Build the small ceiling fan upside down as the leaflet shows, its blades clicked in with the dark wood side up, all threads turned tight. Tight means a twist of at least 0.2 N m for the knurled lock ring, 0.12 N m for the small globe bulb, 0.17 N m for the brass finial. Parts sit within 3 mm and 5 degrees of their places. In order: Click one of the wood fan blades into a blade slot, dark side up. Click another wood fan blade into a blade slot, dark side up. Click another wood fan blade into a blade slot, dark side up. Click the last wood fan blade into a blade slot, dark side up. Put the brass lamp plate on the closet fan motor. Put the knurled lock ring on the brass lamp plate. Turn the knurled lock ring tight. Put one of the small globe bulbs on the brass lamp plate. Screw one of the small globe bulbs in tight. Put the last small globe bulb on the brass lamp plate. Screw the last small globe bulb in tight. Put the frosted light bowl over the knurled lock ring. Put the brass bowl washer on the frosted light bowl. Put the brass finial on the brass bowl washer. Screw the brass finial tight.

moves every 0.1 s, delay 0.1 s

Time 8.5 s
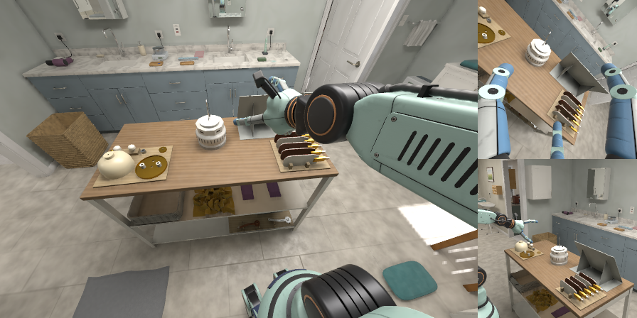C547 R518559347475549583592486536142t500418647i571541647m429541647e557515212

hold
R500496500
R500489500e500491500
R500483501e500484500
R499484502e500483500
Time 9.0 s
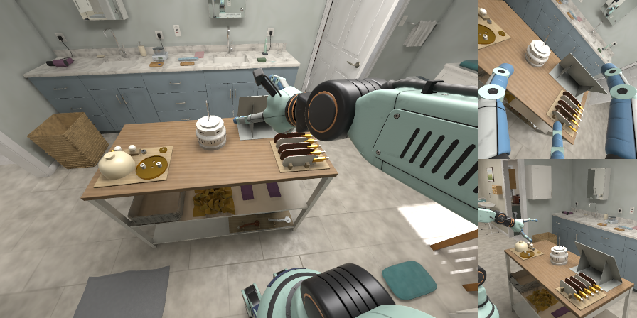C547 R517558347475549584592486536142t500418647i571541647m429541647e556516213

Re500490500
hold
R501501497
hold
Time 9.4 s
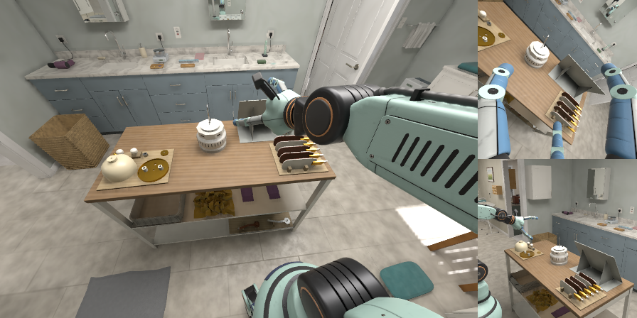C547 R517560347475549583592486536142t500418647i571541647m429541647e557516213

hold
hold
B503502498
B510507493
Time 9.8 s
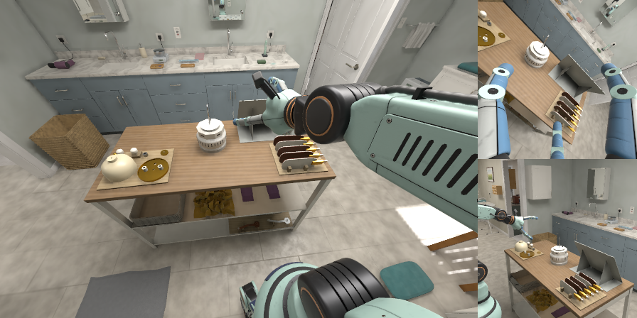C547 R517560347475549583592486536142t500418647i571541647m429541647e556516213

B519513487
B528519481
B536525475
B542529470
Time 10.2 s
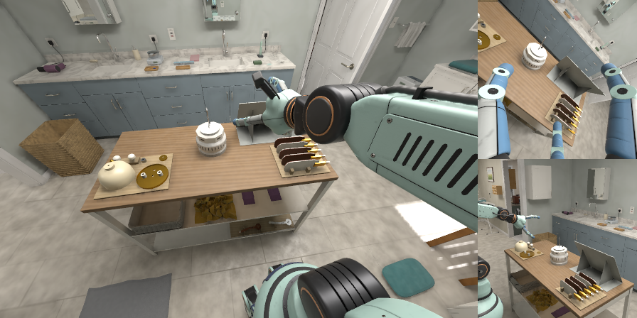C547 R517560347475549583592486536142t500418647i571541647m429541647e559516212

B546531468
B549533466
B548532467
B546531468
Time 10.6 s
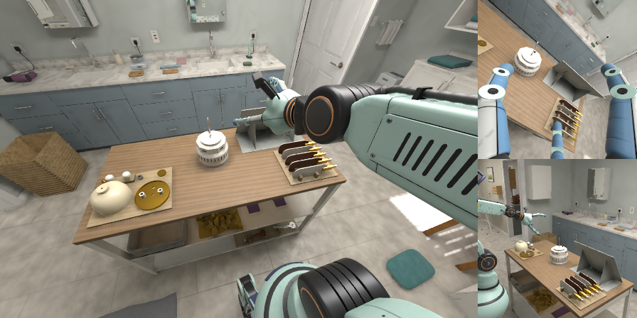C547 R517560347475549583592486536142t500418647i571541647m429541647e560516211

B542529471
B536525474
B528519479
B520513486
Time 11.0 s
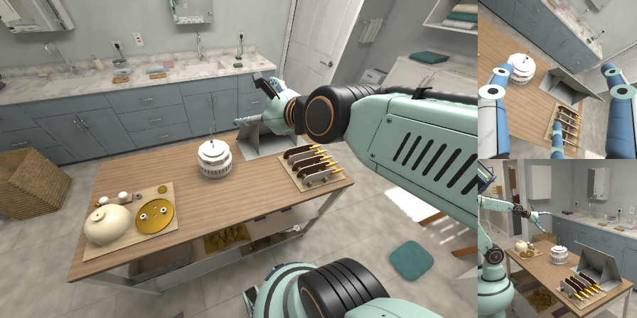C548 R517560347475549583592486536142t500418647i571541647m429541647e560516211

B511507493
hold
hold
hold
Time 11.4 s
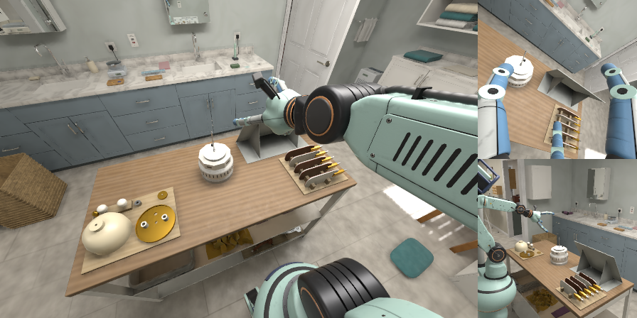C547 R517560347475549583592486536142t500418647i571541647m429541647e557516212

R500500500
hold
hold
hold
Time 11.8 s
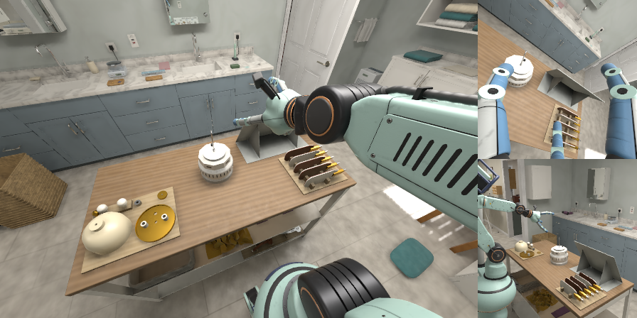C547 R517560347475549583592486536142t500418647i571541647m429541647e557516212

R505504501499501500500t500505500i495497500m505497500
R509508503497502500500t500512500i490494500m510494500
R511510503496502500500t500511500i490494500m510494500
R513512504495502500500t500509499i491495499m509495499
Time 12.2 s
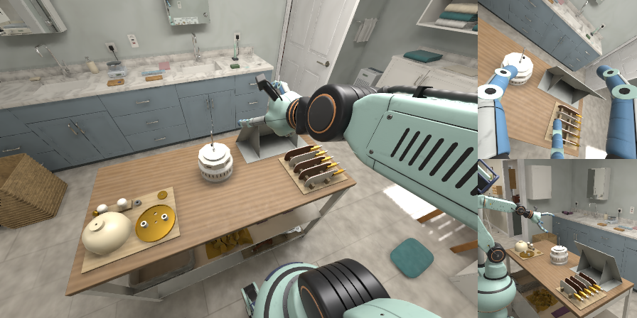C547 R521563348477552582593487535126t500429647i561535647m439535647e554515213

R516514504494503500500t500506500i491495500m509495500
R519516505493504500500t500505500i490495500m510495500
R522520506492505500500t500506500i490494500m510494500
R526523508491505500500t500507500i490494500m510494500
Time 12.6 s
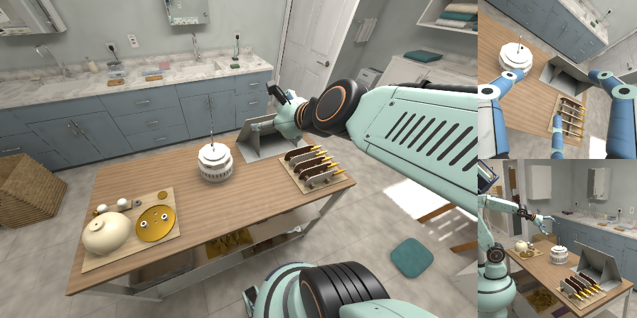C547 R527569350480559578594490531107t500435647i552530647m448530647e549514215

R530526509490506500500t500508500i490494500m510494500
R533529509489506500500t500508500i490494500m510494500
R536532510488507500500t500508500i490494500m510494500
R538534511487508500500t500509500i490494500m510494500
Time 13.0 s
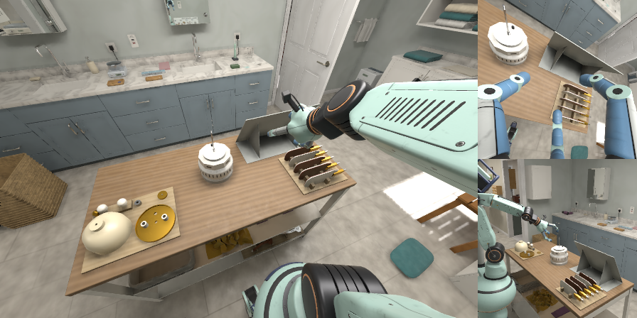C547 R541581353486570570597495525082t500445647i540523647m460523647e541511225

R539534511486508500500t500509500i489494500m511494500
R539534510486507500500t500511500i489494500m511494500
R539535511486508499500t500512500i489494500m511494500
R538535511486508499500t500512500i489494500m511494500
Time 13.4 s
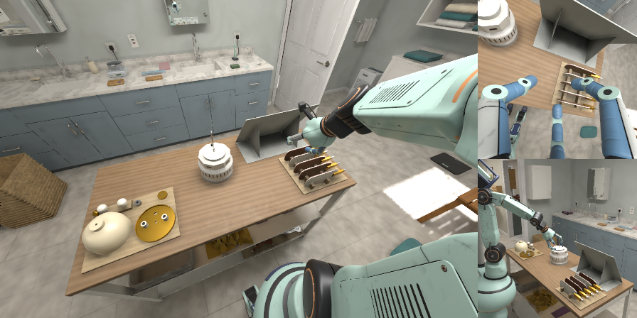C547 R558596357491583555599500515054t500457647i527516647m473516647e540508245

R539535511487508500500t500512500i495497500m505497500
R539535511487507500500t500513500i495497500m505497500
R539536511486507499500t500512500
R539536511486508499500t500507497i488493495m512493495
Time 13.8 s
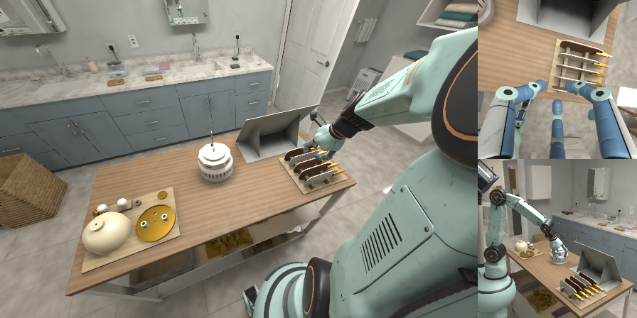C547 R577614362497594535600503502029t500475647i519511647m481511647e549510273

R539535512487508499500t500504500i499499500m501499500
R539534512487508500500
R537533511487507500500
R534531510488506499500
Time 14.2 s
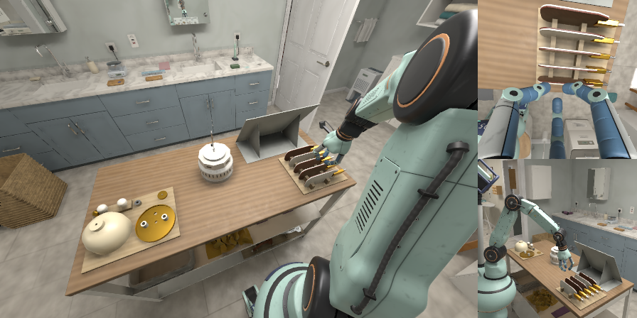C547 R592627366499598518600503491023t500479647i516509647m484509647e557516288

R530528509490506499500i501501500m499501500
R525523507492505499500
R519518505494504499500
R514513504496503500500
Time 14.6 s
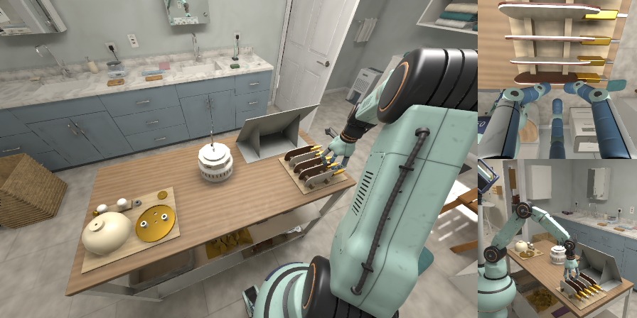C547 R604639369500600503599501483025t500479647i518510647m482510647e567527303

R508507502498501500500
hold
hold
hold
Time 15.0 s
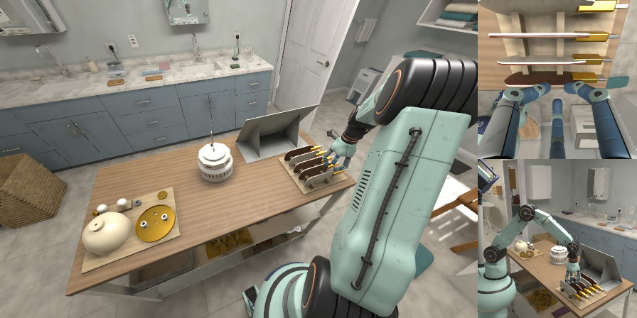C547 R607641369500600500598500481025t500479647i518510647m482510647e570530307

hold
hold
hold
R500508500
R500516500
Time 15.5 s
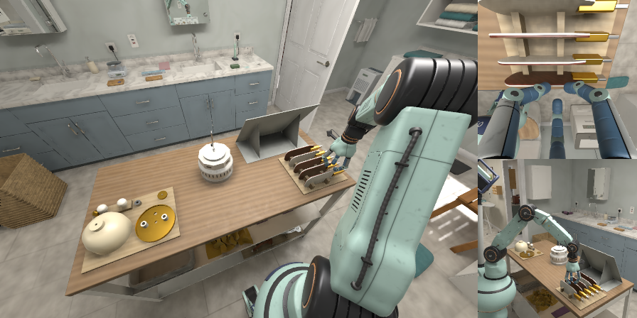C547 R607642369500600500598500481025t500479647i518510647m482510647e570530307

R500521500499499500500
R500522500
R500521500
R500517500
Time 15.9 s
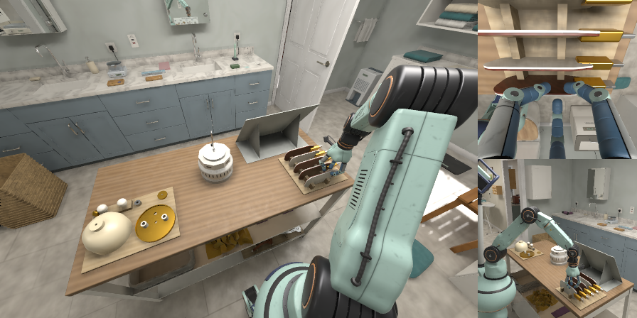C547 R607651369500600499598500482025t500479647i518510647m482510647e572534311

R500514500
R500512500
R500507500
R500502500
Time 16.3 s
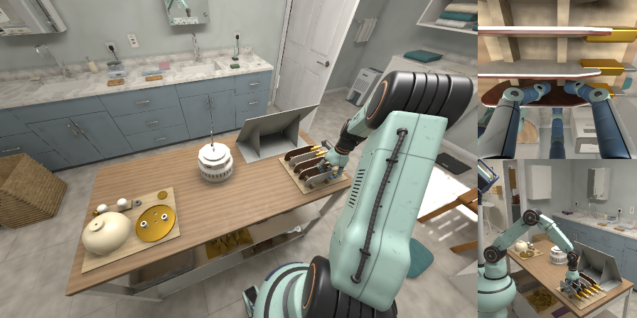C547 R607657369500600499598500482025t500479647i518510647m482510647e573537314

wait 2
Rt500506500i495497500m505497500
hold
Rt500506500i495497500m505497500
Rt500506500i495497500m505497500
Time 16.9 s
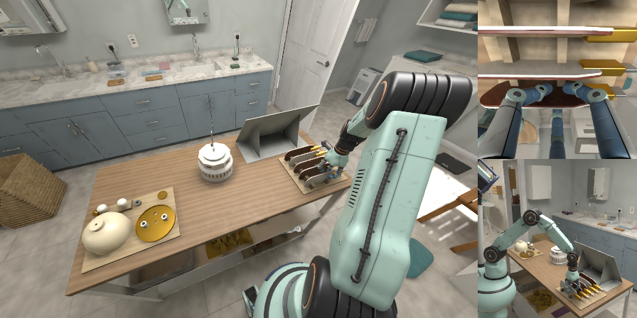C547 R607657369500600500598500482018t500484647i515509647m485509647e573537314

Rt500506500i495497500m505497500
Rt500506500i495497500m503498500
Rt500506499i494497499m501499499
Rt500504499i498499499m504498498
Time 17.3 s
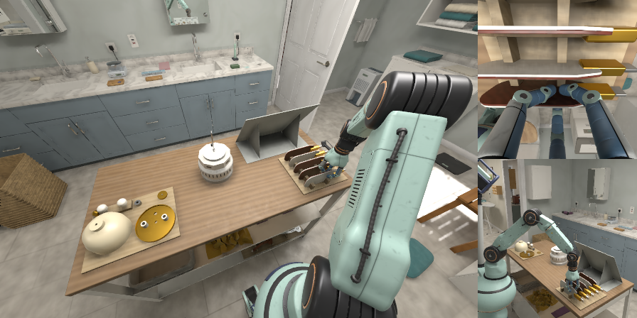C547 R607657369500600500598500482008t500489648i510505647m488507648e573537314

Rt500513492i484491489m519489488
Rt500523484i472484476m532481475
Rt500530476i466481465m539477462
Rt500528478m538477463
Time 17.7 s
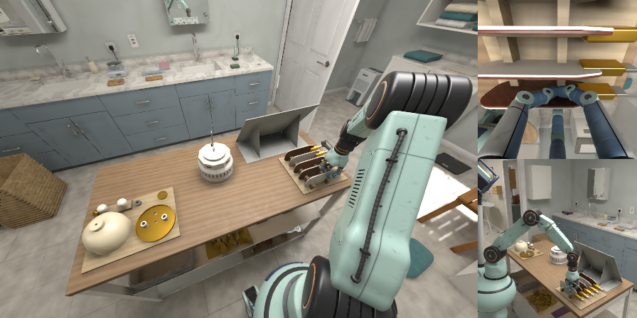C547 R607657369500600499598500482000t500494645i505502645m490507647e573537314

Ri467482467
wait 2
R500489500
R500478501
R500472501
R500470500
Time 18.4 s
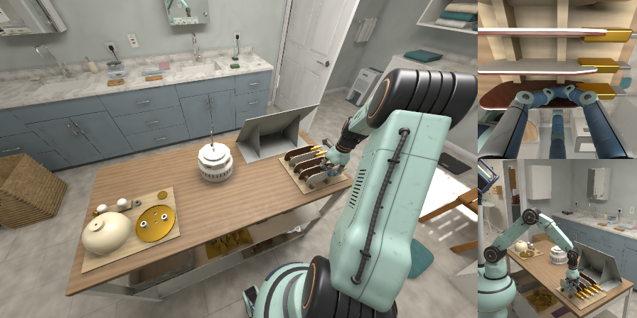C547 R607652369500600499598500482000t500494645i505502645m490507647e572535312

R500466500
R499462501500498499500m537477464
R495459505500491497500
R489458510500482495500
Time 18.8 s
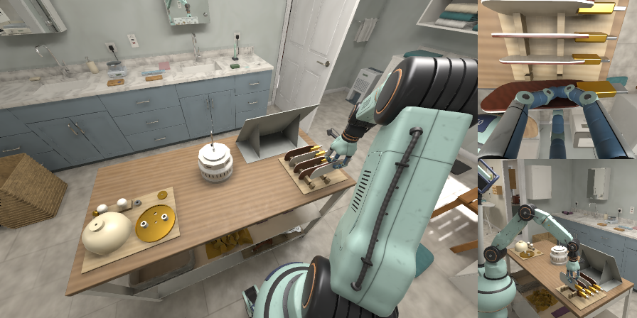C547 R607638369501600500599499483000t500494645i505502645m490507647e569529306

R483461514500474492500
R479466517500468490500
R476468518499465489500
R476469517499465488500
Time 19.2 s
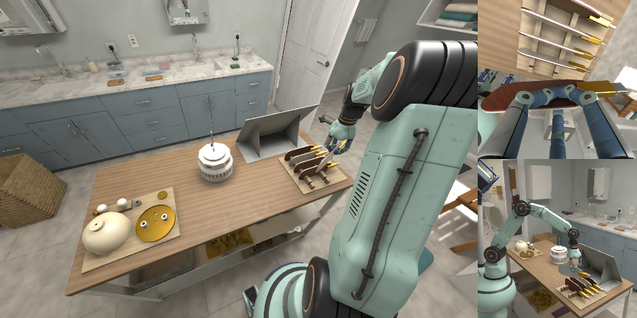C547 R601621375512599502597488520000t500494645i505502645m490507647e561524301

R475468517499466488500
R474468517498466488500
R473468516497466487500
R472467516497466486500
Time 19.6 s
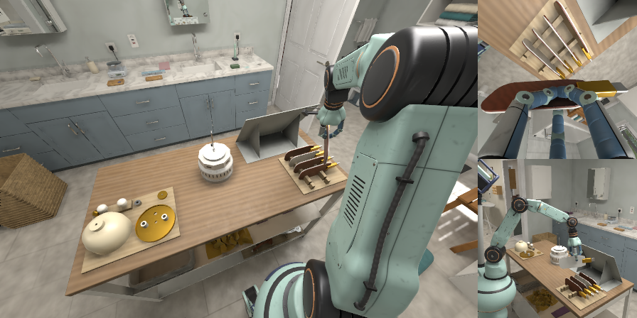C547 R590607383527596510571473565000t500494645i506502645m490507647e553520297

R471468515496466485500
R470469514496467485500
R469471513495468484500
R468472513495468483500
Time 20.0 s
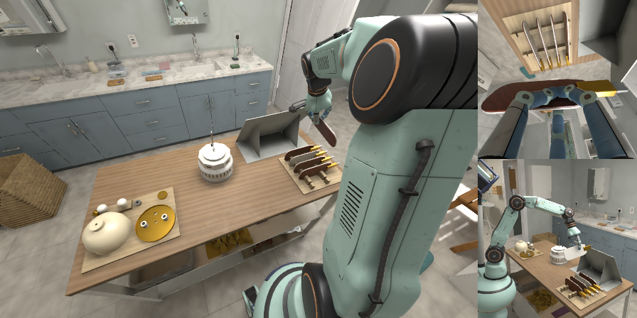C547 R578593390539589521524468592000t500494645i506502645m490507647e546517292

R467474513494468483500
R467476513493469483500
R465478513493469481500
R464481513493470480500
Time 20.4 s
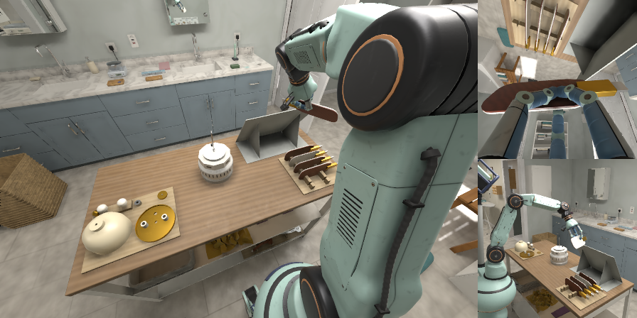C547 R564581396548581534471478593000t500494645i506502645m490507647e541516289

R462483512492470480500
R460486512492471479500
R458489512491472478500
R457493511491472478500
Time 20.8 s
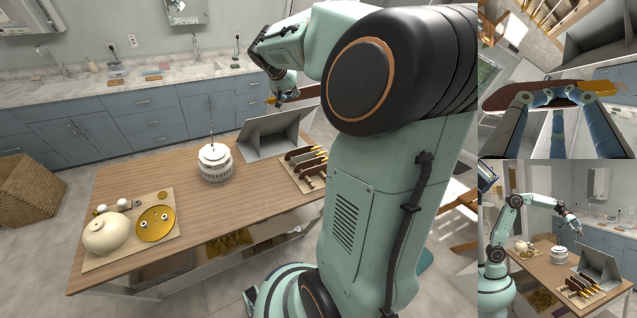C547 R548573402553570548430504571000t500494645i506502645m490507647e536516288

R455496510491473478500
R457498509492476478500
R473500506495485486500
R491500502
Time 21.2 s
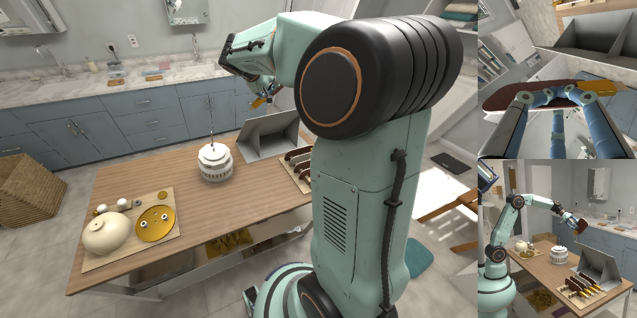C547 R529571407553560560416539537000t500494645i506502645m490507647e529518291

R500500500
hold
R497501501500498498500
R478503503497489489500
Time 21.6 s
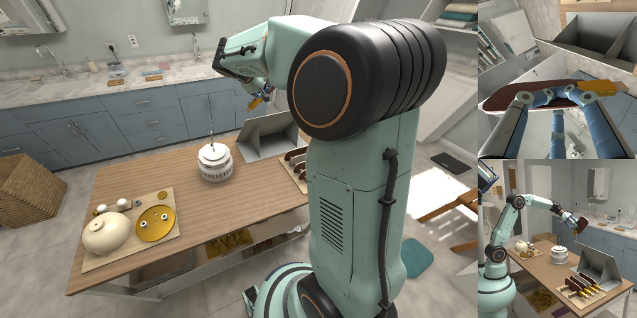C547 R527571407553558562416543532000t500494645i506502645m490507647e528518291

R458505506493480480500
R447509506491476475500
R444512504491476474500
R443515502492476473500
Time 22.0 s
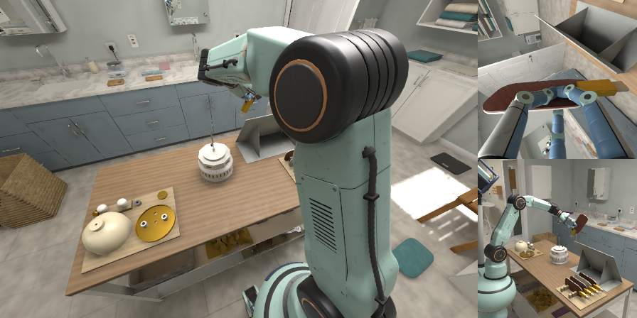C547 R512573410551551569424565507000t500494645i506502645m490507647e523521293

R442518500493476473500
R442521497493477473500
R441523495493478473500
R441526492495478473500
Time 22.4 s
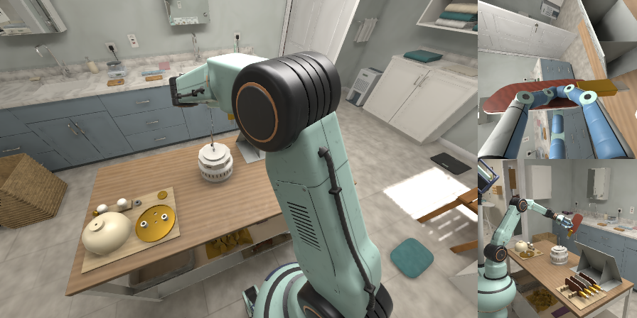C547 R486580410543541580460589476000t500494645i506502645m490507647e511527297

R442527489496479473500
R443529486496480474500
R443530484496480475500
R446531481497480475500
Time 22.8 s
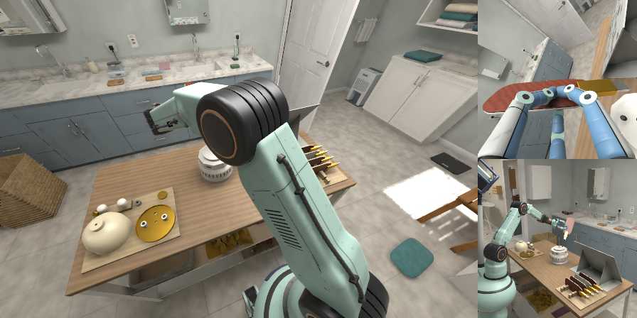C547 R460592407532533589507593463000t500494645i506502645m491508647e499536298

R447532478499481475500
R448532476500482476500
R450532474500482476500
R452534471500482476500
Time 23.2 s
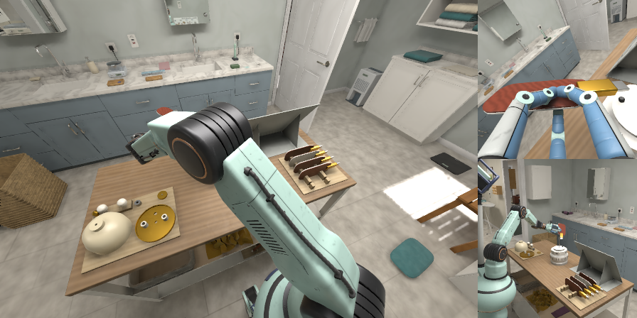C547 R437605398518526595550581468000t500494645i506502645m491508647e487545296

R456535470501483478500
R462539470502484479500
R472543472502486482500
R492545483501491489500
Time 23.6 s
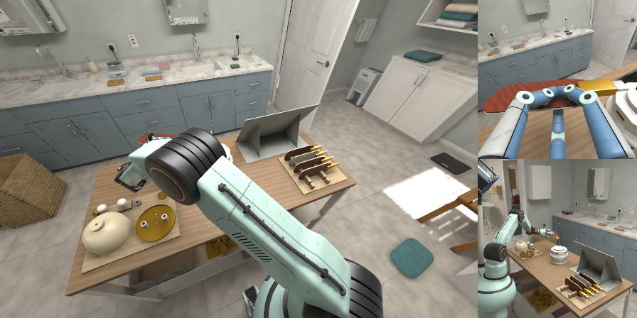C547 R417621386502522598580558486000t500494645i506502645m491508647e477555293

R510542494500496496500
R517535500
R513523501
R507512500
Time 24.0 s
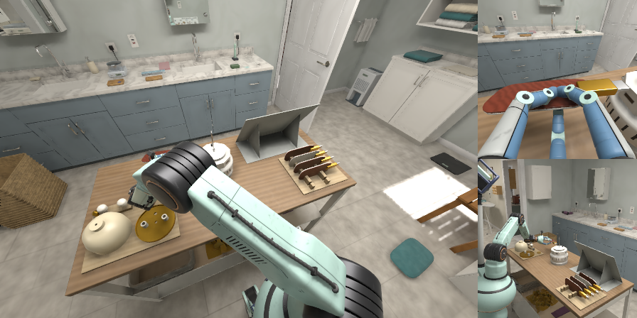C547 R417639381496521598587549493000t500494645i506502645m491508647e473562294

hold
hold
hold
hold
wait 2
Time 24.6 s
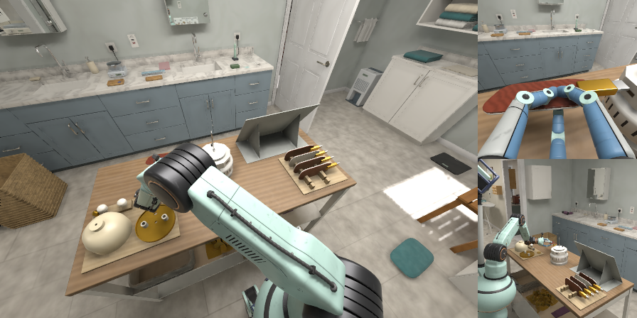C547 R419642381496521598587549493000t500494645i506502645m491508647e473563294

R502501501500501502500
R505502502499502505500
R506502503498502506500
R506501502499502506500
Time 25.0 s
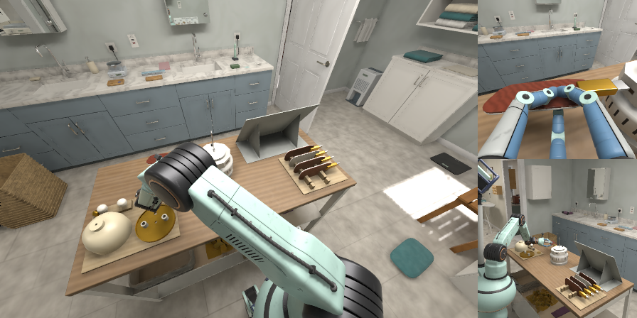C547 R420642382497522598584553491000t500494645i506502645m491508647e473563295

R503501501
hold
R500500500
hold
hold
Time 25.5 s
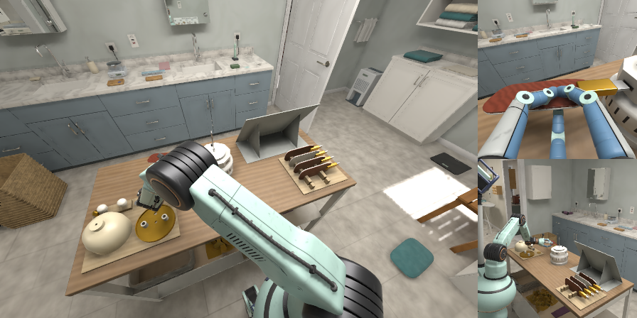C547 R421643382497522597582556490000t500494645i506502645m491508647e473563295

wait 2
R501500500499500501500
R503500500
R505500500
R505500500
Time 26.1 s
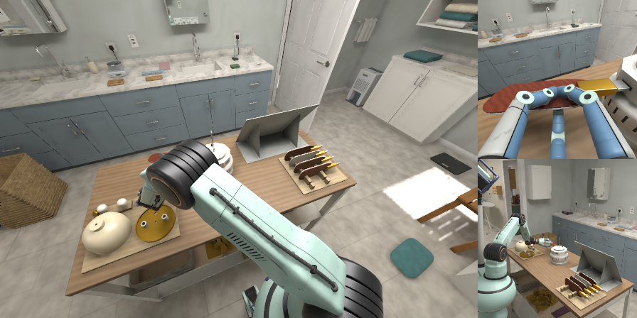C547 R422643382497523597581557489000t500494645i506502645m491508647e474562295

R506500500
R507500500
hold
hold
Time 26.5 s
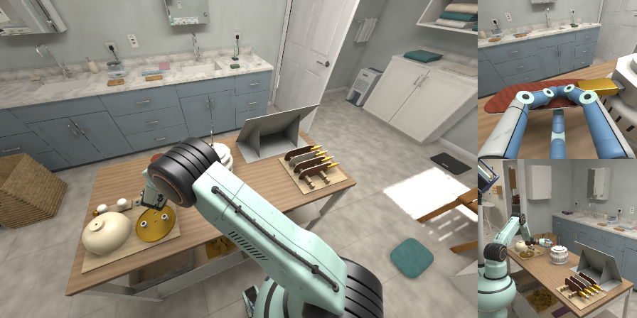C547 R425643382497523597582557489000t500494645i506502645m491508647e475561296

hold
R505499500
R510499501
R514499502
R516500502
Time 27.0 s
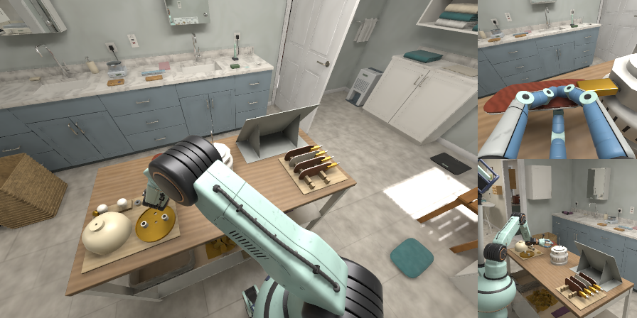C547 R427642382497523597582557489000t500494645i506502645m491508647e476560296

R518501502
R519500503m539482465
R516500503t500530478i468485469m540484465
hold
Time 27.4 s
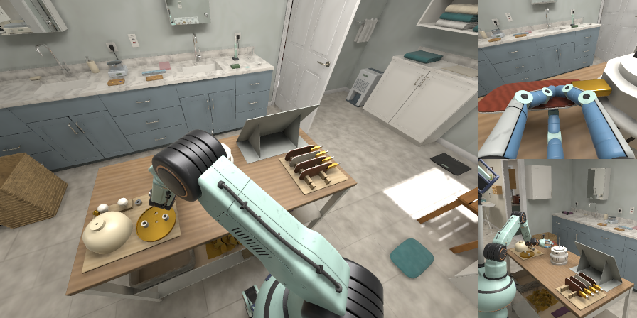C547 R432642382496523597582557490002t500492646i505499644m486499646e479557297

hold
hold
R503500502
R498500501
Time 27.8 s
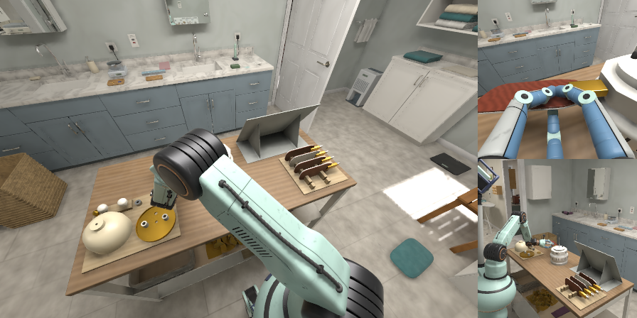C547 R432642382496523597582557490003t500492646i505499644m486498646e479557297

R494500500
R492500500m541484464
R493501500i467484468
R495501500
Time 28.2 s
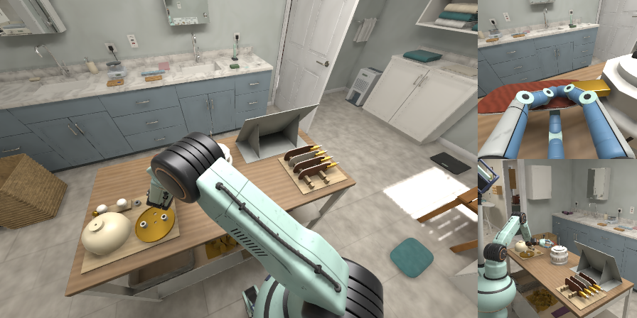C547 R429642382497523597582557489000t500494645i506501645m487502647e476558297

hold
Rm539480464
R496501501
R499501508500504500500
R502501518500509500500
R505501529500514501500
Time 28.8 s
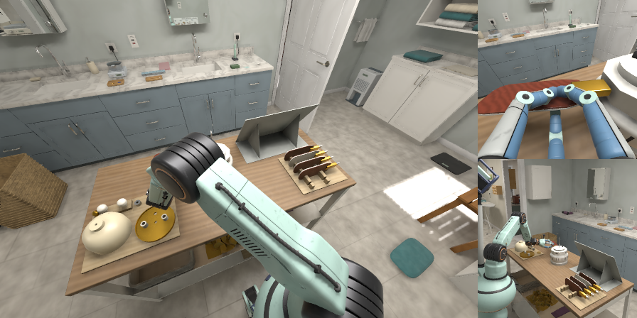C547 R429642383500523597582556487000t500494645i506501644m487503647e476559297

R508501536500517501500
R512501538500519500500m540482464
R515500537501520500500
R516500529501517501500m541485464
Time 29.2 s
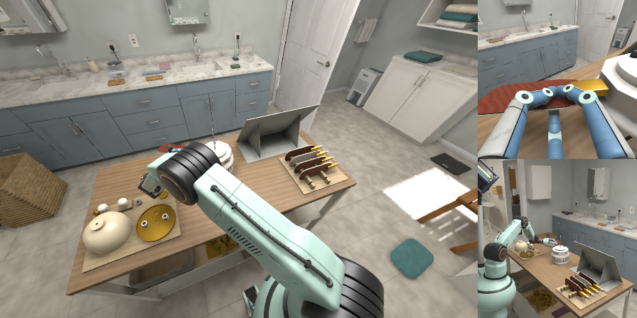C547 R433642397525523594575556466002t500492646i505500644m486499646e474575303

R516500521500512501500
hold
R509500501
R507500497501500500500
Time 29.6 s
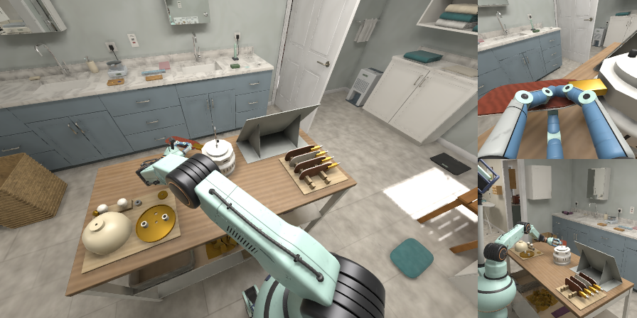C547 R436642404536524590570557457003t500492646i505499644m486498646e474581305

hold
hold
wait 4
Rt500516490i481492486m524491485
Rt500499500i499500500m501500500
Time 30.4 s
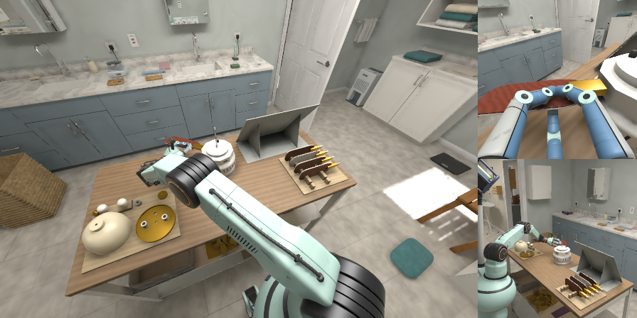C547 R435642404535523591571557458003t500492646i505499644m486498646e474581305

R507500499t500498500i502501500m499501500
Rt500497500i503503500m498503500
Rt500492499i509507500m494507499
Rt500491500i510509501m493509499
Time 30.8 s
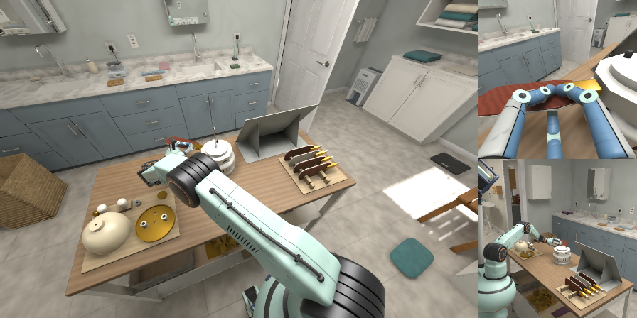C547 R436642404536523590570557457009t500488647i508500645m482499647e473580305

Ri510510502m498510500
Rt500496500i508509502m501506500
Ri505507502m503503500
Rt500499500i503505501
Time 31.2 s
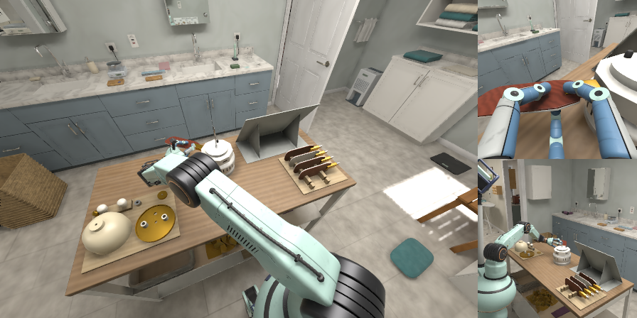C547 R437643404536523590570557457027t500479647i519510646m479510646e473580305

Ri499501500
Ri498499500
Ri497498500
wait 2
R501498490t500502499i496498498m503499499
R501496480t500506498i491495496m508496497
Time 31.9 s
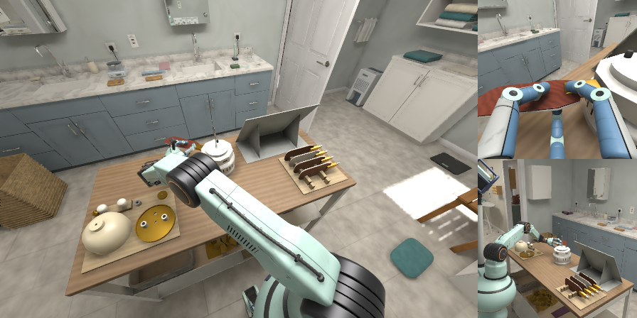C547 R437643404537523590570557457028t500478646i520511647m481510646e473580305

R502495474t500510496i487493493m513493494
R503494472t500510496i487493494m512493494
R503487472t500495502i505503503m495503503
R505479474500502500500t500492504
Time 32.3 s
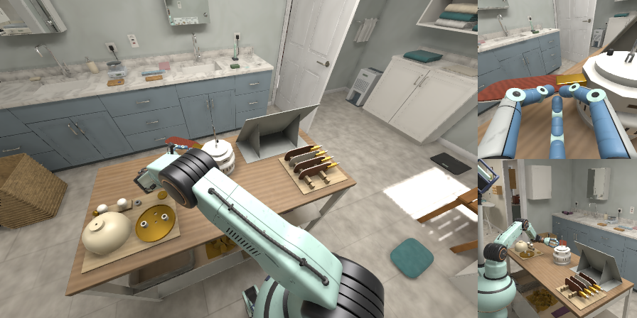C547 R437640393536523590570557458005t500488643i508505641m492504641e473572301

R515472481501505503500
R526467488502508507500
R542471491504512511500i502501501
R555478491506516514500
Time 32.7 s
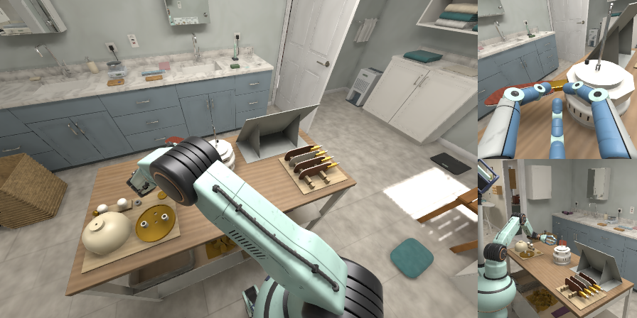C547 R443629385540523589565561455023t500480647i517510646m483509646e476559296

R560482491507517515500
R563483492507518516500
R563485493506519516500
R563487495506520516500
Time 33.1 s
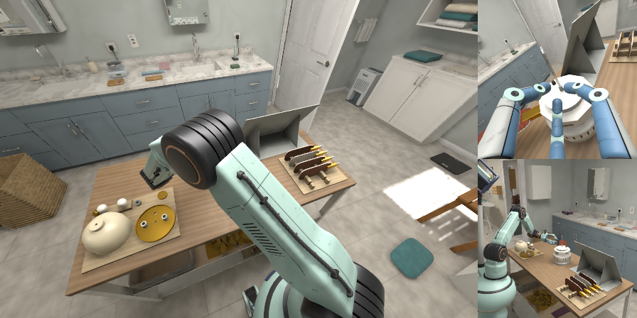C547 R469621380554525581538578450024t500480647i517510647m483510646e487544296

R563489498507520516500
R564490500507520517500
R565493503507520517500
R565496506508520518500
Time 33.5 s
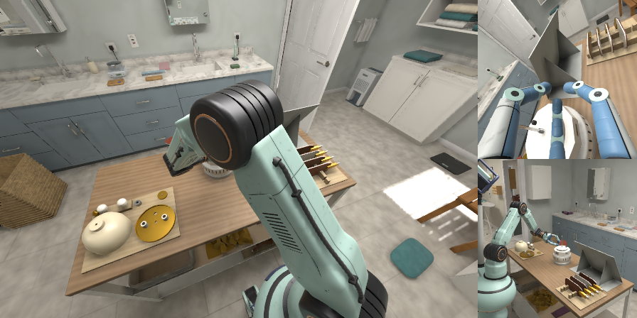C547 R496616378567533567504588453024t500480647i517510647m483510646e500534297

R563499510508520518500
R563501513507520518500
R562505517507520517500
R561508520507519517500
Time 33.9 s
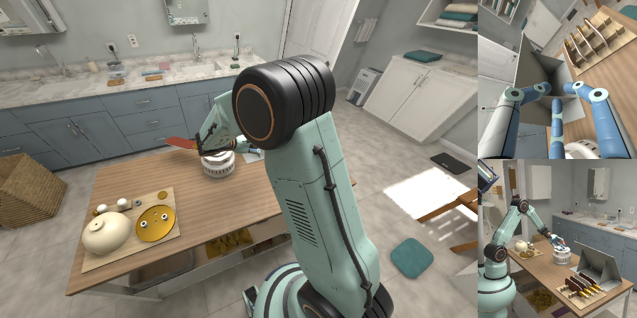C547 R524616381574545550468589467024t500480647i517510647m483510646e515527299

R559510523507519517500
R557512524508519517500
R556515527508518517500
R556516529507518517500
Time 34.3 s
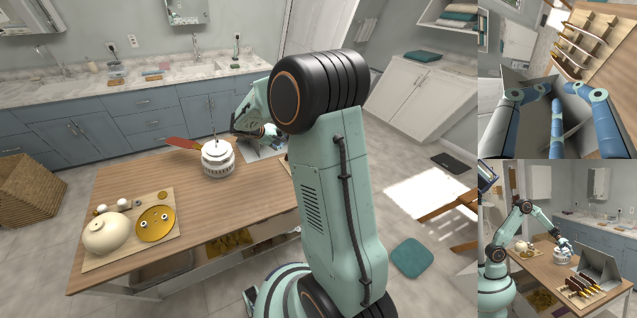C547 R554622391572561533437578494024t500480647i517510647m483510646e529529308

R555518530507518517500
R551520529507516515500
R542524524506512511500
R530528517504507508500
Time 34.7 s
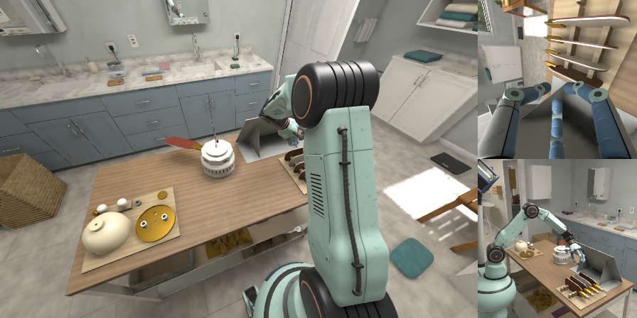C547 R574629402564573523423562517024t500480647i517510647m483510646e538534316

R518527509502503504500
R509521504501501501500
R503512502
hold
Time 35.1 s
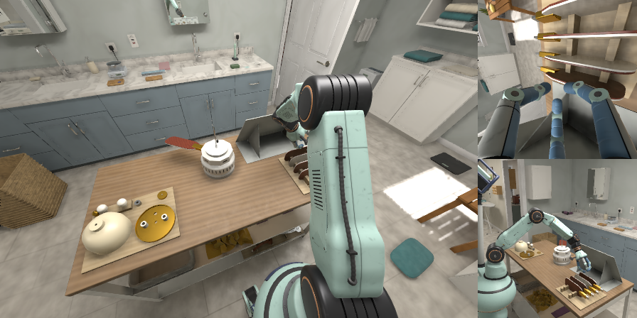C547 R584640407561577522421556525024t500480647i517510647m483510646e544541323

hold
hold
hold
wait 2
R502508500
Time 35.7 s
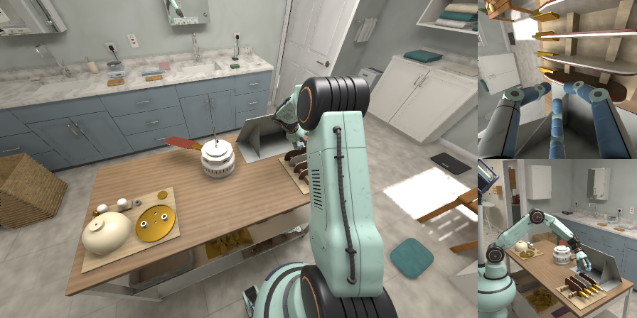C547 R584641407561576522421556525024t500480647i517510647m483510646e544542323

R503517501
R505522502500501499500
R506522503501501499500
R506521503
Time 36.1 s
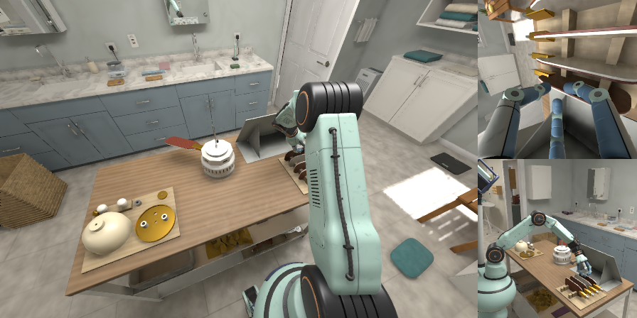C547 R586649408562576522422556526024t500480647i517510647m483510646e545547327

R506518502
R505515501
R504512501
R502507501
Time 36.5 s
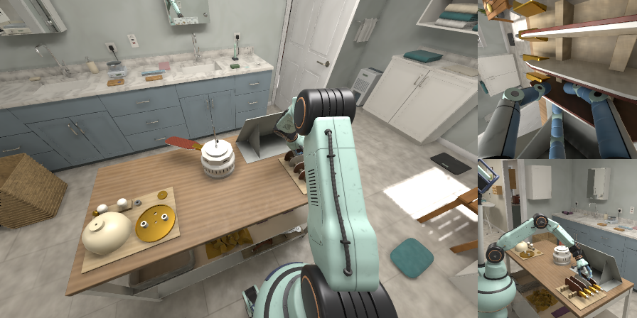C547 R588655409562576522422556526024t500480647i517510647m483510646e545550329

hold
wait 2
Rt500506500i495497500m504498500
hold
Rt500506500i495497500m504498500
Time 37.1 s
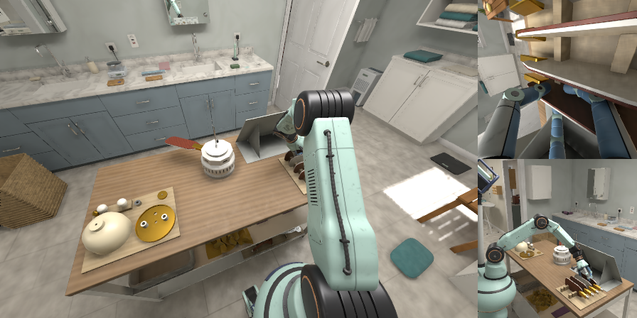C547 R588656409562576522422556526020t500483647i516509647m484509646e546552330

Rt500506500i495497500m504498500
Rt500506500i495497500m504498500
Rt500506500i495497500m504498500
Rt500500499i495497500m500500499
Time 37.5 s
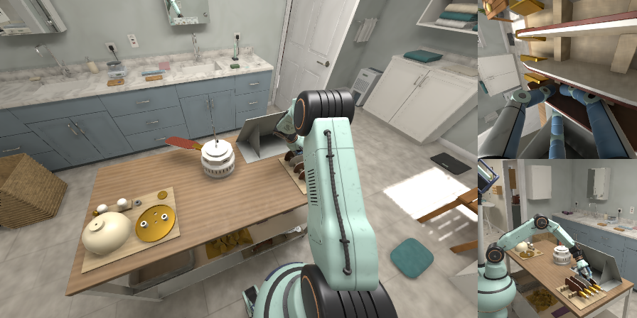C547 R588656409562576522422556526009t500489647i511506647m488507647e546552330

Ri494497499m500500499
Rt500508496i491496495m510494495
Rt500521489i478488482m525485484
Rt500530480i468482467m536479469
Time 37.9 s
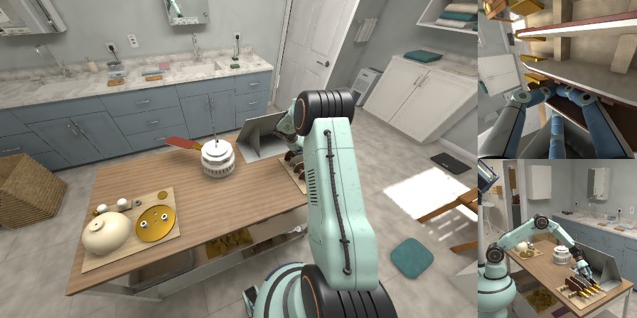C547 R588656409562576522422556526005t500491646i507503647m487507647e546552330

Rt500530478i466481464m537478465
Ri467481465
Rt500528479m536478466
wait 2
R500490500
R500480500
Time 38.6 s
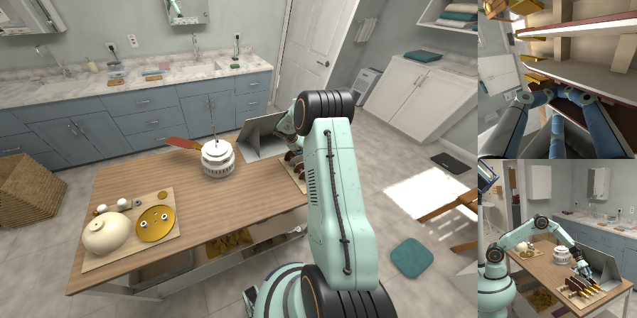C547 R588656409562576522421556526000t500494645i505503645m490507646e546552330

R500474500
R500473500
R500469500
R499466498499500499500
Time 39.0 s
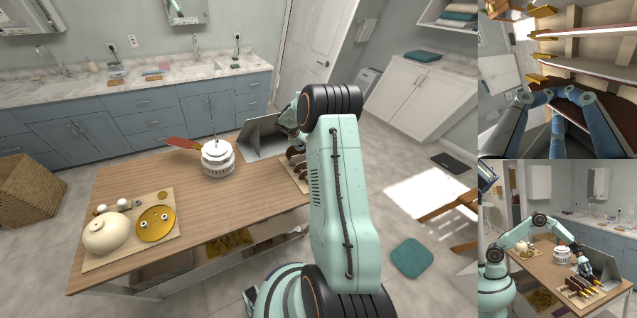C547 R588646409561576522421556526000t500494645i505502645m490507646e546546326

R492463493498497495500
R483464485496493489500
R471473474494488482500
R462483466492484476500
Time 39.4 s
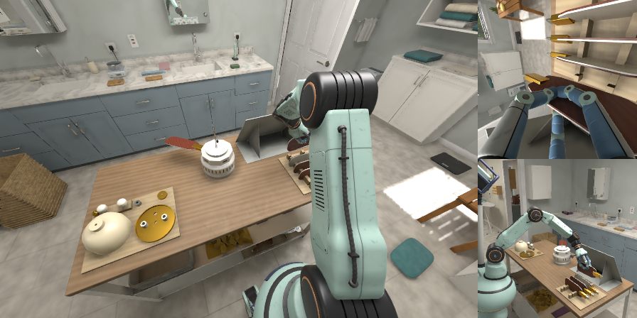C547 R585631406566571523425563520000t500494645i505502645m490507646e542537319

R458488462491482472500
R457491461491482471500
R458494462491482471500
R457496461490481471500
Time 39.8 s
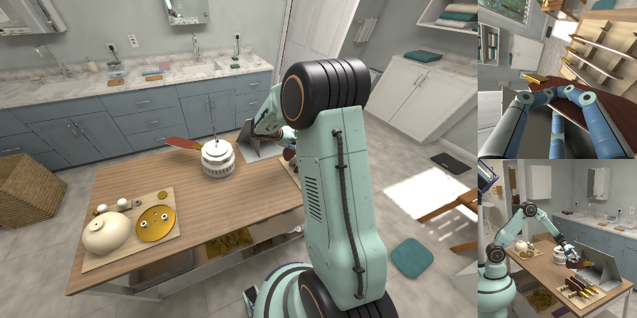C547 R568624391581546535452588495000t500495645i505502645m490507646e530532311

R457500460490481471500
R459503461491482472500
R459507462491482472500
R459510461491482471500
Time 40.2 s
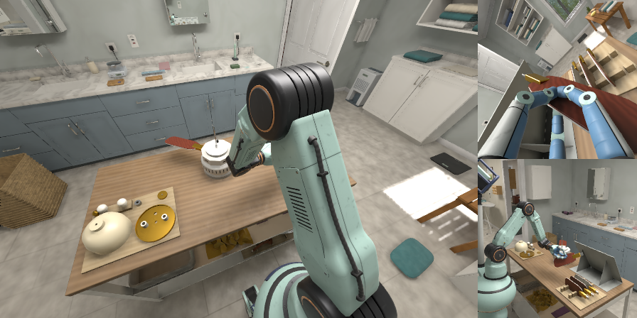C547 R549623374582518554497596474000t500495645i505502645m490507646e516533308

R459513460491482471500
R460516461491482471500
R460519461491482471500
R460521461491482471500
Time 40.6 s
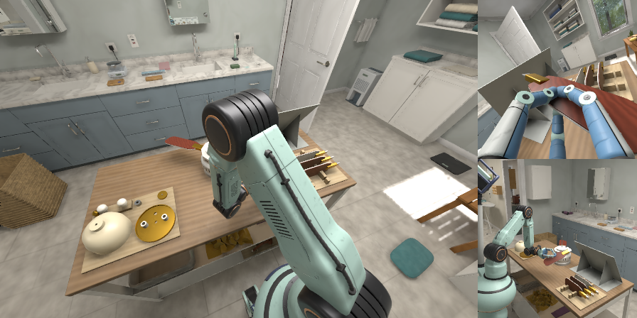C547 R528628356563492577550580467000t500495645i505502645m490507646e491549305

R461523462491482472500
R462524464491482473500
R465524477493486477500
R470522492495490483500
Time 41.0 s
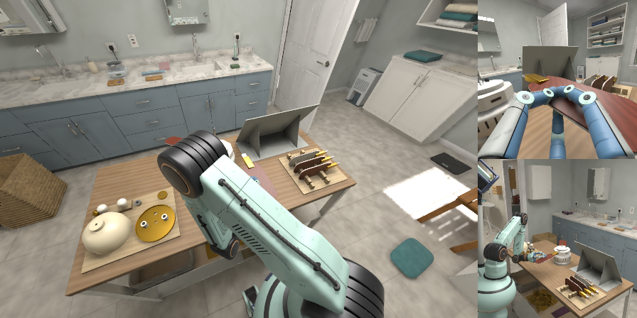C547 R512636342538484591581552475000t500494645i505502645m490507646e476561298

R478517505497494491500
R485511511499498497500
R493506508
hold
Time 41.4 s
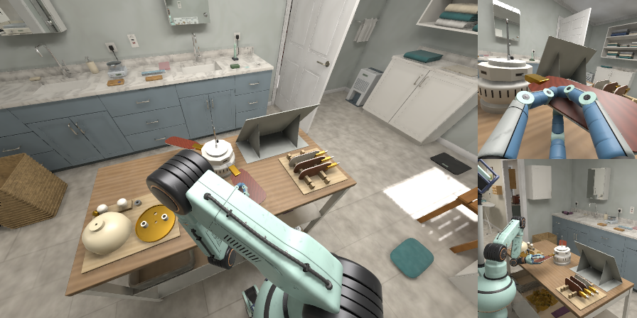C547 R501643343527483595591538481000t500494645i505502645m490507646e471569296

hold
hold
hold
R500500501
hold
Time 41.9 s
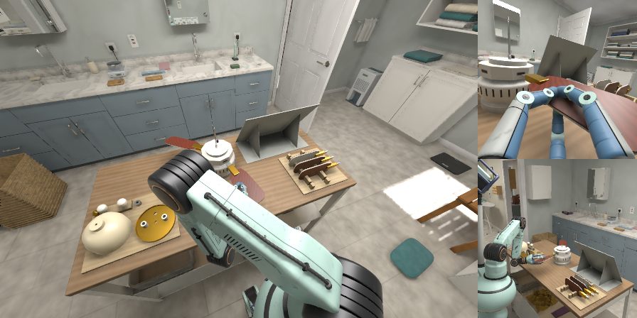C547 R500644343527483595591538481000t500494645i505502645m490507646e471570297

hold
hold
R496501505500499502500
R493503510500498504500
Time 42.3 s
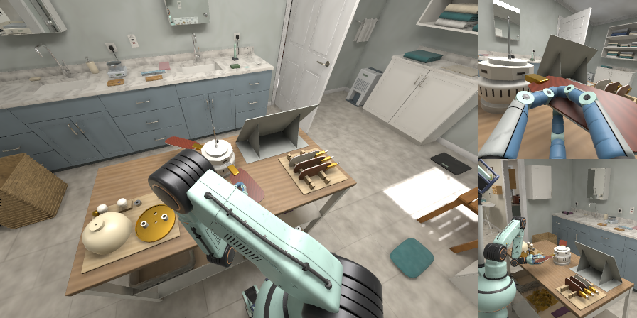C547 R500644344527483595591538481000t500494645i505502645m490507646e471570297

R495502508500498504500
hold
hold
R500500500
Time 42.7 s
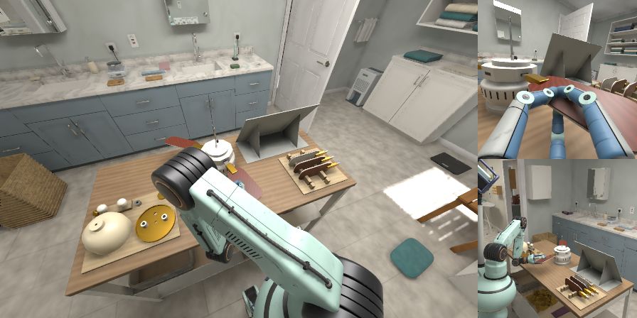C547 R498645346525485595589542483000t500494645i505502645m490507646e472569298

hold
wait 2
R499500501
R498500502
R497500503
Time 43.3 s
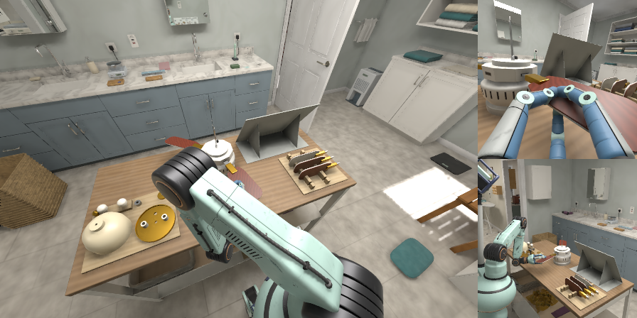C547 R498645347525485596589542483000t500494645i505502645m490507646e472569299

R497500504
R497500505
R497500506
hold
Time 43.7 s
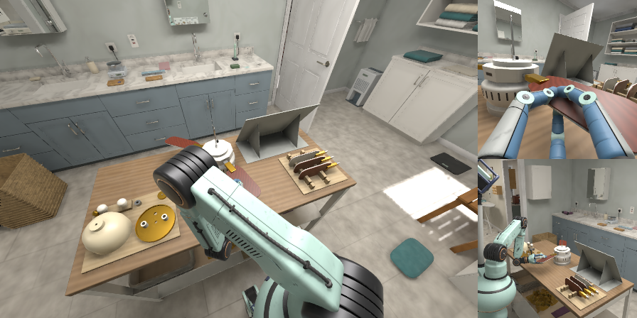C547 R497645349525485595589542483000t500494645i505502645m490507646e473569300

R499499501
hold
hold
R497500504
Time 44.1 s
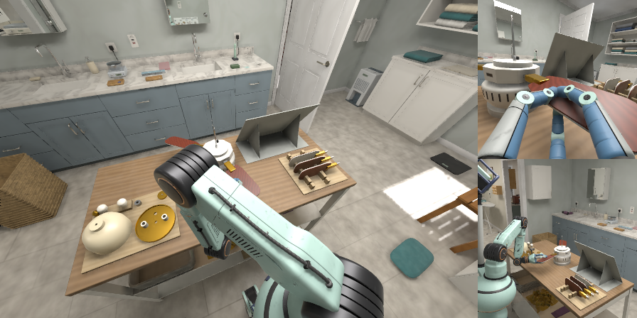C547 R496645349525485596589542483000t500494645i505502645m490507646e473569300

R494500509
R493500512
R493500513
R491500515m535476466
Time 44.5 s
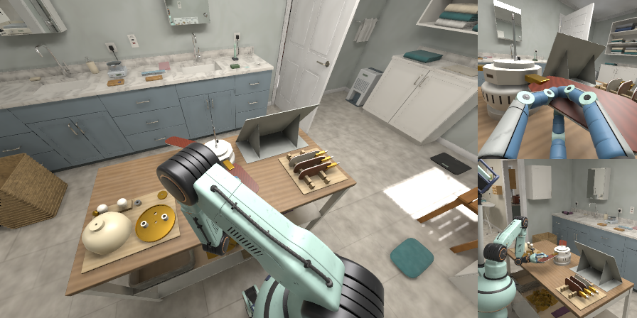C547 R495645353526484595589542483000t500496644i505503646m491509646e474568301

R490500517
R492501515
hold
hold
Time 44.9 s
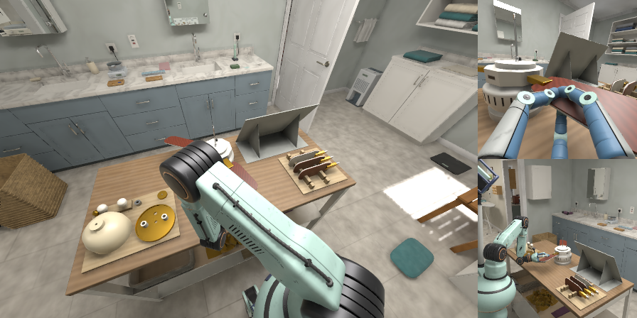C547 R492645356526484595589542483001t500497644i505504646m493513646e475568302

hold
R499501501
R501501497
R503501494m533472466
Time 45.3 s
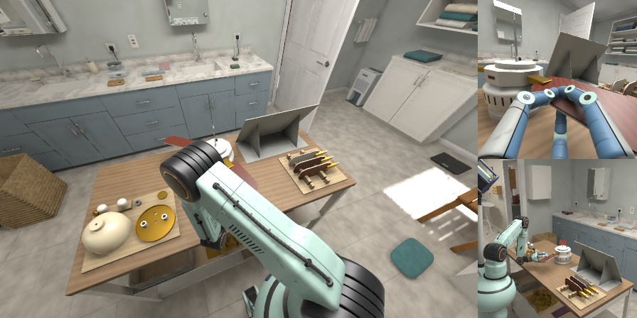C547 R493645356526484595589542483001t500496644i505503646m493513646e475568302

R503501493m533473466
R502500493
Rm534475466
Ri467482466
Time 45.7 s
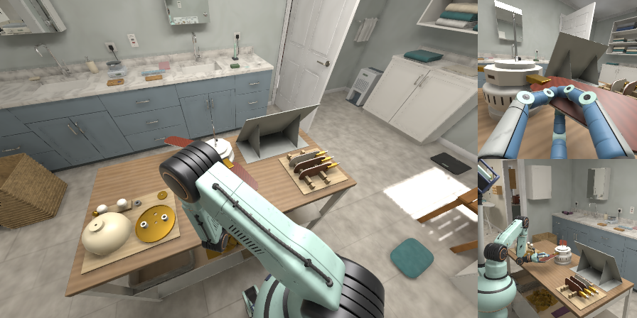C548 R494645354525484596589542484000t500495645i505502645m492510646e475568301

hold
R500500494499502500500
R493500491500505500500
R484500488500509499500
R474500482500514499500
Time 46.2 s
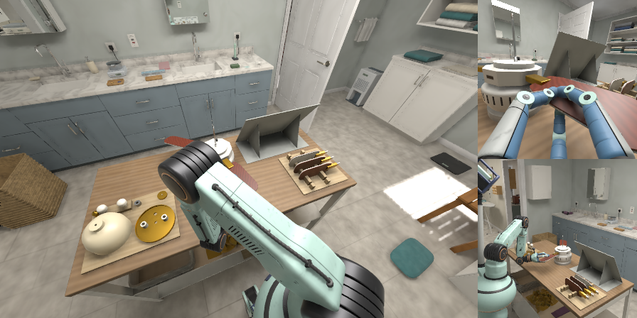C548 R493645354528485595588543481000t500495645i505503645m492511646e474568300

R467500478500517500500
R463500477500518500500
R463500479499518500500
R468501484499515500500m535474465
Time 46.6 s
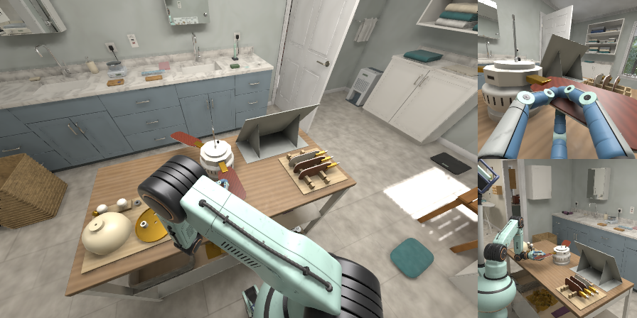C547 R482645347549484585582543461000t500496645i505503645m492512646e468570291

R475501488499511500500
hold
R496500496500500499500
hold
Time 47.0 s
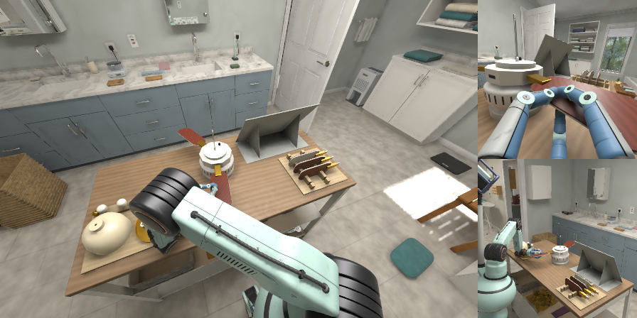C547 R473645343563485576573542447000t500495645i505503645m492511647e464574287

hold
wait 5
Rt500515491i481489486m520486486
Rt500501500i499500500m501500500
Rt500498500i502501500m498501500
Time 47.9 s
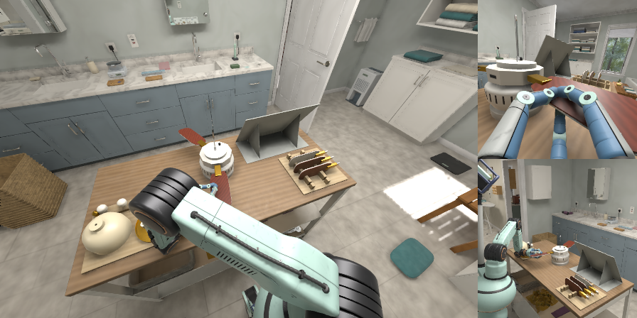C547 R473645343562485577574542448001t500495645i505503646m491511647e464573287

Rt500496499i503502499m497502499
R500501499t500489500i509505500m492503499
Rt500488501i510506500m489502499
Rt500490501i509505501m493499500
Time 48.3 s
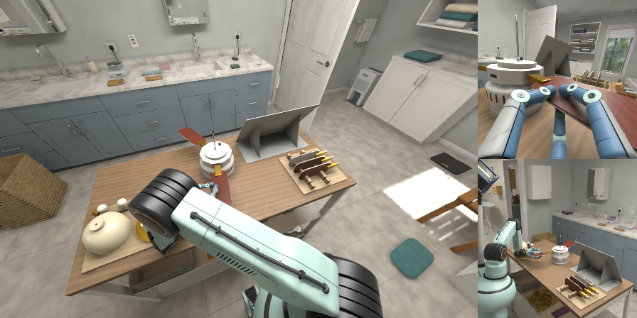C547 R473645343562485577574542448015t500486646i512506646m485514647e464574287

Rm498497500
hold
Rt500499500i501501500
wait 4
R491502494t500501500i497498499m502498499
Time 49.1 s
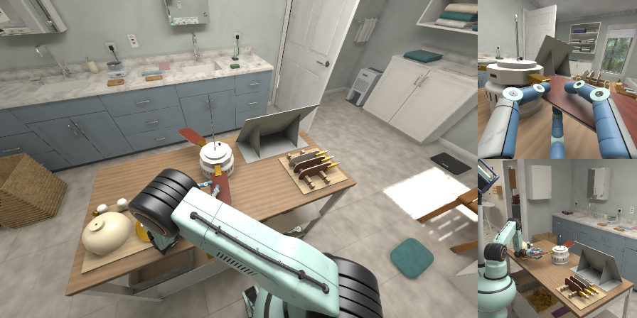C547 R473645343562485577574542448027t500479646i519511646m481511646e464574287

R483504488t500505498i493496497m507495497
R478505484t500502499i497499499m502498499
R477503484t500505499i494497498m506497498
R479492485500500501500t500497502i504502502m497502502
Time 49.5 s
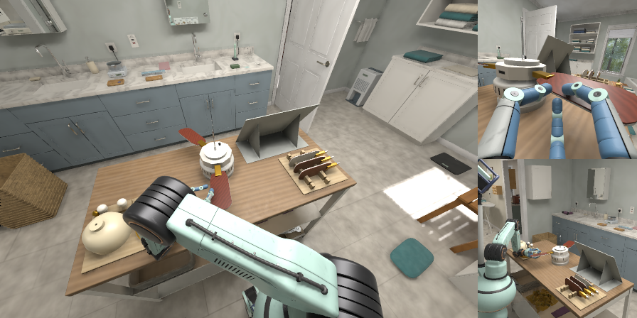C547 R466646337562485577574542448018t500482645i514508645m485508645e461577282

R483479490501501503500i504502502
R498469506502506510500
R514463522504511518500t500499500
R525463533507515525500
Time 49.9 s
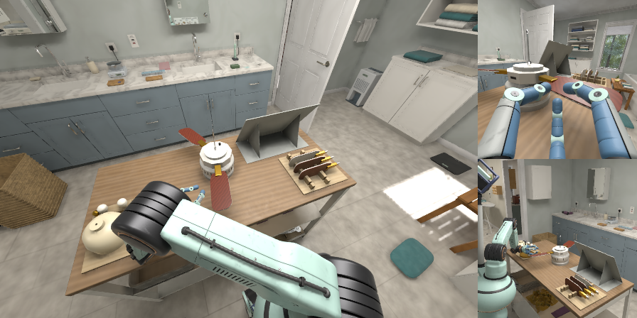C547 R461639335566488574569548446023t500480647i517510646m483510646e463571280

R530465536509518529500
R533467535511519529500
R534468533512520529500
R535469531513520528500
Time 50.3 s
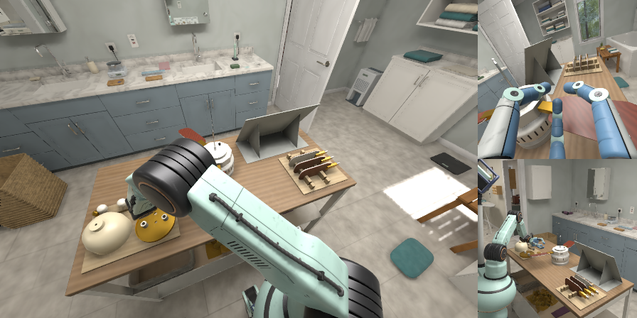C547 R474624349583510555530576442024t500480646i517510646m483510647e476554290

R536470529514521527500
R536472527515521526500
R537473525517522525500
R537475523517522524500
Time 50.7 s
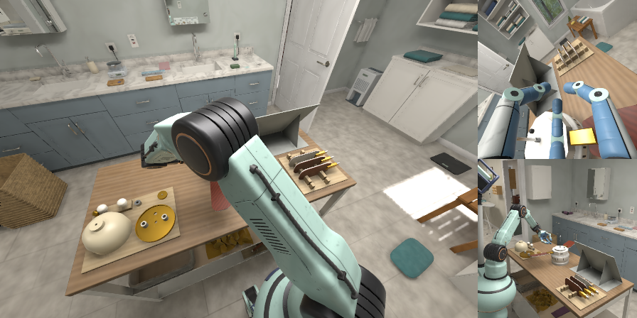C547 R492610362587539531473589462024t500480646i517510646m483510647e497537298

R537477521517522523500
R537479520518524522500
R537482520518524521500
R537484520518525520500
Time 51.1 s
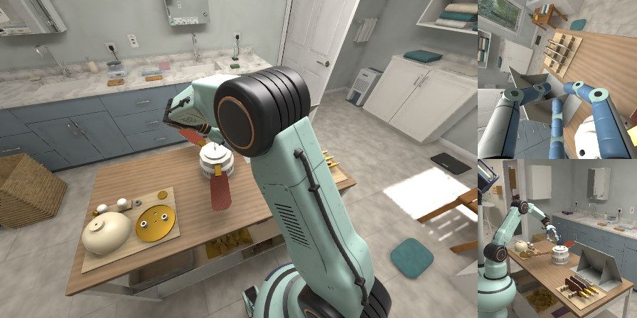C547 R506602370579559517441580496024t500480646i517510646m483510647e508530299

R537487519517526519500
R537491519517527518500
R538495519517528517500
R539499519517529516500
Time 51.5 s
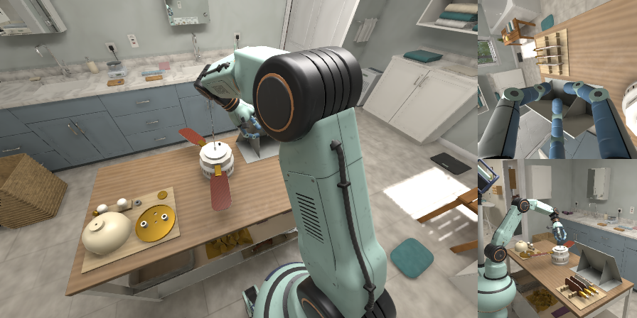C547 R522597378564577507428556541024t500480646i517510647m483510647e521525300

R540503519516529515500
R541507519515530514500
R543511520514532513500
R545517520513532513500
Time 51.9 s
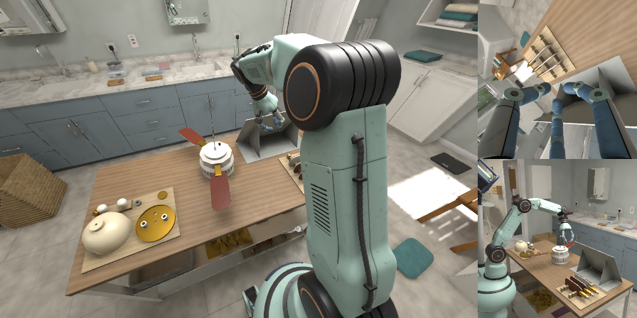C547 R539599386547588503447526581024t500480646i517510647m483510647e531525302

R546522518512532512500
R549525517511533511500
R551529515510534511500
R553531514509534510500
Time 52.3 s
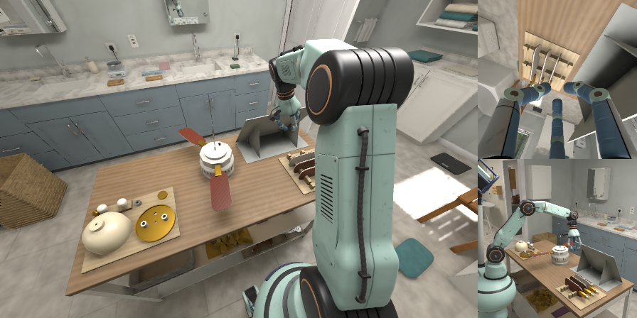C547 R559608394530595500490503599024t500480646i517510647m483510647e542528309

R554533511509534509500
R555534508509534509500
R554536505508532508500
R543538502505525506500
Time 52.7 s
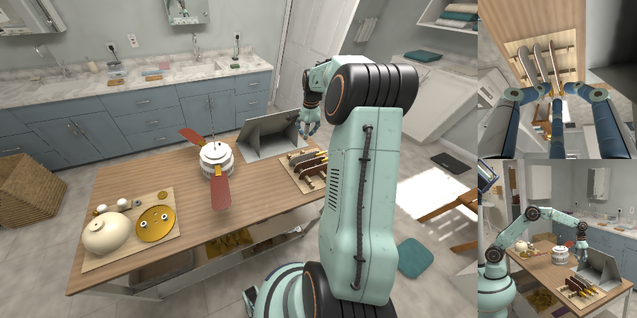C547 R585624399514599501547492588024t500480646i517510647m483510647e559537318

R528538501503516504500
R513533500502508502500
R504524500
R501513500
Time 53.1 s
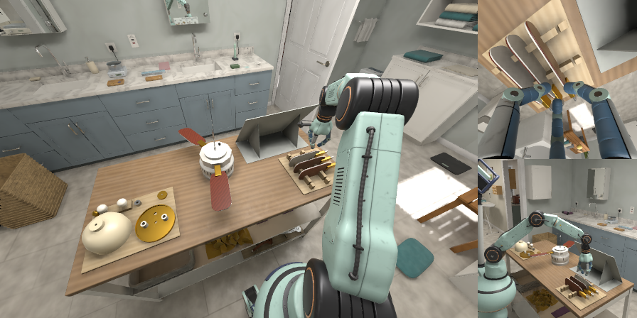C547 R595639399509600502565493576024t500480646i517510647m483510647e564543322

hold
hold
hold
hold
hold
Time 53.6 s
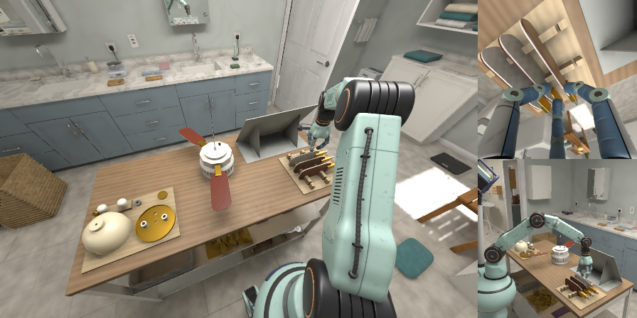C547 R596641399509600503565492576024t500480646i517510647m483510647e564544322

hold
R500508499
R501517499
R501522500
R501522500
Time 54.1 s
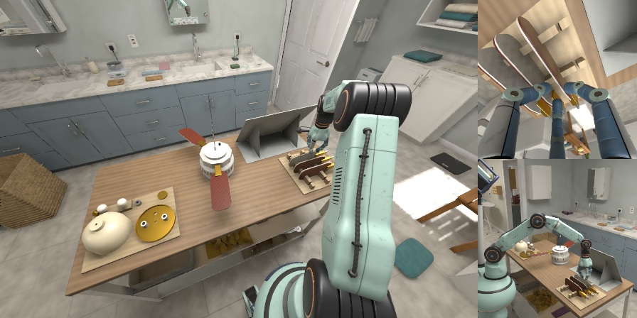C547 R596646399509600503565492576024t500480646i517510647m483510647e565545323

R501520500501499500500
R501518500
R501515500500500500500
R501512500
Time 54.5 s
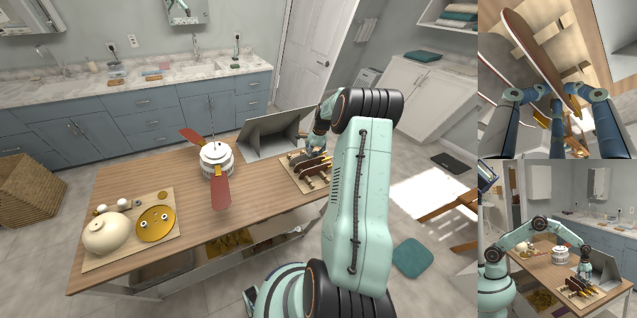C547 R596655399509600503564492576024t500480646i517510647m483510647e566549326

hold
R500502500
hold
hold
Rt500505500i496498500m504498500
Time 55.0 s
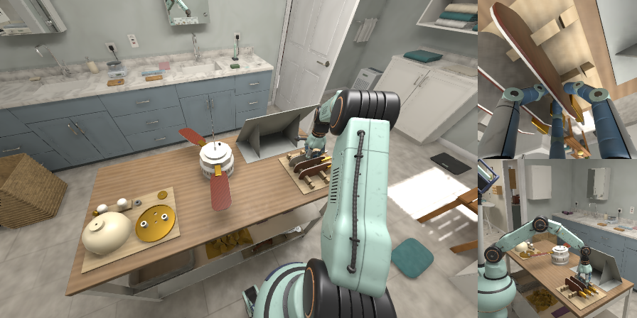C547 R596657399509600503564492576024t500480646i517510647m483510647e566550327

hold
Rt500505500i496497500m504497500
Rt500505500i496497500m504497500
Rt500505500i496497500m504497500
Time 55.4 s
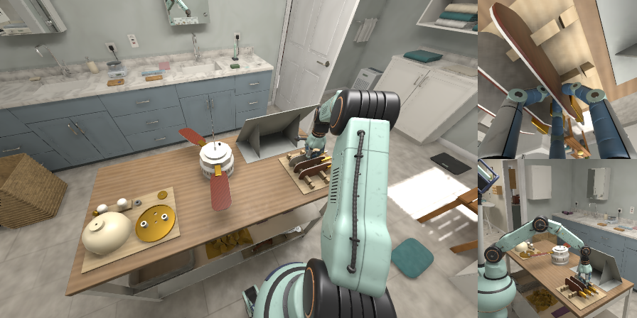C547 R596657399509600503564492576014t500486647i513507647m487507647e566550327

Rt500505500i495497500m505498500
Rt500505500i500500499m505498500
Rt500499500m505498500
Rt500499500i500500499m506497500
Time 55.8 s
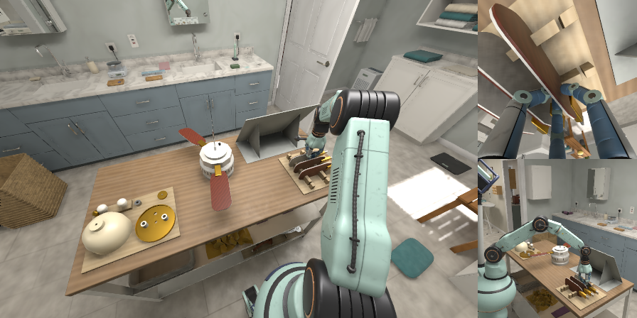C547 R596657399509600503564492576007t500490647i513507647m491505647e566550327

Rt500506497i491495496m507496496
Rt500519489i477487485m521488483
Rt500528481i466481471m531483469
Rt500529479i463479466m534481465
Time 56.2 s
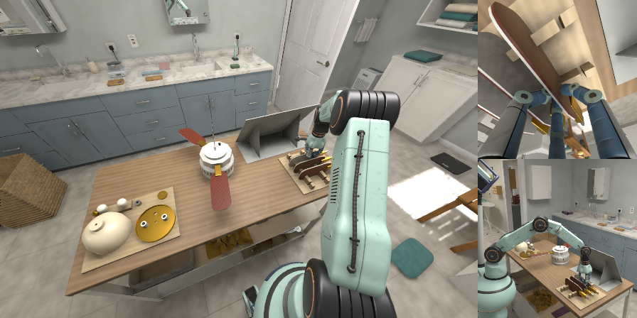C547 R596657399509600503564492576001t500493645i512506646m495502646e566550327

Rm533482466
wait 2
R500489500
R500477500
R500471500i465479467
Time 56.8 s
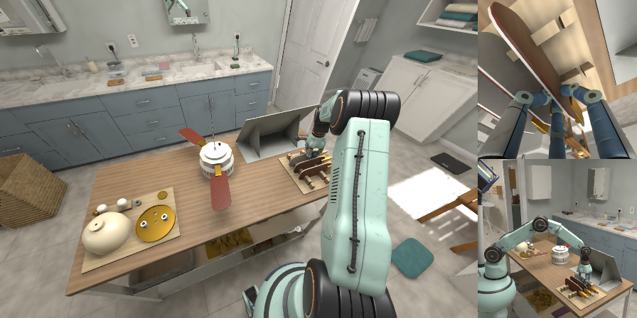C547 R596656399509600503564492576000t500494645i511506646m495502645e566550326

R500470500
R499467500
R498462500
R497454500500498500500
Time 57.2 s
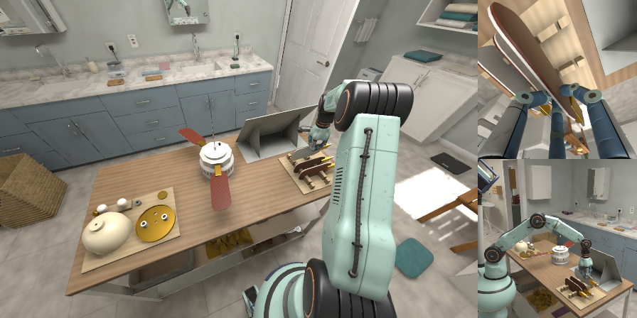C547 R596642399509600503564492576000t500494645i511506646m495502645e565544322

R494449501500494498500
R485450504500484494500
R476456508499473489500
R471461510499467486500
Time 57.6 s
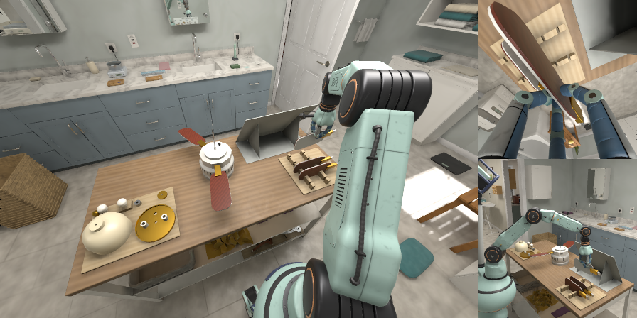C547 R593621400513599505554489583000t500494645i511506646m495502645e560536317

R470462510499466486500
R471464509498467486500
R470464509498466485500
R469465508498467484500
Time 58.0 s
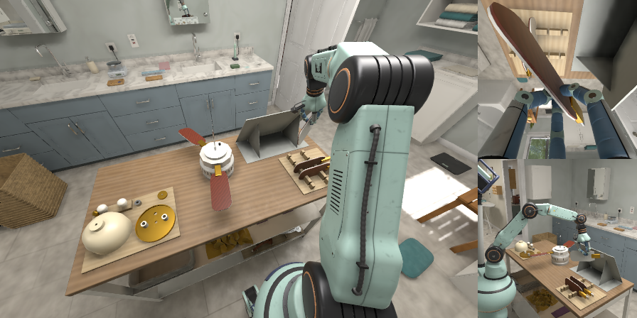C547 R581604404529595514505484599000t500494645i511506646m495502645e551530311

R469464506497468483500
R468465506496468483500
R467466506496468482500i464480467
R466468505496469481500
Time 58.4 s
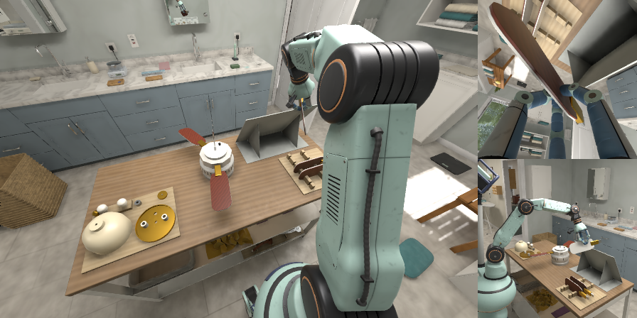C547 R568589408542587527454495589000t500494645i511506646m495502645e543525305

R465469504495469480500
R464472504494471480500
R463473504494471479500
R463477504494471478500
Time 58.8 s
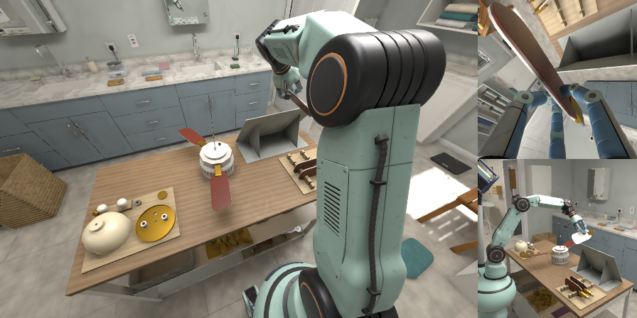C547 R553575410550576542421520559000t500494645i511506646m495502645e536521299

R462479503493472477500
R460483503493473477500
R458486503493473476500
R456489502493474475500
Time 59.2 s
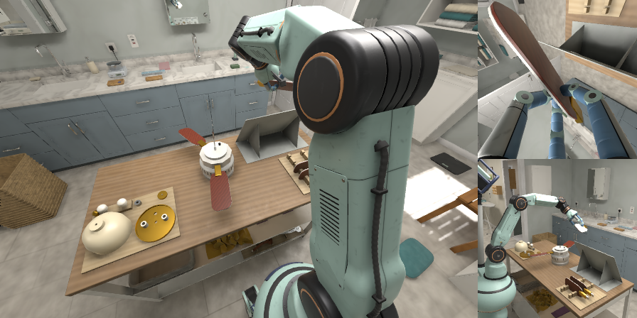C547 R534565413553562558419556514000t500494645i511506646m495502645e529520294

R455492502493475475500
R454496502493475475500
R452499501493476474500
R451502499493477473500
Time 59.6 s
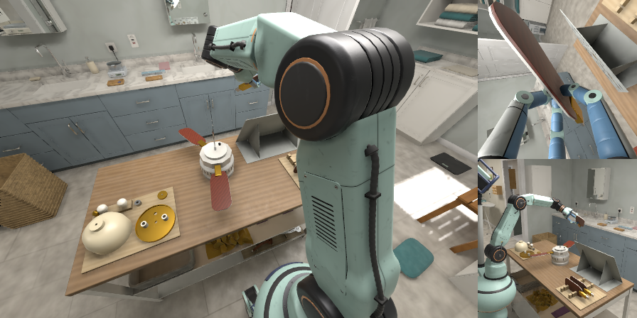C547 R516561414550551570442580483000t500494645i511506646m495502645e525521293

R449506498493477472500
R447510497494477472500
R449511496495479474500
R467508497497487483500
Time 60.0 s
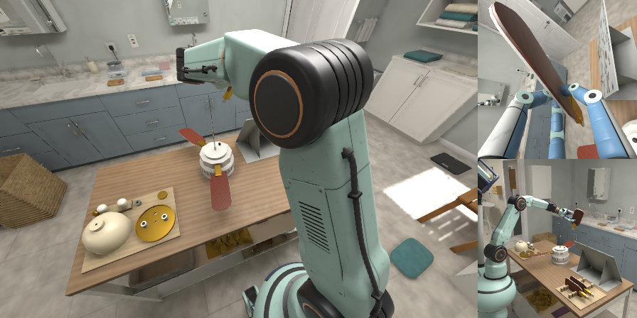C547 R494563414543539581489592462000t500494645i511507646m495502645e517523294

R489503499499495494500
hold
hold
hold
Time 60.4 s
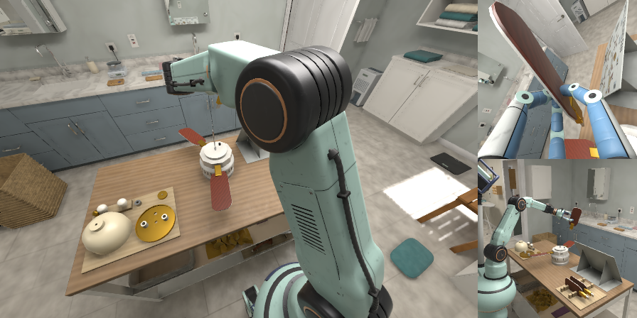C547 R485565413539536585508591458000t500494645i511507646m495502645e514524294

hold
R475508496498491488500
R451517492496482475500
R440523488496480470500
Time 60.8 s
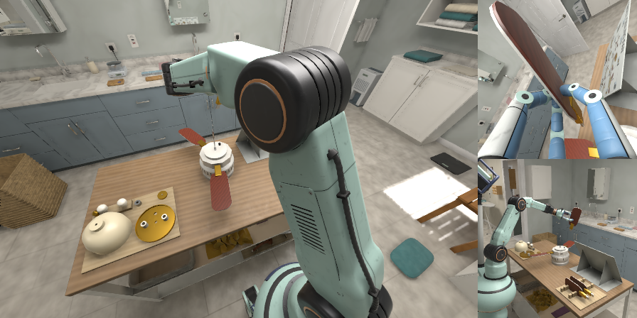C547 R478568412535533588523588458000t500494645i511507646m495502645e510527294

R441525486497480471500
R443527483497480471500
R444528481498480472500
R445530479499481473500
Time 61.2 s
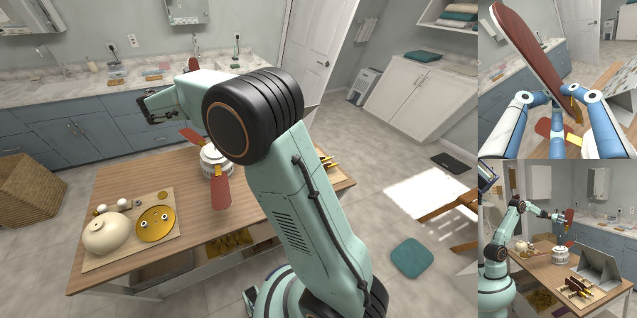C547 R456577407524526594564569465000t500494645i511507646m495502645e502531294

R447532477500481473500
R450533474500482474500
R452533472501483475500
R453535470501482475500
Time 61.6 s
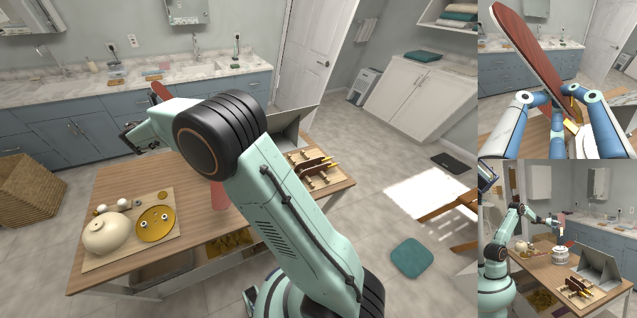C547 R432590398507521597592536486000t500494645i511507646m495502645e492538293

R455535469502483476500
R457536467503483477500
R460536466503483477500
R462537463504483477500
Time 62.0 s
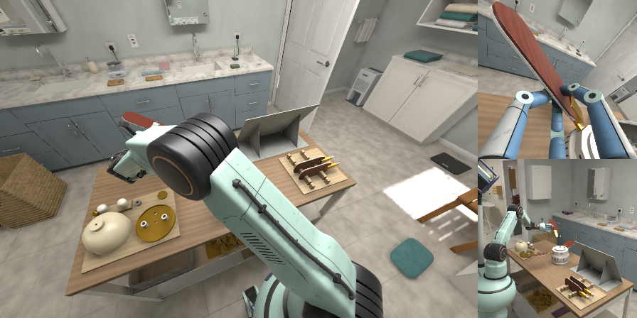C547 R411606385490519598599499510000t500494645i511507646m495502645e482546290

R463537461505483478500
R465538459505483478500
R473539460505484480500
R500536472504487485500
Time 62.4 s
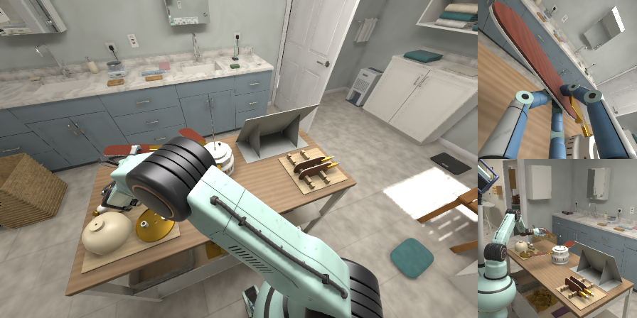C547 R394622368473520594588465533000t500494645i511507646m495502645e473554285

R529534484503491490500
R550529496501496495500
R558523504
R556520506
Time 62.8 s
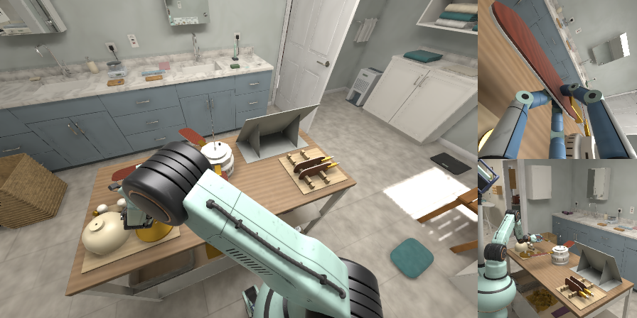C547 R402637359463521591575449542000t500494645i511507646m495502645e473554286

R548517505
R538512504
R527508503
R514505502
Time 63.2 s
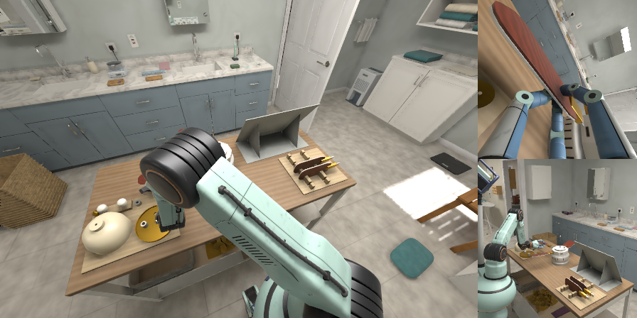C547 R423644361463521590575449542000t500494645i511507646m495502645e478552291

hold
hold
hold
hold
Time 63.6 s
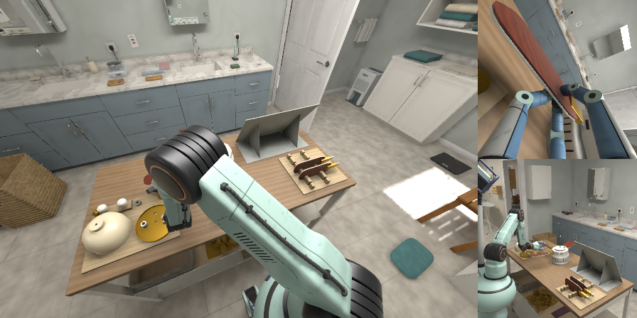C547 R426646361463521591575449542000t500494645i511507646m495502645e479552293

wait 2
R504498502500499500500
R507497504
R508497505501499499500
R507498504501499499500
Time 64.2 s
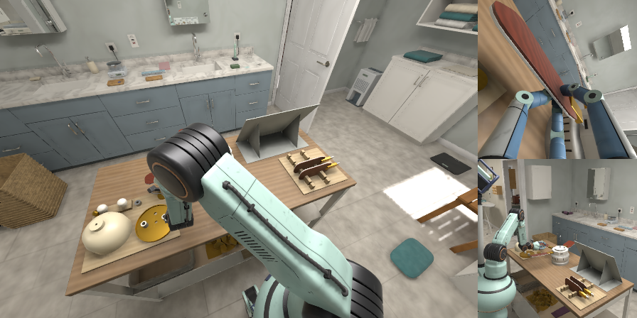C547 R428645362463521590575449543000t500494645i511507646m495502645e480551293

R504499503
R502499501
hold
hold
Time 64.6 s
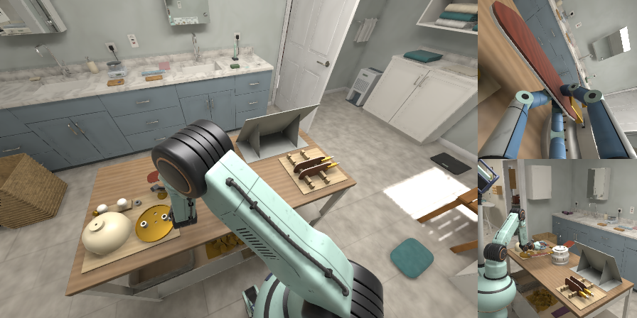C547 R430644363462521590574448543000t500494645i511507646m495502645e481550295

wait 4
R500500501
R502500502
R504500502
R506500503
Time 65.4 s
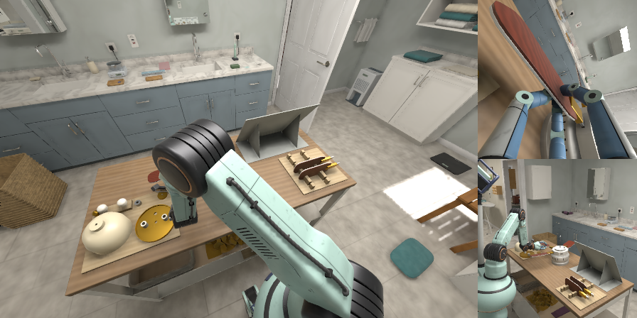C547 R430644364462521590574448543000t500494645i511507646m495502645e481550295

R506499503
R504499502
Ri465479467
hold
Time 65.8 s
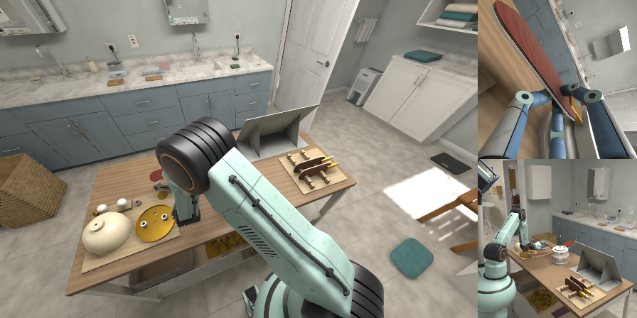C547 R432644365462521590574448543000t500494645i511506646m495502645e482550296

hold
R504500502
R509500505
R513500508
R515500509
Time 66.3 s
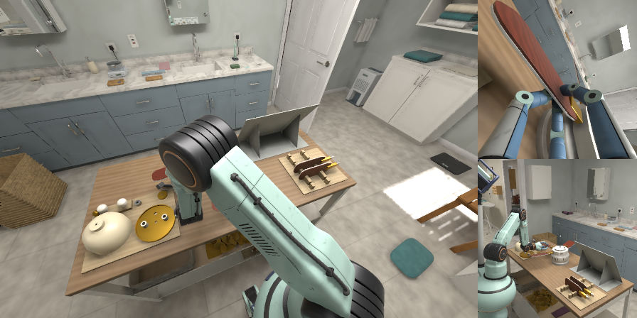C547 R435644366462521590574448543000t500494645i511506646m495502645e483549297

R516500510
R517500512t500528479i462484468
R514499510i461486468
R510499507
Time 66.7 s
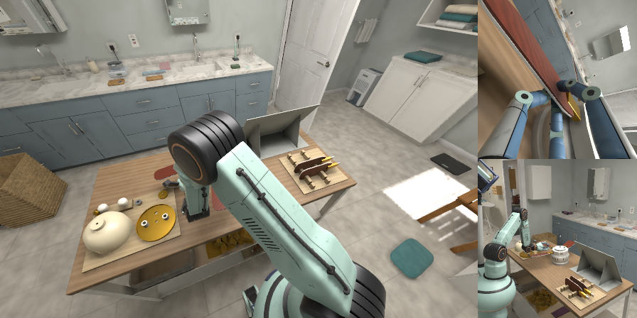C547 R440644369461521590574448544002t500493645i515498645m495501645e487549300

hold
hold
R502500502
R497500499
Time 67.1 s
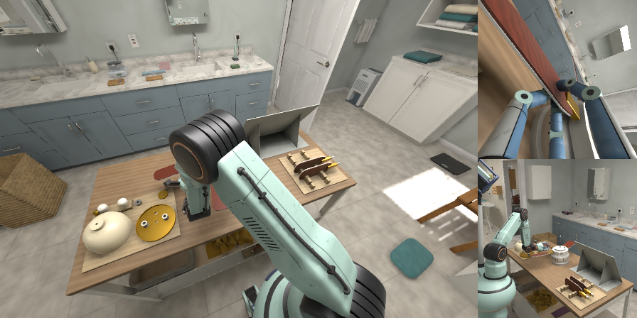C547 R440644369461521590574448544003t500492645i515497645m495500645e487548300

R494499497
R493499496
R494499496i461486468
hold
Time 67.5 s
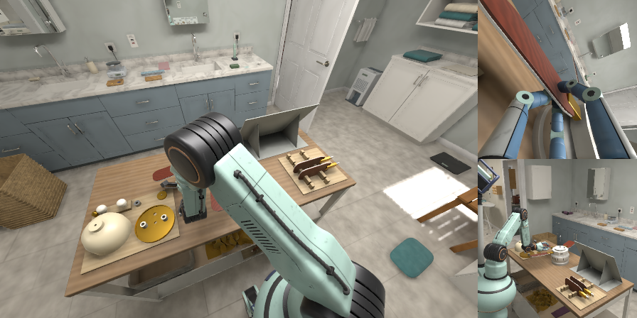C547 R437645367462521590574449543001t500495644i514500645m495503645e484549298

Rt500526480i462484467
Ri462483467
R495499499500500500500
R493499506500503500500
R490499515501508499500
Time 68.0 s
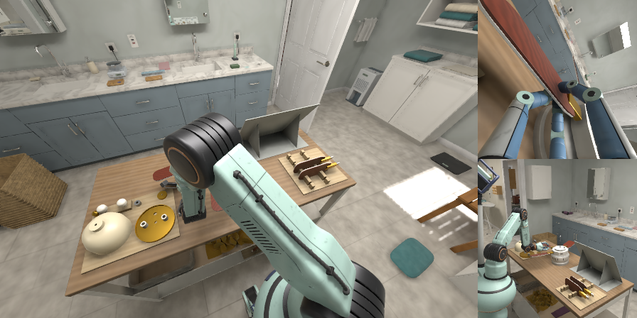C547 R437645368463521591575449542000t500495644i514501645m495503645e484549298

R484499525501513499500i461485467
R481499531501517500500
R482499535500519500500
R485499534500519499500
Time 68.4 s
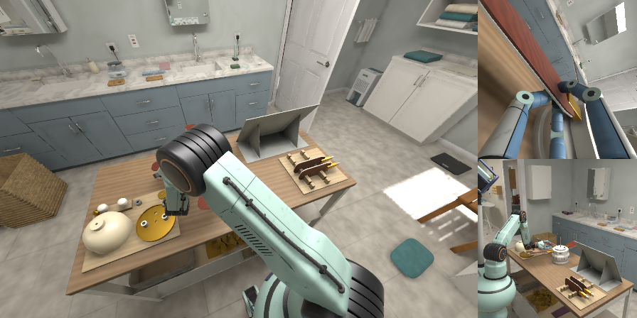C547 R431645380487521597583449522001t500495644i514500645m495503645e479557298

R490499529500515499500i461485468
R494499524500511500500
R498499514
R501499504
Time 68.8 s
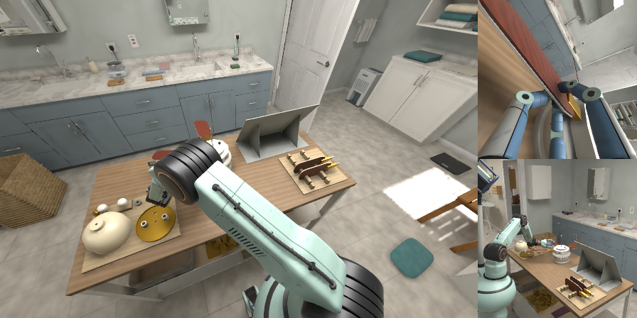C547 R429645388503521598586449509001t500495645i514500645m495502645e475564299

R502499500500499499500
hold
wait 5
Rt500514491i478491487m519489486
Rt500500499i499500500m501500500
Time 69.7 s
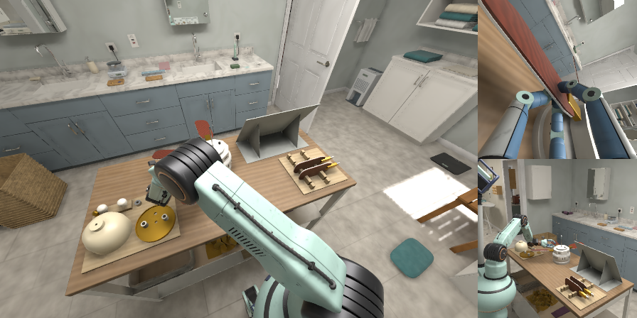C547 R429645388502521598585449509001t500495645i514500645m495502645e475564299

Rt500498500i501501500m498501500
Rt500497500i503503500m497503500
Rt500490500i507507500m490507500
Rt500486501i508509500m488508500
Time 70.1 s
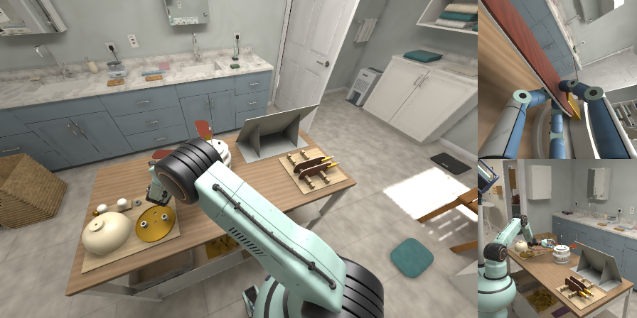C547 R429645388502521598585448509008t500490645i517502646m491504646e475564299

Rt500486501i503507501m488508501
Rt500494501i498504501m489508502
Rt500500501m491508502
Rt500502500m494507501
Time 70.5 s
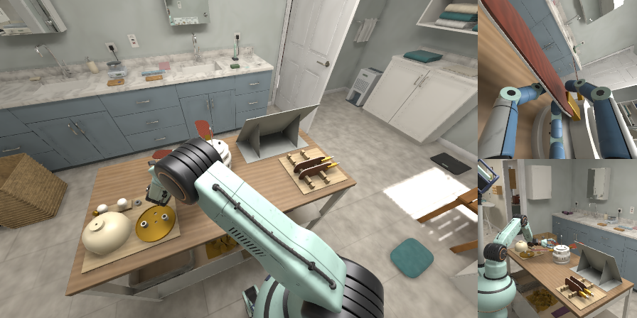C547 R429644388502521598585448509031t500476646i521510647m479510646e475564299

Rm498505501
Rm501503501
Rm503501500
Rm504499500
Rm505498500
R500499495t500501500i498500499m505497499
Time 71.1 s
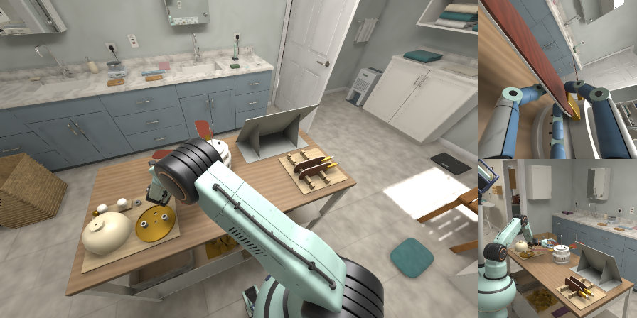C547 R429644388502521598585448509032t500478646i519510647m476515647e475564299

R501496485t500499500m504497499
R501494476t500504499i493497498m507496497
R501493472t500509497i488493495m511493495
R502487474t500513495i484491492m515491492
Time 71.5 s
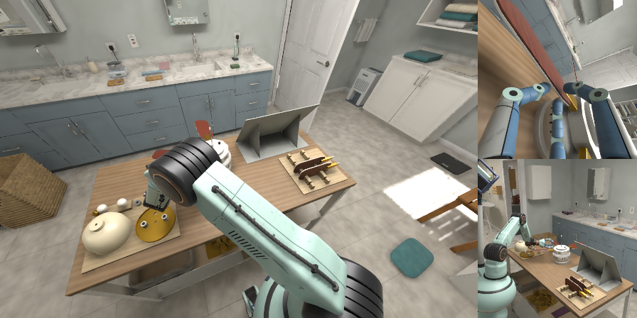C547 R429643381502521598585448510023t500480646i515509646m482511646e475561296

R502477478t500497502i505503502m498501502
R501466485t500493503
R500454493i511506505
R504447501500501501500
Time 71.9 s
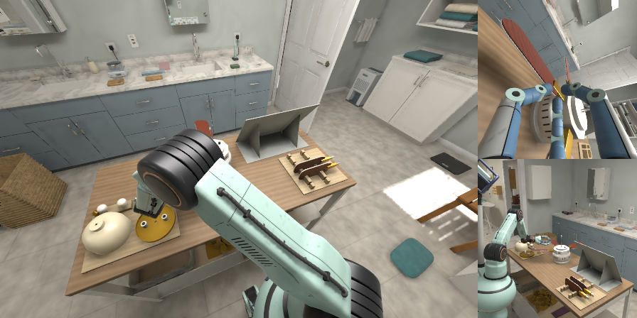C547 R429631372502521598585448510020t500481646i515509646m484509646e477552290

R512444505499504503500
R527453511498508505500
R545468516496512509500
R556481518495516512500
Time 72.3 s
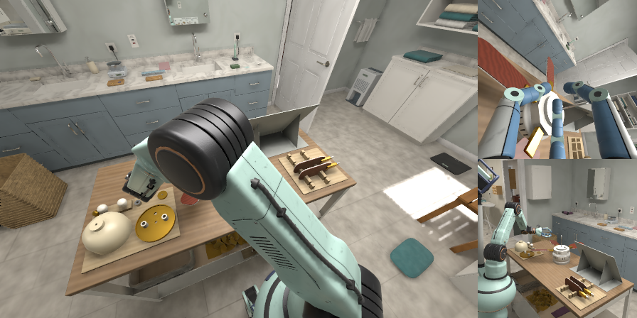C547 R438610375508524597589454504024t500480647i517510647m482510647e488537287

R561486517495518513500
R562488513496519513500
R563489510497519514500
R565490507497520515500
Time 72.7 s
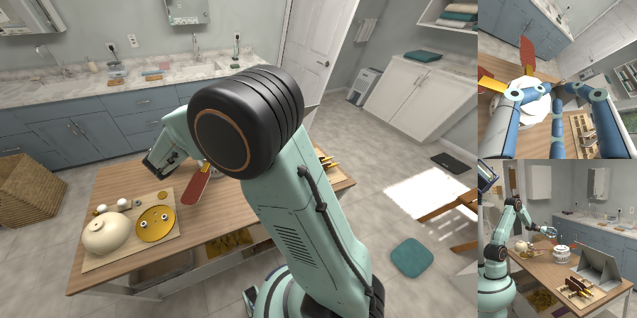C547 R469603382528534589595475480024t500480647i517510647m482510647e505525287

R564492503497521515500
R565494499498522516500
R565495496498523517500
R565497493499524518500
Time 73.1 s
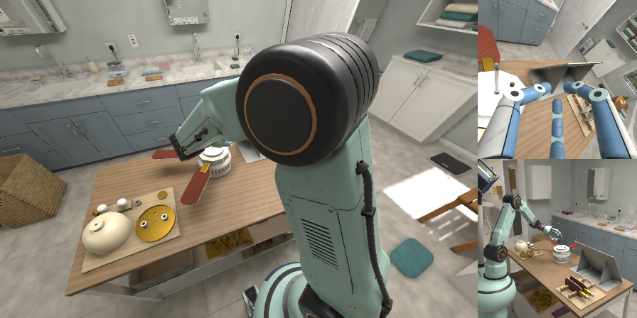C547 R494601381543544579589494455024t500480647i517510647m482510647e515520285

R564499490500526518500
R563501488501528519500
R560504486501529520500
R556507485502531520500
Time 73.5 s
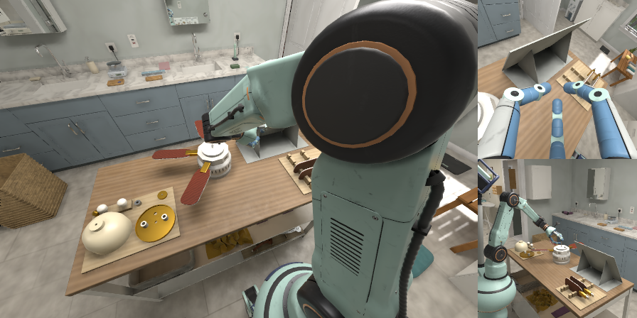C547 R522601376555558560565517426024t500480647i517510647m482510647e527515281

R551508486503532520500
R546510489504532519500
R541513491505531518500
R537515494505532518500
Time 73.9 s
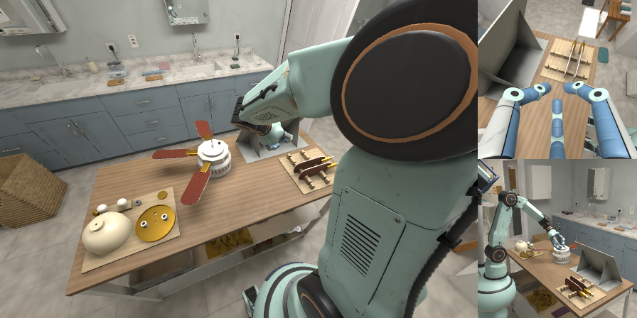C547 R545607369557574536511536407024t500480647i517510647m482510647e535512279

R533516498506532518500
R531517503507532517500
R530518507507533515500
R529520511507532515500
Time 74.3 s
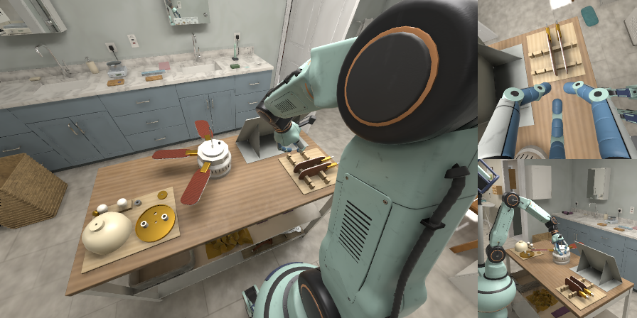C547 R559614369549585517457541419024t500480647i517510647m482510647e539514286

R530522514507532515500
R532524516507532514500
R533525519508532513500
R536527521508533512500
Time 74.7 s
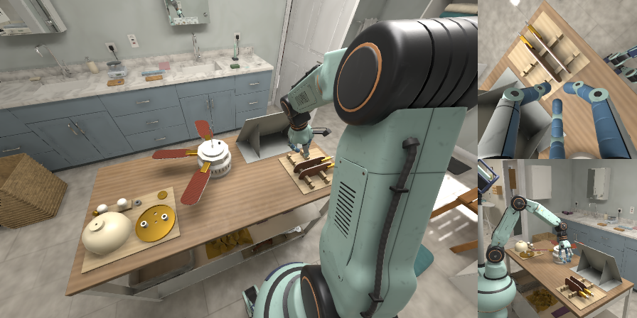C547 R571624374537593507421535449024t500480647i517510647m482510647e543519295

R539529522508533512500
R539529520508531511500
R536526517508528509500
R530520513507522507500
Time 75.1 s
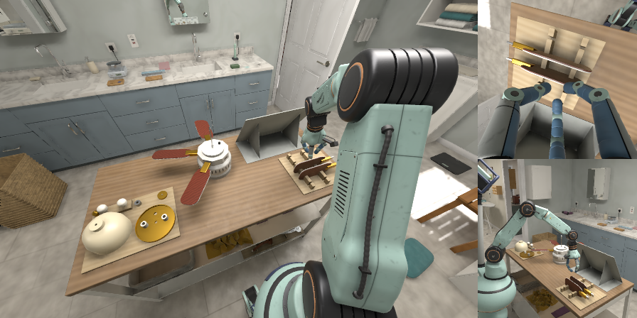C547 R589637384521598504402521502024t500480647i517510647m482510647e556530310

R523514509505515505500
R515509505503510503500
R506504502
hold
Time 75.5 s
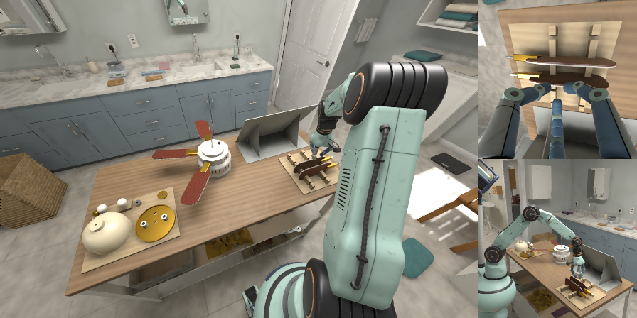C547 R595642387517598506403516518024t500480647i517510647m482510647e561533314

hold
hold
hold
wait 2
R500508500
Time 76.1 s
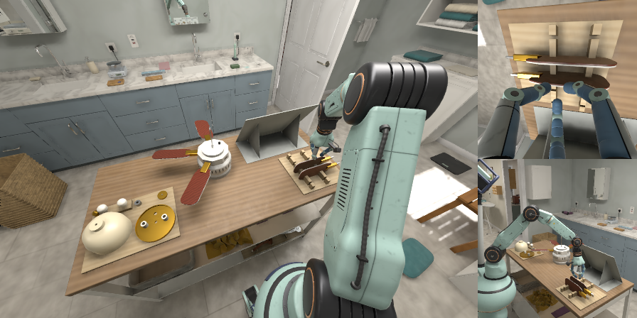C547 R595641387517598506403516518024t500480647i517510647m482510647e561533314

R501517501501501500500
R501522501
R501522501
R501521500
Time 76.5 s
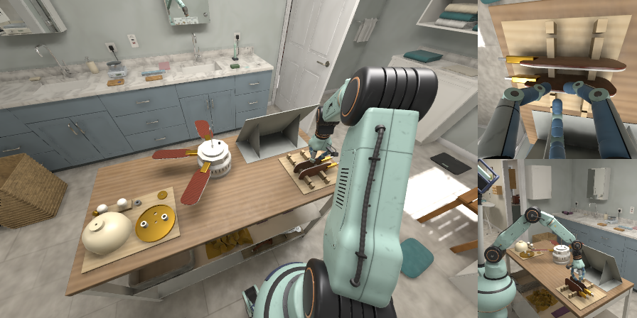C547 R596649387517598506403516519024t500480647i517510647m482510647e561536316

R502518500
R502515501
R501511501
R501507500
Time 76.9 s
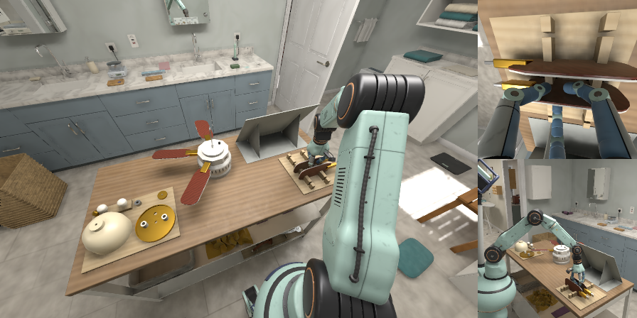C547 R596656387517598506403516519024t500480647i517510647m482510647e563540319

hold
hold
hold
Rt500505500i496498500m505497500
hold
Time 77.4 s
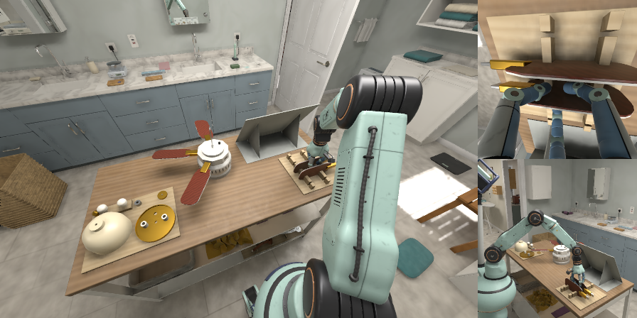C547 R597657387517598507403516519024t500480647i517510647m482510647e563541320

Rt500505500i496498500m505497500
Rt500505500i496497500m505497500
Rt500505500i496497500m505497500
Rt500505500i495497500m505497500
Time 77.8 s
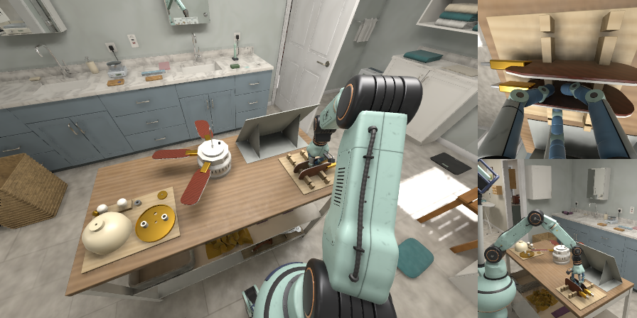C547 R597657387517598507403516519012t500487647i512507647m488507647e563540320

Rt500505500i495498500m501500499
Rt500500499i495498500
Rt500499499i494497499
Rt500507497i492496496m510494495
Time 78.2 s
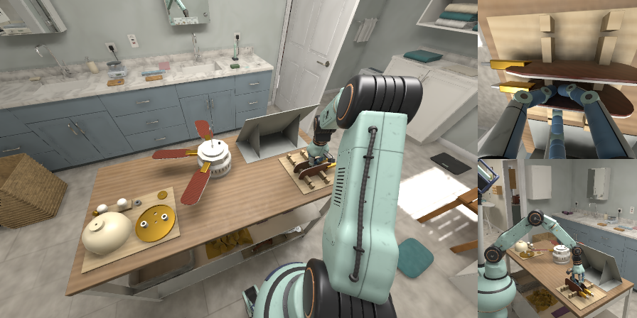C547 R597657387517598507403516519007t500489647i508504647m487507648e563540320

Rt500519490i479488483m525486484
Rt500529481i468483469m536479469
Rt500529479i466482465m538478464
Rt500529479
Rt500528479
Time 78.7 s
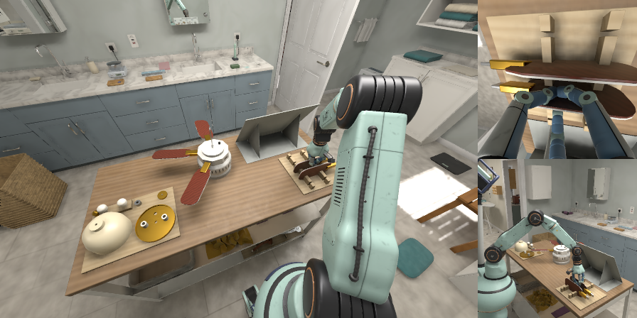C547 R597657387517598507403516519000t500494645i505502645m490507647e563541320

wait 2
R500489500
R500478500
R500472500
R500470500
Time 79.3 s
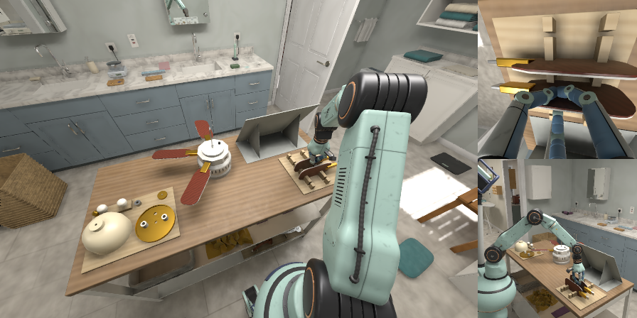C547 R597653387517598507403516519000t500494645i505502645m490507647e563538318

R500466500500500499500
R498462500500499498500
R488462495499494492500
R478466490497488484500
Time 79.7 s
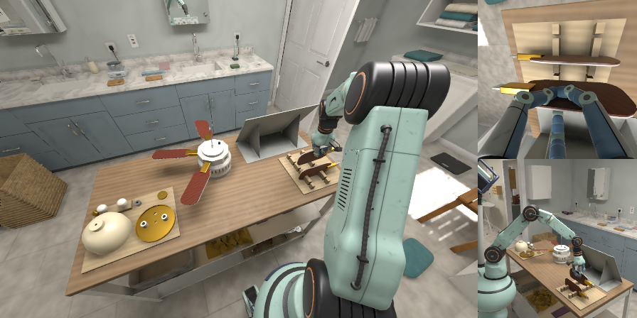C547 R596636387520598507403518518000t500494645i505502645m490507646e558530310

R468475486496484477500
R463484484496481473500
R460490483496479471500m536477465
R460492482496478470500
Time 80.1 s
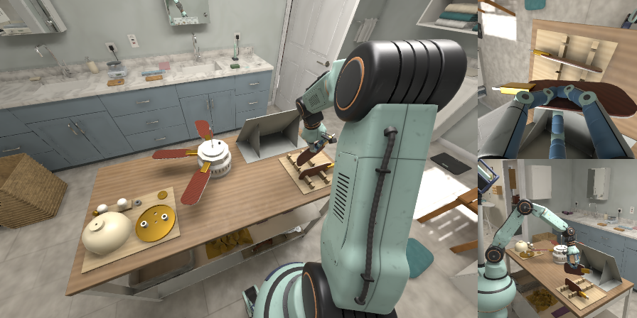C547 R585627382546588510411546496000t500494645i505502645m490507646e548524304

R461494483496478470500
R461496483497478470500
R462500483497478470500
R462502482496478469500
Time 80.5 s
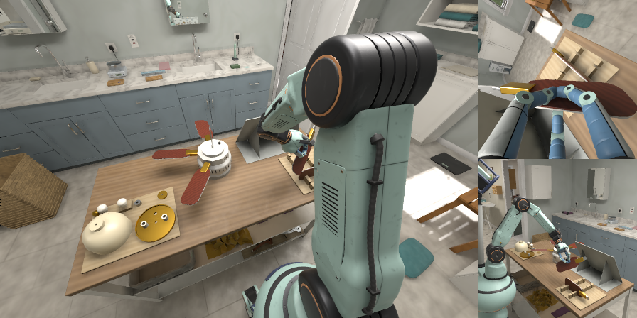C547 R568623375575562526446578469000t500494645i505502645m490507646e534522300

R462506482496478469500
R463509483496478470500
R464513483496478470500
R464516482497478469500
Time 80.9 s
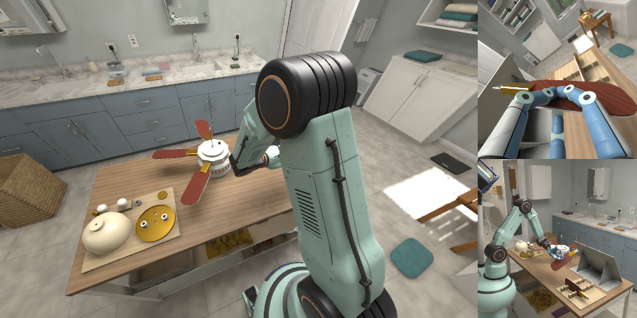C547 R552624368582527550498589454000t500494645i505502645m490507646e519529304

R464518482497478470500
R465520482497479470500
R465522482497479470500
R465523484496479471500
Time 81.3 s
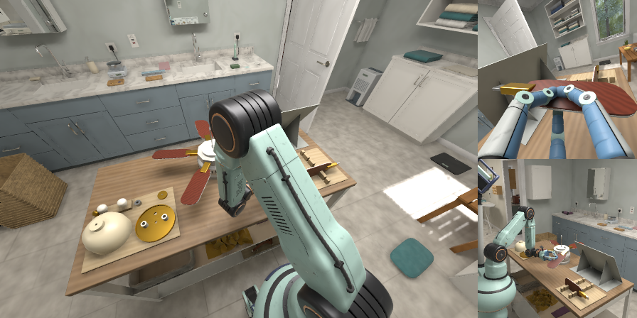C547 R535631361567496574551575458000t500494645i505502645m490507646e499547311

R465523490497482476500
R467522498498487482500
R473517505499493489500
R481511509
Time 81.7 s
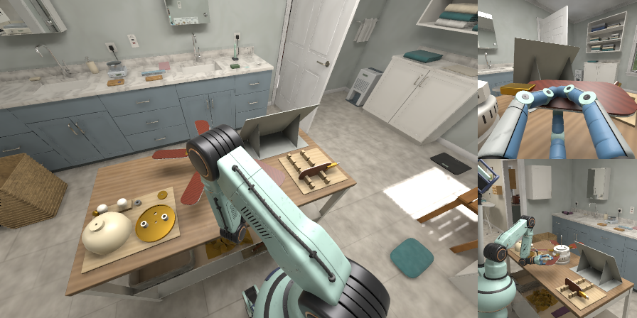C547 R519640357540480589583549473000t500494645i505502645m490507646e485567313

R490506506
hold
hold
R501500501500499500500
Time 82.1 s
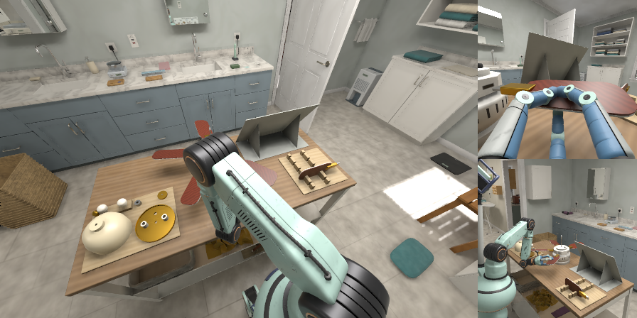C547 R513643359538479590585545475000t500494645i505502645m490507646e483571313

hold
hold
hold
R497501502500500502500
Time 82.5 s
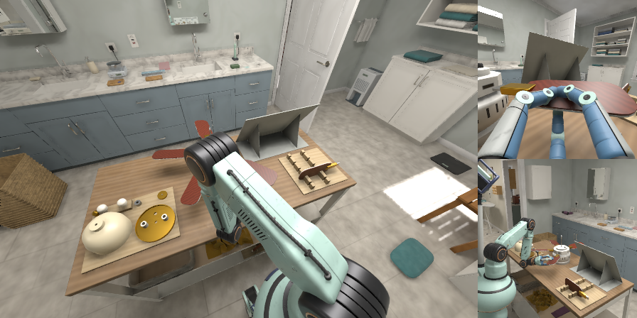C547 R513644360537479590586545475000t500494645i505502645m490507646e484571313

R495503505501499504500
R494504506501498505500
R494503506500498504500
R496502504500498503500
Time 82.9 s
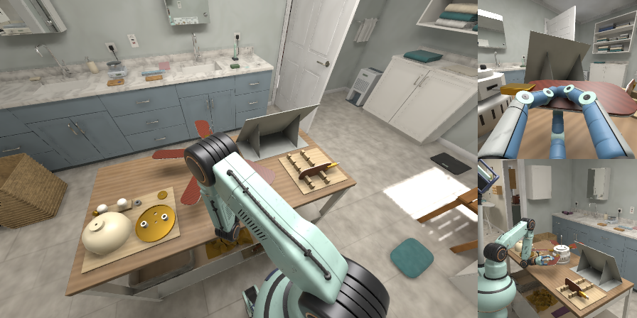C547 R511645362537480591583551477000t500494645i505502645m490507646e484571313

hold
hold
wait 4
R499499500501501500500
R497499500
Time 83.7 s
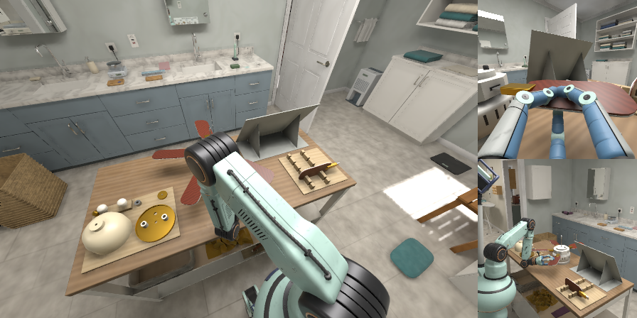C547 R511645362536481591583552478000t500494645i505502645m490507646e484571313

R496500501
R496500502
R495500503
R495500503
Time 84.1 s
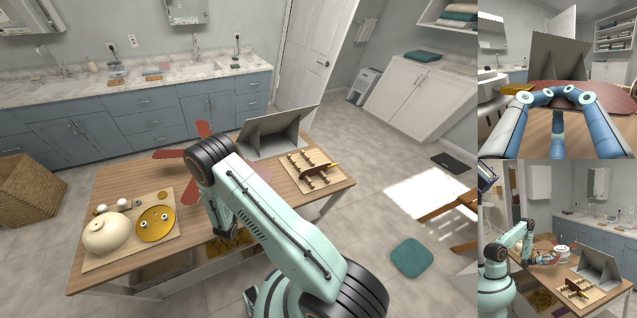C547 R509645363537480591583552478000t500494645i505502645m490507646e483571313

R497500502
R499499501
hold
R500500500
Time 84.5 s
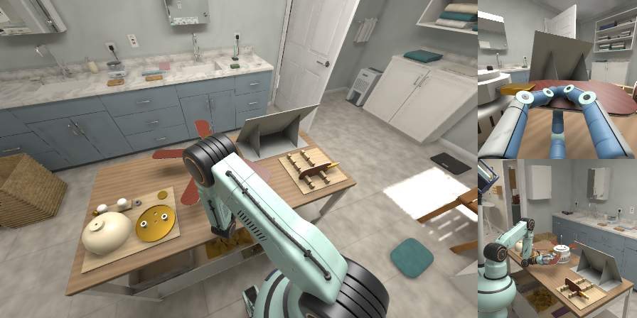C547 R508645364537480591583552478000t500494645i505502645m490507646e483571313

R499500500
R496500503
R492500505
R489500508
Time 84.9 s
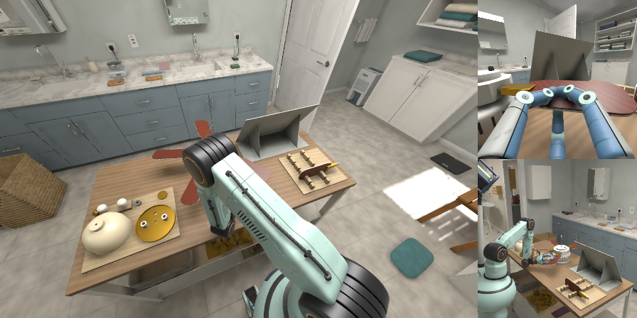C547 R507645365537480591583552478000t500494645i505502645m490507646e483571313

R487500509
R486500510
R485500511m534473465
R488501510m533472465
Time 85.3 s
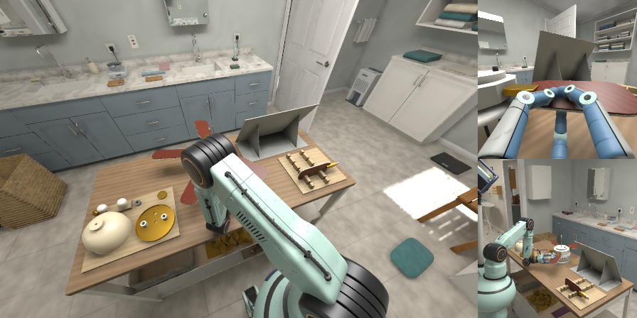C547 R502645368538480590582552477001t500496644i505503646m494514646e481571313

hold
R493501506t500525481
Rm531468466
R494501505
R498502502
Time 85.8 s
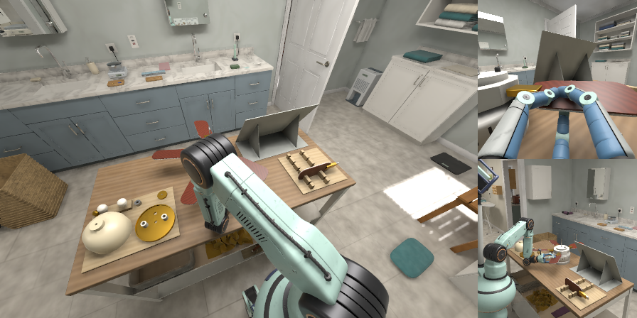C547 R501644368538480590582552477003t500496644i506504646m496517645e481571312

R503502498
R507502495
R509501494t500526480
R507501494m532472466
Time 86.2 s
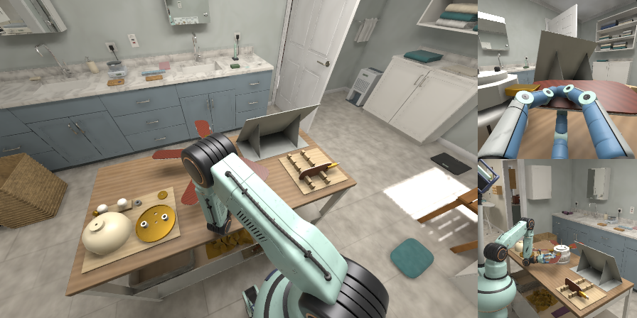C547 R504645366537480591582553479001t500493645i505501645m494512646e483571312

Rm534475466
Rt500529478m535477465
hold
R502500496500501499500
R497500491500505499500
R490500484500510499500
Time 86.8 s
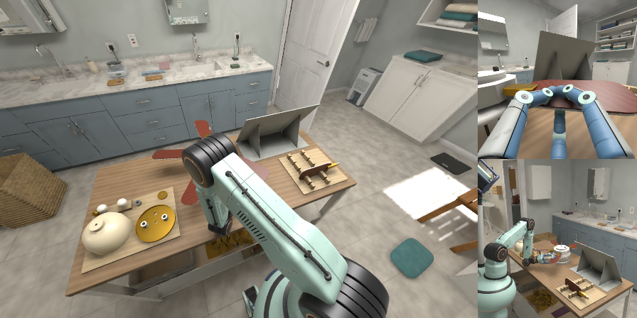C547 R504645366537480591582552479000t500493645i505500645m493510646e483571312

R483500474500514499500
R478500467500517499500t500528479
R475500465500519500500
R473500467500519500500
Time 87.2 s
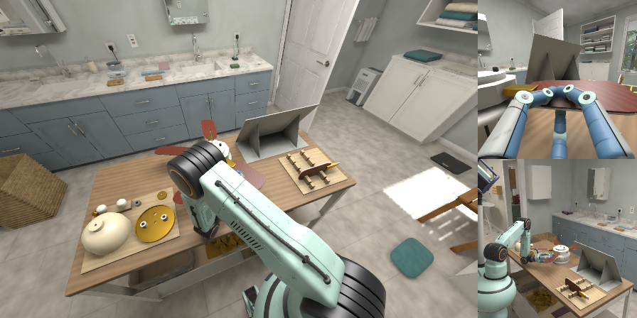C547 R499645358553479582577552463001t500494645i505501645m493511646e475571304

R471500470500519499500
R470500471499519499500
R473501476499516500500
R479500482500512500500
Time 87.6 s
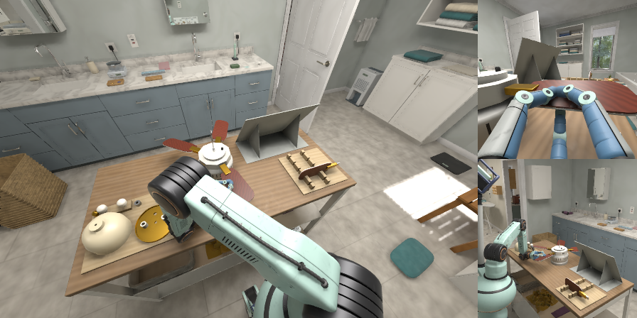C547 R488645345574480564564552443000t500493645i505501645m493511646e468575295

hold
R497500496500500499500
hold
hold
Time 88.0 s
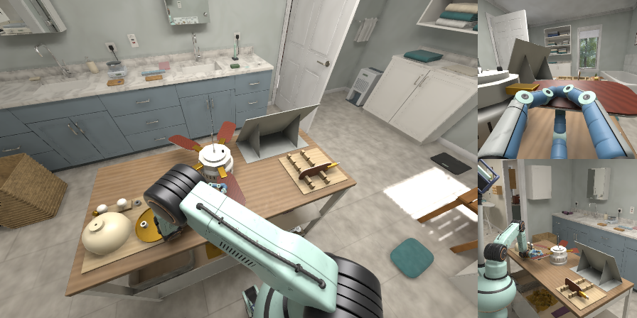C547 R484645342580480557558553438000t500493645i505501645m493511646e466578294

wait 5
Rt500515491i481490486m520486486
Rt500499500i499500500m501500500
Rt500498500i502501500m498501500
Rt500497500i503502500m497502500
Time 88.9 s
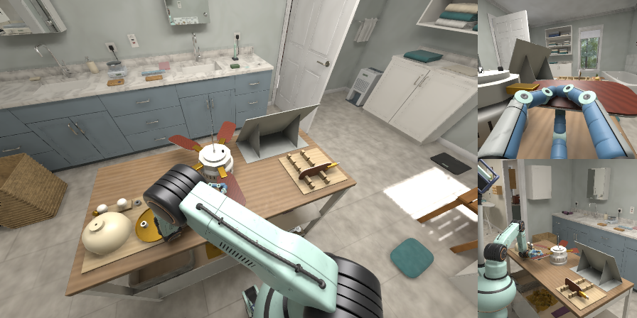C547 R484645342579480557558552438004t500491646i507501646m491511647e466578294

Rt500491500i509506500m492503499
Rt500490500i510508500m489502499
Rt500491501i509507501m493499500
hold
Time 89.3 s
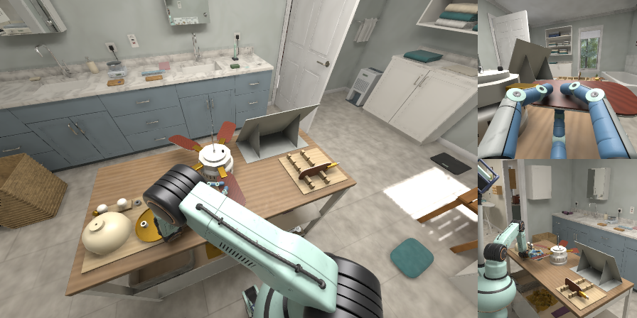C547 R484645341579480557558552438022t500482646i515507646m483513646e466578294

Rm500498500
Rt500499500i501501500
Rm500499500
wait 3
R493502492499496500500t500502499i497499499m503498499
R487504484498491499500t500506498i493497497m507496497
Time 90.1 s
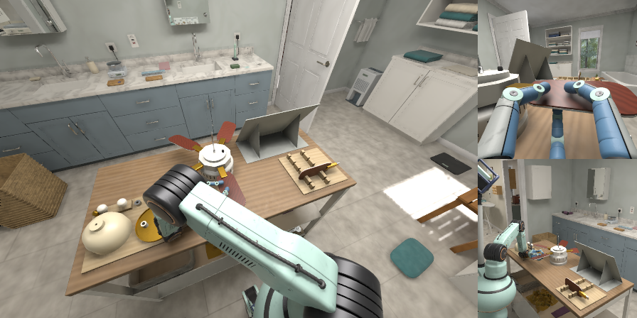C547 R484645341579480557558552438027t500479647i519510646m481511647e466578294

R483505479498489499500t500502499i498499499m502499499
R482503479498489499500t500503499i496498498m504497498
R482495479497489499500t500497502i503502502m497502502
R484484480497489499500
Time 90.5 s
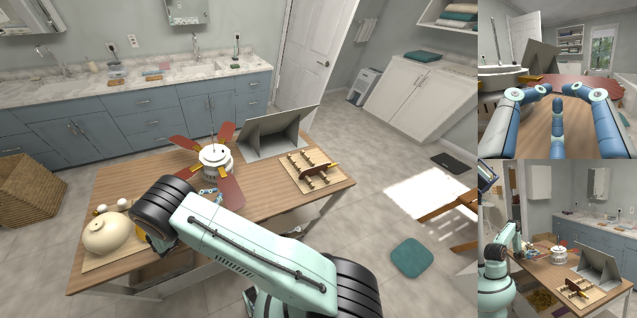C547 R477646334570480569568549446018t500482645i514509644m486509645e462577285

R489466487499493500500t500497501
R497453496
R507447504501501502500m499500500
R516447509502503504500
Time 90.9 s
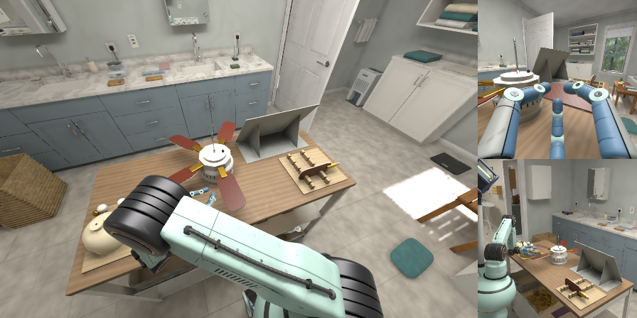C547 R472634329562482577574548452024t500479647i517510646m483510647e464564278

R534467517505507510500
R550488525508510515500
R557501529509511518500
R558505527509512520500
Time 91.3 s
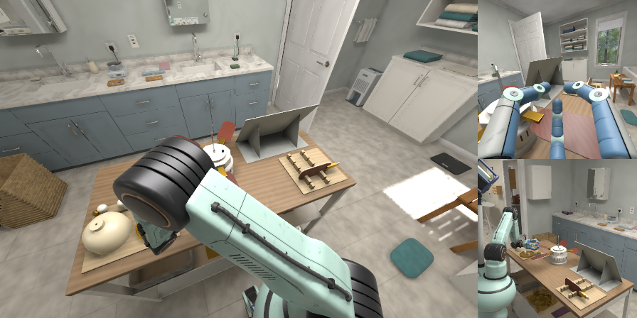C547 R486619335570486570562561450025t500479646i517510646m482510647e476548283

R559508525510513523500
R559510524512514526500
R559511522513514527500
R560511521514515528500
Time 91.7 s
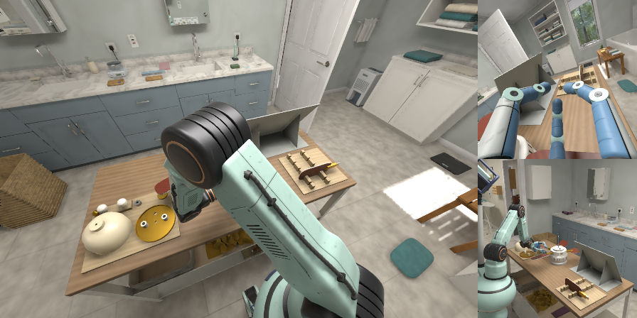C547 R512622346584502554528584453025t500479646i517510646m482510647e490541295

R561510520516516527500
R562509520517516526500
R561508522516514523500
R562508524515513520500
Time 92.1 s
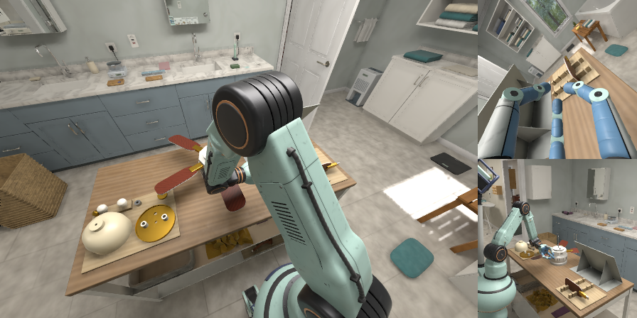C547 R539627354589525538484595474025t500479646i517510646m482510647e508533302

R561510524514511518500
R560513524513511518500
R558515523512511519500
R558516523512511520500
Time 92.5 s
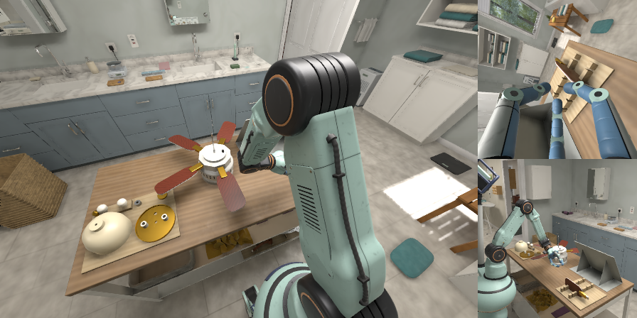C547 R565631364586542530456590499025t500479646i517510646m482510647e525529306

R553515520512510518500
R544512516511509515500
R533509512508507512500
R523506509506504509500
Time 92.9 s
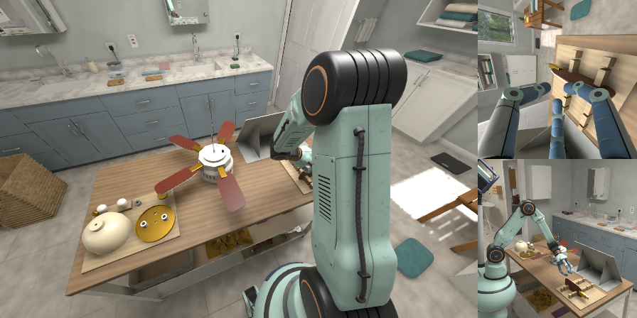C547 R588638372577559526436574522025t500479646i517510646m482510647e540528309

R513503505504502505500
hold
hold
hold
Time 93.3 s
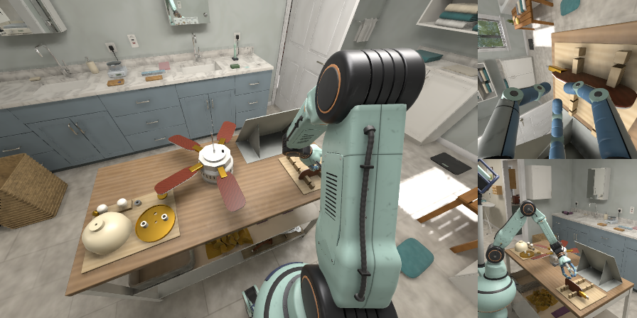C547 R594639374573563526431567529025t500479646i517510646m482510647e545528309

hold
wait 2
R501509501
R503518502500501499500
R506522503
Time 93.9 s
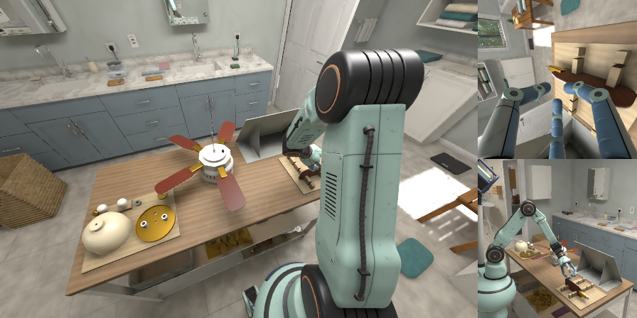C547 R594641374573563526431567529025t500479646i517510646m482510647e545529310

R507522503
R507521503
R506518503
R506515502
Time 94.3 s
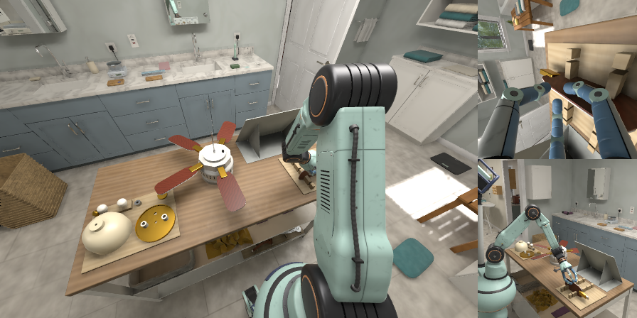C547 R597650376574563525432568530025t500479646i517510646m482510647e546535317

R505512501
R503507501
hold
hold
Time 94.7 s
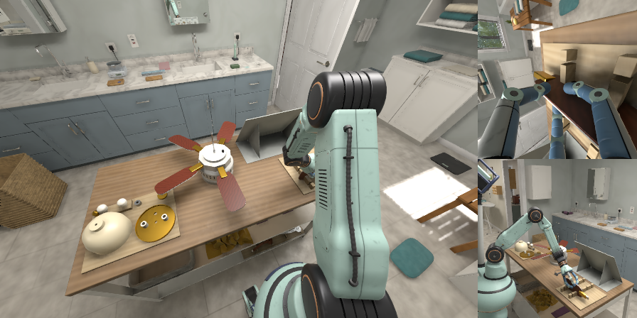C547 R599655376574563526432568529025t500479646i517510646m482510647e547539321

hold
Rt500505500i496497500m504498500
hold
Rt500505500m504498500
Rt500505500i496498500m504497500
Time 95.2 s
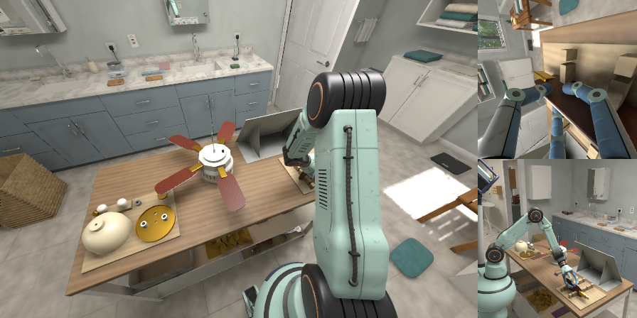C547 R599655376574563526432567530019t500483646i515509647m485509647e547539321

Rt500505500i496498500m504497500
Rt500505500i496498500m504497500
Rt500505500i496497500m501500500
Rt500505500i495497500
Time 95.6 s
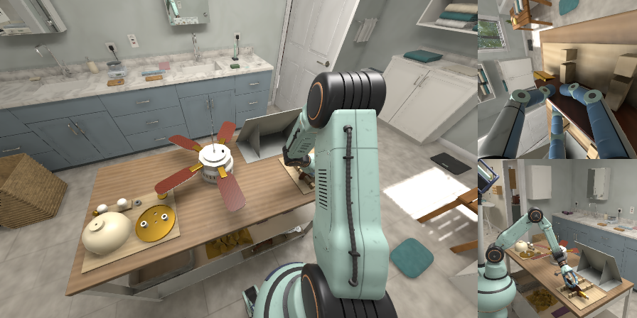C547 R599655376574563526432567530009t500488647i511506647m488507647e547539321

Rt500505497i493496496m509495495
Rt500516490i480489485m525485483
Rt500525481i470484471m536479468
Rt500527479i468484469m538478463
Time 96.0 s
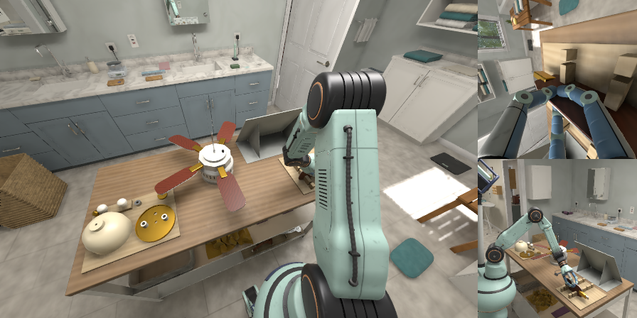C547 R599655376574563526432567530002t500492646i506502645m489507647e547539321

Ri468483469m537478464
Rt500526481
Rt500526480m536478465
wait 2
R500489499
R500478500
R500472500
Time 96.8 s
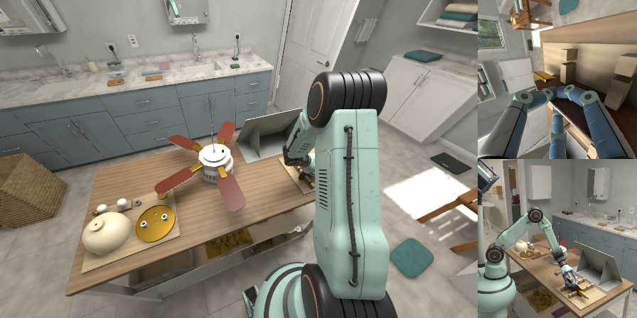C547 R599654376574563526432567530000t500494645i505502644m490507646e547538319

R500471500
R500466500m536478466
R500461500
R501455498500503500500
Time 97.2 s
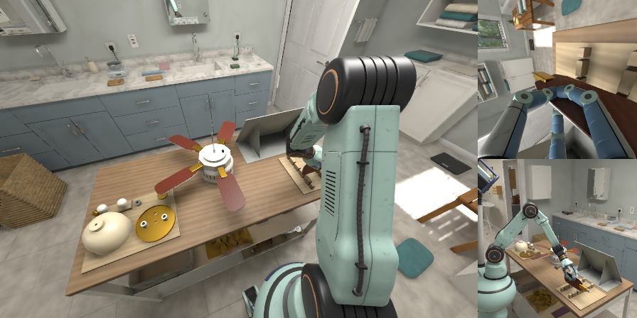C547 R599638376573563526432567529000t500494645i506501644m491507646e547527308

R503453495500507502500
R505470485500518507500
R505492476500528512500m535477466
R499507474499532516500
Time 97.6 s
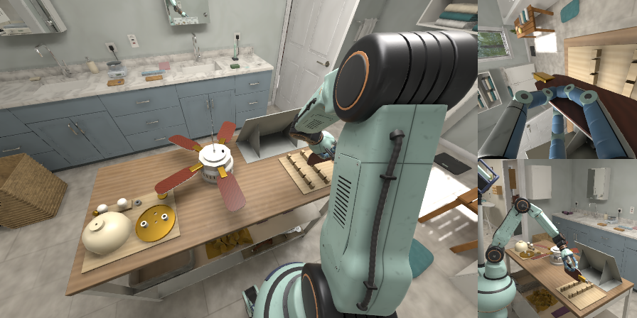C547 R600623373573566516433564539000t500494645i506501644m491507646e547522301

R490513475497532518500
R479517475496531521500
R469519478495529524500
R462519482494528526500
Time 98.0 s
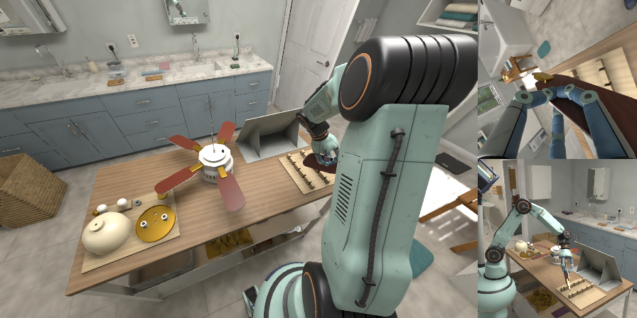C547 R595629361553584485443548566000t500494645i506501644m491507646e550523303

R456518486494526527500
R451516489494525529500
R448513493493524530500
R448510497493522531500
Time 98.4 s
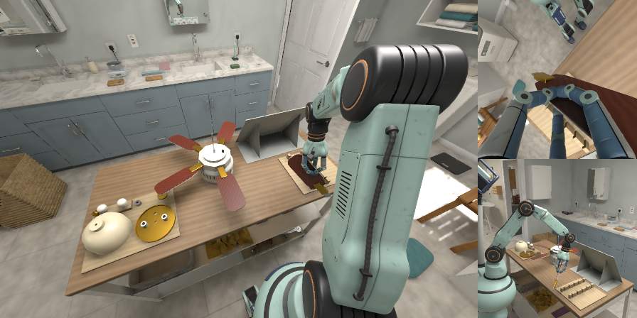C547 R575636354507594466455534583000t500494645i506501644m491507646e554527307

R449508501494521532500
R451504504494522532500
R454501507494522532500
R460499511495521531500
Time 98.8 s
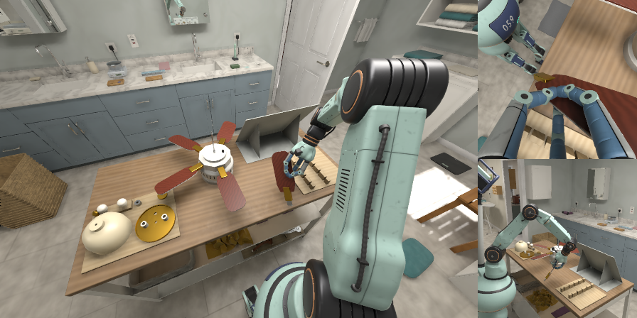C547 R549639355449579465472523593000t500494645i506501644m491507646e560534315

R465497514495522531500
R472496518496523531500
R479496521497524530500
R488498524497526529500
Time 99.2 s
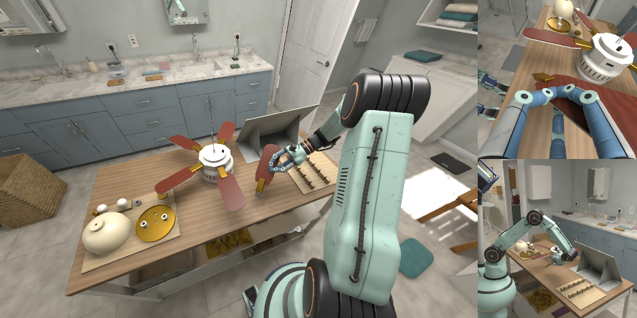C547 R535636361416550481490520597000t500494645i506501644m491507646e565541319

R497500525497527527500
R506503526498529525500
R514506527498531524500
R521511525499531522500
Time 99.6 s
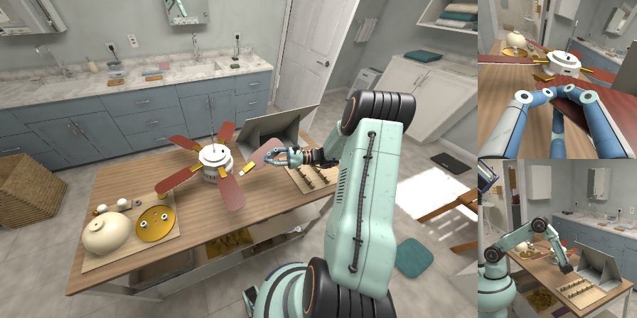C547 R532634374402512517520524595000t500494645i506501644m491507646e573551325

R522517521499531518500
R500521512499522512500
R475521502499512506500
R467517497
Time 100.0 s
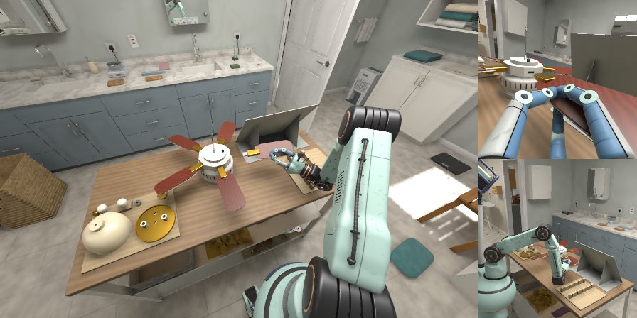C547 R538639384417489554548533581000t500494645i506501644m491507646e576563331

R474512496
R487506497
hold
R500500500
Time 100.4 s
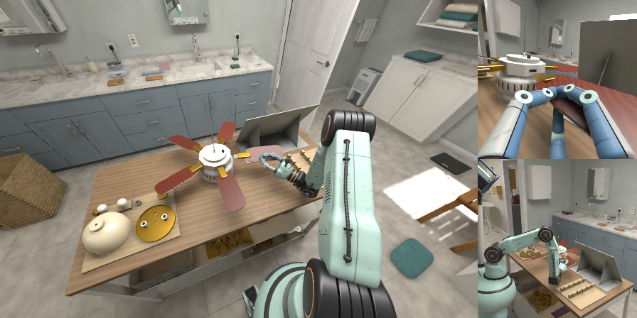C547 R528645383419487558551534579000t500494645i506501644m491507646e569567335

hold
hold
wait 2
R498501501496499503500
R496501501493498505500
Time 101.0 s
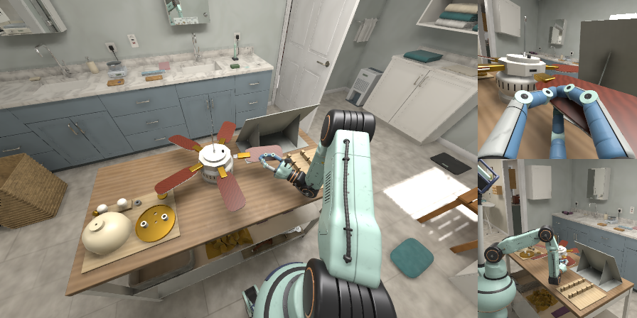C547 R528645383419487557550535579000t500494645i506501644m491507646e569567335

R494502502492498506500
R495502502492499506500
R497501501495499504500
hold
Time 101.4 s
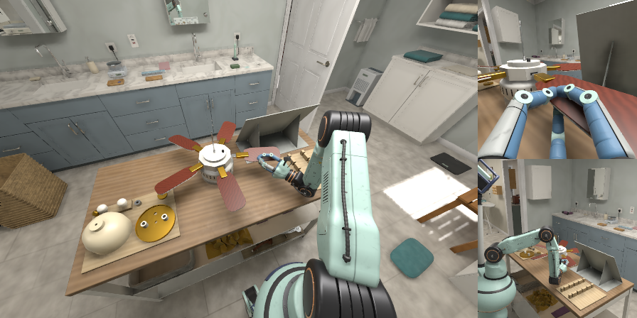C547 R526645384419487557545548575000t500494645i506501644m491507646e568568336

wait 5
R499500500
R498499499501500499500
R497499499
R496500499500500500500
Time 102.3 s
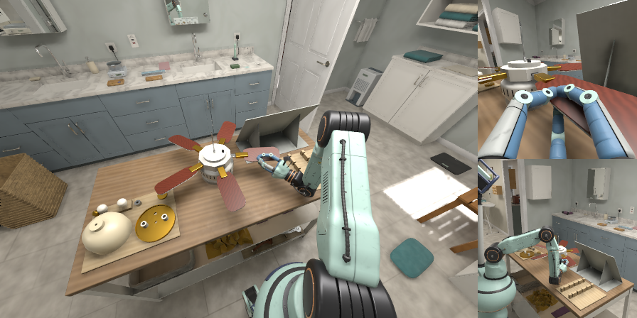C547 R525645384419487557545548575000t500494645i506501644m491507646e567568336

R494500499
R493500499
hold
hold
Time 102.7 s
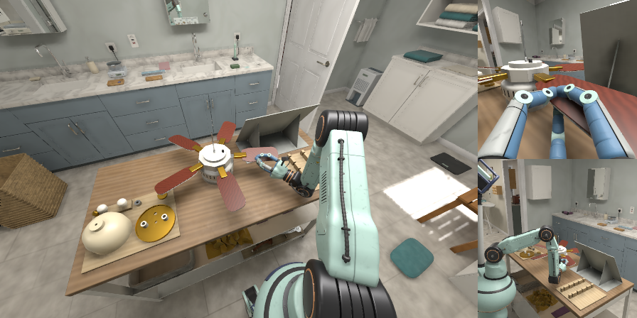C547 R523645383419487557545548575000t500494645i506501644m491507646e566568336

hold
R495500500
R490500499
R486500500
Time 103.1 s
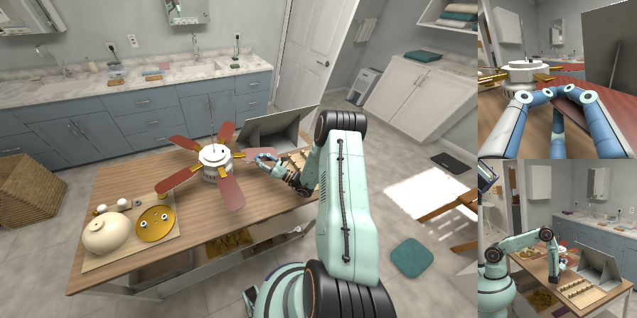C547 R522645383419487557545548575000t500494645i506501644m491507646e565568336

R484499500
R483500500i468484470
R480500501m534476467
R482500502
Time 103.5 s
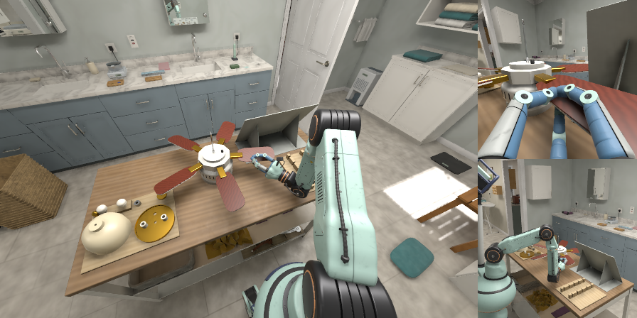C547 R517645383419487557545548575000t500494644i506501644m493510645e560568337

hold
Rt500525481
hold
R491501501
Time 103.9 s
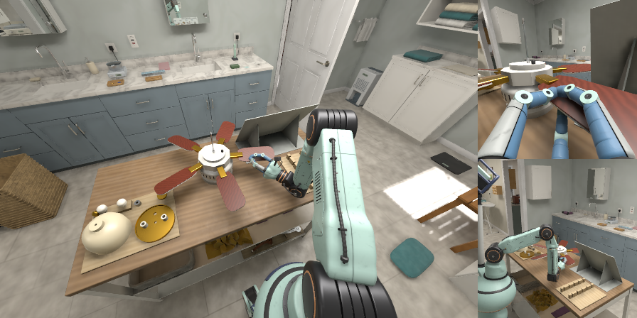C547 R515645383419487557545549575001t500494644i506501644m496513644e559567337

R495501500
R500501500
R503500500
R505500500
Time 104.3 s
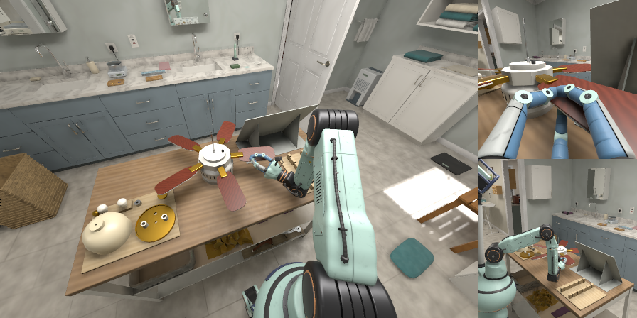C547 R517645383419487557545549575001t500494644i506501644m496512644e560567337

R505500499
hold
Rt500527480
Rm531474467
R504500500
R504500506501497500500
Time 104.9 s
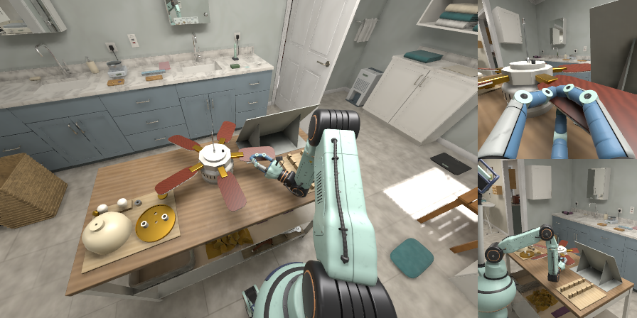C547 R517645384418487556544549575001t500493645i506500644m495511645e561567337

R505500513501494500500
R507500523500491500500m531475468
R509500530500489499500m532476468
R508500528501490499500
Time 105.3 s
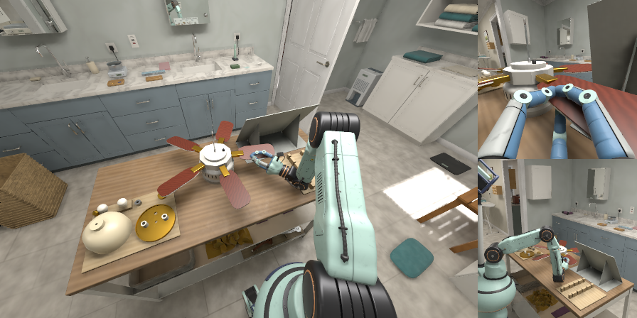C547 R518645389413487547535549580001t500492645i506499643m495510645e563570338

R507500522501493500500
R505500511
R503500502500501500500
hold
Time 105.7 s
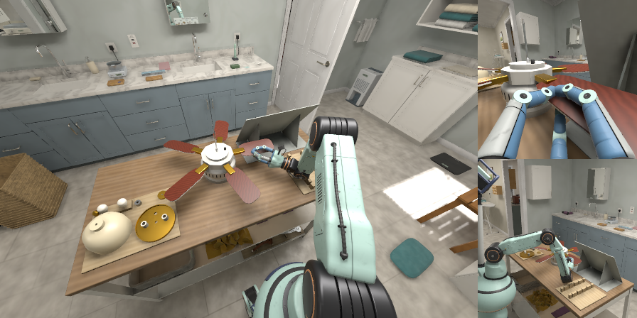C547 R520645395409487539528549583001t500492645i506499643m495510645e565574338

R502500500501502499500
hold
hold
Rm532476467
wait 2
R503500501500500500500t500515491i482492487m518486486
Rt500499500i499500500m501500500
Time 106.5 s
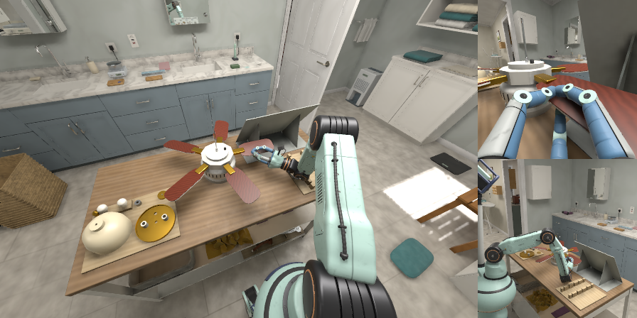C547 R519645395409487540530548582001t500492645i506499643m495510645e564573338

Rt500498500i502501500m498501500
R502500500t500497500i503502500m497502500
Rt500492500i509507501m492503500
Rt500492500i510510501m489502500
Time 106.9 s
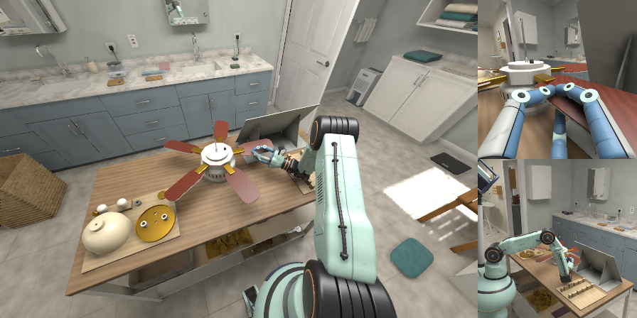C547 R520645395409487540530549582007t500488646i509500644m492511646e565573338

Rt500493501i509510502m491500501
Ri504506502m495499501
Rt500498500
Rt500499500m499499500
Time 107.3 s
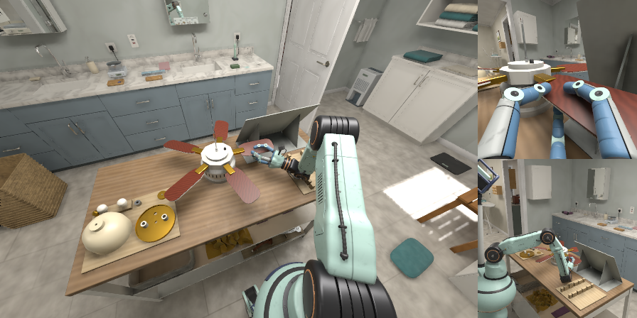C547 R520645395409487540530548582026t500480647i518510646m482512646e565573338

Rt500499500
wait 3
R498502490t500495500i504503500m496502500
R496504480
R495504474
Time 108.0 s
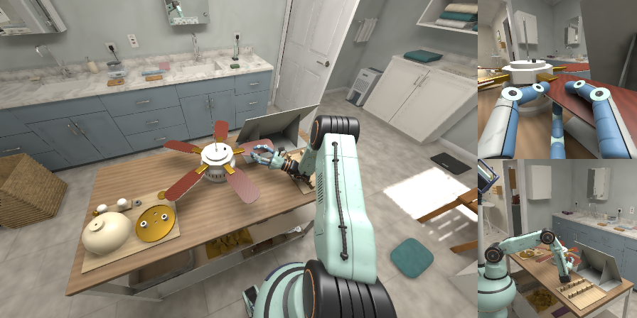C547 R519646391409488540530549582033t500475646i521512647m479512646e565572338

R495502473t500499500
R495490476
R496475481
R498460490
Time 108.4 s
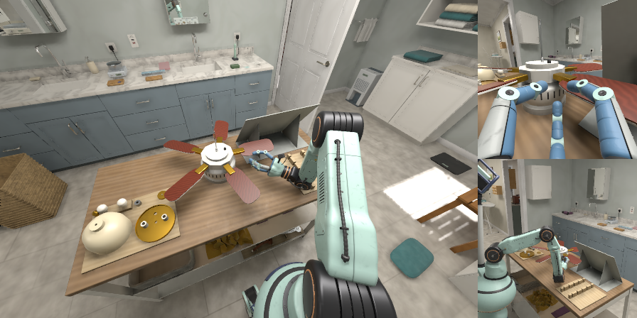C547 R517642380410488541530549582036t500474646i523513647m477513646e564565335

R498451496500498500500
R489447497498494500500
R476450494496489498500
R460464487493480495500
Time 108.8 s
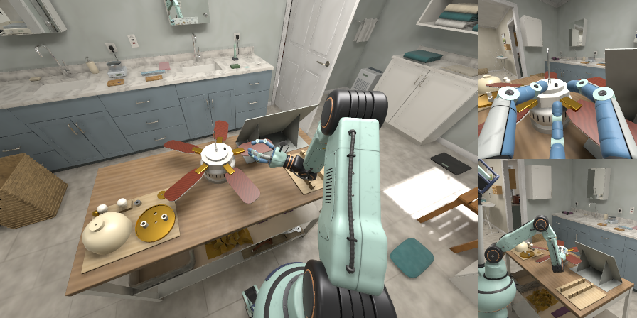C547 R513623379407489536526550583036t500474646i523513647m477513646e561551328

R447479480489473492500
R442488476487471488500
R443490472488472484500
R446492469489473479500
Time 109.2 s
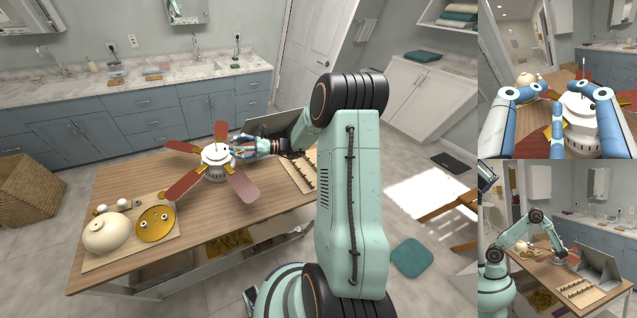C547 R491614369400506499503562579036t500474646i523513647m477513646e549540321

R449494467490475475500
R453496467492478471500
R459498468495482469500
R463500469498486466500
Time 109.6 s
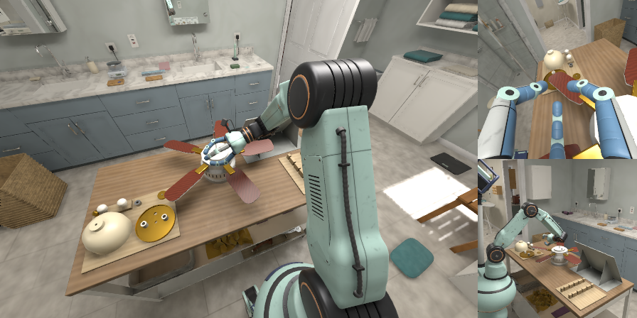C547 R470613354416540463503571570036t500474646i523513647m477513646e535532313

R466501470501490464500
R468503472506495464500
R470505474511499465500
R472506476515502468500
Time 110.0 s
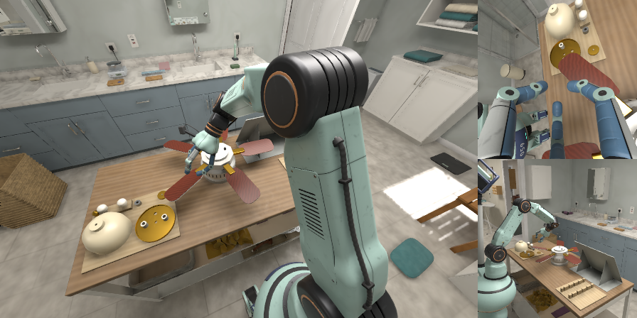C547 R456615341453577457531560574036t500474646i523513647m477513646e522526302

R472507478518505472500
R471509477521507477500
R469509476523507482500
R466509473524506487500
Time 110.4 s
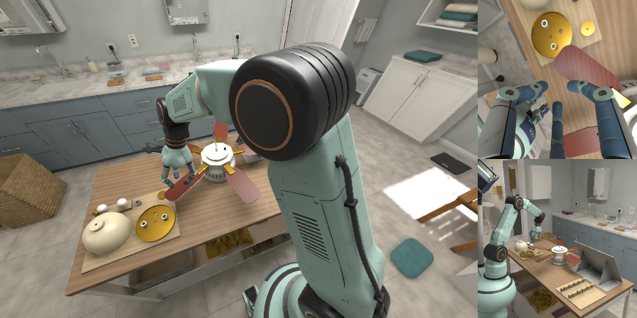C547 R444619332485598484554521582036t500474646i523513647m477513646e513523289

R464510470524505493500
R461513465524503499500
R462519464521501503500
R475537475513500504500
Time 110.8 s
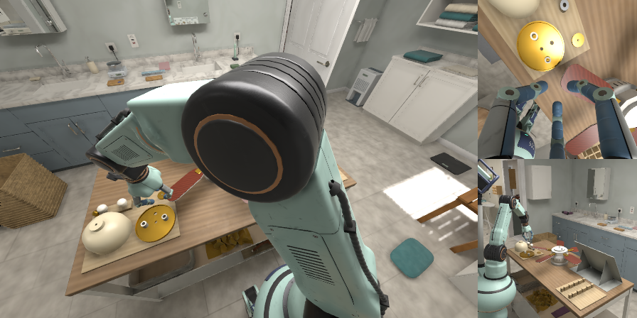C547 R428624319494598520559488580036t500474646i523513647m477513646e503522278

R490555490505500503500
R500557503
R503550510
R503536512
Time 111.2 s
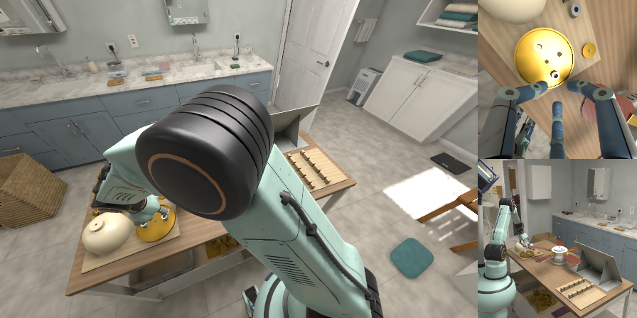C547 R423645316491596527560483579036t500474646i523513647m477513646e493529277

R503524511
R502511507
hold
hold
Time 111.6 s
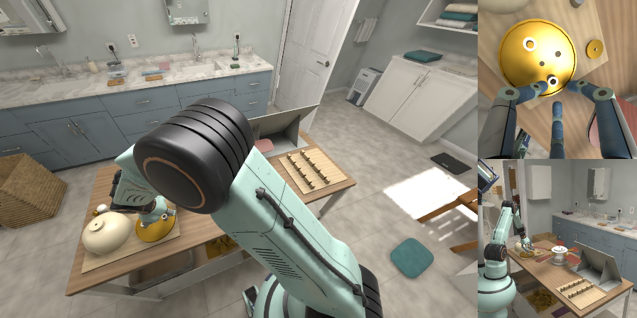C547 R423654320490596527560484579036t500474646i523513647m477513646e488534281

hold
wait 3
R498508500
R495517500
R495521500501500500500
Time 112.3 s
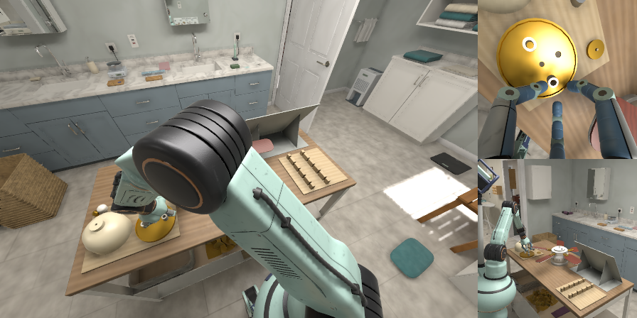C547 R423656320490596527560484579036t500474646i523513647m477513646e487535281

R497520500
R499517500
R500513500
hold
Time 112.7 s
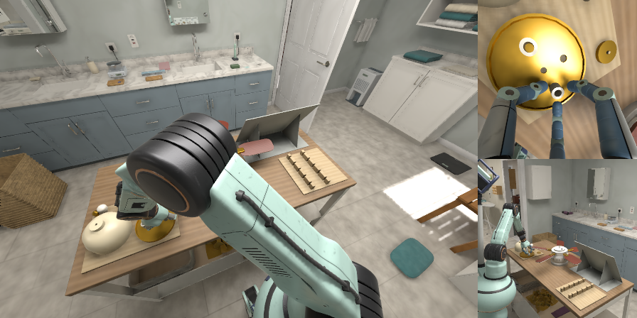C547 R421664320491595528560483578036t500474646i523513647m477513646e483540282

R501502500
hold
R500500500
Rt500505500i495497500m504498500
hold
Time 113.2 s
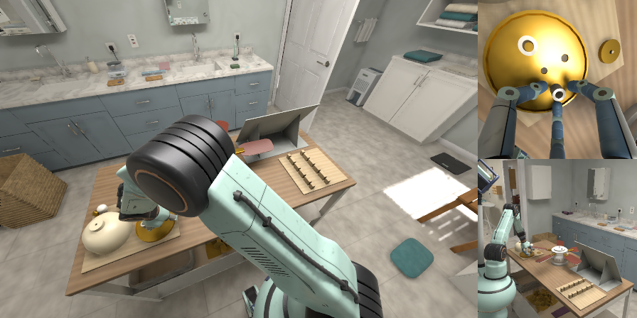C547 R422665320490595528560483578036t500474646i523513647m477513646e482541283

Rt500505500i495497500m504498500
Rt500505500i495497499m504498500
Rt500505500i495497499m504498500
Rt500505500i499499500m504497500
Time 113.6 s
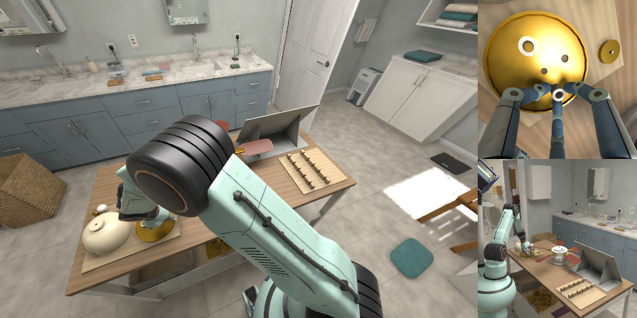C547 R422665320490595528560483578023t500481647i517510647m482510647e482541283

Rt500505500m504497500
Rt500499500m504497500
Rt500504498i494497497m504498498
Rt500511495i485491493m512493493
Rt500515492i481489489m516490489
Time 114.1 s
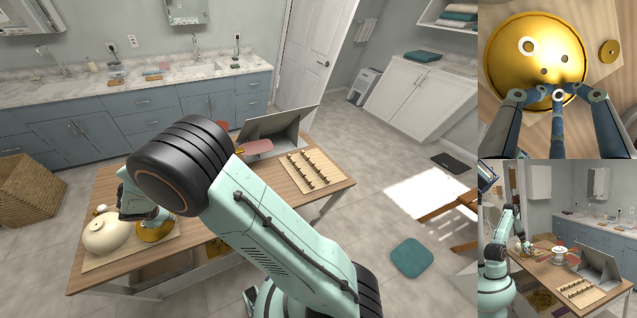C547 R422665320490595528560483578018t500483647i516509647m486508647e482541283

Rt500514493i483490490
Ri483490490m516490490
Rm517490490
Rt500514493i482490489
R500499500m518489489
R501496500498500501500t500515493i481489489
R501492500495500503500t500515492i481489488m519489488
R501488501494500504500t500516492i480489488m519488488
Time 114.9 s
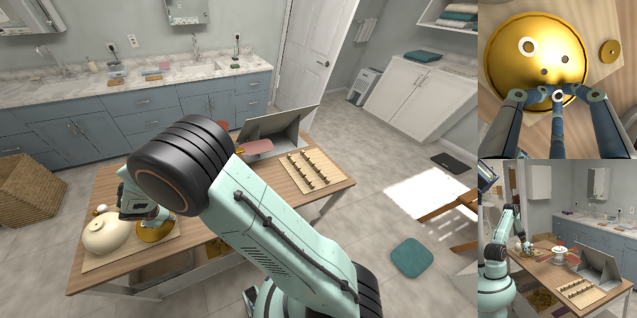C547 R422664320489596526560485579016t500485646i514508646m486508646e484539283

R502486500494500505500t500517491i479489487m520488487
R504483496494500505500t500519490i477489486m522487486
R508480491495500504500t500519489
R514478481496500503500m521487486
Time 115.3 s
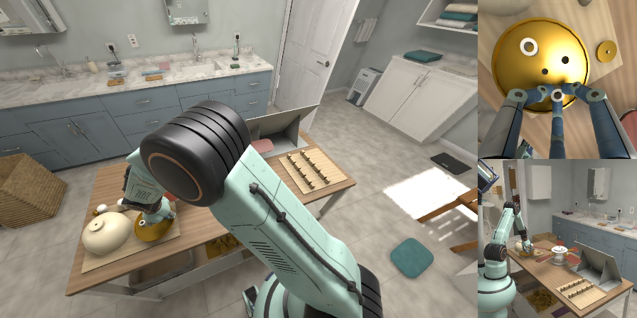C547 R423659319484597519560495580015t500485646i514507646m487508645e488536284

R519475474
R516465477
R511455484
R505455492
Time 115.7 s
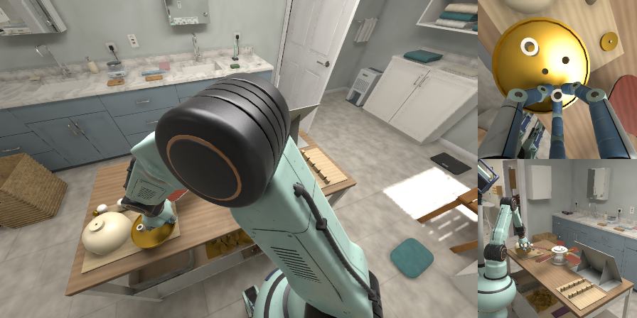C547 R429645309481597516560499580015t500485646i514507646m486508645e502523276

R502459498
R500469501
R499477500
R499488500
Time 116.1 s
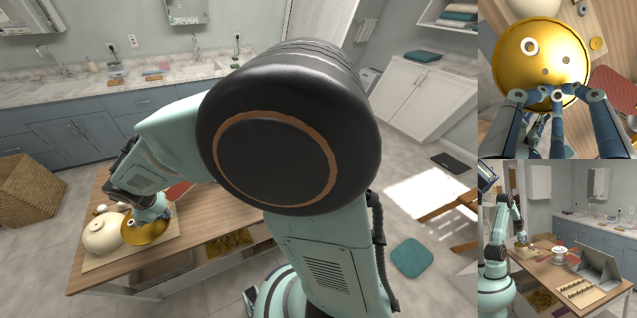C547 R430631308481597515560499580015t500485646i514507646m486508645e508519273

hold
hold
Ri477491486m521486486
B500502500
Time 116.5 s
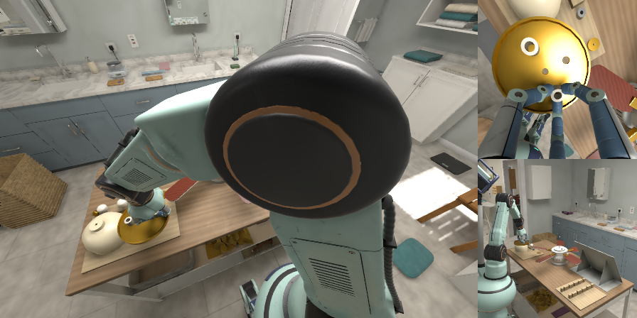C547 R430628308481597515560499580015t500485646i514507646m486508645e509518273

B500507500
B500512500
B500517500
B500521500
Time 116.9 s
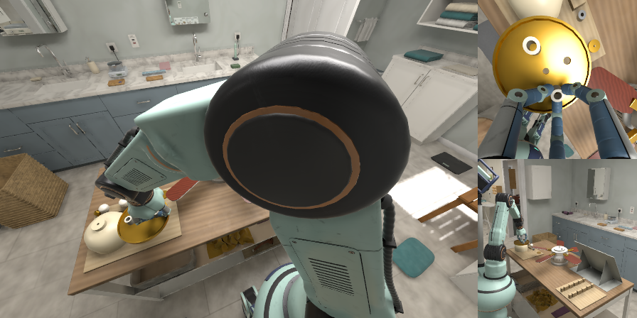C547 R430628308481597515560499580015t500485646i514508646m486507645e509518273

B499526500
B499529500
B500532501
B500534501
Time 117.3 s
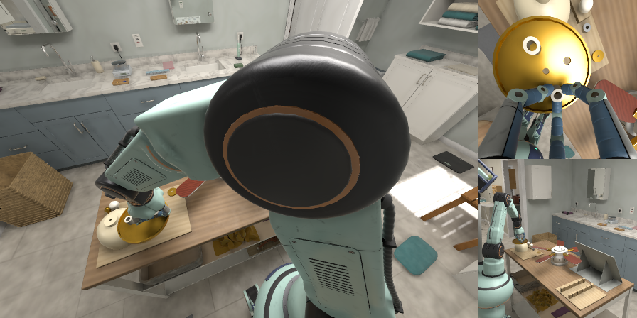C547 R430628308481597515560499580015t500485646i514508646m486507645e509518273

B500536500
B500536500
B500537500
R501499500 B500537500
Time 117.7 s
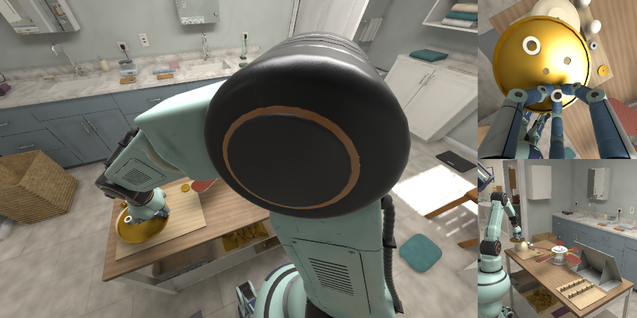C547 R430628308481597515560499580015t500485646i514508646m486507645e509518273

B500536500
B499533500
B499531500
B500528501
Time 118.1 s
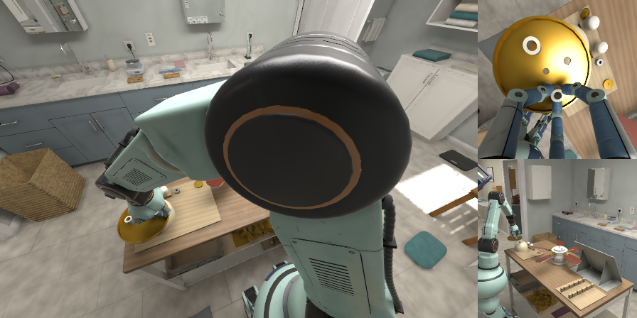C547 R431628308481597515560499580015t500485646i514508646m486507645e508518272

B500525501
B500521500
B500517500
R502499500500500501500 B500512500
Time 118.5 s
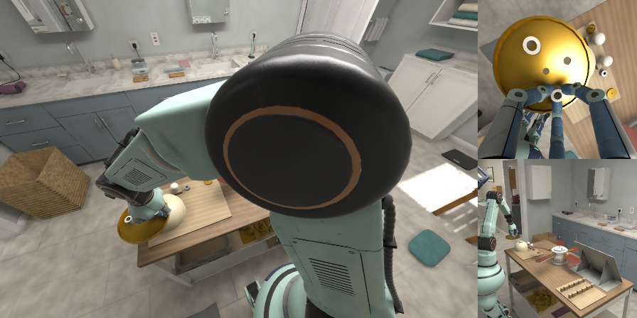C547 R431628308481597515560499580015t500485646i514508646m486507645e510518273

R501499500 B500507500
hold
hold
R507494506500503500500
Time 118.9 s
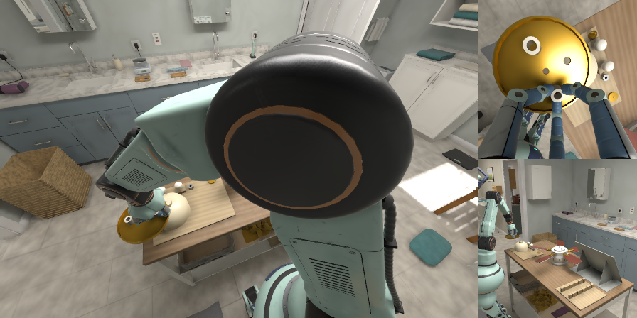C547 R430628308481597515560499580015t500485646i514508646m486507645e509518273

R513489512500506500500
R517487516500508501500
R519486517500509501500
R522484519500510500500
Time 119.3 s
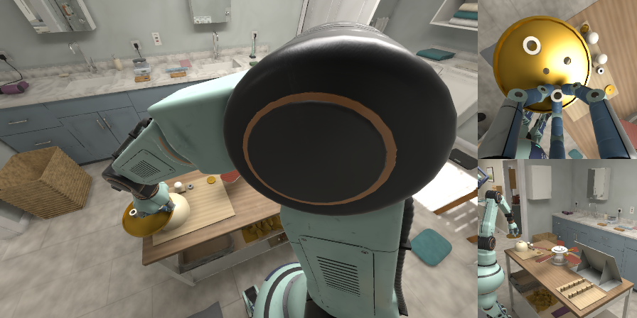C547 R436624313482597517568500574015t500485646i513508646m486507645e515516272

R525481522500512500500t500520489i478490487
R529479526500514500500
R533477530500516500500
R538474535500518500500
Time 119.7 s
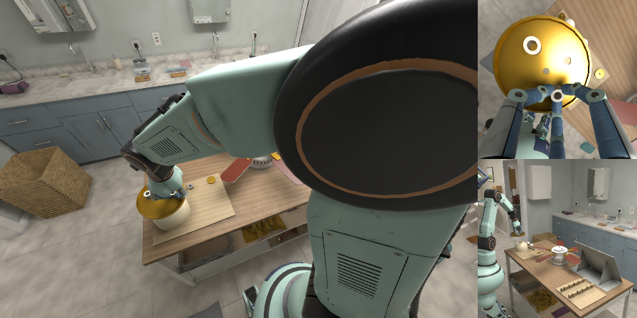C547 R448615324485597520580500560015t500485646i513508646m486507645e524513272

R542473538500520500500
R544474540500521499500
R544475541500521499500
R544478541501521499500
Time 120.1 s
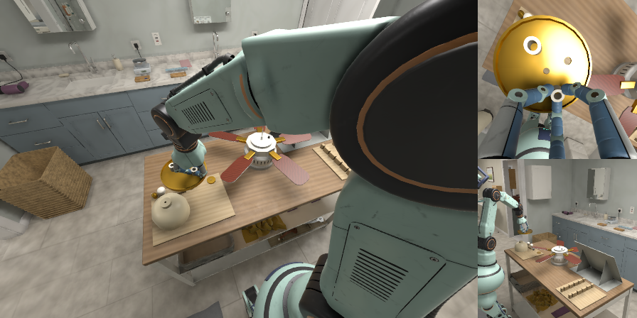C547 R464606338491597522593500537015t500485646i513508646m486507645e530511271

R545480541501522499500
R547482543500523500500
R547485544500523500500
R548488544501522499500
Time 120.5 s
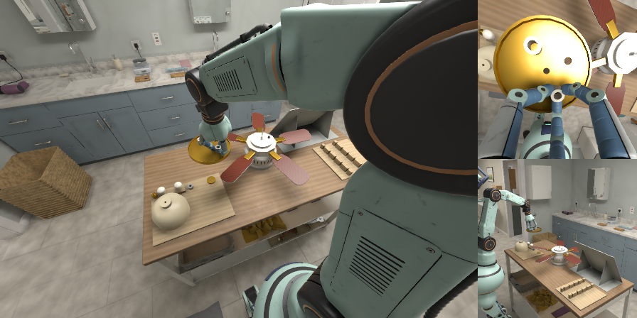C547 R484597355498597523600501505015t500485646i513508646m486507646e533511273

R547490544501522499500
R548493544501523499500
R547495544501523499500
R548497545501523499500
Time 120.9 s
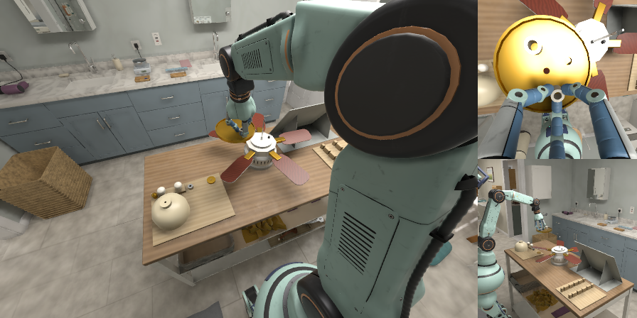C547 R505593374506597522596500472015t500485646i513508646m486507646e534513281

R547499544501522499500
R542502539501520499500
R535505533501517499500
R525509523501512500500
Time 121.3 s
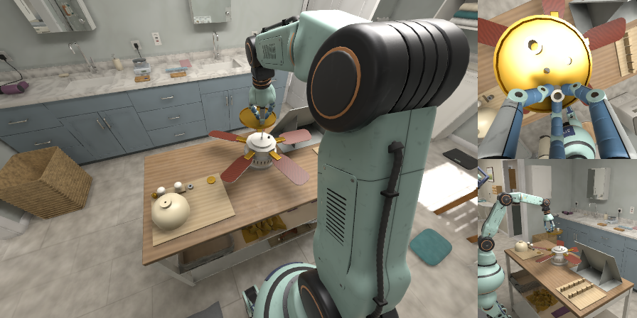C547 R526592392513597519582500443015t500485646i513508646m486507646e535520296

R516511514501507500500
R507507507501503499500
hold
Rt499520488i479490487
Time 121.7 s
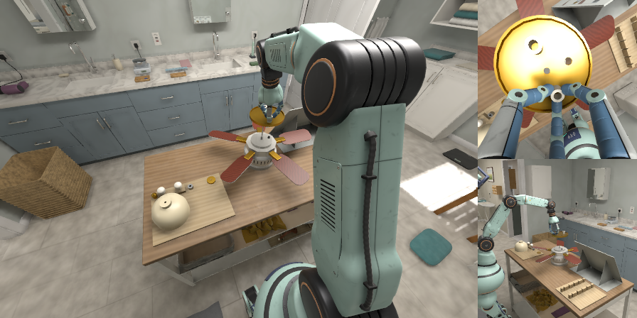C547 R534596399516597517574500433015t500485646i513508646m485507646e536524303

R500499499501500500500
hold
hold
hold
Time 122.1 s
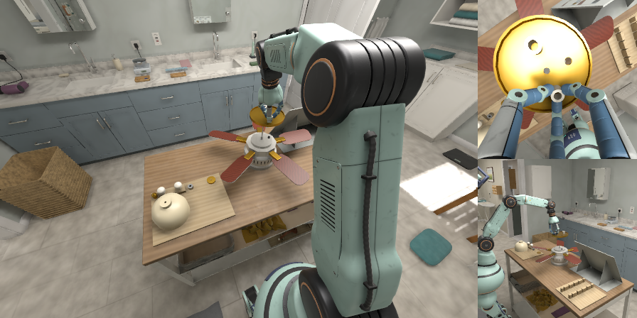C547 R534596399516597517574500433015t500485646i513508646m485507646e536524303

R497501500500494500500
R495503500500489500500
R496506500500492500500
R498508500
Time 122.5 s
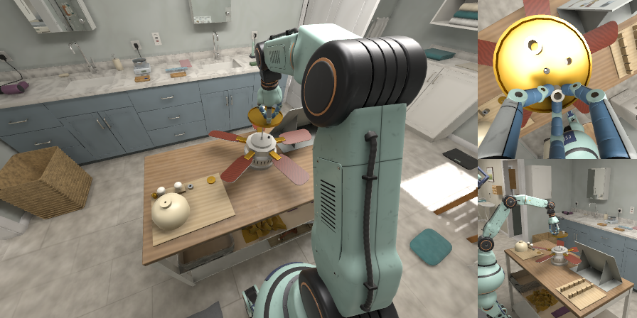C547 R532597399515597519580499440015t500485646i513508646m485507646e536524302

R499508500
R500507500t499520488m522488486
hold
hold
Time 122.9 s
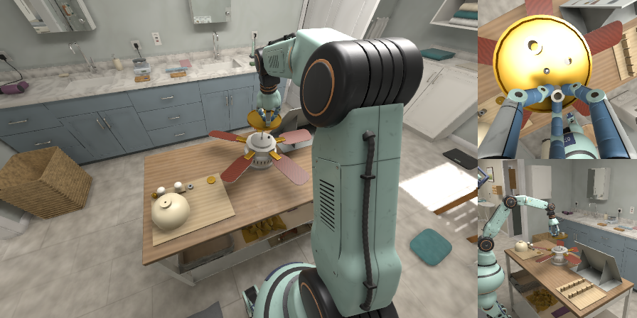C547 R532601399515597518581499441015t500485646i513508646m486508646e536524303

hold
hold
R500512500t499520489i480489488
R500526500t499520489
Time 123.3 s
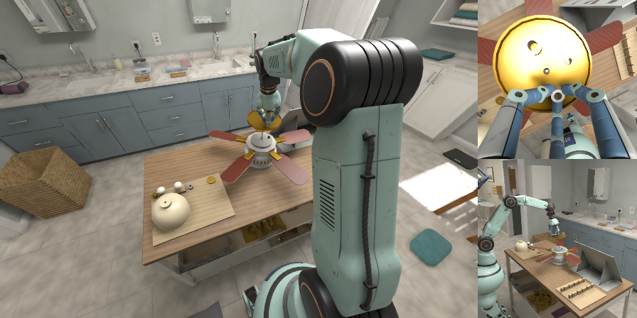C547 R532601399515597519581499441015t500485646i513508646m486508646e536524303

R500535500t499520489
R500537500t499520488
R500535499t499520488
R500529499t499520488i479490487
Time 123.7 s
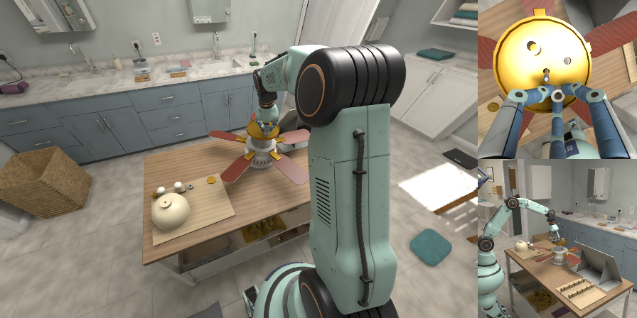C547 R532617399515597518581499441015t500486646i514508646m486508646e535526306

R500517499t499520488
Rt499520488
Rt499520488
Rt499520488
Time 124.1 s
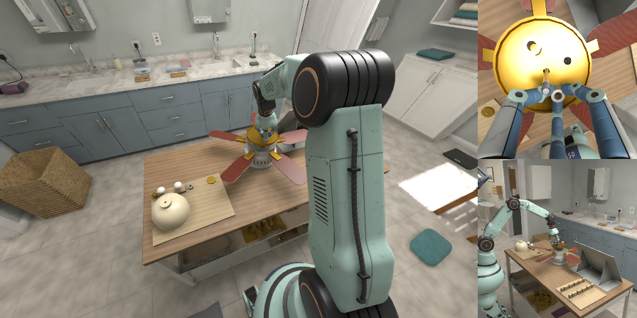C547 R532623399515597519581499441015t500486646i514508646m486508646e535528308

Rt499520488m521486486
Rt499520489i479490488
Rt499520489
Rt499520488
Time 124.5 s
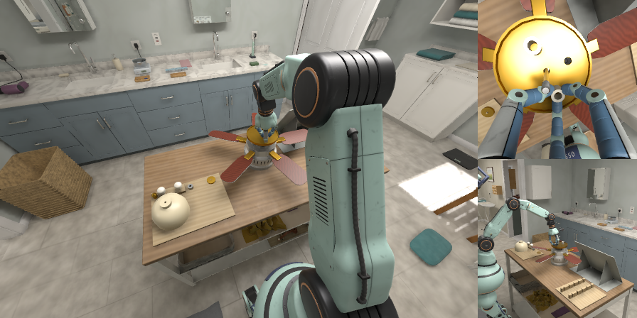C547 R532623399515597519581499441015t500486646i513508646m486508646e535528308

Rt499520488
Rt499520488
R499499500500500500500t499520488
R499501501500501499500t499520488
R499503501500502499500t499520488
R500505501t499520488
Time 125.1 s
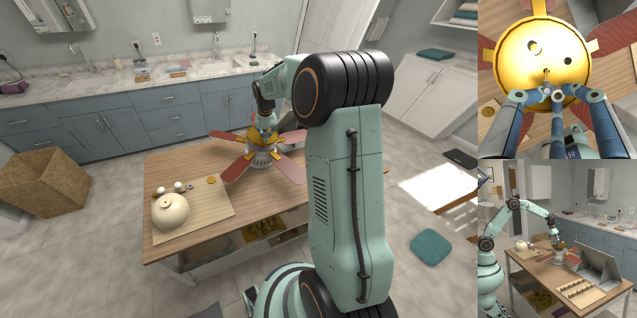C547 R532623399515597518580498440015t500486646i513508646m486508646e535529309

R500505500t499520488i480490488
R500505500t498520488
R500505500t498520488
R500506500t498520488
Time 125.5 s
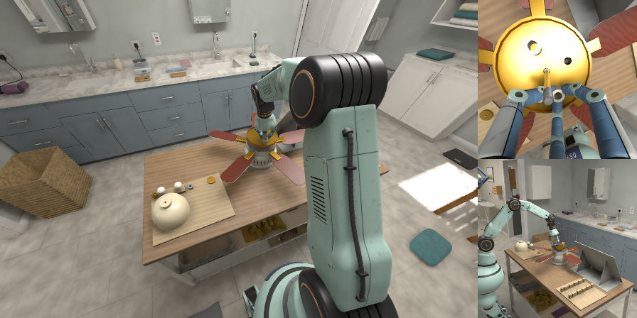C547 R532626399516597518580498439015t500486646i513508646m486508646e534530310

R500506499t498520488m521487487
R500505499t498520488
R500505500t498520488
R500504500t498520488
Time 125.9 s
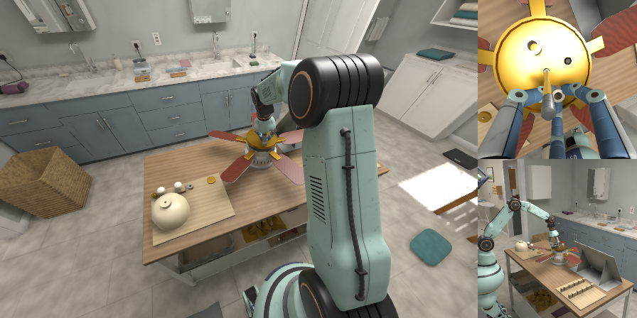C547 R532629399516597518580498439015t500486646i513508646m486508646e534530311

R500503500t498520488
Rt498520488
Rt498519488
Rt498520488
Rt498519488
R500501500500500500500t499515492i484493492m517490491
Rt500505498i494497498m506496498
R500500500t500499500i501500500m499500500
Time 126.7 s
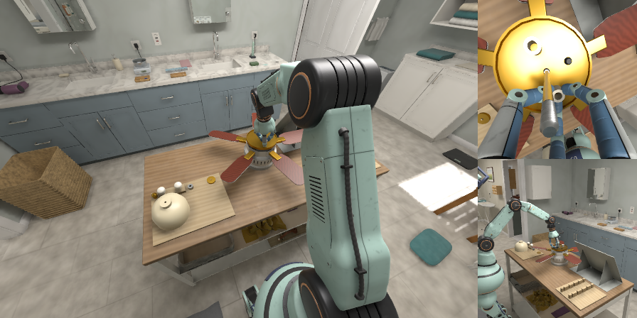C547 R532630399516597518580498439016t500485646i514508647m485508646e534531311

Rt500497500i503501500m497501500
R500500500t500496499i504502499m496502499
R500499500m497502500
R500498500t500497500i502502500
R500498500t500497501
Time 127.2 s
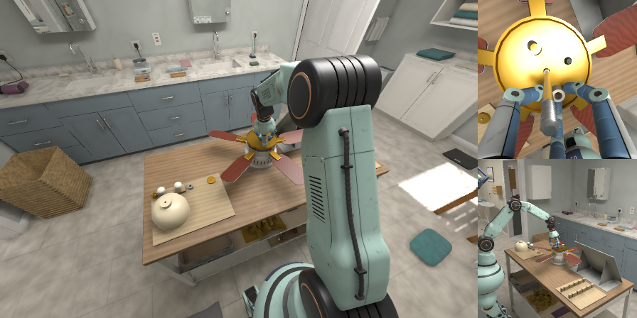C547 R532630399516597518580498439025t500481646i518510646m482510646e534531311

Ri501501501
hold
Rt500499500
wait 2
R498491500500499500500
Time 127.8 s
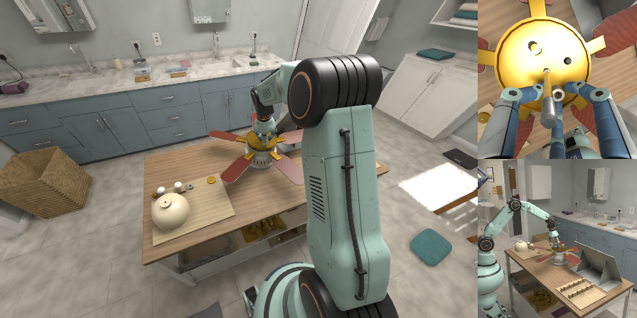C547 R532629399516597518580498439028t500478646i519511647m481511646e534530311

R495482498500496500500
R490481495501492501500
R484486493502488502500
R478492491503484502500
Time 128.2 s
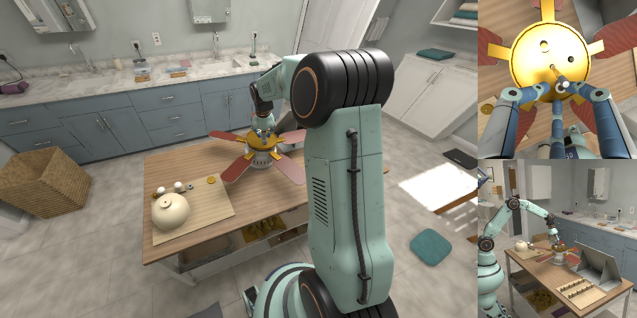C547 R529623398513597520584499446028t500478646i519511647m481511646e534528308

R474497488503480502500
R469499486504477503500
R465501485504474504500
R460502483505470504500
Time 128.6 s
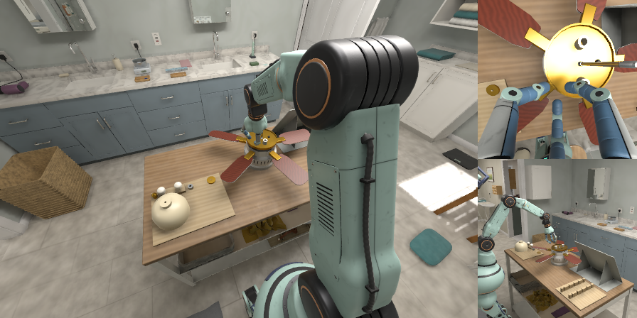C547 R516621393503596528597505475028t500478646i519511647m481511646e533523301

R458504482506467504500
R458507482506467504500
R460509483505469504500
R463511484504472504500
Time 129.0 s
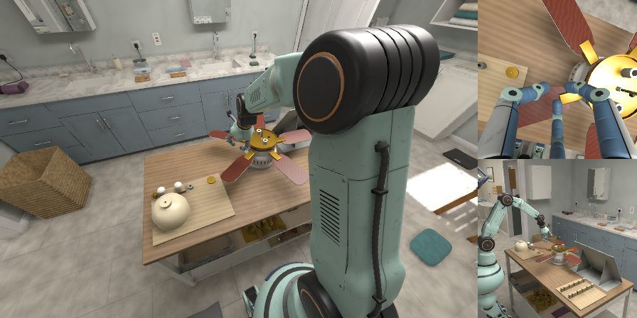C547 R498624386484593533597509523028t500478646i519511647m481511646e531520295

R465512485504473504500
R467514487504475504500
R468516487504475504500
R468518487504475504500
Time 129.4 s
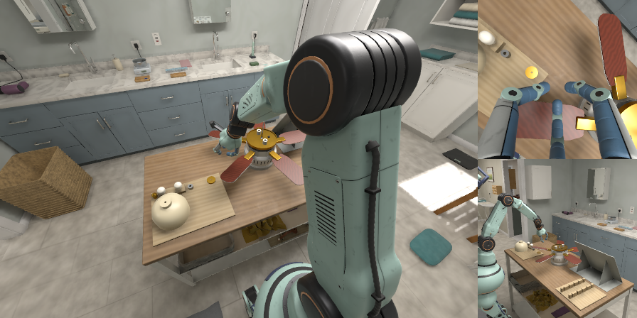C547 R482629380467590529580510559028t500478646i519511647m481511646e529521296

R467520487504475503500
R465522487504474503500
R463525486504472504500
R460530485504469505500
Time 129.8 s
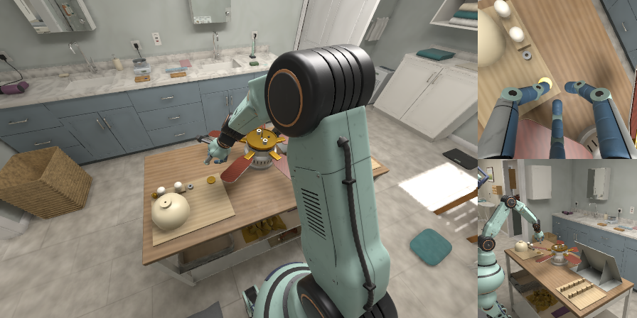C547 R467638374454587519552508585028t500478646i519511647m481511646e524526301

R457533484505468505500
R460531485505470504500
R466527487504475504500
R475522490503481503500
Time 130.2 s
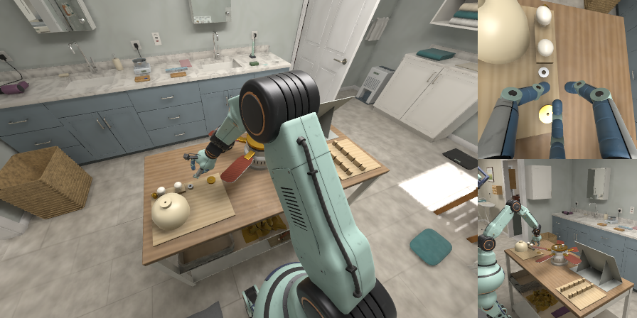C547 R449651367445583502509503600028t500478646i519511647m481511646e515536310

R483515493502487502500
R491508496501493502500
R497502499
hold
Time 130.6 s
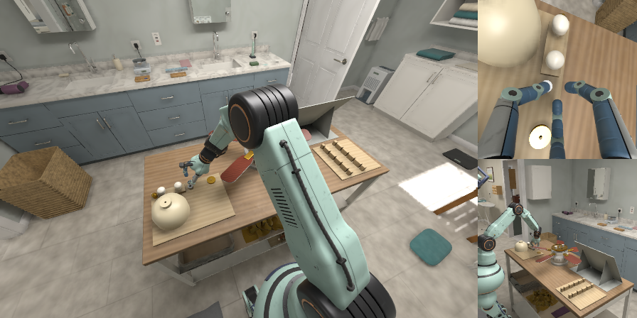C547 R443657364443582495492500600028t500478646i519511647m481511646e510543315

R501500500500500500500
Rt500487500i491495500m509495501
R500500500t500481500i491495501
Ri491494500m509495501
Ri493496499m507496499
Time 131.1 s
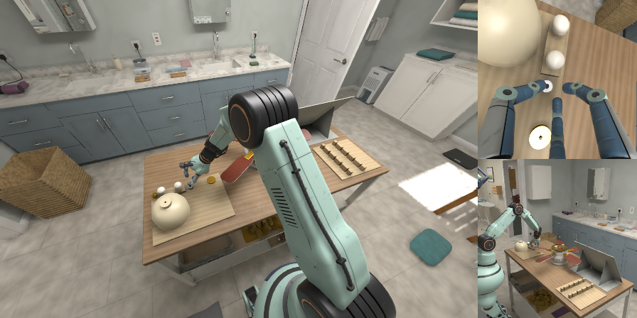C547 R443657364443582495492500600028t500463647i513507648m488507647e510543315

hold
hold
hold
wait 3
R499508501
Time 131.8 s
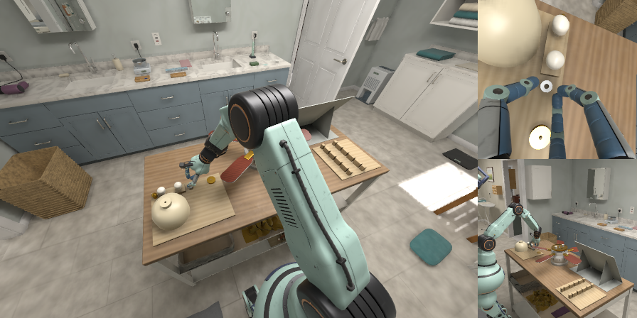C547 R443657364443582495492500600023t500459646i507504647m492504647e510543315

R498516502
R498519502
R499518501
R499515500
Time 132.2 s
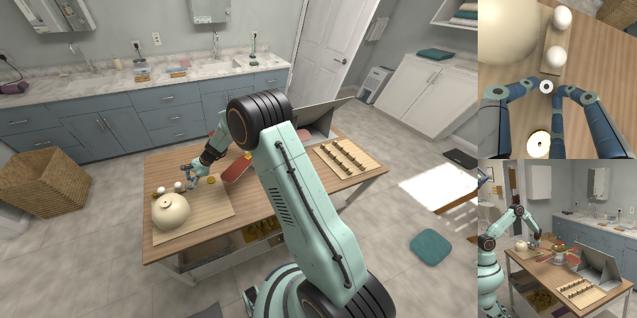C547 R442662365443582495492501600023t500459646i507504647m492504647e508547317

R500512500
R500506500
hold
R500500500
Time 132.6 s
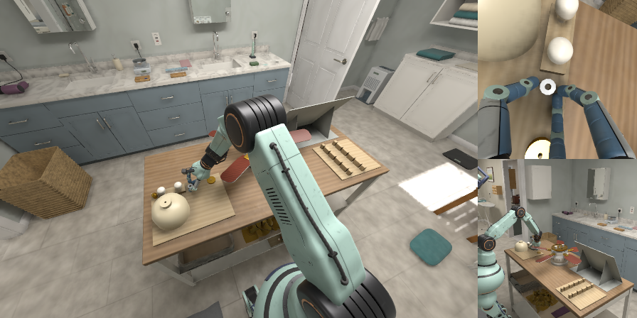C547 R442667365442582495492500600023t500459646i507504647m492504647e507550319

hold
Rt500505500i496498500m504498500
hold
R500500499t500505500
Rt500505500
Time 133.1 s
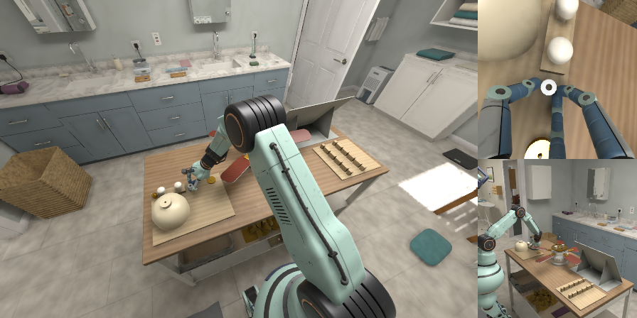C547 R442667365443582495492500600019t500463646i507503648m493503648e507550319

R500500499t500505500
R500500499t500503499i493496496m507497496
R500500499t500507498i487492492m513493492
Rt500512496i481489487m519490487
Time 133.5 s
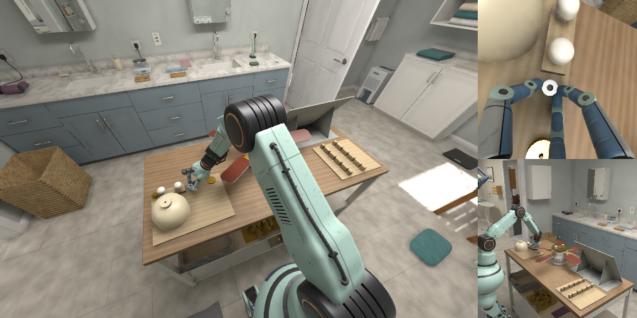C547 R442667364443582495492500600016t500465647i506503648m494503648e507550319

Rt500513496i481489486
Rt500513496i480490487m519491488
hold
Rt500511497i483491489m517493490
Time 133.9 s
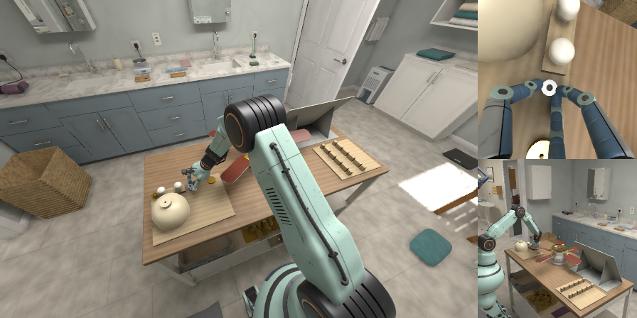C547 R442667364443582495492500600014t500466646i505502647m495501647e507550319

Rt500509498i485492491m514494492
hold
hold
R502490500
R504480500
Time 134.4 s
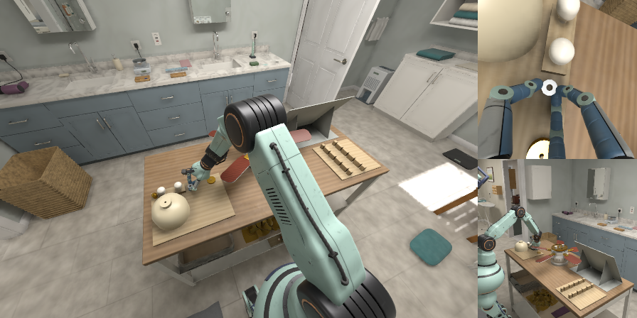C547 R442667364443582495492500600015t500465647i506502648m495501647e507550319

R508475501
R512474502500501500500
R517472505500503500500
R522470508500505500500
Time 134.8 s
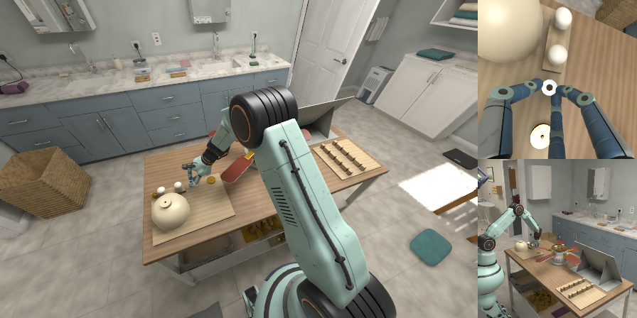C547 R445657365442582496493500600015t500465647i506502648m495501647e511543315

R527467512500508500500
R532464516499511500500
R536460519499513499500
R539458521499514499500t500510497i484492490m515494490
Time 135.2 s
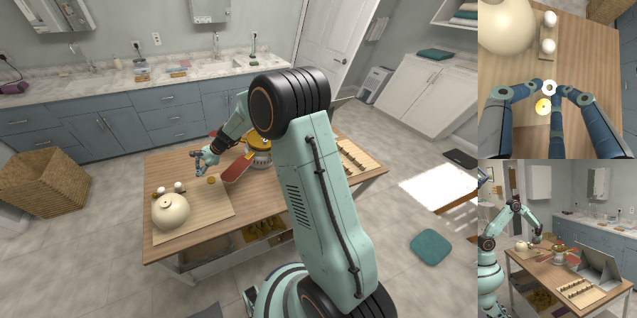C547 R457643370442581503505500600015t500465647i506502648m495501647e520533310

R542456522500515500500t500511496i483491488m517493489
R543458523500515500500t500513496i481490487m518492488
R545459524499516500500i480490486m519491487
R545461524499517500500
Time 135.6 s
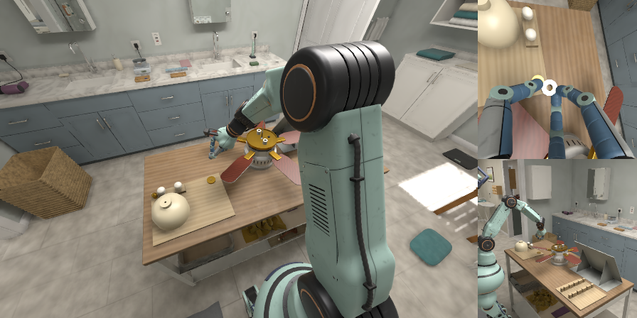C547 R475624379444581515527501596014t500466646i506502648m495501647e530524301

R546464525500518499500
R549466526500519499500
R550471527499519500500
R551474528500519500500
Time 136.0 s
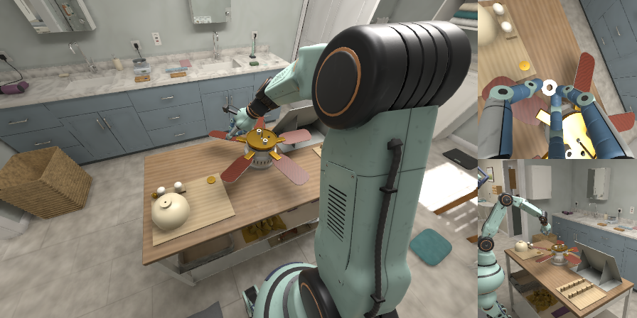C547 R496608390450582528551502586014t500466646i505502648m495500647e538519295

R553477529500520499500
R553480529500520499500
R547486526500518500500
R541492522500515500500
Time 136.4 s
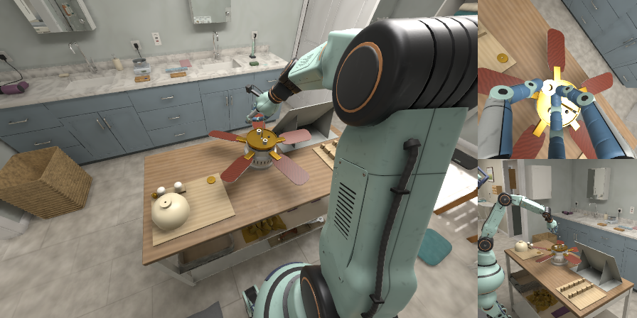C547 R522597404461582542576502565014t500466646i505502648m495500647e544519295

R530500516500511499500
R519506510500508499500t500511497i483491489m517493490
R509507505t500509497i485492490m515494491
Rt500509498i485492491m514494492
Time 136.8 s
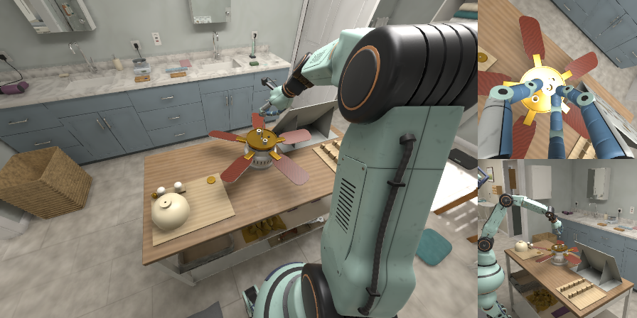C547 R533597409468582547584503554014t500466646i505502648m495500647e546520297

Rm514494491
hold
hold
hold
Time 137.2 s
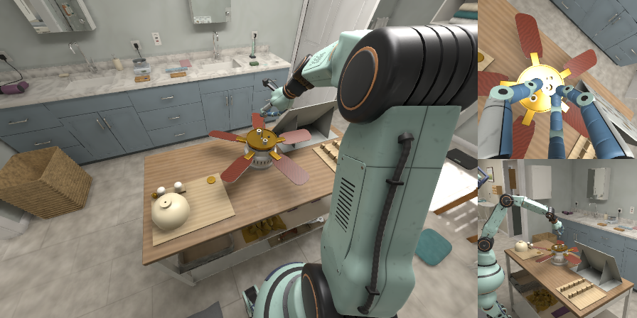C547 R534598410468582547585502553015t500465647i506502648m495500647e546520298

hold
R500502499501501500500
R500505498
R500506498
R500506499
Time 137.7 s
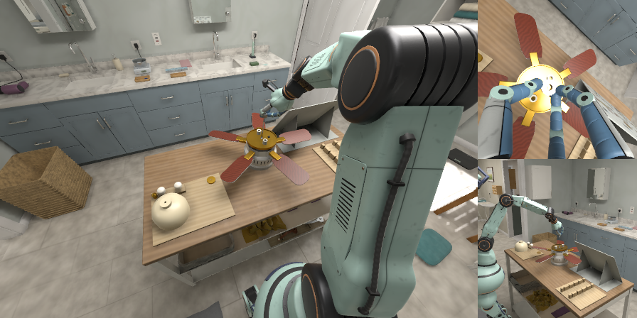C547 R534599410469582548585502552015t500465647i506502648m495500647e546520297

R500507500
R500507500
hold
hold
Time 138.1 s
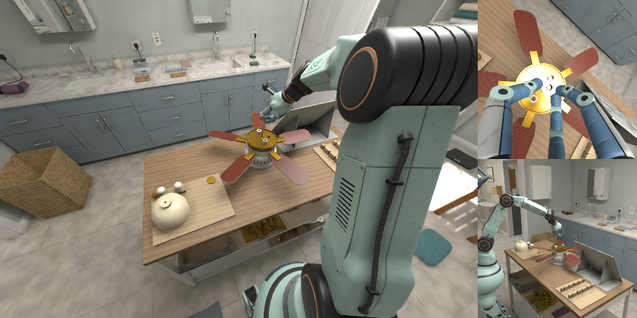C547 R534602409469582548585502552015t500465647i506502648m495500647e546520298

hold
R500509500
R500520500
R500527500
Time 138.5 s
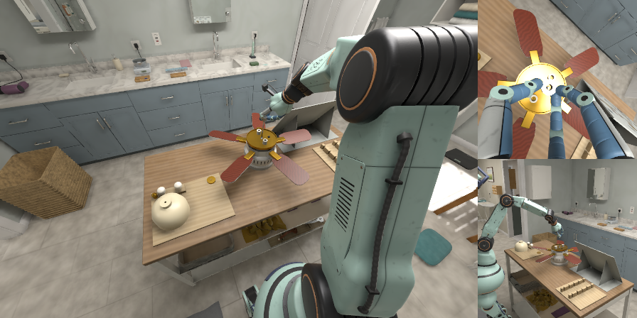C547 R534603409469582548585502552015t500465647i506502648m495500647e546521299

R500529500
R500530500
R500531500
R500527500
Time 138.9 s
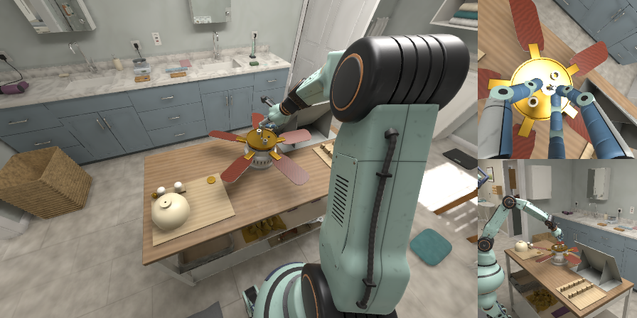C547 R534616409469582548585502552015t500465647i506502648m495500647e546523303

R500523499
R500513499
hold
hold
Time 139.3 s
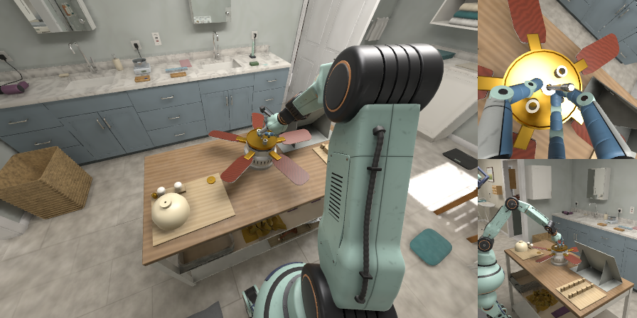C547 R534625409469582548585502552015t500465647i506502648m495500647e547526307

hold
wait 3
R501502501
R501504501500499499500
R500505501
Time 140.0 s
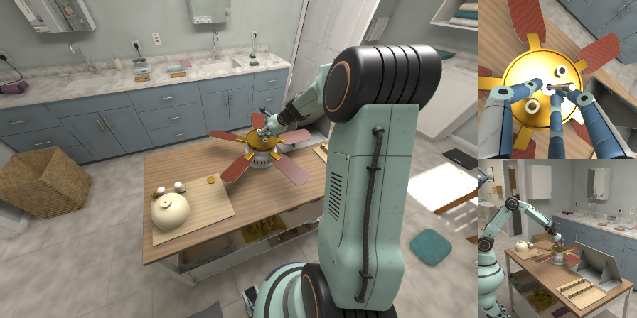C547 R534626410469582548585501553015t500465647i506502648m495500647e547527308

R500504500
R500503500
R500503500
R500503500
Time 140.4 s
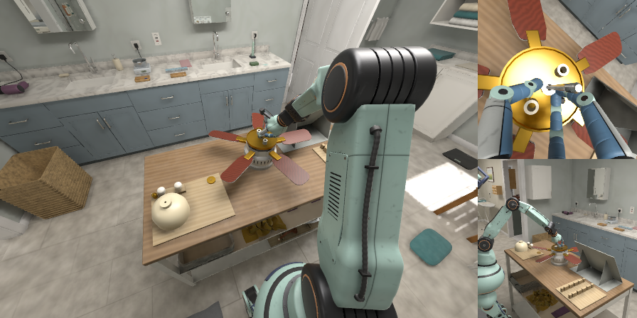C547 R534628410469582548585501553015t500465647i506502648m495500647e547527308

R500503500
hold
hold
hold
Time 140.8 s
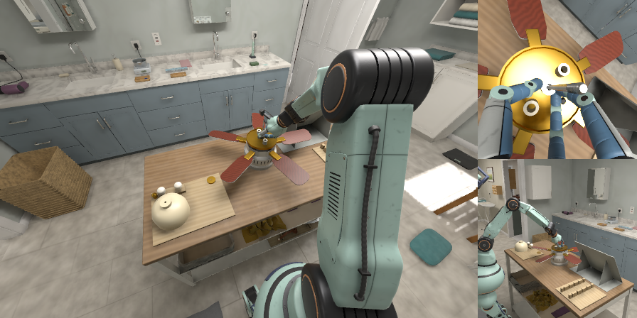C547 R534629410469582548585501553015t500465647i506502648m495500647e547528309

R500501500
R500502499500501500500
R500502498500507500500
R500501498500513500500
R499500498500515500500t500510497i484493490m515494491
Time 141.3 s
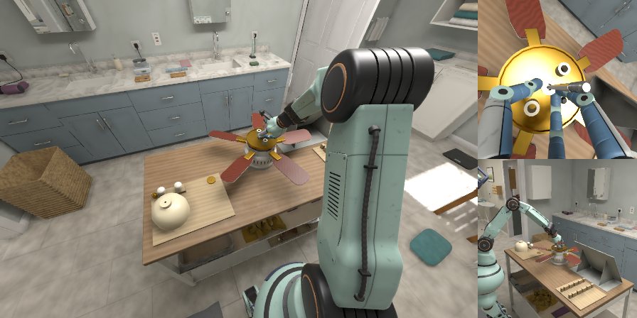C547 R534629409471582549587501549015t500465647i506502648m495500647e546527308

R499500498500513500500i485493490m514495491
R500500499500508500500
hold
R500500501500501500500m514494492
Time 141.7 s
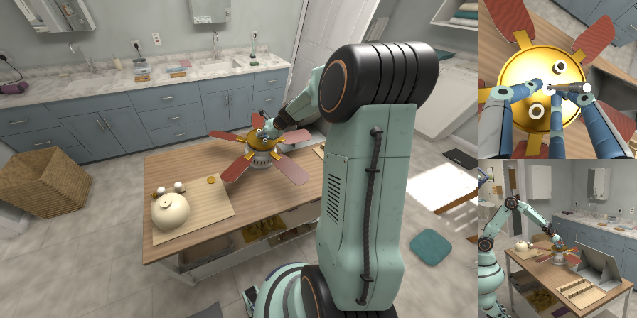C547 R534629409480582554594502533015t500465647i506502648m495500647e544525306

hold
Ri484492490m515494491
Rt500492500i501502499m498504500
Rt500491500i502503500
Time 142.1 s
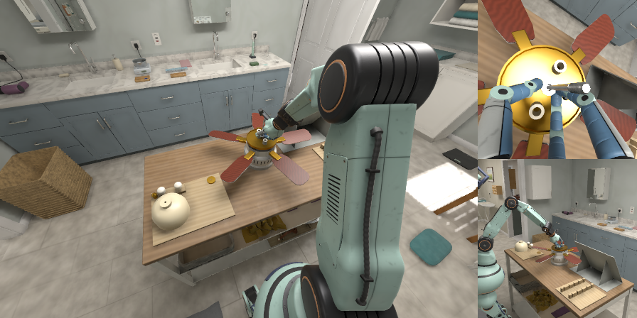C547 R534629409480582554595502533015t500465647i506502648m495501647e544525306

Rt500490500m498504500
Rt500496500i500500499m500502499
Rt500501500
Rt500503500
hold
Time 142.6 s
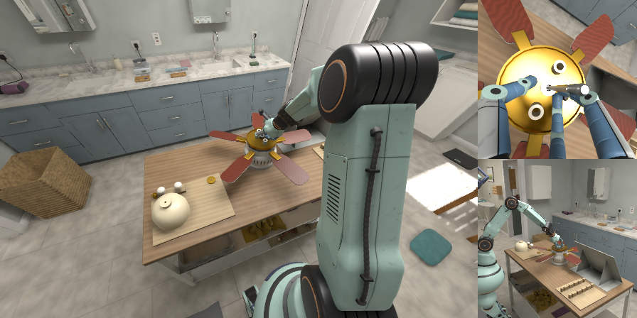C547 R534629409480582554595502533025t500456646i508504647m493504646e544525306

Ri499500500
Rt500501500
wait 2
R501501502500492499500
R502501503501486499500
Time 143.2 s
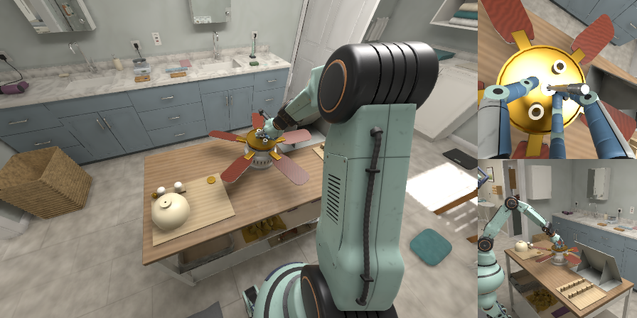C547 R534629409480582553594501534023t500459647i508504647m493504646e544525306

R502501503501489500500
R500500501500496500500
hold
R500500500
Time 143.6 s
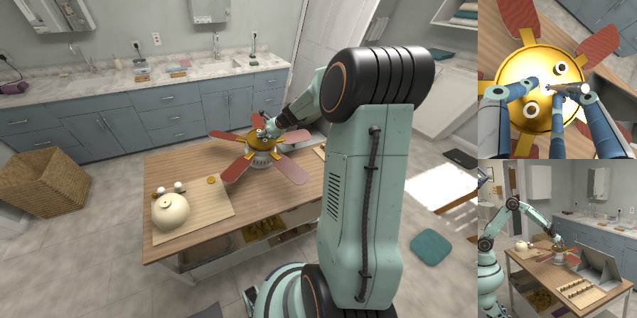C547 R534629410474582551589500546023t500459647i508504647m493504646e546527308

R502500500
R509500498
R515500496
R508500499
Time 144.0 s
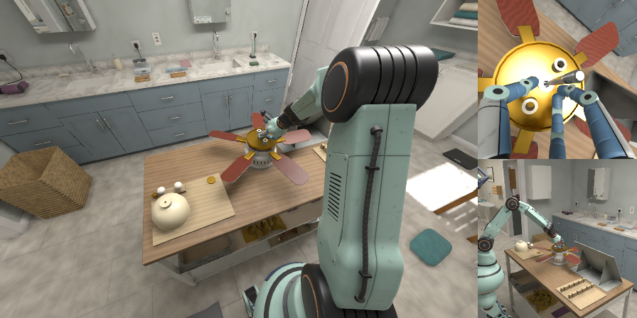C547 R537629409474582551589500545024t500458647i508504647m493504646e546527307

R498500505t500504499
R494501509t500507499
R495501511t500510499
R497500513t500512498
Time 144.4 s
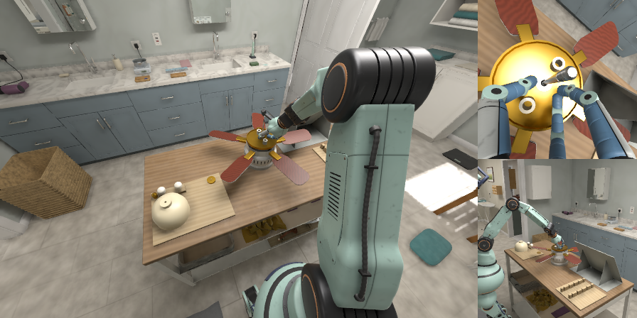C547 R536630411474582551589500546025t500456647i508504647m493504646e547527309

R497500513
R491500504t500513498
R485500492t500513497
R490500488t500507498
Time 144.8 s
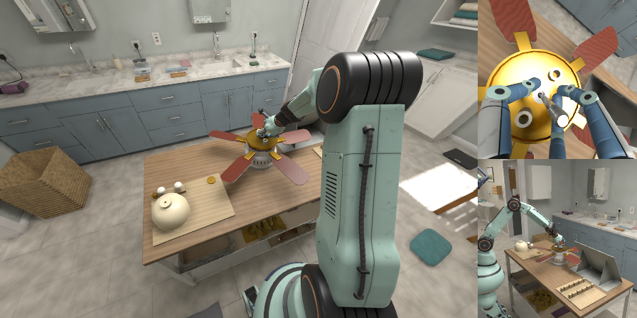C547 R533630413474582551589500545019t500465646i508504647m493504646e545529310

R498500490t500497501
R503500491t500491502m499495500
R504500489t500491502i498499498m499493500
R504500488i495498497m500492499
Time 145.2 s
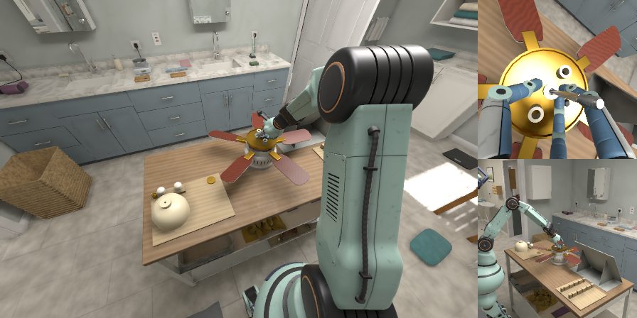C547 R532630409474582551589500545023t500463646i510506648m494507647e544527307

R504500490i493496497m501492499
R512500499t500499500i493494496m501494498
R518500508m500501500
R511500511m500505500
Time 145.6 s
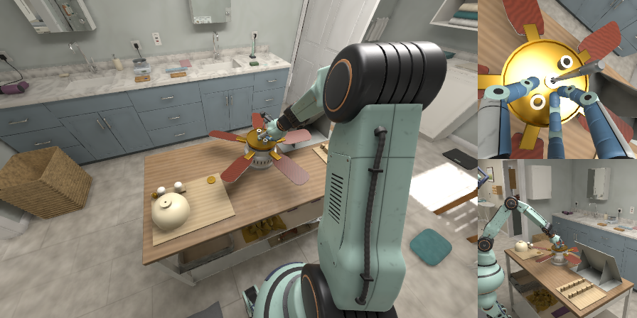C547 R536630407474582551589500545021t500459646i506504646m493498646e546525306

R499501509i497498498m500506501
R493500509
R493500512t500504500
R496501514t500507500i498499499
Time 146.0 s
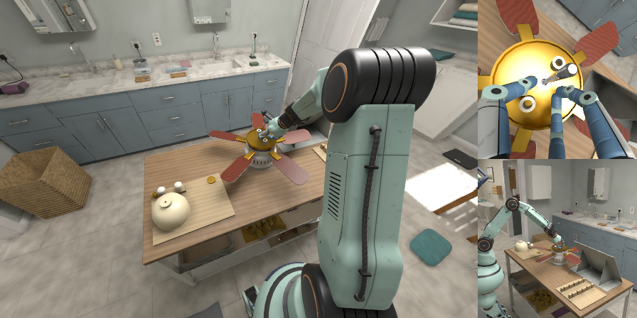C547 R536629411473582551589500546023t500456647i505503645m492503647e547527309

R497501513t500510499
R490501502t500512499
R484500492t500513498
R489500488t500509498
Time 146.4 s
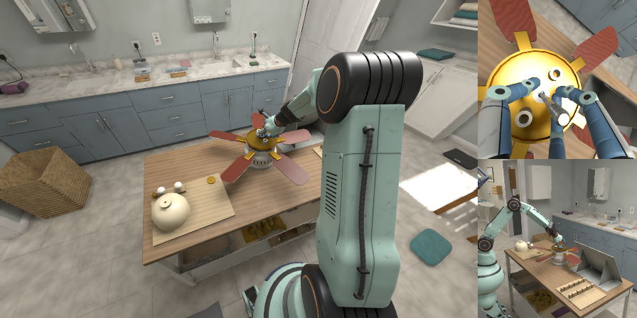C547 R533630412474582551589500545018t500464646i505502645m492503647e545529310

R499500490t500497500
R504500490t500492501m502495498
R504500489t500491501m502491497
R503500488m502491497
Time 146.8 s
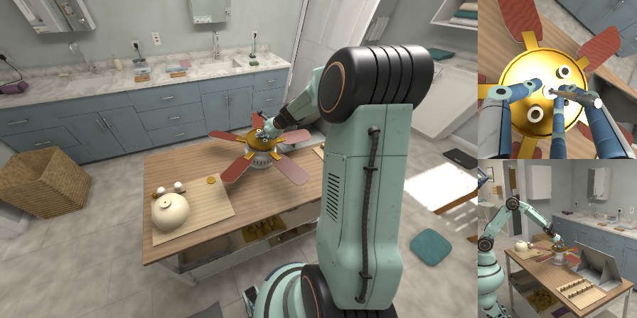C547 R532630409474582551589500545022t500463646i509506648m493506647e545527307

R504501489m502491497
R511501498
R518500508m500502500
R511500511m499506502
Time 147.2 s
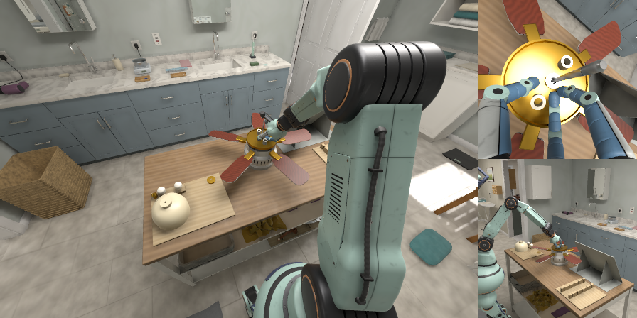C547 R536630407474582551589500545020t500459646i506504646m494496644e546525306

R499501509m499507502
R493500509
R493500512t500504500
R496500514t500508500
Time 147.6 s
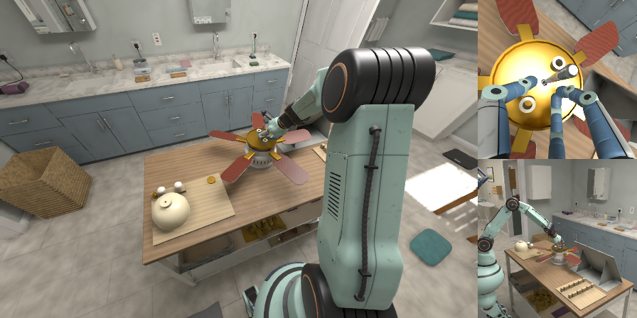C547 R536630411474582551589500546023t500456646i506503646m492503647e547527309

R499501514t500509500i497499499m502502500
R501501509t500511499
Rt500512498m502502500
Rt500512497m502503500
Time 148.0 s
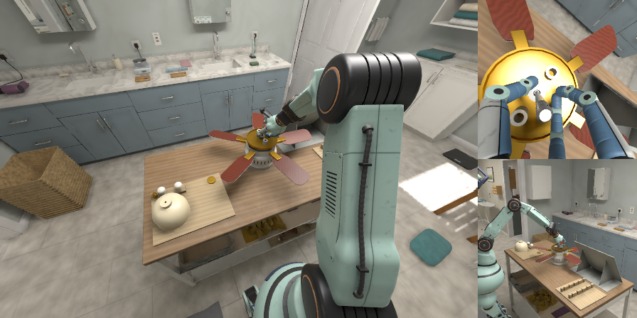C547 R535630414474582551589501546022t500458647i505503646m492503647e546529311

Rm501501500
hold
Rt500509498
hold
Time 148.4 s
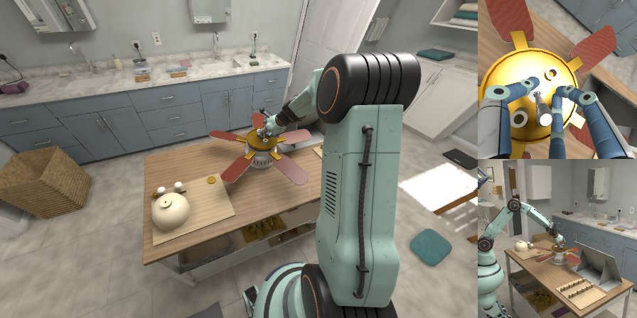C547 R535630414474582551589500545021t500459647i506502646m492504647e546529311

R502500500t500508498m502501500
R493500494m502501499
R485500487t500507498
R490500486t500502499m501500499
R499500490t500495501
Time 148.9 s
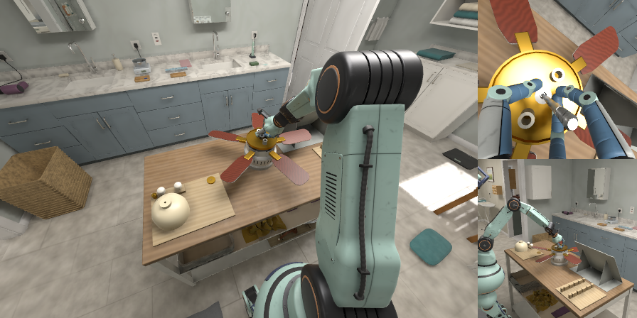C547 R532630412474582551589500545017t500466645i505502646m492505647e544528309

R504500491t500493502m500494499
R504500489m501492498
R504500488m502491498
R504500489m502491498
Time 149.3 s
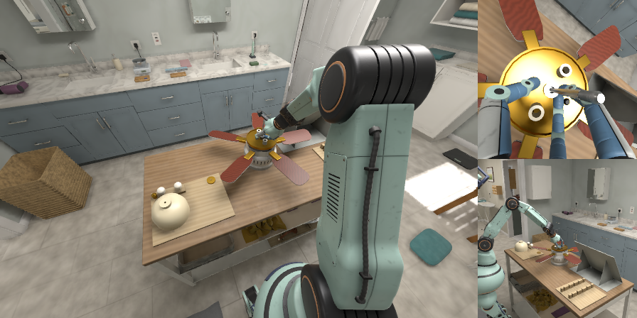C547 R533630408474582551589500545023t500460647i509507648m493504646e545526306

R511500498m501495499
R518500508m499503501
R511501511m499506501
R499501509m500507501
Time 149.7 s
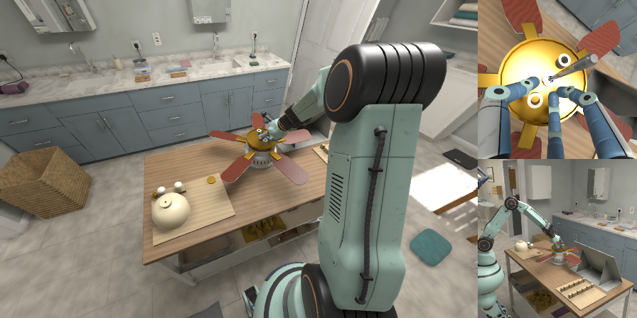C547 R537629408474582551589500545020t500459647i505504646m493497645e547526307

R493500509i497498498
R493500512t500504499
R496501515t500507498
R497501513t500510498m503503500
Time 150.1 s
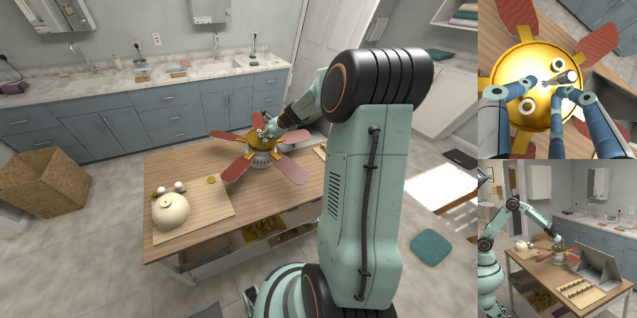C547 R536630412474582551589500546023t500455647i505503646m491502647e547528310

R491500502t500513498
R484500491t500512498m502503500
R489500488t500509499m501501500
R499500490t500498501
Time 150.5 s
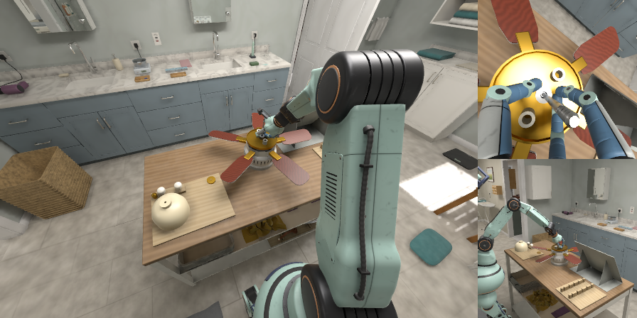C547 R532630412474582551589500545016t500466645i505502646m492505647e544528309

R504501490t500492502m501495499
R505500489t500491501m501492497
R503500488t500494501m502491497
R504500489m501492496
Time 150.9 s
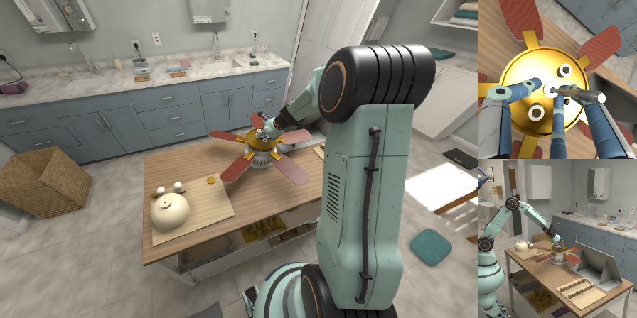C547 R533630408474582551589500545022t500462646i508506648m493505647e545526306

R511501499m501495498
R518501508m500502501
R511501511m500506502
R499500509m500506502
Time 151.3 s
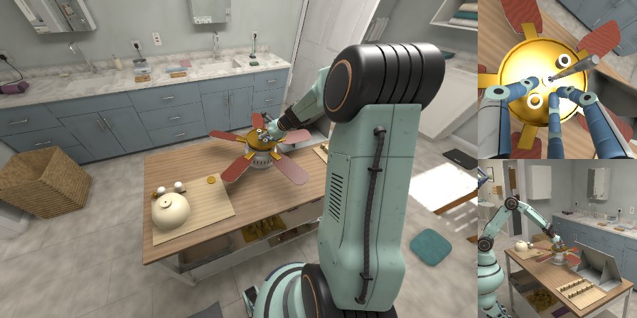C547 R537630408474582551589500545020t500459647i505504646m493498644e547526307

R494499509t500502499
R494500512t500505499
R496500514t500508498
R497501513t500512498m503504500
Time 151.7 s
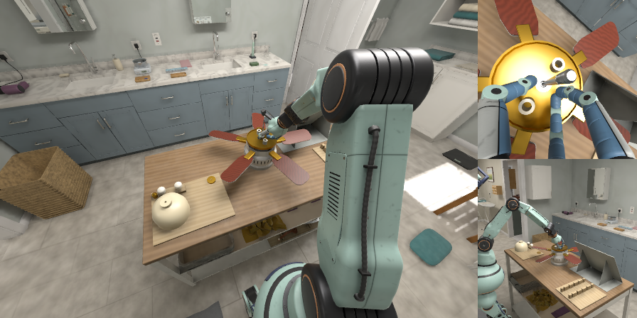C547 R536630411474582551589500546023t500455647i505503645m491501646e547528309

R490501502t500513498m503505500
R484500491t500513498m504506500
R490500488m503503500
R499500490t500497501m501499499
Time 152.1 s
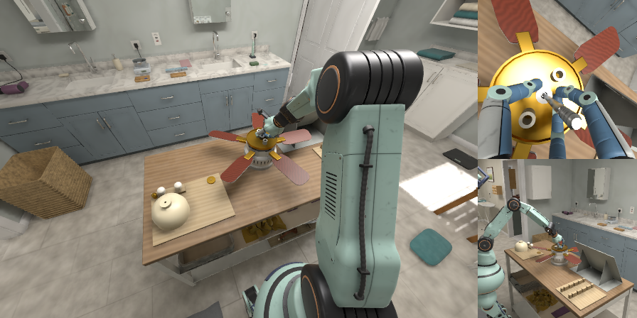C547 R531630411474582551589500545016t500468645i505503646m493508647e544527308

R504500491t500492502m500496499
R505500489t500491502m499493499
R504500488m500492498
R502501488t500497500m501492497
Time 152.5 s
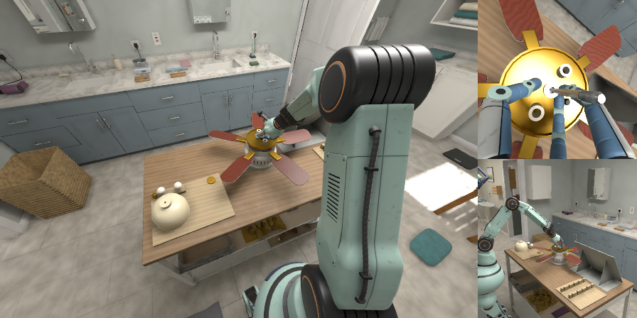C547 R533630408474582551589500545023t500461647i509507648m493505647e545526306

R501501492m501497499
Rm500502501
Rm500504501
Rm500504501
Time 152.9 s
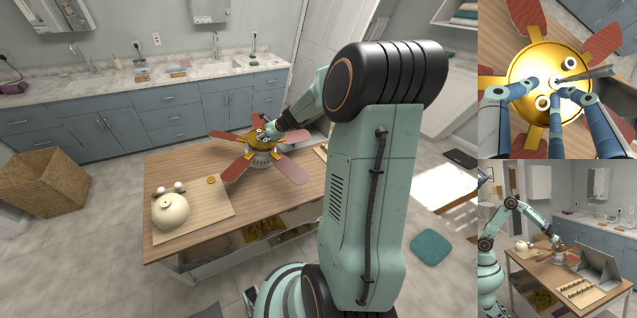C547 R533630405474582551589500545022t500459646i505507646m493500646e545525305

R500500501
R509500506
R517501511
R512501511
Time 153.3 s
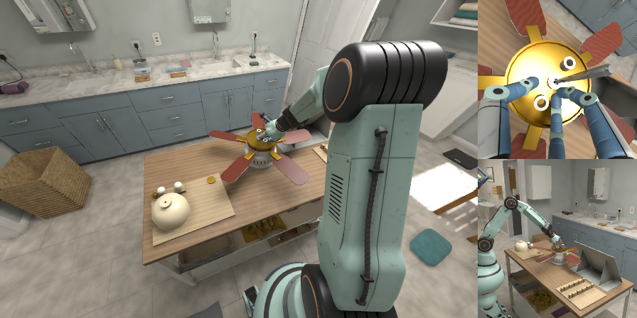C547 R535630406474582551589500545022t500459646i505504646m491503647e546525306

R499500509
R493499510t500502500
R493500512t500505500m503501500
R497501514t500508499m503502499
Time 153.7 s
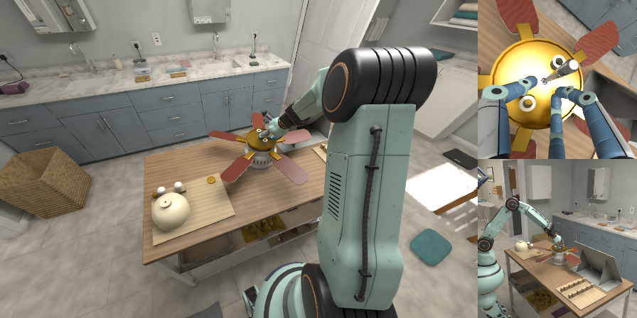C547 R537630410474582551589500546023t500456647i504502645m491503647e547527309

R498501513t500512499m505504500
R491501502t500513498
R484501492t500513498m503503500
R489500488t500508497m501500499
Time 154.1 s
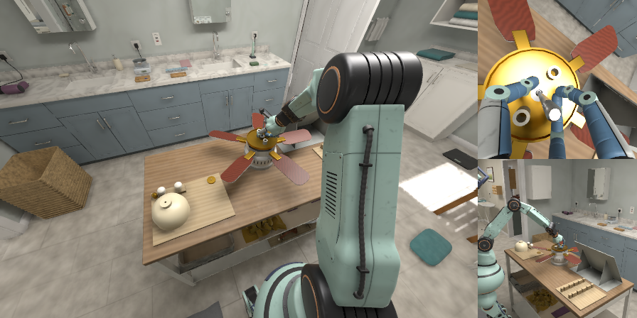C547 R534630413474582551589500545019t500462647i505502646m493505647e546529310

R499499490t500497500
R504500490t500492502m500495498
R504500489t500491502m500492498
R503500488m500492497
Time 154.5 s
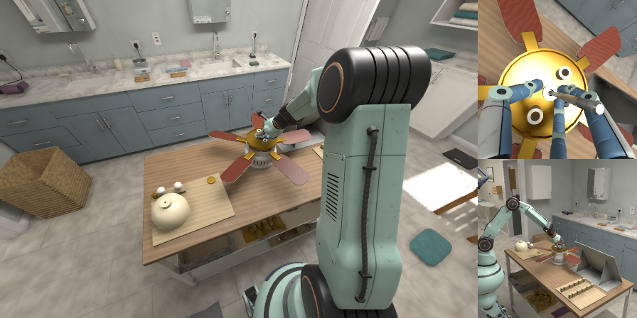C547 R532630409474582551589500545020t500465646i508505647m493507647e545527307

R504501489t500497500m501492497
R512501498
R518501508m500502501
R511500511m500505502
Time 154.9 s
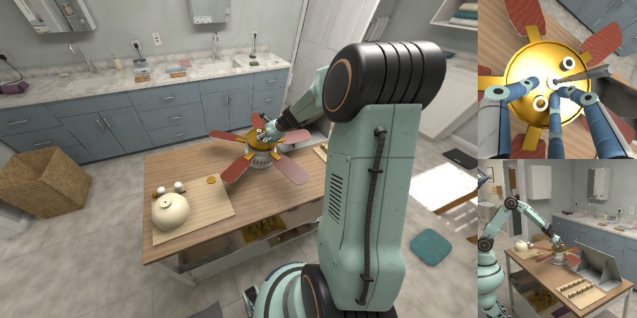C547 R535630406474582551589500545021t500459646i505504646m493498644e546525306

R499500509i497498498m501506502
R493500509t500502500m501504501
R493500512t500505500
R496500514t500508500
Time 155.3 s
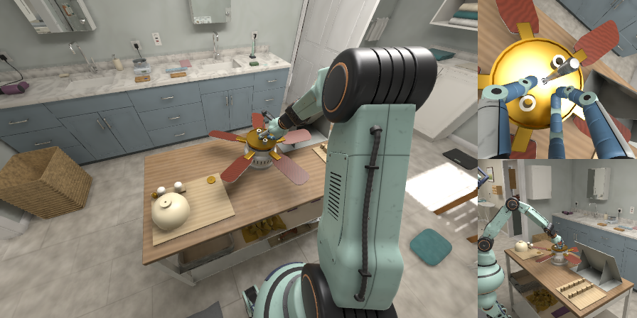C547 R536630411474582551589500546023t500456647i505503645m491502647e547528310

R497501513t500511499m503504500
R491501502t500513498m504505500
R485501492t500512498m503506500
R489500488t500507498
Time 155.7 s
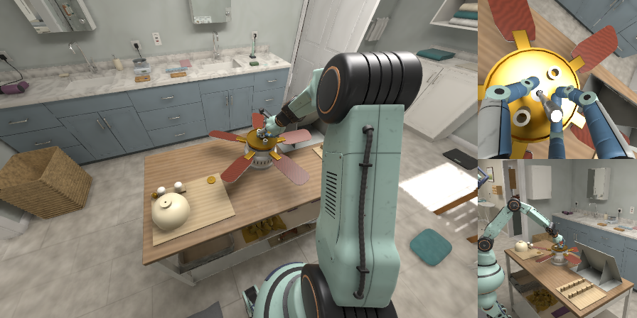C547 R534630413474582551589500545019t500462647i505502645m492503647e546529310

R498499490t500497500m501499499
R504500490t500492501
R505500489t500492501m500492498
R504500488t500494501m501492498
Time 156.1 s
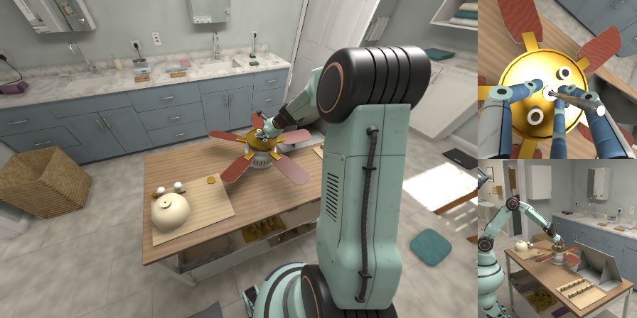C547 R532630409474582551589500545022t500463646i508506647m493507647e545526306

R504501490m501492498
R511501499m501496499
R518501508m500502500
R511500511m501505501
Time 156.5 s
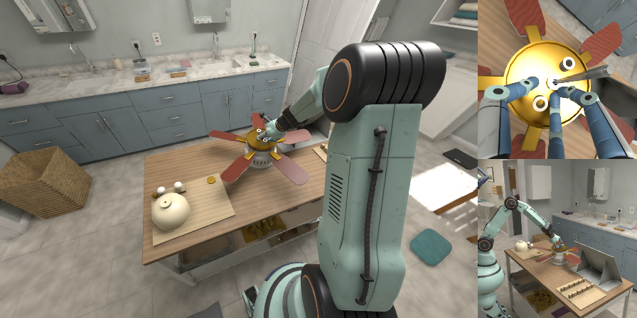C547 R535630407474582551589500545021t500459647i505504646m492499646e546525306

R499500509m501505501
R493500509t500502499
R494500512t500505499
R496501514t500509499
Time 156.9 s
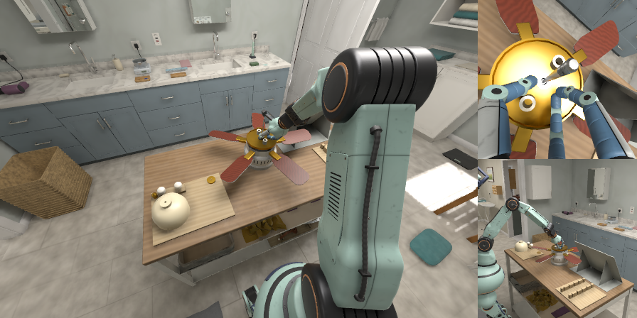C547 R537630410474582551589500546023t500456647i505503645m491502647e547527309

R499501514t500511499m504505500
R501501510t500512499
Rt500512498m503506500
Rt500512498m502505500
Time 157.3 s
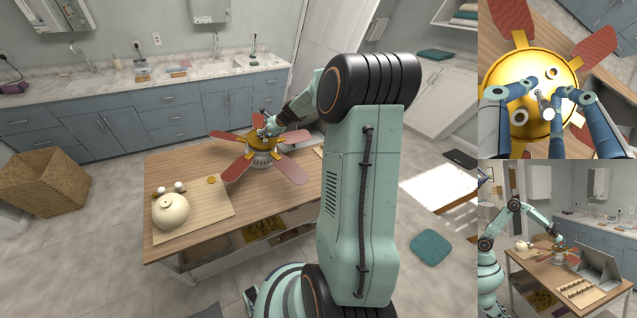C547 R535630414474582551589500546021t500459647i505503645m493503647e546530311

Rm501501500
Rm500499499
Rt500508497
R503501500t500506498m500498499
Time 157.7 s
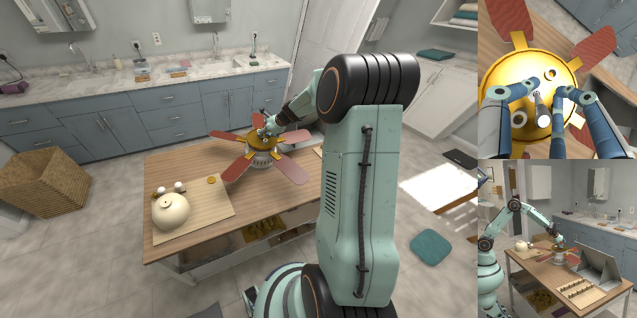C547 R535630415474582551589500545020t500460647i505502645m493505647e546530311

R501501498t500505498m501497499
R493501492t500504499m501496500
R485501487t500503499
R489500486t500499500
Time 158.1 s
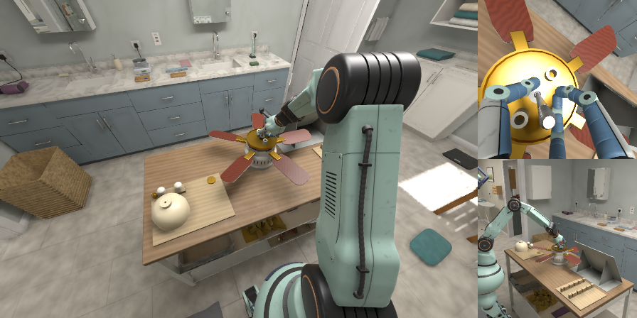C547 R534630414474582551589500545018t500462646i505502645m493504647e545529310

R498499489t500497501m502500499
R503500490t500496501
R504500489i494497497m501497499
R504500488i493496496m500499500
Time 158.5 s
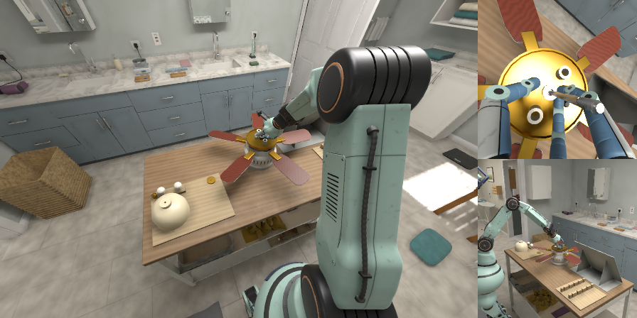C547 R532630409474582551589500545023t500460646i508504647m493507648e544527307

R504501489m500501500
R511502498i494496496m502499499
R518501508
R511500511
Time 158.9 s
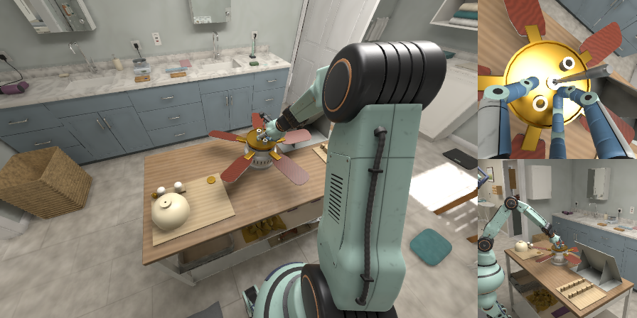C547 R536630407474582551589500545021t500459646i505503645m492506648e547526307

R499501509i497499499
R493501510t500502500
R491501514t500504500
R492503517t500506500m504499499
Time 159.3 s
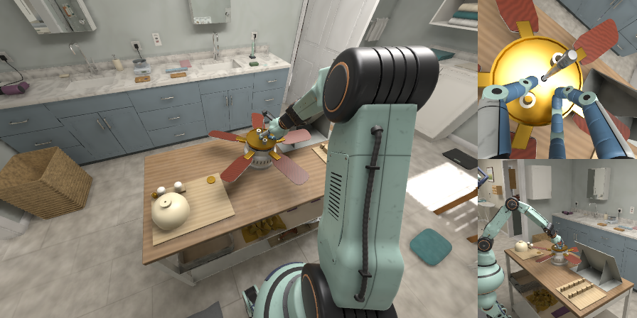C547 R537629410474582551589500546023t500457646i503502644m489505648e546527309

R491505519t500508500
R483507510t500508500
R475509501
R479509498t500501499m512496497
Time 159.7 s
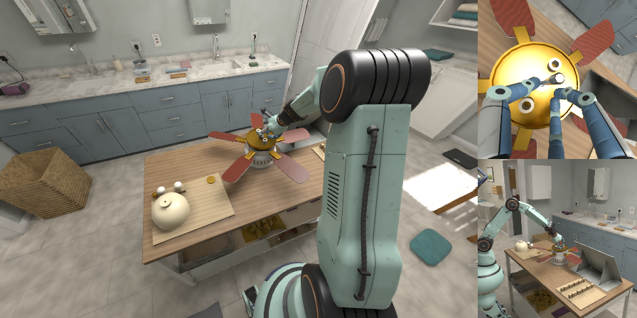C547 R534628411475583551589499545024t500465647i502501644m481512650e544527309

R488509500t500495500m507493498
R494508499t500494500
R497507497t500495500m504487498
R499506493
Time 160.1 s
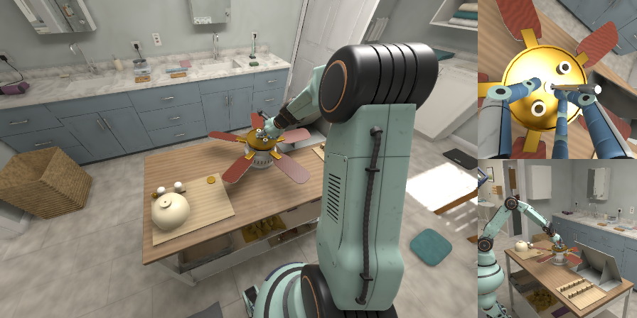C547 R533628408476582552590499544024t500461646i502503643m488512649e544525306

R502506492i499499500
R510506500
R517505508
R511503510
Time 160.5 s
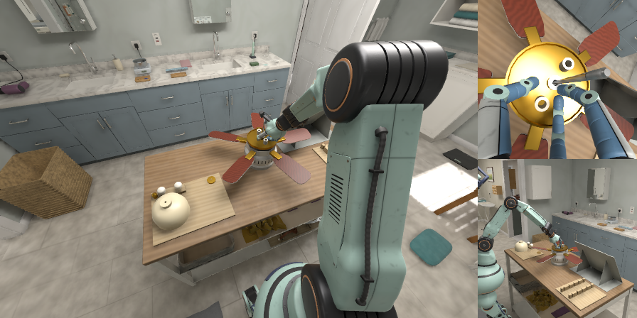C547 R535629407474582552589500545027t500459646i508502646m488509649e546525306

R499501509m500499500
R493501509m502498499
R492501512t500501501m503497499
R493502516t500503501
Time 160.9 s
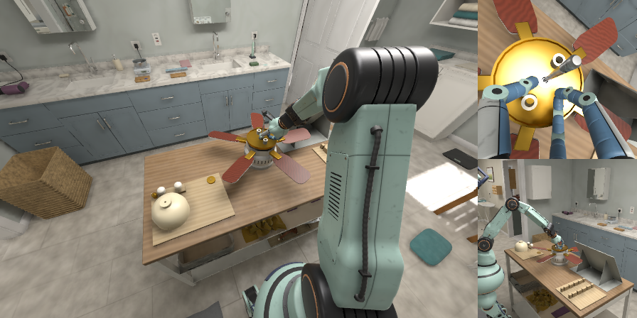C547 R537630410474582551589500546024t500458646i502503644m488509648e547527309

R492504517t500506501m505498499
R483506509t500510499
R476507500t500512498
R480509497
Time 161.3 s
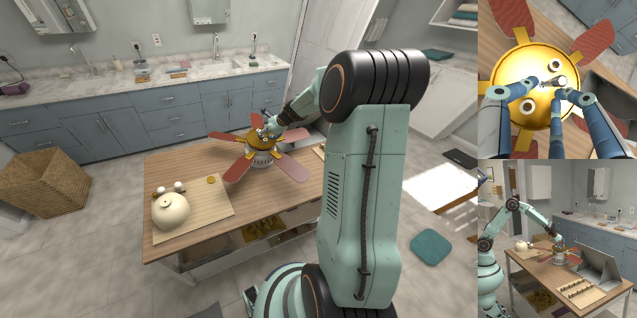C547 R535628412475583550589500545028t500460647i502503644m479511650e545528310

R488509498t500499499
R494508498t500493501m505490499
R497507496t500492501
R500506492i500498500
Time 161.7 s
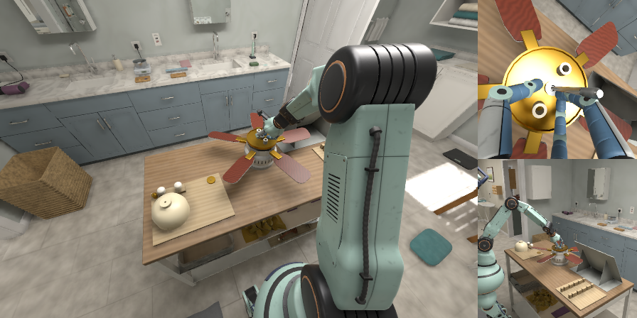C547 R533629409475582552590499544023t500464646i501505643m487512649e544526307

R501506490
hold
hold
hold
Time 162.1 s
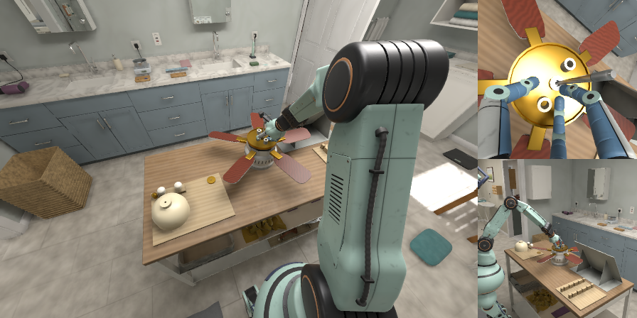C547 R533629406474581552589500545031t500459647i510507647m487512649e545525305

R509504504i494498498
R518504510
R512503511i496501499
R499502509i499500499m500498500
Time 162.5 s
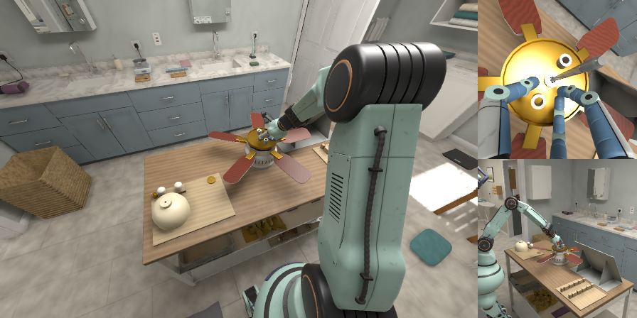C547 R538630408474582551589500545025t500459647i505505646m490510648e547527308

R493501509m501497499
R493501511t500502500m502496499
R493503515t500504499
R492504516t500507499m505497499
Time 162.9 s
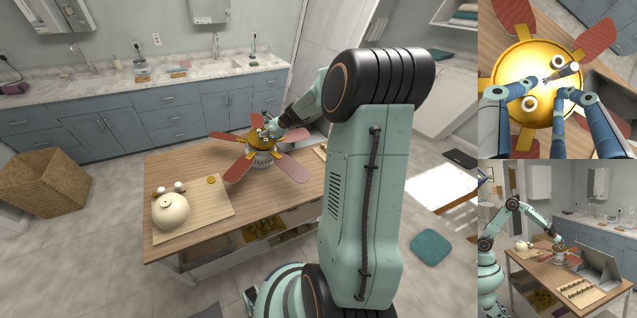C547 R537629411474582551589500545029t500457647i504505645m486510649e546528310

R483505508t500509498
R476507500t500510498
R480509497t500505499
R488509498t500497501
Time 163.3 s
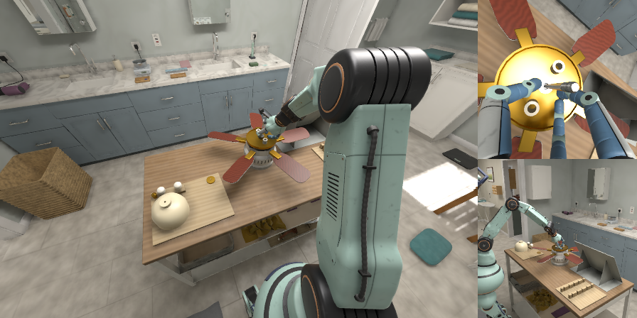C547 R533628411476583551590499544030t500464645i504505645m481519651e544527309

R495507498t500493502m504490499
R497506496m503488499
R499506493
R503505491
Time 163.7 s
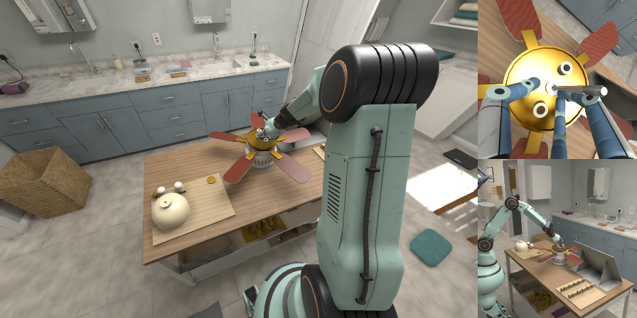C547 R533629408475582552590499545029t500460647i505507645m487513650e545526306

R511505499t500499500
R517504508m501499500
R511503511m501498500
R499501509m501497500
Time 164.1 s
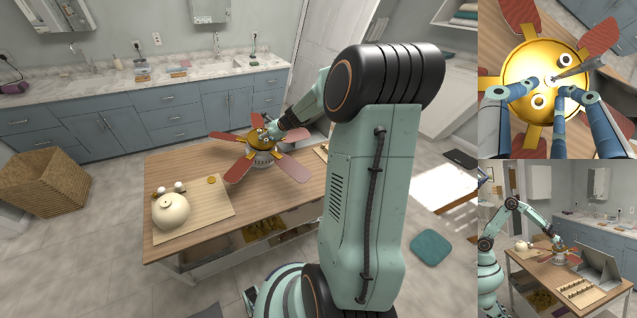C547 R537630408474582551589500545026t500459647i506505645m490511648e547526307

R493500509m501497499
R492501511t500502500m502496499
R493502515t500504499
R492504516t500506499m505497499
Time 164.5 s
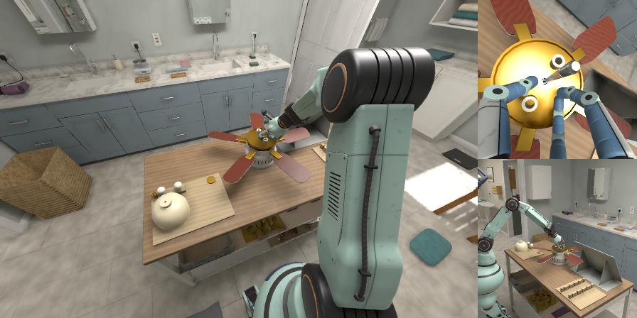C547 R537629411474582551589500545028t500457647i505505645m487510649e546528310

R484505508t500509498
R476507500t500510498
R480508497t500507499
R488508498t500498501
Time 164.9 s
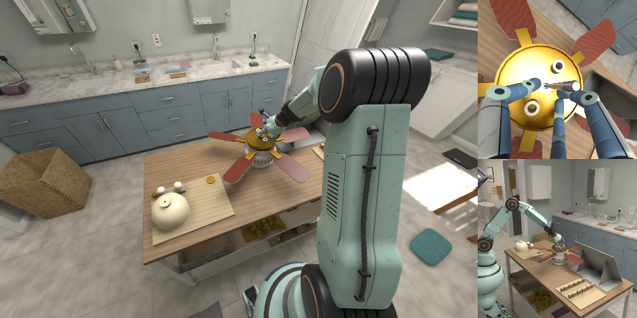C547 R533628410476583551590499544030t500465645i505505645m483521650e544527308

R495507497t500494502m505490499
R498506495t500493501m503489499
R500506492i500499500
R501505492499498501500t500498500
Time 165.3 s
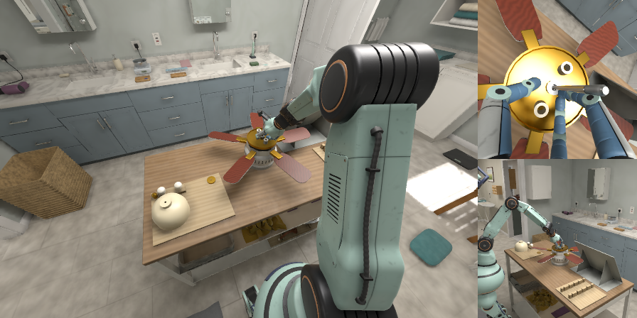C547 R533629407475582552589499545029t500460647i508507646m488513649e545525306

R501505503498494500500
R501504514496490499500
R501505513497488499500
R500505508498487499500
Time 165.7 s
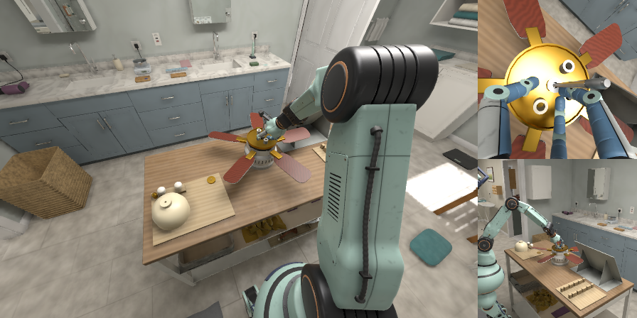C547 R534629409471583548586500552028t500459647i507504644m488513649e546527309

R499505504499488500500i500503502
R498505503500490500500m501499499
R498505502500494500500i502503502m502498499
Rm503497499
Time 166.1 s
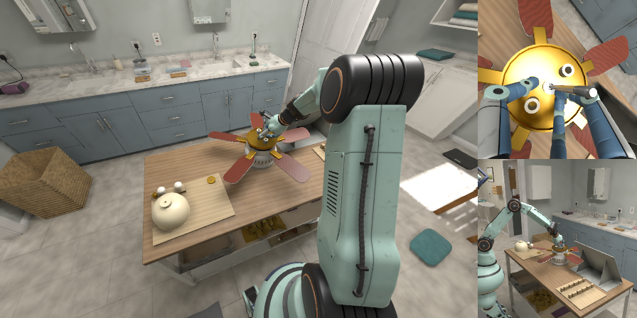C547 R534629411464584542575500566025t500459647i504501642m488511649e548530312

Ri502504502m503496499
Ri501502502
Rt500505500i503503505m506494499
R498505500499499500500
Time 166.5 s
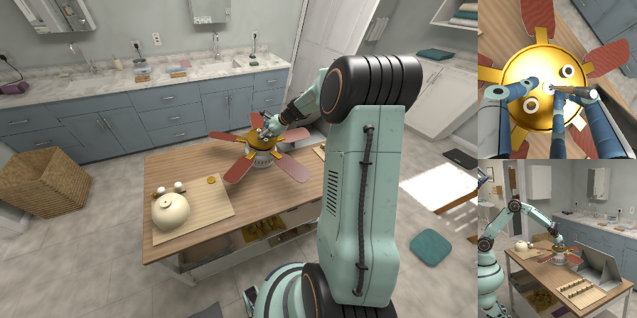C547 R534629411464584541575500567022t500459647i504501642m491508648e548530312

R497505499499498500500t500505500i503503505m505495499
R496506499t500505500i506505503
R495506499t500505500
R494506499t500505500i504504502
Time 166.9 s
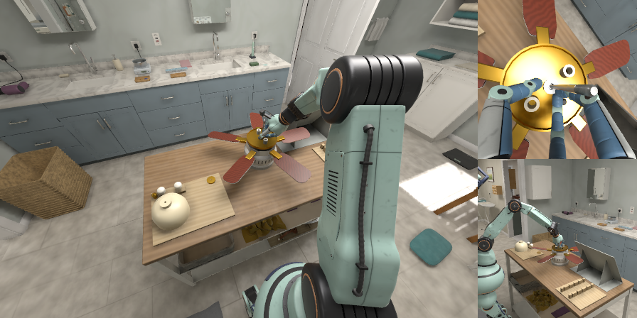C547 R534629410463584540573500568017t500466647i507503644m494504648e548530312

R494505499t500505500i504503503
R495505499t500505500i504503503
R496503499t500505500
R496503498500505500500t500505498i494497497m508491494
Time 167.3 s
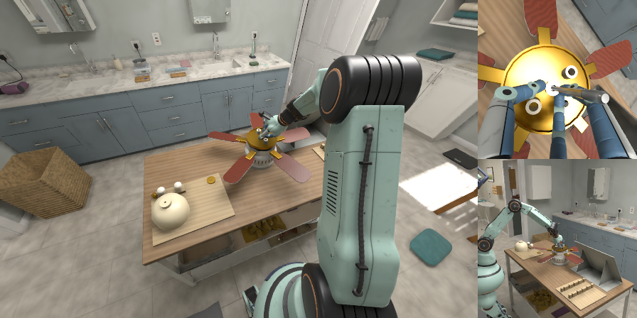C547 R533630410463584540573500568017t500471647i510506646m495507648e548530312

R496503498500511500500t500514494i482489488m520483484
R496503498499515500500t500523489i472484478m530477472
R496503498499517500500t500525488i470483475m531477469
R496502497500517500500t500524488i469485475m529477470
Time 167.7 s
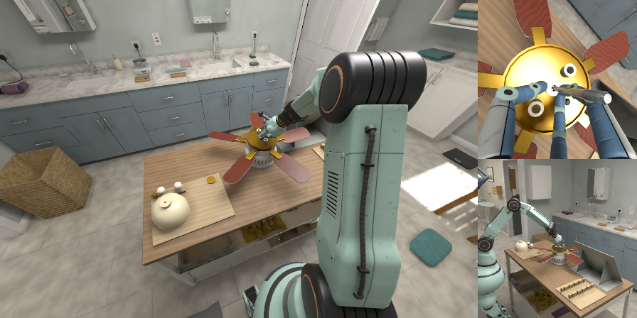C547 R533630409469584545582500557014t500473646i510504645m498507647e546529310

R497502497500518500500i469486476m527476471
R497502498499518500500t500523489m526476472
R497502498499517499500
R497502498499517499500
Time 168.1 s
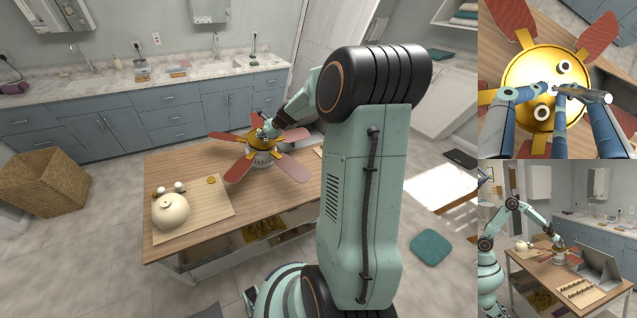C547 R533630409481584551594500534014t500474645i511504645m500507646e543526307

R497502499500516500500
R498502499500510500500
Ri468487475
hold
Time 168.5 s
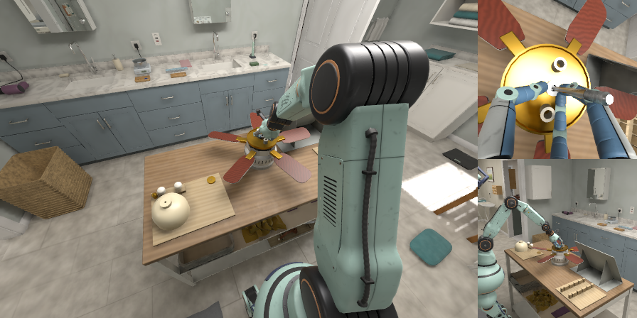C547 R533630408493584554599500514014t500474645i511504645m500507646e540525305

R499502501
Rt500504498i490497498m510490493
Rt500485500i498500501m496502503
Rt500485499m495503503
Rt500485499m498502502
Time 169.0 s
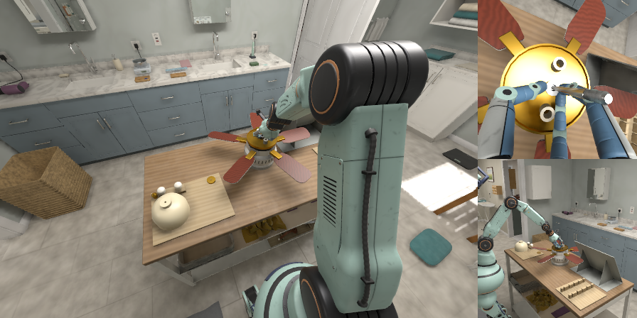C547 R533630408493584554599500513016t500471645i511504647m498507648e540525305

Rt500493500m501500500
Rt500500501m502499499
Rt500504501m502499498
Ri498500500
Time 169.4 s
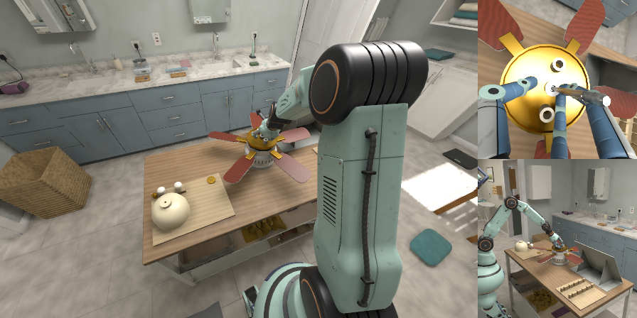C547 R533630408493584554599500513027t500457645i511505647m496509649e540525305

hold
Rt500501500
hold
Ri498500500
hold
R499502500i498500500
R502501500500499501500
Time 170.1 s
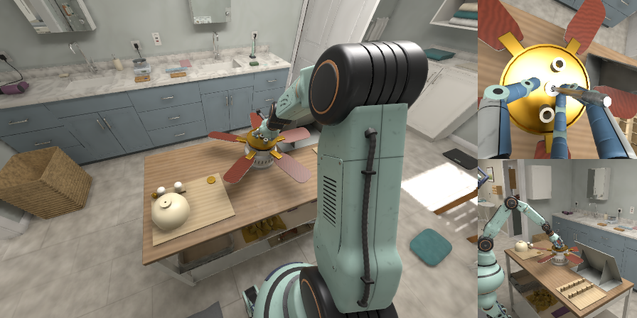C547 R533630408493584554599500513025t500461645i511506647m497509648e540525305

R505500501500496501500i498499500
R504500502500491500500m501498499
R502500502500487500500t500499501i498500500m499497499
R501500502500485500500t500498501m498496499
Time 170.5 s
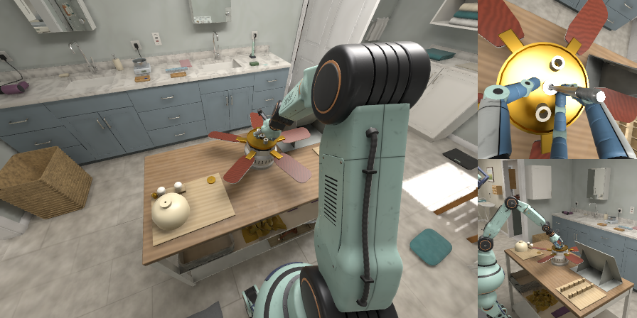C547 R534631409489584553598500520024t500461645i510506648m497509648e542526306

R501500503500484500500m498497499
R500500503500484500500m498498499
R500500503500484500500t500499500
R500500503500484500500
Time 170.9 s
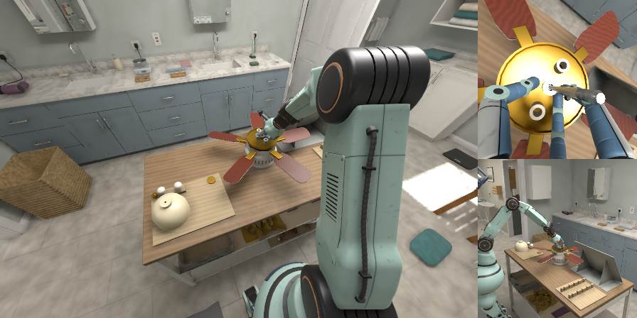C547 R534631409477584549591500542023t500460646i509506648m494505647e545527308

R500500502500484501500
R500500502500484501500
R500500502500485500500
R500500502500491500500
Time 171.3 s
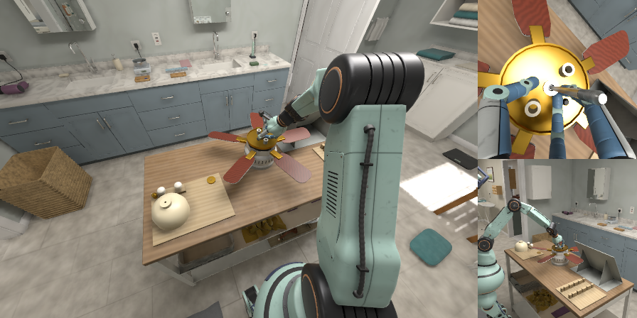C547 R533630410465584542577500564024t500459646i509506648m493504647e548531312

R500500501
hold
hold
R499501499t500504500i495496499m503498500
hold
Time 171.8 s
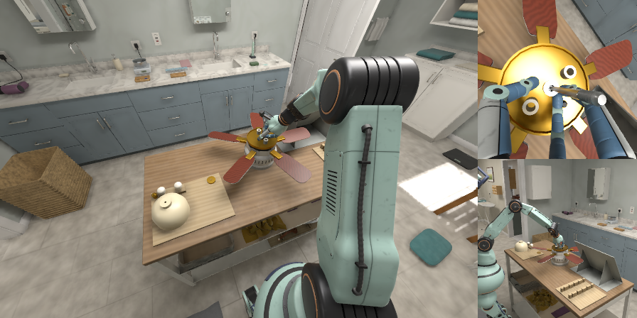C547 R534630411463584540573500568024t500459646i509506648m493504647e548531313

R498500498t500504500i498498499m500499500
R497500498t500504500
R497501497t500504500
R497501497t500504500
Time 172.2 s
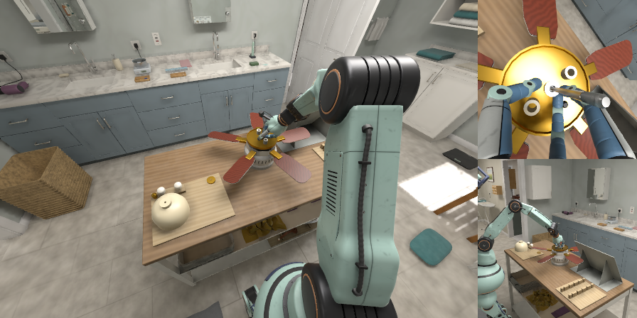C547 R533630410463584540573500568020t500464646i508507648m493505647e548531312

Rt500504500
R497500498499501500500t500504500
R498501497499505500500t500504500
R498501497500511500500t500504500
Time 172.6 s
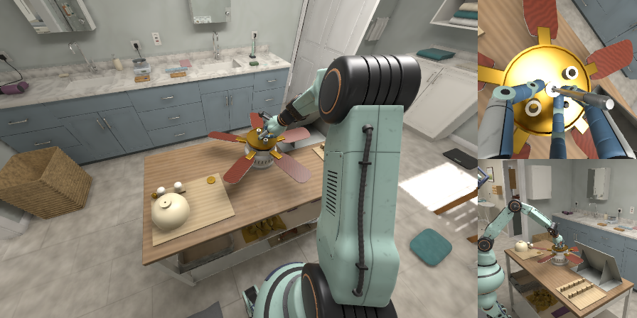C547 R533630410464584540575500567018t500469646i508508648m493507648e548531312

R498501497500515500500t500504500
R498501496500517500500t500499500i497495498m501497499
R497501496500517500500t500509497i484488490m513489491
R498501497499517500500t500519492i473481479m524483481
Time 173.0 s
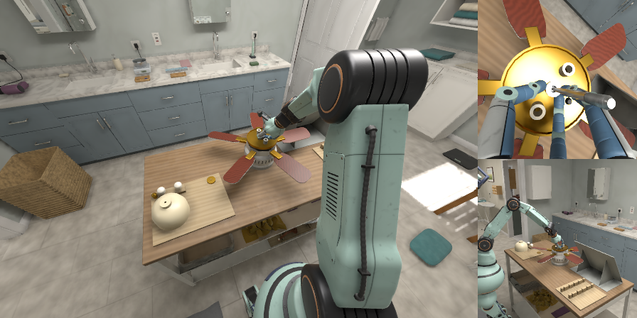C547 R533631409473584548587500549017t500471646i509508649m494507647e545528309

R497500497499518500500t500526487i466478468m530479471
R497500497500518499500i467479469m529480472
R497500497500517499500i468479470
R497500497500515500500
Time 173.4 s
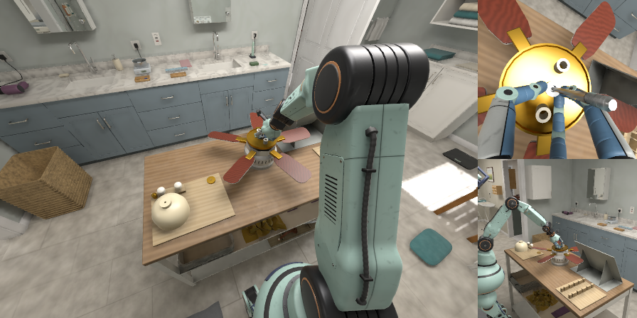C547 R533631408487584552597500525013t500474645i507507648m496506646e542526306

R498499498500510501500
hold
hold
R499499499501500500500
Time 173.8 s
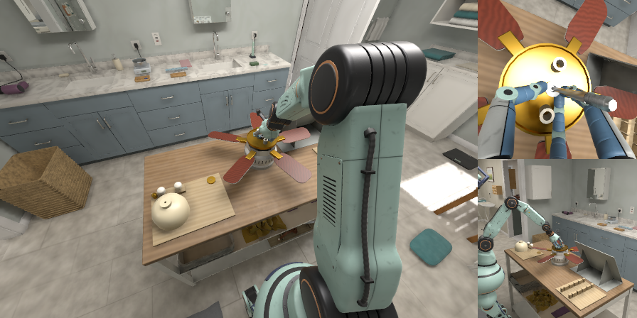C547 R533631408493584553599500513013t500474645i507507648m496506646e540525305

hold
hold
Rt500505497i484488488m511489491
Rt500485500i501499500m493496501
Rt500485499m491495500
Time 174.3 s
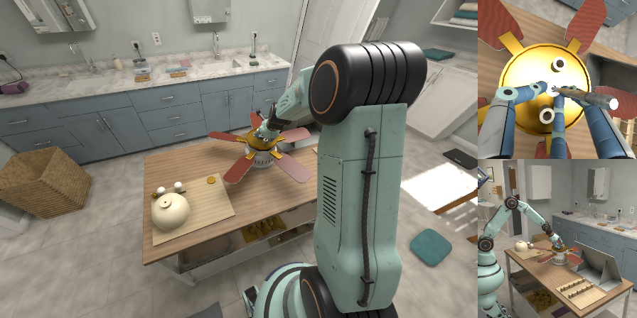C547 R533631408493584554599500513013t500473645i507507648m496506646e540525305

Rt500485499m490495500
Rt500493500
Rt500501501m494495501
R498501499t500504501i500498499m497495502
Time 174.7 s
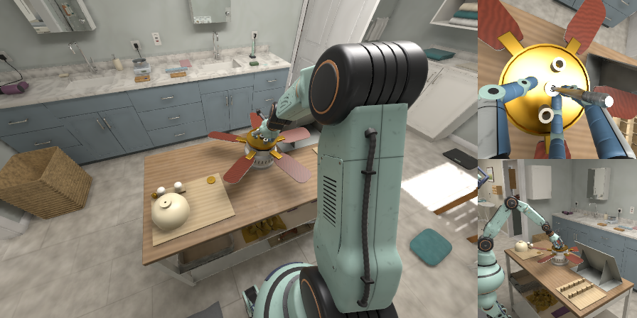C547 R533631408493584554599500513027t500456644i508508648m491504646e540525305

Rm502494500
Rt500502500m505493499
Ri500499499m506494499
Rm506495499
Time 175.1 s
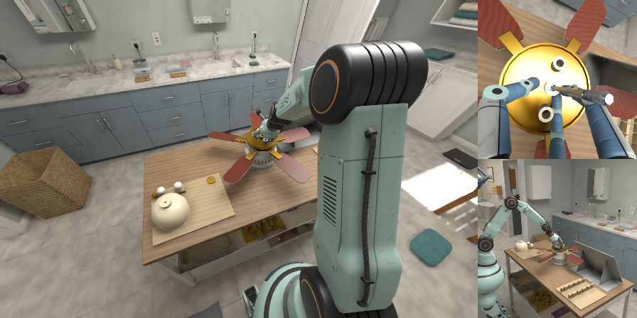C547 R533631408493584554599500513024t500460645i509507648m492503647e540525305

Ri500499499
R498500502m503496497
R501500503500499500500i500498499m500497497
R504500503500496500500m496499499
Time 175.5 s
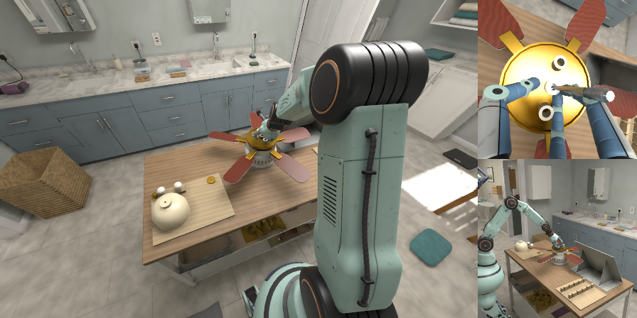C547 R533631408493584554599500513023t500461645i510508648m494504648e540525305

R504500503500492500500i501499500m495501499
R502500502500487500500m496502499
R501500502500485500500m500502500
R501500503500484500500m502503501
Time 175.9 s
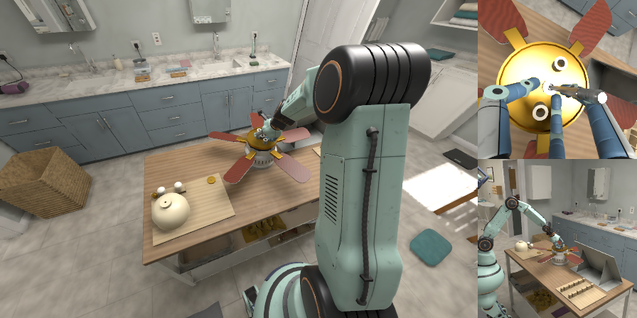C547 R534631409485584552596500528025t500461645i511506647m490503645e542526306

R501500503500484501500m503502501
R500500503500484501500m503500501
R500499503500484500500t500499501m501499500
R500500503500484500500
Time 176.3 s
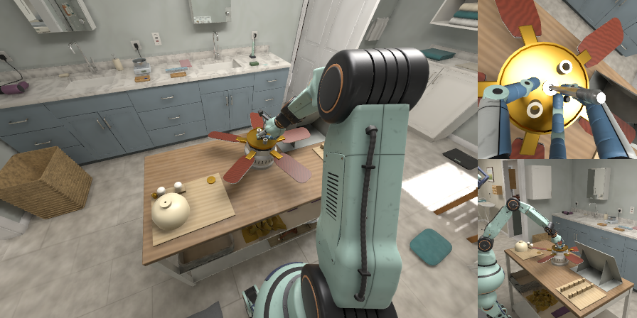C547 R534630410473584547587500550024t500461645i511506647m493505647e545528309

R500500503500484500500t500499501m500499500
R500500502500485501500
R500501501500491501500t500499500
hold
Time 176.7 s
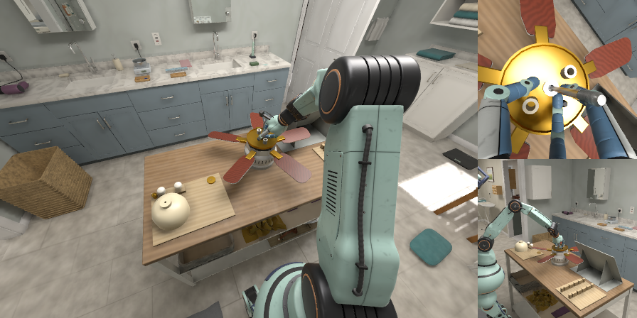C547 R534631411463584540573500568025t500459646i511506647m493504647e548531313

hold
hold
R499500499t500504500i494497499m503498499
R498500499
R498500498t500504500i499499499m500499499
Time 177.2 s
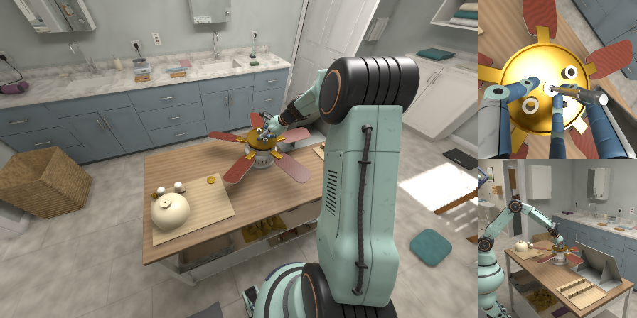C547 R533630410463584540573500568023t500461646i509506648m494504647e548531313

R498501497t500505500i500499499m500499499
R497501497
R497500497t500505500m500498500
Rt500505500
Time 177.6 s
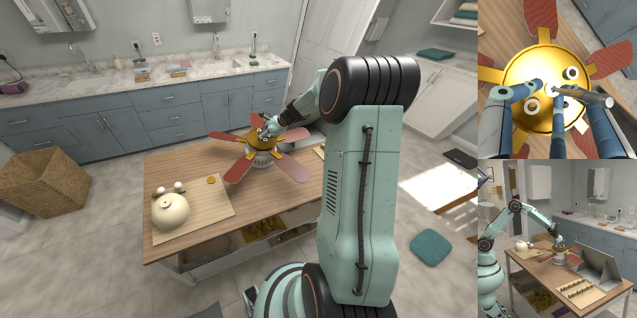C547 R533631410463584540573500568021t500466646i510508648m493507647e548531312

Rt500505500
R498501498500505500500t500505500
R498501497500511500500t500505500
R498501496499516500500t500504499i493493496m506493496
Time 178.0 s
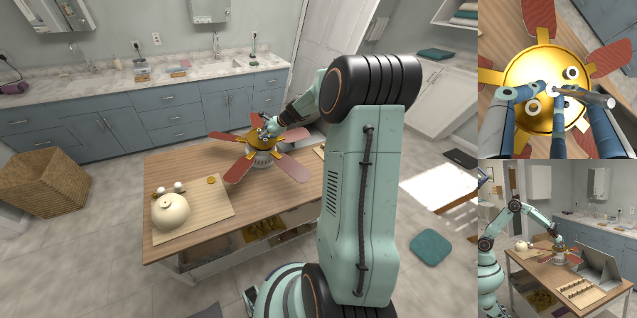C547 R533631410465583542577500564018t500471647i510508648m494507647e547530312

R497501497499517500500t500514494i480486486m518486486
R497501497500517499500t500523489i469480474m527480475
R498500497500518499500t500525488i468478471m529478472
R498500497500518500500t500525488i469479472m528479474
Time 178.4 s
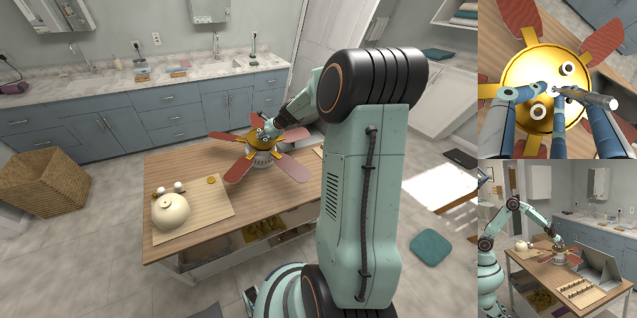C547 R533631409477584549590500543014t500473646i508508647m496507646e544527308

R498500497500518500500i470479473m528479473
R497500497500517500500m527480473
R497499498500516500500
R498499499500510500500
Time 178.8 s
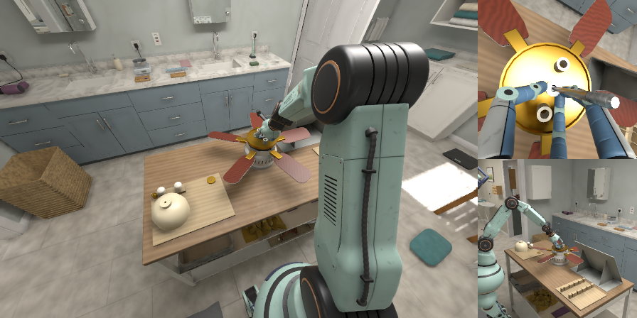C547 R533631408491584554599500516013t500474646i507508647m497506646e540525305

hold
hold
hold
Rt500486500i500496500m496498501
Rt500485500
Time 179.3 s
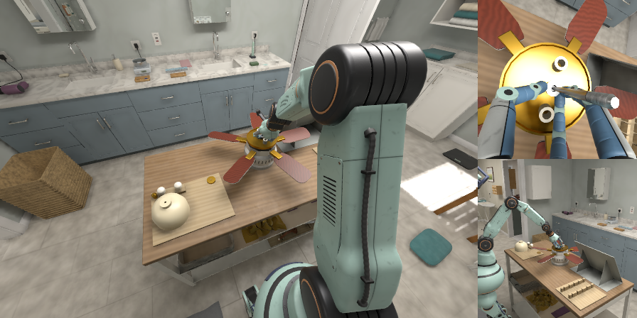C547 R533631408493584554599500513013t500474646i507508647m497506646e540525305

Rt500485499i499496500m496498501
Rt500488499
Rt500498501i497493498m498497500
Rt500503501i496489496m498495499
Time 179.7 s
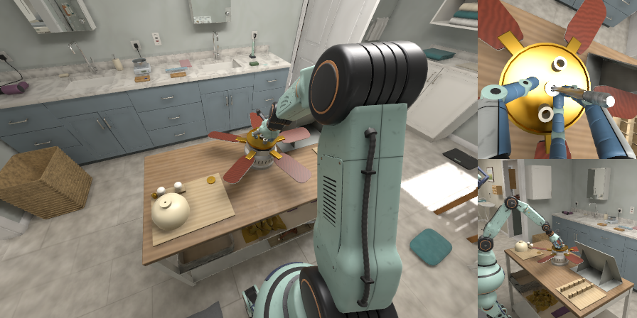C547 R533631408493584554599500513026t500457645i508508648m493506647e540525305

Ri495486494m498494499
Rt500503500i495484493m499493499
Ri495483492
Ri494483491m500495499
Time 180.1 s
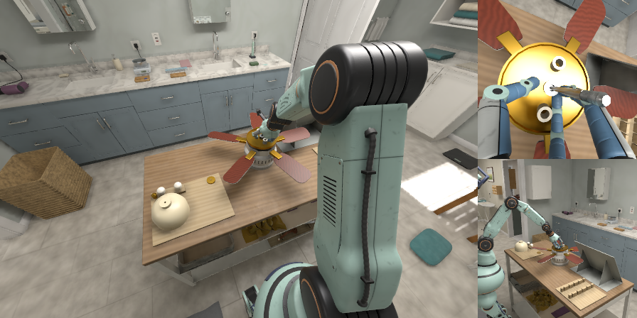C547 R533631408493584554599500513022t500460646i507505647m492503646e540525305

Rm501497499
R495500499m501499499
Ri493484492m502502500
Rm502503500
R498499500500498500500i493485493m502504501
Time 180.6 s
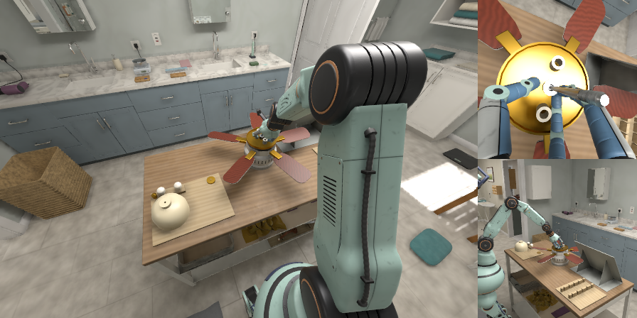C547 R533631408493584554599500513021t500460646i507504646m493503646e540525305

R502499500500496500500m501503501
R502499501500491500500i493485493m500501500
R500500501500486500500m500499499
R499500501500484500500
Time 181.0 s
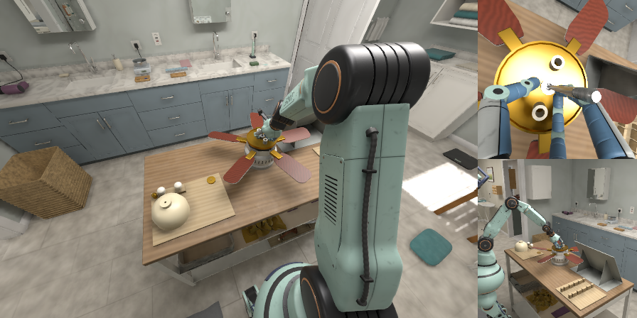C547 R535631409489584553598500522020t500460646i506500646m493505647e541526306

R498500501500484501500
R497499502500484501500
R497499502500483501500
R497500501500483500500
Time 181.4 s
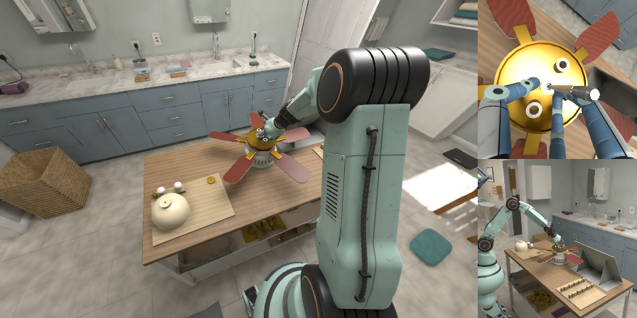C547 R534631410476584549590500544019t500460646i504500645m492505647e544527308

R497500501500484500500m501499500
R496500501500484501500
R496500501500484501500
R496501500499490500500
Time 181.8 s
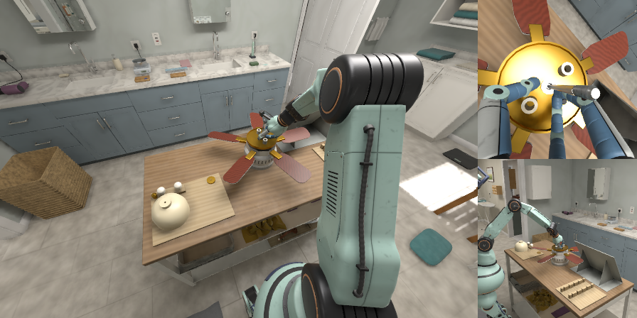C547 R534630411464584541575500566019t500460646i503500645m491504647e548531312

hold
R496501498500499501500
hold
hold
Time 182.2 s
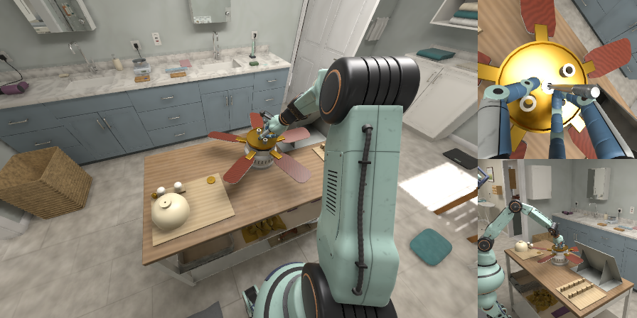C547 R534630411463584540573500568018t500461646i502500644m491504647e548531313

R495501498t500503501i503503502m505498499
R494501497
R494501497t500504501
R495502498t500505500i502499501
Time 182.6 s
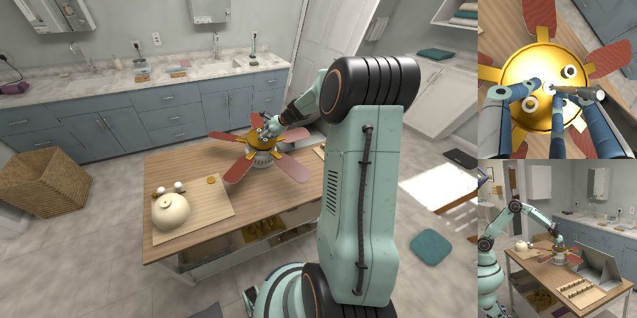C547 R533630410463584540573500568019t500463647i505505646m492505648e548531313

R496502498t500505500m502498499
R496501497t500505500i501497500
Rt500505500
R496501498499501500500t500505500
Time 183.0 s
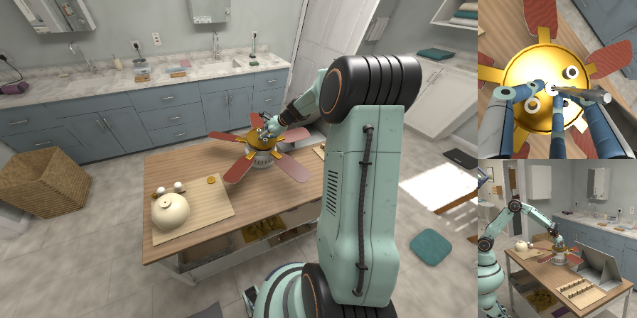C547 R533630410463584540573500568017t500469647i506508648m493506648e548531312

R496502498499505500500t500505500
R496502498500511500500t500505498i493491495m509493494
R497502497500515500500t500515494i481484485m521485484
R497502497500517500500t500523489i471478473m531480473
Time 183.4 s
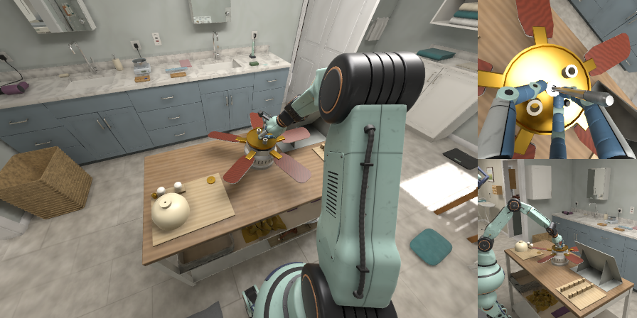C547 R533630409468584544581500559014t500473647i505508647m494506648e547529311

R497501497500517500500t500525488i470477471m531478471
R497500497499517500500
R497500498499518500500i470478471m530479471
R497500498500518500500
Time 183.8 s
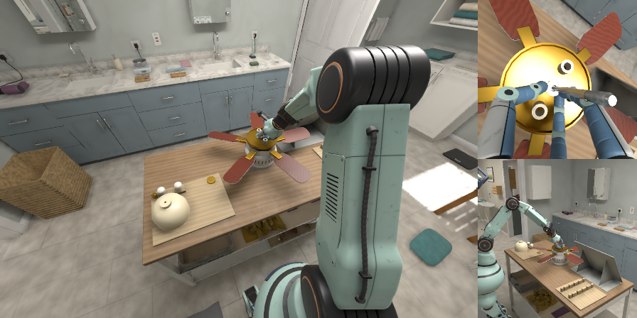C547 R533631409480584550593500537012t500474646i505507647m496506647e544527308

R496500498500517500500
R497500499500516500500t500524488
R497500500500511500500
hold
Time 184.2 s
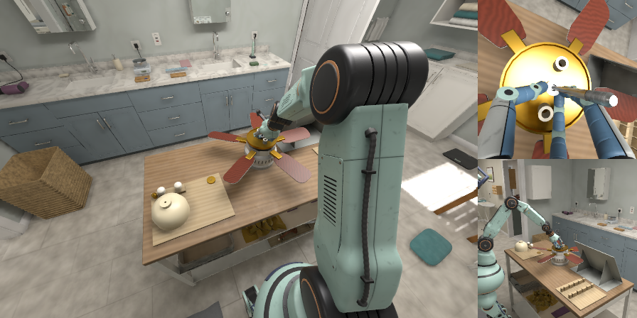C547 R533631408493584554599500514012t500475645i507508648m497506647e540525306

Rt500523489
hold
Rt500504497i484487488m513488489
Rt500485500i500496499m496498500
Rm494498501
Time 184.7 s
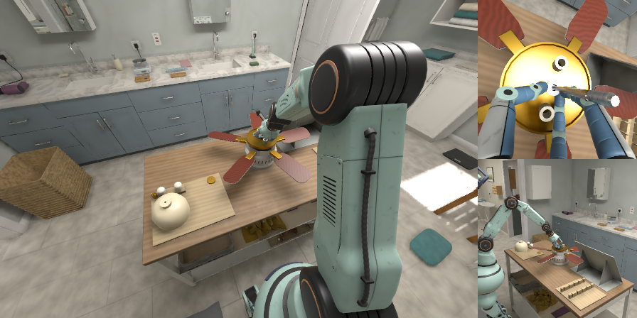C547 R533631408493584553599500513012t500473645i506508648m497505646e540525305

Rt500484500
Rt500492500m494497500
Rt500500501m495496500
Rt500504501m495494500
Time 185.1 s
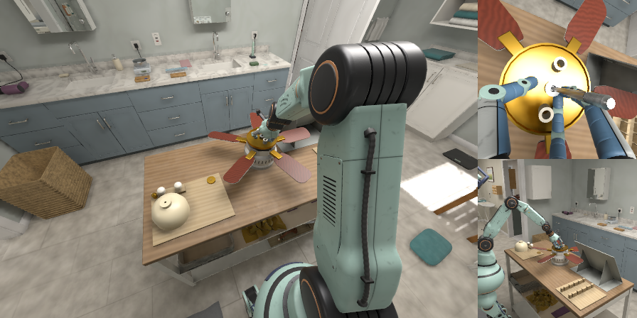C547 R533631408493584554599500513026t500457645i507508648m493505647e540525305

Rt500505501m496494500
Rt500503500m497494500
Rm499494500
Rm500494500
Rm501495500
Rm502495500
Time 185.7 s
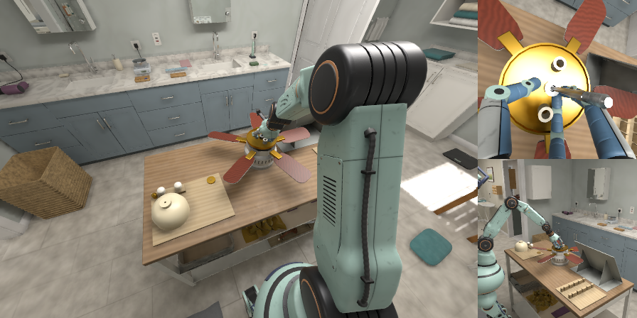C547 R533631408493584554599500513022t500462646i507507648m492503647e540525305

R498500500
R501500501500498500500m502496499
R504500502500496500500i500496499m501497498
R503500502500492500500
R502500503500487500500m500505499
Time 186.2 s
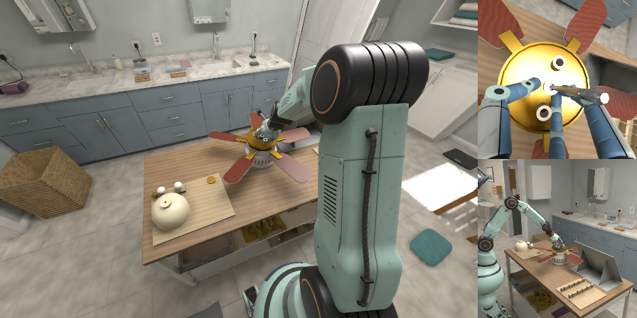C547 R534631408492584553599500516020t500462646i508505648m493501647e541525306

R501500503500485501500i500498499m500507499
R501500503500484501500i500498499
R500500503500484500500i500498499m500501500
R500500502500484500500i500498499m500498501
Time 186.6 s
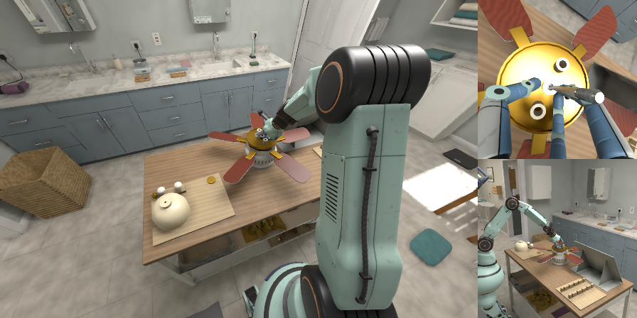C547 R534630409480584550593500536022t500462646i508504647m493507646e544527307

R500500502500484501500i500497499m500497501
R499500503500484501500
R499500503500484500500
R499500502500485500500i501497499
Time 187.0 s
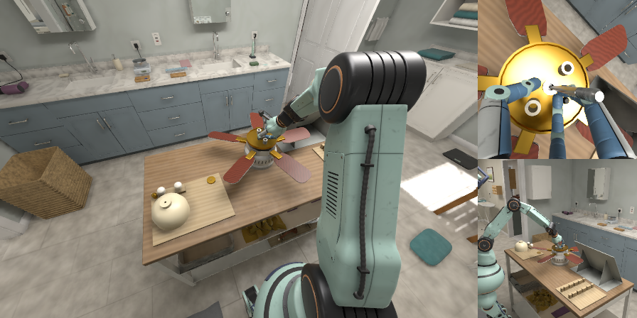C547 R534630410469584544582500557020t500462646i507504646m492505647e547529311

R499501501500491500500
hold
hold
R498501499t500503501i503501501m504497499
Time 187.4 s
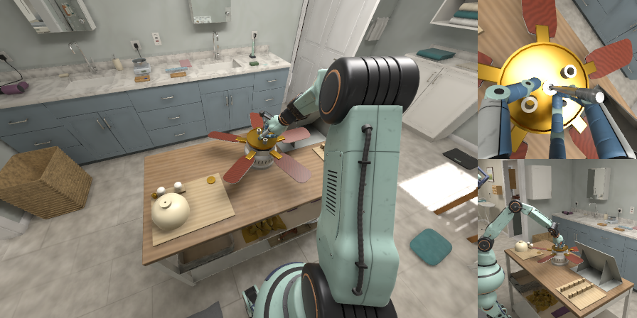C547 R534630411463584540573500568020t500462646i506504645m492505647e548531313

R497501499
R496501498500500500500t500503501
R496500498t500504500i502500501m501500499
R497500498t500505500m501499499
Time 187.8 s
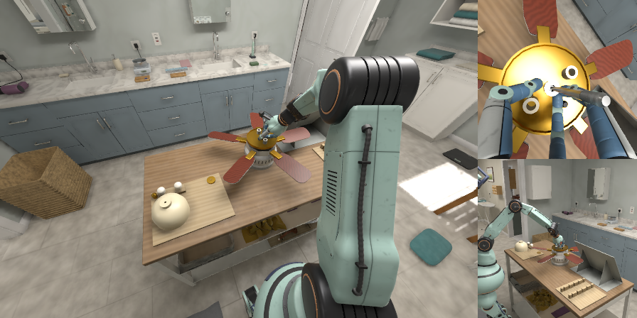C547 R533631410463584540573500568020t500465647i509507646m494505648e548531313

R497501498t500505500
R497501498t500505500
R497501498500501500500t500505500
R497501498500506500500t500505500
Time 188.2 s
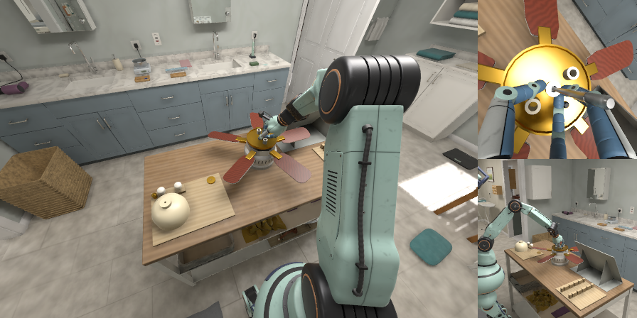C547 R533630410463584540573500568018t500471647i510509647m493507648e548531312

R498501497500512500500t500505498i493493495m508492494
R498501497500515500500t500514494i480486486m520484485
R498501497499517500500t500524488i470480474m529479473
R498500497499518500500t500525487i468479472m529478472
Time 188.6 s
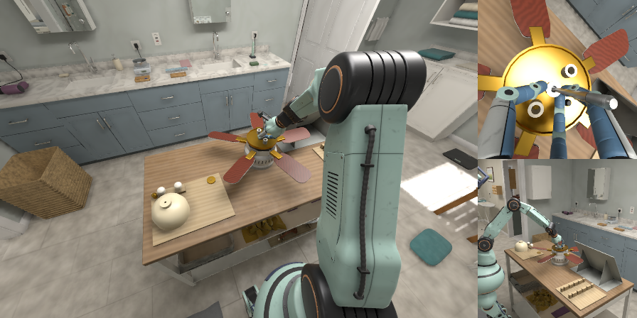C547 R533631409470584546584500555016t500474646i510508647m497507646e546529310

R497500497500518500500t500525487i470479474
R497500498500518499500t500525488
R498500498500519499500t500524489
R498500498500518500500i470480474
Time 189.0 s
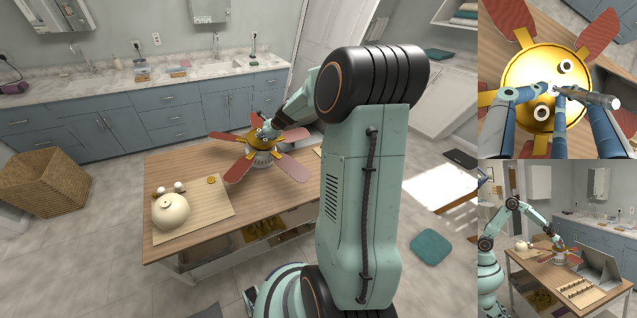C547 R533631408485584552596500528013t500475645i507508646m500507645e542526307

R497499499501516500500
R498499500501511500500
Rt500523489
hold
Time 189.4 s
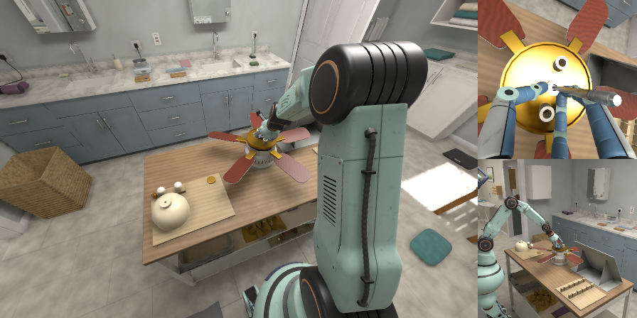C547 R533631408492584554599500514013t500475645i508508646m501508645e540525305

hold
Rt500486500i500498500m492497502
Rt500485500
Rt500485500m491497502
Rt500488500m488495502
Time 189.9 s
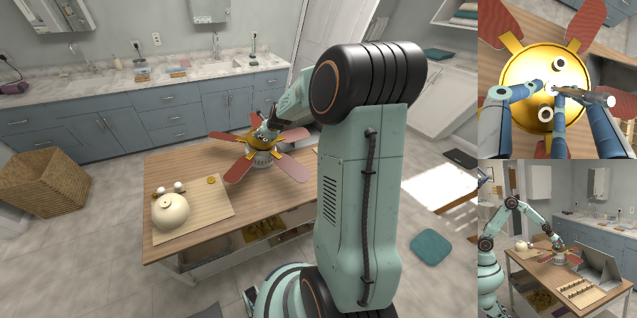C547 R533631408493584554599500513020t500464645i508508647m496506646e540525305

Rt500498501m488494502
R498500500t500503501m490493502
Ri500498500
Rt500503500m494494502
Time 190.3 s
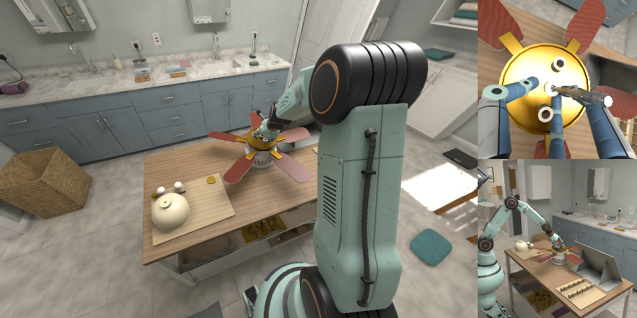C547 R533630408493584554599500513025t500460646i509507647m491504647e540525305

Rm496495501
Rm498495501
Rt500501500i500498500m500496500
Rm501497500
R498501501m502498499
R501500501500499500500m502498498
R504500502500497500500i500498500
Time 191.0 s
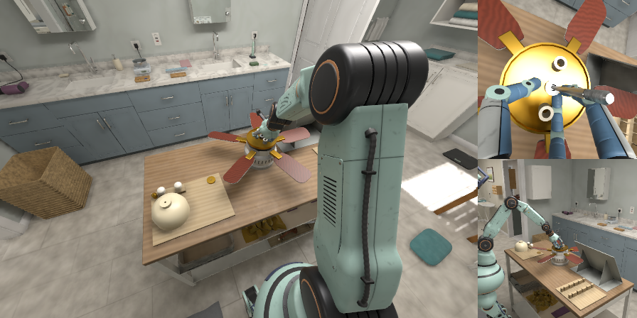C547 R533631408493584554599500514022t500463646i509507648m493504647e540525305

R504500503500492500500m502499497
R503500503500487500500m501501498
R502500503500485500500
R500500502500484501500t500499500m499502502
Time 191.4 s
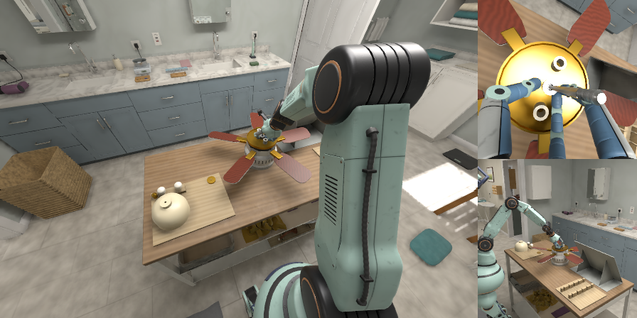C547 R534631409487584553597500525020t500463646i510506648m495502645e542526306

R500500502500484501500t500497501
R500500503500484500500
R500500503500484500500
R500500503500484500500t500499500
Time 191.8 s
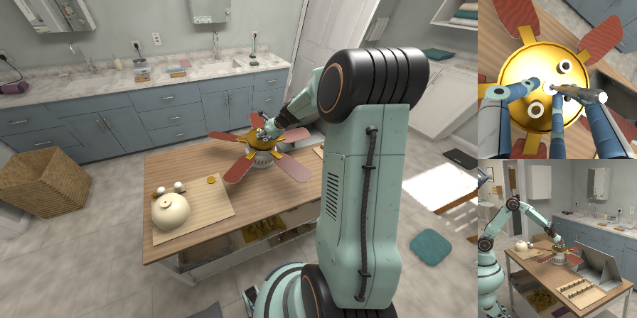C547 R534631410475584548588500547023t500460646i510506648m493504646e545528309

R500500503500484501500
R499500502500485501500
R500500501500491500500
Ri500499500m499499500
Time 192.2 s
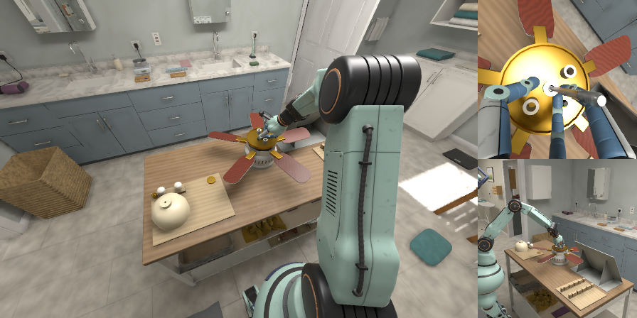C547 R533631410464584541575500566024t500459646i510506648m493505647e548531312

hold
hold
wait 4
R500501501500499500500t500505500i494496499m504498500
R500501502
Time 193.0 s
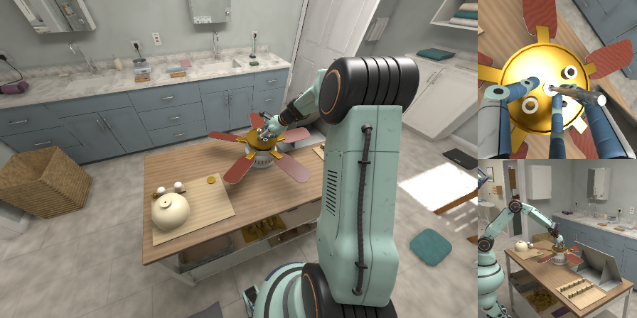C547 R534630411463584540573500568024t500460646i510505648m493504647e548531313

R499501501t500505500i498499499
R498500499t500505500m500500499
R498500498t500505500i499500498
R498500498t500505500
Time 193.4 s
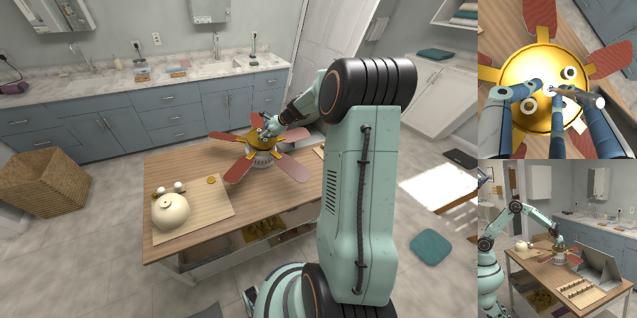C547 R533631411463584539573500569018t500466647i508505648m494504647e548531313

R498500498t500501500i497498498m501498499
R499500498500501500500t500509497i485490491m514490491
R499500498500506500500t500518493i474483480m525484481
R499500498500511500500t500526489i467479470m531480471
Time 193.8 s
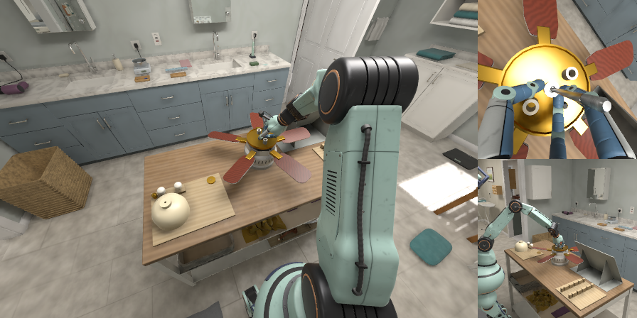C547 R533631410463584540573500568016t500469646i508506647m494505647e548531313

R498500497500514500500t500525489
R498499497500517500500
R498499497500518500500
R499500497500518500500
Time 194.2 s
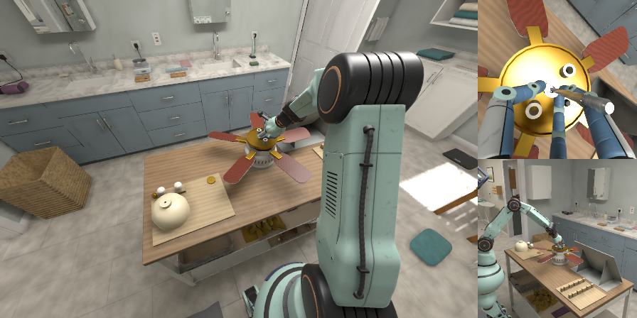C547 R533631410471584546585500553013t500471645i508505647m497505646e546529310

R499500496500518500500
R499499496500518500500m527480473
R498499496500518499500
R498499497500516500500
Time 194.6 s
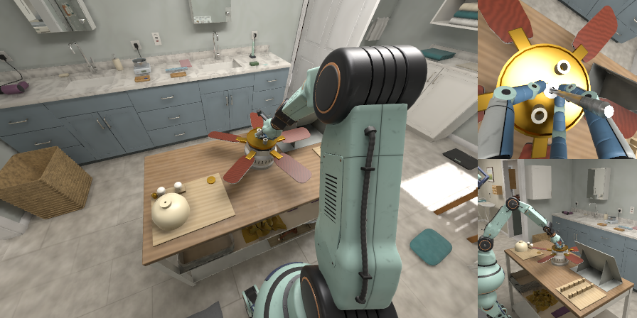C547 R533631409484584552596500529013t500472645i509504648m499505645e543527307

R499499498500510500500
hold
R500498499500502500500m524478474
hold
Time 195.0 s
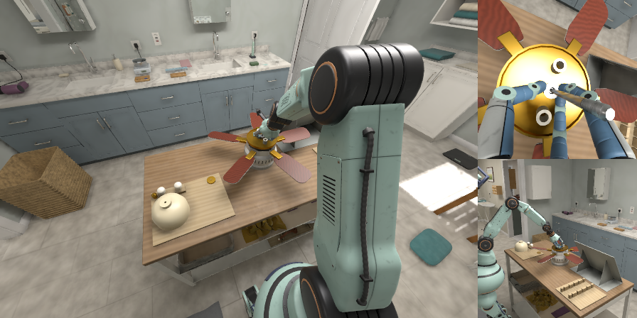C547 R533631409492584553599500515014t500472645i510504648m501506645e540526306

hold
Rt500503499i481491488m507493496
Rt500485500i497500498m493504504
Rt500483500m492505505
R499500498t500483499m496503502
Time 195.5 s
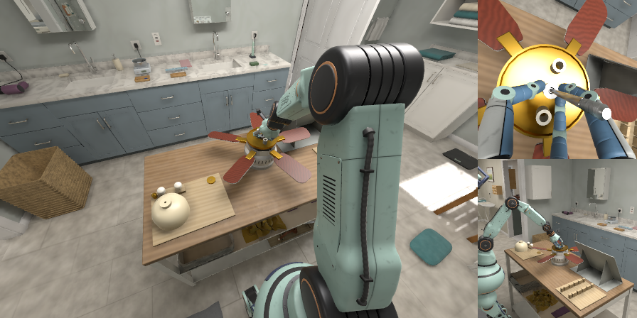C547 R533631409492584554599500514017t500468645i510504648m499507647e540526306

Rt500497500i497499498m499499500
Rt500506501i494497497m499496499
Rt500508501i491495495m499494498
Rt500506501i489493494m499492498
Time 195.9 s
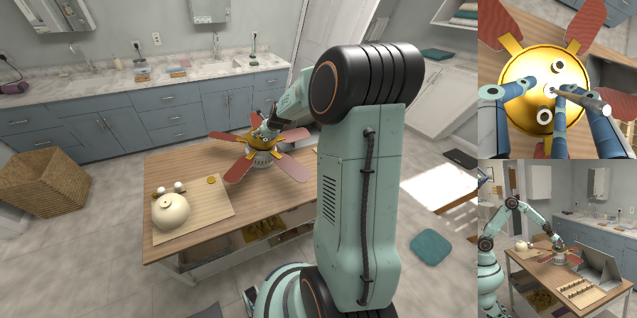C547 R533631409492584554599500514027t500457645i510506648m496509648e540526306

Rt500503500i487492493m500496499
R499500499m501499500
Ri488493493m502500500
hold
Rm502500500
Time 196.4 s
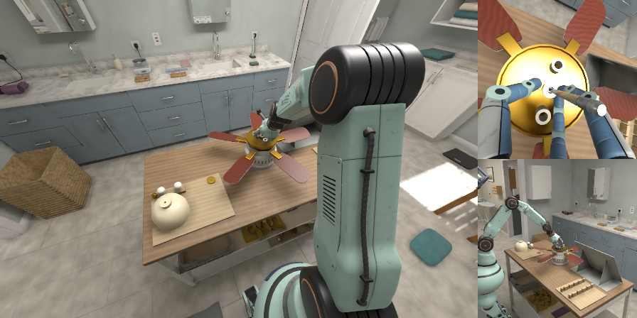C547 R533631409492584554599500514020t500463646i507504647m495507648e540526306

R502500499500498500500
R505500500500496500500i488492492
R505500501500491500500t500499500i491494493m501500499
R503500502500487500500t500498501i498500499m500500499
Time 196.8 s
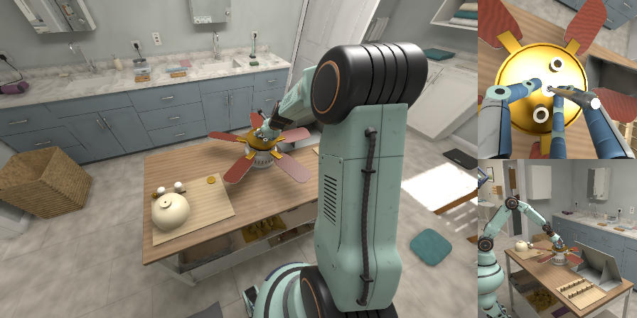C547 R534631409490584553598500518018t500463646i505501646m494506648e541526306

R501501503500485500500t500497501i501503501m500499499
R500501503500484500500i502503502
R500500503500484500500t500498500m500498499
R500500504500484500500
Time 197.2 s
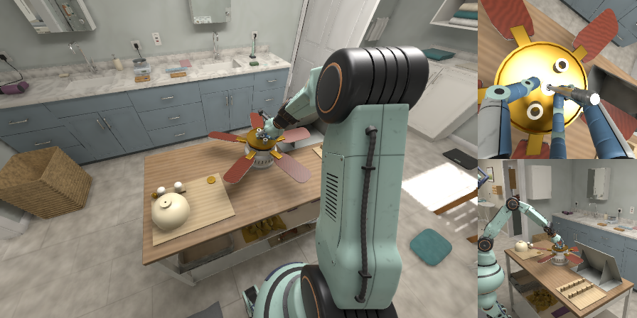C547 R534631410478584550592500540021t500460647i507502646m494506647e544527308

R500500504500484500500
R500500503500484501500i500501500
R500500502500485501500
R500500502500486500500
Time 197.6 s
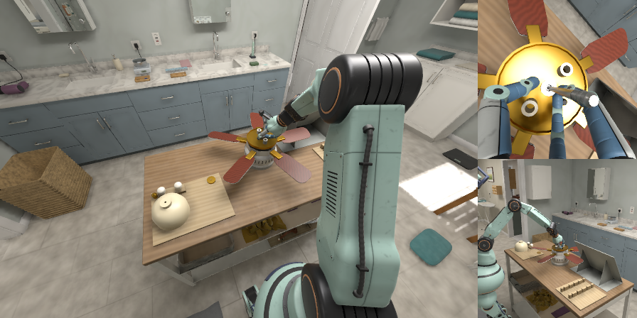C547 R534630411467584543580500560022t500459646i507503647m493504647e547530311

R500500502500491500500
hold
hold
hold
hold
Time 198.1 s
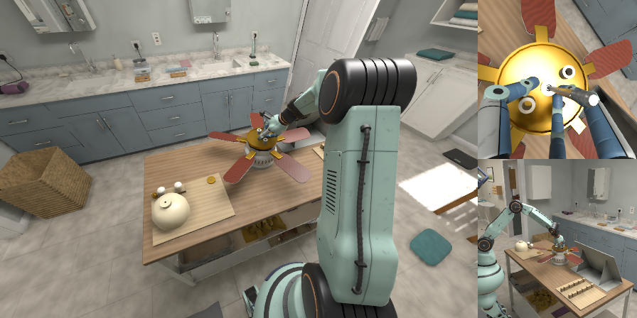C547 R534631411463584539573500569022t500459646i508504647m493504647e549532314

R499500499t500504500i496498500m504498500
hold
R498501498t500505500
R498501498t500505500i498500499m503498499
R497501498t500505500
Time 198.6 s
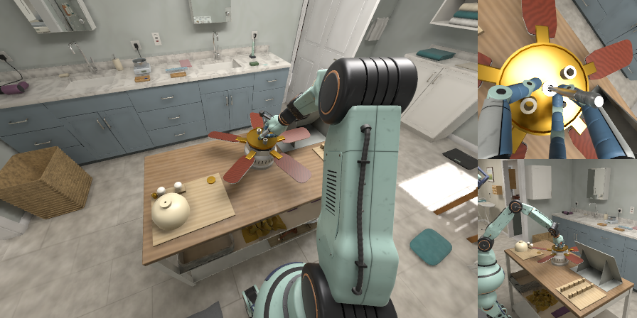C547 R533631411463584540573500568018t500464646i507504648m495504648e548532313

R497501498t500505500
Rt500505500
R498500499t500505500
R498500498500506500500t500506498i489492493m510492493
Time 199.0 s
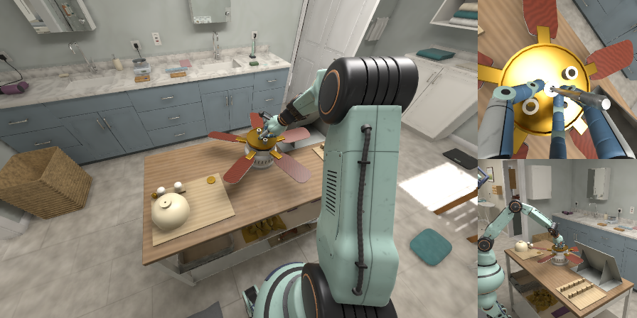C547 R533631410463584540573500568016t500469647i507506648m496505648e548531313

R498501498500513500500t500518493i474483480m524483480
R498501497500518500500t500529485i464477464m534477464
R498500497500519500500t500531484i462476459m535476461
R498499498500512500500i462476460
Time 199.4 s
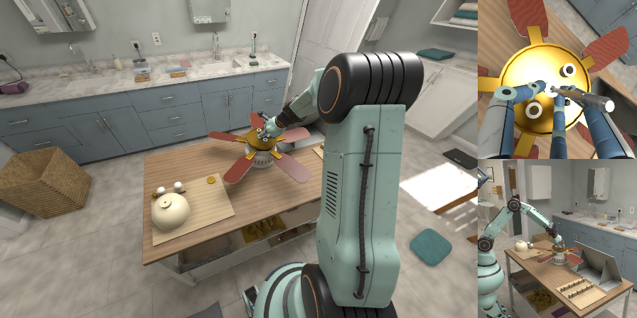C547 R533631410473584547587500550013t500472646i507506648m499506646e545528310

R499499499500505500500
hold
hold
hold
Rm532476463
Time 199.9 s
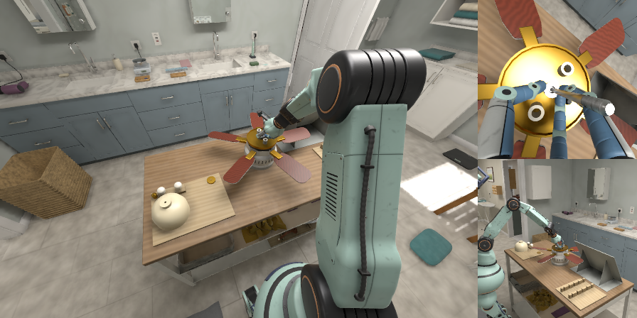C547 R533631410475584548589500546013t500472645i508505648m501506645e545528309

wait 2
R499499498500507500500
R499499497500514500500
R499499497500516499500i460477459
R499499497500516499500
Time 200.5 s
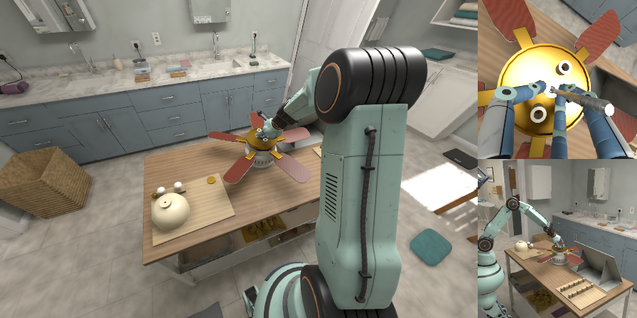C547 R533631409481584551594501534013t500472645i510504649m502505645e544527308

R499499498500516500500m530476464
R499499498501515500500i458478458
R499498498501510500500
hold
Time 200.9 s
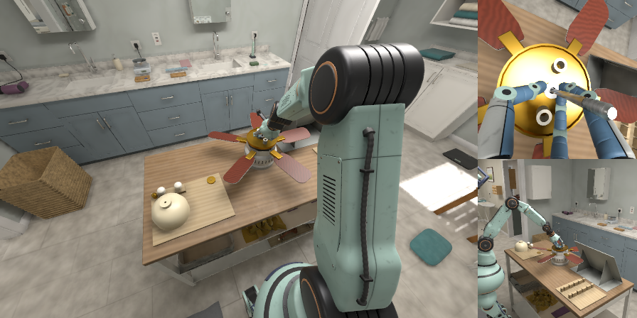C547 R533631409492584554599500514015t500473645i511504649m503506645e541526306

Rt500528486
hold
hold
R500498499500504499500
R500498500500508499500
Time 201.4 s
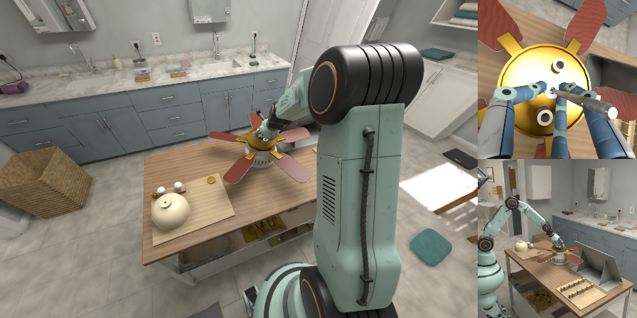C547 R533631409494584554599500511015t500473645i512504649m504506645e540526306

R499498500500510500500
R500498500501510500500
R500498501501507500500
hold
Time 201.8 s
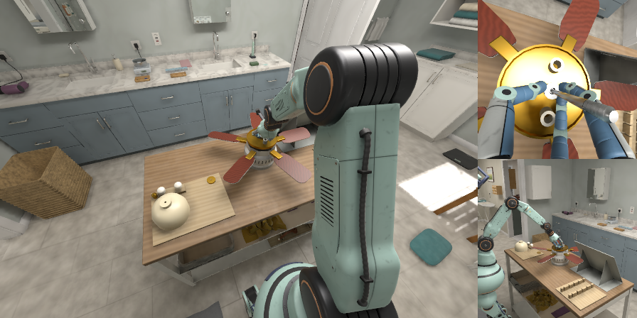C547 R533631409500584554600500500015t500473645i512503649m504506644e539526306

hold
hold
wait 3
R501498501500497500500
R502498500500491500500
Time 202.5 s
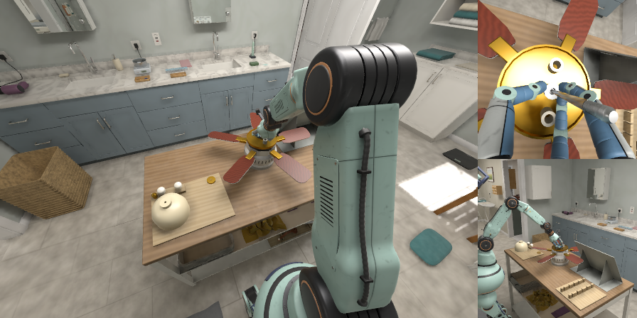C547 R532631409499584554600500501015t500473645i512503649m504507644e538526306

R502498500500489500500m528475464
R502498500501490500500m528475465
R501499499501494500500
hold
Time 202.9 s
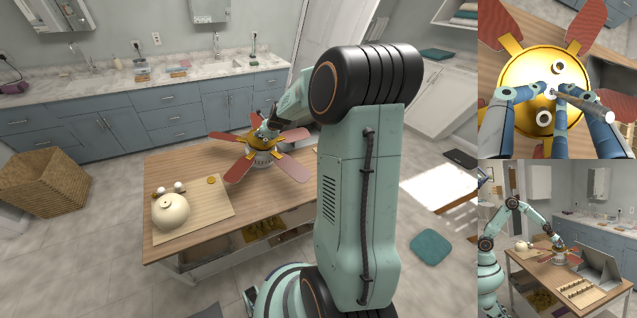C547 R533631409491584554599500516014t500472645i510503648m505506644e540526306

hold
hold
Rt500490500i491497494m496493498
Rt500480500i499501499m488498503
Rt500480499
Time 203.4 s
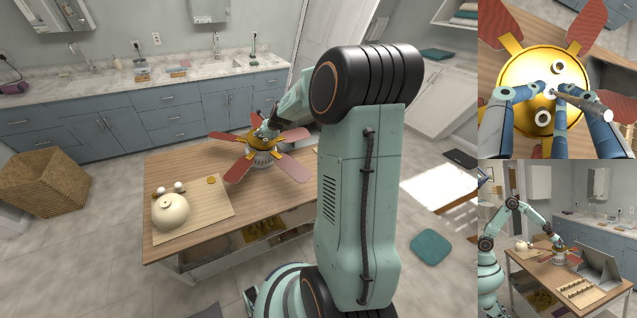C547 R533631409491584554599500516016t500468645i510503648m503505644e541526306

Rt500487500m492499502
Rt500502501m492497501
Rt500508501m492494500
Rt500509501i499500499m492491500
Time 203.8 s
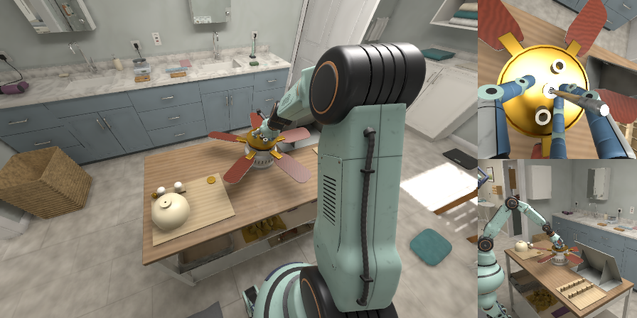C547 R533631409491584554599500516028t500455645i510505648m493506647e541526306

R499501498499500500500m494490500
Rm496490500
Ri500501499m499492500
Rm502493500
Rm505495499
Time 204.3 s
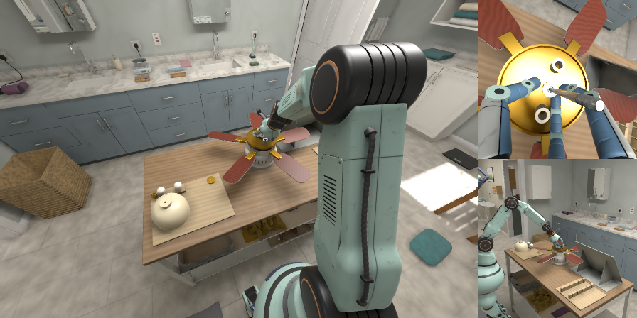C547 R533630409491584554599500516023t500462646i509505647m490502647e541526306

Rm506497498
R501502502500498500500m507498497
R504501503500495500500m507499495
R504501503500490500500m505501496
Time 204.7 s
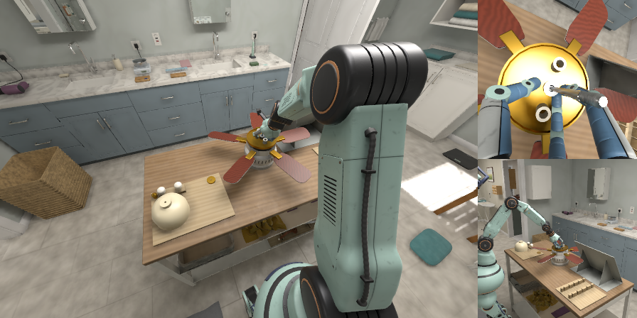C547 R533630409490584554598500518022t500462646i510506647m493503648e541526306

R502501503500485500500m502503497
R501501503500482500500t500499500m498502500
R501500503500482501500t500498500i499499500m497501502
R500500503500482501500m497500502
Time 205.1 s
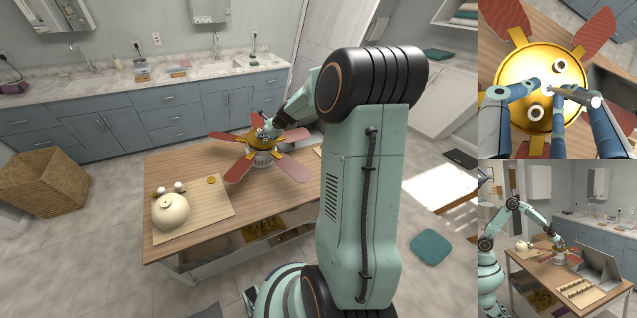C547 R534631410480584551593500537022t500462646i510507647m496504644e544527308

R500500503500481500500t500498501
R500500503500482500500
R500500503500482500500
R500500503500482501500
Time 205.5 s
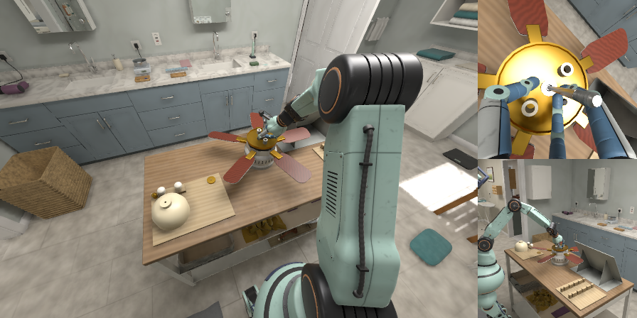C547 R534631411466584542578500563024t500459647i510506647m494504646e548531313

R500500503500482501500
R499500503500482500500
R499500502500483500500
R499501501500489500500m499500501
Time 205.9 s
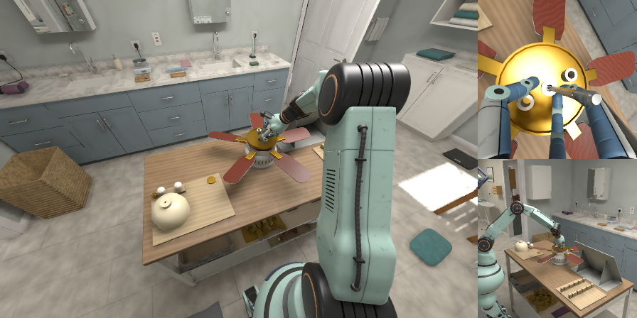C547 R533630412456584532557500582024t500459647i510506647m493504646e551536318

R500501501m499501502
Rm498502503
Rm497502503
Rt500505500i495497500m503498500
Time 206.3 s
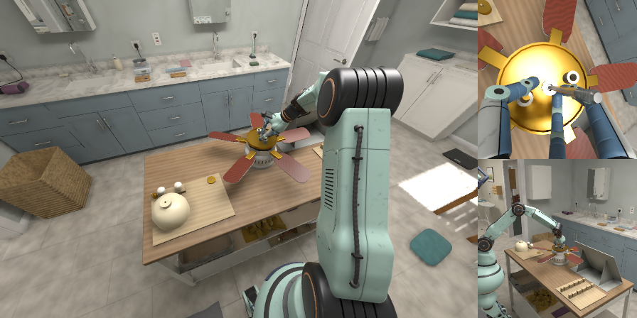C547 R533630412454584529552500585024t500459647i510506647m494504647e551537319

R499501500m503498499
R498501500t500506500i495497500
R498501499t500506500i496498499
R498501498t500506500
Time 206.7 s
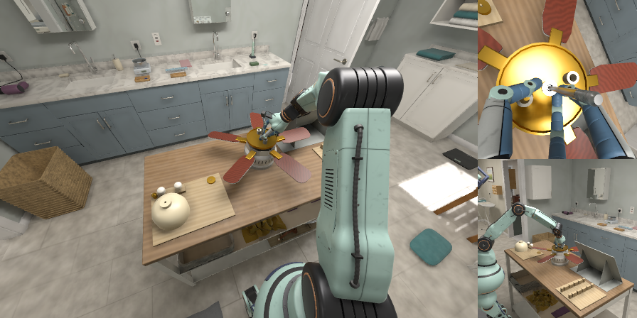C547 R533630412454584529552499585017t500465647i507504648m494503648e551537318

R498501498t500503500
R498501498t500512496i482489488m518489488
R498501498t500524490i469481473m531481473
R498501498499501501500t500532483i461477459m539477458
R498501497499506501500t500531484
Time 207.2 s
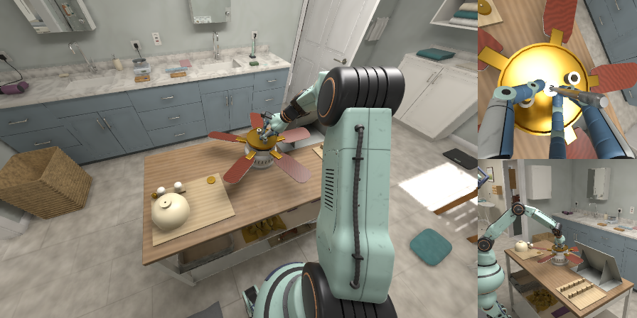C547 R533631411454584529552499585013t500470646i506504648m495504648e551536318

R498501497500511500500t500531484i461477459m538476458
R498500497500515500500t500530485
R499500497499517500500t500530485m537476460
R499500497500518500500
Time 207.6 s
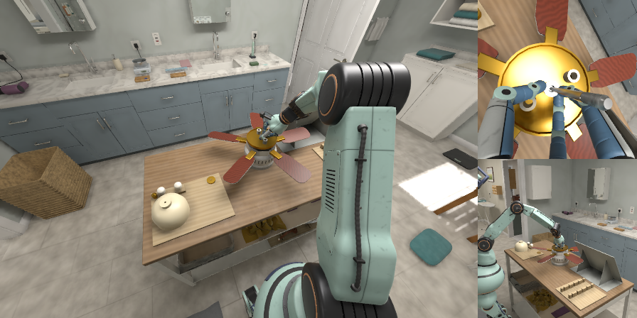C547 R533631411458584535564500577011t500472645i505504648m498505647e549533315

R498499497500518500500
R498499498500518500500
R498499498500518500500t500528486i460476457
R497499499500519500500m532476462
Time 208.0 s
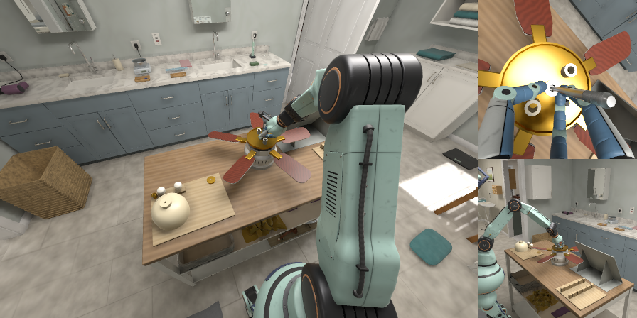C547 R533631410468584544581500559011t500472645i507505649m501505646e547529311

R497499499500519500500i458476456
R498499500500520500500
R497499501500519500500t500527487i459475457
R497499502500519500500
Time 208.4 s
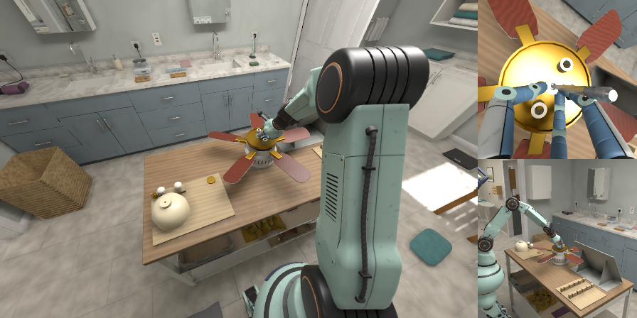C547 R533631409480584550593500536010t500473644i508504649m501504646e543527308

R497499503501517500500
R497499505501511500500
R497499506t500527487
hold
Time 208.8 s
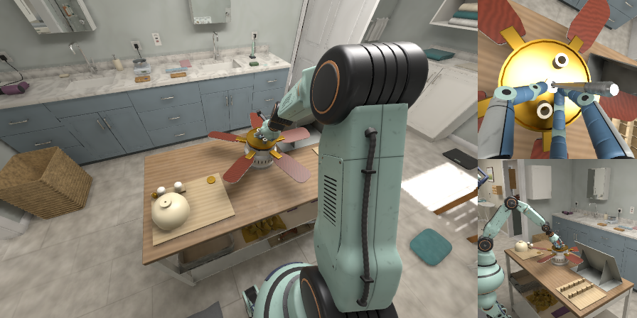C547 R533631408491584553599500516009t500474644i507503648m502503645e541526306

hold
hold
hold
hold
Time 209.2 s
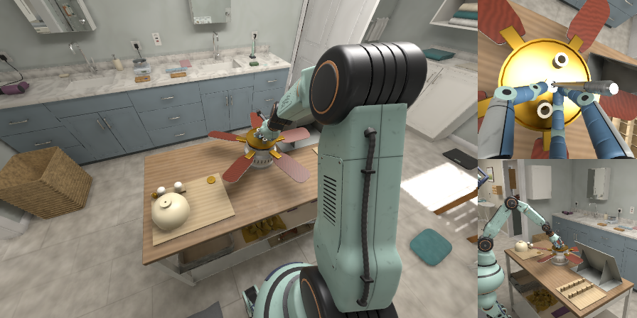C547 R533631408492584553599500515007t500474644i507503648m500501646e540526306

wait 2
Ri460478458
hold
R499499505501502501500
R499499505
hold
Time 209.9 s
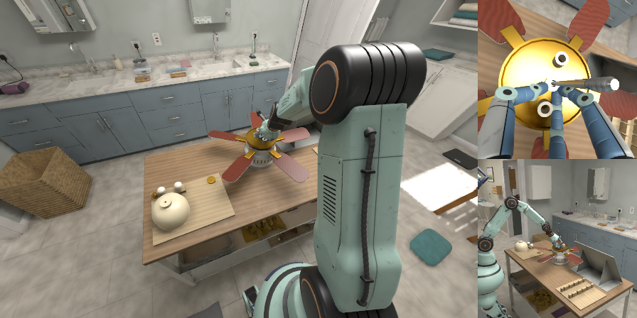C547 R533631408492584553599500515006t500475644i506503648m500499645e540526306

hold
Rm534483464
Rm534484464
Rt500519492i465480467m529487474
Rt500485501i499499498m492505506
Rt500480500i501501498m490506506
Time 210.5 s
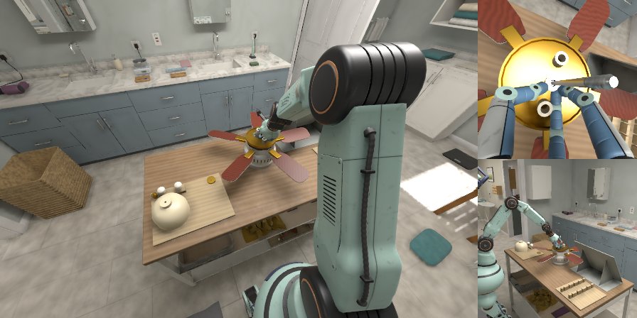C547 R533631408492584553599500514009t500473644i506504648m499497645e540526306

Rt500480500m489508507
Rm489510506
Rt500504501m490511506
Rt500510500m490511505
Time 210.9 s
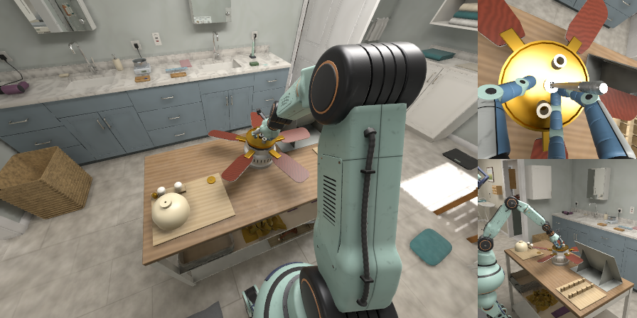C547 R533630409492584554599500514025t500454644i508505647m494501649e541526306

Rt500510500i499499500
Rt500506500m490508504
Rm490506504
Rm491504503
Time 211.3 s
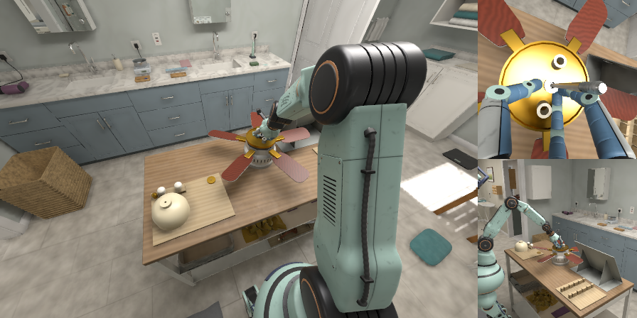C547 R533630409492584554599500514018t500465645i508505647m494503649e540526306

Rm491502502
Rm491500502
Rt500504501i504502500m489502501
R502501501500495500500t500505502i517510500m477515497
R503500502500488500500t500505502m474517496
R504498503500486500500t500504501m474518496
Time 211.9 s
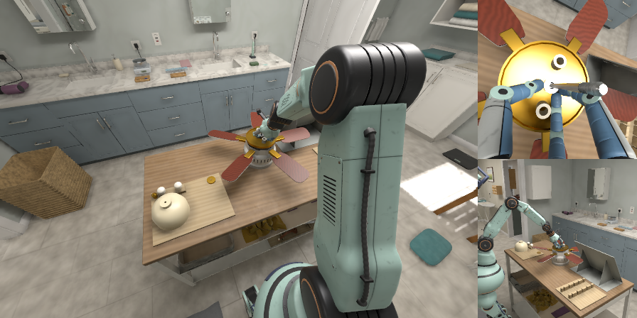C547 R533630409491584554599500516022t500468646i512507647m490504646e541526306

R504496504500488500500t500505500m479513498
R504491503500492500500t500506499i502501499m483510500
R503486502m488507502
R501483498m493503503
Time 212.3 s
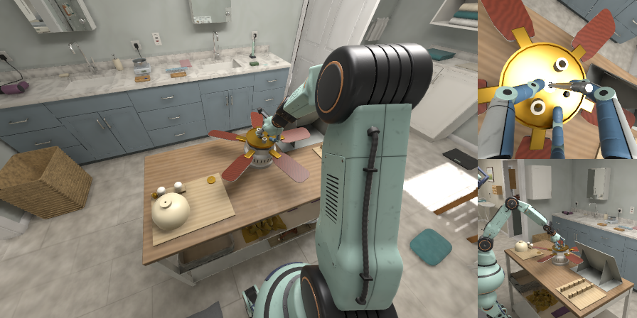C547 R534627410482584551594500534049t500472647i524514647m465521642e544525306

R498480492t500499499m508495504
R499481487t500498500m512492503
R503485483m512493502
R502489480499499500500
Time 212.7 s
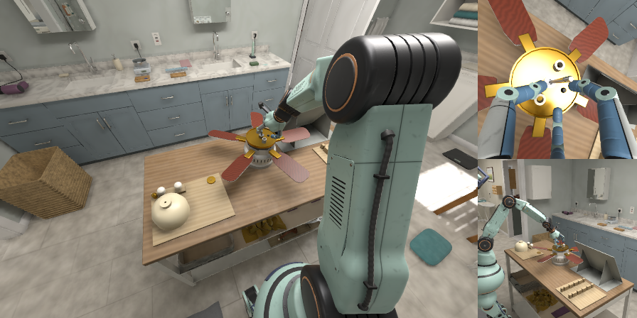C547 R534620407482584552594500534046t500472646i525515646m468519646e544522301

R496492477498498499500m503498500
R486498479497498498500
R475504483496497498500
R465509484495496497500
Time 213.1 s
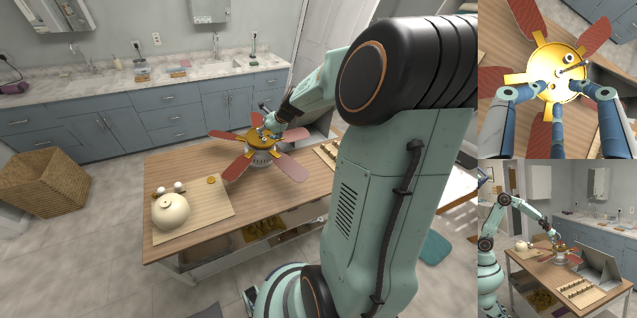C547 R532617398482585549593499535042t500471647i525515646m474515647e543518293

R457512483494495496500
R451515481493494496500
R447516479493494496500
R444517478492494496500
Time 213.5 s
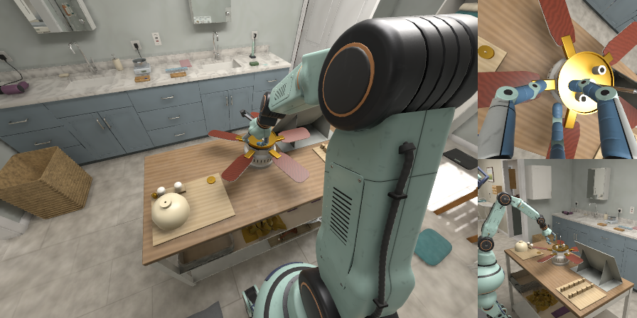C547 R514622390483590541591498542042t500471647i525515646m474515646e537518293

R442517478492493496500
R443517478492493495500
R443517477492493495500
R443517477493493496500
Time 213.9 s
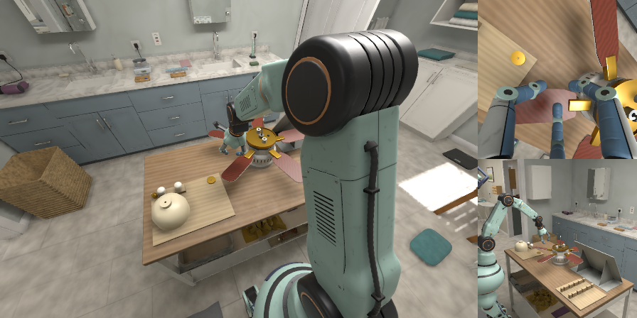C547 R486630379488595527585496552042t500471647i525515646m474515646e523523297

R443517478493494496500
R442518478492494496500
R442518478492493496500
R443518478492493496500
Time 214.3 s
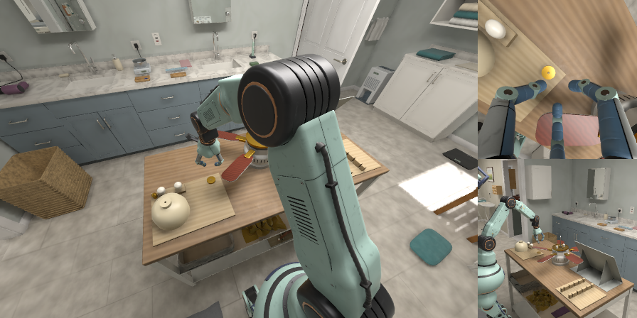C547 R461638369492599515580497560042t500471647i525515646m474515646e509532302

R444517478493494496500
R448516480493494496500
R455514483494495497500
R467511487496496498500
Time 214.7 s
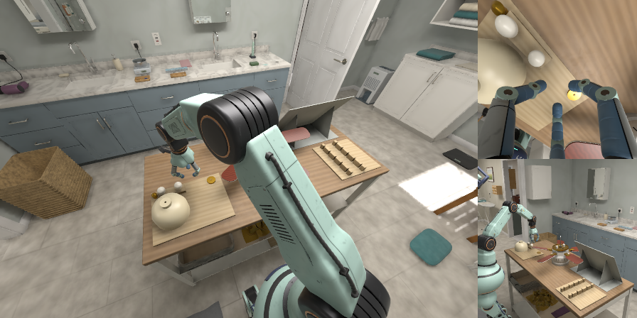C547 R440644361498600505574498567042t500471647i525515646m474515646e497542304

R476508490497497499500
R486504494498498500500
R495501498
hold
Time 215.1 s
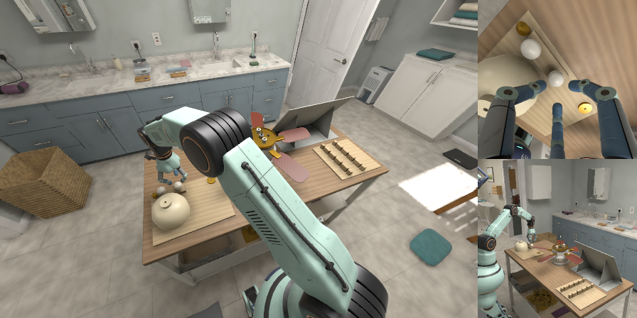C547 R429648357500600500571500570042t500471647i525515646m474515646e489550304

hold
hold
hold
hold
R500508500
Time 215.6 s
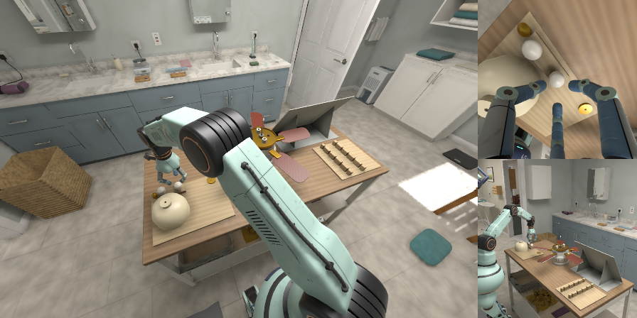C547 R429648357500600500571500570042t500471647i525515646m474515646e489550304

R499517500
R499521500
R499519500
R500517499
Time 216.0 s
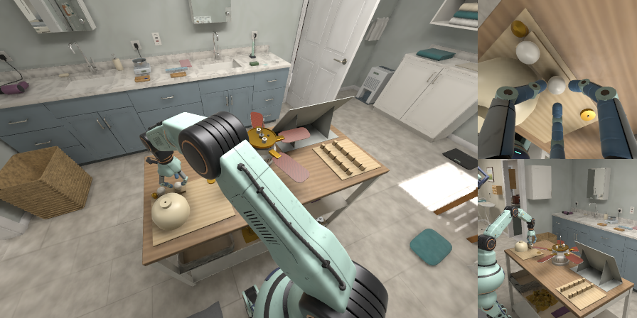C547 R429655357500600500571500570042t500471647i525515646m474515646e488553305

R500513500
R501507500
hold
R500500500
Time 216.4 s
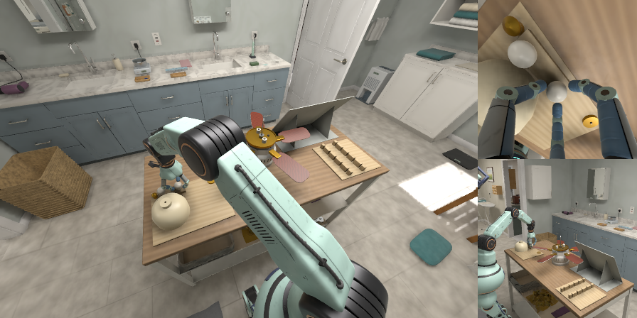C547 R429659357500600500571500570042t500471647i525515646m474515646e487555306

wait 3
Rt500505500i497498500m504498500
hold
Rt500505500i497498500m504498500
Rt500505500i497498500m504497500
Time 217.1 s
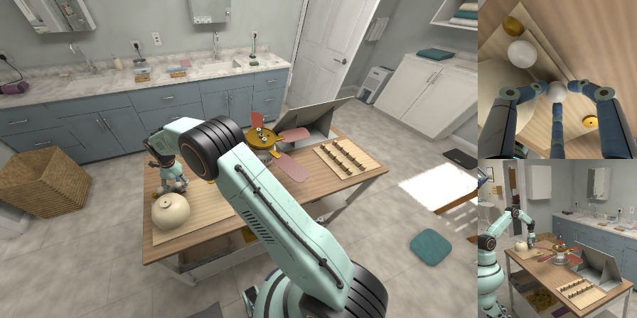C547 R429659357500600500571500570035t500476647i522513646m477513646e486555306

Rt500505500i497498500m504497500
Rt500501500i496498500m504497500
Rt500504498i497498498m504498498
Rt500509496i491494496m510495495
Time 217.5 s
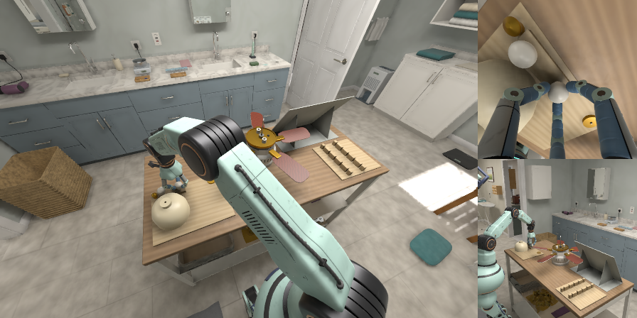C547 R429659357500600500571500570030t500478647i521512647m480512647e486555306

Rt500514494i485491493m515492492
Rt500514494i484491492m515491492
hold
hold
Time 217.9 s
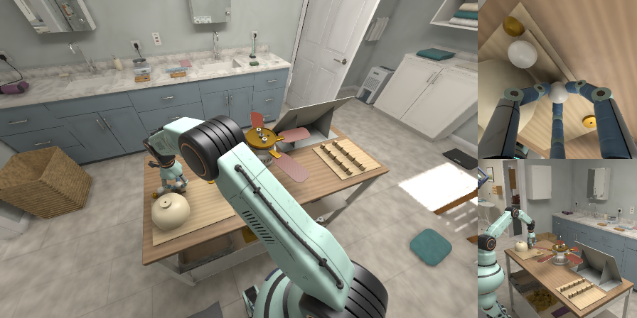C547 R429659357500600500571500570028t500480646i520511646m481511646e487555306

R500489500
R500478500
R501472500
R503472502
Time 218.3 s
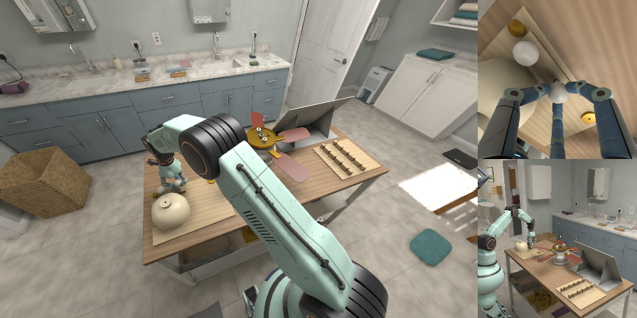C547 R429655357500600500571500570027t500480646i520512646m481511646e488553306

R510472507500498500500
R519473513500496500500
R532477521499494499500
R542481527499492499500
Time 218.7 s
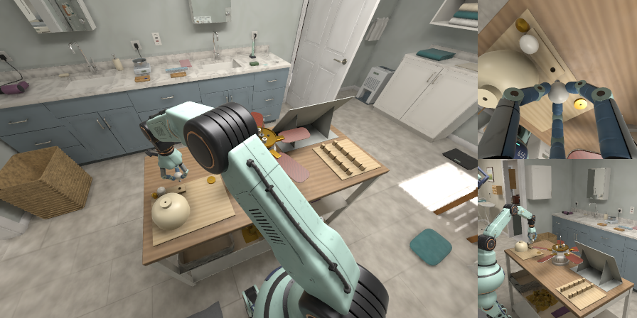C547 R433643359499600501569500572027t500480646i520512646m481511646e492547305

R548483532500490500500
R552482534500489500500
R553482534500489500500
R554482536500489499500
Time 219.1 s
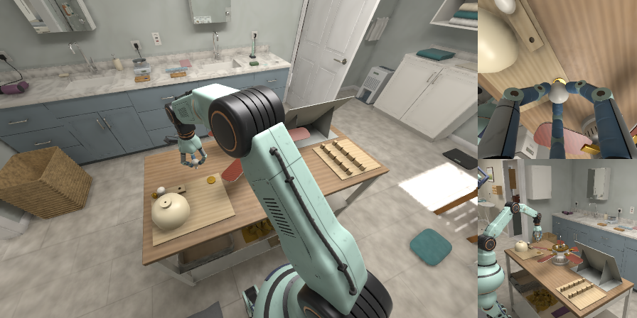C547 R456634374499600500556500583027t500480646i520512646m481511646e507540309

R554482536500490499500
R553481535501490500500
R553482535501489500500
R553482535500489499500
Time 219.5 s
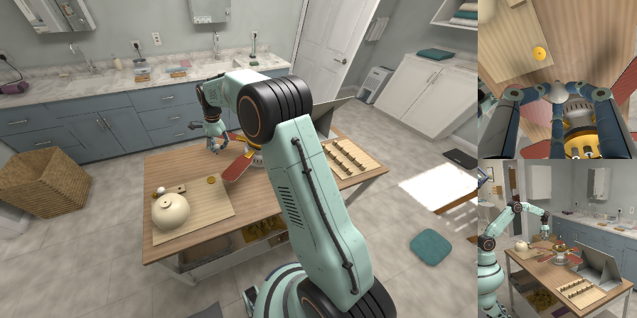C547 R477627387499600500544500590027t500480646i520512646m481511646e515539313

R553482535500489499500
R553482536500490499500
R554482536500490500500
R552483535501489500500
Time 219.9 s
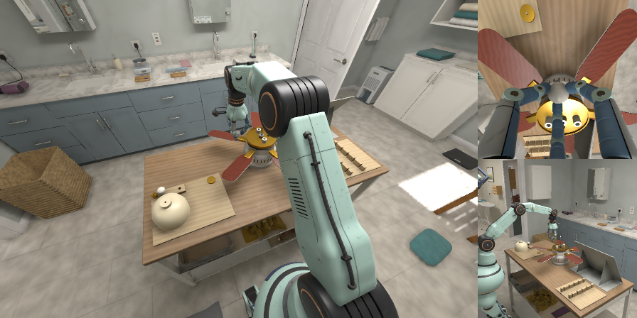C547 R501618403500600500529500596027t500480646i520512646m481511646e525542320

R548485531501490499500
R541489526500492499500
R530498520500494499500
R520506513501496500500
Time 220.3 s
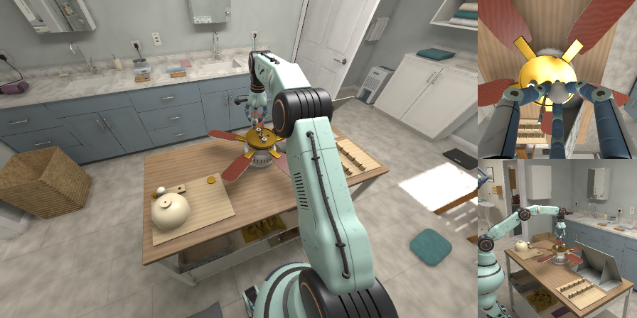C547 R522612416500600500515500599027t500480646i520512646m481511646e534552329

R509506506
hold
R499500500500500499500
hold
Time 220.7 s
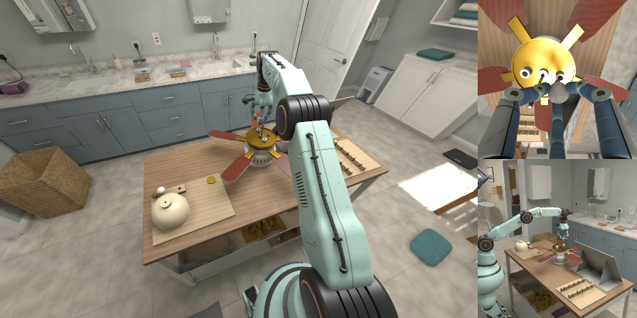C547 R527613419500600501511499599027t500480646i520512646m481511646e536556332

hold
hold
hold
R499504502500502501500
R499508505500503501500
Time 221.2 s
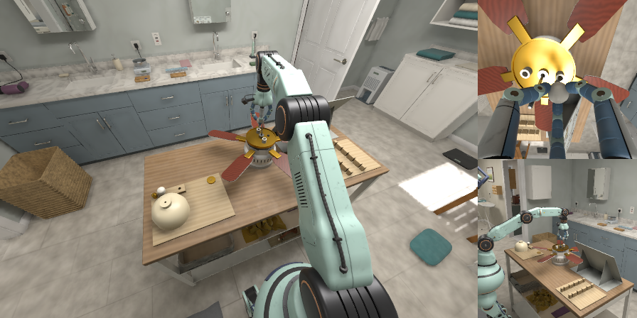C547 R527613419500600501511499599027t500480646i520512646m481511646e536556332

R499509504
R499508501500501500500
R500506500
R500505500
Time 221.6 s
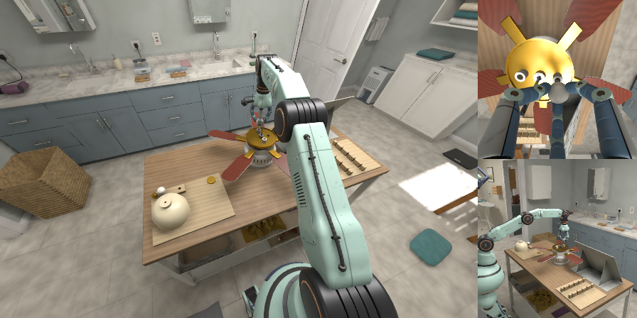C547 R526617420500600501514499599027t500480646i520512646m481511646e536559333

R500505500
R500505500
R500505500
R500505500
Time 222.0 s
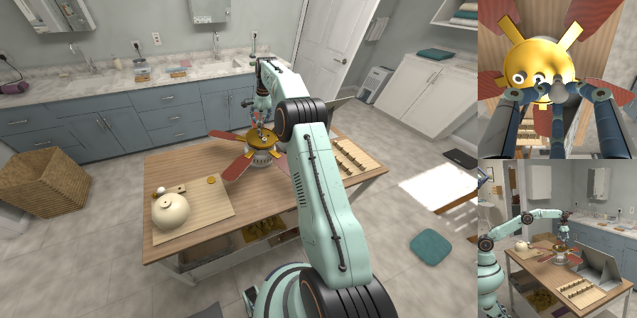C547 R527619420500600501514499599027t500480646i520512646m481511646e536558333

hold
hold
R500502500500514500500
R500502500500528500500
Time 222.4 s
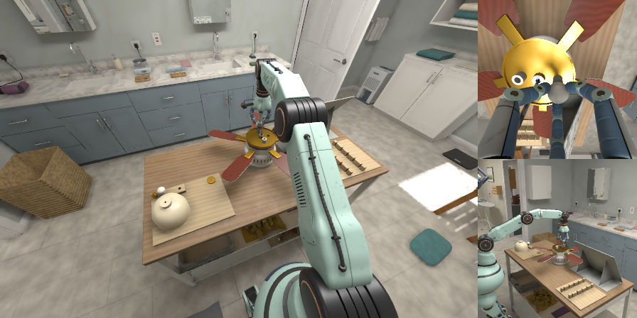C547 R526620420500600501514499599027t500479647i520511646m481511646e536558333

R500502500500540500500
R500502501500548500500
R500502501500551500500m513491494
R500502501500549500500
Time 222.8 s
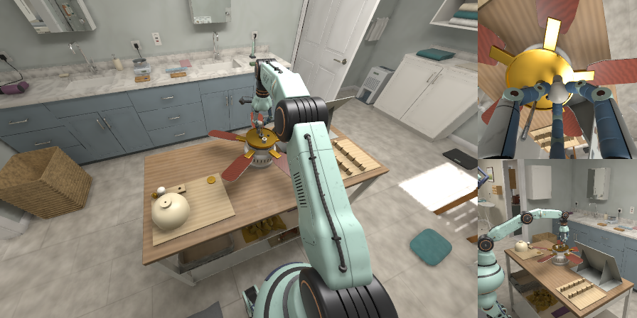C547 R526620420500600502564498577027t500479647i520511646m481511646e536558333

R500502501500544500500
R500502501500536500500
R500502501500522500500
hold
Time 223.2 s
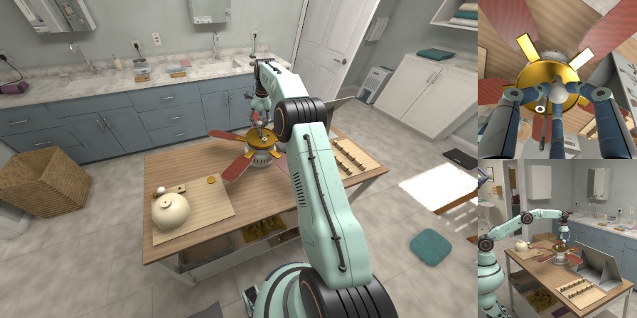C547 R526620420501600502597499524027t500479647i520511646m481511646e535558333

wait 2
Rt500507497i492495497m507496497
Rt500499500i499500500m501500500
Rt500498500i502501500m498501500
Rt500496500i503502500m497502500
Rt500493500i506503500m494503500
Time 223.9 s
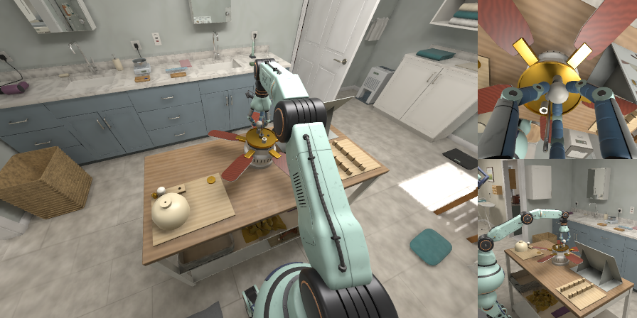C547 R526620421501600502598499517033t500477647i522512646m479512646e535558333

Rt500493499i506503500m494504500
Rt500496500i502501501m497502501
hold
Ri499500500
hold
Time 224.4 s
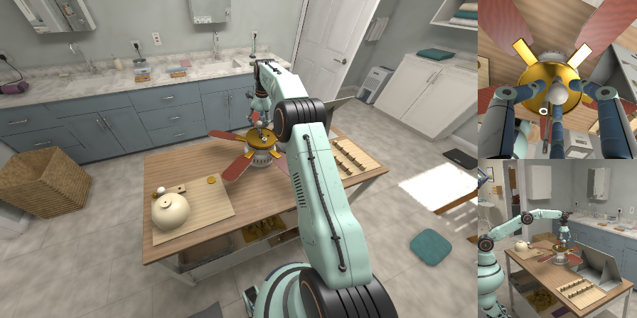C547 R526620421501600502598499517043t500470647i525514647m474515647e535558333

hold
R501499500499481500500
R501498501498462500500
R501499501499457500500
R500500501500461500500
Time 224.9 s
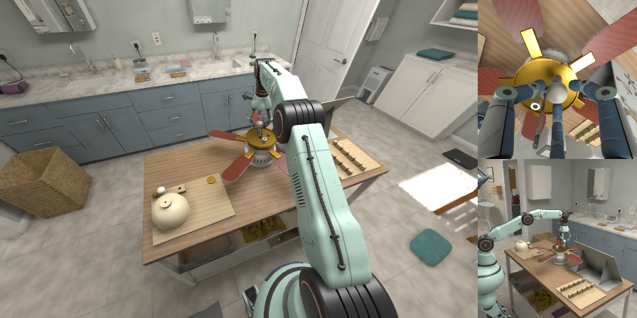C547 R526620421501600501582499557043t500470647i525515646m474515647e535560334

R498500506503476500500
R495500510505491501500
R489501502
R485501490501500500500
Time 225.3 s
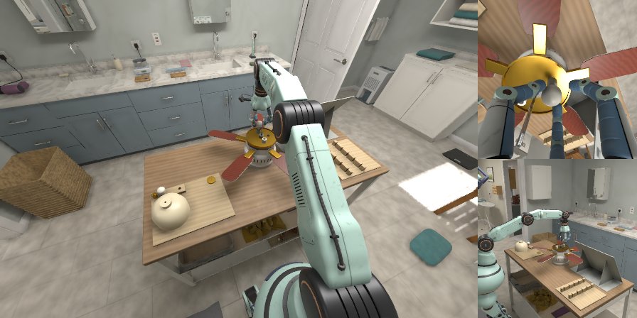C547 R525620423500600505568496574043t500470647i525515646m474515647e535560334

R494500480
R508502477m504493499
R520501488m505492498
R526500504m502497499
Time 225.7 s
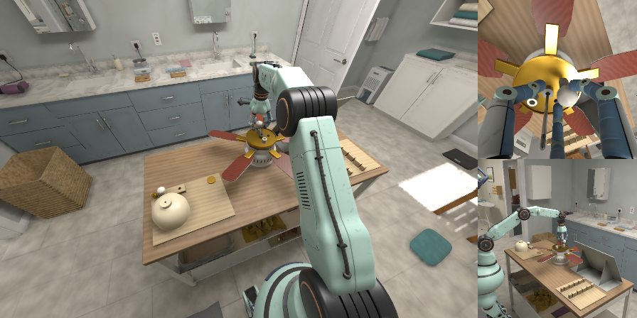C547 R526620416500600506567496574047t500470647i533513647m475515647e536548327

R520500518i493500499m500499500
R508499525i489499499m499501500
R489499522i495500499
R476501515t500507498i498501500m500501500
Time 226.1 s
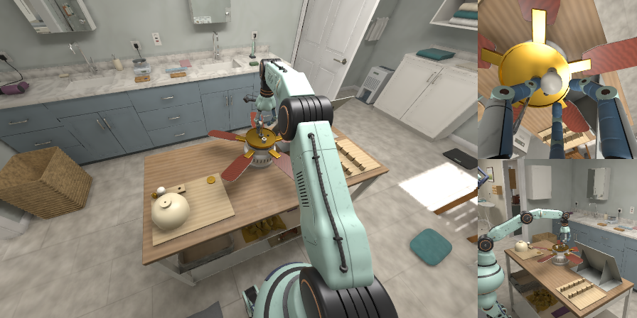C547 R530620423500600505567497574049t500461648i526514647m475514646e537557333

R475502500t500512497i500501500
R482502484
R497500473t500501500
R509501473t500499501m503494499
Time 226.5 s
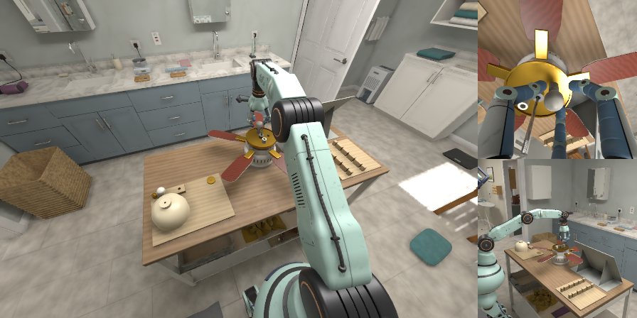C547 R522620421500600505567496574046t500472646i525515646m472524648e533558332

R520500487m505492499
R526500504m501496500
R520500519i492500499m499498500
R508500526i489499498
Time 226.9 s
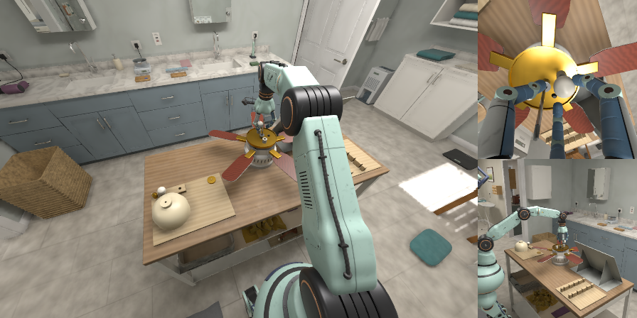C547 R530620418500600506567496574046t500471647i533515648m475514647e537549327

R489500522i495500499
R476501515i499501500
R475503501t500511497
R482502484t500506498i501500500
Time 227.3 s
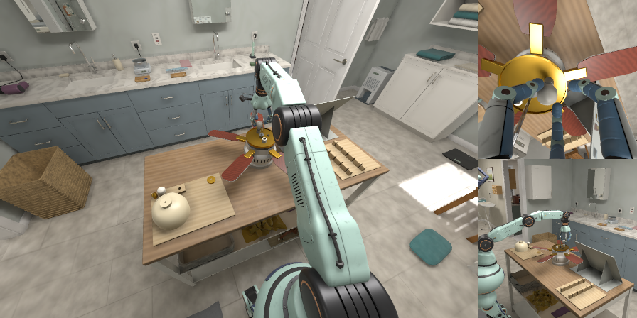C547 R525620425500600505567496574044t500469647i525515646m474515647e536564336

R497499473t500501500
R509501473t500499501m503494499
R520501488m505492498
R526500504t500499500m501497499
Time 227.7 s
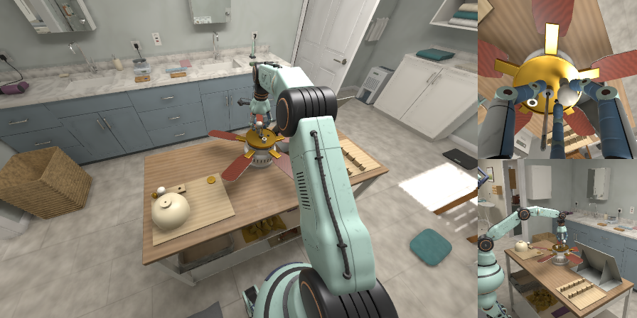C547 R525621416500600506567496574046t500471647i530515647m474517647e535549328

R520500518i492500499m500498500
R507500525i489499499
R489500522i494500499
R476501515t500507499i499501500
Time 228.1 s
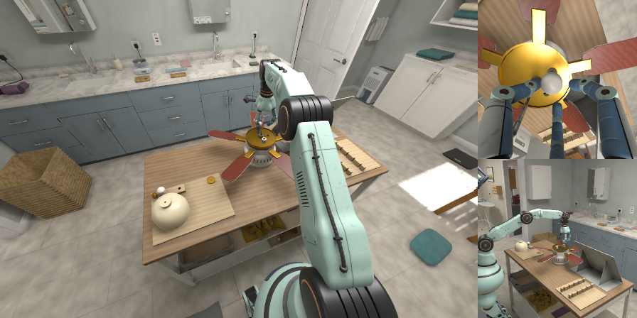C547 R530620423500600505567497574048t500462648i526513647m475514646e537557333

R475502501t500511498
R483502484
R498500478t500501500
R510501481t500499500m502494499
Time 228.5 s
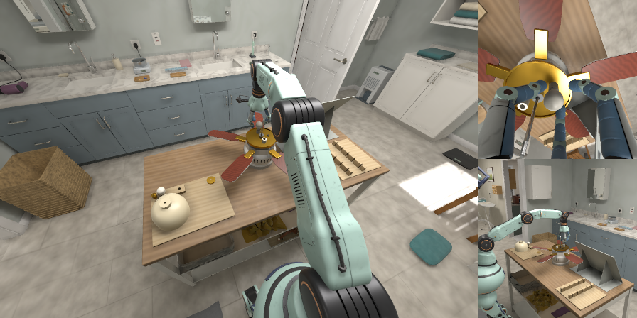C547 R522621421500600505567496574046t500472646i525515647m473524648e533558333

R511501496m504492498
R508500508t500499500m501497499
R504500509
R502500503m499500501
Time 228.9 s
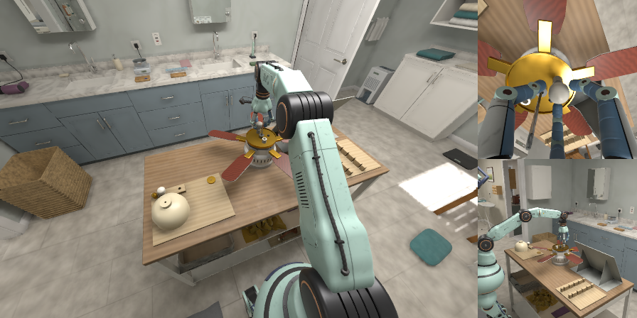C547 R526621420500600505568496574042t500471646i526515647m475514646e535553330

hold
hold
hold
hold
hold
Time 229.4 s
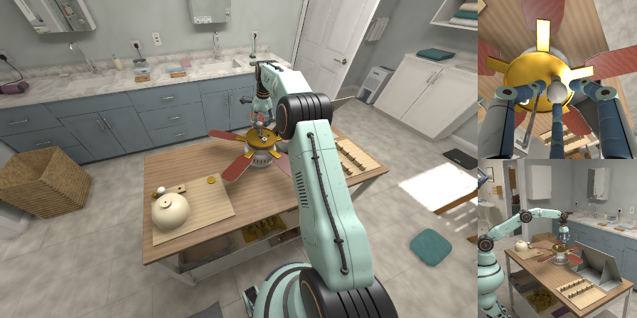C547 R527621421500600505568496574043t500471646i526515647m474515647e536554331

R498499507
R495499511
R488501503
R485501491
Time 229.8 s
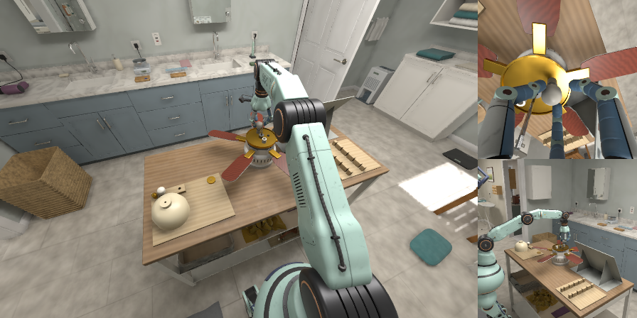C547 R525621423500600505568496574043t500471646i526515647m474515647e535559333

R495500480
R508502477500500501500m504493498
R520501488m505493498
R526500504m502498499
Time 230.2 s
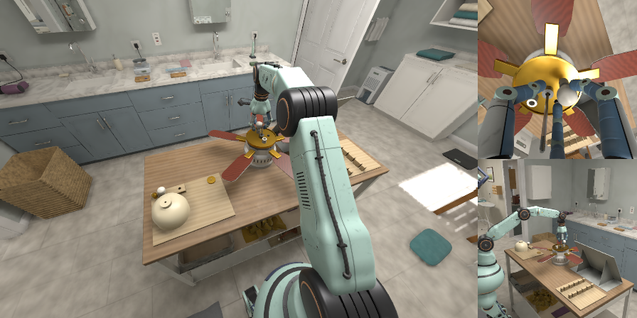C547 R526621417499600506567496574047t500471646i533514648m474514646e536548327

R520500518i492500499
R507499525i489499498m500501500
R489500522i495500499
R476501515i499500500
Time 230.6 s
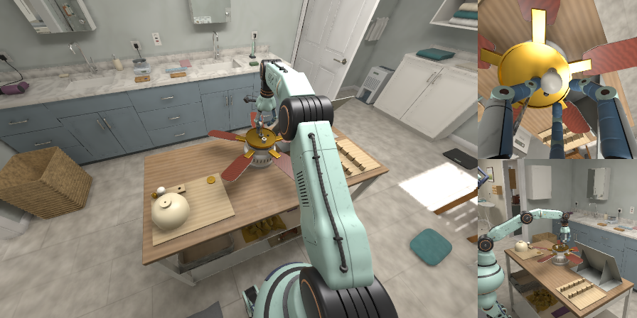C547 R530620423499600505567497574048t500461648i525514647m475514646e538557333

R475502500t500512498
R482502484i501500500
R497500474t500501500
R509501473m501491500
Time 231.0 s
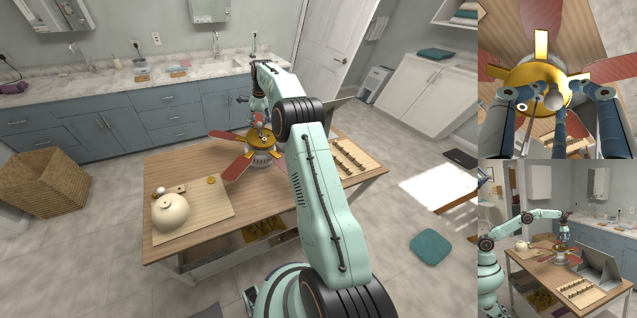C547 R522621421500600505568496574046t500472646i525514647m473524647e534558332

R520500487t500498500m504492499
R526500504m501497500
R520501519i492500499m500499500
R507500526i489499498m499500500
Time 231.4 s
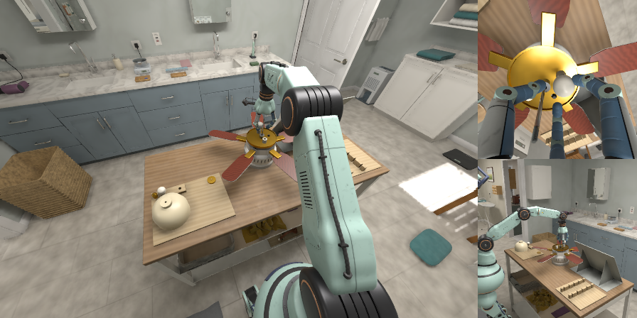C547 R531621420499600505568496574045t500470647i529515647m475514647e538552330

R489499522i495500499
R476500515t500507499i499501500
R476502500t500512498
R482502483
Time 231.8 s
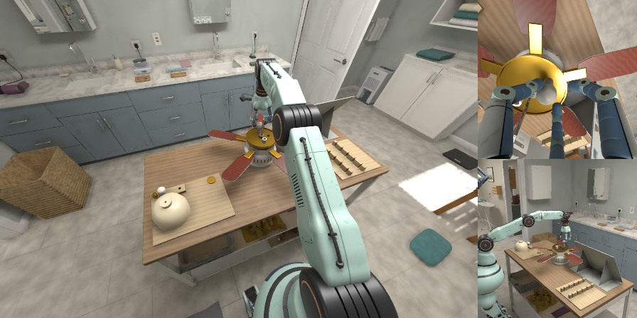C547 R525621425499600505567497574044t500469647i525515646m474514647e536564336

R497499473500500500500t500501500
R509501473m503494499
R520501488m505492498
R526500505t500499500m502498500
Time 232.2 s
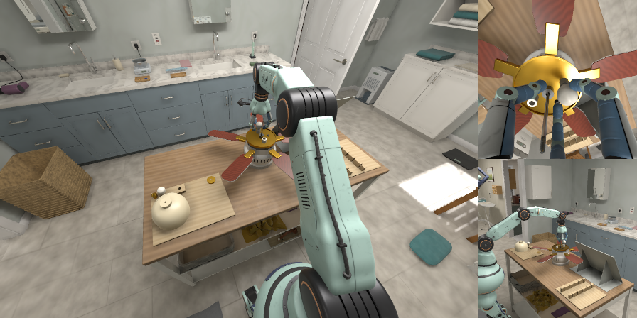C547 R525621416500600505567496574046t500471647i530515648m474516647e535550328

R520501519i492500499m500499500
R507500525i489499498
R489500521i496499499
R476500516
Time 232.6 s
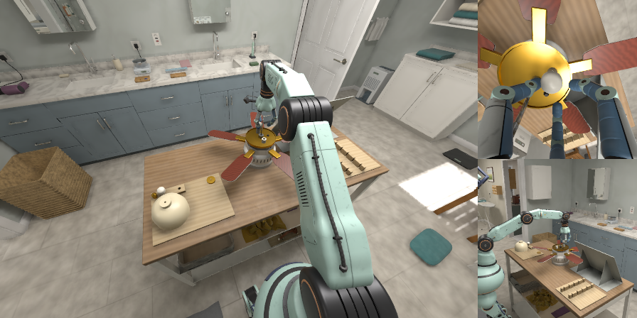C547 R531621423499600504567497574048t500462648i525514646m475515647e537557334

R474502502t500511498i501501500
R481503485t500508498
R499499478t500502499
R511500481t500499500
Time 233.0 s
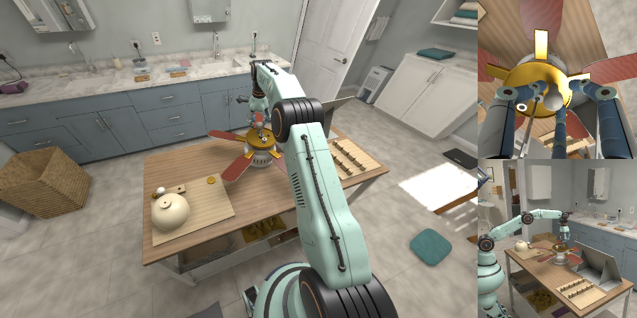C548 R522621421500600505567496574046t500473646i526515646m474525647e534559333

R512500495m502490499
R508500508499498500500m501497499
R504501510497483499500i499500500m500499500
R501500504496467499500m500501500
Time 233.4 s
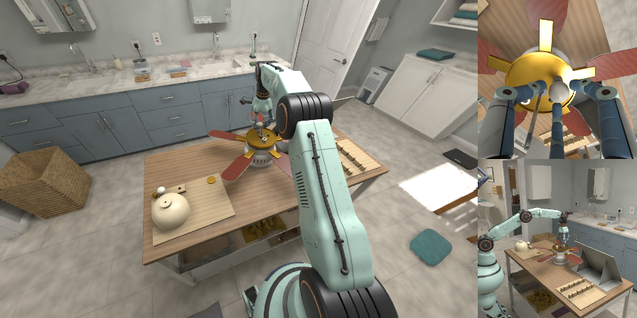C547 R527621420500600504564497577043t500471646i526515646m475514646e536554331

R500500500497460499500
R500500500499461499500
R500500500500476500500
R500500500500491500500
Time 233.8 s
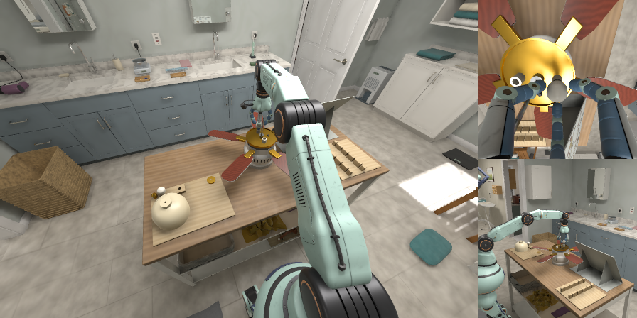C547 R527621421500600501514499599043t500471646i526515646m475515646e536560334

R500500500
hold
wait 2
Rt500504500i496498500m504497500
hold
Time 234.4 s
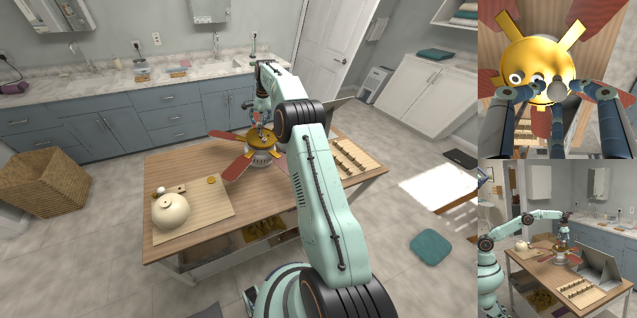C547 R527621421500600501511499599042t500471646i526515646m475515646e536560334

Rt500504500i496498500
Rt500504500i496498500m504498500
Rt500504500i496498500m504498500
Rt500499500i496498500m504498500
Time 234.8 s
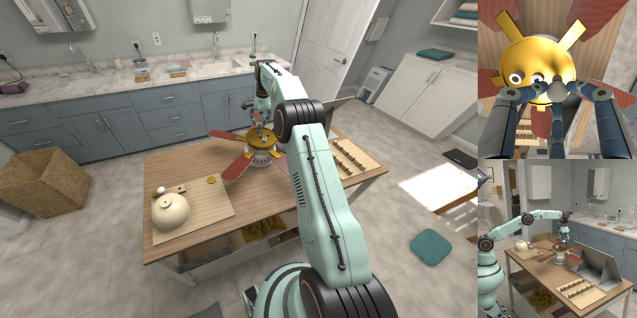C547 R527621421500600501511499599031t500476647i521512647m480511647e536560334

Ri500500499m504498500
Rt500503499i497498499m503499499
Rt500509497i490494496m508495496
Rt500511496i487493494m511494494
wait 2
R500500500500511500500t500509497i489493495
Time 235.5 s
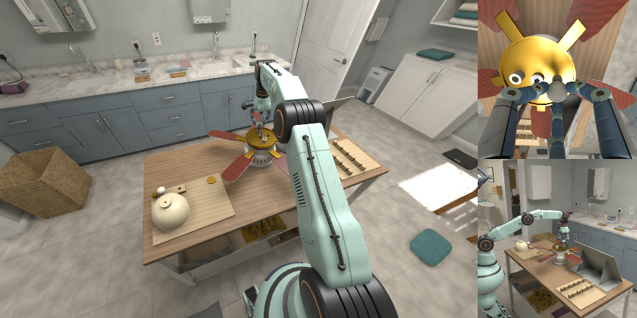C547 R527621421500600501511499599028t500477646i519511646m483510646e536560334

R500500500500524500500
R500500500500532500500
R500500500500535500500t500510496i485496494m510490494
R500500501500535500500t500512496i482497493m510488494
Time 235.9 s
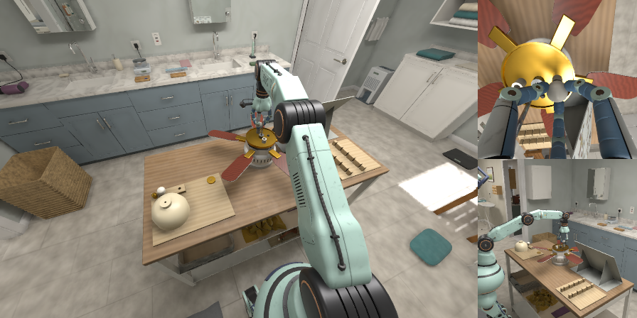C547 R527621421500600500540499592028t500477646i521508646m484513646e536560334

R500500501500534500500t500513495i480498492m511485493
R500500500500529500500i480500493
R500500500500524500500i480501492m510483492
R500500500500515500500m508482492
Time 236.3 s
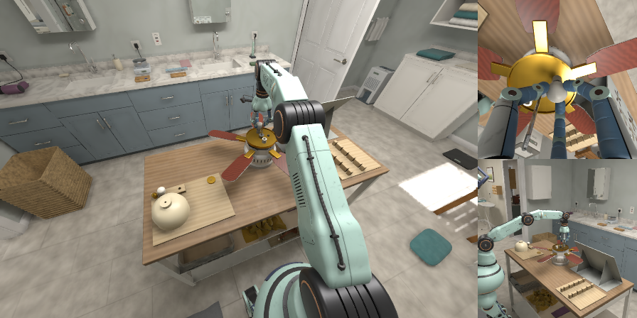C547 R527621421500600500580500560027t500477646i520507646m486515646e536560334

Ri481501493m507480493
Ri482502493m506479492
hold
Rt500510496i488498495m507486494
Rt500503499i495500499m502495499
Rt500499500i501500500m499501500
Rt500497500i502502500m497501500
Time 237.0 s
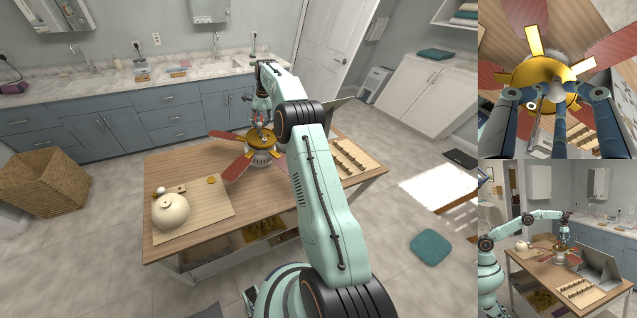C547 R527621421500600500585500553028t500476647i520507646m486516646e536560334

Rt500495500i504503500m495502500
Rt500494500i504505500m491501500
Rt500497500i503505501m492499501
Rm494498501
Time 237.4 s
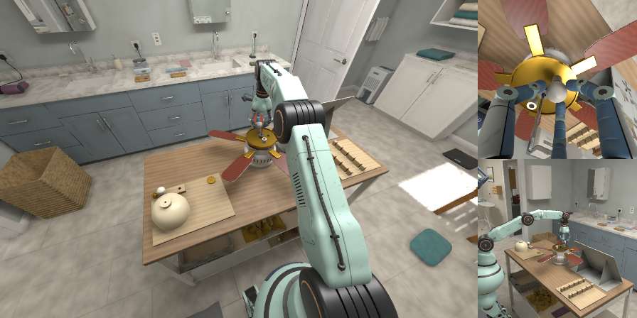C547 R527621421500600500585500552039t500470647i524511646m480517646e536560334

Rt500501500
Ri500501500m499498500
Rm499499500
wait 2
R500490501501500500500
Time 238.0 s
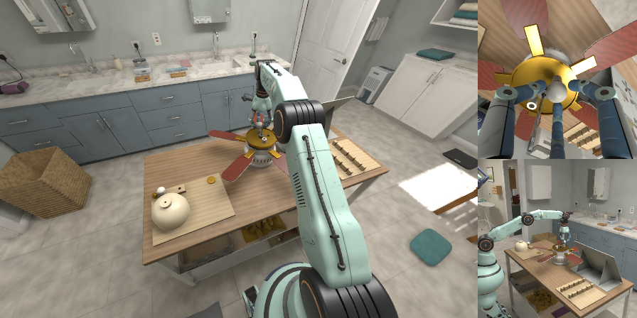C547 R527621421500600500585500552042t500471647i525514647m475515647e536560334

R500480501502500500500
R500474500503500500500
R500472499503500500500
R500469499503500501500
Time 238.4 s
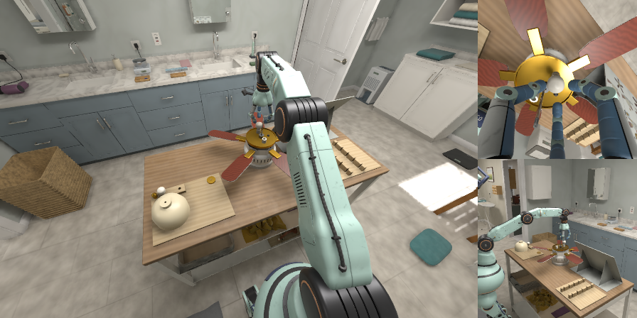C547 R527612421500600504585498552042t500471647i525514647m475515647e536558333

R497467499503499500500
R485472495504497498500
R469481489504495496500
R455495483503493494500
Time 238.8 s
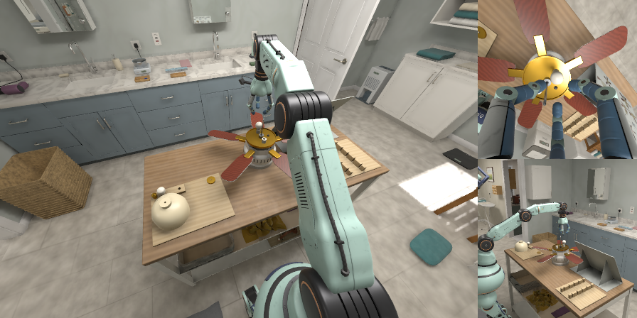C547 R522600419501600509584494555042t500471647i525514647m475515647e534553330

R447509479502491492500
R445516476502490492500
R445519474502490494500
R447522471500490495500
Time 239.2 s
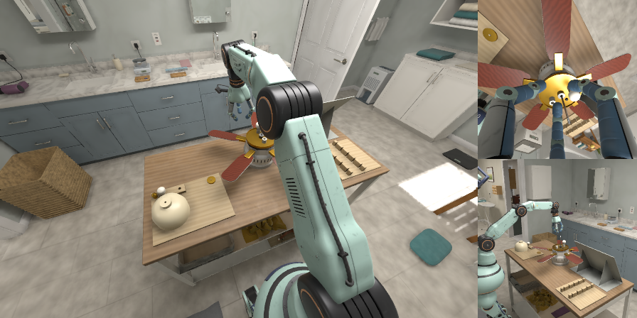C547 R500604410511599513574483565042t500471647i525514647m475515647e523544321

R450524469499491495500
R453526466497491496500
R456526464496490497500
R459526462495490498500
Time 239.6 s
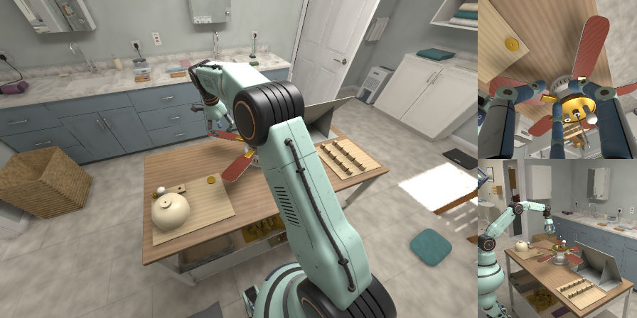C547 R479615397516598513563480575042t500471647i525514647m475515647e512542315

R459525460494489499500
R458524459494489500500
R456523460494488501500
R455522463495488502500
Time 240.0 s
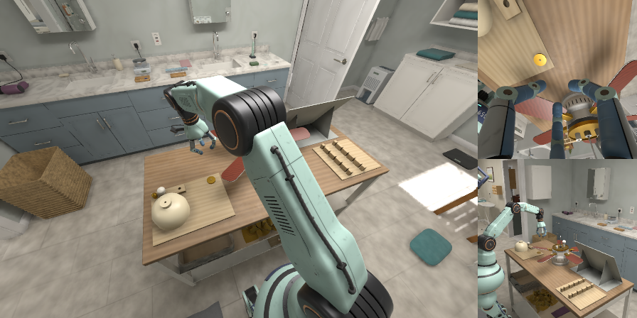C547 R460625380516598508549485586042t500471647i525514647m475515647e503542309

R454522465495489503500
R453522467496491504500
R451523469497492505500
R450524470497493506500
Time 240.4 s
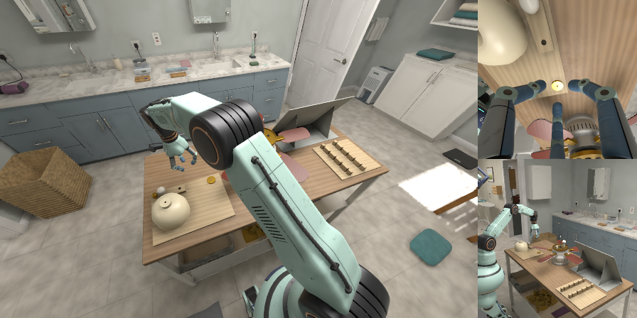C547 R439635365511599504536493593042t500471647i525514647m475515647e494546306

R451524473497494506500
R456521477498496505500
R463518481499497505500
R473513486499498504500
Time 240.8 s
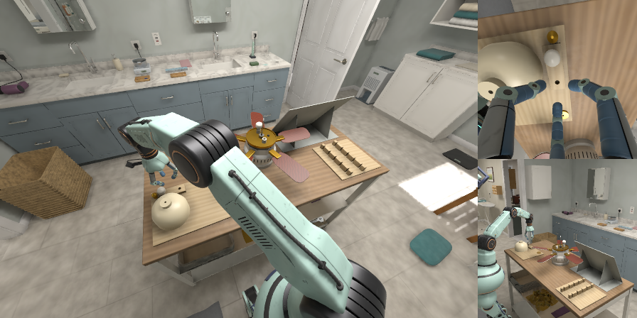C547 R419645353504600501528498596042t500471647i525514647m475515647e483556303

R481509490499499503500
R490505496
R497502499
hold
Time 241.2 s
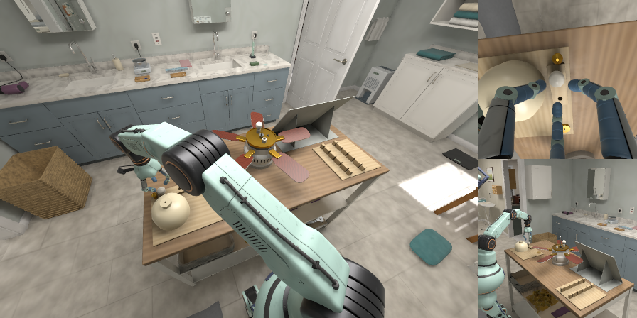C547 R411648350501600500527500596042t500471647i525514647m475515647e479561302

hold
hold
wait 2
R500508499
R500516498
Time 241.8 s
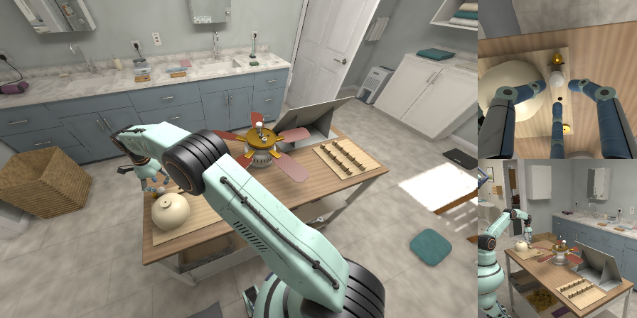C547 R411648350500600500527500596042t500471647i525514647m475515647e479560302

R499520499
R499520499
R500518499
R501513500
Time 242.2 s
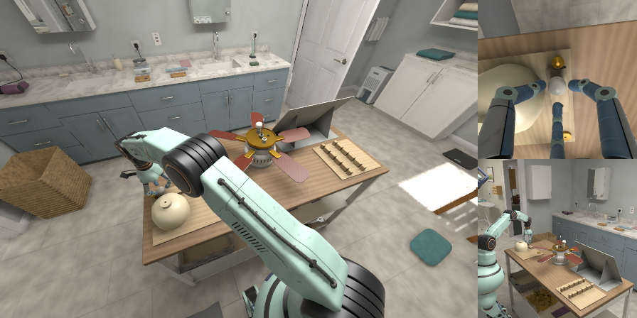C547 R411656350500600500527500596042t500471647i525514647m475515647e478564302

R501507500
hold
hold
hold
hold
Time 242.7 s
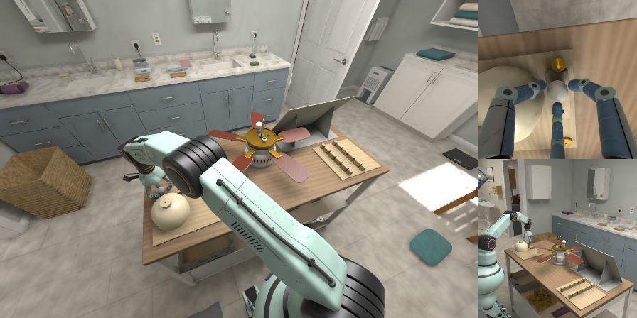C547 R411659350500600500527500596042t500471647i525514647m475515647e477565303

Rt500505500i495498500m505497500
hold
Rt500505500i496498500m505497500
Rt500505500i496497500m505497500
Rt500505500i496497500m505497500
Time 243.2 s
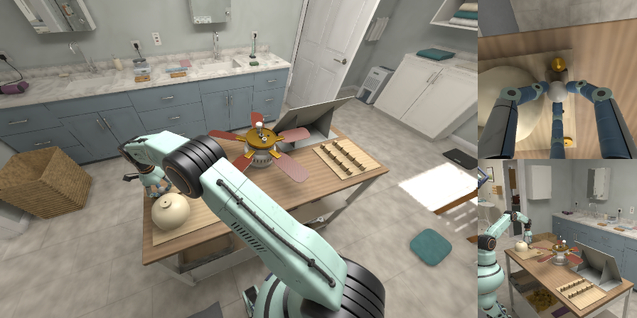C547 R411659350500600500527500596032t500476647i521512647m480512647e477565303

Rt500501499i499499499m502499499
Rt500506497i493495496m507496496
Rt500511495i486492493m513492493
Rt500514494i483490491m517490491
hold
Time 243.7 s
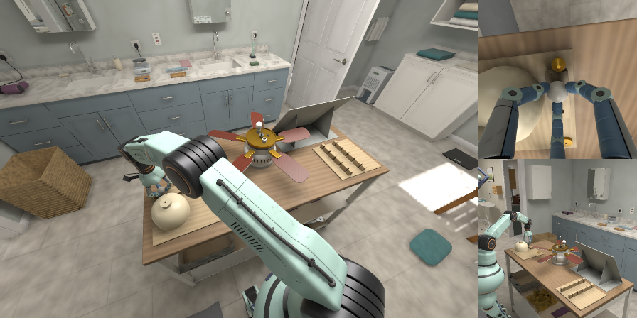C547 R411659350500600500527500596028t500478646i520511646m482511646e477565303

Rm516491492
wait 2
R500490500
R500480500
R500473500
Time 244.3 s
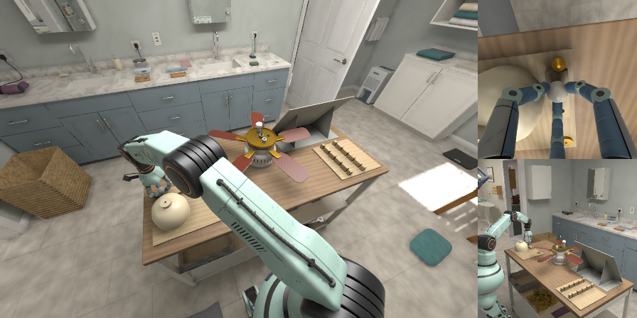C547 R411658349500600500527500596027t500478646i519511646m482510646e478564302

R501472501
R507471501500501500500
R515469501500503500500
R528470501499505500500
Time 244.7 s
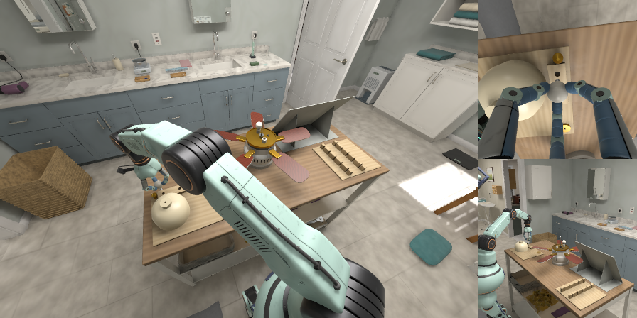C547 R413646350500600500528500596027t500478646i519511646m482510646e480558301

R540472502499507500500
R549470504500508499500
R553469504500509499500
R555469505500510499500
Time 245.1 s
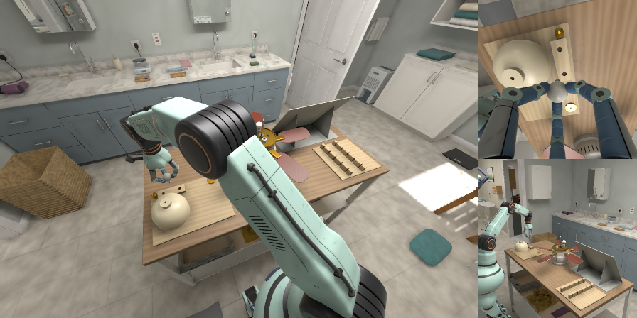C547 R428633351499600500537500593027t500478646i519511646m482510646e492542299

R556470507500511499500
R556471509500511499500
R557471511499511499500
R558473513499511499500
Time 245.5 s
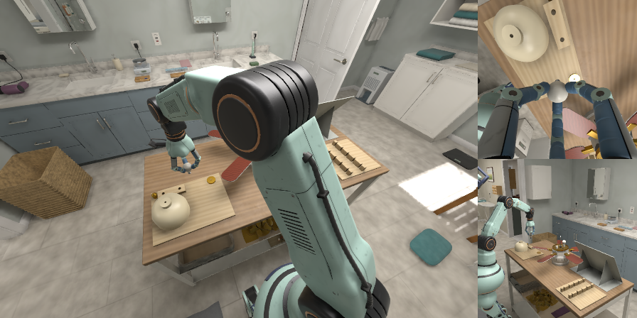C547 R452620353499600501551500586027t500478646i519511646m482510646e509527294

R557475516500511499500
R556478520500512499500
R556480524500513499500
R556483529500513499500
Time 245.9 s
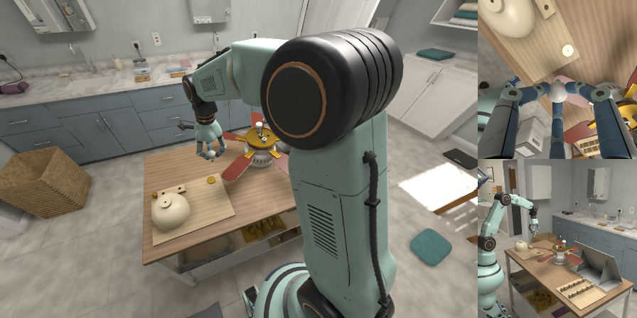C547 R477609359499600500565500576027t500478646i519511646m482510646e522520290

R555486533500513499500
R552490536500512499500
R549493538500512499500
R548496541500513499500
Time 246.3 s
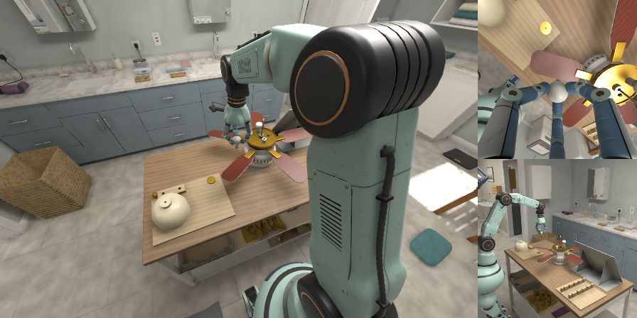C547 R503602375499600500579500561027t500478646i519511646m482510646e531520296

R547499544500513499500
R546501546501513499500
R543505545501512499500
R534515535501509499500
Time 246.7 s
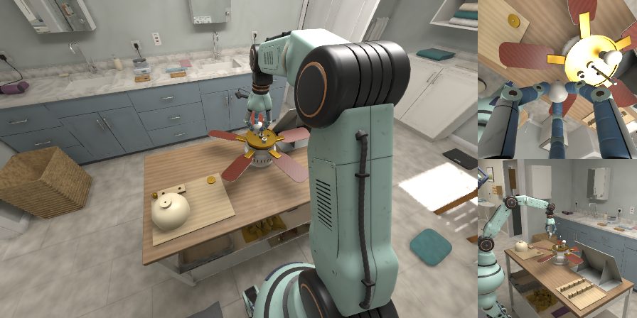C547 R521602391500600500588500547027t500478646i519511646m482510646e535526306

R521525523501506500500
R510526511
R503521503
R500512499
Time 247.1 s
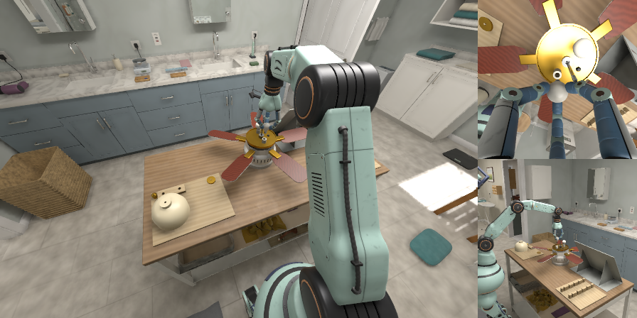C547 R532610401500600500593500538027t500478646i519511646m482510646e539534316

R500504499
hold
hold
hold
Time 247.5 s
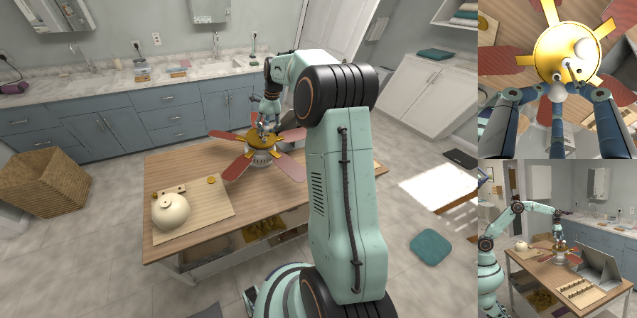C547 R532613401500600501593500538027t500478646i519511646m482510646e539535316

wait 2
R498503500500501500500
R497506500
R498507500
R500507500
R500506500
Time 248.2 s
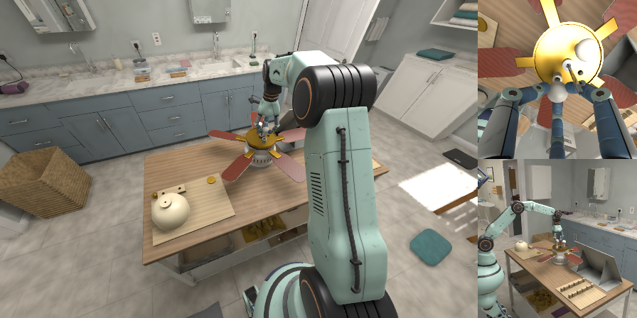C547 R532616401500600501593500537027t500478646i519511646m482510646e538535317

R500506500i485490492
R500506500
R500506500
R500505500
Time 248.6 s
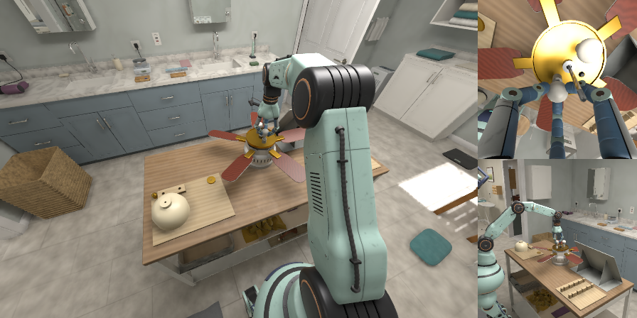C547 R532618402500600501593500537027t500478646i519511646m482510646e538535317

R500504500
R500502500
hold
hold
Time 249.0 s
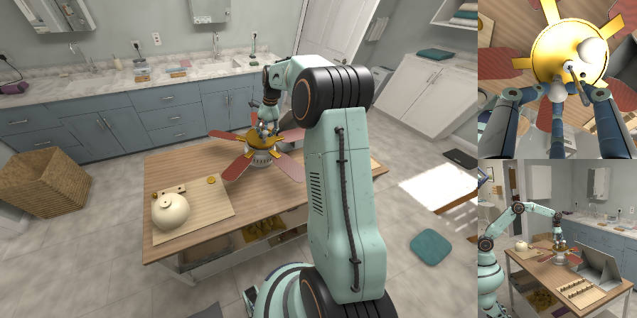C547 R532620401500600501593500537027t500478646i519511646m482510646e538536317

R499501501500514500500
R499501501500528500500
R499501501500539500500
R499501502500547500500
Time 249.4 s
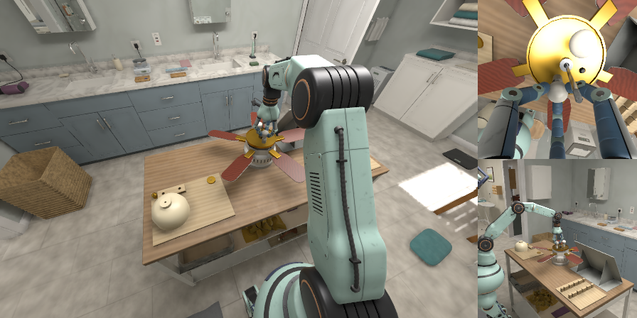C547 R532620401500600500599500510027t500478646i519511646m482511646e538536317

R499500502500550500500
R500500502501550500500
R500501502501544499500
R500500502500536499500
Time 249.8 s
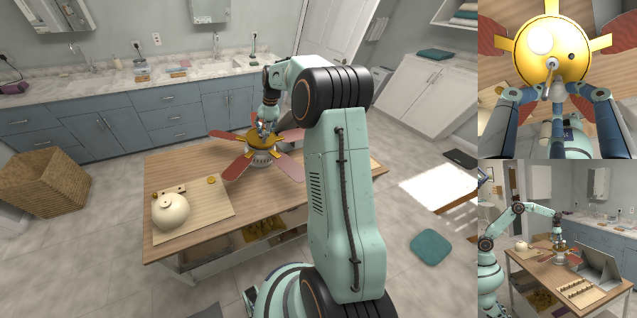C547 R531620402500600501577500437027t500478646i519511646m482511646e538536317

R500500502500522500500
hold
hold
hold
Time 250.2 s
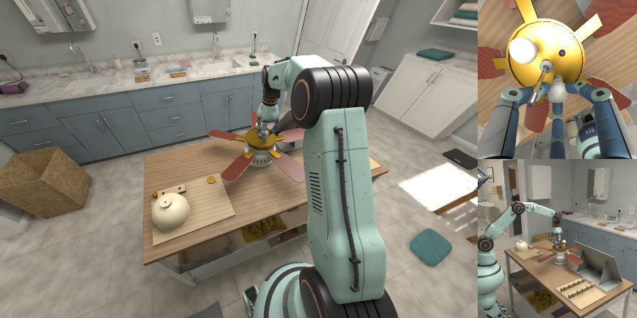C547 R531620402500600500564500423028t500478646i519512646m482511646e538536318

Rt500506497i492494496m509495496
Rt500499500i499500500m501500500
Rt500498500i502501500m498501500
Rt500496500i504502500m497502500
Rt500494500i506502500m494503500
Ri504502500m494503499
hold
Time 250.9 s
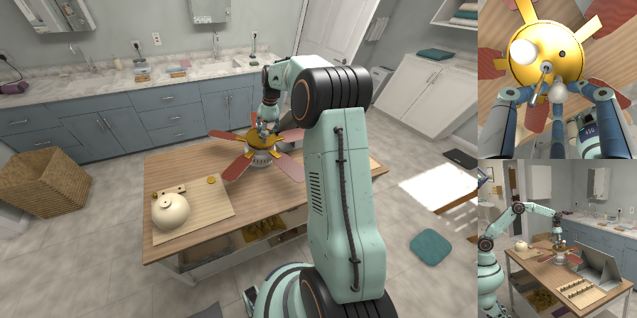C547 R531620402500600501564500423036t500474646i523514646m478514647e538536317

Rm499500500
Rt500499500
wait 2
R501500500500483500500
R501500499499465500500
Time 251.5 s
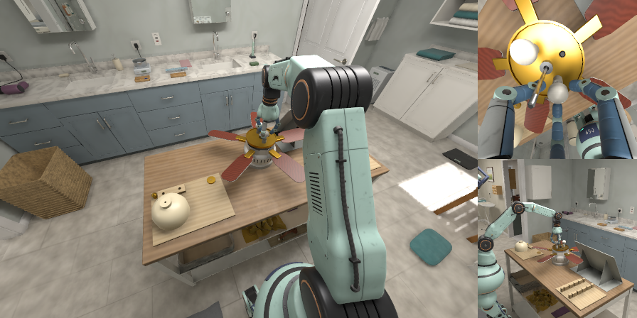C547 R531620402500600501564500423043t500471646i525515646m475515647e538536317

R501500499499458500500
R501500501500461500500
R505500505500476500500
R507500509
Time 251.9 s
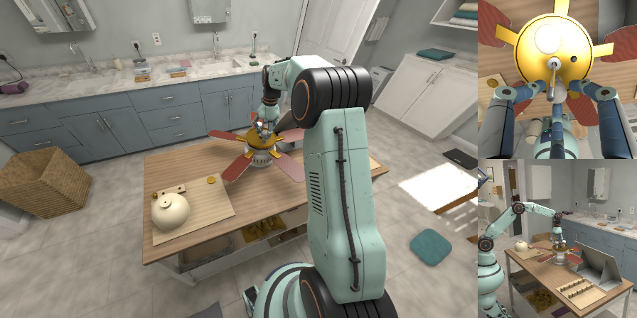C547 R532620402500600500595500468043t500471646i525515646m475515647e538536318

R496501512
R484501509
R480501495
R484501482m505492498
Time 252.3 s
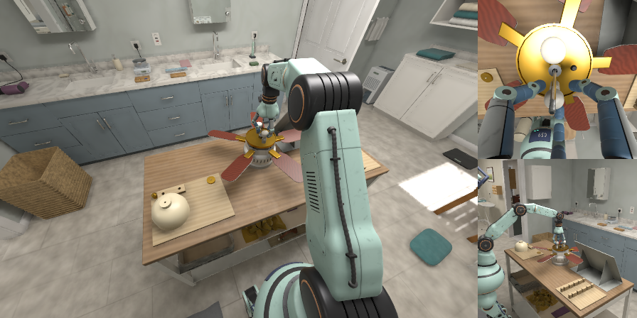C547 R531620406501600500597499476048t500471646i525515646m471522648e537540321

R499500477m506491498
R516500479m502497499
R525501491i494501499m500499500
R525500505i490499499m499501501
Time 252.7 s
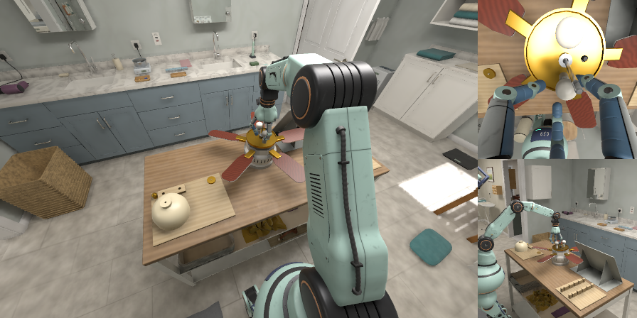C547 R530620398501600501597499476047t500470646i534514648m475514646e538533314

R513500520i496499499
R502501528t500506499i499500500
R489502522t500510498
R477501508
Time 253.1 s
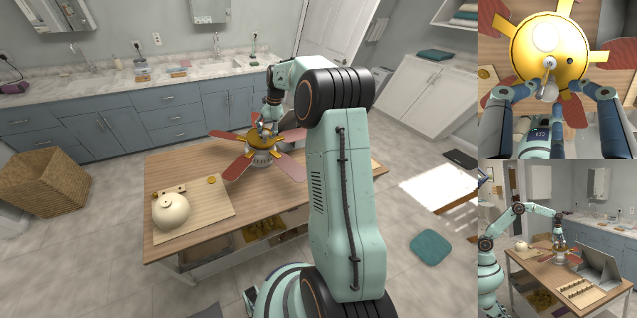C547 R536620404500600500597500476045t500467647i525514646m474515647e540538320

R475499491t500501500
R481500479m502491498
R498500476t500499501m505489498
R516500479m502496499
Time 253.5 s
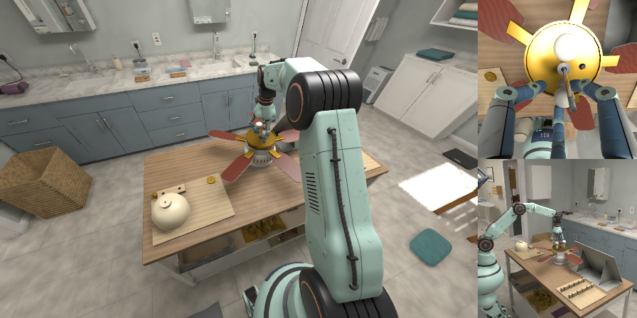C547 R527620402501600500597499476044t500472646i526514647m473517647e536537318

R525501491t500499500i493501499m500499500
R525501506i490499499
R514500521i495500499m499501500
R502501529t500506499i498501500
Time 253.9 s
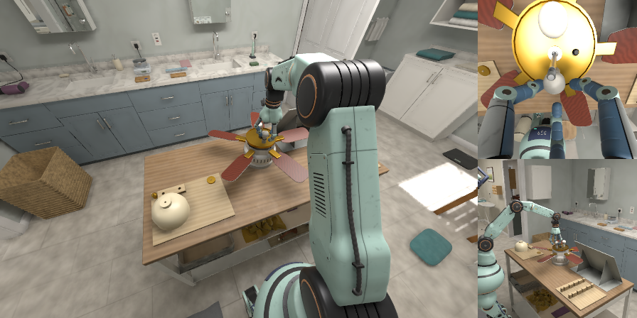C547 R535620398500600500597500476046t500465648i527514647m475514646e540533316

R488502522t500510498i500501500
R476501508
R475499490t500501500m501498500
R482500479t500499500m504492499
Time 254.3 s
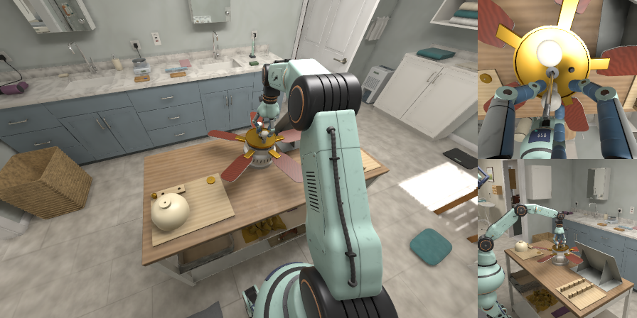C547 R531620406501600499597499476046t500472646i525515647m472524647e537541321

R499501476m506491499
R516500479m502496500
R525501491i494501499m499498500
R525501506i489502498m499500500
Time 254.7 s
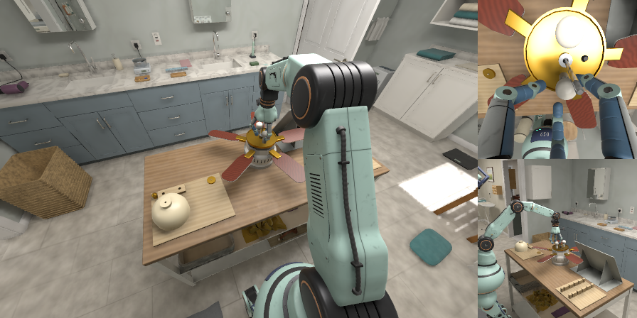C547 R531620397501600501597500476046t500471646i532514648m475514647e539533314

R513500520i495500499
R502501528i498500500
R489502522t500509498
R478501508t500505499i501500500
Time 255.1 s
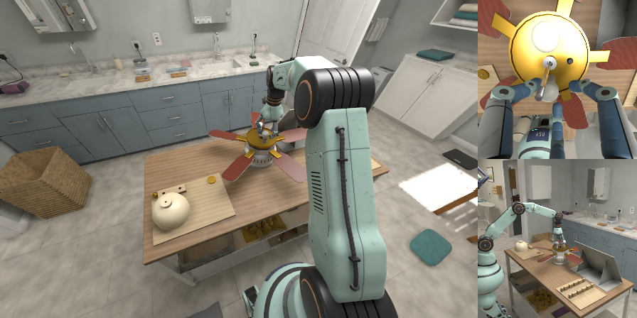C547 R536620404500600500597500476044t500467647i525515646m475515647e540538320

R480499491t500501500i501500500
R488500482m503493499
R501500487m505491498
R511500497t500499500m501496499
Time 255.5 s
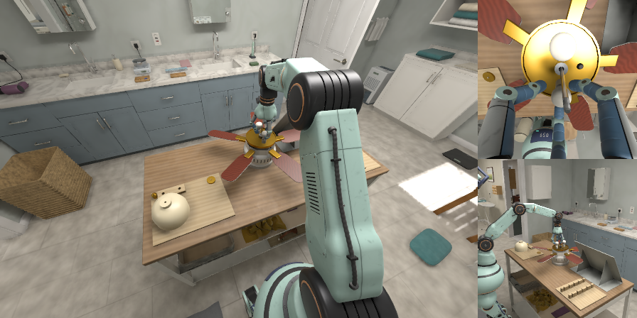C547 R529620402501600500597499476044t500471646i525515646m474518647e537537319

R510501501m499498500
hold
R500500500
hold
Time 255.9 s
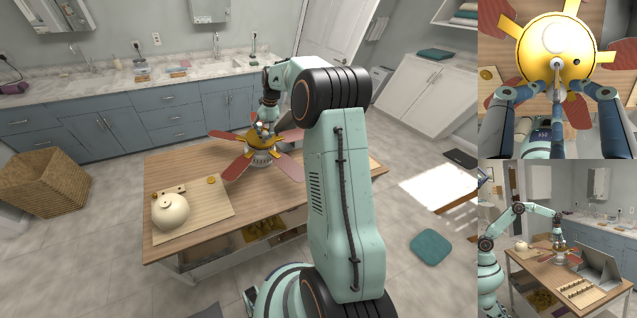C547 R532621402500600500597500475043t500471646i526515646m475514646e538536318

hold
hold
hold
R505500505
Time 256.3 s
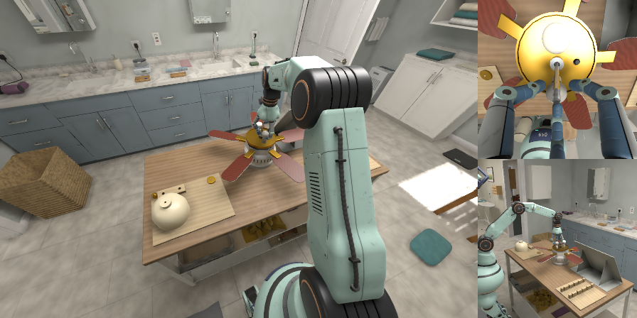C547 R532621402501600500597500475043t500470646i526515646m475514646e538536318

R507500510
R497501512
R484501509
R480501495
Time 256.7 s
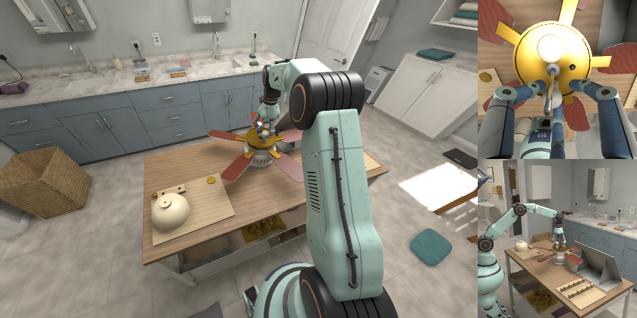C547 R531621406501600500597499475048t500470646i526515646m471522647e537540321

R484501481m505493499
R499500476m506491498
R516499479m502497499
R525500491500500501500i493500499m500499500
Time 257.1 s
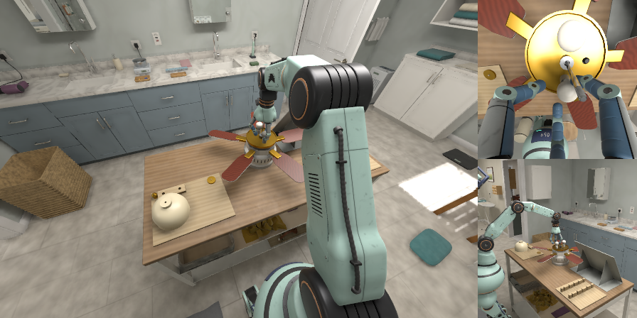C547 R529621399501600501597499476048t500470646i535513647m475514646e537535316

R525500506i490499498
R514500521i495500499
R502501529t500506499i499501500m500501500
R489502522t500510498
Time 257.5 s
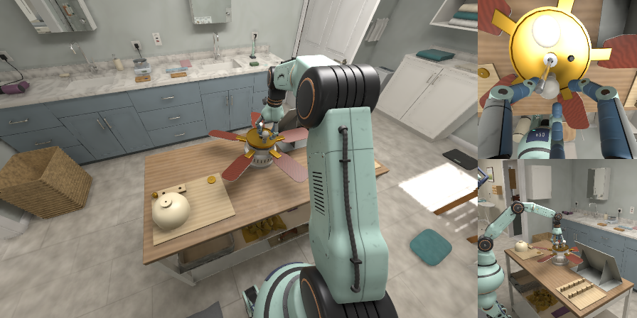C547 R536620403500600501597501476046t500464648i525514646m475514646e541535317

R477501508
R475500490t500501500
R481501478m502493499
R497500476m504490499
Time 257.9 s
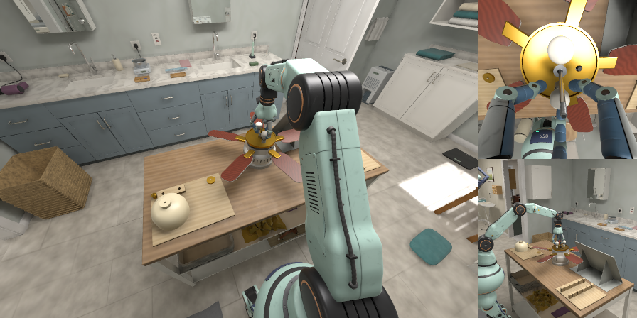C547 R528621403500600501597500476045t500471646i525515646m473521647e537539320

R516500480t500499500m501495500
R526501491i493500499m500498500
R525500505i490499499
R513500521i496500500
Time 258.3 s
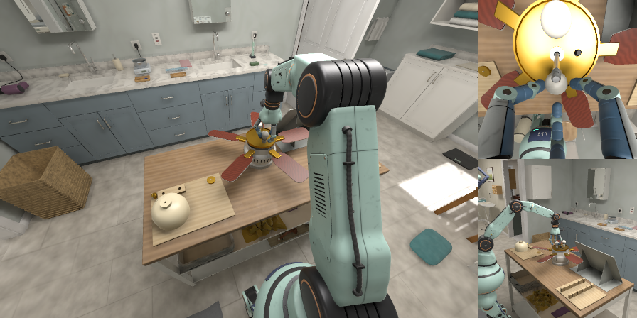C547 R534621398500600501597501476045t500468647i527514647m475514646e539533314

R502501529t500507499i499501500
R489501522t500511498
R477500507m499500500
R475499490t500501500
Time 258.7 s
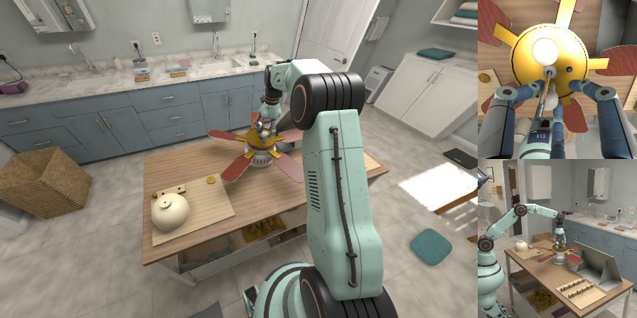C548 R533621406500600500597500476044t500472646i525515647m475520647e539540320

R481501479t500498500m502493499
R498501476m505491499
R516500480m502496500
R525500491i493501499m500498500
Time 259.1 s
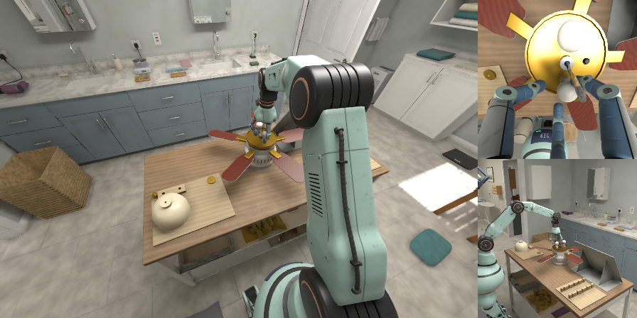C547 R530621398500600501597500476047t500470646i534514648m476515647e538533314

R525500506i490499498
R514500521i496500499m499500500
R502501528t500506499i499500500
R489502522t500510498
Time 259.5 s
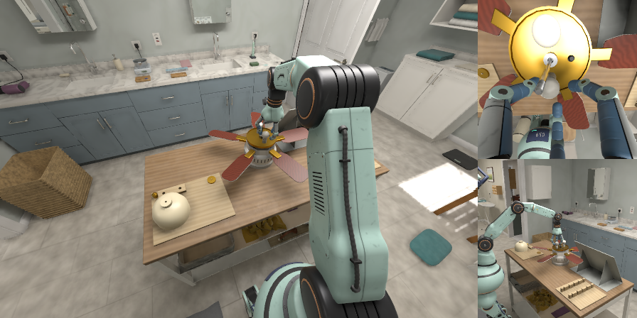C547 R536621403500600501597501476046t500464648i525514646m475514647e541535317

R477501508t500506499
R475500490t500501500
R481501479m502493499
R497500480m504490498
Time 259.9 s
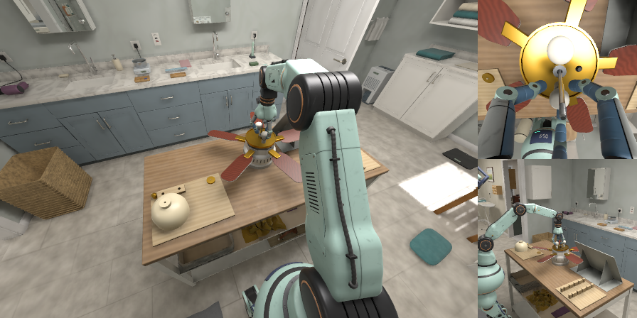C547 R528621403500600500597500476045t500472646i525515646m473521647e537539320

R515500488t500499500m501495499
R516501498m499498500
R508500507499497500500i494501499
R501500508499483500500
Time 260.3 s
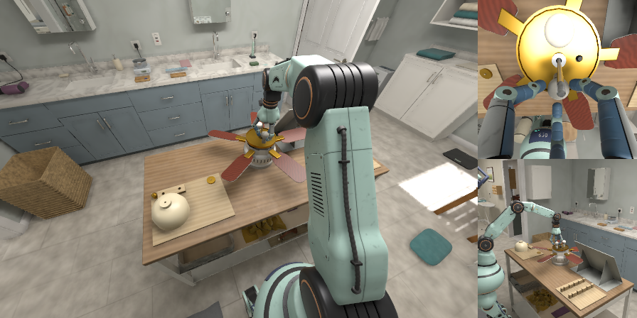C547 R532621400500600501597500476043t500471646i526515647m475514646e538534316

R500500505500467500500
R501500501500459500500i500501500
R501500499500461500500i501500500
R500500500500477500500
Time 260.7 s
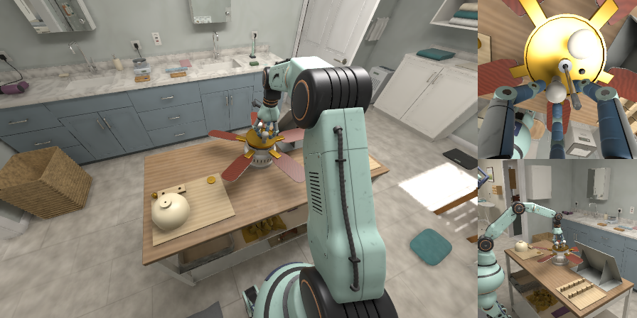C547 R532621402500600500597500524042t500471646i525515646m475514646e538536318

R499500500500492500500
R500500500
hold
Rt500504500i496498500m504498500
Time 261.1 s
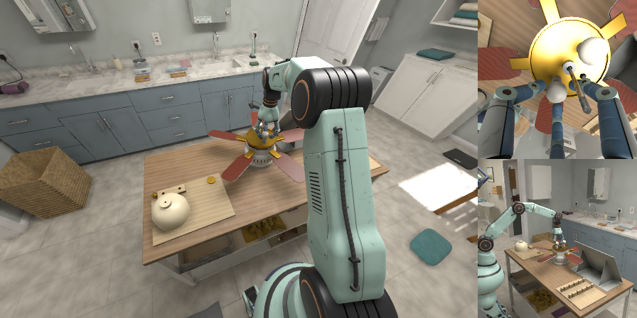C547 R532621402500600500593500537043t500471646i526515646m475514646e538536318

hold
Rt500504500i496498500
Rt500504500i496498500m504498500
Rt500499500i496498500m504498500
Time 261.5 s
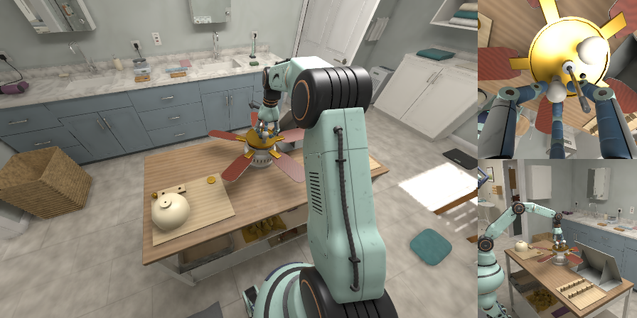C547 R532621402500600500593500537034t500475647i522512646m479512646e538536318

Rt500499500i496498500m504498500
Ri496498500m504498500
Rt500503499i497499499m502499499
Rt500508497i492495496m508495496
Rt500512496i486492493m514492493
Rt500513495i485491492m515492492
hold
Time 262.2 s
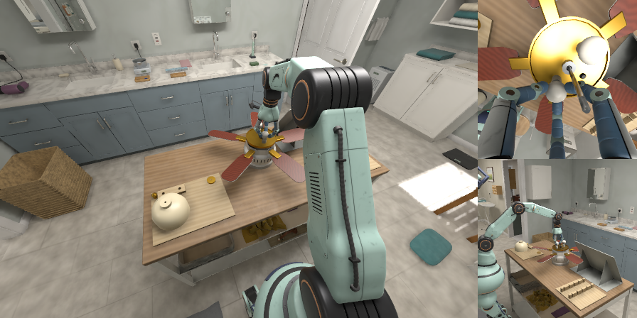C547 R532621402500600500593500537028t500476646i518510646m482510646e538536318

hold
R500500500500511500500
R500500500500523500500
R500500500500531500500
R500500501500535500500i484494492m512490493
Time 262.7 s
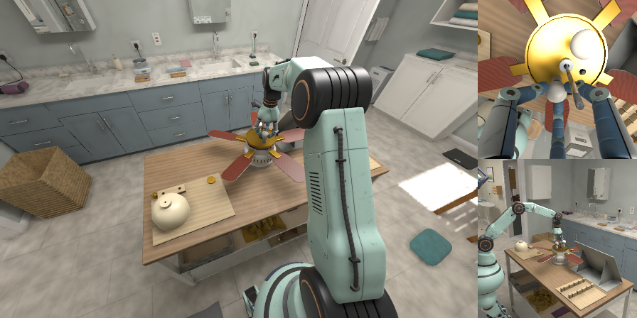C547 R532621402500600500600500509027t500476646i519508646m484512646e538536318

R500500501500535500500
R500500501500533499500t500511496i483496492m511488493
R500500500500530499500i483498493m510486493
R500499500501524500500i483500493m509484493
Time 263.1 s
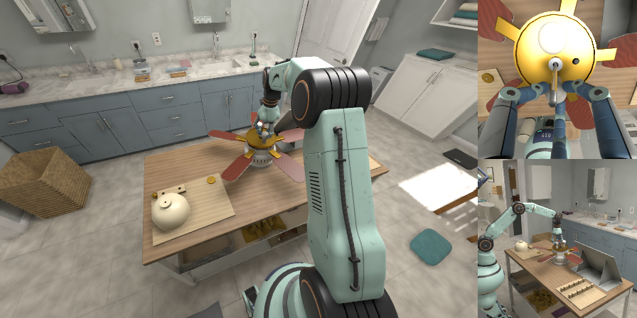C547 R532621402500600500594500466027t500477646i519506645m485515645e538537318

R500499500501514500500
R499500500500506500500i483502494m508481493
R499500500
Rt500512495i486499495m507480493
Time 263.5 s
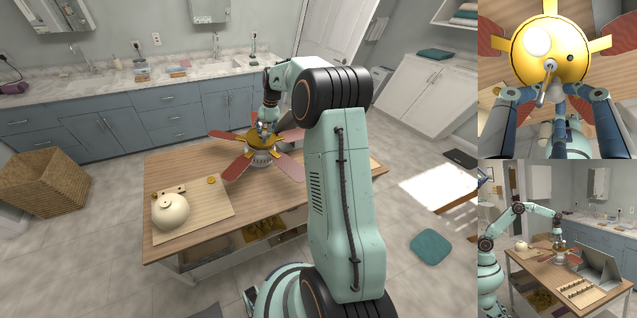C547 R532621402500600501586500450026t500476646i515510645m485515646e538536318

Rt500509496i491498496m508487494
Rt500503499i497499499m502495499
Rt500499500i501500500m499501500
Rt500497500i503501500m497501500
Rt500496500i504502500m496501500
hold
Rt500499500
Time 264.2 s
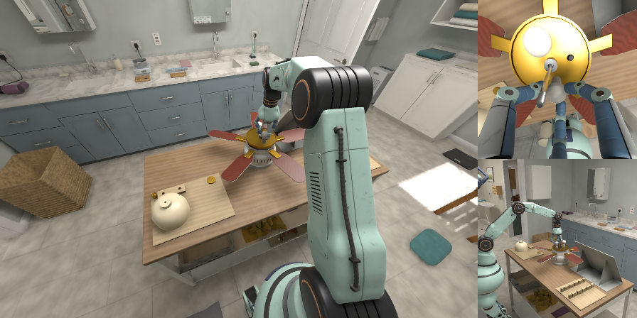C547 R532621402500600501586500450034t500472646i519511645m482517646e538536318

Ri503502501m496500500
Ri504502501m495498500
hold
Rm497498500
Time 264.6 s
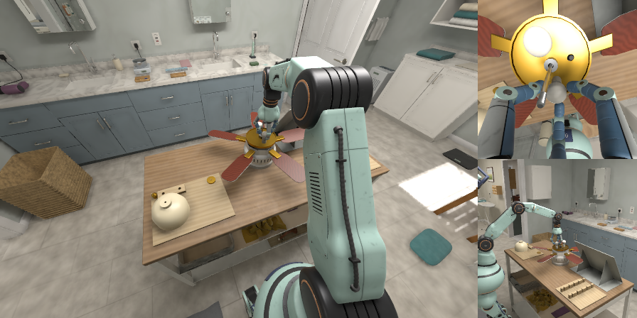C547 R532621402500600500586500450039t500472646i523513646m477516646e538536318

Rt500499500
Ri501501500
R500498500
R500490500
R499480500
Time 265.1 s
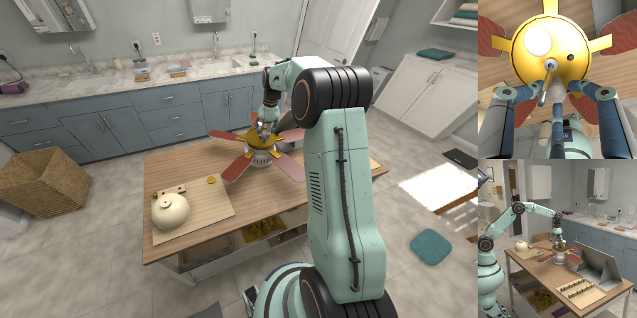C547 R532620402500600500586500450041t500471646i524514646m475515646e538536318

R498473500500499500500
R496471498501498501500
R488472493502495502500
R478475486503492503500
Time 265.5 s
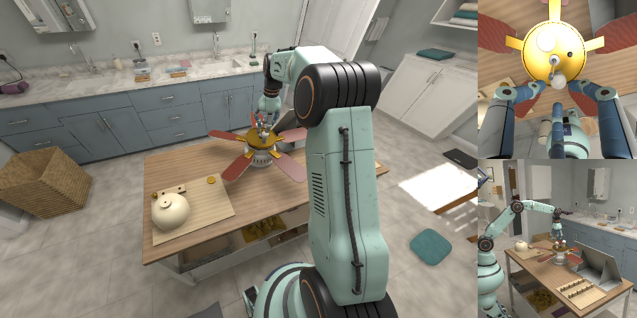C547 R531609401499600502587502452041t500471646i524514646m475515646e538534315

R467479478505488505500
R459482471507485506500
R454484464508483508500
R453486460509483509500
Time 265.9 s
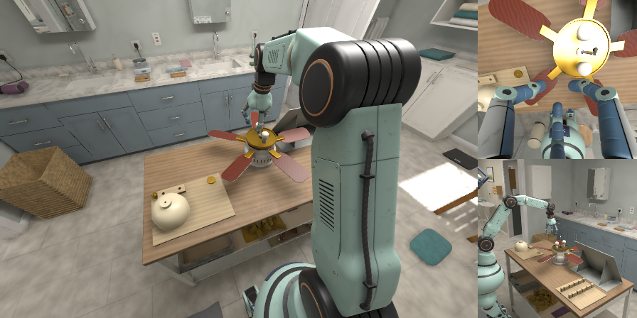C547 R515600391491599510595512470041t500471646i524514646m475515646e536524303

R452489456510484509500
R452493453511485510500
R453499451511486510500
R455504451511488511500
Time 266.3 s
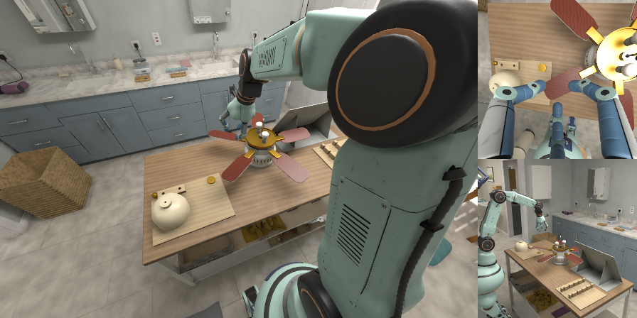C547 R493596372474594521596527496041t500471646i524514646m475515646e536514283

R456511453510490511500
R456517454509491510500
R457524455509492509500
R458530457509492507500
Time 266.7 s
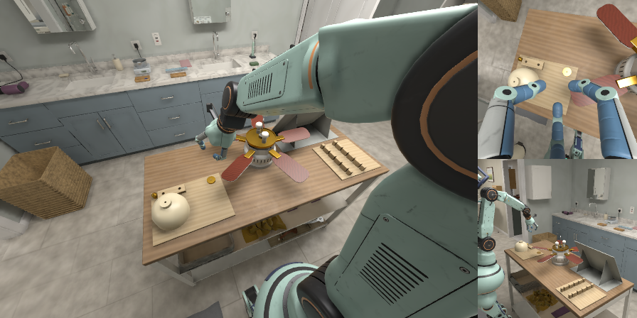C547 R473602352458585531591539515042t500471646i524514646m475515646e538509267

R459536461510491503500
R459541466512490500500
R457542473515489496500
R458541480518489492500
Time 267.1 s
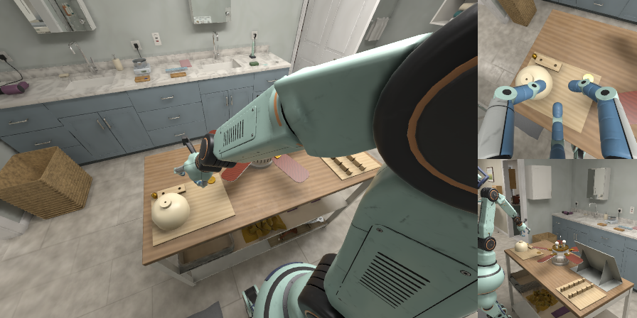C547 R455617337451578538586537534042t500471646i524514646m475515646e534510268

R458537485520490489500
R461533488520491487500
R469525491517493489500
R479517493513495492500
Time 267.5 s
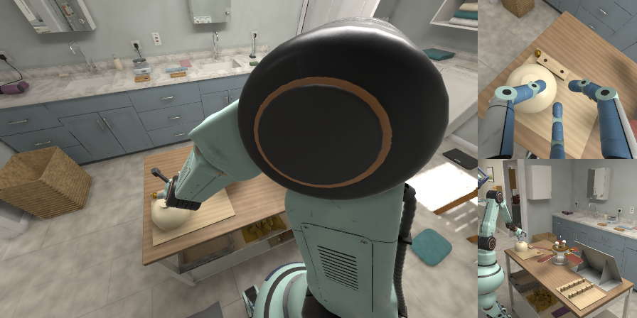C547 R438634331459573555584507554042t500471646i524514646m475515646e511518276

R489509496507497495500
R496504499
hold
hold
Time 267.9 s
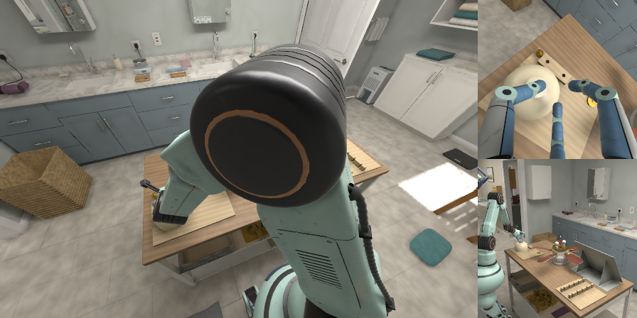C547 R434636330460571558583500556042t500471646i524515646m475515646e506520276

hold
hold
hold
R499500500
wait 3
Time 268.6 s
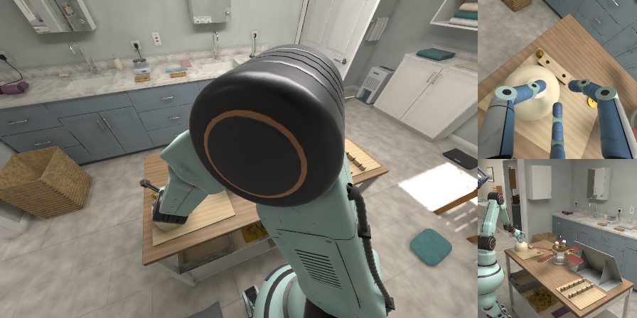C547 R434636330460571558583500556042t500471646i524515646m475515646e506521276

Rt500480501i492495502m508495502
Rt500474501
Rt500476500i492495502m508495502
Ri490494500m510494500
Ri489494498m511493498
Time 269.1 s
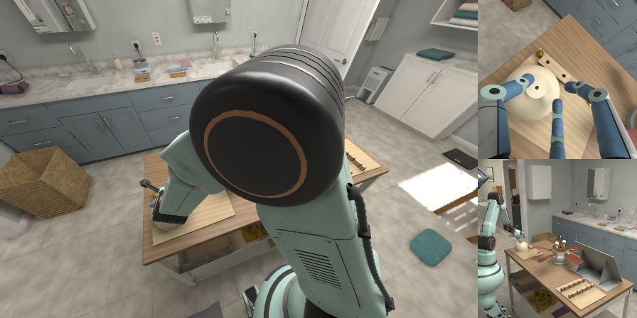C547 R434636330460571558583500556047t500447647i518510648m482511649e506521276

hold
hold
hold
Ri499499500
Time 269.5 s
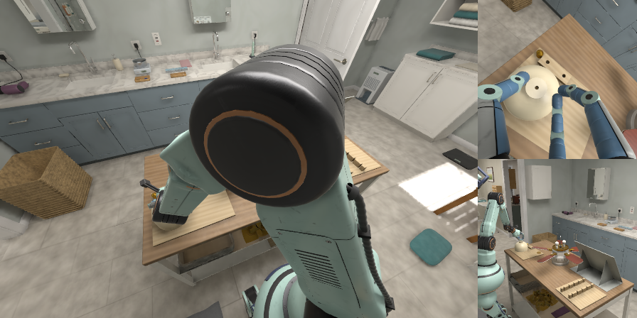C547 R434636330460571558583500556034t500443647i507504647m492504647e506521276

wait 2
R499507499
R498515498
R497519498
R498518499
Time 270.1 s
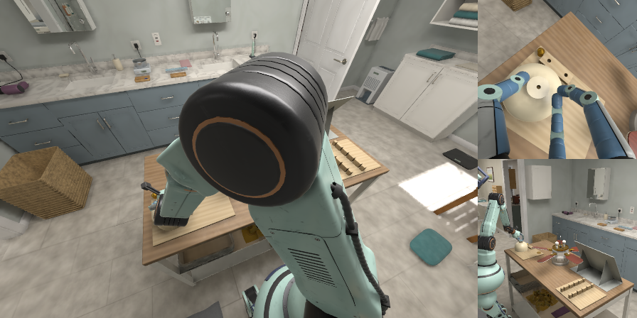C547 R433641330460571558583500556033t500443647i507504647m492504647e502523278

R500515499
R501512499
R500507500
hold
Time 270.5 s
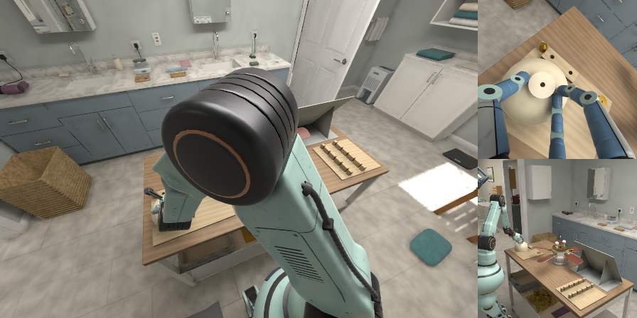C547 R433646329460571558583500556033t500443647i508504647m494504646e498526279

Rm498501501
Rm497501502
Rt500506500i496498500m502498501
R499500500
R498500499
R498501499t500504500i492497496m504497497
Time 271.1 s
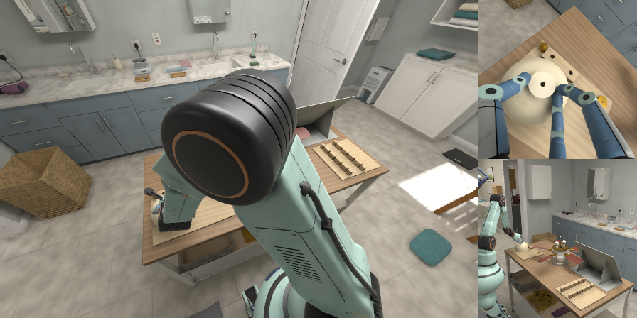C547 R433646329460571558583500556029t500446647i508503649m495503647e498526279

R498501499t500510499i484492489m512492491
Rt500517498i477488483m519488485
R498500499t500517497i476489482m520489484
Ri477491486m519490488
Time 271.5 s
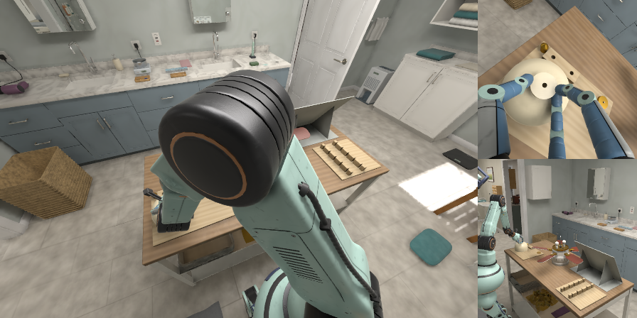C547 R433647329460571558583500556024t500450647i507500647m496501646e498526279

R500500500t500512498i480492488m516492490
Rt500512499
Ri480492488
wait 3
R500490501
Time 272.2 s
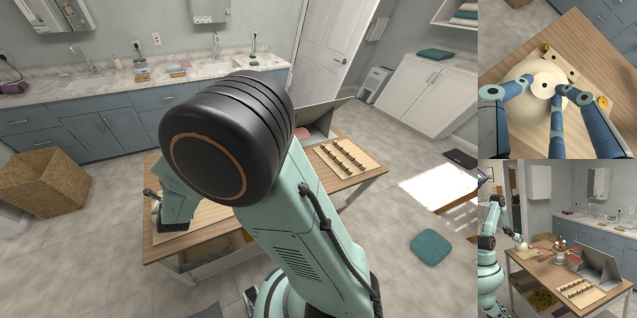C547 R432646329460571558583500556024t500450647i507500648m496501646e497526279

R500479501
R502472501t500514498i478491486m519491487
R506471501501501500500t500516497i476490483m521490485
R513470503501503500500t500518497i475489481m523489483
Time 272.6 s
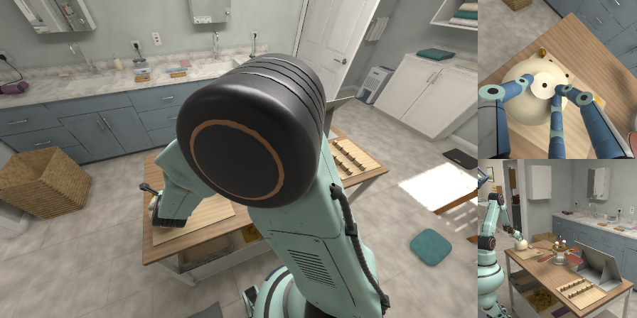C547 R433637329460571558583500556024t500450647i506500648m496500646e503522277

R521470505500506500500
R531468508500508500500
R539466510500509500500i475489482
R544462513500511500500
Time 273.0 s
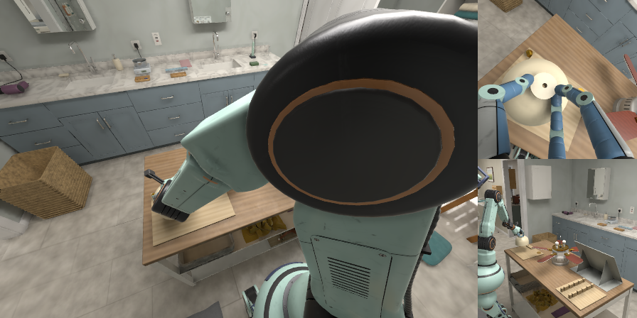C547 R444624332466571562587500549024t500451647i506500647m496500646e516515272

R547461515500512500500
R549460517500513500500
R550460519500514500500
R549462522500514499500
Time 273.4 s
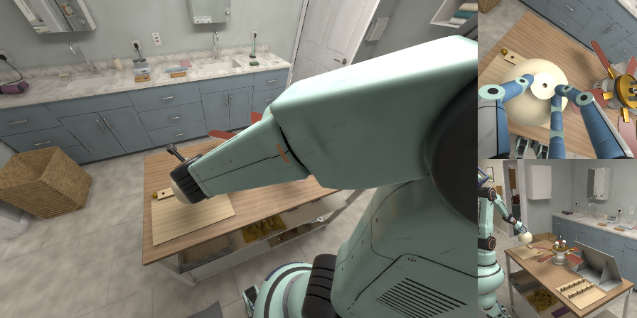C547 R465607339476570567594501533024t500451647i506500647m496500646e536509263

R548464525500514499500
R548466529500515499500
R547468532500515499500
R547470537500515500500
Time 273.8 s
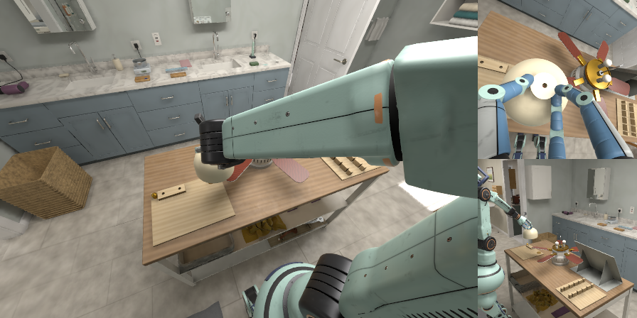C547 R486592350490571570599500513024t500451647i506500647m496500646e548507254

R545473541501515500500
R544476545501515499500
R542480548500515499500
R540483551501515499500
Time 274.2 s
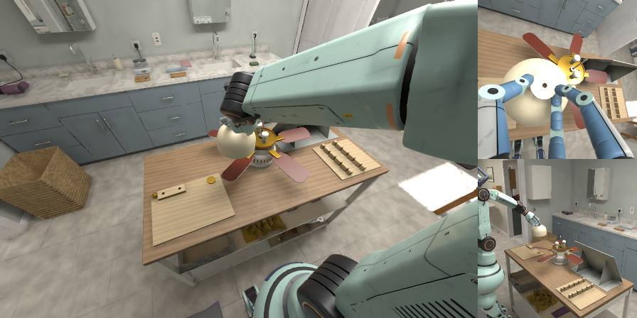C547 R506581367505571570600501492024t500451647i506500647m496500646e547507253

R538486554501515499500
R536489555501515500500
R535491556501514499500
R531493552501513499500
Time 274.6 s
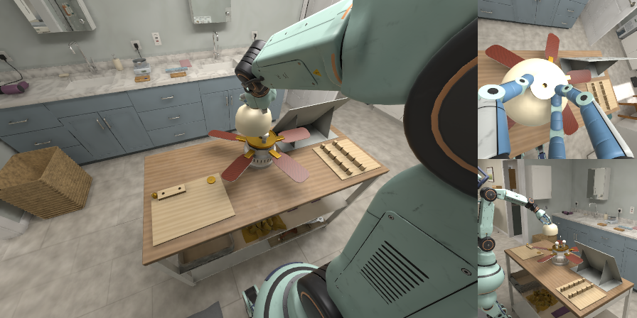C547 R523575390520571567596501471024t500451647i506500647m496500646e540509266

R526497544501511499500
R519504532501508499500
R512510520501505500500
R506507510
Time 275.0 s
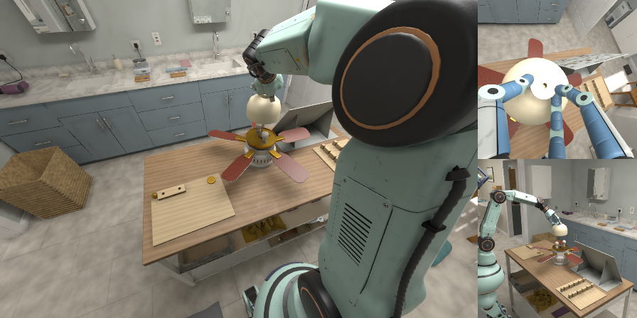C547 R533575406529571564591500458024t500451647i506500647m496500646e537513282

R502502503
R501500500501500499500
hold
hold
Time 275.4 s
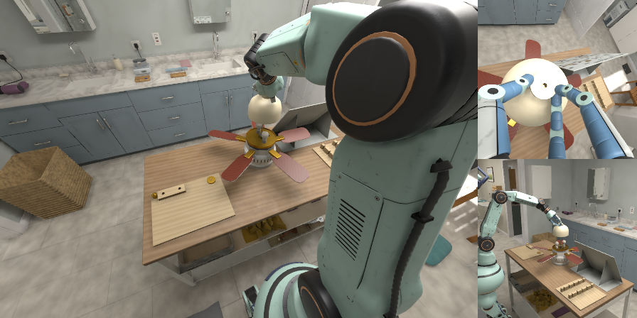C547 R534577407530571564590500457024t500451647i506500647m496500646e536515285

hold
hold
R499512499500500499500
R498526499500501498500
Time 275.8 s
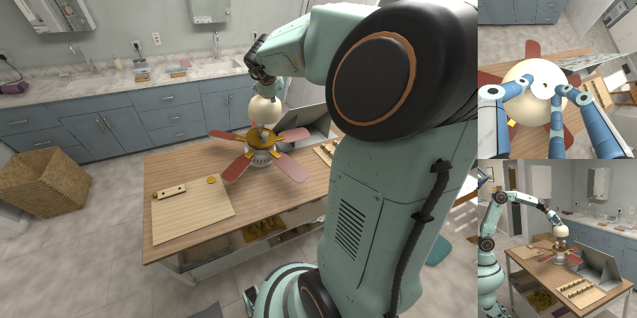C547 R534577408531570564590500457024t500451647i506500647m496500646e536515285

R498535500
R499537500
R500535499
R501530499
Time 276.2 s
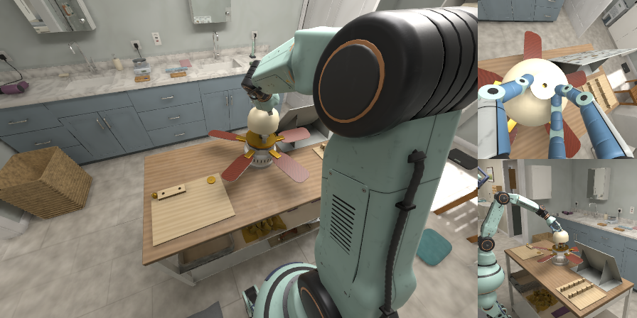C547 R534592407532570564590498456024t500451647i506500647m496500646e535516289

R500517500
R500505500
hold
hold
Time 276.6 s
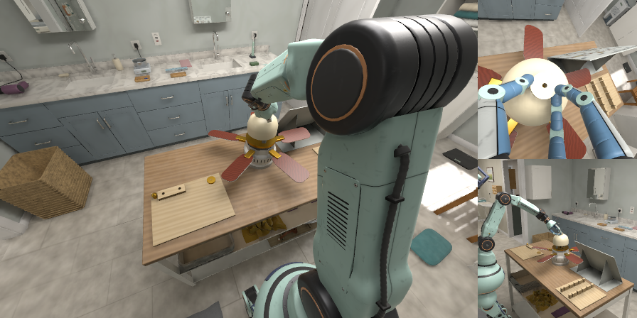C547 R534599407532570564590498457024t500451647i506500647m496500646e534518292

hold
hold
hold
R500501499500499500500
R500504499
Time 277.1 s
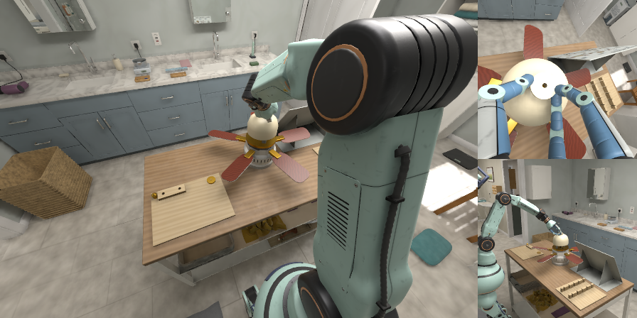C547 R534599407532570564590498456024t500451647i506500647m496500646e534518292

R500505500
R500505500
R500505500
R500505500
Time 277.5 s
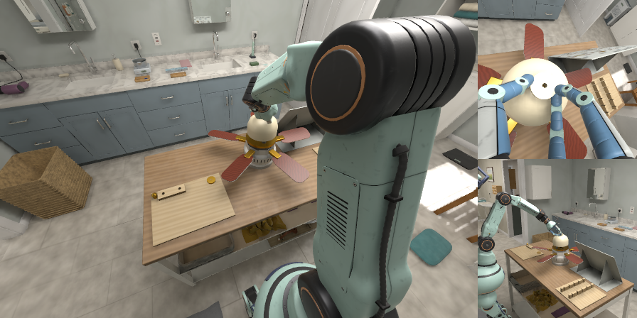C547 R534601407532570564590498457024t500451647i506500647m496500646e534518292

R500504500
R500504499
hold
hold
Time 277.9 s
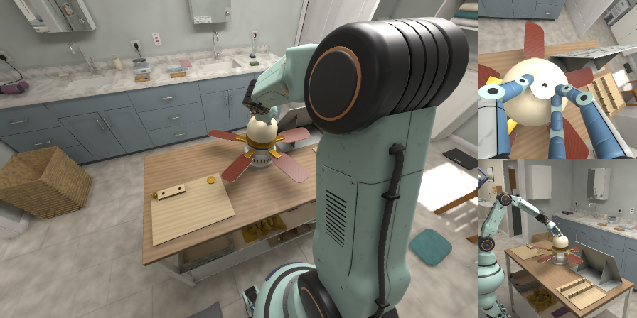C547 R534603407532570564590498457024t500451647i506500647m496500646e534518293

hold
R500504500
R500508500
R500510500
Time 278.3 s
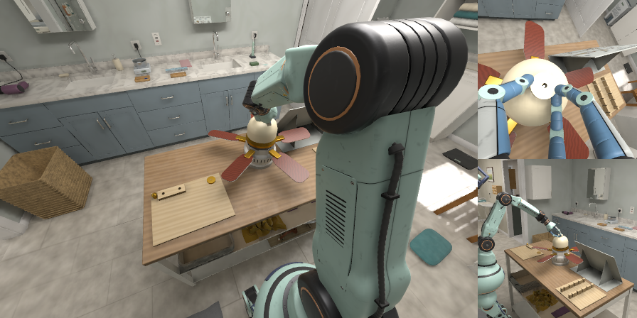C547 R534604407532570564590498457024t500451647i506500647m496500646e534519293

R500509500
R500507500
R500505500
R500504500
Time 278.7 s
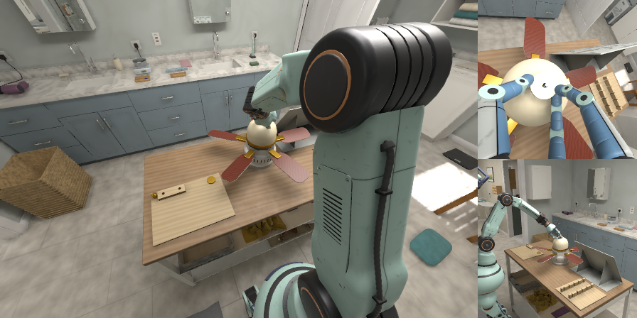C547 R534608407532570564590498457024t500451647i506500647m496500646e533520295

R500503500
hold
hold
Rt500491500i492499495m506498496
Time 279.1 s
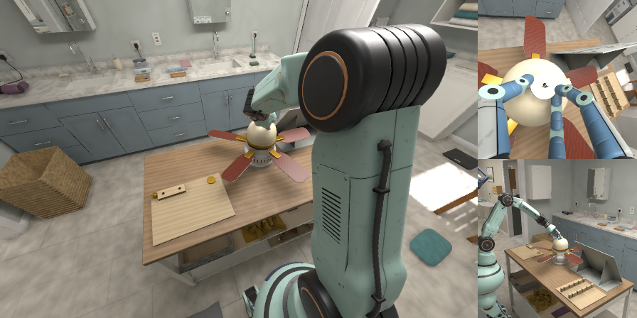C547 R534609407532570564590498457024t500451647i506500647m496500646e533520296

Rt500484499i502504500m497504500
Rt500484499
Ri500503499
Rt500502500
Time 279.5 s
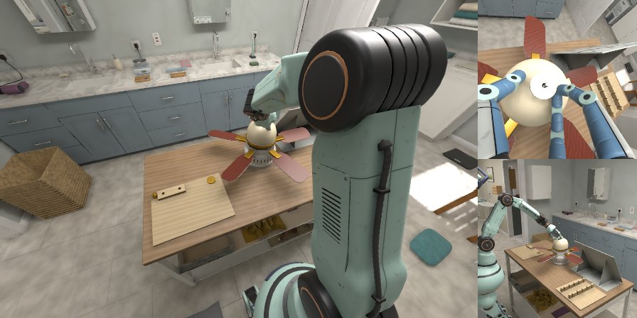C547 R534609407532570564590498457038t500435646i508503648m494503646e533520296

Rt500506501
Rt500506501m499500501
Rt500504501m499500502
Rt500502500m498500502
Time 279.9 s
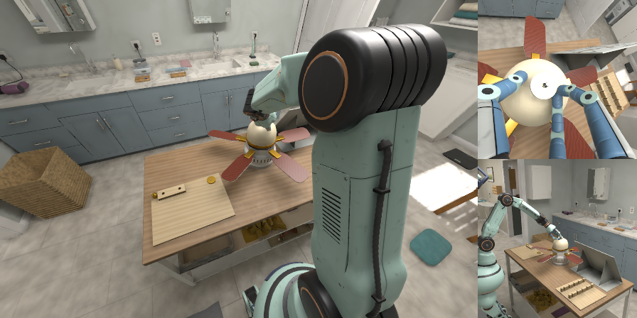C547 R534609407532570564590498457034t500441647i508504647m494504647e533520296

R500501500
Rm497501501
hold
R500499500m496501500
R500491500m495501500
R500482501m495501500
R500477500m500501500
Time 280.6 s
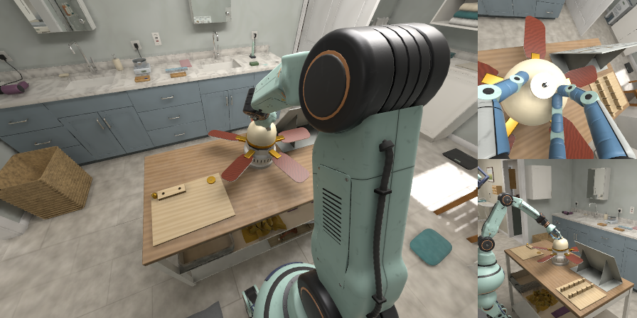C547 R534608407532570564590498457035t500442647i508504647m491504647e533520295

R500478500m503500500
R500487500
hold
hold
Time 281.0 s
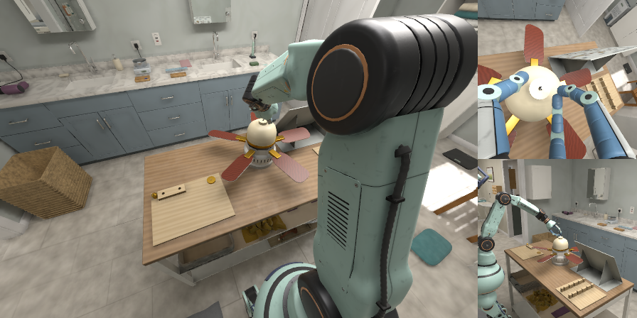C547 R534599407532570564590498457035t500442647i507504647m492505647e534518292

R500500500
Rt500497501i509505504m492505504
Rt500492502i528516507m472516507
Rt500481501i544526505m456525505
Rt500481499i550529497m449529496
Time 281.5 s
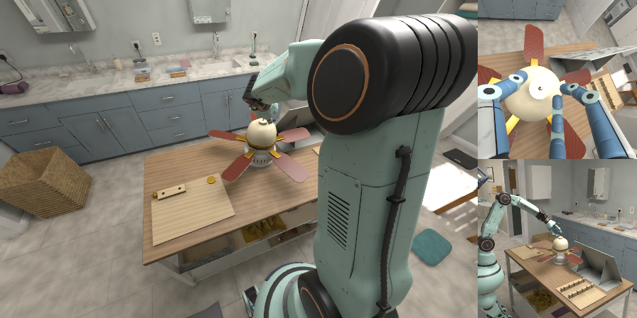C547 R534599407532570564590498457051t500438648i517509651m483510651e534518292

Rt500489499i539523493m461522493
Rt500495499i524514493m477513493
Rt500497499
hold
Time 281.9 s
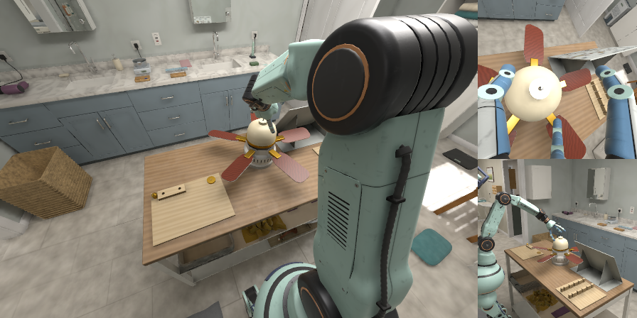C547 R534599407532570564590498457142t500420647i569540647m431539648e534518292

Rt500497499
Rt500498500
R499498500t500506501i495497500m505497500
R495492501502497500500t500514500i489494500m510494500
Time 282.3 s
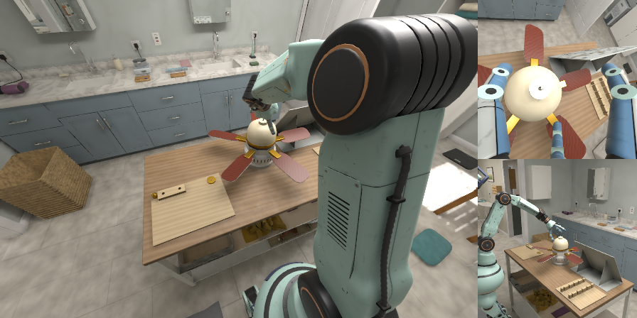C547 R534599407532570564590498457142t500417646i571541646m430540647e534518291

R490484503505494500500t500512500i490494500m510494500
R487480502507493501500t500509500i490494500m509495500
R485478501508492501500t500506500i490494500m510495500
R482476500509490501500t500505500i490494500m510495500
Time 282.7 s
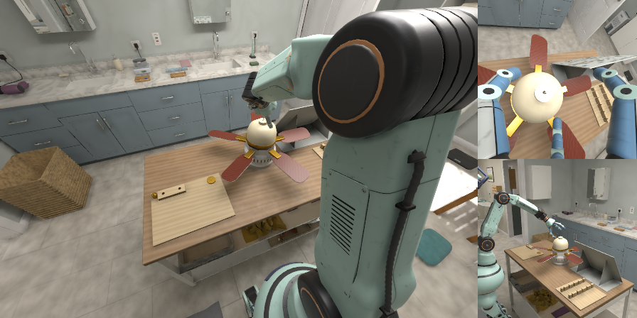C547 R530593408527566570593501464121t500431647i559534647m441534647e535516288

R479473499509489501500t500506500i490494500m509495500
R474470496509486502500t500507500i490494500m509494500
R468467493510484502500t500508500i490494500m510494500
R462466488510481503500t500508499i490494498m510494499
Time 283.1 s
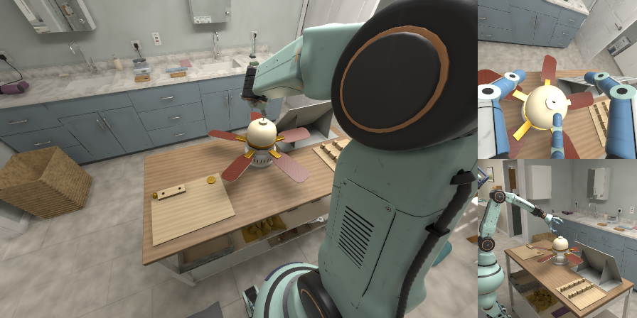C547 R518579407510555583598507483094t500440647i545526647m454527647e537512278

R457466484509478503500t500509500i490494494m510494495
R453469479508476502500t500509500i490494490m510494490
R451474475506475502500t500509500i492496491m510494488
R449482472503474501500t500511494i496498494m504498494
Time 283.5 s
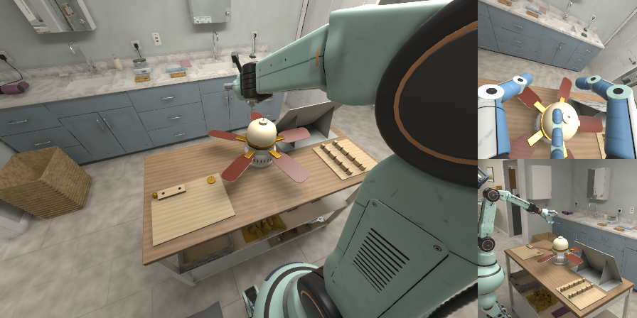C547 R498565400481543588598510517066t500451647i532518639m468519640e540509267

R450490470500474499500t500512490i497499495m503499495
R450499468497473497500t500511488
R451508467494473494500t500509496i496498498m505497497
R453519468491473491500t500509501i488493494m512493494
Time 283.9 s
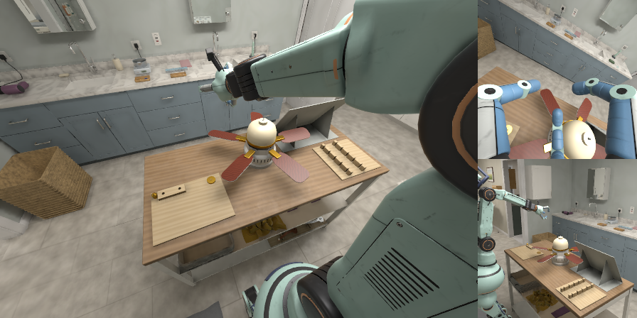C547 R475563386450545574585507552050t500466636i528516633m472516633e540508264

R457530472488474489500t500498503i501500500m499500500
R464541477485475485500t500498496i504502501
R472549483484478482500t500497496
R481556489484482479500t500500497
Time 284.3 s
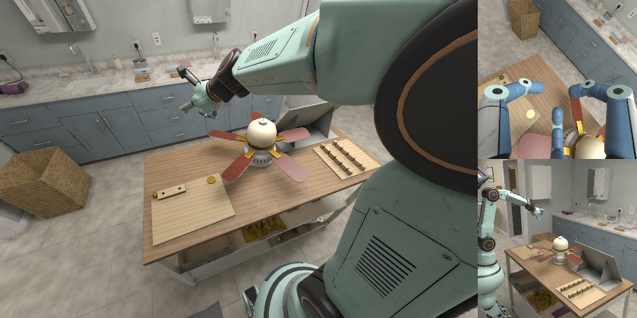C547 R459575375439564547565505576044t500467637i525514632m475514632e536510272

R488560495484485477500t500500499
R495561501485489476500
R502561505487492475500
R507561507489494474500
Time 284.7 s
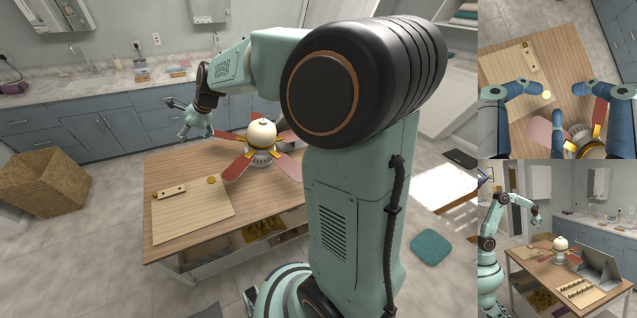C547 R455604371462591514547506588049t500467634i528516633m472516633e520523294

R510561509491495474500
R510560509494497479500
R509562507497499484500
R506562503499500491500
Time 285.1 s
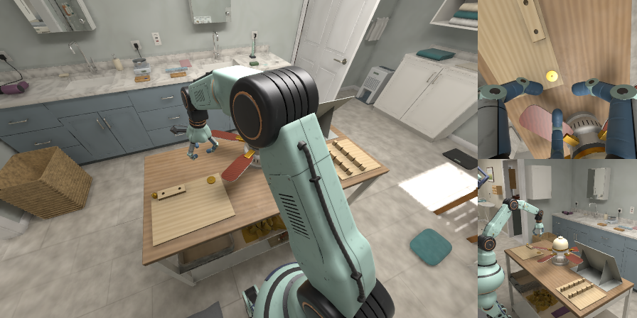C547 R459628374492600501543503590049t500467634i528516633m472516633e510535306

R503560500500500497500
R504554495
R505543492
R506531490
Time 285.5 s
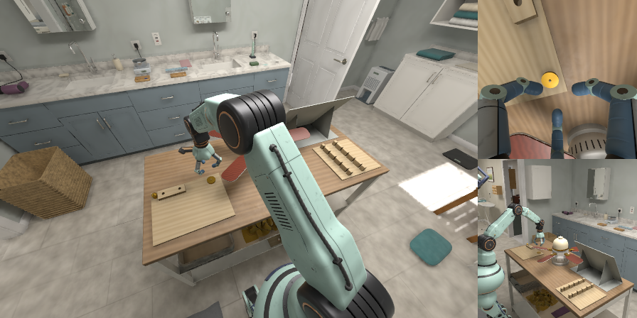C547 R462653375500600499543500590049t500467634i528516633m472516633e504546314

R506520491
R504511494
hold
hold
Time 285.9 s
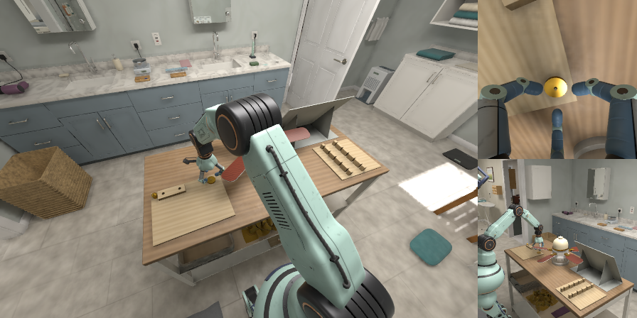C547 R464663371500600500543500590049t500467634i528516633m472516633e503548315

hold
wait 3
R502510499
R503519498
R502521498
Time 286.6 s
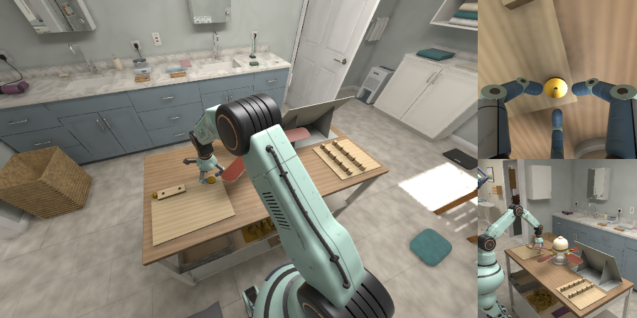C547 R464665371500600500543500590049t500467634i528516633m472516633e503549315

R501516500
R501510500
hold
hold
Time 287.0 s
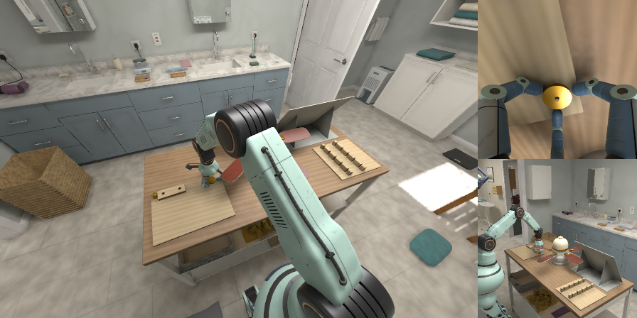C547 R465672371500600500543500590049t500468633i528516633m472516633e502552317

Rt500505499i495497500m505498500
hold
Rm504498500
Rt500501500m504497500
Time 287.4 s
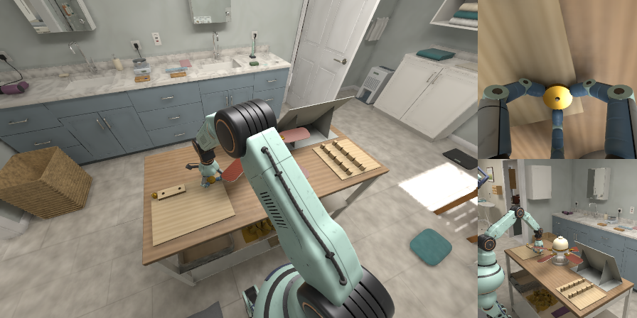C547 R465672371500600500543500590041t500471633i525514632m476514632e502552317

Ri501500500m504497500
Rt500503499i499499499m501499499
Rt500505498i495498498m503498498
Rt500507498i492496497m505497497
Rt500505498i494497498m504497498
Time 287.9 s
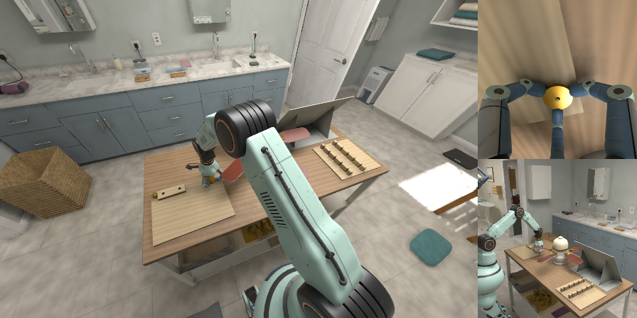C547 R465672371500600500543500590038t500473632i524514632m477513632e502552317

hold
hold
R499490501m505498498
R498480503
R497474505
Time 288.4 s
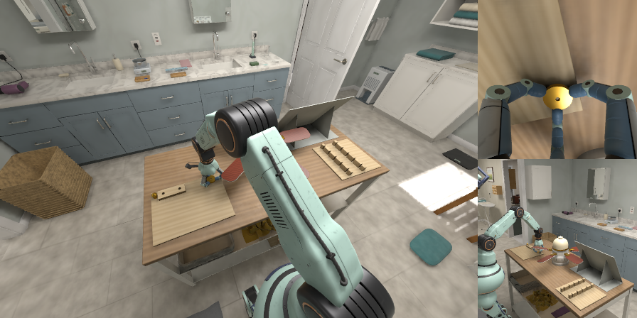C547 R465669371500600500543500590038t500473632i523514632m477513632e502551317

R497474508i495496497m505497497
R500470511500502500500
R505467513500505500500i494496497
R515464514500508499500t500505498
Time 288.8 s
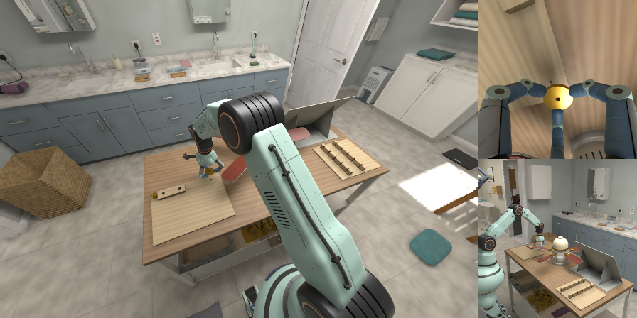C547 R464657375500600500545500589037t500473632i524514632m478514632e505547315

R524461515500511499500
R531456516500514500500
R535453517500516500500i493496497m506496498
R538452519500516500500m506496497
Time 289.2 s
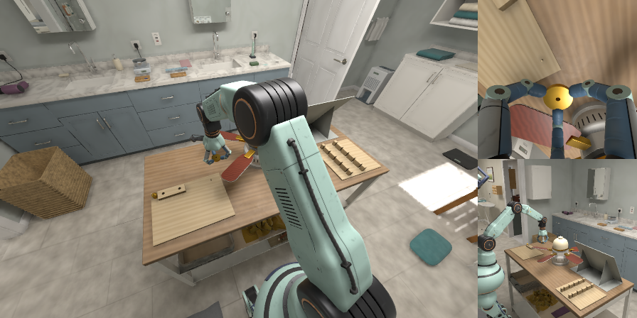C547 R475639381500600501560500580037t500473632i523514632m478514632e512540312

R539454520499517499500t500506498
R540456520499518499500
R542458521500519499500
R545461522500520499500
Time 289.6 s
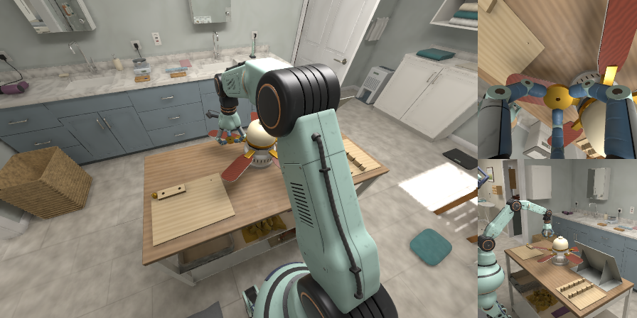C547 R493619389500600500579500561037t500473633i523514632m477513632e522534311

R548464524500521500500
R550469525500522500500
R551475526500522499500
R547481524500520499500
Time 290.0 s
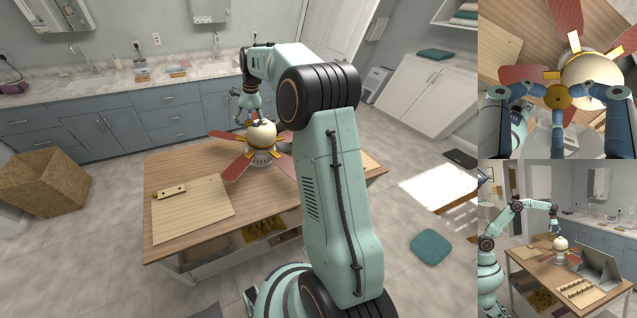C547 R514604399499600500594500533037t500473633i523514632m477513632e530534314

R539489519500517499500
R529498514501513499500
R519505509501509499500
R509506504
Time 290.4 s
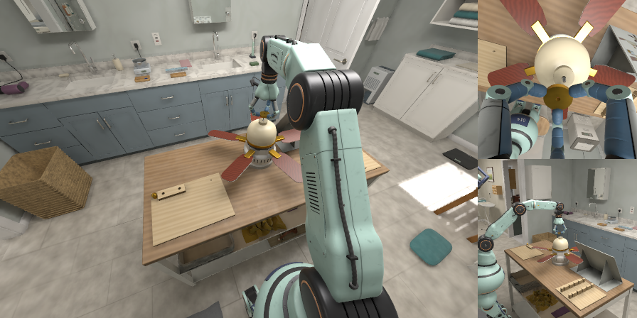C547 R529600407500600501599500510037t500473633i523514632m477513632e537538319

R503503502
hold
R500499500
Rt500506497i493495497m507497497
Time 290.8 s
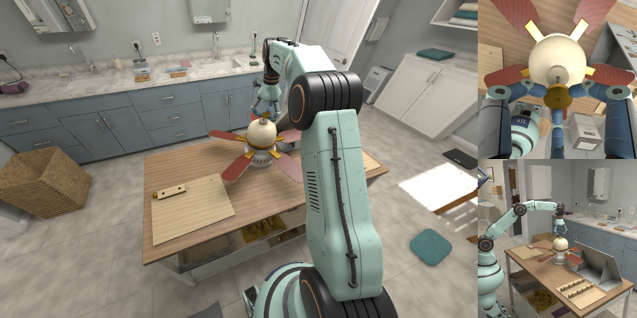C547 R531602407501600501600499508037t500473633i523514632m477513632e538539321

hold
hold
R497503503500500501500
R495507506
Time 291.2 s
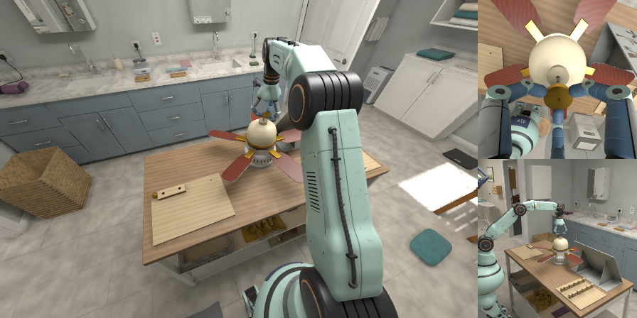C547 R531602408500600501600500508037t500474632i523514632m478514632e538540321

R495508508500501501500
R495507507500501502500
R497504504
R499502501
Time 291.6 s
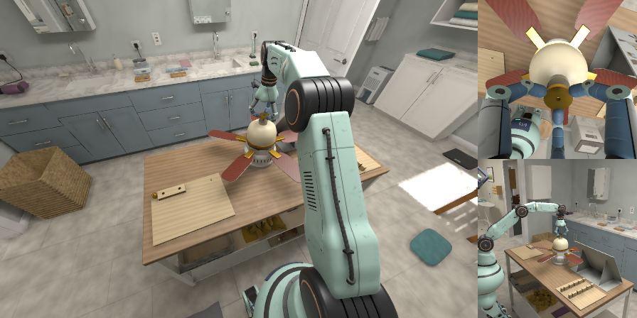C547 R529604410498600501600502507037t500474632i523514632m478514632e538543323

hold
hold
R500502500
R500503500
R500504500
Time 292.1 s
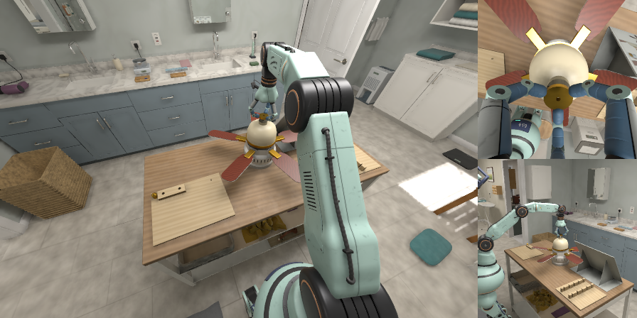C547 R529605411498600501600502507037t500474632i523514632m478514632e538543324

R500504500
R500503500
R500503500
hold
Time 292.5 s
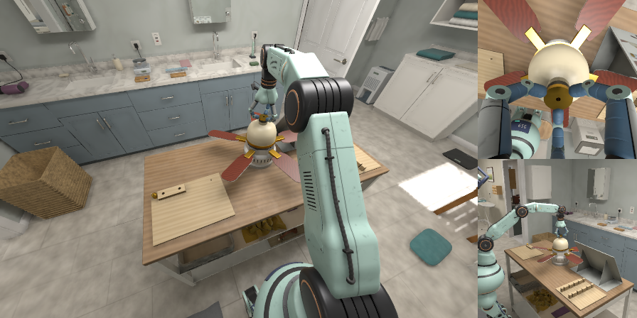C547 R529607411498600501600502507037t500474632i523514632m478514632e538543324

hold
hold
R500503500
R500505500
R500506500
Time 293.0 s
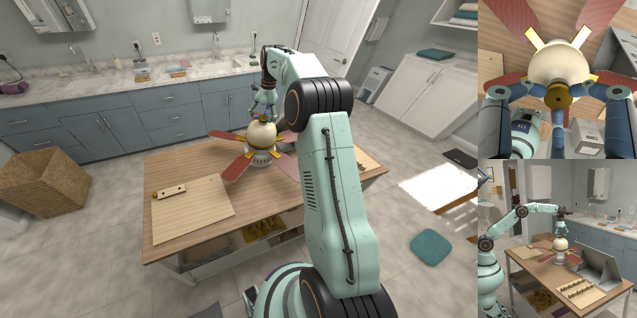C547 R529608411498600501600502507037t500474632i524514632m478514632e538543324

R500505500
hold
Rt500505497i492496496
hold
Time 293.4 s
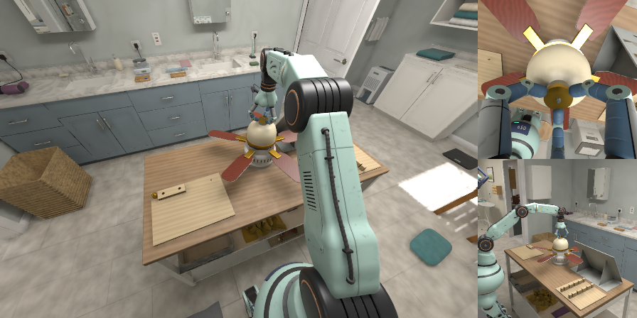C547 R529610411498600501600502507037t500474632i524514632m478514632e538543324

hold
Rt500503499i496498498m503498499
Rt500500501i500499500m501500500
Rt500498500i502501500m498501500
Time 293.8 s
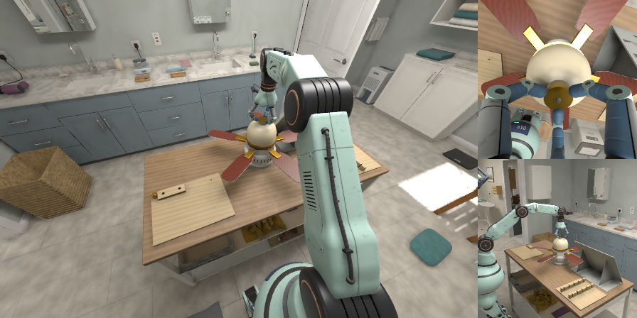C547 R529609411498600501600502507037t500474632i523514632m478514632e537543324

Rt500496500i504502500m497502500
Rt500495501i504502502m495502501
Ri503502501
Ri502501501
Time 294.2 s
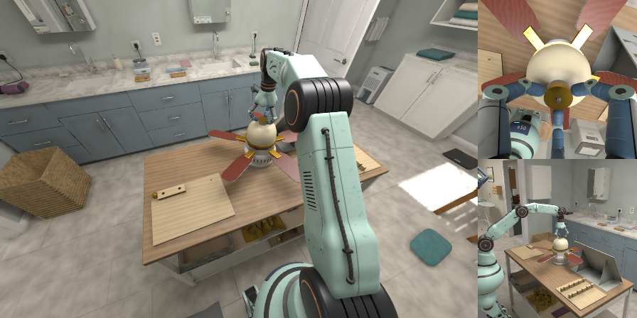C547 R529609411498600501600502507045t500470633i527516633m475516633e538543324

Ri501500500
hold
hold
R500490500t500505499i491495499m504497499
R499479501500499500500
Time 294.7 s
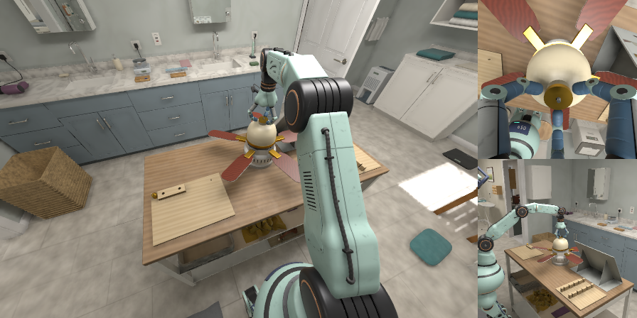C547 R529608411498600501600502507047t500469634i527516634m473516633e538543324

R497474500500497500500i493496499
R494475498500494500500t500501499m505497499
R487481496500488500500t500505500m504497500
R480488494500481500500t500505499i496498498m503498499
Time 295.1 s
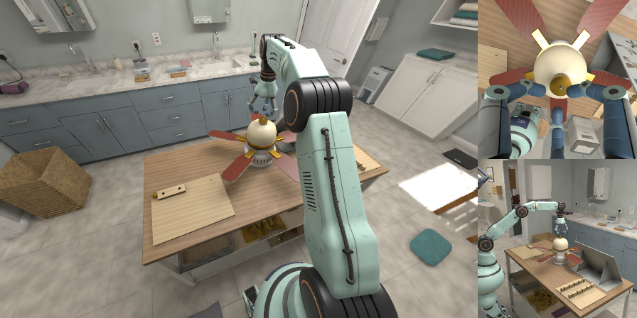C547 R527598410498600501599502514036t500472633i520512633m477513632e537543324

R475494491501475500500t500504500i499500500m502499500
R471496489501472500500t500502498i495497497m505497497
R468496487501469500500t500499500i501500500m500500501
R466498486501465500500t500500501i502501501m500500501
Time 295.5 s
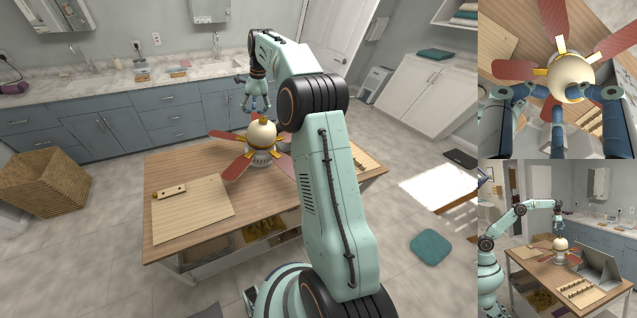C547 R515596406498600501586501551026t500478631i517510631m481511631e533540321

R465498485501464500500
R465499485501464500500
R466500485501464500500
R466501485501464499500
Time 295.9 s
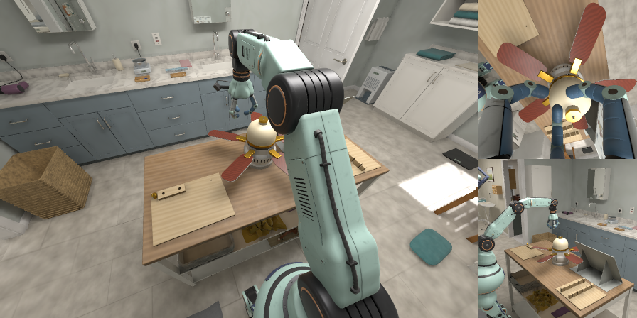C547 R500595400498600502547499588029t500477633i520512633m480511633e527537316

R466503485500464499500
R466504484500464500500
R466506484500464500500
R467507485501464500500
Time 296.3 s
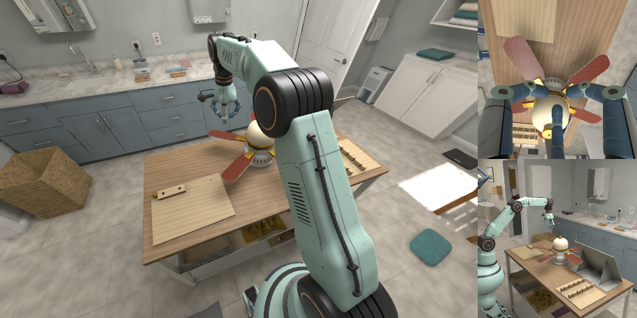C547 R485596393498600502494498600029t500477633i520512633m480511633e521536312

R466509485501464500500
R466510485501464500500
R465512486500464500500
R465514486500464500500
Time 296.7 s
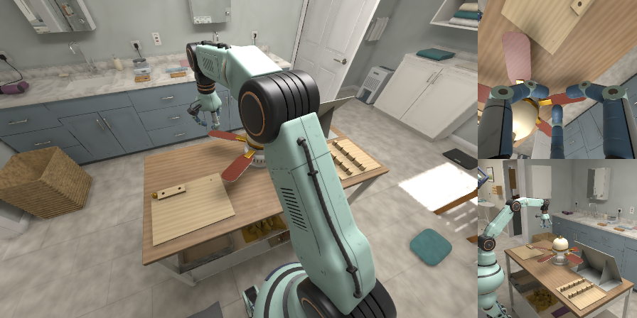C547 R470601387498600503443497582029t500477633i520512633m480511633e514536310

R464516485500464500500
R464517485501464500500
R463520485501464499500
R463522484500464499500
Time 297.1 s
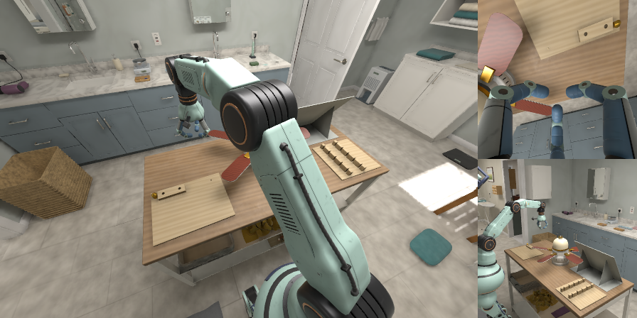C547 R454608381498600502409497541029t500477633i520512633m480511633e507539309

R462524483500464500500
R462525483500464500500
R462527481500464500500
R463529480500464500500
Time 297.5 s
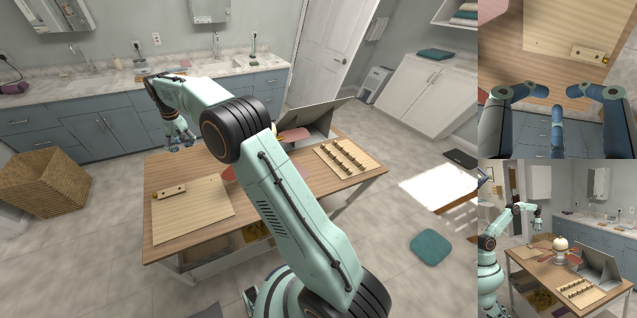C547 R438618374499600501401499487029t500477633i520512633m480511633e497546309

R463531479500464500500
R463532478500464500500
R463534475500463500500
R464535474500464500500
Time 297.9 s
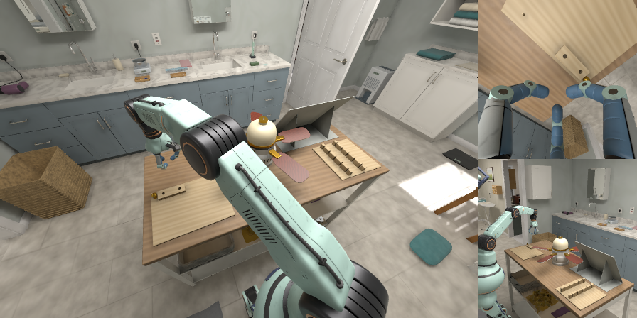C547 R421632364499600500422499438029t500477633i520512633m480511633e487556307

R465537472500464500500
R467536472500465500500
R472536475500470500500
R479534479500476501500
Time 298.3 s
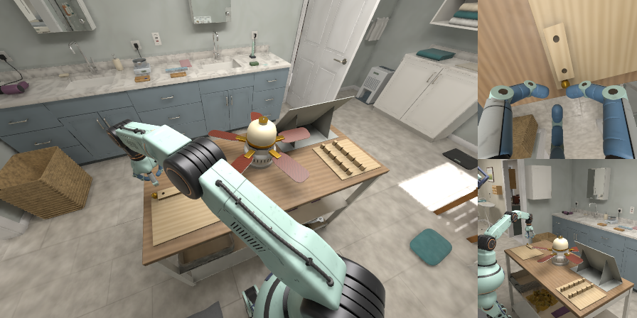C547 R405650351501600500469500405029t500477633i520512633m480511633e475570303

R488529486500485501500
R494523493500493501500
R498513498
R500504500500500500500
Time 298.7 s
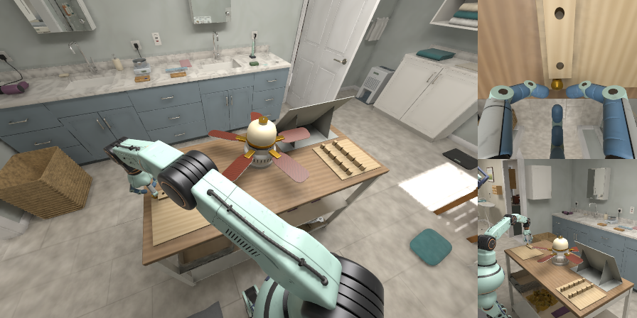C547 R402659347500600500483500401029t500477633i520512633m480511633e472575301

hold
R500500500
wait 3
R499507500
R499514500
R499515501
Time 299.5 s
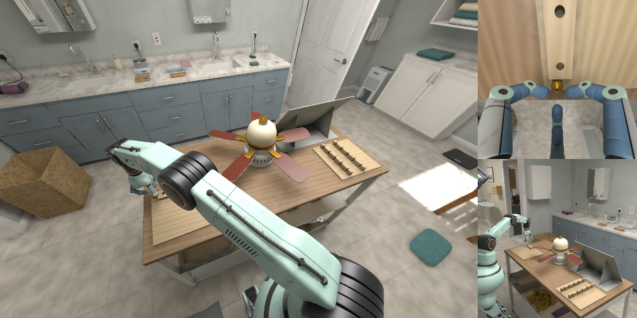C547 R401661348500600500483500401029t500477633i520512633m480511633e472576302

R499510501
R500509500
R500508499
R500505500
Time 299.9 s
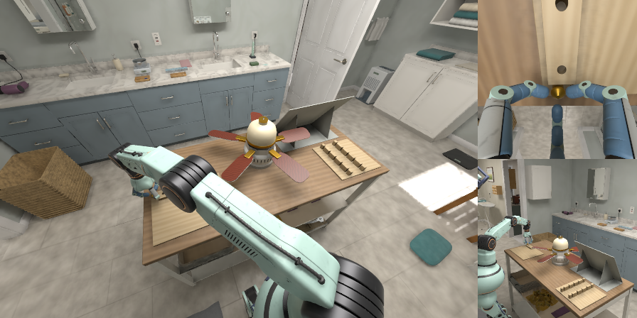C547 R401666348500600500483500401029t500477633i520512633m480511633e471579302

hold
hold
R500500500
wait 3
R500501500
R500502499
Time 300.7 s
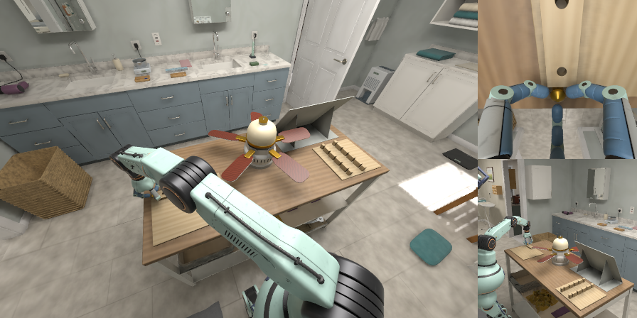C547 R401667348500600500483500401029t500477633i520512633m480511633e471580302

hold
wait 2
Rt500505500i496497500m504498500
R500501500
Rt500505500i495497500m504498500
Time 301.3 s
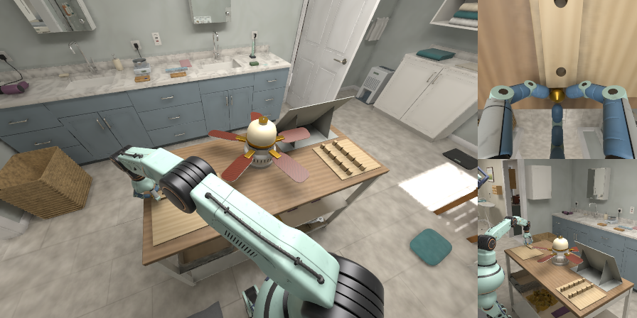C547 R401668347500600500483500401028t500478633i519511633m481511633e471580302

Rt500504500i495497500m504497500
Rt500499500i499500500m504497500
Rt500500499i498499498m502499499
Rt500503497i494496495m505497496
R499499501t500506496i491495494m507497494
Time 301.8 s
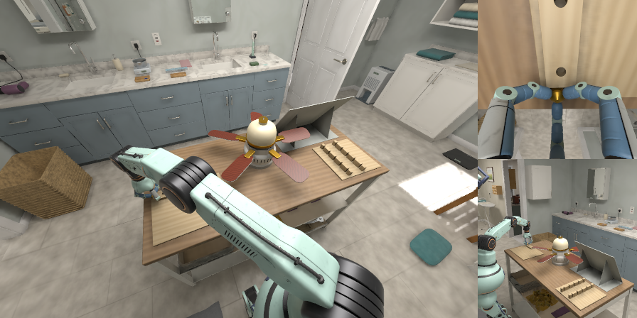C547 R401668347500600500483500401019t500482633i516509633m485508633e471580302

R499496500i492496495m507497495
R499494500t500505497
R499494499
R500496500
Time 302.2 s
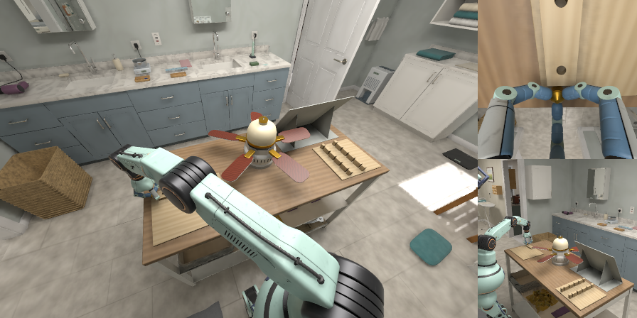C547 R401667347500600500483500401018t500482632i515508632m486508632e471580302

R500498500
hold
hold
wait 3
R503490501
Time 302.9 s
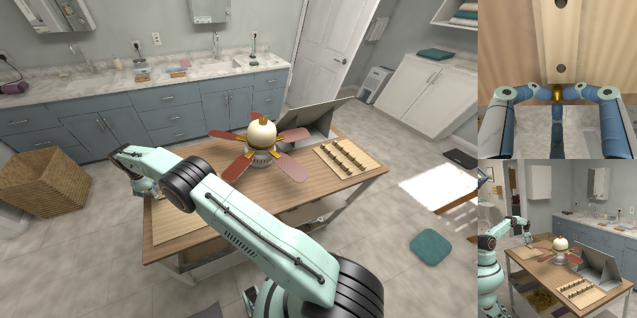C547 R401666347500600500483500401018t500483632i515508632m486508632e471580302

R506481503
R512478507i492495495m507496495
R517480510500501500500i493495496m507497496
R523481513
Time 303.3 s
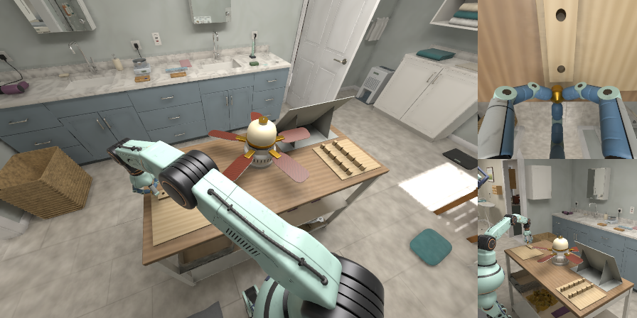C547 R403659349500600500483500401018t500482632i515508632m486508632e473574302

R529482515500501500500
R536481518500502500500
R541478521t500506497i491495494m507496495
R547475524499502499500i491494494m508495495
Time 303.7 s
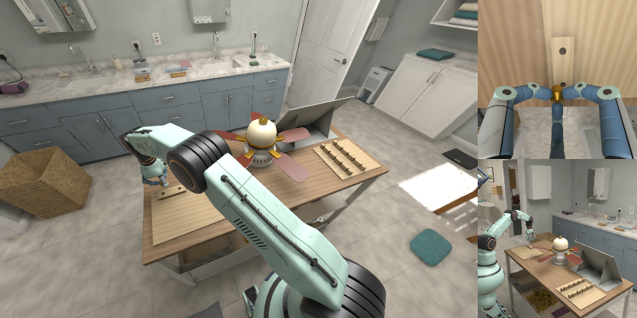C547 R416651355499600500481500402018t500482632i515508633m486508632e481561304

R551473526499502499500t500507496i490494493m509495494
R552472527500502500500
R552472527500502500500
R552473526500503499500i490493493
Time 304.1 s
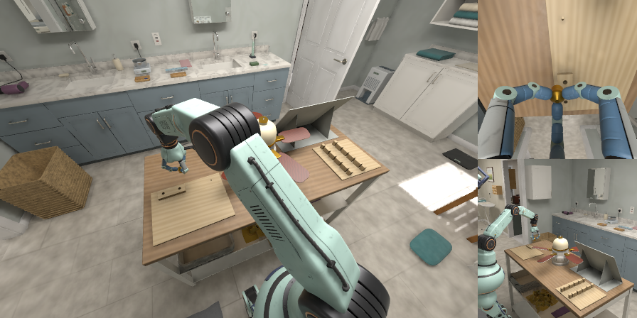C547 R437640366499600500478500402018t500483632i515508632m486508632e494548307

R551473526500503499500
R552472527499502500500
R552472527499502500500
R552472528500502499500
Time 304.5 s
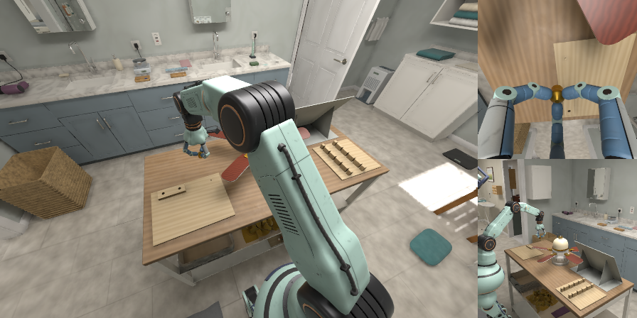C547 R460628377499600499474499403018t500482632i515508632m486508632e508539309

R552472527500502499500
R552473527500502500500
R552473527500502500500
R552473527500503499500
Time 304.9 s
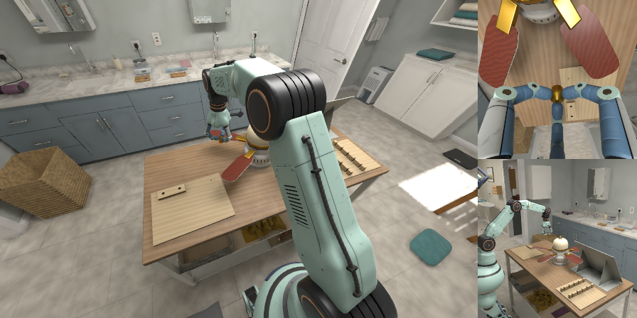C547 R483616389498600499471499404018t500482632i515508632m486508632e519536312

R552472528500503499500
R552473528
R551474527500502500500
R546477524
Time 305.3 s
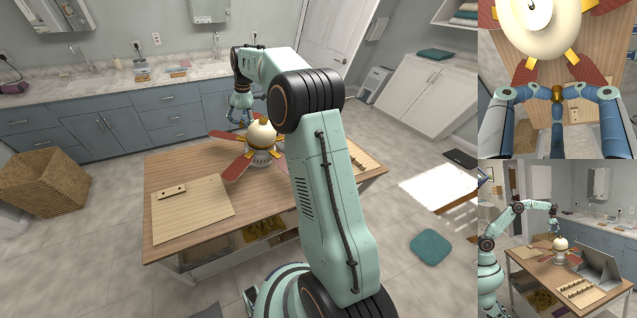C547 R506604400499600499468499405018t500482632i515508632m486508632e528537317

R539482520500502499500
R528493515
R519502510500501500500
R510503505
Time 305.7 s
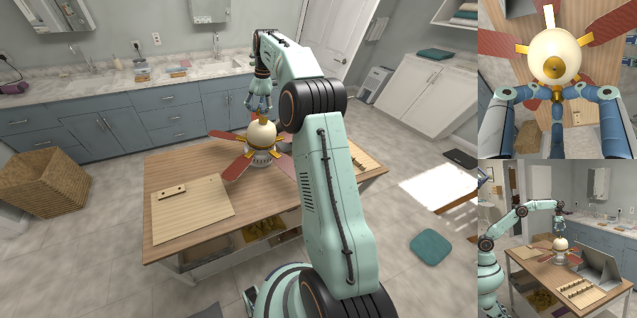C547 R523596409499600499466499406018t500482632i515508632m486508632e535544324

hold
R500500500
Rm509494494
hold
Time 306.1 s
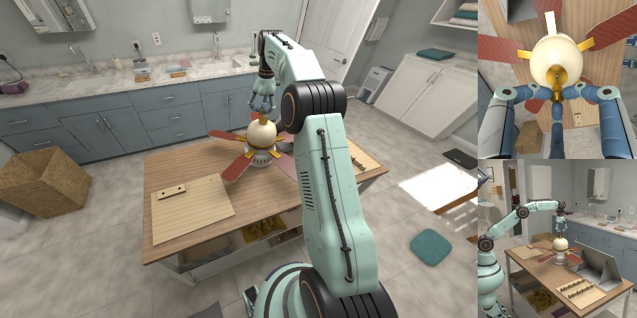C547 R526597410499600499465498406018t500482632i515508632m486508632e536545325

hold
hold
R506507501501500499500t500505497i493495495m505496496
R512514502502500498500
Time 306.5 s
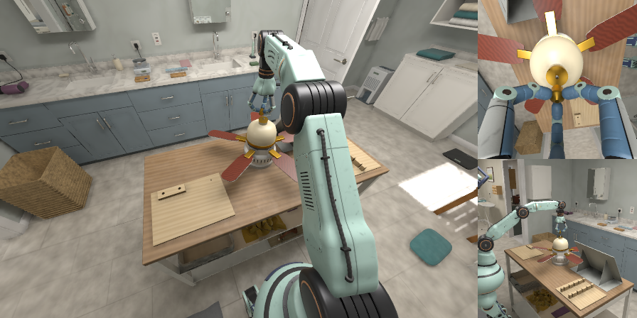C547 R526597410499600499465499406018t500482632i515508632m486508632e536545325

R510510501
R503503500t500506496i492494495m507495495
Rt500505497i493495496m506496496
R499500500
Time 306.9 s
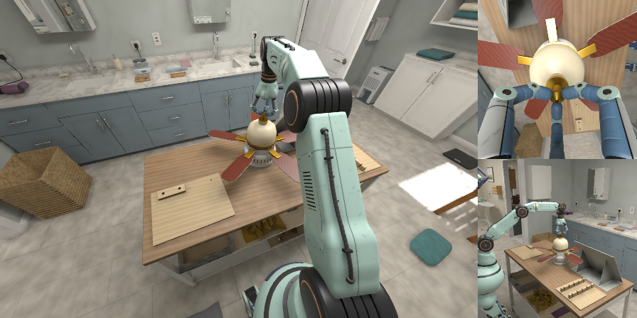C547 R529601411500600501465501406018t500482632i515508632m486507632e537544324

Ri493495495
R500502500
R500504500
R500504500
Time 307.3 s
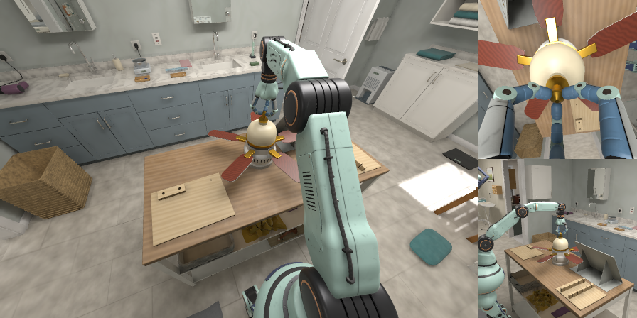C547 R529602411500600501465501406018t500482632i515508633m485507632e537544324

R500503500
R500502500
R500502501t500506496
Ri492494495m507496495
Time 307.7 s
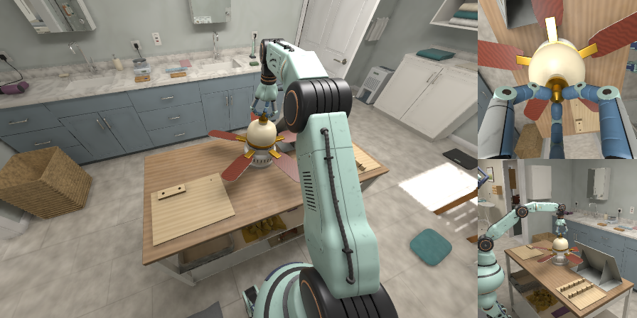C547 R529603411500600501465501406018t500482632i515508632m485507632e537544324

R500502500t500507496i491494494m508495494
Ri490493493m509494493
Rt500508495
R500502501500504500500
R500502501500524500500
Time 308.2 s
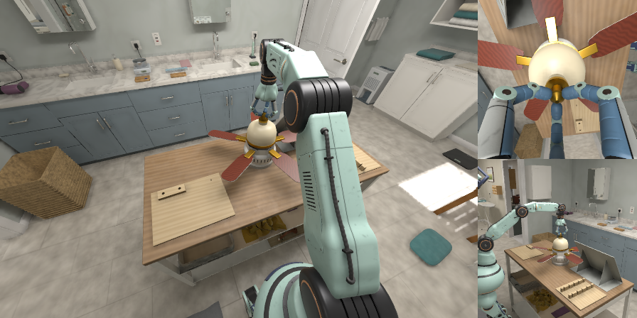C547 R529603411500600501464501407018t500482632i515508632m485507632e537543324

R500502500500546500500
R500502500500556500500
R500502500500557500500
R500502500500559500500
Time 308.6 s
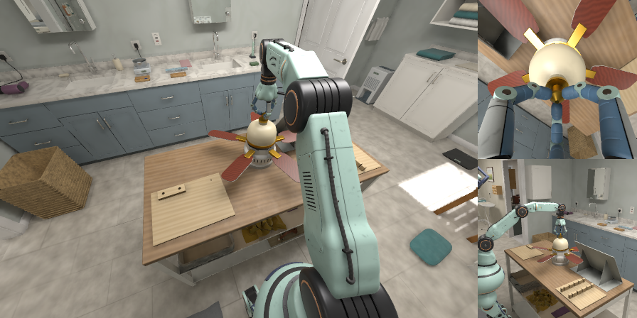C547 R529603411501600501415501448018t500482632i515507632m485507632e537543324

R500502500500559500500
R500502500500559500500
R500501500500558500500
R500501499500558501500
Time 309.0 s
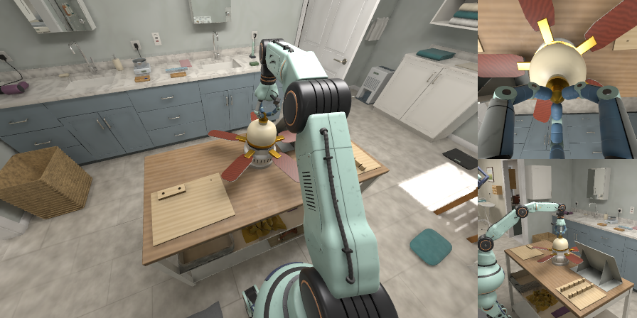C547 R529603411501600501405501531018t500482632i515507632m485507632e537544324

R500501499501559501500
R500501499501559500500
R500501499500558500500
R499501500500558500500
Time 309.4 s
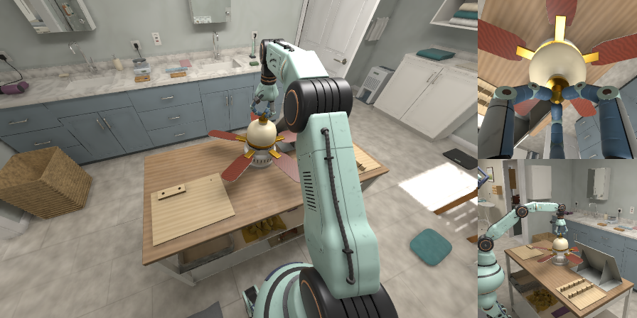C547 R529603411501600501463499593018t500482632i515508632m485508632e537543324

R499501500500558500500
R499501499500559500500
R499501500500558500500
R499501500501558500500
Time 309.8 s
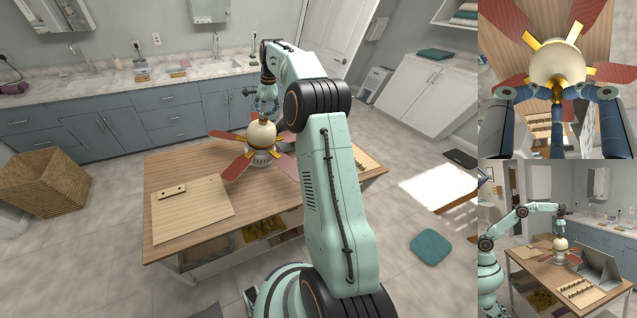C547 R529603411501600500547499588018t500483632i515508632m485508632e537544324

R499501500501558500500
R499501500501559500500
R499501500500558500500
R499501500500558501500
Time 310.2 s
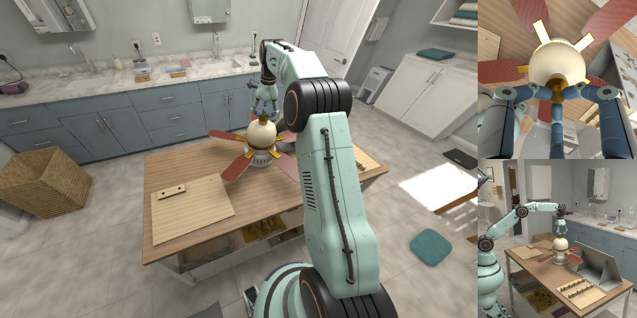C547 R529603411501600501598499521018t500483632i515508632m485508632e537543324

R499501500501558500500
R499501501501557500500
R499500501500557500500
R499500501500558500500
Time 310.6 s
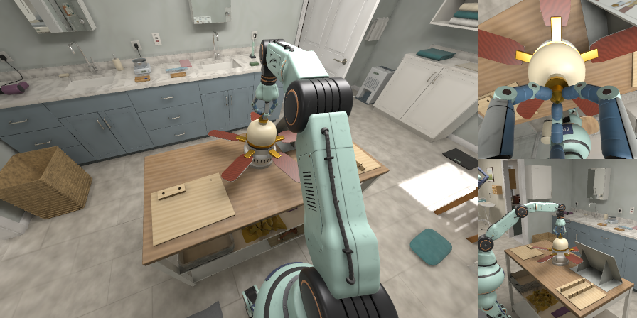C547 R529603411500600501580500440018t500483632i515508632m485508632e537543324

R499500501500554500500
R500500501500533500500
R500500501500512500500
hold
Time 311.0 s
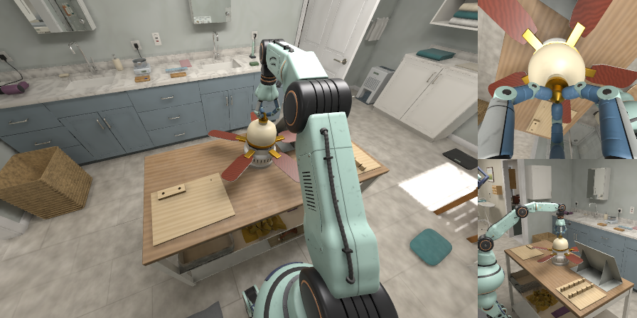C547 R529603411501600500529500404018t500483632i515508632m486508632e537544324

hold
Rt500506497i492495495m507496496
Rt500502499i497498499m502498499
Rt500499500i501500500m499500500
Rt500496500i503501500m497502500
R500501500t500496500i503502500m497502500
hold
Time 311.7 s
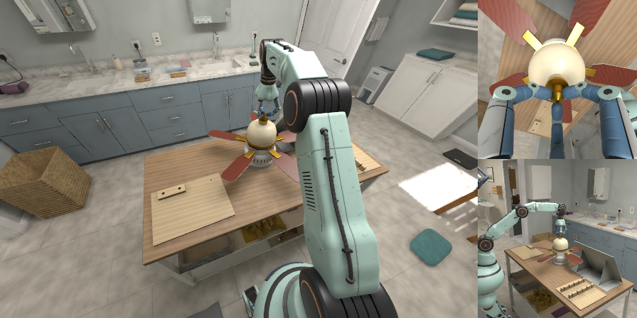C547 R529603411501600501529500404021t500481632i517508633m484509632e537544324

Ri502501500m498501500
R500500500i501501500
R500500500500496500500m499501500
R500501500500477500500i500501500
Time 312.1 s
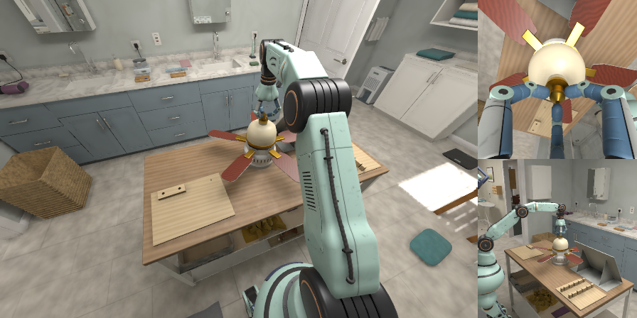C547 R529603411501600501530500405027t500478632i519510633m482510632e537544324

R500500500500456500500
R500500500500446500500
R500500500500444500500
R500501500499444500500
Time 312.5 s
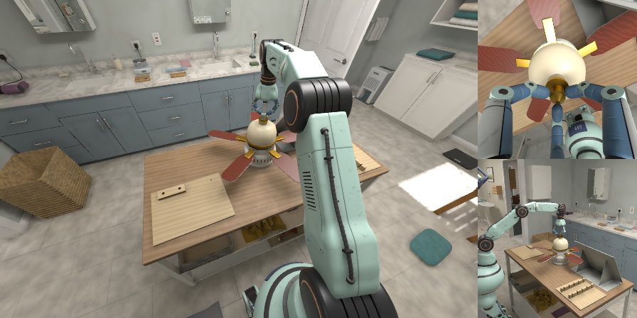C547 R529603411501600501586500450027t500478632i519511633m481511632e537543324

R500501500499443500500
R500501500500444500500
R500500500500444500500
R500500500500443500500
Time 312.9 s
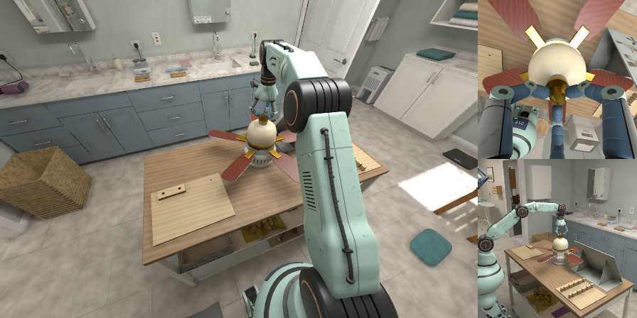C547 R529604411501600501598499521027t500478632i519511633m481511632e537543324

R500500500500444500500
R500500500500444500500
R500500500499444500500
R500501500499444500500
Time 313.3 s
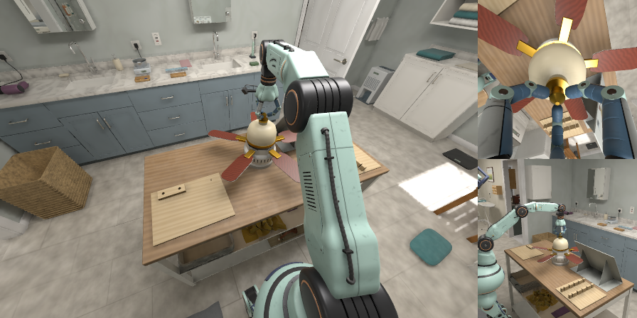C547 R529604411500600501548499588027t500478632i519511633m481511632e537543324

R500501500500444500500
R500500500500444500500
R500500500500443499500
R500501500500444499500
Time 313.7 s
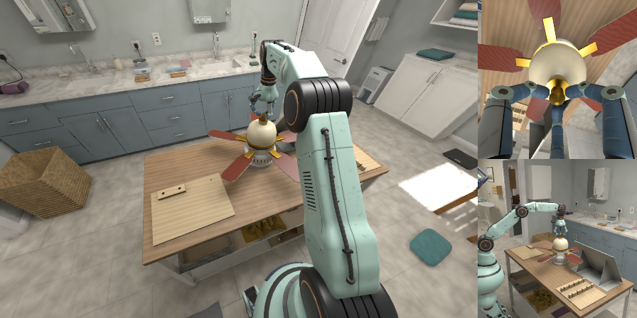C547 R529604411500600501467499594027t500478632i519511633m481511632e537543324

R500500500499444500500
R500500500499444500500
R500501500500444500500
R500500500500444500500
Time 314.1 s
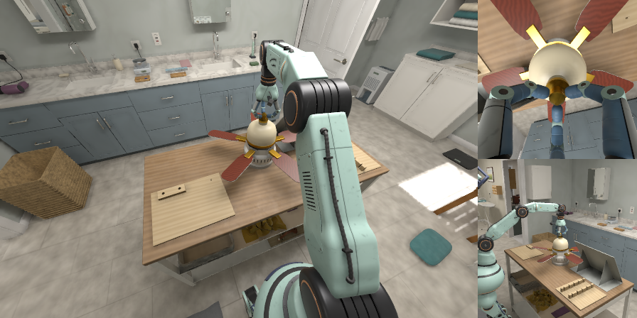C547 R529604411500600501404500529027t500478632i519511633m481511632e537543324

R500500500500443500500
R500500500500444500500
R500500500500444499500
R500500500500444499500
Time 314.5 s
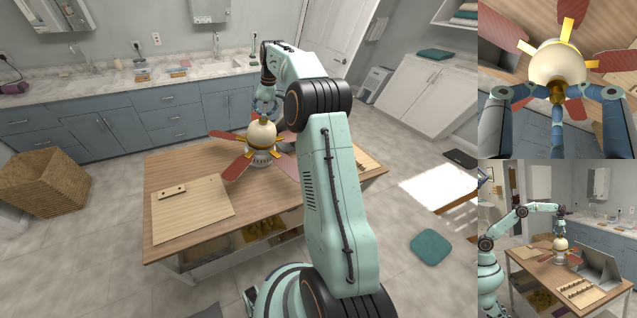C547 R529604411500600501410501457027t500478632i519511633m481511632e537544324

R500501500500444500500
R500501500500443500500
R500500500500448500500
R500500500500468500500
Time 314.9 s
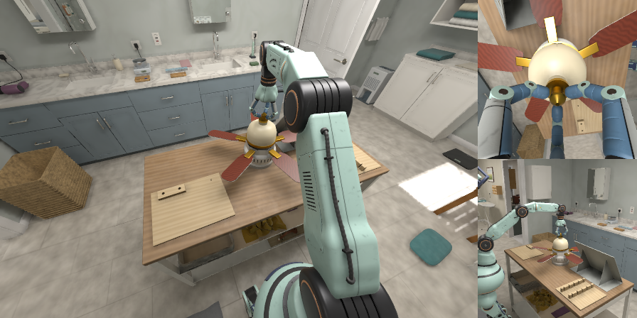C547 R529604411500600501472501404027t500478632i519511633m481511632e537543324

R500500500500489500500
R500500500500498500500
hold
Rt500505500i495497499m504498500
hold
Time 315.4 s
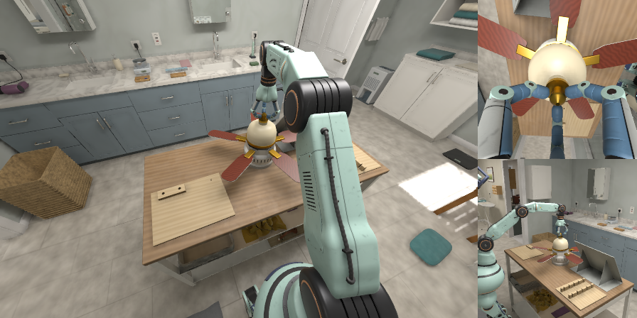C547 R529604411500600501491501400027t500478632i519511633m481511632e537543324

Ri495498500m504498500
Rt500499500i499500500m501500500
Rt500503498i495497497m505497497
Rt500507495i490494492m510494493
R500500500500504500500t500509494i487492490m512493491
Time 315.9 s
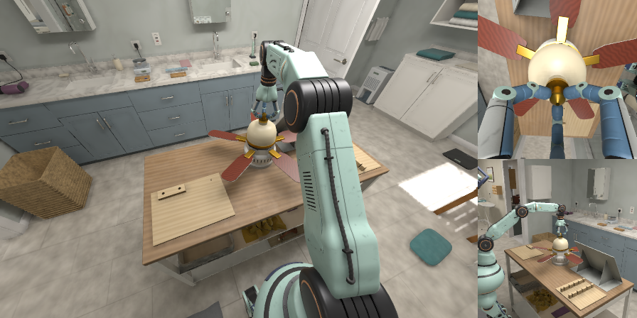C547 R529604411500600501491501400021t500482632i516509633m484509633e537543324

R500500500500523500500t500507496i489494493m510495493
R500500500500544500500t500505498i492496495m507496496
R500499500500554500500t500505497i491495494m507495495
R500499500500557500500t500506496i490495493m509494494
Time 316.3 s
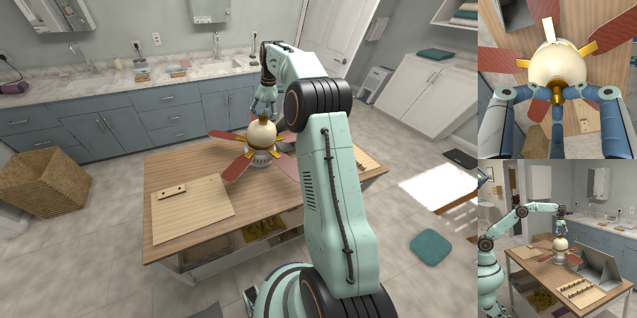C547 R529604411500600501449501414019t500482632i516508632m485509632e537543324

R500500500500556500500t500507496i488494493m510494493
R500500500500556500500t500508496i488494492
R500500500500556500500
R500500500500556500500
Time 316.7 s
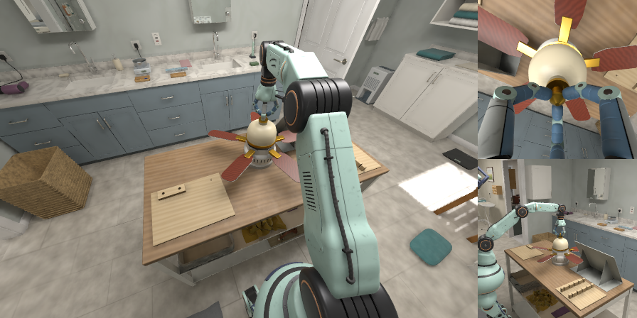C547 R529604411501600501402501481019t500483632i516508632m485509632e537544324

R499500500500556500500
R499500500500556500500
R500500500501557500500
R500500500501556500500
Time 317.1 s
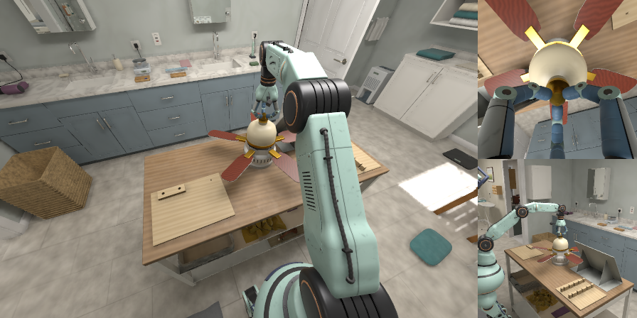C547 R529604411501600501420500560019t500483632i515508632m485509632e537544324

R499500500500556501500
R499500500500557501500
R500500500500557500500
R499500500500556500500
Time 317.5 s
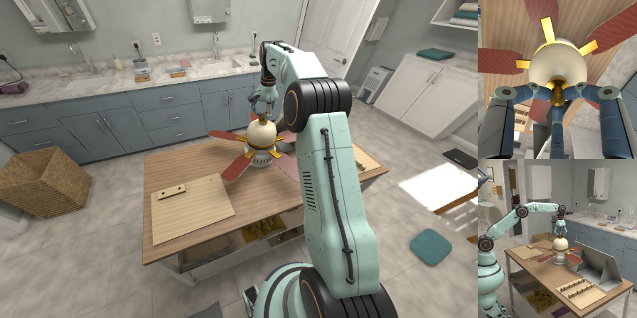C547 R529604411500600501493499600019t500483632i515508632m485509632e537544324

R499500500501555500500m511493492
R500500500501556500500
R500500500500557500500
R500500500500557500500
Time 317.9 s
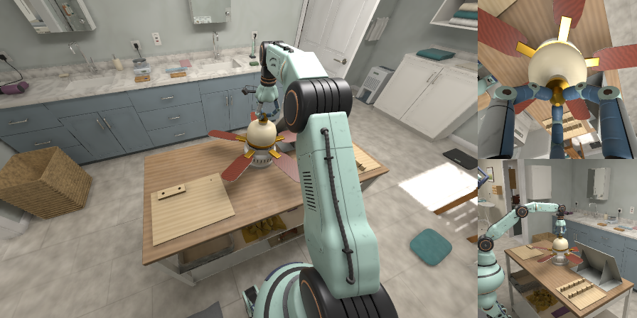C547 R529604411501600501569499573019t500483632i515509632m485509632e537543324

R500500500501557500500
R500500500501555500500
R500500500500556500500
R500500500500556500500
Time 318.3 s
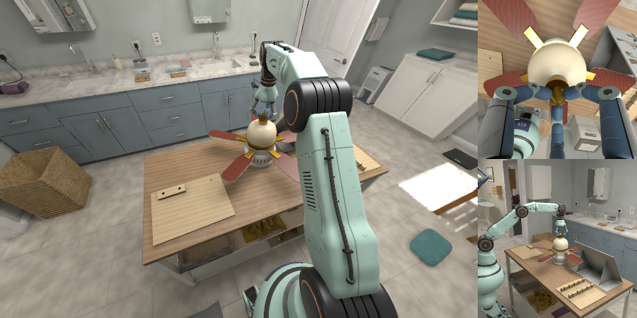C547 R529604411500600501600500497019t500483632i515509632m485509632e537543324

R500500500500557500500
R500500500501556500500
R500500500501557500500
R500500500500553500500
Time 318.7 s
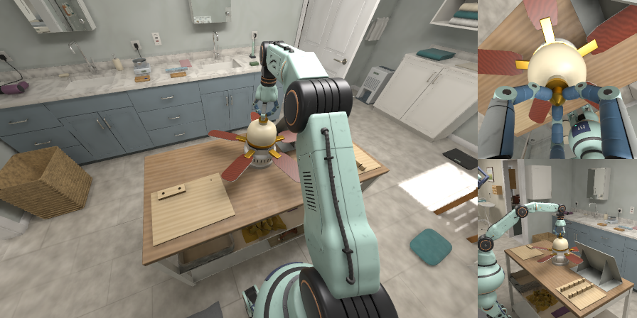C547 R529604411500600501564501423019t500483632i515508632m485509632e537543324

R500500500500533500500
hold
Rt500506497i490495494m509494494
Rt500504497i492496495m507495495
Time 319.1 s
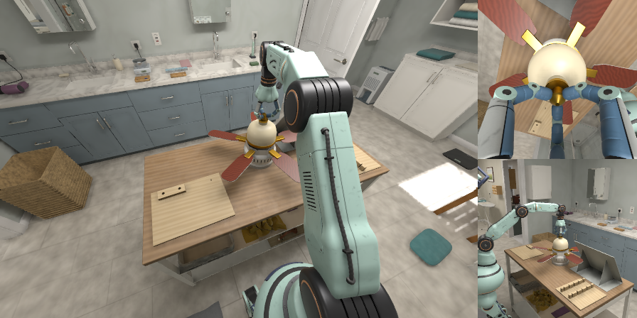C547 R529604411500600501529501404019t500483632i515509632m485509632e537543324

Rt500503498i494497497m505497497
Rt500501499i498499499m502499499
Rt500499500i501500500m499501500
Rt500497500i502501500m498502500
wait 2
R500500500500496500500m499500500
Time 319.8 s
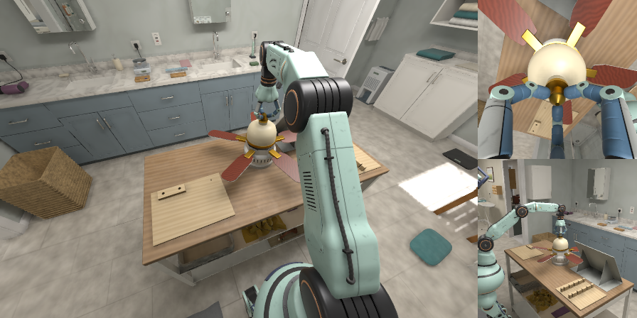C547 R529604411500600501529501404025t500479632i518510633m483510632e537543324

R500500500500477500500
R500500500499456500500
R500500500499446500500
R500500500500445500500i501501500
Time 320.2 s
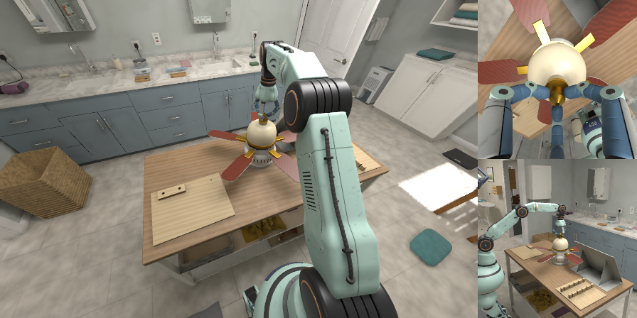C547 R529604411500600500567500426025t500479632i518510633m482510632e537544324

R500499500500444500500
R500499500500444500500
R500500500500443500500t500500501m499501500
R500501500500443500500
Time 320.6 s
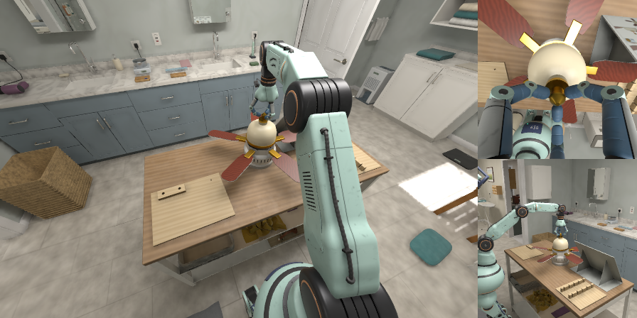C547 R529604411500600501600500501026t500479632i519510633m482510632e537544324

R500500500500444500500
R500500500500444500500t500499500
R500500500499443500500
R500500500499443499500
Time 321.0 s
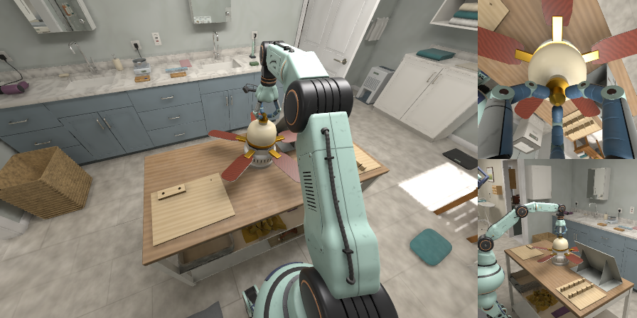C547 R529604411500600501557499582028t500478633i519511633m481511632e537543324

R500500500500444500500
R500500500500444500500
R500500500500444500500
R500500500500444500500
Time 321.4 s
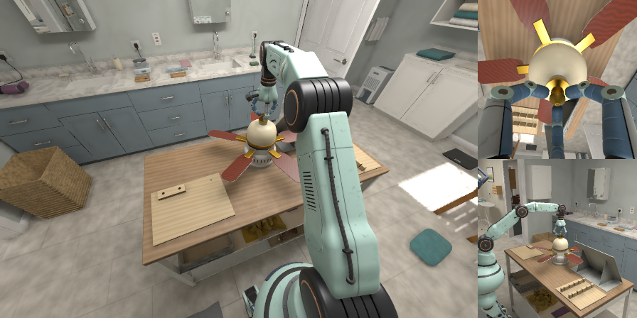C547 R529604411500600501478499598028t500478633i519511633m481511632e537543324

R500500500500443500500
R500500500499443499500
R500500500499443499500
R499500500500445500500
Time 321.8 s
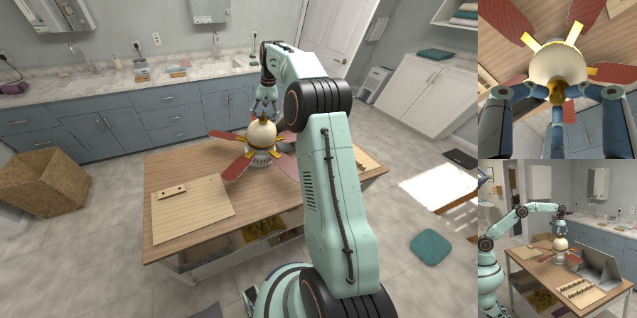C547 R529604411501600501417500556028t500478633i519511633m481511632e537543324

R500500500500444500500
R500500500500443500500
R500500500500443500500
R500500500500444500500
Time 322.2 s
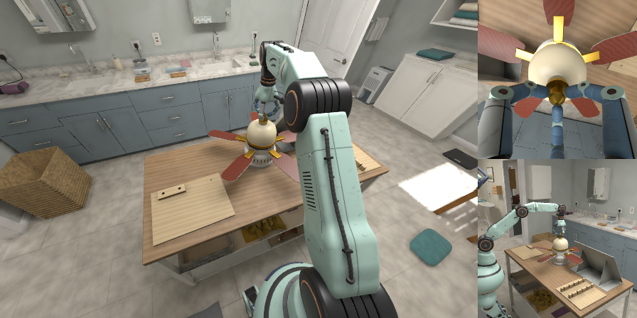C547 R529604411500600501403500477028t500478633i519511633m481511632e537543324

R500500500500444499500
R500500500500444499500
R500500500500443500500
R500500500499447500500
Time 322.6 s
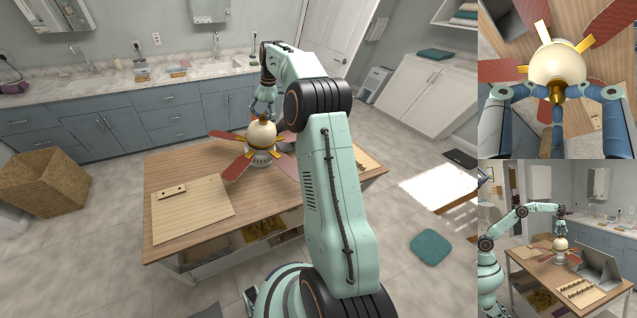C547 R529604411501600501453501412028t500478633i519511633m481511632e537543324

R500500500500467500500
hold
hold
hold
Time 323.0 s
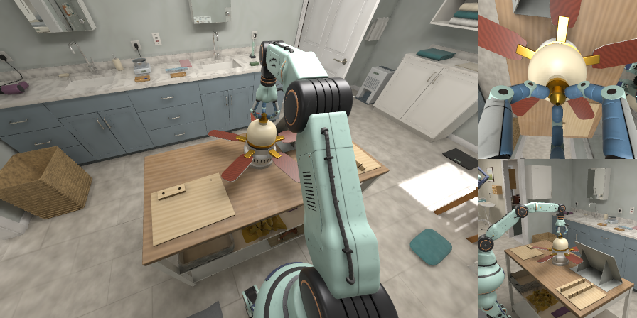C547 R529604411500600501491501400028t500478633i519511633m481511632e537543324

Rt500505500i496498500m504498500
hold
Rt500505500i496498500m504498500
Rt500499500i500500499m504498500
Rt500502498i495497497m504498498
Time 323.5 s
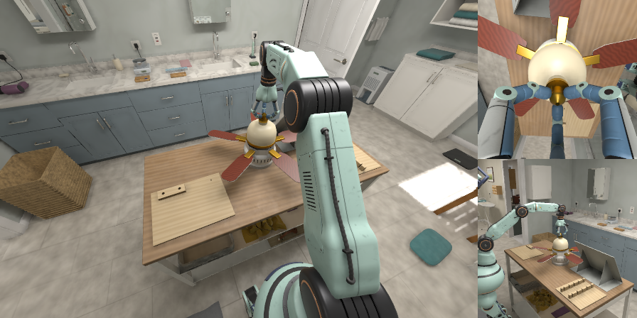C547 R529604411500600501491501400022t500481633i517510633m485509633e537543324

Rt500506495i490494493m508495494
R500500500500504500500
R500500500500523500500t500506497
R500500500500544500500i491495495
R500500500500554500500
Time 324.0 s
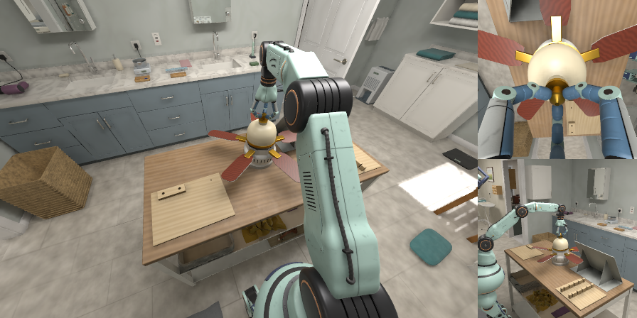C547 R529604411500600501468501405019t500482632i516509632m485509632e537543324

R500500500500556500500t500507496i490495493m509495494
R500500500500556500500t500508496i488494493m510494493
R500500500500556500500t500508495i488493492
R500500500500556500500
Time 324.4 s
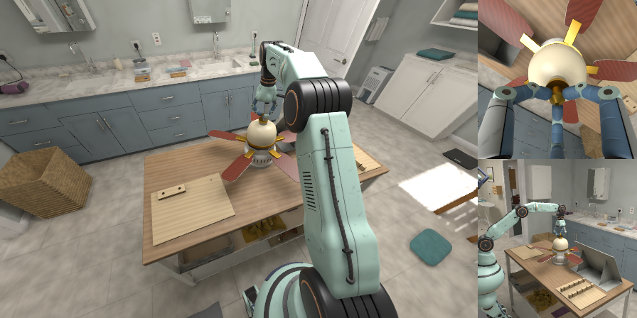C547 R529604411501600501408501461019t500482632i515509632m485509632e537543324

R500500500500557500500
R500500500500556500500
R500500500501557500500
R500500500501556500500
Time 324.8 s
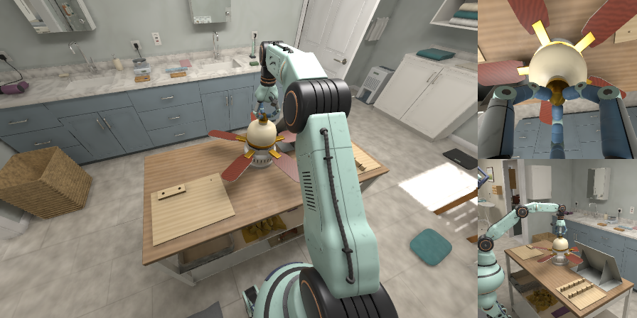C547 R529605411501600501409501543019t500482632i515508632m485509632e537544324

R500500500500556501500
R500500500500557501500
R500500500500557500500
R499500500500556500500
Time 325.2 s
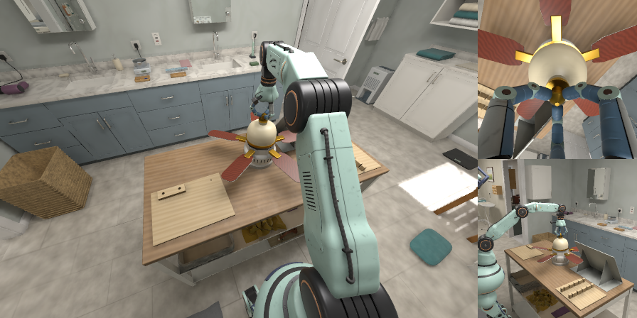C547 R529605411500600501472500596019t500482632i515508632m485509632e537544324

R499500500501556500500
R499500500501557500500t500508496m510493492
R499500500500556500500
R499500500500556500500
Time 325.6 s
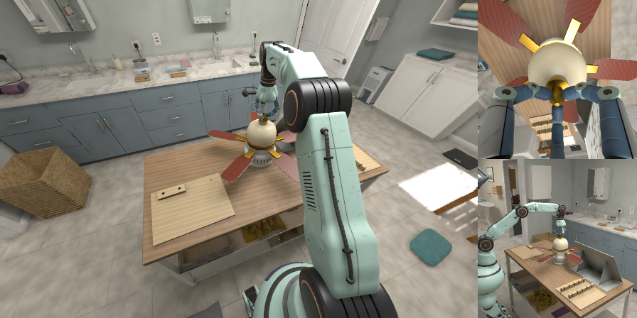C547 R529605411501600501553499585019t500482632i515509632m485508632e537544324

R499500500501555500500
R499500500501556500500
R499500500500557500500
R499500500500557500500
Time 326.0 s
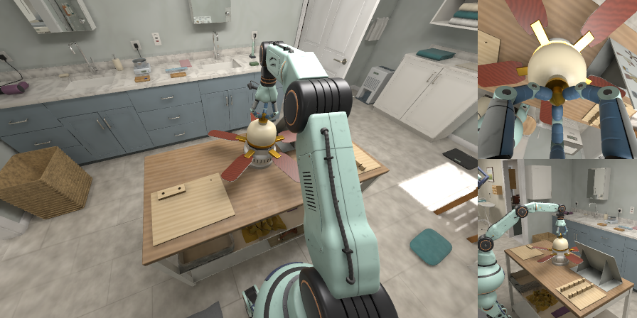C547 R529605411501600501599499517019t500483632i515509632m485509632e537543324

R499500500500556500500
R499500500501555500500
R499500500501556500500
R499500500500556500500
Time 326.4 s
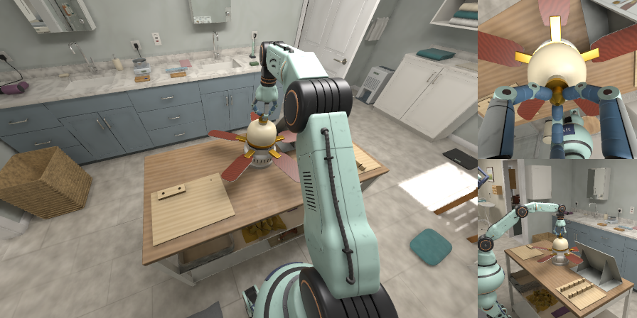C547 R529605411500600501579500438019t500483632i515509632m485509631e537543324

R500500500500553500500
R500500500500533500500
hold
Rt500506497i490494494m509494494
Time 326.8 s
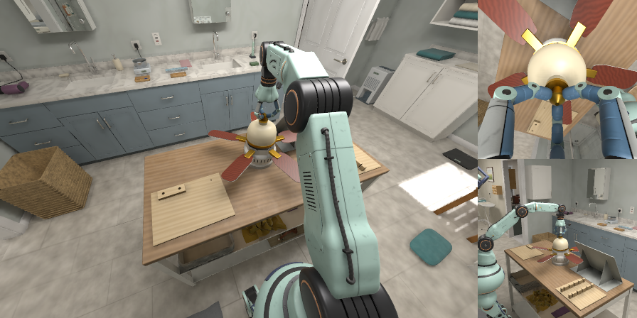C547 R529605411500600501529501404018t500482632i515508632m485508631e537543324

Rt500505497i492495495m507495495
Rt500503498i494496496m505496496
Rt500501499i498499499m502499499
Rt500499500i501500500m499501500
Rt500497500i502501500m498502500
Ri502501500m498501500
hold
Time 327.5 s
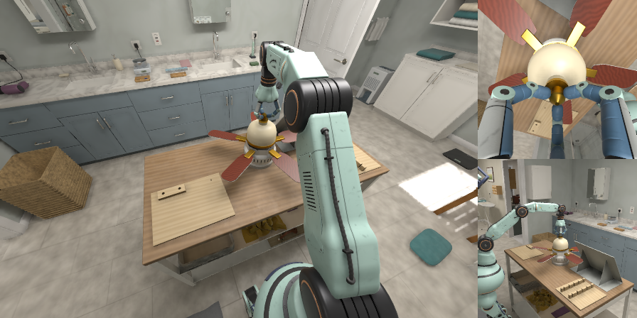C547 R529605411500600501529501404023t500480632i517509633m484510632e537543324

R500500501500496500500
R500500500500477500500i501501500
R500500500500456500500m499501500
R500500500500446500500
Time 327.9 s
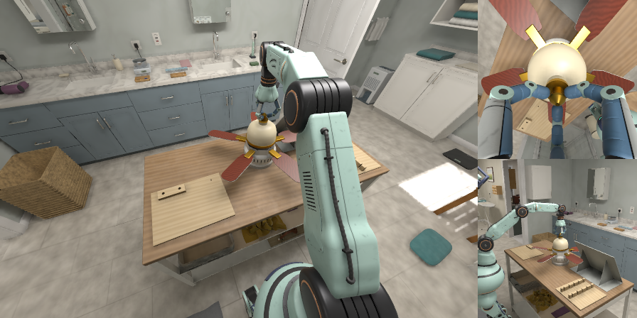C547 R529605411500600501550500414026t500479632i519510633m483510632e537543324

R500500500500444500500
R500500500500444500500m499500501
R500500500500443500500
R500500500500444500500
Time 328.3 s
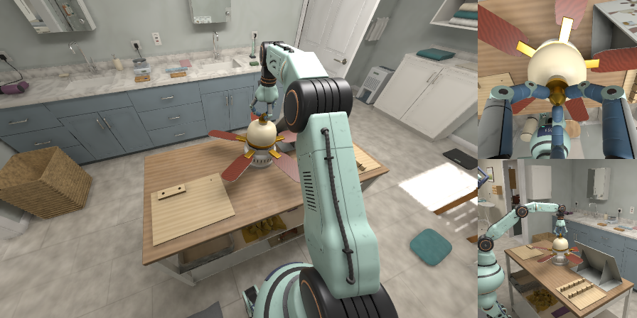C547 R529605411500600501598500480027t500478632i519511633m482511632e537543324

R500500500500444499500
R500500500500444499500
R500500500499444500500t500500501
R500500500499443500500
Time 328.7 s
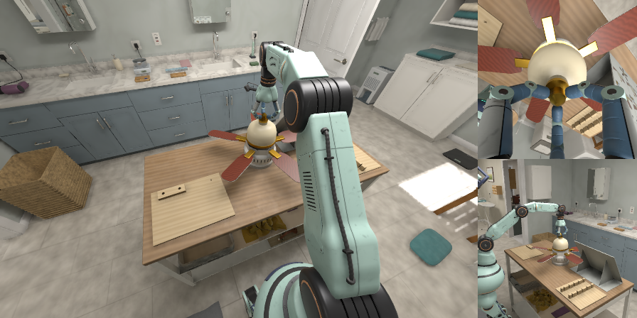C547 R529605411501600501580499560027t500478632i519511633m481511633e537543324

R500500500499444500500
R500500500500444500500
R500500500500444500500
R500500500500444500500
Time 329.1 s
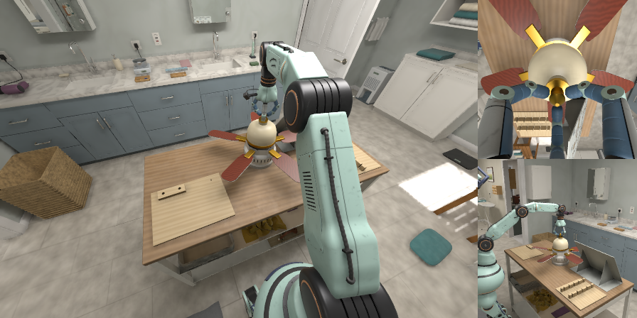C547 R529605411500600501509499600027t500478633i519511633m481511633e537543324

R500500500500444500500
R500500500499444500500
R500500500499444499500
R500500500500444499500
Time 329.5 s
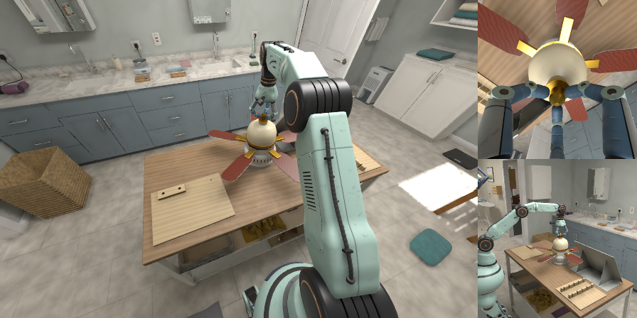C547 R529605411501600500424500565027t500478633i519511633m481511633e537544324

R500500500500444500500
R500500500500444500500
R500500500500444500500
R500500500500444500500
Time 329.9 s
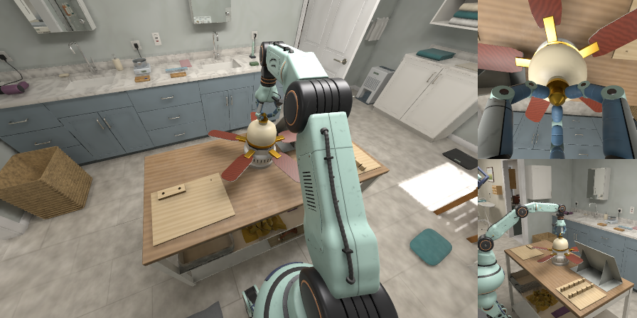C547 R529605411500600501400500497027t500478633i519511633m481511633e537543324

R500500500500444500500
R500500500500444499500
R500500500500444499500
R499500500499443500500
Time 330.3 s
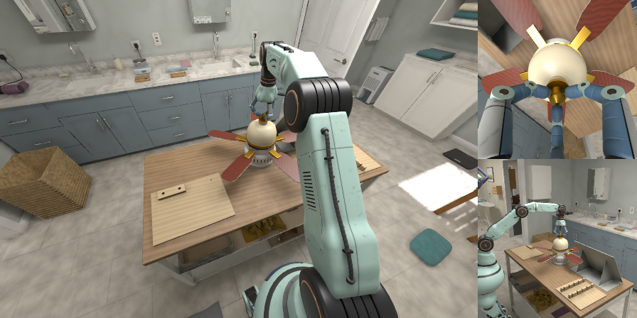C547 R529605411501600501435501424027t500478633i519511633m481511633e537543324

R500500500499448500500
R500500500500468500500
hold
R500500500500498500500
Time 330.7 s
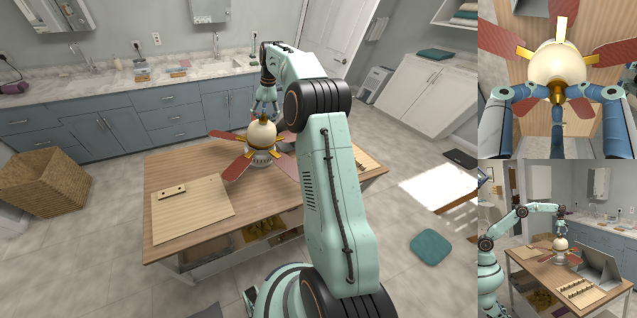C547 R529605411501600501490501400027t500478633i519511633m481511633e537544324

hold
hold
Rt500505500i495498500m505498500
hold
Rt500505500i495497500m505497500
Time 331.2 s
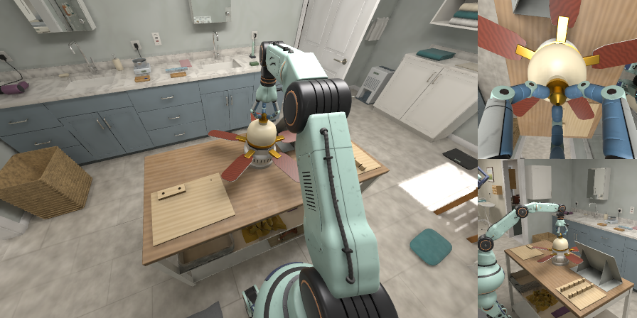C547 R529605411501600501491501400025t500479633i518510633m482510633e537544324

Rt500501498i498498498m502499498
Rt500504496i493496495m507496495
Rt500508494i488493491m511493491
R500500500500504500500t500509494i487493491m512493491
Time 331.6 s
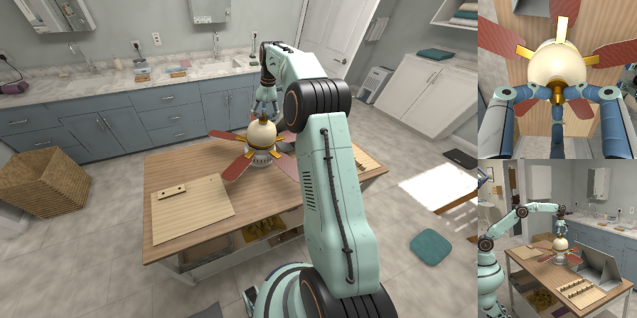C547 R529605411501600500491501400020t500482632i516509633m485509632e537544324

R500499500501523500500t500507496i490494493m510494493
R500499500501544500500t500505497i492495495m508496495
R500499500500555500500i491495494m508495495
R500499500500557500500t500507496i490495493m509494494
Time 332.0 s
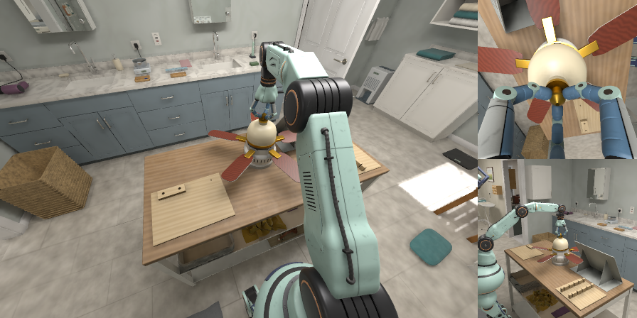C547 R529605411501600501449501414019t500482632i516509632m485509632e537543324

R500499500500557500500t500508495i488494492m511494493
R500499500500556500500m511493492
R500499500500555500500
R500499499501556500500
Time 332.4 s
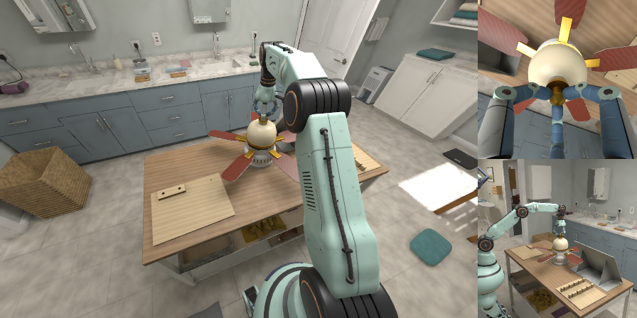C547 R529605411501600500402501481019t500482632i516509632m485508632e537544324

R500499499501557500500
R500499500500557500500
R500499500500556501500
R500499499501555501500
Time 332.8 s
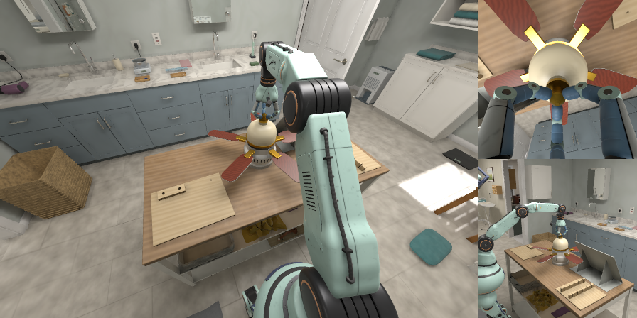C547 R529605411501600500420500560019t500482632i516508632m485508632e537544324

R499499499501557500500
R499499500500556500500
R499499500500557500500
R499499500500556500500
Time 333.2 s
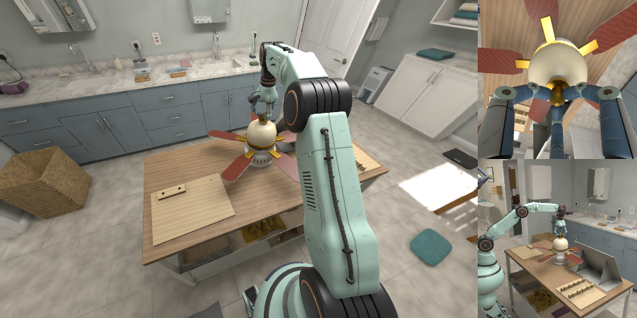C547 R529605411501600501492499600019t500482632i515509632m485508632e537544324

R499499500500557500500
R499499500501556500500
R499499500501557500500
R499499500501556500500
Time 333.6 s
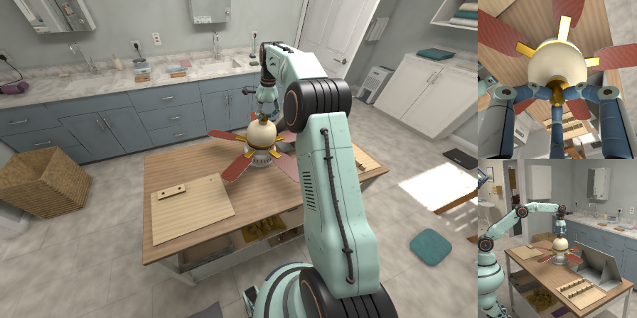C547 R529605411501600501570499572019t500482632i515509632m485508632e537544324

R499499500500555500500
R499499500500556500500
R499499500501557500500
R499499500501557500500
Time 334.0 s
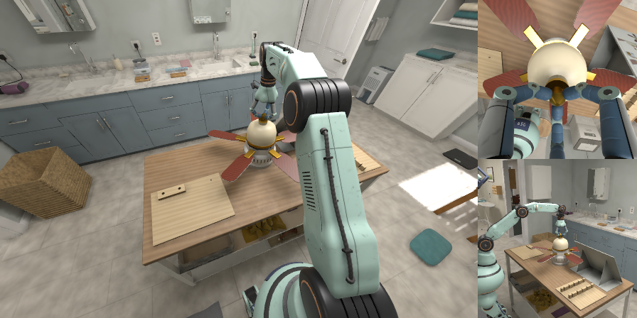C547 R529605411501600500600499497019t500482632i515509632m485508632e537544324

R499499500500556500500
R500499500500557500500
R500499500500557500500
R500499500501552500500
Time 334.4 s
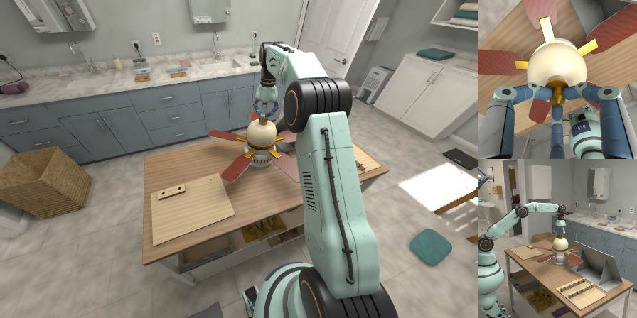C547 R529605411500600501563500423019t500482632i515509632m485508632e537543324

R500499500500532500500
R500499500500512500500
Rt500506497i490494493m509495494
Rt500505497i492495494m508496495
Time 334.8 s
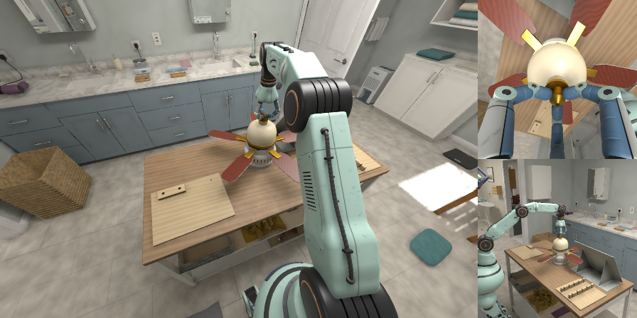C547 R529605411500600501528501404019t500482632i515509632m485508632e537543324

hold
hold
Rt500505497
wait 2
Rt500503499i495497498m504498498
Rt500501500i499500500m501500500
Rt500498500i502501500m498501500
Rt500497499i503501499m498501499
Ri502501499m498501499
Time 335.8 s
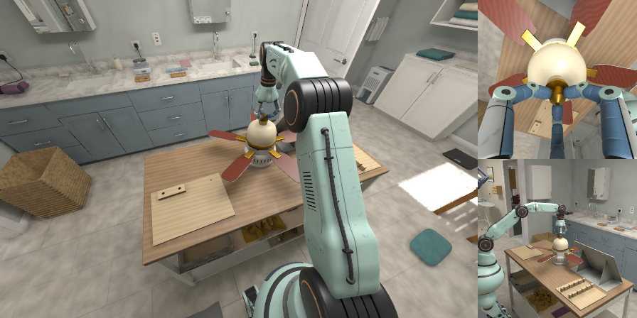C547 R529605411500600501529501404023t500481633i517510633m483510633e537543324

hold
R500500500500487500500t500499500
R500500500500465500500
R500499500500450500500m499501501
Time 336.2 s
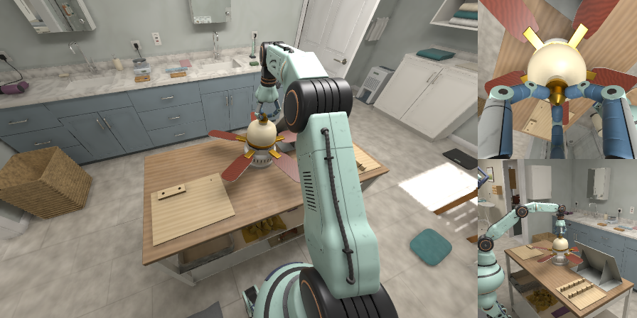C547 R529605411500600501543501410026t500479632i519510632m482510632e537543324

R500499500500445500500t500500501
R500500500500444500500
R500500500500444500500
R500500500500444499500
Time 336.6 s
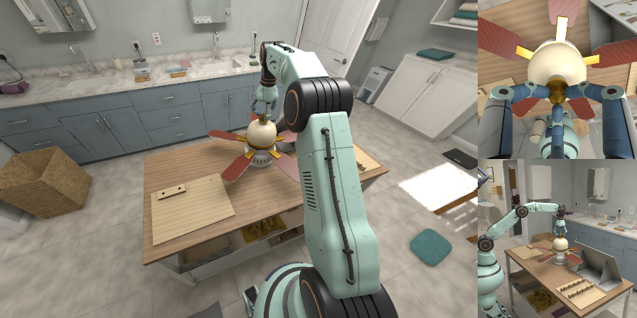C547 R529605411500600501595500469027t500478633i519510632m481511633e537543324

R500500500500444499500
R500500500499444500500
R500500500499444500500
R500501500500444500500
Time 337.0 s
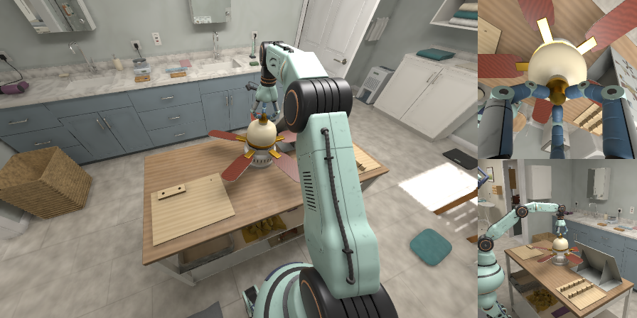C547 R529605411501600501587499550027t500478633i519510632m481511633e537543324

R500500500500443500500
R500500500499444500500
R500500500499444500500
R500500500500444500500
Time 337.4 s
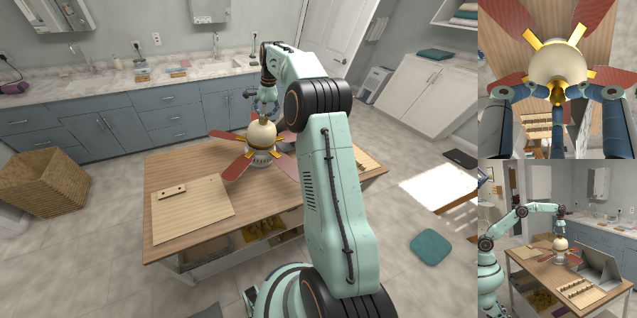C547 R529605411500600501520499598027t500478633i519510632m481511633e537543324

R500500500500444500500
R500500500500444500500
R500500500500444500500
R500499500500443499500
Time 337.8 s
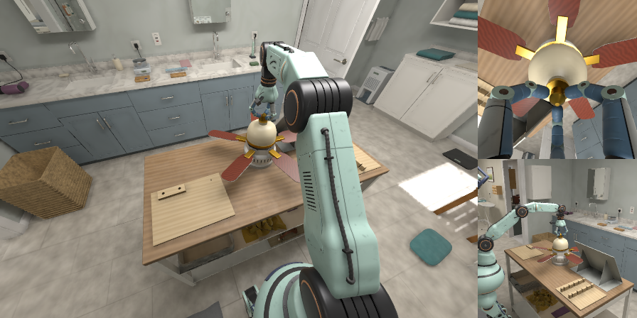C547 R529605411500600501441499580027t500478633i519510632m481511633e537543324

R500500500500444499500
R500500500499444500500
R500500500499445500500
R500500500500444500500
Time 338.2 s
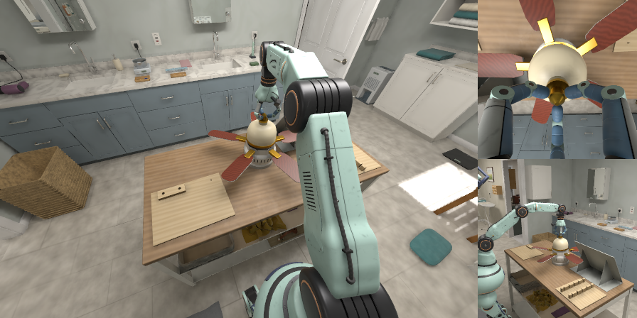C547 R529605411500600500400500510027t500478633i519510632m481511633e537544324

R500500500500443500500
R500500500500457500500
R500500500500480500500
hold
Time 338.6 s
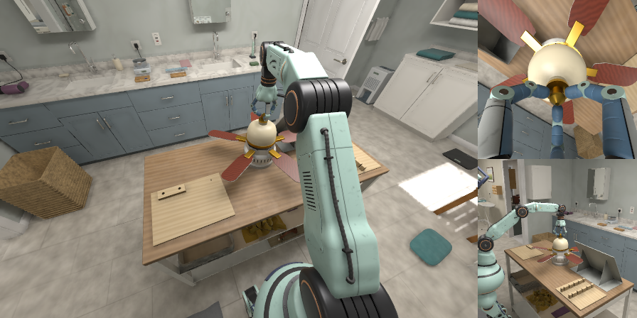C547 R529605411500600501418501443027t500478633i519510632m481511633e537544324

hold
hold
Rt500505500i496498501m504497500
hold
Rt500505500i496498500m505497500
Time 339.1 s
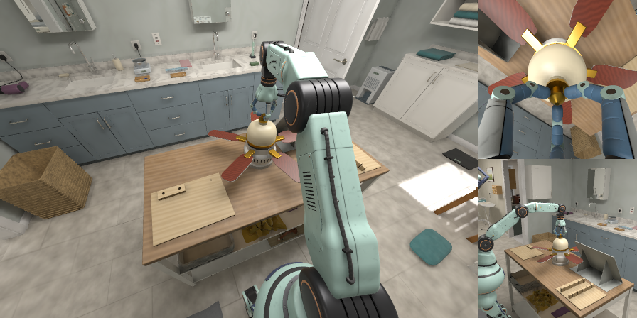C547 R529605411500600501418501442023t500481633i517510633m483510633e537543324

Rt500500499i499500499m501499499
Rt500505496i491495494m509495494
Rt500511492i484491488m516491487
Rt500515489i480488483m520488482
Ri481489484m519489484
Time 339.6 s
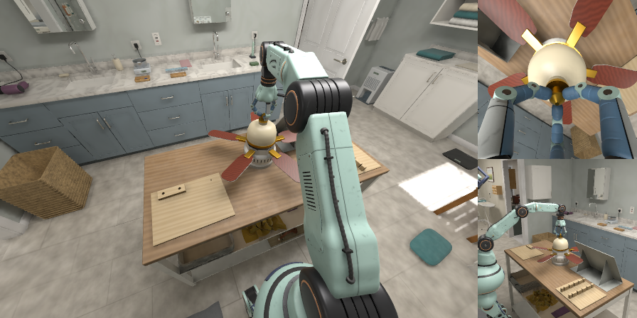C547 R529605411500600501418501442018t500483632i514508632m485509632e537544324

R500500500500512500500t500514491i482489485
R500500500500534500500
R500500500500549500500m518489485
R500500500501554500500
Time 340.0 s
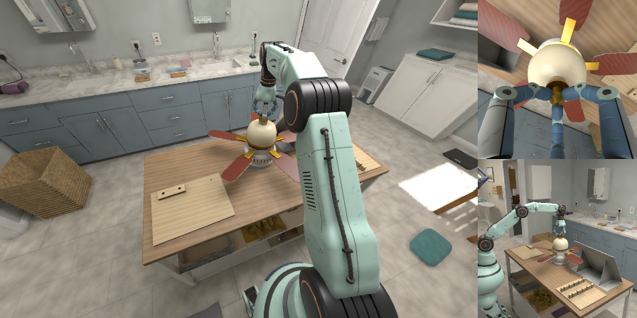C547 R529605411500600500404500472017t500483631i514508631m486509631e537544324

R500500500501555500500
R500500500500555500500
R500500500500555500500
R500500500500555500500
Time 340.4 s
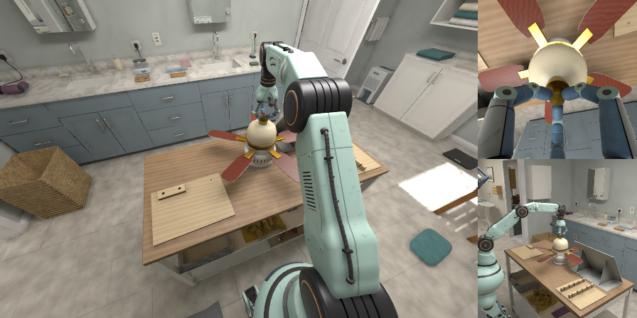C547 R529605411501600501414500551017t500483631i514508631m486508631e537543324

R500500500500555500500
R500500500501555500500
R500500500501555500500
R500500499500555501500
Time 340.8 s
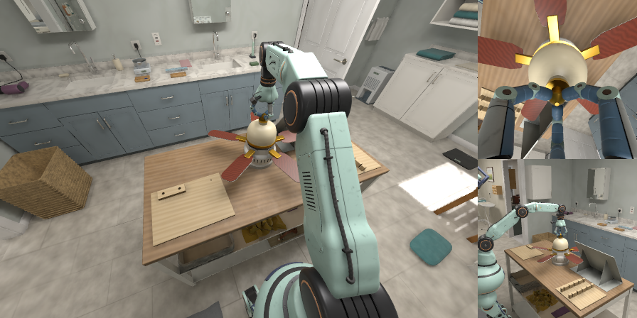C547 R529605411501600501479499598017t500483631i514508631m486509631e537544324

R500500500500555501500
R500500500501555500500
R500500500501555499500
R500500500500555500500t500510494i485492490m513490490
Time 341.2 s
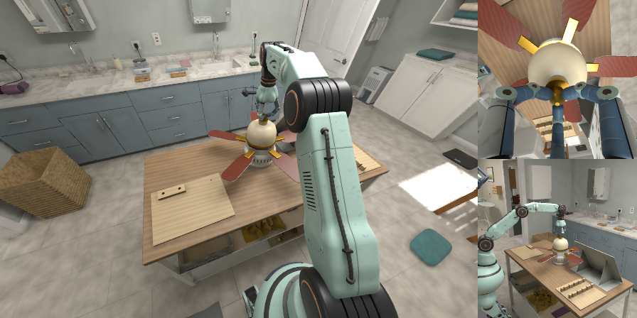C547 R529605411500600501557499582017t500483631i515507632m486509631e537543324

R500500500500555500500t500509494i486494490m511490491
R500500500500555500500t500511493i483495488m512487489
R500500500501556500500t500512492i480496486m513485487
R500500500501556500500t500513492i477497485m514482485
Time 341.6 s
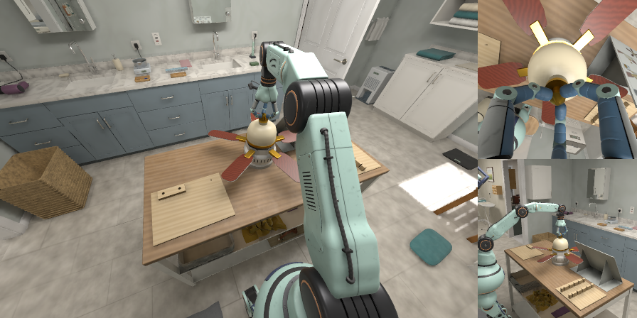C547 R529605411500600500599499515018t500483631i517502631m489513631e537544324

R500500500500543500500m513480485
R500500499500522500500i476501486m511477485
Ri477504486m510475484
hold
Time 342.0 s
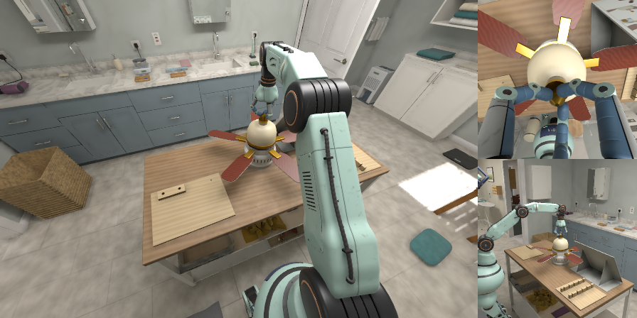C547 R529605411501600501594500465018t500484631i516498631m490516631e537544324

R500500498t500513491i477506486m509473484
R500500498500505500500
R500500498500513500500i477508486m509472483
R500500498500514500500i476509486m508471483
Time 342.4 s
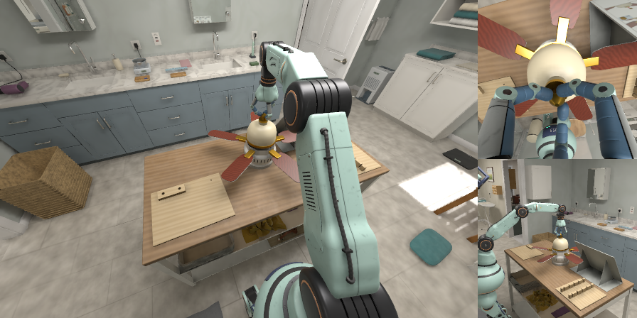C547 R529605411501600501592500460018t500484631i516498631m490516631e537544324

R500500498500508500500
Ri476511486
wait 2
Rt500507496i487505494m506484492
Rt500501500i499500500m501500500
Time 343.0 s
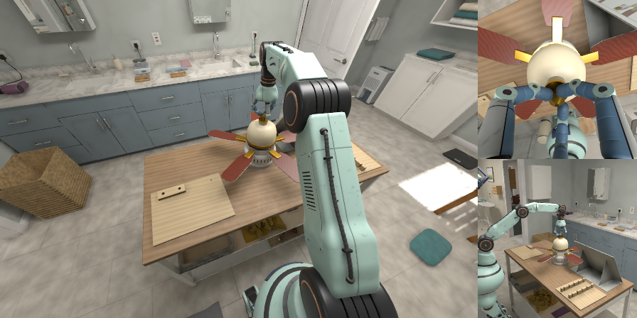C547 R529605411501600501587499452018t500484631i515498631m490516631e537544324

Rt500498500i502501500m498501500
Rt500496500i504502500m496502500
Rt500490501i509509500m490502500
Rt500489502i510510501m490499501
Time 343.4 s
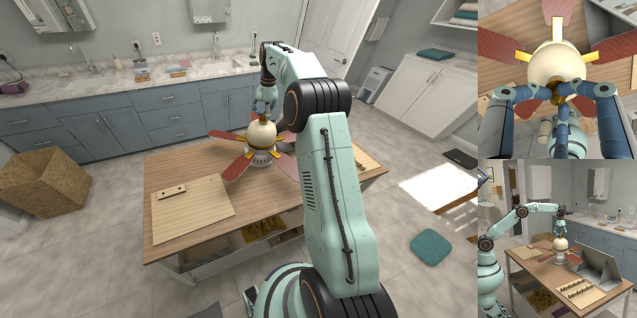C547 R529605411501600501587500451022t500481631i518499631m489517631e537544324

Rt500495501i504512501m492497501
Ri500508501m495496501
Ri497504501
Rt500501500
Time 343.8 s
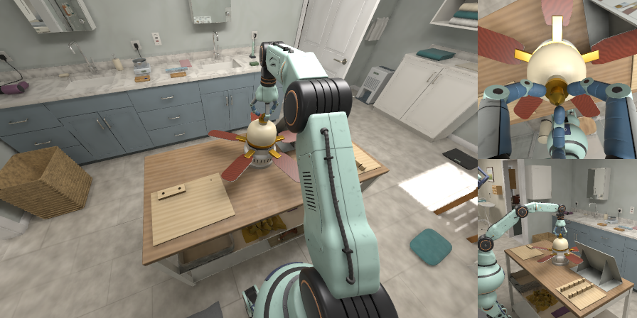C547 R529605411501600501587500451037t500473633i524511632m479515632e537543324

Ri499500500m499499500
hold
hold
Ri500501500
hold
hold
R500501500
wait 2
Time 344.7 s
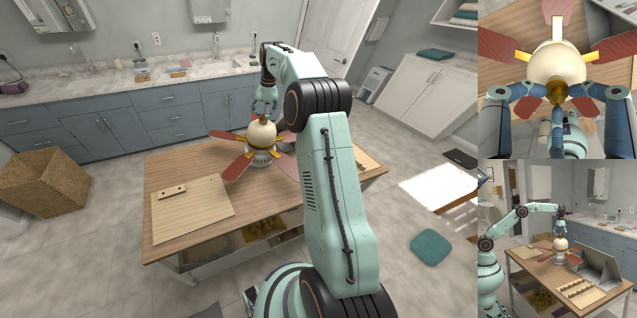C547 R529605411501600501587500451036t500474633i523513633m478513632e537543324

hold
R500490500t500493502i510506507m489506507
R500480500t500486510i517509512m483509512
R500475498501500501500t500473513i522513512m478513512
R500476496502500501500t500478510i517510507m484510507
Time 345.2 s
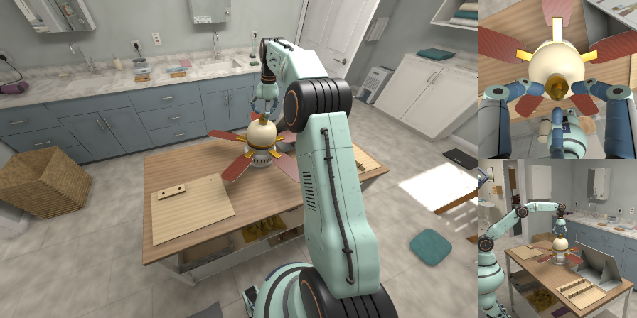C547 R529601411501600501587500451054t500467636i531518639m469518639e537544324

R501482492505500500500
R502490487507500501500m496502501
R502493481509500501500
R503494477511500501500
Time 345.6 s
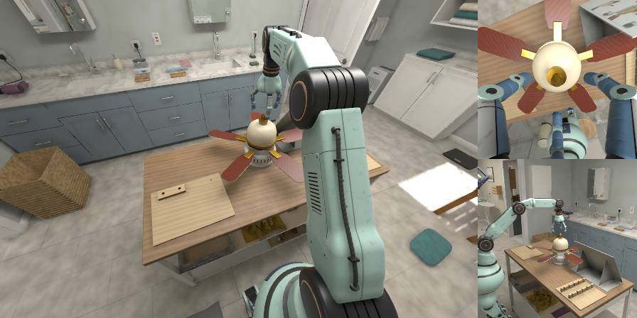C547 R530593407499600509587505451093t500446647i548528646m453528646e538531312

R504494471514500502500
R505494464518500503500
R505492458521500503500
R506492454522500503500
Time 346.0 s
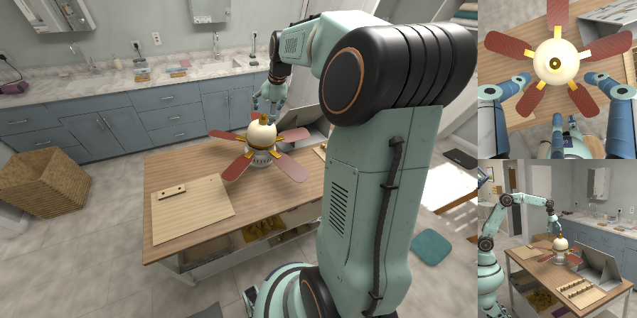C547 R531590394497594533587519454094t500445646i548528646m452528647e541514284

R506494456520500503500
R505495463518500502500
R504497472514500501500
R503498479510500501500
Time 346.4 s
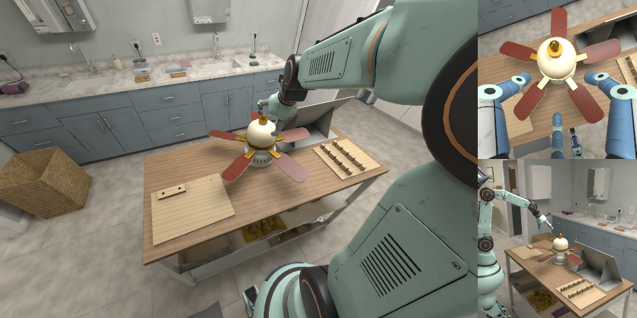C547 R533587379494582557586533462094t500445646i548528646m452528647e543508261

R502499489
hold
R500501501
R500501501500500500500
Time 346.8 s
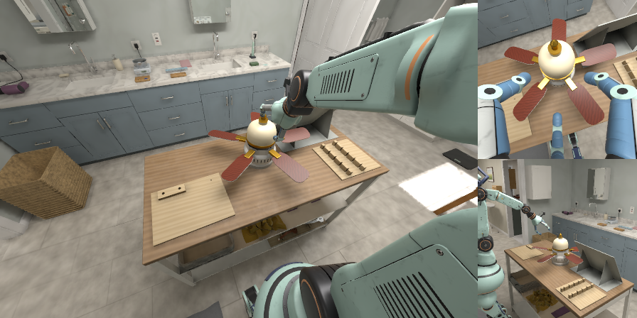C547 R534586374493576564586538465094t500445646i548528646m452528647e544507252

hold
hold
hold
R500500500
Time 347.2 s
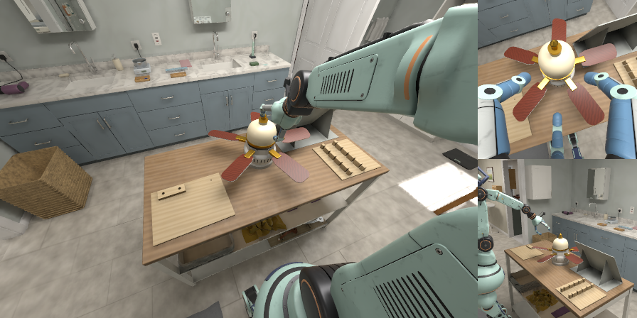C547 R534586374493576564586538465094t500445646i548528646m452528647e544507252

hold
hold
hold
hold
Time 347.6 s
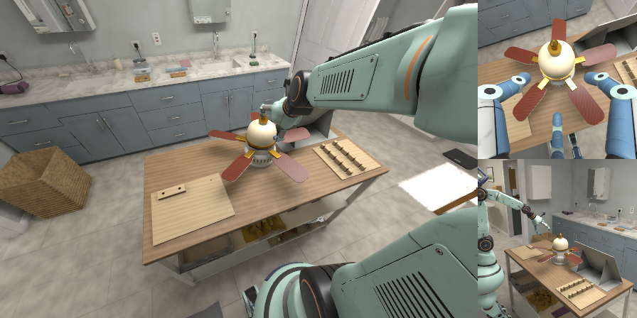C547 R534586374493576564586538465094t500445646i548528646m452528647e544507252

hold
hold
hold
hold
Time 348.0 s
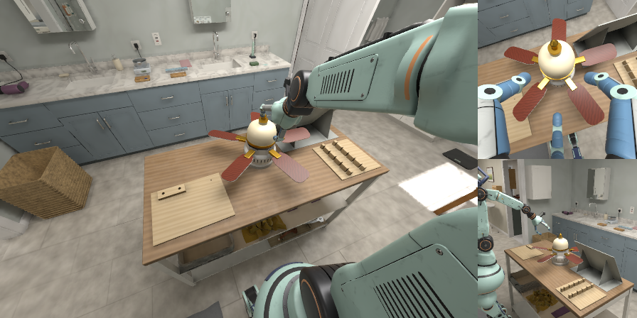C547 R534586374493576564586538465094t500445646i548528646m452528647e544507252

done
